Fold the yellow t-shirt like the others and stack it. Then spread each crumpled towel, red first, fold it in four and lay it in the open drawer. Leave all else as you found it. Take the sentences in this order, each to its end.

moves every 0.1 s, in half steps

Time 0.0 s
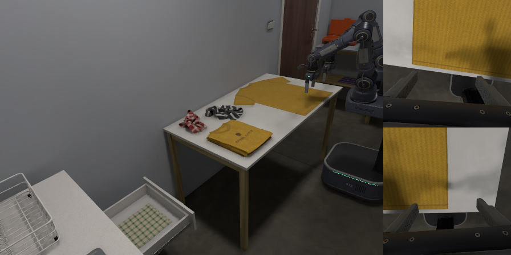C530 R753706769500600500566500575110e812596774 L691695700500600500566500575110e739593655

R502498500 L502498500
R502488504 L498488500500498502500
R503470510502502502500 L494472502502496504500
R503454516504502504500 L490458503502494504500
R503444518504502504500 L488450503502494504500
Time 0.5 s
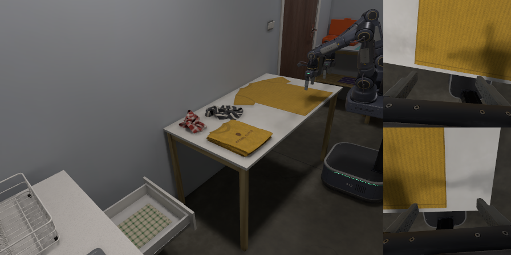C530 R753699772499600502567500574110e816594773 L689689700498600501564500577110e741593653

R502438522504504506500 L484442505502492506500
R502432524504504506500 L485438507502490506500
R504426526506504505500 L483434507503490508500
R502422526506504505500 L480430506503490508500
R502418528506504505500 L478424506505490508500
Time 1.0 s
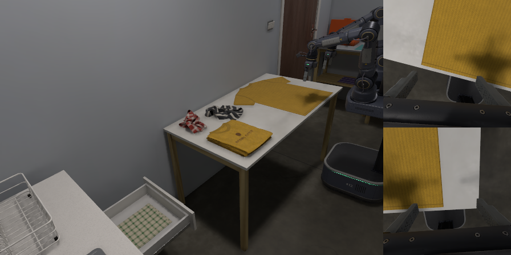C530 R753681778494600507570499572110e828592771 L684672702492600503557502582110e745592650

R502414528506504505500 L478422506505488508500
R502414530506506505500 L478422506503488508500
R503408532506506505500 L477418508503488508500
R505408532506504505500 L477416508505488508500
R505406532506504505500 L477416508505488510500
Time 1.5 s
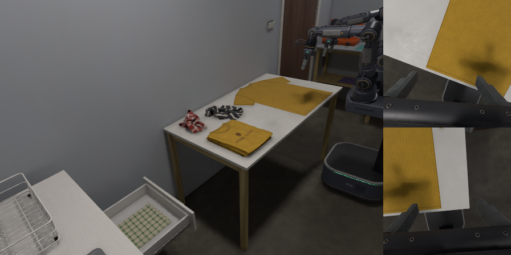C530 R754657786489599513573499569110e837591769 L678651704484599506547502588110e746592649

R503404534506506505500 L476414506505488510500
R503406534508506505500 L477416508505488508500
R503408532509504507500 L475418508505488508500
R502410530507504507500 L476418506503488510500
R505408532506506505500 L476416506503486510500
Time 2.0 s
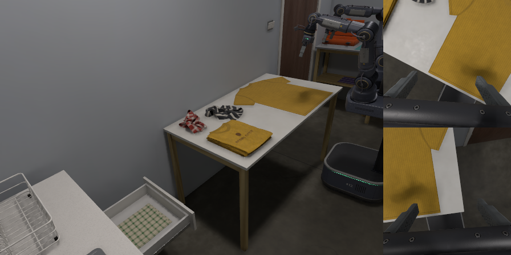C530 R754635794484597519575500566110e839591768 L672631706477597507538502592110e743592652

R504412530506506505500 L478420506505488508500
R502414530506504505500 L478422506505488508500
R502416528506504505500 L478424506503490508500
R502420528506504505500 L480426506503490508500
R502426526506504505500 L480432506503490508500
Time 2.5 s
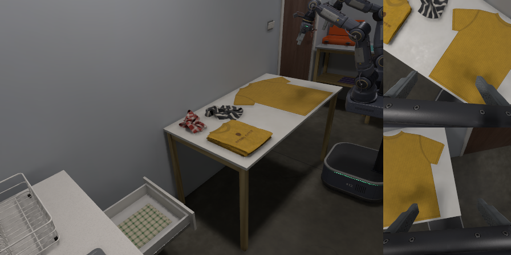C530 R754611803480595525578500562110e834591769 L665609708469595508527501596110e737593661

R504430524506504503500 L482436503503490508500
R504436522506504503500 L484442503502492506500
R504442520504504504500 L486448503502492506500
R501450516504502504500 L486458503502492506500e475516564
R503464512504502504500 L492468503e485514555
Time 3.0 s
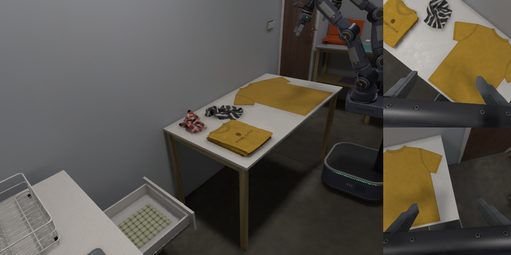C530 R755596808478593530580500560110e824592769 L660596709464593507520500598110e730596675

L500482502e493508531
R504496500 L504492498500500502500e499502508
R502498498500500500500 Le502500500
L502500498
R502500500
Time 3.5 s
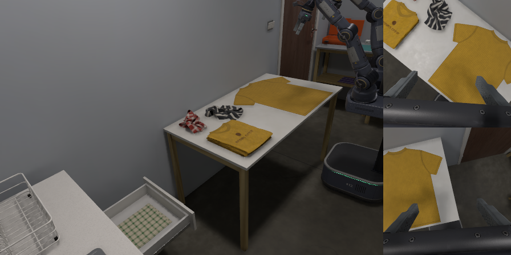C530 R755595808478593530580500559110e823592769 L660595709463593507520500598110e730597679

hold
hold
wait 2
R504498498
L504498498
hold
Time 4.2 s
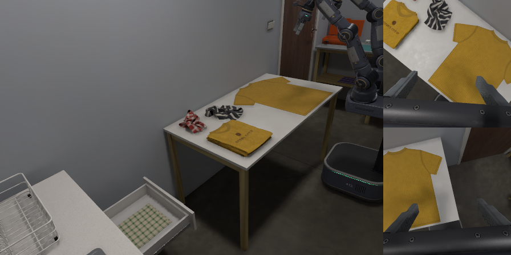C530 R755595808478593530580500559110e823592769 L661595709463593507520500598110e730597678

hold
hold
R497504488498498498500 L497508486500496498500
R490510477 L492516473500492496500
R485514467496496496500 L487520461502488496500
R485516465496494496500 L484522457502486498500
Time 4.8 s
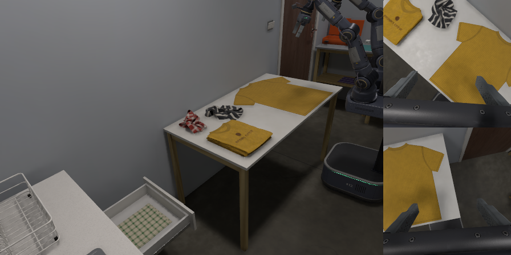C530 R753597804479594528579500561110e823592769 L658598703465593506514499599110e730596675

R481520461494492495500 L482526451502484496500
R481520459494494495500 L480528448500484496500
R476522456494494495500 L477530444500482496500
R476524454494492495500 L479532442501482494500
R476526450494492495500 L477534440501480494500
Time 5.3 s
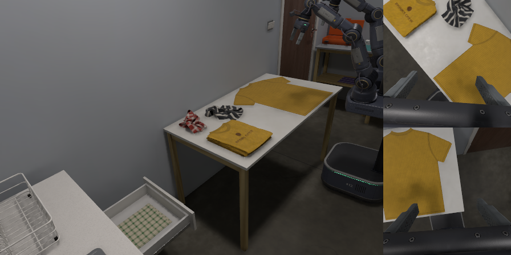C530 R746603793482596521575499566110e820592767 L652606689469595501498498600110e731595667

R476526452493492493500 L477534440501480494500
R474526450493492493500 L477536436500480494500
R474526448493490493500 L474536434500480496500
R473526446494492495500 L474536434502480496500
R474526448492492495500 L477534436501480494500
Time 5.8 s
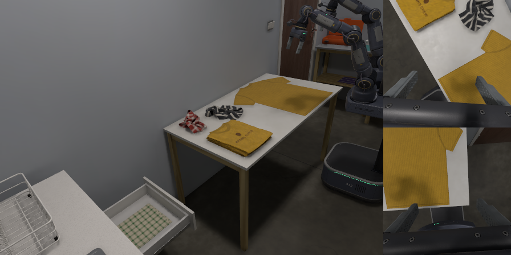C530 R739610779487598515570499572110e814592765 L645616673474596497480498598110e728597663

R474526450492492495500 L477536436500478494500
R476526452493492493500 L475534440500480494500
R478526452493492493500 L477534440501480494500
R478524452494492495500 L479532442502482496500
R478522456494492495500 L481530445500482496500
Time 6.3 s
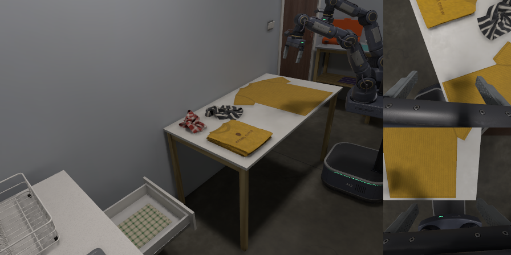C530 R731617767492599508564499577110e807594763 L638626657480598494463498593110e721601661

R481520459494492495500 L482526449500484496500
R481520463494494495500 L482526453500484496500
R485518465494496497500 L484524457500486496500
R487514469496496496500 L487520463500488496500
R490512475496496496500 L489516469500490498500
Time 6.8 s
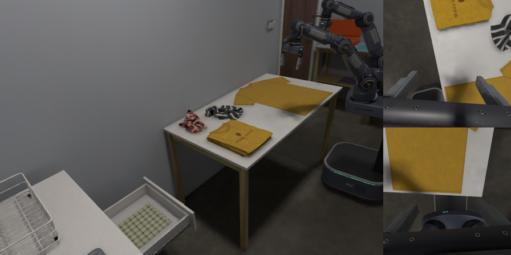C530 R726622757497600503560500580110e800596760 L633632645485599491451500587110e712609659

R495506486498496498500 L495508482500494500500
R502502496 L501502494
hold
L504498502500500500500
L504498502
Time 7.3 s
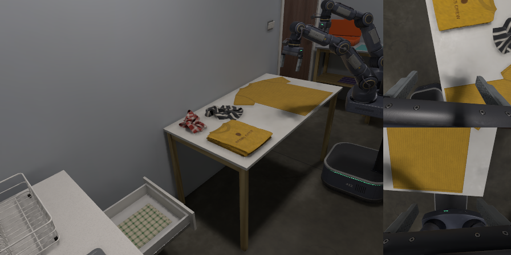C530 R726623756497600502559500580110e799597760 L632633644485599491450500586110e711610658

hold
hold
R504498502 L504496502
L506494501
hold
hold
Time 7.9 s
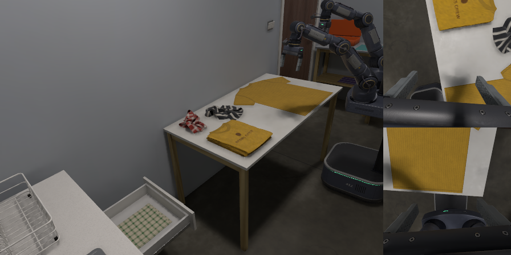C530 R726623756497600502559500580110e798597760 L633633644485599491450500586110e711610658

hold
L519512484500508500500
L536524469500516500500
R506498500 L551530458500522502500
L554536453500526502500
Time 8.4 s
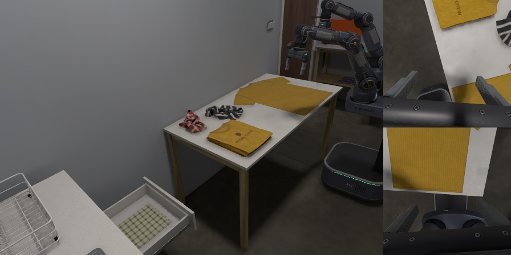C530 R726623756497600502559500580110e799597760 L639638638484598493460500592110e721602655

L558542449500528502500
L558544447500528502500
L558542447500528502500
L558540449500528502500
L560542447498528502500
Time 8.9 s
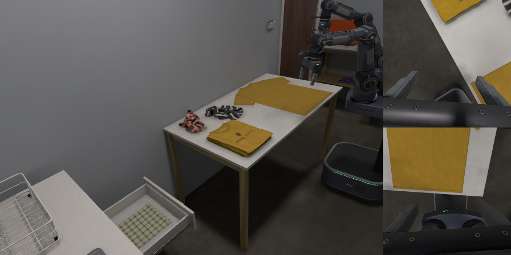C530 R726623756497600502559500580110e798597760 L654650624481598498485499599110e739595648

L560542445498528502500
L560542447500528500500
L558542449500528500500
L560542447500530502500
L560540447500530502500
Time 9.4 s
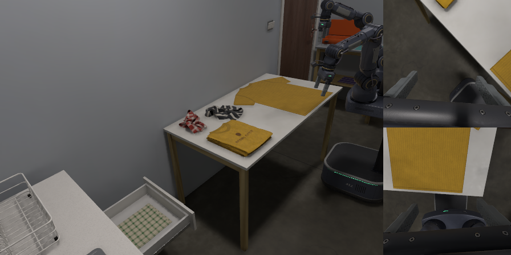C530 R726623756497600502559500580110e798597760 L669662610480598503512499599110e747592647

L556544451500528502500
L545550466500526502500
L538554479500526502500
L535556485500526500500
L535558485500526500500
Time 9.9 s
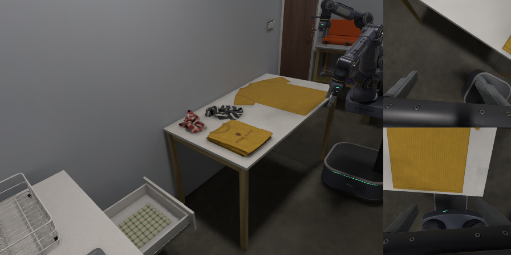C530 R726623756497600502559500580110e798597760 L679676602480598508535499594110e747593646

L535558485500524502500
L535556483500526502500
L535556483500526502500
L535558485500526502500
L535558485500526502500
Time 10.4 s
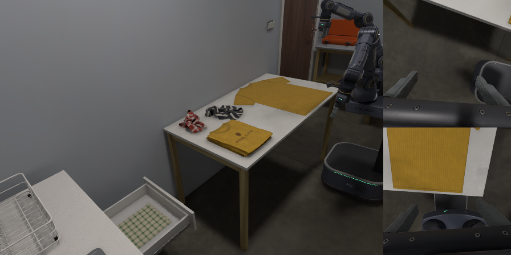C530 R726623756497600502559500580110e798597760 L687692598481597514556499583110e741595645

L537558483500526502500
L535556483500524502500
L531548487500522502500
L517526493
hold
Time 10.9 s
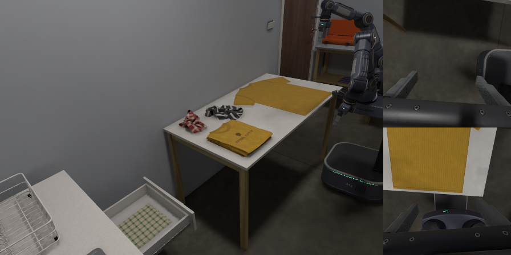C530 R726623756497600502559500580110e798597760 L694703595482597517569500573110e734599641

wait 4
L500498500
hold
hold
hold
R504496502
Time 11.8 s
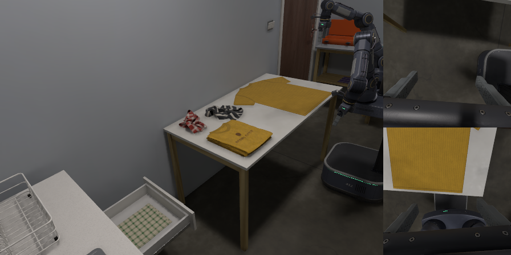C530 R726623756497600502559500580110e798597760 L693703595482597517569500573110e733599641

R504486502e500488502 L504486500e498488500
R504470500e500470502 L502470500e498472500
R504454500e498458500 L502454500e500458500
R502446500e494458497 L502444502e504454502
R502446500e494458497 L502444502e504452502
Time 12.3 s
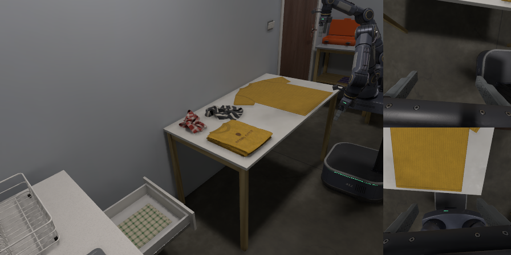C530 R726614757497600502559500580110e798590760 L693694595482597517569500573110e734592641

R504454500e498458498 L502452502e500456500
R504458500e500458500 L504458500e496460498
R504454500e500456498 L504454500e498458500
R504456502e500456500 L502456500e498458498
R504466502e504456504 L502466500e494462497
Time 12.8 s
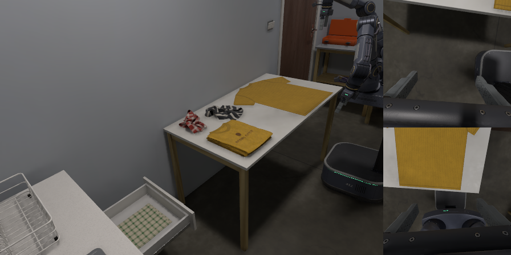C530 R726601757497600502559500580110e798578760 L693681595482597517569500573110e734580641

R504482500e506468503 Le492476497
L504496502
hold
L502496500
hold
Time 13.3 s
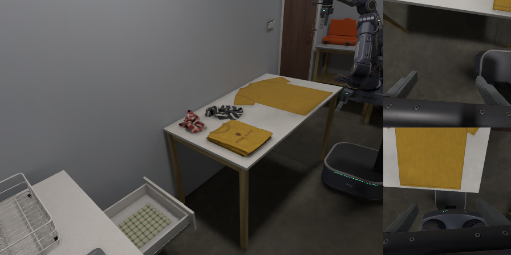C530 R726600756497600502559500580110e799574760 L693681595482597517569500573110e733577641

R504500502500500500497 L502496500500500500497
R508512499500496500500 L499498510500496498500
R514528497500490500500 L492500525500488498493
R522542494500484500500 L489500537500482496500
R524550494500480500491 L488500543500478496488
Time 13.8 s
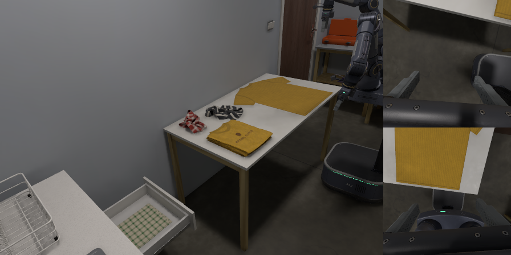C530 R728607756498600502552500585100e803573762 L691681600483597515562498579098e735576642

R525556492500478500500 L484500547498476496500
R527562492500476500494 L482502552498474494494
R529566490498476500500 L481502556500474494500
R531570489498474500494 L481502558500472494494
R533574489500472500500 L477502562500468494500
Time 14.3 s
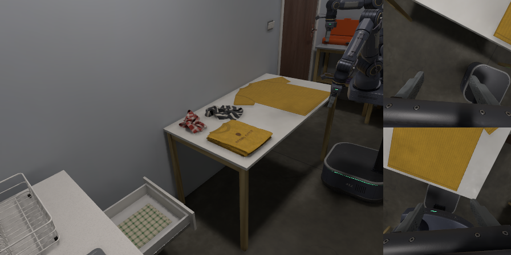C530 R735625753497600501532500595086e813570766 L686682614485598510540497591086e740573646

R533576491500472498494 L477502564500468494494
R533582489500470498500 L475502566499466492500
R533580489500470500494 L477502566499466492494
R535580489500470500500 L477504566500466494500
R535582489500470500494 L478504568500466494494
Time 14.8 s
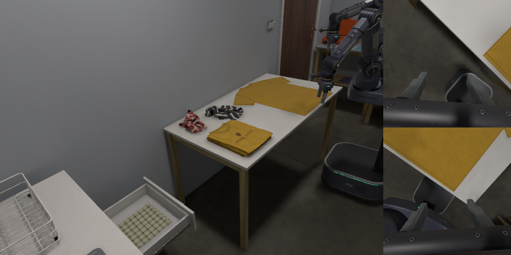C530 R743647750498600501505499600068e818570769 L679683632489599505511496599069e740572648

R533582491500470500500 L478502568499466492500
R533580489500470498494 L477502566499466492494
R533576489500470498500 L479502564500466494500
R531574489500472500495 L479502562500468494495
R531572491500474500500 L479500560500470494500
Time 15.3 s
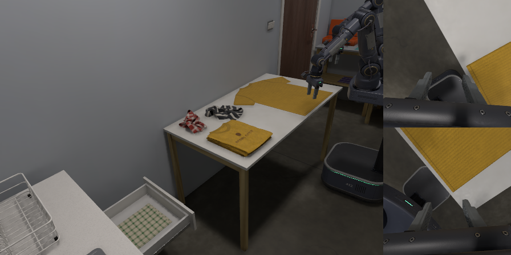C530 R750666748499600500481499598057e816571771 L673684647494600502484497599057e734573652

R529566492498476500496 L483502556500472494496
R527560492500476500500 L484502551500474496500
R525556492500478500497 L486500547500476496497
R523550492500480498500 L485500541500478496500
R518542495500484500500 L489500535500482496500
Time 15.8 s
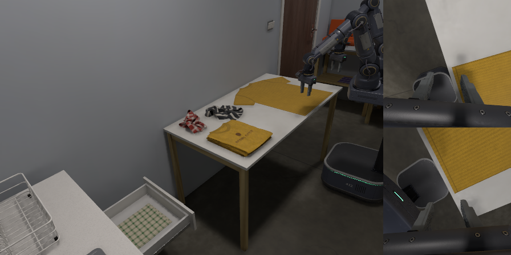C530 R757683745500600500460500592050e811573772 L667685661500600500461500592050e728575659

R514528497500490500500 L494500523500488498500
hold
L502498502
hold
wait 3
R500500500
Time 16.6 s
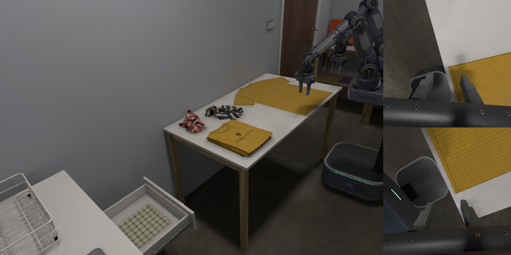C530 R758685745500600500457500590050e809574772 L667685663500600500457500590050e726576660

hold
hold
hold
B500501499
B498504495
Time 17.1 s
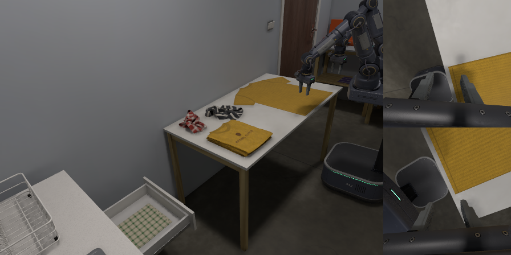C530 R757686745500600500457500590050e808574772 L667685664500600500458500591050e726576660

B496510489
B494517483
R502498498 B492524476
B490529469
B489535463
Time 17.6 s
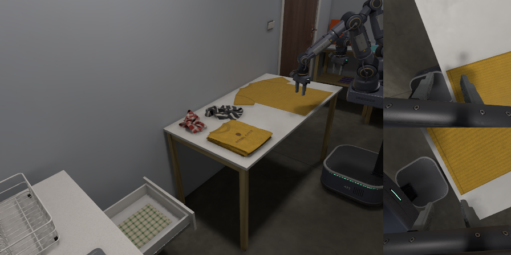C530 R757685739500600500465500594050e810574763 L660685665500600500465500594050e720576657

B487541457
B485547452
B484551448
B483556442
B482560437
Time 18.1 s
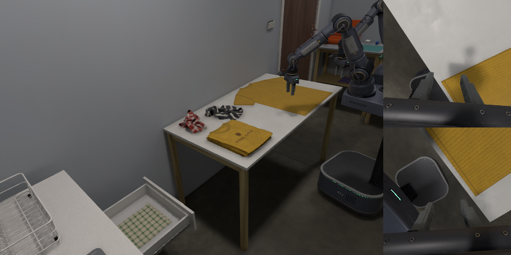C530 R753685724500600500483500599050e810574739 L644685670500600500483500599050e703576651

B481563434
B480567430
B480570428
B480571427
B480572426
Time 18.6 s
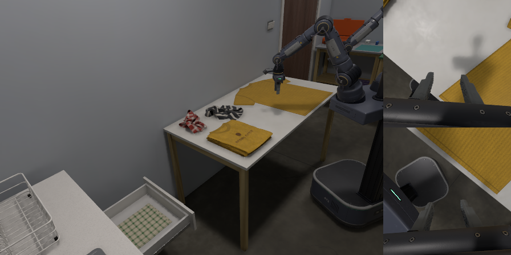C530 R745685706500600500509500600050e804574707 L625685681500600500509500600050e678576648

B479574423
B479572425
B478573424
B479573424
B479571426
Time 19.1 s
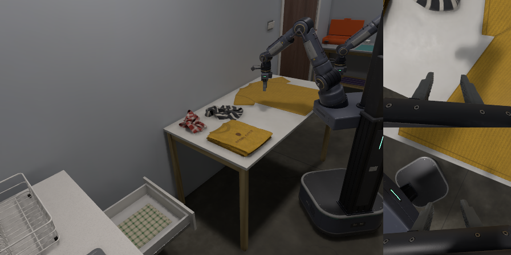C530 R730685689500600500536500593050e787574674 L609685698500600500536500593050e650576652

B480567430
B481566432
B482561437
B482559439
B483554444
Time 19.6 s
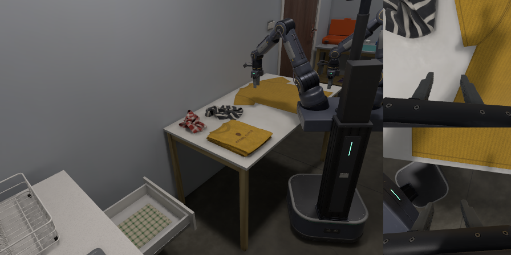C530 R715685679500600500556500583050e766574650 L599685716500600500557500582050e628576662

B485550448
B486545453
B488539460
B489532466
B491527471
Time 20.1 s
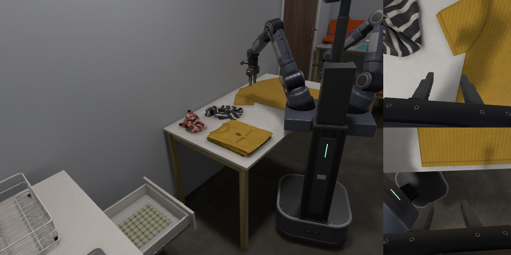C530 R704685675500600500568500573050e749574637 L595685729500600500569500573050e615576671

B493521478
B495515485
B497508491
hold
hold
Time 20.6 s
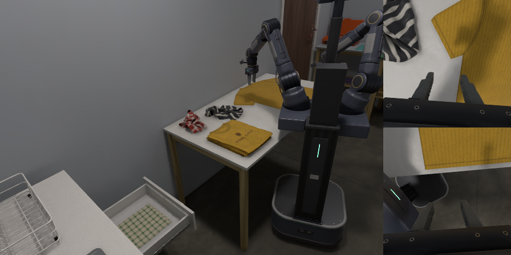C530 R701685674500600500571500570050e744574634 L594685732500600500571500570050e611576675

hold
hold
hold
hold
hold
B501503500
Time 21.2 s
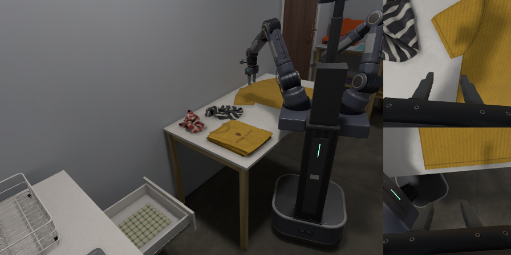C530 R701685674500600500571500570050e744574634 L594685732500600500571500570050e611576675

B505515499
B510530498
B514541497
B514544497
B512538497
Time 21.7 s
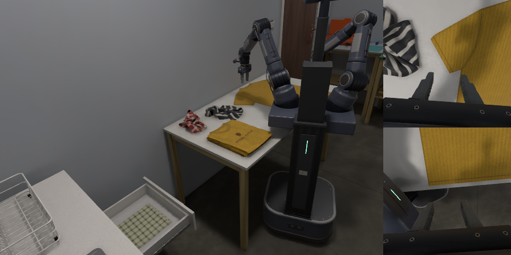C530 R689686684500600500572500570050e732574644 L583686744500600500572500570050e599576686

B508524498
hold
hold
hold
hold
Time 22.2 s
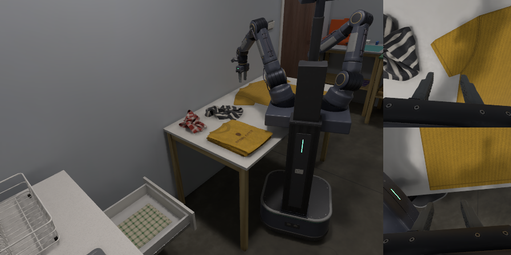C530 R686685688500600500572500569050e727574647 L579685747500600500572500569050e595575690

hold
hold
hold
hold
R498520494 L498518498
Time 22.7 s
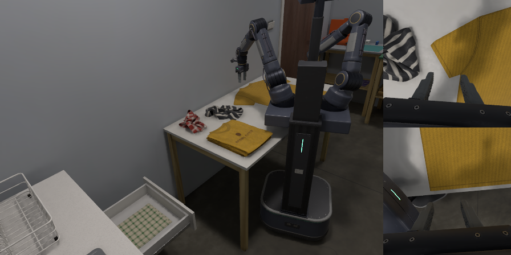C530 R685686688500600500572500569050e727574648 L578685748500600500572500569050e595576690

R493542491 L492542499
R489560487 L488562499
R487570485500500500497 L486570499
R487578483 L486576497
R485582483 L486582497
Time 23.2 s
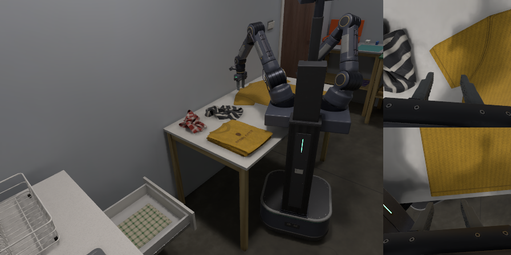C530 R682704685500600500572500569050e719579660 L575703748500600500572500569050e594582701

R485584483 L484584499
R485582483 L484582499
R487580483 L486580499
R489572485 L488570499
R489564487 L488562499502498500500
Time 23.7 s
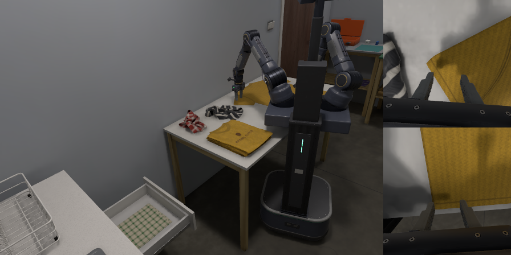C530 R678725681500600500572500569047e699589673 L571725748500600500572500569050e589596714

R491550489502498500497 L490550499
R495528492502498500497 L496528498
hold
R502500498500500500497
R502500498500500500497
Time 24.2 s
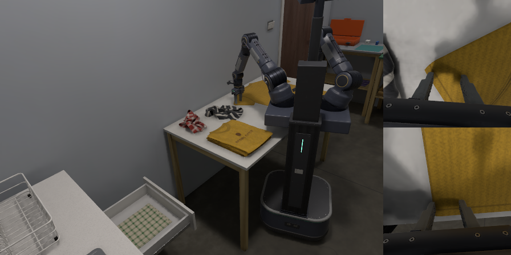C530 R677730680500600500571500570044e689594676 L570730748500600500572499570050e587601717

hold
hold
hold
R502502498 L500502498
R502506498 L500506498
R502510498 L500510498
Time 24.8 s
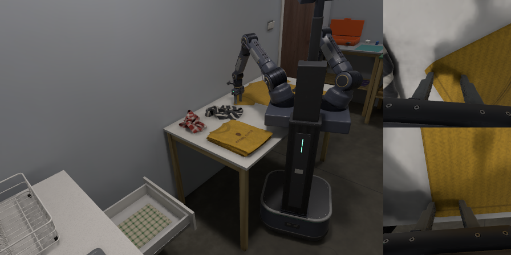C530 R677731680500600500571500570044e689595676 L570731748500600500572500570050e587602717

R500510498 L502510498
R500508498 L502506498
R500506498 L502504498
R500504498 L502504498
R500504498
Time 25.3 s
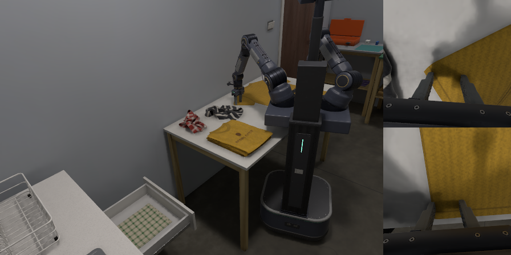C530 R677732680500600501571499570044e686596676 L570732748500600500571500570050e586603718

hold
L502502498500500500500
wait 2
R500502498 L502504498
hold
L502502498
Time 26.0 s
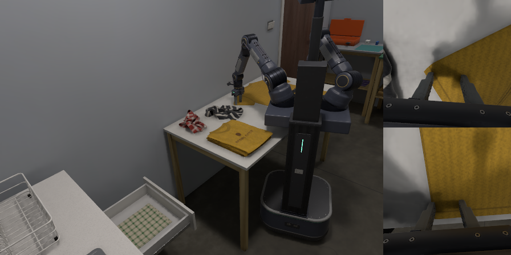C530 R677732680501600501571499570044e686596676 L570732748500600500571500570050e587603718

R500504498498500502497 L502502498500500500495
R502504500 L502502500
R504502500500500502492 L504502502500500500490
R504502502 L506502501
R504504500500500500496 L506504501500500500495
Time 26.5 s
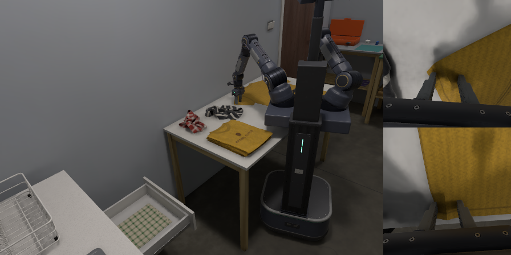C530 R677732681500600500571500570032e688596677 L570732749500600500571500570036e587603719

R504504502 L506502501
R504502502500500500496 L506502501500500500496
R506504501 L506504503
R504504502500500500496 L506502503502500500495
R506504501 L506502503
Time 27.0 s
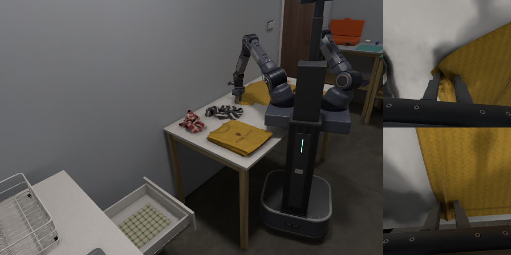C530 R678732682500600501571499570024e689596677 L571732750500600500571500570027e588603719

R506504501498500500496 L506504501500500500495
R506502501 L508504501
R506502501500500500496 L508502501500500500495
R504504502 L508502501
R504504500500500500496 L506502501500500500496
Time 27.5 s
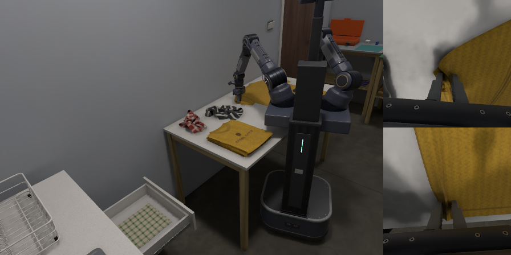C530 R679732683500600500571499570012e691597678 L572732751499600500571500570013e589604719

R506504501 L506502501
R506504501500500502497 L506504501500500498496
R506504501 L506504503
R506504501500500500495 L506502501500500500495
R506502501 L508502503
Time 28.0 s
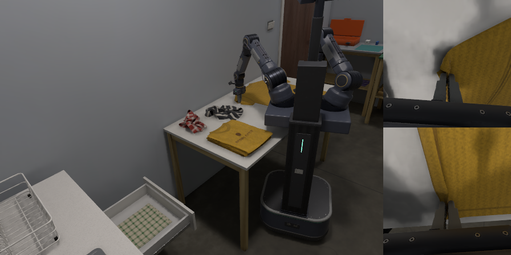C530 R680732684500600500571500570004e692597679 L573732752500600500571500570004e590604720

R506504501
hold
L504504500
R502502498
hold
L502502498
hold
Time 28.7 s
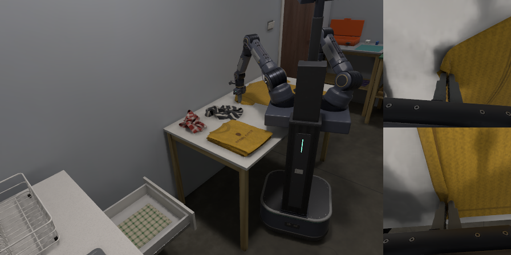C530 R680732684500600500571500570004e693597679 L574732752500600500571501570004e590604720

hold
R504496500496502502500 L506484501502500502500
R506490501494502504500 L511464507504502506500
R508484503495500506500 L515450511505502508500
R506482501495500506500 L517450511503500508500
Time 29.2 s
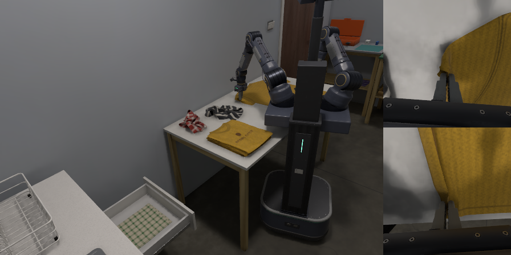C530 R681730685497600497572505570004e702596680 L576725754496600502572501569004e594599718

R506482503495500506500 L517454513503500508500
R506484505493500507500 L517456515503500508500
R508484505493500507500 L519458516503500508500
R508486503495500506500 L522458518503500508500
R508486503495500506500 L524458520503500510500
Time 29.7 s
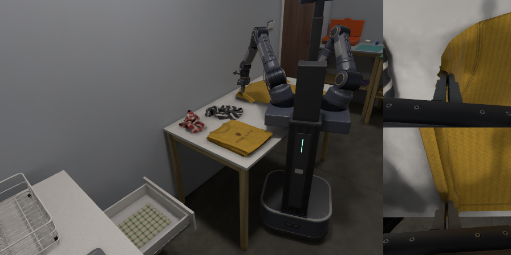C530 R683726686491599491571513569004e719597680 L581714759489599505572505570004e603592715

R508486505495500506500 L522462520503500510500
R508486505493500507490 L524464518503500508500
R508486505493500507500 L524464520503500508500
R508488505495500506500 L526466520503502508500
R510488505495500506500 L526468522503502508500
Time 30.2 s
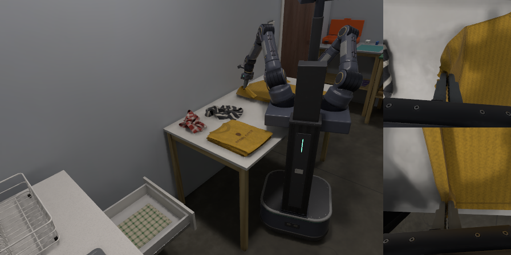C530 R685723688486598486570520568003e731599679 L587705765482598507572508569004e613588712

R511488507495500506500 L526468524503500508500
R511488507495500508500 L528468524503500508500
R509490507493500507500 L528470524503502510500
R511490507493500507500 L528470526503502510500
R511490507495500506500 L530472526503500508500
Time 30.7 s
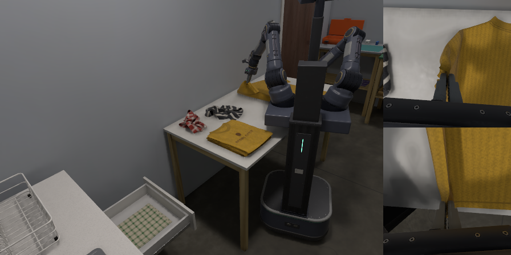C530 R688720691480596480569529567003e740602677 L594698772474596509571512569004e622587711

R511490507495500506500 L533472529505500508500
R511490509495502506500 L533474529505502508500
R513490509493500507500 L535478531503502508500
R513492511493500507500 L537482533503502508500
R511494509495500506500 L535486531503500508500
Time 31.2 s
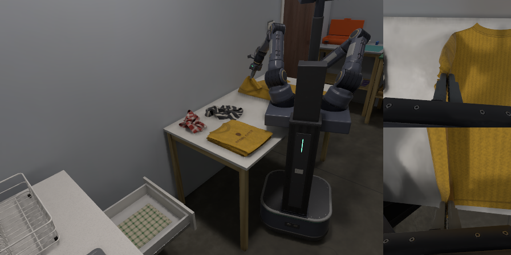C530 R691718694474593475567536565003e747606675 L603692781468594512571515569004e630589711

R506496505 L522490520
hold
R500500498
hold
hold
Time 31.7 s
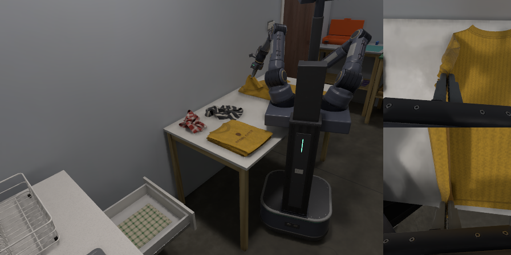C530 R691718694473593474567537565003e749606675 L605691782467594513571516569004e633590712

hold
hold
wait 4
R504498504496500502500 L515500513500502504500
R509498509495500506500 L528504528501502508500
R513502511493500507500 L539512537501502510500
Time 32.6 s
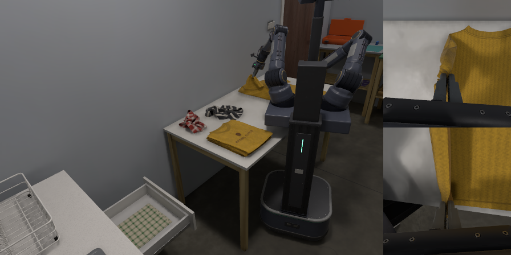C530 R692718696471591472566540564003e750608675 L609692786464592513571518569004e636593713

R513504509495500506500 L537516533503502510500
R511504509495500506500 L533518531505502508500
R511506509495500506500 L531520530505502508500
R509508507493500507500 L530522528503502508500
R511508507493500507500 L530524526503502508500
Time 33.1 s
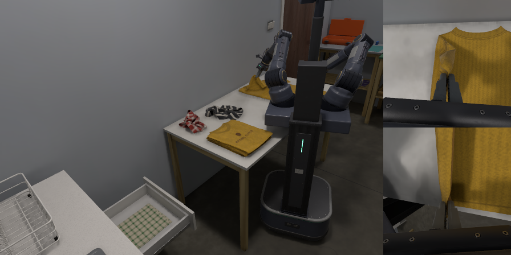C530 R695719699466588466563548561003e754614676 L618698795457589516570521568004e644603718

R511506507495500506500 L528524526500502506500
R509506507495500506500 L526524524
R509508507495500506500 L526526524498500502500
R509508507495500506500 L524528522498500502500
R508508505495500506500 L524528520498500502500
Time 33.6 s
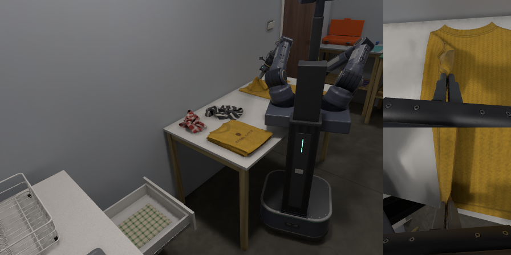C530 R698722701461584462560554559003e757620677 L624705802455588515570525567004e648615723

R506510505495500506500 L524530520498500502500
R506510505494500504500 L524530520498500502500
R506510505 L520532520
R508510505 L520534518
R506510505 L519534516
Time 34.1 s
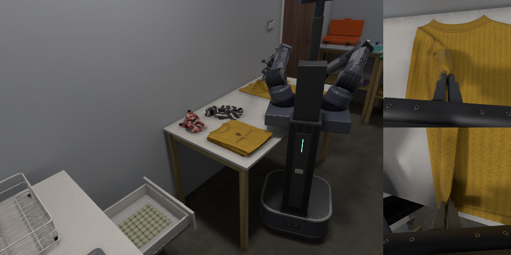C530 R700725703459582460559558557003e758625678 L630714807454587514569526567004e649628728

R506510505 L521536516
R506512503 L517538517
R506512503 L515540515
R504512504 L515540513
R504514502 L513542511
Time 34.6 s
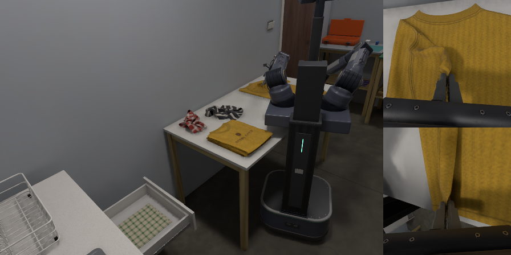C530 R701728705459582460559558557003e758628679 L635725812454587514569526567004e648643731

R504514502 L509540507
R502508500 L502526502
hold
L500498496
hold
hold
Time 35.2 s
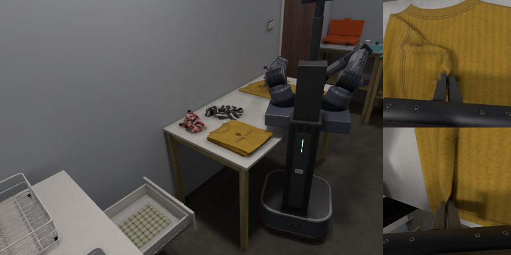C530 R702729705459582460559558557003e758629679 L636730813454587514569526567004e646652732

hold
hold
R498500498 L498498496
hold
L498498496
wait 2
R504496502500500500512 L500498498500500500512
R509494507500500500527 L502496498500500500527
R511492509 L502496498
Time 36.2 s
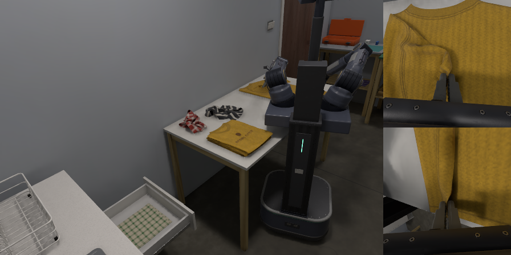C530 R703729706459582460559557557003e758629679 L636730813454588514569526567007e646653732

R509492509500500500540 L502494500500500500538
R509492509500500500528 L502496500
R511492509500500500528 L502496500500500500525
R513496509 L502496500
R513498509 L502494500
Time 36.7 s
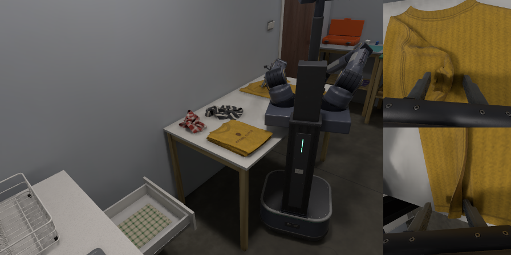C530 R705727709459582460559558557059e758629679 L637729814454588514569526567060e644657732

R506486503 L502482498
R504470500e507490491 L500466496
R500460498e507480487 L500454496
R500458498 L500456496
R498458498 L500460496
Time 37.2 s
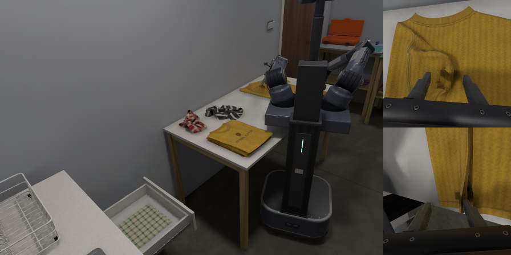C530 R706720709459582460559557557060e759625677 L637721814454588514569526567061e645650732

R500458498502500500500 L500458494
R505464494506500496500 L502460482500500496500
R511466491509500491497 L505460467497498490497
R515462489513500487500 L510454453497498484500
R519456488517500483500 L514448447494498480500
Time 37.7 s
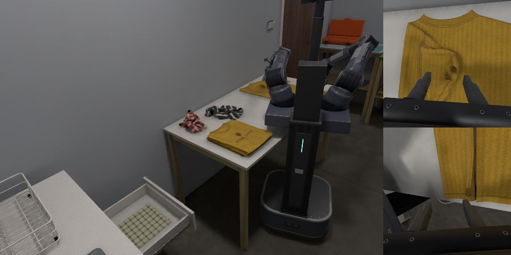C530 R708710708464586465562550560057e759614672 L638711809459590512570523567057e648630729

R521450486518500480497 L515442441494498478500
R523446484518500480495 L515440437494496478497
R523442484520500480500 L517436434492496477500
R525442486520500480497 L517436434492496477500
R525442486520500478500 L517434436492496477500
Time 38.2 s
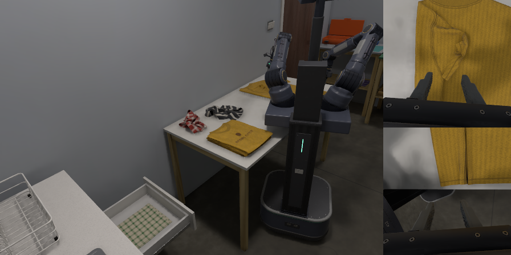C530 R714696705480596481569527567049e756595658 L643695793478597506572512568055e644604719

R525444484518500478500 L517436436494498476497
R521448486518500480500 L515440441494498478500
R521450486517500483496 L515444445494498480500
R517456489515500485500 L512452453493498485500
R515464491513500489500 L511462463495498486500
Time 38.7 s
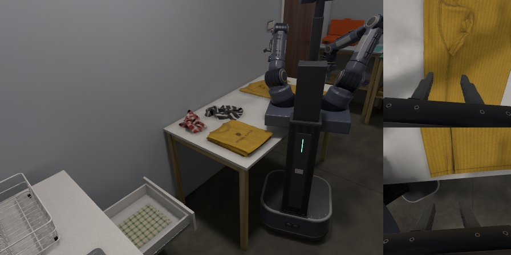C530 R720683702497600497572504569045e750582644 L647681779496600501572502569052e635588709

R509480493507500493500 L506476477497498492500
hold
hold
R498500500
R498498498
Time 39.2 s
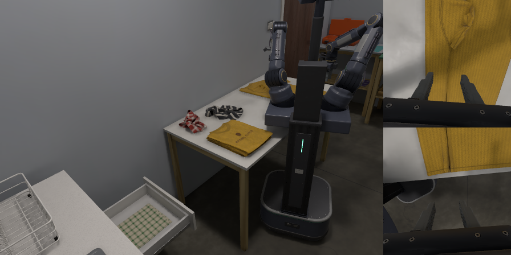C530 R721681701500600500572500570045e749580641 L648678776499600500572501570052e633586707

hold
hold
hold
R498498498
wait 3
B502499500
B510496500
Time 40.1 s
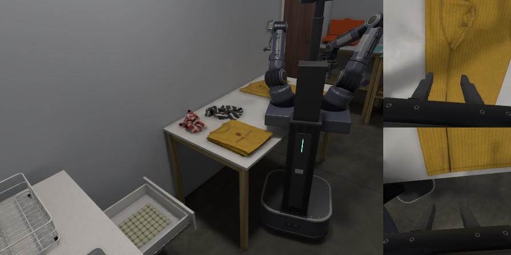C530 R721680701500600500572500570045e749580641 L648678776500600500572500570052e633586707

B520492500
B532487500
B541483500
R504500500 B549480500
B556477500
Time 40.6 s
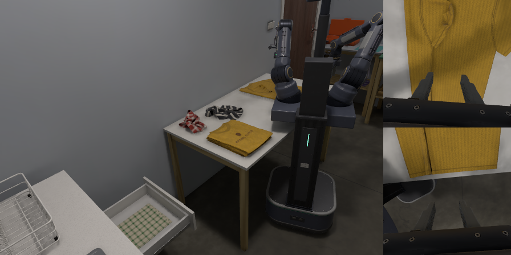C530 R736680716500600500572500570045e762580654 L663678792500600500572500570052e646586720

B560475500
B562475500
B563475500
B562475500
B558476500
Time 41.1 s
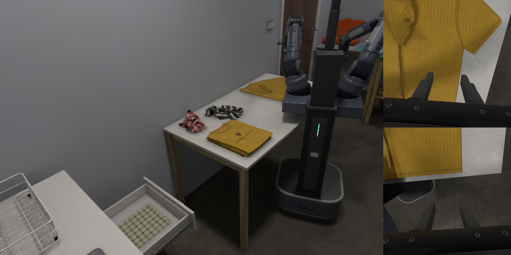C530 R761680741500600500572500570045e786580678 L688678816499600500572501570052e670586744

B554478500
B545481500
B537485500
B528489500
B517493500
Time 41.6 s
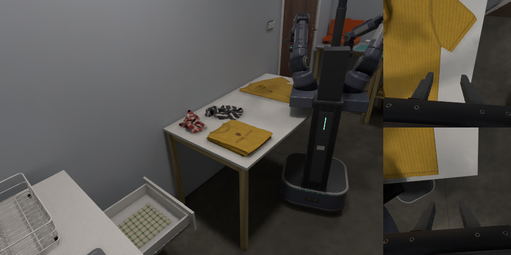C530 R777680757500600500572500570045e804579695 L704678832499600500572501570052e688585761

hold
hold
hold
hold
hold
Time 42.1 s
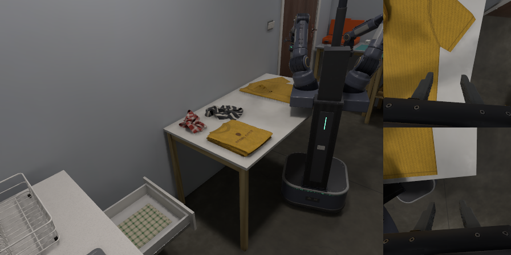C530 R777680757500600500572500570045e805580696 L704678832499600500572500570052e689586762

hold
hold
R492514497 L495516508500500500497
R486532499 L490534523
R480548500 L487550535
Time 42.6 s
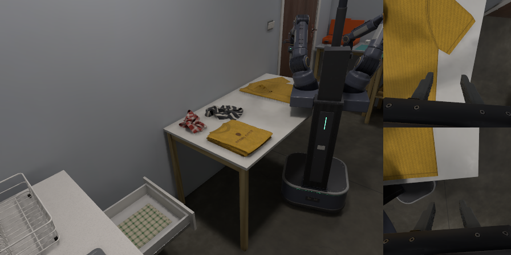C530 R776685757500600500572500570045e805581699 L703683835499600499572501570052e690588765

R476554500500500500497 L485556539502500500500
R472560498 L484562544502500500497
R472564498500500500496 L484566546502500500495
R472568498 L482572550502500502500
R470570498 L480574552
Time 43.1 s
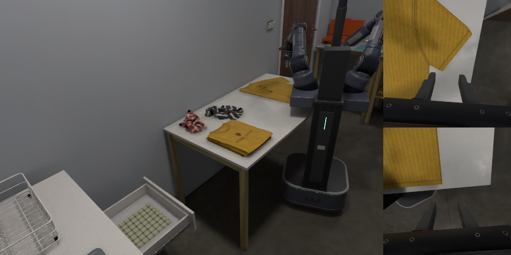C530 R769700757500600500572500570041e803587712 L699699847499600500571501570044e691603778

R468570499 L480574552
R468570499502500500497 L480574552504500500496
R470570498 L480574552
R472566498 L482568548
R474562498e472542552 L484564544
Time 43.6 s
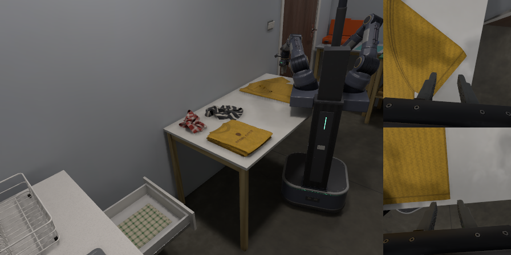C530 R760720757500600500572500570038e795596728 L694720862498600501572500570040e688626789

R476556498500498500500 L485558541502500502497
R480548498 L487550535
R482540498 L490542529
R490522499 L495522514
L498506502502500500500
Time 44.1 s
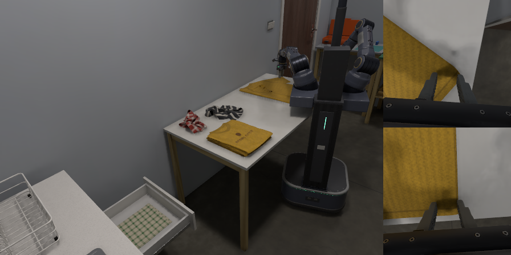C530 R756731758500600500571500570038e789603737 L691731869498600502572501570037e685651793

R502498498
hold
hold
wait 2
R502500500 L500498496
hold
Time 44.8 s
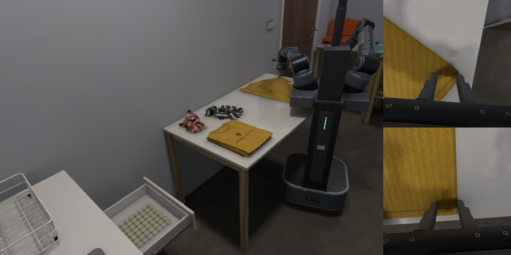C530 R756731758500600500571500570038e789603737 L691730870498600502572500570037e685650793

hold
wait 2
R498500494 L500500494
R495504492 L498504494
R495508492 L498506494
R498510496 L500510496
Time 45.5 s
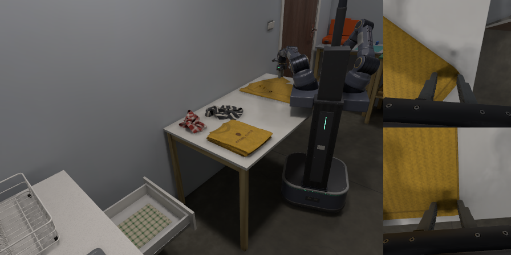C530 R756732757500600500571500570038e788604738 L691732869498600502572500570037e684650793

R500510498 L500510496
R500510498500500500497 L500510496
hold
hold
R502506500 L500508496
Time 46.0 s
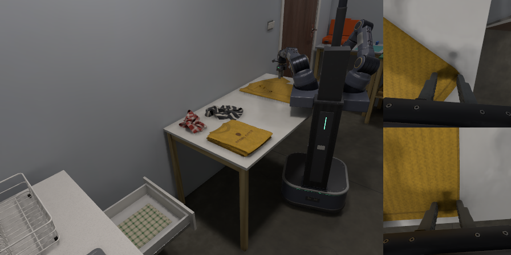C530 R756732757500600500571500570035e788605738 L691732869498600503572500570036e684652793

R502504498
L500506494
hold
L500504496
R502502498500502498497 L500504494500500500496
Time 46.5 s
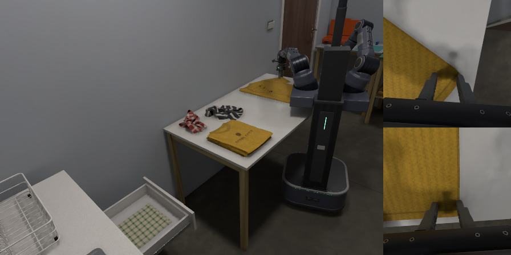C530 R756732757500600500571500570035e788605738 L691732869498600503572500570036e684652793

R500502498 L498504494
R498504496502500500493 L497504492500500500490
L495504490500500500490
R498504494500500500496 L495504490500500500492
R497502492 L495504490
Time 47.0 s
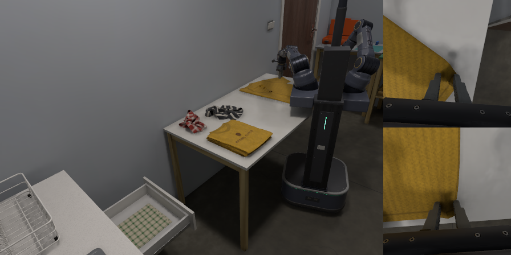C530 R755732756500600500572500570024e787604738 L690732869498600503572499570023e684648793

R497504492500500498496 L495504492498500502497
R495504492 L495504490
R496504494500500500496 L495506490500500500496
R498504494 L493506491
R498504494500500500496 L495504490500500500496
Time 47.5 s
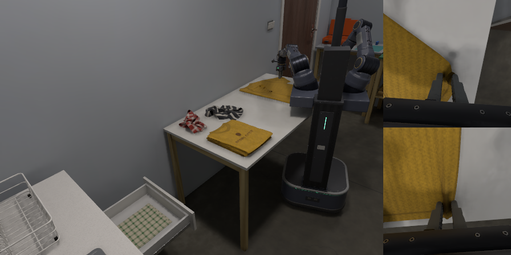C530 R754732756500600500572500570015e786604739 L689732868498600503572499570016e684646793

R495504492 L495504490
R495504492500500500497 L495506492498500502497
R495504492 L495506490
R497504492500500500495 L495504490500500500495
R497504492 L493506491
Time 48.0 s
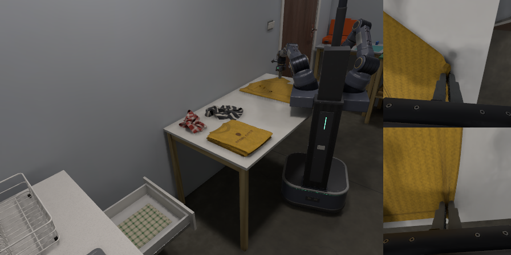C530 R753732755500600500572500570004e784604739 L688732867498600503572499570004e684644793

R497504492 L495506490
hold
hold
L498504494
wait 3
R498498494502500498500 L491484491500498498500
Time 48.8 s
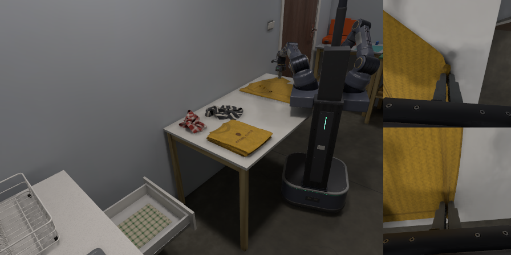C530 R753732754500600500572500570004e784603739 L688732867498600503572499570004e684642793

R495492492503500494500 L487464485504498496500
R493486491505500492500 L487448483507498493500
R495484490507500493500 L486444479507500491500
R495484492507500493500 L484448479505500492500
R495486492507500493500 L482452479507500491500
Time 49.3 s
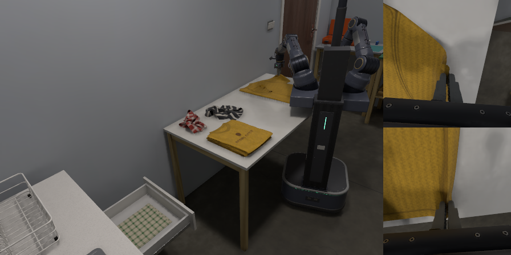C530 R752729753506600505571492570004e775598737 L684721863504600508571492570004e680624789

R495486492507500491500 L482456477507500491500
R495488492507500491500 L480456476507500491500
R495488492507500493500 L480458476507500491500
R493488493507500493500 L478458476507500491500
R493486491507500491500 L478458476507500491500
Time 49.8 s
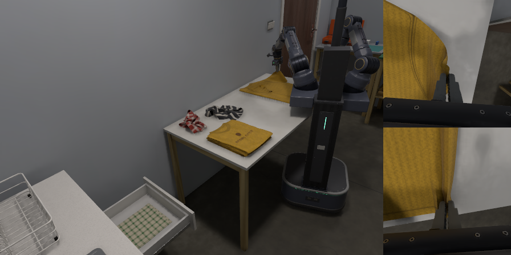C530 R750726751512599512571483569004e764594734 L679710857512598515570481569004e673608783

R493488491507500491500 L476460476507500491500
R495488490507500493500 L474462472507500491500
R495490490507500493500 L476464472507500491500
R493490491507500493500 L476466472507500491500
R493490491507500491500 L473466470507500491500
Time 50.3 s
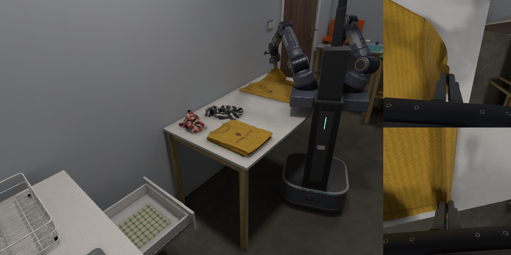C530 R748723750519597518569474568004e754591731 L672701851519596521568471567004e663597776

R493490489507500491500 L471466468507500491500
R493490489507500493500 L471466468507500491500
R493490489507500493500 L471470468507500491500
R491490489507500493500 L469470464507500491500
R491492489507500491500 L467472463507500491500
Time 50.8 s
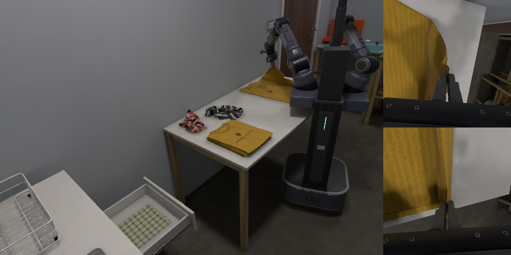C530 R746721747525594524567466566004e746589727 L664693843527592527565462565004e653589766

R491494489507500493500 L467474465507500493500
R495496492506500496500 L480484478
L493494491
hold
hold
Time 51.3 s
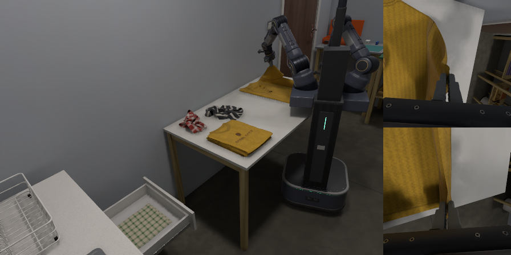C530 R745720746528592527566461564004e742589726 L659690838529591530564458564004e649586761

hold
hold
hold
hold
hold
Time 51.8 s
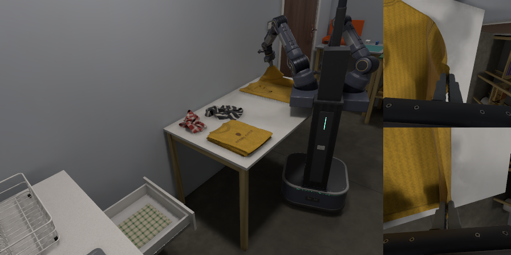C530 R744720746528592527566461564004e742589726 L659690838529591530564458564004e649586761

L502498500 B499500500
R504498502 L504498502 B497501500
R506498503 L508498503 B496502500
R509498507 L510496505502500498500 B494502500
R511500509 L513498509 B493502500
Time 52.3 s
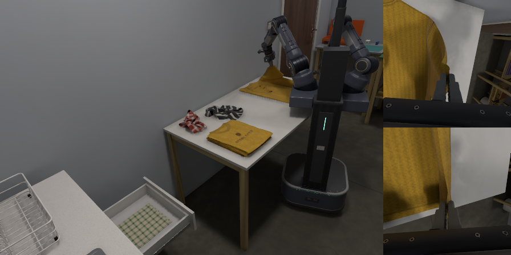C530 R744720746528592527566461564004e742589725 L659690838530590531564457564004e648586760

R515500511500500500500 L515498511 B491503500
R515498513 L515496513 B490504500
R517500517 L517498517 B488504500
R519500516 L517498517 B488504500
R521498516 L519498516 B487505501
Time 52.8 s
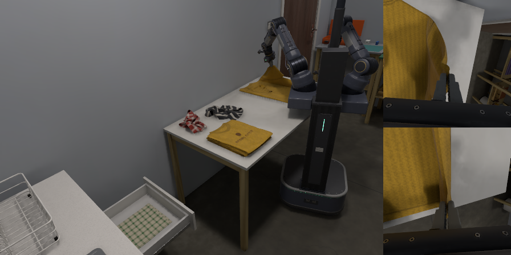C530 R745720746528592527566461564004e742589722 L659690838530590531564457564004e646588759

R522498520 L522496520 B486505501
R520498520 L522498520 B485505500
R522498522 L524496522 B485505500
R526498522 L526498522 B484506500
R524500524 L524498522 B483506500
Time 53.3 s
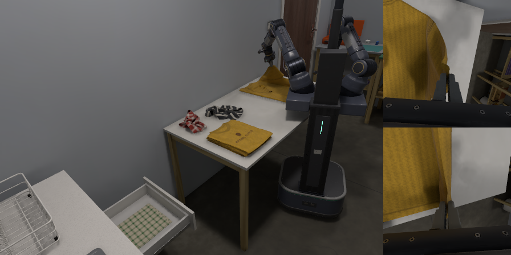C530 R745720746528592527566461565004e741590718 L660690838530590531564457564004e644591757

R524500522 L524498522 B483506500
R524498520 L524496522 B484506501
R524498522 L524496524 B484506501
R522500522 L522498522 B485505500
R522500520 L524498520 B485505500
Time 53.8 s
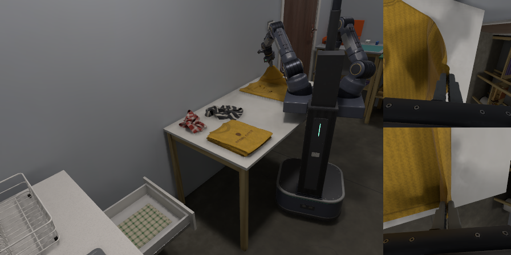C530 R744720746528592527566461565004e740591713 L659690838530590531564457564004e642594754

R522498518 L524498518 B486505500
R519498516 L519498516 B487505500
R517498517 L517498515 B488504500
R517498517 L517496515 B489504500
R515498513 L515496513 B490503500
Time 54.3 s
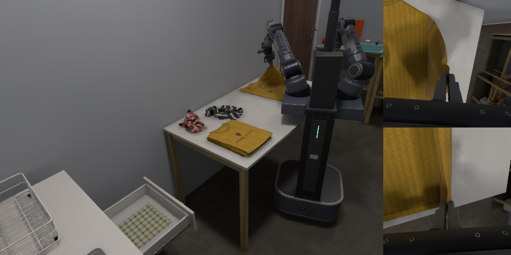C530 R744720745528592527566461565004e740591709 L659690838530590531564457564004e641597752

R513498511 L513498511 B491503500
R511500507 L511498509 B493502501
R510500505 L508498505 B494502500
R506500503 L506498503 B496501500
R504498502 B498501500
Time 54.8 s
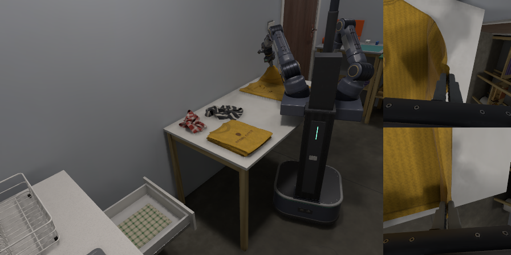C530 R744720745528592527566461565004e739592706 L659690838530590531564457564004e640599751

hold
L502498498500502500500
hold
hold
hold
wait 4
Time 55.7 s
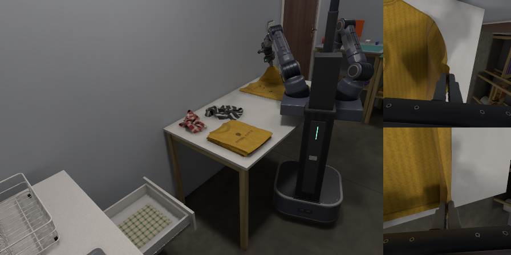C530 R744720745528592527566461565004e739592706 L659690838530590530564457563004e640599751

R500494496504500498500 L487490485504500498500
R495490492508502495500 L474484472509502493500
R491492489509502493500 L463488463509502491500
R491498487507500491500 L463500461507500491500
R491504489507500491500 L465510463507500491500
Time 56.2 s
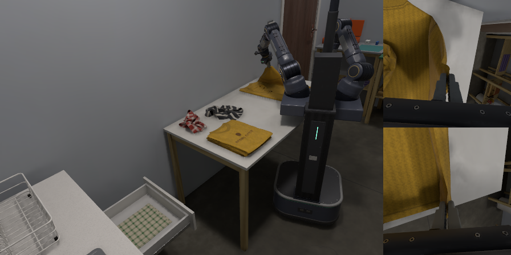C530 R742719744533589532564454562004e733591705 L651689830536586536562450560004e631594745

R491504487507500491500 L465516461507500491500
R491504487507500491500 L465518463507500491500
R491504489507500493500 L467518465507500491500
R493506489507500493500 L469522466507502491500
R493506489507500493500 L471522466509502491500
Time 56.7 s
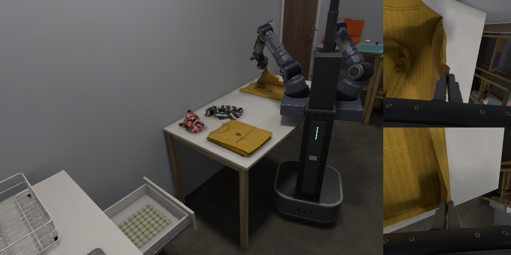C530 R740721741539584537560446559004e725594706 L642695822542581541558441556004e618594740

R491506491507500493500 L471524468509500491500
R491506491507500493500 L471524470507500491500
R493506489507500493500 L473526470507500491500
R493506491507500493500e466516503 L476526472507500491500
R495508490507500491500 L476528472509500491500
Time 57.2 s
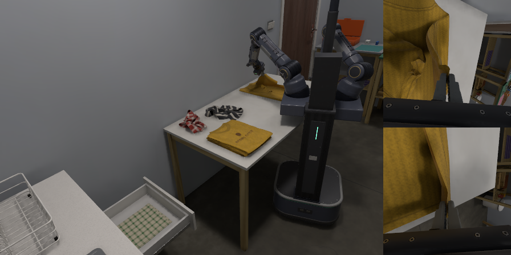C530 R738723739543579543557439555004e718598707 L635702815548574547553433552004e605599736

R493508491507500491500 L476530474507500491500
R493508491 L478532474505500494500
R495508490502500498500 L480532476
R497508492 L480532476
R495510492 L478534476
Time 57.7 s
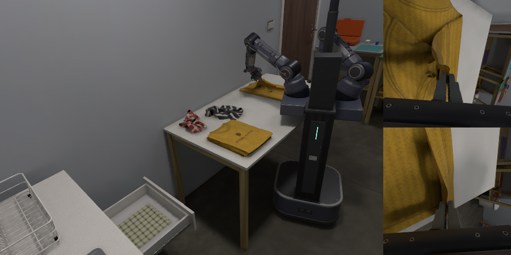C530 R736725737546577544555436554004e713602708 L629711809551571549551429549004e594606733

R495510492 L480536478
R495510492 L480538480
R495510492 L482542479
R495510492 L484542481
R498510494 L487544485
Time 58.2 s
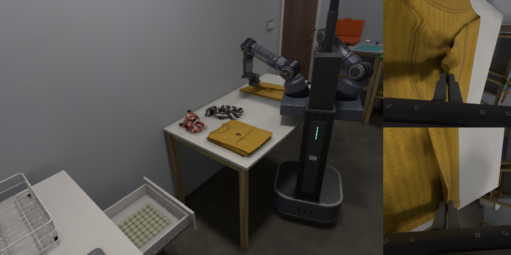C530 R734728736546577544555436554004e711605709 L624722804551571549551429549004e588614732

R498512496 L491542489
R500508496 L495528492
hold
hold
hold
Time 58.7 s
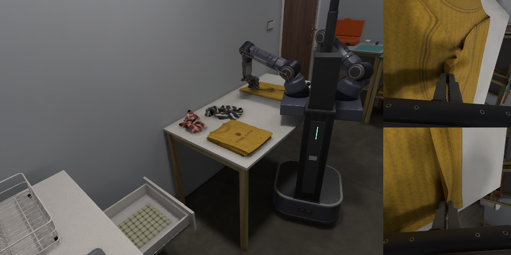C530 R734729736546577544555436554004e710606710 L623727803551571549551429549004e585620732

hold
L502498498502500500500
hold
hold
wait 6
R498496496502500500510 L498492494500500500510
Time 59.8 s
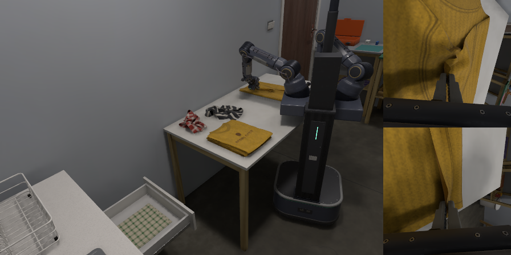C530 R734729736546577544555436554004e710606710 L623727803551571549551429549004e585620732

R495490492502500500518 L493488491500500500518
R493488489500500500500 L491486489
R493488489500500500529 L493486491500500500529
R493490491 L495486490
R493490491500500500511 L495486490500500500513
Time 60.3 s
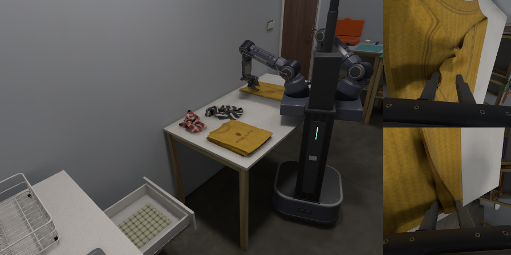C530 R732727734546577545555436553033e710604708 L621724801551571549551429549033e585617730

R493488491 L493486491
R493484491 L493482491
R498468494 L495468492
R500452496 L500450496
R502440498 L504438498
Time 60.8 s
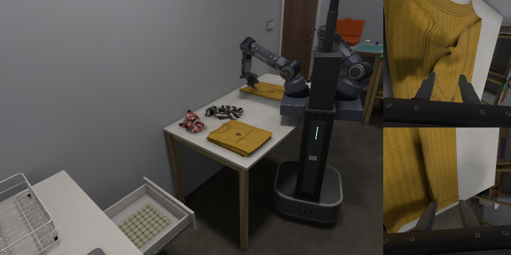C530 R731720733546577545555436554044e711597704 L620717800551571549551429549045e587611727

R502442496500500500505 L504440498500500502505
R503452494496500504500 L509450493496500504500
R507466491493500509512 L519462488493500509511
R511470489489500511500 L529460486489500513500
R511466489487500513508 L533456481485500515519
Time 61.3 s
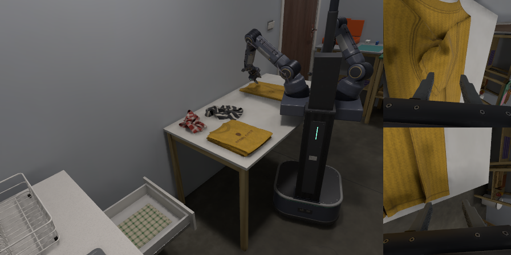C530 R732710731543580542557440556056e722585696 L622706798547575547554433552049e596597725

R511460487485500515500 L536452479483500517500
R513454485485500515509 L540448479484500519509
R515452483483500517500 L542442476484500521500
R513450483483500517509 L544440474482498522509
R513448483481500518500 L546436474480498524500
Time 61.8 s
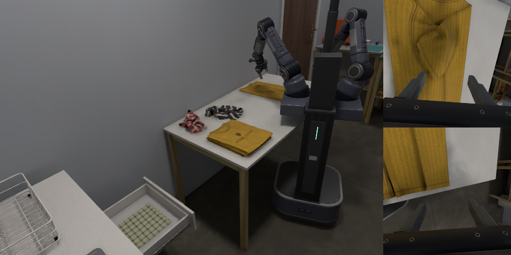C530 R735697728529591529566459563082e744574684 L634691793531589533564454561082e616580721

R515448483481500518509 L544438476480498524509
R515448483482500520500 L544438476480500522500
R512448481482500520508 L544438474482500522508
R512450481483500517500 L542438474482498522500
R511452483483498517507 L540442477484498521507
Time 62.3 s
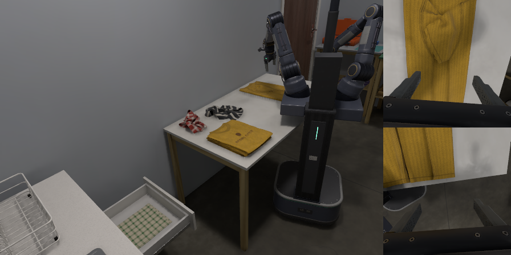C530 R739684724513598513571481568099e762571670 L645676787512598518571479568099e628572713

R511456485483498515500 L536446479484498519500
R509460485485500513504 L532452479485500517505
R507464487489500513500 L529458482487500515500
R507470489491500511500 L525464486489500511500
R505482494 L515480491493500507500
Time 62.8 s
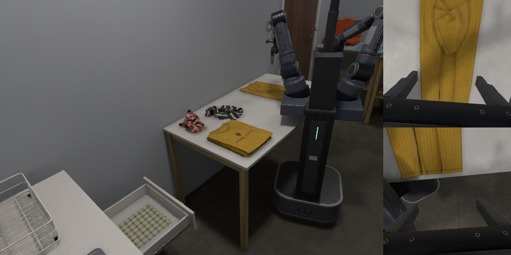C530 R741674721501600501572499570110e768571661 L653664782497600505572498570110e632571712

hold
R500500498500500500500
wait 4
L502498498
R500498498
hold
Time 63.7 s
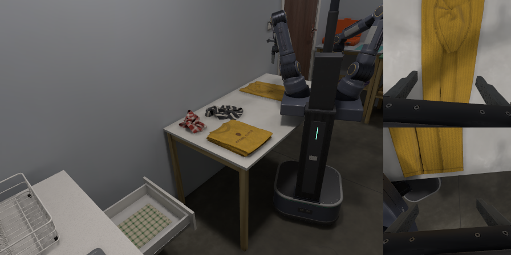C530 R741673721500600501572500570110e768571661 L654663782496600504572500570110e633571712

hold
L500500498 B501499502
B502498508
B505495516
B508492525
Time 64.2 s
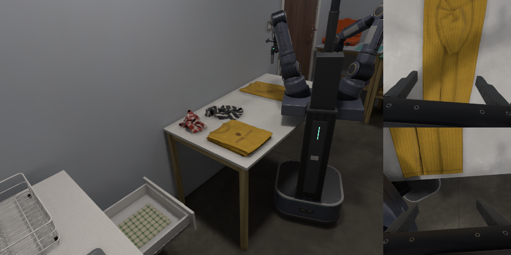C530 R740673723500600501569499572110e769571663 L651663781496600504570500572110e632571712

B512489534
B515487543
B517485550
B520483558
B522481564
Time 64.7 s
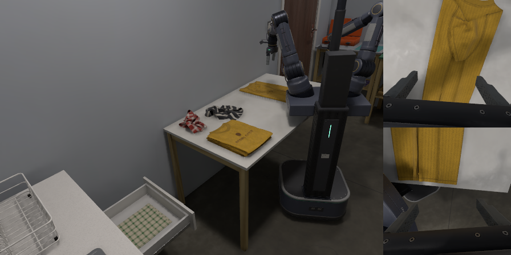C530 R737673736500600501556500583110e775571681 L639663778495600503556500583110e633571707

B524480568
B526478576
B527478578
L500498498 B528477582
B529476584
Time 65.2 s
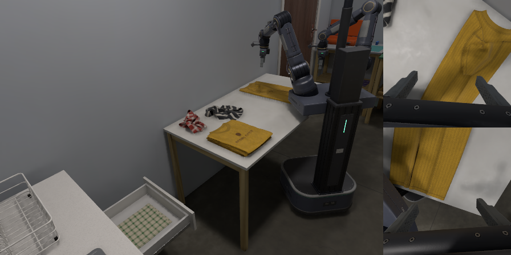C530 R726673756500600501530500595110e779571713 L620663769495600502531500595110e634571699

B530475586
B530476585
B530476584
B529476583
B528476581
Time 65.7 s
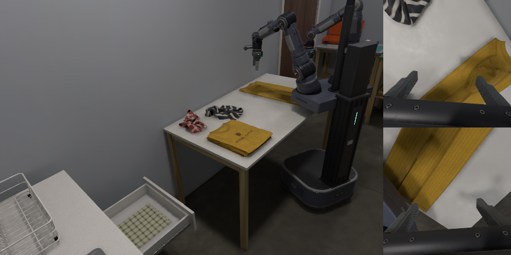C530 R709673773500600500500500600110e772571748 L604663753495600500500500600110e638571691

B527478577
B525479573
B524480569
B521482561
B519484555
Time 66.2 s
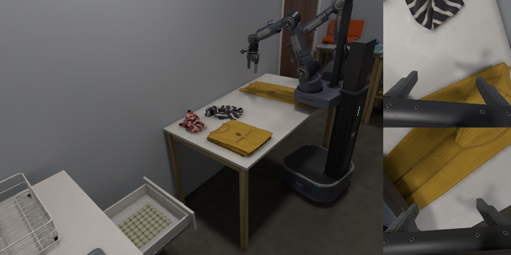C530 R692673783499600500475500597110e758571775 L595663738495600499476500597110e644571685

B515486547
B513488540
B511490531
B508493522
B504496513
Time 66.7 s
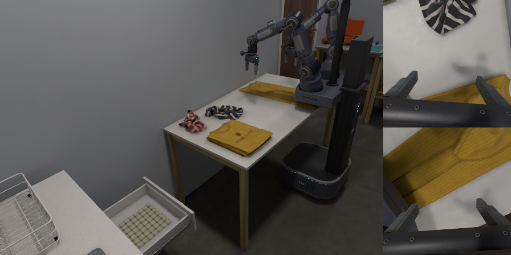C530 R683673786499600500464500593110e749571787 L592663729495600498464500593110e647571683

hold
hold
hold
hold
R499502506 L502502506500506500500
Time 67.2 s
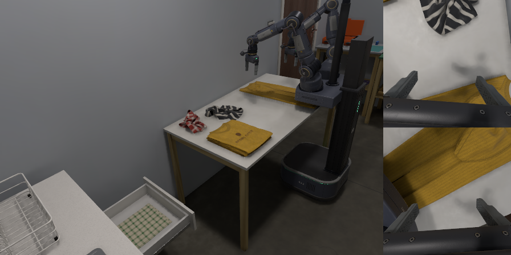C530 R682673785499600500464500593110e748571787 L592663729495600498464500593110e648571682

R495502510500500500497 L503504512500514500497
R491504513 L503506516500518500500
R491504515 L501506518498518500495
R489506515502498502495 L504508520498520500500
R487506517502498502496 L504508520500522502500
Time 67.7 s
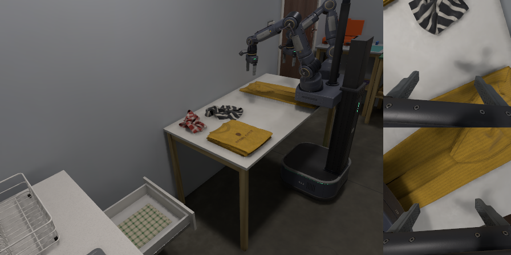C530 R680674789499600501463499593103e745572789 L592665734495600498480501598105e646572685

R487506517 L504508520500524502500
R488506519500500500497 L502510522500526500495
R488506521 L502510526500526500500
R486506523 L502510526500526500497
R486508521 L504510526498528502500
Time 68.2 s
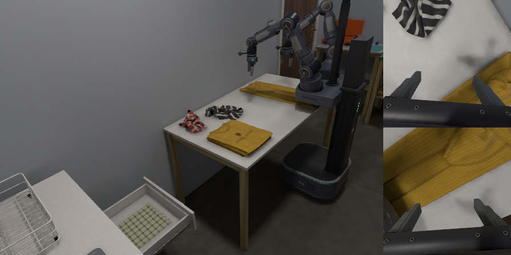C530 R676676795499600501463499593100e741573792 L592668740494600499504501600097e643573689

R484508521502498502495 L502512526498528502497
R484508523 L502512528500530500500
R484508525500500502497 L502512528500530500497
R482508526 L504512530498532500500
R482508526500500502497 L504512530498532500497
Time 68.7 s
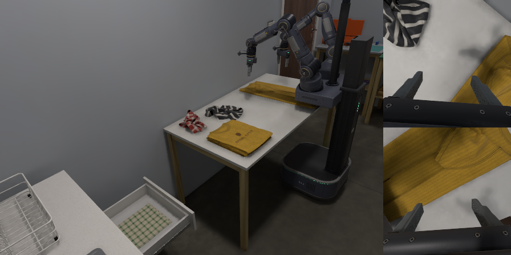C530 R671679801498600501462498593092e737576795 L592671747493600499529503596091e640575694

R482508526502498500500 L502512530500532500500
R482508526502498500496 L502512530500532502497
R480508528 L503514532500534502500
R480508528500500502497 L505514534498536500497
R480510528 L503514534498536500500
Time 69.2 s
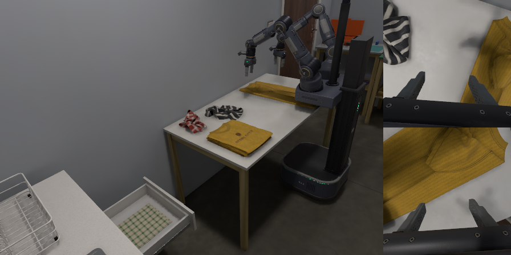C530 R665681809498600502461497592082e732579798 L593676756493600500559504581082e636578699

R482510528502498502497 L503514534500534500496
R482508528 L503514532500534502500
R480508528502498502497 L503514534500536502497
R480508528 L503512532498536500500
R480510528500500500496 L505514532498534500497
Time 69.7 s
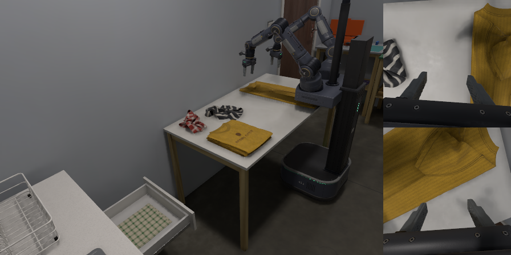C530 R660684817497600503460496592072e727583802 L593680765493600502581505558072e632582705

R480508528500500500500 L503514532500534500500
R482508526502500502497 L503514532500534500497
R482508528502500502500 L503512532498534502500
R482510526500498502497 L505512532498534502497
R480508526 L505512532500532500500
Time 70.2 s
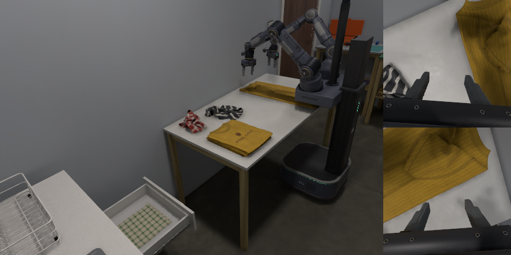C530 R654687824496600503460496591066e723588805 L593684774493600503595506530066e629587710

R480508526502498500497 L502514530500532500497
R482508526502500500500 L502514530500532500500
R484508525 L502512530500532502497
R484508523500500502500 L504512528500530502500
R484508523502498502495 L504512528498530500500
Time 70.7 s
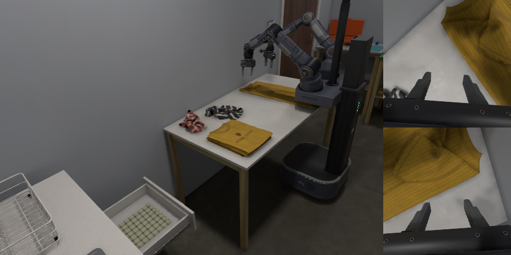C530 R649689831496600504459495591058e718593808 L594687782494600504600506502060e626592715

R484508521 L502510526498528500500
R484506521 L502510524500528500495
R486506519 L502510524500526502500
R488504519500500502496 L504510522500524502500
R487504517 L504508522500524500500
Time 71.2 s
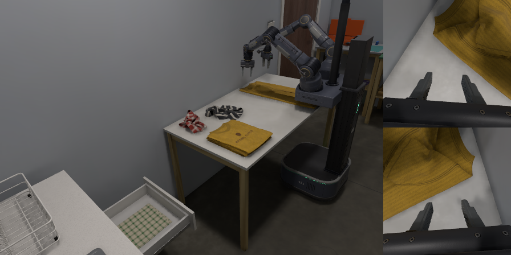C530 R645691837495600504459494591054e715597810 L594690789494600505597507478055e624597720

R487504517 L502508520500524500496
R487506517502498500500 L502508520500522500500
R491506515502498500496 L503508518498520500500
R493504513 L503506516498516500500
R493502511 L503504514500514502500
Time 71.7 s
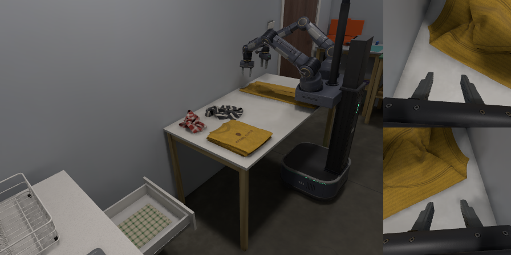C530 R642693840495600505458493590050e712601811 L594693793495600504592506462051e623602724

R495502506
L502500502500504500500
hold
hold
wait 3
L500498496
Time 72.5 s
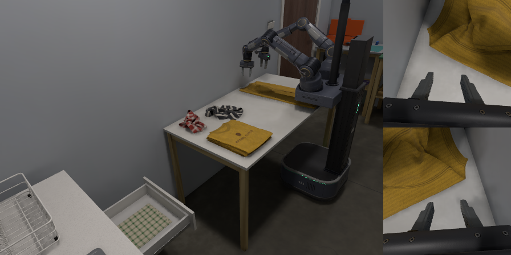C530 R641693841495600505458493590050e711602812 L594693795495600504591506458051e622602724

hold
hold
hold
R494520502500494500500 L499520510500506500497
R485542509500488500495 L496542522500512500494
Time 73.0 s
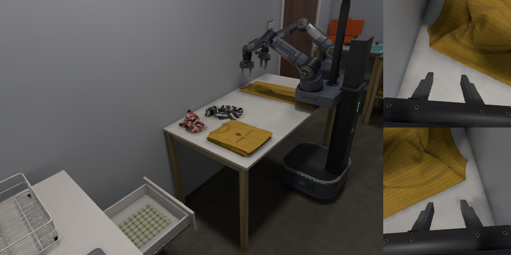C530 R640696842495600505455494589050e710603812 L594696796495600505589506456051e622603725

R475564514498484498500 L493564533498518500500
R469572517500480498492 L491572537498522500490
R467580517500478498500 L491580541498524500500
R467580517500478498497 L489580541500524500497
R469580517500478498500 L489580541500522500500
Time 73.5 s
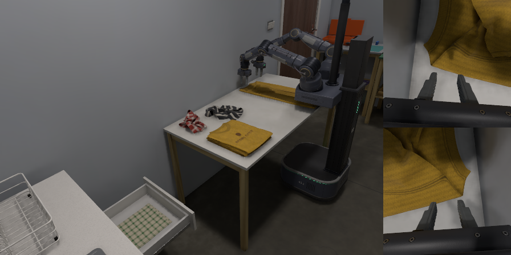C530 R632716847497600503440496580039e700622815 L591716806497600504579505439038e620622737

R471576514500478498500 L489576537498522500500
R475566512500482500500 L493566533498520500500
R479552510500486500500 L494552527500516500500
R489528507500492500500 L497530514
R496510500500496500497 L500510504500502500497
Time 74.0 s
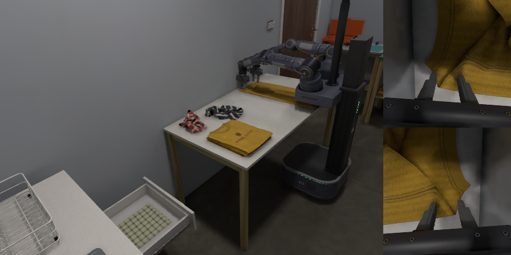C530 R626730850498600502430497571039e693642814 L589730813498600503570504429038e622642745

hold
hold
hold
hold
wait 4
R504496498
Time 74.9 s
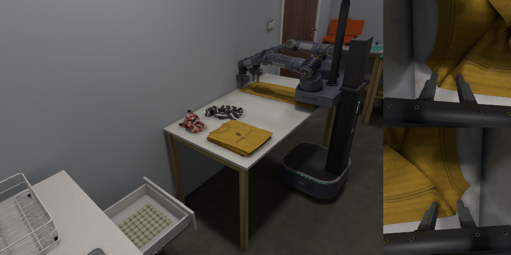C530 R626729850498600502430497571036e693642814 L589729813498600502570503429035e623642746

R504496496
hold
hold
hold
R502504498498500498500 L502502498498500498500
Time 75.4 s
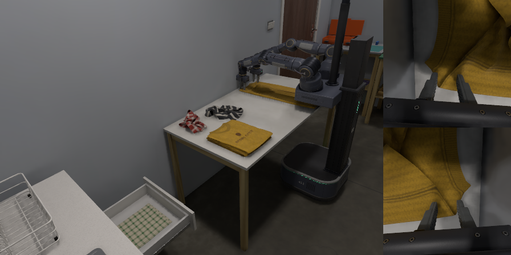C530 R626729849498600502430497571036e693641814 L589729813498600502570503429035e623642746

R502514500493500493500 L502510496491500493500
R504518500493500491500 L502514496491500491500
R504514496 L504514496
R504506496498500498500 L504506496
L504506496
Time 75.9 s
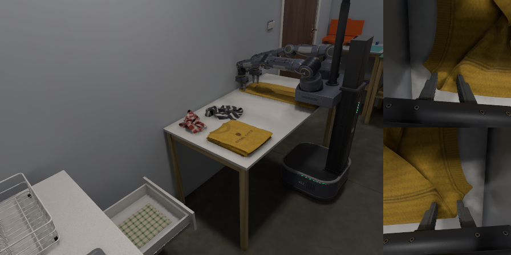C530 R626732850503600497430504571036e689652810 L589732813502600498570497429035e626651749

R504506496
hold
L504506496
R504508498
hold
R504506496
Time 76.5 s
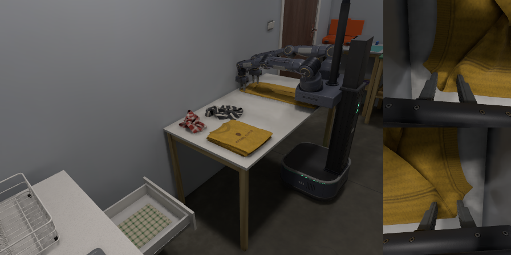C530 R626732850503600497430504571036e689654809 L589732813502600498570497429035e626652749

hold
L504508496
R504506496500500500496 L504506496500502500497
R506506496 L506506496
R507506493500500500492 L507506493500500500492
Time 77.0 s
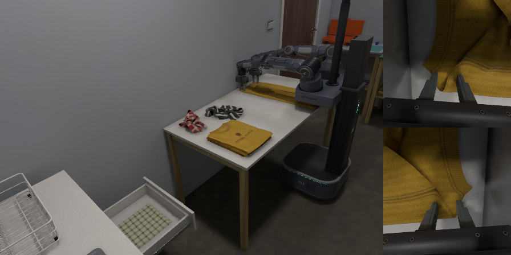C530 R627732849503600497430504571028e689653810 L589732813503600498570497429035e626651749

R507506493 L507506491
R505508494502500502496 L505506494500500500495
R507506493 L505506494
R507506493500500500496 L505506494500500502496
R507506493 L505506494
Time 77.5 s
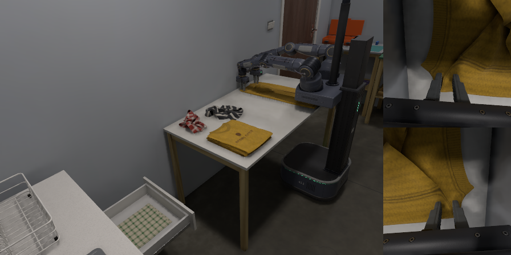C530 R628732848503600498430504571020e690649812 L590732812502600498570497429020e625648748

R505508494500500500496 L505506494500500500496
R507506493 L505506494
R507506493500500500495 L505508494500500500496
R507508493 L505506494
R506508496500500500497 L505506494500500500497
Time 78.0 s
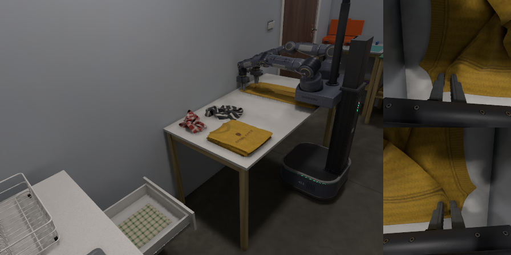C530 R628732848503600498430504571009e691647812 L591732811503600497570496429008e624647747

R507506493 L507506491
R507506493500500500495 L505506494500500500495
R509506493 L505506494
L505508494
L505506494
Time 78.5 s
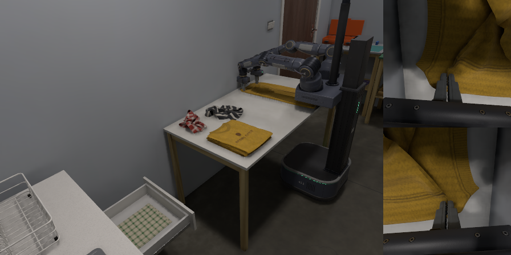C530 R629732847503600498430503571002e692644813 L592732810502600498570497429003e623645746

hold
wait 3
R504506498500500500507 L502504498500500500510
R502504500500500500513 L500502500500500500513
R498502504502500502500 L498500502502500502500
R496500504502500502520 L496500502502500502520
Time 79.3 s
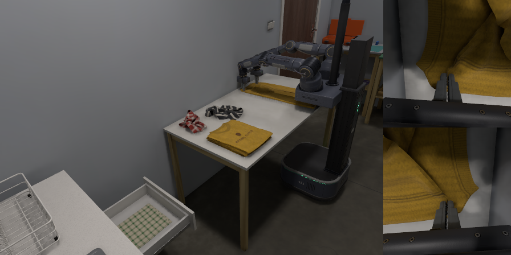C530 R628732847502600498430503571008e692645813 L591732811502600498570497429003e623645746

R498498504 L494498502
R498496502500500502508 L496496502502500502528
R496494504502500502500 L496494504
R498492504502500502508 L496492502502500502536
R500484500 L498484500
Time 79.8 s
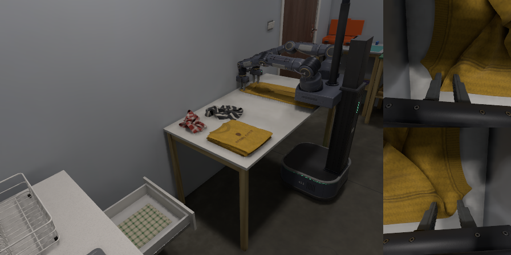C530 R627731849501600499430501571036e691646813 L590731812501600499570499429021e624645747

R504476498 L500476498
R512482495 L503482490
R520492496 L506494479
R526502496 L506500473
R526502494 L506502475
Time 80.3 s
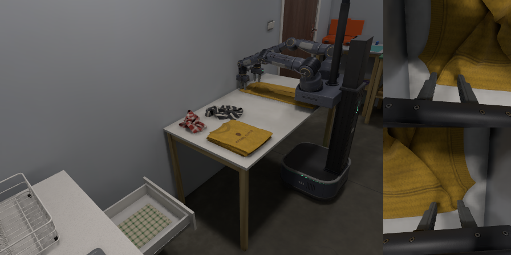C530 R630728848501600499430501571038e694639815 L590728809501600500570499429039e621639744

R518500495 L505500486
hold
hold
hold
R502498498
R504500498 L502500498
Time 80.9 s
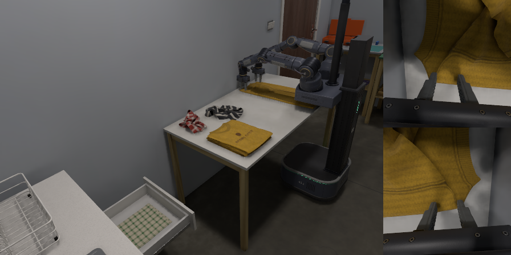C530 R632729848501600499430501571038e696637816 L590728808501600500570499429039e620637742

R507506493 L504508496
R511514489 L503516494500500502500
R509514489 L503516494
R503512494 L502510496
R502508498 L502508498
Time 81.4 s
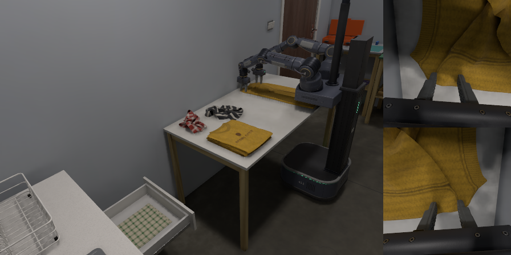C530 R633732847501600499430501571038e696636817 L591732807500600500570500429039e620638742

R502508498 L502508498
R502508498 L502508498
R502508498
hold
hold
R502508498
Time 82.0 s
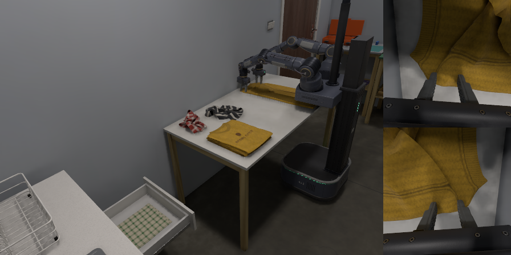C530 R633732847501600499430501571038e696637816 L591732807500600500570500429039e620639743

hold
L502506498
R502508498500500500496 L502506496500500500496
R504506496 L504506496
R504506496500500500492 L504506496500500500490
R505506494 L505506494
R505506494500500500496 L505506494500500500497
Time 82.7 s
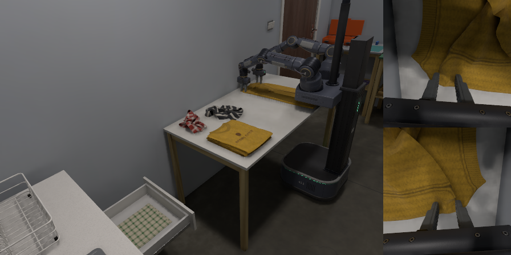C530 R634732846501600500430501571027e696637816 L591732806500600500570500429027e620638742

R505508494 L505506494
R505508494500500500496 L505506494500500500497
R507506493 L505506494
R507506493500500500496 L505508494498500500495
R507508493 L507508491
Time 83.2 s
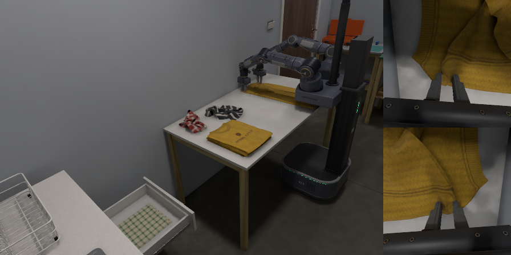C530 R634732845500600500430500571019e697635817 L592732806500600500570500429019e620637742

R505508494500500500496 L507506491500500500496
R507508493 L507506491
R507506493498500500495 L505508494500500498496
R507506493 L505508494
R505508494500500500497 L505506494498500500497
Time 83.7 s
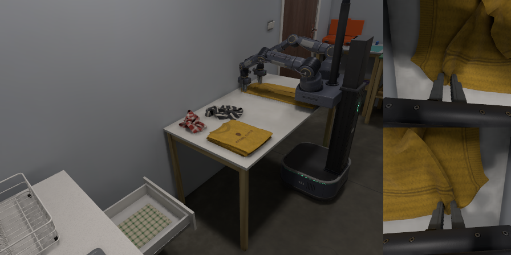C530 R635732845500600500430500571009e697634817 L592732805500600500571500429010e619636741

R507508493500500498500 L507506493
R507508493500500498495 L507508493500502500495
R507508491498500498495 L507506493500500498495
R507508493 L505508494
L505508494
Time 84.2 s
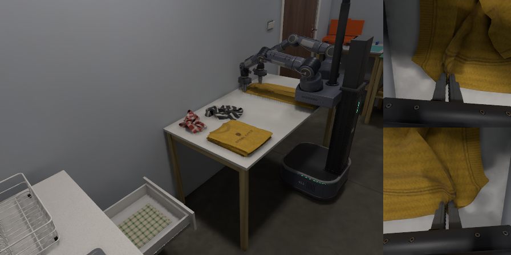C530 R636732844500600500430500571005e698633817 L593732804500600500571500429005e619635741

R505506494500500500500
hold
R506508496
hold
hold
R515484485500500502500 L517482485500502502500
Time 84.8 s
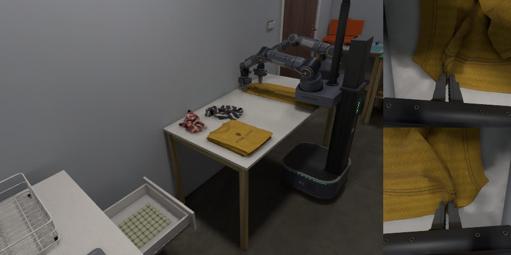C530 R636732844500600500430500571005e698633817 L593732804500600500570500429005e619635741

R528460474502500504500 L528458472504502504500
R534440469504502506500 L533438467507500507500
R534438469506500505500 L535436467506500505500
R532440469506500505500 L535440467504500506500
R533444467506500505500 L533442467504500506500
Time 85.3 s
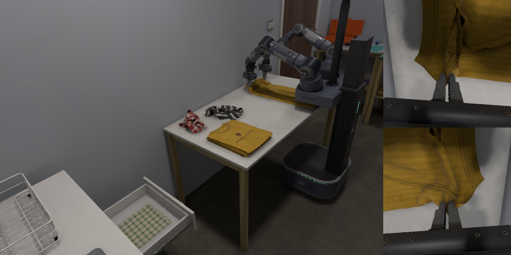C530 R644718836495600505430493571005e706613816 L602717796495600505570507429005e620614732

R535444467504500506500 L535442467506500505500
R534448469504500506500 L534448469506500505500
R522466480 L520468478
L507488491
hold
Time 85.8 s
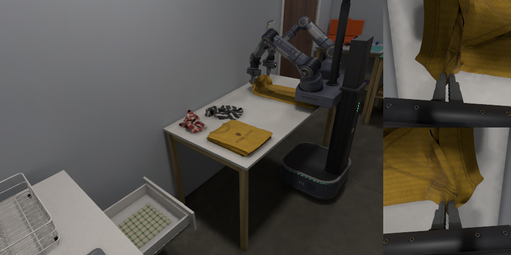C530 R649709831492599507430489571005e713600812 L607709791492599508570511429005e624602725

hold
R502498498502500500500
R502498498
L502498498
hold
hold
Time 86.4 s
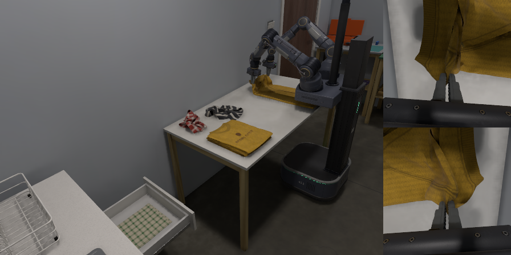C530 R649709831492599508430489571005e713600812 L607709791492599508570511429005e624602725

R515474485504500504500 L515474487504500506500
R528450472509500507500 L530448473509500507500
R537436463511500509500 L539434463509500509500
R537444465509500507500 L539442463509500507500
R537448465507500507500 L537446465507500507500
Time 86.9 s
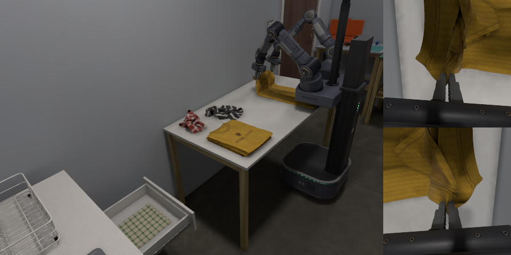C530 R657697824486598515431480570005e721588805 L615696784486598515569520430005e630589717

R537450465507500507500 L537448463507500507500
R537448463509500507500 L539448461507500507500
R539448463509500507500 L541448460507500507500
R539450461507500507500 L541448462509500507500
R541452462507500507500 L539450463507500507500
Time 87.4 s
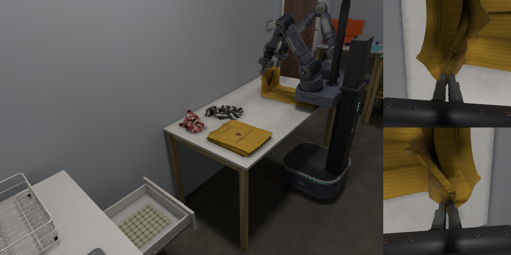C530 R666684814479596521433470568005e734576794 L625683774479595521567530432005e641577704

R539452461506500505500 L539450461507500507500
R539452461506500505500 L541450458507500507500
R539452461506500505500 L543452458506500505500
R541452460507500507500 L543454458506500505500
R543456460506500505500 L543456460504500506500
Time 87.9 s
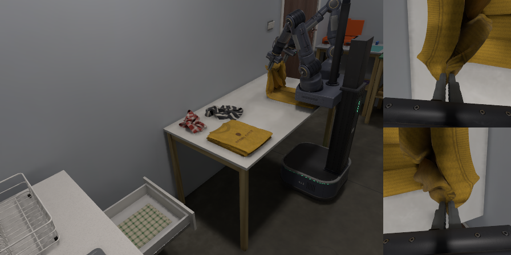C530 R677672804474593527435462566005e751569784 L635671764474593527565538434005e651570687

R543458460506500505500 L543456458504500506500
R543458458506500505500 L543456456504500506500
R541464458504500504500 L541462458504500506500
R528478472502500502500 L528478474
L511492489
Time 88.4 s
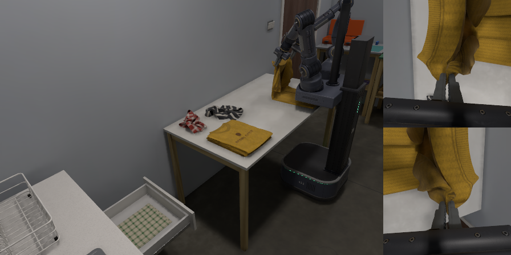C530 R685664796471591531436458564005e768568777 L644662755470590530563543436005e658569671

hold
hold
L502500500502500500500
hold
L502498498
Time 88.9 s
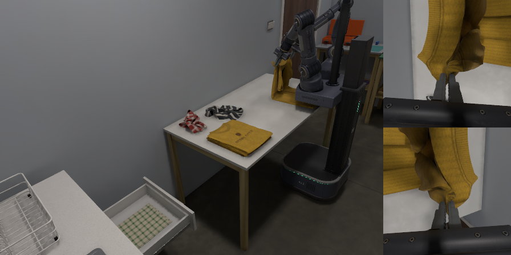C530 R685664796471591530436458565005e768568777 L644662755470591530564542436005e658569670

L500498498
hold
R500498500 L500498500
B499500500
R498498502 L498498502 B498500500
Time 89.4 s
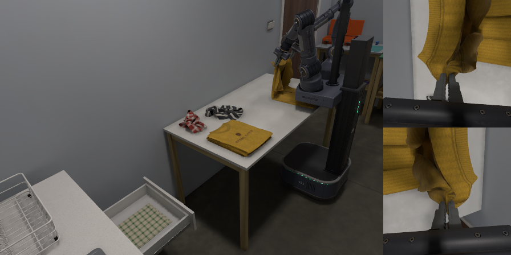C530 R685664796471591530436458565005e768568777 L644662755470591530564542436005e658569670

R498498502 L498498502 B497500500
R496498504 L496498504 B497500500
R496498504 L496500504 B496500500
R495500506 L495500506 B495500500
R493500507 L493498507 B494500500
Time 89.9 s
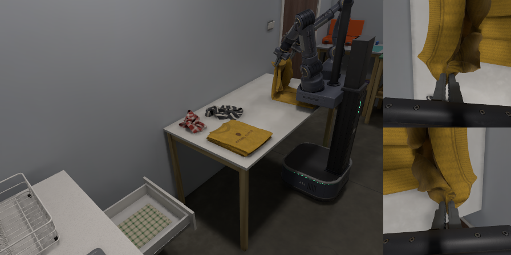C530 R685664796471591530436458565005e768568776 L644662755470591530564542436005e659568670

R493498507 L493498507 B493500500
R491498509 L491498509 B493500500
R491498509 L491498509 B492500500
R489498511 L489498511 B491500500
R489498513 L487498513 B490500500
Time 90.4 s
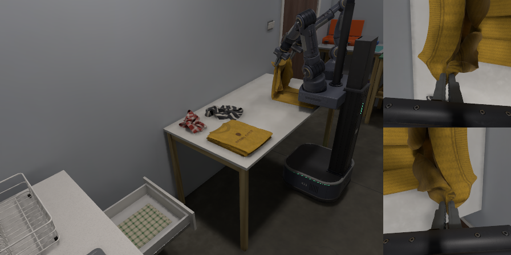C530 R685664796471591530436458565005e768568775 L644662755470591530564542436005e661568670

R487498513 L487498513 B490499500
R485498515 L485500513 B489499500
R485498515 L485500515 B489500500
R485498515 L485498515 B488500500
R483498515 L483498515 B487500500
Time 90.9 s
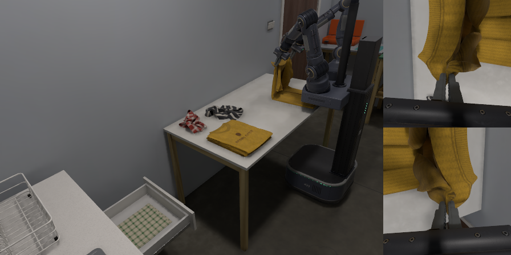C530 R685664796471591530436458565005e768568773 L644662755470591530564542436005e663569671

R483498515 L483498515 B487500500
R483498517 L483496517 B486500500
R480500520 L480498520 B486500500
R482498520 L482498520 B485500500
R480498520 L480498520 B485499500
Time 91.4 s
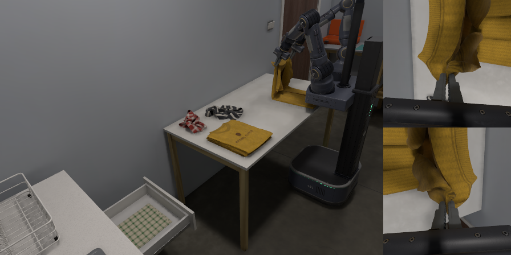C530 R685664796471591530436458565005e768569770 L644662755470591530564542435005e666569670

R480498520 L480498520 B484499500
R480498522 L480498522 B484500500
R480498522 L478500522 B484500500
R478498522 L476498520 B484500500
R476498524 L478498522 B483500500
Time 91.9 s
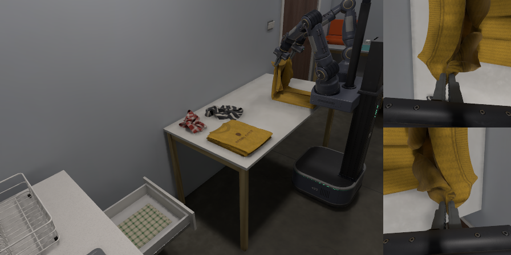C530 R685664796471591530436458565005e768570767 L644662755470591530564542436005e669570670

R478498524 L478498524 B482500500
R478498522 L478498524 B482499500
R478498524502500502500 L476498524 B482499500
R476498524 L476498524 B483500500
R474498526 L474500524 B482500500
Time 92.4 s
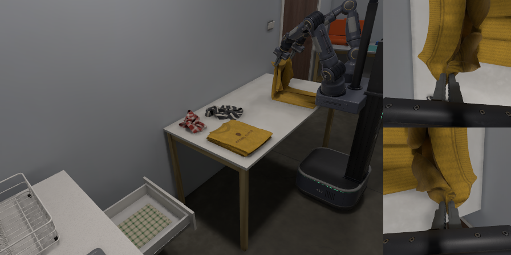C530 R685664796471591531436458564005e769572763 L644662756470591530564542436005e672572669

R476498522 L476498522 B482500500
R478498524 L476498524 B481499500
R476498524 L478498524 B481500499
R476498524 L476498524 B482500500
R474498524 L476498524 B482500500
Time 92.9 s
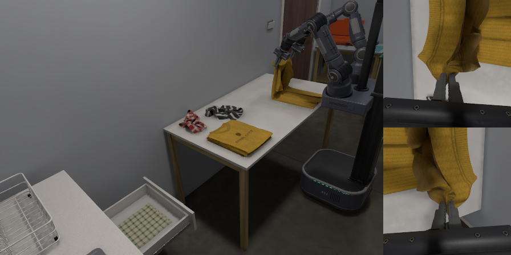C530 R685664796471590531436457564005e770575760 L644662755470591530564542436005e675575668

R476498524 L476498524 B482499500
R478498524 L476498524 B482499500
R478498522 L478496524 B483500500
R476498522 L476498524 B483500500
R476498524 L476500524 B482500500
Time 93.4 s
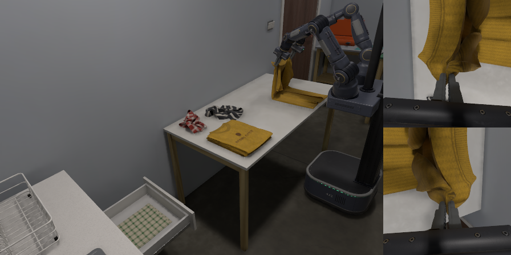C530 R685664796471591531436458564005e771578757 L644662756470591530564542435005e679578668

R478498524 L476498522 B482499500
R480498522 L480496522 B483500500
R480498522 L480496522 B484500500
R478498522 L478500522 B484500500
R478498520 L478500520 B484499500
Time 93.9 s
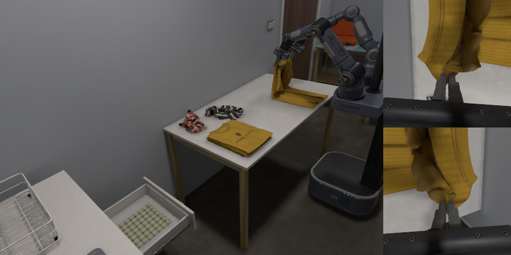C530 R685664796471591531436458564005e772582754 L644662756470591530564542435005e682582667

R480498520 L482498520 B484500500
R482498520 L482496520 B485500500
R482498520 L482498520 B486500499
R483498517 L481498518 B487499500
R482498520 L482500520 B487500500
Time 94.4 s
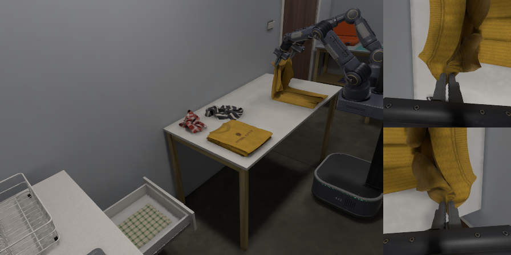C530 R686664797471591531436458564005e773586751 L644662756470591530564542435005e685586666

R483498515 L485498515 B487500500
R485498513 L485496513 B488500500
R487498513 L485498513 B488500500
R487496515 L487498515 B489500500
R487498515 L487498513500502500500 B490500500
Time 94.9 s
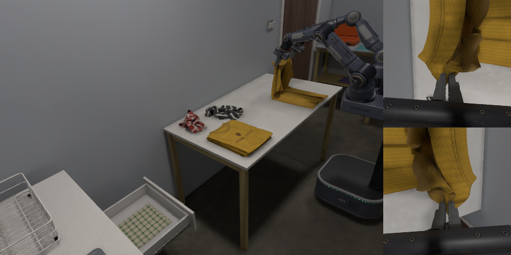C530 R686664796471591531436457564005e773590749 L644662756470591530563542435005e687590666

R489498511 L489498511 B491499500
R489498511 L489498511 B491500500
R491500511 L491498511 B492500500
R493498509 L493496507 B493500500
R493498507 L491498507 B493500500
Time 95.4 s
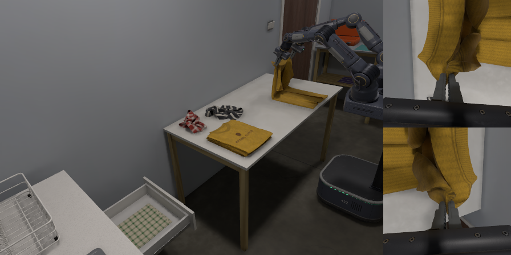C530 R686664797471590531436457564005e773593747 L644662756471591530563542435005e689593666

R493498507 L493500507 B494500500
R494496504 L494498504 B495500500
R494498504 L496498504 B496500500
L498498504 B496500500
R498498500 L498498502
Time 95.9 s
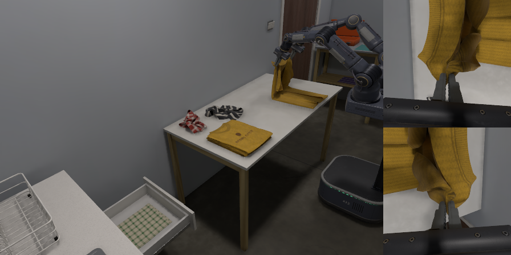C530 R686664796471590531437457564005e773595746 L644662756471591530563542435005e690595666

B498500500
R500498500 L500498500
hold
hold
hold
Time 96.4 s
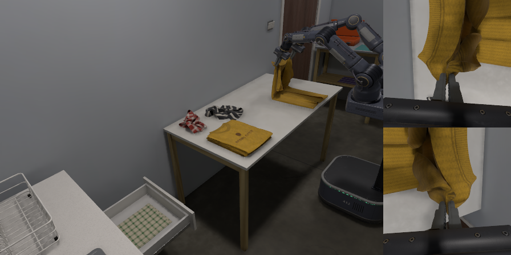C530 R686664796470590531437457564005e773595746 L644662756471591530563542435005e691595666

hold
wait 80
Le484514495
Le473522490
Le469524491
Le471524492
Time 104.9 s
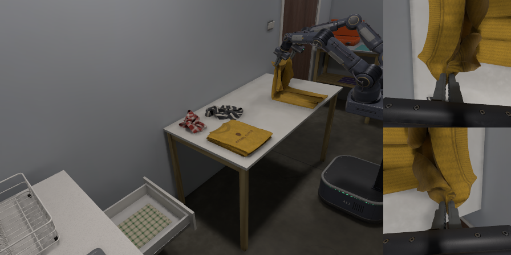C530 R686664796470590531437457564005e773595746 L644662756471591530563542435005e687598664

Le473524492
R507502491 L505504492e475520486
R518514474502500502500 L520514472502498502500e485496469
R531524459502500504500 L534526455504498504500e496474454
R540532454504500506500 L542532450506500505500e502466454
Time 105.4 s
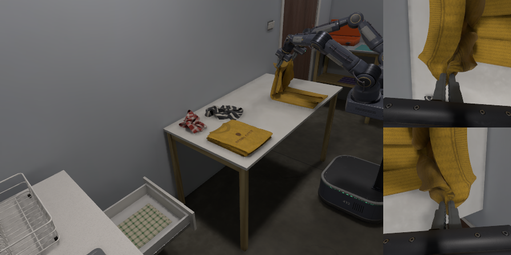C530 R689667792469590532437456564005e777591744 L648665751469590531563544436005e682598657

R543534458504500506500 L542538454506500505500e505472463
R543540460506500505500 L543542458504500506500
R541540462506500505500 L541542460504500506500
R541542460507500507500 L541540460506500505500
R541540460507500507500 L541542460507500507500
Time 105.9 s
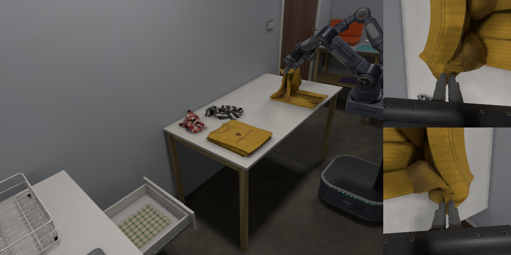C530 R699678781464586536440449561005e782583738 L658676740464586536561551439005e685591649

R541542460507500507500 L543544460507500507490
R539542463506500505500 L541544460507500507500
R537544465506500505500 L539542463506500505500
R535544465506500505500 L535540465506500505500
R531540467506500505500 L532536469506500505500
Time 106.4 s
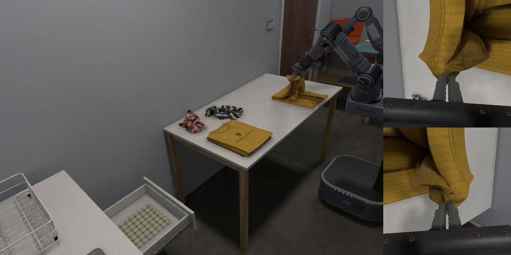C530 R709689772459582541443442558005e774579722 L668688731460582541557558442004e690586649

R528530472506500505500 L526532472506498505500
R526522478506502505500e415546375 L524530474506498505500
R530528477507502507500 L530534473507500507500
R534538473509500507500 L536542471507500507500
R536544469509500507500 L537548467507500507500
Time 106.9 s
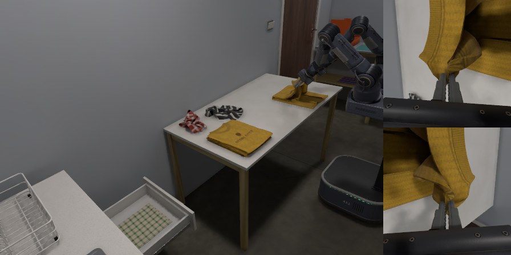C530 R716698765455577545446437555005e751593688 L676697723455577545554564445004e688590652

R535546467509500507500 L537548465507500507500
R536548469507500507500 L537548467509500507500
R537548467507500507500 L537548467509500507500
R537550467506500505500 L537550467506500505500
R536550469504500504500 L536548469
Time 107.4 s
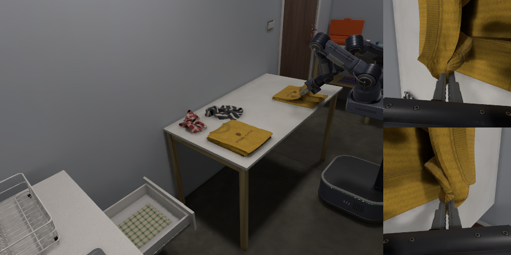C530 R725711756451571550450430551005e740615672 L685711714451571550550570449004e680603659

R534552469 L533552467
R534552469 L533554467500500502500
R532554471e490570475 L532556469
R530554473e492570477 L530554473e480584526
R523538482e497550484 L521538482e481566512
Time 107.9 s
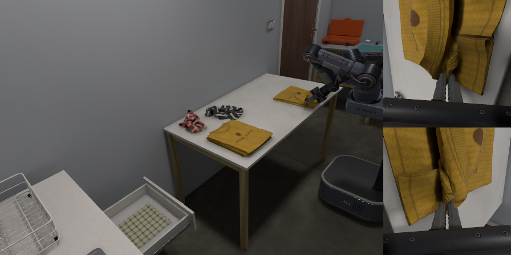C530 R732723749450571551450429550005e737634664 L692723707451571550550571450004e675622668

L509514491e490532501
R504502498
R502500500
hold
R502498500 L502500500
hold
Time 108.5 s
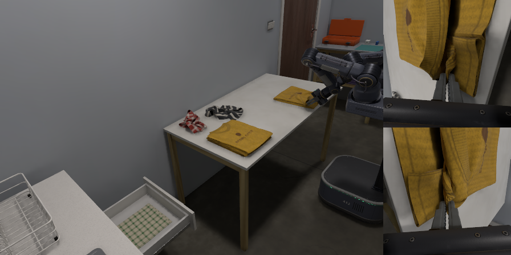C530 R734727748450571550450429550005e736637663 L694727706451571550550571450004e673626668

R502500500
L502498500
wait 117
Re497490512
Re495476531
Re492462549
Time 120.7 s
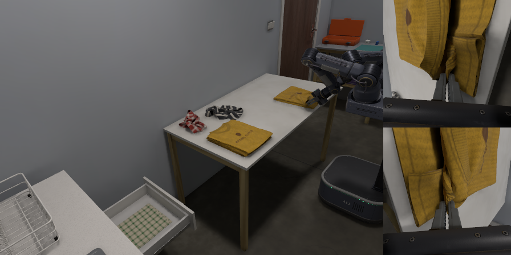C530 R734727748450571550450429550005e736634666 L694727706451571550550571450004e673626668

Re493454557
R502498500500500502500e492458553 L502498500502500502500
R500498500504500506500e496494522 L500498498504500506500
R500498498509500509500e497526488 L500498496509500509500
R500498496513500511500 L498500494511498513500e510524529
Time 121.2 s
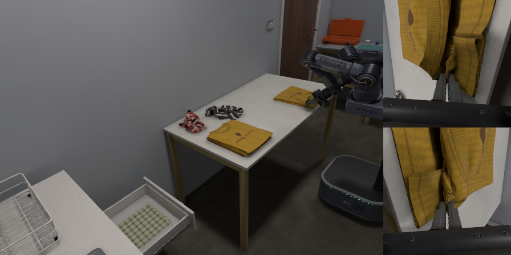C530 R734727748447566553453425547005e734630674 L693727705448567553547575453004e673628669

R500496496511500511510 L498498496511498513510e521516538
R502498498507500507503 L500496498509500509503
R504496500502500504505 L502494498504500504505
hold
R502496498 L504496498500500500508
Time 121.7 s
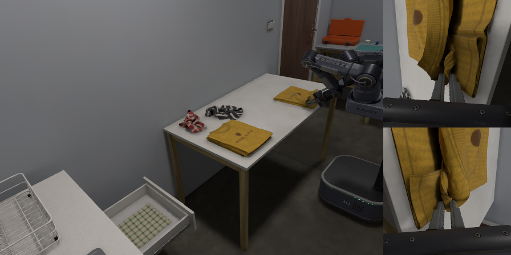C530 R734726747445562556457421544009e735635670 L693726705444561556543579457014e676631674

R502496498
R504496498500500500509 L504496500500500500505
L504496500
R504496498 L506494498498500500500
R509490491496500494500 L511488491494500495500
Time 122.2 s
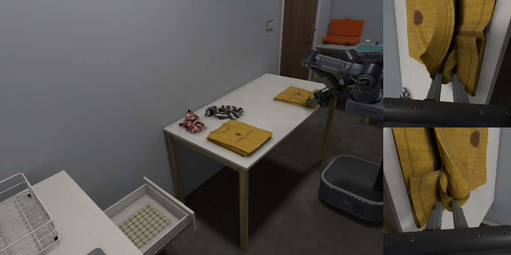C530 R734726747445562556457421544018e735634669 L694726704444562556543579456019e676630674

R517482485491500491500 L517482485491500491500
R519480482489500489500 L517480483489500489500
R519480482487500489503 L519482482487500489503
R519480484487500489500 L519480484487500489500
R519480484487500489504 L519480482489500487500
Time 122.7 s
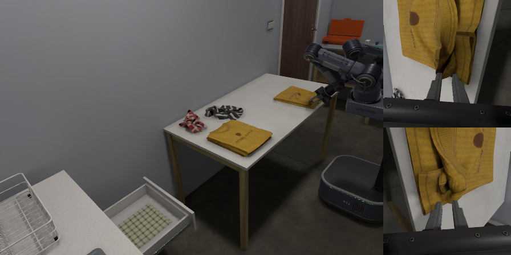C530 R739721742452573548449432552019e738619672 L698721700452573549551569448019e677619670

R519480482489500487500 L519480482489500487500
R519478484489500487503 L517478483487500489506
R515470493487500487500 L509470489487500489500
R512464501487500489503 L501464494487500487503
R510460505487500489500 L496460494487500487500
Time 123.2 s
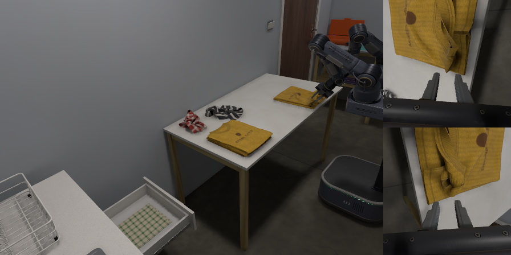C530 R742713740460583540442444559028e747600680 L700713697460583540558556441029e680604660

R512460505487500487503 L496460494487500487503
R510458505487500487500 L498458494487500487500
R512460505487500487503 L498458494487500487503
R512460505487500487500 L496458494487500487500
R512460505487500487503 L496460494487500487503
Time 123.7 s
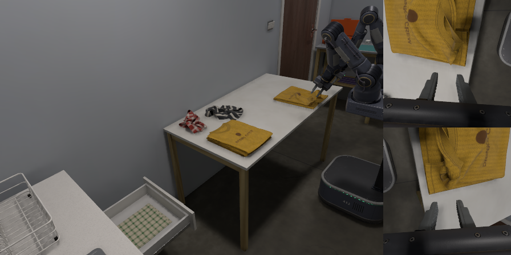C530 R745704742470590530437457564034e768578697 L699704695469590530563543436035e690585645

R510458505487500487500 L496458496487500487500
R513460507487500487503 L498458494487500487503
R511458507487500487500 L498458494487500487500
R510462505489500487500 L500464494487500487500
R508474501 L500478494
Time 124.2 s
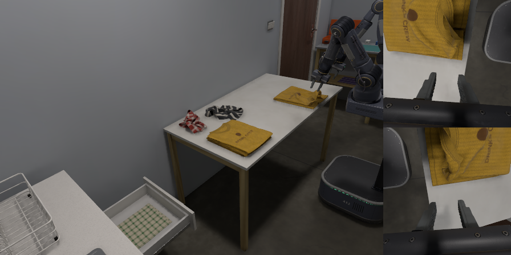C530 R747694744480596520432472568040e796570718 L698693695480596520568528432041e696578633

R504490498496500496500 L502492496
hold
R502500500
hold
hold
R496502500500500500492 L500502502500500498492
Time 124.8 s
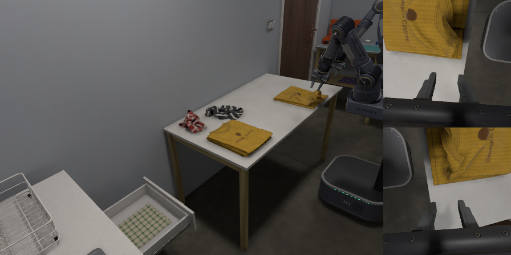C530 R747692744482597518432475569040e798570720 L698693694481596519568526431041e697578632

R470516506494500499500 L492516525497500492500
R441530515488500499484 L482530552497500486484
R423540520484500497500 L477540566497502484500
R423538520484498497481 L477538566497502482478
R425538518484498497500 L479538566497502482500
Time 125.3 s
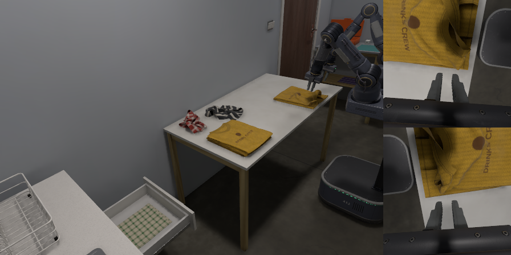C530 R735699747484598509431482570018e786578731 L694699705491598516569518430018e686588642

R427536518484498497493 L479536564497500484493
R427536516484498497500 L481536564499502484500
R425536518484500497492 L479536564499502484492
R425536518484500497500 L479538564497500484500
R433538516484498499500 L481538558497500484500
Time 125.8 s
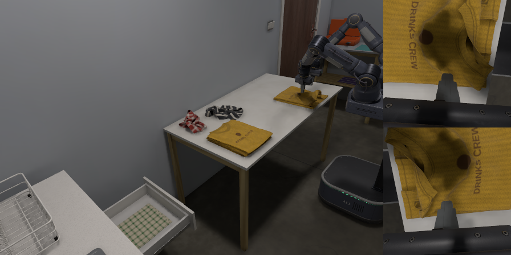C530 R713710753488599493430497571000e773595745 L687710724508599512571503429000e675606654

R462544507 L493546533
R492552497498500500500 L504552506
R509556491 L511558491
R511552491 L509554491500500500500
R507534493 L507536493
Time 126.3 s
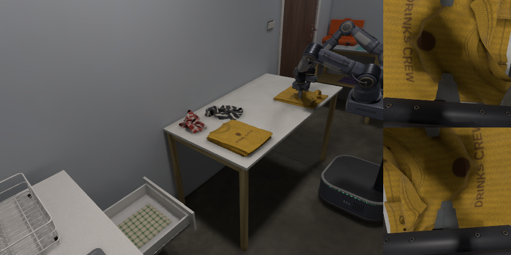C530 R709724753488599488430500571000e766606750 L687724727513599512570499429000e672617660

hold
hold
hold
hold
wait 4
R517500487 L511498487502500500500
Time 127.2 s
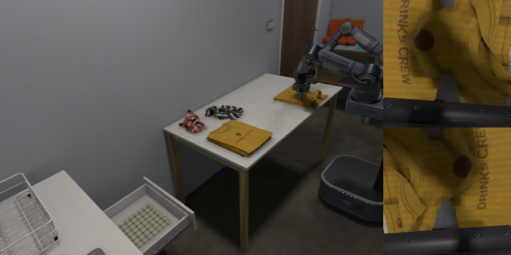C530 R709725752488599489430500571000e766607750 L688726727513599512570499429000e672617661

R532500475498500500500 L520498474502500502500
R542500468 L527500466
R540500469 L529502467
R538502469 L527502468
R540502469 L527502466
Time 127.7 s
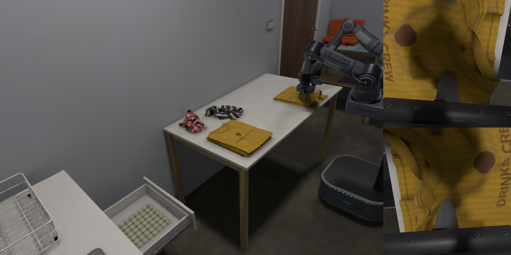C530 R718726745488598488430500571000e768602748 L694726720512598513570500429000e674612659

R540502469 L527502466
R538502469 L527502468e501490494
R536504473 L528502470
R534504477 L523504468
R532504479 L524504470
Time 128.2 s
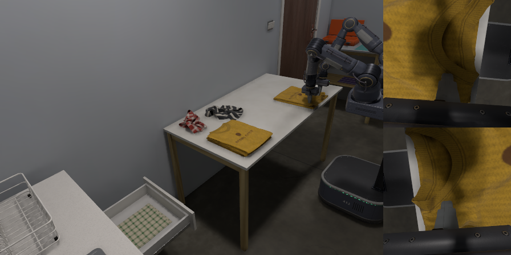C530 R727727738488598488430500571000e769599746 L700727711512598513571500429000e676608658

R530504479 L524504470
R532504479 L524506470
R530504479 L522504472
R519502486 L515502483
L505500492
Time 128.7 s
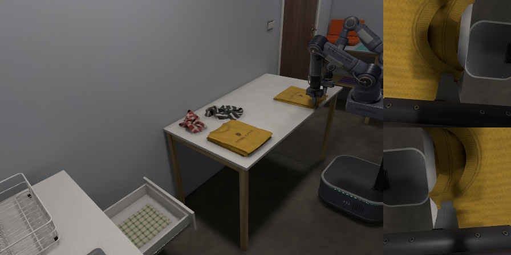C530 R734728733488598488430500571000e769597745 L705729705512598513571500429000e678605659

hold
hold
hold
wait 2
R512500501 L503500494
R522500502 L505500490
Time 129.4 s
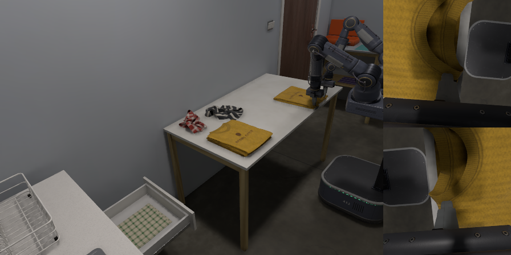C530 R736728734488598488430500571000e770597745 L705729704512598512570500429000e678605659

R526500504 L505498488
R524496504 L505496488
R520484502 L505484490
R514472497 L505468490
R510462495 L503458490
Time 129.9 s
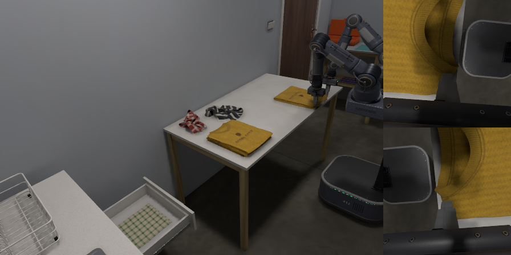C530 R740725734488598488430500571000e774594745 L706726702512598512570500429000e679602657

R510460497500502500510 L503458492500502500510
R510456505502512498500 L497456492496502502500
R511450513503522494520 L491450491494500504520
R511446517505528492500 L487446491493500507500
R511446517505528492530 L487446491493500507523
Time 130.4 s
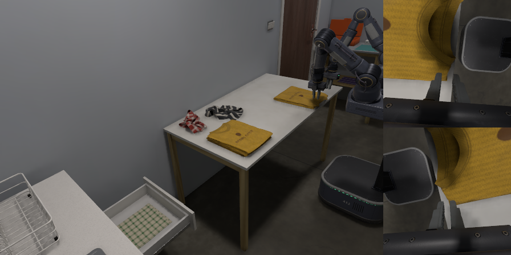C530 R743712737490599492442501581018e782584739 L704712699509599508570500428027e682594648

R511446517505528492500 L485446491493500507500
R514446519505530492515 L485446491495500506510
R514448519505530492500 L485446491495500506500
R511448517505530492510 L487446491493500507510
R511446517505528492500 L487448491493500507500
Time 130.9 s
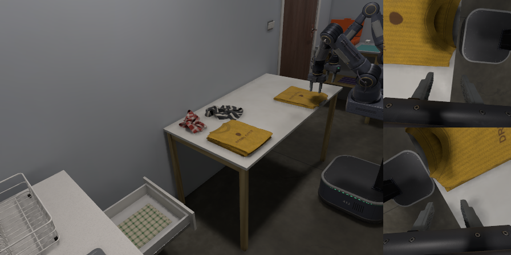C530 R746698742496600498465500594050e789576730 L700698697503600502570500428051e687587640

R511450517503526492500e519480468 L487452491493500507500
R509468511501516494500e510488479 L492468495
Re501498492
hold
hold
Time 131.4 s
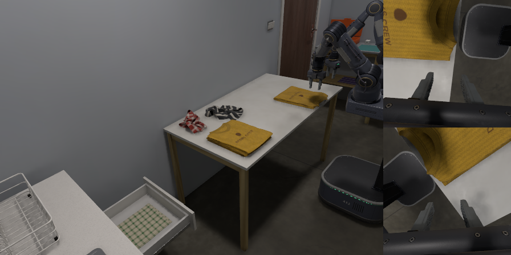C530 R747693744500600500474500597050e792573725 L699693696501600500570499429051e689584637

R501498490502514500500 L487498517500490502500
R502498482502526500500 L475498534500480502500
R504500480500532500500 L468498545500476500500
R504500480500532500500 L468498545500476500500
R504500480500532500500 L469500543500476500500
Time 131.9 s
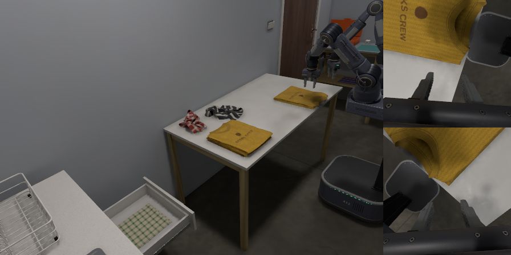C530 R747693740500600500498500600050e791572722 L692693706500600499581499442051e687587643

R504498478500532500500 L469498543502476502500
R504498478500532500500 L468498545502474502500
R504498480500532500500 L468498545500476500500e486524529
R504500480500532500500 L468498545500476500500e487526531
R504500480500532500500 L468498545500476502500
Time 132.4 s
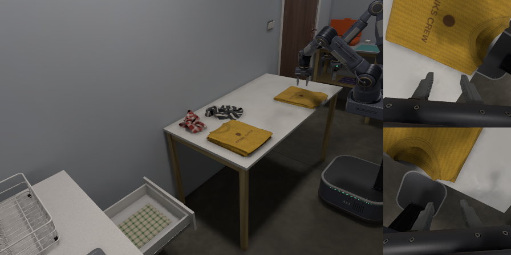C530 R748693734500600500527500596050e790571717 L683693718500600500592500462051e685592650

R504498480500532500500 L469498543500476502500
R502498480500532502500 L473500542502476500500
R490500477500530502500 L498500546502476500500
R478502474500530500500 L526502550500476502500
R472502474500530500500 L543502553500476502500
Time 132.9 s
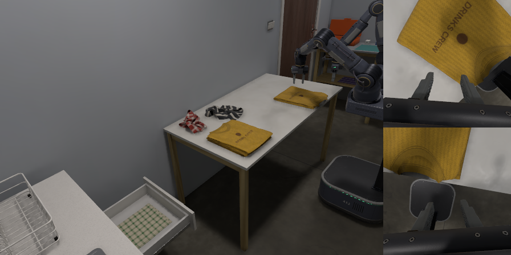C530 R745693729500600501553500585050e788570712 L682693730499600500598500482051e686597660

R470502474500530500500 L545502552500476500500
R470502474500530500500 L542500551502476500500
R472504474500530500500 L542502551502476500500
R472504474500532502500 L544502551500476500500
R472502476500530500500 L542502551500476500500
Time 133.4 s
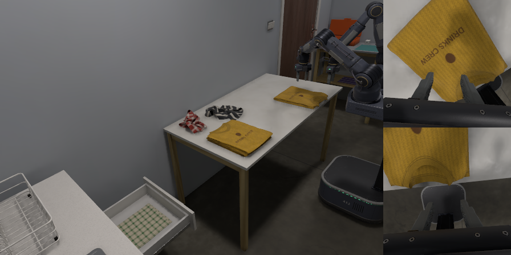C530 R737694722500600501575500567050e780572705 L693694744500600500600500505051e692600673

R470500476500530500500 L542502551500476500500
R472502474500530500500 L542502551500476500500
R472504474500530502500 L542502551500476500500
R472502474500530502500 L542502551502476502500
R470502474500530502500 L544502551502476502500e530528542
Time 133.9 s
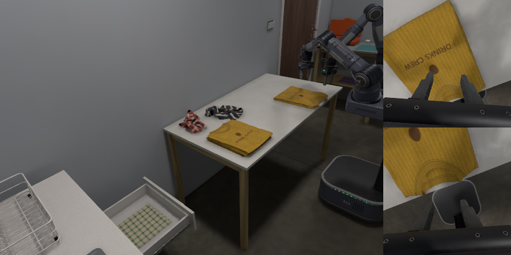C530 R729695716500600501590500544050e774574697 L704695758499600500596501527051e701605684

R472502476498528500500 L540502547500478500500e529530538
R483502485498518500500 L525502530500486500500e518524527
R496500494500506500500 Le507508509
hold
hold
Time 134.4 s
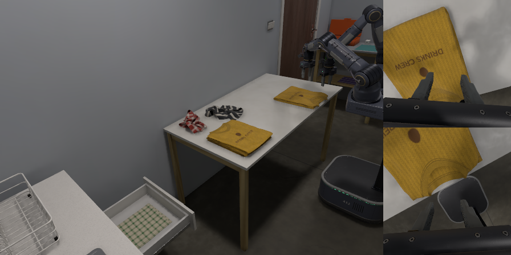C530 R726696714500600501594500534050e771576694 L708695763499600500594501534051e705609690

hold
B500504496
B500511488
B500519478
B500527468
B500535460
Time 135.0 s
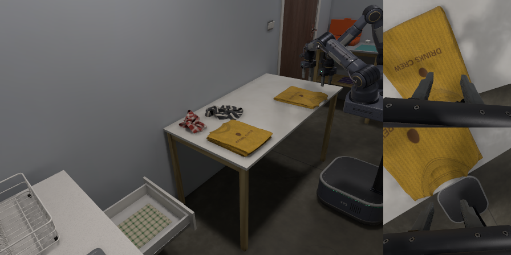C530 R725696712500600500596500529050e769576690 L710695763499600500596501529051e703609689

B500542452
L500498498 B500548445
B501553438
B502558432
B503564425
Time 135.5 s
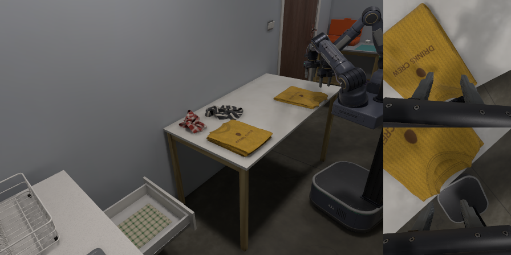C530 R720696708500600500600500509050e758576677 L716695760499600500600501509051e694609690

B503568422
B503570419
B503572416
B503572416
B503572416
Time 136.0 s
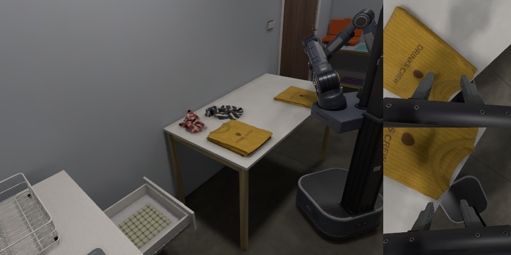C530 R711696703500600500598500479050e738576662 L722695754499600500598501479051e681609693

B503573416
B503573416
B503570419
B503566423
B502561429
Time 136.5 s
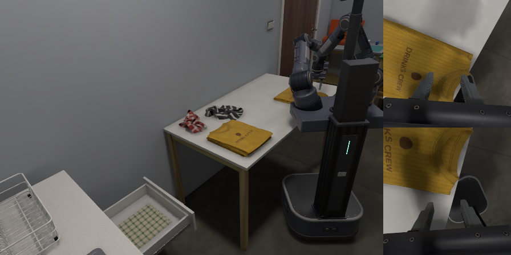C530 R701696701500600500587500451050e715576654 L726695747499600501587501451051e669609701

B501557434
B501551440
B501545448
B501538456
B500531464
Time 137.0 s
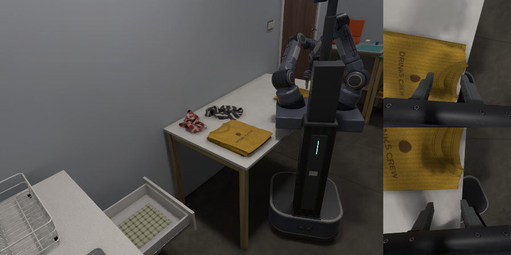C530 R693696701500600500575500434050e698576652 L728695741500600501575501434051e663609708

B500524472
B499516481
B500508491
hold
hold
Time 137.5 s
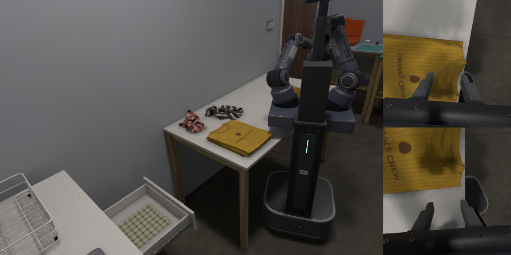C530 R692696702500600500571500430050e693576652 L729695739500600501571501430051e661609710

hold
hold
R502524502 L502524502
R506550505500500500503 L506550505
R511574509 L509576507500502500500
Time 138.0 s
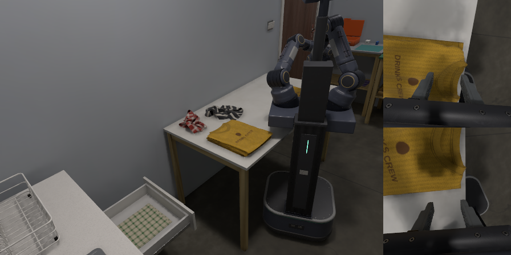C530 R692701702500600500571500430050e693578657 L730700740500600501571501430051e663612711

R509582509500502500500 L509584509500502500503
R509588509 L509588509
R511584509 L511584509
R509576507 L509576507500502498500
R506562505 L508564505
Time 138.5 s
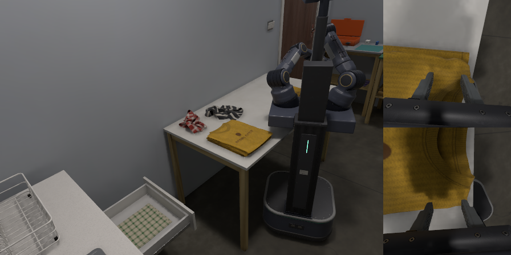C530 R695723705500600500570499429053e692592674 L732722742500600500570500429051e669627713

R504536504 L502536504
hold
hold
hold
L500498498
hold
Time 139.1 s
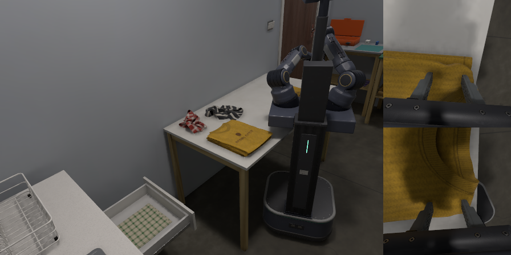C530 R696727706500600500570500429053e693596677 L733727743500600500570500429054e670631713

hold
L500500498
R500506498500502502500 L500506498
R500512498 L500514496
R500512498 L500514498
R498508498 L500510498
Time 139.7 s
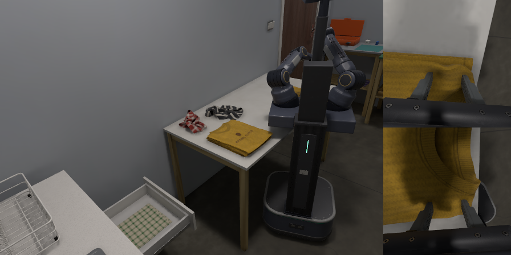C530 R696729706499600500570500428053e694597678 L733730743500600500570500429054e671633713

R500506498 L500508498
R500506498 L500508498
R500506498 L500506498
R498506498 L500506498
R500506498
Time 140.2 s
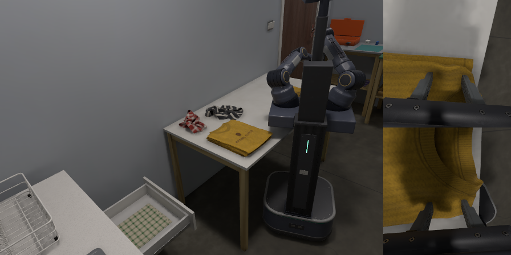C530 R696731706500600500570500428053e694598679 L733731743500600500570500429054e671634713

R500504498 L498506498
hold
L500508498
R500506498
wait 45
R500504498500500500497 L498508496498500500496
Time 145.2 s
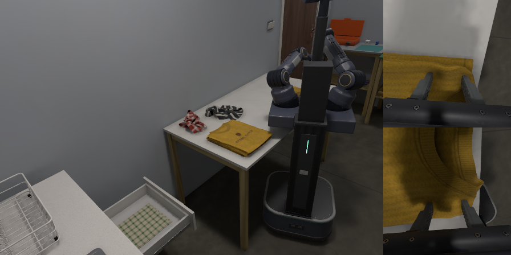C530 R696731706499600500570500428053e694598680 L733731743500600500570500429054e671634713

R498506498 L498508498
R496506500500500500493 L496508500500500500492
hold
R496506500500500500496 L494508500500500500492
R496504502 L496508500
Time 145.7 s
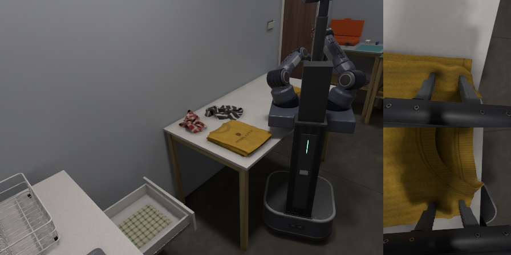C530 R695731706499600500570500428043e694598680 L733731744500600500570500429043e671634713

R496506502500500500496 L496508500498500500496
R496506502 L494508500
R496506502500500500495 L494510500500500500495
R494506502 L494508500
R494504502500500500496 L492508501500502500496
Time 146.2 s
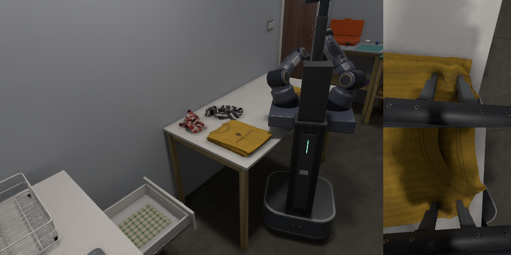C530 R695731707500600500570500428035e693599680 L732731744500600500570500429035e671634714

R494506502 L492510503
R496506502500500500496 L492508503500500500495
R494506502 L492508503
R496506502500500500495 L492508503500500502496
R494506502 L492508503
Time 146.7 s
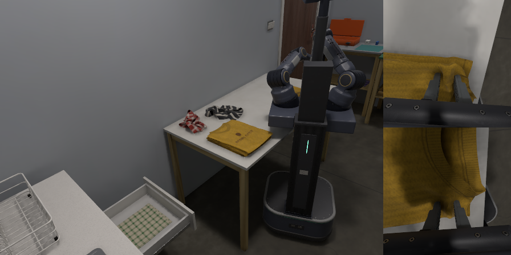C530 R694731708500600500570500428024e692599680 L731731745500600500570500429025e670634714

R494506502500500500496 L492510503500500502495
R494504502
R494506502502500500495 L490508503500500500495
R494506502 L490508503
R494506502500500500495 L490508503500500500495
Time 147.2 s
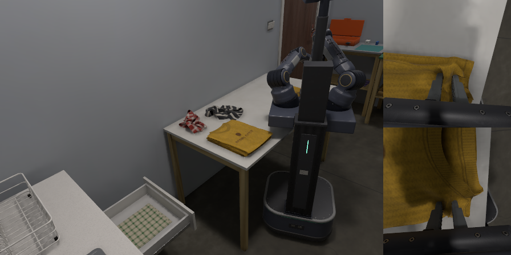C530 R693731708500600500570500428017e691599679 L731731746500600500570500429017e669634715

R494504502 L492508503
R494504502500500502494 L492510503500500502493
R494506504502500502494 L492508503500500502493
R494506504 L492508503
hold
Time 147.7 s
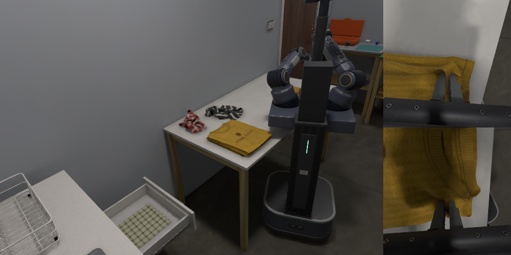C530 R692731709499600500570500428007e691600680 L730731746500600500570500429007e669634715

R496504500500500500500
R496504500 L494508500
R496506500
hold
hold
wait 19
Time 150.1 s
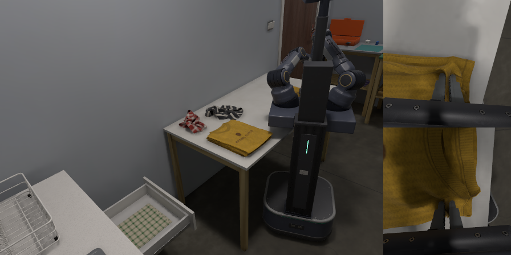C530 R692731709500600500570500428007e691600680 L730731747500600500570500429007e669634715

R496488500 L494492500
R496472502 L492474501
R494460502 L494462500
R496456500 L498456500
R498454498 L498454500
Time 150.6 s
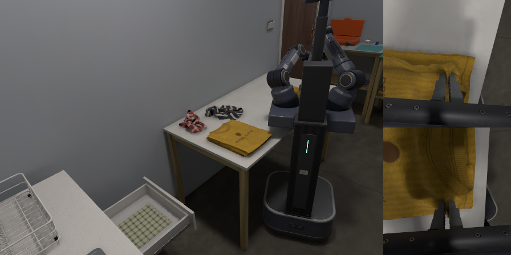C530 R691724710499600500570500428007e691595675 L729724747500600500570500429006e667629715

R498458498 L498456500
R498458500 L496456500
R498460502 L498460500
R498474500 L498474500
R498490498500498500500
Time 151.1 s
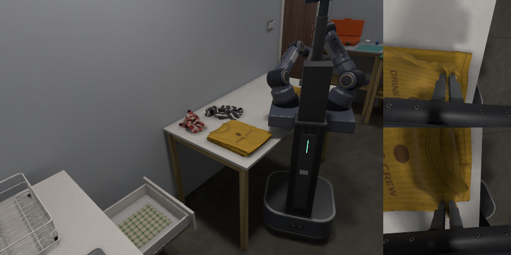C530 R691714710499600500570500428007e691588670 L728714748500600500570500429006e665623714

hold
hold
hold
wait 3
R502516498 L502514496
R504532496 L503528494
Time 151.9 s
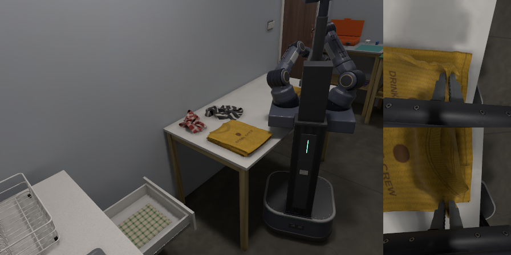C530 R691716710499600500570500429007e691589670 L729717747500600500570500429006e666624714

R505538494500502498500 L505536494
R503538494 L505536494
R503538492 L503538494
R503536494 L503534494
R504530496 L502528496
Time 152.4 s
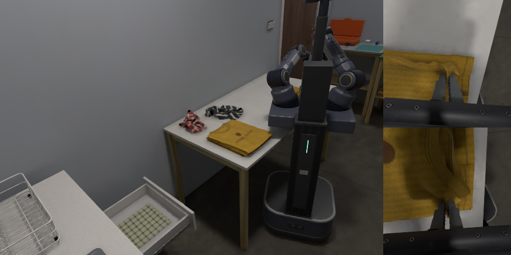C530 R693726709500600500570500428007e690595676 L730726746500600500570500429006e668630714

R502522498 L502520498
R500516498 L500518498
R500516498500500500505 L500516498500500500503
R502510496 L500510496
R503504494500500500508 L501504494500500500509
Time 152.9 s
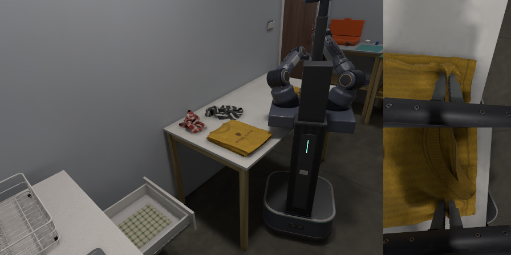C530 R693730709500600500570500428007e691599679 L730730746500600500570500429007e670633714

R505500492 L505502490
R505500492500500500508 L505500490500500500508
R505498492 L505498492
R505498494500500500508 L505498494500500500508
R505500492 L505498492
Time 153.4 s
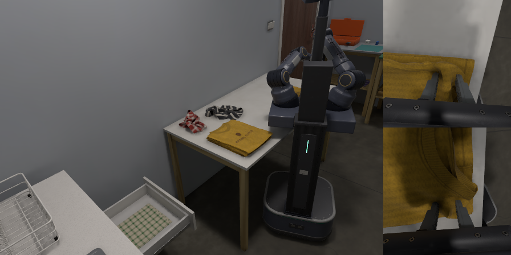C530 R695730707500600500570500428031e692598679 L732730744500600500570500429032e671633713

R505500492500500500508 L505498492500500500507
R505498492 L505498492
R505498494502500500508 L505500494500500500508
R505500494 L505500494
R505500494500500500507 L505498492500500500508
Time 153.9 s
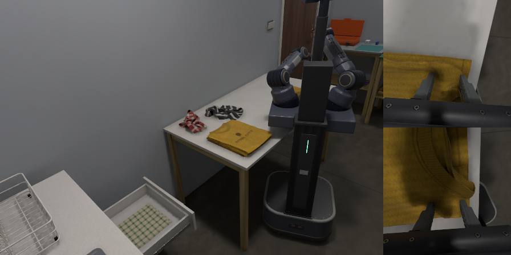C530 R696730706500600501570500428053e693597679 L733730743499600500570500429053e672633712

R505498492 L505498492
R503496494 L503496494
R503486494 L503486494
R502472496 L502472496
R502464496 L502462496
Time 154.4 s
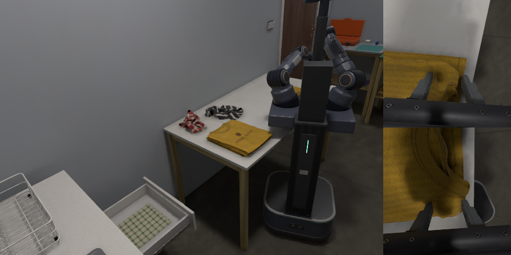C530 R697726705500600500570500428054e694595677 L734726742499600500570500429054e672632712

R502464496500500500503 L502462496500500498503
R505470494 L505470492
R507474489500500500506 L507474489500500500506
R511476487 L509476487
R511476485 L511474487
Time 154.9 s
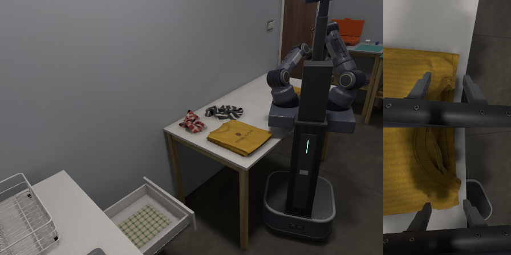C530 R699719703500600500570500428060e696589672 L736719740500600500570500429060e672627710

hold
R502494496
L498500498
hold
hold
hold
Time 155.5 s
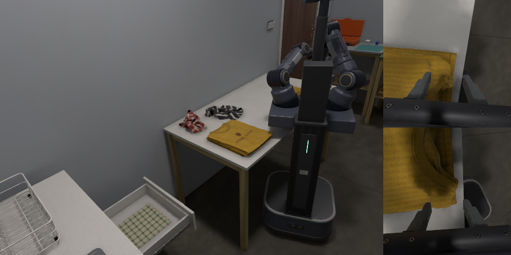C530 R700718702500600500570500428060e697587670 L737718739500600500570500429060e672626710

R485506511502500502503 L487504513504500502503
R470512525504500506506 L476510528506502505506
R462516531506500505500 L469516537507502507500
R466516529506500505500 L471518533506500505500
R479522516 L482520520506500503500
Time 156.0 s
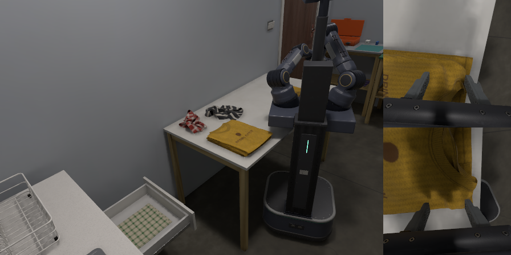C530 R693721708496600504570506429066e695591673 L731721746496600505570506429066e672627711

R496528502502498502500 L494526504
R504530496 L504532496
R505528494 L505530494
R507518489 L507518489
R509506485502500502500 L509506487
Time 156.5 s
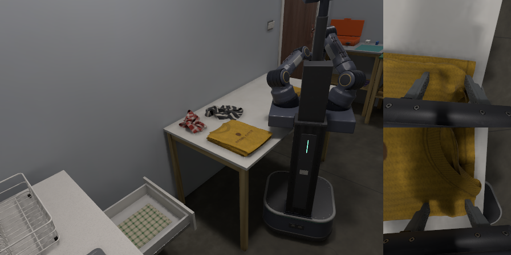C530 R694728707496600505570507429066e697595678 L733728745495600506569507428066e674632711

R511500485 L513498485502500502500
R513500485502500502500 L513500485
R513500487502500502500 L513500483502500502500e510512495
R513502485 L511500485
R513502485502500502500 L511500485502498502500
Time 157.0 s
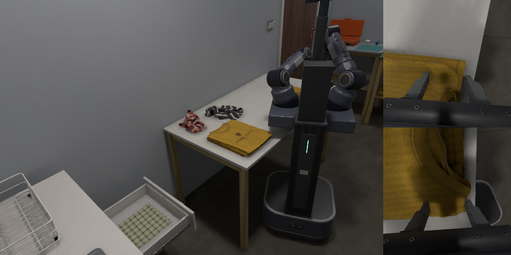C530 R697728704494600507570509429066e702595678 L736728742494600507569510429066e676633709

R511500485 L511500487502500502500
R507502491502500502500 L507504489502500502500
R502506496502500504500 L501506494502500504500
R500508498504500504500 L500508498504500504500
R500506498504500504500 L500506498
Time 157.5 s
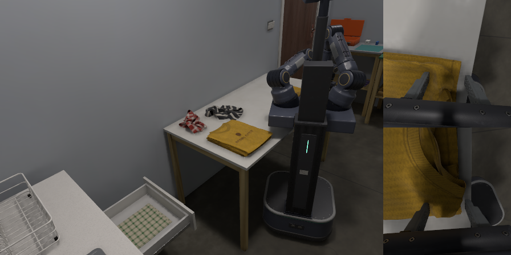C530 R699730702491599509570513430066e708595679 L737730740491599510569513429066e679635706

L498502498502500502500
hold
hold
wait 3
R498502500 L500500498
R498508500498502498500 L498508498500500498500
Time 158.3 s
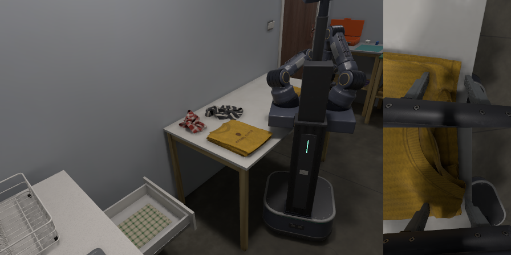C530 R699731702490599510570514430066e710596680 L737730740490599510569514429066e679636706

R498512500 L498514498
R498510500 L496514500
R500508498 L498512500
hold
L498510500500500500500
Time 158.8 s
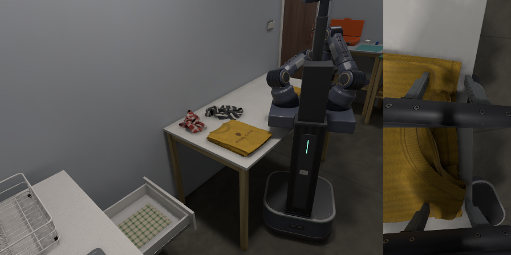C530 R699732703492599509569512429066e708597681 L737732740491599509569513429066e679637706

R500506498 L498508500
hold
R500504498
hold
L498506500
R500506498
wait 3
L498506498500498500500
R500506498500498500497 L498508498500496500496
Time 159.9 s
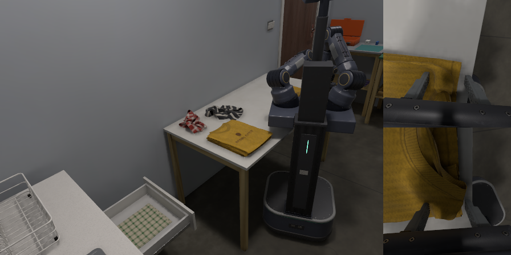C530 R699732703492599509569512429066e708597681 L737732740492599509569512429066e679637706

R498506498 L496508500
R498504500502500502493 L494506502502498502492
R494504502
R494504502502500502495 L492506505502500502488
L492506505502500502500
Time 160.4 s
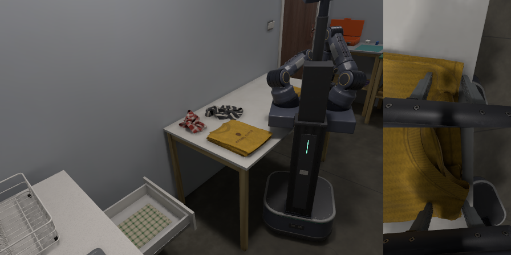C530 R698732703491599509569513429054e708597681 L737732740491599509570513430055e679637707

R494504502502500502497 L492506505502500502496
R492504505502500504500 L492506505504500504500
R494504504502500504495 L492506505504500504495
R492504505 L490508505
R494504502504500502497 L491508507502500502496
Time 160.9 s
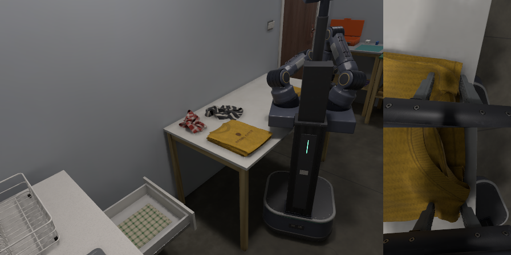C530 R698732704489599511569515429046e710597681 L736732741490599511569515430047e679637706

R492504505504498504500 L489506507504500504500
R494504502502500504496 L490506505504500504495
R492506505504500504500 L490506505504500506500
R494504502504500504496 L490506505504498506496
R492504503504500506500 L490506505504500506500
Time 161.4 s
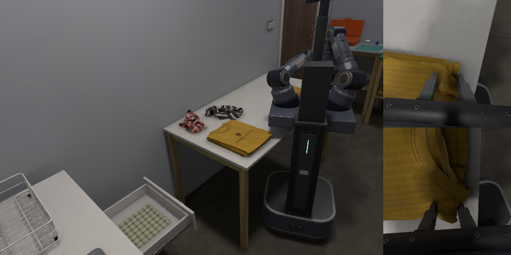C530 R697732705487598514569519430036e713598682 L735732742487598514569519430036e680637705

R494504502504500506495 L490506505504500504495
R492504503506500505500 L491508507506500505500
R492504503506500505496 L490506505506500505496
R492504505506500505500 L491506507507500507500
R492504505506500505496 L490506505507500507495
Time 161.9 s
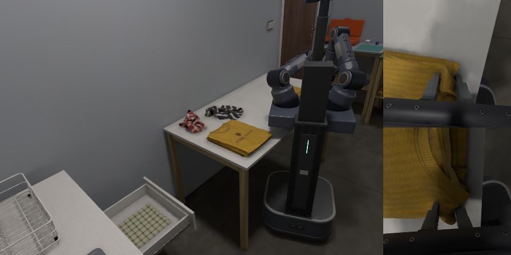C530 R696731705483597518568525431028e719599682 L735731743483597518568525431029e682638703

R492504505504500506500 L491506507
R494504502502500504495 L490508505502500502495
R492506505 L491508507502498502500
R494504502500500500496 L490508505502498502495
R494506502
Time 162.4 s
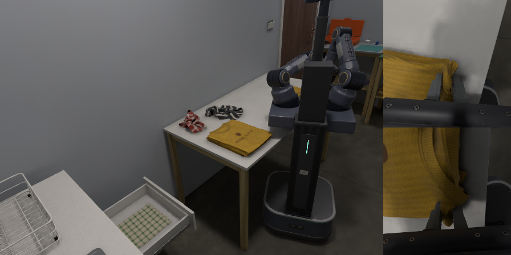C530 R695731706480596520567528431017e722600682 L734732744480596520568528432019e683638703

R496506502500500500491 L490506503500500500491
R494506502500500500491 L490508503498500500491
R496506502500500500494 L492510501498500500493
R496506500500498500494 L494510499498500500493
R496506500500498500494 L494510497498500500494
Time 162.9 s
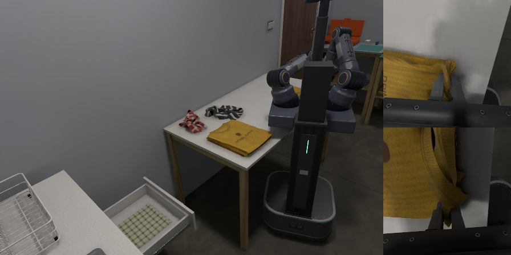C530 R694732707480596520567529432012e722600682 L733731745480596521568529432012e682638703

L496510494498500500494
R498504500 L496510494498500500495
hold
R498506498
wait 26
R496490500496500496500 L494494497496500498500
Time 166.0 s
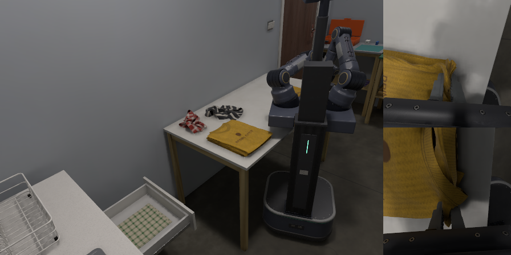C530 R694731707480596521567529432011e722600682 L733731745480596521568529432011e682637703

R496472500494500495500 L494478497494500497500
R494462502494500495500 L494466499492502495500
R496460500496500494500 L496460500494502495500
R496458500496500494500 L496458502494500495500
R496458500494500495500 L496460500494500495500
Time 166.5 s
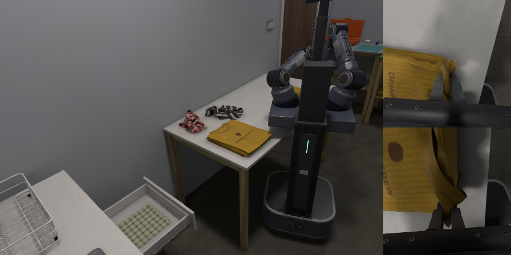C530 R693723708485598516569522431011e712591676 L732723745484598515569522431011e678630706

R498458500494500495500 L498458500494500495500
R498460500494500495500 L498458498494502495500
R498460500494500495500 L496460500494502495500
R496462500494500495500 L496462500494500495500
R496476500 L498476500
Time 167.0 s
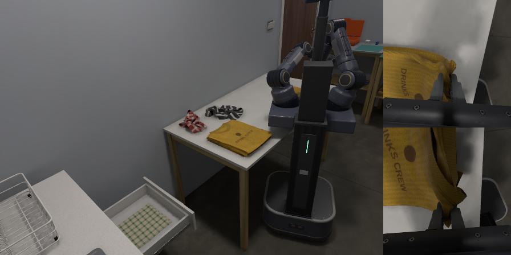C530 R693712708489599510569515429011e704584668 L731713746489599510569514429011e673623708

R498490498
R500498498500500498500
hold
R500500498 L498498498
hold
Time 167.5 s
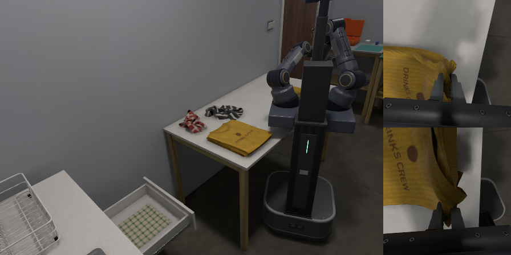C530 R693711708490599509570513429011e702583667 L731712746490599509569514429011e673623708

hold
hold
hold
Le493508509
Le484516519
Le480526528
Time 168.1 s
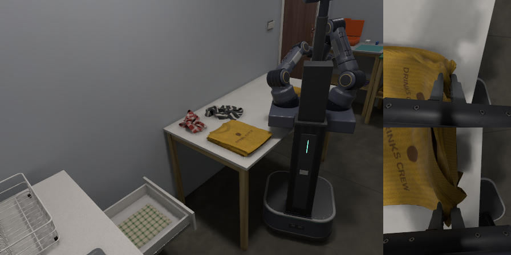C530 R693711708490599509570513429011e702583667 L731712746490599509569514429011e671624710

Le476528528
Le478530526
Le478536526
Le480538524
Le482538520
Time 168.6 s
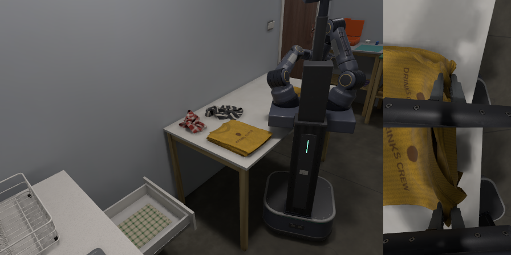C530 R693711708490599509570513429011e702583667 L731712746490599509569514429011e666632717

Le483540517
Le485542515
Le487546513
Le489552511
L500498498e491548507
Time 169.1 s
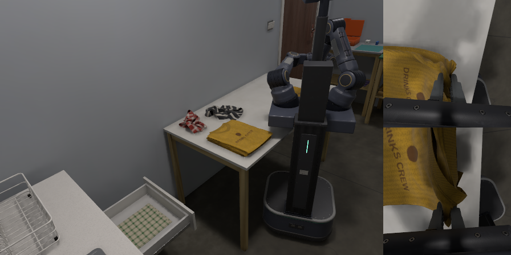C530 R693711708490599509570513429011e702583667 L731712746490599509569514429011e662643721

R498476500 L498474498500502498500e489520507
R498446500498502498500 L496440500500502496500e485486507
R496426500498502496500 L496418502500500494500e484462505
R496426500498500496500 L496422500498500496500e492464501
R496426502498500496500 L496426502496500496500
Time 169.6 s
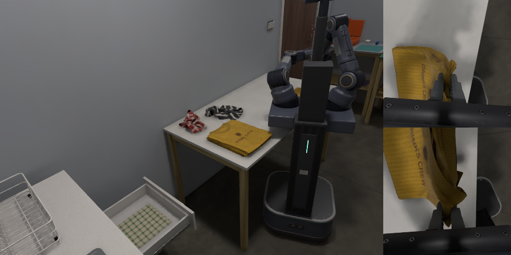C530 R692696709492599508569511429011e701577657 L730696747493599508569511429011e659640723

R496428502496500496500 L496428502496500496500
R496428502496500494500 L496428500496500496500
R496428500496500494500 L496428500
R496426502496500496500 L496426502498500496500
R496428502496500496500 L496428500498500496500e501474492
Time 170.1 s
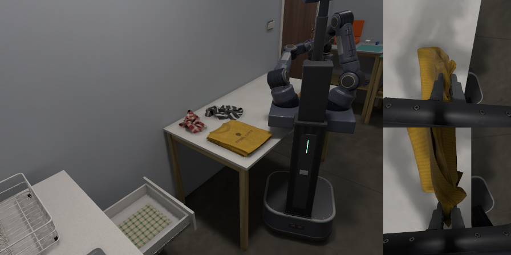C530 R692678710495600504570506429011e701571646 L730677748496600505570506429011e658630721

R496430502496500496500 L496428500496500496500
R496428500496500496500 L494428502496500496500
R496428500496500496500 L494428502498500496500
R496430500 L496428500498500496500e517476485
R500498498500500500500 L498498498500500500500e502502500
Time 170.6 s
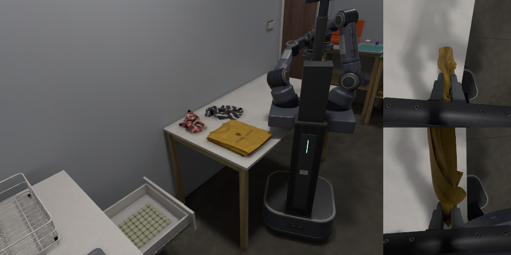C530 R691660711498600502570503429011e703568639 L729659748500600502570502429011e660623718

hold
hold
hold
hold
hold
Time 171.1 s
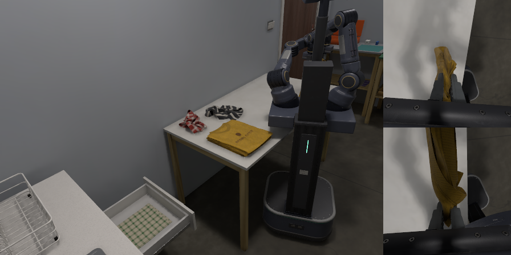C530 R691664710497600502570503429011e702569640 L729664748498600502570503429011e659624719

hold
hold
hold
hold
hold
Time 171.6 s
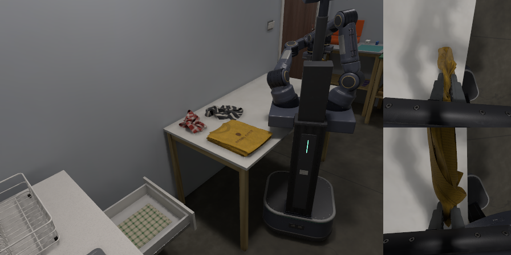C530 R691664710497600502570503428011e702569640 L729664748498600502570503429011e659624719

hold
hold
hold
hold
hold
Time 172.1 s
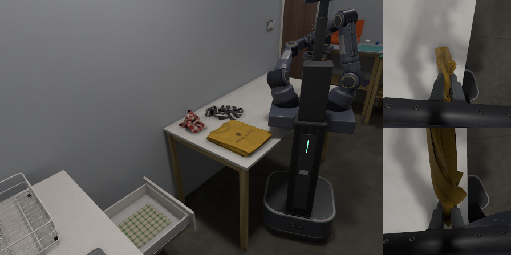C530 R691664710497600502570503428011e702569640 L729664748498600502570503429011e659624719

R501498490498492496500 L494498500498492498500
R507498483496482494500 L488496505496484496500
R508494481496478494500 L483492509496478496500
R513490483498478496500 L481488510498476498500
R515484483500476498500 L481484510500476500500
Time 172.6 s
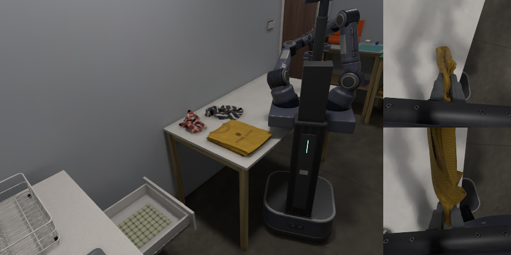C530 R693663708500600500579500439011e704568639 L726663750500600500579500439011e656623720

R517480483500474500500 L479482510500476500500
R517480485500474500500 L475480508500474500500
R517480485500474500500 L473480508500474500500
R517478485500472500500 L473478508500472500500
R519478486500472500500 L472478506500472500500
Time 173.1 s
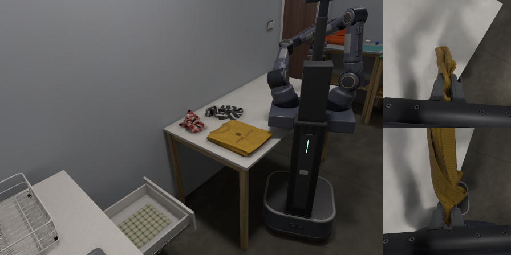C530 R698658704500600500592500461011e711566634 L719658753500600500592500461011e651620722

R521478486500470500500 L470476504500470500500
R521476488500470500500 L468478505500470500500e474478502
R521476488500470500500 L468476503500470500500
R523476490500468498500 L468476501500468500500
R523476492500468498500 L468476501500468500500e472474496
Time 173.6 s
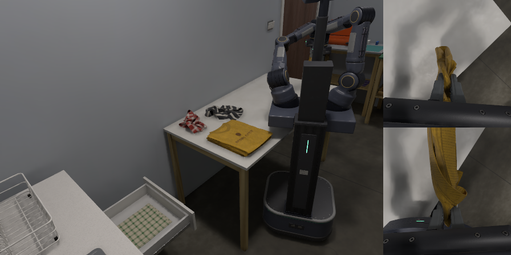C530 R704652701501600500599499487011e718566629 L711652755500600500599500487011e644615723

R524476494500468500500 L466476499500468500500
R526482496500468500500 L466480497500468500500
R526490496500468500500 L465490495500468502500
R524496498500468500500 L465496495500468502500e463476495
R524498500500466500500 L465496493500468500500
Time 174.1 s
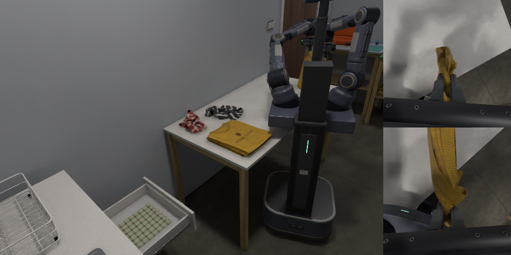C530 R711649701500600500599500515011e722566627 L703649754500600500599500515010e634609722

R524498502500466500500 L465496489500468500500
R524498504500468500500 L465500489500466500500
R522498504500468500500 L467500487500468500500
R523498506500468500500 L467498487500468500500
R523498508500468500500 L468498483500468500500
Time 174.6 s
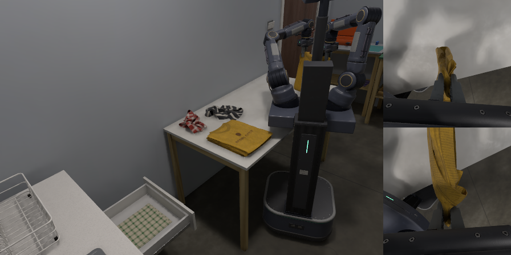C530 R717649703500600500591500542011e725566628 L694649751500600500590500543010e624604721

R521498508500468500500 L470498482500468500500
R519498510500468500500 L470498482500468500500e469492495
R519498512500468500500 L472496480500468500500
R519500512500468500500 L474498478498470500500
R517498513500470500500 L474498478498470500500
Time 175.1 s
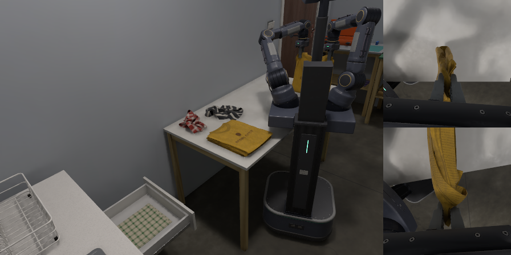C530 R722649706500600500575500566011e727567631 L687649747500600500575500566010e615601719

R515498515500470500500 L476498478500470500500
R513498515502472500500 L478498478500472500500
R513498515502472500500 L480498478500474500500
R513498515500472500500 L480498478500474500500
R509498517500472500500e494502523 L482498475500472500500e479490490
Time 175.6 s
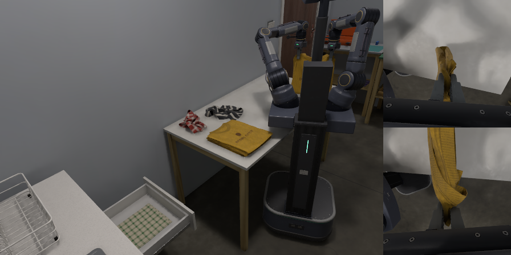C530 R726649711500600500557500582011e728568635 L682649741500600501557499582010e609596714

R507500515500474500500 L484498475498474500500
R507498515500476500500 L484498477500476500500
R509498513500478500500 L486498479500476500500
R505498516500476500500 L488498477500476500500
R503498514500478500500 L488498479500480502500
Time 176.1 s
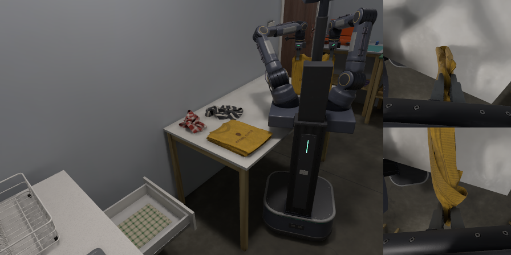C530 R728649715500600500538500592011e727569639 L678649736500600501538499592010e604592711

R503498508 L493498487500488500500
hold
hold
hold
hold
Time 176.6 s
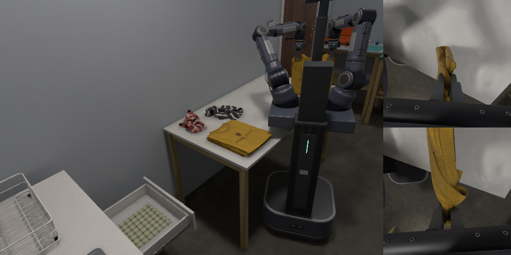C530 R728649716500600500535500593011e727570640 L678649735501600500535499594010e603591710

R500500498500498500500
hold
hold
R500498496
hold
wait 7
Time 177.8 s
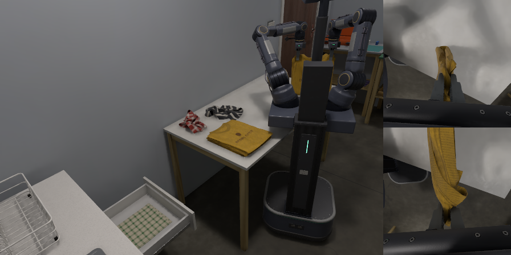C530 R728649716500600500535500594011e727570640 L678649735501600500535499594010e603591710

B497497504
B489490513
B479479526
B469470537
B462463545
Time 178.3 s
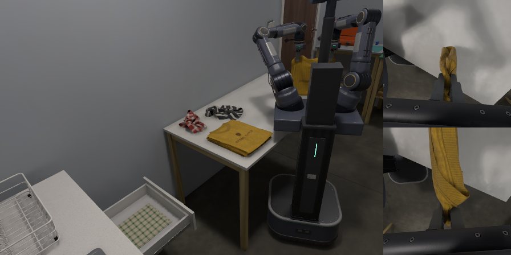C530 R725649709500600500527500596010e730569634 L673649724501600501527499596010e601591696

B457457552
B456455555
B455454556
B457456553
B461461547
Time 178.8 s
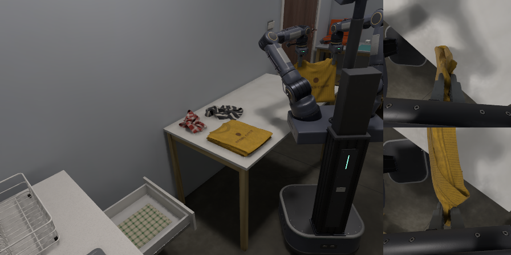C530 R721649691500600500508500600010e740570620 L668649695500600501508499600009e602591654

B469469538
B476477529
B486487517
B495497508
B498505510
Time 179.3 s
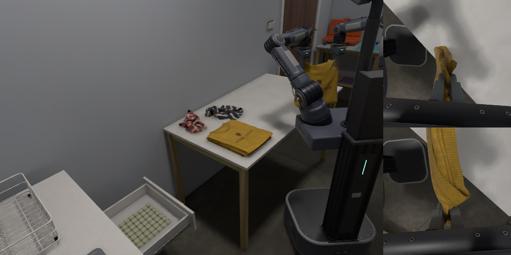C530 R720649685500600500500500600010e746570614 L666649685500600501501499600009e605591636

B496512519
B492518531
B488524544
B485529554
B482533561
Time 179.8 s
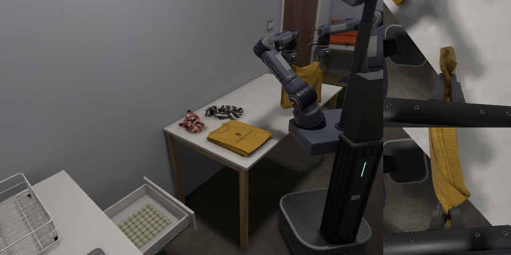C530 R692649682500600500486500599010e730570615 L638649675500600501486499599009e588591620

B480538569
B479540575
B477542580
B477543581
B477543581
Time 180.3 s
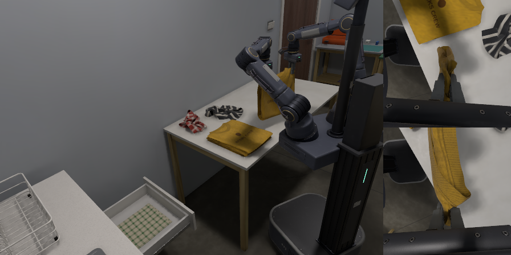C530 R639649665500600500459500591010e696570612 L590649643500600501459499591009e557591577

B477542579
B477541577
B480539571
B482535565
B484531559
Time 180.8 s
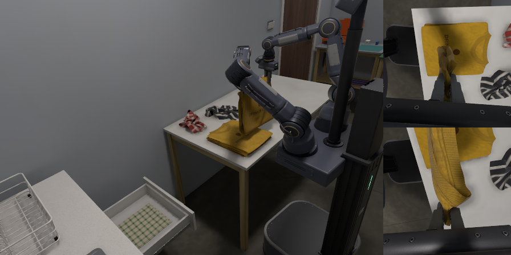C530 R596649637501600500437500578010e664570599 L554649603500600501437499578009e540591530

B486527550
B490521539
B493515527
B496508515
hold
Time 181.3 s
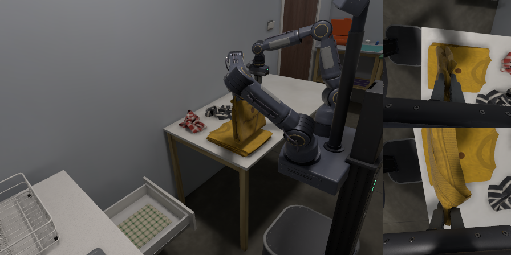C530 R581649622500600500429500570010e651570591 L543649584500600501429499570009e536591506

L504498500498498500500
hold
hold
hold
hold
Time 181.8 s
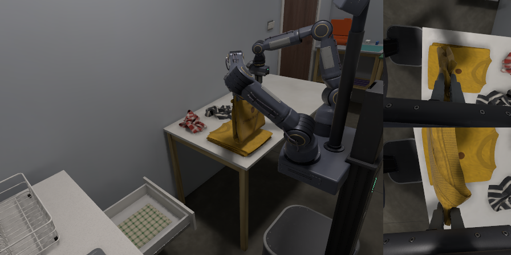C530 R582649622500600500429500570010e651570591 L544649584500600500429500570009e537591506

hold
hold
hold
hold
hold
hold
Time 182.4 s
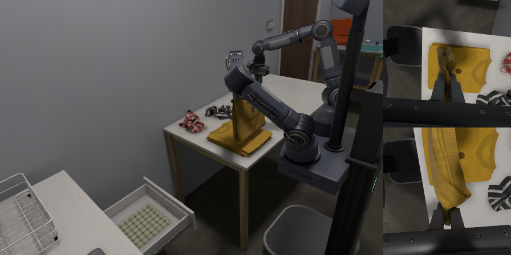C530 R582649622500600500429500570010e651570591 L544649584500600500429500570009e537591506

hold
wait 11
R513500485500500500500 L511498487500502500500
R526500470500502500500 L522500472
R537500459 L535500461
R543500456 L541502456500500500500
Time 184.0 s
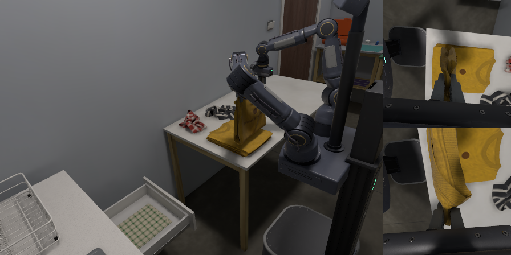C530 R587650616500600500430500571010e656568589 L549650578500600500430500571009e538589502

R544506454 L542506454e513484463
R540510454 L540510454
R533514461 L533514461
R528518472 L528518472
R521520482 L520520480
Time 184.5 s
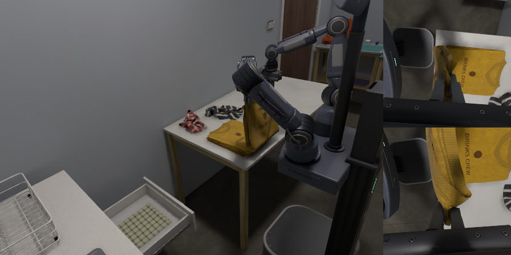C530 R596654607500600500430500571010e666567587 L557654569500600500430500571009e542585493

R513520489 L515522487
R506522496 L506522496
R498522502 L496520504
R483520517 L483518517e478522522
R472514528498498500500 L472514528498500498500
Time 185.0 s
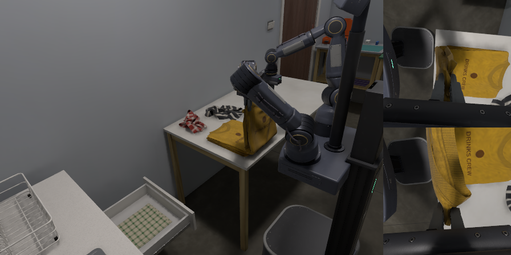C530 R594659608500600500430500571010e663567588 L556659570500600500430500571009e540586494

R467516535498498498500 L467516535
R467518535498500498500 L467518535498500498500
R469522533498500498500 L467522533498498498500
R469522533 L468524531498498498500
R470526531498498498500 L470526531e477532534
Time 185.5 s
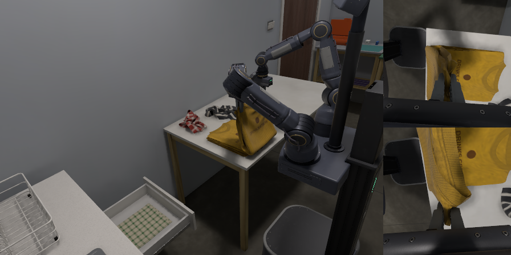C530 R585665617502600498430503571010e650570591 L547665580502600498430504571009e534593504

R470528531 L470526531498500498500
R470530531498500498500 L470528529
R472530530 L470530529498500498500
R474530528498498498500 L472532528
R474530526498498498500e453528516 L474532528498498498500
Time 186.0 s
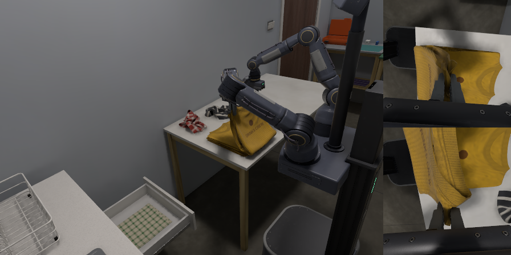C530 R577673625504600495430506571010e638576597 L539673587504600496430506571009e530601512

R472534526 L474534528498498498500
R474536528498500498500 L474534526498500498500
R476536526 L476534526e487538531
R478534524498498498500 L478532524498500498500
R485520513 L487522513
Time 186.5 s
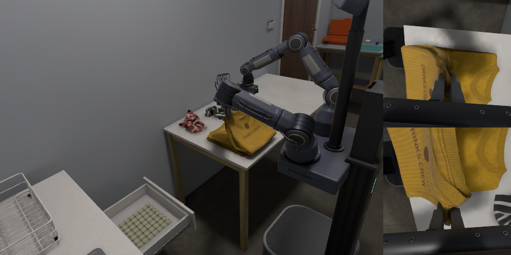C530 R570683632506600494430509571010e627584602 L532682594506600493430509571009e527610520

L494508504
hold
hold
hold
hold
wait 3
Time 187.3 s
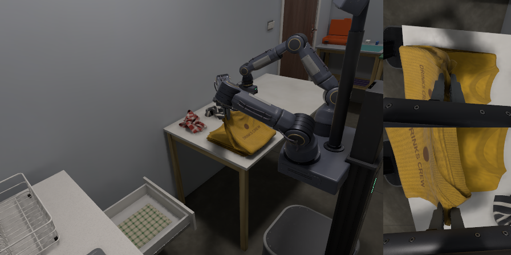C530 R570683633506600494430509571010e626585602 L532683595506600494430509571009e527611521

R493514511 L493514509
R484530521498500498500 L484530519
R478542528 L478540526498498498500
R478542526498500498500 L478540526
R480540522 L480540522498498498500
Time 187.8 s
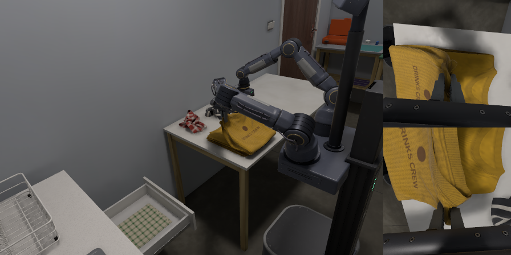C530 R566690638507599492431511571010e620592606 L527690600507599493430510571009e526617527

R480540520498498498500 L480540520498500498500
R482542520498498498500 L480542520498500498500
R482544520498500498500 L480544520498500498500e500546530
R484544519498500498500 L482542520e500548528
R483544517 L483544517498500498500
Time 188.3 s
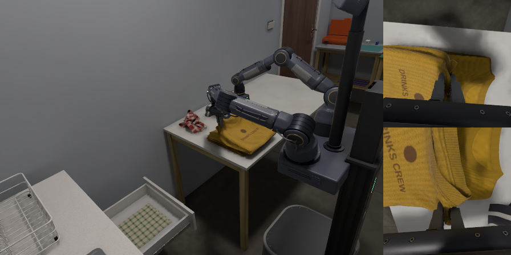C530 R560702643509599491431513571010e612604611 L522702605509599491430513571009e526627534

R485546517498498498500 L485544515
R485546515 L485546515498498498500
R487548513498500498500 L485546513
R489548513498500498500 L489548513498500498500
R491548509498500498500 L491548511498500498500
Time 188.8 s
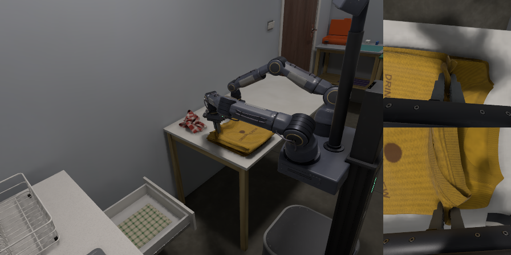C530 R556715647511599489431516571010e607618615 L518714609511599489430516570009e529637542

R495546506498498498500 L495546506
R498528502 L496530502
R502512500 L500512500500500500500
R502502500500500500500
hold
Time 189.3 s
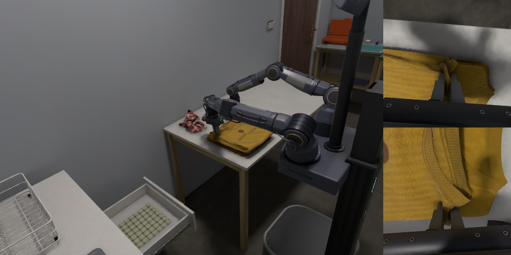C530 R555721648512599488431517570010e605625617 L516720611512599488431517570009e530642545

hold
hold
hold
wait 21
R498488502506500503500 L500498502506500505500
R495478506511500509500 L497490506511500509500
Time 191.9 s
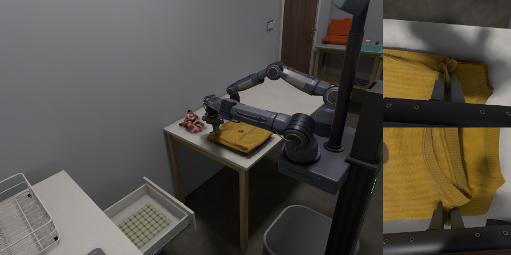C530 R555719649510599490431514571010e605624616 L516719611510599490430514570009e530641544

R491478509 L495490508509500507500
R491488509 L493492509
R491494511 L491494511
R491496511500500502510 L491496511502500502511
R491496511504500504500 L489496511504502504500
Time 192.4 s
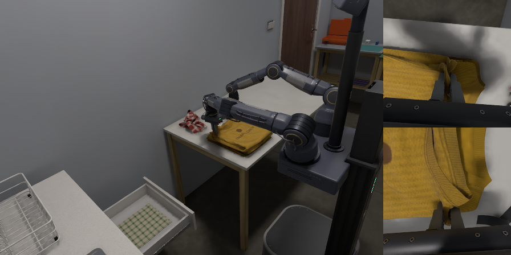C530 R552717652507599492431510571010e606623616 L514718614508599493430510571009e530640545

R489496513506500505530 L487496511507500507531
R487496513509500507500 L487496513507500509500
R487496513509500507540 L489496513509500507538e498506500
R487496513509500507533 L489496513509500507500
R487496513507500509539 L487498511509500507530
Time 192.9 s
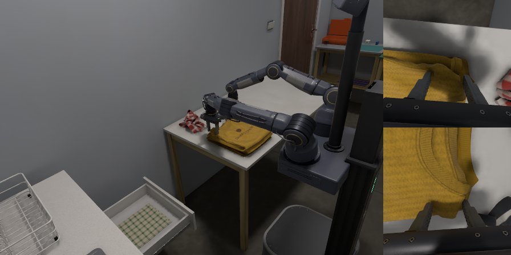C530 R548717656501600500431501572063e605623616 L510717618501600500430501571067e530640544

R489496513507500509500 L487496513509500509500
R489498513507500507500 L489496513507500507500
R495498506 L495496506504500504500
R498492500502500502500 L498492502502500502500
R502470498 L500470498
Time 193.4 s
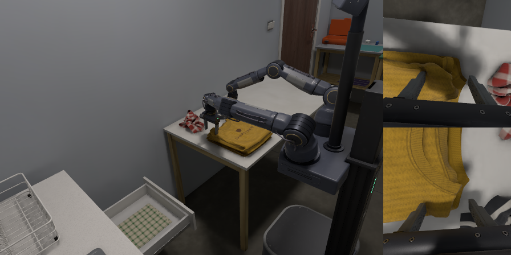C530 R546715658497600503431495572080e606622616 L507716620497600504430495571081e530639544

R502450498e501478490 L502450498
R502440500 L504438498
R504442498500500500503 L504442498500500500503
R513448493500502500500 L507450491500502500500
R525458488500506500506 L512460481500506500506
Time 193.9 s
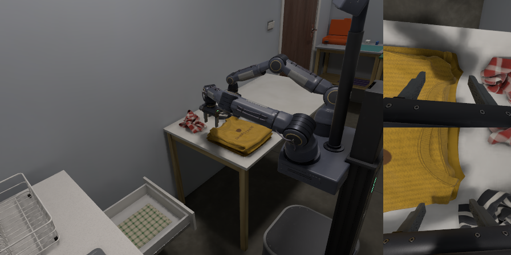C530 R547701657497600503431495573086e608613613 L508702619496600504431495572082e530631542

R537458485500510498500 L518458472498508498500e490476473
R541454483498512498504 L521454468498508498504e490472471
R547448480498512498500 L523446468498508498500e491468469
R550444480498512498505 L525442464498508498505
R552438478498514498500 L527438462498510498500
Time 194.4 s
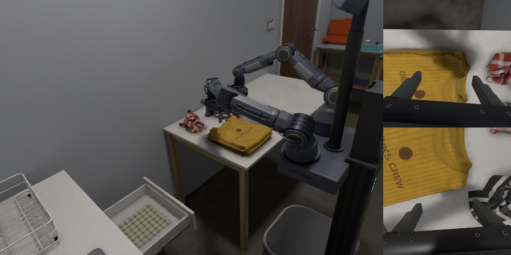C530 R558689653498600502439497580095e616598609 L514689611498600503437497577096e528622533

R556436477498516498505 L529438459498512500504
R556436475498514498500 L529438459498512498500
R556436475498514498504 L529436461498512498505
R554438477498514498500 L527436462498510498500
R550440480498514498504 L525440464498510498503e503472468
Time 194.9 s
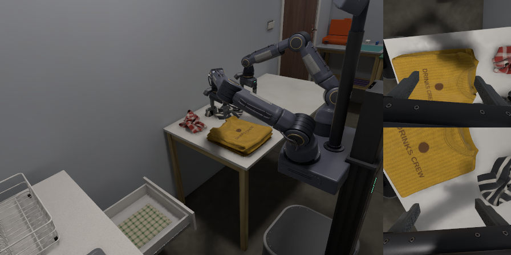C530 R572673647499600501451499587108e629584603 L520673601499600501445498583108e528609523

R547442480498514498500 L525444464498510498500
R545448480498512498500 L523450468498508498500
R539456483500510498500 L520456472498508498500
R531466485500508498500 L516464479
R519480492 L511480485500504500500
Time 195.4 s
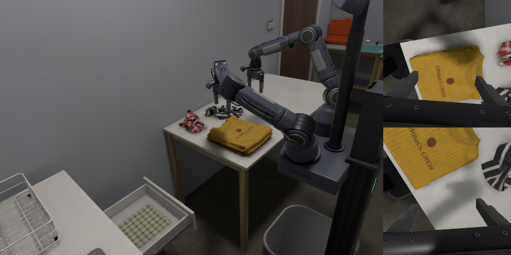C530 R582661643500600500459500591108e640576598 L525662594500600500450500587108e530602516

hold
R502498500
hold
L502500500
R502498504500504502500 L502506506500506500500
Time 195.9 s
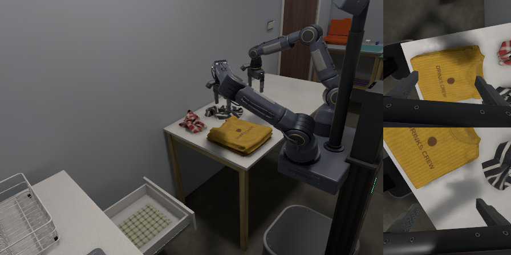C530 R582661643501600500459500591108e641575598 L525662594500600500451500587108e530602515

R505498512500506502500 L503514514500514500500
R506498520498508502500 L502522522500520500500
R506500520498510502500 L502526524500522500500
R506500520500512504500 L504530526500522500500
R506498522500512504500 L504532528500524500500e493534531
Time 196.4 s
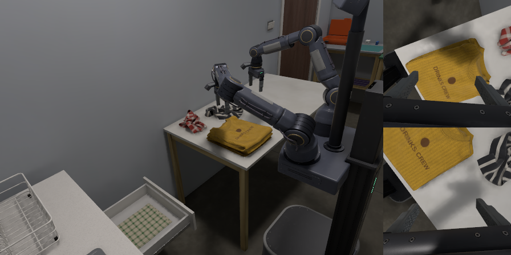C530 R583661648498600500468500595108e641576600 L526669600500600500468500595108e529606521

R506498526500512504500 L504534530500528500500
R506498526500514502500 L502536530500530500500
R508498527500514504500 L503538532500530500500
R508498527500514504500 L503540534500532502500
R508500529500516504500e489508509 L505540536500534502500
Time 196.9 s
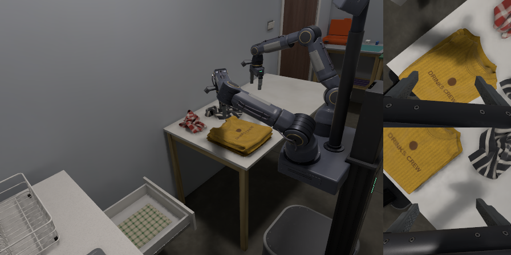C530 R584661655495600500478499598108e641577602 L526678608500600499493501600108e529615530

R506500530498516504500 L505540536502534500500
R504498530498516504500 L503542538502534500500
R509498531500516504500 L501540536500532500500
R509498531500516504500 L505540538500534500500e512544543
R508498529500514504500 L503540536500534500500e513542539
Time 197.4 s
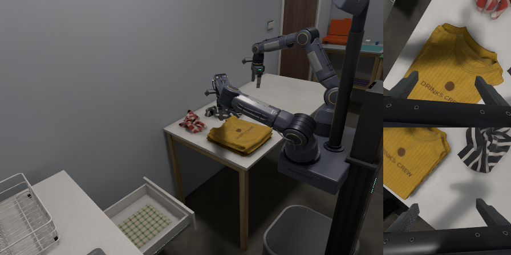C530 R586661664492600500494499600108e640580605 L527690619501600500527500596108e531624540

R506498530500514504500 L503542536500534500500e517540539
R506498530500516504500 L503540534502532502500e517536541
R506498528500516504500 L505538534502530502500e519538537
R506498526500514504500 L503536532500530500500
R506498524500512504500 L502534530500528500500
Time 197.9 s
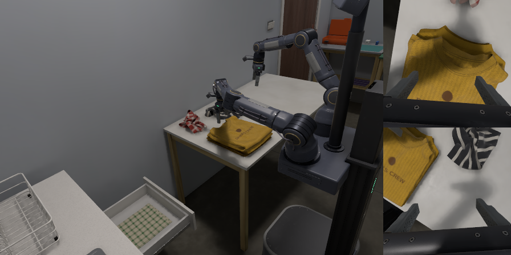C530 R587661672488599501507500600108e639582609 L527701628501600499553500585108e536634550

R506498524500512502500 L502532526500526500500
R506498522500512502500 L502528524502524500500
R503498518500510502500 L502526524502522500500
R505498516500508502500 L502524522500520502500
R503498514500508502500 L503520516500516502500
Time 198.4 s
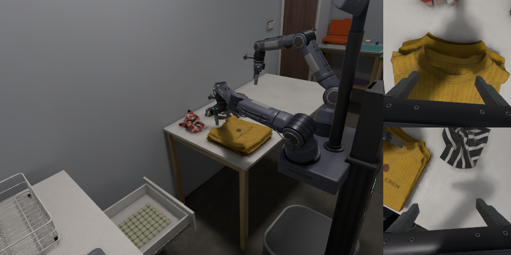C530 R589661678487599502516500599108e638584611 L528708635500600499569500572108e543641558

R503498508 L503510508500510500500
hold
hold
L500498496
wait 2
R500498496
L500498496
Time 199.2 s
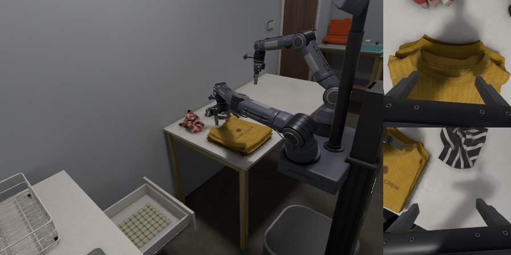C530 R589660678486599502518500598108e638585612 L528709636500600499571500570108e545643560

hold
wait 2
L502500496
L502506496
L502510498502500502500
L502510498
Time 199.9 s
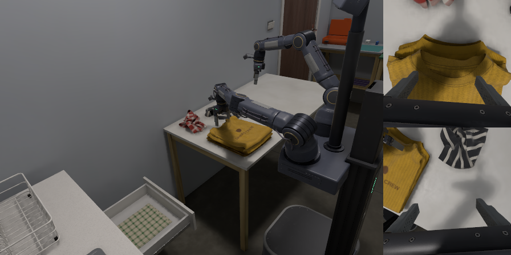C530 R589660678486599502518500598108e638585612 L528711636500600500571500570108e544643559

L500510498
L500510498
L502510498
L502510498
L502510496
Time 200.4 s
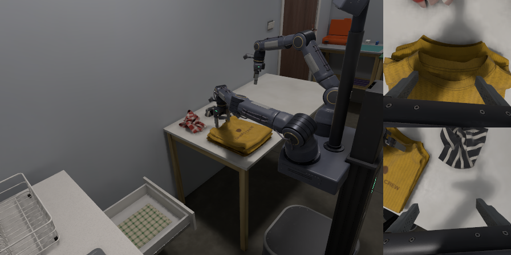C530 R589660678486599502518500598108e638585612 L528714636500600500571500570108e544644560

L502510496
L500510498
L498510500
L498510500
L498510500
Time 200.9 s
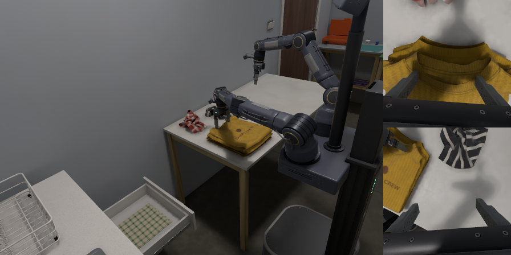C530 R589660678486599502518500598108e638585612 L527717636500600500571500570108e545646560

L500510500
L500508500
L498508500
L498510500
L498512498
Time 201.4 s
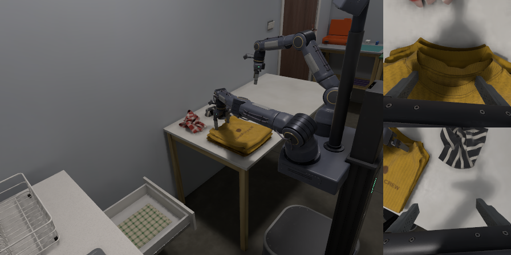C530 R589660678486599502518500598108e638585612 L527719637500600500571500570108e547649562

L502498496
L501494494500500500503
hold
hold
hold
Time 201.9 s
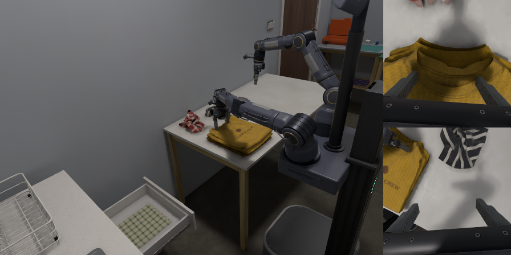C530 R589660678486599502518500598108e638585612 L527719637500600500571500570110e546648561

hold
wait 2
L502484496
L502466496
L500456496
L502454496
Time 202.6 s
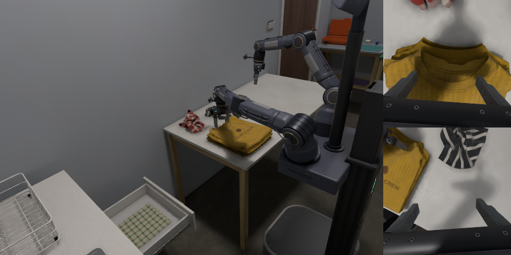C530 R589660678486599502518500598108e638585612 L527713637500600500571500570110e546645561

L501450494
L500442494502502502500
L499430492502500504500
L499420490504500504500
L499408488504500504500
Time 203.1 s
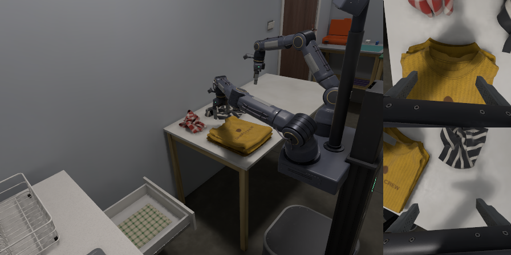C530 R589660678486599502518500598108e638585612 L526696636497600503571500570110e543635558

L497404488504500504500e495456482
L499400490504500504500
L499404490504500504500
L499406490504500504500
L499414490502500504500
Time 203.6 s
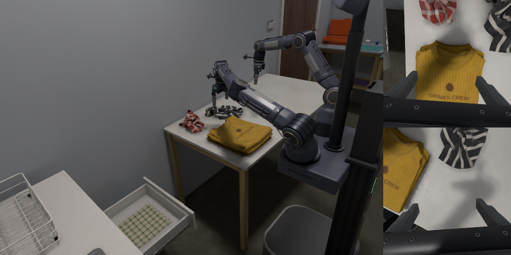C530 R589660678486599502518500598108e638584612 L525671634494600506571500570110e543622553

L499426492502500502500
L499438492502500502500
L500464494
hold
hold
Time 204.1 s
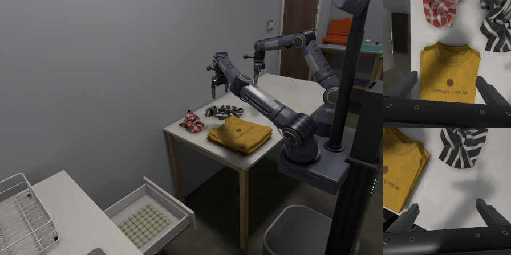C530 R589660678486599502518500598108e638584612 L525660633493599507571500570110e546616553

hold
hold
R502488498e496494502 L502490496e498498500
R502476498e496482502 L502476496e498484500
R500468496e496474502 L500470496e500474502
R500476496e496480502 L500476498e502482502
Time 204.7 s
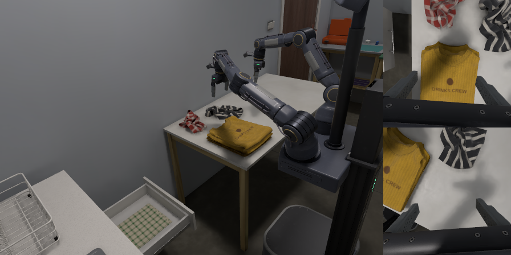C530 R589657678486599502518500598108e638581612 L525657633493599507571500570110e546613553

Re496494504 L502490498
hold
hold
hold
hold
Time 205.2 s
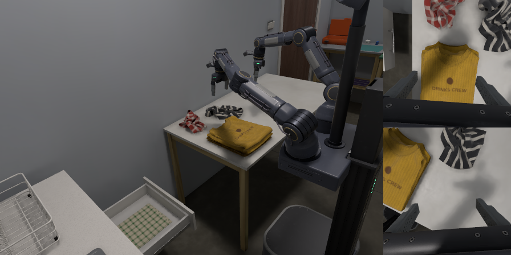C530 R588655678486599502518500598108e638580612 L525656633493599507571500570110e546612553

B503496501
B508489503
B515479506
B522470509
B528462511
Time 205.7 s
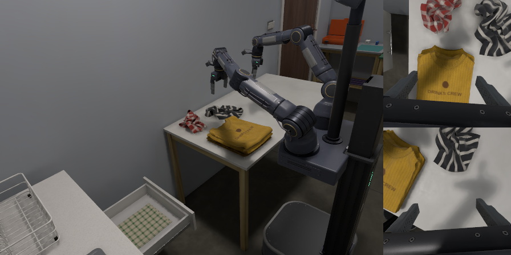C530 R587655689486599502516500599108e638580622 L525656642493599507570500571110e547612561

B532456513
B536451514
B539448515
B542445516
B541445516
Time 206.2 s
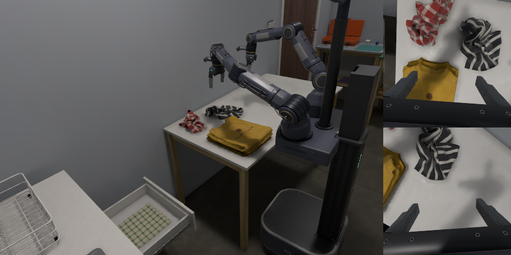C530 R582655719486599501511500599108e637580653 L523656669492599507566500575110e549612587

B541445516
L502498498 B537450515
B534454514
B529460512
B523468509
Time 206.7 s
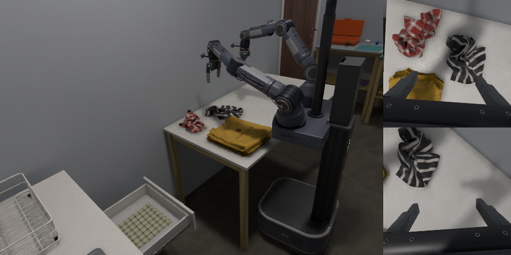C530 R576656746486599500506500600108e634579684 L519656693492599506562500578110e549612614

B517477507
B511486504
hold
hold
hold
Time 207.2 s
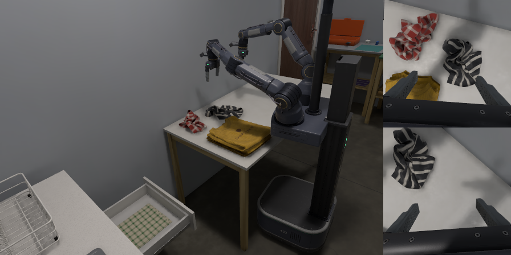C530 R575655750486599501505500600108e633579691 L518655697492599506561500579110e549612620

hold
hold
hold
hold
R494506476500496500500 L492510481
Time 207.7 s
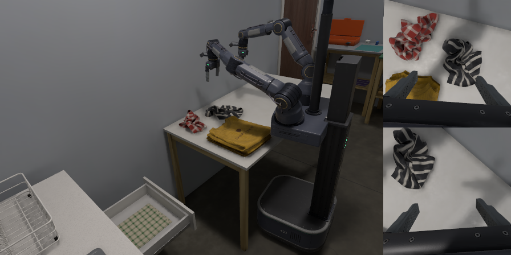C530 R575656750486599500504500600108e633580692 L518656697492599506562500579110e549612621

R488514455500492498500 L481522463500500498495
R481520435502490496500 L470532448498500496500
R478522426502488496500 L467538443498500496492
R475526418502486498500 L465542439498500496500
R475530412500484496500 L460546433498500496496
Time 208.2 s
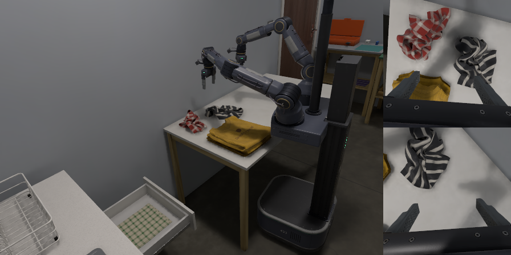C530 R570661735489599500495499600108e632576685 L511664685494600504561500579102e540613609

R474530408500484496500 L460546431498500496500e463520447
R474532408500484496500 L458548429498498496497e465524447
R474532408502484496500 L460548429498498496500
R475532412502484496500 L460546431496500496497
R475528418500486496500 L463542439
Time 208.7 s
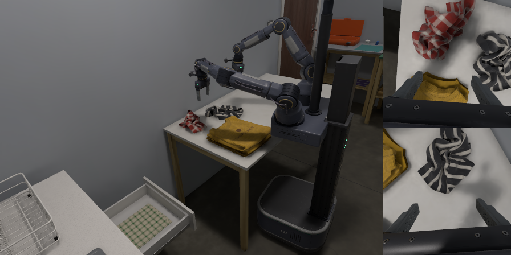C530 R562671709493600499479499598108e628575677 L498678666498600501561500579092e532617594

R478526424500486496500 L467540443498500496500
R482522433500488498500e476506472 L472534450
R485518445500490498500 L476528458498500498500
R493510468 L488516475
L497504492500500500497
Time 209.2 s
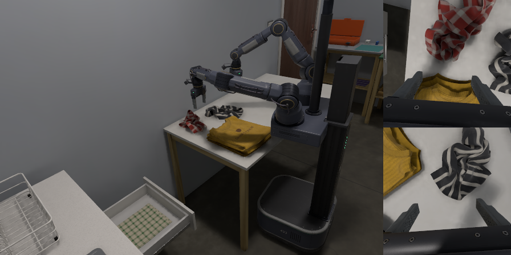C530 R558676696495600499471500596108e623576671 L492686656500600500561500579092e529620587

L504498502500500500497
L504496502
hold
hold
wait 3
R502498502 L504498502
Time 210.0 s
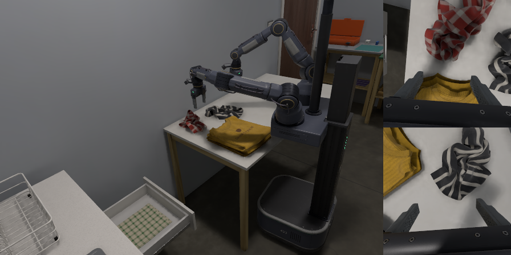C530 R558675696495600499472500596108e623576671 L492685656500600500561500579089e529620587

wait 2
R504500500 L502498500
hold
R504498500 L502498502500500500497
R510498503 L502502504496504504500
R517498507 L501506510495508510500e501508516
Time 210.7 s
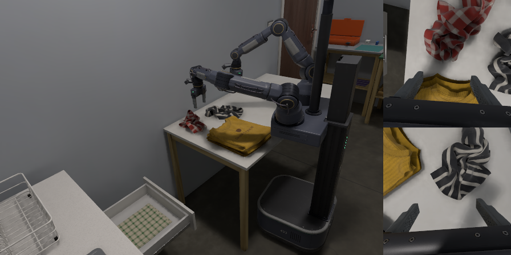C530 R558675697495600499472500596108e623576671 L492686657499600499562501579089e529620588

R523498510500502502500 L501508514493512513500
R525498510 L501508516493514515493
R529498512500502502500 L501510518491514517500
R529496512498502502500 L499512518489516517494
R533496513 L500512522488518519500
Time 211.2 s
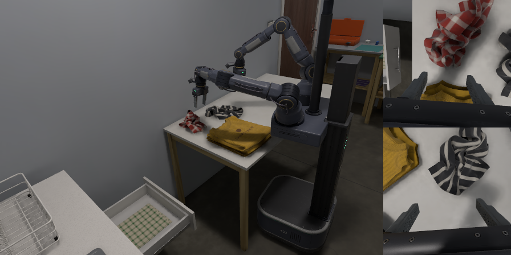C530 R564675700494600498473500596108e628573673 L492689661485599493570515570073e531621594

R533498513500502502500 L498512522490518519495
R535498513500502502500 L500512522490518521500
R535496513500504502500 L500512522488520521494
R537496515 L500512526488520523500
R537498515500502502500 L498512526488520521494
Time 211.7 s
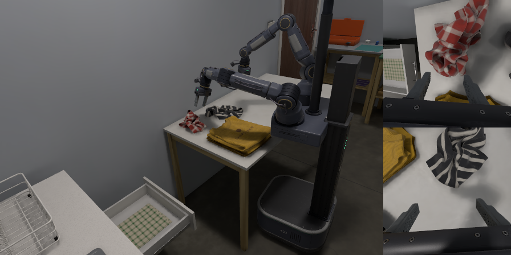C530 R573675703492600498475500597108e635570675 L491692668466593487576536554062e534621602

R538498517498502502500 L498514526488522523500
R540496517498504502500 L498512526488520523495
R540496517 L500512526488520523500e513514535
R540496517500502502500 L498510526488520521494e513518531
R537498515500502502500 L500514524488520519500
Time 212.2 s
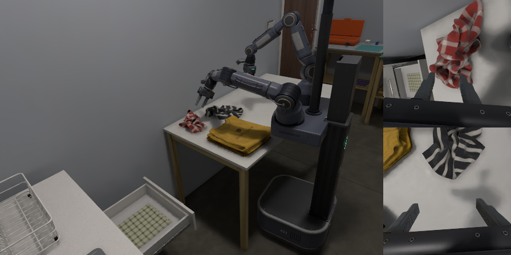C530 R583674708490599498477500597108e643568677 L490696675445582485575556535045e538623611

R539498515 L500510524488518521496
R539496515500504502500 L500510522490518519500
R539496515 L500508522490518519496
R535496515500502502500 L500508520491516517500
R535498515500502500500 L499508518491514515497
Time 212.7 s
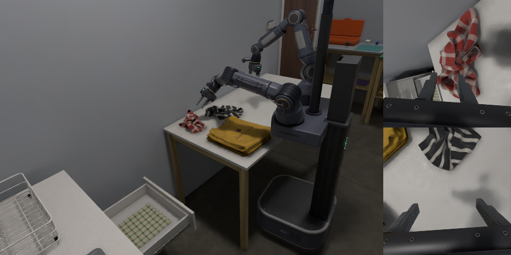C530 R593674712488599498480500598108e651567679 L490699681430570487569571517037e542626618

R533498513500502502500 L499504516493512513500
R533496511498502502500 L499508514495510510500
R531496511 L491518507497506508500
R529498512500502500500 L482530501
R527498510500504500500 L480538498
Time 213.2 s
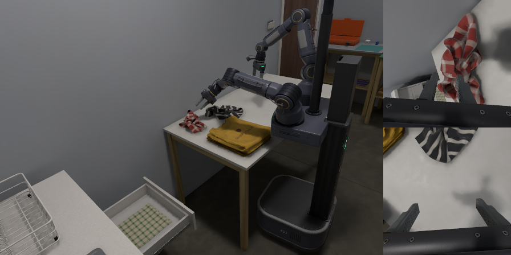C530 R601673716487599497481500598108e657566680 L488704684424564489563577508034e544630622

R525496508 L478540496
R523496506500502502500 L480538498
R519498506 L480534498
R512498503 L488522497
hold
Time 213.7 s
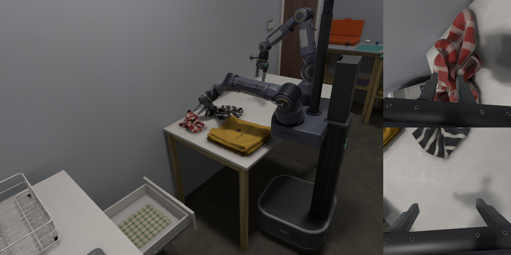C530 R606673719486599497483500599108e660565680 L483713684424564489564577509034e544638624

R502498498
hold
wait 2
R500498496 L500498496
hold
hold
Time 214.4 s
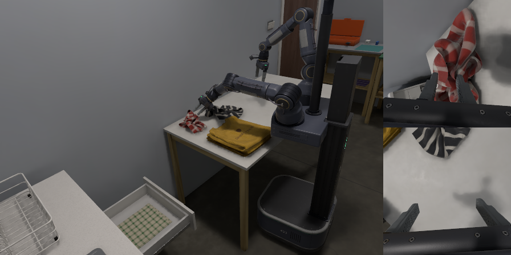C530 R606673718486599497483500599108e660565680 L482713684424564489563577509034e544637623

L500498498
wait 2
L496500496500500500495
L490502497500500500490
L488502495
L488504497502502498500e494514497
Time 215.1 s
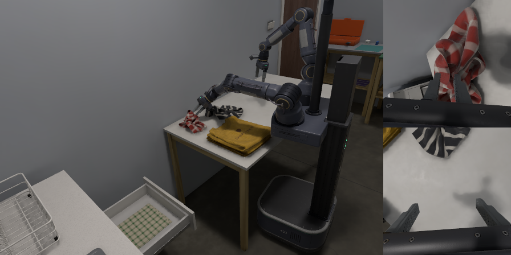C530 R606673718486599497483500599108e660565680 L480714684424564489564577509024e543638623

L486508495e492520495
L484512495500500500500
R500500498 L484514495
L484512495
L484514495
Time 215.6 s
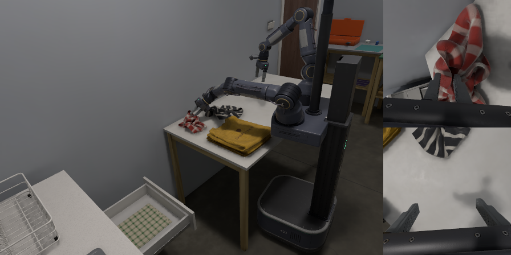C530 R605673718486599497483500599108e660565680 L476717683424565490564576508024e543643623

L484512495
L484514495
L484512495
L492508497
L498502496
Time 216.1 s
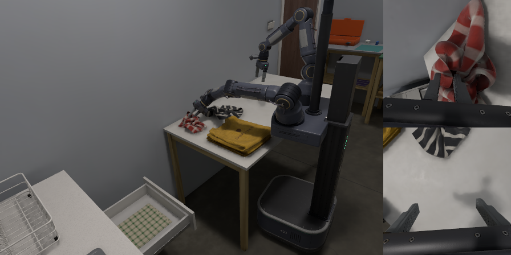C530 R605673718486599497483500599108e660565680 L472720683424565490564576508024e544648624

hold
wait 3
L502500500500500500495
L502500500502500500489
L500502500
L500502498500500502485
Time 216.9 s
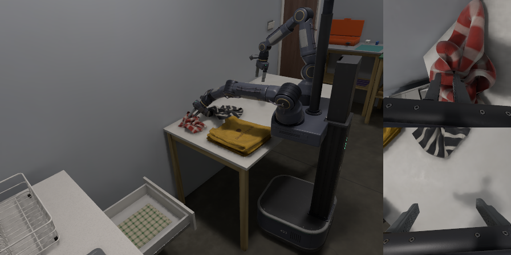C530 R605673718486599497483500599108e660565680 L472721683424565490564576509015e544648624

L500502498
L502500498
hold
L502500498
hold
L500500498502500500503
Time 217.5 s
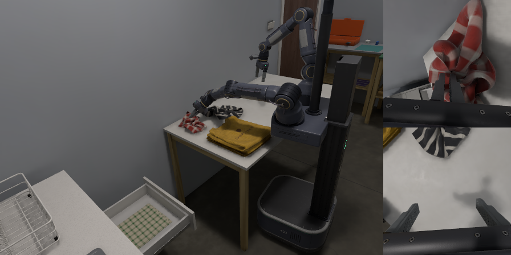C530 R605673718486599497483500599108e660565680 L472721683424564490563577509008e544649624

L502498498502500500503
L502498498500500500503
L502498498500500500503
L500498498500500500503
L500498498500500500495
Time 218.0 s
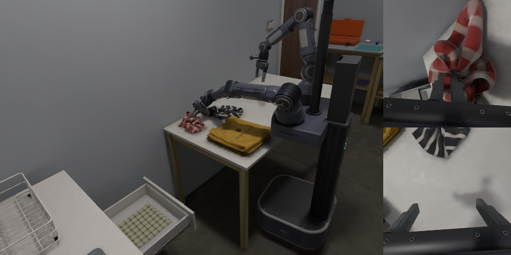C530 R605673718486599497483500599108e660565680 L472721683424564490564577509011e544649624

L502498498
hold
hold
hold
hold
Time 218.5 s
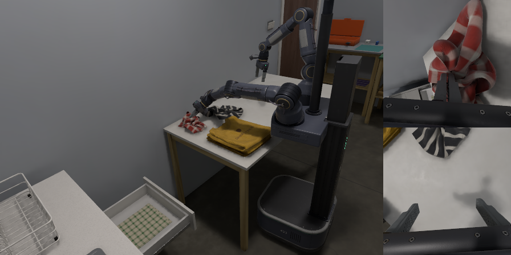C530 R605673718486599497483500599108e660565680 L472721683424564490564577509002e544648624

L502498498500500500495
hold
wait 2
L508490497500500500508
L514484499500500500512
L518478499
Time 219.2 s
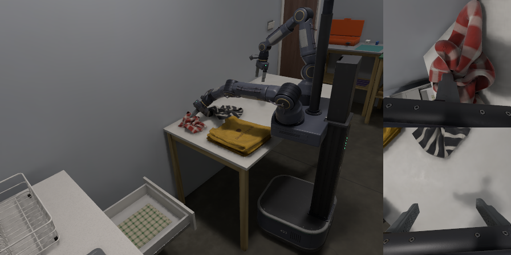C530 R605673718486599497483500599108e660565680 L473720683424564490564577509000e543646623

L520480498500500500519
L518482501499500506500
L516488501499500512507
L516490501499500514500
L516488501499500514507
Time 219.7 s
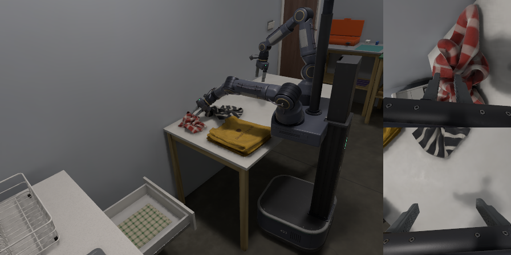C530 R605673718486599497483500599108e660565680 L477716683420559490558581508026e544642624

L516488503497500514500
L516490501497500514507
L516490501497500514500
L514490501499500514500
L510494499
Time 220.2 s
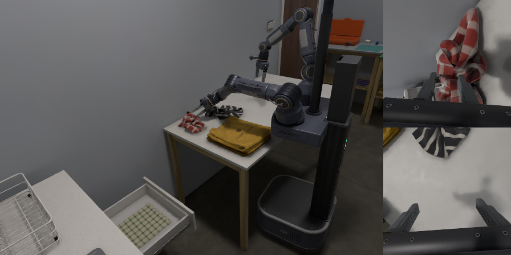C530 R605673718486599497483500599108e660565680 L481714684413548489547588507040e547642627

hold
hold
hold
L499496510
L496496522
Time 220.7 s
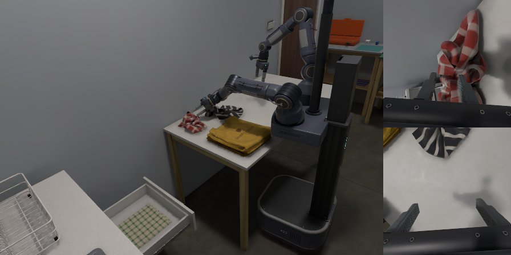C530 R605673718486599497483500599108e660565680 L481714686412547489547588507040e548642628

L497496530
L496496526
L499496514
L500496504
hold
L500498498
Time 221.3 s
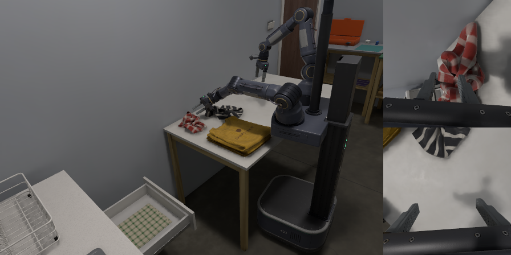C530 R605673718486599497483500599108e660565680 L481713691413547489547588507040e551646632

hold
L498498498
L490500495500508500500
L481502492498516500500
L477502490500518500500e471486470
Re492500497 L477504492500518500500
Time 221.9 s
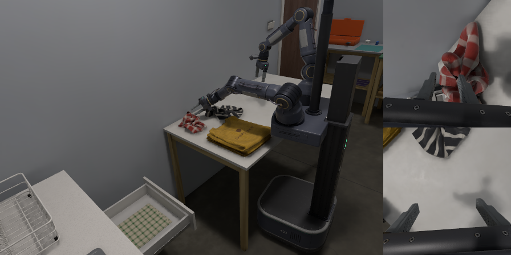C530 R605673718486599497483500599108e660565680 L477714690412547496547588502040e548644628

L477508494500512500500
L478510496
L476512498
L476510498
L476512498
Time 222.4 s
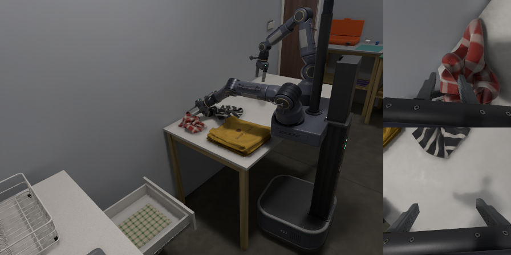C530 R605673718486599497483500599108e659565680 L471717689412547501547588499040e546647627

L476512498
L476512498
L478510498
L488506497
hold
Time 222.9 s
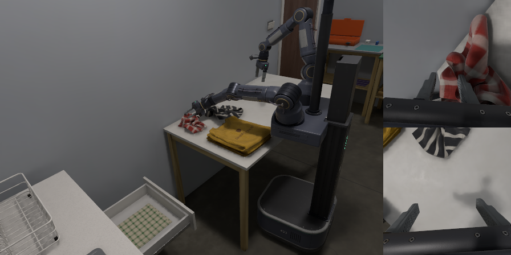C530 R605673718486599497483500599108e660565680 L465720689412547500547588499040e548654628

hold
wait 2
L500498498500500500492
L500500498502500500484
hold
L500500496500500500476
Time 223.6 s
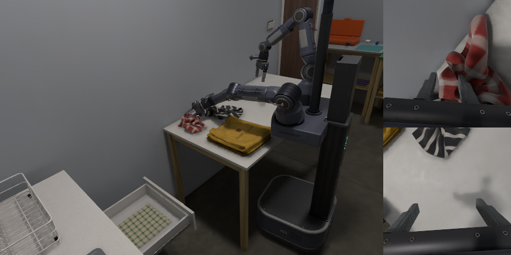C530 R605673718486599497483500599108e660565680 L465720689412547501547588500040e548655627

hold
L500500498500500500469
L502502498
L502502498502500500500
hold
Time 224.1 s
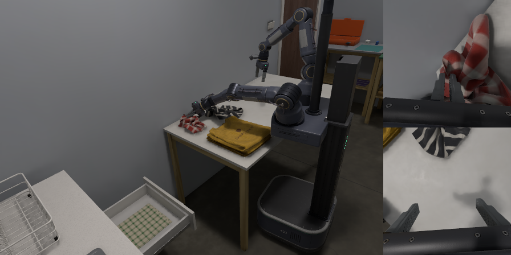C530 R605673718486599497483500599108e659565680 L464721689412547501547588500009e548655628

hold
L502498498500500500497
hold
L502498498500500500507
hold
hold
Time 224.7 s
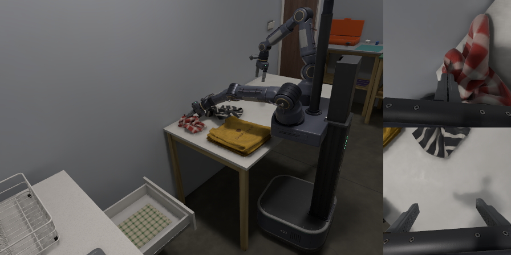C530 R605673718486599497483500599108e660565680 L464721689412547501547588500000e548655628

hold
hold
hold
L502498496500500500497
hold
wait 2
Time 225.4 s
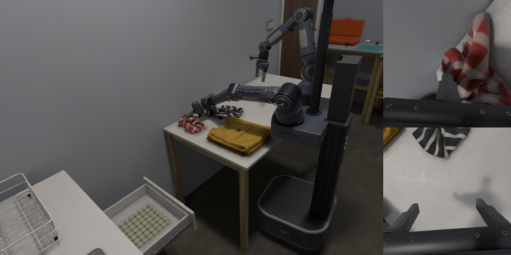C530 R605673718486599497483500599108e660565680 L464721689412547501547588500000e548655627

L502496498500500502506
hold
hold
hold
hold
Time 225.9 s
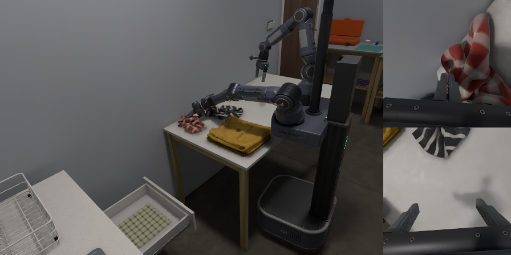C530 R605673718486599497483500599108e660565680 L464721689412547501547588500002e548655628

hold
L500498498500500500495
hold
hold
hold
hold
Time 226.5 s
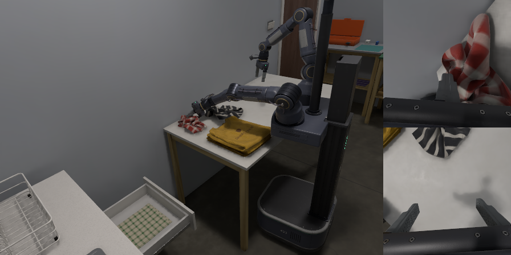C530 R605673718486599497483500599108e660565680 L464721689412547501547588500000e548656628

hold
hold
hold
hold
hold
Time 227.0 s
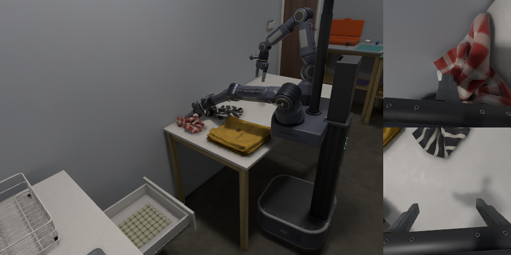C530 R605673718486599497483500599108e660565680 L464721689412547501547588500000e548656628

hold
hold
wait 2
L516478497500500500510
L528456498500500500520
L532440497
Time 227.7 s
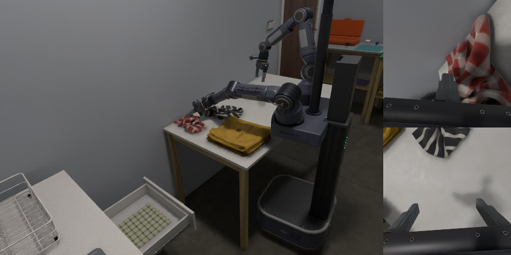C530 R605673718486599497483500599108e660565680 L467717689411547501547589500005e547649627

L532448495502500498518e485442483
L523462490503496494500
L515478485505494488505
L512482481507492483500
L512480477508490481505
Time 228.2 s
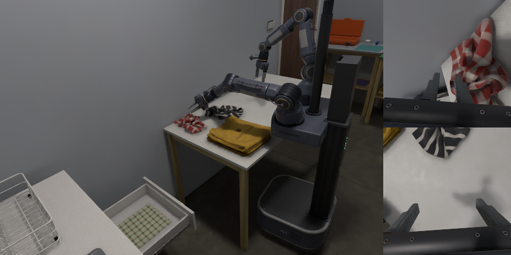C530 R605673718486599497483500599108e660565680 L472708687415553500553585505028e543637622

L514478477510488479500
L516478473510486477505
L518478470510486477500
L518476470510486475506
L520472470512484473500
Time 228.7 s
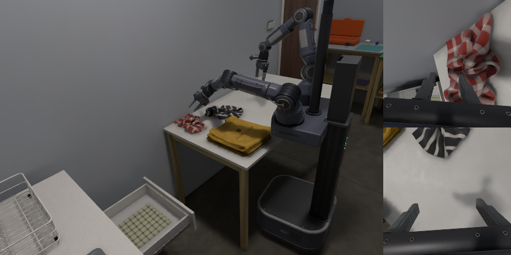C530 R605673718486599497483500599108e660565680 L476702680428569496568571519044e538628614

L522472470514484471506
L521472468512484471500
L519470468512484473507e483484459
L522470470514484471500
L524470470514484471506
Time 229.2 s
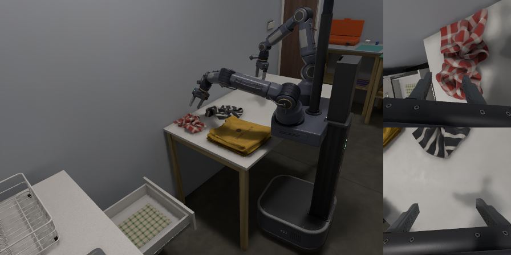C530 R605673718486599497483500599108e659565680 L482695673449586496579549537057e534622603

L524468470514484471500
R502498498 L524470470512484473505
L522470472512484473500
L520472474512486473505
L520472474510488475500
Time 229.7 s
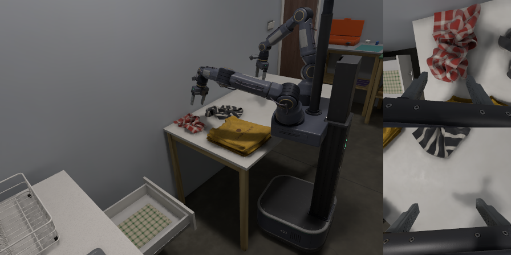C530 R605673718486599497483500599108e660565680 L487687666472596501582523552073e532618593

L518474474510488477504
L518476478508488479500
L516476481508488479503
L515480483507490483500
L513484485507492485500e494506480
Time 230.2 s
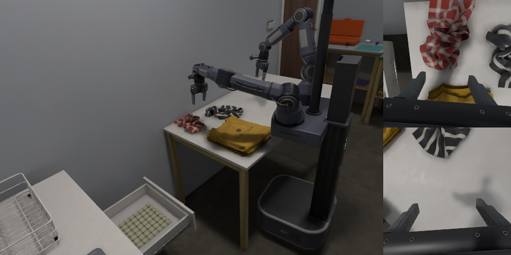C530 R605673718486599497483500599108e660565680 L491682661490599507579504562080e530616586

L509488489e495508488
L504494496
hold
hold
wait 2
L502500498
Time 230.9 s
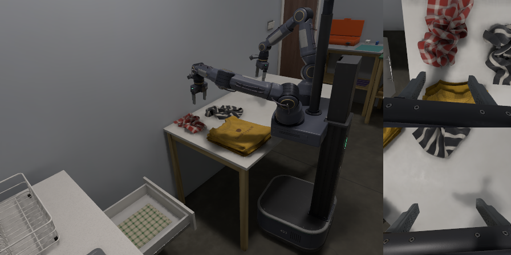C530 R605673718486599498483500599108e660565680 L492680659494599508578500563080e530617584

hold
hold
L502500500
hold
hold
B504500500
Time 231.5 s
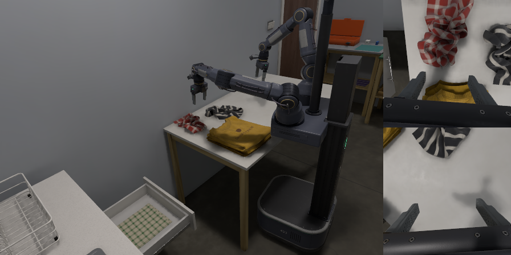C530 R605673718486599498483500599108e660565680 L492681660494599508578500563080e530617584

B516500500
B531500500
B543500499
B547500499
B544500500
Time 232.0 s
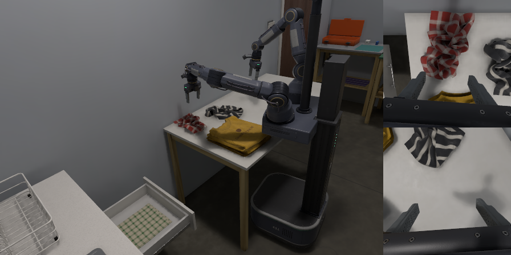C530 R592673728486599498483500599108e646565690 L479681670494599508578500563080e517617594

B531500500
L507492493 B515500500
hold
hold
hold
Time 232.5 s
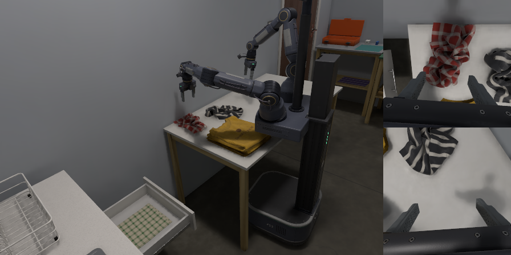C530 R587673732486599498483500599108e641565694 L473680674493599508578500563080e510616598

hold
hold
hold
hold
hold
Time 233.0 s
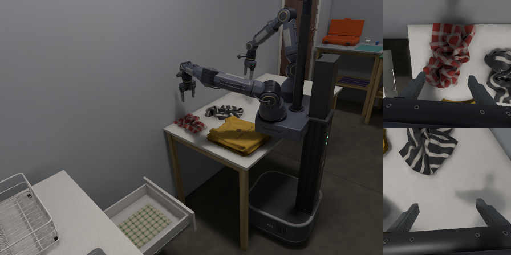C530 R586673733486599498483500599108e640565694 L473681674494599508578500563080e510617599

hold
L487518509504498504493
L473540518511496509483
L460558527513494513500
L452564530515492515473
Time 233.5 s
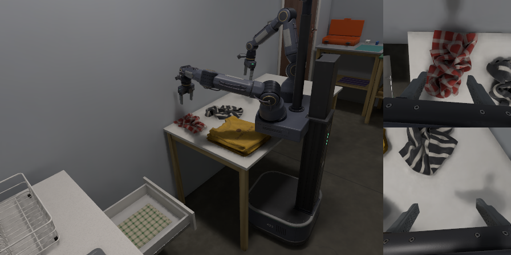C530 R586673733486599498483500599108e640565694 L468688678488598514576500565069e509621600

L451568534517492515500
L452566532517492517491
L458558528515494515500e493550515
L466548523513494513500e495546512
L479528514
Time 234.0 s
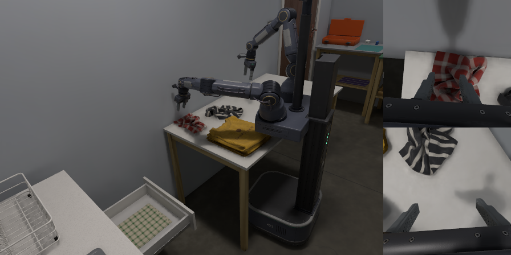C530 R586673733486599498483500599108e640565694 L456704686475594525572500570045e508633604

hold
hold
hold
hold
hold
L492518503
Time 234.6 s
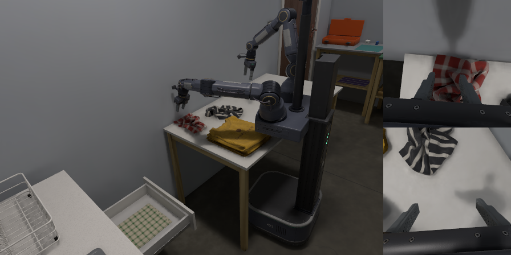C530 R586673733486599498483500599108e640565694 L455705687474593526571500570045e508634604

L483538507502500500497
L477548510
L477546510
L477544510500500502500
L479544510
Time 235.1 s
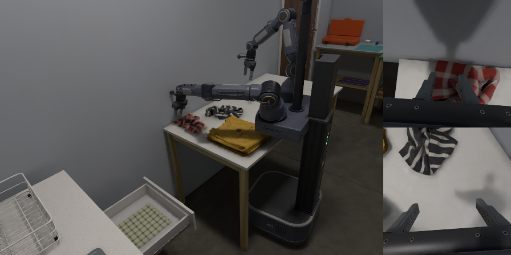C530 R586673733486599498483500599108e640565694 L449717689474593527571499570042e509644612

L486542505
L494542504
L496538502
L498538502500500502497
L500522500
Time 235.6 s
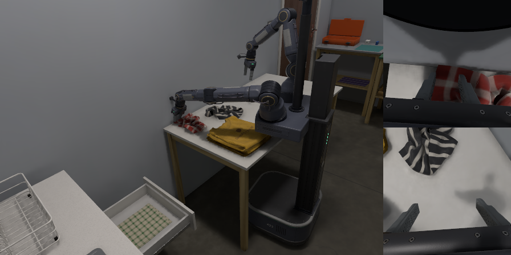C530 R586673733486599498483500599108e641565694 L446728691474593527571500570042e512653618

hold
hold
hold
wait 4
L504496500
hold
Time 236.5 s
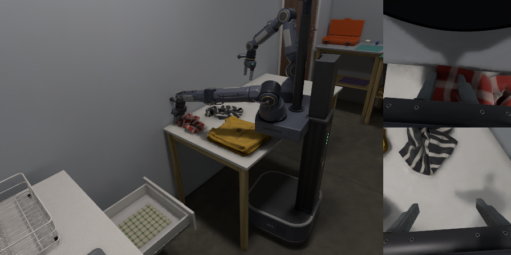C530 R586673733486599498483500599108e641565694 L446729691473592527571500570039e512653618

hold
hold
L502502498
L500510498500500498500
L500512498
L502508500
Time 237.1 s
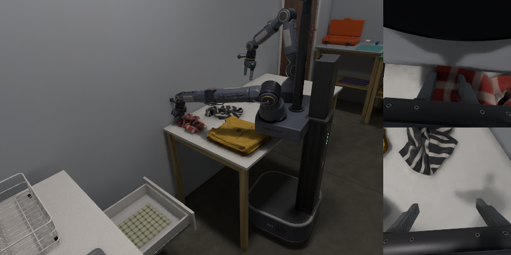C530 R586673733486599498483500599108e641565694 L446731691474593527571499570039e513655620

L502506500
L500504500
L500504500
hold
hold
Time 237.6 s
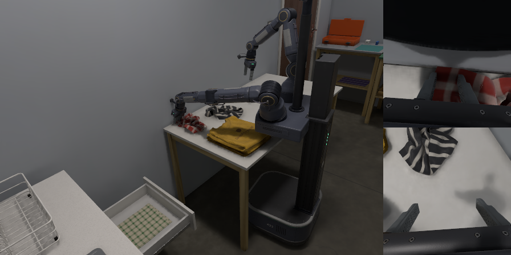C530 R586673733486599498483500599108e640565694 L446732691474593527571500570039e514656622

L502506500
hold
L504504498
L506506498500500500497
L506506500
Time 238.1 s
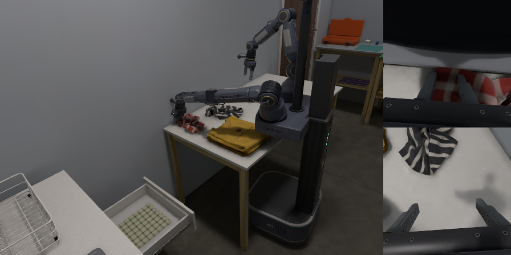C530 R586673733486599498483500599108e640565694 L446732692473593527571500570039e514657622

L506506501500500498492
L508506501
L508506501500500498497
L508506501
L508506501500500500495
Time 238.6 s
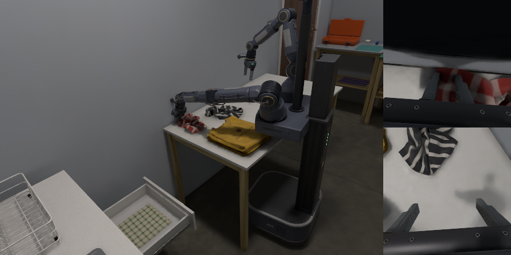C530 R586673733486599498483500599108e640565694 L446732692474593526571500570029e515657623

L510506503
L510506501500502500496
L508506501
L508506499500500498496
L508506501
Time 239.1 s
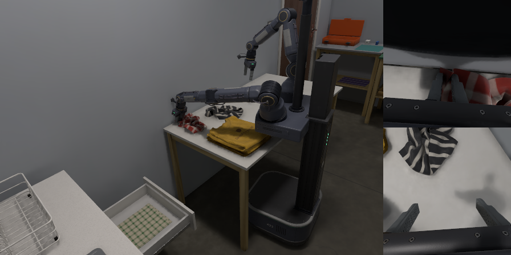C530 R586673733486599498483500599108e640565694 L447732693474593527571500570016e515656623

L508506501500500498496
L510506503
L508506501502500500497
L508508501
L508508501500500498495
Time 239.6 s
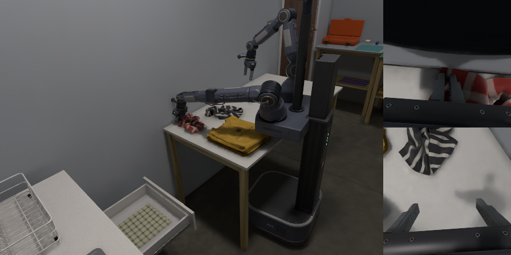C530 R586673733486599498483500599108e640565694 L448732694473592527571500570009e515656622

L510506501
hold
L506508500
hold
L506506500
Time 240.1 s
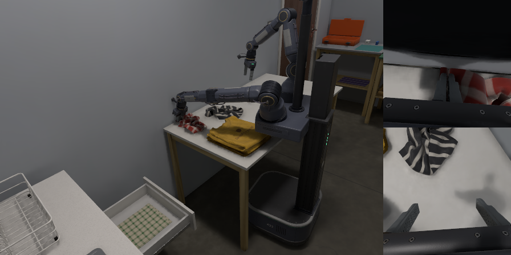C530 R586673733486599498483500599108e640565694 L448732694474593527571500570003e515656623

hold
hold
R504494496500500502500 L512484495
R505490492499500506500 L517462489
R505488488499500508500 L515444483500500502500
R507486487499500508500 L517442483
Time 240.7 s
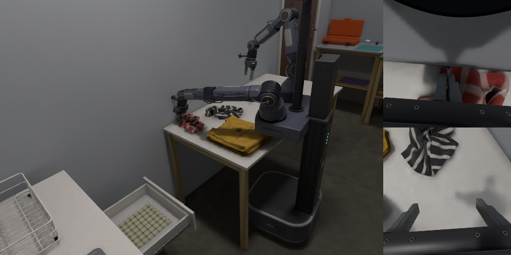C530 R587672732483598497483500599108e644565694 L450725693474593527571500570003e511649617

R507486487499500508500 L519434484502500502500
R507486487499500508500 L523424484504500504500
R507484485499500508500 L525418482506500505500e488434447
R507482485499500508500 L525418482506502505500e494438448
R507482485499500510500 L525418482506500505500e498440454
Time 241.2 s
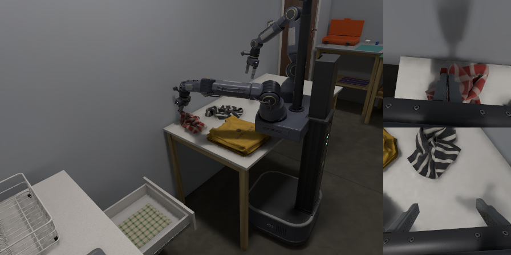C530 R588668729476597496483500599108e652564692 L456706689470590530571500570003e508631604

R507482485499500510500 L525418484504500504500
R509482483499500510500 L525420484504500504500
R509480483497500512500 L523418484504500506500
R508480481497500512500 L525416484506500505500
R509480483499500512500 L525418484506500505500e513452465
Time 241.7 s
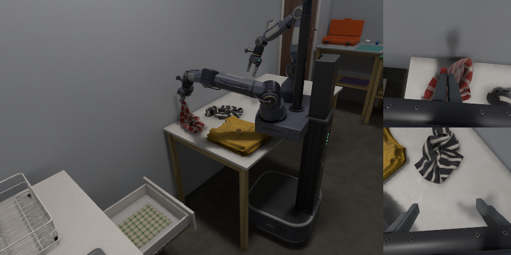C530 R590664725467594494483500599108e662564689 L461687685466588534571500570003e510615594

R508478481499500512500 L525418484506500505500
R510478481497500512500 L523420482504500506500
R510478481497498512500 L523418484504500504500
R510478481497498512500 L525416484506502505500
R508478481497500512500 L525418484506502505500e523460468
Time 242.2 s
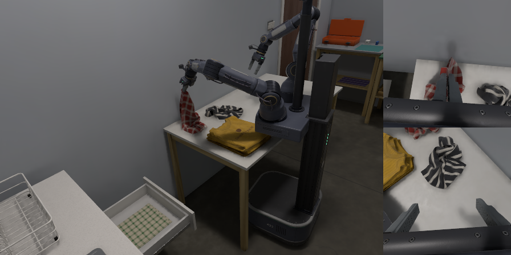C530 R592658720456589492483500598108e673565686 L468664681462584539571500570003e516602585

R510476479497500514500 L523418484506500505500e524462470
R510476481497500514500 L517418489509500507500e524464474
R510476481497500514500 L511416493511500511500e526464476
R510476479497500514500 L510414495513500513500e528466476
R510474479499500514500 L510414497513500513500e528468478
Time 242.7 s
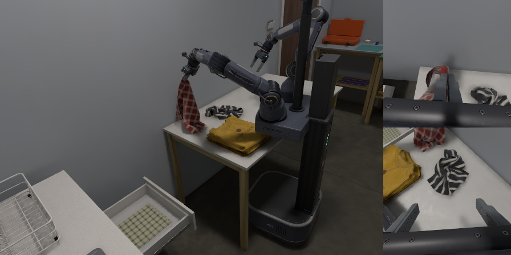C530 R594653716446584490483500599108e685569682 L471645678456578545571500570003e523592577

R510474479499500512500 L510414497513500513500e528470480
R510476481497500512500 L508416495513500513500e528472480
R510476481497500514500 L508412495513500513500e528472480
R510476481497500514500 L510414495513500513500e529474482
R510474479497500514500 L510412497513500513500e529476484
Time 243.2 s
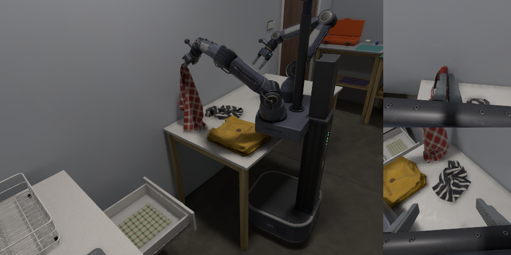C530 R596646711435575489483500599108e696574677 L473621677447565554571500570003e530584572

R510476479497500512500 L510414495513500513500e529478484
R510476481497500512500 L508412495513500513500e527478486
R510476481497500512500 L510416495513500513500e527480486
R510476481499498514500 L510414495513500513500e527482488
R510478481499500514500 L510410495513500513500e525484490
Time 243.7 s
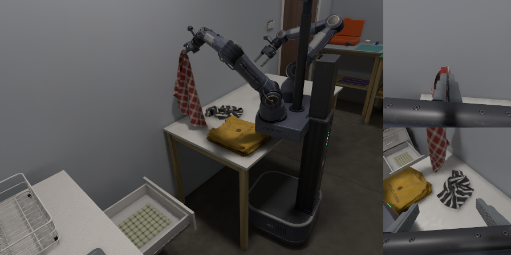C530 R598640706428568487483501599108e706581673 L475601677441554560571500570003e538579568

R510478481497500512500 L510410495513500513500e523484490
R510478481497500512500 L510414495513500513500e523484492
R508478481497498512500 L510412495515500515500e521486492
R509478483499500512500 L512414495513500513500e520490494
R509478485499500510500 L509412493513500513500e518490497
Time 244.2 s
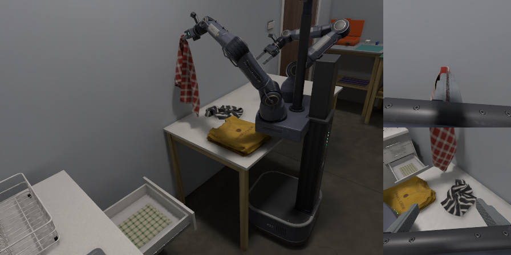C530 R601634702420558486482500598108e713588669 L478576676435537566571500570003e543575566

R509480485499500510500 L511412493513500513500e514492499
R509482485497500510500 L510414495513500513500
R509482485497500510500 L510412495513500515500
R507482485499500508500 L512414495513500515500
R507484485499500508500 L511412493515500513500
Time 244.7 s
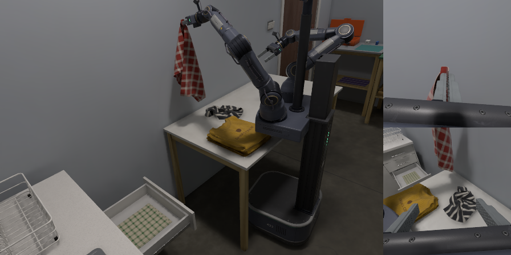C530 R603630698416551485483500598108e719595665 L480556675432523569571500570003e546573567

R507486487499500508500 L509414493515500513500
R507486489499498508500 L509412493513500513500
R505486490499498508500 L511414493513500513500e493500517
R505488492499500506500 L509418493513500513500
R503492494 L506448496
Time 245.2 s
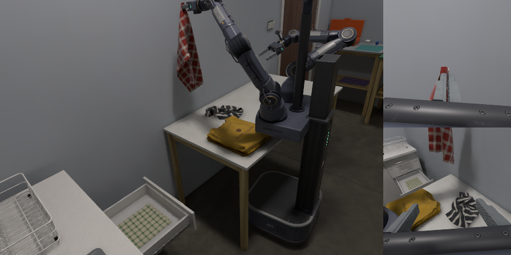C530 R604626695412545484482500598108e722600663 L483531673430505571571500570003e546572571

hold
hold
hold
L502498498
hold
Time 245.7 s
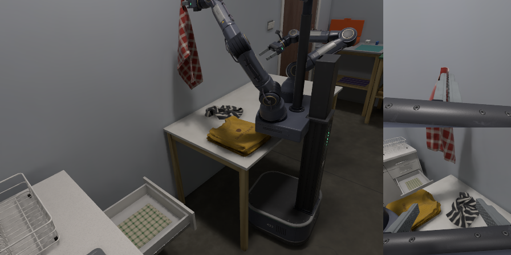C530 R604626695412545484482500598108e722600662 L483529673430504571571500570003e546572571

hold
hold
hold
hold
hold
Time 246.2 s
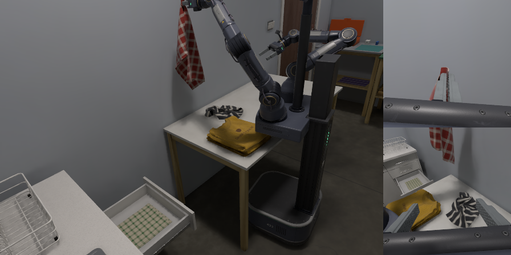C530 R604626695412545484482500598108e722600662 L483529673430504571571500570003e546572571

hold
hold
hold
hold
hold
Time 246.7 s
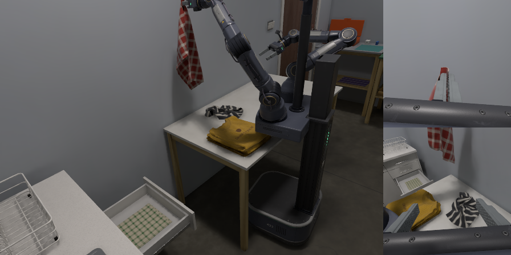C530 R604626695412545484482500598108e722600662 L483529673430504571571500570003e546572571

hold
hold
hold
hold
hold
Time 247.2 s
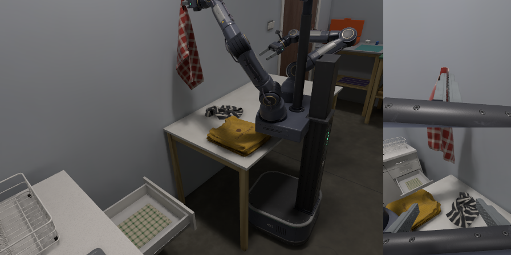C530 R604626695412545484482500598108e722600662 L483529673430504571571500570003e546572571

hold
hold
hold
hold
hold
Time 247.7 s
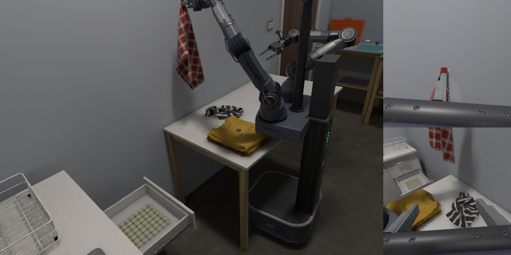C530 R604626695412545484482500598108e722600662 L483529673430504571571500570003e546572571

B498500500
B490498499
B478495497
B464492494
B453490493
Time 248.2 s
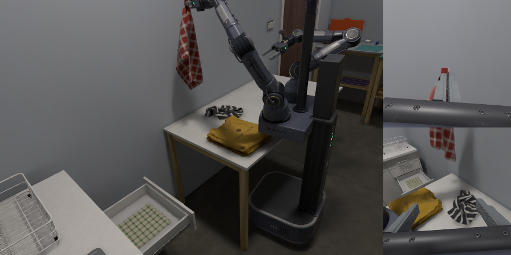C530 R609626693412545484483501599108e730600658 L487530672431504572572500570003e554572568

B445489492
B439488491
B435487490
B437487491
B439488492
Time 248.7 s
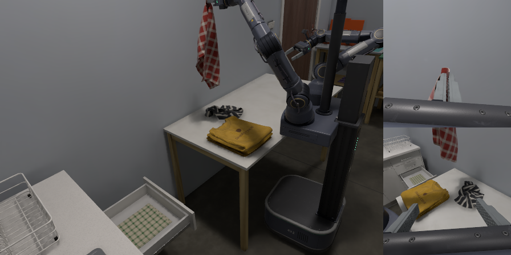C530 R644626678411545488486500599108e760600641 L522529661433504574574500567003e580572557

B446490492
B456491493
B466493495
B479496497
B492498499
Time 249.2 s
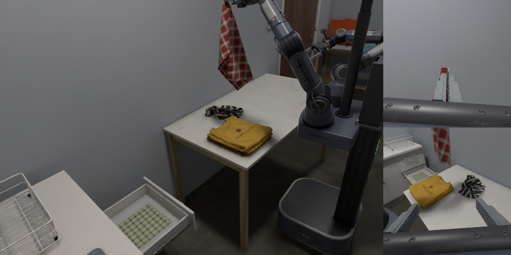C530 R665625668411544490488500599108e780600628 L543528653434504575576500566003e599572549

R492502503500500500500 B499494499
R494502502 B501486499
R504500502 B500476497
B498467497
B497458496
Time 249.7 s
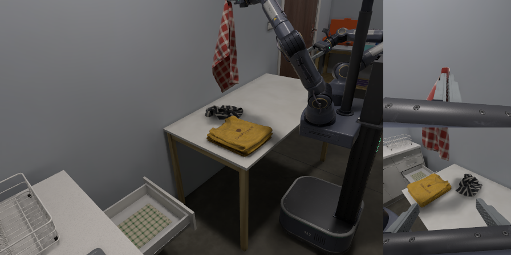C530 R671626675411545490489500599108e786600634 L548529661435504576576500565003e604572556

B497450495
B498444494
B497439493
B497436493
B496432493
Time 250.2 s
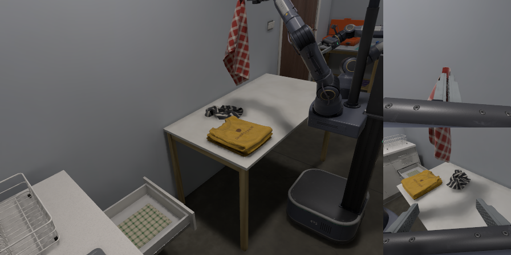C530 R691626695411545492491500600108e808600653 L568529683437504577577500563003e624572579

B496428493
B496428492
B497428492
B497431492
B497433493
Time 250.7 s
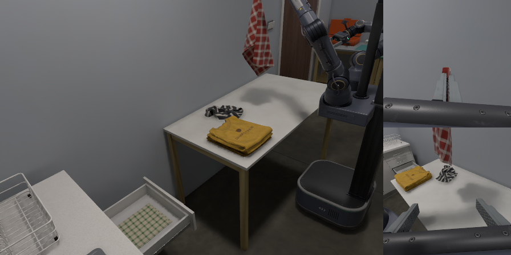C530 R723626724411544495494500600108e836600677 L600529716439504579579500561003e650572608

B497437493
B497440494
B497447494
B497453495
B498463496
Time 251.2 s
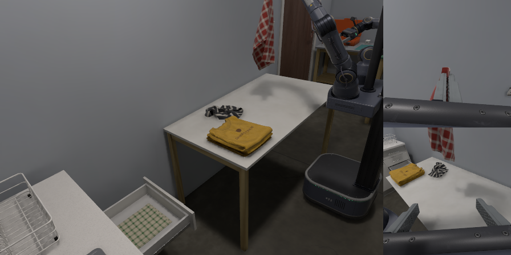C530 R747626745410544497496500600108e858600695 L624529740441504580580500559003e671572630

B499471497
B499479498
B499489499
hold
hold
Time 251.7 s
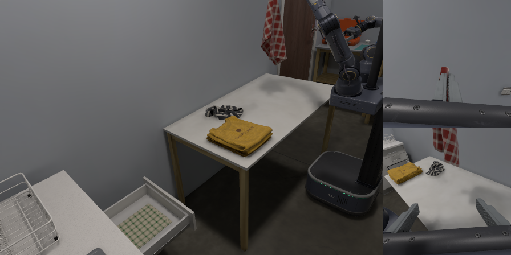C530 R754626751410544497497500600108e866600701 L631529747441504581581500559003e678572637

hold
hold
hold
hold
hold
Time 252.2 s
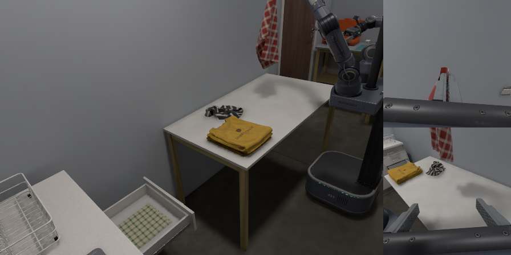C530 R754626751410544497497500600108e865600701 L630529746441504581581500559003e678572637

hold
hold
hold
hold
hold
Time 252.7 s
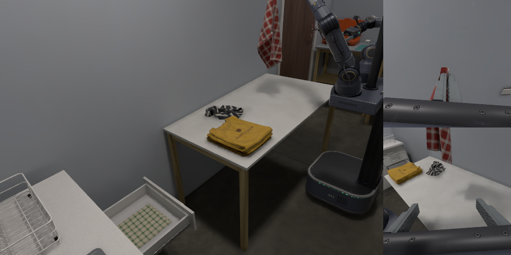C530 R754626751410545497497500600108e865600701 L630529746441504581581500559003e678572637

hold
R495504516500494500500 L510508499498506500500
R489508533500488500500 L518518499496512500500
R482514548500484500500 L526524498496516498500
R480516554500482500500 L528528498496520498500
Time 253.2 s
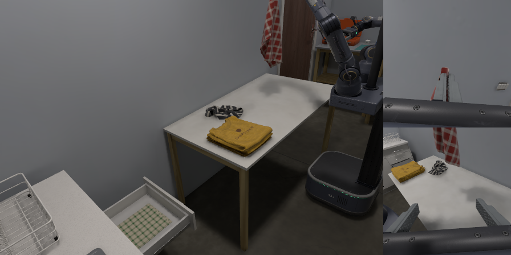C530 R752627756411544491490501599108e864596712 L633532746447506584585501553003e678573633

R477518562500478500500 L534532497494522499500
R477518566502476500500 L534536499494524499500
R476520572502476500500 L538538499494526499500
R474520574500476500500 L538540497492526499500
R474520576500474500500 L540538495492526499500
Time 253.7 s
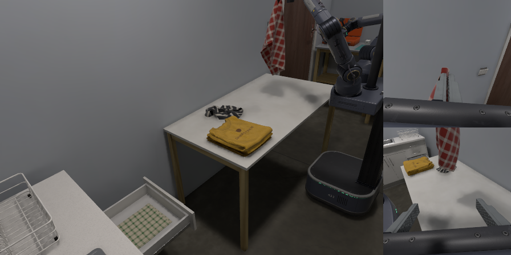C530 R745633775415544471468500595108e853590741 L643542746466511593594502534003e676576626

R476520576500474500500 L540538495492526499500
R476522576500474500500 L542540495492528497500e455538490
R474524576502474500500 L544542494492528497500e453542494
R472524579502472500500 L544542492494528499500
R474522578500474500500 L542540493494528499500
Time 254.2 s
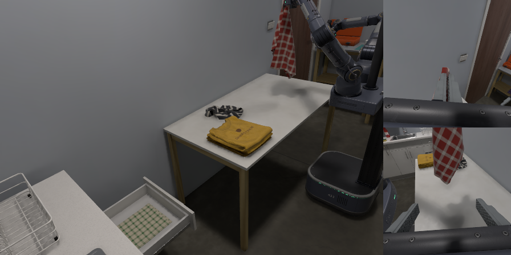C530 R739639796425544451445500584108e840602771 L653553745489518598599502510003e666585622

R476520574500476500500 L542538493494526499500
R478518568502476500500 L538536493492524499500
R479516564502478500500 L535532491494522499500
R481514558500480500500 L532528493494522499500
R488510543500486500500 L526524494496516498500
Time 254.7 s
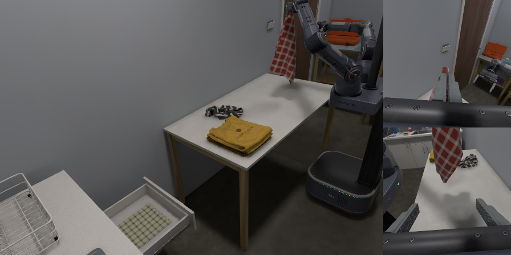C530 R733644814437544436429500570108e819619790 L663562744510524596599501489003e658593623

R490506527500490500500 L518516495498512500500
R491500517502490500500e458556522 L513510493498508500500
R493502517e460588527 L514508495498508500500
R499506514e477570516
hold
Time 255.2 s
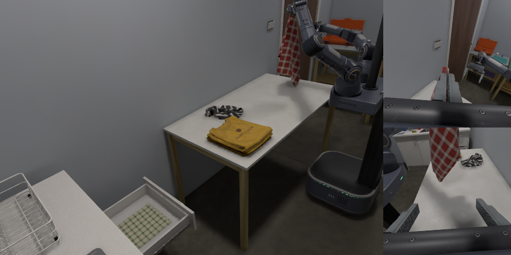C530 R731646821442544432424500565108e808633796 L666565744518526595598500481003e655596624

hold
hold
L500500496
hold
hold
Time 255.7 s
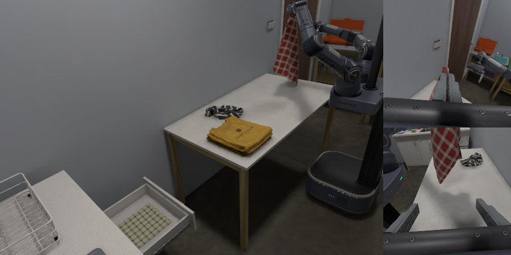C530 R731646821442544432424500565108e808634796 L666566743518526595598500482003e655596624

hold
hold
R502498498
hold
hold
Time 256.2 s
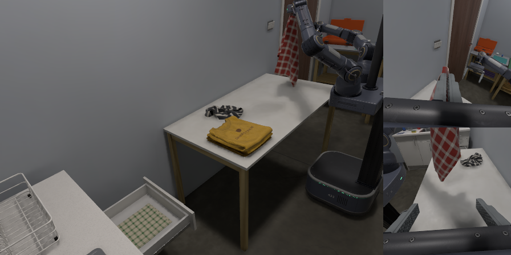C530 R731646821442544432424500565108e808633796 L666566743518526595598500482003e655596624

hold
hold
hold
hold
hold
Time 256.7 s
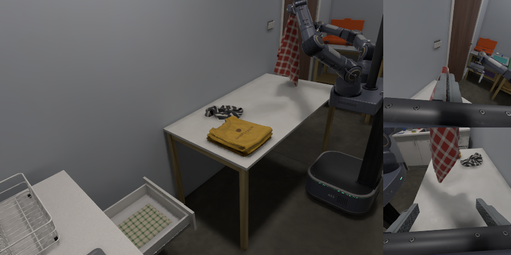C530 R731646821442544432424500565108e808633796 L666566743518526595598500482003e655596624

hold
hold
hold
hold
hold
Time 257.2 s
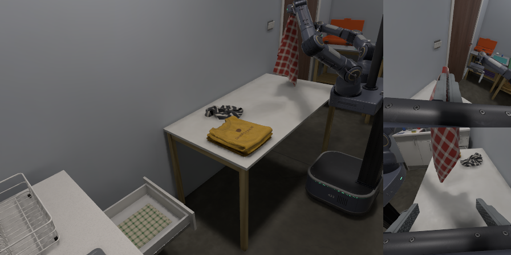C530 R731646821442544432424500565108e808633796 L666566743518526595598500482003e655596624

hold
hold
hold
hold
hold
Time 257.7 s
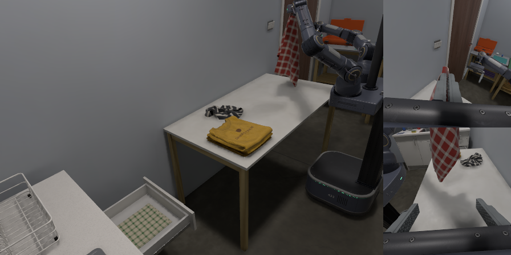C530 R731646821442544432424500565108e808633796 L666566743518526595598500482003e655596624

hold
hold
hold
hold
hold
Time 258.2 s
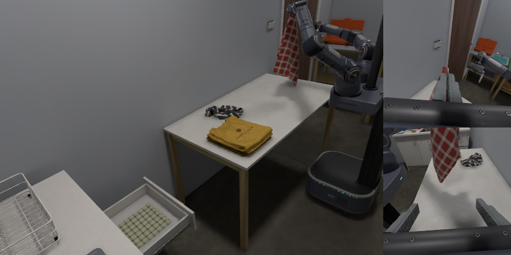C530 R731646821442544432424500565108e808633796 L666566743518526595598500482003e655596624

hold
hold
hold
hold
hold
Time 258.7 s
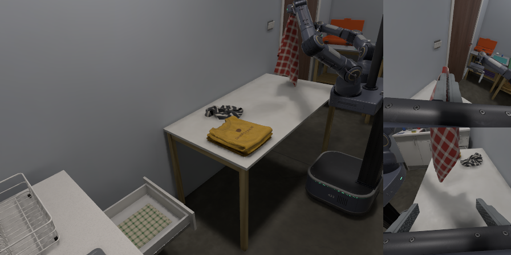C530 R731646821442544432424500565108e808633796 L666566743518526595598500482003e655596624

hold
hold
R499502492 L502500496498502504500
R497506488 L501502494497506510500
R497510484 L503504492497508514500
R497512484 L503506492497508514500
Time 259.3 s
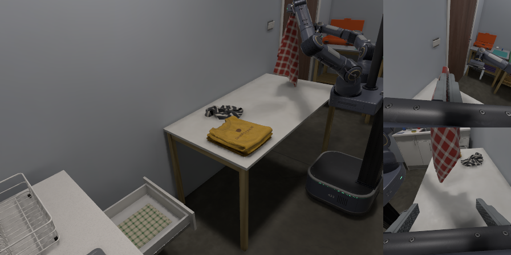C530 R731648818442544432424500565108e810634796 L666566743519529594597507478003e655597625

R495512484 L503506492497510516500
R495512482498500500497 L503506492496510518500
R495514482 L503506492496510518500
R496516480 L503506490496512518500
R494516480 L503506490496512520500
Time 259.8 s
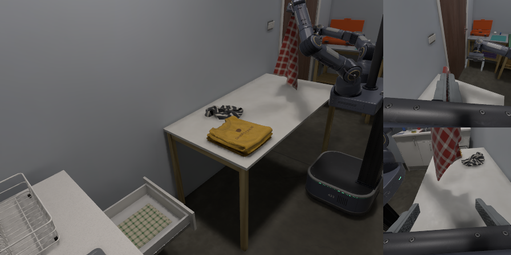C530 R729652814442544431424500565105e813637796 L666568741523536590592522468003e654597628

R494516478500502500495 L503506490496512522500
R494518478 L503508490496512522500
R494520478 L503510488494514523500
R492520477 L503510488494514525500
R492520477500500502496 L501510488494514527500
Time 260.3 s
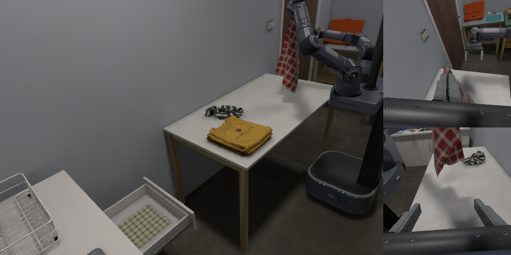C530 R727656810441544432425501566101e817640795 L667571739525544586583536457003e653597630

R492520477 L503510488494514527500e496500518
R494522476500502500500 L503508488494516527500
R492522475 L501510488494516527500
R492522475500500500496 L503510488494516527500
R492522475 L503510488492514527500
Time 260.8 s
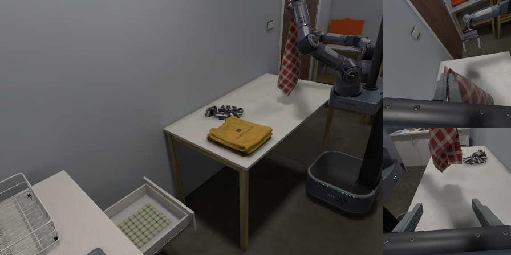C530 R724663803440543432425500566093e820643794 L667574737524556579563553443003e653596634

R492522475500500500497 L501510488492514527500
R492522475500502500500 L501510488494516529500
R492522473 L501510486494516529500
R492522475 L501510486494516527500
R492522475500500500496e506502498 L501510488492516527500
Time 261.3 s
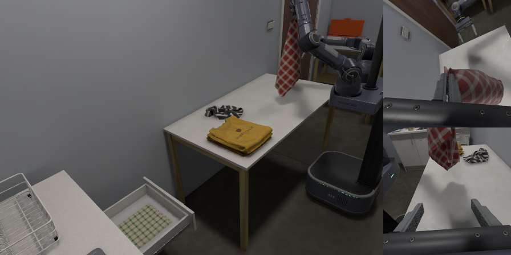C530 R722669797440543433425500567086e823646793 L667577734520566573540562433003e655594636

R492522475e506498498 L501510488492516529500
R492522475e506498498 L501508488494516529500
R492522475500502500500e508496497 L501510488494516527500
R492520475500502500495e502490500 L501508488494514527500
R492520475e500498500 L499508488494514527500
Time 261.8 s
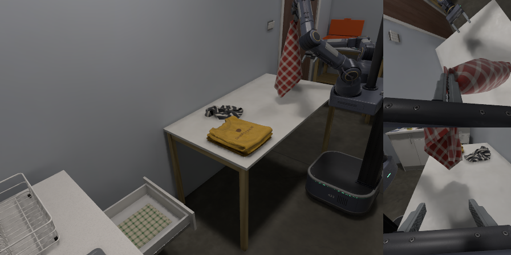C530 R720675791439543433426501567081e824645793 L667579732512574566514565425003e656592638

R494520476e500504500 L499508488494514527500
R494522476e500508500 L499510488494516527500
R492522477500502502497 L501508488494514525500
R492520477 L501506488494514525500
R494520478 L499506488494514525500
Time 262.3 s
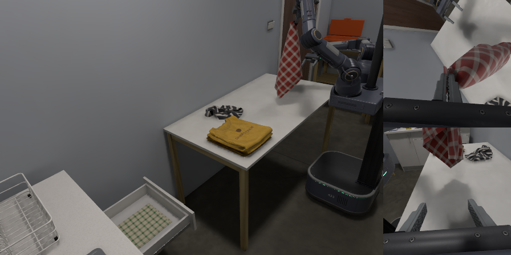C530 R717681785438542434427500568078e825647792 L667582729503579561489561422003e658590638

R494518478 L499508490494514523500
R494518478500500500496e494496502 L499508490494512523500
R492516481 L499506490496512522500
R494514480 L501504490496512520500
R494516480 L501504490496512518500
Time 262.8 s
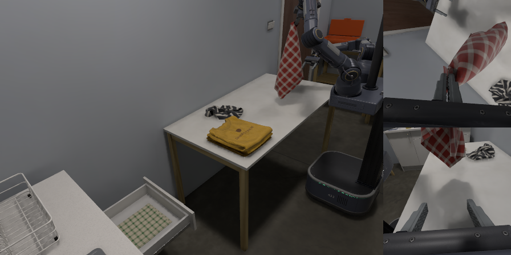C530 R716686781438542433427500568074e824648793 L666584727495581558471554421003e659589637

R495514482500502500497 L499504492496510518500
R495512484 L499504492497510516500e498502500
R497512484e496496502 L499504492497508516500e496504500
R497512486e494494502 L499504492497508514500
R497510486 L499502492497508512500
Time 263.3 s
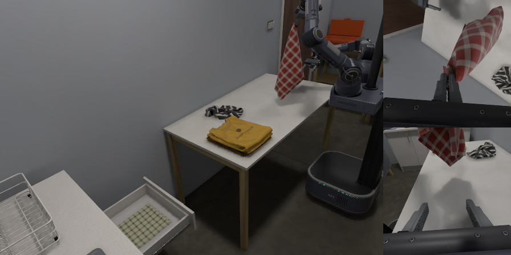C530 R714690777438542434427500569071e824649793 L666585726487582556456545423003e659589637

L501500494499504508500
hold
hold
L500500498
hold
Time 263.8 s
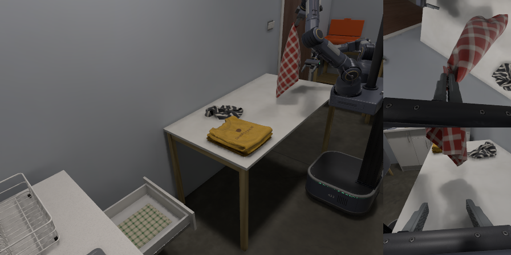C530 R714690776438542434427500569071e824649793 L666585726485582556454544423003e659589636

hold
hold
L500500496
hold
hold
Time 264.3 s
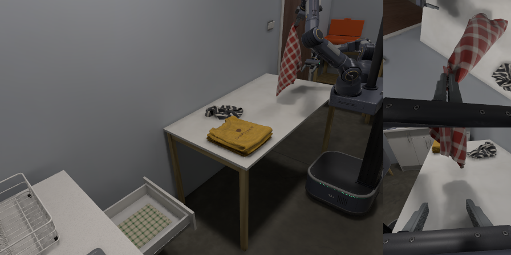C530 R714690776438542434427500569071e824649793 L666586726485582556454544423003e659589636

hold
hold
hold
hold
hold
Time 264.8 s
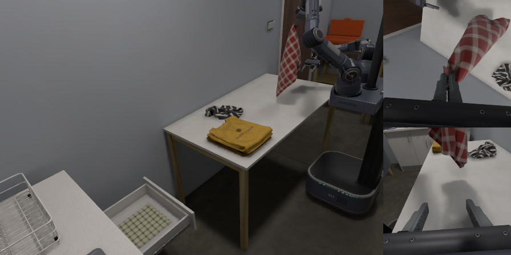C530 R714690776438542434427500569071e824649793 L666586726485582556454544423003e659589636

hold
hold
hold
hold
hold
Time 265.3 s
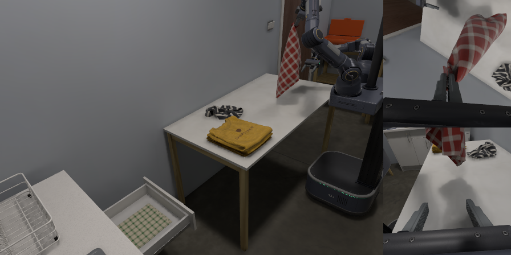C530 R714690776438542434427500569071e824649793 L666586726485582556454544423003e659589636

hold
hold
hold
hold
hold
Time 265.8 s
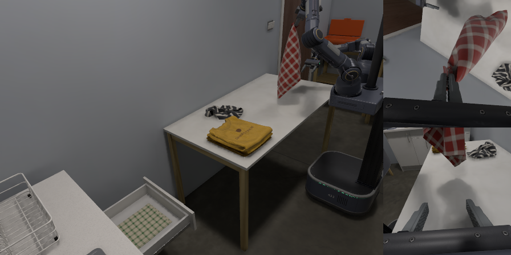C530 R714690776438542434427500569071e824649793 L666586726485582556454544423003e659589636

hold
hold
hold
hold
hold
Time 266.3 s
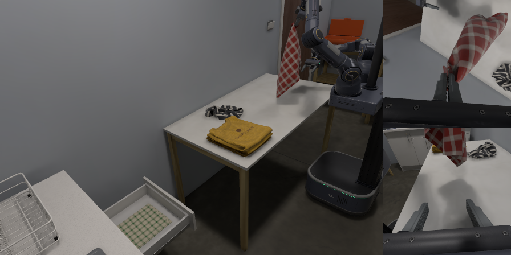C530 R714690776438542434427500569071e824649793 L666586726485582556454544423003e659589636

hold
hold
hold
hold
hold
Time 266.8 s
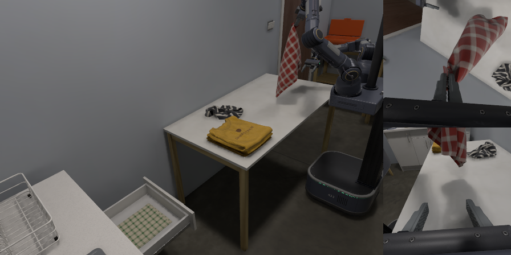C530 R714690776438542434427500569071e824649793 L666586726485582556454544423003e659589636

hold
hold
hold
hold
hold
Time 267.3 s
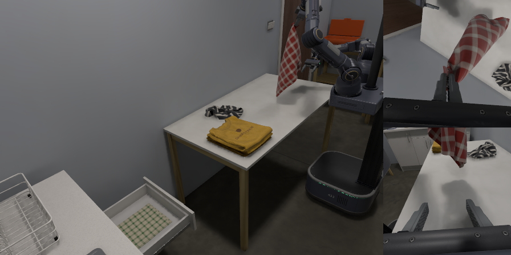C530 R714690776438542434427500569071e824649793 L666586726485582556454544423003e659589636

hold
hold
hold
hold
hold
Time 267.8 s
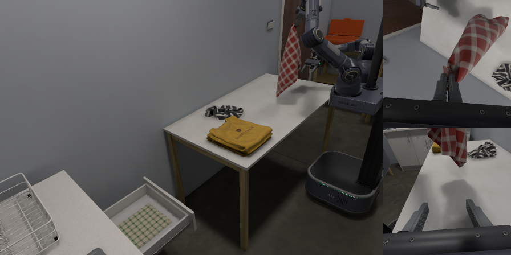C530 R714690776438542434427500569071e824649793 L666586726485582556454544423003e659589636

hold
hold
hold
hold
hold
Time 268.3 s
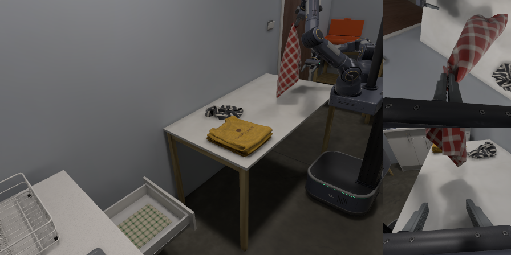C530 R714690776438542434427500569071e824649793 L666586726485582556454544423003e659589636

hold
hold
hold
hold
hold
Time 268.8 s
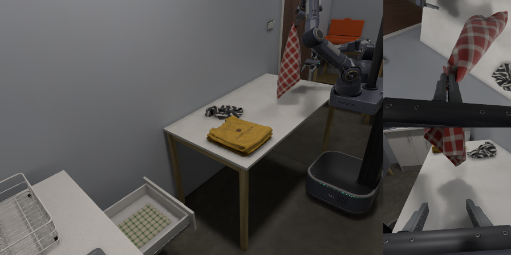C530 R714690776438542434427500569071e824649793 L666586726485582556454544423003e659589636

hold
hold
hold
hold
hold
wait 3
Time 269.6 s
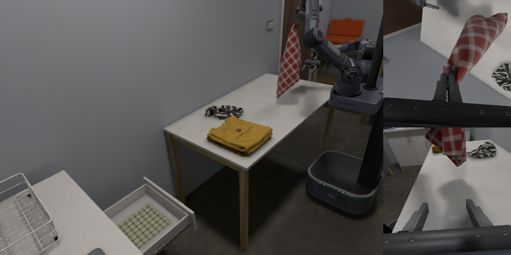C530 R714690776438542434427500569071e824649793 L666586726485582556454544423003e659589636

hold
hold
hold
hold
hold
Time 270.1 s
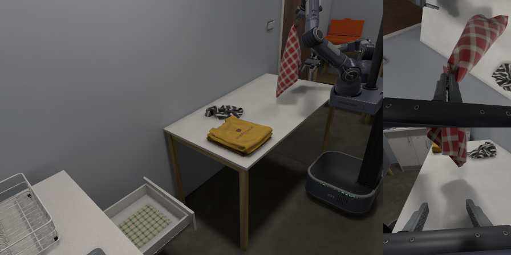C530 R714690776438542434427500569071e824649793 L666586726485582556454544423003e659589636

hold
hold
hold
hold
hold
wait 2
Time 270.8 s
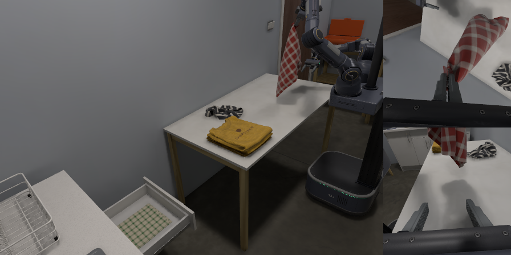C530 R714690776438542434427500569071e824649793 L666586726485582556454544423003e659589636

hold
hold
hold
hold
hold
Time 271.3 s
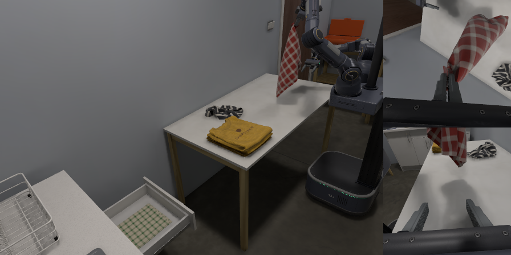C530 R714690776438542434427500569071e824649793 L666586726485582556454544423003e659589636

hold
hold
hold
hold
hold
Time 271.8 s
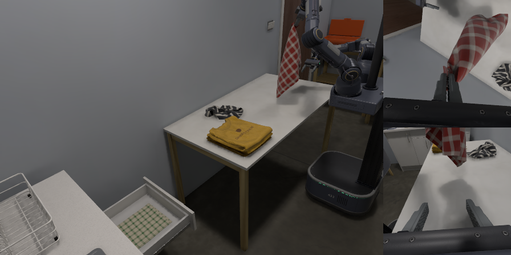C530 R714690776438542434427500569071e824649793 L666586726485582556454544423003e659589636

hold
hold
hold
hold
hold
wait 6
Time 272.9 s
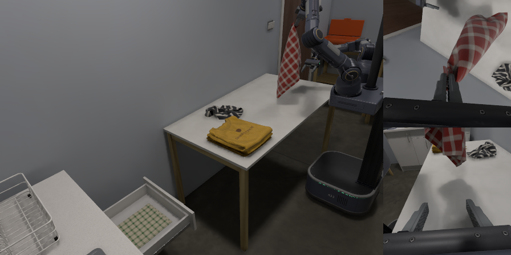C530 R714690776438542434427500569071e824649793 L666586726485582556454544423003e659589636

hold
hold
hold
hold
hold
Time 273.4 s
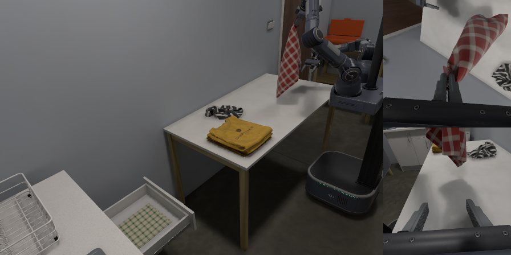C530 R714690776438542434427500569071e824649793 L666586726485582556454544423003e659589636

hold
hold
hold
hold
hold
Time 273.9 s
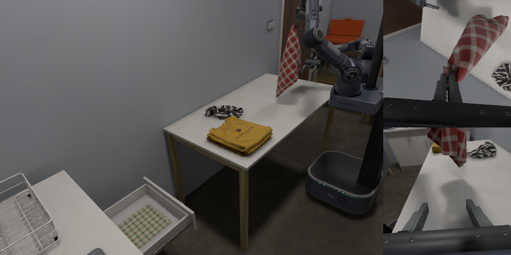C530 R714690776438542434427500569071e824649793 L666586726485582556454544423003e659589636

hold
hold
hold
hold
hold
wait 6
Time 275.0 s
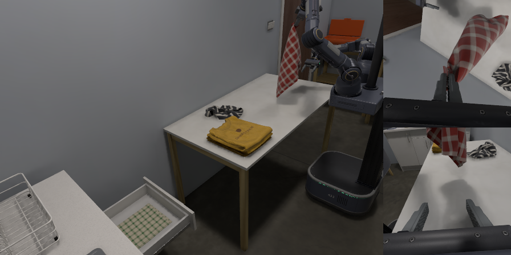C530 R714690776438542434427500569071e824649793 L666586726485582556454544423003e659589636

hold
hold
hold
hold
hold
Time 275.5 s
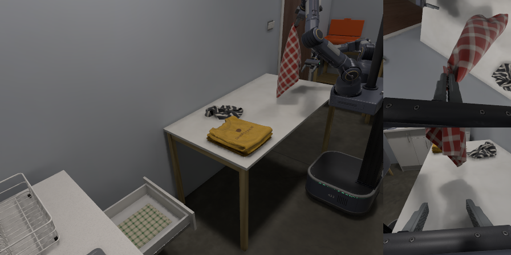C530 R714690776438542434427500569071e824649793 L666586726485582556454544423003e659589636

hold
hold
hold
hold
hold
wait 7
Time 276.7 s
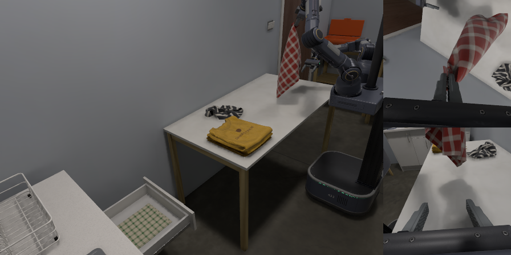C530 R714690776438542434427500569071e824649793 L666586726485582556454544423003e659589636

hold
hold
hold
hold
hold
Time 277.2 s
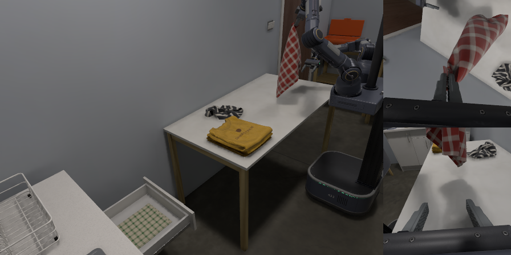C530 R714690776438542434427500569071e824649793 L666586726485582556454544423003e659589636

hold
hold
hold
hold
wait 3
R502494502502500502500
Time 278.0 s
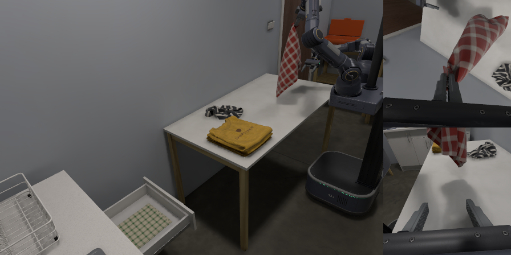C530 R714690776438542434427500569071e824649793 L666586726485582556454544423003e659589636

R506490505506500503500
R511484511508500505500
R515478515513500507500e516478495
R518470519517500509500e520466494
R522464520521500508500e523460490
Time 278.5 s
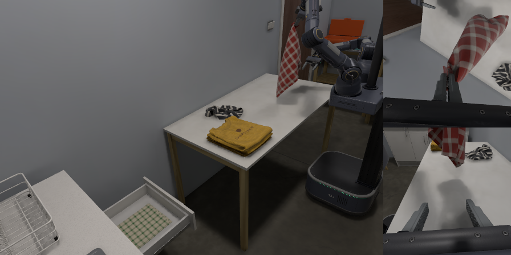C530 R717686780436545438427490568071e828645791 L666586726485582556454544423003e659589636

R526462522523500510500e531464485
R530456524529498512500e535454481
R534452523531498511500e536448477
R536450521535496511500e536442473
R538448517539494511500e534438469
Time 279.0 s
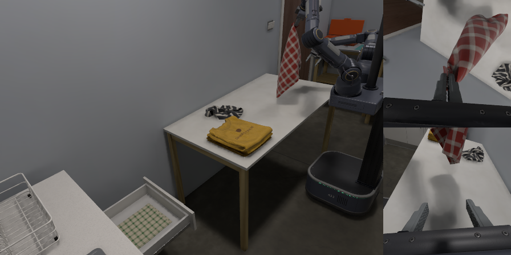C530 R725675786432553450429466561071e836632786 L666586726485582556454544423003e659589636

R537444515543492510500e533432463
R539444509545490508500e531428457
R538448503545488504500e526424454
R538452497546484502500e522420448
R537456491550480500500e515418443
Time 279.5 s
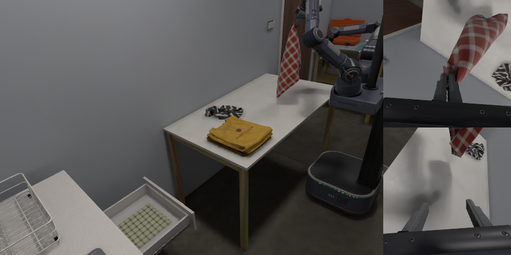C530 R735661789432566467426442535071e844612774 L666586726485582556454544423003e659589636

R535460485552478496500e509416437
R532468479551474492500e498412432
R530480473549470486500e486412431
R527488468549466482500e474410428
R523494464544468478500e464412427
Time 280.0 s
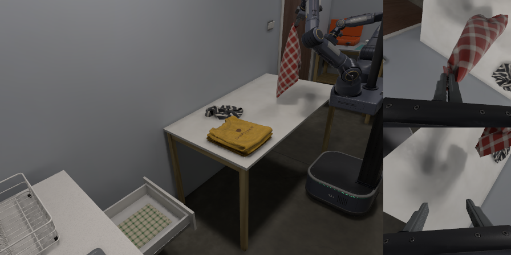C530 R743654783445583486418444488071e843589756 L666586726485582555454544423003e659589636

R513496465534476479500e454416426
R489484469519498488500e442424429
R456466480500526502500e434430431
R429454490483550513500e425440442
R418454499477560516500e420450456
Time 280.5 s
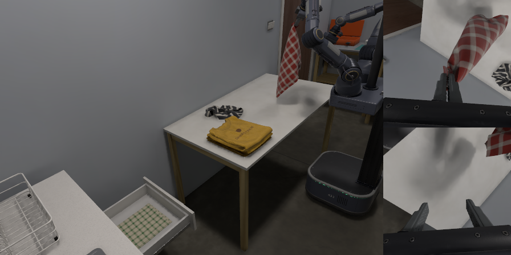C530 R736648777450587500414451489071e827570738 L665586726485582556454544423003e659589636

R420466503481550510500e413460469
R430486502486532497500e406468484
R440506497491514487500e402478498
R443522493490502479500e399488512 L502498498500502500500
R445536487488496477500e402498526
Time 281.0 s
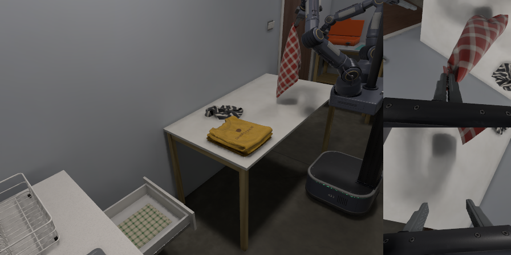C530 R719646778454589503413454517071e803562735 L665586726485582556454544423003e659589636

R446548482484496479500e405510542
R450556478480496482500e414518551 L504498500
R452562472474498482500e419530561
R453562470471498486500e429540568
R457560467467500489500e440548575
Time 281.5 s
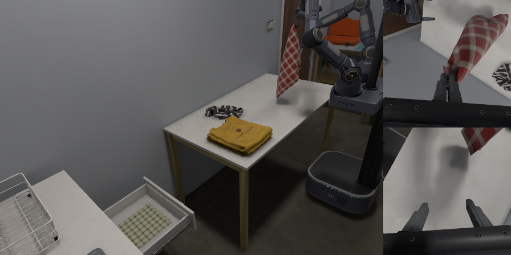C530 R704662771472594482405476521071e780568749 L665586726486582556454544423003e659589636

R461554467465500491500e452554578
R463550467463502495500e462562579
R465542471462504497500e475568580
R470532474462506499500e484570578
R472520480462506503500e494570571
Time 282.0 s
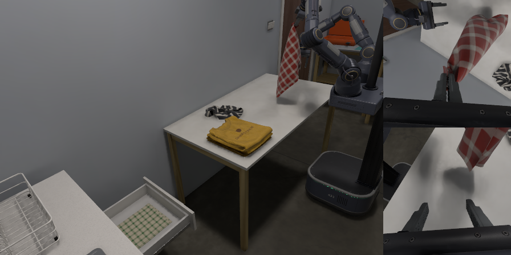C530 R694674764476585452405490529071e771584769 L665586726486582556454544423003e659589636

R475514484462508505500e502574568
R477506492464510505500e509574563
R480500498466510507500e513570557
R482494503467510509500e516568551
R487490509471510508500e520566543
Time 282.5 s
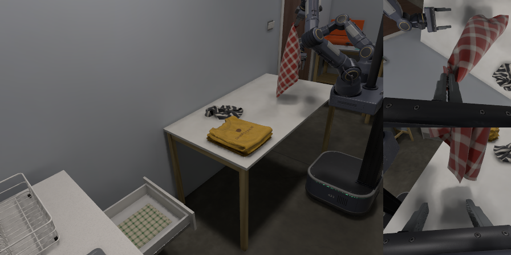C530 R688676762468564430408496539071e774602784 L666586726486582556454544423003e659589636

R489488515473510508500e523564538 L502500498
R491486517475510508500e523558532
R496484518479510508500e520548524
R498486518481510508500e520544520
R499488516485508507500e517538517
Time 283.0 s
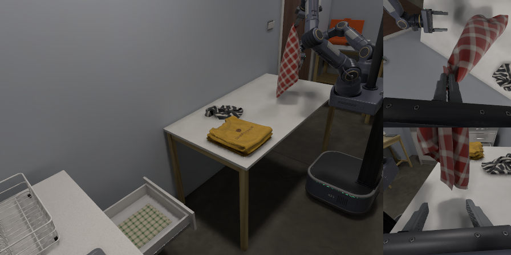C530 R685672767457545422412499548071e780616792 L665586726486582556454544423003e659589636

R501490514488506505500e513530513
R501492510490504505500
R501494508
R500496502496502502500
hold
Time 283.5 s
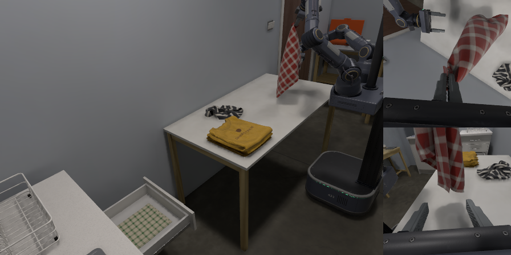C530 R685671770453537420414500551071e783621794 L665586726486582556454544423003e659589636

R502498498500500500500
hold
hold
hold
R486510479498492500496
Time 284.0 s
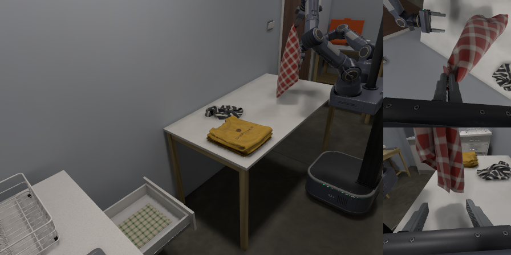C530 R685671770453537420414500550071e783621794 L666586726486582556454544423003e659589636

R471522460496484502493
R462530449494480502500
R462528451494482502489
R464528449494482502500
R466526451496482502500
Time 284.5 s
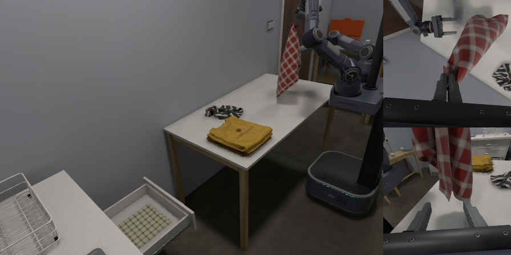C530 R675679757467532411406500535060e767631793 L665586726486582556454544423003e659589636

R474520458498488502500
R485514463498496500495
R491510467
R493508466
R491508469
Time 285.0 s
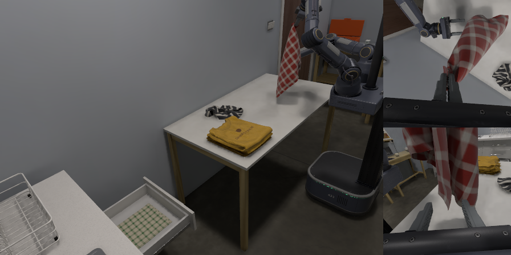C530 R671682748470531410405501531055e761635791 L665586726486582556454544423003e659589636

R491510467500500502495
R491510467
R491510469
R496504480
hold
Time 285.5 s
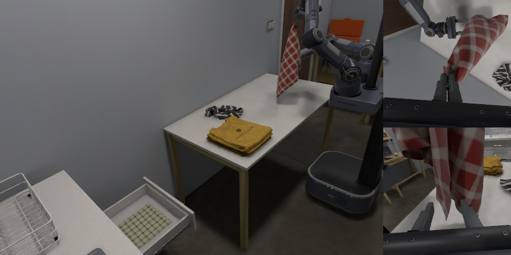C530 R668685741470531410405500531050e758636790 L665586725486582556454544423003e659589636

R502498500
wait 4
R504498500
hold
hold
hold
R502500498502500500485
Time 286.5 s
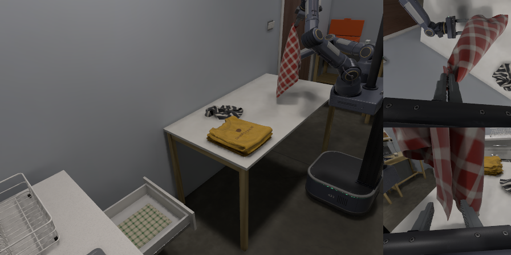C530 R669685742470531410405500531050e759636790 L665586726486582556454544423003e659589636

R502500498502500500470
R502502498500500500500
R502502498
hold
R502500498500500500472
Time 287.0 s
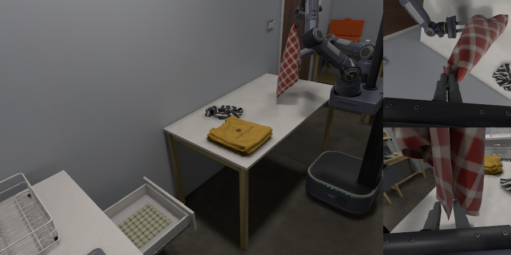C530 R669685741470531410405500531016e758636790 L665586726486582556454544423003e659589636

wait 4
R502498500500500500495
hold
hold
R502498498
hold
hold
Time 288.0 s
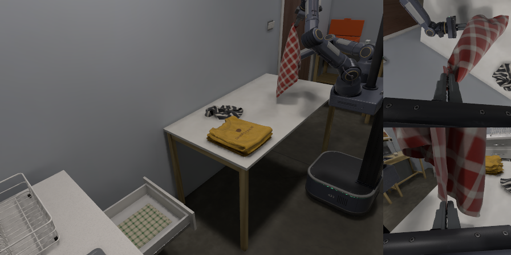C530 R669685741470531410405500531002e758636790 L665586726486582556454544423003e659589636

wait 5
R507496509504502500500 L498498500498500502500
R512492521506504500500 L494498504
R515490531508506499500 L493498507498502502500
R517488533508506499500 L489498507498504504500e506494501
R517486535510506497500 L486498505496504504500e512488499
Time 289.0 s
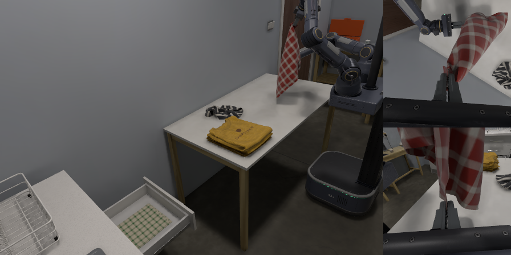C530 R671684747467536413406499535002e762632791 L663586727485583554452542423003e659588637

R517484537512506497500 L488498505496502504500e512488501
R519484537512508499500 L489498507498502504500e505494508
R519482539510508499500 L485498509499504506500
R519478541510508497500 L485498509497504506500
R520476543512508497500 L485500509496504504500
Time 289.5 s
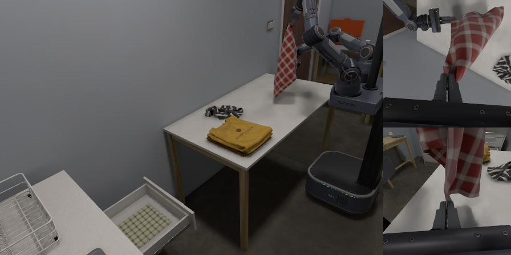C530 R675679757462545419409498541002e769624792 L659586729483583553448538423003e661586639

R520474545514508499500 L483500507496504504500
R520472545514510499500 L481498508497504506500
R520470543514510497500 L481498510497504506500
R520468545514510497500 L483498511497504506500
R518464545514510497500 L481498510497504506500
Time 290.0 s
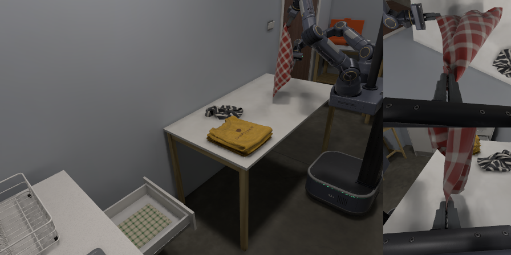C530 R680672769457555429413494548002e777613790 L654586732481584550444533424003e661586643

R518462545516510497500 L481498510497504506500
R518460545516510499500 L479498510497504506500
R518458547516510499500 L479498512495506506500
R518458547516510497500 L477500512495506506500
R518456547516510497500 L477500512495504506500
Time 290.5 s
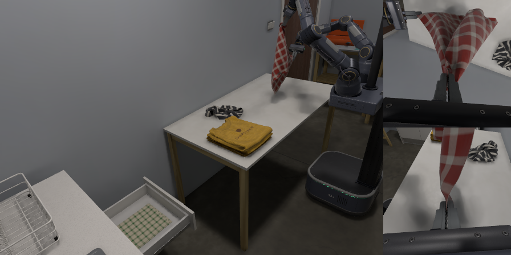C530 R684662781452565441417489555002e782603787 L648586736479586547439526426003e661586648

R516456545516512497500 L477498510497504506500
R516456543516512497500 L479498512497504506500
R516456543518512499500 L477504512497504506500
R514460543518510499500 L477510512495506506500
R511464541516510497500 L477514510495506506500
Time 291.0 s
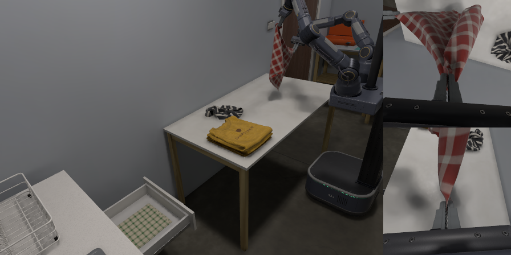C530 R688651793449574457423482561002e786594782 L641587739477586545435520427003e661587653

R511466539516512497500 L477518512497506506500e490514519
R509468537516512497500 L477524512497504506500e487518515
R509472533516512497500 L477526510497504508500
R507470534518512499500 L477528512495504508500
R507472534518510499500 L477528510495504506500
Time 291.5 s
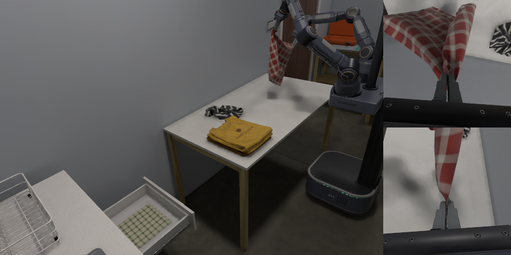C530 R690643804447581474429475565002e787589777 L635594743473587542430513429003e659590656

R504472530516510497500 L479528510496506504500
R502474528516510497500 L479532510497506506500
R500474524516512497500 L479532510497504506500
R500474524516512499500 L479532512497504506500
R498478522514510499500 L481532510497504506500
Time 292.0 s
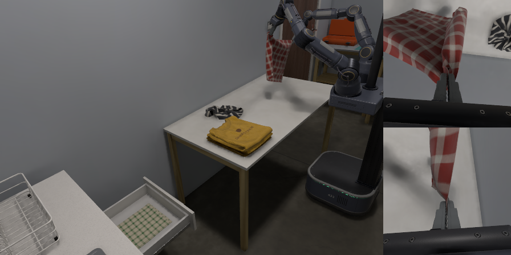C530 R690637811448585490434467568002e787585773 L629602746471587540427507432003e656594658

R498478522514510497500 L481534510495504506500
R496478518514510497500 L481534508494504504500e487522511
R495478516514510499500 L481534510496504504500
R495480514514508499500 L481532510496504504500
R495480512514508497500 L483532509497504506500
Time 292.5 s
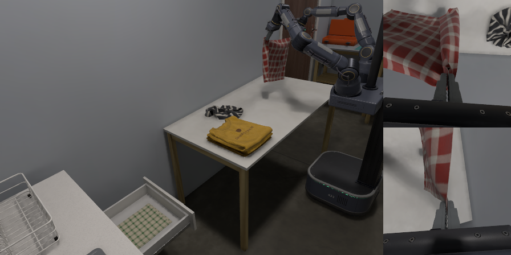C530 R689632817449586505439460569002e784582770 L623611749469587538424501435003e653598660

R493482513514508497500 L485532507497504506500
R493482511512508499500 L484530505498504504500
R493484509510508499500 L487528507498504504500
R493484507510508499500 L487528507496504504500
R492486505510506499500 L488526505496502504500
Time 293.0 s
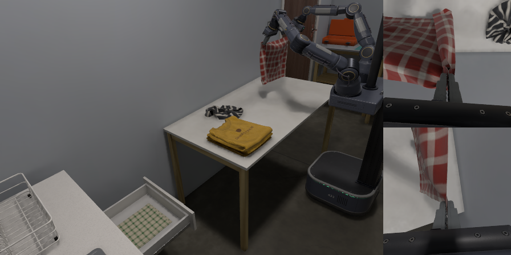C530 R687628820452586517443455569002e781580768 L619620752466587536422496437003e651601660

R492488505510506499500 L488526505498502504500
R492488505510506499500 L488524505498502504500e491520509
R492490503508506499500 L490520503498502502500
L496510502
L500502500
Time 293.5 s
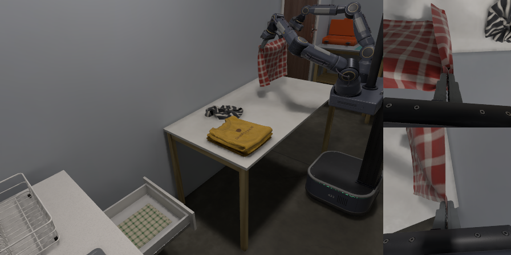C530 R684625821454585525446450568002e779579766 L616625753465587535421493439003e650605661

R504498500
hold
hold
hold
hold
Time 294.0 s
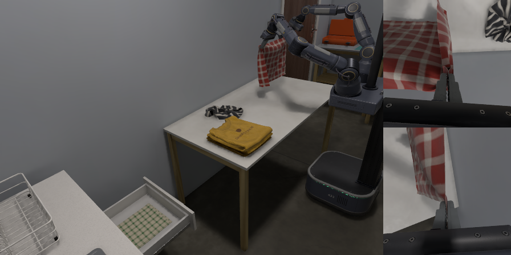C530 R685625821454585525446450568002e779579766 L616625753465587535421493439003e650605661

L504496498
R502498498
hold
hold
hold
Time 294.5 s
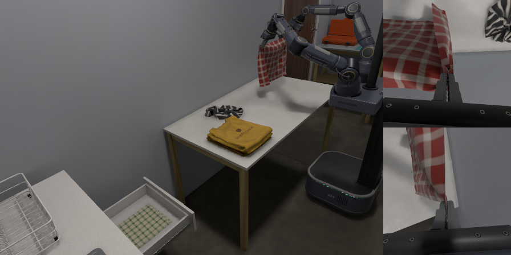C530 R685625821454585525446450568002e779579766 L616625753465587536421493439003e650605661

hold
hold
hold
hold
hold
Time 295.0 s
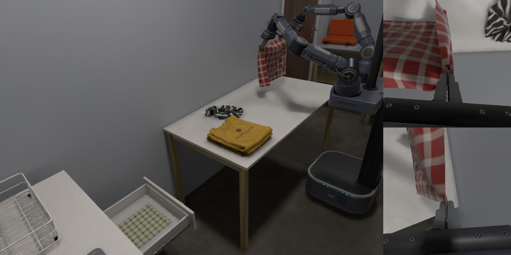C530 R685625821454585525446450568002e779579766 L616625753465587536421493439003e650605661

hold
hold
hold
hold
hold
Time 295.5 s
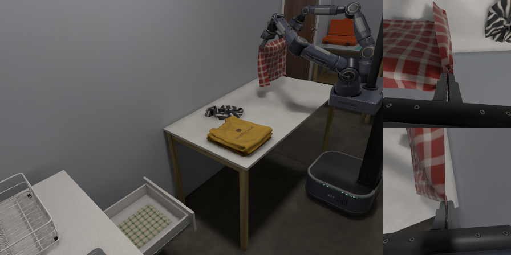C530 R685625821454585525446450568002e779579766 L616625753465587536421493439003e650605661

hold
hold
hold
R497504510502500502500 L495504508502502504500
R492510523504502504500 L488510519504502506500
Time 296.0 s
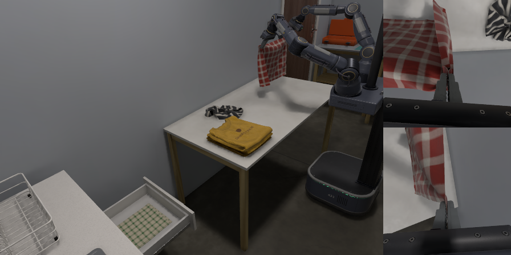C530 R684626822453584526446449568002e779579766 L615626755464586537421493439003e650605662

R488514529506502505500 L484512525504500506500
R488512529506502505500 L486512525506500505500
R490510529506502505500 L486512525507500507500
R490512527506500505500 L484512523507500507500
R490512527507500507500 L486510523507500507500
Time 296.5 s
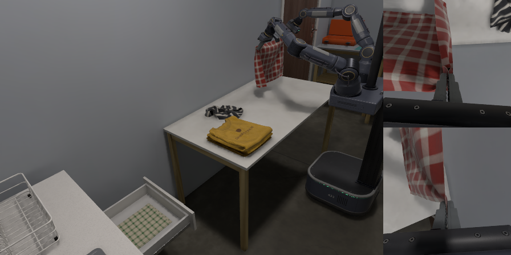C530 R680630830450581531449444565002e776583769 L610630762460582541421492439003e649608665

R490510529507502507500 L486512523507500507500
R488510527506502505500 L486512523506500505500
R488512527506502505500 L484510523504500506500e500518520
R488512529506502505500 L484510523504500506500e498522522
R490510529506502505500 L486512523506500505500
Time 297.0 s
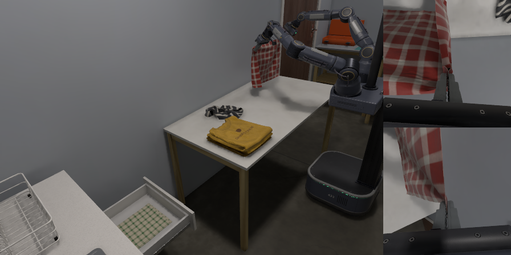C530 R677633838446576536454438563002e774586772 L606633768456578545422491438003e649611669

R490510529507502507500 L486510523507500507500
R490512525507500507500 L486510523507500507500
R490510527506500505500 L486510523507502507500
R488510527506502505500 L486512523506500505500
R488512527506502505500 L486512523506500505500
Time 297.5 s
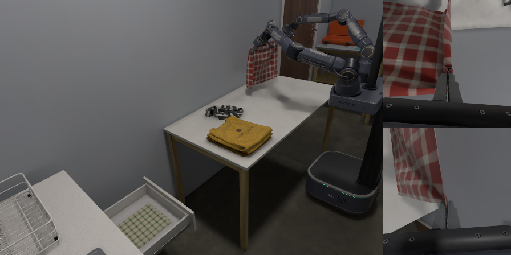C530 R674637846443571541458432560002e771591775 L602637775452572549422490438003e649615672

R490510527506502505500 L486510523506500505500
R490512527506502505500 L484510523505500508500
R490508525504502506500 L486512521505500508500
R495506516502500504500 L491506513
hold
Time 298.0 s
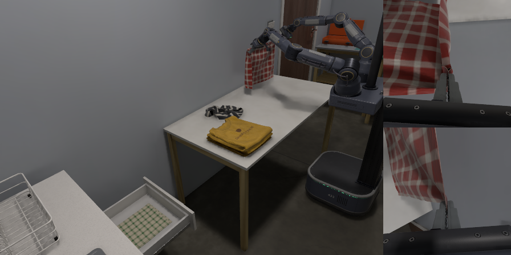C530 R671639852441568544461428558002e768595778 L598639781448568552423489438003e649617676

R502498498502500502500
hold
hold
hold
hold
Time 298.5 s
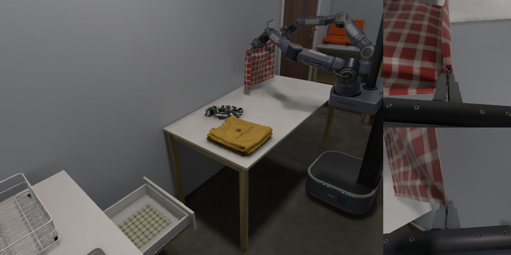C530 R671639852440567544461428557002e769595778 L598639781448568552423489438003e649617676

hold
hold
hold
hold
hold
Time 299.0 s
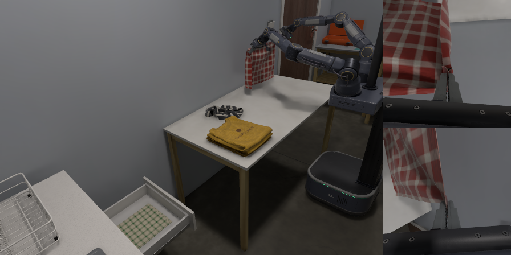C530 R671639852440567544461428557002e768595778 L598639781448568552423489438003e649617676

hold
hold
hold
hold
hold
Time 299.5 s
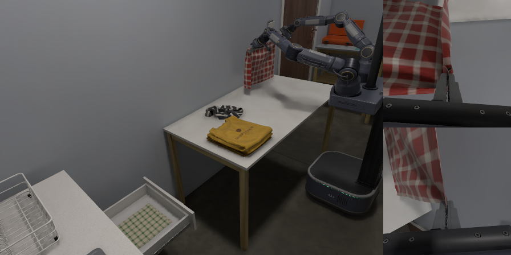C530 R671639852440567544461428557002e768595778 L598639781448568552423489438003e649617676

hold
hold
hold
hold
hold
hold
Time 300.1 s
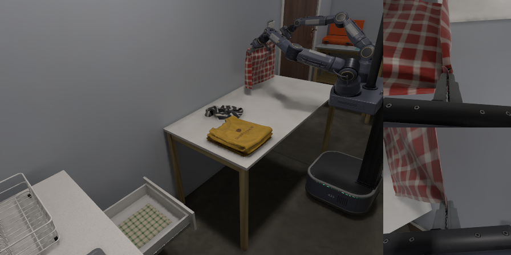C530 R671639852440567544461428557002e768595778 L598639781448568552423489438003e649617676

hold
hold
hold
hold
hold
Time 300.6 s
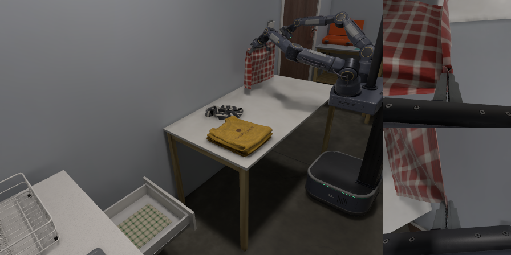C530 R671639852440567544461428557002e768595778 L598639781448568552423489438003e649617676

hold
hold
R505516494 L505518492500502500500e491516493
R511534489498500500500 L509538487498502500500e487522487
R515544487 L513546485496504500500e487520483
R517542485 L517542483496504502500e486514481
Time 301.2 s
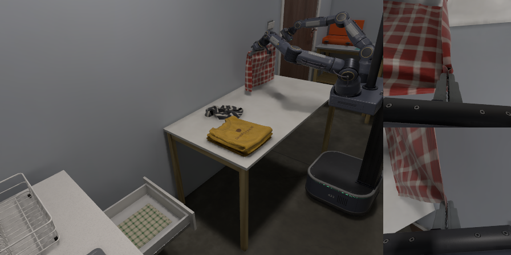C530 R672645851440568543461428558002e770595778 L599646779449569552422488439003e647620673

R524542478 L522540476494506502500
R528536472500500498500 L526538472492506503500
R533534465 L531534465492508503500
R537532463 L537534461492508505500
R541534458 L539534459492510505500e489504461
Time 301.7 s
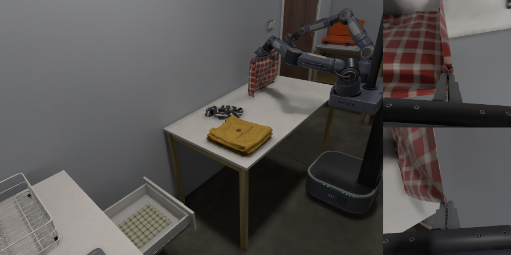C530 R680656843441568543460429558002e776590776 L607656771450570551419482445003e644621664

R541534458 L541534458490510505500e491504463
R541536458498500498500 L541536458490510505500e491506465
R543536456 L543538456488512505500
R543536456 L542538454488512505500
R542538454 L542538454489512507500
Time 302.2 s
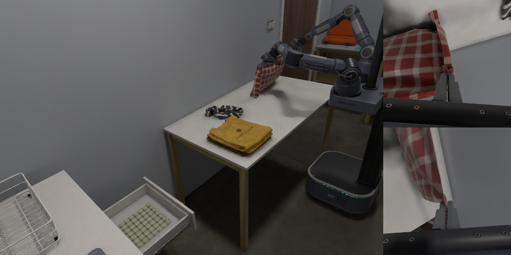C530 R690665833442569543460430559002e780583771 L617666761452572549415474455003e642620653

R545542456 L542540454489514507500e495504468
R544542454498498498500 L543542456489514507500
R544542454 L542544454489514507500
R545542456 L545542456489516507500e500500476
R543544456 L544544454487516507500e498506476
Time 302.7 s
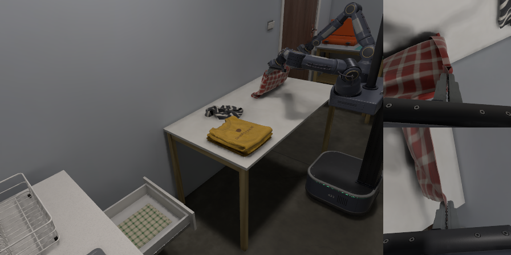C530 R701676821442570542459430559002e779578765 L628677749453574548412464469003e641620645

R545546456498500498500 L542546454487516507500e498508478
R543546456 L543546456489516507500e498506480
R543548458 L543546456487518507500e499506484
R543548456500500498500 L541546458487518507500e499506488
R543550456 L541550456487518507500e497514486
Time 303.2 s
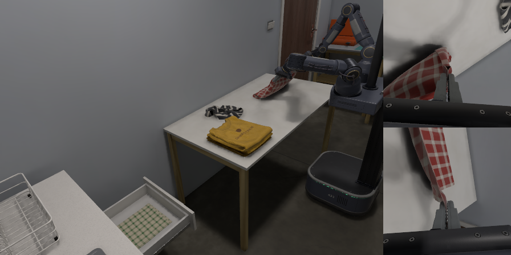C530 R712689810443571541458432560002e772578761 L638689738455577546411455488003e641622640

R541548458 L541550458487518509500
R541548460498500500500 L541548458487518509500
R541550460 L541548458487518507500
R539548463498500498500 L537546461489516507500e496520494
R539548461 L537548461489518507500e496526496
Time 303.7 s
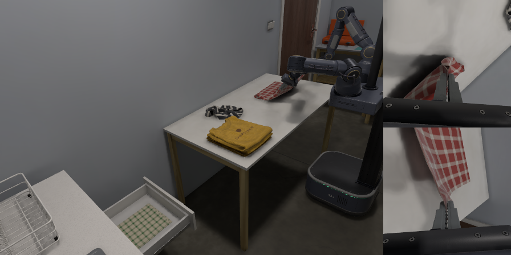C530 R723702800443572540458433561002e765583764 L649702727457578544414449507003e640625638

R537544463 L537546463489518507500e496524500
R537546463 L537544463487518507500e496524504
R537546465 L535544463487518507500e496526504
R535544465 L533542463489516509500e494526502
R533540465498498498500 L533542465491516507500
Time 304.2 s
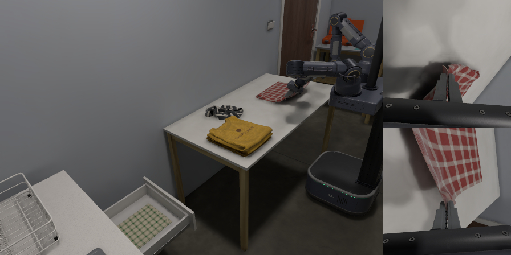C530 R732714791443572540457433561002e758594771 L657714718458580543421445526003e639632638

R533540467 L533540467491516507500
R532538469 L532538469491516507500
R530538469 L530536469491516507500
R528534472 L528534472490516505500e498528502
R528532474 L526532472490514505500
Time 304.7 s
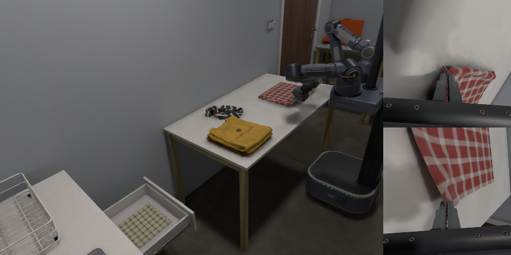C530 R739724783444573539456434561002e753608778 L665725710460581542429443542003e638639639

R524528476 L522528476490512505500
R515518485 L515516485494508504500
hold
hold
hold
hold
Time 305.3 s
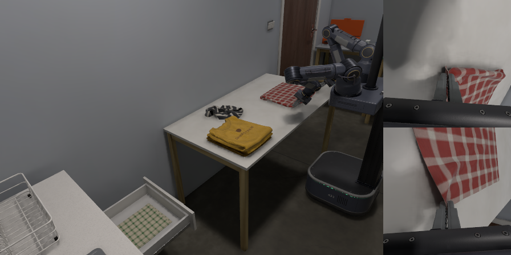C530 R742728780444573539456434561002e752615781 L668729707460582541433444548003e638642640

hold
L500500500
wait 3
L502496496500500500510
L501492494500500500525
L501488492
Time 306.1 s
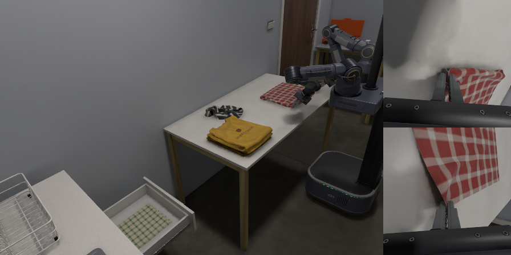C530 R742728780444573539456434561002e752615781 L668728706460582541433444548006e638641640

L503486492500500500529
L503486492
L503486490500500500504
L503486490e501492486
L505484488
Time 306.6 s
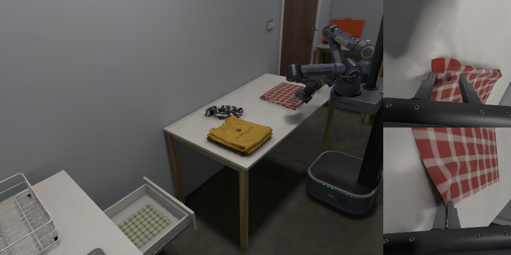C530 R742728780444573539456434561002e752615781 L668725704460582541433444548046e638638638

L507472487
L507458487
L501446492
L498446496e513438487
L498464500
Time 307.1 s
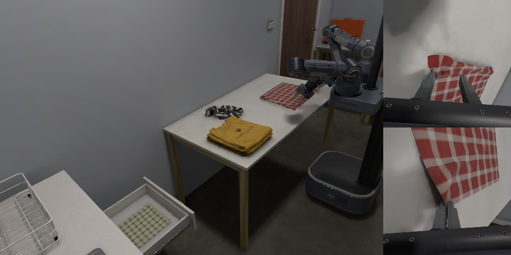C530 R742728780444573539456434561002e752615781 L669714702460582541433444548046e640626635

L500486498
hold
hold
L494494504506488496495
L489488511511476487500
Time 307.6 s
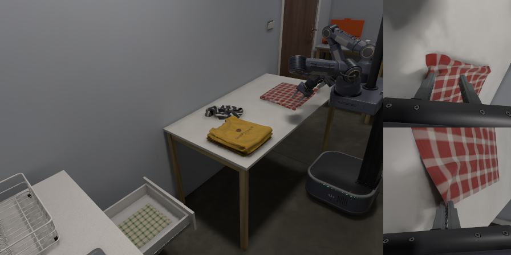C530 R742728780444573539456434561002e752615781 L668712702460582541431444545046e641624634

L485486515513470483500
L485486515513468483500e501502484
L485486515513468483500e501506484
L483486515513468483500e501504486
L481486518511468483500e499500488
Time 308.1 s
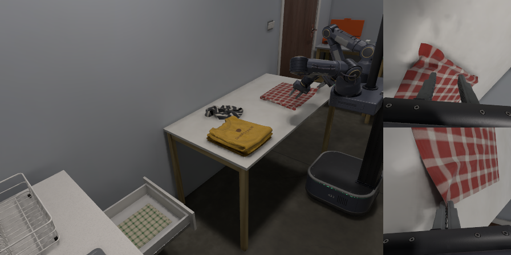C530 R742728780444573539456434561002e752615781 L664709706462584539414453517041e641624630

L481486518511468483500
L482486520511468483500
L480486520511468483500
L480486520511468483500
L480486520509468483500e498508498
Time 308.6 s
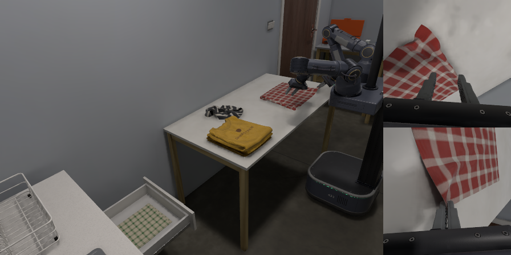C530 R742728780444573539456434561002e752615781 L658706711465586536406467487041e642624629

L480486522509468483500e496510498
L478486522509468483500e496510500
L478486522509468483500
L476486522509466483500
L476486522507466485500
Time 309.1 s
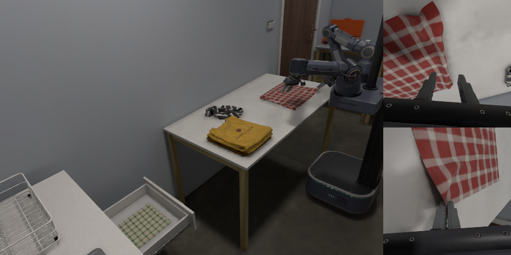C530 R742728780444573539456434561002e752615781 L652702717468589532411484457041e641626630

L476484522507468485500
L478486524507468485500e495514512
L476486524507466483500
L476486524507466485500
L476486524507466485500
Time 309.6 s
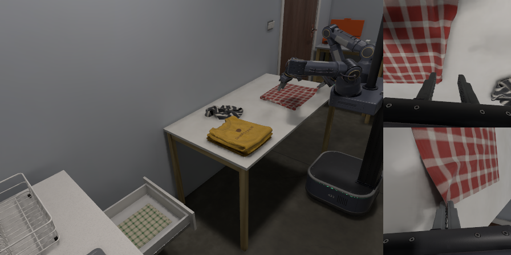C530 R742728780444573539456434561002e752615781 L645699724472592529427499432041e640628634

L476490524507466485500e496514520
L476494524505466486500e494520521
L476498522505466488500
L476498524505464488500
L476498522505464488500
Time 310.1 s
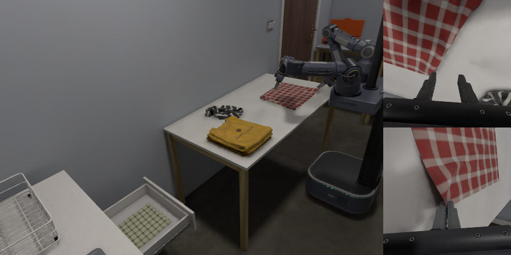C530 R742728780444573539456434561002e752615781 L638698730476594525452511413041e639631639

L476498522505466488500
L478498522505466488500e498516528
L476498522503464488500e498516530
L478498522503464488500e498516530
L478498522503464488500
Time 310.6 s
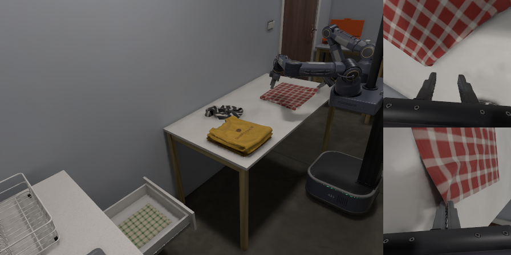C530 R742728780444573539456434561002e752615781 L632698736480596521484518403041e639634646

L480500522503464490500
L478498522503464490500
L480498520503464490500
L479498518503464490500
L479498518503464492500e502514530
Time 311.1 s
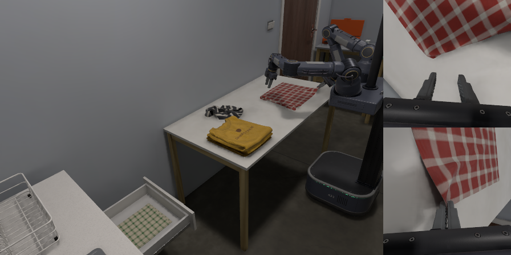C530 R742728780444573539456434561002e752615781 L626698742483597517519520404041e639636654

L481498518503464492500
L483498517503464492500
L483498515503464492500
L485498515503464492500
L485498515501464492500
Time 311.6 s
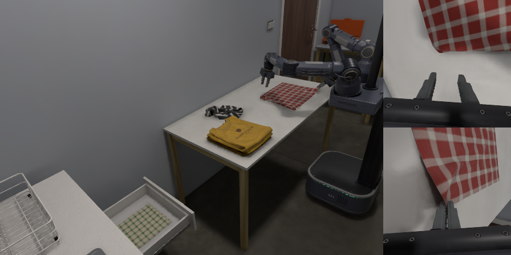C530 R742728780444573539456434561002e752615781 L621698746486598514550520416041e640637660

L487498515501464494500e506510528
L487498511501466494500
L493498507502478496500
hold
hold
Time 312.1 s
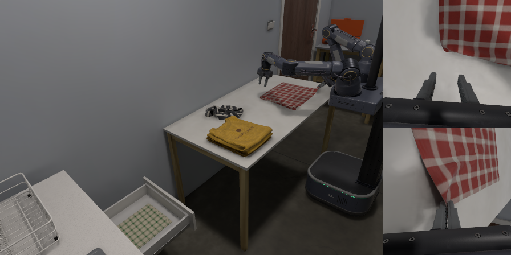C530 R742728780444573539456434561002e752615781 L618698749488598512569517430041e641638665

hold
hold
B499499500
B495492500
B487480500
R506498500 B478466500
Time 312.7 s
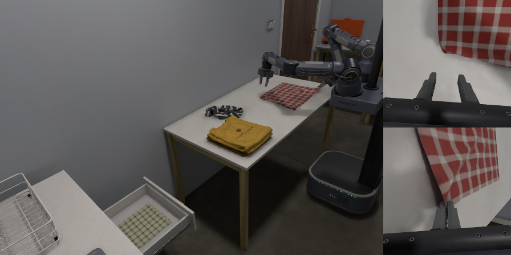C530 R746728780444573539456434561002e757615782 L621698750488598512569517430041e645638666

B473459500
B472458500
B476464500
B484475500
B493489500
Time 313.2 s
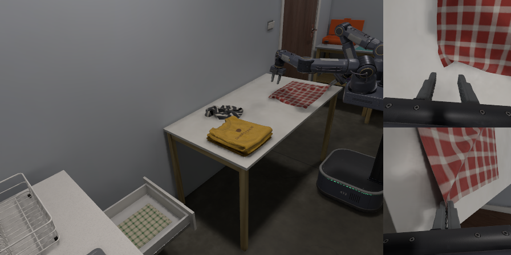C530 R770728785444573539456434561002e779615786 L645697755487598512569518430041e667639670

hold
R496498496500500498500
hold
hold
hold
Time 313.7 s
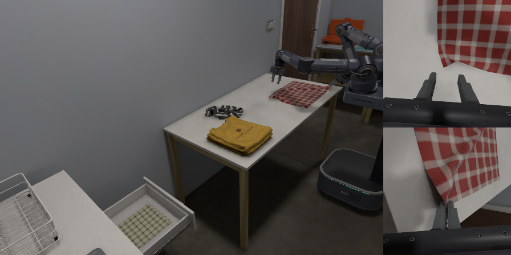C530 R769728785444574538456435561002e779614786 L645698754488598512569518430041e668638670

hold
hold
hold
R504498498500500500510
R504496496500500500524
R506496496
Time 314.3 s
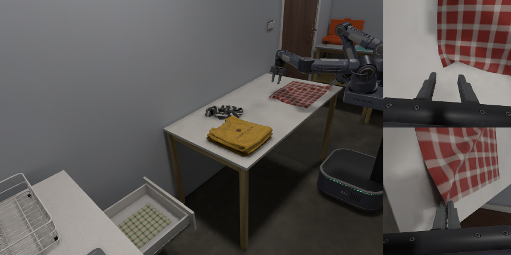C530 R770728784444574538456435561009e779614786 L645698754488598512569518430041e668638670

R506494496500500500534
R507490493
R511486491
R519480486
R527474482
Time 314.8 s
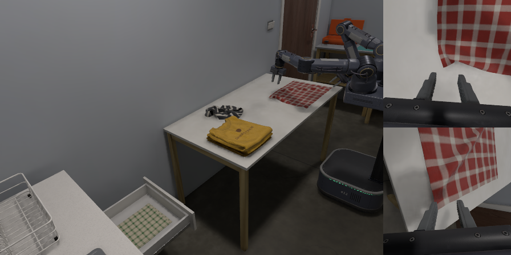C530 R772725783444574538455435561036e781612786 L645698754488598512569518430041e668638670

R528464480
R526458480
R519444488
R510436495
R504454498
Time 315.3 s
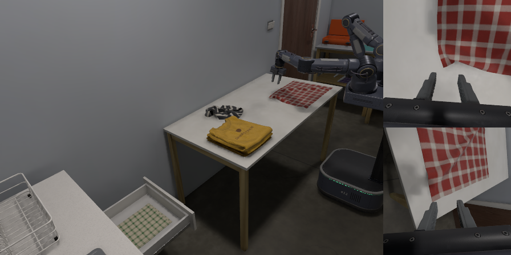C530 R777711779444574538456435561036e787599782 L645698754488598512569518430041e668638670

hold
R500498500
hold
hold
R483492513498500494500 L502502500500498500500
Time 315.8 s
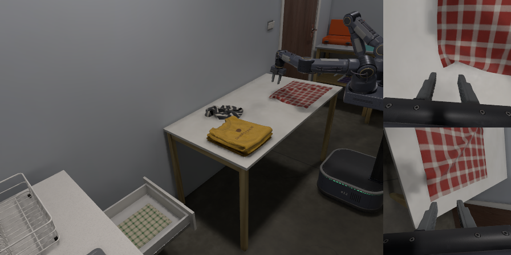C530 R777710779444574538456435561036e789596781 L645698755488598512569518430041e668639670

R464486529495498488500 L500506500500494498500
R451480536493498487500 L498508500500492498500
R453480538491498487500 L498510500500492498500
R453480536491498485500 L498510502500494498500
R455480536493498485500 L496510502500494498500
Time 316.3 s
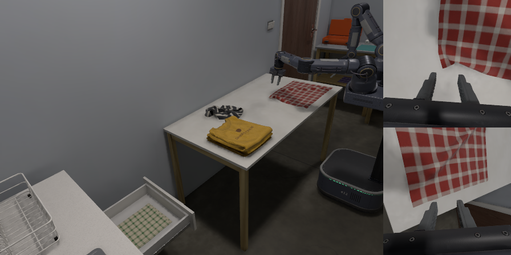C530 R765706789454583531447446565036e792580766 L644701755489599511573516434041e668640672

R455480534493498485500 L496508500500492498500
R455482536491498485500 L498508500500492498500
R457492540493498487500 L498510500498492500500
R457504544493500489500 L498510502498492500497
R455510542493500491500 L496510502500492498500
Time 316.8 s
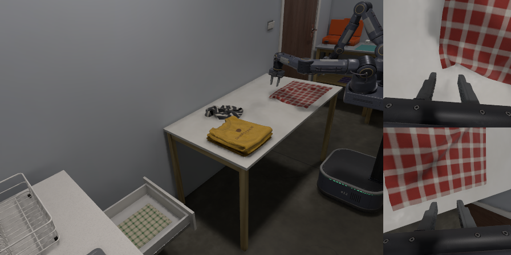C530 R754704798463589526440456567036e797578766 L643703756489599509578514439041e669641674

R455510542493500491500 L498508502500494498500
R455508542495498488500 L498508500500494498500
R455508542495498488500 L498508500500492498500
R453510542493500491500 L498510500500492498500
R453510544493500491500 L498510502500494498500
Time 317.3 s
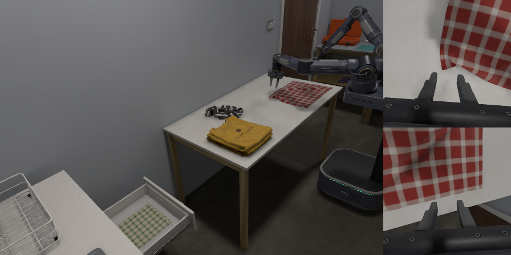C530 R740707811473594519436468569036e797587776 L642706756491599508582512445038e669643676

R455510544493500491500 L496510502500494498500
R455508542495500490500 L496508500500492498500
R455508542495498490500 L498508500500492498500
R453508542493498491500 L498508500500492498500
R455508544493500489500 L498510502500492498500
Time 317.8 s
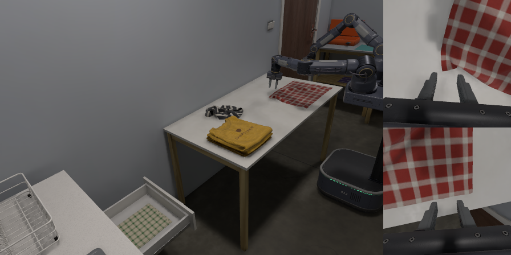C530 R728710823482598513432478570036e791600784 L641709757492599508586510450038e670644678

R455508542495500488500 L498510502500494498500
R451508544495498490500 L498510500500494498500
R453508544495500490500 L498508500500492498500
R453508544495500490500 L498508500500492498500
R455506540495500490500 L498508500498494498500
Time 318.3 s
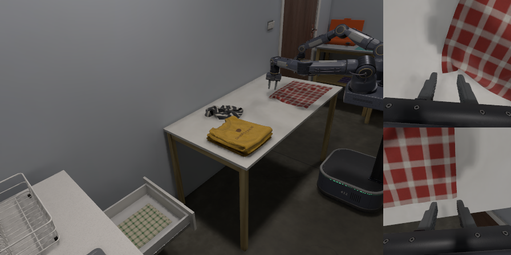C530 R715712834492599507430489571036e779618787 L640712758494600507589508456038e671646680

R472502524 L498506500498496500500
R491500509 Le505512510
hold
hold
L502498498
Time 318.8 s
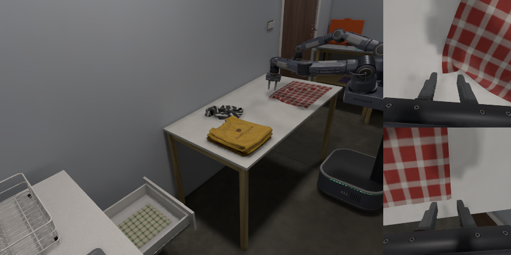C530 R713713837494600507430491571036e774626787 L640713758494600506590508457038e672647681

R506498496 L506498496 B502500500
R511498491 L511498489 B506500500
R517498487 L515498485 B509500500
R519500484 L517500485 B511500501
R519498484 L519498484 B512500501
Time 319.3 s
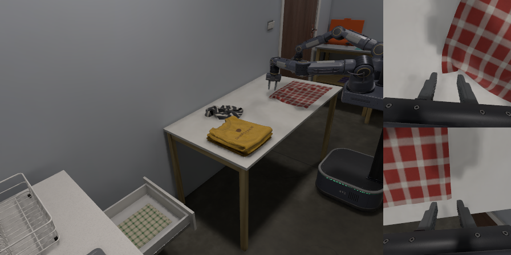C530 R713713837494600507430491571036e774621789 L640713758494600506590508457038e668647680

R515496485 L515498487 B510500500
R511498489 L511498489 B507500500
hold
hold
hold
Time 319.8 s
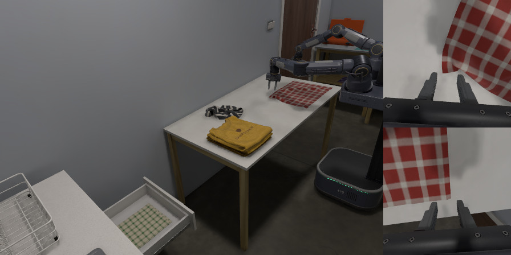C530 R713713837493600507430491571036e773618791 L640713758494600506590508457038e665646679

hold
hold
R502510500498500498500 L502510498498498498497
R504522498498500498497 L502522498498496498496
R504530498498500496500 L502530500498496496500
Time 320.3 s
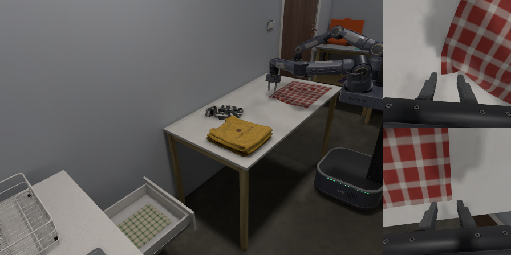C530 R713716837495600506430492571036e773621792 L640716758495600505591507459035e665647680

R502530500498500496500 L502528500498496496500
R502530500496500496500 L502528500498496496500
R504528498496500496500 L500528500498494498496
R504528498496500498500 L502528498496494496500
R504530500496500496497 L502530498496496496500
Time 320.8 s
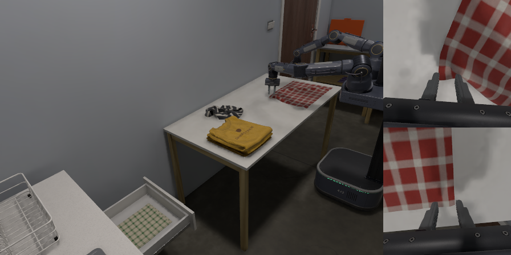C530 R713724837498600502430497571030e770629792 L639724758498600501593502463030e667652683

R504530500 L502528498498496496500
R502526500498500496500 L502526500498496498500
R504516498 L502516498498496498500
R502506498
hold
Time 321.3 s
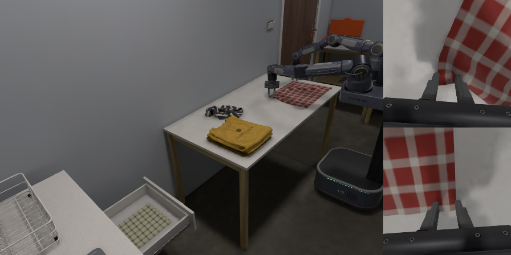C530 R713729837500600500430500571030e768635792 L640729758500600500594500465030e668655686

hold
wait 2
R504504498 L502502500
R504514498 L504512502
R504520498 L504518504
R502518500 L504518502
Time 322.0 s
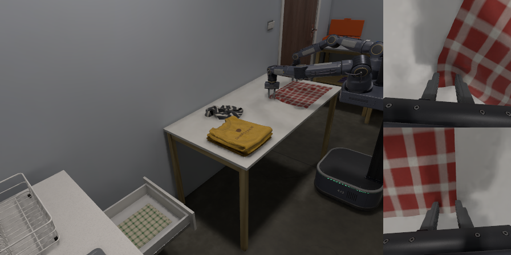C530 R714731837500600500430500571030e768637792 L640731758500600500594500465030e669656687

R502512500500500502500 L502514500
R502508498 L502508498502500502497
L502508498
hold
R502506498 L502506498500500500496
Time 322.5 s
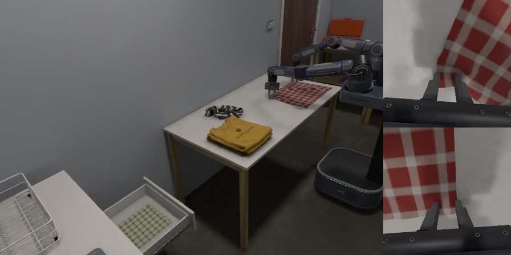C530 R714733837499600500430500572030e768639792 L640732758500600501594500465027e669656687

hold
L500504500500500500503
hold
R504504498
L502504498
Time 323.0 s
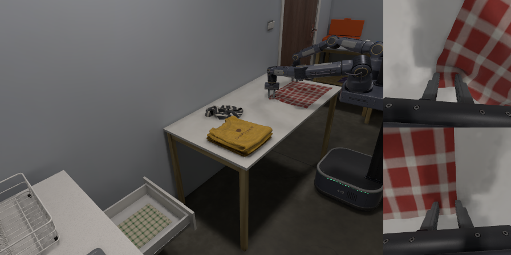C530 R714732837500600500430500572030e768639792 L640732759501600500594499465029e669656688

R504504496500498500497 L502504498500500502497
hold
R506504496500500500493 L500504500500500502493
R505504494 L498504500
R505506494500500500497 L498504500500500500494
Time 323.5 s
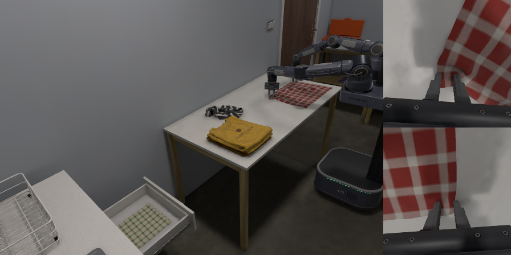C530 R714732837499600500430499571023e768638792 L640732759500600500594500465022e669656688

R505504494 L498504500
R505504494500500500497 L498504500500500502497
R505506494 L496504500
R505504494500500500497 L496504498500500502497
R507504493
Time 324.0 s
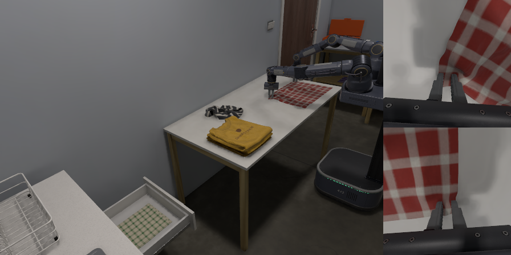C530 R714732836499600500430499571015e769636793 L639732759500600500594500465014e670656689

R505506494500500500496 L498504500500500500497
R505506494 L496504500
R505506494498500498497 L496502500502500502497
R507506493
R507504493500500500495 L496504498500500502495
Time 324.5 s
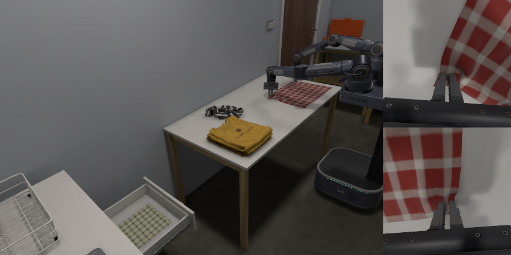C530 R715732836500600500430500571008e769635793 L638732759500600500594500465006e670656689

R507504491 L496504498
R505506494 L498504500500500500500
hold
L500504498
R504504496
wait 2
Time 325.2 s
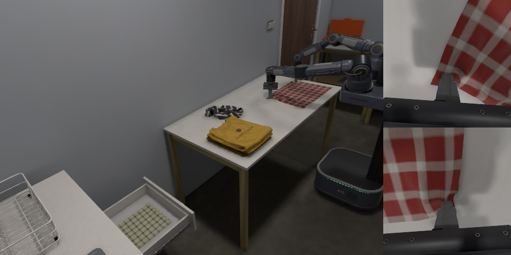C530 R716732835499600501430499571000e770634793 L637732759500600500594500465000e670657690

R504494496498498498512 L500494498500500502512
R504486496496498496520 L500484498500502502520
R502480496498500498500 L500480500500508500500
R502480496500500500529 L502480500500514500529
R502482498 L504484502500518500500
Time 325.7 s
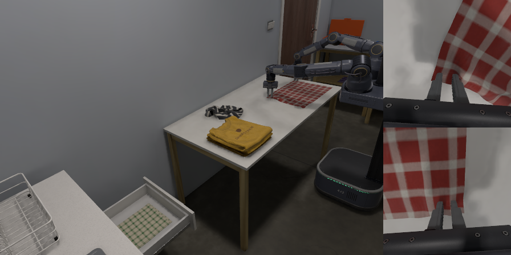C530 R716730835501600499430501571013e770632793 L637729760500600500592500460018e670655690

R502484500500500500524 L504484502500518500520
R502486498 L502484502500518500500
R502486498500500500509 L502484500500518500508
R500484498 L502486500500518500500
R500486498 L502486500500516500500
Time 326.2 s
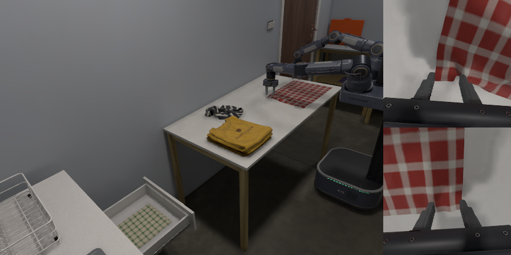C530 R716726835501600499429501571046e770630793 L637726760500600500583500444046e670652690

R502490498 L502490500500510500500
hold
hold
hold
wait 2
L504498496
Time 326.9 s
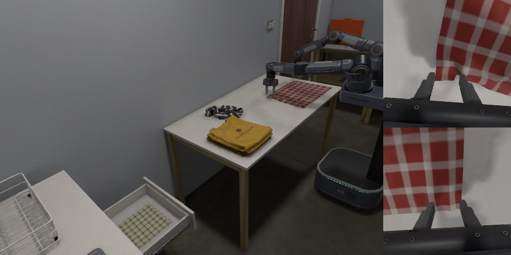C530 R716725835501600499430501571046e771629793 L637725760500600500581500442046e670652690

hold
hold
hold
R502500500 L502500500
R504510500 L504510500
R504520502 L508520499502498500500
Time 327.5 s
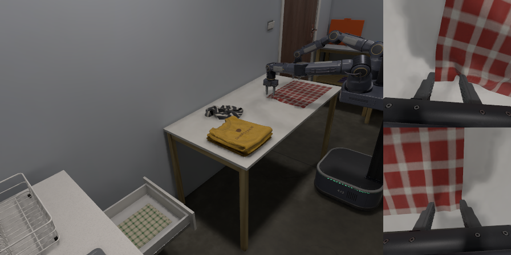C530 R716726835501600499430501571046e770630793 L638726760500600500581500442046e670652690

R506526503 L510526499
R506526503502502502500 L510526499500496500500
R506526501 L510526499
R504524502 L508524499500496502500
R502520502 L506518498
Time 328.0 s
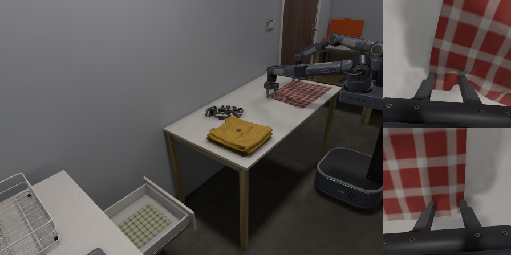C530 R717733836500600500430500572046e770634793 L639732760499600500583501445046e670655690

R504518500 L504514500
R504516498 L504512500
R504512498 L504510500
R504510498 L504508500
R504508498
R504506498 L504506500502500500500
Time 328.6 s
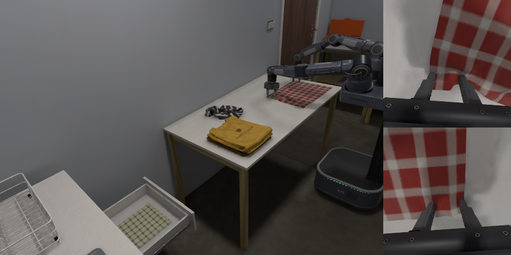C530 R717733836500600500430500572046e770635793 L640732760499600500583500445046e670655691

L504504500
R504504498
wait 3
R504506498
hold
hold
L504506500
hold
hold
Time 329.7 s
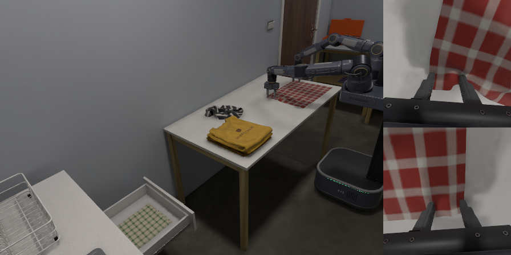C530 R717733836500600500430500572046e770635793 L640732760500600500583500445046e670655690

L504506500500500498500
L504506500498500496500
hold
hold
hold
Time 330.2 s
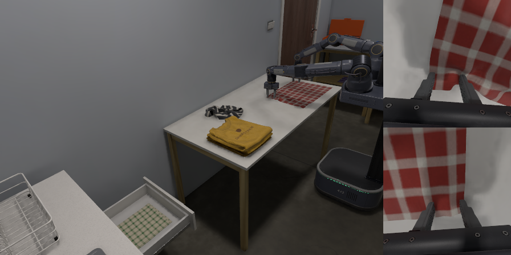C530 R717733836500600500430500572046e770635793 L640732761501600499583499445046e671656692

hold
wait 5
R504506498500500500495 L504506500502500500496
hold
hold
L502504498
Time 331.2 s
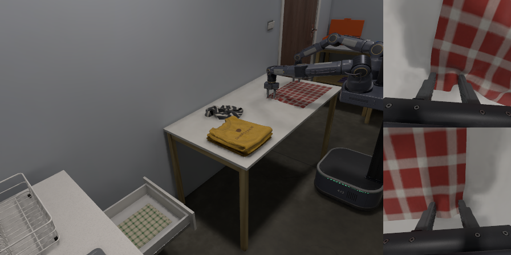C530 R717733836500600500430500572042e770635793 L640732761501600499583499445042e671656691

hold
hold
R504506498500500500497 L502506498500500500496
hold
hold
L502504498
hold
L502506498
hold
hold
hold
L502504498
hold
L502506498
hold
hold
hold
L502504498
hold
L502506498
hold
hold
hold
hold
L502504498
hold
L502506498
hold
hold
hold
hold
L502504498
hold
L502506498
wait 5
L502504498
hold
L502506498
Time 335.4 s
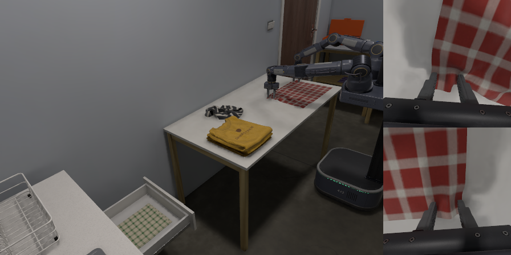C530 R717733836500600500430500572039e770634793 L640732761501600499583499445038e671655691

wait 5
L502504498
hold
L502506498
hold
hold
R502506498500500500495 L502506498500500500496
hold
hold
hold
L502504498
hold
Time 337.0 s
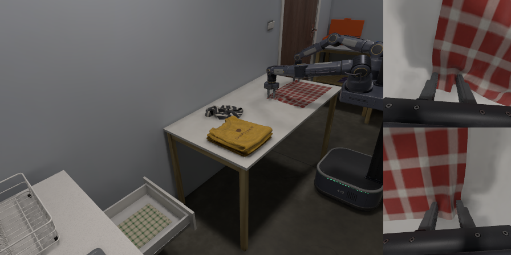C530 R717733836500600500430500572034e770635793 L640732761501600499583499445034e671655692

R504506498500500500497 L502506498500500500497
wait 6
L502504498
hold
hold
L502506498
hold
hold
hold
hold
hold
R504508498
hold
R504506498 L502504498
hold
L500506498
hold
hold
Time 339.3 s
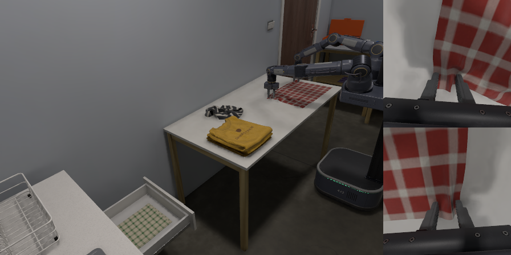C530 R717733836500600500430500572031e770635793 L640732761501600499583499445032e671655692

hold
L502504498
hold
L502506498
hold
hold
hold
hold
L502504498
hold
L502506498
hold
hold
hold
hold
L502504498
hold
L502506498
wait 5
L502504498
hold
L502506498
hold
R504508498498500500495 L502506498500500500495
hold
R504506498
L502504498
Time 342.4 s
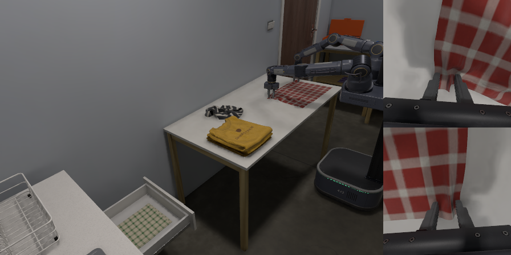C530 R717733836500600500430500572031e770635793 L640732761501600499583499445027e671655692

hold
L500506498
R504506498500500500497 L502506498502500500497
hold
hold
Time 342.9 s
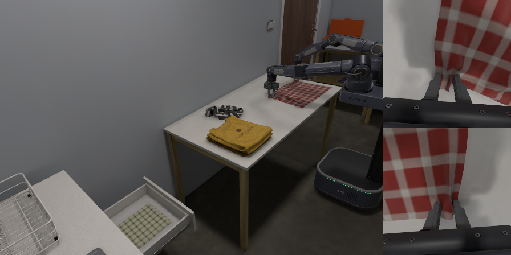C530 R717733836499600500430500572024e770635793 L640732761501600500583499445024e671655691

L502504498
hold
L502506498
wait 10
L502504498
hold
L502506498
hold
hold
hold
hold
hold
hold
hold
hold
hold
L502504498
hold
L502506498
hold
hold
hold
hold
hold
hold
hold
hold
hold
L502504498
hold
L502506498
hold
hold
hold
hold
hold
hold
hold
R502506498500500500496 L502504498500500500496
hold
R504506498500500500496 L502506498
hold
hold
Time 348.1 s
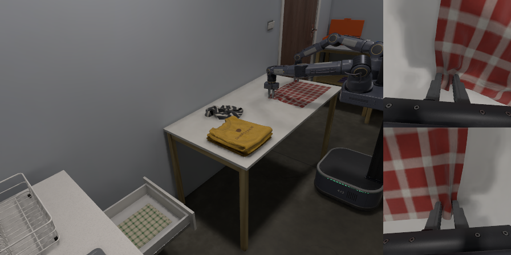C530 R717733836499600500430500572020e770635793 L640732761501600499583499445020e671655692

hold
R504506496500500500496 L500506498500500500496
hold
hold
L502504498
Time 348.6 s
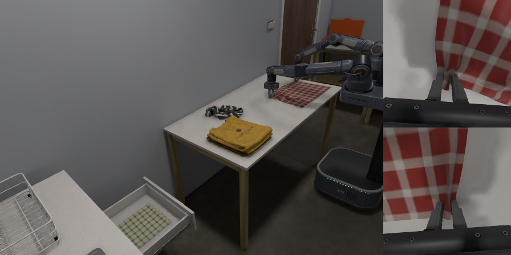C530 R717733836499600500430499572016e770634793 L640732761501600499583498445016e671655692

R502508498500498498496 L502504498500500500496
hold
R502506496 L500506498
hold
R502506498498500500494 L502506498500500500494
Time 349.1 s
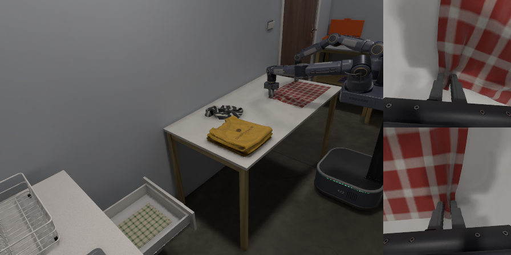C530 R717733836500600500430500571013e770635793 L640732761501600499583498445013e671655692

R502506498498500500494 L502506498500500500494
R504508498
R504506498 L502504496
hold
L500506496
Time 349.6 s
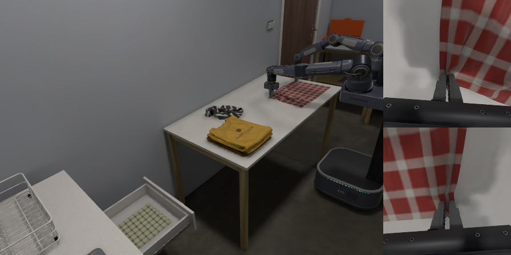C530 R717732836500600499430500571007e770635793 L640732761501600499583498445004e671655692

L500506498500500500495
R504504498
L502504498
R504506498
hold
hold
L502506498
hold
hold
L502504498
hold
hold
L502506498
hold
hold
L502504498
hold
hold
L502506498
hold
hold
L502504498
hold
hold
L502506498
hold
L502504498
hold
hold
L502506498
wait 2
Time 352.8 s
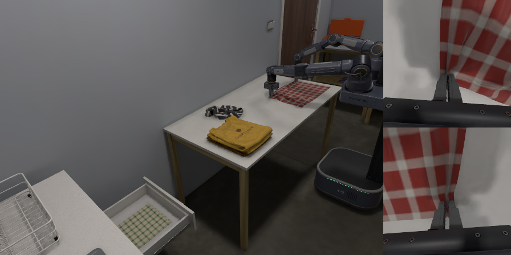C530 R717732836500600500430500571007e770635793 L640732761501600499583498445003e671655692

L502504498
hold
hold
L502506498
hold
hold
L502504498
hold
hold
L502506498
hold
hold
L502504498
hold
hold
L502506498
hold
hold
L502504498
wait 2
Le502496504
Le503482508
Le505472512
Le507470515
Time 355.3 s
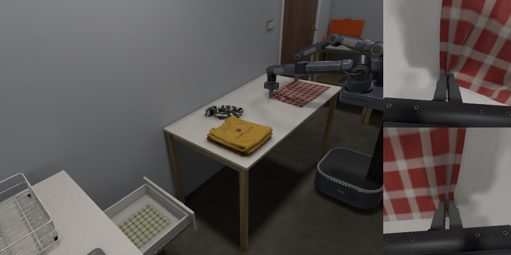C530 R717732836500600500430500571007e770635793 L640732761501600499583498445003e671651693

Le509472515
Le512470519
Le510472521
Le514476521
Le514474525
Le516472525
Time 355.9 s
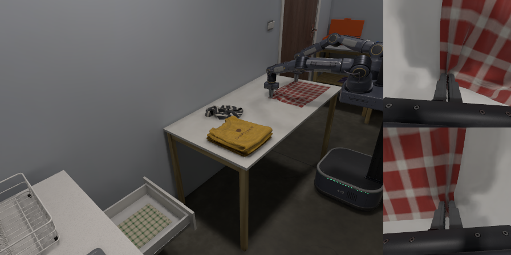C530 R717732836500600500430500571007e770635793 L640732761501600499583498445003e673645696

Le532456546
Le541446555
R504506498 Le538462549
R506496496502500502500 L502496496502500502500
R509484491504500504500 L505484492504502504500e504464502
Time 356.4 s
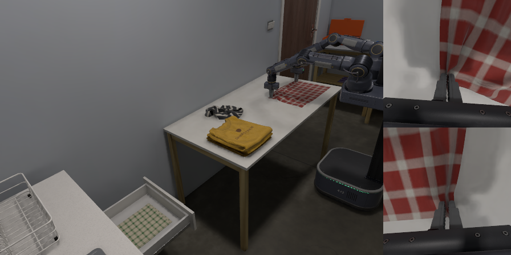C530 R717732836499600500430499571005e771634794 L640732761501600499583499445003e678636704

R513474487506500503500 L507474489506502505500e501450490
R513466487506500505495 L511468489507502507500e501446482
R515466485507500507500 L513468485507502509500e501446482
R517468483507500507500 L517468485507504509500
R518466480509500507500 L517468483507504509500
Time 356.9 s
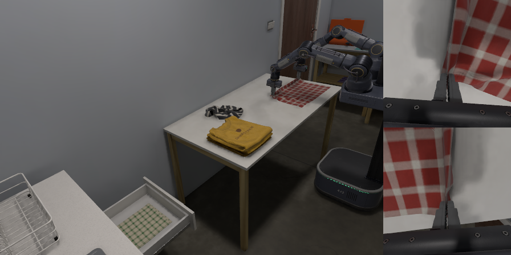C530 R720725833494600506430491571003e776619793 L643725758494600505582508443003e679620700

R518464480509500507500 L518468480507504507500
R520464478509500509500 L520466478509502509500
R522466478509500509500 L520466476509502509500
R526464476509500509500 L524466476509504511500
R528464474509500509500 L524466474509504511500
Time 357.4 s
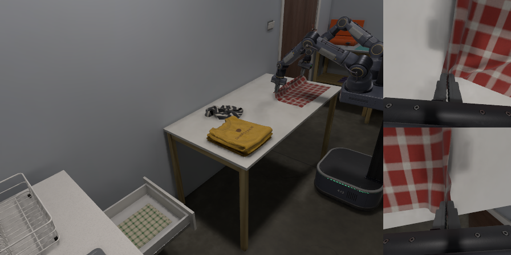C530 R726716828486598514431480570003e783604790 L648717752486598513579519442003e682605694

R528464472511500509500 L526466474509504511500
R528464472511500509500 L526468472509504511500
R530466469511500511500 L528468472509502511500
R532468469511500511500 L530468469511502511500
R533470467511500511500 L531470467509504511500
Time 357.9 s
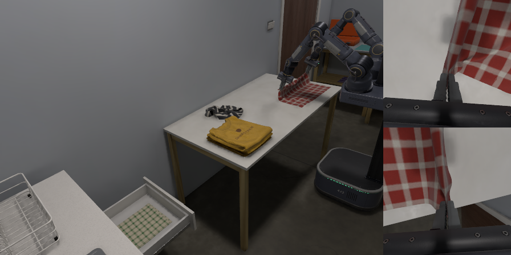C530 R733707820477594523434467567003e788589781 L655708745476595522575532442003e691591690

R535474465511500509500 L531476465509504513500
R535486465511500509500 L531488467509504513500
R535504465511500511500 L533504467509504511500
R533518465511500511500 L533518467509504511500
R533524465511500509500 L531522467511504513500
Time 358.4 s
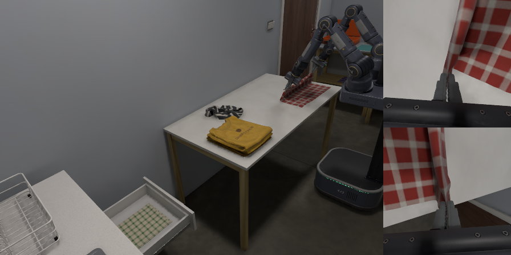C530 R742706811468589532437455564003e781581768 L663707737468590530569544442003e708583698

R531526467513500509500 L530522469511504513500e580532588
R532526471513500511500 L526524470509502513500
R528526474511502511500 L524526472509502513500
R528530474511502511500 L526528474511504513500
R526530474511500511500 L524526476511504511500
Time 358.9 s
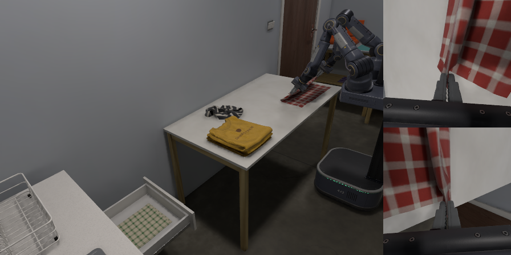C530 R750713804461582541443443559003e761590758 L670714729459582540561557445003e725595718

R524528476511498509500 L522528476509504511500
R524530478511500509500 L520528478509504511500
R522530478509500509500 L520528478509502509500
R520528478509500509500 L518528480509502509500
R518528480509500509500 L516526481509502509500
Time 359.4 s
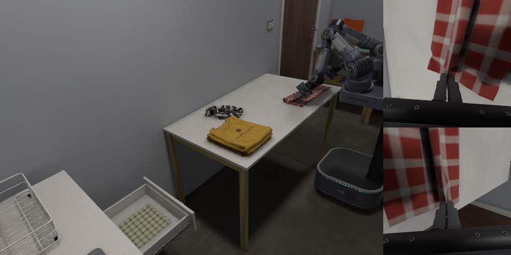C530 R755721798454575547447434554003e750606760 L675721724453575547554566448003e728611729

R517528483509500507500 L515526483507504509500
R515528485507500507500 L513526485507504507500
R511524489507500507500 L511524489507502507500
R509524491507500507500 L509522491507502507500
R505518494 L508516495
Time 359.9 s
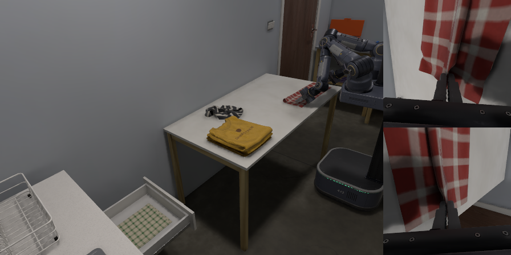C530 R759728795449569552452427549003e746622764 L678728721449568552548573451003e728626734

R504508496
L502500498
hold
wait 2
R500498498500500500510 L500498498500500500510
R502496498 L502496498500500500509
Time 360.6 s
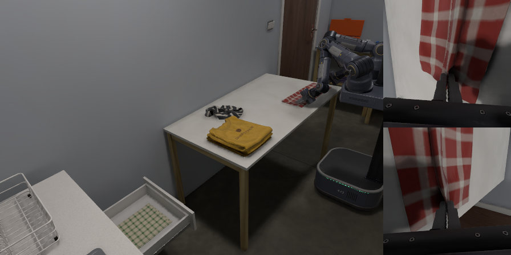C530 R759729794449568552452427549003e745624764 L678729720449568553548573451003e728628734

R504492496500500500523 L504492496500500500523
R506490496 L504490496
R504488496502500500525 L504488496502500502530
R505488494 L504488496
R507488491500500500506 L507486493500500500529
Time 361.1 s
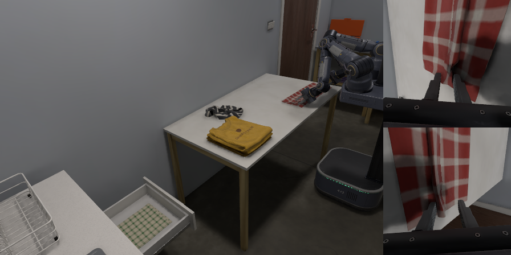C530 R760727794449568553452427549040e746622764 L679727720449567553547574452031e728627734

R509488489 L511488489
R513490485 L515490485
R520494480498500498500 L518494480498500498500
R524494478496500494500 L522494476496500494500
R526492474491500493500 L526492474491500493500
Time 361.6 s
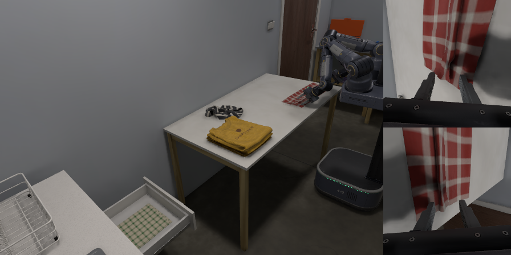C530 R764725790450570551451428550045e746622764 L683725716450570552549572450045e729625734

R526488472489500491500 L526490472489500489500
R526480474487500487500 L526482474487500487500
R522472476483500483500 L522472476483498483500
R516458481478500480500 L519456482480498480500
R513450485478500480500 L513448487478500480500
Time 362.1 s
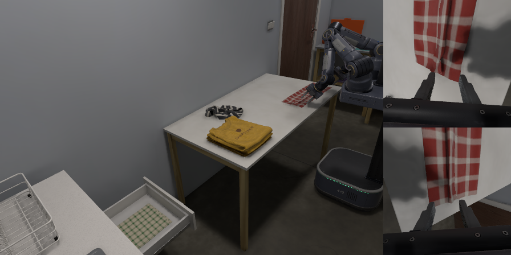C530 R769720784458580543444440558045e751605760 L689720710458580543556560443045e731608728

R509462491487500487500 L507462491485500487500
R506486496496500494500 L503486494e506470481
Le502500500
hold
hold
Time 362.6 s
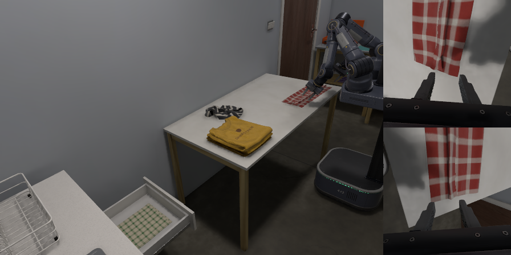C530 R771714783465587536439450562045e757593756 L690714709465586536561550438045e732596721

hold
L502500500
L504504502500502498500
R500498500 L508514505498504494500e486498495
L515522509495506490500e473496490
L523530516493508487500e465492487
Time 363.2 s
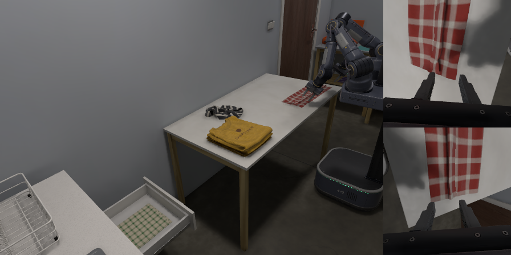C530 R770714783465587536440450562045e758593756 L691717710469588535561547436045e729596721

L532534523493510485500e456492484
L537536533493512483500e448492478
L542534541492516481500e441490471
L544528551494518480500e435490463
L543518561496520480500e430490458
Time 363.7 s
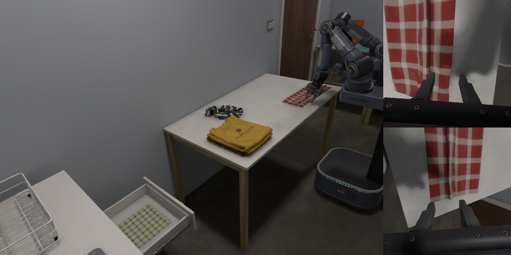C530 R770714783465587536440450562045e758593756 L701726720487594531559533426045e716594715

L542506573499526482500e428490452
L538500569495538486500e428496450
L535500555489558491500
L523502538486574497500
L508498529486582505500e435524463
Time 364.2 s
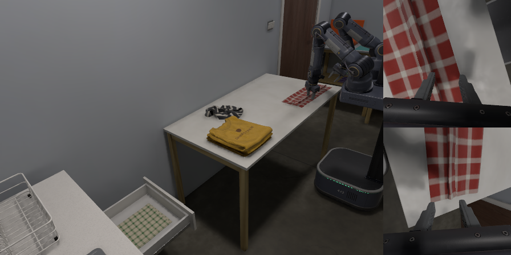C530 R770714783465587536440450562045e758593756 L710727735507596526532522408045e699595703

L490490527489582509500e441526465
L476482526491576509500
L462476525493570511500
L450468522493564513500e453524460
L441464519493556515500e457524461
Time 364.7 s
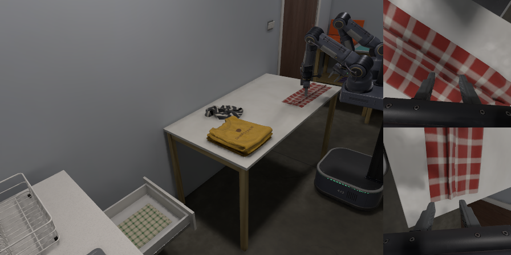C530 R770714783465587536440450562045e757593756 L702722743510599508459512410045e685601694

L441466513493546513500e465522465
L443466509495538512500e471518470
L450470504495530510500e478514474
L458474501495522508500e482512481
L472482500497516506500e489510487
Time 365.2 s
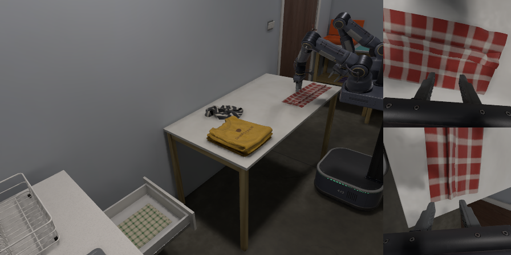C530 R770714783465587536440450562045e757593756 L688714745502600501431502427045e678605686

L482486499
hold
L500498500500500500500
hold
hold
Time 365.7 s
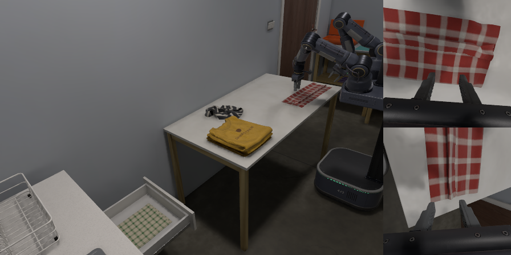C530 R770714783465587536440450562045e758593756 L686713745500600500429500430045e677605685

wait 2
R502500498
R498506494496502500500 L502498498
R491514487488506501500
R482524479480512502500
R476532474474516502500e510500519
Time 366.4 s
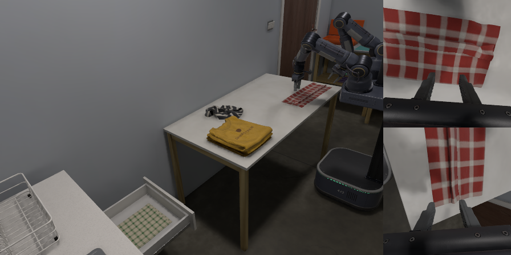C530 R768717781466589531443455568045e759593757 L686713745500600500429500430045e677605685

R465536467468522503500e514502525
R456536459462526501500e521498530
R448532456460528499500e529496536
R442526457462532497500e533496539
R437518461461536493500e538498543
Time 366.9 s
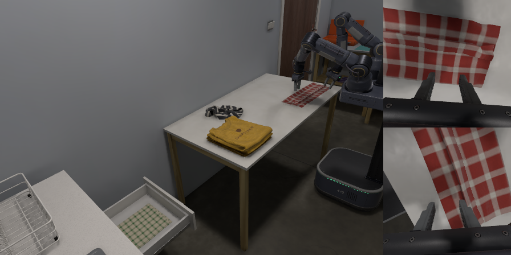C530 R758725772470595510459478589045e764593765 L686713745500600500429500430045e677605685

R435508467465540491500e540500547
R436500477469544487500e544504551
R447494486473548484500e544510551
R456486502480550482500e544514551
R465482513486552481500e542516551
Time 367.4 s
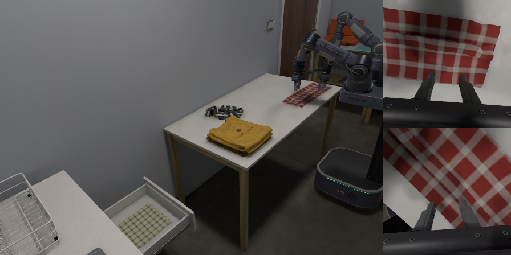C530 R740726766482598492501508600045e774594776 L686713745500600500429500430045e677605685

R472478528492554481500e542520549
R479474536497556482500e542520543
R482470544499554484500e539520539
R486468545503550486500e535518533
R490466545505548488500e530516528
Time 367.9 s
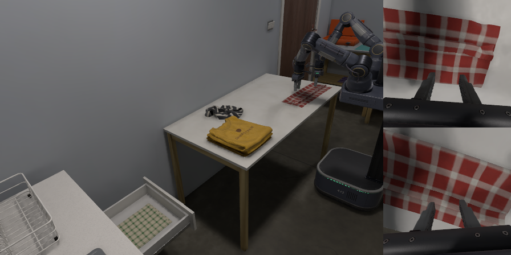C530 R734719776494600495549507587045e784598787 L686713745500600500429500430045e677605685

R495470541505540490500e526514522
R497474534505532494500e521510516
R500480526504524496500e515508513
R501486516504516498500e509506507
R501494508
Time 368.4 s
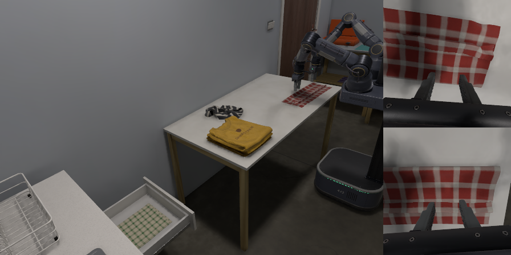C530 R733713785500600500571500571045e790600791 L686713745500600500429500430045e677605685

R500498500500502500500
hold
hold
hold
hold
R502510498500500500525 L502510498500500500525
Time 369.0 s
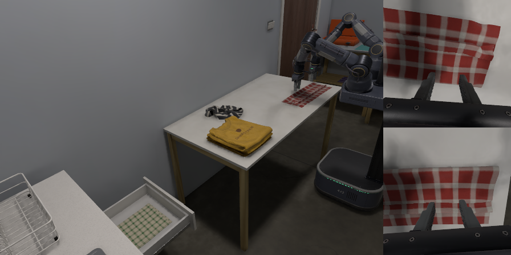C530 R733713785500600500571500570045e790600791 L686713745500600500429500430045e677605685

R504522498500500500540 L502522498500500500540
R504530498502500500540 L504528498500500500540
R502528498502500500540 L504528498500500500540
R502526496500500500540 L502528498500500500540
R502526496500500500535 L502528498500500500528
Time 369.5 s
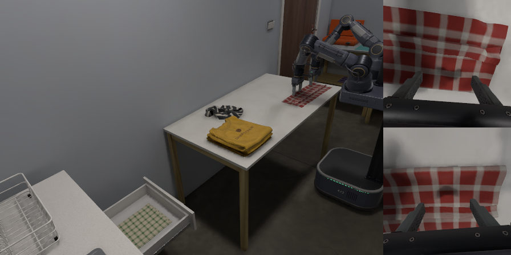C530 R733720784500600500572500570085e787604792 L686721745500600500429500430099e676609687

R504528498 L504526496
R504528498 L504526496
R502526498 L502528496
R502526498 L502528498
R502526498 L502526498
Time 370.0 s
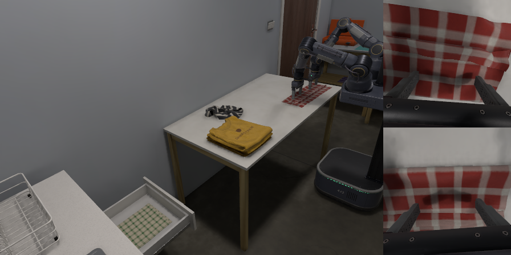C530 R734728784500600500571500570106e783608792 L686728745501600500429500430106e675613690

R506526496 L504526496
R513516489 L511516489
R518506480e500500500 L520504480
R522498476e502494498 L524498476
R524498474e502490496 L524498476
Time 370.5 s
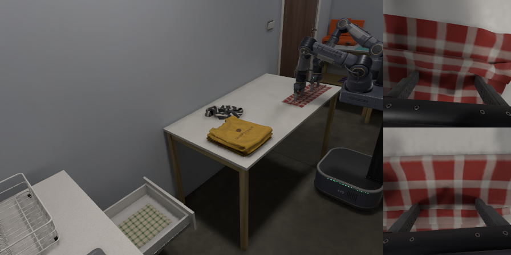C530 R738731780500600500571500570106e782609792 L690731741500600500429500430106e676614691

R524498476 L524498476
R526498476 L526498474
R524498476 L526498474
R524500476 L524498476
R524500476 L524498476
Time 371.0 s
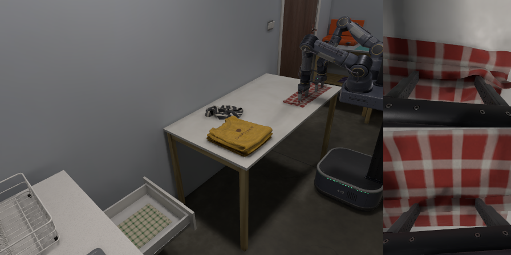C530 R744731774500600500571500570106e781606790 L696731735500600500429500430106e678610691

R524498476 L524498476
R524498474 L524500474
R524500474 L524500474
R524500474 L524498476e504494502
R526498476e496494494 L524498474e506494501
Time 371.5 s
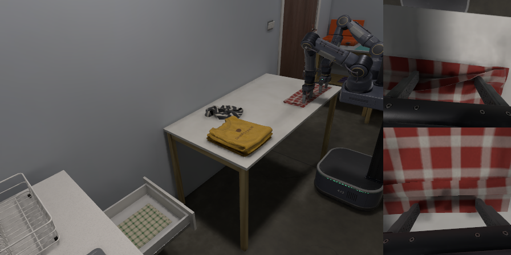C530 R750731768500600500571500570106e779603787 L702731728500600500429500430106e680607691

R524498476e496494494 L526500474e506494505
R524500476e493494493 L526500476e509494507
R524500476 L524498476e509494507
R522496476500500500491 L522496476500500500491e508492505
R517484485 L517484483e508486495
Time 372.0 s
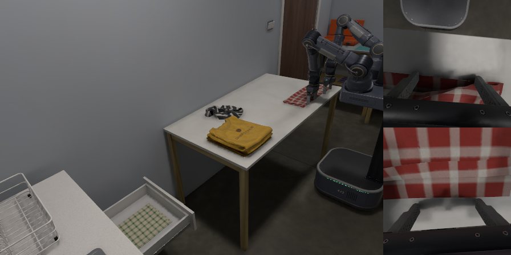C530 R755730762500600500571500570106e777600785 L708730722500600500429500430106e682604693

R509470491500500500482 L511470489500500500482e507478485
R504464496 L506462496e504474478
R504462496500498500491 L506462496500500500489e504474478
R506464496 L505464494e506476477
R506462496500500500492 L505462494500500500491e506474475
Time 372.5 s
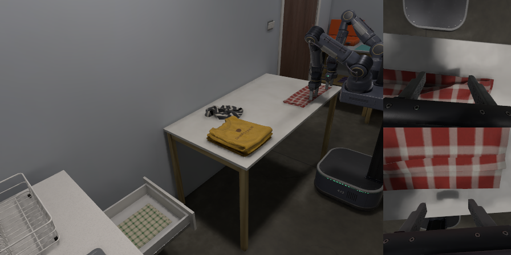C530 R756722761500600500571500571078e784593783 L710722721500600500429500430079e684597688

R505462494 L506462496e506476473
R504464496 L506464496e504478476
R502478496 L504478496e503488486
R502492498 Le500496496
hold
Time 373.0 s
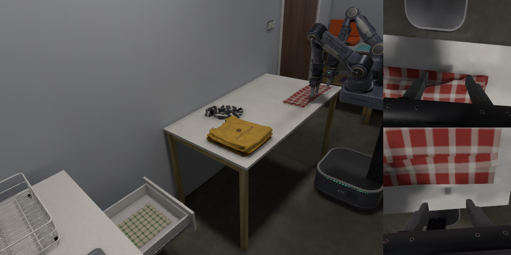C530 R757716761500600500571500570070e789589781 L710715720500600500429500430070e685593683

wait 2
L502498498
R488498497500500500480 L484494501500500502497
R463498493 L454488504
R443498489500500500460 L430484508500500500500
R437500487 L420482509
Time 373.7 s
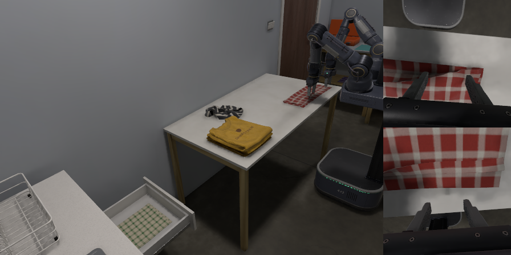C530 R750715760500600500571500570054e785590781 L702714721500600500429500430070e682593678

R439500487500500500460 L422480508
R441498489500500502471 L424480508500500500497
R439498489500500502475 L424480508500500502494
R439498489 L422482508
R441498489 L425482510
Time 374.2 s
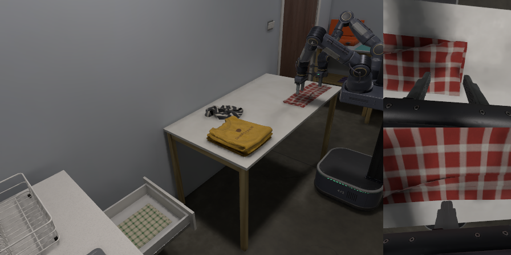C530 R735716757500600500571500570000e776595780 L683709724500600500428500430061e678595669

R441498489 L426482508
R441500489e468528497 L424482508500500500496
R439498489e468530497 L423482510
R445508489 L425482510
R453524486 L427480510
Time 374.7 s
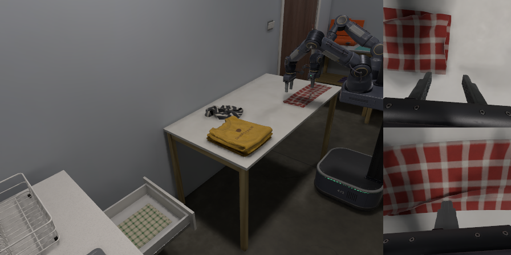C530 R718716754500600500571500570000e768602778 L661704727500600500429500430057e674599665

R458536483 L442484507
R460540483 L472492502
R471540486 L496498500500500502497
R489534491 L504498500500500502497
R502532496
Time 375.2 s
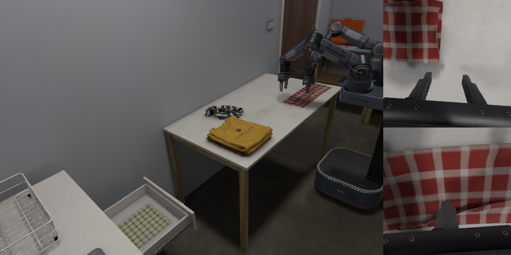C530 R709726750500600500571500570000e758611775 L653703727500600500429499430057e673601665

R506530496 L502498500500500500500
R506524496
hold
hold
hold
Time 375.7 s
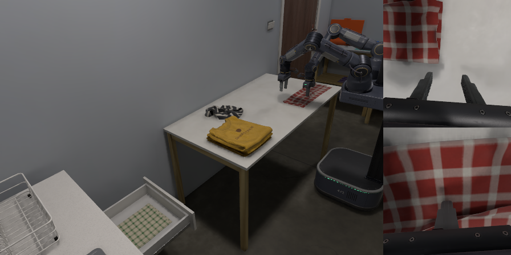C530 R710731750500600500571500570000e756614774 L653703727500600500429500430054e673601665

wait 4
L502498502
hold
hold
L504498500
hold
R506500500
R518500495
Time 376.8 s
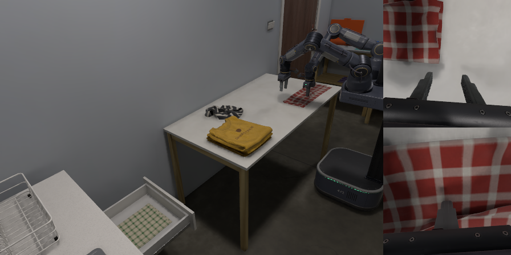C530 R710731750500600500571500570000e756614774 L653703728500600500428500430054e673601665

R531500491e508494505
R537498491
R538498493
R534498499
R531500507
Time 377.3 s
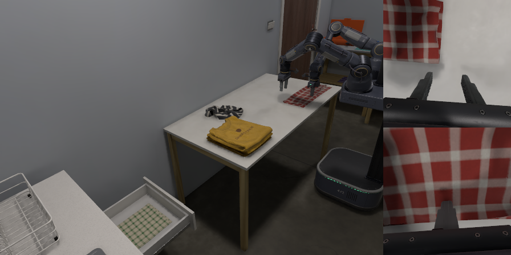C530 R719731748500600500571500570000e758610774 L653703728500600500429500430054e673601665

R531500513
R534498517
R536498523
R536500525
R536500525
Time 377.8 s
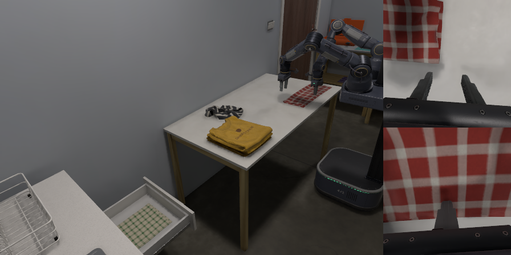C530 R727731754500600500571500570000e763607777 L653703728500600500429500430054e673601665

R536498527
R536498527
R534498527
R536500527e528498524
R534500527e528498524
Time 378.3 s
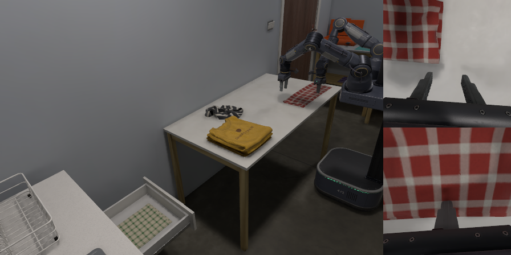C530 R736731761500600500571500570000e769605781 L653703728500600500428500430054e673601665

R534500527
R533500529
R533498529
R535498529
R534500527
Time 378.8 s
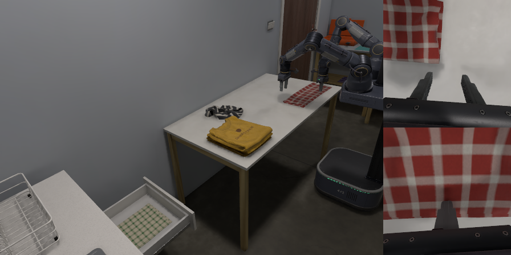C530 R745731769500600500571500570000e776603786 L653703728500600500429500430054e673601665

R535500529
R534498527
R536498527
R534500527
R534500527
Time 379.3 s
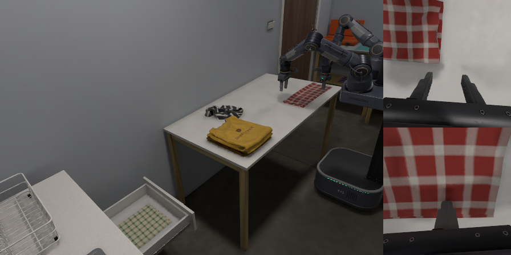C530 R753731776500600500571500570000e783602789 L653703728500600500429500430054e673601665

R534500527
R534498525
R534498523
R534500521e535502513
R534500521e535502513
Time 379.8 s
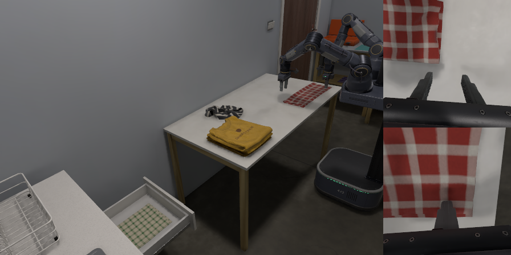C530 R762731783500600500571500570000e791601792 L653703728500600500429500430054e673601665

R536498519
R535498513
R537500507
R534500499
R534498493
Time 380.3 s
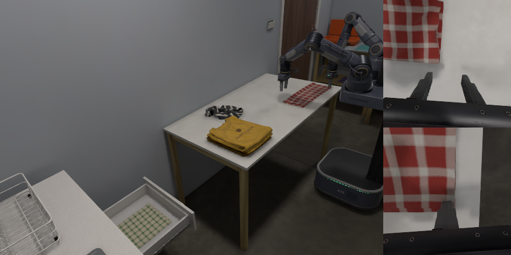C530 R771731785500600500571500570000e797600793 L653703728500600500429499430054e673601665

R533498485
R531498481500502500510
R527488482
R519474486500500500530
R509458493
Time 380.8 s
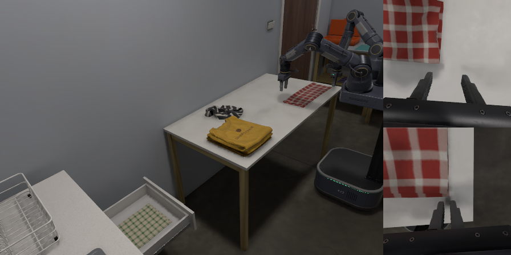C530 R777728782500600500571500570018e799595790 L653703728500600500429499430054e673601665

R504446498500500500540
R496442502
R490444505500500500516
R486454505
R488470505
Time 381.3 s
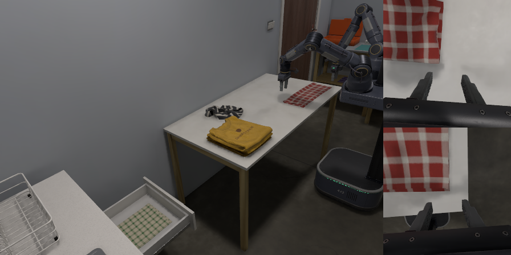C530 R775714783500600500572500570055e810586785 L653703728500600500429499430054e673601665

R494484502
hold
hold
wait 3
R500498500
R498498500500498500500 B500501498
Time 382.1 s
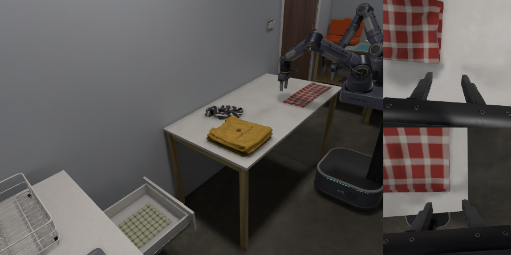C530 R774713783500600500571500570055e811585784 L653703728500600500428499430054e673601665

R496500500 B500501497
R496500500 B500501495
R496500500500498500500 B500502494
R494498500500496500500 B499503493
R492498501 B499503492
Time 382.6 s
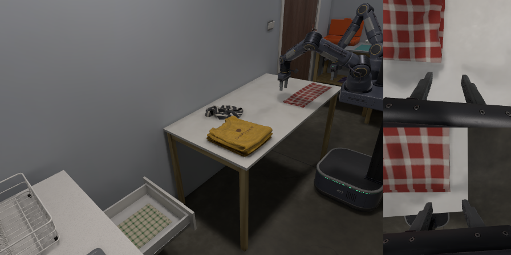C530 R774713783500600500571500570055e812586783 L654703730500600500427499432054e672601667

R490498501500496500500 B499503491
R490500503500496500500 B500504489
R488500503500496500500 B500504488
R488498503500494500500 B499505487
R486498503500494500500 B499505486
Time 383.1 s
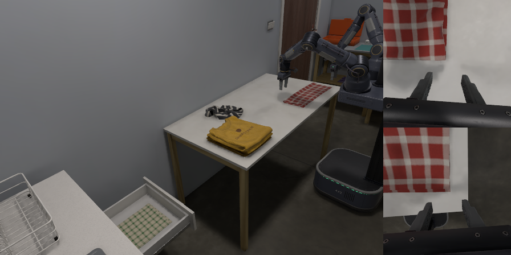C530 R774713783500600500571500570055e814587782 L655703734500600500424499435054e671601670

R486498503500494500500 B499505485
R482500503500494500500 B499505483
R482500505500494500500 B499506482
R482498505500492500500 B499507482
R482498505500492500500 B499507481
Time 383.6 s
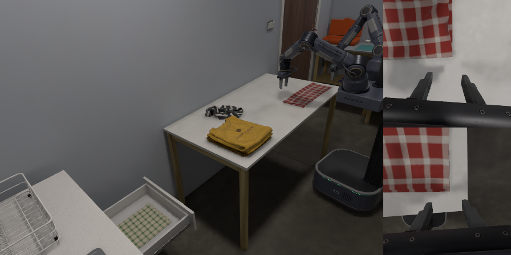C530 R774713783500600499571500570055e816588779 L657703740500600500420499440054e669601675

R480500504500492502500 B499507480
R480500504500492502500 B499507479
R478500506500492500500 B499508478
R476498506502492500500 B499508477
R476498506502490500500 B499508478
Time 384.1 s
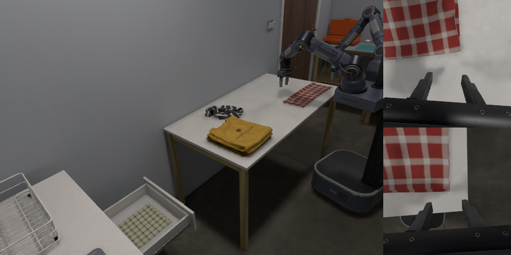C530 R774713783500600500572500570055e819590776 L660703747500600500416499446054e666601681

R476498506500490500500e493514513 B499508477
R476500506500490500500 B499508476
R476500506500490500500 B499509475
R474498506500490500500 B499509474
R474498506500490500500 B499509475
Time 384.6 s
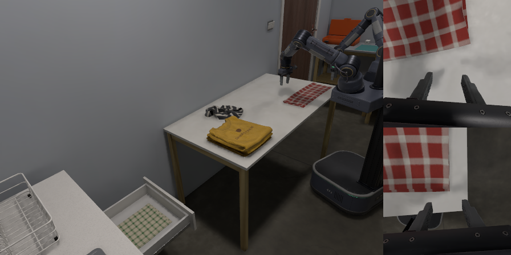C530 R774713783500600500572500570055e822593772 L664703755500600500411500454054e664601689

R475498508500490502500 B499509475
R474500506500490500500 B498509474
R474498506500490500500 B498509474
R474498506500490500500 B499509474
R474500506500490500500 B499509474
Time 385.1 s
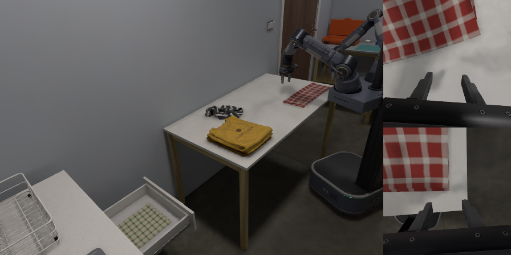C530 R775713783500600499572500570055e825596767 L669703763499600500407499463054e663601697

R473500508502490500500 B499509475
R474498506502490502500 B499509475
R474498506500490502500 B499509474
R474498506500490500500 B499509474
R474498506500490500500 B499509475
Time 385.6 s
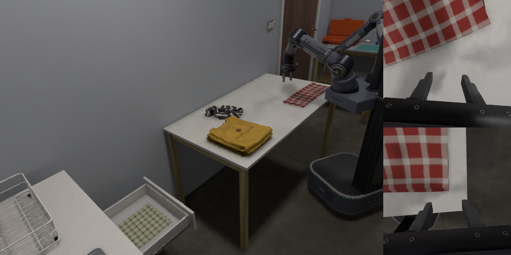C530 R775713783500600500572500570055e826598762 L674703771499600500404499471054e662601705

R474498506500490500500 B499509475
R476500506500490500500 B498508476
R478500506500490500500 B498508477
R478500506500492500500 B499508477
R478498506500492500500 B499508478
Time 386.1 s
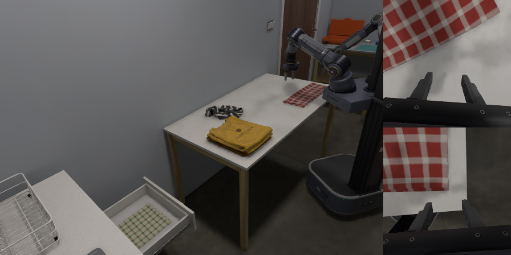C530 R775713783500600500572500569055e827601758 L680703777499600500402499480054e663601713

R476498506500492500500 B499507479
R478498506502492500500 B499507479
R480498504502492500500 B499507479
R482498503500492500500 B499507481
R482498503500492502500e497516508 B499507482
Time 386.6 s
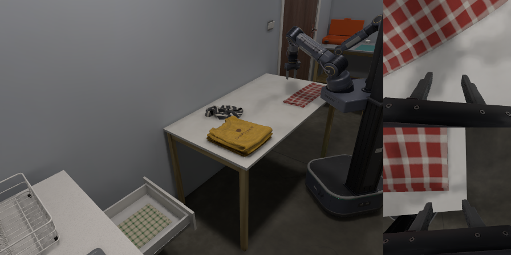C530 R775713783500600500572500569055e827603754 L685703782499600500401499487054e663601719

R484500503500494502500 B499506483
R486500505500494500500 B499505484
R486498503500494500500 B499505485
R486498503500494500500 B500505486
R486500503500496500500 B500505487
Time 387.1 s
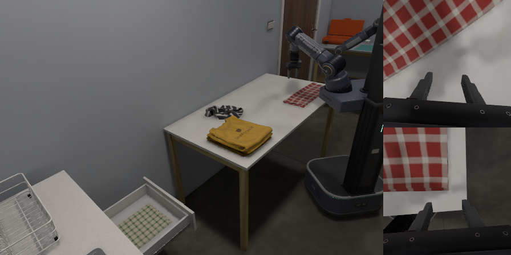C530 R776713783500600500572500569055e828605751 L689703785499600500400499492054e664601724

R488500503500496500500 B499504488
R490498501500496500500 B499504489
R492496499502496500500 B499503491
R492498501 B500503492
R494500500500498500500 B500502493
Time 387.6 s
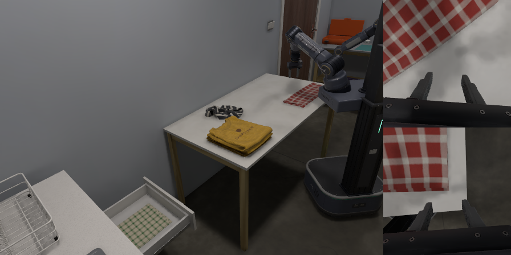C530 R775713783500600500572500569055e827606749 L692703788500600500400500496054e665601727

R496500500500498500500 B500502494
R498500500500498500500 B500501496
R498498500500498500500 B500501497
hold
hold
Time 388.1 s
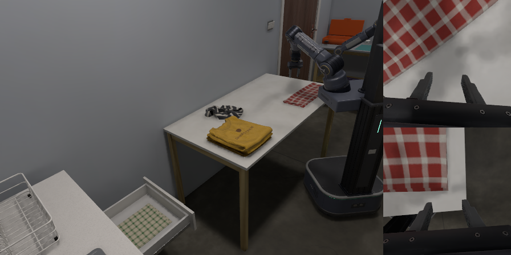C530 R776713784500600500572500569055e827607748 L693703788500600500400500497054e665601729

hold
R498500498 L523504508500490500500
R496500500502500502500 L546510518498482500500
R494502502 L558512523498478498500
R494502500502500502497 L556510523498478498500
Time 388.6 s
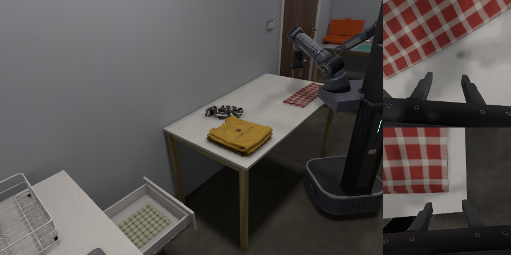C530 R775714784499600501572500569055e827607748 L702705792500600499401500485054e670603734

R494500499 L554510522498478500500
R494500499502500502500 L556512521498478500500
R494502500 L556512521500478498500
R492502501502500502500 L556512523500476498500
R492500501 L554512524500478500500
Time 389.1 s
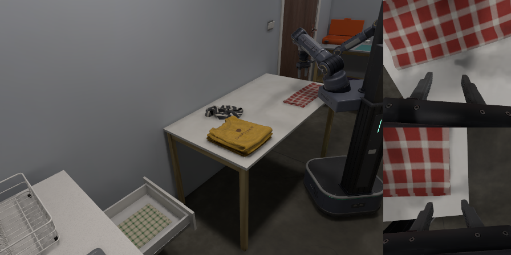C530 R773714784498600502572500569052e826607749 L716708799502600497406500465054e680608742

R494500500502500502500 L554512522498478500497
R494502500 L556512521498478498500
R494502500502500502500 L554512524498478498500
R492502501 L556512523500478498500
R494500500 L556512523500476500500
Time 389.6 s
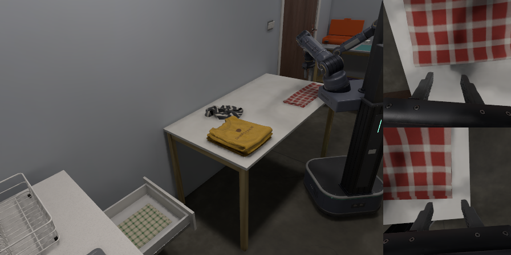C530 R771715785497600504572500569052e825608749 L731712805503600496415501447051e691615748

R494500500502500502500 L554512522500478500500
R492500499502500502497 L554512522498478498500
R492502499502500502500 L554512522498478498500
R494502500 L552510522498478498500
R496500500 L533506513500486500500
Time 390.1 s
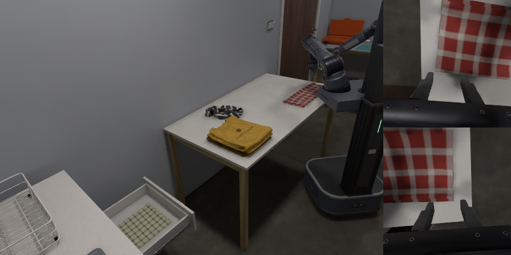C530 R769715786496600505572500569049e824608750 L744715811505600494428500431051e704623753

R498498498
hold
hold
hold
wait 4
L498498496
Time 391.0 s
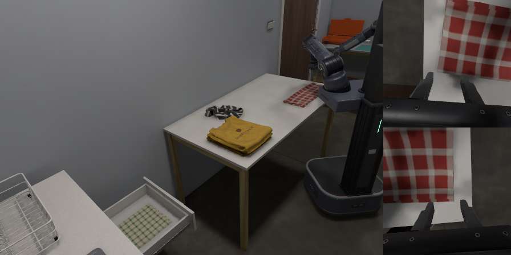C530 R769715786496600505572500569049e824608750 L745715812505600495428500431051e705624753

hold
hold
hold
R498512498500500502500 L502510500
R496524500498500502500 L502522500498500502500
R496528500496500502500 L502530500498500504500
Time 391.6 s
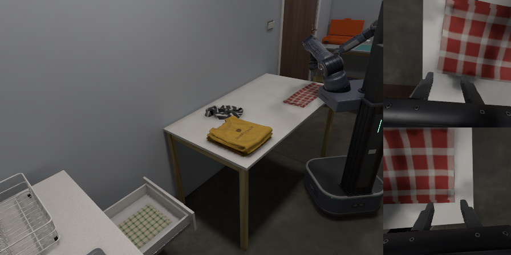C530 R769718786495600504572501569049e823610751 L745718811504600494428499431051e706625753

R496528500 L502528502498500504500
R496528500498498502500 L502528500
R496528500498498502500 L502528500498500502500
R498528500496500504500 L502528500498500504500
R498528498 L504528500498500504500
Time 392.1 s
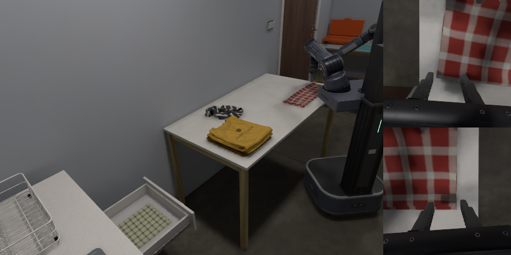C530 R768726786493600501572504570049e823616753 L745726812501600493428496431051e710632755

R496528500498500502500 L502528500
R494526500498500502500 L502526500498500502500
R496516500 L500516500
hold
hold
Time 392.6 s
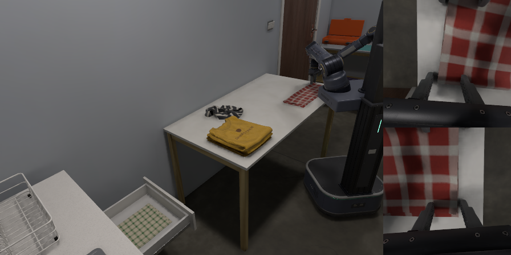C530 R767731787491600500572507569049e822621755 L746731813499600491428493431051e713638755

hold
R502502498 L500502496
R502508498498500498500 L498510496502502502500
R502512496 L498514494
R500510496 L500512496
R500510498 L500510496
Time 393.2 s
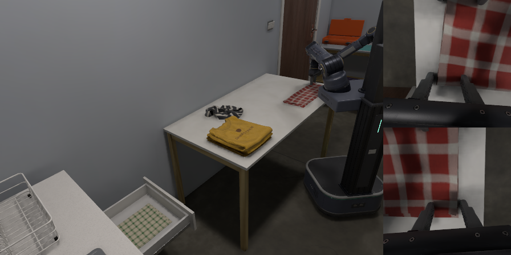C530 R767732787492600499572506569049e821622755 L746732812499600493428494431051e713638755

R500508498 L500508496
hold
hold
hold
R500506498 L500506496
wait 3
R500504498
hold
hold
R498506496500500502497 L498506496498500500496
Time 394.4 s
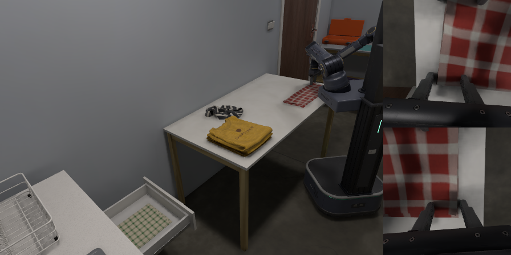C530 R767732787492600499572506569049e821622755 L746732812499600493428494431051e713638755

L498506494496498500500
R496504494502500502493 L495506492496498500493
hold
R495504492498500502490 L493506491496500502496
R493504491 L491506489
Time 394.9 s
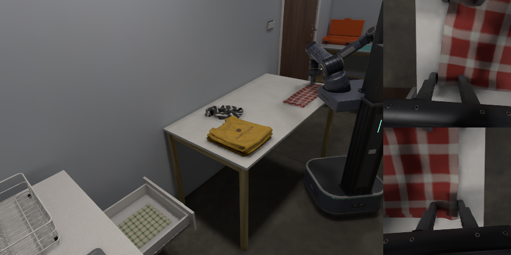C530 R767732787492600500572505569040e821621755 L746732813500600492428494431042e713638755

R493504491498500502496 L491506489496500502495
R491504489 L489506487
R491506491498500502496 L489506487496500504496
R491506489
R491504491496500504496 L491508489496500504495
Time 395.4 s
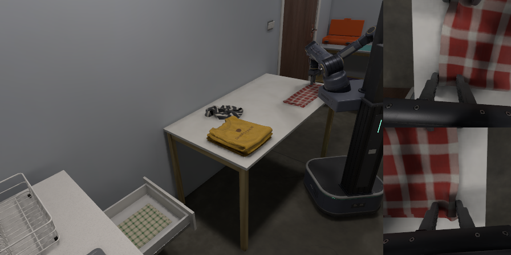C530 R767732786492600500572506569033e820621755 L745732812499600492428494431034e712637755

R491504489 L491508489
R493506493496500502496 L489508487494500504496
R491506491
R491506491498500504496 L489508487494500504496
R489506489 L489508487
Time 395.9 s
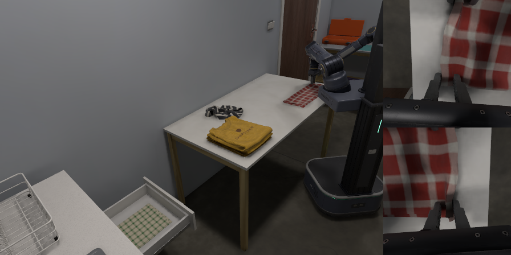C530 R766732785491600499572508569022e821622755 L744732811498600491428492431024e712637755

R491504489496500504496 L489508487494498504495
R489504489 L489508487
R491506491496500504496 L489506487494500504496
R491506491496500504500 L487506487493500507500
R491506491494500504496 L489506489493500507495
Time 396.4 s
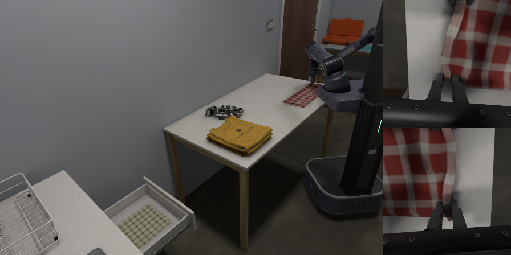C530 R765732784489599497572510569015e822623755 L743732810496599488429489431017e713638755

R491504489495500506500 L491508489495500506500
R491504489497500506494 L491506489494500504494
R491506489496500504494 L489506489494500504494
R493504491 L489506491496500502495
R493504493
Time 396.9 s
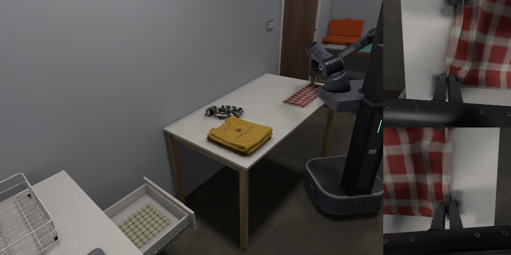C530 R764732783486599494571514569007e823624755 L743732809493599486429485431004e714639755

hold
L491506491
R495506492
hold
hold
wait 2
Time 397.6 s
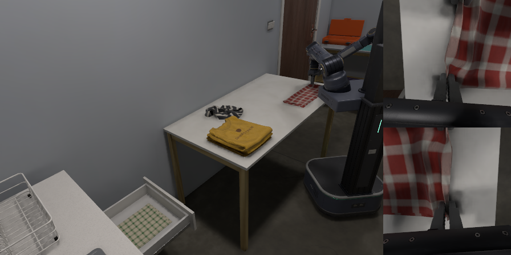C530 R764732783486599494571514569007e823624755 L742732809493599486429485431003e714638755

R493492493502500500500 L491494491500500498500
R491480489504500498500 L489480489502500496500
R491466491508500495500 L489464491505500494500
R493460491508500495500 L491458493505500492500
R489458491508500495500 L489456491505500492500
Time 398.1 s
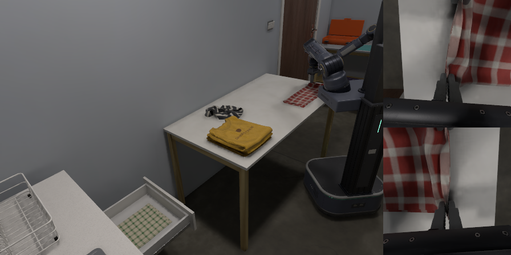C530 R762728782488599498572510569006e821617754 L740728807496599488428489431003e708630754

R489458489508500495490 L487458489505500492500
R487456487509500493500 L487456487505500490500
R485454485509500493500 L483454485505500490500
R483456483509500493500 L481454484505500490500
R482456481509498493500 L480456482507500489500
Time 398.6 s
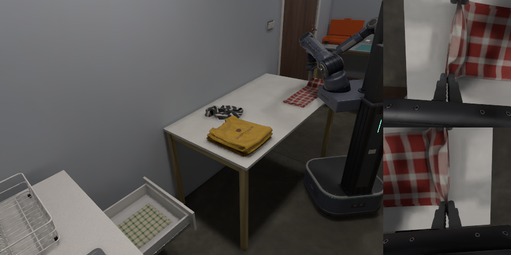C530 R758715779494600506572500570005e815605749 L736715804506600493428499431003e697618750

R480456482509498493500e478464482 L478456480507500489500
R480456480509500493500e478468482 L476456478505500490500
R480458480509500493500 L478458480505500490500
R478460478509500493500 L478460480505500492500
R478464478509500493500 L478462480505500492500
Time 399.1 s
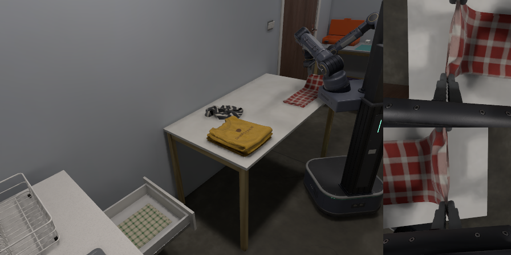C530 R753705774499599515571490570005e809596744 L730705799515599498428509431003e685607743

R478464478510500495500 L478464478507500491500
R480468480510500495500 L476468478505500492500
R480470480508500495500 L478470480505500492500
R482474481508500495500 L480472482503500492500
R484478481506500496500 L485476483503500494500
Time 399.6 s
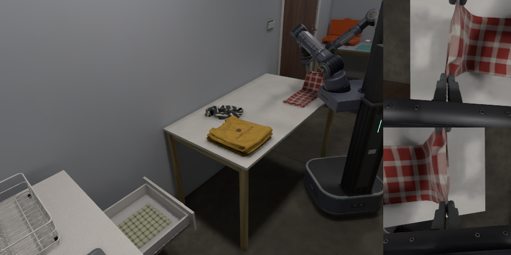C530 R747697769503597522571482568005e803589738 L725697794522597503429518432003e676600735

R491486489 L491486489504500496500
R498494494
hold
hold
hold
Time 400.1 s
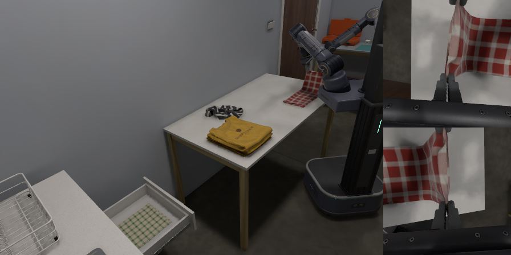C530 R746695768505597523570480568005e801588737 L723695793524597504430520432003e674599733

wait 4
B499501500
B494507500
B485516500
B476527500
R495496492502500498500 B468536500
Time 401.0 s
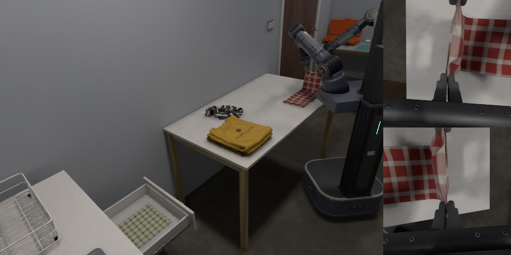C530 R740695762504597523570481568005e796588731 L718695787524597504430520432003e668598727

B462542500
B459546500
B458547501
B459545501
B462542501
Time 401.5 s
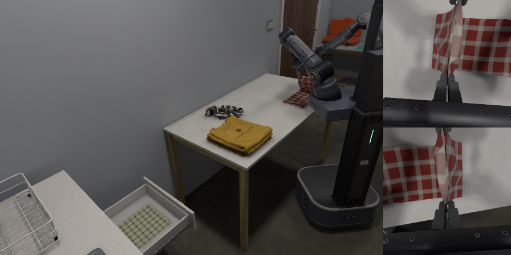C530 R717695740505597524570480568004e772588710 L694695765524597504430520432003e645599705

B467537500
B475528500
B483518500
B493507500
hold
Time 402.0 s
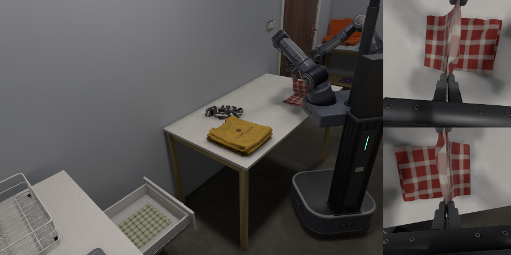C530 R704695728505597524570479568004e760588698 L682695753524597504430520432003e633599693

hold
hold
hold
hold
hold
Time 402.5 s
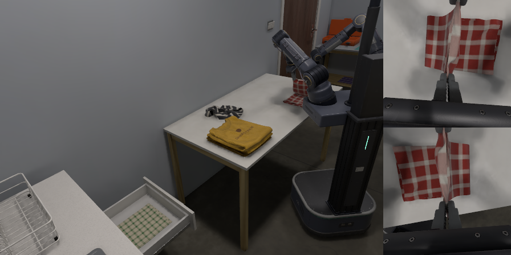C530 R705695728505597524570480568004e760588698 L682695753524597504430520432003e633599693

hold
hold
R495504492504500498500 L495504492504500498500
R489512487507500493500 L489512487505500494500
R483518483509500491500 L482516481509500491500
R483518483509500489500 L482518481509500491500
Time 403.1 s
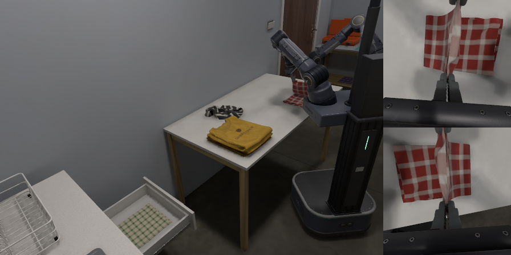C530 R703697727509596527569475567004e754589697 L680697752528596507431525433003e629599691

R482520481509500489500 L482520481509500489500
R482522481511500489500 L482522481511500489500
R483524483511500489500 L480524482511500489500
R482526481511500489500 L482524479511500489500
R484528481511500489500 L482526479511500487500
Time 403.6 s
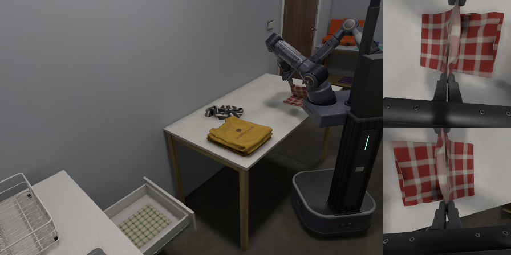C530 R698704722518592536566462564004e740592695 L675704747537592516434538435003e620602686

R482528481513500489500 L482528481513500487500
R483528483513500489500 L482530481513500489500
R485530483511500487500 L483530483513500489500
R485534483511500487500 L482532481513500487500
R485532485513500489500 L485532483513500487500
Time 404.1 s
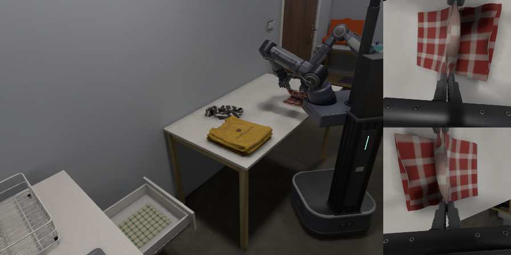C530 R693712718528585545562448560004e724600691 L670712743547585526439552440003e608610680

R487532485513498489500 L485532483511500489500
R489532487511500489500 L487532487511500489500
R489532487511500489500 L489532487511500489500
R489532489511500489500 L489530489511500489500
R491528491511500489500 L491528489511500489500
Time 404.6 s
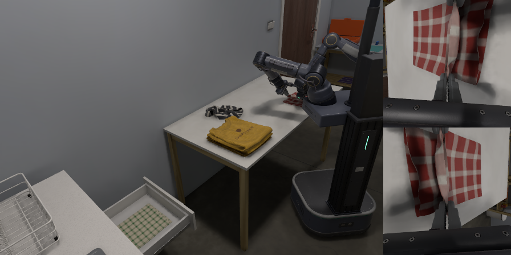C530 R689721715536576554556436554004e710610685 L666720739555577534444563446003e597625672

R493526491509500491500e469542489 L493528491509500491500
R495526490509500491500 L495526490509500491500
R498522494507500493500 L496522494507500493500
R498512496 L498514496506500496500
L500504498
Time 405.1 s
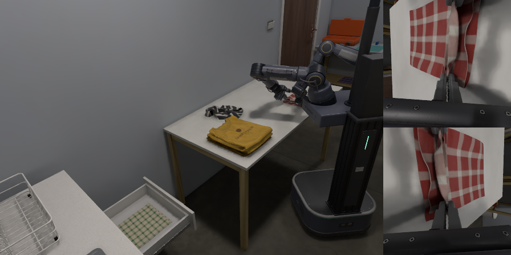C530 R687727714541570558551430549004e704618682 L664727738560570538449570451003e591639665

R504500498
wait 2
R502498498
hold
L504498500
hold
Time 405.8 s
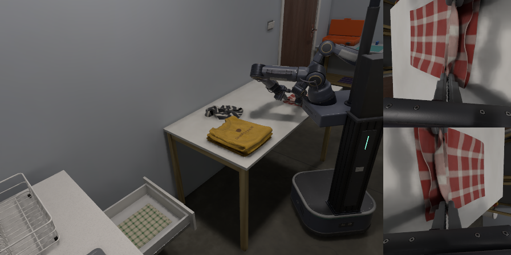C530 R687727714541570558551430549004e704618682 L664727738560570539449571451003e591639665

hold
hold
R500496498500500500510 L500494496500500500510
R498492496500500500522 L500492496500500500524
R498488494 L500488494
R498488494502500500527 L498488494500500500530
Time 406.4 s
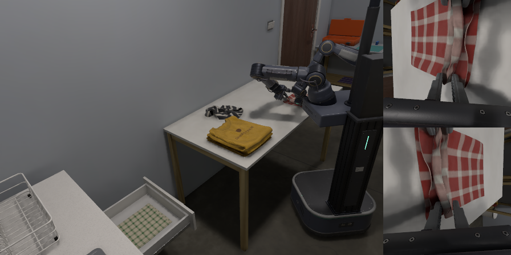C530 R687726713541570558551430549026e704618682 L664726738560570539449571451024e591638664

R498486494 L498486494
R496488494500500500505 L498486494500500500507
R493488489 L493488491
R489490485 L487490485
R482492479498500502500 L482492479498500502500
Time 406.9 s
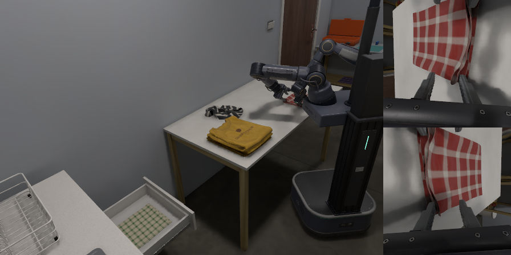C530 R685723711541570558551429549045e704616680 L662723736560570539449571451046e590636661

R480494478496500504500 L480492476497500506500
R478492476493500507500 L478492474493500509500
R476490474491500509500 L478488476491500511500
R482482481489500511500 L484480481489500513500
R491472489485500513500 L491472489487500515500
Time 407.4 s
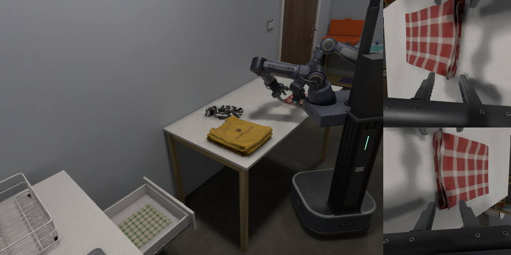C530 R679721706536576553555436554045e705613680 L656720730554577534444563446046e591625659

R495460492481502518500 L495462490483500517500
R495456490480502520504 L495458492482500522504
R502470496481502518500 L502470496482498522500
R508486501481502516508 L508484503484498519507
R513496507481500516500 L511494507486500519500
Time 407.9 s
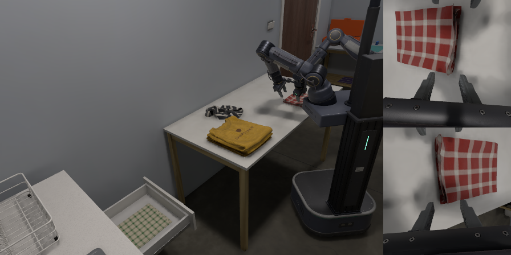C530 R678713705524589539564455562053e717603687 L656713729540589522435544437046e603605669

R513498507481500516503 L511496507486500519511
R515496507481500516500e554496542 L513496507486500519500
R515496507481502516504 L513494507486500519504
R515496507481502516500 L513494509486500521500
R513494507481500516504 L511494507486498521504
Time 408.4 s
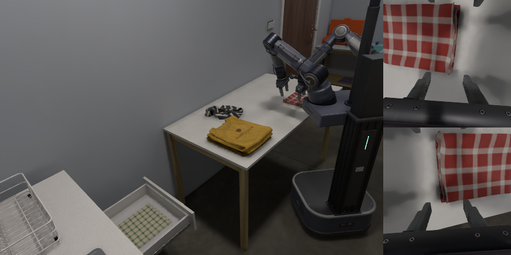C530 R681712707511597523570476567060e731601697 L658712732523597509430523433061e617598680

R513494507481500516500 L513496507486498519500
R512496505483502513500 L510496505487498517500
R508498503491502509500 L508496503491500513500
R504498500496500504500
hold
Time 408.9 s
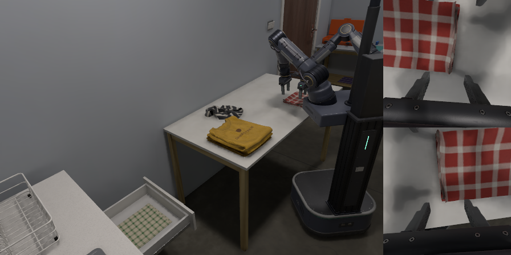C530 R683712709502599512572491569064e741601703 L660711733511599500428508431065e625597687

hold
hold
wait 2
R504500500
hold
hold
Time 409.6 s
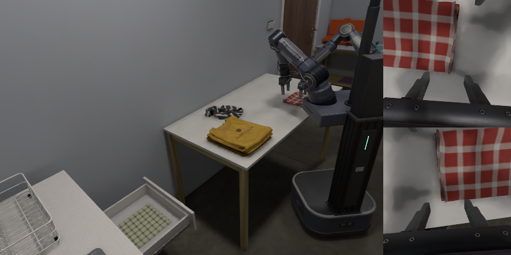C530 R684712709502599511572491569064e741601703 L660711733511599501428508431065e625597687

hold
R502512498500500500497 L504512498502500500497
R502526500 L506526500
R502532502498500498500 L506534500
R502532504 L506532501502500500492
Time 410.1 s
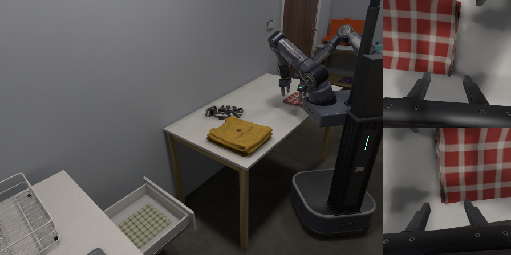C530 R684716709502599511572491569064e740604704 L661716733511599501428509431062e625599689

R504532504 L506532500
R504530502500500500491 L506530500502500502497
R502530500 L504532500
R502532502 L504532502
R502526502500500500500e497526510 L504526502
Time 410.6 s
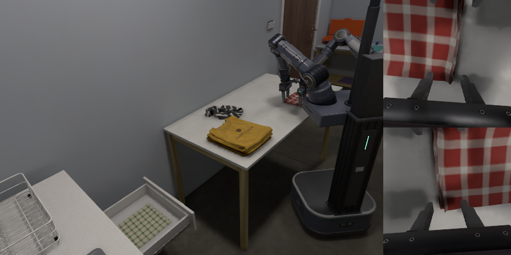C530 R684725710503599510572491569052e737610705 L661725734510599502428509431053e627605694

R504522502e501522510 L506522501
R506520501 L506520501
R506518501 L506518501
R502510500 L504510500
R502504500
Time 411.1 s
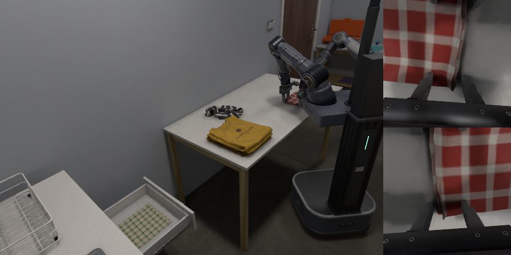C530 R685730711503599510572491569052e736614707 L662730735510599502428509431053e628608697

hold
hold
hold
R502504498 L502504500
R502510500 L502510500
R502512500 L502512500
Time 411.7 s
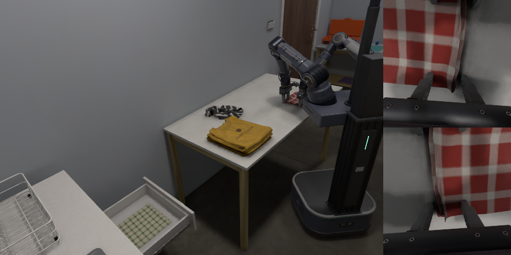C530 R685732711503599510572491569052e736615707 L663732735510599502428509431053e628609697

R502508500 L502508500
R502508500 L502506498
hold
R502506498 L502506498500500500500
hold
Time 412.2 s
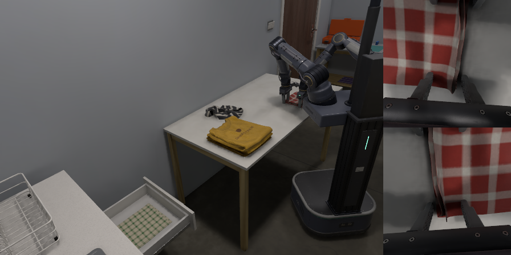C530 R685732711503600509572492569052e736616707 L663732735509600502428508431053e629610698

R502504498
L502504498
hold
R502504498500500500500
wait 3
R502504500502500500496 L502504500502500498496
R504506500504502498500
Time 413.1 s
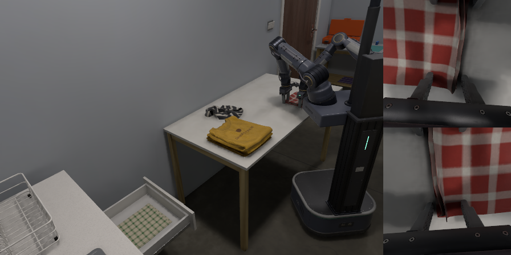C530 R685732711502600509572492569052e736616707 L663732735509600502428508431053e629610698

R506506501504502498493 L504504502502498498493
R506504503 L506504503
R508504505504500498494 L506504503502500496500
R509504507 L513504509503502494495
R508504505504500498495 L511502507506500496491
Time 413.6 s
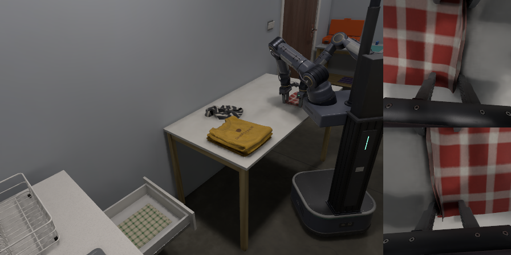C530 R685732711503599511572490569042e735615707 L662732735510600501429508430043e629610698

R511504507 L513502509506500496500
R508504505504500496496 L510502505504500496495
R511504507 L510504505504502496500
R508504505504500496496 L508504503504502496496
R511504507 L508504503506500496500
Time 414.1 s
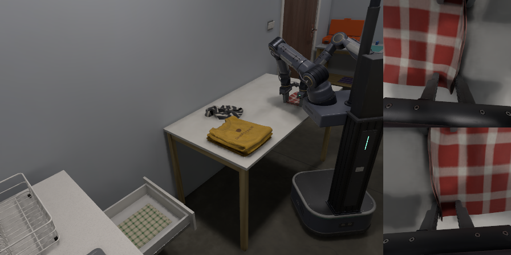C530 R686732712505599512572489569031e735615707 L663732736511599503429510431031e629610698

R508504505506500498495 L510502505506500496497
R511504507506500496500 L510502505
R508504505506500496496 L508504505503500494496
R511504507506502496500 L508502505505500494500
R508504505506500496496 L506502503505500494496
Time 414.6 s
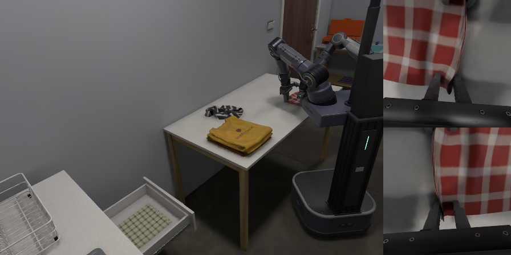C530 R687732713507599515571485568023e733614705 L665732737514599506429515431024e628611698

R511504507505500494500 L508504503505500494500
R508504505505500494496 L508502503505500494495
R509504507507500493500 L508502505507500493500
R508502505508500495496 L508502505507500493496
R509504507507500493500 L508502505507500491500
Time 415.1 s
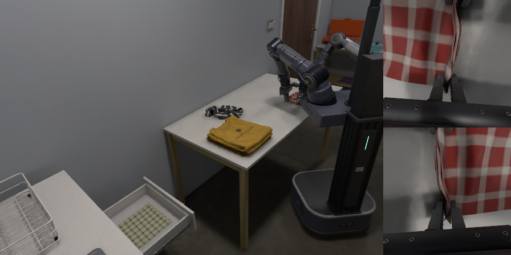C530 R688732714511598518570479568013e730614704 L665732738518598510430520432012e626611697

R508502503506500496494 L506502501505500494494
R508502505504500498494 L508502503506500496494
hold
R506504500 L504502500
L502502500
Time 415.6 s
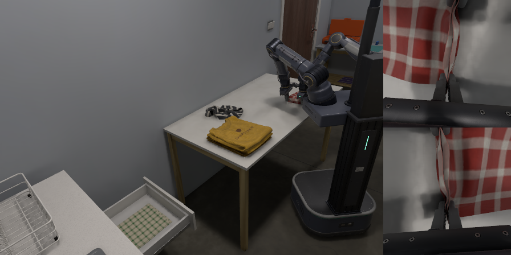C530 R689732715514597521570475567005e729613703 L667732739522597514431525433005e625611696

hold
hold
R504506500 L502504500
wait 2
R506504500
L502502500
hold
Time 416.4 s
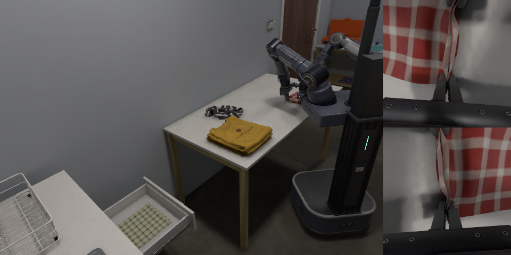C530 R689732715514597521570475567005e729613703 L667732739522597514431525432005e625611696

R504502498 L502500500
R504494498 L502494500498500500500
R504486498 L502484500
R502476498498500502500 L500472498498500502500
R502468496 L500466496
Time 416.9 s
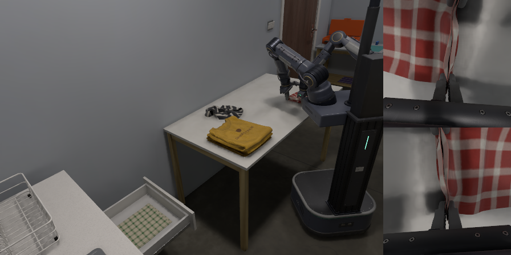C530 R689728715513597521570476567005e731611703 L667728739521597512431524432005e624610695

R502462498498500502500 L502462498498502502500
R502460500498500502500 L502460500
R506456503498502504500 L504456504496500500500
R508454505 L508454505496500502500
R513452509498500504500 L513452509496500502500
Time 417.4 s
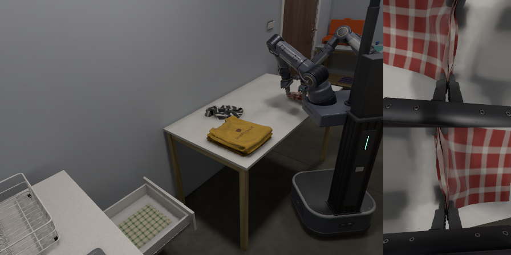C530 R690719716511597520571479567005e737604702 L667719740520597510430521432005e624604691

R515450511 L517448513496500502500
R517448513498500504500 L517448513
R517446513498500504500e546474500 L517446513496502502500
R519446512498500504500e548476500 L517446513496502502500
R517446513498500504500 L517444515496500502500
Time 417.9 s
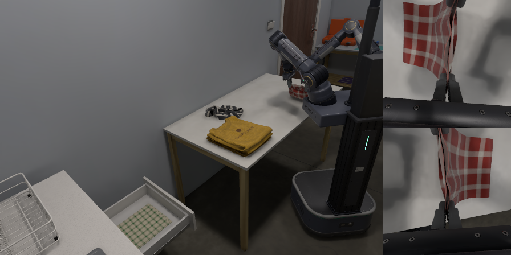C530 R694704720507598518571483568005e748596702 L672704744518598506429518432005e627598689

R515444513498500504500 L515444513496500502500
R513444511498500504500 L515444511494500500500
R515446511498500504500 L515446509
R513446511 L515446509496500502500
R515448511498500504500 L515446509496500502500
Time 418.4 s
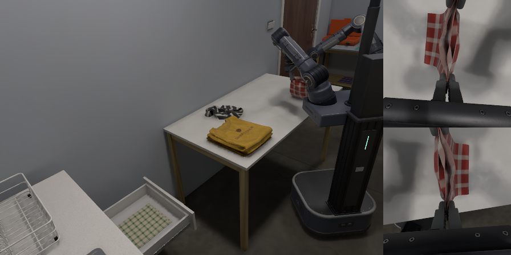C530 R697690723504599516572486568005e758589699 L675690747517599502429514431005e630594687

R513448509 L513448511496502502500
R513450509498500504500 L513452509496502502500
R511452507 L511454507496500502500
R509456507498500502500 L511456507
R511460507498500502500 L511458507496500500500
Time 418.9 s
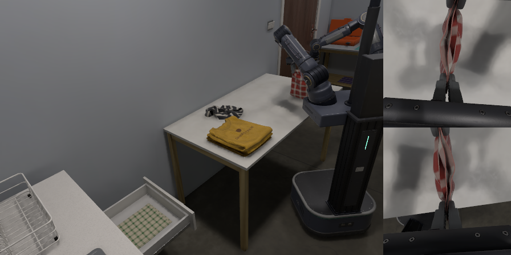C530 R700678726501599515572489568005e765584695 L678678750516599499428511431005e633591687

R510464505e524494496 L508462505
R508466505500500504500 L508466505498500502500
R506470503 L508470503498500502500
R506476501 L506476501
R504486500 L504486500
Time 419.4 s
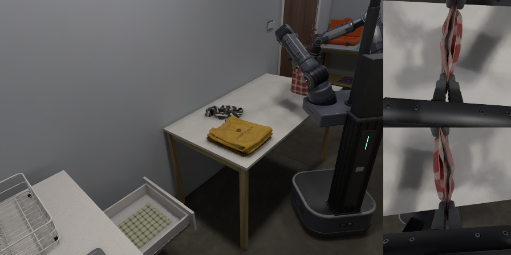C530 R702670728499599515572491568005e770582693 L680670751515599497428509431005e635589687

R502494500
hold
hold
hold
hold
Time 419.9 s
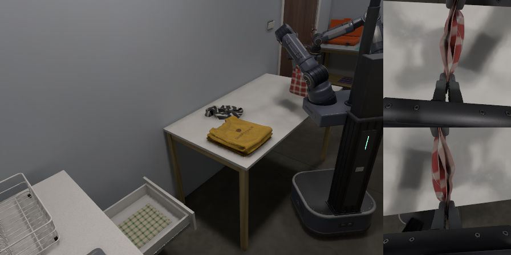C530 R702670728499599515572491568005e770582693 L680670751515599497428509431005e635589687

L500500498
hold
hold
hold
hold
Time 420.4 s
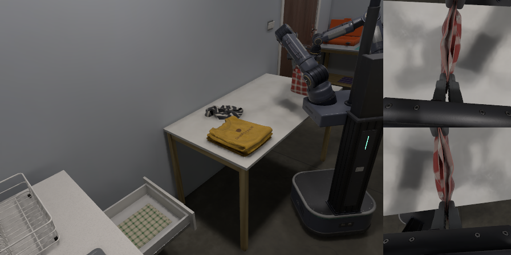C530 R702670728499599515572491568005e770582693 L679670751515599497428509431005e635589687

hold
hold
hold
hold
hold
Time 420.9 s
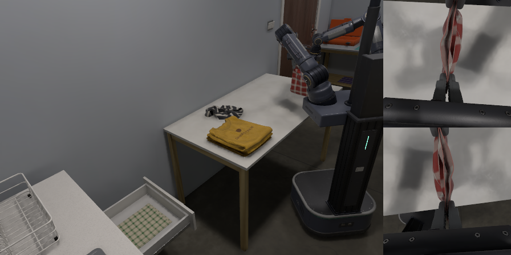C530 R702670728499599515572491568005e770582693 L679670751515599497428509431005e635589687

hold
hold
hold
hold
hold
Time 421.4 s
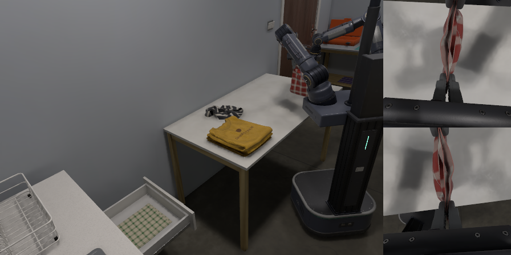C530 R702670728499599515572491568005e770582693 L679670751515599497428509431005e635589687

hold
hold
hold
hold
hold
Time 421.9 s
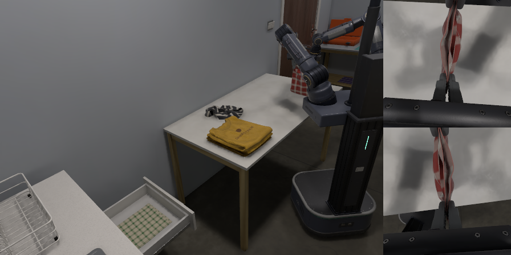C530 R702670728499599515572491568005e770582693 L679670751515599497428509431005e635589687

R508494499500496502500 L506492496500498500500
R516488499500494502500 L512486495500496500500
R522484500502492500500 L518482495502494500500
R524480500502490500500 L518482495502492498500
R526478502502490500500 L517480493502490498500
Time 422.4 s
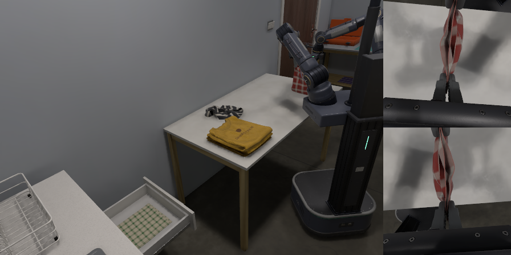C530 R706667728497599515568491573005e774581691 L683667750516599499432510428005e636587686

R530478502502490498500 L519476492502490498500
R532478501504488498500 L523474492502488498500
R534474503504488498500 L525474490502488498500
R534474503504488498500 L525474490502486498500
R534472503502486498500 L525474490504486498500
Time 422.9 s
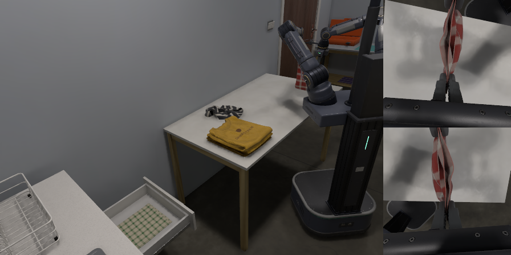C530 R714661729497598518559487580005e782578686 L689661749518598502441512421005e638584683

R534472503502486500500 L525472492504486498500
R534472503504486500500 L525472492504486498500
R534472503504486498500 L527472490502486498500
R535472505504486498500 L527472488502486498500
R535474505504486498500 L525472490502486498500
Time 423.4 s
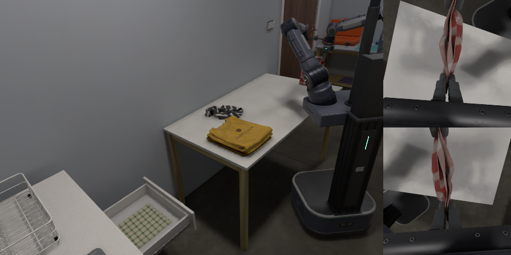C530 R723654731496598520548484586005e789575680 L695654746519598507451516414005e641580679

R534474503504486500500 L525472490504486498500
R532474503502486500500 L525472490504488498500
R530474503502488498500 L525474490502488498500
R528476504504488498500 L523478492502488498500
R526478502504488500500e523498482 L521478492502488498500
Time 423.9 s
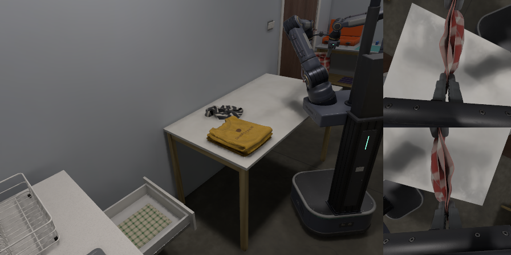C530 R731648732494597522537481591005e795573674 L702648745520597512462518409005e643577676

R526478502504490500500 L519478490504490498500
R524480502502492500500 L519478490504490498500
R518482502502492500500 L515482493502492500500
R516486501502492500500 L514486495500494500500
R510492499 L508492495500496500500
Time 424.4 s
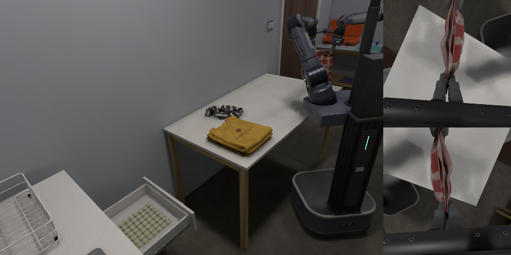C530 R737643733493597524531480593005e799572669 L706643743519597515469520407005e646574674

hold
L500498498
R500498498
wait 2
R498498498
hold
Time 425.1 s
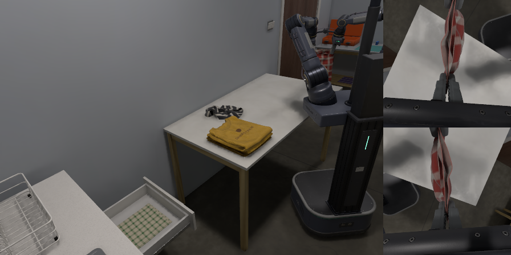C530 R737643733493597524530480593005e799572669 L706643743519597515469520407005e646574674

hold
R500498496
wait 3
B499501502
R500498498 B497504508
B494508517
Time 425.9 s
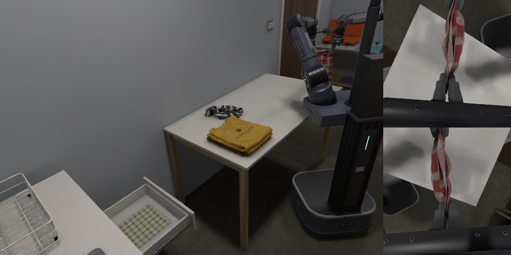C530 R735643733492597524530480593005e798572669 L705643743519597515470520407005e645574673

B491514528
B488518536
B484522545
B481525553
B479529560
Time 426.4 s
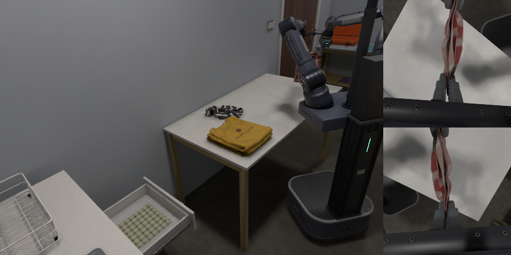C530 R713643728490597522518480596005e781572672 L682643734517597517481520404005e629574654

B476532567
B474534573
B472536577
B471538579
B470539582
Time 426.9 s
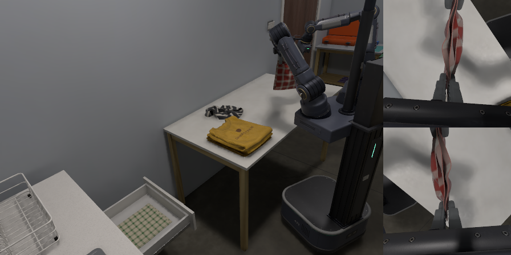C530 R665643704484597519490480597005e748572670 L633643701512597521509520403005e606574613

B469539584
B468540585
B469539584
B471538581
B471537580
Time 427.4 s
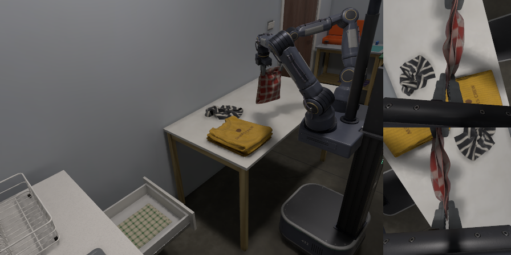C530 R623643665479597513461480590005e712572658 L593643653505597524538520410005e594574561

B473536575
B475533570
B477530564
B479527557
B483524549
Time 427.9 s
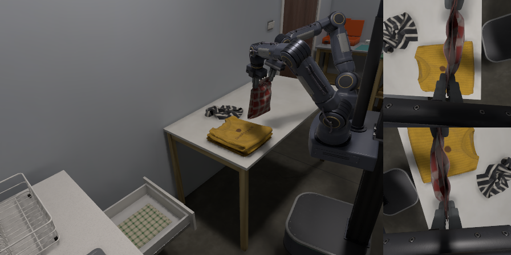C530 R598643625476597507440480578005e687572641 L573643606499597524559520422005e596574517

B486520541
B488516534
B491512524
B495507514
B499503506
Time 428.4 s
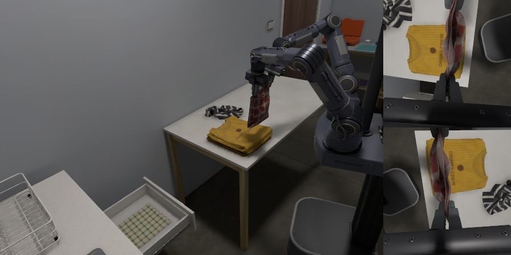C530 R591643606476597505432479571005e678572631 L568643584496597524567520429005e601574499

B503505501
B506512499
B510520499
B514527500
B517534501
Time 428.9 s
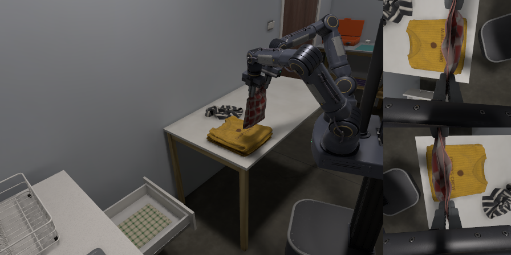C530 R585643601475597504432480571005e671572626 L562643579496597524568520429005e594574494

B520541500
B523547500
B526552500
B528556501
B529560500
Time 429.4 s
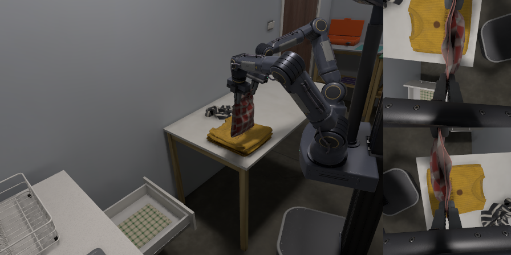C530 R562643584476597505432480570005e649572609 L539643562496597524568520429005e572574477

B531565500
B532565500
B533566501
B532565501
B532565500
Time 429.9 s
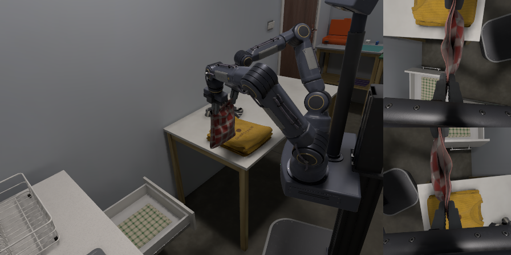C530 R532643561476597505432480570005e619572586 L509643539496597524568520429005e543574453

B532565500
B529560500
B528557501
B526552500
B524548500
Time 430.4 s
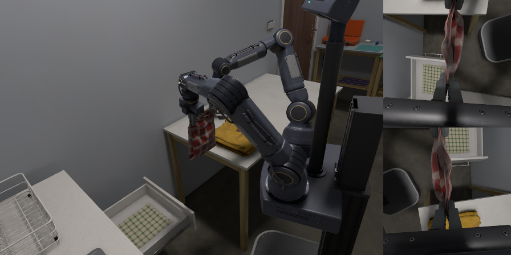C530 R505643539476597505432480570005e591572565 L482643517496597524568520429005e515574432

B520542500
B517535501
B514528500
B510520500
B506513500
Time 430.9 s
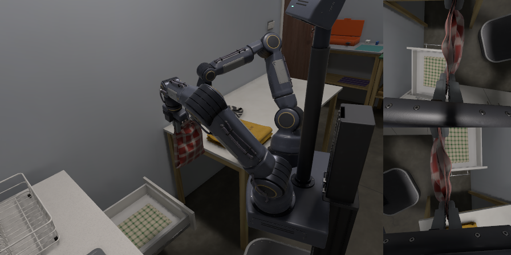C530 R490643527476597505432480570005e576572553 L467643505496597524568520429005e500574420

hold
hold
hold
hold
hold
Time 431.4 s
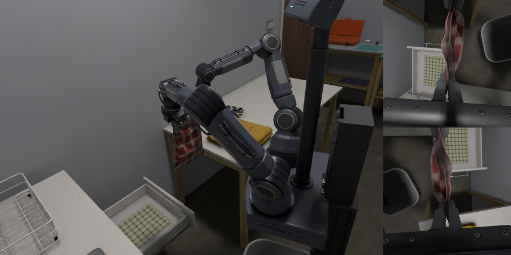C530 R489643527476597504432480570005e575572552 L466643504496597524568520429005e499574419

hold
hold
hold
hold
hold
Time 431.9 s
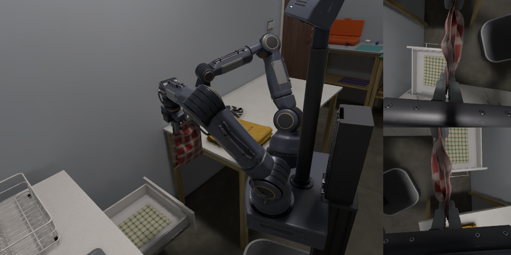C530 R489643527476597504432480570005e575572552 L466643504496597524568520429005e499574419

hold
hold
hold
hold
hold
B505504502
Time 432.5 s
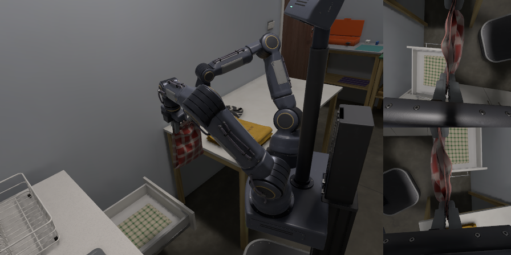C530 R489643526476597504432480570005e575572552 L466643504496597524568520429005e499574419

B516513506
B530523510
B539530513
B542533514
B540532514
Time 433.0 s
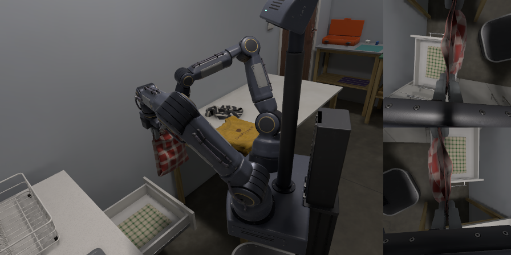C530 R464643518476597503429480567005e552572547 L442643494495597524571520432005e481574412

B533526511
B521516507
B509506503
B511499502
B524496504
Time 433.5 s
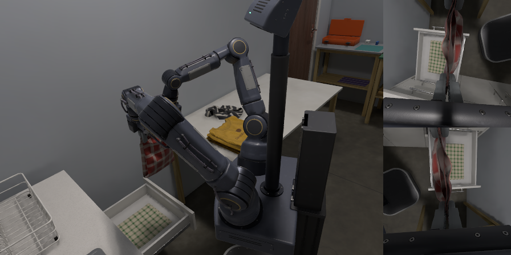C530 R453642514475597503428479566005e538572544 L432642490494597524572521434005e470574407

B540495506
B551495508
B555494508
B553494508
B544495507
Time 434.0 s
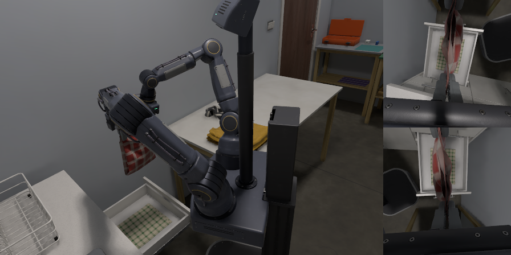C530 R426643525476597502426480564005e513572556 L405644500494597523574520436005e449574417

B531497505
B515498502
hold
hold
hold
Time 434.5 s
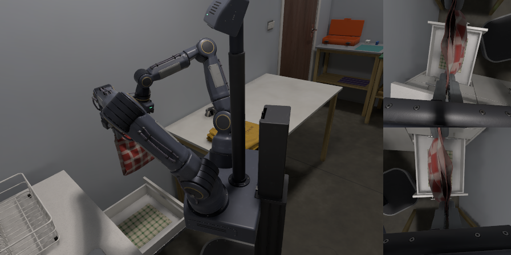C530 R422643526475597502426479563005e506572560 L402643502493597524574521436005e442574420

hold
hold
hold
hold
hold
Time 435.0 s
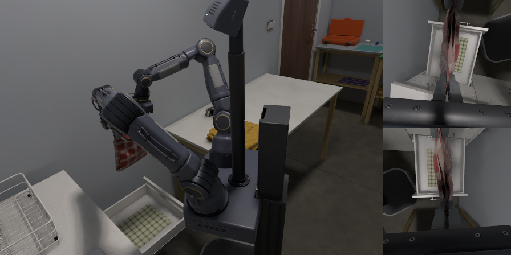C530 R422643526475597502425480563005e505572560 L401643502494597523574520436005e442574420

hold
hold
hold
hold
hold
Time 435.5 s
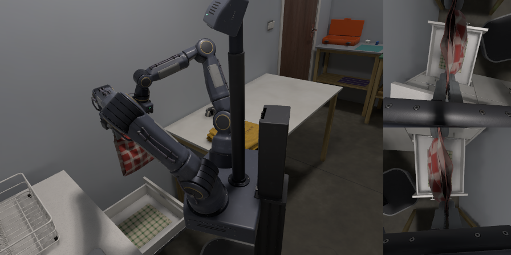C530 R422643526475597502425480563005e505572560 L401643502494597523574520436005e442574420

hold
R502506500e498508500 L502506500e498508500
R502520500e498522500 L502520500e498522500
R502536498e498538500 L502536498e498538500
R502548498e496546500 L502548498e498544500
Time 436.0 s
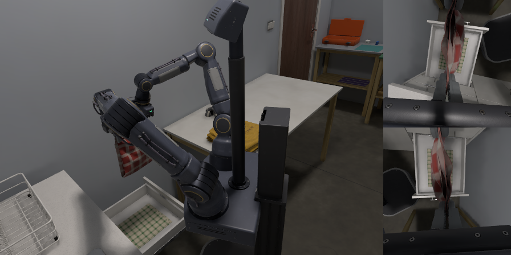C530 R422649526475597502425480563005e505576560 L401649502494597523574520436005e442578420

R502554498e496548502 L502554498e496548502
R502548500e498546502 L502548500e498546502
R502542500e500544500 L502542500e498544502
R504540500e500544500 L504540500e498544500
R502542500e498544500 L504542498e498544500
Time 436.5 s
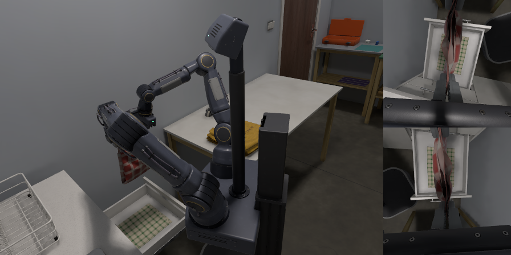C530 R422661526475597502425480563005e505588560 L401661502494597524574520436005e442590420

R502540500e498544500 L502542498e498544500
R502534498e500542500 L500536498e500542502
R502522498e502538500 L502524500e502538502
hold
R502500500
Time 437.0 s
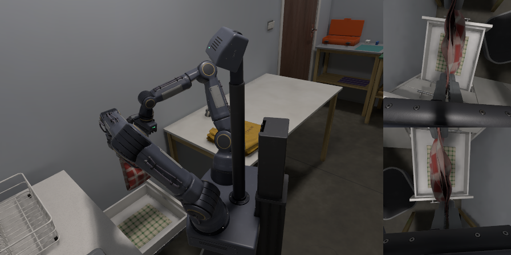C530 R422668526475597502426480564005e505597560 L401668502494597523574520436005e442600420

hold
hold
hold
hold
hold
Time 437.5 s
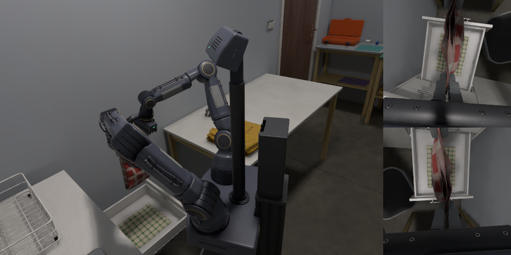C530 R422668526475597502425480563005e505597560 L401668502494597523574520436005e442599420

hold
hold
R496508502502500502500 L494506502502500502500
R489518507 L487516509
R483526511502500502500 L483524511502500502500
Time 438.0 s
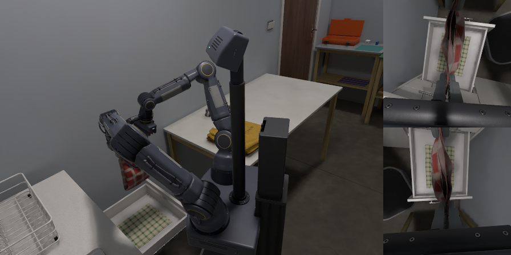C530 R420670527475597503426479563005e504597560 L399670503493597524574521436005e441600421

R481526514504502502500 L481526514502500504500
R481528514 L479526514
R479530514502502504500 L479530516502500504500
R477534518504502504500 L475534516502500506500
R477534516504500504500 L475536516502502506500
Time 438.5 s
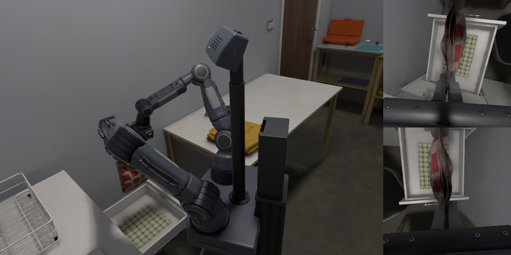C530 R414679532473596507427475564005e498600561 L393679507489596526573525437005e436603425

R475538516504500504500 L475536518502502504500
R473538518504502506500 L473538518502500504500
R474542520 L472542520504500506500
R475542518504502504500 L472542520504502506500
R473546518504502504500 L472546520504502506500
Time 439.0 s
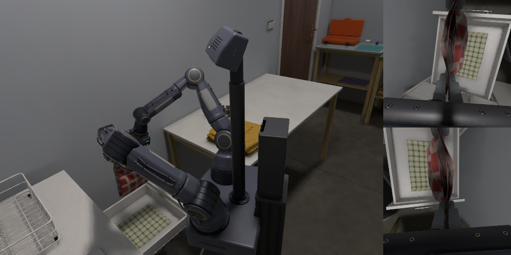C530 R407690537470595510429470564005e490605563 L385690513486595529571530436005e430609430

R471544518504502506500 L471546518502500506500
R471546518504502506500 L471546518502500506500
R473546518504502504500 L472546520504502506500
R473548518504502504500e462532507 L472548520504502506500
R473548518506502503500 L471550518504502506500
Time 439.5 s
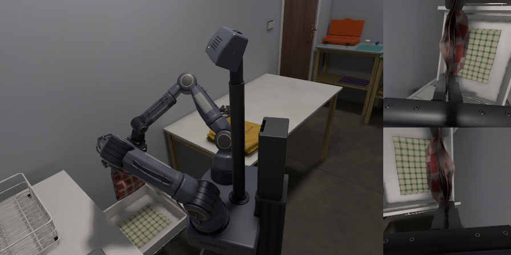C530 R399703542467593515431466564005e482611564 L377703518482593532569535436005e424617436

R474550520506502505500 L472550520504500506500
R473550518504502506500 L471550518504500506500
R475552518504502504500 L473550518502502506500
R475550516504502504500 L473550516502502506500
R477550514506502503500 L473550518504500506500
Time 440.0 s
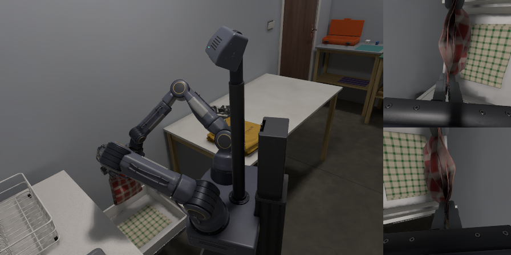C530 R392717547464591519433461563005e473618563 L369717523479591535566540437005e418627442

R477548514506502505500 L475548516504500506500
R477548514 L477548516504502506500
R477548516504502504500 L477548516
R481546516504502504500 L477546514502500504500
R481544512504502506500e474538498 L479544514502500506500
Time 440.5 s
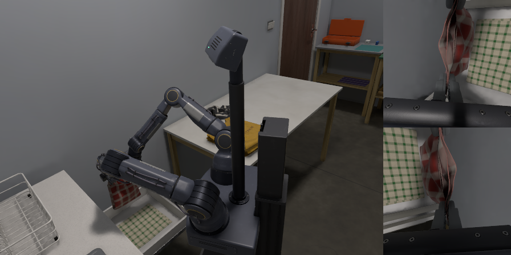C530 R386730551462589524436456563005e464627561 L363730528476590537565544437005e414638447

R481542512504502504500 L481542514504500506500
R483542511504502504500 L483542513504502504500
R485538511 L483540511502502504500
R487536509504502504500 L485538509502500506500
R487534509 L487534509
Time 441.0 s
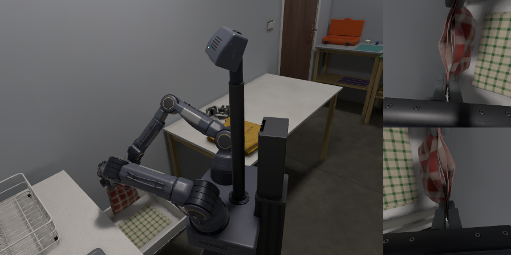C530 R381741554460587528438452562005e459635560 L358741531472587540562548438005e412648451

R489534507502500504500 L487532509504500504500
R489530507502500502500 L489528509
R493524507504502502500 L493524507502502504500
R496514502 L496512504
L500504500
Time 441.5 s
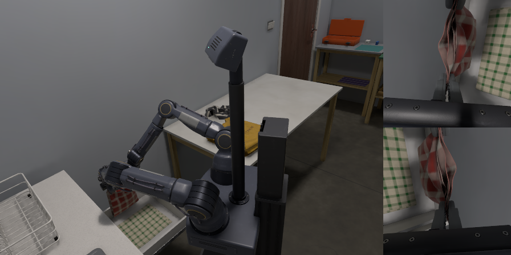C530 R378747555459586530439450562005e455641558 L355747533471586542560550438005e411656453

hold
L502498498
hold
hold
hold
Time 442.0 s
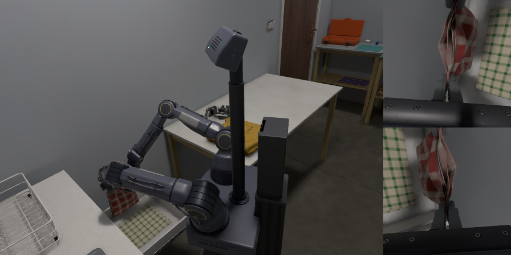C530 R378747555459586530439450562005e455641558 L355747533471586542560550438005e411656453

L500496498
hold
hold
hold
hold
hold
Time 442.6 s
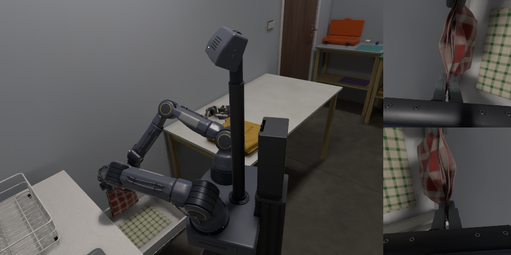C530 R378747555459586530439450562005e455641558 L355747533471586542561550438005e411656453

hold
hold
R506504496 L507506493
R511512489498502500500 L513516489500500498500
R515520485 L515522485
R517524485 L517524483
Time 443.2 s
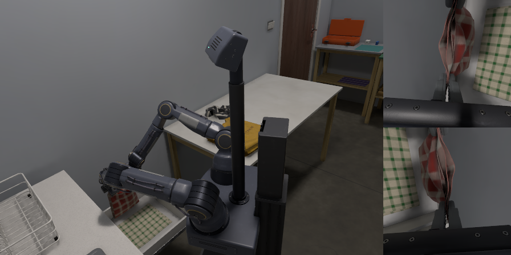C530 R380750553459587529440451563005e454642557 L357750531472586542561550438005e411656452

R519526482 L519526482
R518526480 L519526482
R520528480 L520528480498500500500
R522530480500500498500e492520497 L522530478
R522532478 L524532478
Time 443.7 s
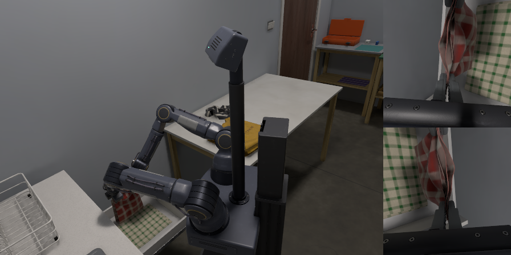C530 R385758548460587529439451563005e452645555 L362758526472587541561549438005e411656452

R522536476 L524534476500500498500
R524536474 L524536476498500498500
R526536474498500498500 L524536474
R526536474 L526536474
R526538474 L528538472
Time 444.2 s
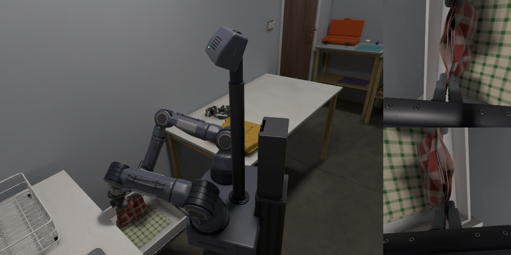C530 R391768542461588528439452563005e449651553 L368768519473587540562548437005e411656452

R528538472 L530540471498500500500
R528538472 L530538471
R528538472500500498500 L530538471498500498500
R528538472 L528538472
R530538471 L528538472
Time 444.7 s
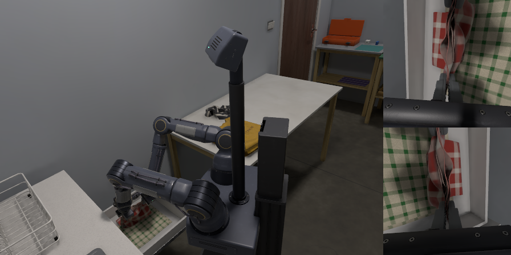C530 R398779534462588528438453563005e446659549 L375779512473588539562547437005e412658457

R530538471 L532538471498498500500
R528536472498500498500 L530536473
R528536474 L528536474
R530536471 L528536472
R528534474 L528532472498500498500
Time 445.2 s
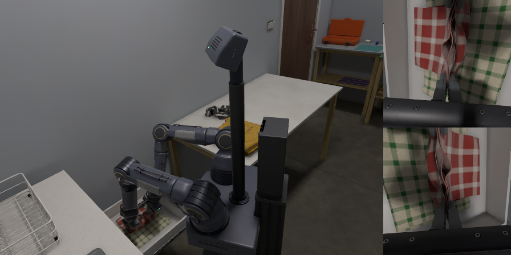C530 R405789527463589527438454564005e445667546 L383789505473589538563546437005e416661466

R528532474500498498500 L528532474
R526532474 L528532474
R526530474 L528530474
R524526476498500500500 L524526476
R524526476 L524526476498500500500
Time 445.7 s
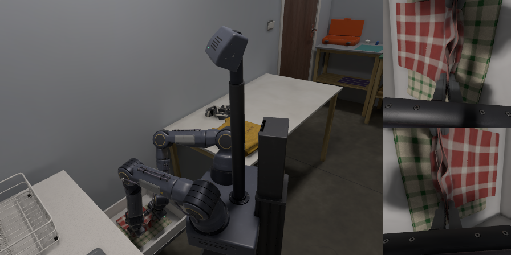C530 R412797521463589526437455564005e444675542 L389797498474589537563545437005e418667470

R522524478 L524524478
R522522478 L522522480
R520518480500500498500 L520520480
R519516482 L519518482500500498500
R515514485e502518496 L517514485
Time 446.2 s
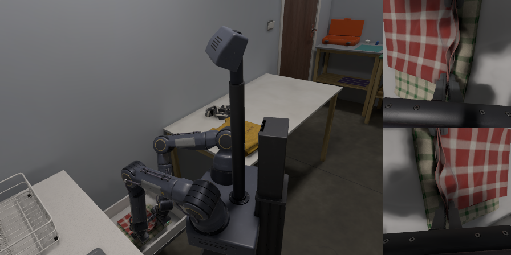C530 R417802516464590526437456564005e444681539 L394802493475590536563544436005e420672472

R511508489e502514498
R504502498e502508502
hold
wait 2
R502498500
L502500500
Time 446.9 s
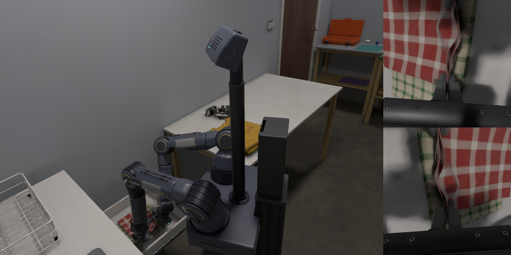C530 R418803515464590526437456564005e444683539 L395803492475590536563544436005e420673472

L502500502
hold
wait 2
R502496500500500500509 L502496500500500500510
R502494500500500500523 L502492500500500500524
R502490500 L502490498
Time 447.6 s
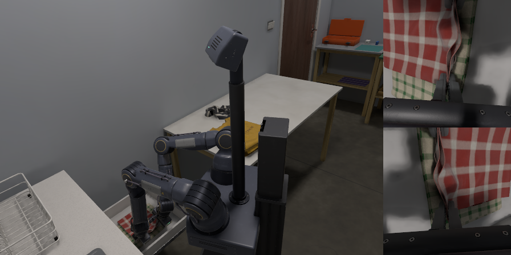C530 R418803515464590526437456564006e444683539 L395803493475590536563544436005e420672472

R502488498500500500534 L502488498500500502536
R502488498 L504488498
R504486496 L506486498500500500500
R509478491 L507478491
R513468487 L511468487
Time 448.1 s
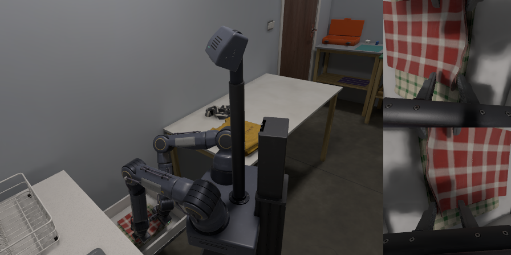C530 R419799514464590526437456564040e444680539 L396799492475590536563544436041e420669473

R515460485 L517460485
R517454485 L519454484
R515448487498500498500 L515448487498500498500
R509442491496500496500 L509442491496500496500
R504432500493500493500 L506430501491500493500
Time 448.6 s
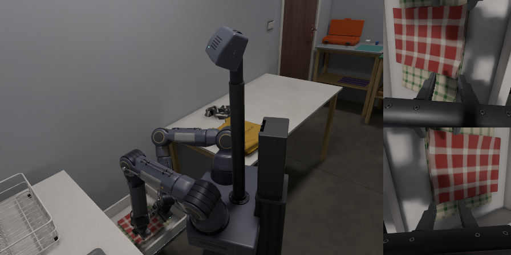C530 R422787511465591524436458565040e443669540 L399787488476590535564542436041e421656473

R501422508491500491500 L501422510489500489500
R492410523489502489500 L492412523489500489500
R487406531489500489500 L485408531489500489500
R481404540489500489500 L481404538489500489500
R477404542489500489500e551416556 L475402542489500491500
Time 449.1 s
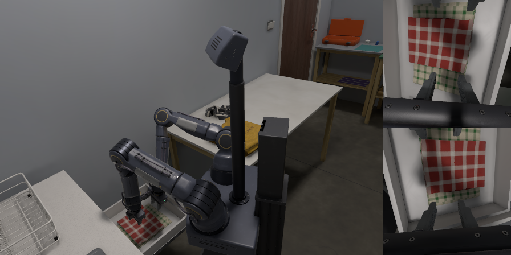C530 R419764517474595516433470568040e450645551 L397764495484595526567529432041e420634457

R475410542489500489500e553434554 L475408540489500489500
R475418540489500489500e550448550 L477416538489500489500
R481430532491500491500e542464541 L481428532491500491500
R486446523494500495500 L488446525493500493500
R495472512498500496500 L495472510
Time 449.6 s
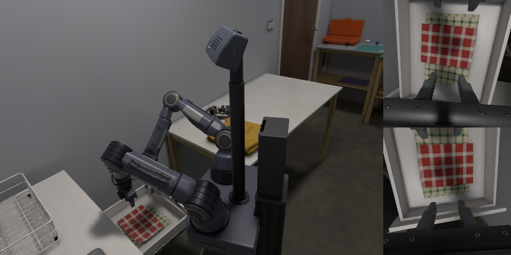C530 R414744526482598508431482570040e462632563 L391744504492598517569518430041e418629445

R498488504
L502500498
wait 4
L502500498
hold
hold
hold
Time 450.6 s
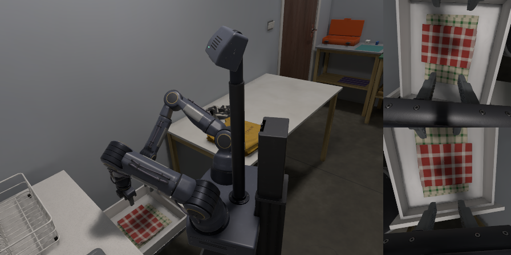C530 R413743526483598508431483570040e463632564 L391743504493598517569517430041e418628445

R491488511498514500500 L506488500498500500500
R480476522496526498503 L508476501496498498503
R474468526496532498500 L510468501496498498500
R476470524496534496500 L510468501496498498500
R476470524496534496500 L512468501496498498500
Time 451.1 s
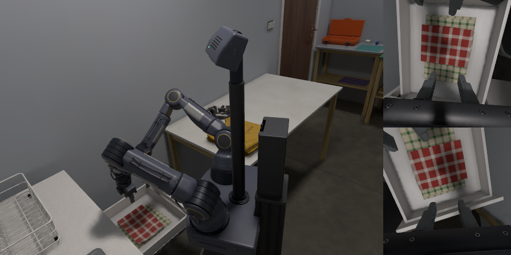C530 R409738531486599508447486583043e464631565 L393738504494599514570515431041e420625445

R474470526496534496500 L510470501494496499505
R474470526496532498500 L510470501494496499500
R474470524494532499503 L510470501496498496500
R476468524494532499500 L510468499496498496500
R476470524496532496500 L510470499496498498500
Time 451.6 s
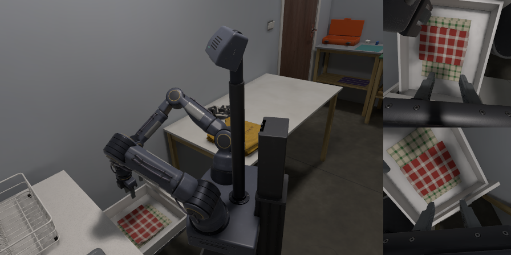C530 R402730538491599506474492596046e465630566 L395730504496599510573510432046e423621445

R476470524496532496500e496510502 L512470501496498498500
R474472524496532498500 L512470501496498498503
R474470526496532498500 L510470499496498498500
R474470524496532498504 L512470499496498496504
R476470522496532496500 L510470499496498496500
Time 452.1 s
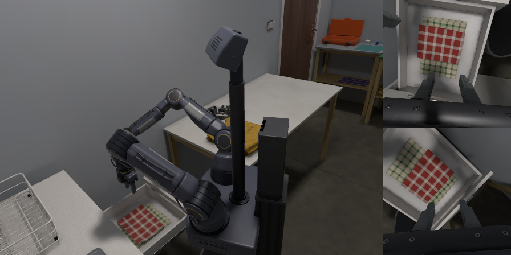C530 R394723545495600504503496600046e465631566 L397723505497600506574506433046e426617445

R476470524496532496505 L510470501494498499505
R476470524496532498500 L512470501494496499500
R476470524496532498500 L512470499496496498500
R476470522496532496500 L510470499496498498500
R476472522496532496500 L510472499496498498500
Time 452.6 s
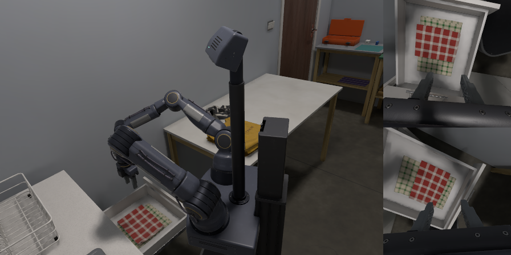C530 R388715551499600501531500595051e462633564 L400715505499600501576502435051e429613445

R485482513498520498500 L508482501
L504492500
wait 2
R502498500
hold
R502490500e498498504 L502490498e496496502
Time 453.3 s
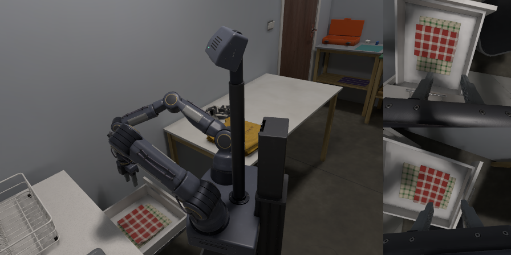C530 R386713553500600500540500592051e461634563 L401713505500600500576500435051e430613445

R502476498e498484504 L502476498e496480502
R502460498e498466500 L502460498500500500500e498464502
R502448498e500456498 L502448498e500456502
R502440500e500452498 L502442500e500454500
R502444500e500454498 L500446500e500456500
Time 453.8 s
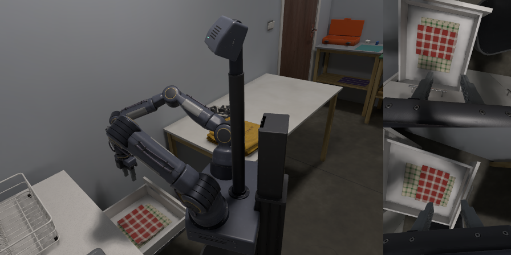C530 R386702553500600500540500592051e461624563 L401702505500600500576500435051e430603445

R502454498e498460498 L500454500e498460502
R502460498e496464498 L502460498e498462502
R502456498e498460498 L502456500e498460502
R502458498e498460498 L502456498e496460502
R502464498e496464500 L502464498e494464504
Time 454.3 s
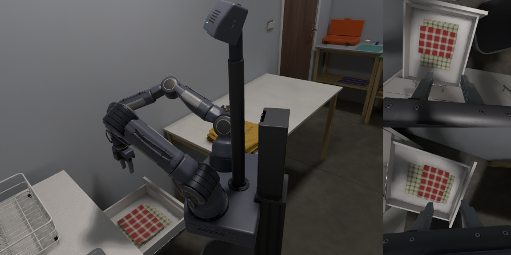C530 R386691553500600500540500592051e461613563 L401691505500600500576500435051e430592445

R502476500e496474500 L502476498e494472504
hold
hold
hold
hold
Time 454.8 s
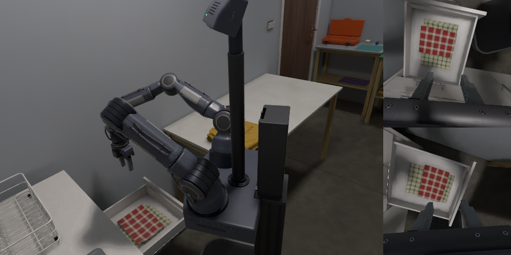C530 R386688553500600500540500592051e461609563 L400688505500600500576500435051e430588445

R502496498
B498500499
B488501497
B472503495
B457506492
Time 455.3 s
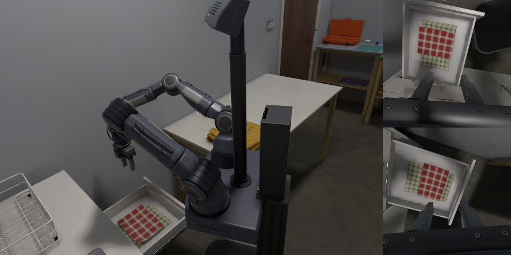C530 R390689552500600499540500592051e467609561 L405689504500600500576500435051e434588443

B446507489
B442507488
B445507489
B453506491
B468504493
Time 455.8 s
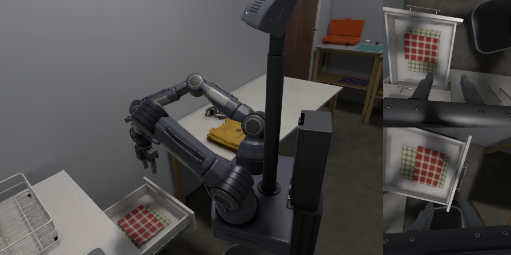C530 R419688543500600500544500590051e494609550 L432688495499600500573500432051e458588434

B483502497
B491498498
B488491499
B476484497
B463477496
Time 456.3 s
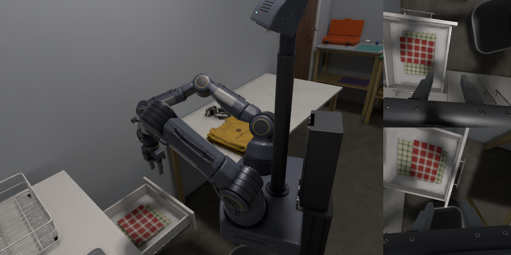C530 R428689544500600500545500589051e505609550 L440689495500600500573500431051e467588433

B453471495
B448468495
B447467494
B448468494
B452469495
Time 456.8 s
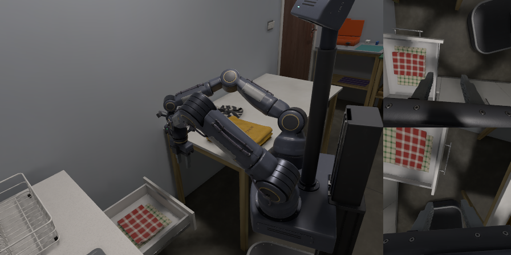C530 R461688551500600500547500589051e537609555 L473688502500600500571500430051e497588440

B460474496
B469480496
B479488497
B491494499
B497493500
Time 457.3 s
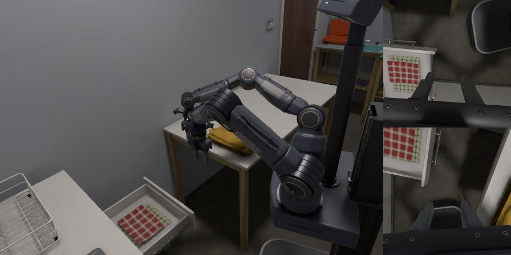C530 R479688555500600500547501588051e555610558 L490688505499600500570500429051e514588443

B497486500
B493475500
B489465501
B486455501
B483447500
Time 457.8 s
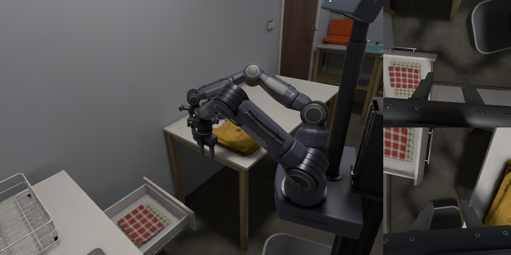C530 R489688565500600500547500588051e565609569 L499688516500600500570500429051e524588454

B482441500
B481438500
B480436500
B479432500
B479433501
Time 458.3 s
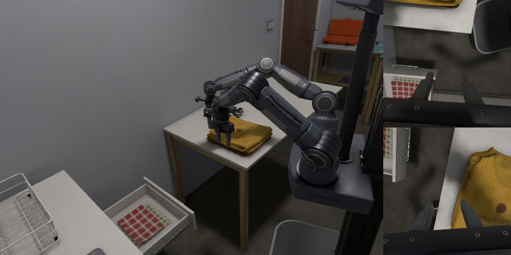C530 R512688590500600500547500588051e588609594 L522688541500600500570500429051e547588479

B480435501
B481439500
B483445500
B485450500
B487459500
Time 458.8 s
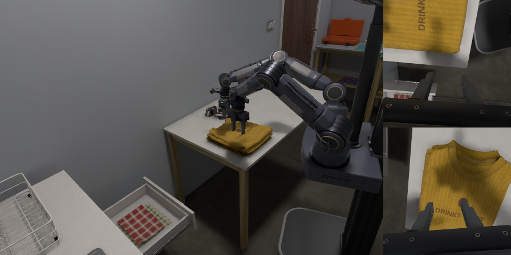C530 R533688615500600499547501588051e609609618 L544688566500600500571500429051e568588503

B490467500
B493478500
B496488500
B500495500
B504492500
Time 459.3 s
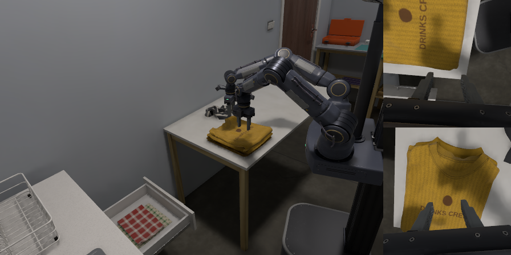C530 R541688623500600500547500588051e617609626 L552688573500600500571500429051e576588511

B508484501
B513474501
B517465500
B521457500
B524452501
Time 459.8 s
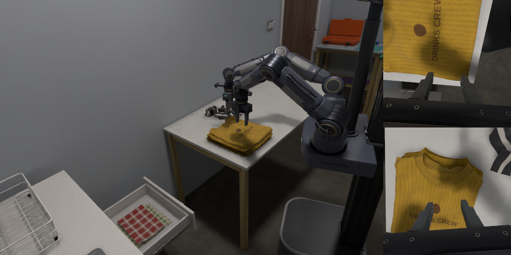C530 R540688638500600500547500588051e616609642 L551688589500600500571500429051e575588527

B527446501
B529442501
B530438501
B531435501
B532434500
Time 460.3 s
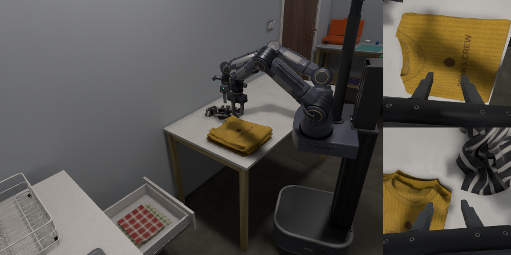C530 R539688672500600500547500588051e615609676 L550688623500600500571500430051e575588561

B532436500
B530439501
B529441501
B526447501
B524452500
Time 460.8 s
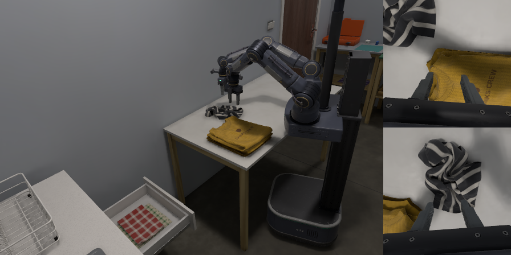C530 R538688707500600499547501589051e614609711 L549688658500600500571500430051e574588596

B520459501
B517467500
B512476500
B508484500
hold
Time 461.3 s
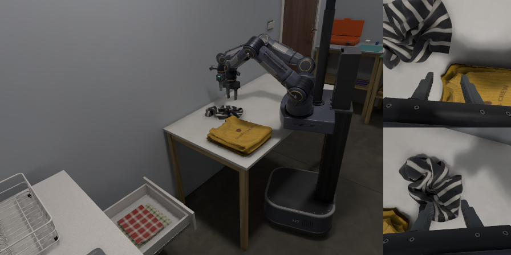C530 R537688725500600499546501589051e613609729 L549688676500600500571500430051e573588613

hold
hold
hold
hold
hold
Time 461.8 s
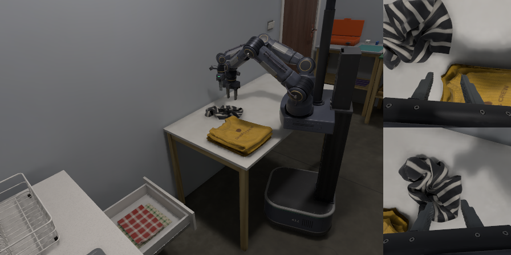C530 R537688725500600500546500589051e613609729 L549688676500600500571500430051e573588614

hold
hold
R508494499497488508500 L502508500
R516490499492478519500 L502518502
R520488500490472523500 L504524504
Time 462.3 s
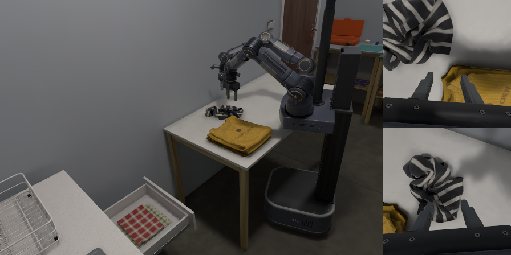C530 R539687725492600496537507593051e618607732 L549691676500600500571500430051e573589615

R520488500490472523503 L504524504
R520486498492472523500 L502524502
R520486498492472523500 L502524502
R520486496490472523500 L502524502
R520488498490472523500 L502524502502500502500
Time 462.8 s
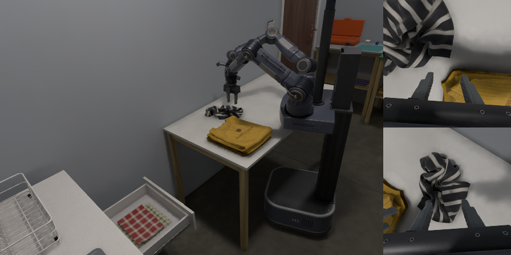C530 R543684725476596485512519598054e632603742 L549697677500600500571500430051e571592617

R520488498490472523500 L502522502
R520486498490472523500 L502524502
R522486496490472523500 L502524504
R522486496490472521500 L502522504
R522486496490472521500e543538537 L504522502
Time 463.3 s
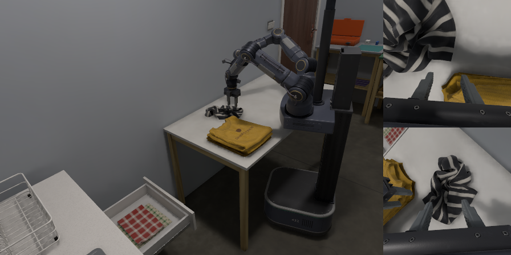C530 R549681725462586467480527594054e645607751 L549704679499600501571501430051e570595620

R522486496490472523503e545544536 L502524502
R522486496490472523500e543544533 L502524502
R522486496490472523500e539546529 L502524502502502502500
R524486496490472523500e536550527 L502522502
R524486494490472523500e532550523 L502524502
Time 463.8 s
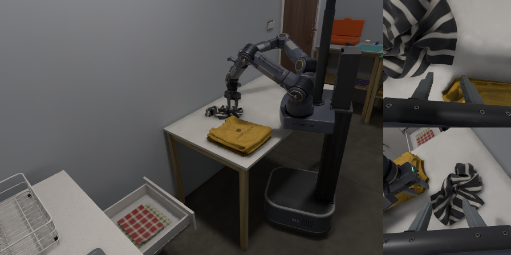C530 R555677724456574449451528583057e656618760 L550710680498600501571502429051e569599623

R524484496492472523500e526550520 L502522502
R524484498492472523500e524554518 L502524502
R524484496490474523500e525558516 L502524502
R524486496490472523500 L502524502
R526486496490472523500 L502522502
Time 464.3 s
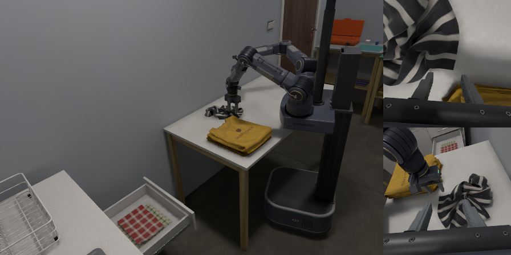C530 R561674724457560432427521565057e664631764 L550717681499600501571502429051e568603626

R526484496490472523503 L502522502
R526484496492472521500 L502522502
R526484496492472521500 L502524500
R528484496490472523500 L502524500
R528486496490472523500 L502524502
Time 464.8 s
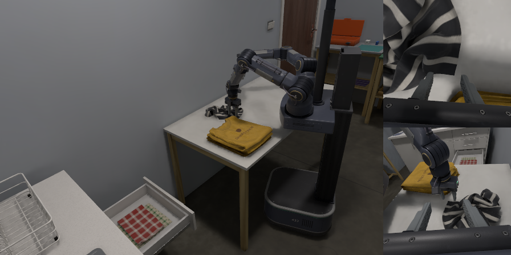C530 R567670724465545418410509543060e666643765 L550723682498600501571502429051e567607629

R528486496490472523500 L502524504502500502500
R524486498492474521500 L502520502
R516490499495482514500 L502514500
R508494495
hold
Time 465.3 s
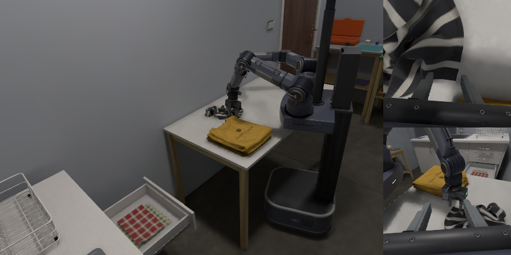C530 R571668724473537411404499529060e665649765 L550727682498600502571503429051e566610631

hold
hold
hold
L500496496
R500498496
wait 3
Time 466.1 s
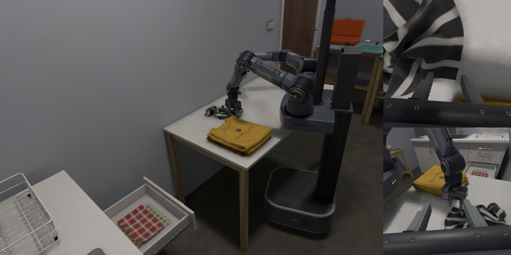C530 R571668723473537411404500529060e665649765 L550727682498600502571503429051e566610630

L502504498500500500497
L504516496
L504524496500502500500
L504524496
L504518496
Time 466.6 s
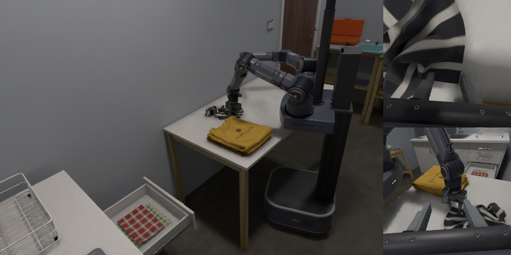C530 R571668723473537411404500529060e665649765 L551732682498600502570503429048e566612632

L502512496502500500497
L502510498
L502510498
hold
R500500498 L502508498
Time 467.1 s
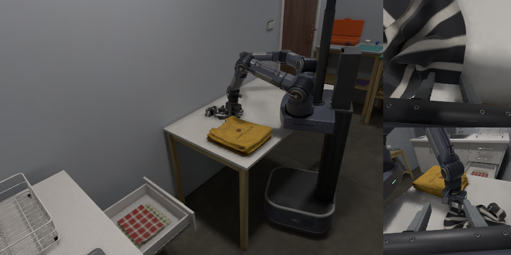C530 R571668723473537411404499529060e665649765 L551732682498600502570503428046e565614632

L502506498
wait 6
L502504498
hold
hold
L500506498500498502496
L500506500
L498506500502498502492
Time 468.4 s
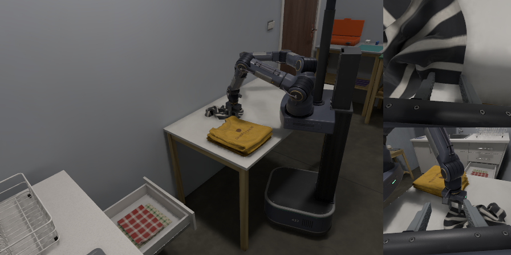C530 R571668723473537411404499529060e665649765 L551732682498600502570503429046e566613632

L498506502502500502500
L498504500502500502497
L498504500
L498506500500500502496
L496506500
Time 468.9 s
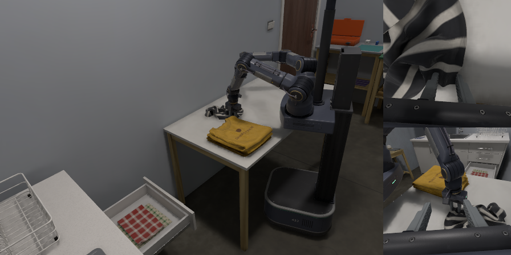C530 R571668723473537411404500529060e665649765 L550732683497600502571504429032e566614633

L498506500502500502497
L498506502
L498504502502500502496
hold
L498506500500500502496
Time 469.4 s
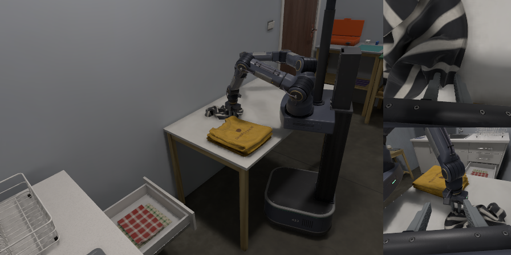C530 R571668723473537411404500529060e665649765 L550732683496600503570505429026e566614633

L498506500
L498506500502500502497
L496504500
L496504500502500502496
L498506502
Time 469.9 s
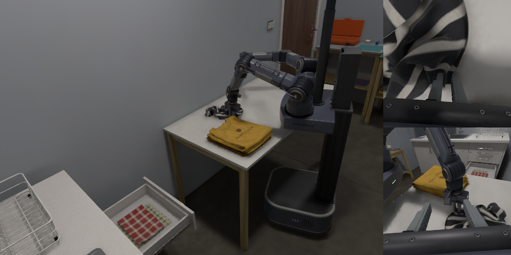C530 R571668723473537411404500529060e665649765 L549732684496600504570506429015e566614633

L498506502502500502497
hold
L498504500502500502494
L496504502502500502494
hold
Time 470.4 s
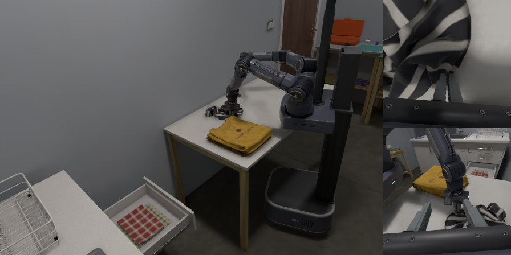C530 R571668723473537411404500529060e665649765 L548732685495600505570507429004e566614633

hold
L500506500
hold
hold
L500504498
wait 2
L500496500489500491500
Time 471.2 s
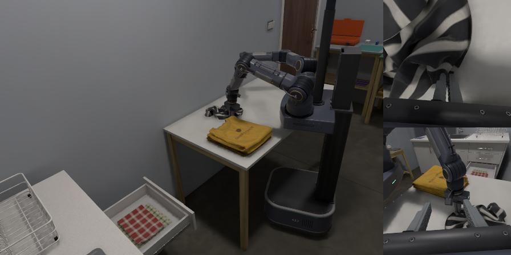C530 R571668723473537411404500529060e665649765 L548732685495600505570508429004e566614633

L500484500480502482500
L502474500487502485495
L504466498
L506464500502494502500
L504462500502488504500
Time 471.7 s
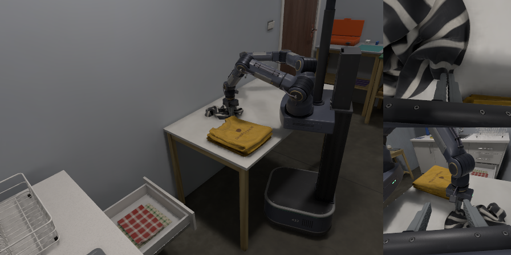C530 R571668723473537411404499529060e665649765 L548725686502600497572496431003e565615632

L504460500502482504500
L504460500502476502500
L506458500502470502500
L508456499502466504500
L510452499504466504500
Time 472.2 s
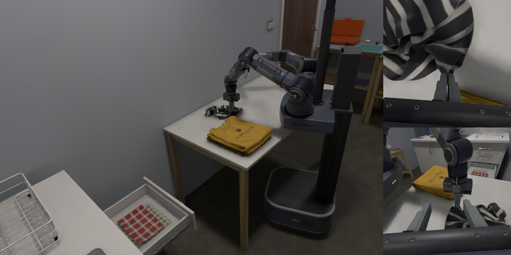C530 R571668723473537411404500529060e665649765 L549714686500600500587500451003e569605631

L514452497504466502500
L514450495504464502500
L514450497504464504500
L512450497504462504500
L512450495504462502500
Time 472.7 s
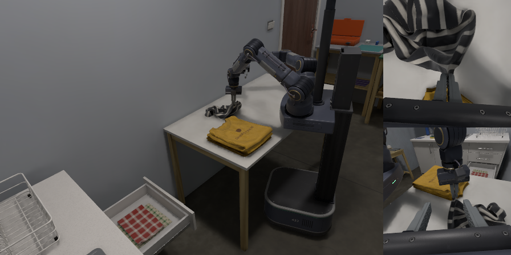C530 R571668723473537411404500529060e665649765 L552702686497600503598504482003e576594628

L509446493504462502500
L512446495504462502500
L512448495506462501500
L510448495506462501500
L509446493506462501500
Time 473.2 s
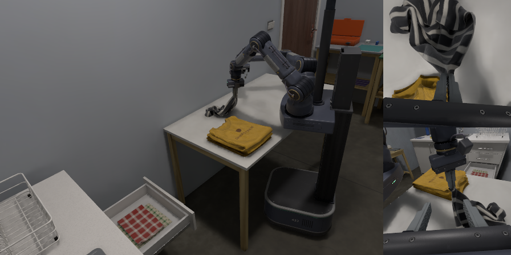C530 R571668723473537411404500529060e665649765 L555688685494600507598505516003e584583624

L509446493506462501500
L509448493506462501500
L509448493506462500500
L509450493506464500500
L509452493508466499500
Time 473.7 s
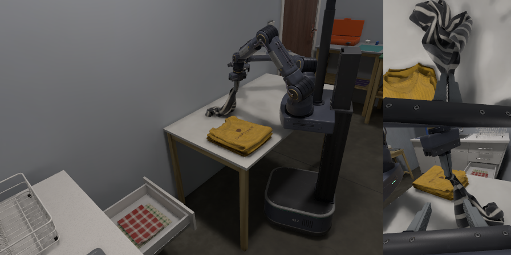C530 R571668723473537411404500529060e665649765 L557675684490599510587504548003e592576619

L509452493508466499500
L507454493506466500500
L508456495506468500500
L507458493506470500500
L507460493506472500500
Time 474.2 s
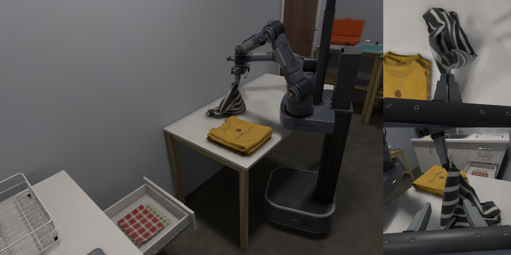C530 R571668723473537411404500529060e665649765 L559663683488598512570500572003e598570614

L505464492506474500500
L505466494506476500500
L505466494506478500500
L505470494506480500500
L503474494506482500500
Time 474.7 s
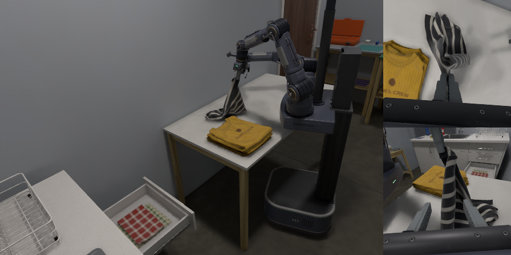C530 R571668723473537411404500529060e665649765 L560655682485598515554495584003e603567610

L504484496
L502494496500496500500
hold
hold
hold
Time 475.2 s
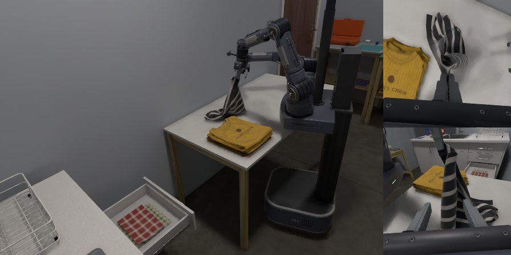C530 R571668723473537411404500529060e665649765 L560654682485598515551495586003e604566609

hold
hold
hold
hold
hold
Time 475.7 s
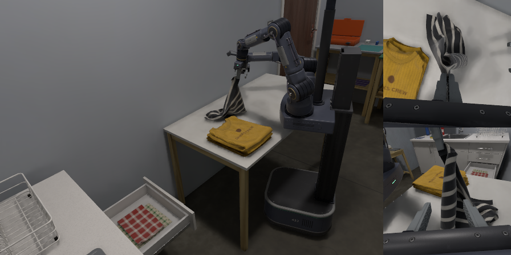C530 R571668723473537411404500529060e665649765 L560654682485598515551495586003e604566609

hold
hold
hold
B497496498
B493489495
B488481491
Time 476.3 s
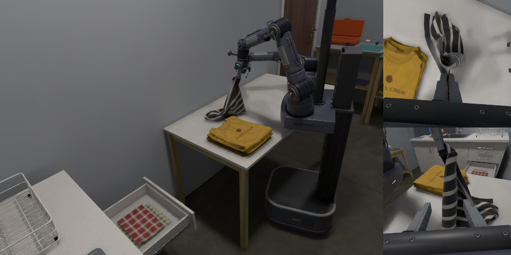C530 R573668725473538411404500529060e667649766 L562654683485598515552495585003e606566610

B484475488
B479468484
B475462481
B472456479
B468451476
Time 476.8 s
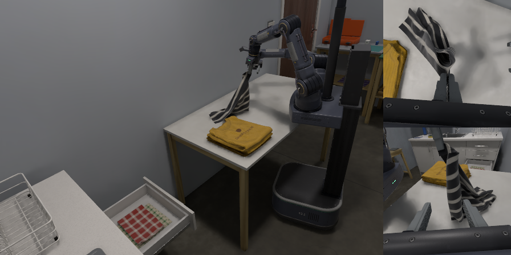C530 R601668744467537413407499536060e693649777 L587654703486598516557495582003e622566625

B465447474
B462443472
B462442472
L500500496 B460440471
B459438470
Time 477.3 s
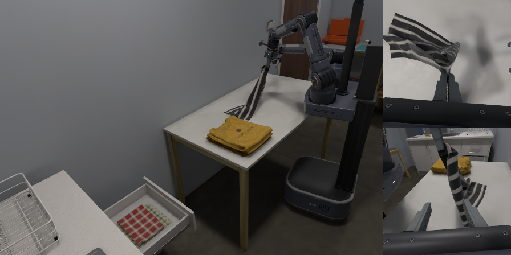C530 R644668768458537417411500545060e739649791 L626654729488598517565495576003e653566648

B460440470
B461440470
B461441471
B463444473
B466449475
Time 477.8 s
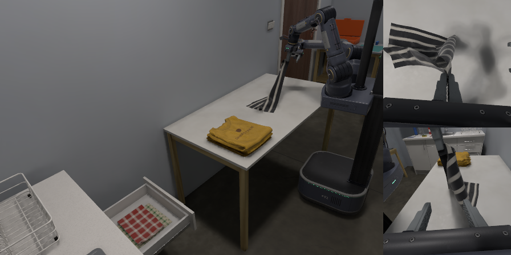C530 R690668789449537422416499554060e787649802 L668654751490598518573495568003e686566667

B469453477
B473458479
B476463482
B481471486
B485477489
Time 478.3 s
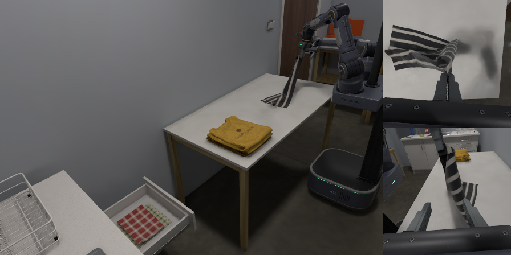C530 R720668799444537426420499560060e820649806 L696654763491598519577495563003e710566679

B490484492
B495492496
hold
hold
hold
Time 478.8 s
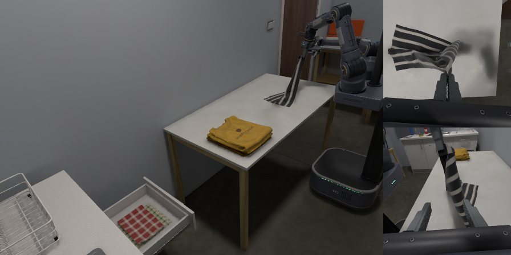C530 R725668800444537426420500560060e827649806 L700654764491598519578495563003e715567681

hold
hold
hold
hold
hold
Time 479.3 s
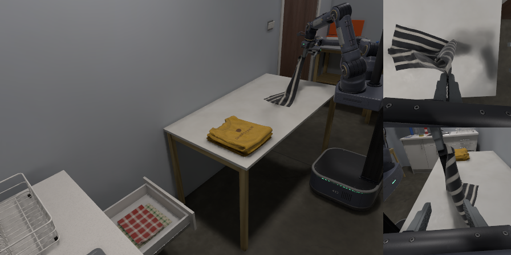C530 R725668800444537426420500560060e827649806 L700654764491598519578495563003e715566681

hold
hold
hold
hold
hold
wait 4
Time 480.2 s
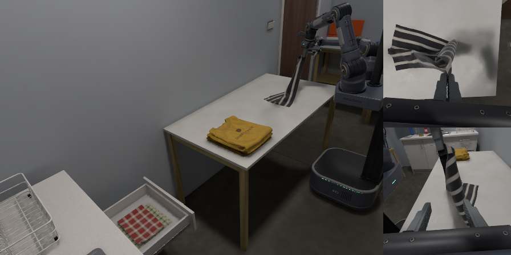C530 R725668800444537426420500560060e827649806 L700654764491598519578495563003e715566681

L498494494497504508500
L495488492493508515500
L493484491493512513500
L491482489497514508500
L491482487499516506500
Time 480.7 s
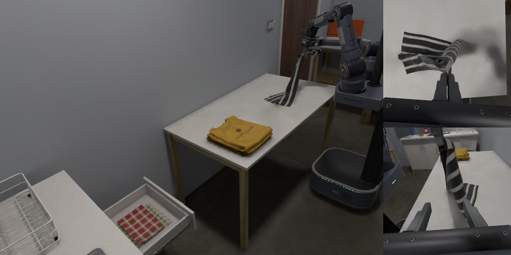C530 R725668800444537426420500560060e827649806 L699651763484597516583504555003e717566681

L491480487500516506500
L489478487500518506500
L487476485499520506500
L487476485499522506500
L487474485499524506500
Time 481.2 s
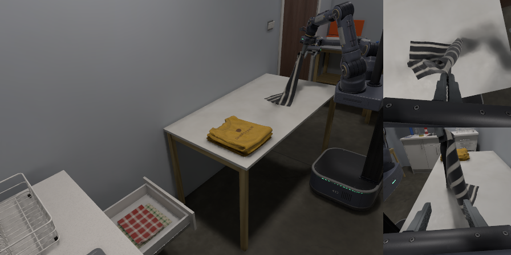C530 R725668800444537426420500560060e827649806 L696646760482597518590509542003e716565675

L487472483499524508500
L487470483499524510500
L485470483499526510500
L484470481499526508500
L482470481499526508500
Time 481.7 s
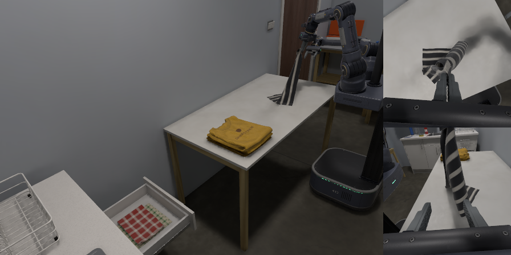C530 R725668800444537426420500560060e827649806 L692638756479595522597517518003e714563668

L484468481497528510500
L484466481497528512500
L482468481497528512500
L482466481497530510500
L482466481497530510500
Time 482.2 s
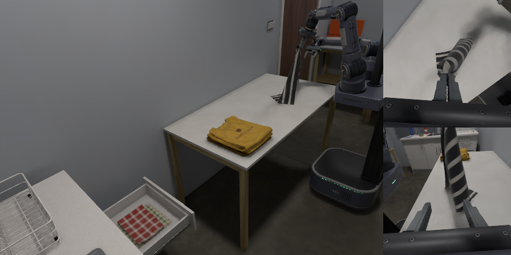C530 R725668800444537426420500560060e827649806 L687630752476594525596527492003e713563661

L482464481497530512500
L480466480497530514500
L480466480495530514500
L480466480495530512500
L480464480495528512500
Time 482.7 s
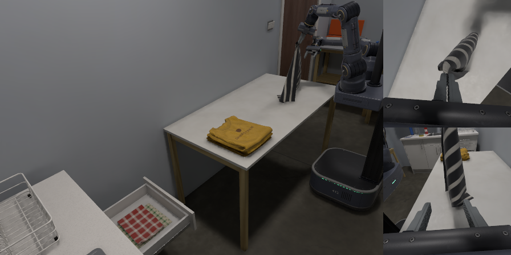C530 R725668800444537426420500560060e827649806 L682621748472592529586537466003e712562654

L478466480495528514500
L478464480495530514500
L480466480495528514500
L482464479495528514500
L482466481495528514500
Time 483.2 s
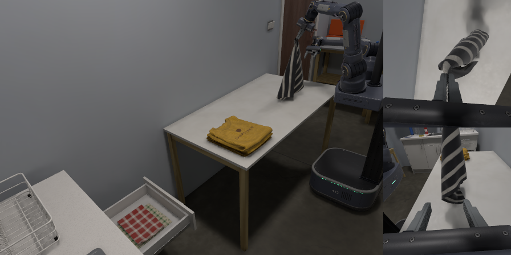C530 R725668800444537426420500560060e827649806 L677612743468589532569545443003e712563648

L483464483495528514500
L485466485493528515500
L487464485493526515500
L489466485495526514500
L491466487495524512500
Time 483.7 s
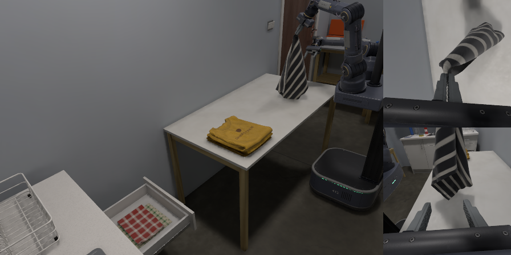C530 R725668800444537426420500560060e827649806 L673603740465587535547549426003e712563644

L491466489493524513500
L491466491495524512500
L493466489495524514500
L495468488495520512500
L495470490495520512500
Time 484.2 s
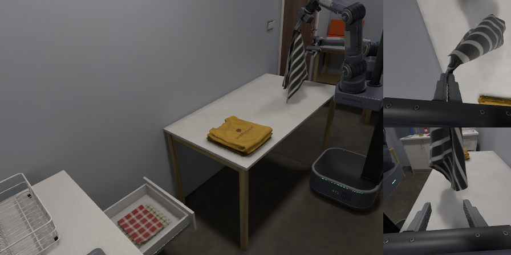C530 R725668800444537426420500560060e827649806 L671595738463585538526549417003e713563642

L495472492495520512500
L495470492495518512500
L495472492495516510500
L498474494495516510500
L498478494495514508500
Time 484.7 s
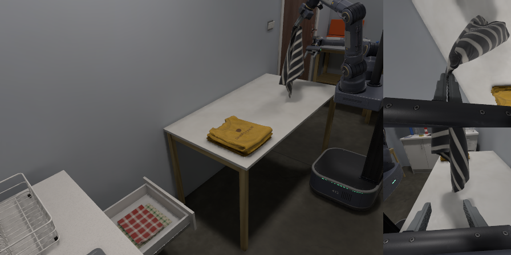C530 R725668800444537426420500560060e827649806 L670588737461583540507546412003e713563641

L498478494497514508500
L498480494497512506500
L500482494499510506500
L500490496498506504500
hold
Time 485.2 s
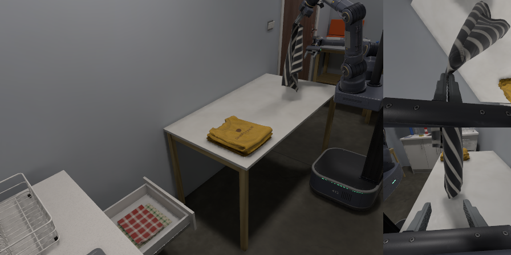C530 R725668800444537426420500560060e827649806 L669584736460582541498544410003e713563641

L502498498
L502498498
hold
hold
hold
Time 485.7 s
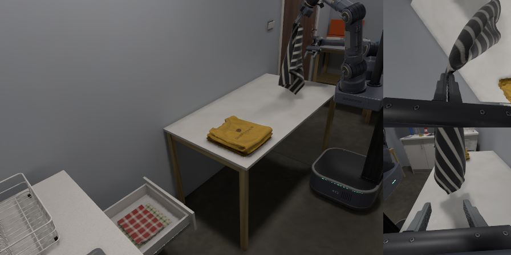C530 R725668800444537426420500560060e827649806 L669584737460582541498544410003e713563641

hold
hold
hold
hold
hold
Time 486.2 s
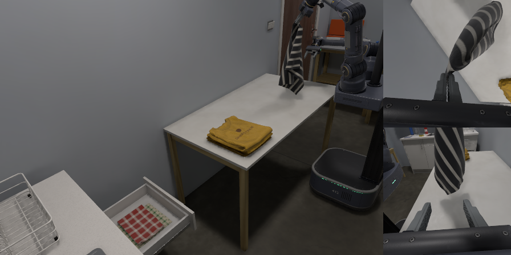C530 R725668800444537426420500560060e827649806 L669584737460582541498544410003e713563641

hold
hold
hold
hold
hold
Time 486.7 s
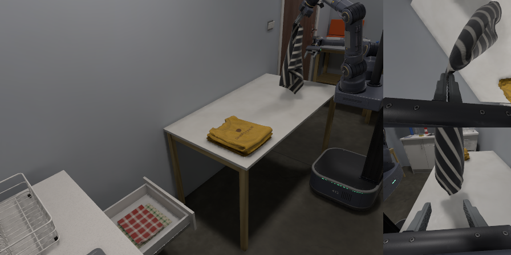C530 R725668800444537426420500560060e827649806 L669584737460582541498544410003e713563641

hold
hold
hold
hold
hold
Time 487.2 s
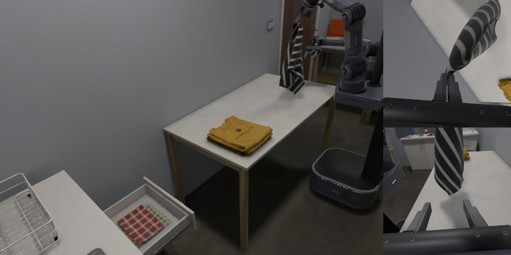C530 R725668800444537426420500560060e827649806 L669584737460582541498544410003e713563641

hold
hold
hold
hold
hold
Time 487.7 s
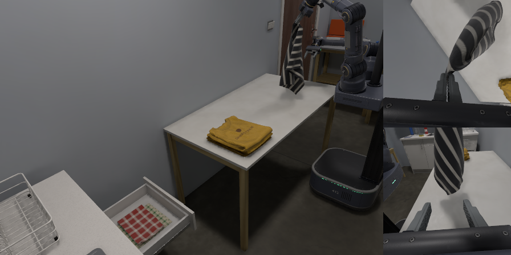C530 R725668800444537426420500560060e827649806 L669584737460582541498544410003e713563641

hold
hold
hold
hold
hold
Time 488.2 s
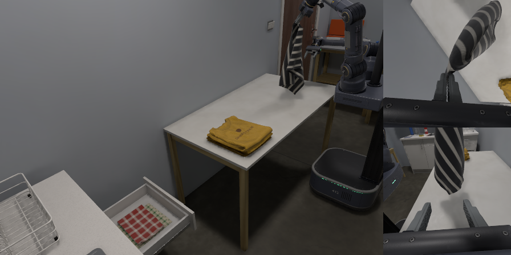C530 R725668800444537426420500560060e827649806 L669584737460582541498544410003e713563641

hold
hold
hold
hold
hold
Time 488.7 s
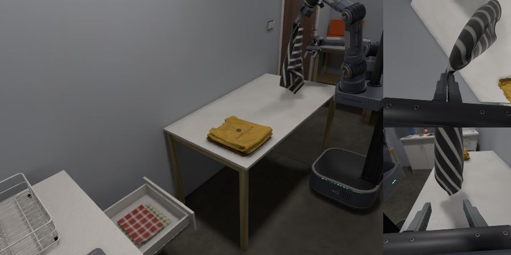C530 R725668800444537426420500560060e827649806 L669584737460582541498544410003e713563641

hold
hold
hold
hold
hold
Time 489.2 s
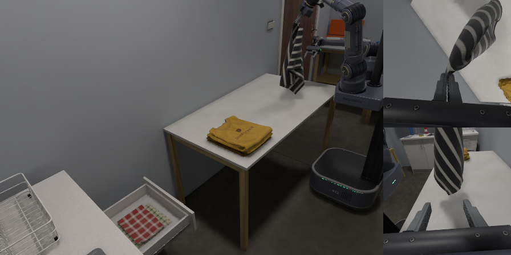C530 R725668800444537426420500560060e827649806 L669584737460582541498544410003e713563641

hold
hold
hold
hold
hold
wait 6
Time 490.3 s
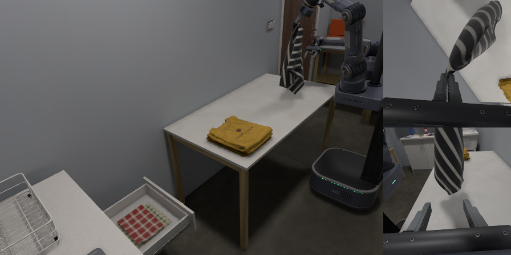C530 R725668800444537426420500560060e827649806 L669584737460582541498544410003e713563641

hold
hold
hold
hold
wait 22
L500498496504496498500
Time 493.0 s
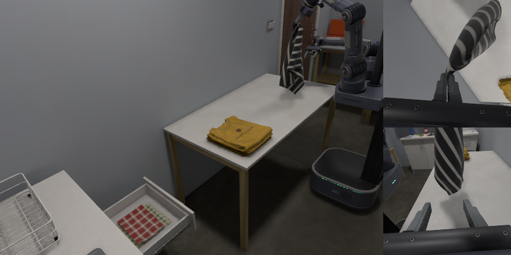C530 R725668800444537426420500560060e827649806 L669584737460582541498544410003e713563641

L500498496506490496500
L500500496507488493500
L502500498509488491500
L502498498511486491500
L500498496511484491500
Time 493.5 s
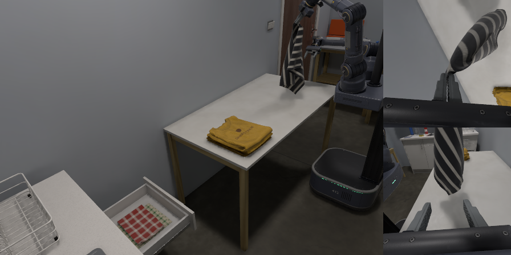C530 R725668800444537426420500560060e827649806 L669584737461581543512551415003e713563641

L500498496511482489500
L500498496513482487500
L500498498513480487500
L500498498513480487500
L500498498515478485500
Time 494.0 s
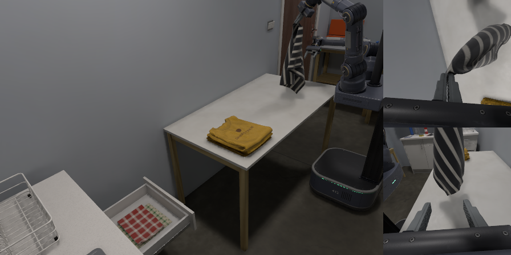C530 R725668800444537426420500560060e827649806 L669584737462581545530557423003e713563640

L500498496517476485500
L502500496515476485500
L502500498515476483500
L502498498516476481500
L500498496516474481500
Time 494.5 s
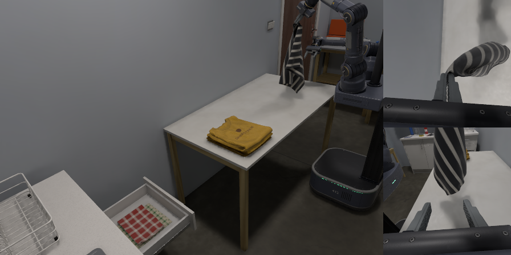C530 R725668800444537426420500560060e827649806 L669584737465580549556560443003e713564638

L500498496516474481500
L500500498516474481500
L500500498516474479500
L500498496516472479500
L500498496516472479500
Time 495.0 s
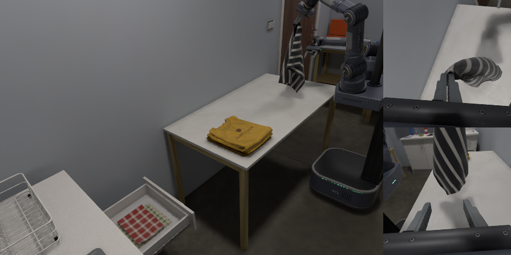C530 R725668800444537426420500560060e827649806 L669584737468579552578553468003e713564637

L502498498516472477500
L502498498516474477500
L500498498516474477500
L500498498516472477500
L500498498516472475500
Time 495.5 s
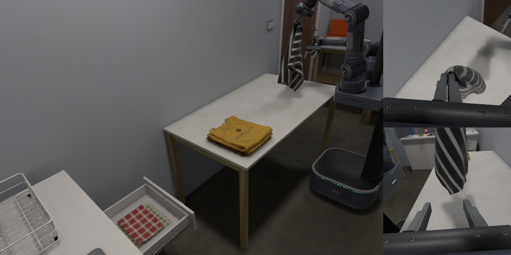C530 R725668800444537426420500560060e827649806 L669584737471578556593537496003e714564636

L500498496514472475500
L500500496514472475500
L502500496514474475500
L502498496514474475500
L500498498514474475500
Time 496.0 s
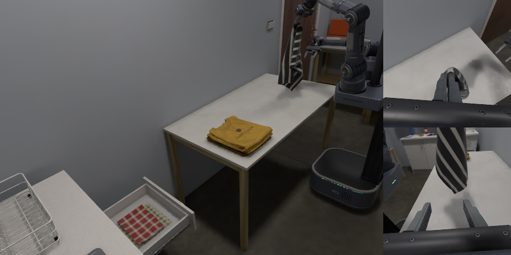C530 R725668800444537426420500560060e827649806 L669584737475577559596514523003e714564635

L500498498512474475500
L502498498512476477500
L502498498512476477500
L500500498510476475500
L500500498510478475500
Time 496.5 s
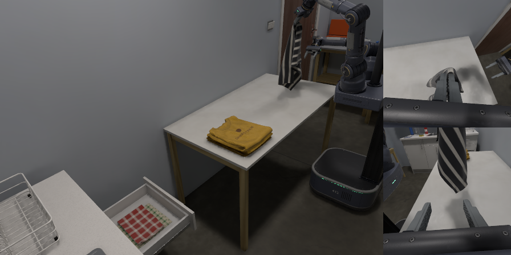C530 R725668800444537426420500560060e827649806 L669584737479576561589490544003e714564634

L500500498510478477500
L502498496510478479500
L500498496508480479500
L500498498508482479500
L500498498506482479500
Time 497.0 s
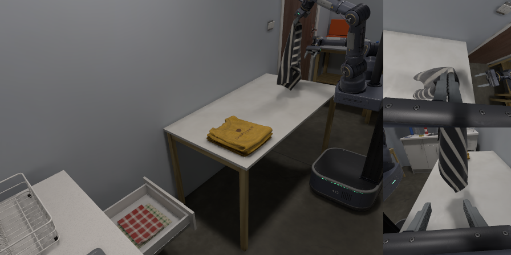C530 R725668800444537426420500560060e827649806 L668584737482575563578471556003e714564634

L502498498506482481500
L502498498506484481500
L502500496507486483500
L500500496507486483500
L500498498505486486500
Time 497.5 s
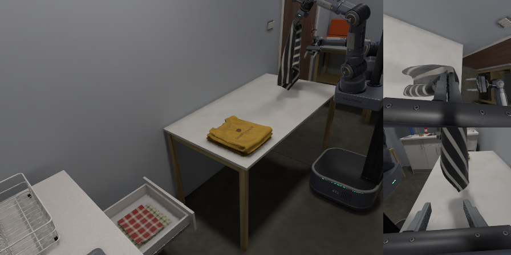C530 R725668800444537426420500560060e827649806 L668584737485574565562456565003e714564634

L500498498503488488500
L502498498503492490500
L502498496503494494500
hold
hold
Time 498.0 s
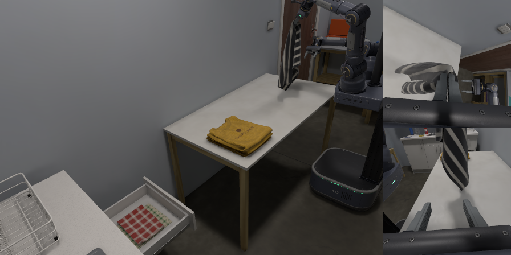C530 R725668800444537426420500560060e827649806 L668584737485574566555451568003e714564634

hold
hold
hold
hold
hold
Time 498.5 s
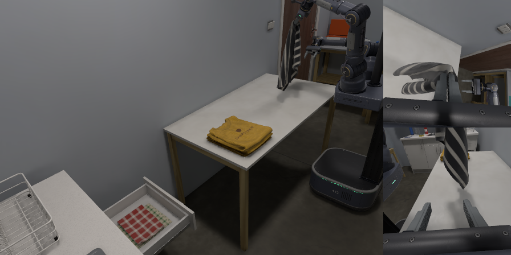C530 R725668800444537426420500560060e827649806 L668584737485574566555451568003e714564634

hold
hold
hold
hold
hold
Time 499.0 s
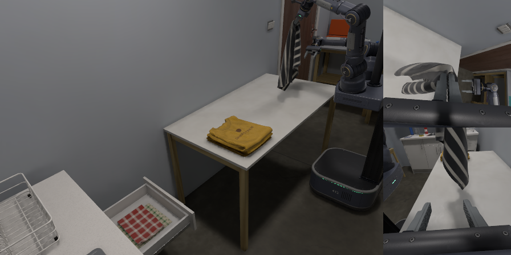C530 R725668800444537426420500560060e827649806 L668584737485574566555451568003e714564634

hold
hold
hold
hold
hold
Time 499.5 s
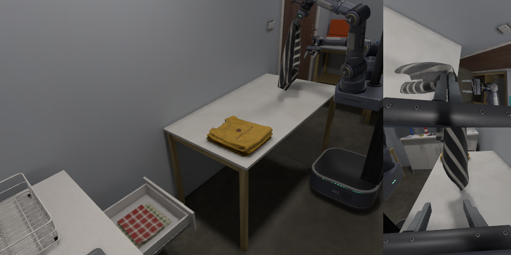C530 R725668800444537426420500560060e827649806 L668584737485574566555451568003e714564634

hold
hold
hold
hold
hold
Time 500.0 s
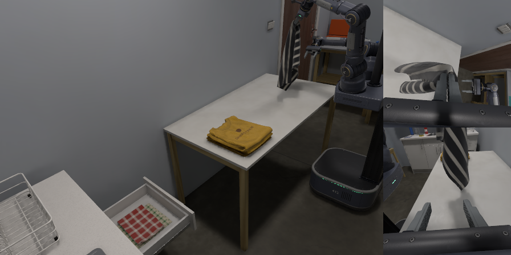C530 R725668800444537426420500560060e827649806 L668584737485574566555451568003e714564634

hold
hold
hold
hold
hold
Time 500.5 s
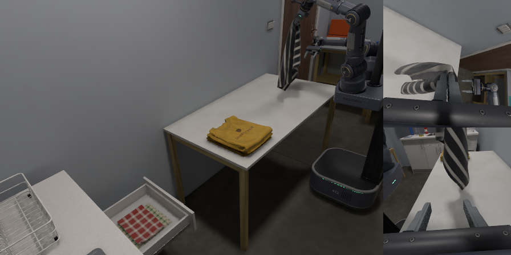C530 R725668800444537426420500560060e827649806 L668584737485574566555451568003e714564634

hold
hold
hold
hold
hold
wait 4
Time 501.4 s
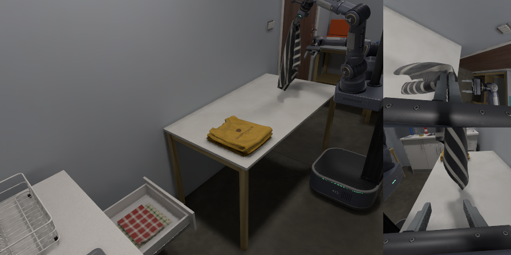C530 R725668800444537426420500560060e827649806 L668584737485574566555451568003e714564634

hold
hold
hold
hold
hold
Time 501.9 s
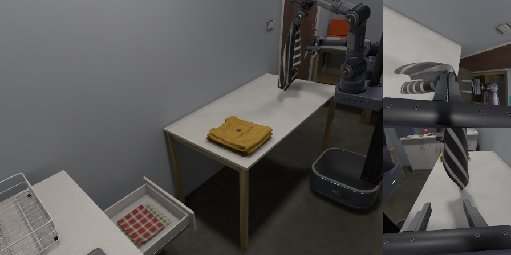C530 R725668800444537426420500560060e827649806 L668584737485574566555451568003e714564634

hold
hold
hold
hold
hold
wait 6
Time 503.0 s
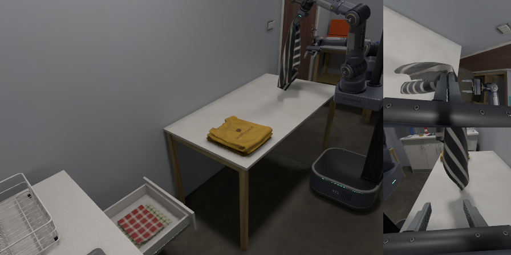C530 R725668800444537426420500560060e827649806 L668584737485574566555451568003e714564634

hold
hold
hold
hold
hold
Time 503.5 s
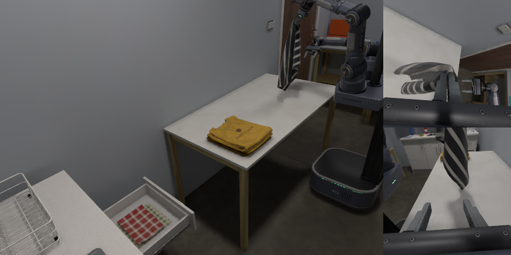C530 R725668800444537426420500560060e827649806 L668584737485574566555451568003e714564634

hold
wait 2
R488490479498500502500
R477482460496500502497
R470478448496500502500
R468478449496502502500
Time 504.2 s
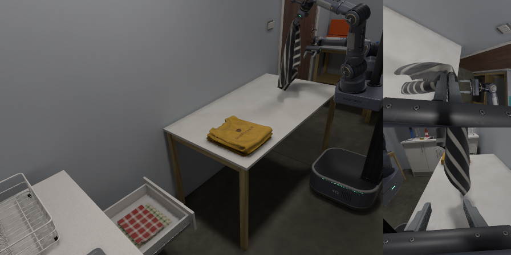C530 R720665792443535425420500561060e826649806 L668584737485574566555451568003e714564634

R468476450496502504500
R470478452
R472478452496500502497
R472478450496500502495
R470478450496502504500e480504504
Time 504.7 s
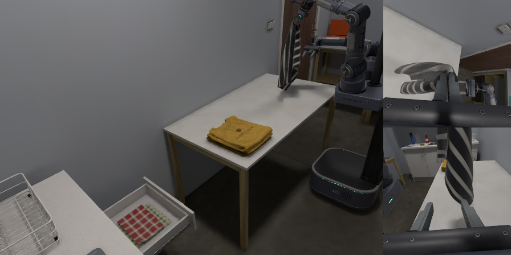C530 R712659780442531425421500561052e823647807 L668584737485574566555451568003e714564634

R470478452496502504500e478504504
R470478450e476502504
R470478450496500502500e476496504
R470478450496502504500e476496504
R470478452496502504496e474498504 Le500498504
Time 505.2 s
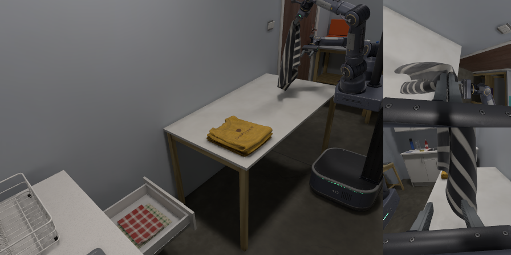C530 R704654767440527425422499562052e817647808 L668584737485574566555451568003e714565634

R472478452496500502500
R472476452496500502494
R472482450494500502500
R470478450496502504500
R470478450496502504500
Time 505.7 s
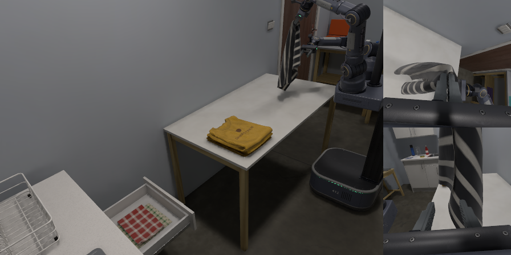C530 R696649755439522424422500562046e809646809 L668584737485574566555451568003e714564634

R472478454
R484486471498500502500
hold
hold
hold
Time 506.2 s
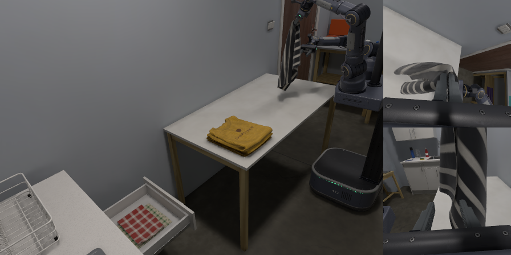C530 R692647750439521424422500563046e805644809 L668584737485574566555451568003e714564634

hold
hold
R502500500
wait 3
R496500498498494500497
R492500497498486500500
R488500495498484500500
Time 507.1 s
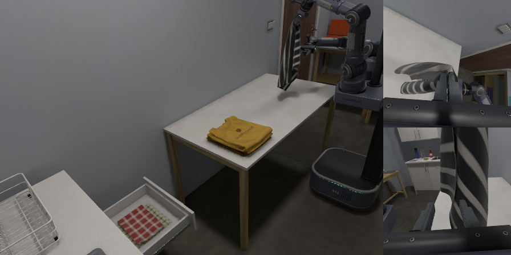C530 R691647751444520420418500558043e802646809 L668584737485574566555451568003e714564634

R488500495498484500500
R488500495498484500500
R488500497498484502500
R488500497498484502500
R488500497500484500497
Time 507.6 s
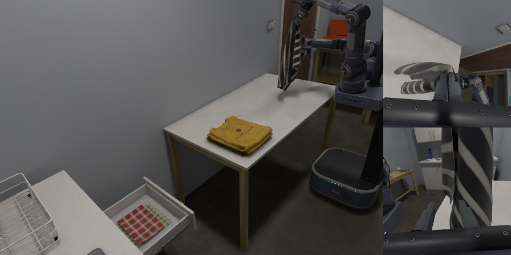C530 R688647750456518412411500545040e792649807 L668584737485574566555451568003e714564634

R488498495500484500500
R490500497498484502500
R494500497
hold
hold
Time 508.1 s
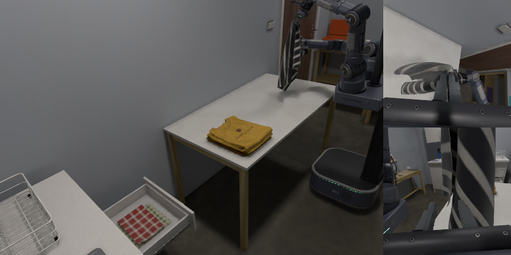C530 R685647749463517408407500537040e784650806 L668584737485574566555451568003e714564634

hold
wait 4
R504506496500498500497
R503514494502496500495
R503518492
R503516490
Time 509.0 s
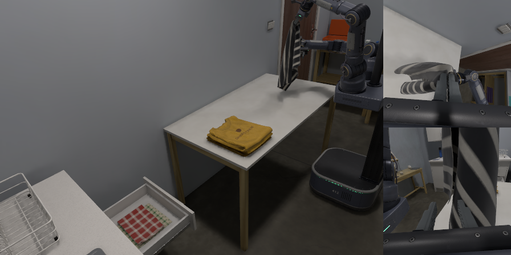C530 R686649749465518408407500536039e784651805 L668584737485574566555451568003e714564634

R501512486
R499506484500500500496
R497502482
R497500484
R497498486
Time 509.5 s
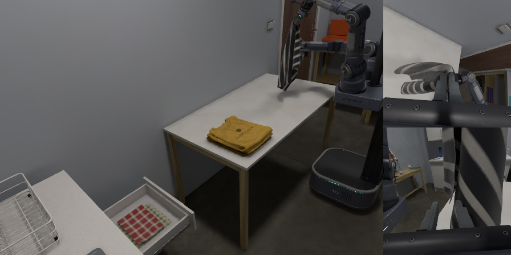C530 R685652745465518408407500536031e783652805 L668584737485574566555451568003e714564634

R497498486500500500495
R497498486
R499500486
R501500488
R503498490
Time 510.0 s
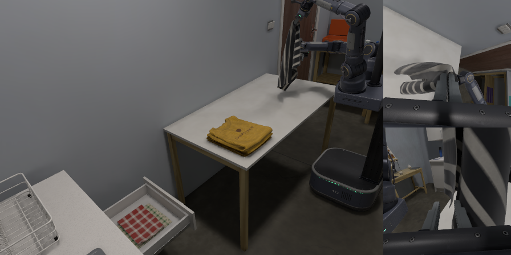C530 R684652742465518408407500536026e782652805 L668584737485574566555451568003e714564634

R503498494
R504498498500500500497
R502500498500500500497
R502498498500500500497
R502498498500500500497e496506498
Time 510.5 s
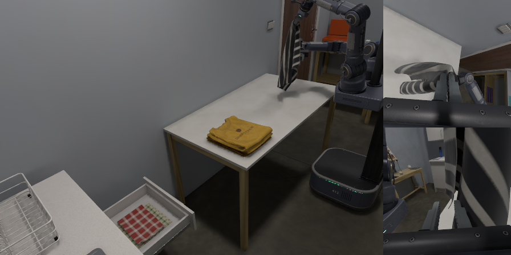C530 R684652741465518408407500536026e782652805 L668584737485574566555451568003e714564634

R502498500500500500497e496508498
hold
hold
hold
hold
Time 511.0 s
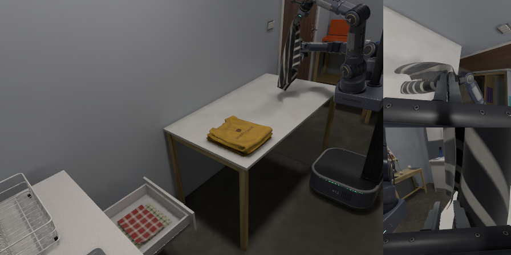C530 R684652741465518408407500536023e782653805 L668584737485574566555451568003e714564634

hold
hold
hold
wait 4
R499498492500500500497
R497498488500498502492
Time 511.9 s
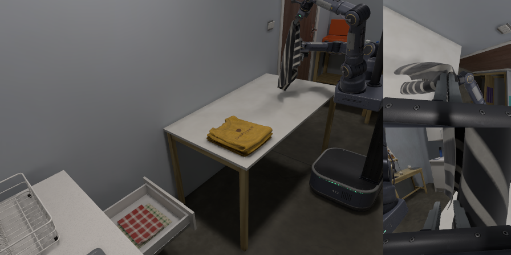C530 R684652741465518408407500536023e782653805 L668584737485574566555451568003e714564634

R497500486
R497500490500500500487
R497498490
R497498492500500500488
R500498494
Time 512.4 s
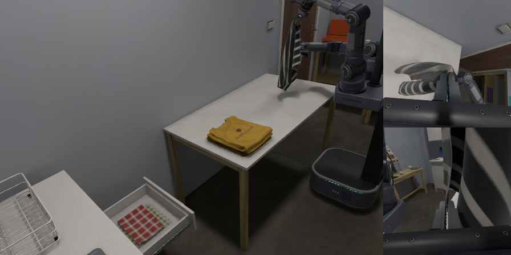C530 R683652739466518408406500535002e780653804 L668584737485574566555451568003e714564634

R502498496
R502498496
hold
hold
hold
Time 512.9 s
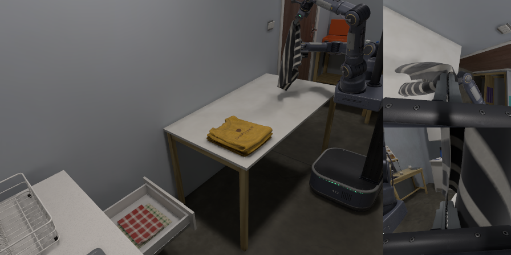C530 R683652738466518408406500535002e779653804 L668584737485574566555451568003e714564634

R504498498
hold
hold
hold
hold
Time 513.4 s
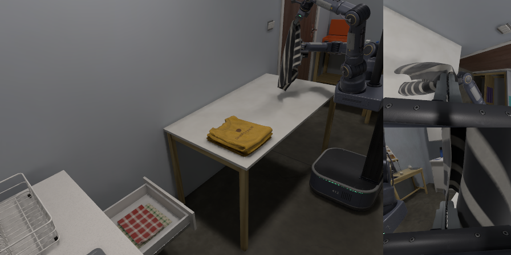C530 R683652738466517408406500535002e780653804 L668584737485574566555451568003e714564634

hold
hold
hold
hold
hold
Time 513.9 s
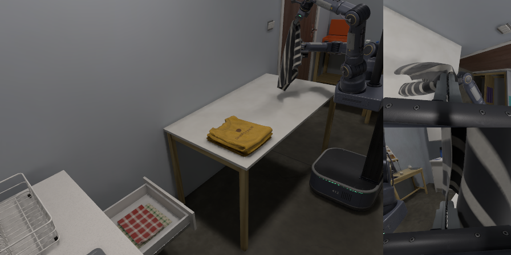C530 R683652738466517408406500535002e780653804 L668584737485574566555451568003e714564634

hold
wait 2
R504500500
R509498507504504500500 L502498500498504504500
R515496515508506499500 L502498500497508506500
R520494520510508499500 L502498502495510510500
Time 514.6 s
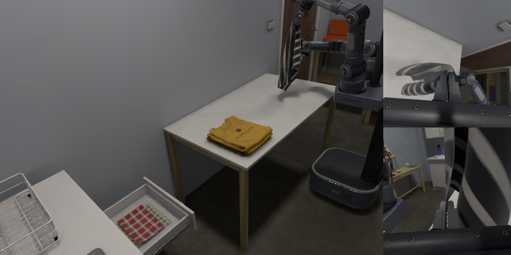C530 R685651740463521409407499537002e782651805 L668584737486575565559454566003e714564634

R520494522510508499500 L500500502495510510500
R520492524512508499500 L500500504495512512500
R520490526514508499500 L498498504495512512500
R523488530514510497500 L498498504493514515500
R523488532514510497500 L498498504493514515500
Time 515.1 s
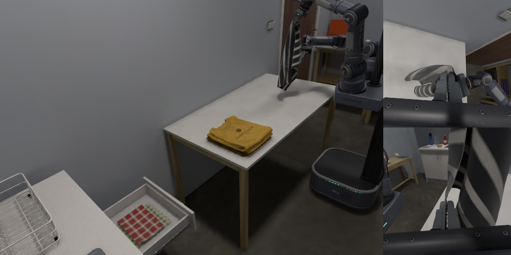C530 R690649748456532416411496545002e791643807 L667584739484576562571465561003e714564637

R523486534516510499500 L499498506493514515500
R521484536516512499500 L497498508493516515500
R521482538516512499500 L495498508491518517500
R521482540518512499500 L495498508492518519500
R521480540518512497500 L495500510492516519500
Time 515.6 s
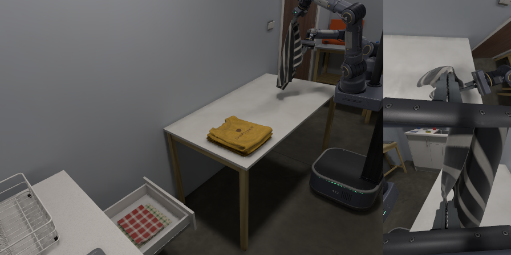C530 R695645758449544426416490553002e802631808 L666584742482578559584481551003e713563641

R522478542518514497500e534456493 L493498511494518519500
R520476543518514499500e531458491 L493498511492518519500
R518474545520514498500e531458489 L491498511492518519500
R518470545520514498500e529452486 L491498513492520519500
R518470547520514496500e527452484 L489500515492520519500
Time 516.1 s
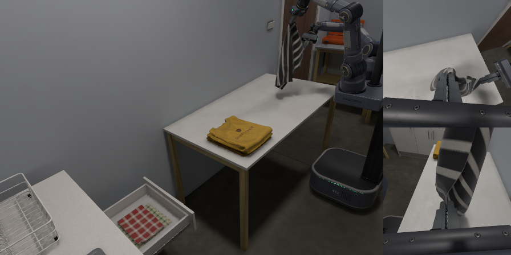C530 R700639770442557442422482561002e811619805 L663584745479580557593499537003e712563646

R516468547520514496500 L489500515492520519500
R514466549520514498500 L487500515490520521500
R512464549522514498500 L487500515490520521500
R510466547520514498500 L487502517492520521500
R508468546520516496500 L487506515492520521500
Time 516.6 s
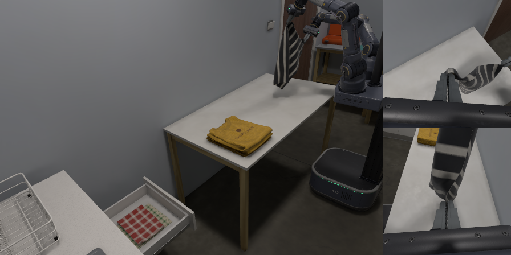C530 R703630783437567461430473566002e816607800 L660585750474580554596519519003e710563652

R508472546520516496500 L485510517492520521500
R506470544522514498500 L485512517492520519500
R504470546522514498500 L485512517492520519500
R502470544520514498500 L485512517492520521500
R500470544520516498500 L486514519492520521500
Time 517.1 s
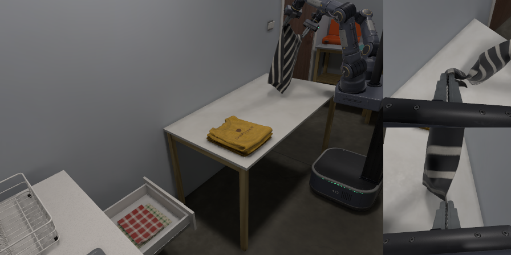C530 R704623796435574482438462569002e818597794 L656588755469579553593537499003e708564657

R499470542520514498500 L486516519492518519500e486506519
R497472540520514496500 L483516517492518519500
R495472539520514496500 L483516517492518519500
R495472537520514498500 L483516517492520519500
R493472537518514499500 L485516517492518519500
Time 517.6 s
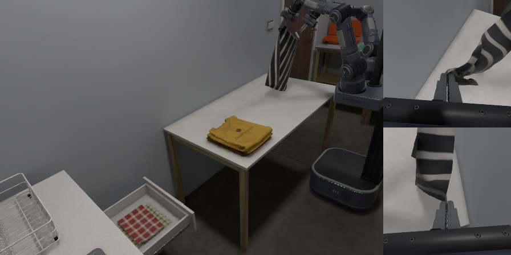C530 R703616807436577504445452568002e815590789 L651593761465578552584550480003e706565662

R493472535518512499500 L485516517492518519500
R491472533518512499500 L486518519491516517500
R491476531518512499500 L485516517493516517500
R488474529516512499500 L485516517493516517500
R490476525516512499500e476496498 L487514515493514515500
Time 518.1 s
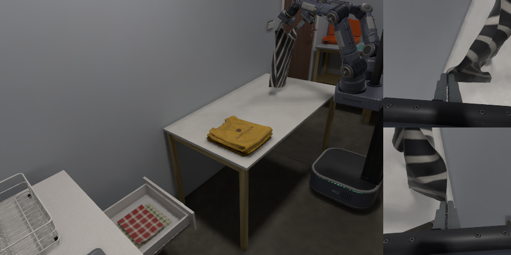C530 R700609815439576521451443566002e810586786 L647598766461576551571560464003e704566666

R490476525514510499500e476496498 L487514515493514515500
R488478523514510499500e474496496 L487514515495514512500
R488480521514510499500 L489514513495512512500
R489482517512508499500 L489512511495512512500
R491482515512508499500 L491510511495512510500
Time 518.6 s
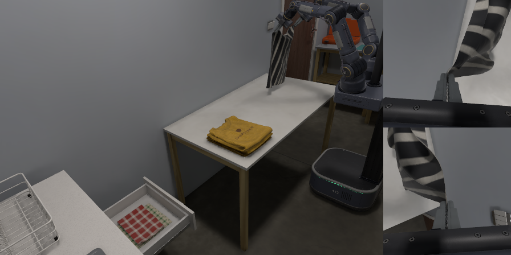C530 R697605822443574535456436563002e804585784 L644602770459575552560565453003e702568669

R491484513510506499500 L491510509497510508500
R495490506506504500500
hold
L502498498500500502500
L502498498
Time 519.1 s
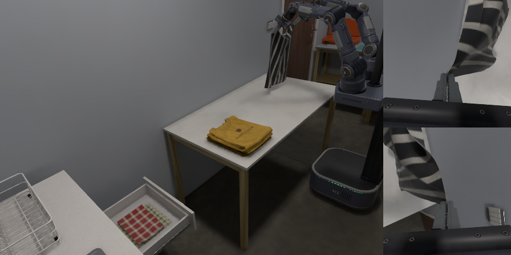C530 R696603823444573539457434562002e801584784 L642603772458574553556567451003e701568670

hold
hold
hold
hold
L504496500
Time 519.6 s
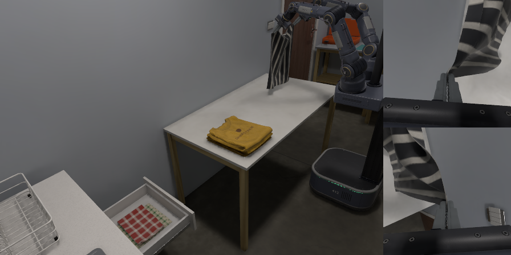C530 R696603823444573539457434562002e801584784 L642603772458574553556567451003e701568670

hold
L502498498
hold
hold
hold
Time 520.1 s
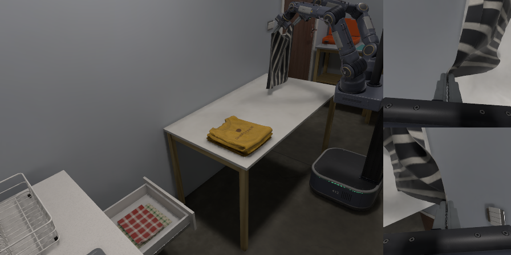C530 R696603823444573539457434562002e801584784 L643603772458574553556567451003e701568670

hold
hold
hold
hold
hold
hold
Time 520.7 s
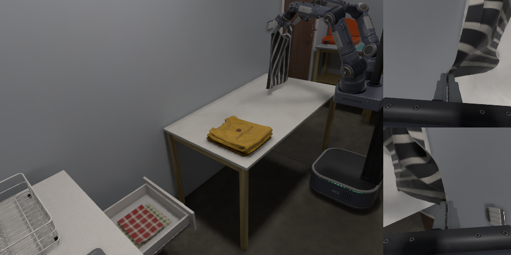C530 R696603823444573539457434562002e801584784 L643603772458574553556567451003e701568670

hold
hold
hold
hold
hold
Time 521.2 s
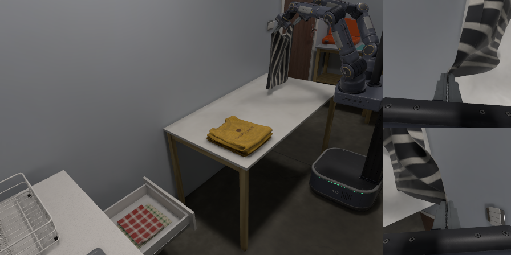C530 R696603823444573539457434562002e801584784 L643603772458574553556567451003e701568670

hold
hold
hold
hold
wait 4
R500498500
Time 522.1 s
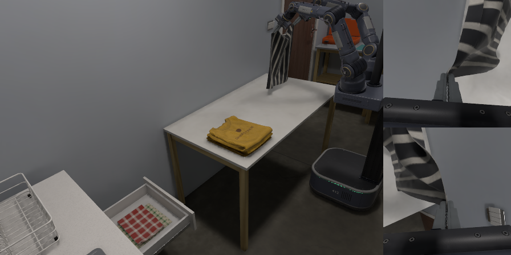C530 R696603823444573539457434562002e801584784 L643603772458574553556567451003e701568670

R494498502502500502500 L496498500
R489496507 L490498505502500502500
R485496513504500504500 L485500511504500504500
R482496520506500505500 L481500518504500506500
R480498526506502505500 L476498522506498505500
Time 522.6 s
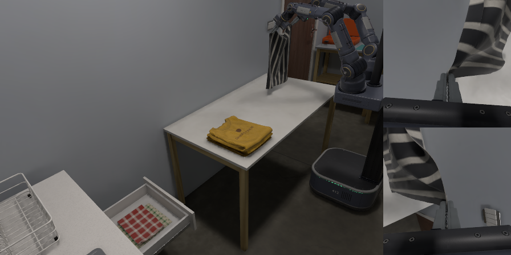C530 R692603827442570541459431559002e799585785 L639603775456572554554569453003e700569673

R476498530507502507500 L472496526507498507500
R473498534509502507500 L470498531507500507500
R471496537509502509500 L469496533509500507500
R469496537509502509500 L467496535511500509500
R469494539511502509500 L465498537511498509500
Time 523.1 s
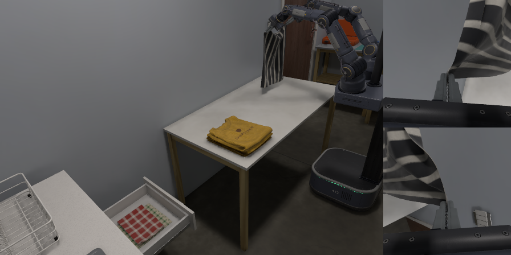C530 R684603837438564547464425555002e793589787 L630603784451564559550576458003e697573680

R467496541511502509500 L463498537509498511500
R466496545511502511500 L461496539509498511500
R465496543509502511500e459530513 L461496539511500511500
R467496543509504509500e457532512 L461496539511500509500
R467496541511504509500 L463496537511498509500
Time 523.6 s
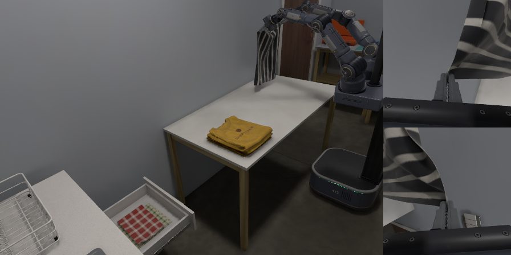C530 R675602849435554553472418550002e783595789 L620602795445555563544583465003e693581690

R467496541511502509500 L463496537511498509500
R469498539509502509500 L465496533509500509500
R471496537509502509500 L467496533509500509500
R473496532509502509500 L470498531509498509500
R476496530509502507500 L474496528509498507500
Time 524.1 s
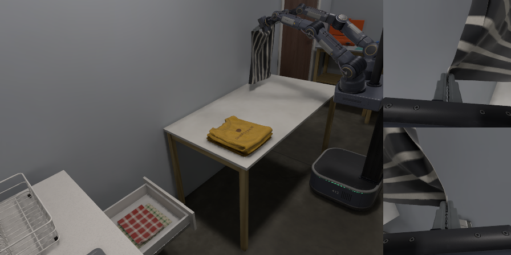C530 R667602859432545558479412543002e772601789 L611602805441546566538588472003e689591701

R478496526507502507500 L476496524507500507500
R482496522506502505500 L480498520506500505500
R487496515504502504500 L485498515504500506500
R491498509504502504500 L491498507504498504500
R496498504
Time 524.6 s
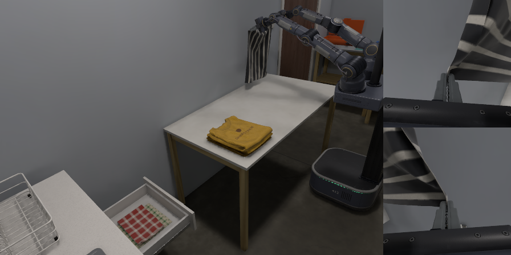C530 R662602865431540561483410540002e763606786 L606602810439541568535591476003e687605711

L502498496
hold
hold
hold
hold
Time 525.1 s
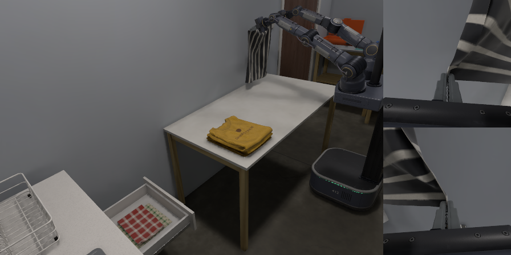C530 R662602865431540561483410540002e762606786 L606602810439541568535591477003e687606711

R503498494
R505498494
hold
hold
L504500496
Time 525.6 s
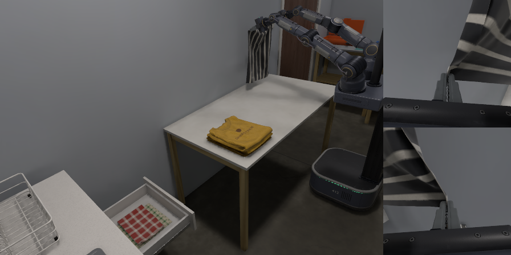C530 R662602864431540561483410540002e763606786 L606602810439541568535591476003e687606711

hold
hold
hold
hold
hold
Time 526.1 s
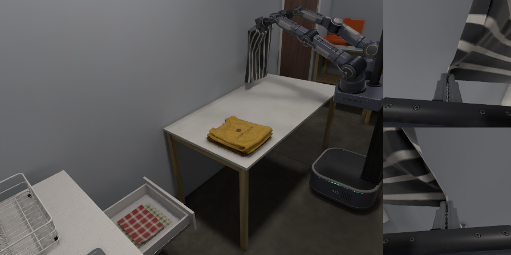C530 R662602864431540561483410540002e763606786 L606602810439541568535591477003e687606711

hold
hold
hold
hold
hold
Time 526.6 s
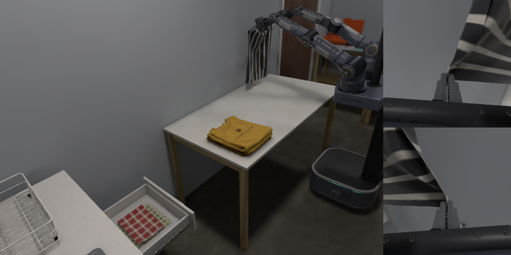C530 R662602864431540561483410540002e763606786 L606602810439541568535591477003e687606711

hold
hold
hold
R511504489498498498500 L509502489498500500500
R518508480496498496500 L518506480496502498500
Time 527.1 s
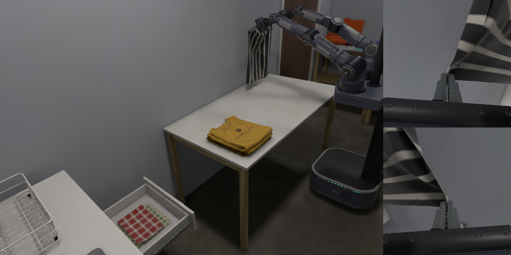C530 R663603864431541560482411541002e765606787 L606603809439542567535591476003e687604710

R526510476496498496500 L528508472496502496500
R526512474494498495500 L528514472496500494500
R528516476494498495500 L528518472494500495500
R528518474494498495500 L528520472494502495500
R532522471494498495500e541492515 L529520467494502495500
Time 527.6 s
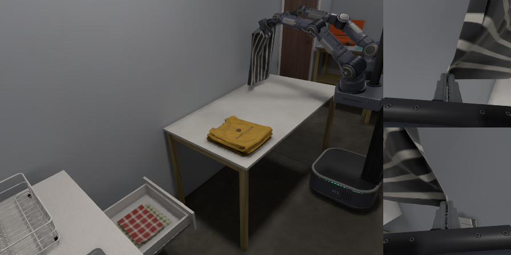C530 R670607857432547556477414545002e777601791 L613607802442548566538588471003e689589698

R531520467493498493500 L529520467493500493500
R532522469493498493500 L529524467493500493500
R531524467494498495500 L531526467493502493500
R533528467494500495500 L533528467494502495500
R533528467494500495500 L533528467494500495500
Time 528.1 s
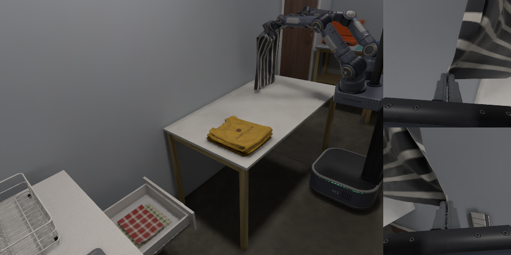C530 R678613850435554553472418550002e788597792 L621614794445555563543583465003e693580690

R533530467493498493500 L531532465493500493500
R533534467493498493500 L531534465491500493500
R533536465494498495500 L533536465491502493500
R533536465494498495500e534496503 L533536465493502493500
R533538465494498495500 L531538465493500493500
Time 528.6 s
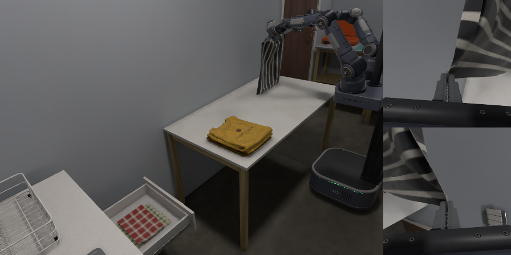C530 R687623841437560549467422554002e798593792 L629623786449562560548578460003e696575683

R533538467496498494500 L531538465493500493500
R533540467496498494500 L533540465491502493500
R531538467494498495500 L533540465491502493500
R531540465494498495500 L533540465491500493500
R531540465496498494500 L531538467493500493500
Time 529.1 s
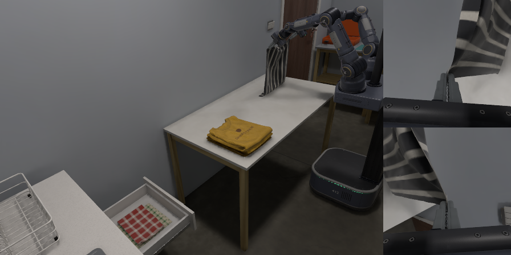C530 R695634833439565545463426557002e806591790 L637634777454569556553572455003e699571677

R531538467496500494500 L531538467493502493500
R531538467494500495500 L529540467491502493500
R530536469496498494500e520500498 L527538468491500493500
R530538469496498494500 L530538469491500493500
R528534472496498496500 L528534472493500493500
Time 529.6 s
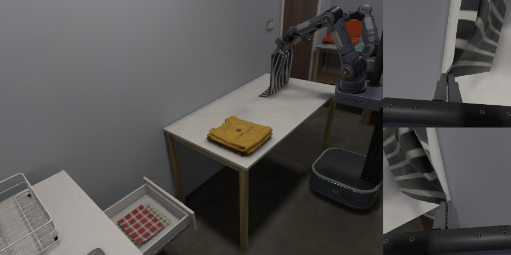C530 R702644826442570542459430559002e812589788 L645644770459575551557565450003e700570674

R528534470496500496500 L528536472493502493500
R526534472496500496500 L526534472493502493500
R524534474496500496500 L524534472493502493500
R522530476496498496500 L522530476494500495500
R522528476498498496500 L522530476494500495500
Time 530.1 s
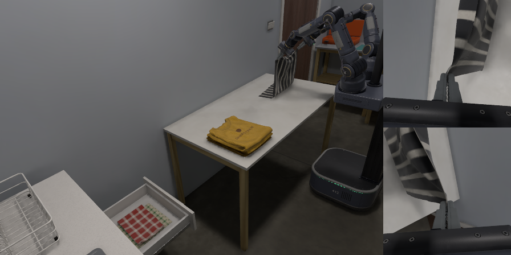C530 R708653819444573539457434561002e816587786 L651653763463580547560559446003e700569672

R520526478498498496500 L520526478494500495500
R518526480 L518524478496500494500
R517522483498500498500 L517522483496500494500
R515518483498500498500e506504501 L515520485496500496500
R509510489 L509512489
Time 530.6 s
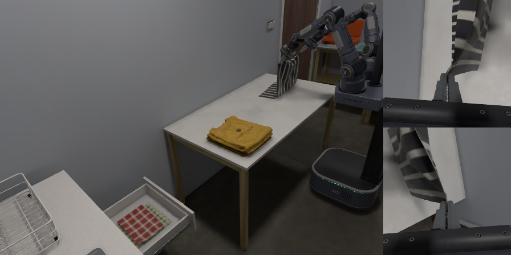C530 R713659815445574537455436562002e817586785 L655659759467583544562554443003e701569672

hold
hold
hold
hold
hold
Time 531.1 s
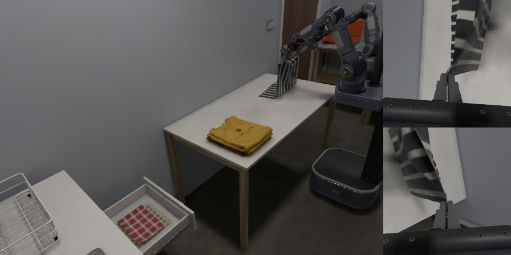C530 R713659815445575537455436562002e818586785 L655659759467583544562554443003e701569672

R498498498
hold
hold
hold
hold
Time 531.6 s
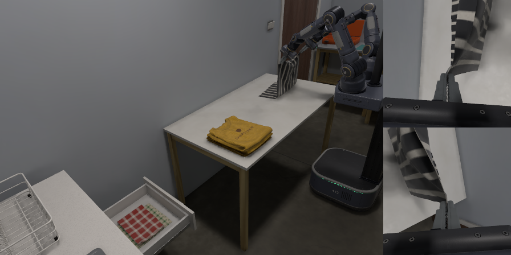C530 R712659815445575537455436562002e817586785 L655659759467583544562554443003e701569672

hold
hold
hold
hold
hold
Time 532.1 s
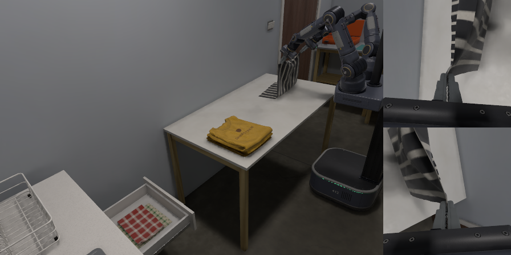C530 R712659815445575537455436562002e817586785 L655659759467583544562554443003e701569672

hold
hold
hold
hold
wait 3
R507508491498500498500 L509508489498500496500
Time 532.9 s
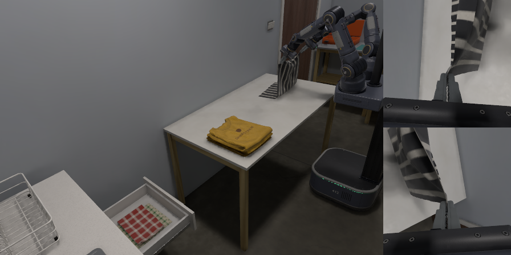C530 R712659815445575537455436562002e817586785 L655659759467584544562554443003e701569672

R515518485498498498500 L517516483496500494500
R521524482498498498500 L520522476493500493500
R522526480498498496500 L524524476491500491500
R522528478498496496500 L524528474491500489500
R522530476498496496500 L526528474491500491500
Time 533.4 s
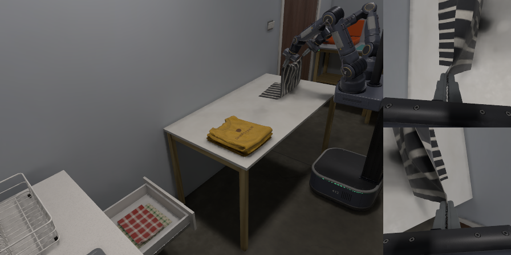C530 R717666810446577534452438562002e819586784 L661666753474589538566545440003e700569671

R524532476496498496500 L528530472491498491500
R526534476496498496500 L530532471491498489500
R528534474496496496500 L530534469489498487500
R528536474496496494500e509508507 L531536467489500487500
R530538471496496494500 L533536467489500489500
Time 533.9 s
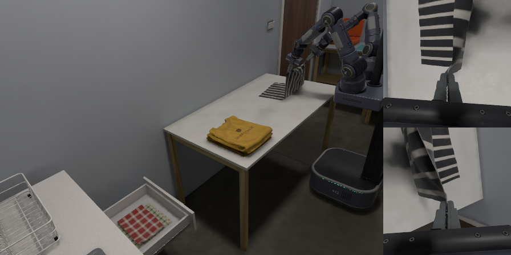C530 R724675804448580530448442563002e821586784 L668675746482594530570533437003e698570671

R530538471496496496500 L531536467489498489500
R530540471496496496500 L533538467489498487500
R530540471496496494500 L533540467489500487500
R532542469496496494500 L533540467489500487500
R532540471498496494500 L535538467489498487500
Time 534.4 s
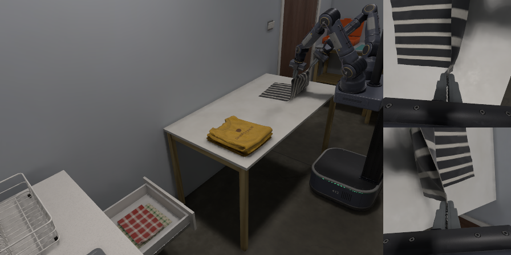C530 R732686797450583525444447563002e822588786 L677686738493598520574518435003e696572673

R530540471498496496500 L535538465489498487500
R530540471496496496500 L533540465489498487500
R532540471496496494500 L533540467489498487500
R532538471496496494500 L534540469489500487500
R532540471496496494500 L533540467489500487500
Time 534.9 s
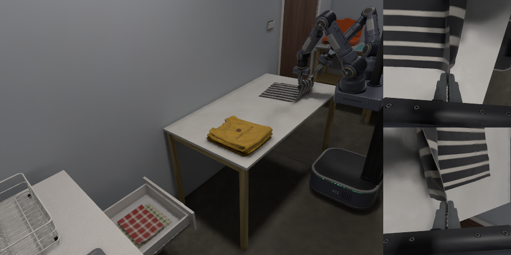C530 R740697790453586521439451563002e825594790 L685697729504599510576503435003e692575677

R530540471 L532538469489498487500
R530538471498498496500 L534538469489498487500
R528536474496496496500 L532538471489500487500
R528536474496496494500 L532536471491500489500
R528534474496496494500 L530536473491498489500
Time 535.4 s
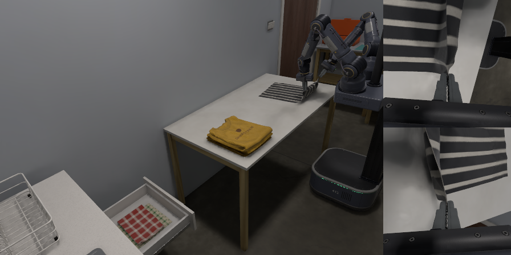C530 R747707784455588517436456563002e828603795 L694706722515599501576489436003e688580682

R526532476 L528532476491498489500
R526532478498496496500 L526532476491500489500
R524528480 L524530476491500491500
R522526478498498496500 L524528478491500493500
R518524480498498496500 L522524480493498493500
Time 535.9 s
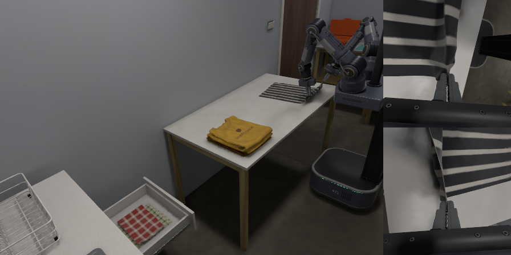C530 R753715778457589514433459562002e832612798 L700715717523597493575478438003e684586687

R517522483498498496500 L521522482493498493500
R511514489498498498500 L511514489
hold
hold
hold
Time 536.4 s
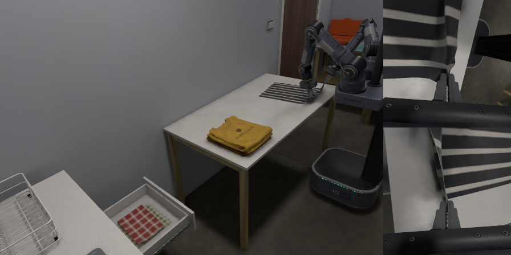C530 R755717777458590512432460562002e833615799 L702717715526596491575474439003e682589690

hold
hold
L500500498
hold
hold
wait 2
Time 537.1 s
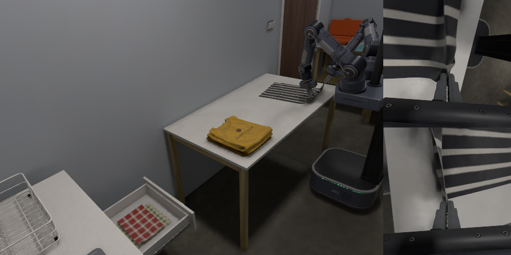C530 R755717777458590512432460562002e833615799 L702717715526596491575474439003e682589690

R504502496 L504502496500500498500
R507504491 L505506494
R509508489498500498500 L507508491498502496500
R511510489 L509510489
R511512489498498496500 L511512489498500496500
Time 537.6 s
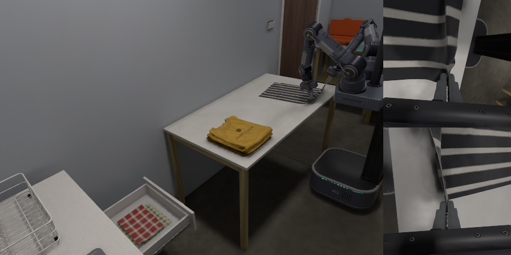C530 R757719775459590511432461562002e834617800 L704719714528596489574472439003e681591690

R513514487 L511514487498500496500
R513516487498500496500 L511516487498500496500
R513516487498500496500 L511518487496500496500
R513516487 L511518489496500496500
R513518489498498496500 L511518489498500494500
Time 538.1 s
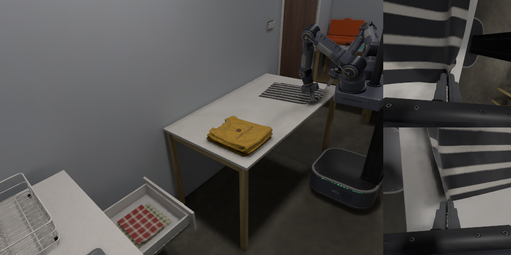C530 R760724772461592509430464562002e834622801 L706724711531594486573467440003e679595693

R513518489 L511518489498500494500
R511516491498500496500 L507518491498500496500
R509516491 L506516496498502496500
R507516493498500498500 L504514496498502496500
R505514494 L502514496
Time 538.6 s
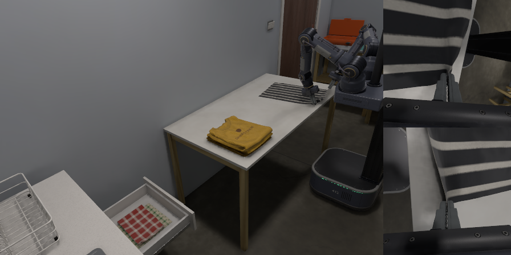C530 R763729771463593507429467563002e835627802 L708729710534592484571463440003e676600695

R503510494500498498500 L500512498498500498500
hold
hold
hold
R502498498498502498510 L504496496500498502510
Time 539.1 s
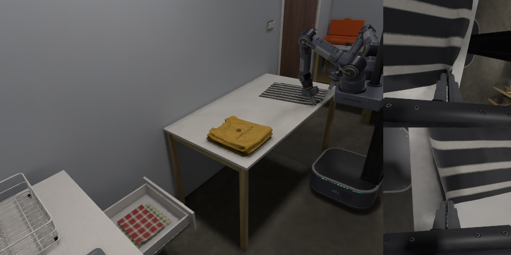C530 R763730770464593507429468562002e835628802 L708730710535592483571462440003e675602696

R504496498496500496520 L505494494500498502520
R506494498496500494500 L509494491502500502500
R505494494495498492532 L509494491502500504532
R507494493493498493500 L509492493502500504500
R505492494493498493527 L507488493502500504514
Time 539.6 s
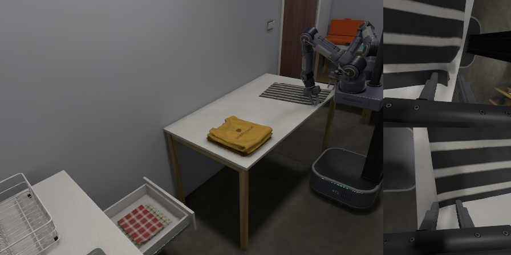C530 R764728770469595502427475563039e831622802 L710728708532593485572465440042e678599696

R505488494495498492500 L507486493504500506500
R503482494495498492507 L505482494506500505507
R504474496493498493500 L502476496507498507500
R500466498493498493500 L498468500507498507500
R496458502493498493500e465422471 L496458502507500509500
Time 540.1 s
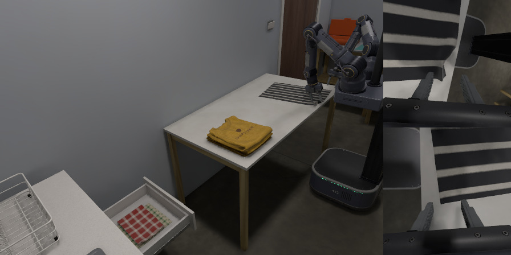C530 R765722769476597497424483563051e824609799 L710722708527596490575473439051e682592694

R492450505495498492500e465416461 L492450505509500511500
R485440511495498492500e470414452 L487442509509498511500
R477434516495500492500e488430453 L479436514509498511500
R462426527e509454461 L464428525507500509500
R451422536 L453422536507500509500
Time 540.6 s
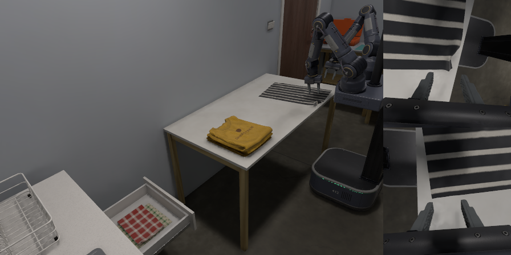C530 R758706775481598494423489563051e819590788 L704706712517598498577485438051e691578683

R443430541498500500500 L445430543507500507500
R441442541 L443444543507500507500
R441456541 L443456543505500508500
R445466541 L445464541505500508500
R445470541500502500500 L445468541507500507500
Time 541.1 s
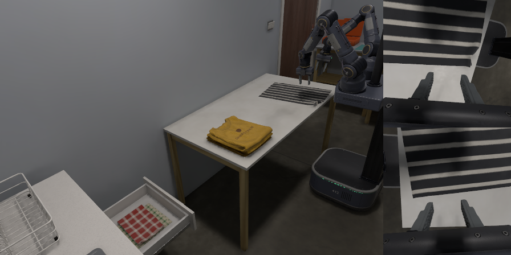C530 R743693786481598493423490563051e819589788 L689693724510599503578494438051e693573674

R445474539 L447474539506500505500
R449478536 L451478536504500506500
R453482536 L453482534504500506500
R455484534e474526520 L454484532504500506500
R456488530 L458488530504500506500
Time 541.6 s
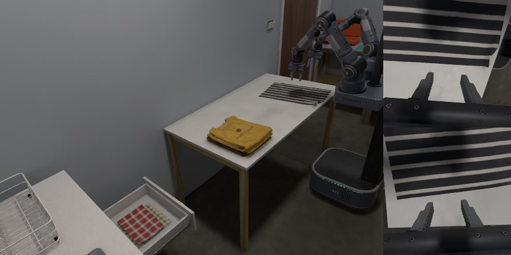C530 R730688796481598493423490563051e811594793 L676688734506600507578500438051e691575675

R460492529 L462490527
R464494527 L466492525502500504500
R468496523500502500500 L468496521502500504500
R473496518 L473498518502500504500
R485498511 L483498509
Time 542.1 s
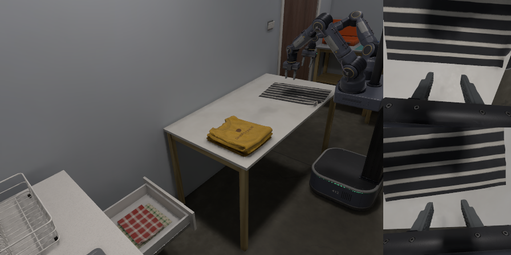C530 R721687803482598493424490564051e804599796 L668686740503600509578503438051e689578678

R494498502
hold
hold
hold
hold
B504500500
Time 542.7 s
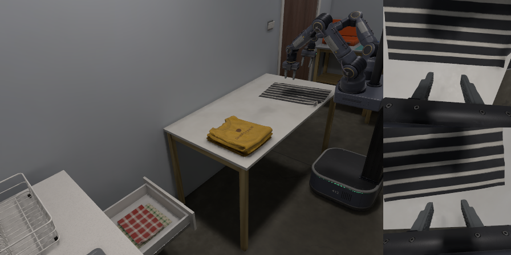C530 R721687803481598493424490564051e804600796 L668686740502600509578504438051e688578678

B516500500
B532500499
B544500499
B547500499
L500500500 B541500500
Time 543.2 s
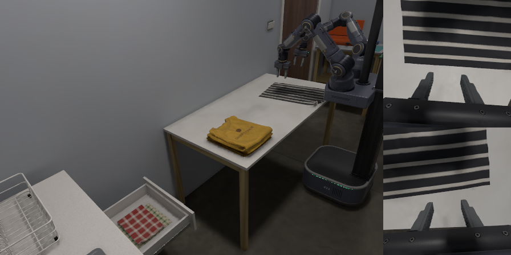C530 R707687817482598493424491564051e792600808 L654687754503600509578503437051e677578690

B527500500
B511500500
hold
hold
hold
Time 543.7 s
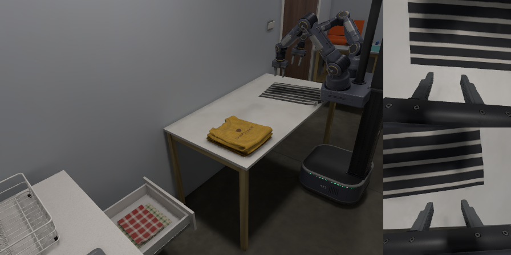C530 R705686819481598493424490564051e788599812 L652686756502600509578504437051e673578694

hold
hold
hold
hold
hold
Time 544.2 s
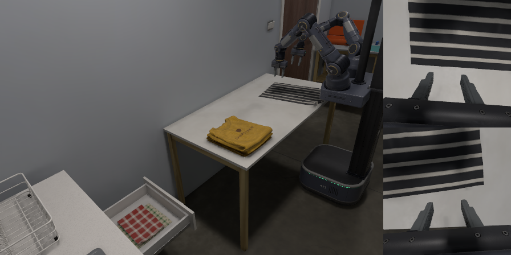C530 R705687819481598493424490564051e788600812 L652686757502600509578504437051e672578695

R488502505 L490502505
R475504510500500498500 L479506512
R465508515500498496500 L469512517498500498500
R461512517501498494500 L465514519
R461516519 L466516521
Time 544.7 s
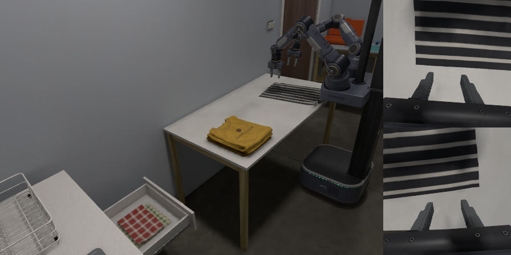C530 R697689823485599493423493564051e780604814 L645689761503600508578502437051e669582699

R457516520502500496500 L464518521498498500500
R457520520501498494500 L462524521
R455524520501498494500 L462526521
R457528520501498494500 L464530521498500500500
R459530519 L468530521498500498500
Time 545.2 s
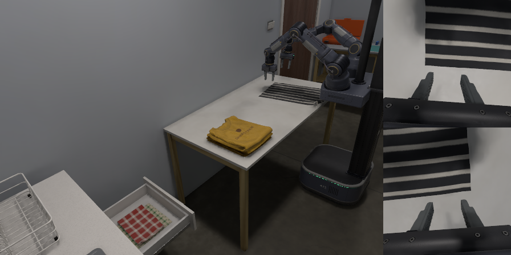C530 R685696829490599493422496562051e766613815 L635696767504600505578500438051e663591706

R463532519502500496500 L471534518498498498500
R467534519501500494500 L471534518
R469536515501498494500 L475538516498500500500
R471542514501498494500 L477542516498500500500
R475542514502498496500 L481542514
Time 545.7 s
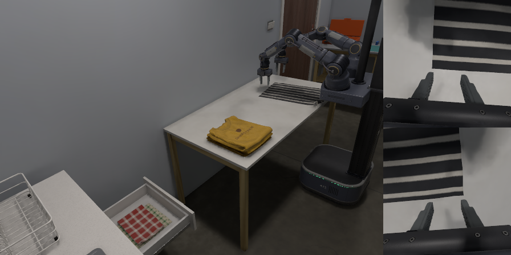C530 R677706834495600494421500562051e753624814 L628707772505600504579498439051e659603713

R479544512502500496500 L483542511498498500500
R483542507502500496500 L485540509
R485542507 L489540507
R489534507500498496500 L490534505500500500500
R492530505 L494528504
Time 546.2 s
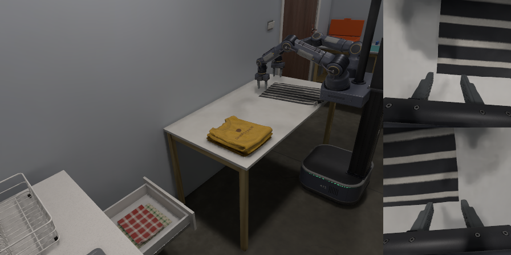C530 R672717836499600493421503561051e743635810 L624717774505600502579497439051e656613717

R496518502 L496516502
R498504500502500500500 L500504500500500500500
hold
hold
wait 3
L504496500
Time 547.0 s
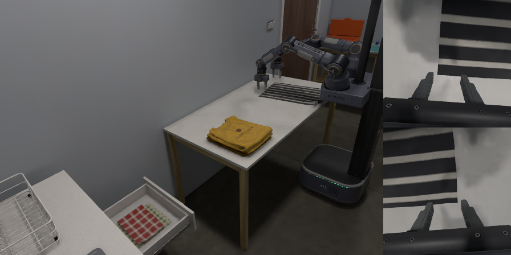C530 R672718837500600494421503561051e741637809 L624718775506600502579497439051e656615718

hold
L502498500
hold
hold
R502506498 L502506498
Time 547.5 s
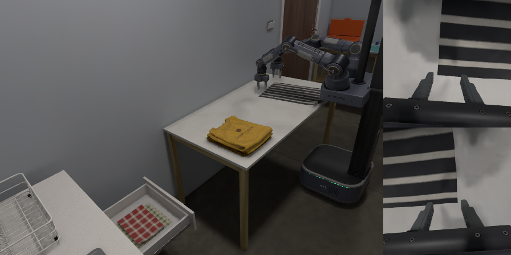C530 R672718837500600494421503561051e741637809 L624718775506600502579497439051e656615718

R502514498 L502514498
R502522500 L500522498
R502524500 L500524498
R500528500 L500528498
R500528500 L500528498500500500500
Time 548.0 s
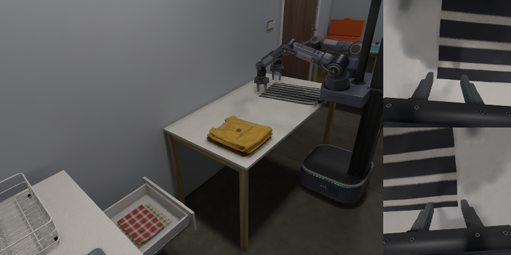C530 R671725837500600494421503561051e740641808 L624725775506600502579497439051e655619719

R500528500 L502528498
R502524500 L500524498
R502520500500500502500 L500522498
R502518500 L500518498
L502510500
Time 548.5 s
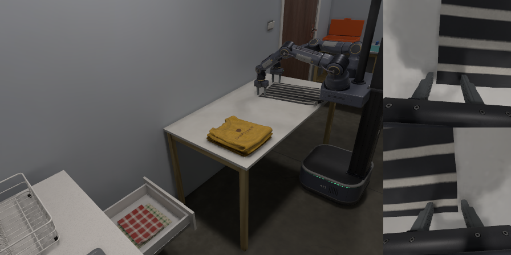C530 R671731837499600494421503561051e738646807 L623731775506600502579497439051e654624720

hold
hold
hold
R502502498 L502500498
R502508496 L502506498
R502512496 L502510498
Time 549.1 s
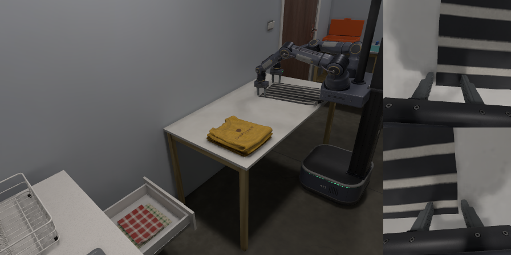C530 R671732837499600494421503561051e738647807 L624732775506600502579497439051e654625721

R502510498 L502508500
R502508498 L502508500
R502508498500500498500
hold
hold
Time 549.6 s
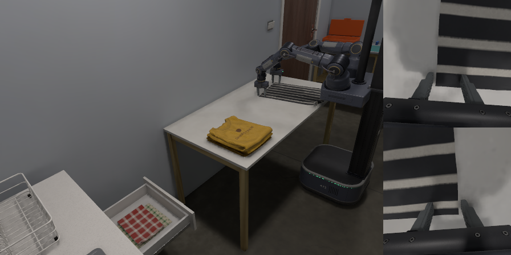C530 R671733837499600495421503561051e737648806 L624733775505600502579497439051e654626721

hold
R502506498
hold
L502506500
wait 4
R502506498498500500496 L502504500500500498497
R504506498498500502500 L504506498502502498500
R506506496498500502493 L506506498502502500493
R506504496 L506506496
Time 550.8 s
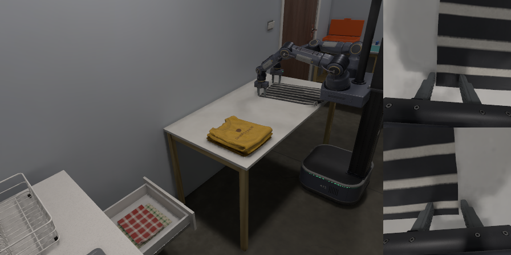C530 R671733837498600494421502561044e738647807 L624733774505600503579498439044e654625721

R507504493500498500490 L508506495500500498496
R506504496500500500500 L508504495500500498500
R506506496500500500496 L508506495500500498496
R507506493 L509506493
R507506493498500500497 L509506493498500498496
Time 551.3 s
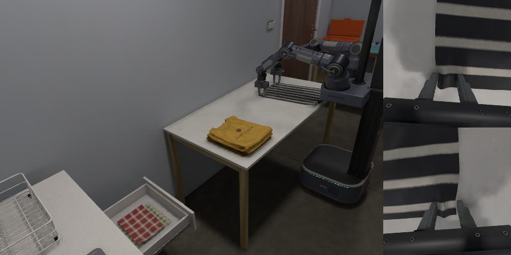C530 R672733836499600494421503561033e739646808 L625733774506600503579497439033e654625720

R507506493498500498500
R506506496500500498496 L508508495500500498497
R508506495 L509508493500500498500
R507506493498500500497 L509508493498500498495
R507506493 L511508493
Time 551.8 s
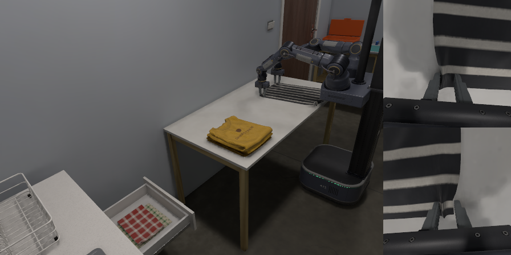C530 R673733836499600493421504561026e740646808 L625733773506600502579496439026e654624720

R508506495498500500496 L509508493500500498497
R507508493 L511508493
R508506495500500498497 L509508493498500498497
R507506493 L509508493
R508506495498500498496 L507506493498500496496
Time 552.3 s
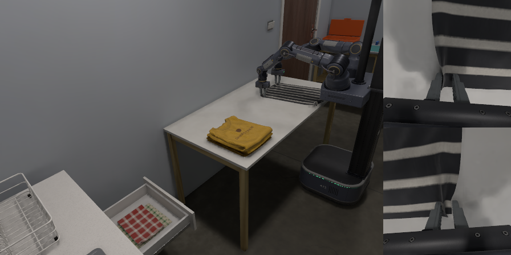C530 R674733835501600493421505561015e740645809 L626733773507600501579495439015e654624720

R508506495 L509508493
R508508495498500498497 L507508493500500496497
hold
R509506493498500498493 L509506493498500496493
R509506493498500498493 L511508491498500498493
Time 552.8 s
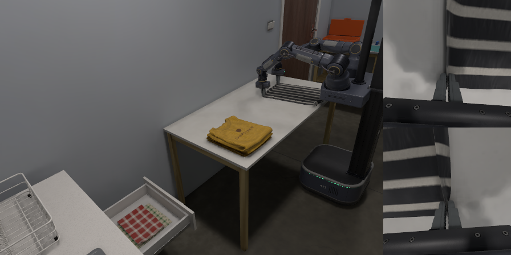C530 R675732834502600491421506561004e740645809 L627733772509600501579493439004e654624720

R508508495498500498495 L507508493498500498495
L507508493
R506506496
R506506496500500500500
L507506493500500500500
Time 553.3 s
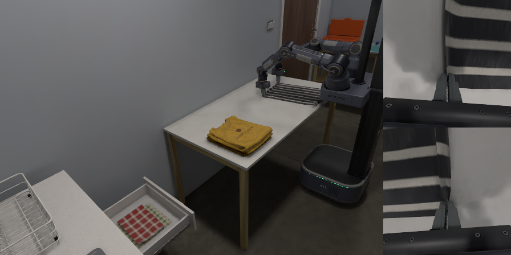C530 R675732834502600491421507561003e741645809 L627733772509600500579493439003e654624720

hold
R506506498
hold
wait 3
R504502498502500500500 L504502498500500500500
R504498498502500502500 L502498498502500502500
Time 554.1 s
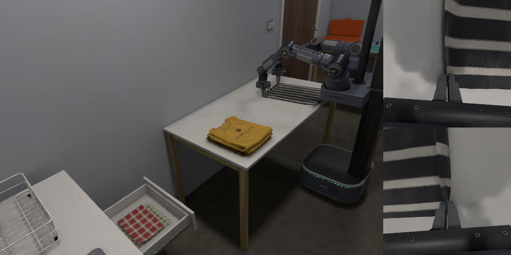C530 R675732834501600492421506561003e741644809 L628732772508600501579494439003e654623720

R502494500504500506500 L500494500504500504500
R498488502505500508500 L498488500504500506500
R494484504507502509500 L494486502505500508500
R491486507507502509500 L491486507507500509500
R489488511507500509500 L487488511509500509500
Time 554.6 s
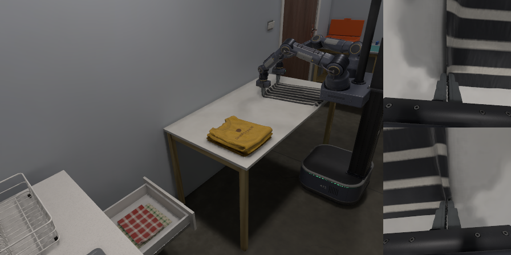C530 R674730835495600496421498561003e744640811 L626730773503600505579500439003e655619719

R485490513507500511500 L485490511509498509500
R483490515509502513500 L483490513509498509500
R483490513509502511500 L483490513509500511500
R483492511509500511500 L483492513507500511500
R483492511509500511500 L483494511507500509500
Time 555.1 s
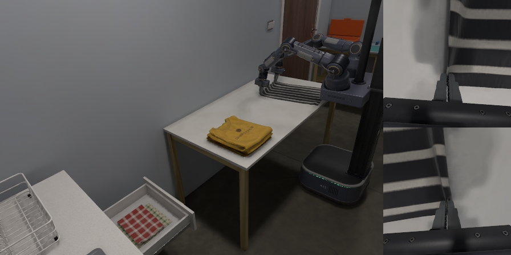C530 R669728839484599504422485561003e745638812 L621728777494599512579513440003e655617719

R485494513509500511500 L483494511509498509500
R485494511509502511500 L485494509509498509500
R487496509507502509500 L487496511507500507500
R489496509507500509500 L489498509505500508500
R491498507505500508500 L491498507504500506500
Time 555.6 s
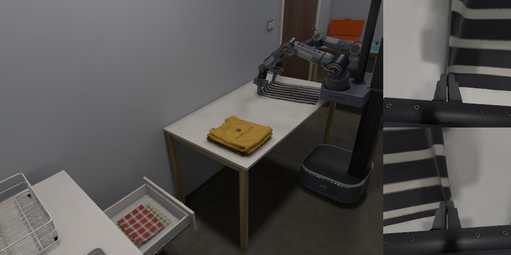C530 R665727842476597510424475560003e746637812 L618727780487597518578521442003e656617719

R492498505504500506500 L492498505504500506500
R496498502
hold
hold
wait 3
R506488496 L508488497
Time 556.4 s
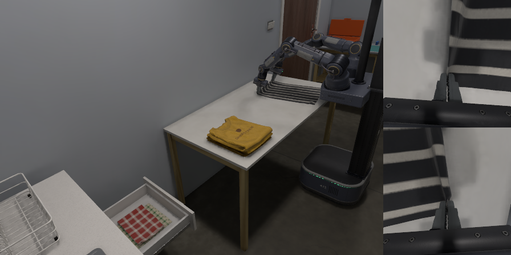C530 R664727842475596511425473560003e746637812 L617727780485597520578523442003e656617719

R511478493 L513476493502498502500
R517470491502500502500 L517468491
R517468489502500504500 L519466488502500502500
R519464486 L521464488502500504500
R521460486500500502500 L523460486502498504500
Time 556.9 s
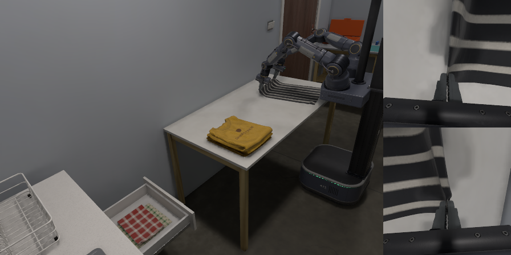C530 R668719840473595512425471560003e751628814 L621719778483596521578526443003e659608717

R525458484500500504500 L527458484504498504500
R525458484502498504500e533464505 L527458482
R527458482502498504500 L529456482504498504500
R526458480 L530458479502498504500
R528458480502500504500 L532456477502498504500
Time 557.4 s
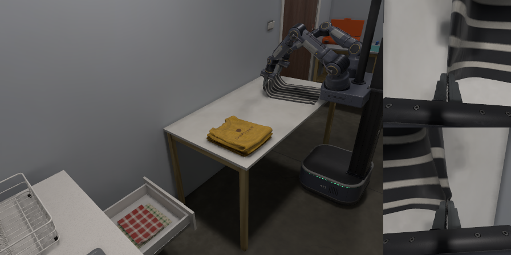C530 R674709836470595513425468559003e759617814 L628709774480595524578530445003e666595713

R528458478 L530458475502498504500
R528458478502498504500 L530458475504498504500
R528460478 L530460477504498504500
R528464480500500504500 L530464479
R527464482500500504500 L528466480502500504500
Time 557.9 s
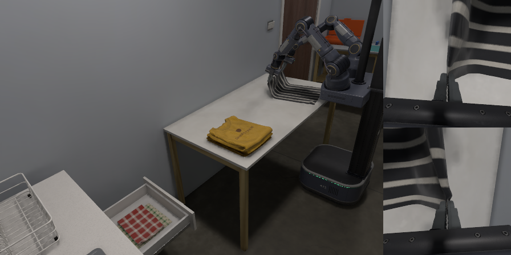C530 R682698830467593515426465558003e768605812 L636698767477594526578534447003e674584708

R525466484 L526468480502500504500
R521470484502498502500 L525472482502498504500
R519476484 L521476484502498502500
R517480487 L519480486502498502500
R509488491 L511488491
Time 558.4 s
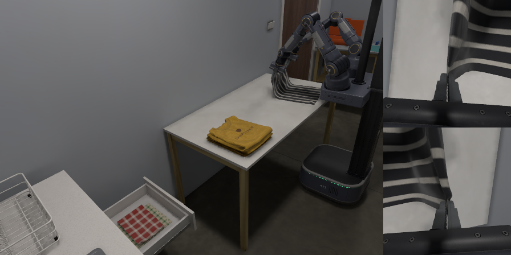C530 R687692827465593515426463557003e774598809 L642692764474593528578537449003e681577704

hold
L500498498
hold
hold
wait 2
B495499500
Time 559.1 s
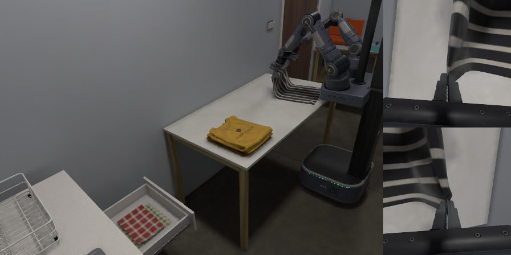C530 R687692827466593515426463557003e774598809 L642692763474593528578537449003e681576704

B484497500
R504496498 B469495500
L508494495502500502500 B455492500
L506496496 B445490500
B440490500
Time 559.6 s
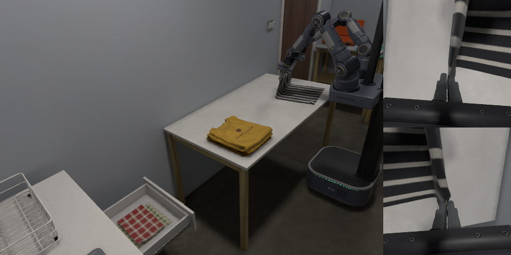C530 R701692816466593515426463557003e789597799 L656691753474592528578537449003e696576693

R500500500500500502500 L500500500 B440490500
B443490500
B452491500
B461493500
B475496500
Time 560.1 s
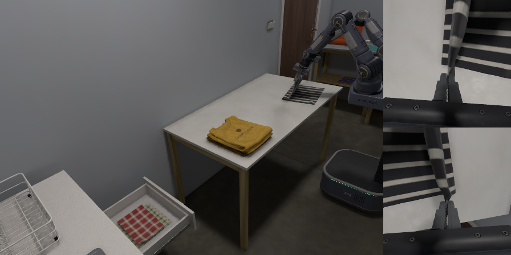C530 R724692800465592515426463557003e811598783 L679691737474592528577538449003e718576678

hold
hold
hold
hold
hold
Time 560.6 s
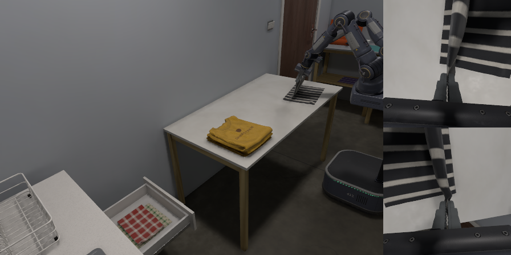C530 R725692799465593515426463557003e813598782 L680692736474592528578537449003e720576676

hold
hold
hold
hold
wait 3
R508504495502500502500 L507506493502500502500
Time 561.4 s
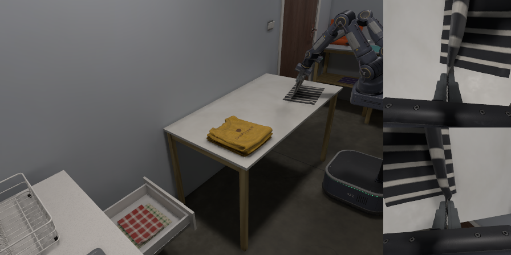C530 R726692799465592515426463557003e813598782 L681692736474592528578537449003e720576676

R513512491504500504500 L513512491502500504500
R517516489504500506500 L519516488504500506500
R519518488505500508500 L521518486505498508500
R521522488505502508500 L523522484505498508500
R523524486505502508500 L523524484505500508500
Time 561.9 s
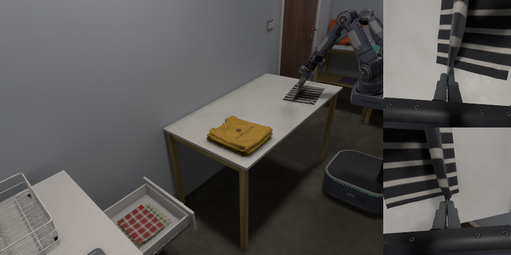C530 R730696797460590518429457556003e814595780 L685696733469590531576543451003e728576682

R523526484507502507500 L523528482505500508500
R523528484507500507500 L525530482507498507500
R525530484507500507500e483494489 L527530482507498509500
R527532482507502507500e503516514 L527530482507500509500
R526534480507502509500e529542540 L527532482507500509500
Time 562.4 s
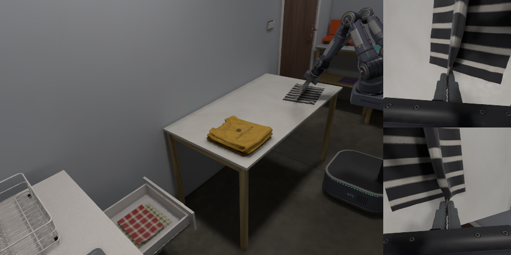C530 R735704793455587523432451554003e812593778 L691703729464586535573550453003e742582697

R525532482507500511500e544560551 L526532480507498509500
R523532484507500511500e546566548 L526534480507498509500
R521532482507502509500e544570545 L526534480507498509500
R521532482507502509500e539572539 L524534480507500509500
R521534482507500509500e537572535 L522534480507500509500
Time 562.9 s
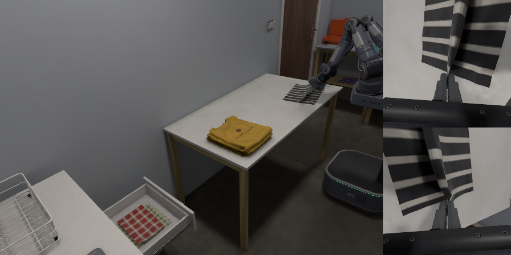C530 R742714788448581529437441551003e823610790 L698713724456580540569559458003e757596711

R519532484507500511500e533568529 L521534482507500509500
R519534484507502509500e526570524 L521534484507498509500
R517532487507502509500e528570520 L519534484505498508500
R515530487507500507500e536578517 L515532485505500508500
R513530487507500507500e565616515 L515530487505500508500
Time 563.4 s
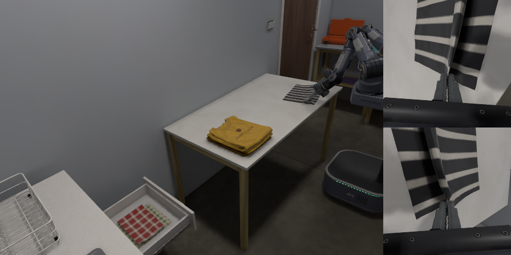C530 R746722785442574533443434548003e831628796 L703722721449574544564566461003e767613720

R511528487506500505500 L513528489504500506500
R509526487504500506500e621692478 L511524491504500506500
R507516493504500506500e614694450 L507520491504500504500
R506508501e573626456 L506512496
R502500500e524544480 L502504498502498502500
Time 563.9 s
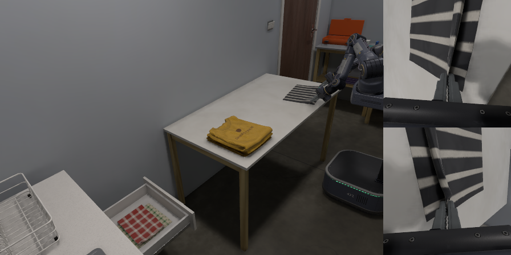C530 R749728784439571536446430546003e855667790 L706728719446571546561570464003e771624723

hold
L500498496500500500500
L500498496
hold
hold
hold
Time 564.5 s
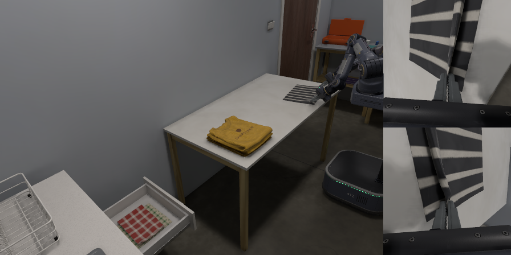C530 R749728783439571536446430546003e856668789 L706728719446571546561570464003e772624723

hold
L500500496
hold
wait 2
R502496498500500500510 L500496498500500500510
R504492496500500500523 L502492496500500500524
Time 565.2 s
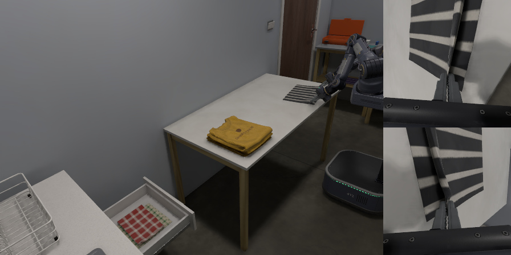C530 R749728783439571536446430546003e856668789 L706728719446571546561570464003e772624723

R504488496 L503490494
R504486496502500502537 L505488494502500500538
R503486494 L506488496
R505488494500500500515 L505488494500500500518
R511490489 L509488491
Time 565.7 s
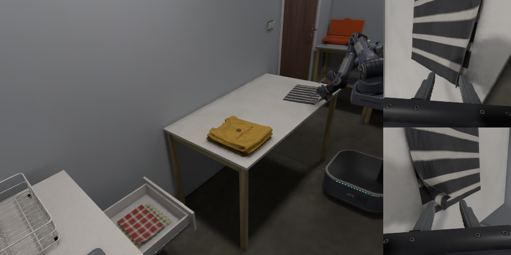C530 R750725783439570536446430546045e857666790 L707725717446571546561570464045e773621722

R515490487 L515490487
R523492482498500498500 L523492482498500498500
R526494480498500494500 L526494480498500496500
R528492478495500490500 L528494480495502492500
R528488476493500489500 L528490478493502489500
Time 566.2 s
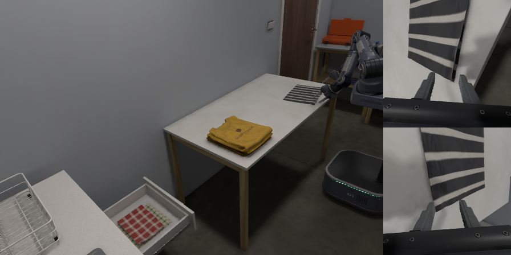C530 R757723778442574534443434548045e860663789 L713723713449574544564567462045e776618720

R522480480491498487500 L524482480491502487500
R519472484489498485500 L519472484489502483500
R515456489486498481500 L513456487486502479500
R511448489484498479500 L511450489486502479500
R505462492489498485500e482438505 L507464491489500487500
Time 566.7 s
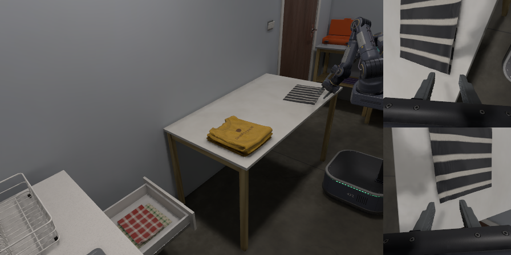C530 R761714775454585524433449553045e856643793 L718714710463585536573551454045e766595710

Re494484500
hold
L500498498
hold
hold
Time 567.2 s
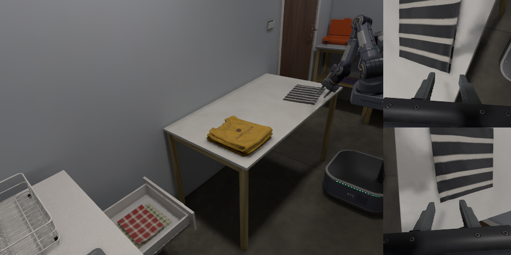C530 R761713775455586523432450554045e855641793 L718713710463586535573550453045e765591707

R500498496
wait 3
B501502497
B504508487
L498500496 B509516472
B514525457
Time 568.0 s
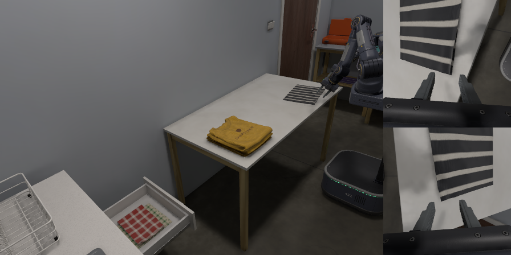C530 R762713775455586524434450557045e856641790 L716713712464586536571550451045e763591708

B518532445
B521537436
B524541428
B525543425
B525543425
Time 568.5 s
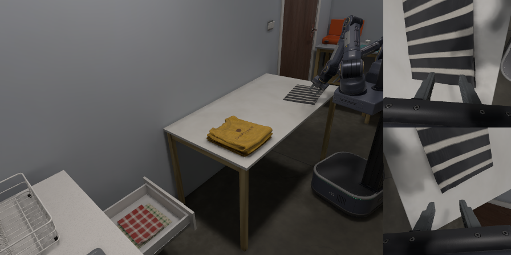C530 R766713777463586534449450570045e862641770 L707713727474586544558550436045e751591712

B524541427
B522537434
B519533442
B515527453
B510519467
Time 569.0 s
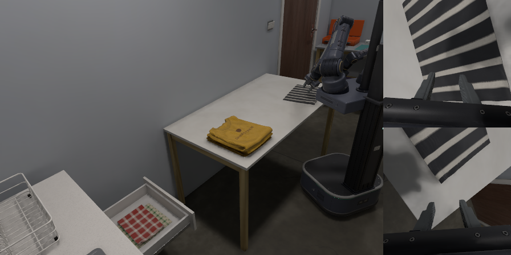C530 R771713779471586542466450580045e863641750 L702713743485586548542550424045e742591718

B506511481
hold
hold
hold
hold
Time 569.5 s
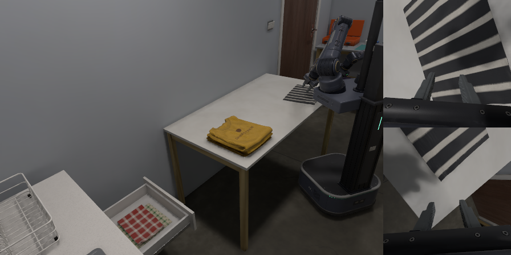C530 R772713779473586543469450581045e863641747 L702713745486586549539550423045e741591719

hold
hold
R498502494498500500500
R495508488494500499500e489490511
R490518481486502497500e480482522
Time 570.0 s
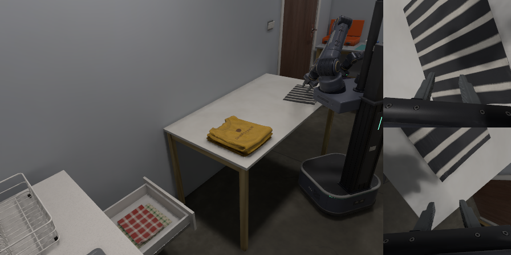C530 R772714778473587541469452582045e862640748 L702713745486586549539550423045e741591720

R488526473478504496500e466474531
R485534465471506494500e459468538
R487536461467510493500e447458543
R491534459465514491500e435450544
R495530460465520487500e423442544
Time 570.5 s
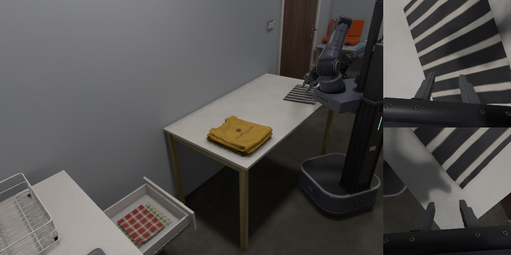C530 R769723770480596519474476593045e850631757 L702713745486586549539550423045e741591719

R497524468467528485500e419438539
R496514478471534484500e410434532
R493504491475540484500e406432526
R488494503481544486500e403428516
R483486515487548489500e406430506
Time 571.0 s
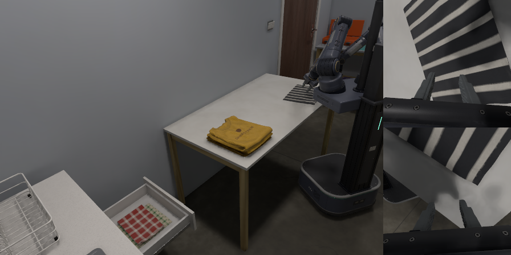C530 R767726766495600498504502600045e827614765 L702713745486586549539550423045e741591719

R478476526495548492500e413432493
R471468535500548494500e421438487
R467466539502546498500e428446482
R465464541506542501500e438450479
R465464539508536503500e450460480
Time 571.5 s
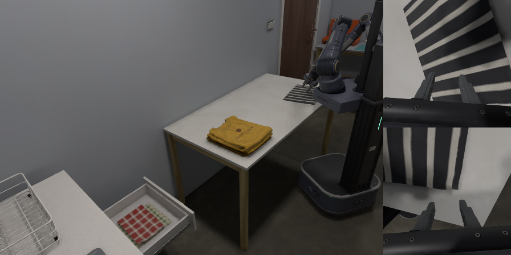C530 R760719775498600499545502589045e807598762 L702713745486586549539550423045e741591719

R467468533506530505500e460468481
R474474526504522506500e471476484
R481480518504514504500
R493490507504506502500
R498496500
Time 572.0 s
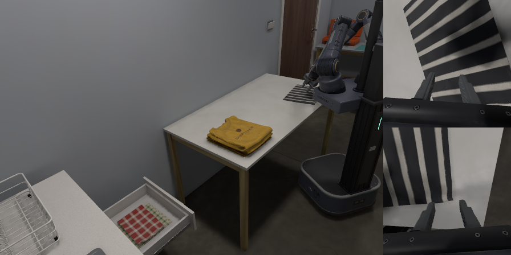C530 R754713782494600504560500580045e800592758 L701713745486586549539550423045e741591719

R500498498500500500500
hold
hold
R500500496 L503496510498506500506
L506492520494510500500
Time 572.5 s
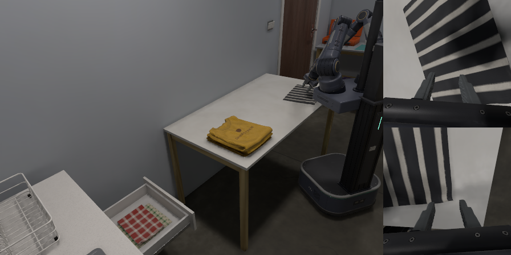C530 R754713782494600504560500580045e800592758 L702713746487586549538550422045e740591719

R500502498 L506490530492514501500
L509490531492516501500
L509492535492518501500
R500500498 L511492539490520501500
L512492543490520501500
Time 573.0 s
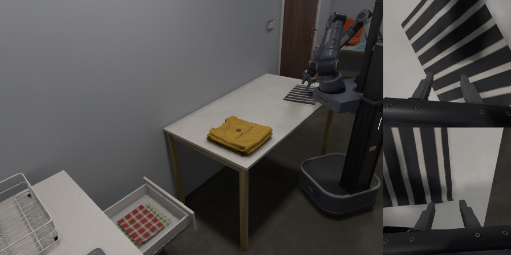C530 R754714782494600504560500580045e800592758 L704711755493590543525543413051e729584719

L510490545490522501500
R500500498 L512492547488524503500
R500500498500500500503 L512494549488524503500
R500502498 L512496549488524501500
L510494551488524501500
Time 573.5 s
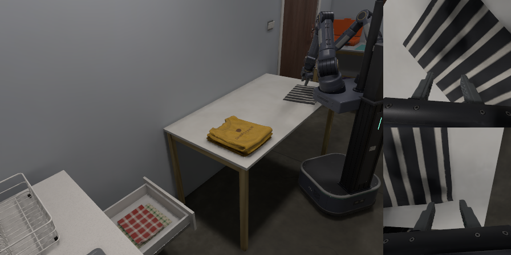C530 R754714782494600504560500580045e800593758 L707710768499594534505534406051e709581722

R500500498 L510494553488526501500
L512496553488526501500
R502500498 L512498553488526501500
L512500553486526501500
R500502498 L512502553486526501500
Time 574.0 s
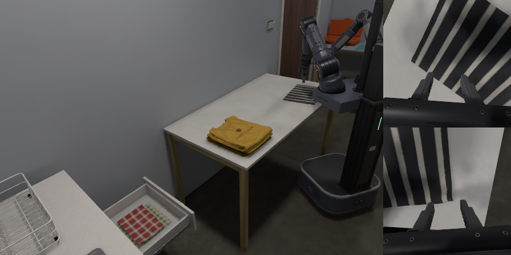C530 R754715782494600504560500580048e799593758 L710709783504597522482522404051e686589729

L512504553488526501500
R500500498 L512506551488524501500
R502500498 L510508549488524501500
L510510547488524501500
R500502498 L510510545490522501500
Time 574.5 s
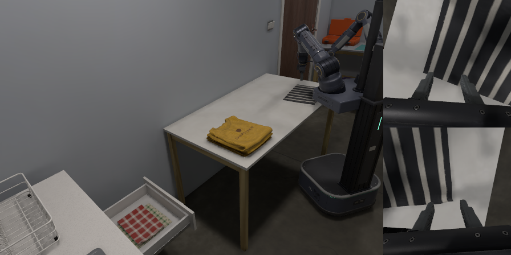C530 R755715782494600504560500580048e799593759 L713711797507599509461511409051e681603738

L510510543490522503500
L509512541490520503500
R500500498 L509512535492518501500
R500500498500500500503 L507510534494516500500
R500502498 L504508530494516500500
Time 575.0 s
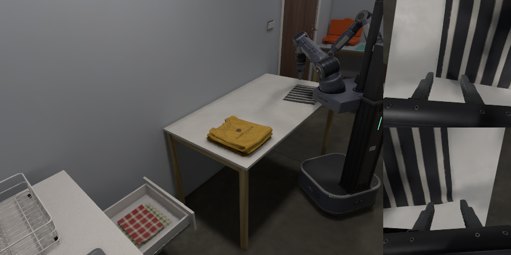C530 R754716782494600504560500580048e799593759 L715714807506600499445503416051e685617745

L506508526494512500500
L503504514496508500500
hold
hold
hold
hold
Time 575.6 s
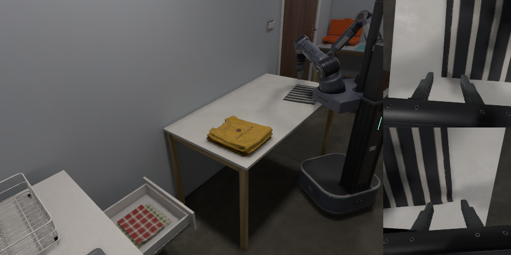C530 R754716782494600504560500580051e799594759 L716716811506600496440500420051e688623747

hold
hold
hold
R502498498 L502498500
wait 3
R500508496 L500508498
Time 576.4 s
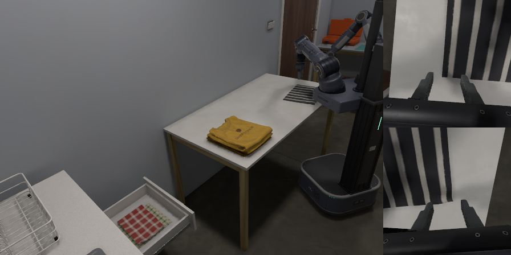C530 R755716782494600504560500580051e799593759 L716716811506600496440500420051e688623747

R498518496498500500500 L498518496500500502500
R496526496 L494526497
R496528498498500500500 L494530497498500504500
R496532496498500502500 L494532497
R498534496498500502500 L494534497498500502500
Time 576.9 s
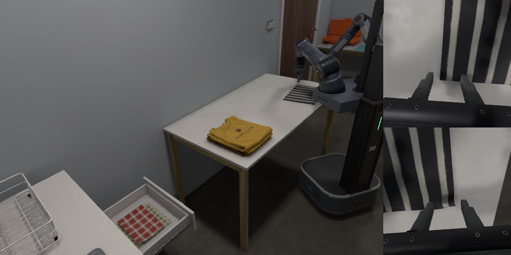C530 R754724781494600502560503580051e797598762 L715723811503600495440498420051e689627748

R498534496496500500500 L492534497498498502500
R496532496 L494532495498498504500
R496526496498500500500 L494526497498500504500
R498520496498500502500 L496520496
R500512498 L498512496
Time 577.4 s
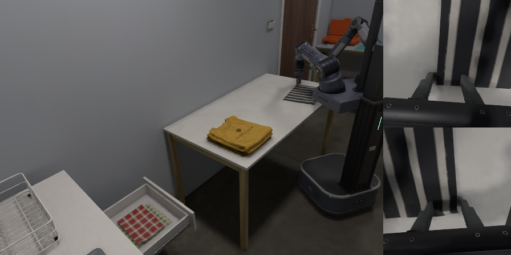C530 R753731781493600499560505580051e795605766 L713731811501600493440495420051e691633750

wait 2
L500498498
hold
R498502498 L500504498
R498508500 L500510498
R498510500 L498512498
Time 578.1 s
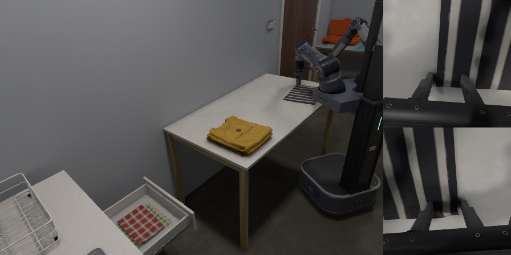C530 R753732781493600499560505580051e794606766 L713732811501600493440495420051e691634750

R500506498 L498510498
R500506498
hold
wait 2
L498506498
hold
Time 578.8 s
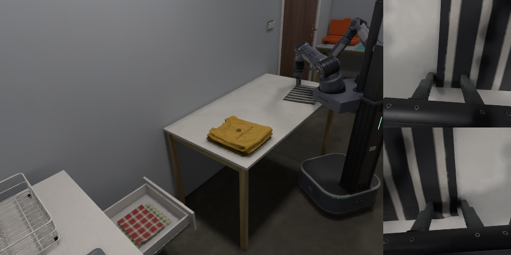C530 R753732781493600500560504580051e793606767 L713732811502600494440496420051e691635750

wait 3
L498504498
hold
hold
R500504496500500500496 L498506498498500502496
R498504494 L498506496500500500500
R498504494500500502493 L496506494500500500493
R495504492 L496504494
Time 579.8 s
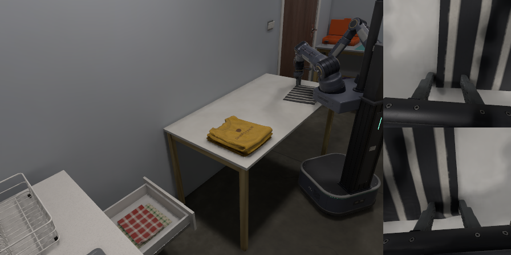C530 R752732781493600500560504580045e793606766 L713733811502600494440497420048e690634750

R497504492500500500496 L495504492498500502489
R497504492498500500500 L493504491
R497504492498500500496 L493506489496500502496
R497506492 L493506489
R497506492500498502496 L495506488496500502496
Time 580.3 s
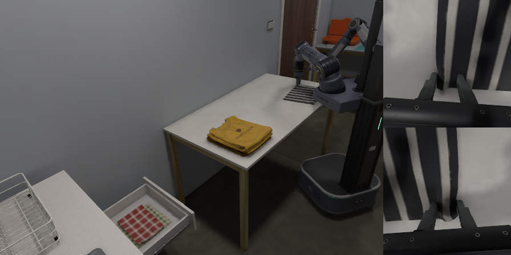C530 R752732780493600499560505580033e793606766 L713733810502600494440496420034e690634750

R495504490 L493508489
R495506490498500500497 L493508489496500502496
R495506490 L493508487
R495504490498500502496 L493508487496500502496
L491508485
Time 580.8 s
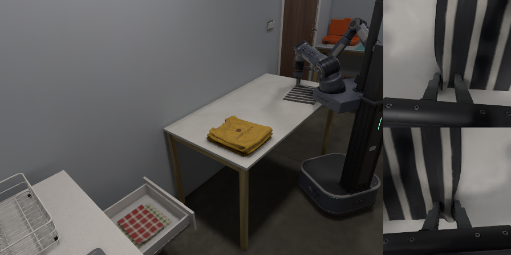C530 R751732779492600498560506580026e793606767 L712733810501600493440495420027e690633750

R497506492498500502497 L491508487494500502495
R497506490 L491508487
R495504490498500500496 L493508489494498504497
R495506488496500500500 L493508487
R495506492496500502497 L491508485494500504495
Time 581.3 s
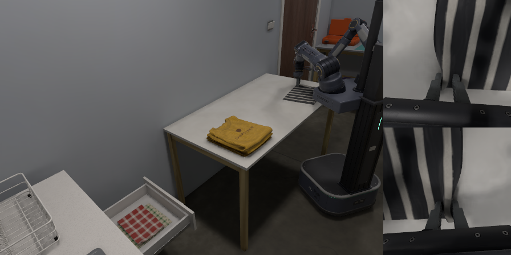C530 R750732778491600496560508580016e793607767 L712732809500600492440493420016e690633750

R497504492
R497504490496500502495 L491508487494500504496
R495506490496500502500 L491508485492500505500
R495506492496500502494 L491508487492500505494
R495504490498500502494 L491508485494500502494
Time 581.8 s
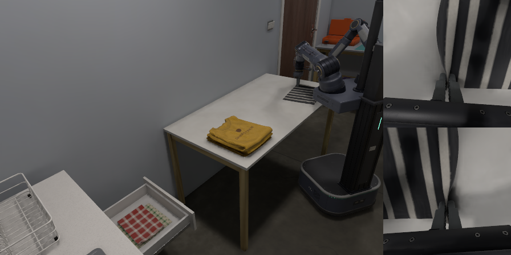C530 R750732777489599494559511580005e796608767 L711732808497599489440489421006e691634750

hold
R497506492
hold
L493506491
hold
hold
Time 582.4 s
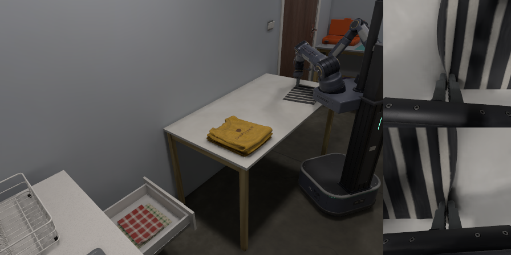C530 R749732777489599494559511580005e796608767 L710732807497599488440489421005e690634750

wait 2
R498504494
R498502494 L495504492
R498496494502500500500 L495498490500500498500
R499488492504500500500 L495490490502500496500
R497480492508500497500 L495480492505500494495
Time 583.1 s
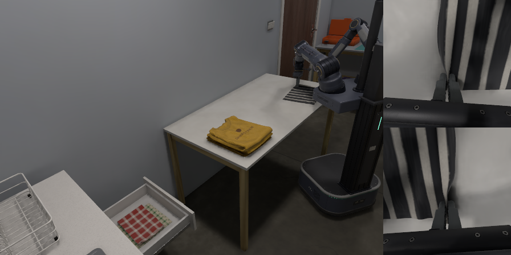C530 R749732776489599495559510580004e795606767 L710732806499599489440490421005e689632749

R495472492510500495500 L495472492505500494500
R495468490512500495500 L495468490507498491500
R495466488512500495500 L495466490507500491500
R493466489512500495500 L493464489507500491500
R491464487512500495500 L491464485509500489500
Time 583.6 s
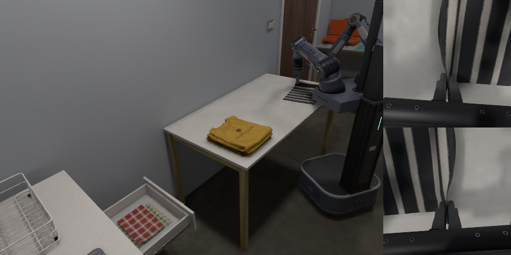C530 R748724774493600505560500580004e786596759 L708724804506600495440499420004e681622746

R491464483513500493500 L489462483509500487500
R488462481513500493500 L487462483509500487500
R486464481514500495500 L489464483509500489500
R489466483514500495500 L489466483509500489500
R488470481512500495500 L489468483509500489500
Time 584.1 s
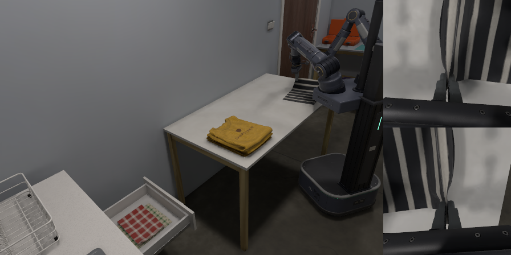C530 R745715771498599516559489580004e775585747 L706716800515599502440511420004e671612739

R489472483512500495500 L487470483507500489500
R491474483510500495500 L489472483507500491500
R491476483510500495500 L491474483507500493500
R493480485508500495500 L493480487505500494500
R495484488506500498500 L493486489503500494500
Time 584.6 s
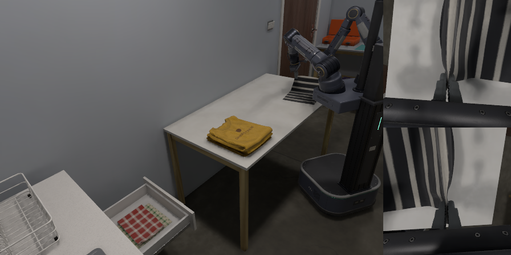C530 R742708766502597526559478578004e769579736 L702708796523597509442521422004e663606732

R497490492504500498500 L495490492
R500498496
hold
hold
hold
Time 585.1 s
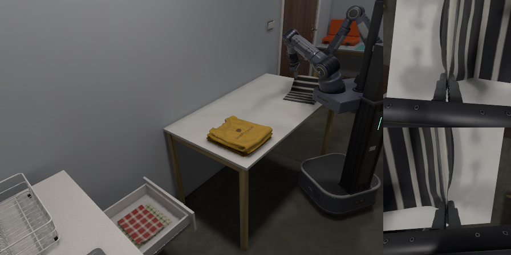C530 R741707765503596527558476578004e767579735 L701707795525596510442523422004e661606730

R502498498
hold
R504498498
L502500500502500500500
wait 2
L500498498
hold
B498503500
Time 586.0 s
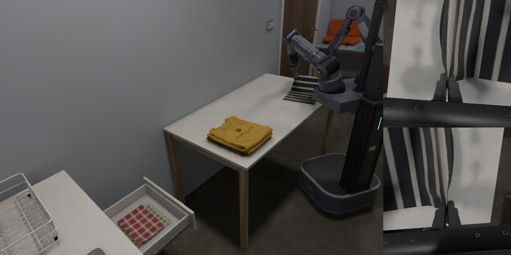C530 R741707765503596527558476578004e768579735 L701707795525596510442523422004e661606730

B491511500
B481523500
B471535499
B465543499
B463545499
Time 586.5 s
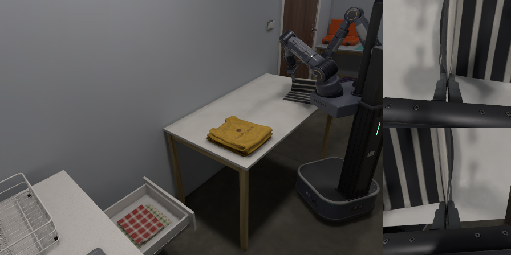C530 R729706749503596527558476578004e758578720 L690707778525596510442523422004e651605716

B465543500
B469538500
B476529500
B484518500
hold
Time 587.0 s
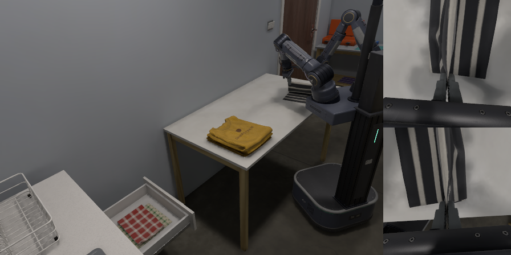C530 R717707733504596527558476577004e744579703 L677707762525596510442524422004e638606698

hold
hold
hold
hold
hold
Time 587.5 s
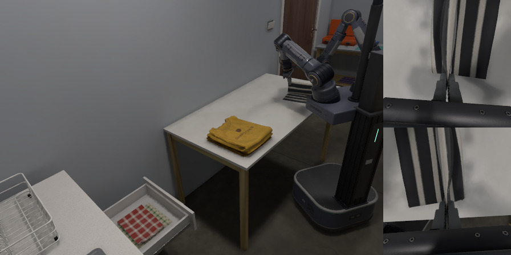C530 R717707733503596527558476578004e744579702 L678707763525596510442523422004e638606698

hold
hold
hold
R500504494504500498500 L500502494504500498500
R497508490506500496500 L497508490508500495500
R493512489509500493500 L493512489509500493500
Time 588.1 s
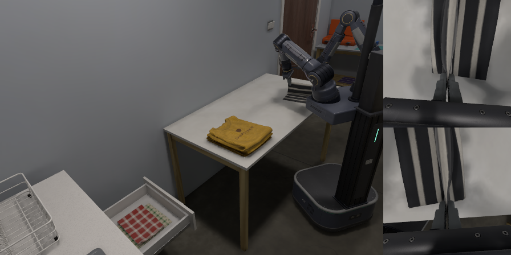C530 R717708732505595530558473577004e741579700 L678708762527595513443527423004e636606697

R493514489511500493500 L493512489511500493500
R493516487511500491500 L491514487511500491500
R495518484511500491500 L491516485513500491500
R493520487513500491500 L493518485513500489500
R493520487515500491500 L493518485515500489500
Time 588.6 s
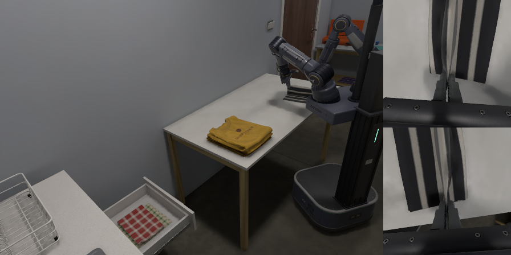C530 R715713729513591540555460573004e725584690 L675713759535591523445540426004e628608693

R493520485515500489500 L491522485515500489500
R491522485515500489500 L491520485515500489500
R493524485515500489500 L491522485515500489500
R493524485515500489500 L493522485515500489500
R493522485515500489500 L493522485515500491500
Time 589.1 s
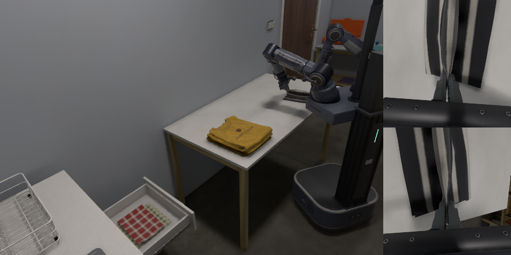C530 R712719725522582552550445566004e710594677 L672719755544583535450555433004e617616686

R493522487513500491500 L493520487515500491500
R493522489513500491500 L493522487515500489500
R495520488513500491500 L493520489513500489500
R495520488511500491500 L495520490513500491500
R497518490509500493500 L497516492511500493500
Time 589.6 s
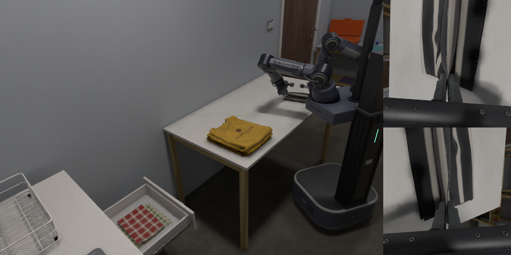C530 R710725723529574561545433560004e701605669 L670725752551574544455566440004e607629678

R499516492509500493500 L497516492509500493500
R500512494507500493500 L498512494507500493500
R500506496 L500506496506500498500
R502502498502500500500
hold
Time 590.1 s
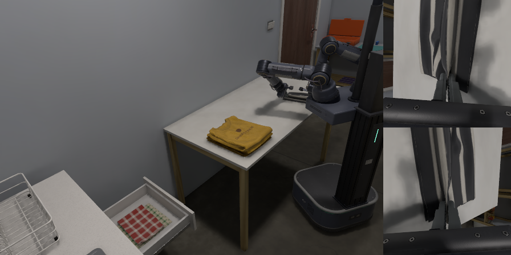C530 R709727722531570564543429556004e698610666 L669727751553570548457571444004e603637673

hold
hold
R502490502496500502500 L502488500496500502500
R504480506491500507500 L502476500492500505500
R509472509489500509500 L502468502491500507500
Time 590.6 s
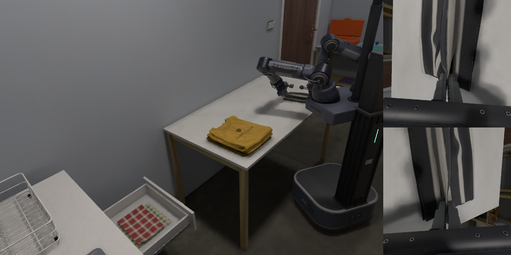C530 R710725723529574561545433559004e700607667 L669724751551573545456568441004e604633675

R511470511491500509500 L504466504489500509500
R511468511491500507500 L504464506489500509500
R513466513491500507500 L507462507491500509500
R515466517489500507500 L509462511491500509500
R516462519489500509500 L513458515489500509500
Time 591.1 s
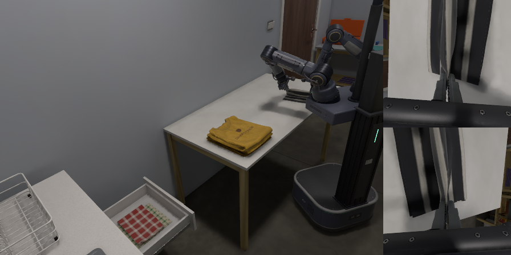C530 R713716727524581554549442565004e708595675 L671715754545581538451558435004e612617681

R518462521489500509500 L516460519489500507500
R520462520491500509500 L520460522489500507500
R522466524489500509500 L522462526489500509500
R524468528489500509500 L524464528489500509500
R527472532489500509500 L527468532489500509500
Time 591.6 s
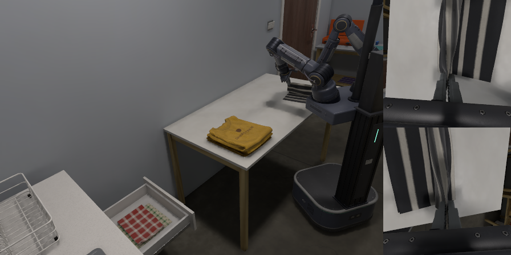C530 R717707734516588545553453571004e723583685 L676706760540587529447547429004e622608687

R527474532491500507500 L529470534489500509500
R529476534489500507500 L531472538489500509500
R531478536489500509500 L531474540489500509500
R531482538491500509500 L534478541489500509500
R531486538491500507500 L534484541491500509500
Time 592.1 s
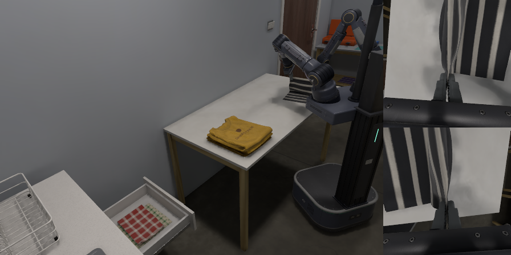C530 R725702743510592537556464575004e741577698 L684699771533592520444536425004e635606696

R531490538489500507500 L534490541491500509500
R531496540491500509500 L531498540491500509500
R531500540491500509500 L534502541491500509500
R529504536491500507500 L532506542491500507500
R527504534491500507500 L529508538491500507500
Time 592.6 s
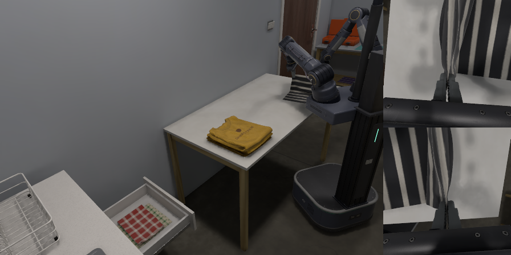C530 R732702753504596528558475578004e759578709 L692700782527596511442525422004e648612707

R524508528493500507500 L527512530493500507500
R520512522493500507500 L522520524495500506500
R513516513492500505500 L516530519495500506500
R504518504494500504500 L507532507494500504500
R496518494494500504500 L500530496494500504500
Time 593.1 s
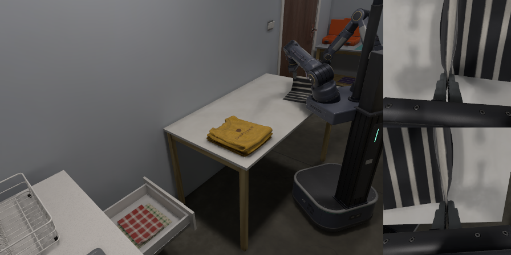C530 R736706758499598522559483579004e768582716 L696707787522597505441518421004e659622714

R489514485494500504500 L489522485494500504500
R486510479 L486518481494500504500
R491504485498500502500 L491510485
L495502492
hold
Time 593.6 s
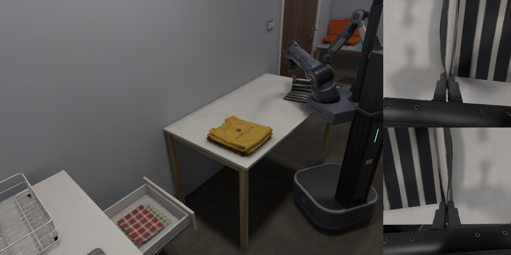C530 R734708755497598519559486579004e767584717 L694710784520598503441514421004e659623714

R502500498
hold
R500500496 L500498496
R495498490 L497498490
R491498485502500498500 L491498485502500498500
R486498481504500498500 L488498481
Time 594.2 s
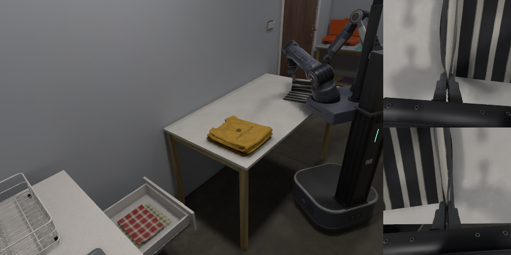C530 R733708754497598520559486579004e766583717 L693710783520598503441515421004e657622713

R484500481504500498500 L486498481504500498500
R484500479504500496500 L486500477506500498500
R484500477506500496500 L484498475506500496500
R482500473508500495500 L484498473506500496500
R482500473507500493500 L482500471508500495500
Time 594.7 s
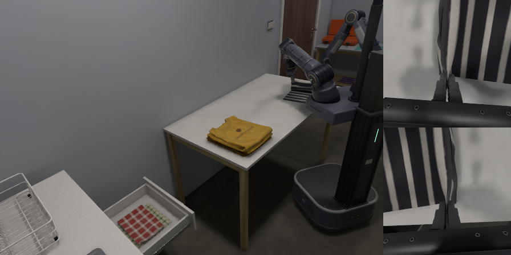C530 R728709748501597525558479578004e755581711 L689710777524597508441521422004e649616709

R480502472507500493500 L482500471507500493500
R478502472509500493500 L479500470509500493500
R479502468509500491500 L479500470509500493500
R479502468511500491500 L479500468509500493500
R477502468511502491500e434508451 L477500468511500491500
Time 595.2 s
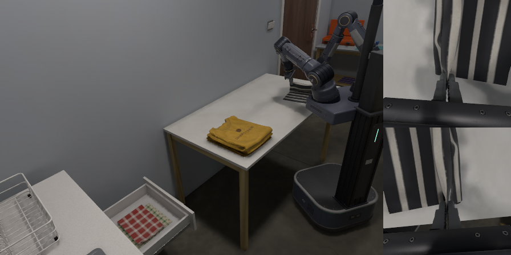C530 R723709741507594532557470577004e737581700 L684710770529594516443530424004e639611702

R477504468511502491500e440510451 L477500468513500491500
R481504469511500491500e442514449 L477502470513500491500
R481506469513500491500e441518447 L482504471511500491500
R482512471513500491500e439524447 L481508469511500491500
R482518473513500491500e439532447 L482514471513500491500
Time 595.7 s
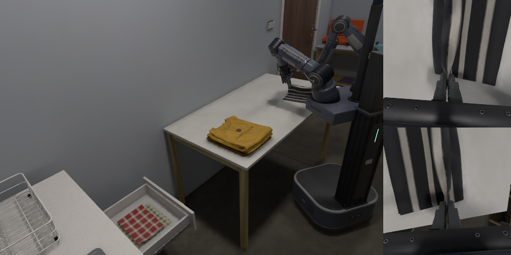C530 R717712733516589543554455571004e721585686 L677712762537589527446544428004e628610693

R484522473511500491500e442536449 L482518473515500491500
R484524475511500489500e446540450 L484522473513500491500
R486524477513500489500e450544454 L484522475513500491500
R486526479513500491500e456544457 L486522477513500491500
R488524481513500491500e463542463 L488522479513500491500
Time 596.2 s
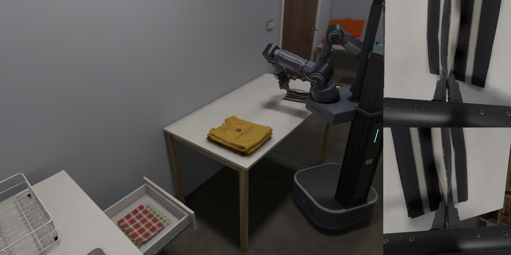C530 R712718727524581553549443566004e708595673 L673718756544582537451557434004e616616686

R488524481511500491500 L490522481513500491500
R491524483511500491500 L491522483513500491500
R493522485511500491500 L491522485511500491500
R495520486509500493500 L493522487511500491500
R495520488509500493500 L495520488509500493500
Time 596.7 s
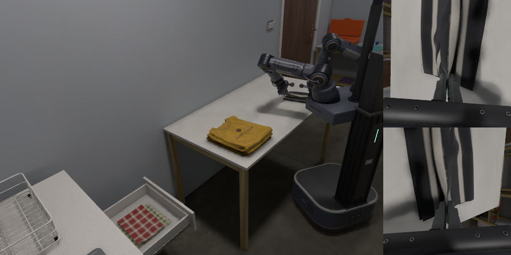C530 R710724723530574560545433560004e700606665 L670724752550574545455567441004e606629677

R495518490507500493500 L495518488509498493500
R497514492508500495500 L495514490508500495500
R500508494 L498508494506500498500
hold
R502500500500500500500
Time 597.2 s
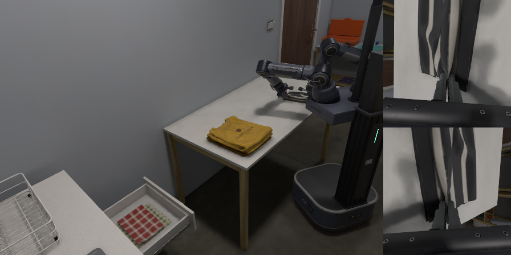C530 R709727722532570563542429557004e697611661 L669727750552570549458571444004e602637672

hold
hold
hold
R500498498 L500498496
L497498492
R500498496 L497498490
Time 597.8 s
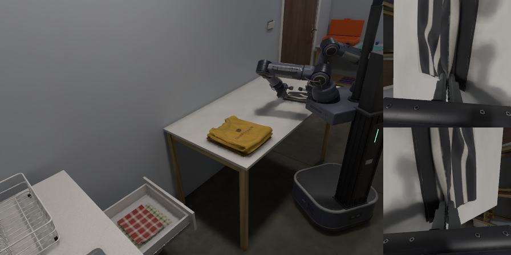C530 R708727722532570563542429557004e697611662 L668727750552570549458571444004e602637672

R500498496500500500508 L497498492500500500510
R500496496 L498496494500500500509
R500496496500500500522 L500494494500500500523
R500492494 L500490494
R500488494500500500522 L500488494500500500527
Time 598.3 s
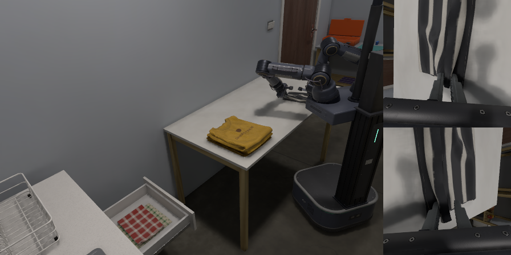C530 R708726721533570563542429557033e698611662 L667726748552570549458571443019e601636670

R500486494 L500486494
R498488494498500502505 L497486492498500502519
R493488491494500504500 L493486489494500504500
R491488485490502505500 L491488485493500507500
R488488479487502507500 L488488479491500509500
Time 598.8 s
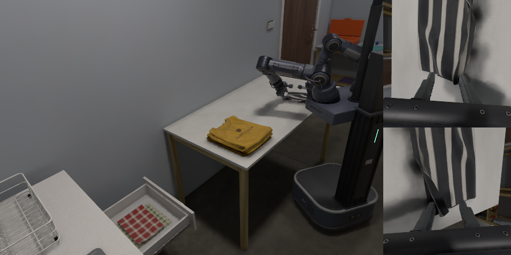C530 R706723718531574559544433560045e700606663 L665723746550574546455567441046e602630669

R486488475483502511500 L486488475487500511500
R484484475479502514500 L486484475483500513500
R484480475477502514500 L486480477481500516500
R488476481475502514500 L488474481481500516500
R493470485475502516500 L491468485481500516500
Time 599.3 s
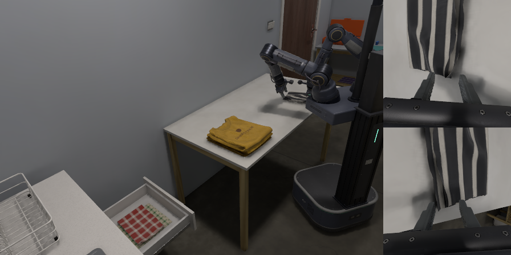C530 R701718713522588543553453571045e709594674 L661718740539585534448551431046e609613673

R495464490477502516500 L495462490481498516500
R497462492479502514500 L497460492483498513500
R500474496487502507500 L500472496491500509500
hold
hold
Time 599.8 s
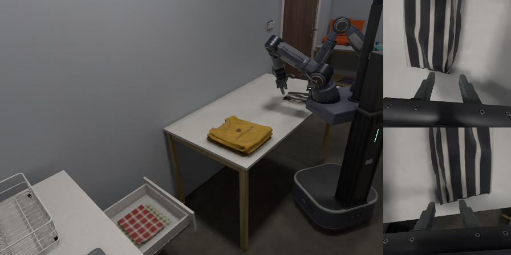C530 R701712712516594531557465575045e721585684 L660712739532591526445540427046e617602675

hold
L504498498
hold
hold
hold
R506504501493500507500 L504504504491500507500e524490526
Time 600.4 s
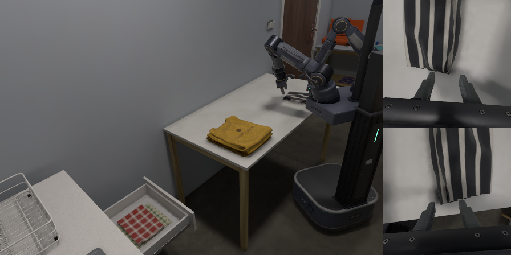C530 R701712712516594532557465575045e720585684 L660712739532591526445541427046e617602675

R510508503485500511500 L507508509483500513500
R515512507481500514500 L511510515481500518500
R512512505483500513500 L509512513483500515500
R512514503485500511500 L509512511485500515500
R512516503485500511500 L509516511485500515500
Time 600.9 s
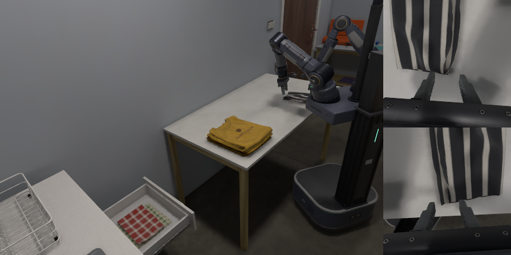C530 R703715713506598518559482579045e728585696 L662715742521597512441522422046e628600687

R510520505485500511500 L509518513485500515500
R510520505485500511500 L509520513483500515500
R510522503485498511500 L507520509485500513500
R508520501485500511500 L506520505487500513500
R504522500487500509500 L504520502487500513500
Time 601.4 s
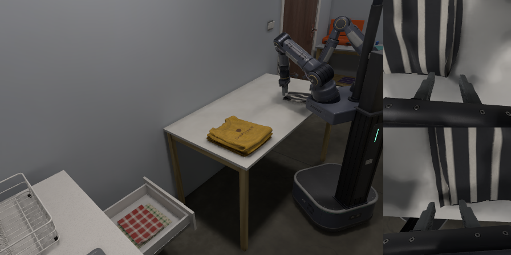C530 R705721715496600504560499580045e736589710 L663721745508600498440504420046e637604697

R502522498487500509500 L504520500487500513500
R502522498489500509500 L502522498487500511500
R502518500489500509500 L500520498489500511500
R500518498491500509500 L502520498491500509500
R502518498491500507500 L502518498491500509500
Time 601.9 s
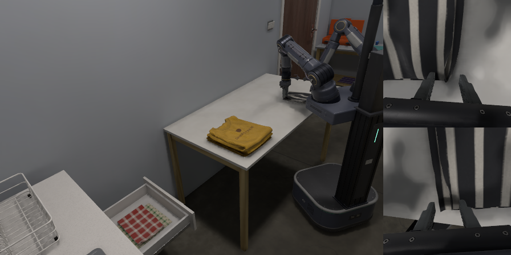C530 R706727715488599494559512579045e743596721 L664726745498599487440489421046e644610704

R502516498492500505500 L500516498493500507500
R502512498494500504500 L500514498495500506500
R498508494 L498508496
R495502490 L497502490498500502500
R493498487 L493498487
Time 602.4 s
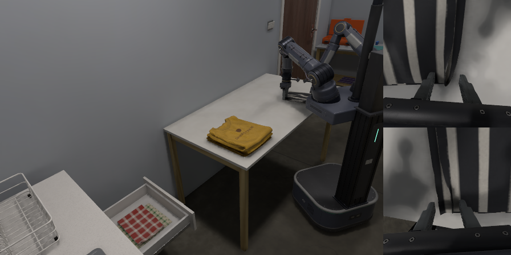C530 R705730714485598489559517579045e745600725 L663729745494598483441482421046e647613707

R491498485 L491498485
R489500483 L489498483
R489500483 L487498483
R488498481 L488498481
R488498481 L488498481
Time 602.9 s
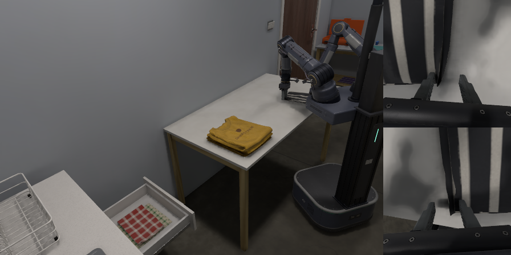C530 R702730710485598489559517579045e741600722 L660729741494598483441482422046e645611705

R488498481 L488498481
R488500481 L489498483
R491500483 L491498483
R493498485 L491498485
R495490488 L493492489
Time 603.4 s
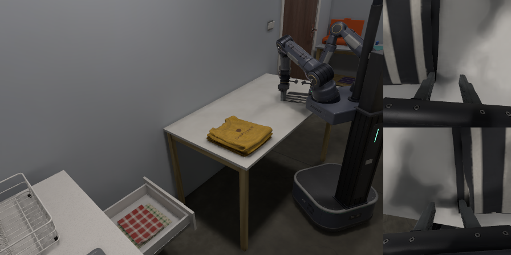C530 R699730706485598489559517579045e736599719 L657729736494598483441482421046e643609703

R495482492 L497482492
R498472496 L500470496
R500462498 L500460498
R504452500 L502452498
R502450498 L504450498
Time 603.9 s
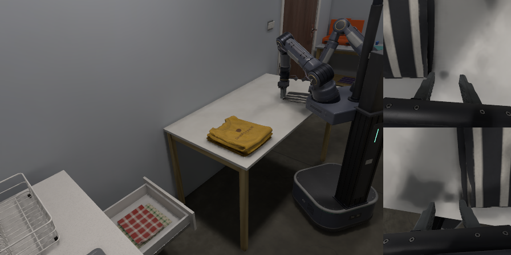C530 R698722705485598490559517579045e741594717 L656722735494598483441482422046e642603699

R502466498 L502466500
hold
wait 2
L502498498
hold
hold
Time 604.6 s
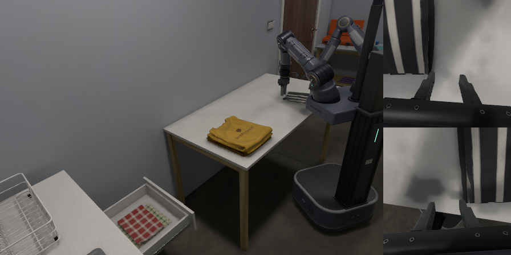C530 R698717705485598489559517579045e744591717 L656717736494598482441482422046e642601697

R500498498
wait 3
R508496505500494500500 L504494496502492500500
R515492513500488500500 L507490491502486498500
R519490516500486500500 L509488489502484498500
R520488518502484498500 L511488489502482500500
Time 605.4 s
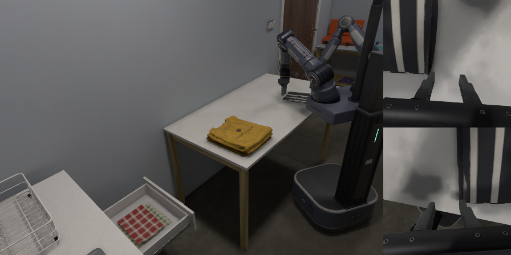C530 R700716707486598488553517583045e748591719 L657716734496598483447484417046e641599696

R520486522502482500500 L511488489502480500500
R522486522502480500503e546508522 L513486487500480498500
R524488524502478500500e546510522 L515486487500478498500
R524488526502476500500e542506519 L519486486502476500500
R524488528502476500500e539504515 L521486484502476500500
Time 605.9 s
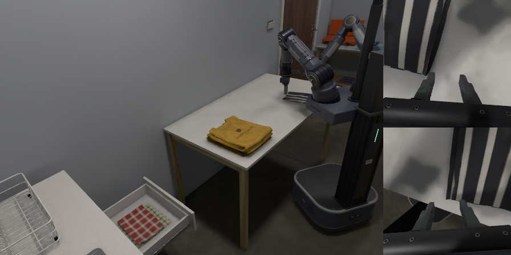C530 R705713713489599488539516591047e759592724 L660713732500599484462485409046e642595694

R524488528502474500500 L521488484502476498503
R524488528502474500500 L523488484502474498500
R524488528504474500500 L525488484502472500500
R525490530504472500500 L529490482502472500500
R523492530502472500500 L527490484504472500500
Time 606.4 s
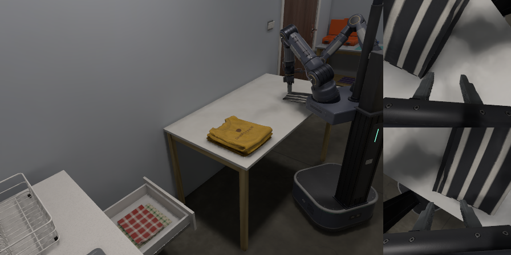C530 R712711720492599488517514598048e768593726 L666710728504599486484487402049e645591691

R523494530502470502500 L529492484504470498500
R520494528502472502500 L533494485502472498500
R521496530504470502500 L535496485502470500500
R518498529504470500500 L535496485502470500500
R518500527504470500500 L537498483502470500500
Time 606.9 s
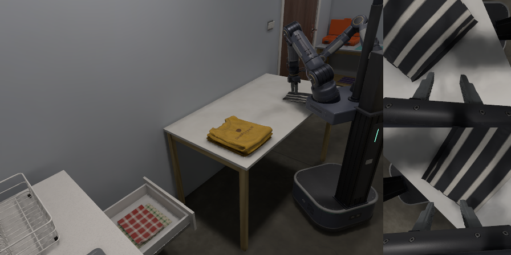C530 R717709729494599488490511599048e776596728 L674709724508599490510489401049e649587690

R516500525502470502500 L539500485502470500500
R516500525502470502500 L539500487504470500500
R516502525502470502503 L541502487504470500500
R514502523502472502500 L539502489502470500500
R514502521502472502500 L541502491502472500500
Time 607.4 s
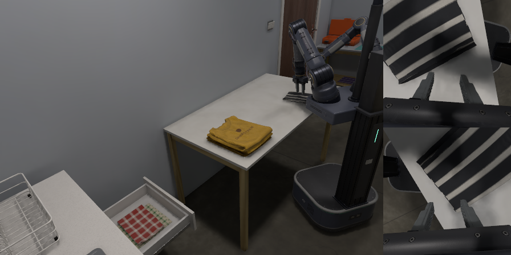C530 R721710736496599488461509592051e781599730 L685710721510599495539492408049e657584690

R514502519504472502500 L539502491502472500500
R513504517502472502500 L539504491502474502503
R511506515502474502500 L540504493502474502500
R509506515502474502500 L540506493504474500500
R509506511502476502500 L538506493502474500500
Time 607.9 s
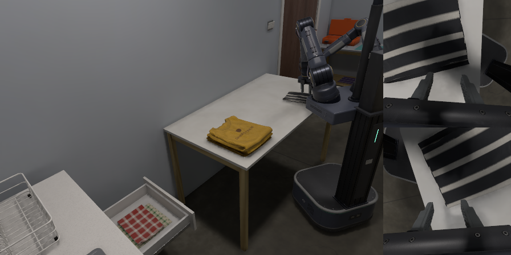C530 R724711741497599490442507581051e784602732 L694711720510599499558494419052e669582691

R509506511502476502500 L536506495502476502500
R509506509502478502500e515518507 L534506497502478502500
R509506509502480502500 L532508497502480500500
R507508507500482502500 L530506496502480500500
R506506505500482502500 L528506498502482500500
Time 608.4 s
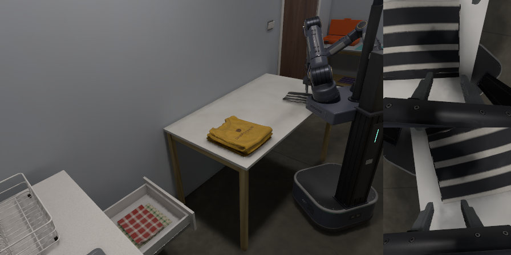C530 R727713744497599490425505566051e787606733 L704713719509600504575496434052e681582692

R506506503500484502500 L524506498502484502500
R506506503502486500500 L522506498502486500500
R502504502502492500500 L514502497500492500500
hold
hold
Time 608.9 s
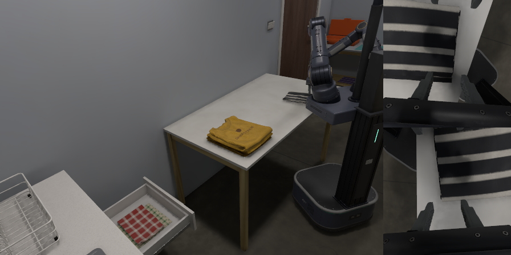C530 R728715745498600491419504559051e788607734 L708714719508600505581496442052e687583692

R500498498500500500500
hold
R500500498 L500500500
R498506496 L500508498502500502500
R498514496502500502500 L498516498
R498520496504500504500 L498522496502500504500
R498522494504500504500 L498524498502500506500
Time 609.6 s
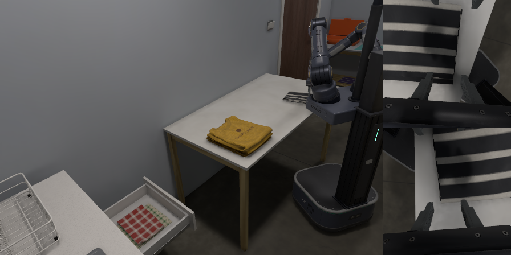C530 R728718745496600492419502559051e787608734 L708717719507600506581498442052e690585693

R498526496506498503500 L500528498502502506500
R498530496506498503500 L500530498502500506500
R498530496506500503500 L500530496502500506500
R496528494504500504500 L500530498502500506500
R498528496504500504500 L498530498502500506500
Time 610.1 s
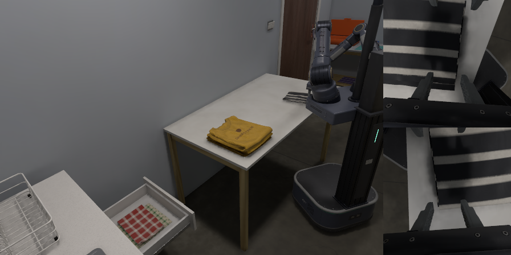C530 R727725744493600496419497558051e785611736 L708725719501600508581504442052e700591696

R498526496506500503500 L498526498502500506500
R498522496504500504500 L498522496502500506500
R496516494504500504500 L500518498
R500510498502500502500 L500512498500500502500
hold
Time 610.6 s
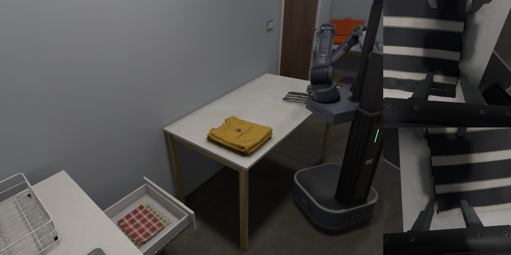C530 R726731744490600500419492558051e783613737 L708731719498600509581507442052e706596697

R500498498
hold
R498498498
R498504500 L500502498
R498508498 L500508498
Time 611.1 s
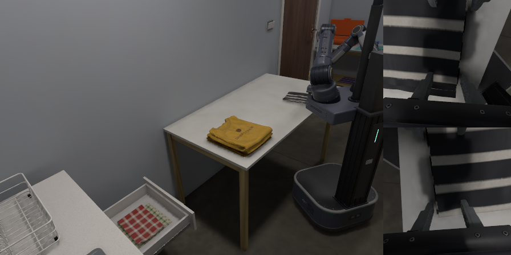C530 R726731744490600500419492558051e783614737 L708731718497600509581508442052e707596697

R498510498 L500508498
R498508498 L498508498
R500506498 L498506498
L498508498
hold
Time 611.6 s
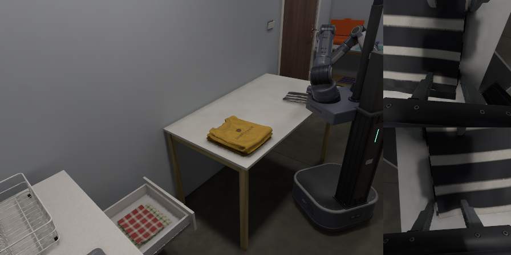C530 R726732744491600500419493558051e782614738 L708732718498600509581507442052e706597698

L498506498
hold
L498504498
R500504498
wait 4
R498504498502500500496 L498506498502500500496
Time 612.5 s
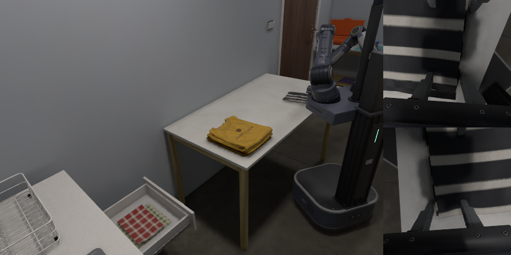C530 R726732744491600500419493558051e782615738 L708732718498600509581507442052e706597698

L496506500
R496504500500500502493 L496504500500500502493
R494504502 L492504503
L494504500502500502496
R492504503502500504495 L492504503
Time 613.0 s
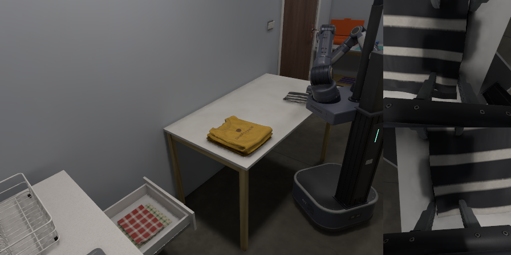C530 R726732744491600500419493558039e782615738 L708732719497600509581508442041e706597698

R490504505504500504490 L494506500502500502496
L492506503
R494502502502500504497 L494506502502500502497
L492504503
R494504502502500504497 L492504503502500502496
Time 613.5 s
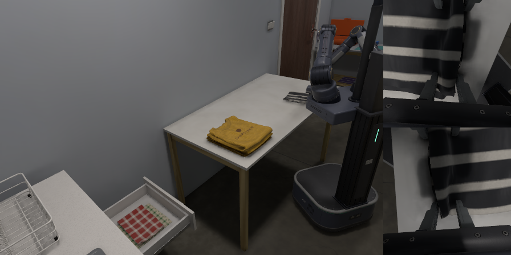C530 R725732745490599501419491558030e781615738 L707732719496599510581509442030e707597698

R492504505 L490504503502500504500
R490502505502500504495 L494506502502500504496
R492502505502500504500 L492506503
R494502502502500504497 L492504503502500502496
R494504502502500506500 L492504503504500504500
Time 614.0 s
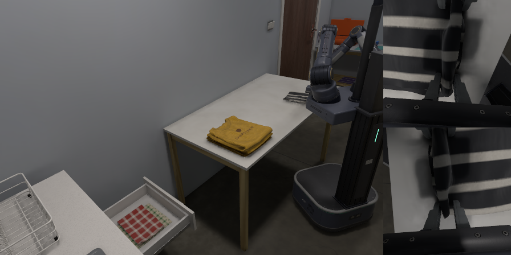C530 R724732746488599502419489558023e781615738 L706732720494599511581512442023e709597698

R494504502504500506496 L494504500504500504496
R494502502 L494504500502500504500
R494502502504500504496 L492506503502500504496
R492502505504500506500 L492506503504500506500
R494502502505500508496 L492504501504500506496
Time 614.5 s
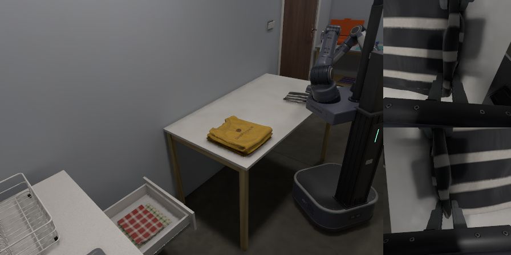C530 R723732746484599505420484557013e781614737 L705732721490598514580516442013e713598696

R492504503505500508500 L492504503505498508500
R496504500504500506493 L490504503504498506494
R494502502502500504493 L492504503504500504494
hold
R498504502 L494506499
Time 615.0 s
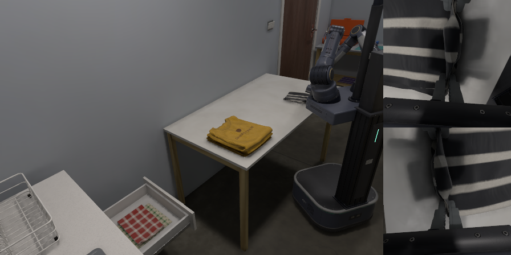C530 R722732747480598507420480557006e781613737 L704732722487598517580520443006e718599693

hold
L494504499500500500490
hold
R500504500
L496506498
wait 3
R500502500 L496502496
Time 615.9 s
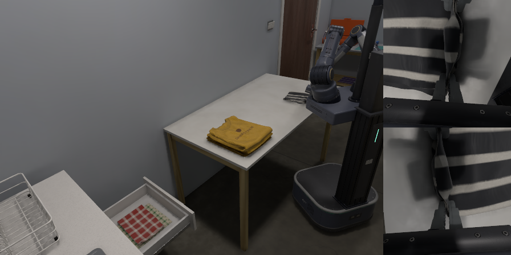C530 R722732747480598507420480557006e781613737 L704732722487598517580520443005e717599694

R500494500 L496496496
R500486500500500498500 L496488496
R500476500 L498478496498500498500
R500470498500500498490 L500470498
R500466498498500498500 L498466498
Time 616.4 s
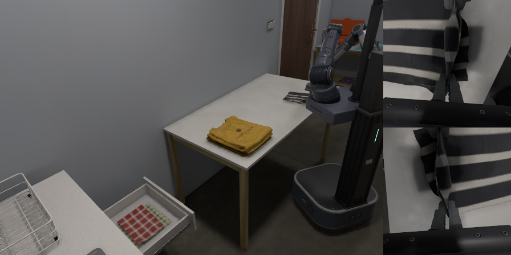C530 R721727747481598507420481557006e783611736 L703727722488598516580519443005e714595692

R498464498498500498500 L498464498500500498500
R496460500498500498500 L496460500500500496500
R492458503498500498500 L492458503
R489456507498500498500 L487456507498500498500
R485454509498498496500 L483454509498500496500
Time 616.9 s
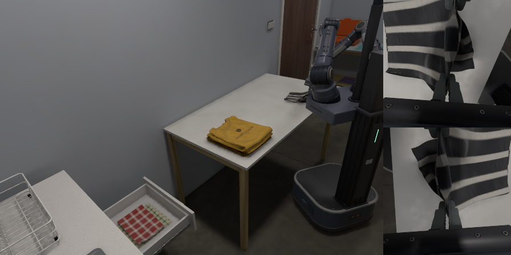C530 R720716748483598504420483558005e786606733 L702716723490598515580516443005e706586688

R481452512 L481452512
R479452510498500498500 L481452512500500496500
R481450512496500498500 L481450512
R481450510 L483450509500500498500
R481448512498500498500 L483448509498500496500
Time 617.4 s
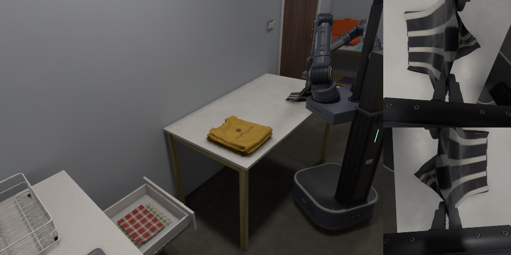C530 R715704752484599502419486557005e786602731 L697704726493599514581514443005e693577683

R483448509498500496500 L483450509
R483448509498500496500 L483448511498500496500
R483450509498500496500 L485448509500500496500
R483450509498500498500 L485448509500500496500
R485450509496500498500 L485452509
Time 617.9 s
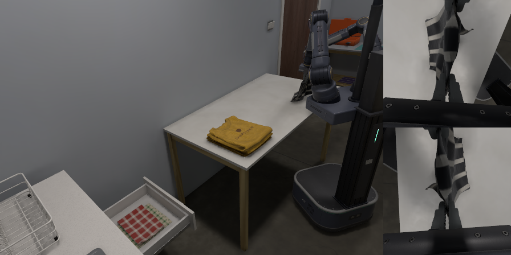C530 R710691755487599499419490558005e784598729 L693690730497599513581510442005e682571676

R485452509e494498500 L485454509498500496500
R485452509498500498500e492498501 L485452509
R487456507498498496500 L487456507500500496500
R487458507 L489458507
R487460507498500498500 L487460507500500498500
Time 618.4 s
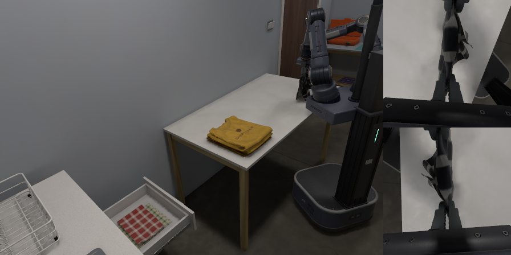C530 R707680757489599497419493558005e782597729 L689680732499599512581508442005e674567670

R489464507498500498500 L489464507498500498500
R490466505498500498500 L491468507
R490470503 L492470505500500498500
R492474503500500498500 L492474505500500498500
R494480502 L492478503
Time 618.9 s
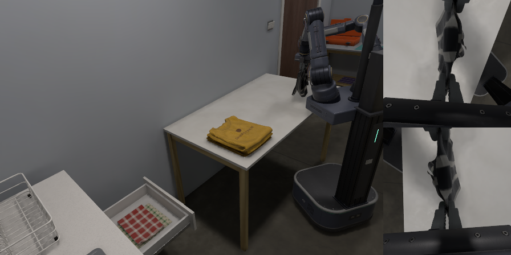C530 R704671759490599496419495558005e779596728 L686671734501599511581506442005e671566667

R496488500 L496486500500500498500
R500494500498500500500
R500498498
hold
L500500498
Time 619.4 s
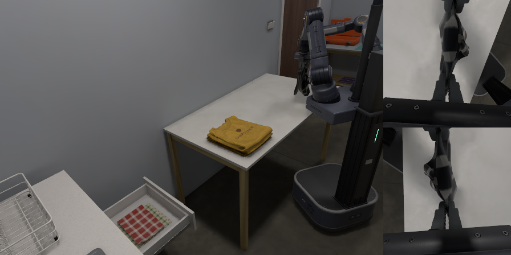C530 R704670759490599494419495558005e778596728 L686670734502599511582505442005e670566666

hold
L500500498
hold
L500500498
hold
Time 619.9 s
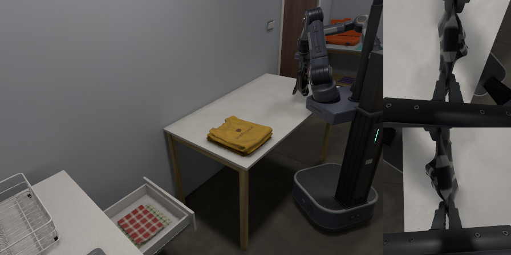C530 R704670759490599495419495558005e778596728 L686670734502599511582505442005e670566666

hold
hold
hold
R505500490500502498500 L501498490500504498500
R508500479498506498500 L501498484498508498500
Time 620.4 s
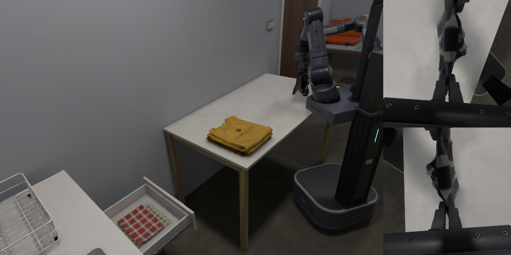C530 R704670758491599494419496559005e778595728 L686671734503599511580504441005e669566666

R510500471498510498500 L502498478498510496500
R511500467498512496500 L502498474498512496500
R515500461496514494500 L502500470496514494500
R514500457496514494500 L503500468496516494500
R516500454496516494500 L503502466496518494500
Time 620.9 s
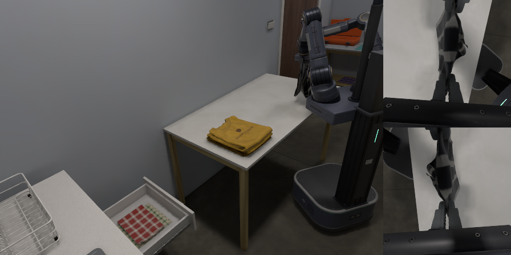C530 R707671750493599493426500567005e780591724 L686671728507599508574500433005e665565662

R518500452494518495500 L505502463496518494500
R520502450494520495500 L505502463494518495500
R520504448494520495500 L505502465494520495500
R520504448494520495500e513488487 L505504463492520495500
R520504448492520495500 L507504463494520495500
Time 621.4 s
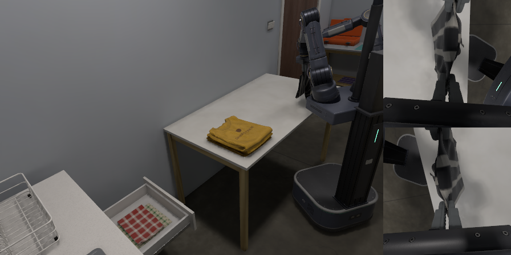C530 R712672736496599488440507580005e783586720 L688672718513599500560492420005e661565659

R520504448492520495500 L507504463494520495500
R520504446494518495500 L507506465494520495500
R518506450494518495500 L507508467492518497500
R518510452494518495500 L509510467492518497500
R516512456494518497500 L510512471494518497500
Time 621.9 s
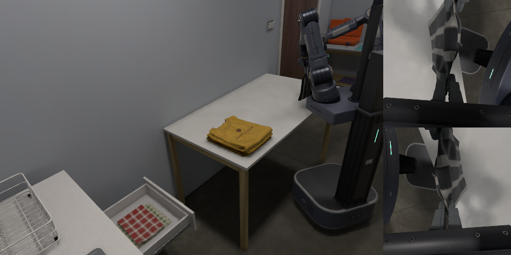C530 R717674724498598483454515588005e786583716 L690674710516598491545484412005e660565659

R516514456494516497500 L508512473494516497500
R515514461494514497500 L506512475494514497500
R513512467494514499500 L506512479496514498500
R510510473494512499500 L506510481496512498500
R510508477496508498500 L507508485498510498500
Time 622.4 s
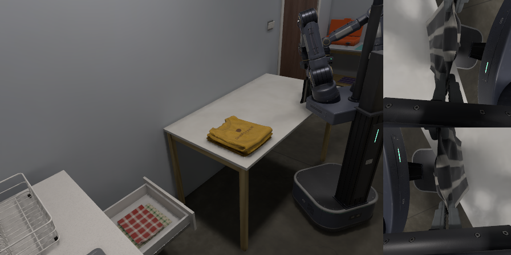C530 R720678715498597477466520592005e788581714 L691677704517597484534479408005e659566661

R503508492498504498500 L500508498
R497506508 L495508510498502500500
R494508519500502500500 L494508519
R494508521 L492508521
R492508523 L492508521
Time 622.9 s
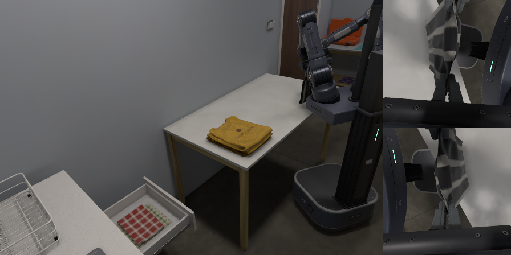C530 R719680719497597477467521592005e786583716 L690680708517597483533478408005e660568665

R490508525498500500500 L490508525
R490510527 L490510527
R490510529 L488512529498500498500
R489510531 L489512531e507514532
R489510533500502498500 L489510531
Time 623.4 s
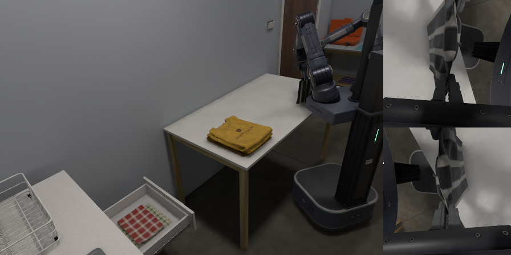C530 R716683726498597476467522592005e784587720 L687683716518597482532477408005e660571672

R489512533 L489510533
R489512533498500500500 L487510533500500500500
R487512533 L489510533
R489512533 L489512531498500500500
R490514529500500498500 L488514529
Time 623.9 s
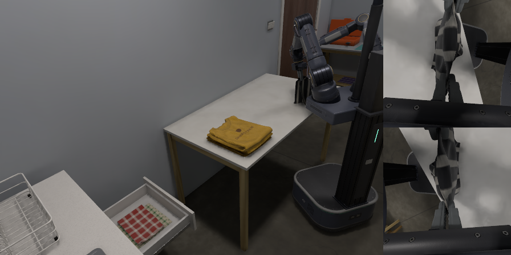C530 R713686735498597474467523592005e780593726 L684686724518597481533476409005e661575680

R490516527 L490516527
R490518527 L490518527
R492518525498500500500e490530521 L490518527500502498500
R492518523e490530521 L492520523
R492520523 L492520521498500500500
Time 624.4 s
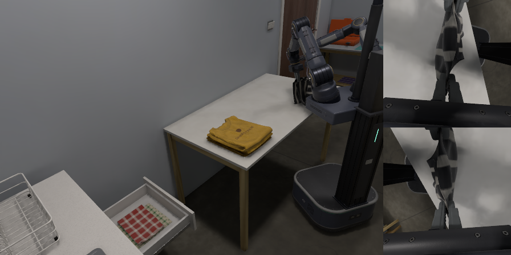C530 R710691743498596473467525591005e776599730 L681691732518596480532475409005e660580687

R494518519500502498500 L494518519
R495518516 L493518517
R495516512 L495516512
R495514510500500500500 L497514510
R499508506 L499508506
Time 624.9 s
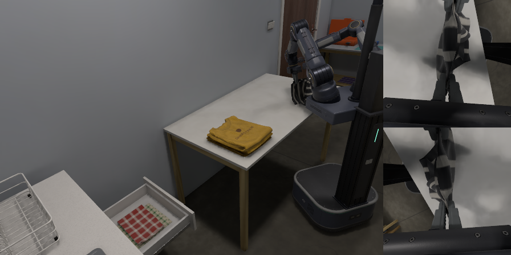C530 R709696747499596473468526591005e773604733 L680696737518596479532474409005e660585692

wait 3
L500498498
hold
hold
L500496498
hold
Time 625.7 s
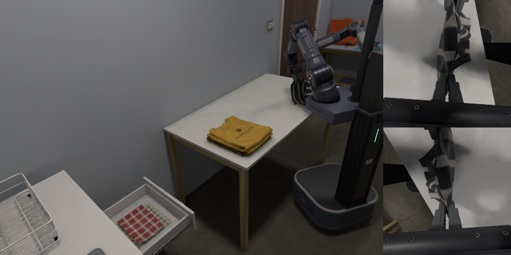C530 R709696747499596473468525591005e773604733 L680696737518596480532475409005e660585692

hold
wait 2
B504500500
B516502500
R500500500 L500500500498500498500 B531503500
R498502504498500500500 B542504499
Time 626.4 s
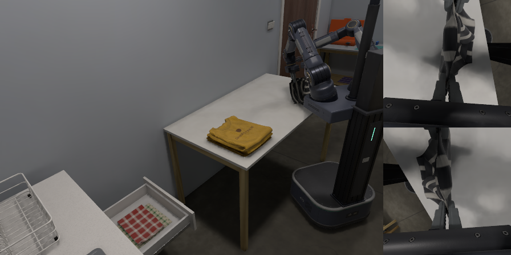C530 R706696755499596473468525591005e771604739 L677696744518596479532474409005e658585698

R498502502 B545504499
B537504500
B522502500
hold
hold
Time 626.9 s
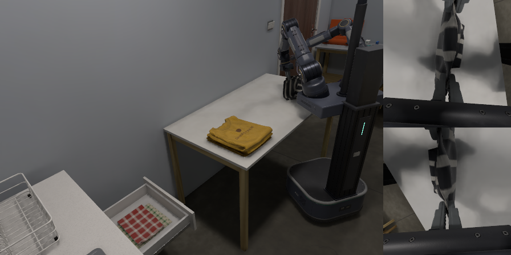C530 R702696768499596472468526591005e766604753 L673696757519596479532473409005e653585713

hold
hold
hold
hold
hold
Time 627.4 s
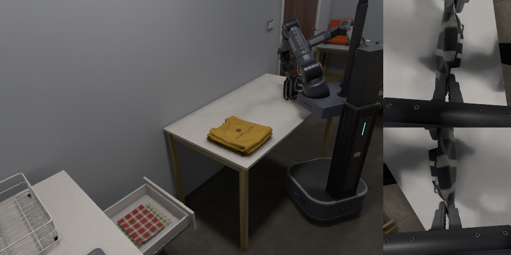C530 R702696767499596472468526591005e766604753 L673696757519596479532474409005e653585713

hold
hold
hold
R499498506 L499500506
R495498512 L495500512
R492500519 L492500521502500500500
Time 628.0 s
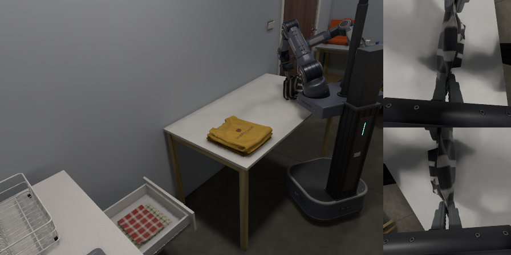C530 R701696769499596472468526591005e766605753 L672696759519596479532474409005e653586714

R492502523 L490502525
R490502527 L490504527
R490504529 L490504527
R488506529 L488504529
R490508529 L488508529
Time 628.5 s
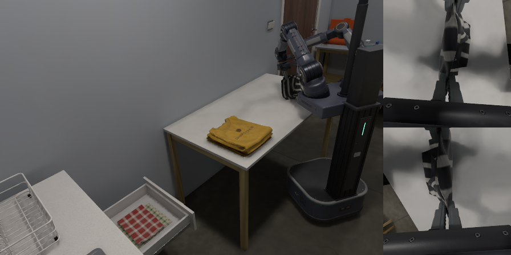C530 R698697777499596472467526591005e762609755 L670697766519596479532474409005e652591717

R490512529 L490512527
R492516527 L492516527
R492518523 L492516523
R494518519 L492518519
R495516514 L493516515
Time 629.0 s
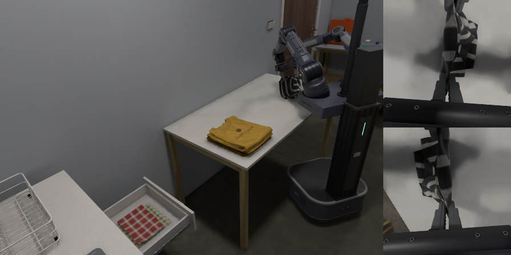C530 R696702783499596472468526591005e757616757 L667702773519596479532474409005e652597722

R495514510 L495514512
hold
R500500500
R502498498
hold
L500500500
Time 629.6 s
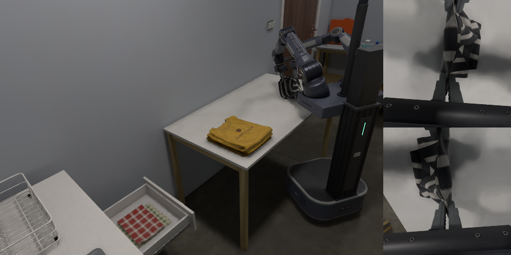C530 R696703785499596473468526591005e756618758 L667703774519596480532474409005e652599724

R498504504 L498504504
R497510508 L497508508500500502500
R495514512502500500500 L497514510
R495516514 L495518514502502502500
R495520516504500500500 L493520517504502502500
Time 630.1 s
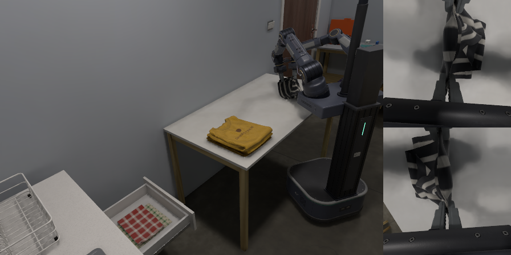C530 R695706787499596473467525591005e753621758 L666706777518596480532475409005e652603726

R494524519 L494522519504500502500
R494526521504502502500 L494524519504500502500
R494528521504502502500 L492528521504500502500
R494530519506500501500 L492530521504500502500
R494530519 L494532519504500504500
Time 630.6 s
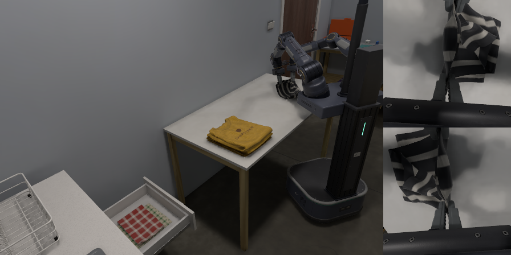C530 R693714793498597477467522592005e750627759 L664714783516597483533478408005e653610729

R494530519504500500500 L493530517504500504500
R493530517504500500500 L493530517504502502500
R495528514506500501500 L493528517504502502500
R495528514 L495528514504500502500
R497526512504502502500 L497526512504500502500
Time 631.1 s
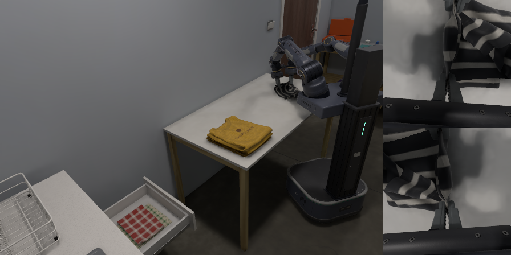C530 R691722798497598480467518593005e746635759 L662722788514598486533482407005e653617733

R497524510 L497524510504500502500
R499520508504500500500 L497520508
R498516504 L497516506502500502500
R498508502
hold
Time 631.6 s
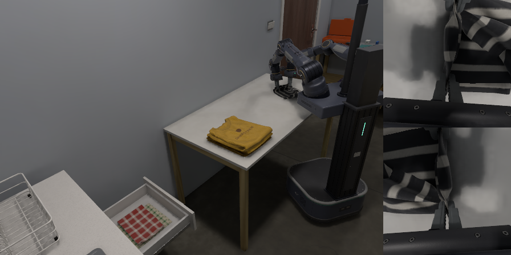C530 R690727800497598482467516593005e743639759 L661727790513598488533484407005e653622734

hold
hold
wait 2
L500498502500500500510
L499500506500500500521
L497500508504500502500
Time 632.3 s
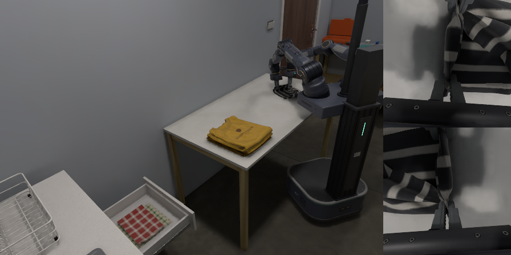C530 R690727800497598482467516593005e743639759 L661727791513598488534484407017e654622734

L497500510506500501530
L495500514508500503500
L495504514508502503507
L494504519510502505500
L492504523512500505500
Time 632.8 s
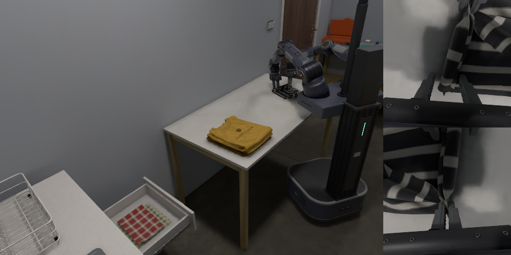C530 R690727800497598482467516593005e743639759 L659728796510599496533493406046e654623735

L490504527512500505500
L488504529512500505500
L488500529
L492494523
L495482516
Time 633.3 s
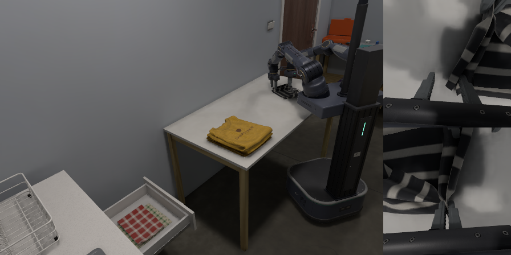C530 R690727800497598482467516593005e743639759 L657728803507600502533500406046e655626735

L497468510
L500456500
L503448490
L506440473
L507436461500500498500
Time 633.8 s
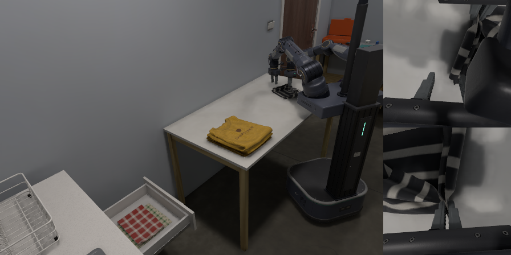C530 R690727800497598482467516593005e743639759 L657716801507600503533500406046e654617733

L510442455502500498500e500428472
L512452453502500498500
L512466453500500498500
L512474451500500496500
L514478451
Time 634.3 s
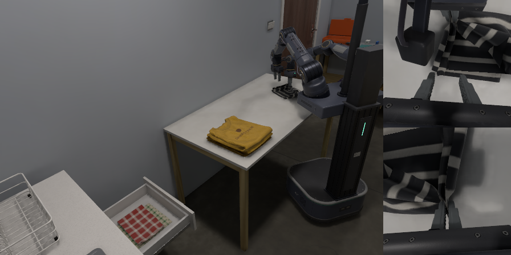C530 R690727800497598482467516593005e743639759 L660706789510599504533500406046e653600725

L514480451
L514484453500500498500
L514486453
L516488453502500498500
L516490454
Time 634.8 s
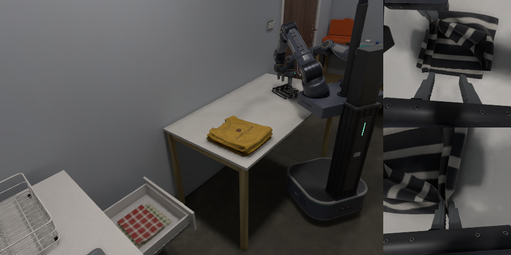C530 R690727800497598482467516593005e743639759 L663702777511599505533501406046e652591718

L514490457500500498500
L513492459
L515494461500500498500
L515496461
L513496463
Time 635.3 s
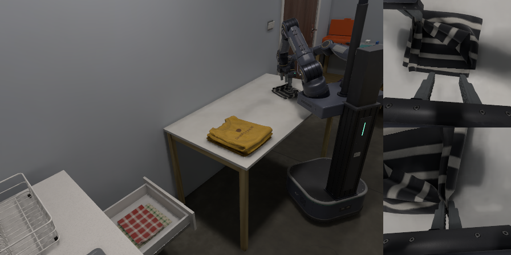C530 R690727800497598482467516593005e743639759 L667701766512599505533500406046e652585712

L511496467500500498500
L510496471
L510498473
L507500483
hold
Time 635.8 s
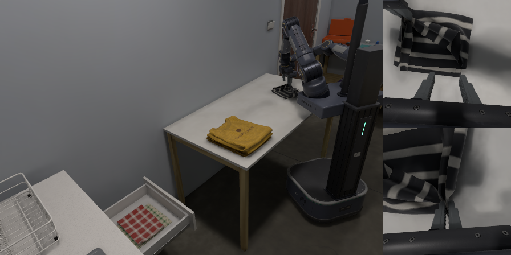C530 R690727800497598482467516593005e743639759 L669701761513599505533500406046e652582709

hold
L497502510502500502500
L496504524504500504500
L493508535504500504500
L491512539504500504500
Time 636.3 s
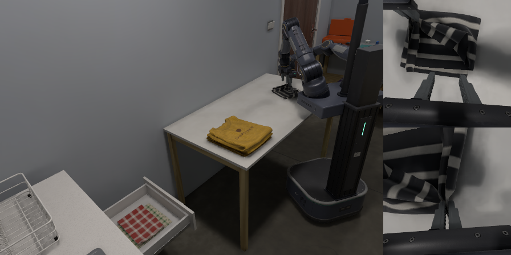C530 R690727800497598482467516593005e743639759 L668702767511599507533503406046e653584711

L489514541504498504500
L492516543504498504500
L492522543506500505500
L492526543
L491528541504500504500
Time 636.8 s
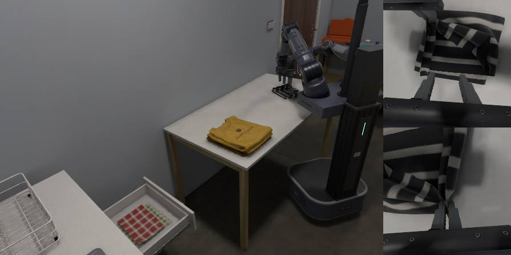C530 R690727800497598482467516593005e743639759 L665708778508599511533507406046e654591718

L489528539506500503500e514534529
L491532535506500505500e516534529
L493532531506500505500
L492534527
R502498498500500500510 L492534523504498504500
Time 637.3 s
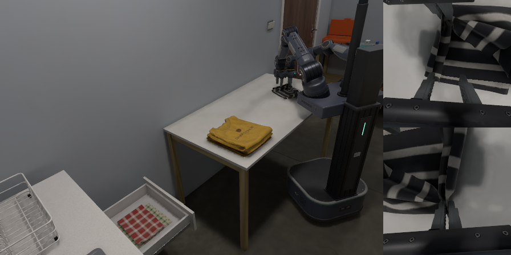C530 R690727800497598482467516593005e743639759 L663717787504599514533512406046e657599725

R500498500504500502507 L494536519504500504500
R500498502506500503523 L495536516504500504500
R500500504510500503500 L497536512504500504500
R498500504514500505527 L497536510
R498500504518500504500 L499532506504500502500
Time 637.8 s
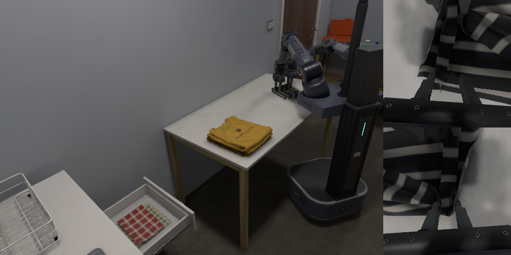C530 R690727802494599491466507594035e746636760 L661727791502598518533516407046e658608730

R499500506519500506518e520480502 L498526504
R497502506521500506500 L496514504502500502500
R497504506521500506500 L495504508
R497504508518500504500 L495498514
R497504510514500505500 L495498516
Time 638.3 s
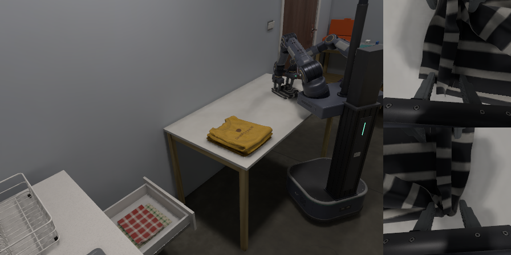C530 R689729804490599508467489594045e749629760 L660730794501598519533518407046e659612732

R495502514510500503500 L494498519
R495500516 L492498521
R493500517 L492498523
R493500517 L492498525
R493500517 L492498525
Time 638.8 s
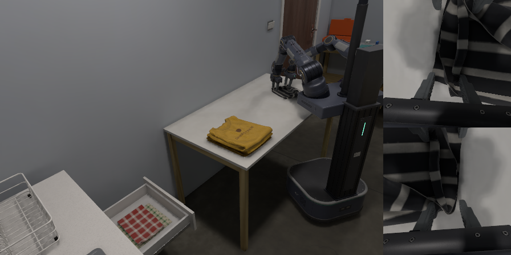C530 R687729809489599511467486593045e748632760 L658730800501598519533518407046e657616733

R494500519 L492498523
R494498521 L490498525
R494498519 L490498525
R494498519 L492500523
R493498517 L492498521
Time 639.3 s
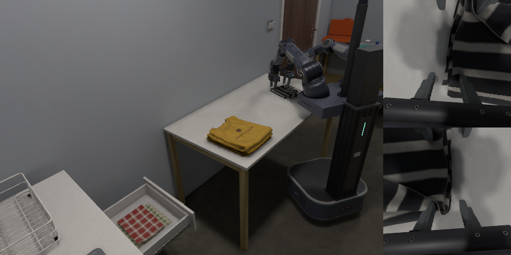C530 R685729814489599511467486593045e744637759 L655730807501598519533517407046e656621735

R495498514 L494498521
R497496510 L496496518
R497490508 L497490510
R499480506 L497482506
R504466500 L500468500
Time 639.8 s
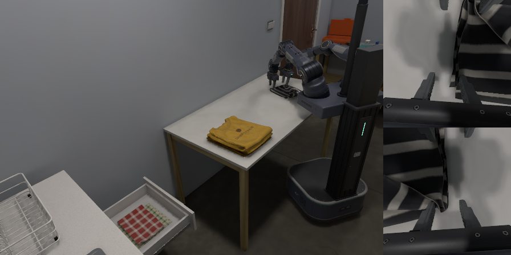C530 R684727817489599511467486593045e742639759 L654728810501598519533518407046e656624735

R510454495 L503454494
R519444488 L507442483
R529438482 L510438473
R540432477 L513438463
R548436476e556440499 L514440457
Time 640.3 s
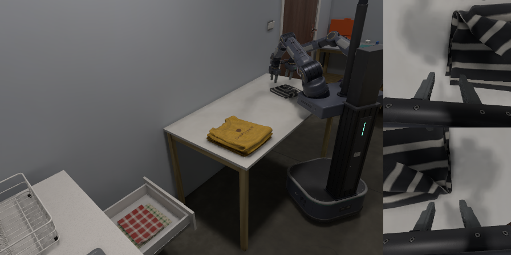C530 R691711814488599511467485593045e750624759 L656713804501598519533518407046e656610730

R535460483 L511462469
R513484491
hold
hold
hold
hold
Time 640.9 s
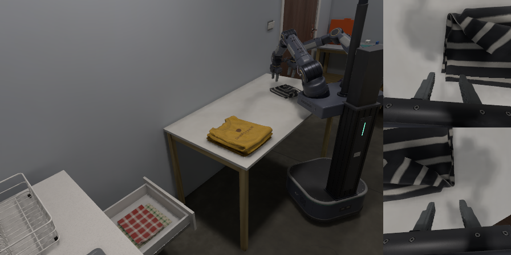C530 R694708812489599511467486593045e756619758 L657710802501598519533518407046e656605728

hold
R500498498 L502496498
hold
hold
hold
R510496497498500500505 L503496492500494500505
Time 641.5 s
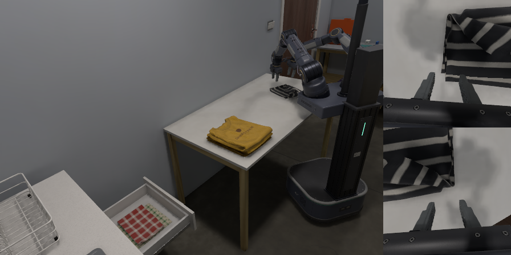C530 R694708812489599511467486593045e756619758 L658710802501598519533518407046e657604728

R520492498 L507492485498486498500
R528490498 L510490481498482498500
R532488497498500500500 L512490479498480498500
R534490495 L514488479498478498500
R536488497498500500500 L516488477498474498500
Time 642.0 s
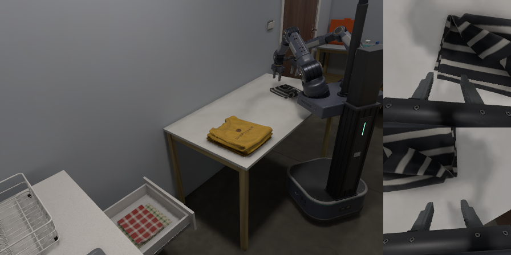C530 R702706812489599509467488593050e761616758 L660707797499599517549515414051e660600726

R538490493498500500500 L516488475498474496500e527482492
R542488493496500498500 L518488474498472496500e529484492
R541490491 L518488474498470496500
R539490489496500500500 L522490474498470496500
R541492485 L522492472498468498500
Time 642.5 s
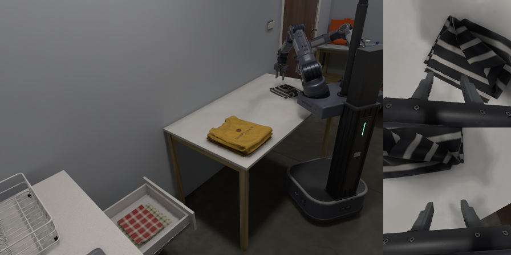C530 R712704810489599506467491594050e769613757 L665705791498599515571512430051e667595723

R539492483496500500500 L522494472498468498500
R539494481496500498500 L522496472498468496500
R536496477496500498500 L524496472498468494500
R534498475 L524498474496468496500
R534498473496500500500 L526498476496468496500
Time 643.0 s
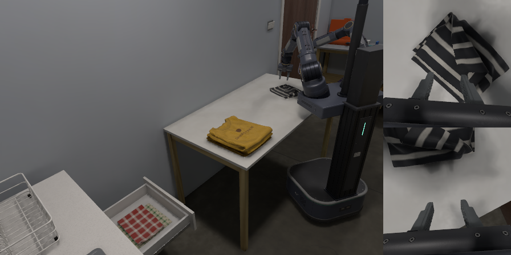C530 R722703805489599503467493594050e777608755 L672704784497599511588508454051e674592721

R534498471 L526500476498468496500
R532498471496500498500 L528500476498468496500
R532498471496500498500 L526500476498468496500
R532500469 L526502478498470496500
R532500469498500500500 L526502480498470496500
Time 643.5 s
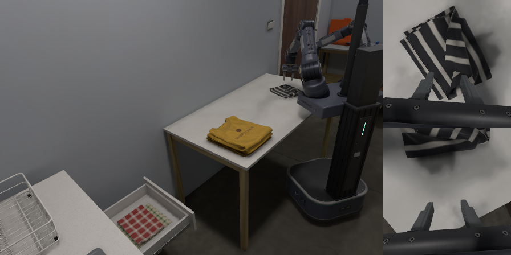C530 R730703797490599500467496594050e784604751 L679705779498600509598504481051e681590719

R530500471496500500500 L525502482496472498500
R528500474 L525502484498474498500
R524502474496500498500 L525504484498476496500
R524502474 L521504484498476496500
R522502474 L519504486498478498500
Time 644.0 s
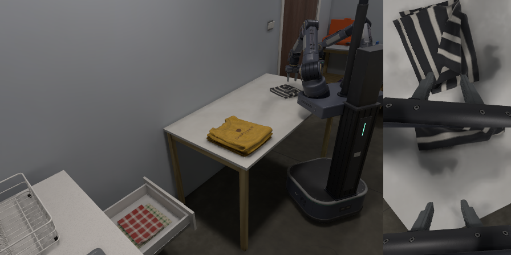C530 R737704791490599497467499594050e790601748 L685706775499600506600501504051e687590717

R520500478498500500500 L519504488500482498500
R516500481 L517504489500484498500
R507500487 L507502493500490498500
hold
R498498498 L498498498
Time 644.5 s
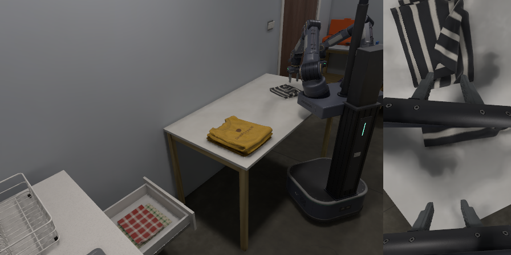C530 R740704788490599496467500594050e792600746 L688707774499600505599500514051e690591717

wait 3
L498500498
R498498498
hold
L498498498
hold
hold
R496500496 L497498492500508500500
L495498488500514500500
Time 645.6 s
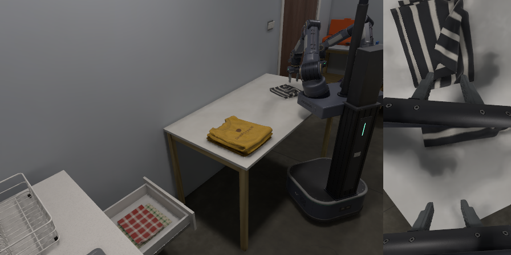C530 R740704788490599496467500594050e792600746 L688707773499600505599500511051e690590717

R494498497 L493498485500520500500
R494498497 L491500483500524500500
R494498497 L491498483502526500500
R494498495 L490498481502526500500
R491498491502502498500 L490498481500528498500
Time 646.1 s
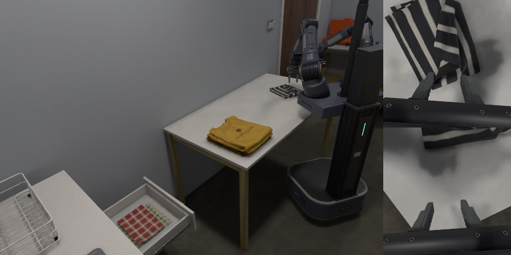C530 R739704788490599496467500594050e791600747 L686707770500600506600500491051e685588716

R485498485502502496500 L488498481500532498500
R478498480e486498503 L488498479500534500500
R474500476e490498503 L488498479502534500500
R474502472e486498503 L490498479502534500500
R469502470e480496504 L488500479500534500500
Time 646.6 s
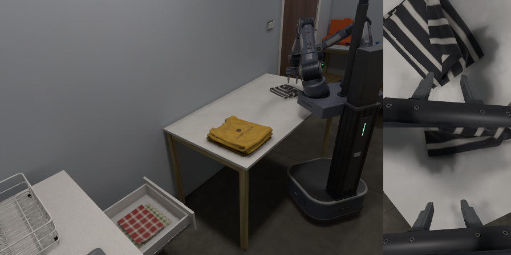C530 R733705783492600497468500595050e788598747 L683707765503600506592500461051e677585715

R465502469e478498504 L488500479500536500500
R463504469 L486498481500536498500
R463504469 L488498481502536498500
R461504469 L488500481502536500500
R461506471 L490500481500534500500
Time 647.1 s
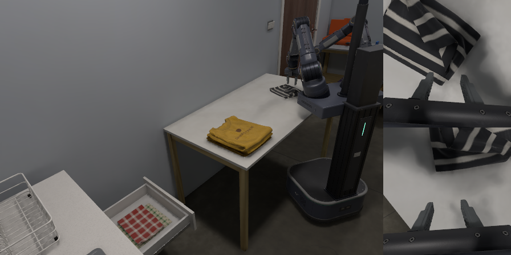C530 R724706775492600497468500595050e782597748 L680707760505600505575500434051e669583713

R461508471 L491502483500534500500
R464508473 L489508485500532500500e480504504
R462510477 L491510485502532498500e482506505
R462512481 L491512485502530498500e480508506
R465514485 L493512487502528500500e478508506
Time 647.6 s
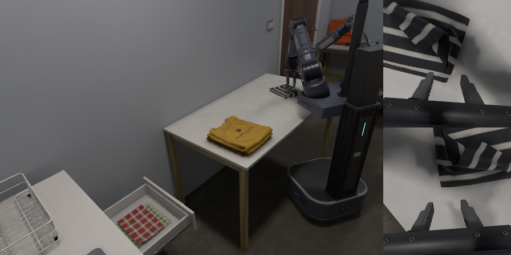C530 R714709769492600497468500595050e773598749 L677709757508600504552500415051e664584713

R467514487 L493512487500526500500e481510508
R469514489 L493512489500524500500e483510507
R473512490 L493510491500522500500
R481508494 L497508492500518500500
R490504497
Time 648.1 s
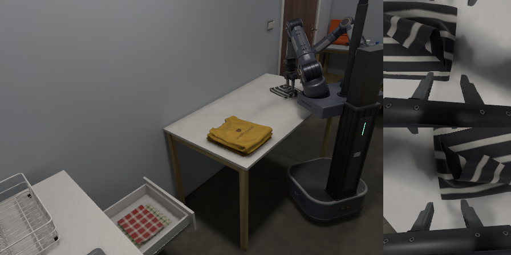C530 R707712767492600497468500595050e766601751 L676712754508600502533500406051e660586715

hold
L500498498
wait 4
R502498498
hold
hold
hold
R510496503 L502498502500488494500
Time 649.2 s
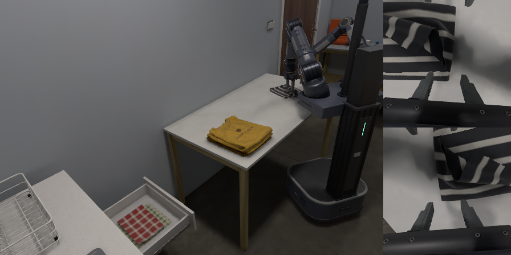C530 R706712767492600497468500595050e766601751 L676712754508600502532499405051e659586715

R521494508 L502496506499474488497
R529490512 L503494508501468486500
R533488513500502500500 L503494508501468486500
R538486517 L505494508499470486500
R542486521 L505494510499470486500
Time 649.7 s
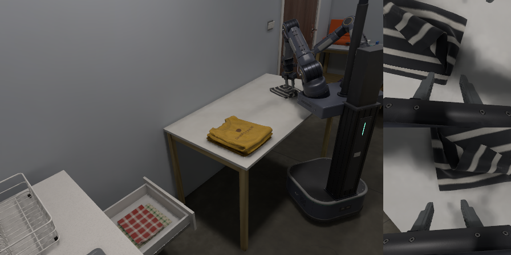C530 R714710771492600497468500595050e773599750 L676711756519598505555494417048e653587714

R546488522 L505494510499470486500
R550488524 L505496508499470488497
R550490524 L505496508499470488500
R550488528 L505496508499470486500
R548490528 L507496509499470486500
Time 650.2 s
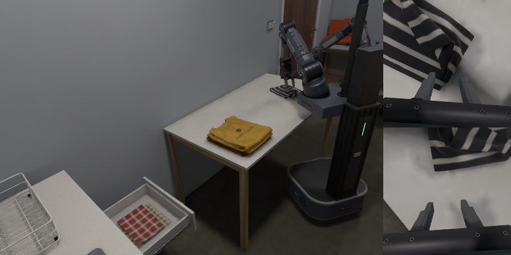C530 R726707777491600497468500595050e783598748 L678710759528595510575485435045e648588713

R548492528 L507496509499470486497
R548492526 L507498509499470486500
R546492524 L505498510501468486500
R540494521e528508498 L505498510501470486500
R536496519e524510498 L507498509499470486500
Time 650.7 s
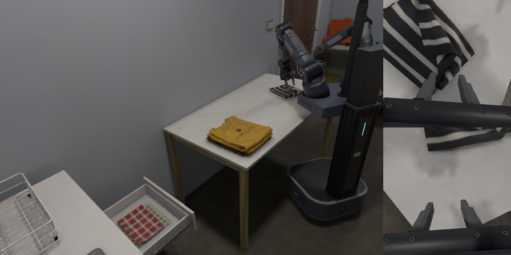C530 R738706784492600497468500595050e791599746 L679710762536591519587475458042e642590713

R530496518e516508499 L509500509499470486500
R523496512e510504499 L509502509499470488497
R512496505e504504502 L509502509499470488500
Re502504502 L511502511499468486496
R500500500 L509504511499468486500
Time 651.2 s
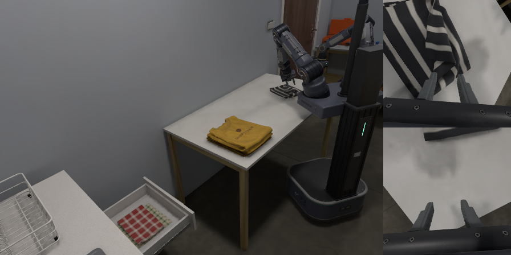C530 R743705787492600497468500595050e794599746 L682711765540587528592463484038e637593713

L509504509499470486500
L511504509501470486500
L511504511501470486497
L509506511499470486500
L509506511499470486500
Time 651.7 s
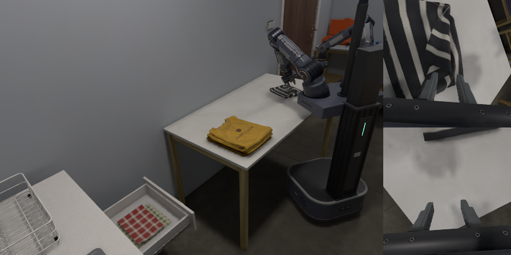C530 R743705788492600497468500595050e794600746 L684712768541583538588453506035e630599713

L509506509499472488500
L509506507499472488500
L507508507501472488500
L506508505501472488497
L504506506499472488500
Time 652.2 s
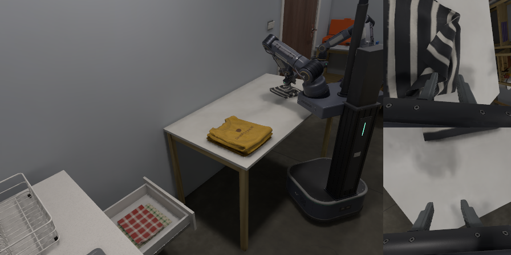C530 R743705788492600497468500595050e794600746 L686714771539578549576443531035e621609713

L504506506499472488500
L504508504499474488500e463558495
L504508502501474488500e465560495
L502508502501474488500e472556496
L502508502499474488500e478552498
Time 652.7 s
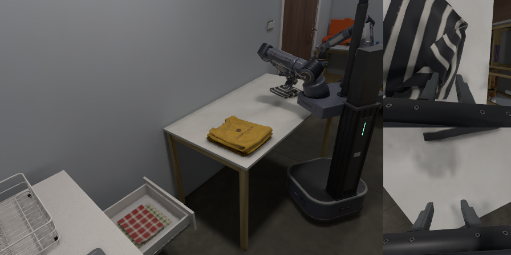C530 R743705788492600497468500595050e794600746 L687716772535575556562437547032e613622713

L502510500499476490500e482552498
L502510500499476490500
L500510500501476490500
L500510502501478490500
L500512500499478490500
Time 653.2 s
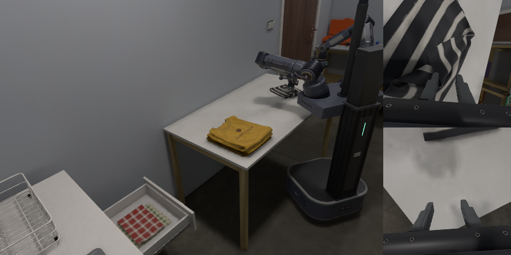C530 R743705788492600497468500595050e794600746 L687720773528572563542432560032e609636712

L500510500499480490500
L502510500499480490500
L500510500499480492500
L500512500499482492500
L500510498500484494500
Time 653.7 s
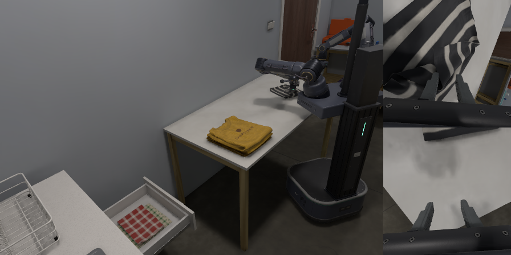C530 R743705788492600497468500595050e794600746 L687723774522571567525430567032e608645712

L500504498502490496500
hold
L500500498500498500500
hold
hold
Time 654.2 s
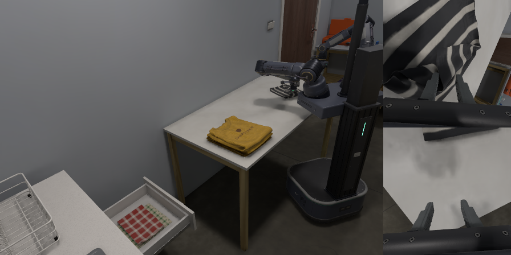C530 R743705788492600497468500595050e794600746 L687724774520570568520429568032e609648712

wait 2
L500502498
L500506498
L500510498
L500510498
L500508500
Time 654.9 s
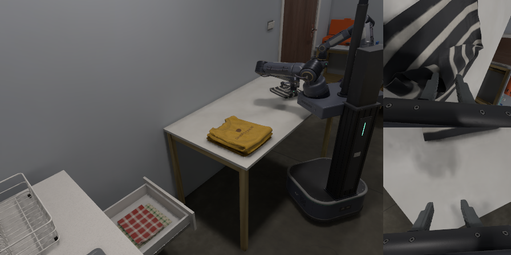C530 R743705788492600497468500595050e794600746 L687726773520571568520429568032e609650712

L500506500
L502504504
L502502506
L505500510
L505500512
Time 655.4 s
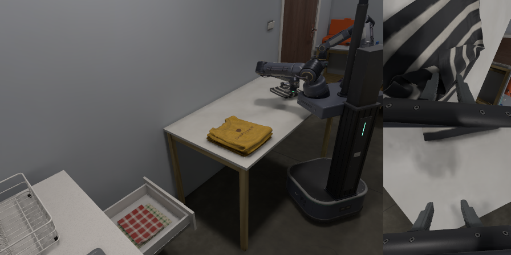C530 R743705788492600497468500595050e794600746 L688727775520571568520429568032e610651712

L505498512
L503498512e504504504
L503498512
L503498508
L502494504
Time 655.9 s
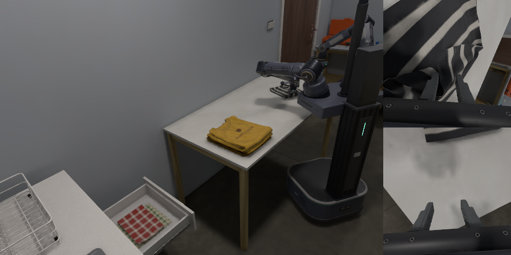C530 R743705788492600497468500595050e794600746 L689727778520571568520429568032e611651714

L502492504
hold
hold
hold
L498500500490500503504
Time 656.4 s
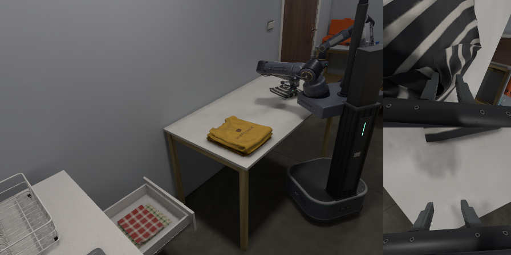C530 R743705788492600497468500595050e794600746 L689726779520571568520429568032e611650714

L498500502482500503507
L500500504478500506500
L502500502476500506503
L500500502475500508500
L500500502475500508503
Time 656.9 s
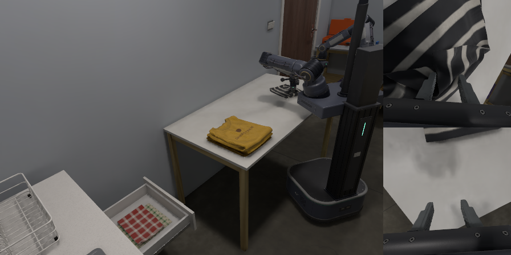C530 R743705788492600497468500595050e794600746 L689727780517582555523442578041e619636721

L500502504473500508500e542462525
L500502504473500508500
L500504502473500508500
L500506500471500508500
L502506498471500508500
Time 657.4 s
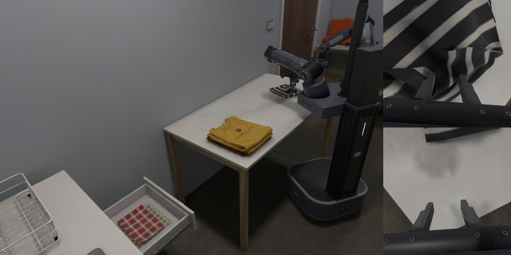C530 R743705788492600497468500595050e794600746 L689728782509595531527468591044e629630726

L502506498471500508500
L500506496473500508500
L500506496473500508500
L500504498475500508500
L500504498476500506500
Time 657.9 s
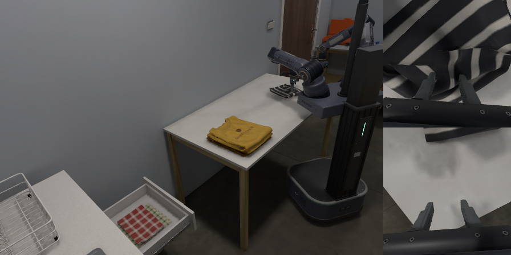C530 R743705788492600497468500595050e794600746 L689730781502600507529493596044e636634731

L500504498478500506500
L498504496480500506500
L500502496488500503500
hold
hold
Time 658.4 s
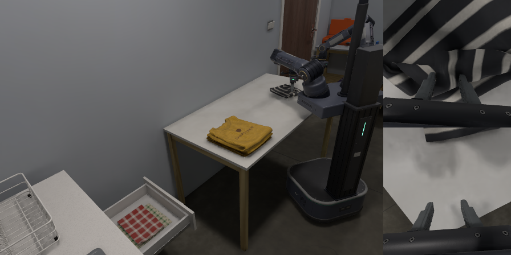C530 R743705788492600497468500595050e794599746 L689730781499600493528507596044e641638733

L498500500500500502496
L498500502500500504492
L500500502
L502498502500498500490
L500498502
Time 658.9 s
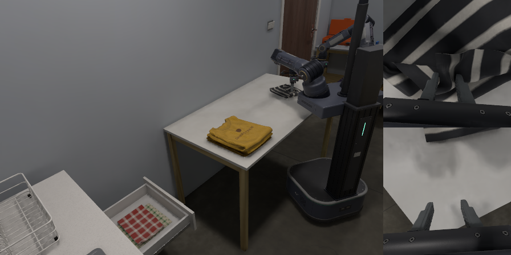C530 R743705788492600497468500595050e794600746 L689731782497600493528508596032e643638734

L500498502502500500497
hold
L502498502500500500496
hold
L500498502500500500497
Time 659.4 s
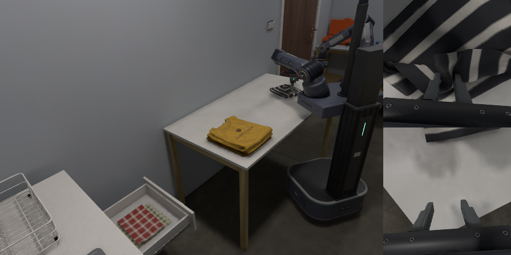C530 R743705788492600497468500595050e794600746 L689731783497600493528507596025e643639734

L500498502
L500498502500500500496
hold
L500498500500500500496
L500498500
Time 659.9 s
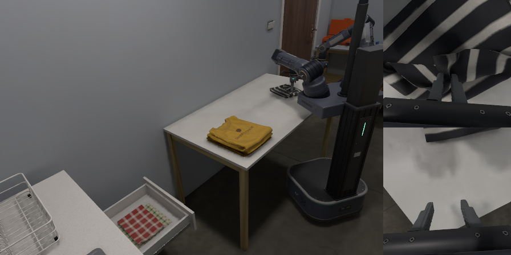C530 R743705788492600497468500595050e794600746 L690731784497600493528507596014e644639734

L500498502500500500496
L500498502
L500498502500500500494
L500498500502500500494
L502500500
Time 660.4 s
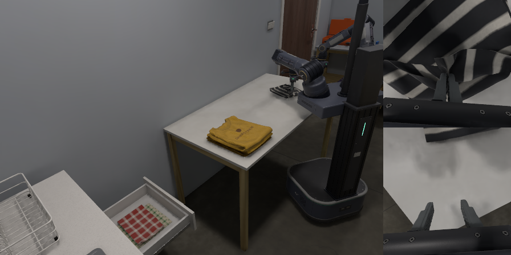C530 R743705788492600497468500595050e794599746 L690730784497600493528507596003e644639735

L500500500500500500500
hold
L500498500
hold
hold
hold
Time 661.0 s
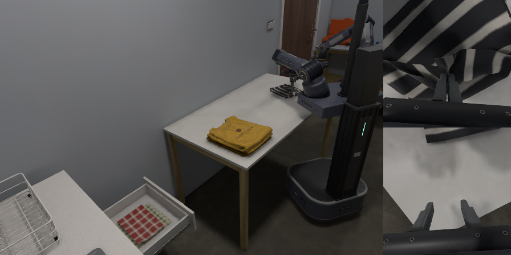C530 R743705788492600497468500595050e794600746 L690730785497600493528507596003e645639735

L500494500500504500500
L498488500500508500500
L498484502502512500500
L496484502502514500500
L494482502500516500500
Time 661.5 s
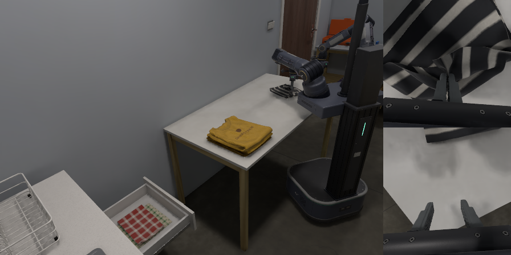C530 R743705788492600497468500595050e794600746 L690727786497600494537507593003e645638735

L490482503500516500500
L486482501500516500500
L482484501500516500500
L480484502500518498500
L478486504500520498500
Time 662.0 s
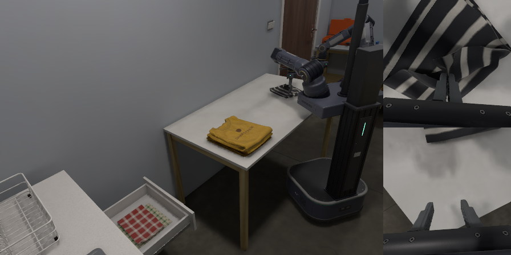C530 R743705788492600497468500595050e794600746 L686723787496600494551507586003e642636734

L476488504500520500500
L474492506500520500500
L474494506500522500500
L474498506500522500500
L477498508500520500500
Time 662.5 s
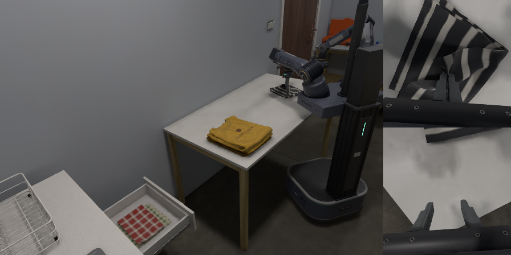C530 R743705788492600497468500595050e794600746 L679722789495600495566507575003e639635732

L477498508500520500500
L477498510500522500500
L477500510502522500500
L477500510502520500500
L479498510500518500500
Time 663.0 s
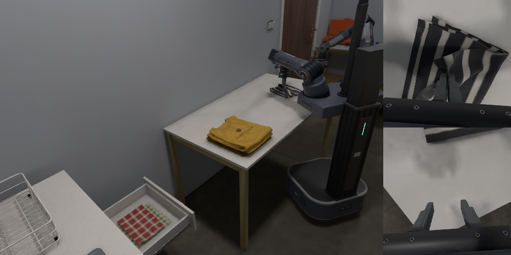C530 R743705788492600497468500595050e794599746 L673722792495600496579507561003e637637732

L479500510500520500500
L483502507500518500500
L483504507500518500500
L485506507500516500500
L485508507502514500500
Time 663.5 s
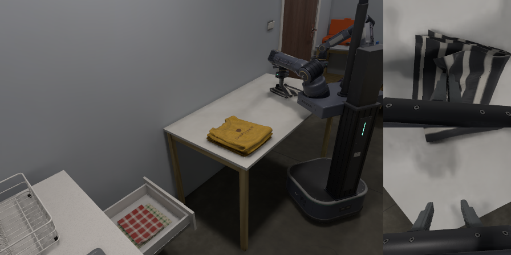C530 R743705788492600497468500595050e794599746 L669723795494600497588507548003e636638731

L487506507502514500500
L489506507500512500500
L490506505500510500500
hold
hold
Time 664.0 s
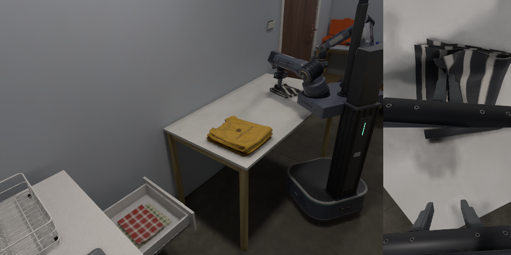C530 R743705788492600497468500595050e794599746 L666725796494600498591506540003e636640731

L500498498
hold
L500500498500502500500
L500502498
L498506500500500498500
L496512500502500496500
L496514500503500494500
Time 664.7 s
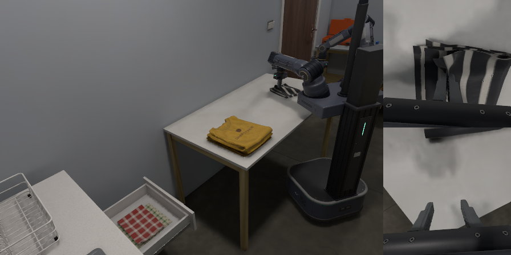C530 R743705788492600497468500595050e794599746 L666727797495600498592505540003e636642731

L496514498503500494500
L498512498503500494509
L498510498
L498506498502500496519
L496504496
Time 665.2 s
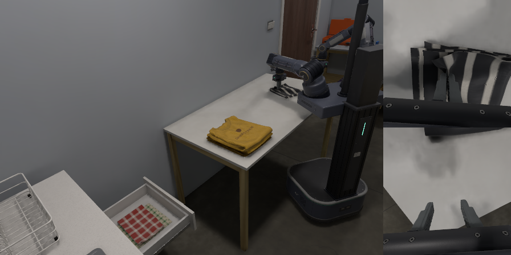C530 R743705788492600497468500595050e794599746 L665730797500600500592500540006e633644730

L494502495502500498527
L490500495502500498500
L488498495502500498510
L488498495
L490498495502500498506
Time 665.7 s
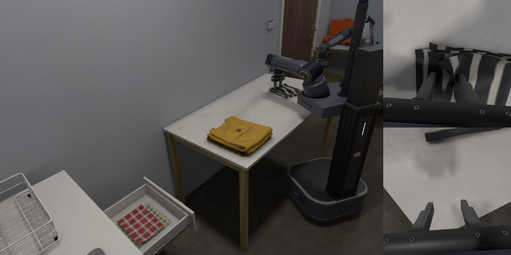C530 R743705788492600497468500595050e794599746 L663730796502600501592498540043e630644729

L490500495
L489498493500500498500
L490498495
L492496497
L496498496
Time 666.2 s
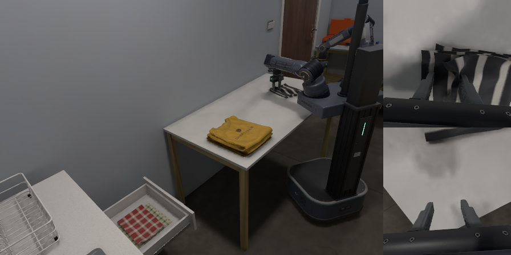C530 R743705788492600497468500595050e794599746 L660730795503600501592497540049e628644727

hold
hold
hold
L496498496500500502500
L492498495
L485498493500500502500
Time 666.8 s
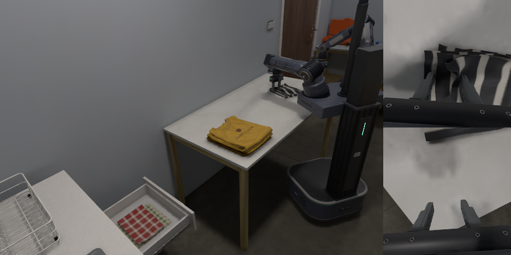C530 R743705788492600497468500595050e794599746 L659730795502600501592497540049e628643727

L483500491498500502500
L481500492
L481500492
L477498492
L477498490
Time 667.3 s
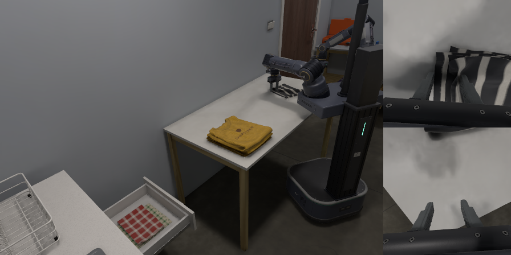C530 R743705788492600497468500595050e794599746 L654731793501600500592499540049e625643726

L477498490
L477498490
L477498492
L477498490
L479494490
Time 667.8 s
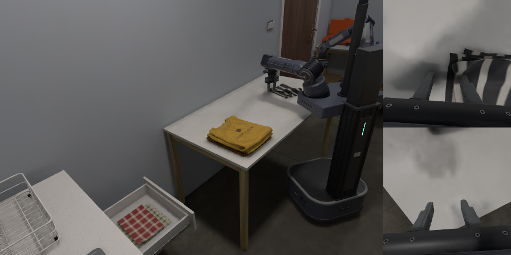C530 R743705788492600497468500595050e794599746 L648730791501600500592499540049e621642723

L481488492
L483478491
L487468487
L497458482
L504450482
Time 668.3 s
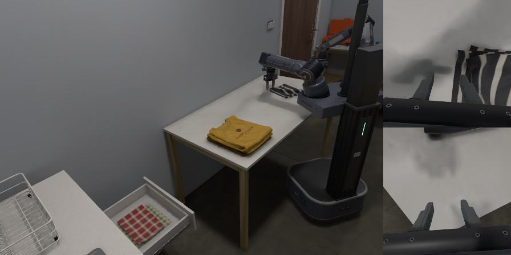C530 R743705788492600497468500595050e794600746 L645723788501600501592499540049e617638720

L510444479
L514444477
L511464483500500500500
hold
L502498498
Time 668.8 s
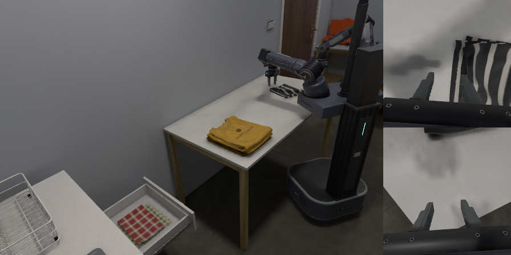C530 R743705788492600497468500595050e794600746 L647714785501600501592499540049e615630717

hold
hold
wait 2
L498498502502500502500
L499496508506500505500
L499492516513500511500
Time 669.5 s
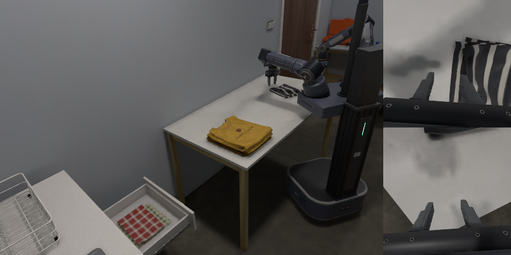C530 R743705788492600497468500595050e794600746 L647714786500600502592499540049e615630717

L500486526517500515500
L503482534523502516500
L505476542528504518500
L512466547534506519500
L524458552540508519500
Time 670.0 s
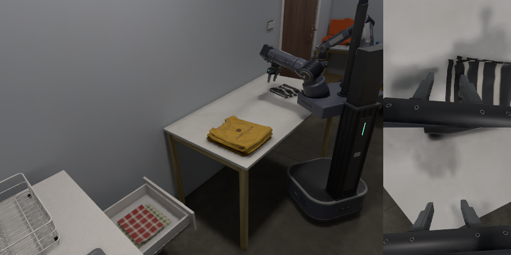C530 R743705788492600497468500595050e794600746 L648709795485596524592505538049e619623718

L537450555543512514500
L553442556545518510500
L571434552549524506500e528460504
L588430543548530502500e530456502
L597428534546532494500e528456498
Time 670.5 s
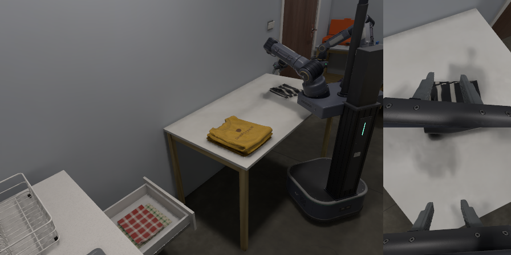C530 R743706788492600497468500595050e794600746 L663694809486576563598499522049e626613719

L594428524543532482500e521456492
L571436514534528471500e511458483
L541442509523524464500e500460476
L508456503511518461500e492466471
L487468491499516462500e485470467
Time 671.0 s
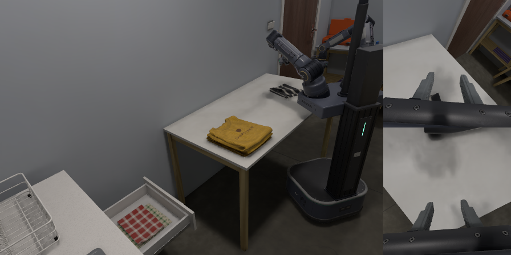C530 R743705788492600497468500595050e794600746 L679678814519556581596472496049e628601714

L490490471488522473500e488474471
L508514447483536491500e498476480
L530542427481548514500e509484493
L543556416484556529500e518488504
L546572400483564542500e525488510
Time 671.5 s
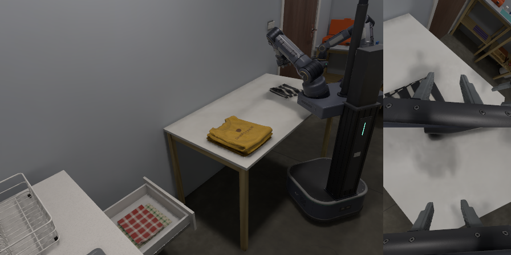C530 R743705788492600497468500595050e794600746 L683684800544566561590468470049e628596710

L534572401486564543500e525492512
L518566406486560543500e525494512
L501562410486556543500e525494512
L485556419487550541500e523494510
L476548426489548541500e521496510
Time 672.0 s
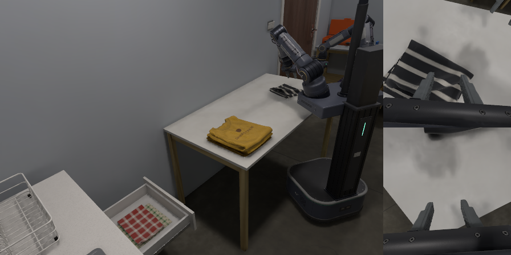C530 R743705788492600497468500595050e794600746 L686701777537588529570493429049e634594712

L468540434489544539500e519496508
L463532445491538537500e519496508
L462526457491532533500e517498507
L463518465492528529500e515500507
L468514473494522525500e512498505
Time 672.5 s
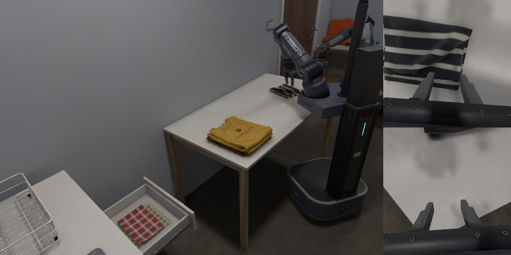C530 R743706788492600497468500595050e794600746 L677710764515598512543505410049e639593714

L472508478498518520500e510498503
L476506482497514516500e506500503
L483502489499510510500
L492500495499506506500
L498500496
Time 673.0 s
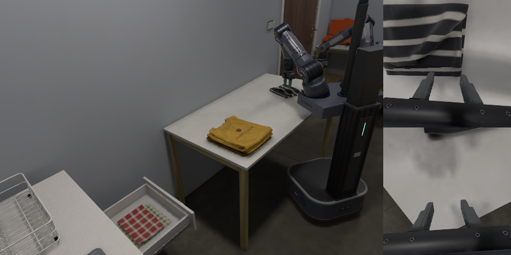C530 R743705788492600497468500595050e794600746 L671711760503600509532507405049e640592714

hold
hold
R498498496 L500500498500500500504
R485504491502500500500 L502502498
R473510484 L504504498
R460514477504500500500 L506508496
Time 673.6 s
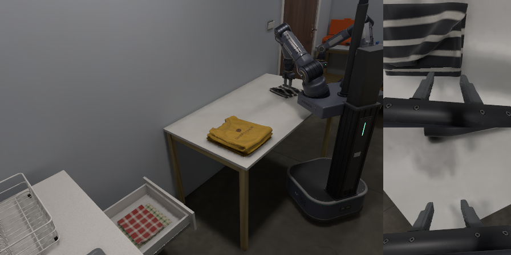C530 R741707786492600498468499595050e792600747 L672712760503600509531507405052e641592715

R452518474 L508510495
R447520470504500500500 L508512495
R443522469504500500500 L508512495502500500500
R441522469504500500500 L510512495
R439522467504500500500 L512512495
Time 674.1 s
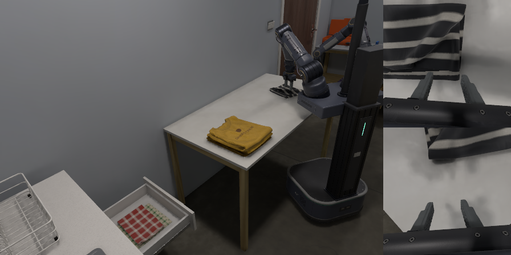C530 R727712779492600501468496595050e781600750 L674715759503600509532508405053e644594717

R439522469504500500500 L510514495500500498500
R441522469504500502500 L507514493
R445520470504500502500 L508512495
R452518472e452512506 L510510495
R458514477502500500500e460512505 L508508495502500500500
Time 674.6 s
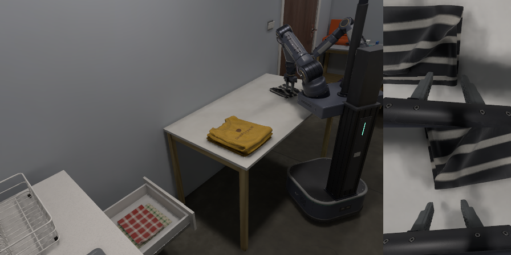C530 R712718772492600504469493595050e766602752 L676719759504600509532508405053e646595719

R466512481504500500500e466510503 L506508496
R479506488e478506502
Re492504503
hold
R502500498
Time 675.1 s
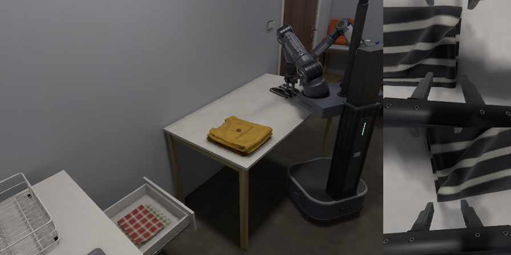C530 R707720769492600506469492595050e762603752 L677720758504599510532508405053e647596720

hold
R498504498500498500500 L500502498500498500500
R496508496 L500508496
R494512495498498502500 L498514496500498500500
R492516495498498502500 L498518496500498500500
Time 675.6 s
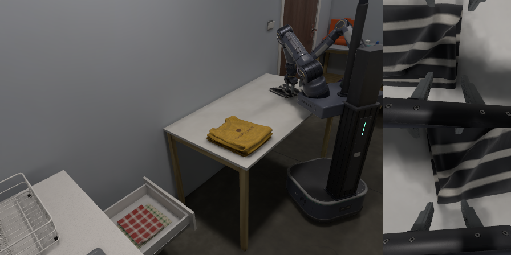C530 R706722769491599505467492594050e761604753 L676722758504599510533508406053e647597721

R492520497500498500500 L498520496
R494522497500498500500 L500522496500498500500
R496524496500498500500 L500522498
R500522498500498502500 L502524498500498500500
R500522498 L500522498
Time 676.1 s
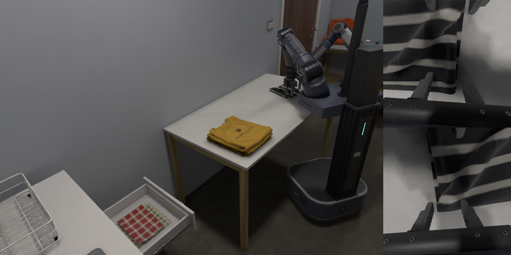C530 R704727769491599505466493594050e758608755 L676727758504599510534508406053e649600724

R502520498500498500500 L500518498500498500500
R500516498 L500514500
R500512498 L502512500
hold
hold
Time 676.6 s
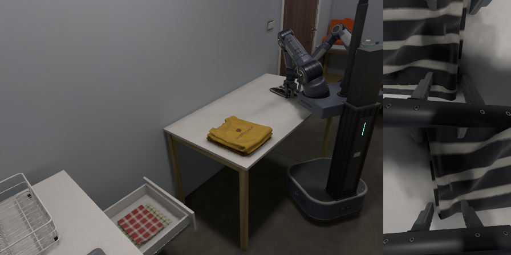C530 R704732769491599504465493593050e757611756 L676732758504599509535507407053e651603726

hold
hold
L500500498
R502500500 L498502498
R500502500 L498504496
R500506498 L500506498
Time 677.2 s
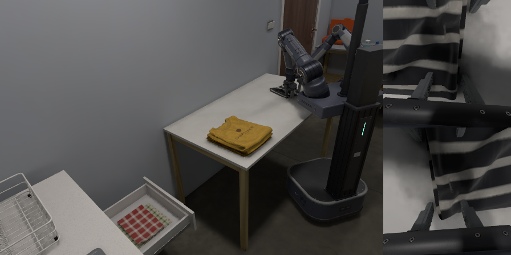C530 R704732769491599504465493593050e757611756 L676732758504599509535508407053e651603726

R500506498 L502506498
R500508498
hold
R500506498
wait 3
R502504498
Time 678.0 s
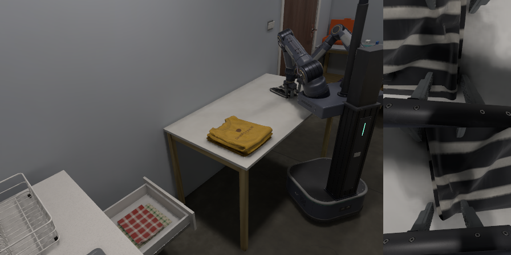C530 R704732769491600504465493593050e757612756 L676732758504600509535507407053e650604726

L502504498
hold
R500506498
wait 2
R500504498502500502496 L500504500502500498496
R500504500
R500506502500500500493 L500504502502498498492
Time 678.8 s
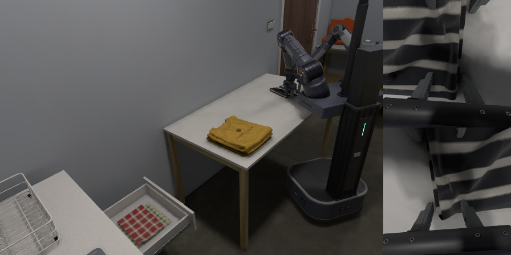C530 R704732769491600504465493593051e757612756 L676732757505599509535507407050e650604726

R498506502500500500500 L498504504
R498504504 L498504504502500500497
R497504508504500502496 L499504506
R499504508504500502492 L498504504502500502496
R499504506504500502500 L497504506
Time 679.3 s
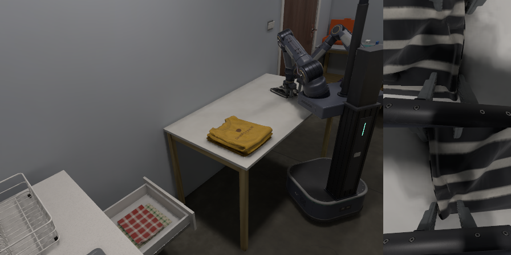C530 R704732769491600504465493593037e756612756 L676732759504599510535508407038e650604726

R499504508504500504496 L498504504502500500496
R497504510 L497506506504500500500
R497504508504500502496 L496504504504500502496
R497504510506500501500 L497504506
R499504506506500501496 L499504506502500502496
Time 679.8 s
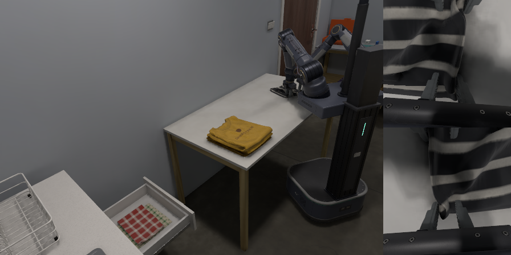C530 R704732770490599506465491593026e756612756 L675732760503599512535510407027e651604726

R499504508 L497504506504500500500
R499504508504500502495 L498504504504500502496
R497502510506500503500 L497504506504500502500
R499502506506500503496 L497504506506500501496
R499504508506500503500 L497504508506500501500
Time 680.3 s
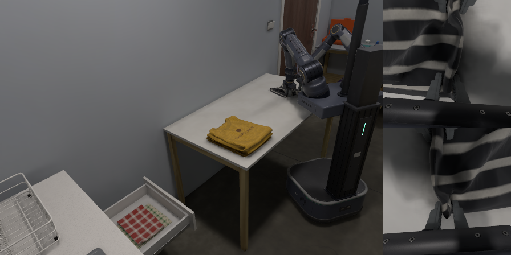C530 R703732772489599509465487593019e755611755 L675732761503599515535513407020e653603726

R500504504506500501496 L496504504506500501495
R500504506508500501500 L497504506506500503500
R500504506508500501496 L496504504506500503496
R499504508508500503500 L495504506508500503500
R499504510508500503494 L495504506508500501493
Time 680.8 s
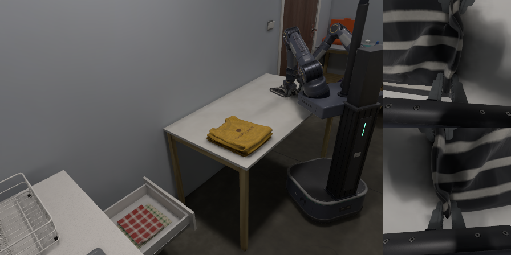C530 R703732772488598514465483592013e752609754 L675732761501598519535518408015e660601727

R497502510506500503494 L495504508504500502493
R500502504502500500495 L497504508502500502494
L495504508502500502494
R500504502 L496502504502500502495
L496502504502500500495
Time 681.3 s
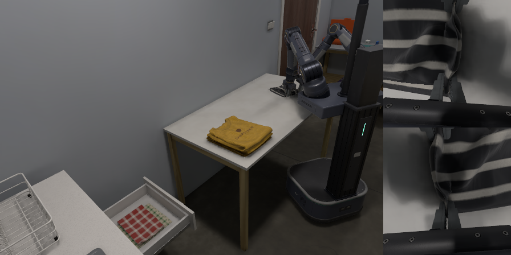C530 R702732774486598516465480592003e750608753 L674732763500598521535519408011e662601727

L498502502502500500495
hold
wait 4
R502502500 L500502500
R502500500 L500500500
R502498500 L500498500
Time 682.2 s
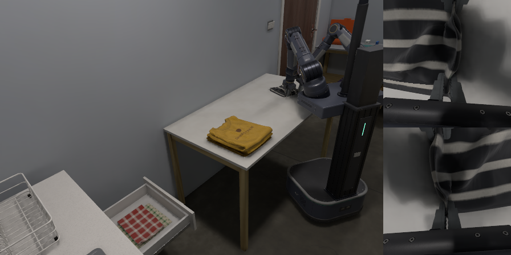C530 R702732774486598516465480592003e750608753 L674732763500598521535520408011e663601727

R502492498 L500492500
R502486498 L500486498
R500480498 L500480500
R500478500 L500476502
R498474502 L498474502
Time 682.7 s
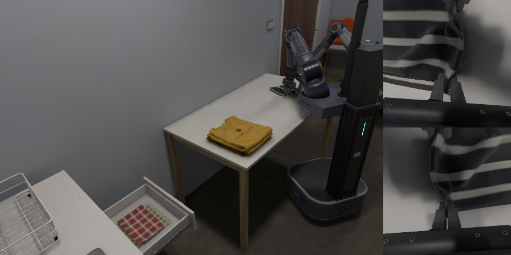C530 R702729774487598516465480592003e752606752 L674728763500598521535520408011e660598725

R498472504 L498474502
R498474504 L498474502
R498476504 L498476504
R498480502 L500480504
R498488500 L500488502
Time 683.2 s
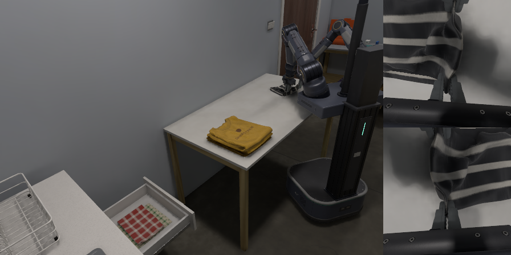C530 R702722776487598516465480592003e756603752 L673722765500598521535520408011e655595722

hold
R500498500
hold
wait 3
L502500498
hold
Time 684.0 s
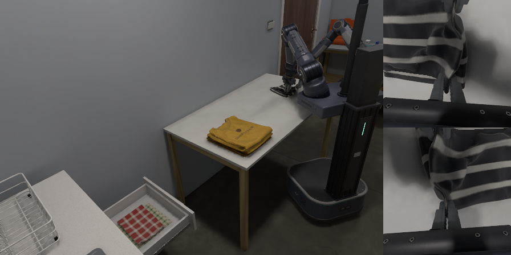C530 R702722776487598516465480592003e756603751 L673722765500598521535520408011e655595721

hold
hold
R502502496 L502502496
R501508494 L501506494
R503514492 L503508492498500500500
R503516490 L503510490496500498500
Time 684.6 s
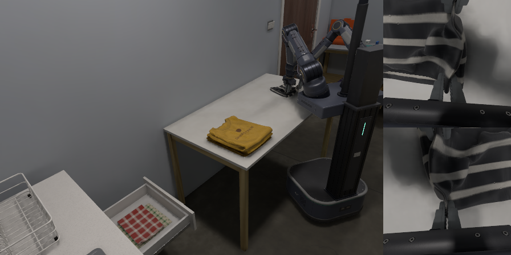C530 R702724775487598516465480592003e755603752 L674723764500598520535519408011e656595722

R503518490 L503514490496500498500
R503518492 L503516490496500498500
R503520492 L505514490494500499500
R501518492 L503510490492500499511
R501516494 L501506494494500499500
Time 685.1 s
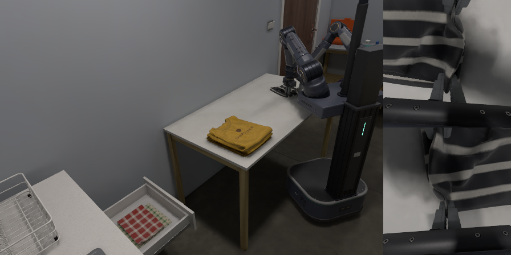C530 R703729773487598516465480592003e751606752 L675727762502599515535513407011e653599724

R502510498 L502502496494500497525
R502508498 L502500496494500497500
L500498496494500499520
R500502498 L502496498494500499500
L502496498494500499510
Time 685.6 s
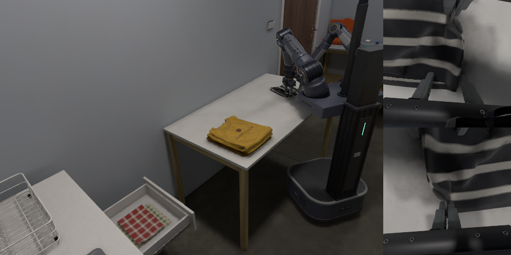C530 R703731773487598516465480592003e750607752 L675727761504600509535507407057e647601724

L500498498494500497500
L500498498494500497500
L500498498
hold
L502498498
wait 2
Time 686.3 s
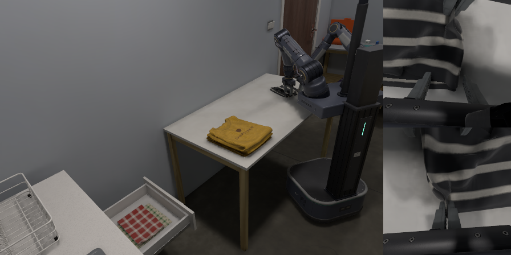C530 R703731773487598516465480592003e750607752 L675727761506600506535503407060e644603724

L500502498
L500506498
L500510498
L502512500500502502500
L502514500
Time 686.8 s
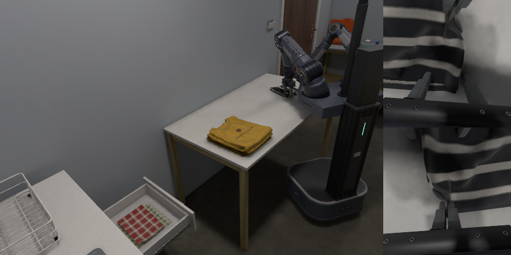C530 R703731773487598516465480592003e750607752 L675729761505600506535504406060e645604725

L502514498
L500512498
L500508498
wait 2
L502500498
hold
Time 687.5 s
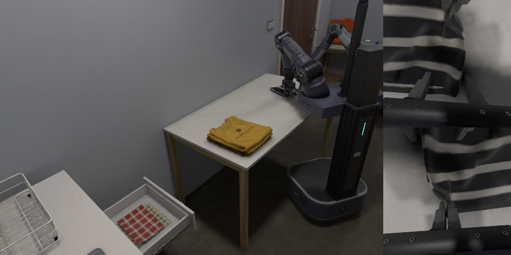C530 R703731773487598516465480592003e750607752 L675732761505600506535504406060e646606726

hold
L502502498500498500500
L502504498500498498500
L502506498
L502506498
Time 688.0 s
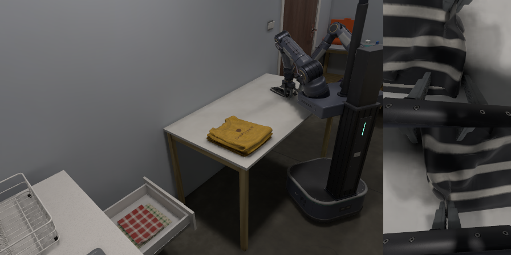C530 R703731773487598516465480592003e750607752 L675732761505600506536504407060e646607726

hold
hold
hold
hold
L502506498
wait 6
L502506498498500498496
hold
L500504500498502498493
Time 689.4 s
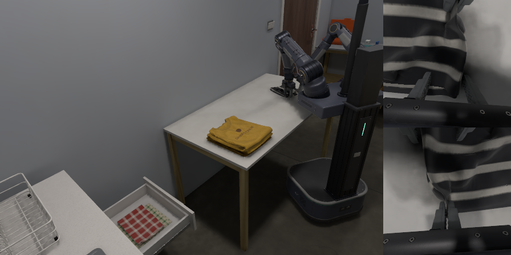C530 R703731773487598516465480592003e750607752 L675732761505600506536504407060e646607726

L500504502
L500506502500502500493
L500506500500500500500
L500506500500500498496
L498506502
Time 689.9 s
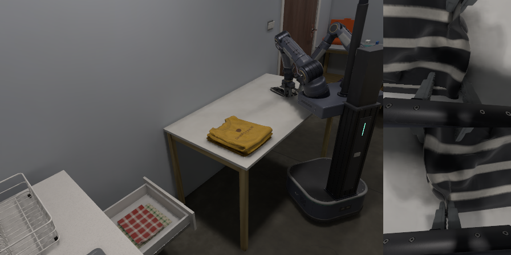C530 R703731773487598516465480592003e750607752 L675732763505600507535505406045e645607726

L498506500498500500496
L498506502
L500506500500500500497
L498506502
L498506500500500498496
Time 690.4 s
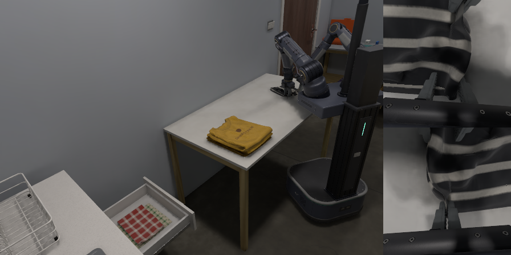C530 R703731773487598516465480592003e750607752 L674732764505600507535505407038e646607726

L498506502
L500506500500500500497
L498506502
L498506500500500500496
L498506502
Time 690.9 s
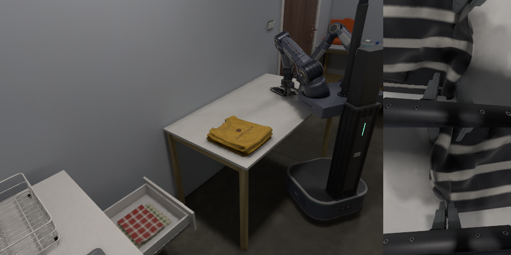C530 R703731773487598516465480592003e750607752 L674732765505600508535506407027e645608726

L500506500500500500496
L498506502502502500500
L498506500502502500496
L498506502502500500500
L498506502502500500496
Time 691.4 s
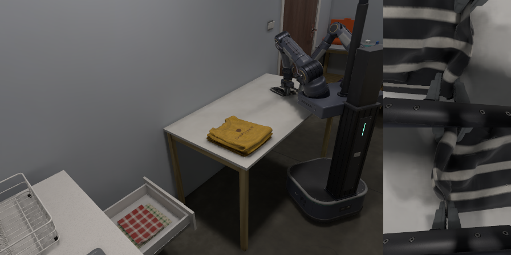C530 R703731773487598516465480592003e750607752 L673732766504599510535508407020e646607727

L498506502502500502500
L498506502502500502494
L498504502504500502500
L498504502504500500493
L498506504502500500493
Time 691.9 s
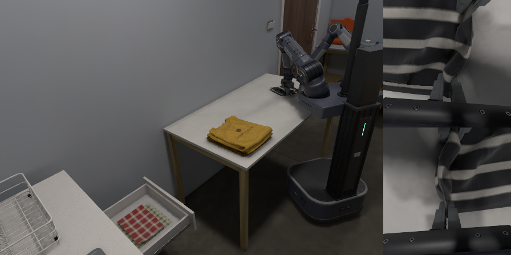C530 R703731773487598516465480592003e750607752 L673732767503599512535511407011e648606727

L498506504500500500495
L498504502500500500495
L498504500500500500495
L498506500
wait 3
L498504500
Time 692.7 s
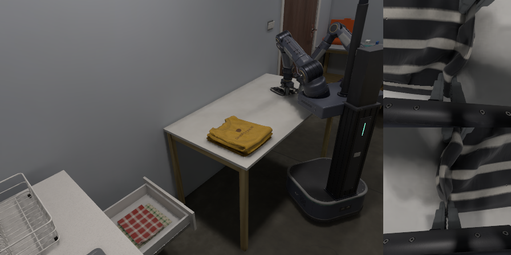C530 R703731773487598516465480592003e750607752 L673732767503599512534511407011e648607727

R500498498 L498500500
R500494498 L500496498
R500488498 L500490498
R500482500 L500482498
R500478502 L500476500
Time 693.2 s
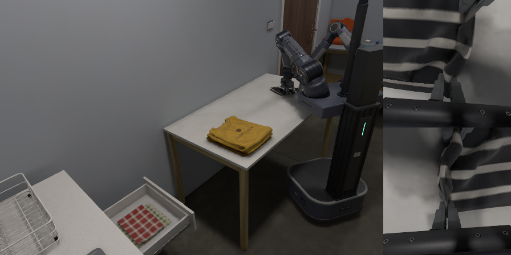C530 R702728773487598516465480592003e751606752 L673730767503599512535510407010e647605726

R500472502 L500470500
R500470502 L500470500
R498468504 L500470500
R497472506 L498474502
R498476504 L498478502
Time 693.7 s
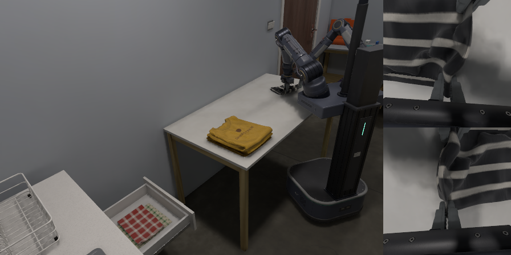C530 R702721775487598516465480592003e755602751 L672723768503599512535510407010e645601723

R500486502 L498486502
R500494500
hold
L502500498
hold
R502498498 L502498498
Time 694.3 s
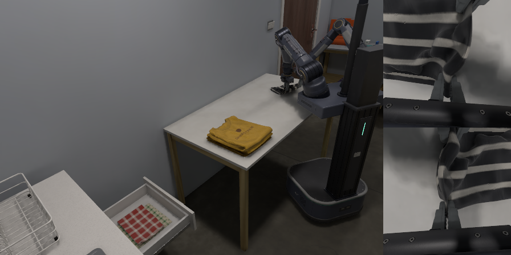C530 R702720775487598516465480592003e756601751 L672721768503599512535511407010e645600722

R500492502 L500492500
R499486506500502500500 L498486504502500500500
R497478508 L497478508
R497474510498502500500 L497474508502502500500
R497470512 L497470510504502502500
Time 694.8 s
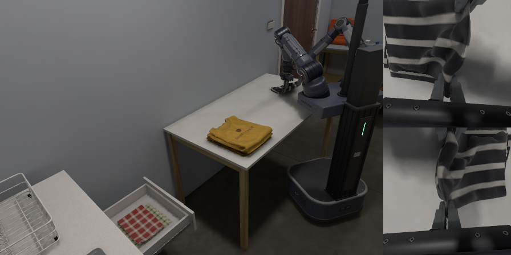C530 R701715777487598515466481592003e758600750 L672717770503599514534512407010e643598720

R495468514 L497470510
R495466516500502500500 L497466512502502502500
R493464515 L495466512502502500500
R495464516500504500500 L495466512504502500500
R495464514 L495466512504502502500
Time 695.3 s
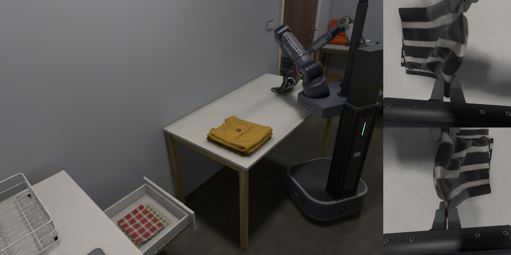C530 R700707782487598515469481593003e762598749 L670708774503599516532515406010e642595717

R495466514498502500500 L497466512
R495468514498502500500 L497468512502502502500
R495470514 L495470512504502500500
R497472512500502500500 L497474508
R497476508 L497476506502500500500
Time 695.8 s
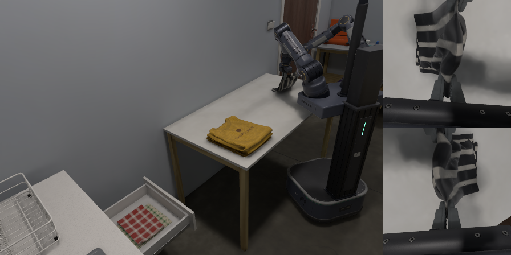C530 R698699786487598514470482594003e763597749 L669701777502598518531517406010e641592714

R499482506500502500500 L499480506
R498490504
hold
hold
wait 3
R500490500 L500490500502502502500
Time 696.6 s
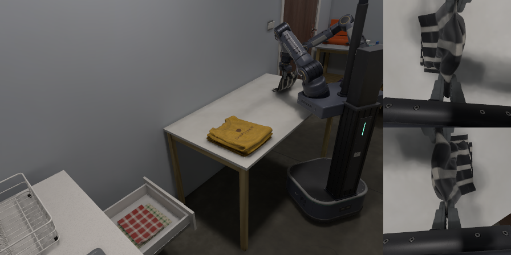C530 R698697787487598514470483594003e763596748 L669699778502598519531517406010e641591713

R500482502 L498482502
R500472502e510498499 L498474504
R498468504 L498468504
R499464506502502502500 L499464506
R497462506 L499462506502502500500
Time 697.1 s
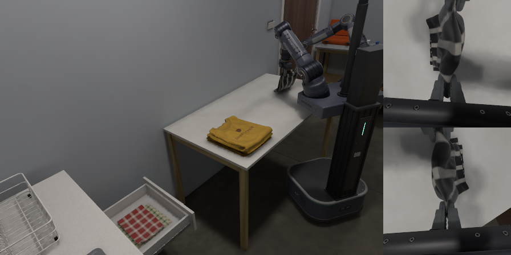C530 R698691788487598515471482594003e765594747 L669693779502598520530518406010e640589711

R496458504 L499458506
R497456506 L499456506
R499456506502500502500 L499458506502500500500
R499456508 L499458508502502500500
R499458508 L497458508
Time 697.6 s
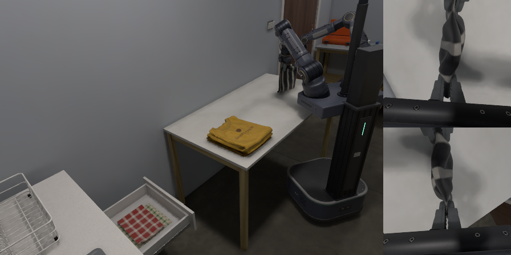C530 R697680790486598516471480594003e767591744 L668682782502598521528520406010e639585707

R497460506 L497460508
R499464506502502500500 L499464506502500500500
R498466504 L498466504
R498470504 L500472502502502500500
R498478502500500502500 L500478502
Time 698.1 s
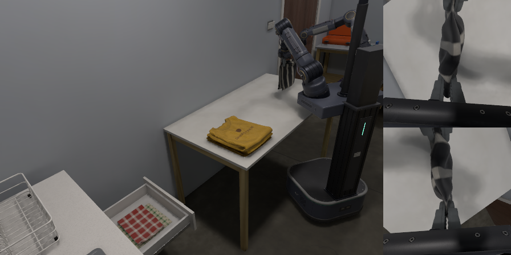C530 R696672792486598517472480594003e767589743 L667674783502598522528521406010e639583704

R500488500
L500494500
hold
hold
hold
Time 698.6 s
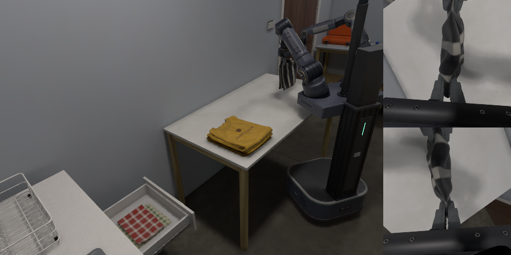C530 R696669793485597517472480594003e768588742 L667672784503597522527521406010e639583704

hold
hold
hold
hold
hold
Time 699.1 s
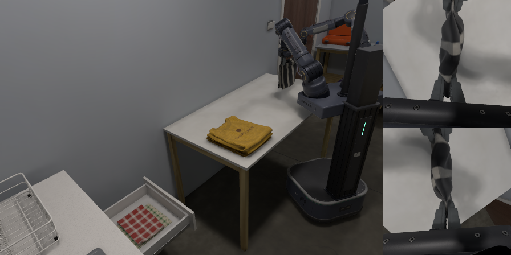C530 R696670793486597517472480594003e768588742 L667672784503597522527521406010e639583704

hold
hold
hold
hold
hold
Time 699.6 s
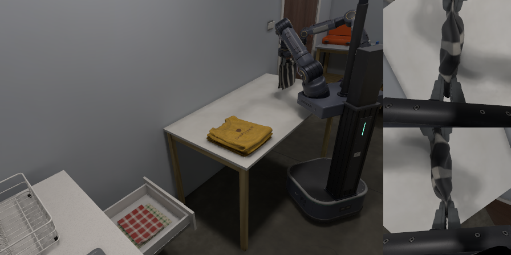C530 R696670793486597517472480594003e768588742 L667672784503597522527521406010e639583704

hold
hold
hold
hold
hold
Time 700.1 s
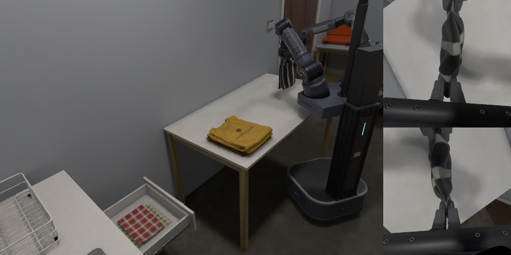C530 R696670793485597517472480594003e768588742 L667672784503597522527521406010e639583704

hold
hold
hold
hold
hold
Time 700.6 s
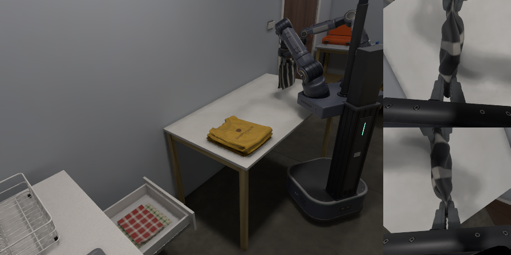C530 R696670793486597517472480594003e768588742 L667672784503597522527521406010e639583704

hold
hold
hold
L502498498
R504494496502502500500 L504494496
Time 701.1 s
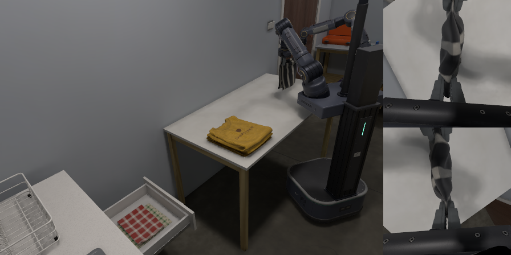C530 R696670793486597517472480594003e768588742 L667672784503597522527521406010e639583704

R505490492 L505490494
R509486487500504500500 L507486491500504500500
R511484483500506500500 L509484491500506500500
R514480481500508502500 L511482489502508498500
R514476479500508502500 L513478487502508498500
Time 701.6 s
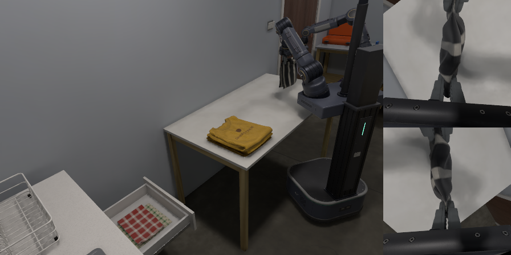C530 R698667790486597518476479595003e770585739 L669669783503597522524521405010e639581702

R516474477500510500500 L513474487500510498500
R518474474500510500500 L517472487500510498500
R520472472500512502500 L517472485500510498500
R520470472498512502500 L517470483500512500500
R520468470498512502500 L519470482500512500500
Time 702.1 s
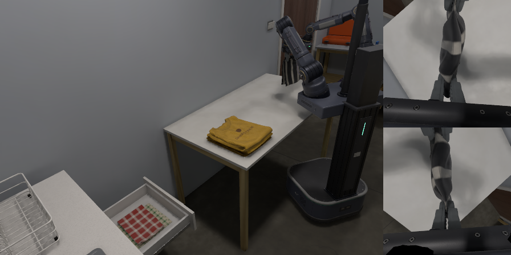C530 R702660784486597519485479597003e774579732 L672663779507597522516521404010e638579698

R520468470500512502500 L519470482500512498500
R522468470500512500500 L521468482500512498500
R520470470500512500500 L519468482500514498500
R520470470500512502500 L519468484500514498500
R520470470500512502500 L519470484502512498500
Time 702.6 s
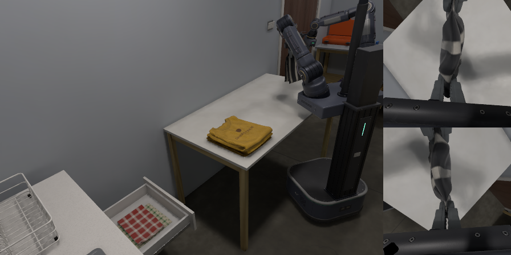C530 R708652776487597521497479598003e779573724 L678654775511597521503521402005e638577694

R518470472500510502500 L519470484500510498500
R516472473498510502500 L519472484500510498500
R516474477498510500500 L515474487500510500500
R516476479500510500500 L513478487500510500490
R512480479500508502500 L513478489500510498500
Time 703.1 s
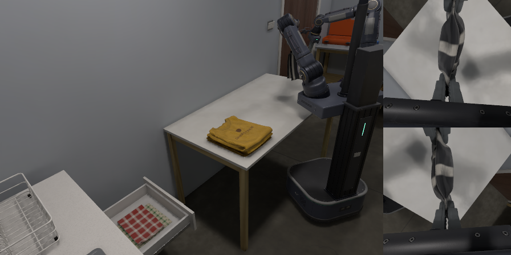C530 R712645770488597521506479598003e783569716 L682647772514597520495521402005e639575692

R510482481500508502500 L511482489500508498500
R509486485500506500500 L509486491
R507490489 L507490493500504500500
R503494494500502500500
hold
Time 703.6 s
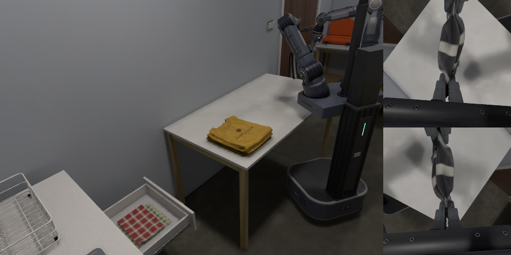C530 R714642767489597522510479597003e785568712 L684644770516597519490521403005e639574691

L500498498
hold
hold
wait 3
B499501501
B497505506
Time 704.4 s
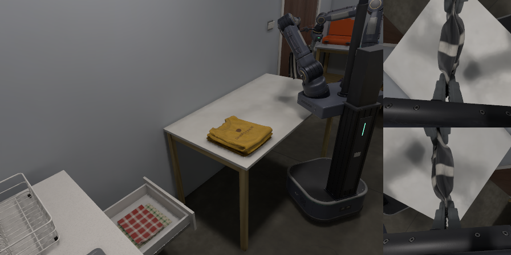C530 R714642767489597522510479597003e785568712 L684644770516597519490521403005e639574690

B492512515
B487520524
B482527532
B477533540
B472538549
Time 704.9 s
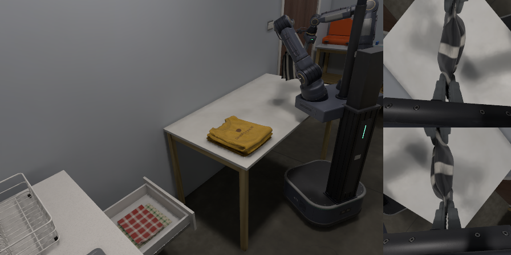C530 R695642756486597521501479598003e770568708 L665644756514597520499520402005e627574672

R500498496 B468543556
L500498496502500500500 B465548561
B462552565
B460554569
B458556573
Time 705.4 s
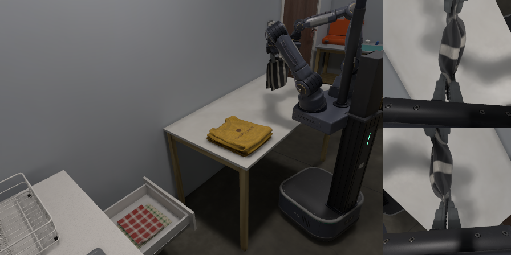C530 R653642721482597517479479596003e738568691 L624644715509597523521521405005e606574625

B456558575
B456559574
B456559575
B458557573
B458555572
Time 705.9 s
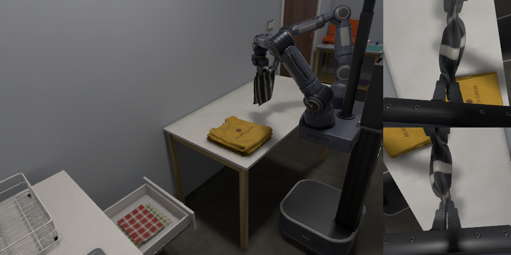C530 R615642669478597512454479587003e705568663 L589644655503597525546521414005e595574563

B461552566
B464549562
B468544556
B472539550
B476534543
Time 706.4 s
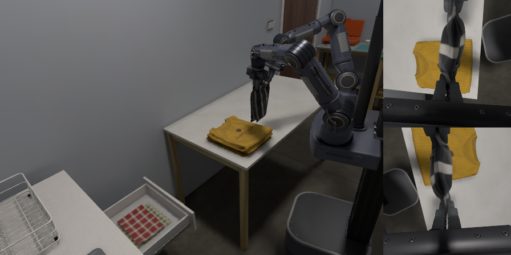C530 R596642621476597507437479575003e684568635 L573644601497597525564521426005e599574513

B481528534
B486521526
B491514518
B496506508
B500504502
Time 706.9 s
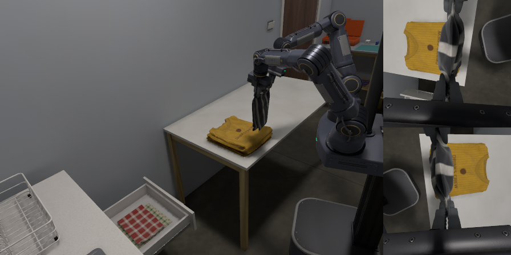C530 R591642601476597505431479569003e678568622 L570644579495597525570521431005e604574495

B504509499
B508517500
B512525500
B515532500
B519539500
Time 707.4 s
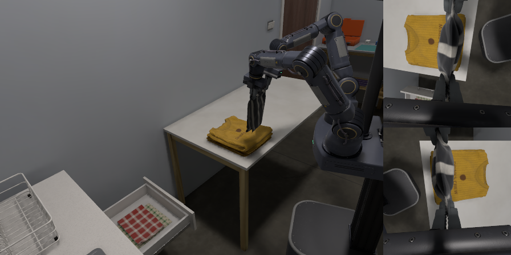C530 R583642595476597505431479569003e670568615 L562644573495597524570521431005e596574488

B522545500
B524549500
B526555500
B528558500
B530563500
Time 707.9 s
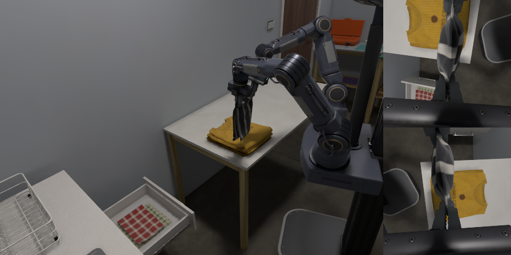C530 R560642576476597505431479569003e647568597 L539644554495597524570521431005e573574469

B531565500
B532568501
B531565501
B531566500
B531565500
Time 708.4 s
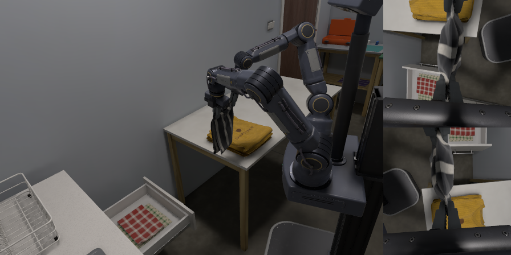C530 R531642551476597505431479569003e618568572 L510644530495597525570521431005e544574444

B530563500
B528558501
B527556500
B524550500
B521544500
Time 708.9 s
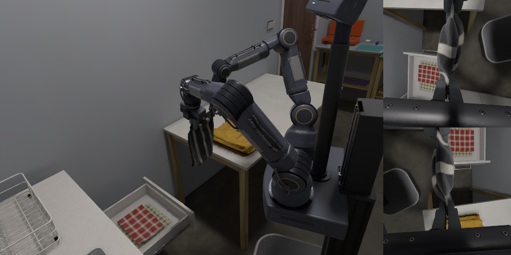C530 R507642531476597505430479569003e592568551 L486644510495597525570521431005e518574423

B518537501
B515532500
B512525500
B508518500
B504509500
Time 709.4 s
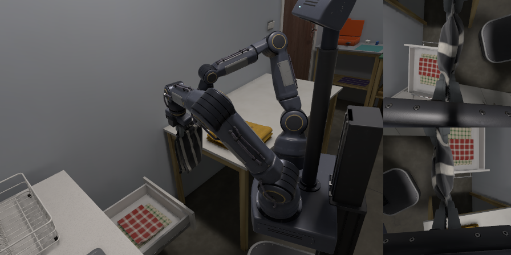C530 R492642518476597505430479569003e579568540 L471644497495597525570521432005e505574412

hold
hold
hold
hold
hold
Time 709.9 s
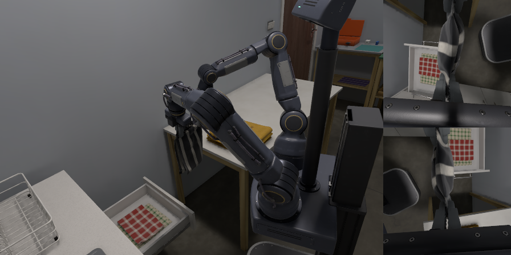C530 R491642518476597505430479569003e578568539 L470644497495597524570521431005e504574411

hold
hold
hold
hold
hold
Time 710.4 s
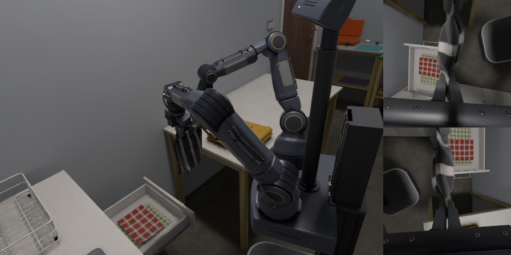C530 R491642518476597505430479569003e578568539 L470644497495597525570521431005e504574411

hold
hold
hold
hold
hold
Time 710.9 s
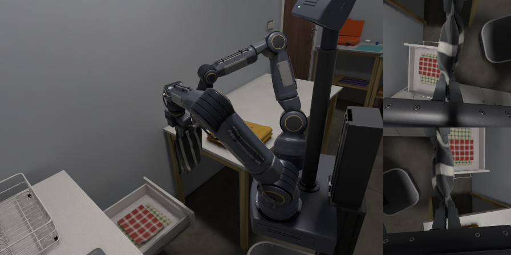C530 R491642518476597505430479569003e578568539 L470644497495597525570521431005e504574411

hold
B502501500
B510505502
B523512504
B537519507
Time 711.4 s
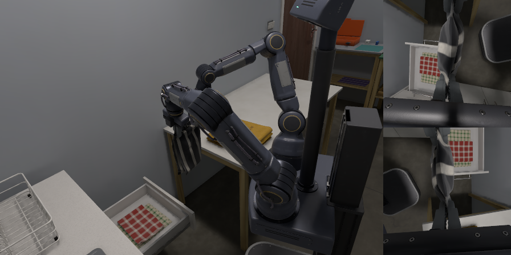C530 R487641517475597505430479568003e573568539 L466644496494597524570522432005e499574411

B546524508
B550526508
B547525508
B539521507
B528515505
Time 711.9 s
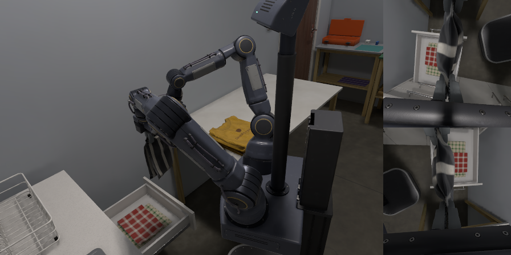C530 R457642513476597504428479566003e544568537 L437644491494597524572521434005e474574406

B514506502
B510500502
B520497503
B536496506
B549494507
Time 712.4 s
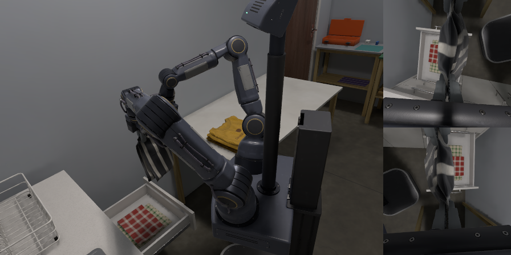C530 R448641514475597504428478565003e532568540 L428643492493597525573522435005e464574409

B554494508
B553494508
B546495507
B533496505
B517498503
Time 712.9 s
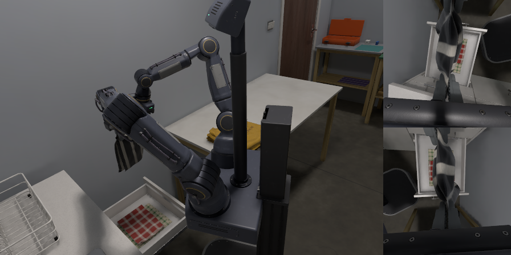C530 R422642525476597503426480564003e508568552 L403645502493597524575521437005e444574419

hold
hold
hold
hold
hold
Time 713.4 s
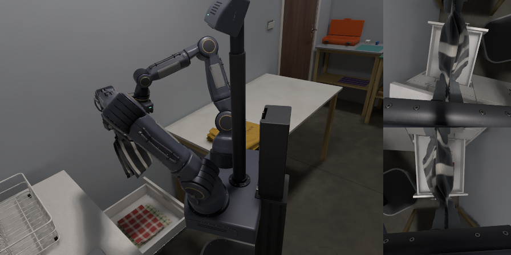C530 R422642524475597503426479563003e507568552 L403644502493597524575521437005e443574419

hold
hold
hold
hold
hold
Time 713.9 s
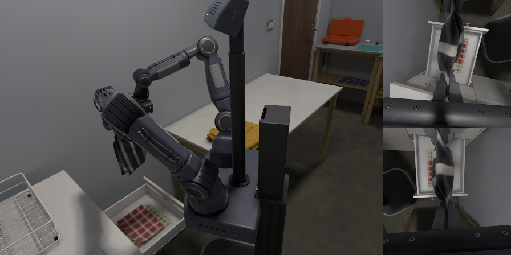C530 R422642525475597503426479563003e507568552 L402644502493597524575521437005e443574419

hold
L502500500
R502506500e498508500 L502506500e498508502
R502518500e498520500 L502518500e498522502
R502534500e498536500 L502534498e498536500
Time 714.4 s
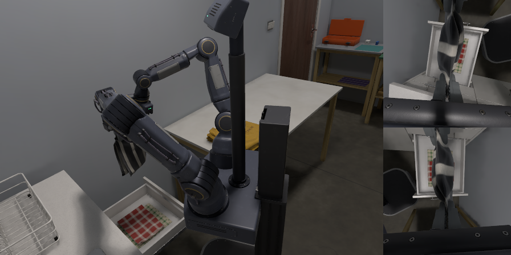C530 R422643525475597503426479563003e507570552 L402645502493597524575521437005e442576419

R502546498e496544500 L502546498e498544500
R502554498e494546500 L502552500e496546502
R502550500e496546500 L502548500e498546502
R502544500e498544500 L502544500e498546500
R502540500e498544500 L502540498e500544500
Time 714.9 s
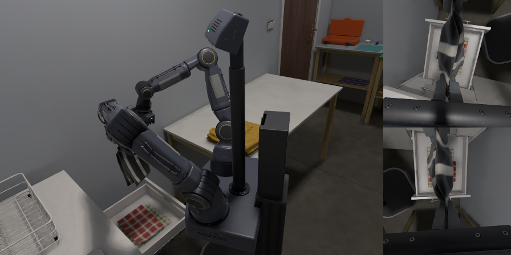C530 R421657525475597503426479563003e506581552 L402659502493597524575521437005e442588419

R504540498e498544502 L502542498e498544500
R502542500e498544502 L502542500e498544502
R502538500e500542500 L502536500e500542502
R502526500e502540498 L502524500e502540500
Re502524500 L502510498
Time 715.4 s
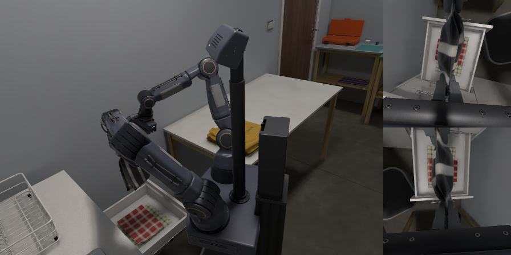C530 R422667525475597503426479563003e507592552 L402669502493597524575521437005e442599419

hold
hold
R502502500
hold
hold
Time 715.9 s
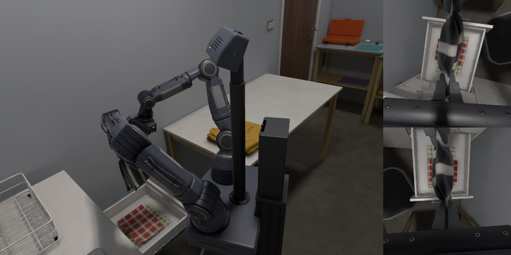C530 R422667525475597503426479563003e507593552 L402669502493597524575521437005e442599419

hold
hold
hold
hold
hold
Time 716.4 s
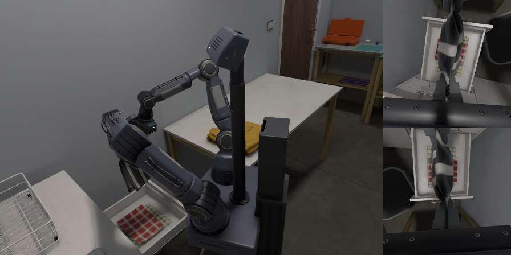C530 R422667525475597503426479563003e507593552 L402669502493597524575521437005e442599419

hold
hold
hold
hold
hold
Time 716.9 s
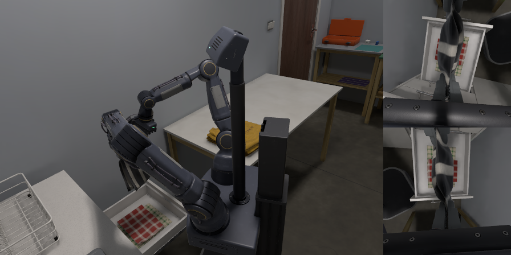C530 R422667525475597503426479563003e507593552 L402669502493597524575521437005e442599419

hold
hold
R500504502 L498502502
R496508504 L494506504
R493512507 L491512507
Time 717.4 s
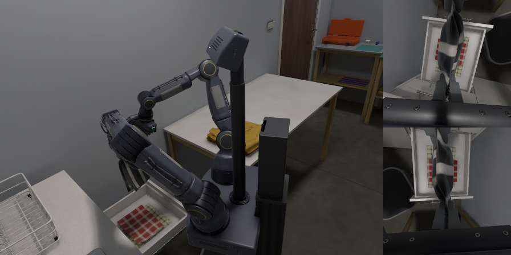C530 R421668525475597503426479563003e506593553 L402670502493597524575521437005e442600420

R489516509502500502500 L489516509
R487520511 L485520511502500502500
R485522511502500502500 L483522511502500504500
R483524511502500502500 L481524514
R481526514502500502500 L479526516502500504500
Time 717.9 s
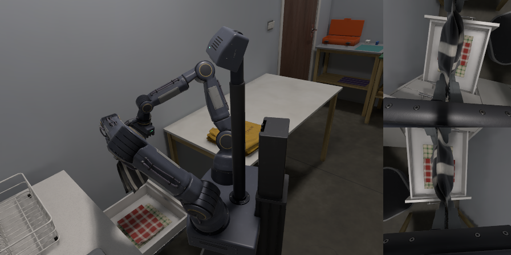C530 R417673528474597505426477563003e502595553 L397676505492597525574523437005e438603423

R479530516502502504500 L477530518502502504500
R479534516 L475534518
R477536516504502504500 L473536518502500504500
R475538518 L473538518502500504500
R475540516504500504500 L471540518502500504500
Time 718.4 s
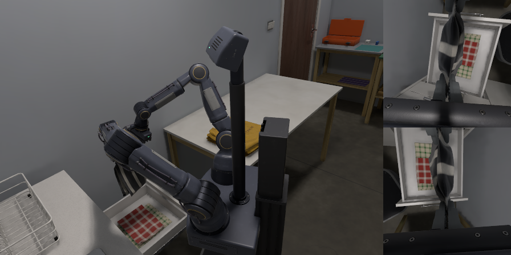C530 R411682532472596507428474564003e495598554 L390685510489596526573526436005e432608428

R475542518 L472542520502500504500
R475542516504502504500 L472542520502500506500
R475544518 L472546522502502506500
R475546518504502504500 L472548522504502504500
R473548518504502504500 L472546520504500504500
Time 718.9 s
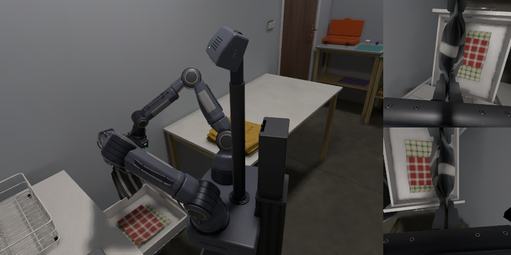C530 R404694537470595511429471564003e487602555 L382697516487595528571529436005e425615434

R475550516504502504500 L472548520502500506500
R475550518504502504500 L472550520502500506500
R477548518504502504500 L474550520502502506500
R475550518504502504500 L474550520504502504500
R477550516504500504500 L473550518504500504500
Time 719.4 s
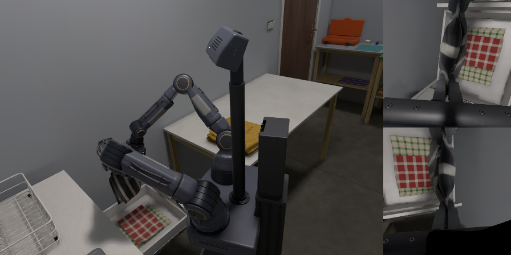C530 R397708542468594515431467564003e477609554 L375710522483594531569533436005e420625441

R479552516504502504500 L475550516502500506500
R479550516504502504500 L475552518502502506500
R479550514504502504500 L476550520
R481550514504502504500 L477550516502500504500
R481550512504502504500 L479548516504500506500
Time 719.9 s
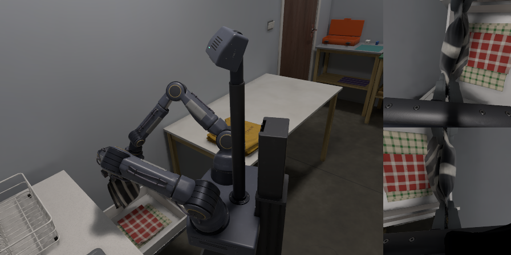C530 R391722546466592518433463565003e468616552 L368724527481593533567537436005e416635447

R483546511e468536499 L481546516
R485544511504500502500e470536498 L481546514502500504500
R485544511504502504500e471534494 L483544513502500504500
R485540509504502504500 L485542511502502504500
R489536509 L485538509502502504500
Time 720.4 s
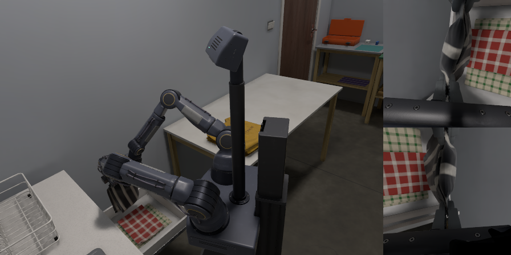C530 R386734549465591522435459564003e460625551 L363736530478591535565540436005e413646451

R491534507502500502500 L487534509502500504500
R491534507502502502500 L489532509502500504500
R491530507504502502500 L491528509502500504500
R494524504 L493526507
R494520504502500502500 L492522505502500502500
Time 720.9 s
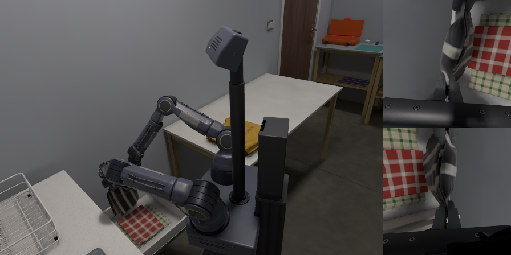C530 R383743551464590524436457564003e456631549 L359745533476590536564543436005e412654455

R496516504 L494516504
R498514502502500502500 L496510502502500502500
R500506502 L500506502
R500500500
hold
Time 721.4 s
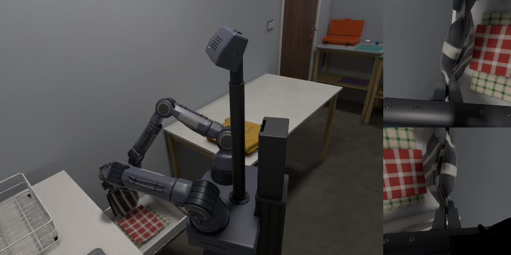C530 R382746552463590525436456564003e454633548 L358748534476590537564544436005e412657455

hold
hold
hold
L500496500
hold
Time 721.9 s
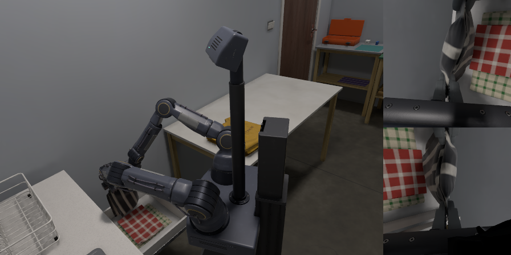C530 R382746552463590525436456564003e454633548 L358748534476590537564544436005e412657456

L502496500
hold
hold
hold
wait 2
R502508498500500502500 L502508498
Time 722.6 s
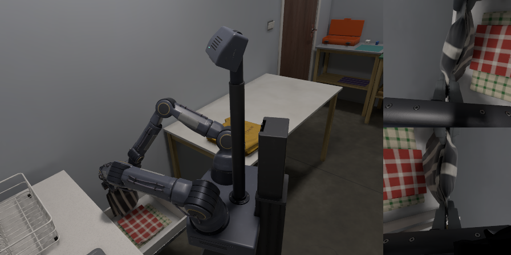C530 R382746552463590525437456564003e454633548 L358748534476590537564544436005e412657456

R502516498 L502518496500502502500
R502524496 L502524496
R502524496 L502524496
R505526494 L505526494
R509526491 L507526491
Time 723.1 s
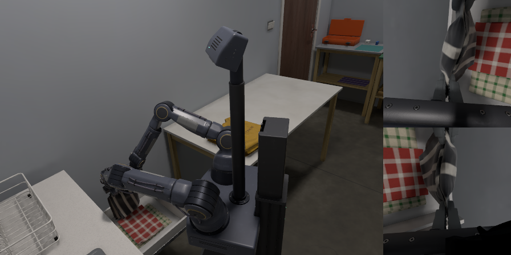C530 R383753551463589525437456564003e452637546 L359755533475589537563544436005e412661456

R515526487 L513524487
R519522484 L519522482
R522518478502500502500 L522518478
R524516476 L524516476
R524516476 L524514476
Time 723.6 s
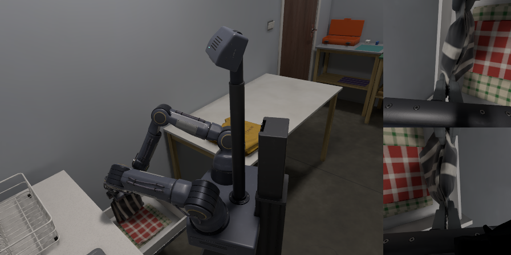C530 R388758546462589526437455563003e449638538 L363760528475589537563544436005e411660454

R524518478 L524516476
R524520478e492510479 L524518478502500502500
R524520478 L522518478
R522520480 L520518480
R520520480 L521520482
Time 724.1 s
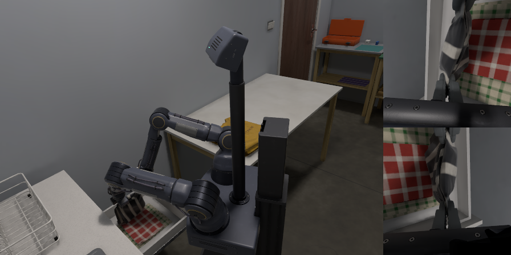C530 R393764541462589526437455563003e447639531 L369766522475589538562545436005e411657453

R518522480 L519520482
R519520482 L519520482
R519518484 L517518483
R517516485 L517516485
R515516487 L515514487
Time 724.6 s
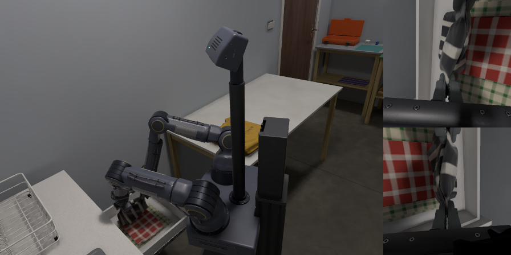C530 R397769536462589526437455563003e445643529 L373771518475589538562545436005e412656454

R513514489502500502500 L513512489
R507510493 L507508493
L504502498
L502498500500498502500
L502498500
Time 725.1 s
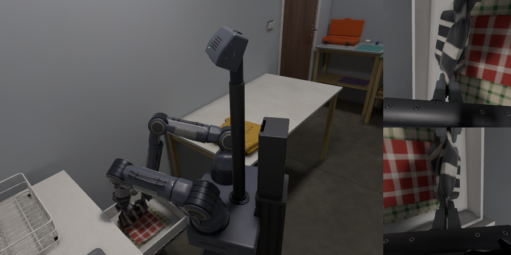C530 R398771535462589526437454563003e445645529 L374772517474589538563545437005e413656456

hold
hold
R502498500
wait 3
R506502498500502500500 L504502498
R509508493 L507508493
R513514491 L511514491
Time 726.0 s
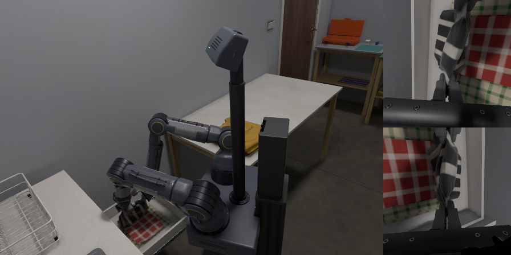C530 R399771535462589527438454564003e445645529 L375773517474589538563545437005e413656457

R515516489 L513516489
R517520487 L517518487
R519524484 L519520484
R521526484 L521524484
R523528482e493526489 L521526484
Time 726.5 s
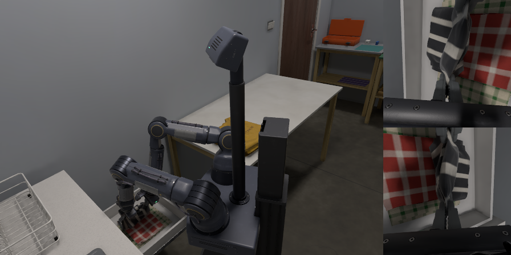C530 R403778531462589527438454564003e443650529 L379779513474589538563545437005e415657462

R522530480e493528487 L523528482
R522532480e493532491 L521528482
R521532482500500498500e494534495 L522532480
R523532482 L522532480
R523532482 L523530482
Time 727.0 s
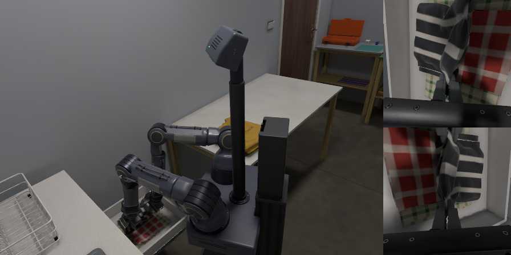C530 R409786526463589527437455564003e442658526 L384787508474589538563545437005e418661469

R520532480 L523530482
R519530482 L521528482
R521532482 L519528482
R519530484 L517528485
R517526487 L517526485
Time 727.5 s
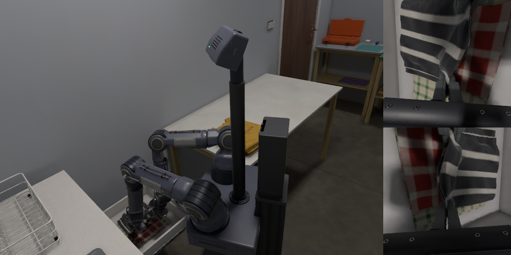C530 R414795522463589527438455564003e441667525 L389795504474589538563545437005e420667473

R515524487 L515522487
R511520489 L513518489
R511516491 L509516491
R509512493 L509512493
R506506496 L506506496
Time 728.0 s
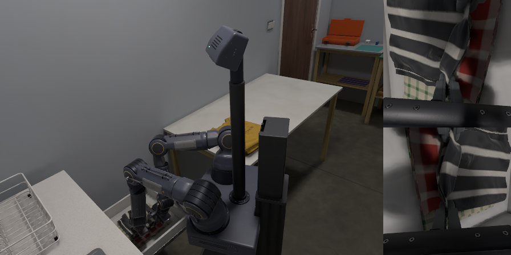C530 R416800519463589527438455564003e441672524 L392800501474589538563545437005e422671475

hold
hold
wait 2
L504498498
R502500498 L506498496
L507498493
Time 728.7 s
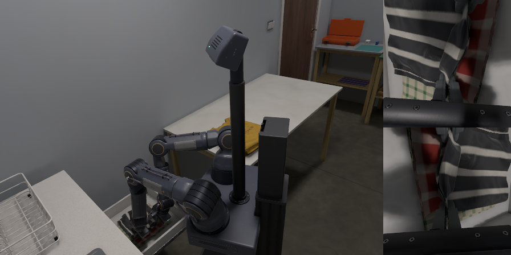C530 R417801519463589526437455564003e441673523 L393801500474589538563545437005e422671475

R504498498502500500511 L508498495500500500510
R502496498 L506496496e507498509
R502494500500500500525 L502494498500500500524e502498504
R502492500498500500500 L502494498498500498500
R502492500496500496537 L502492498496500496519
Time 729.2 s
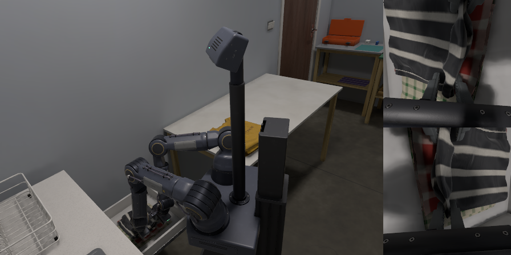C530 R417800518463589527437455564018e441672523 L393800499474589537563545436029e423670476

R502494500493500493500 L506494498494500495500
R502494500493500493512 L504494498491500493504
R502494498491500493500 L504494498491500491500
R504496498491500491500 L504494498491500491500
L502496498494500495500
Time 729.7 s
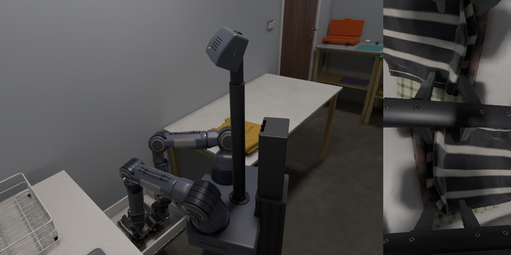C530 R417799518469593521435463566044e441668526 L394799499480593531565536434044e419667470

hold
hold
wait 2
R502500498498500498500 L506502498498500498500
R504502496492498495500e500496498 L509504493494500495500
R504504496489498491500 L509506489491498491500
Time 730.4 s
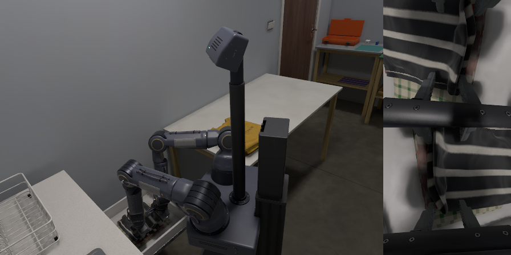C530 R418799518472594518434467567044e441668526 L395799498483594528566532433044e417668468

R507504493489500489500 L509504489491498491500
R509504491489500489500 L509504489491500491500
R509504491491500491500 L509504489491500491500
R509506493493500493500 L509504489491500493500
R511506491494500495500 L511504491494500495500
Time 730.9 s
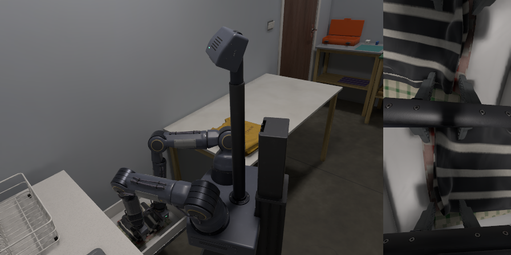C530 R419800516481598509431480569044e441666523 L397801495491598519569520431044e413670459

R509504493494500495500 L511504491494500495500
R509504493494500495500 L511504491496500494500
R509504491496500496500e500504500 L509504491496500494500
R509506493498500498500e499508510 L509504491
R509506493498500496496e503508512 L509504491496500496496
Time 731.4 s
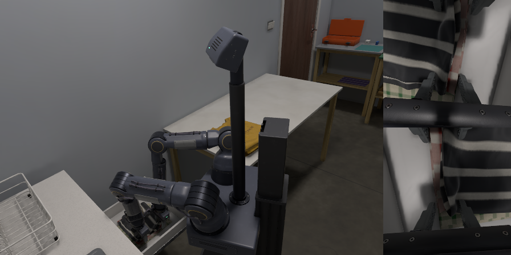C530 R421802514485599505430486570044e441667523 L399802493496599515570514430044e411672456

R509504491496500496500 L509504491
R511506493 L511506491498500498500
R509502493498500500500 L509500493498500498500
R509504493498500498496 L509504493498500498496
R509504493 L509504491
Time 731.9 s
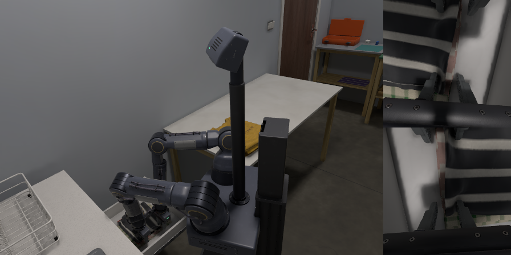C530 R423804512487599502430489570036e441669523 L401804491498599513570511430036e411673455

R509504493 L509504491
R511502493 L509502491
R509500493 L509500493
R509500493 L509500491
R509500491 L509500491
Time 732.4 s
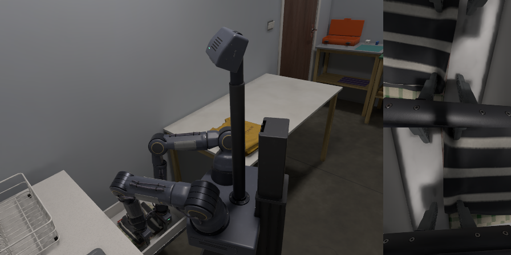C530 R425804510487599502430490571036e441669522 L403804489498599513570511430036e412672456

R509500491 L509498491
R509500491 L509498491
R509498493 L511498491
R510496495 L509496493
R508492495 L508492495
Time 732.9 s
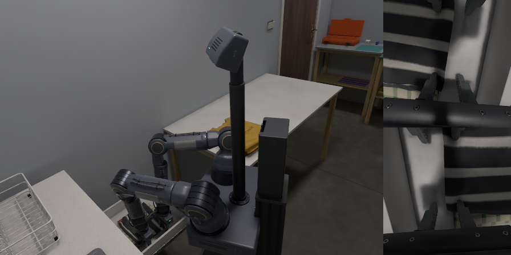C530 R427804508487599502430490571036e441670523 L406804487498599513570511430036e412671458

R508490495 L506490496
R506488496 L506488496
R504488498 L504486498
R502486500 L502486500
R502486500 L500486500
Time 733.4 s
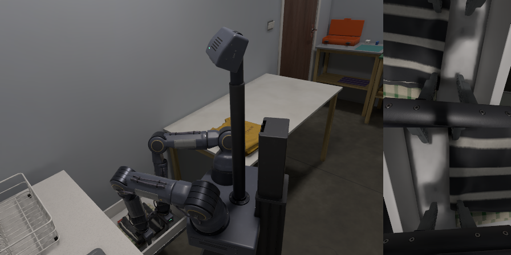C530 R428801507487599502430490571036e441667523 L406801486498599513570511430036e413668459

R502488500 L502488500
R504488500 L502488500
R502486502 L502486500
R502490502 L502488500
R502494500
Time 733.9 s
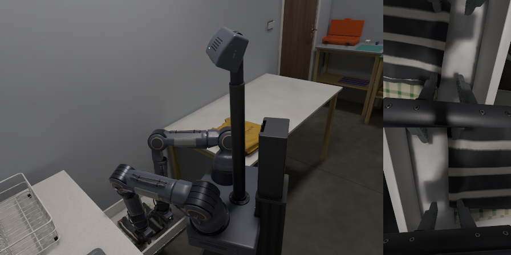C530 R428798507487599502430490571036e441664524 L406798486498599513570511430036e413665458

R502498500
hold
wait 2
R502486500 L500486500
R502472500500500502500 L500472502
R500460502 L500460502
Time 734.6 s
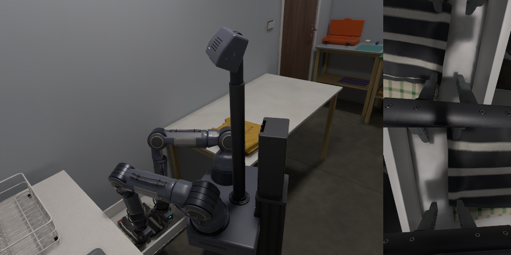C530 R428796507487599502430489570036e441662524 L406796486498599513570511430036e413662458

R498454504502500502500e505454488 L500454502502500502500
R498448504 L498448504
R498444504502500502504 L496442504502500502504
R497440506 L495440506
R495436508500500502508 L495436508502502500508
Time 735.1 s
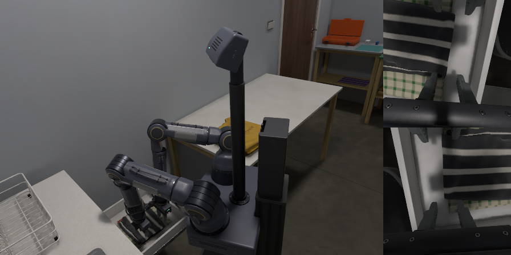C530 R426782508486599503430487570040e444648522 L405782487496599514570513430036e414649455

R493436513 L493436511
R491432515502500502504 L489432513502500502505
R489432517 L487430517
R488434519502500502504 L486432521502500502504
R486434525 L484434523
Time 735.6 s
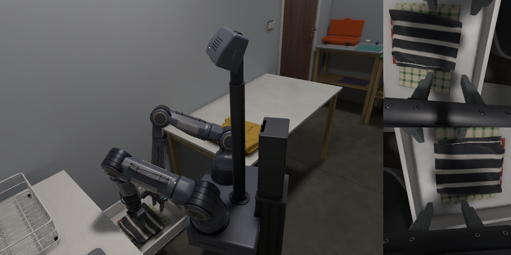C530 R423765512484599504430486570052e450633529 L402765491496599516570515430052e415637448

R484432527502500502504 L482434526502500502504
R484438527 L480436526
R480440528500500502504 L480438528502500500504
R480444530500500502500 L480444528502500500500
R480448528502500502500 L480448528
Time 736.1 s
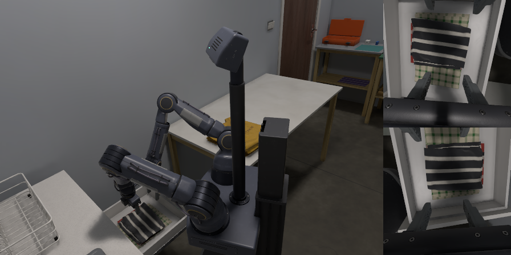C530 R418749520483598505430484570060e458623542 L397749498495598518569516430060e417630442

R482452528 L480452528502500502500
R484458525 L482458526
R486466523500500502500 L486466521
R489472517 L490472519
R495482508 L493482511
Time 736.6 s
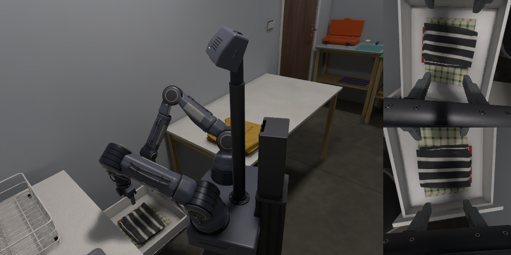C530 R414739526482598506431483570060e464619549 L392739504494598518569517430060e418627441

hold
R500500500
hold
hold
hold
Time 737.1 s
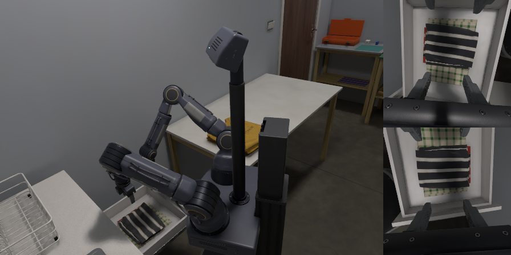C530 R414738526482598506431483570060e465619550 L391738505494598518569517430060e418627441

hold
hold
hold
R502498500
hold
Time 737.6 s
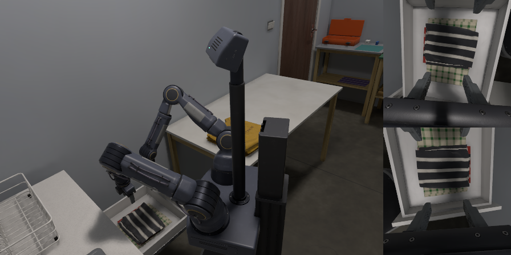C530 R414738526482598506431483570060e465619550 L392738505494598518569517430060e418627441

done
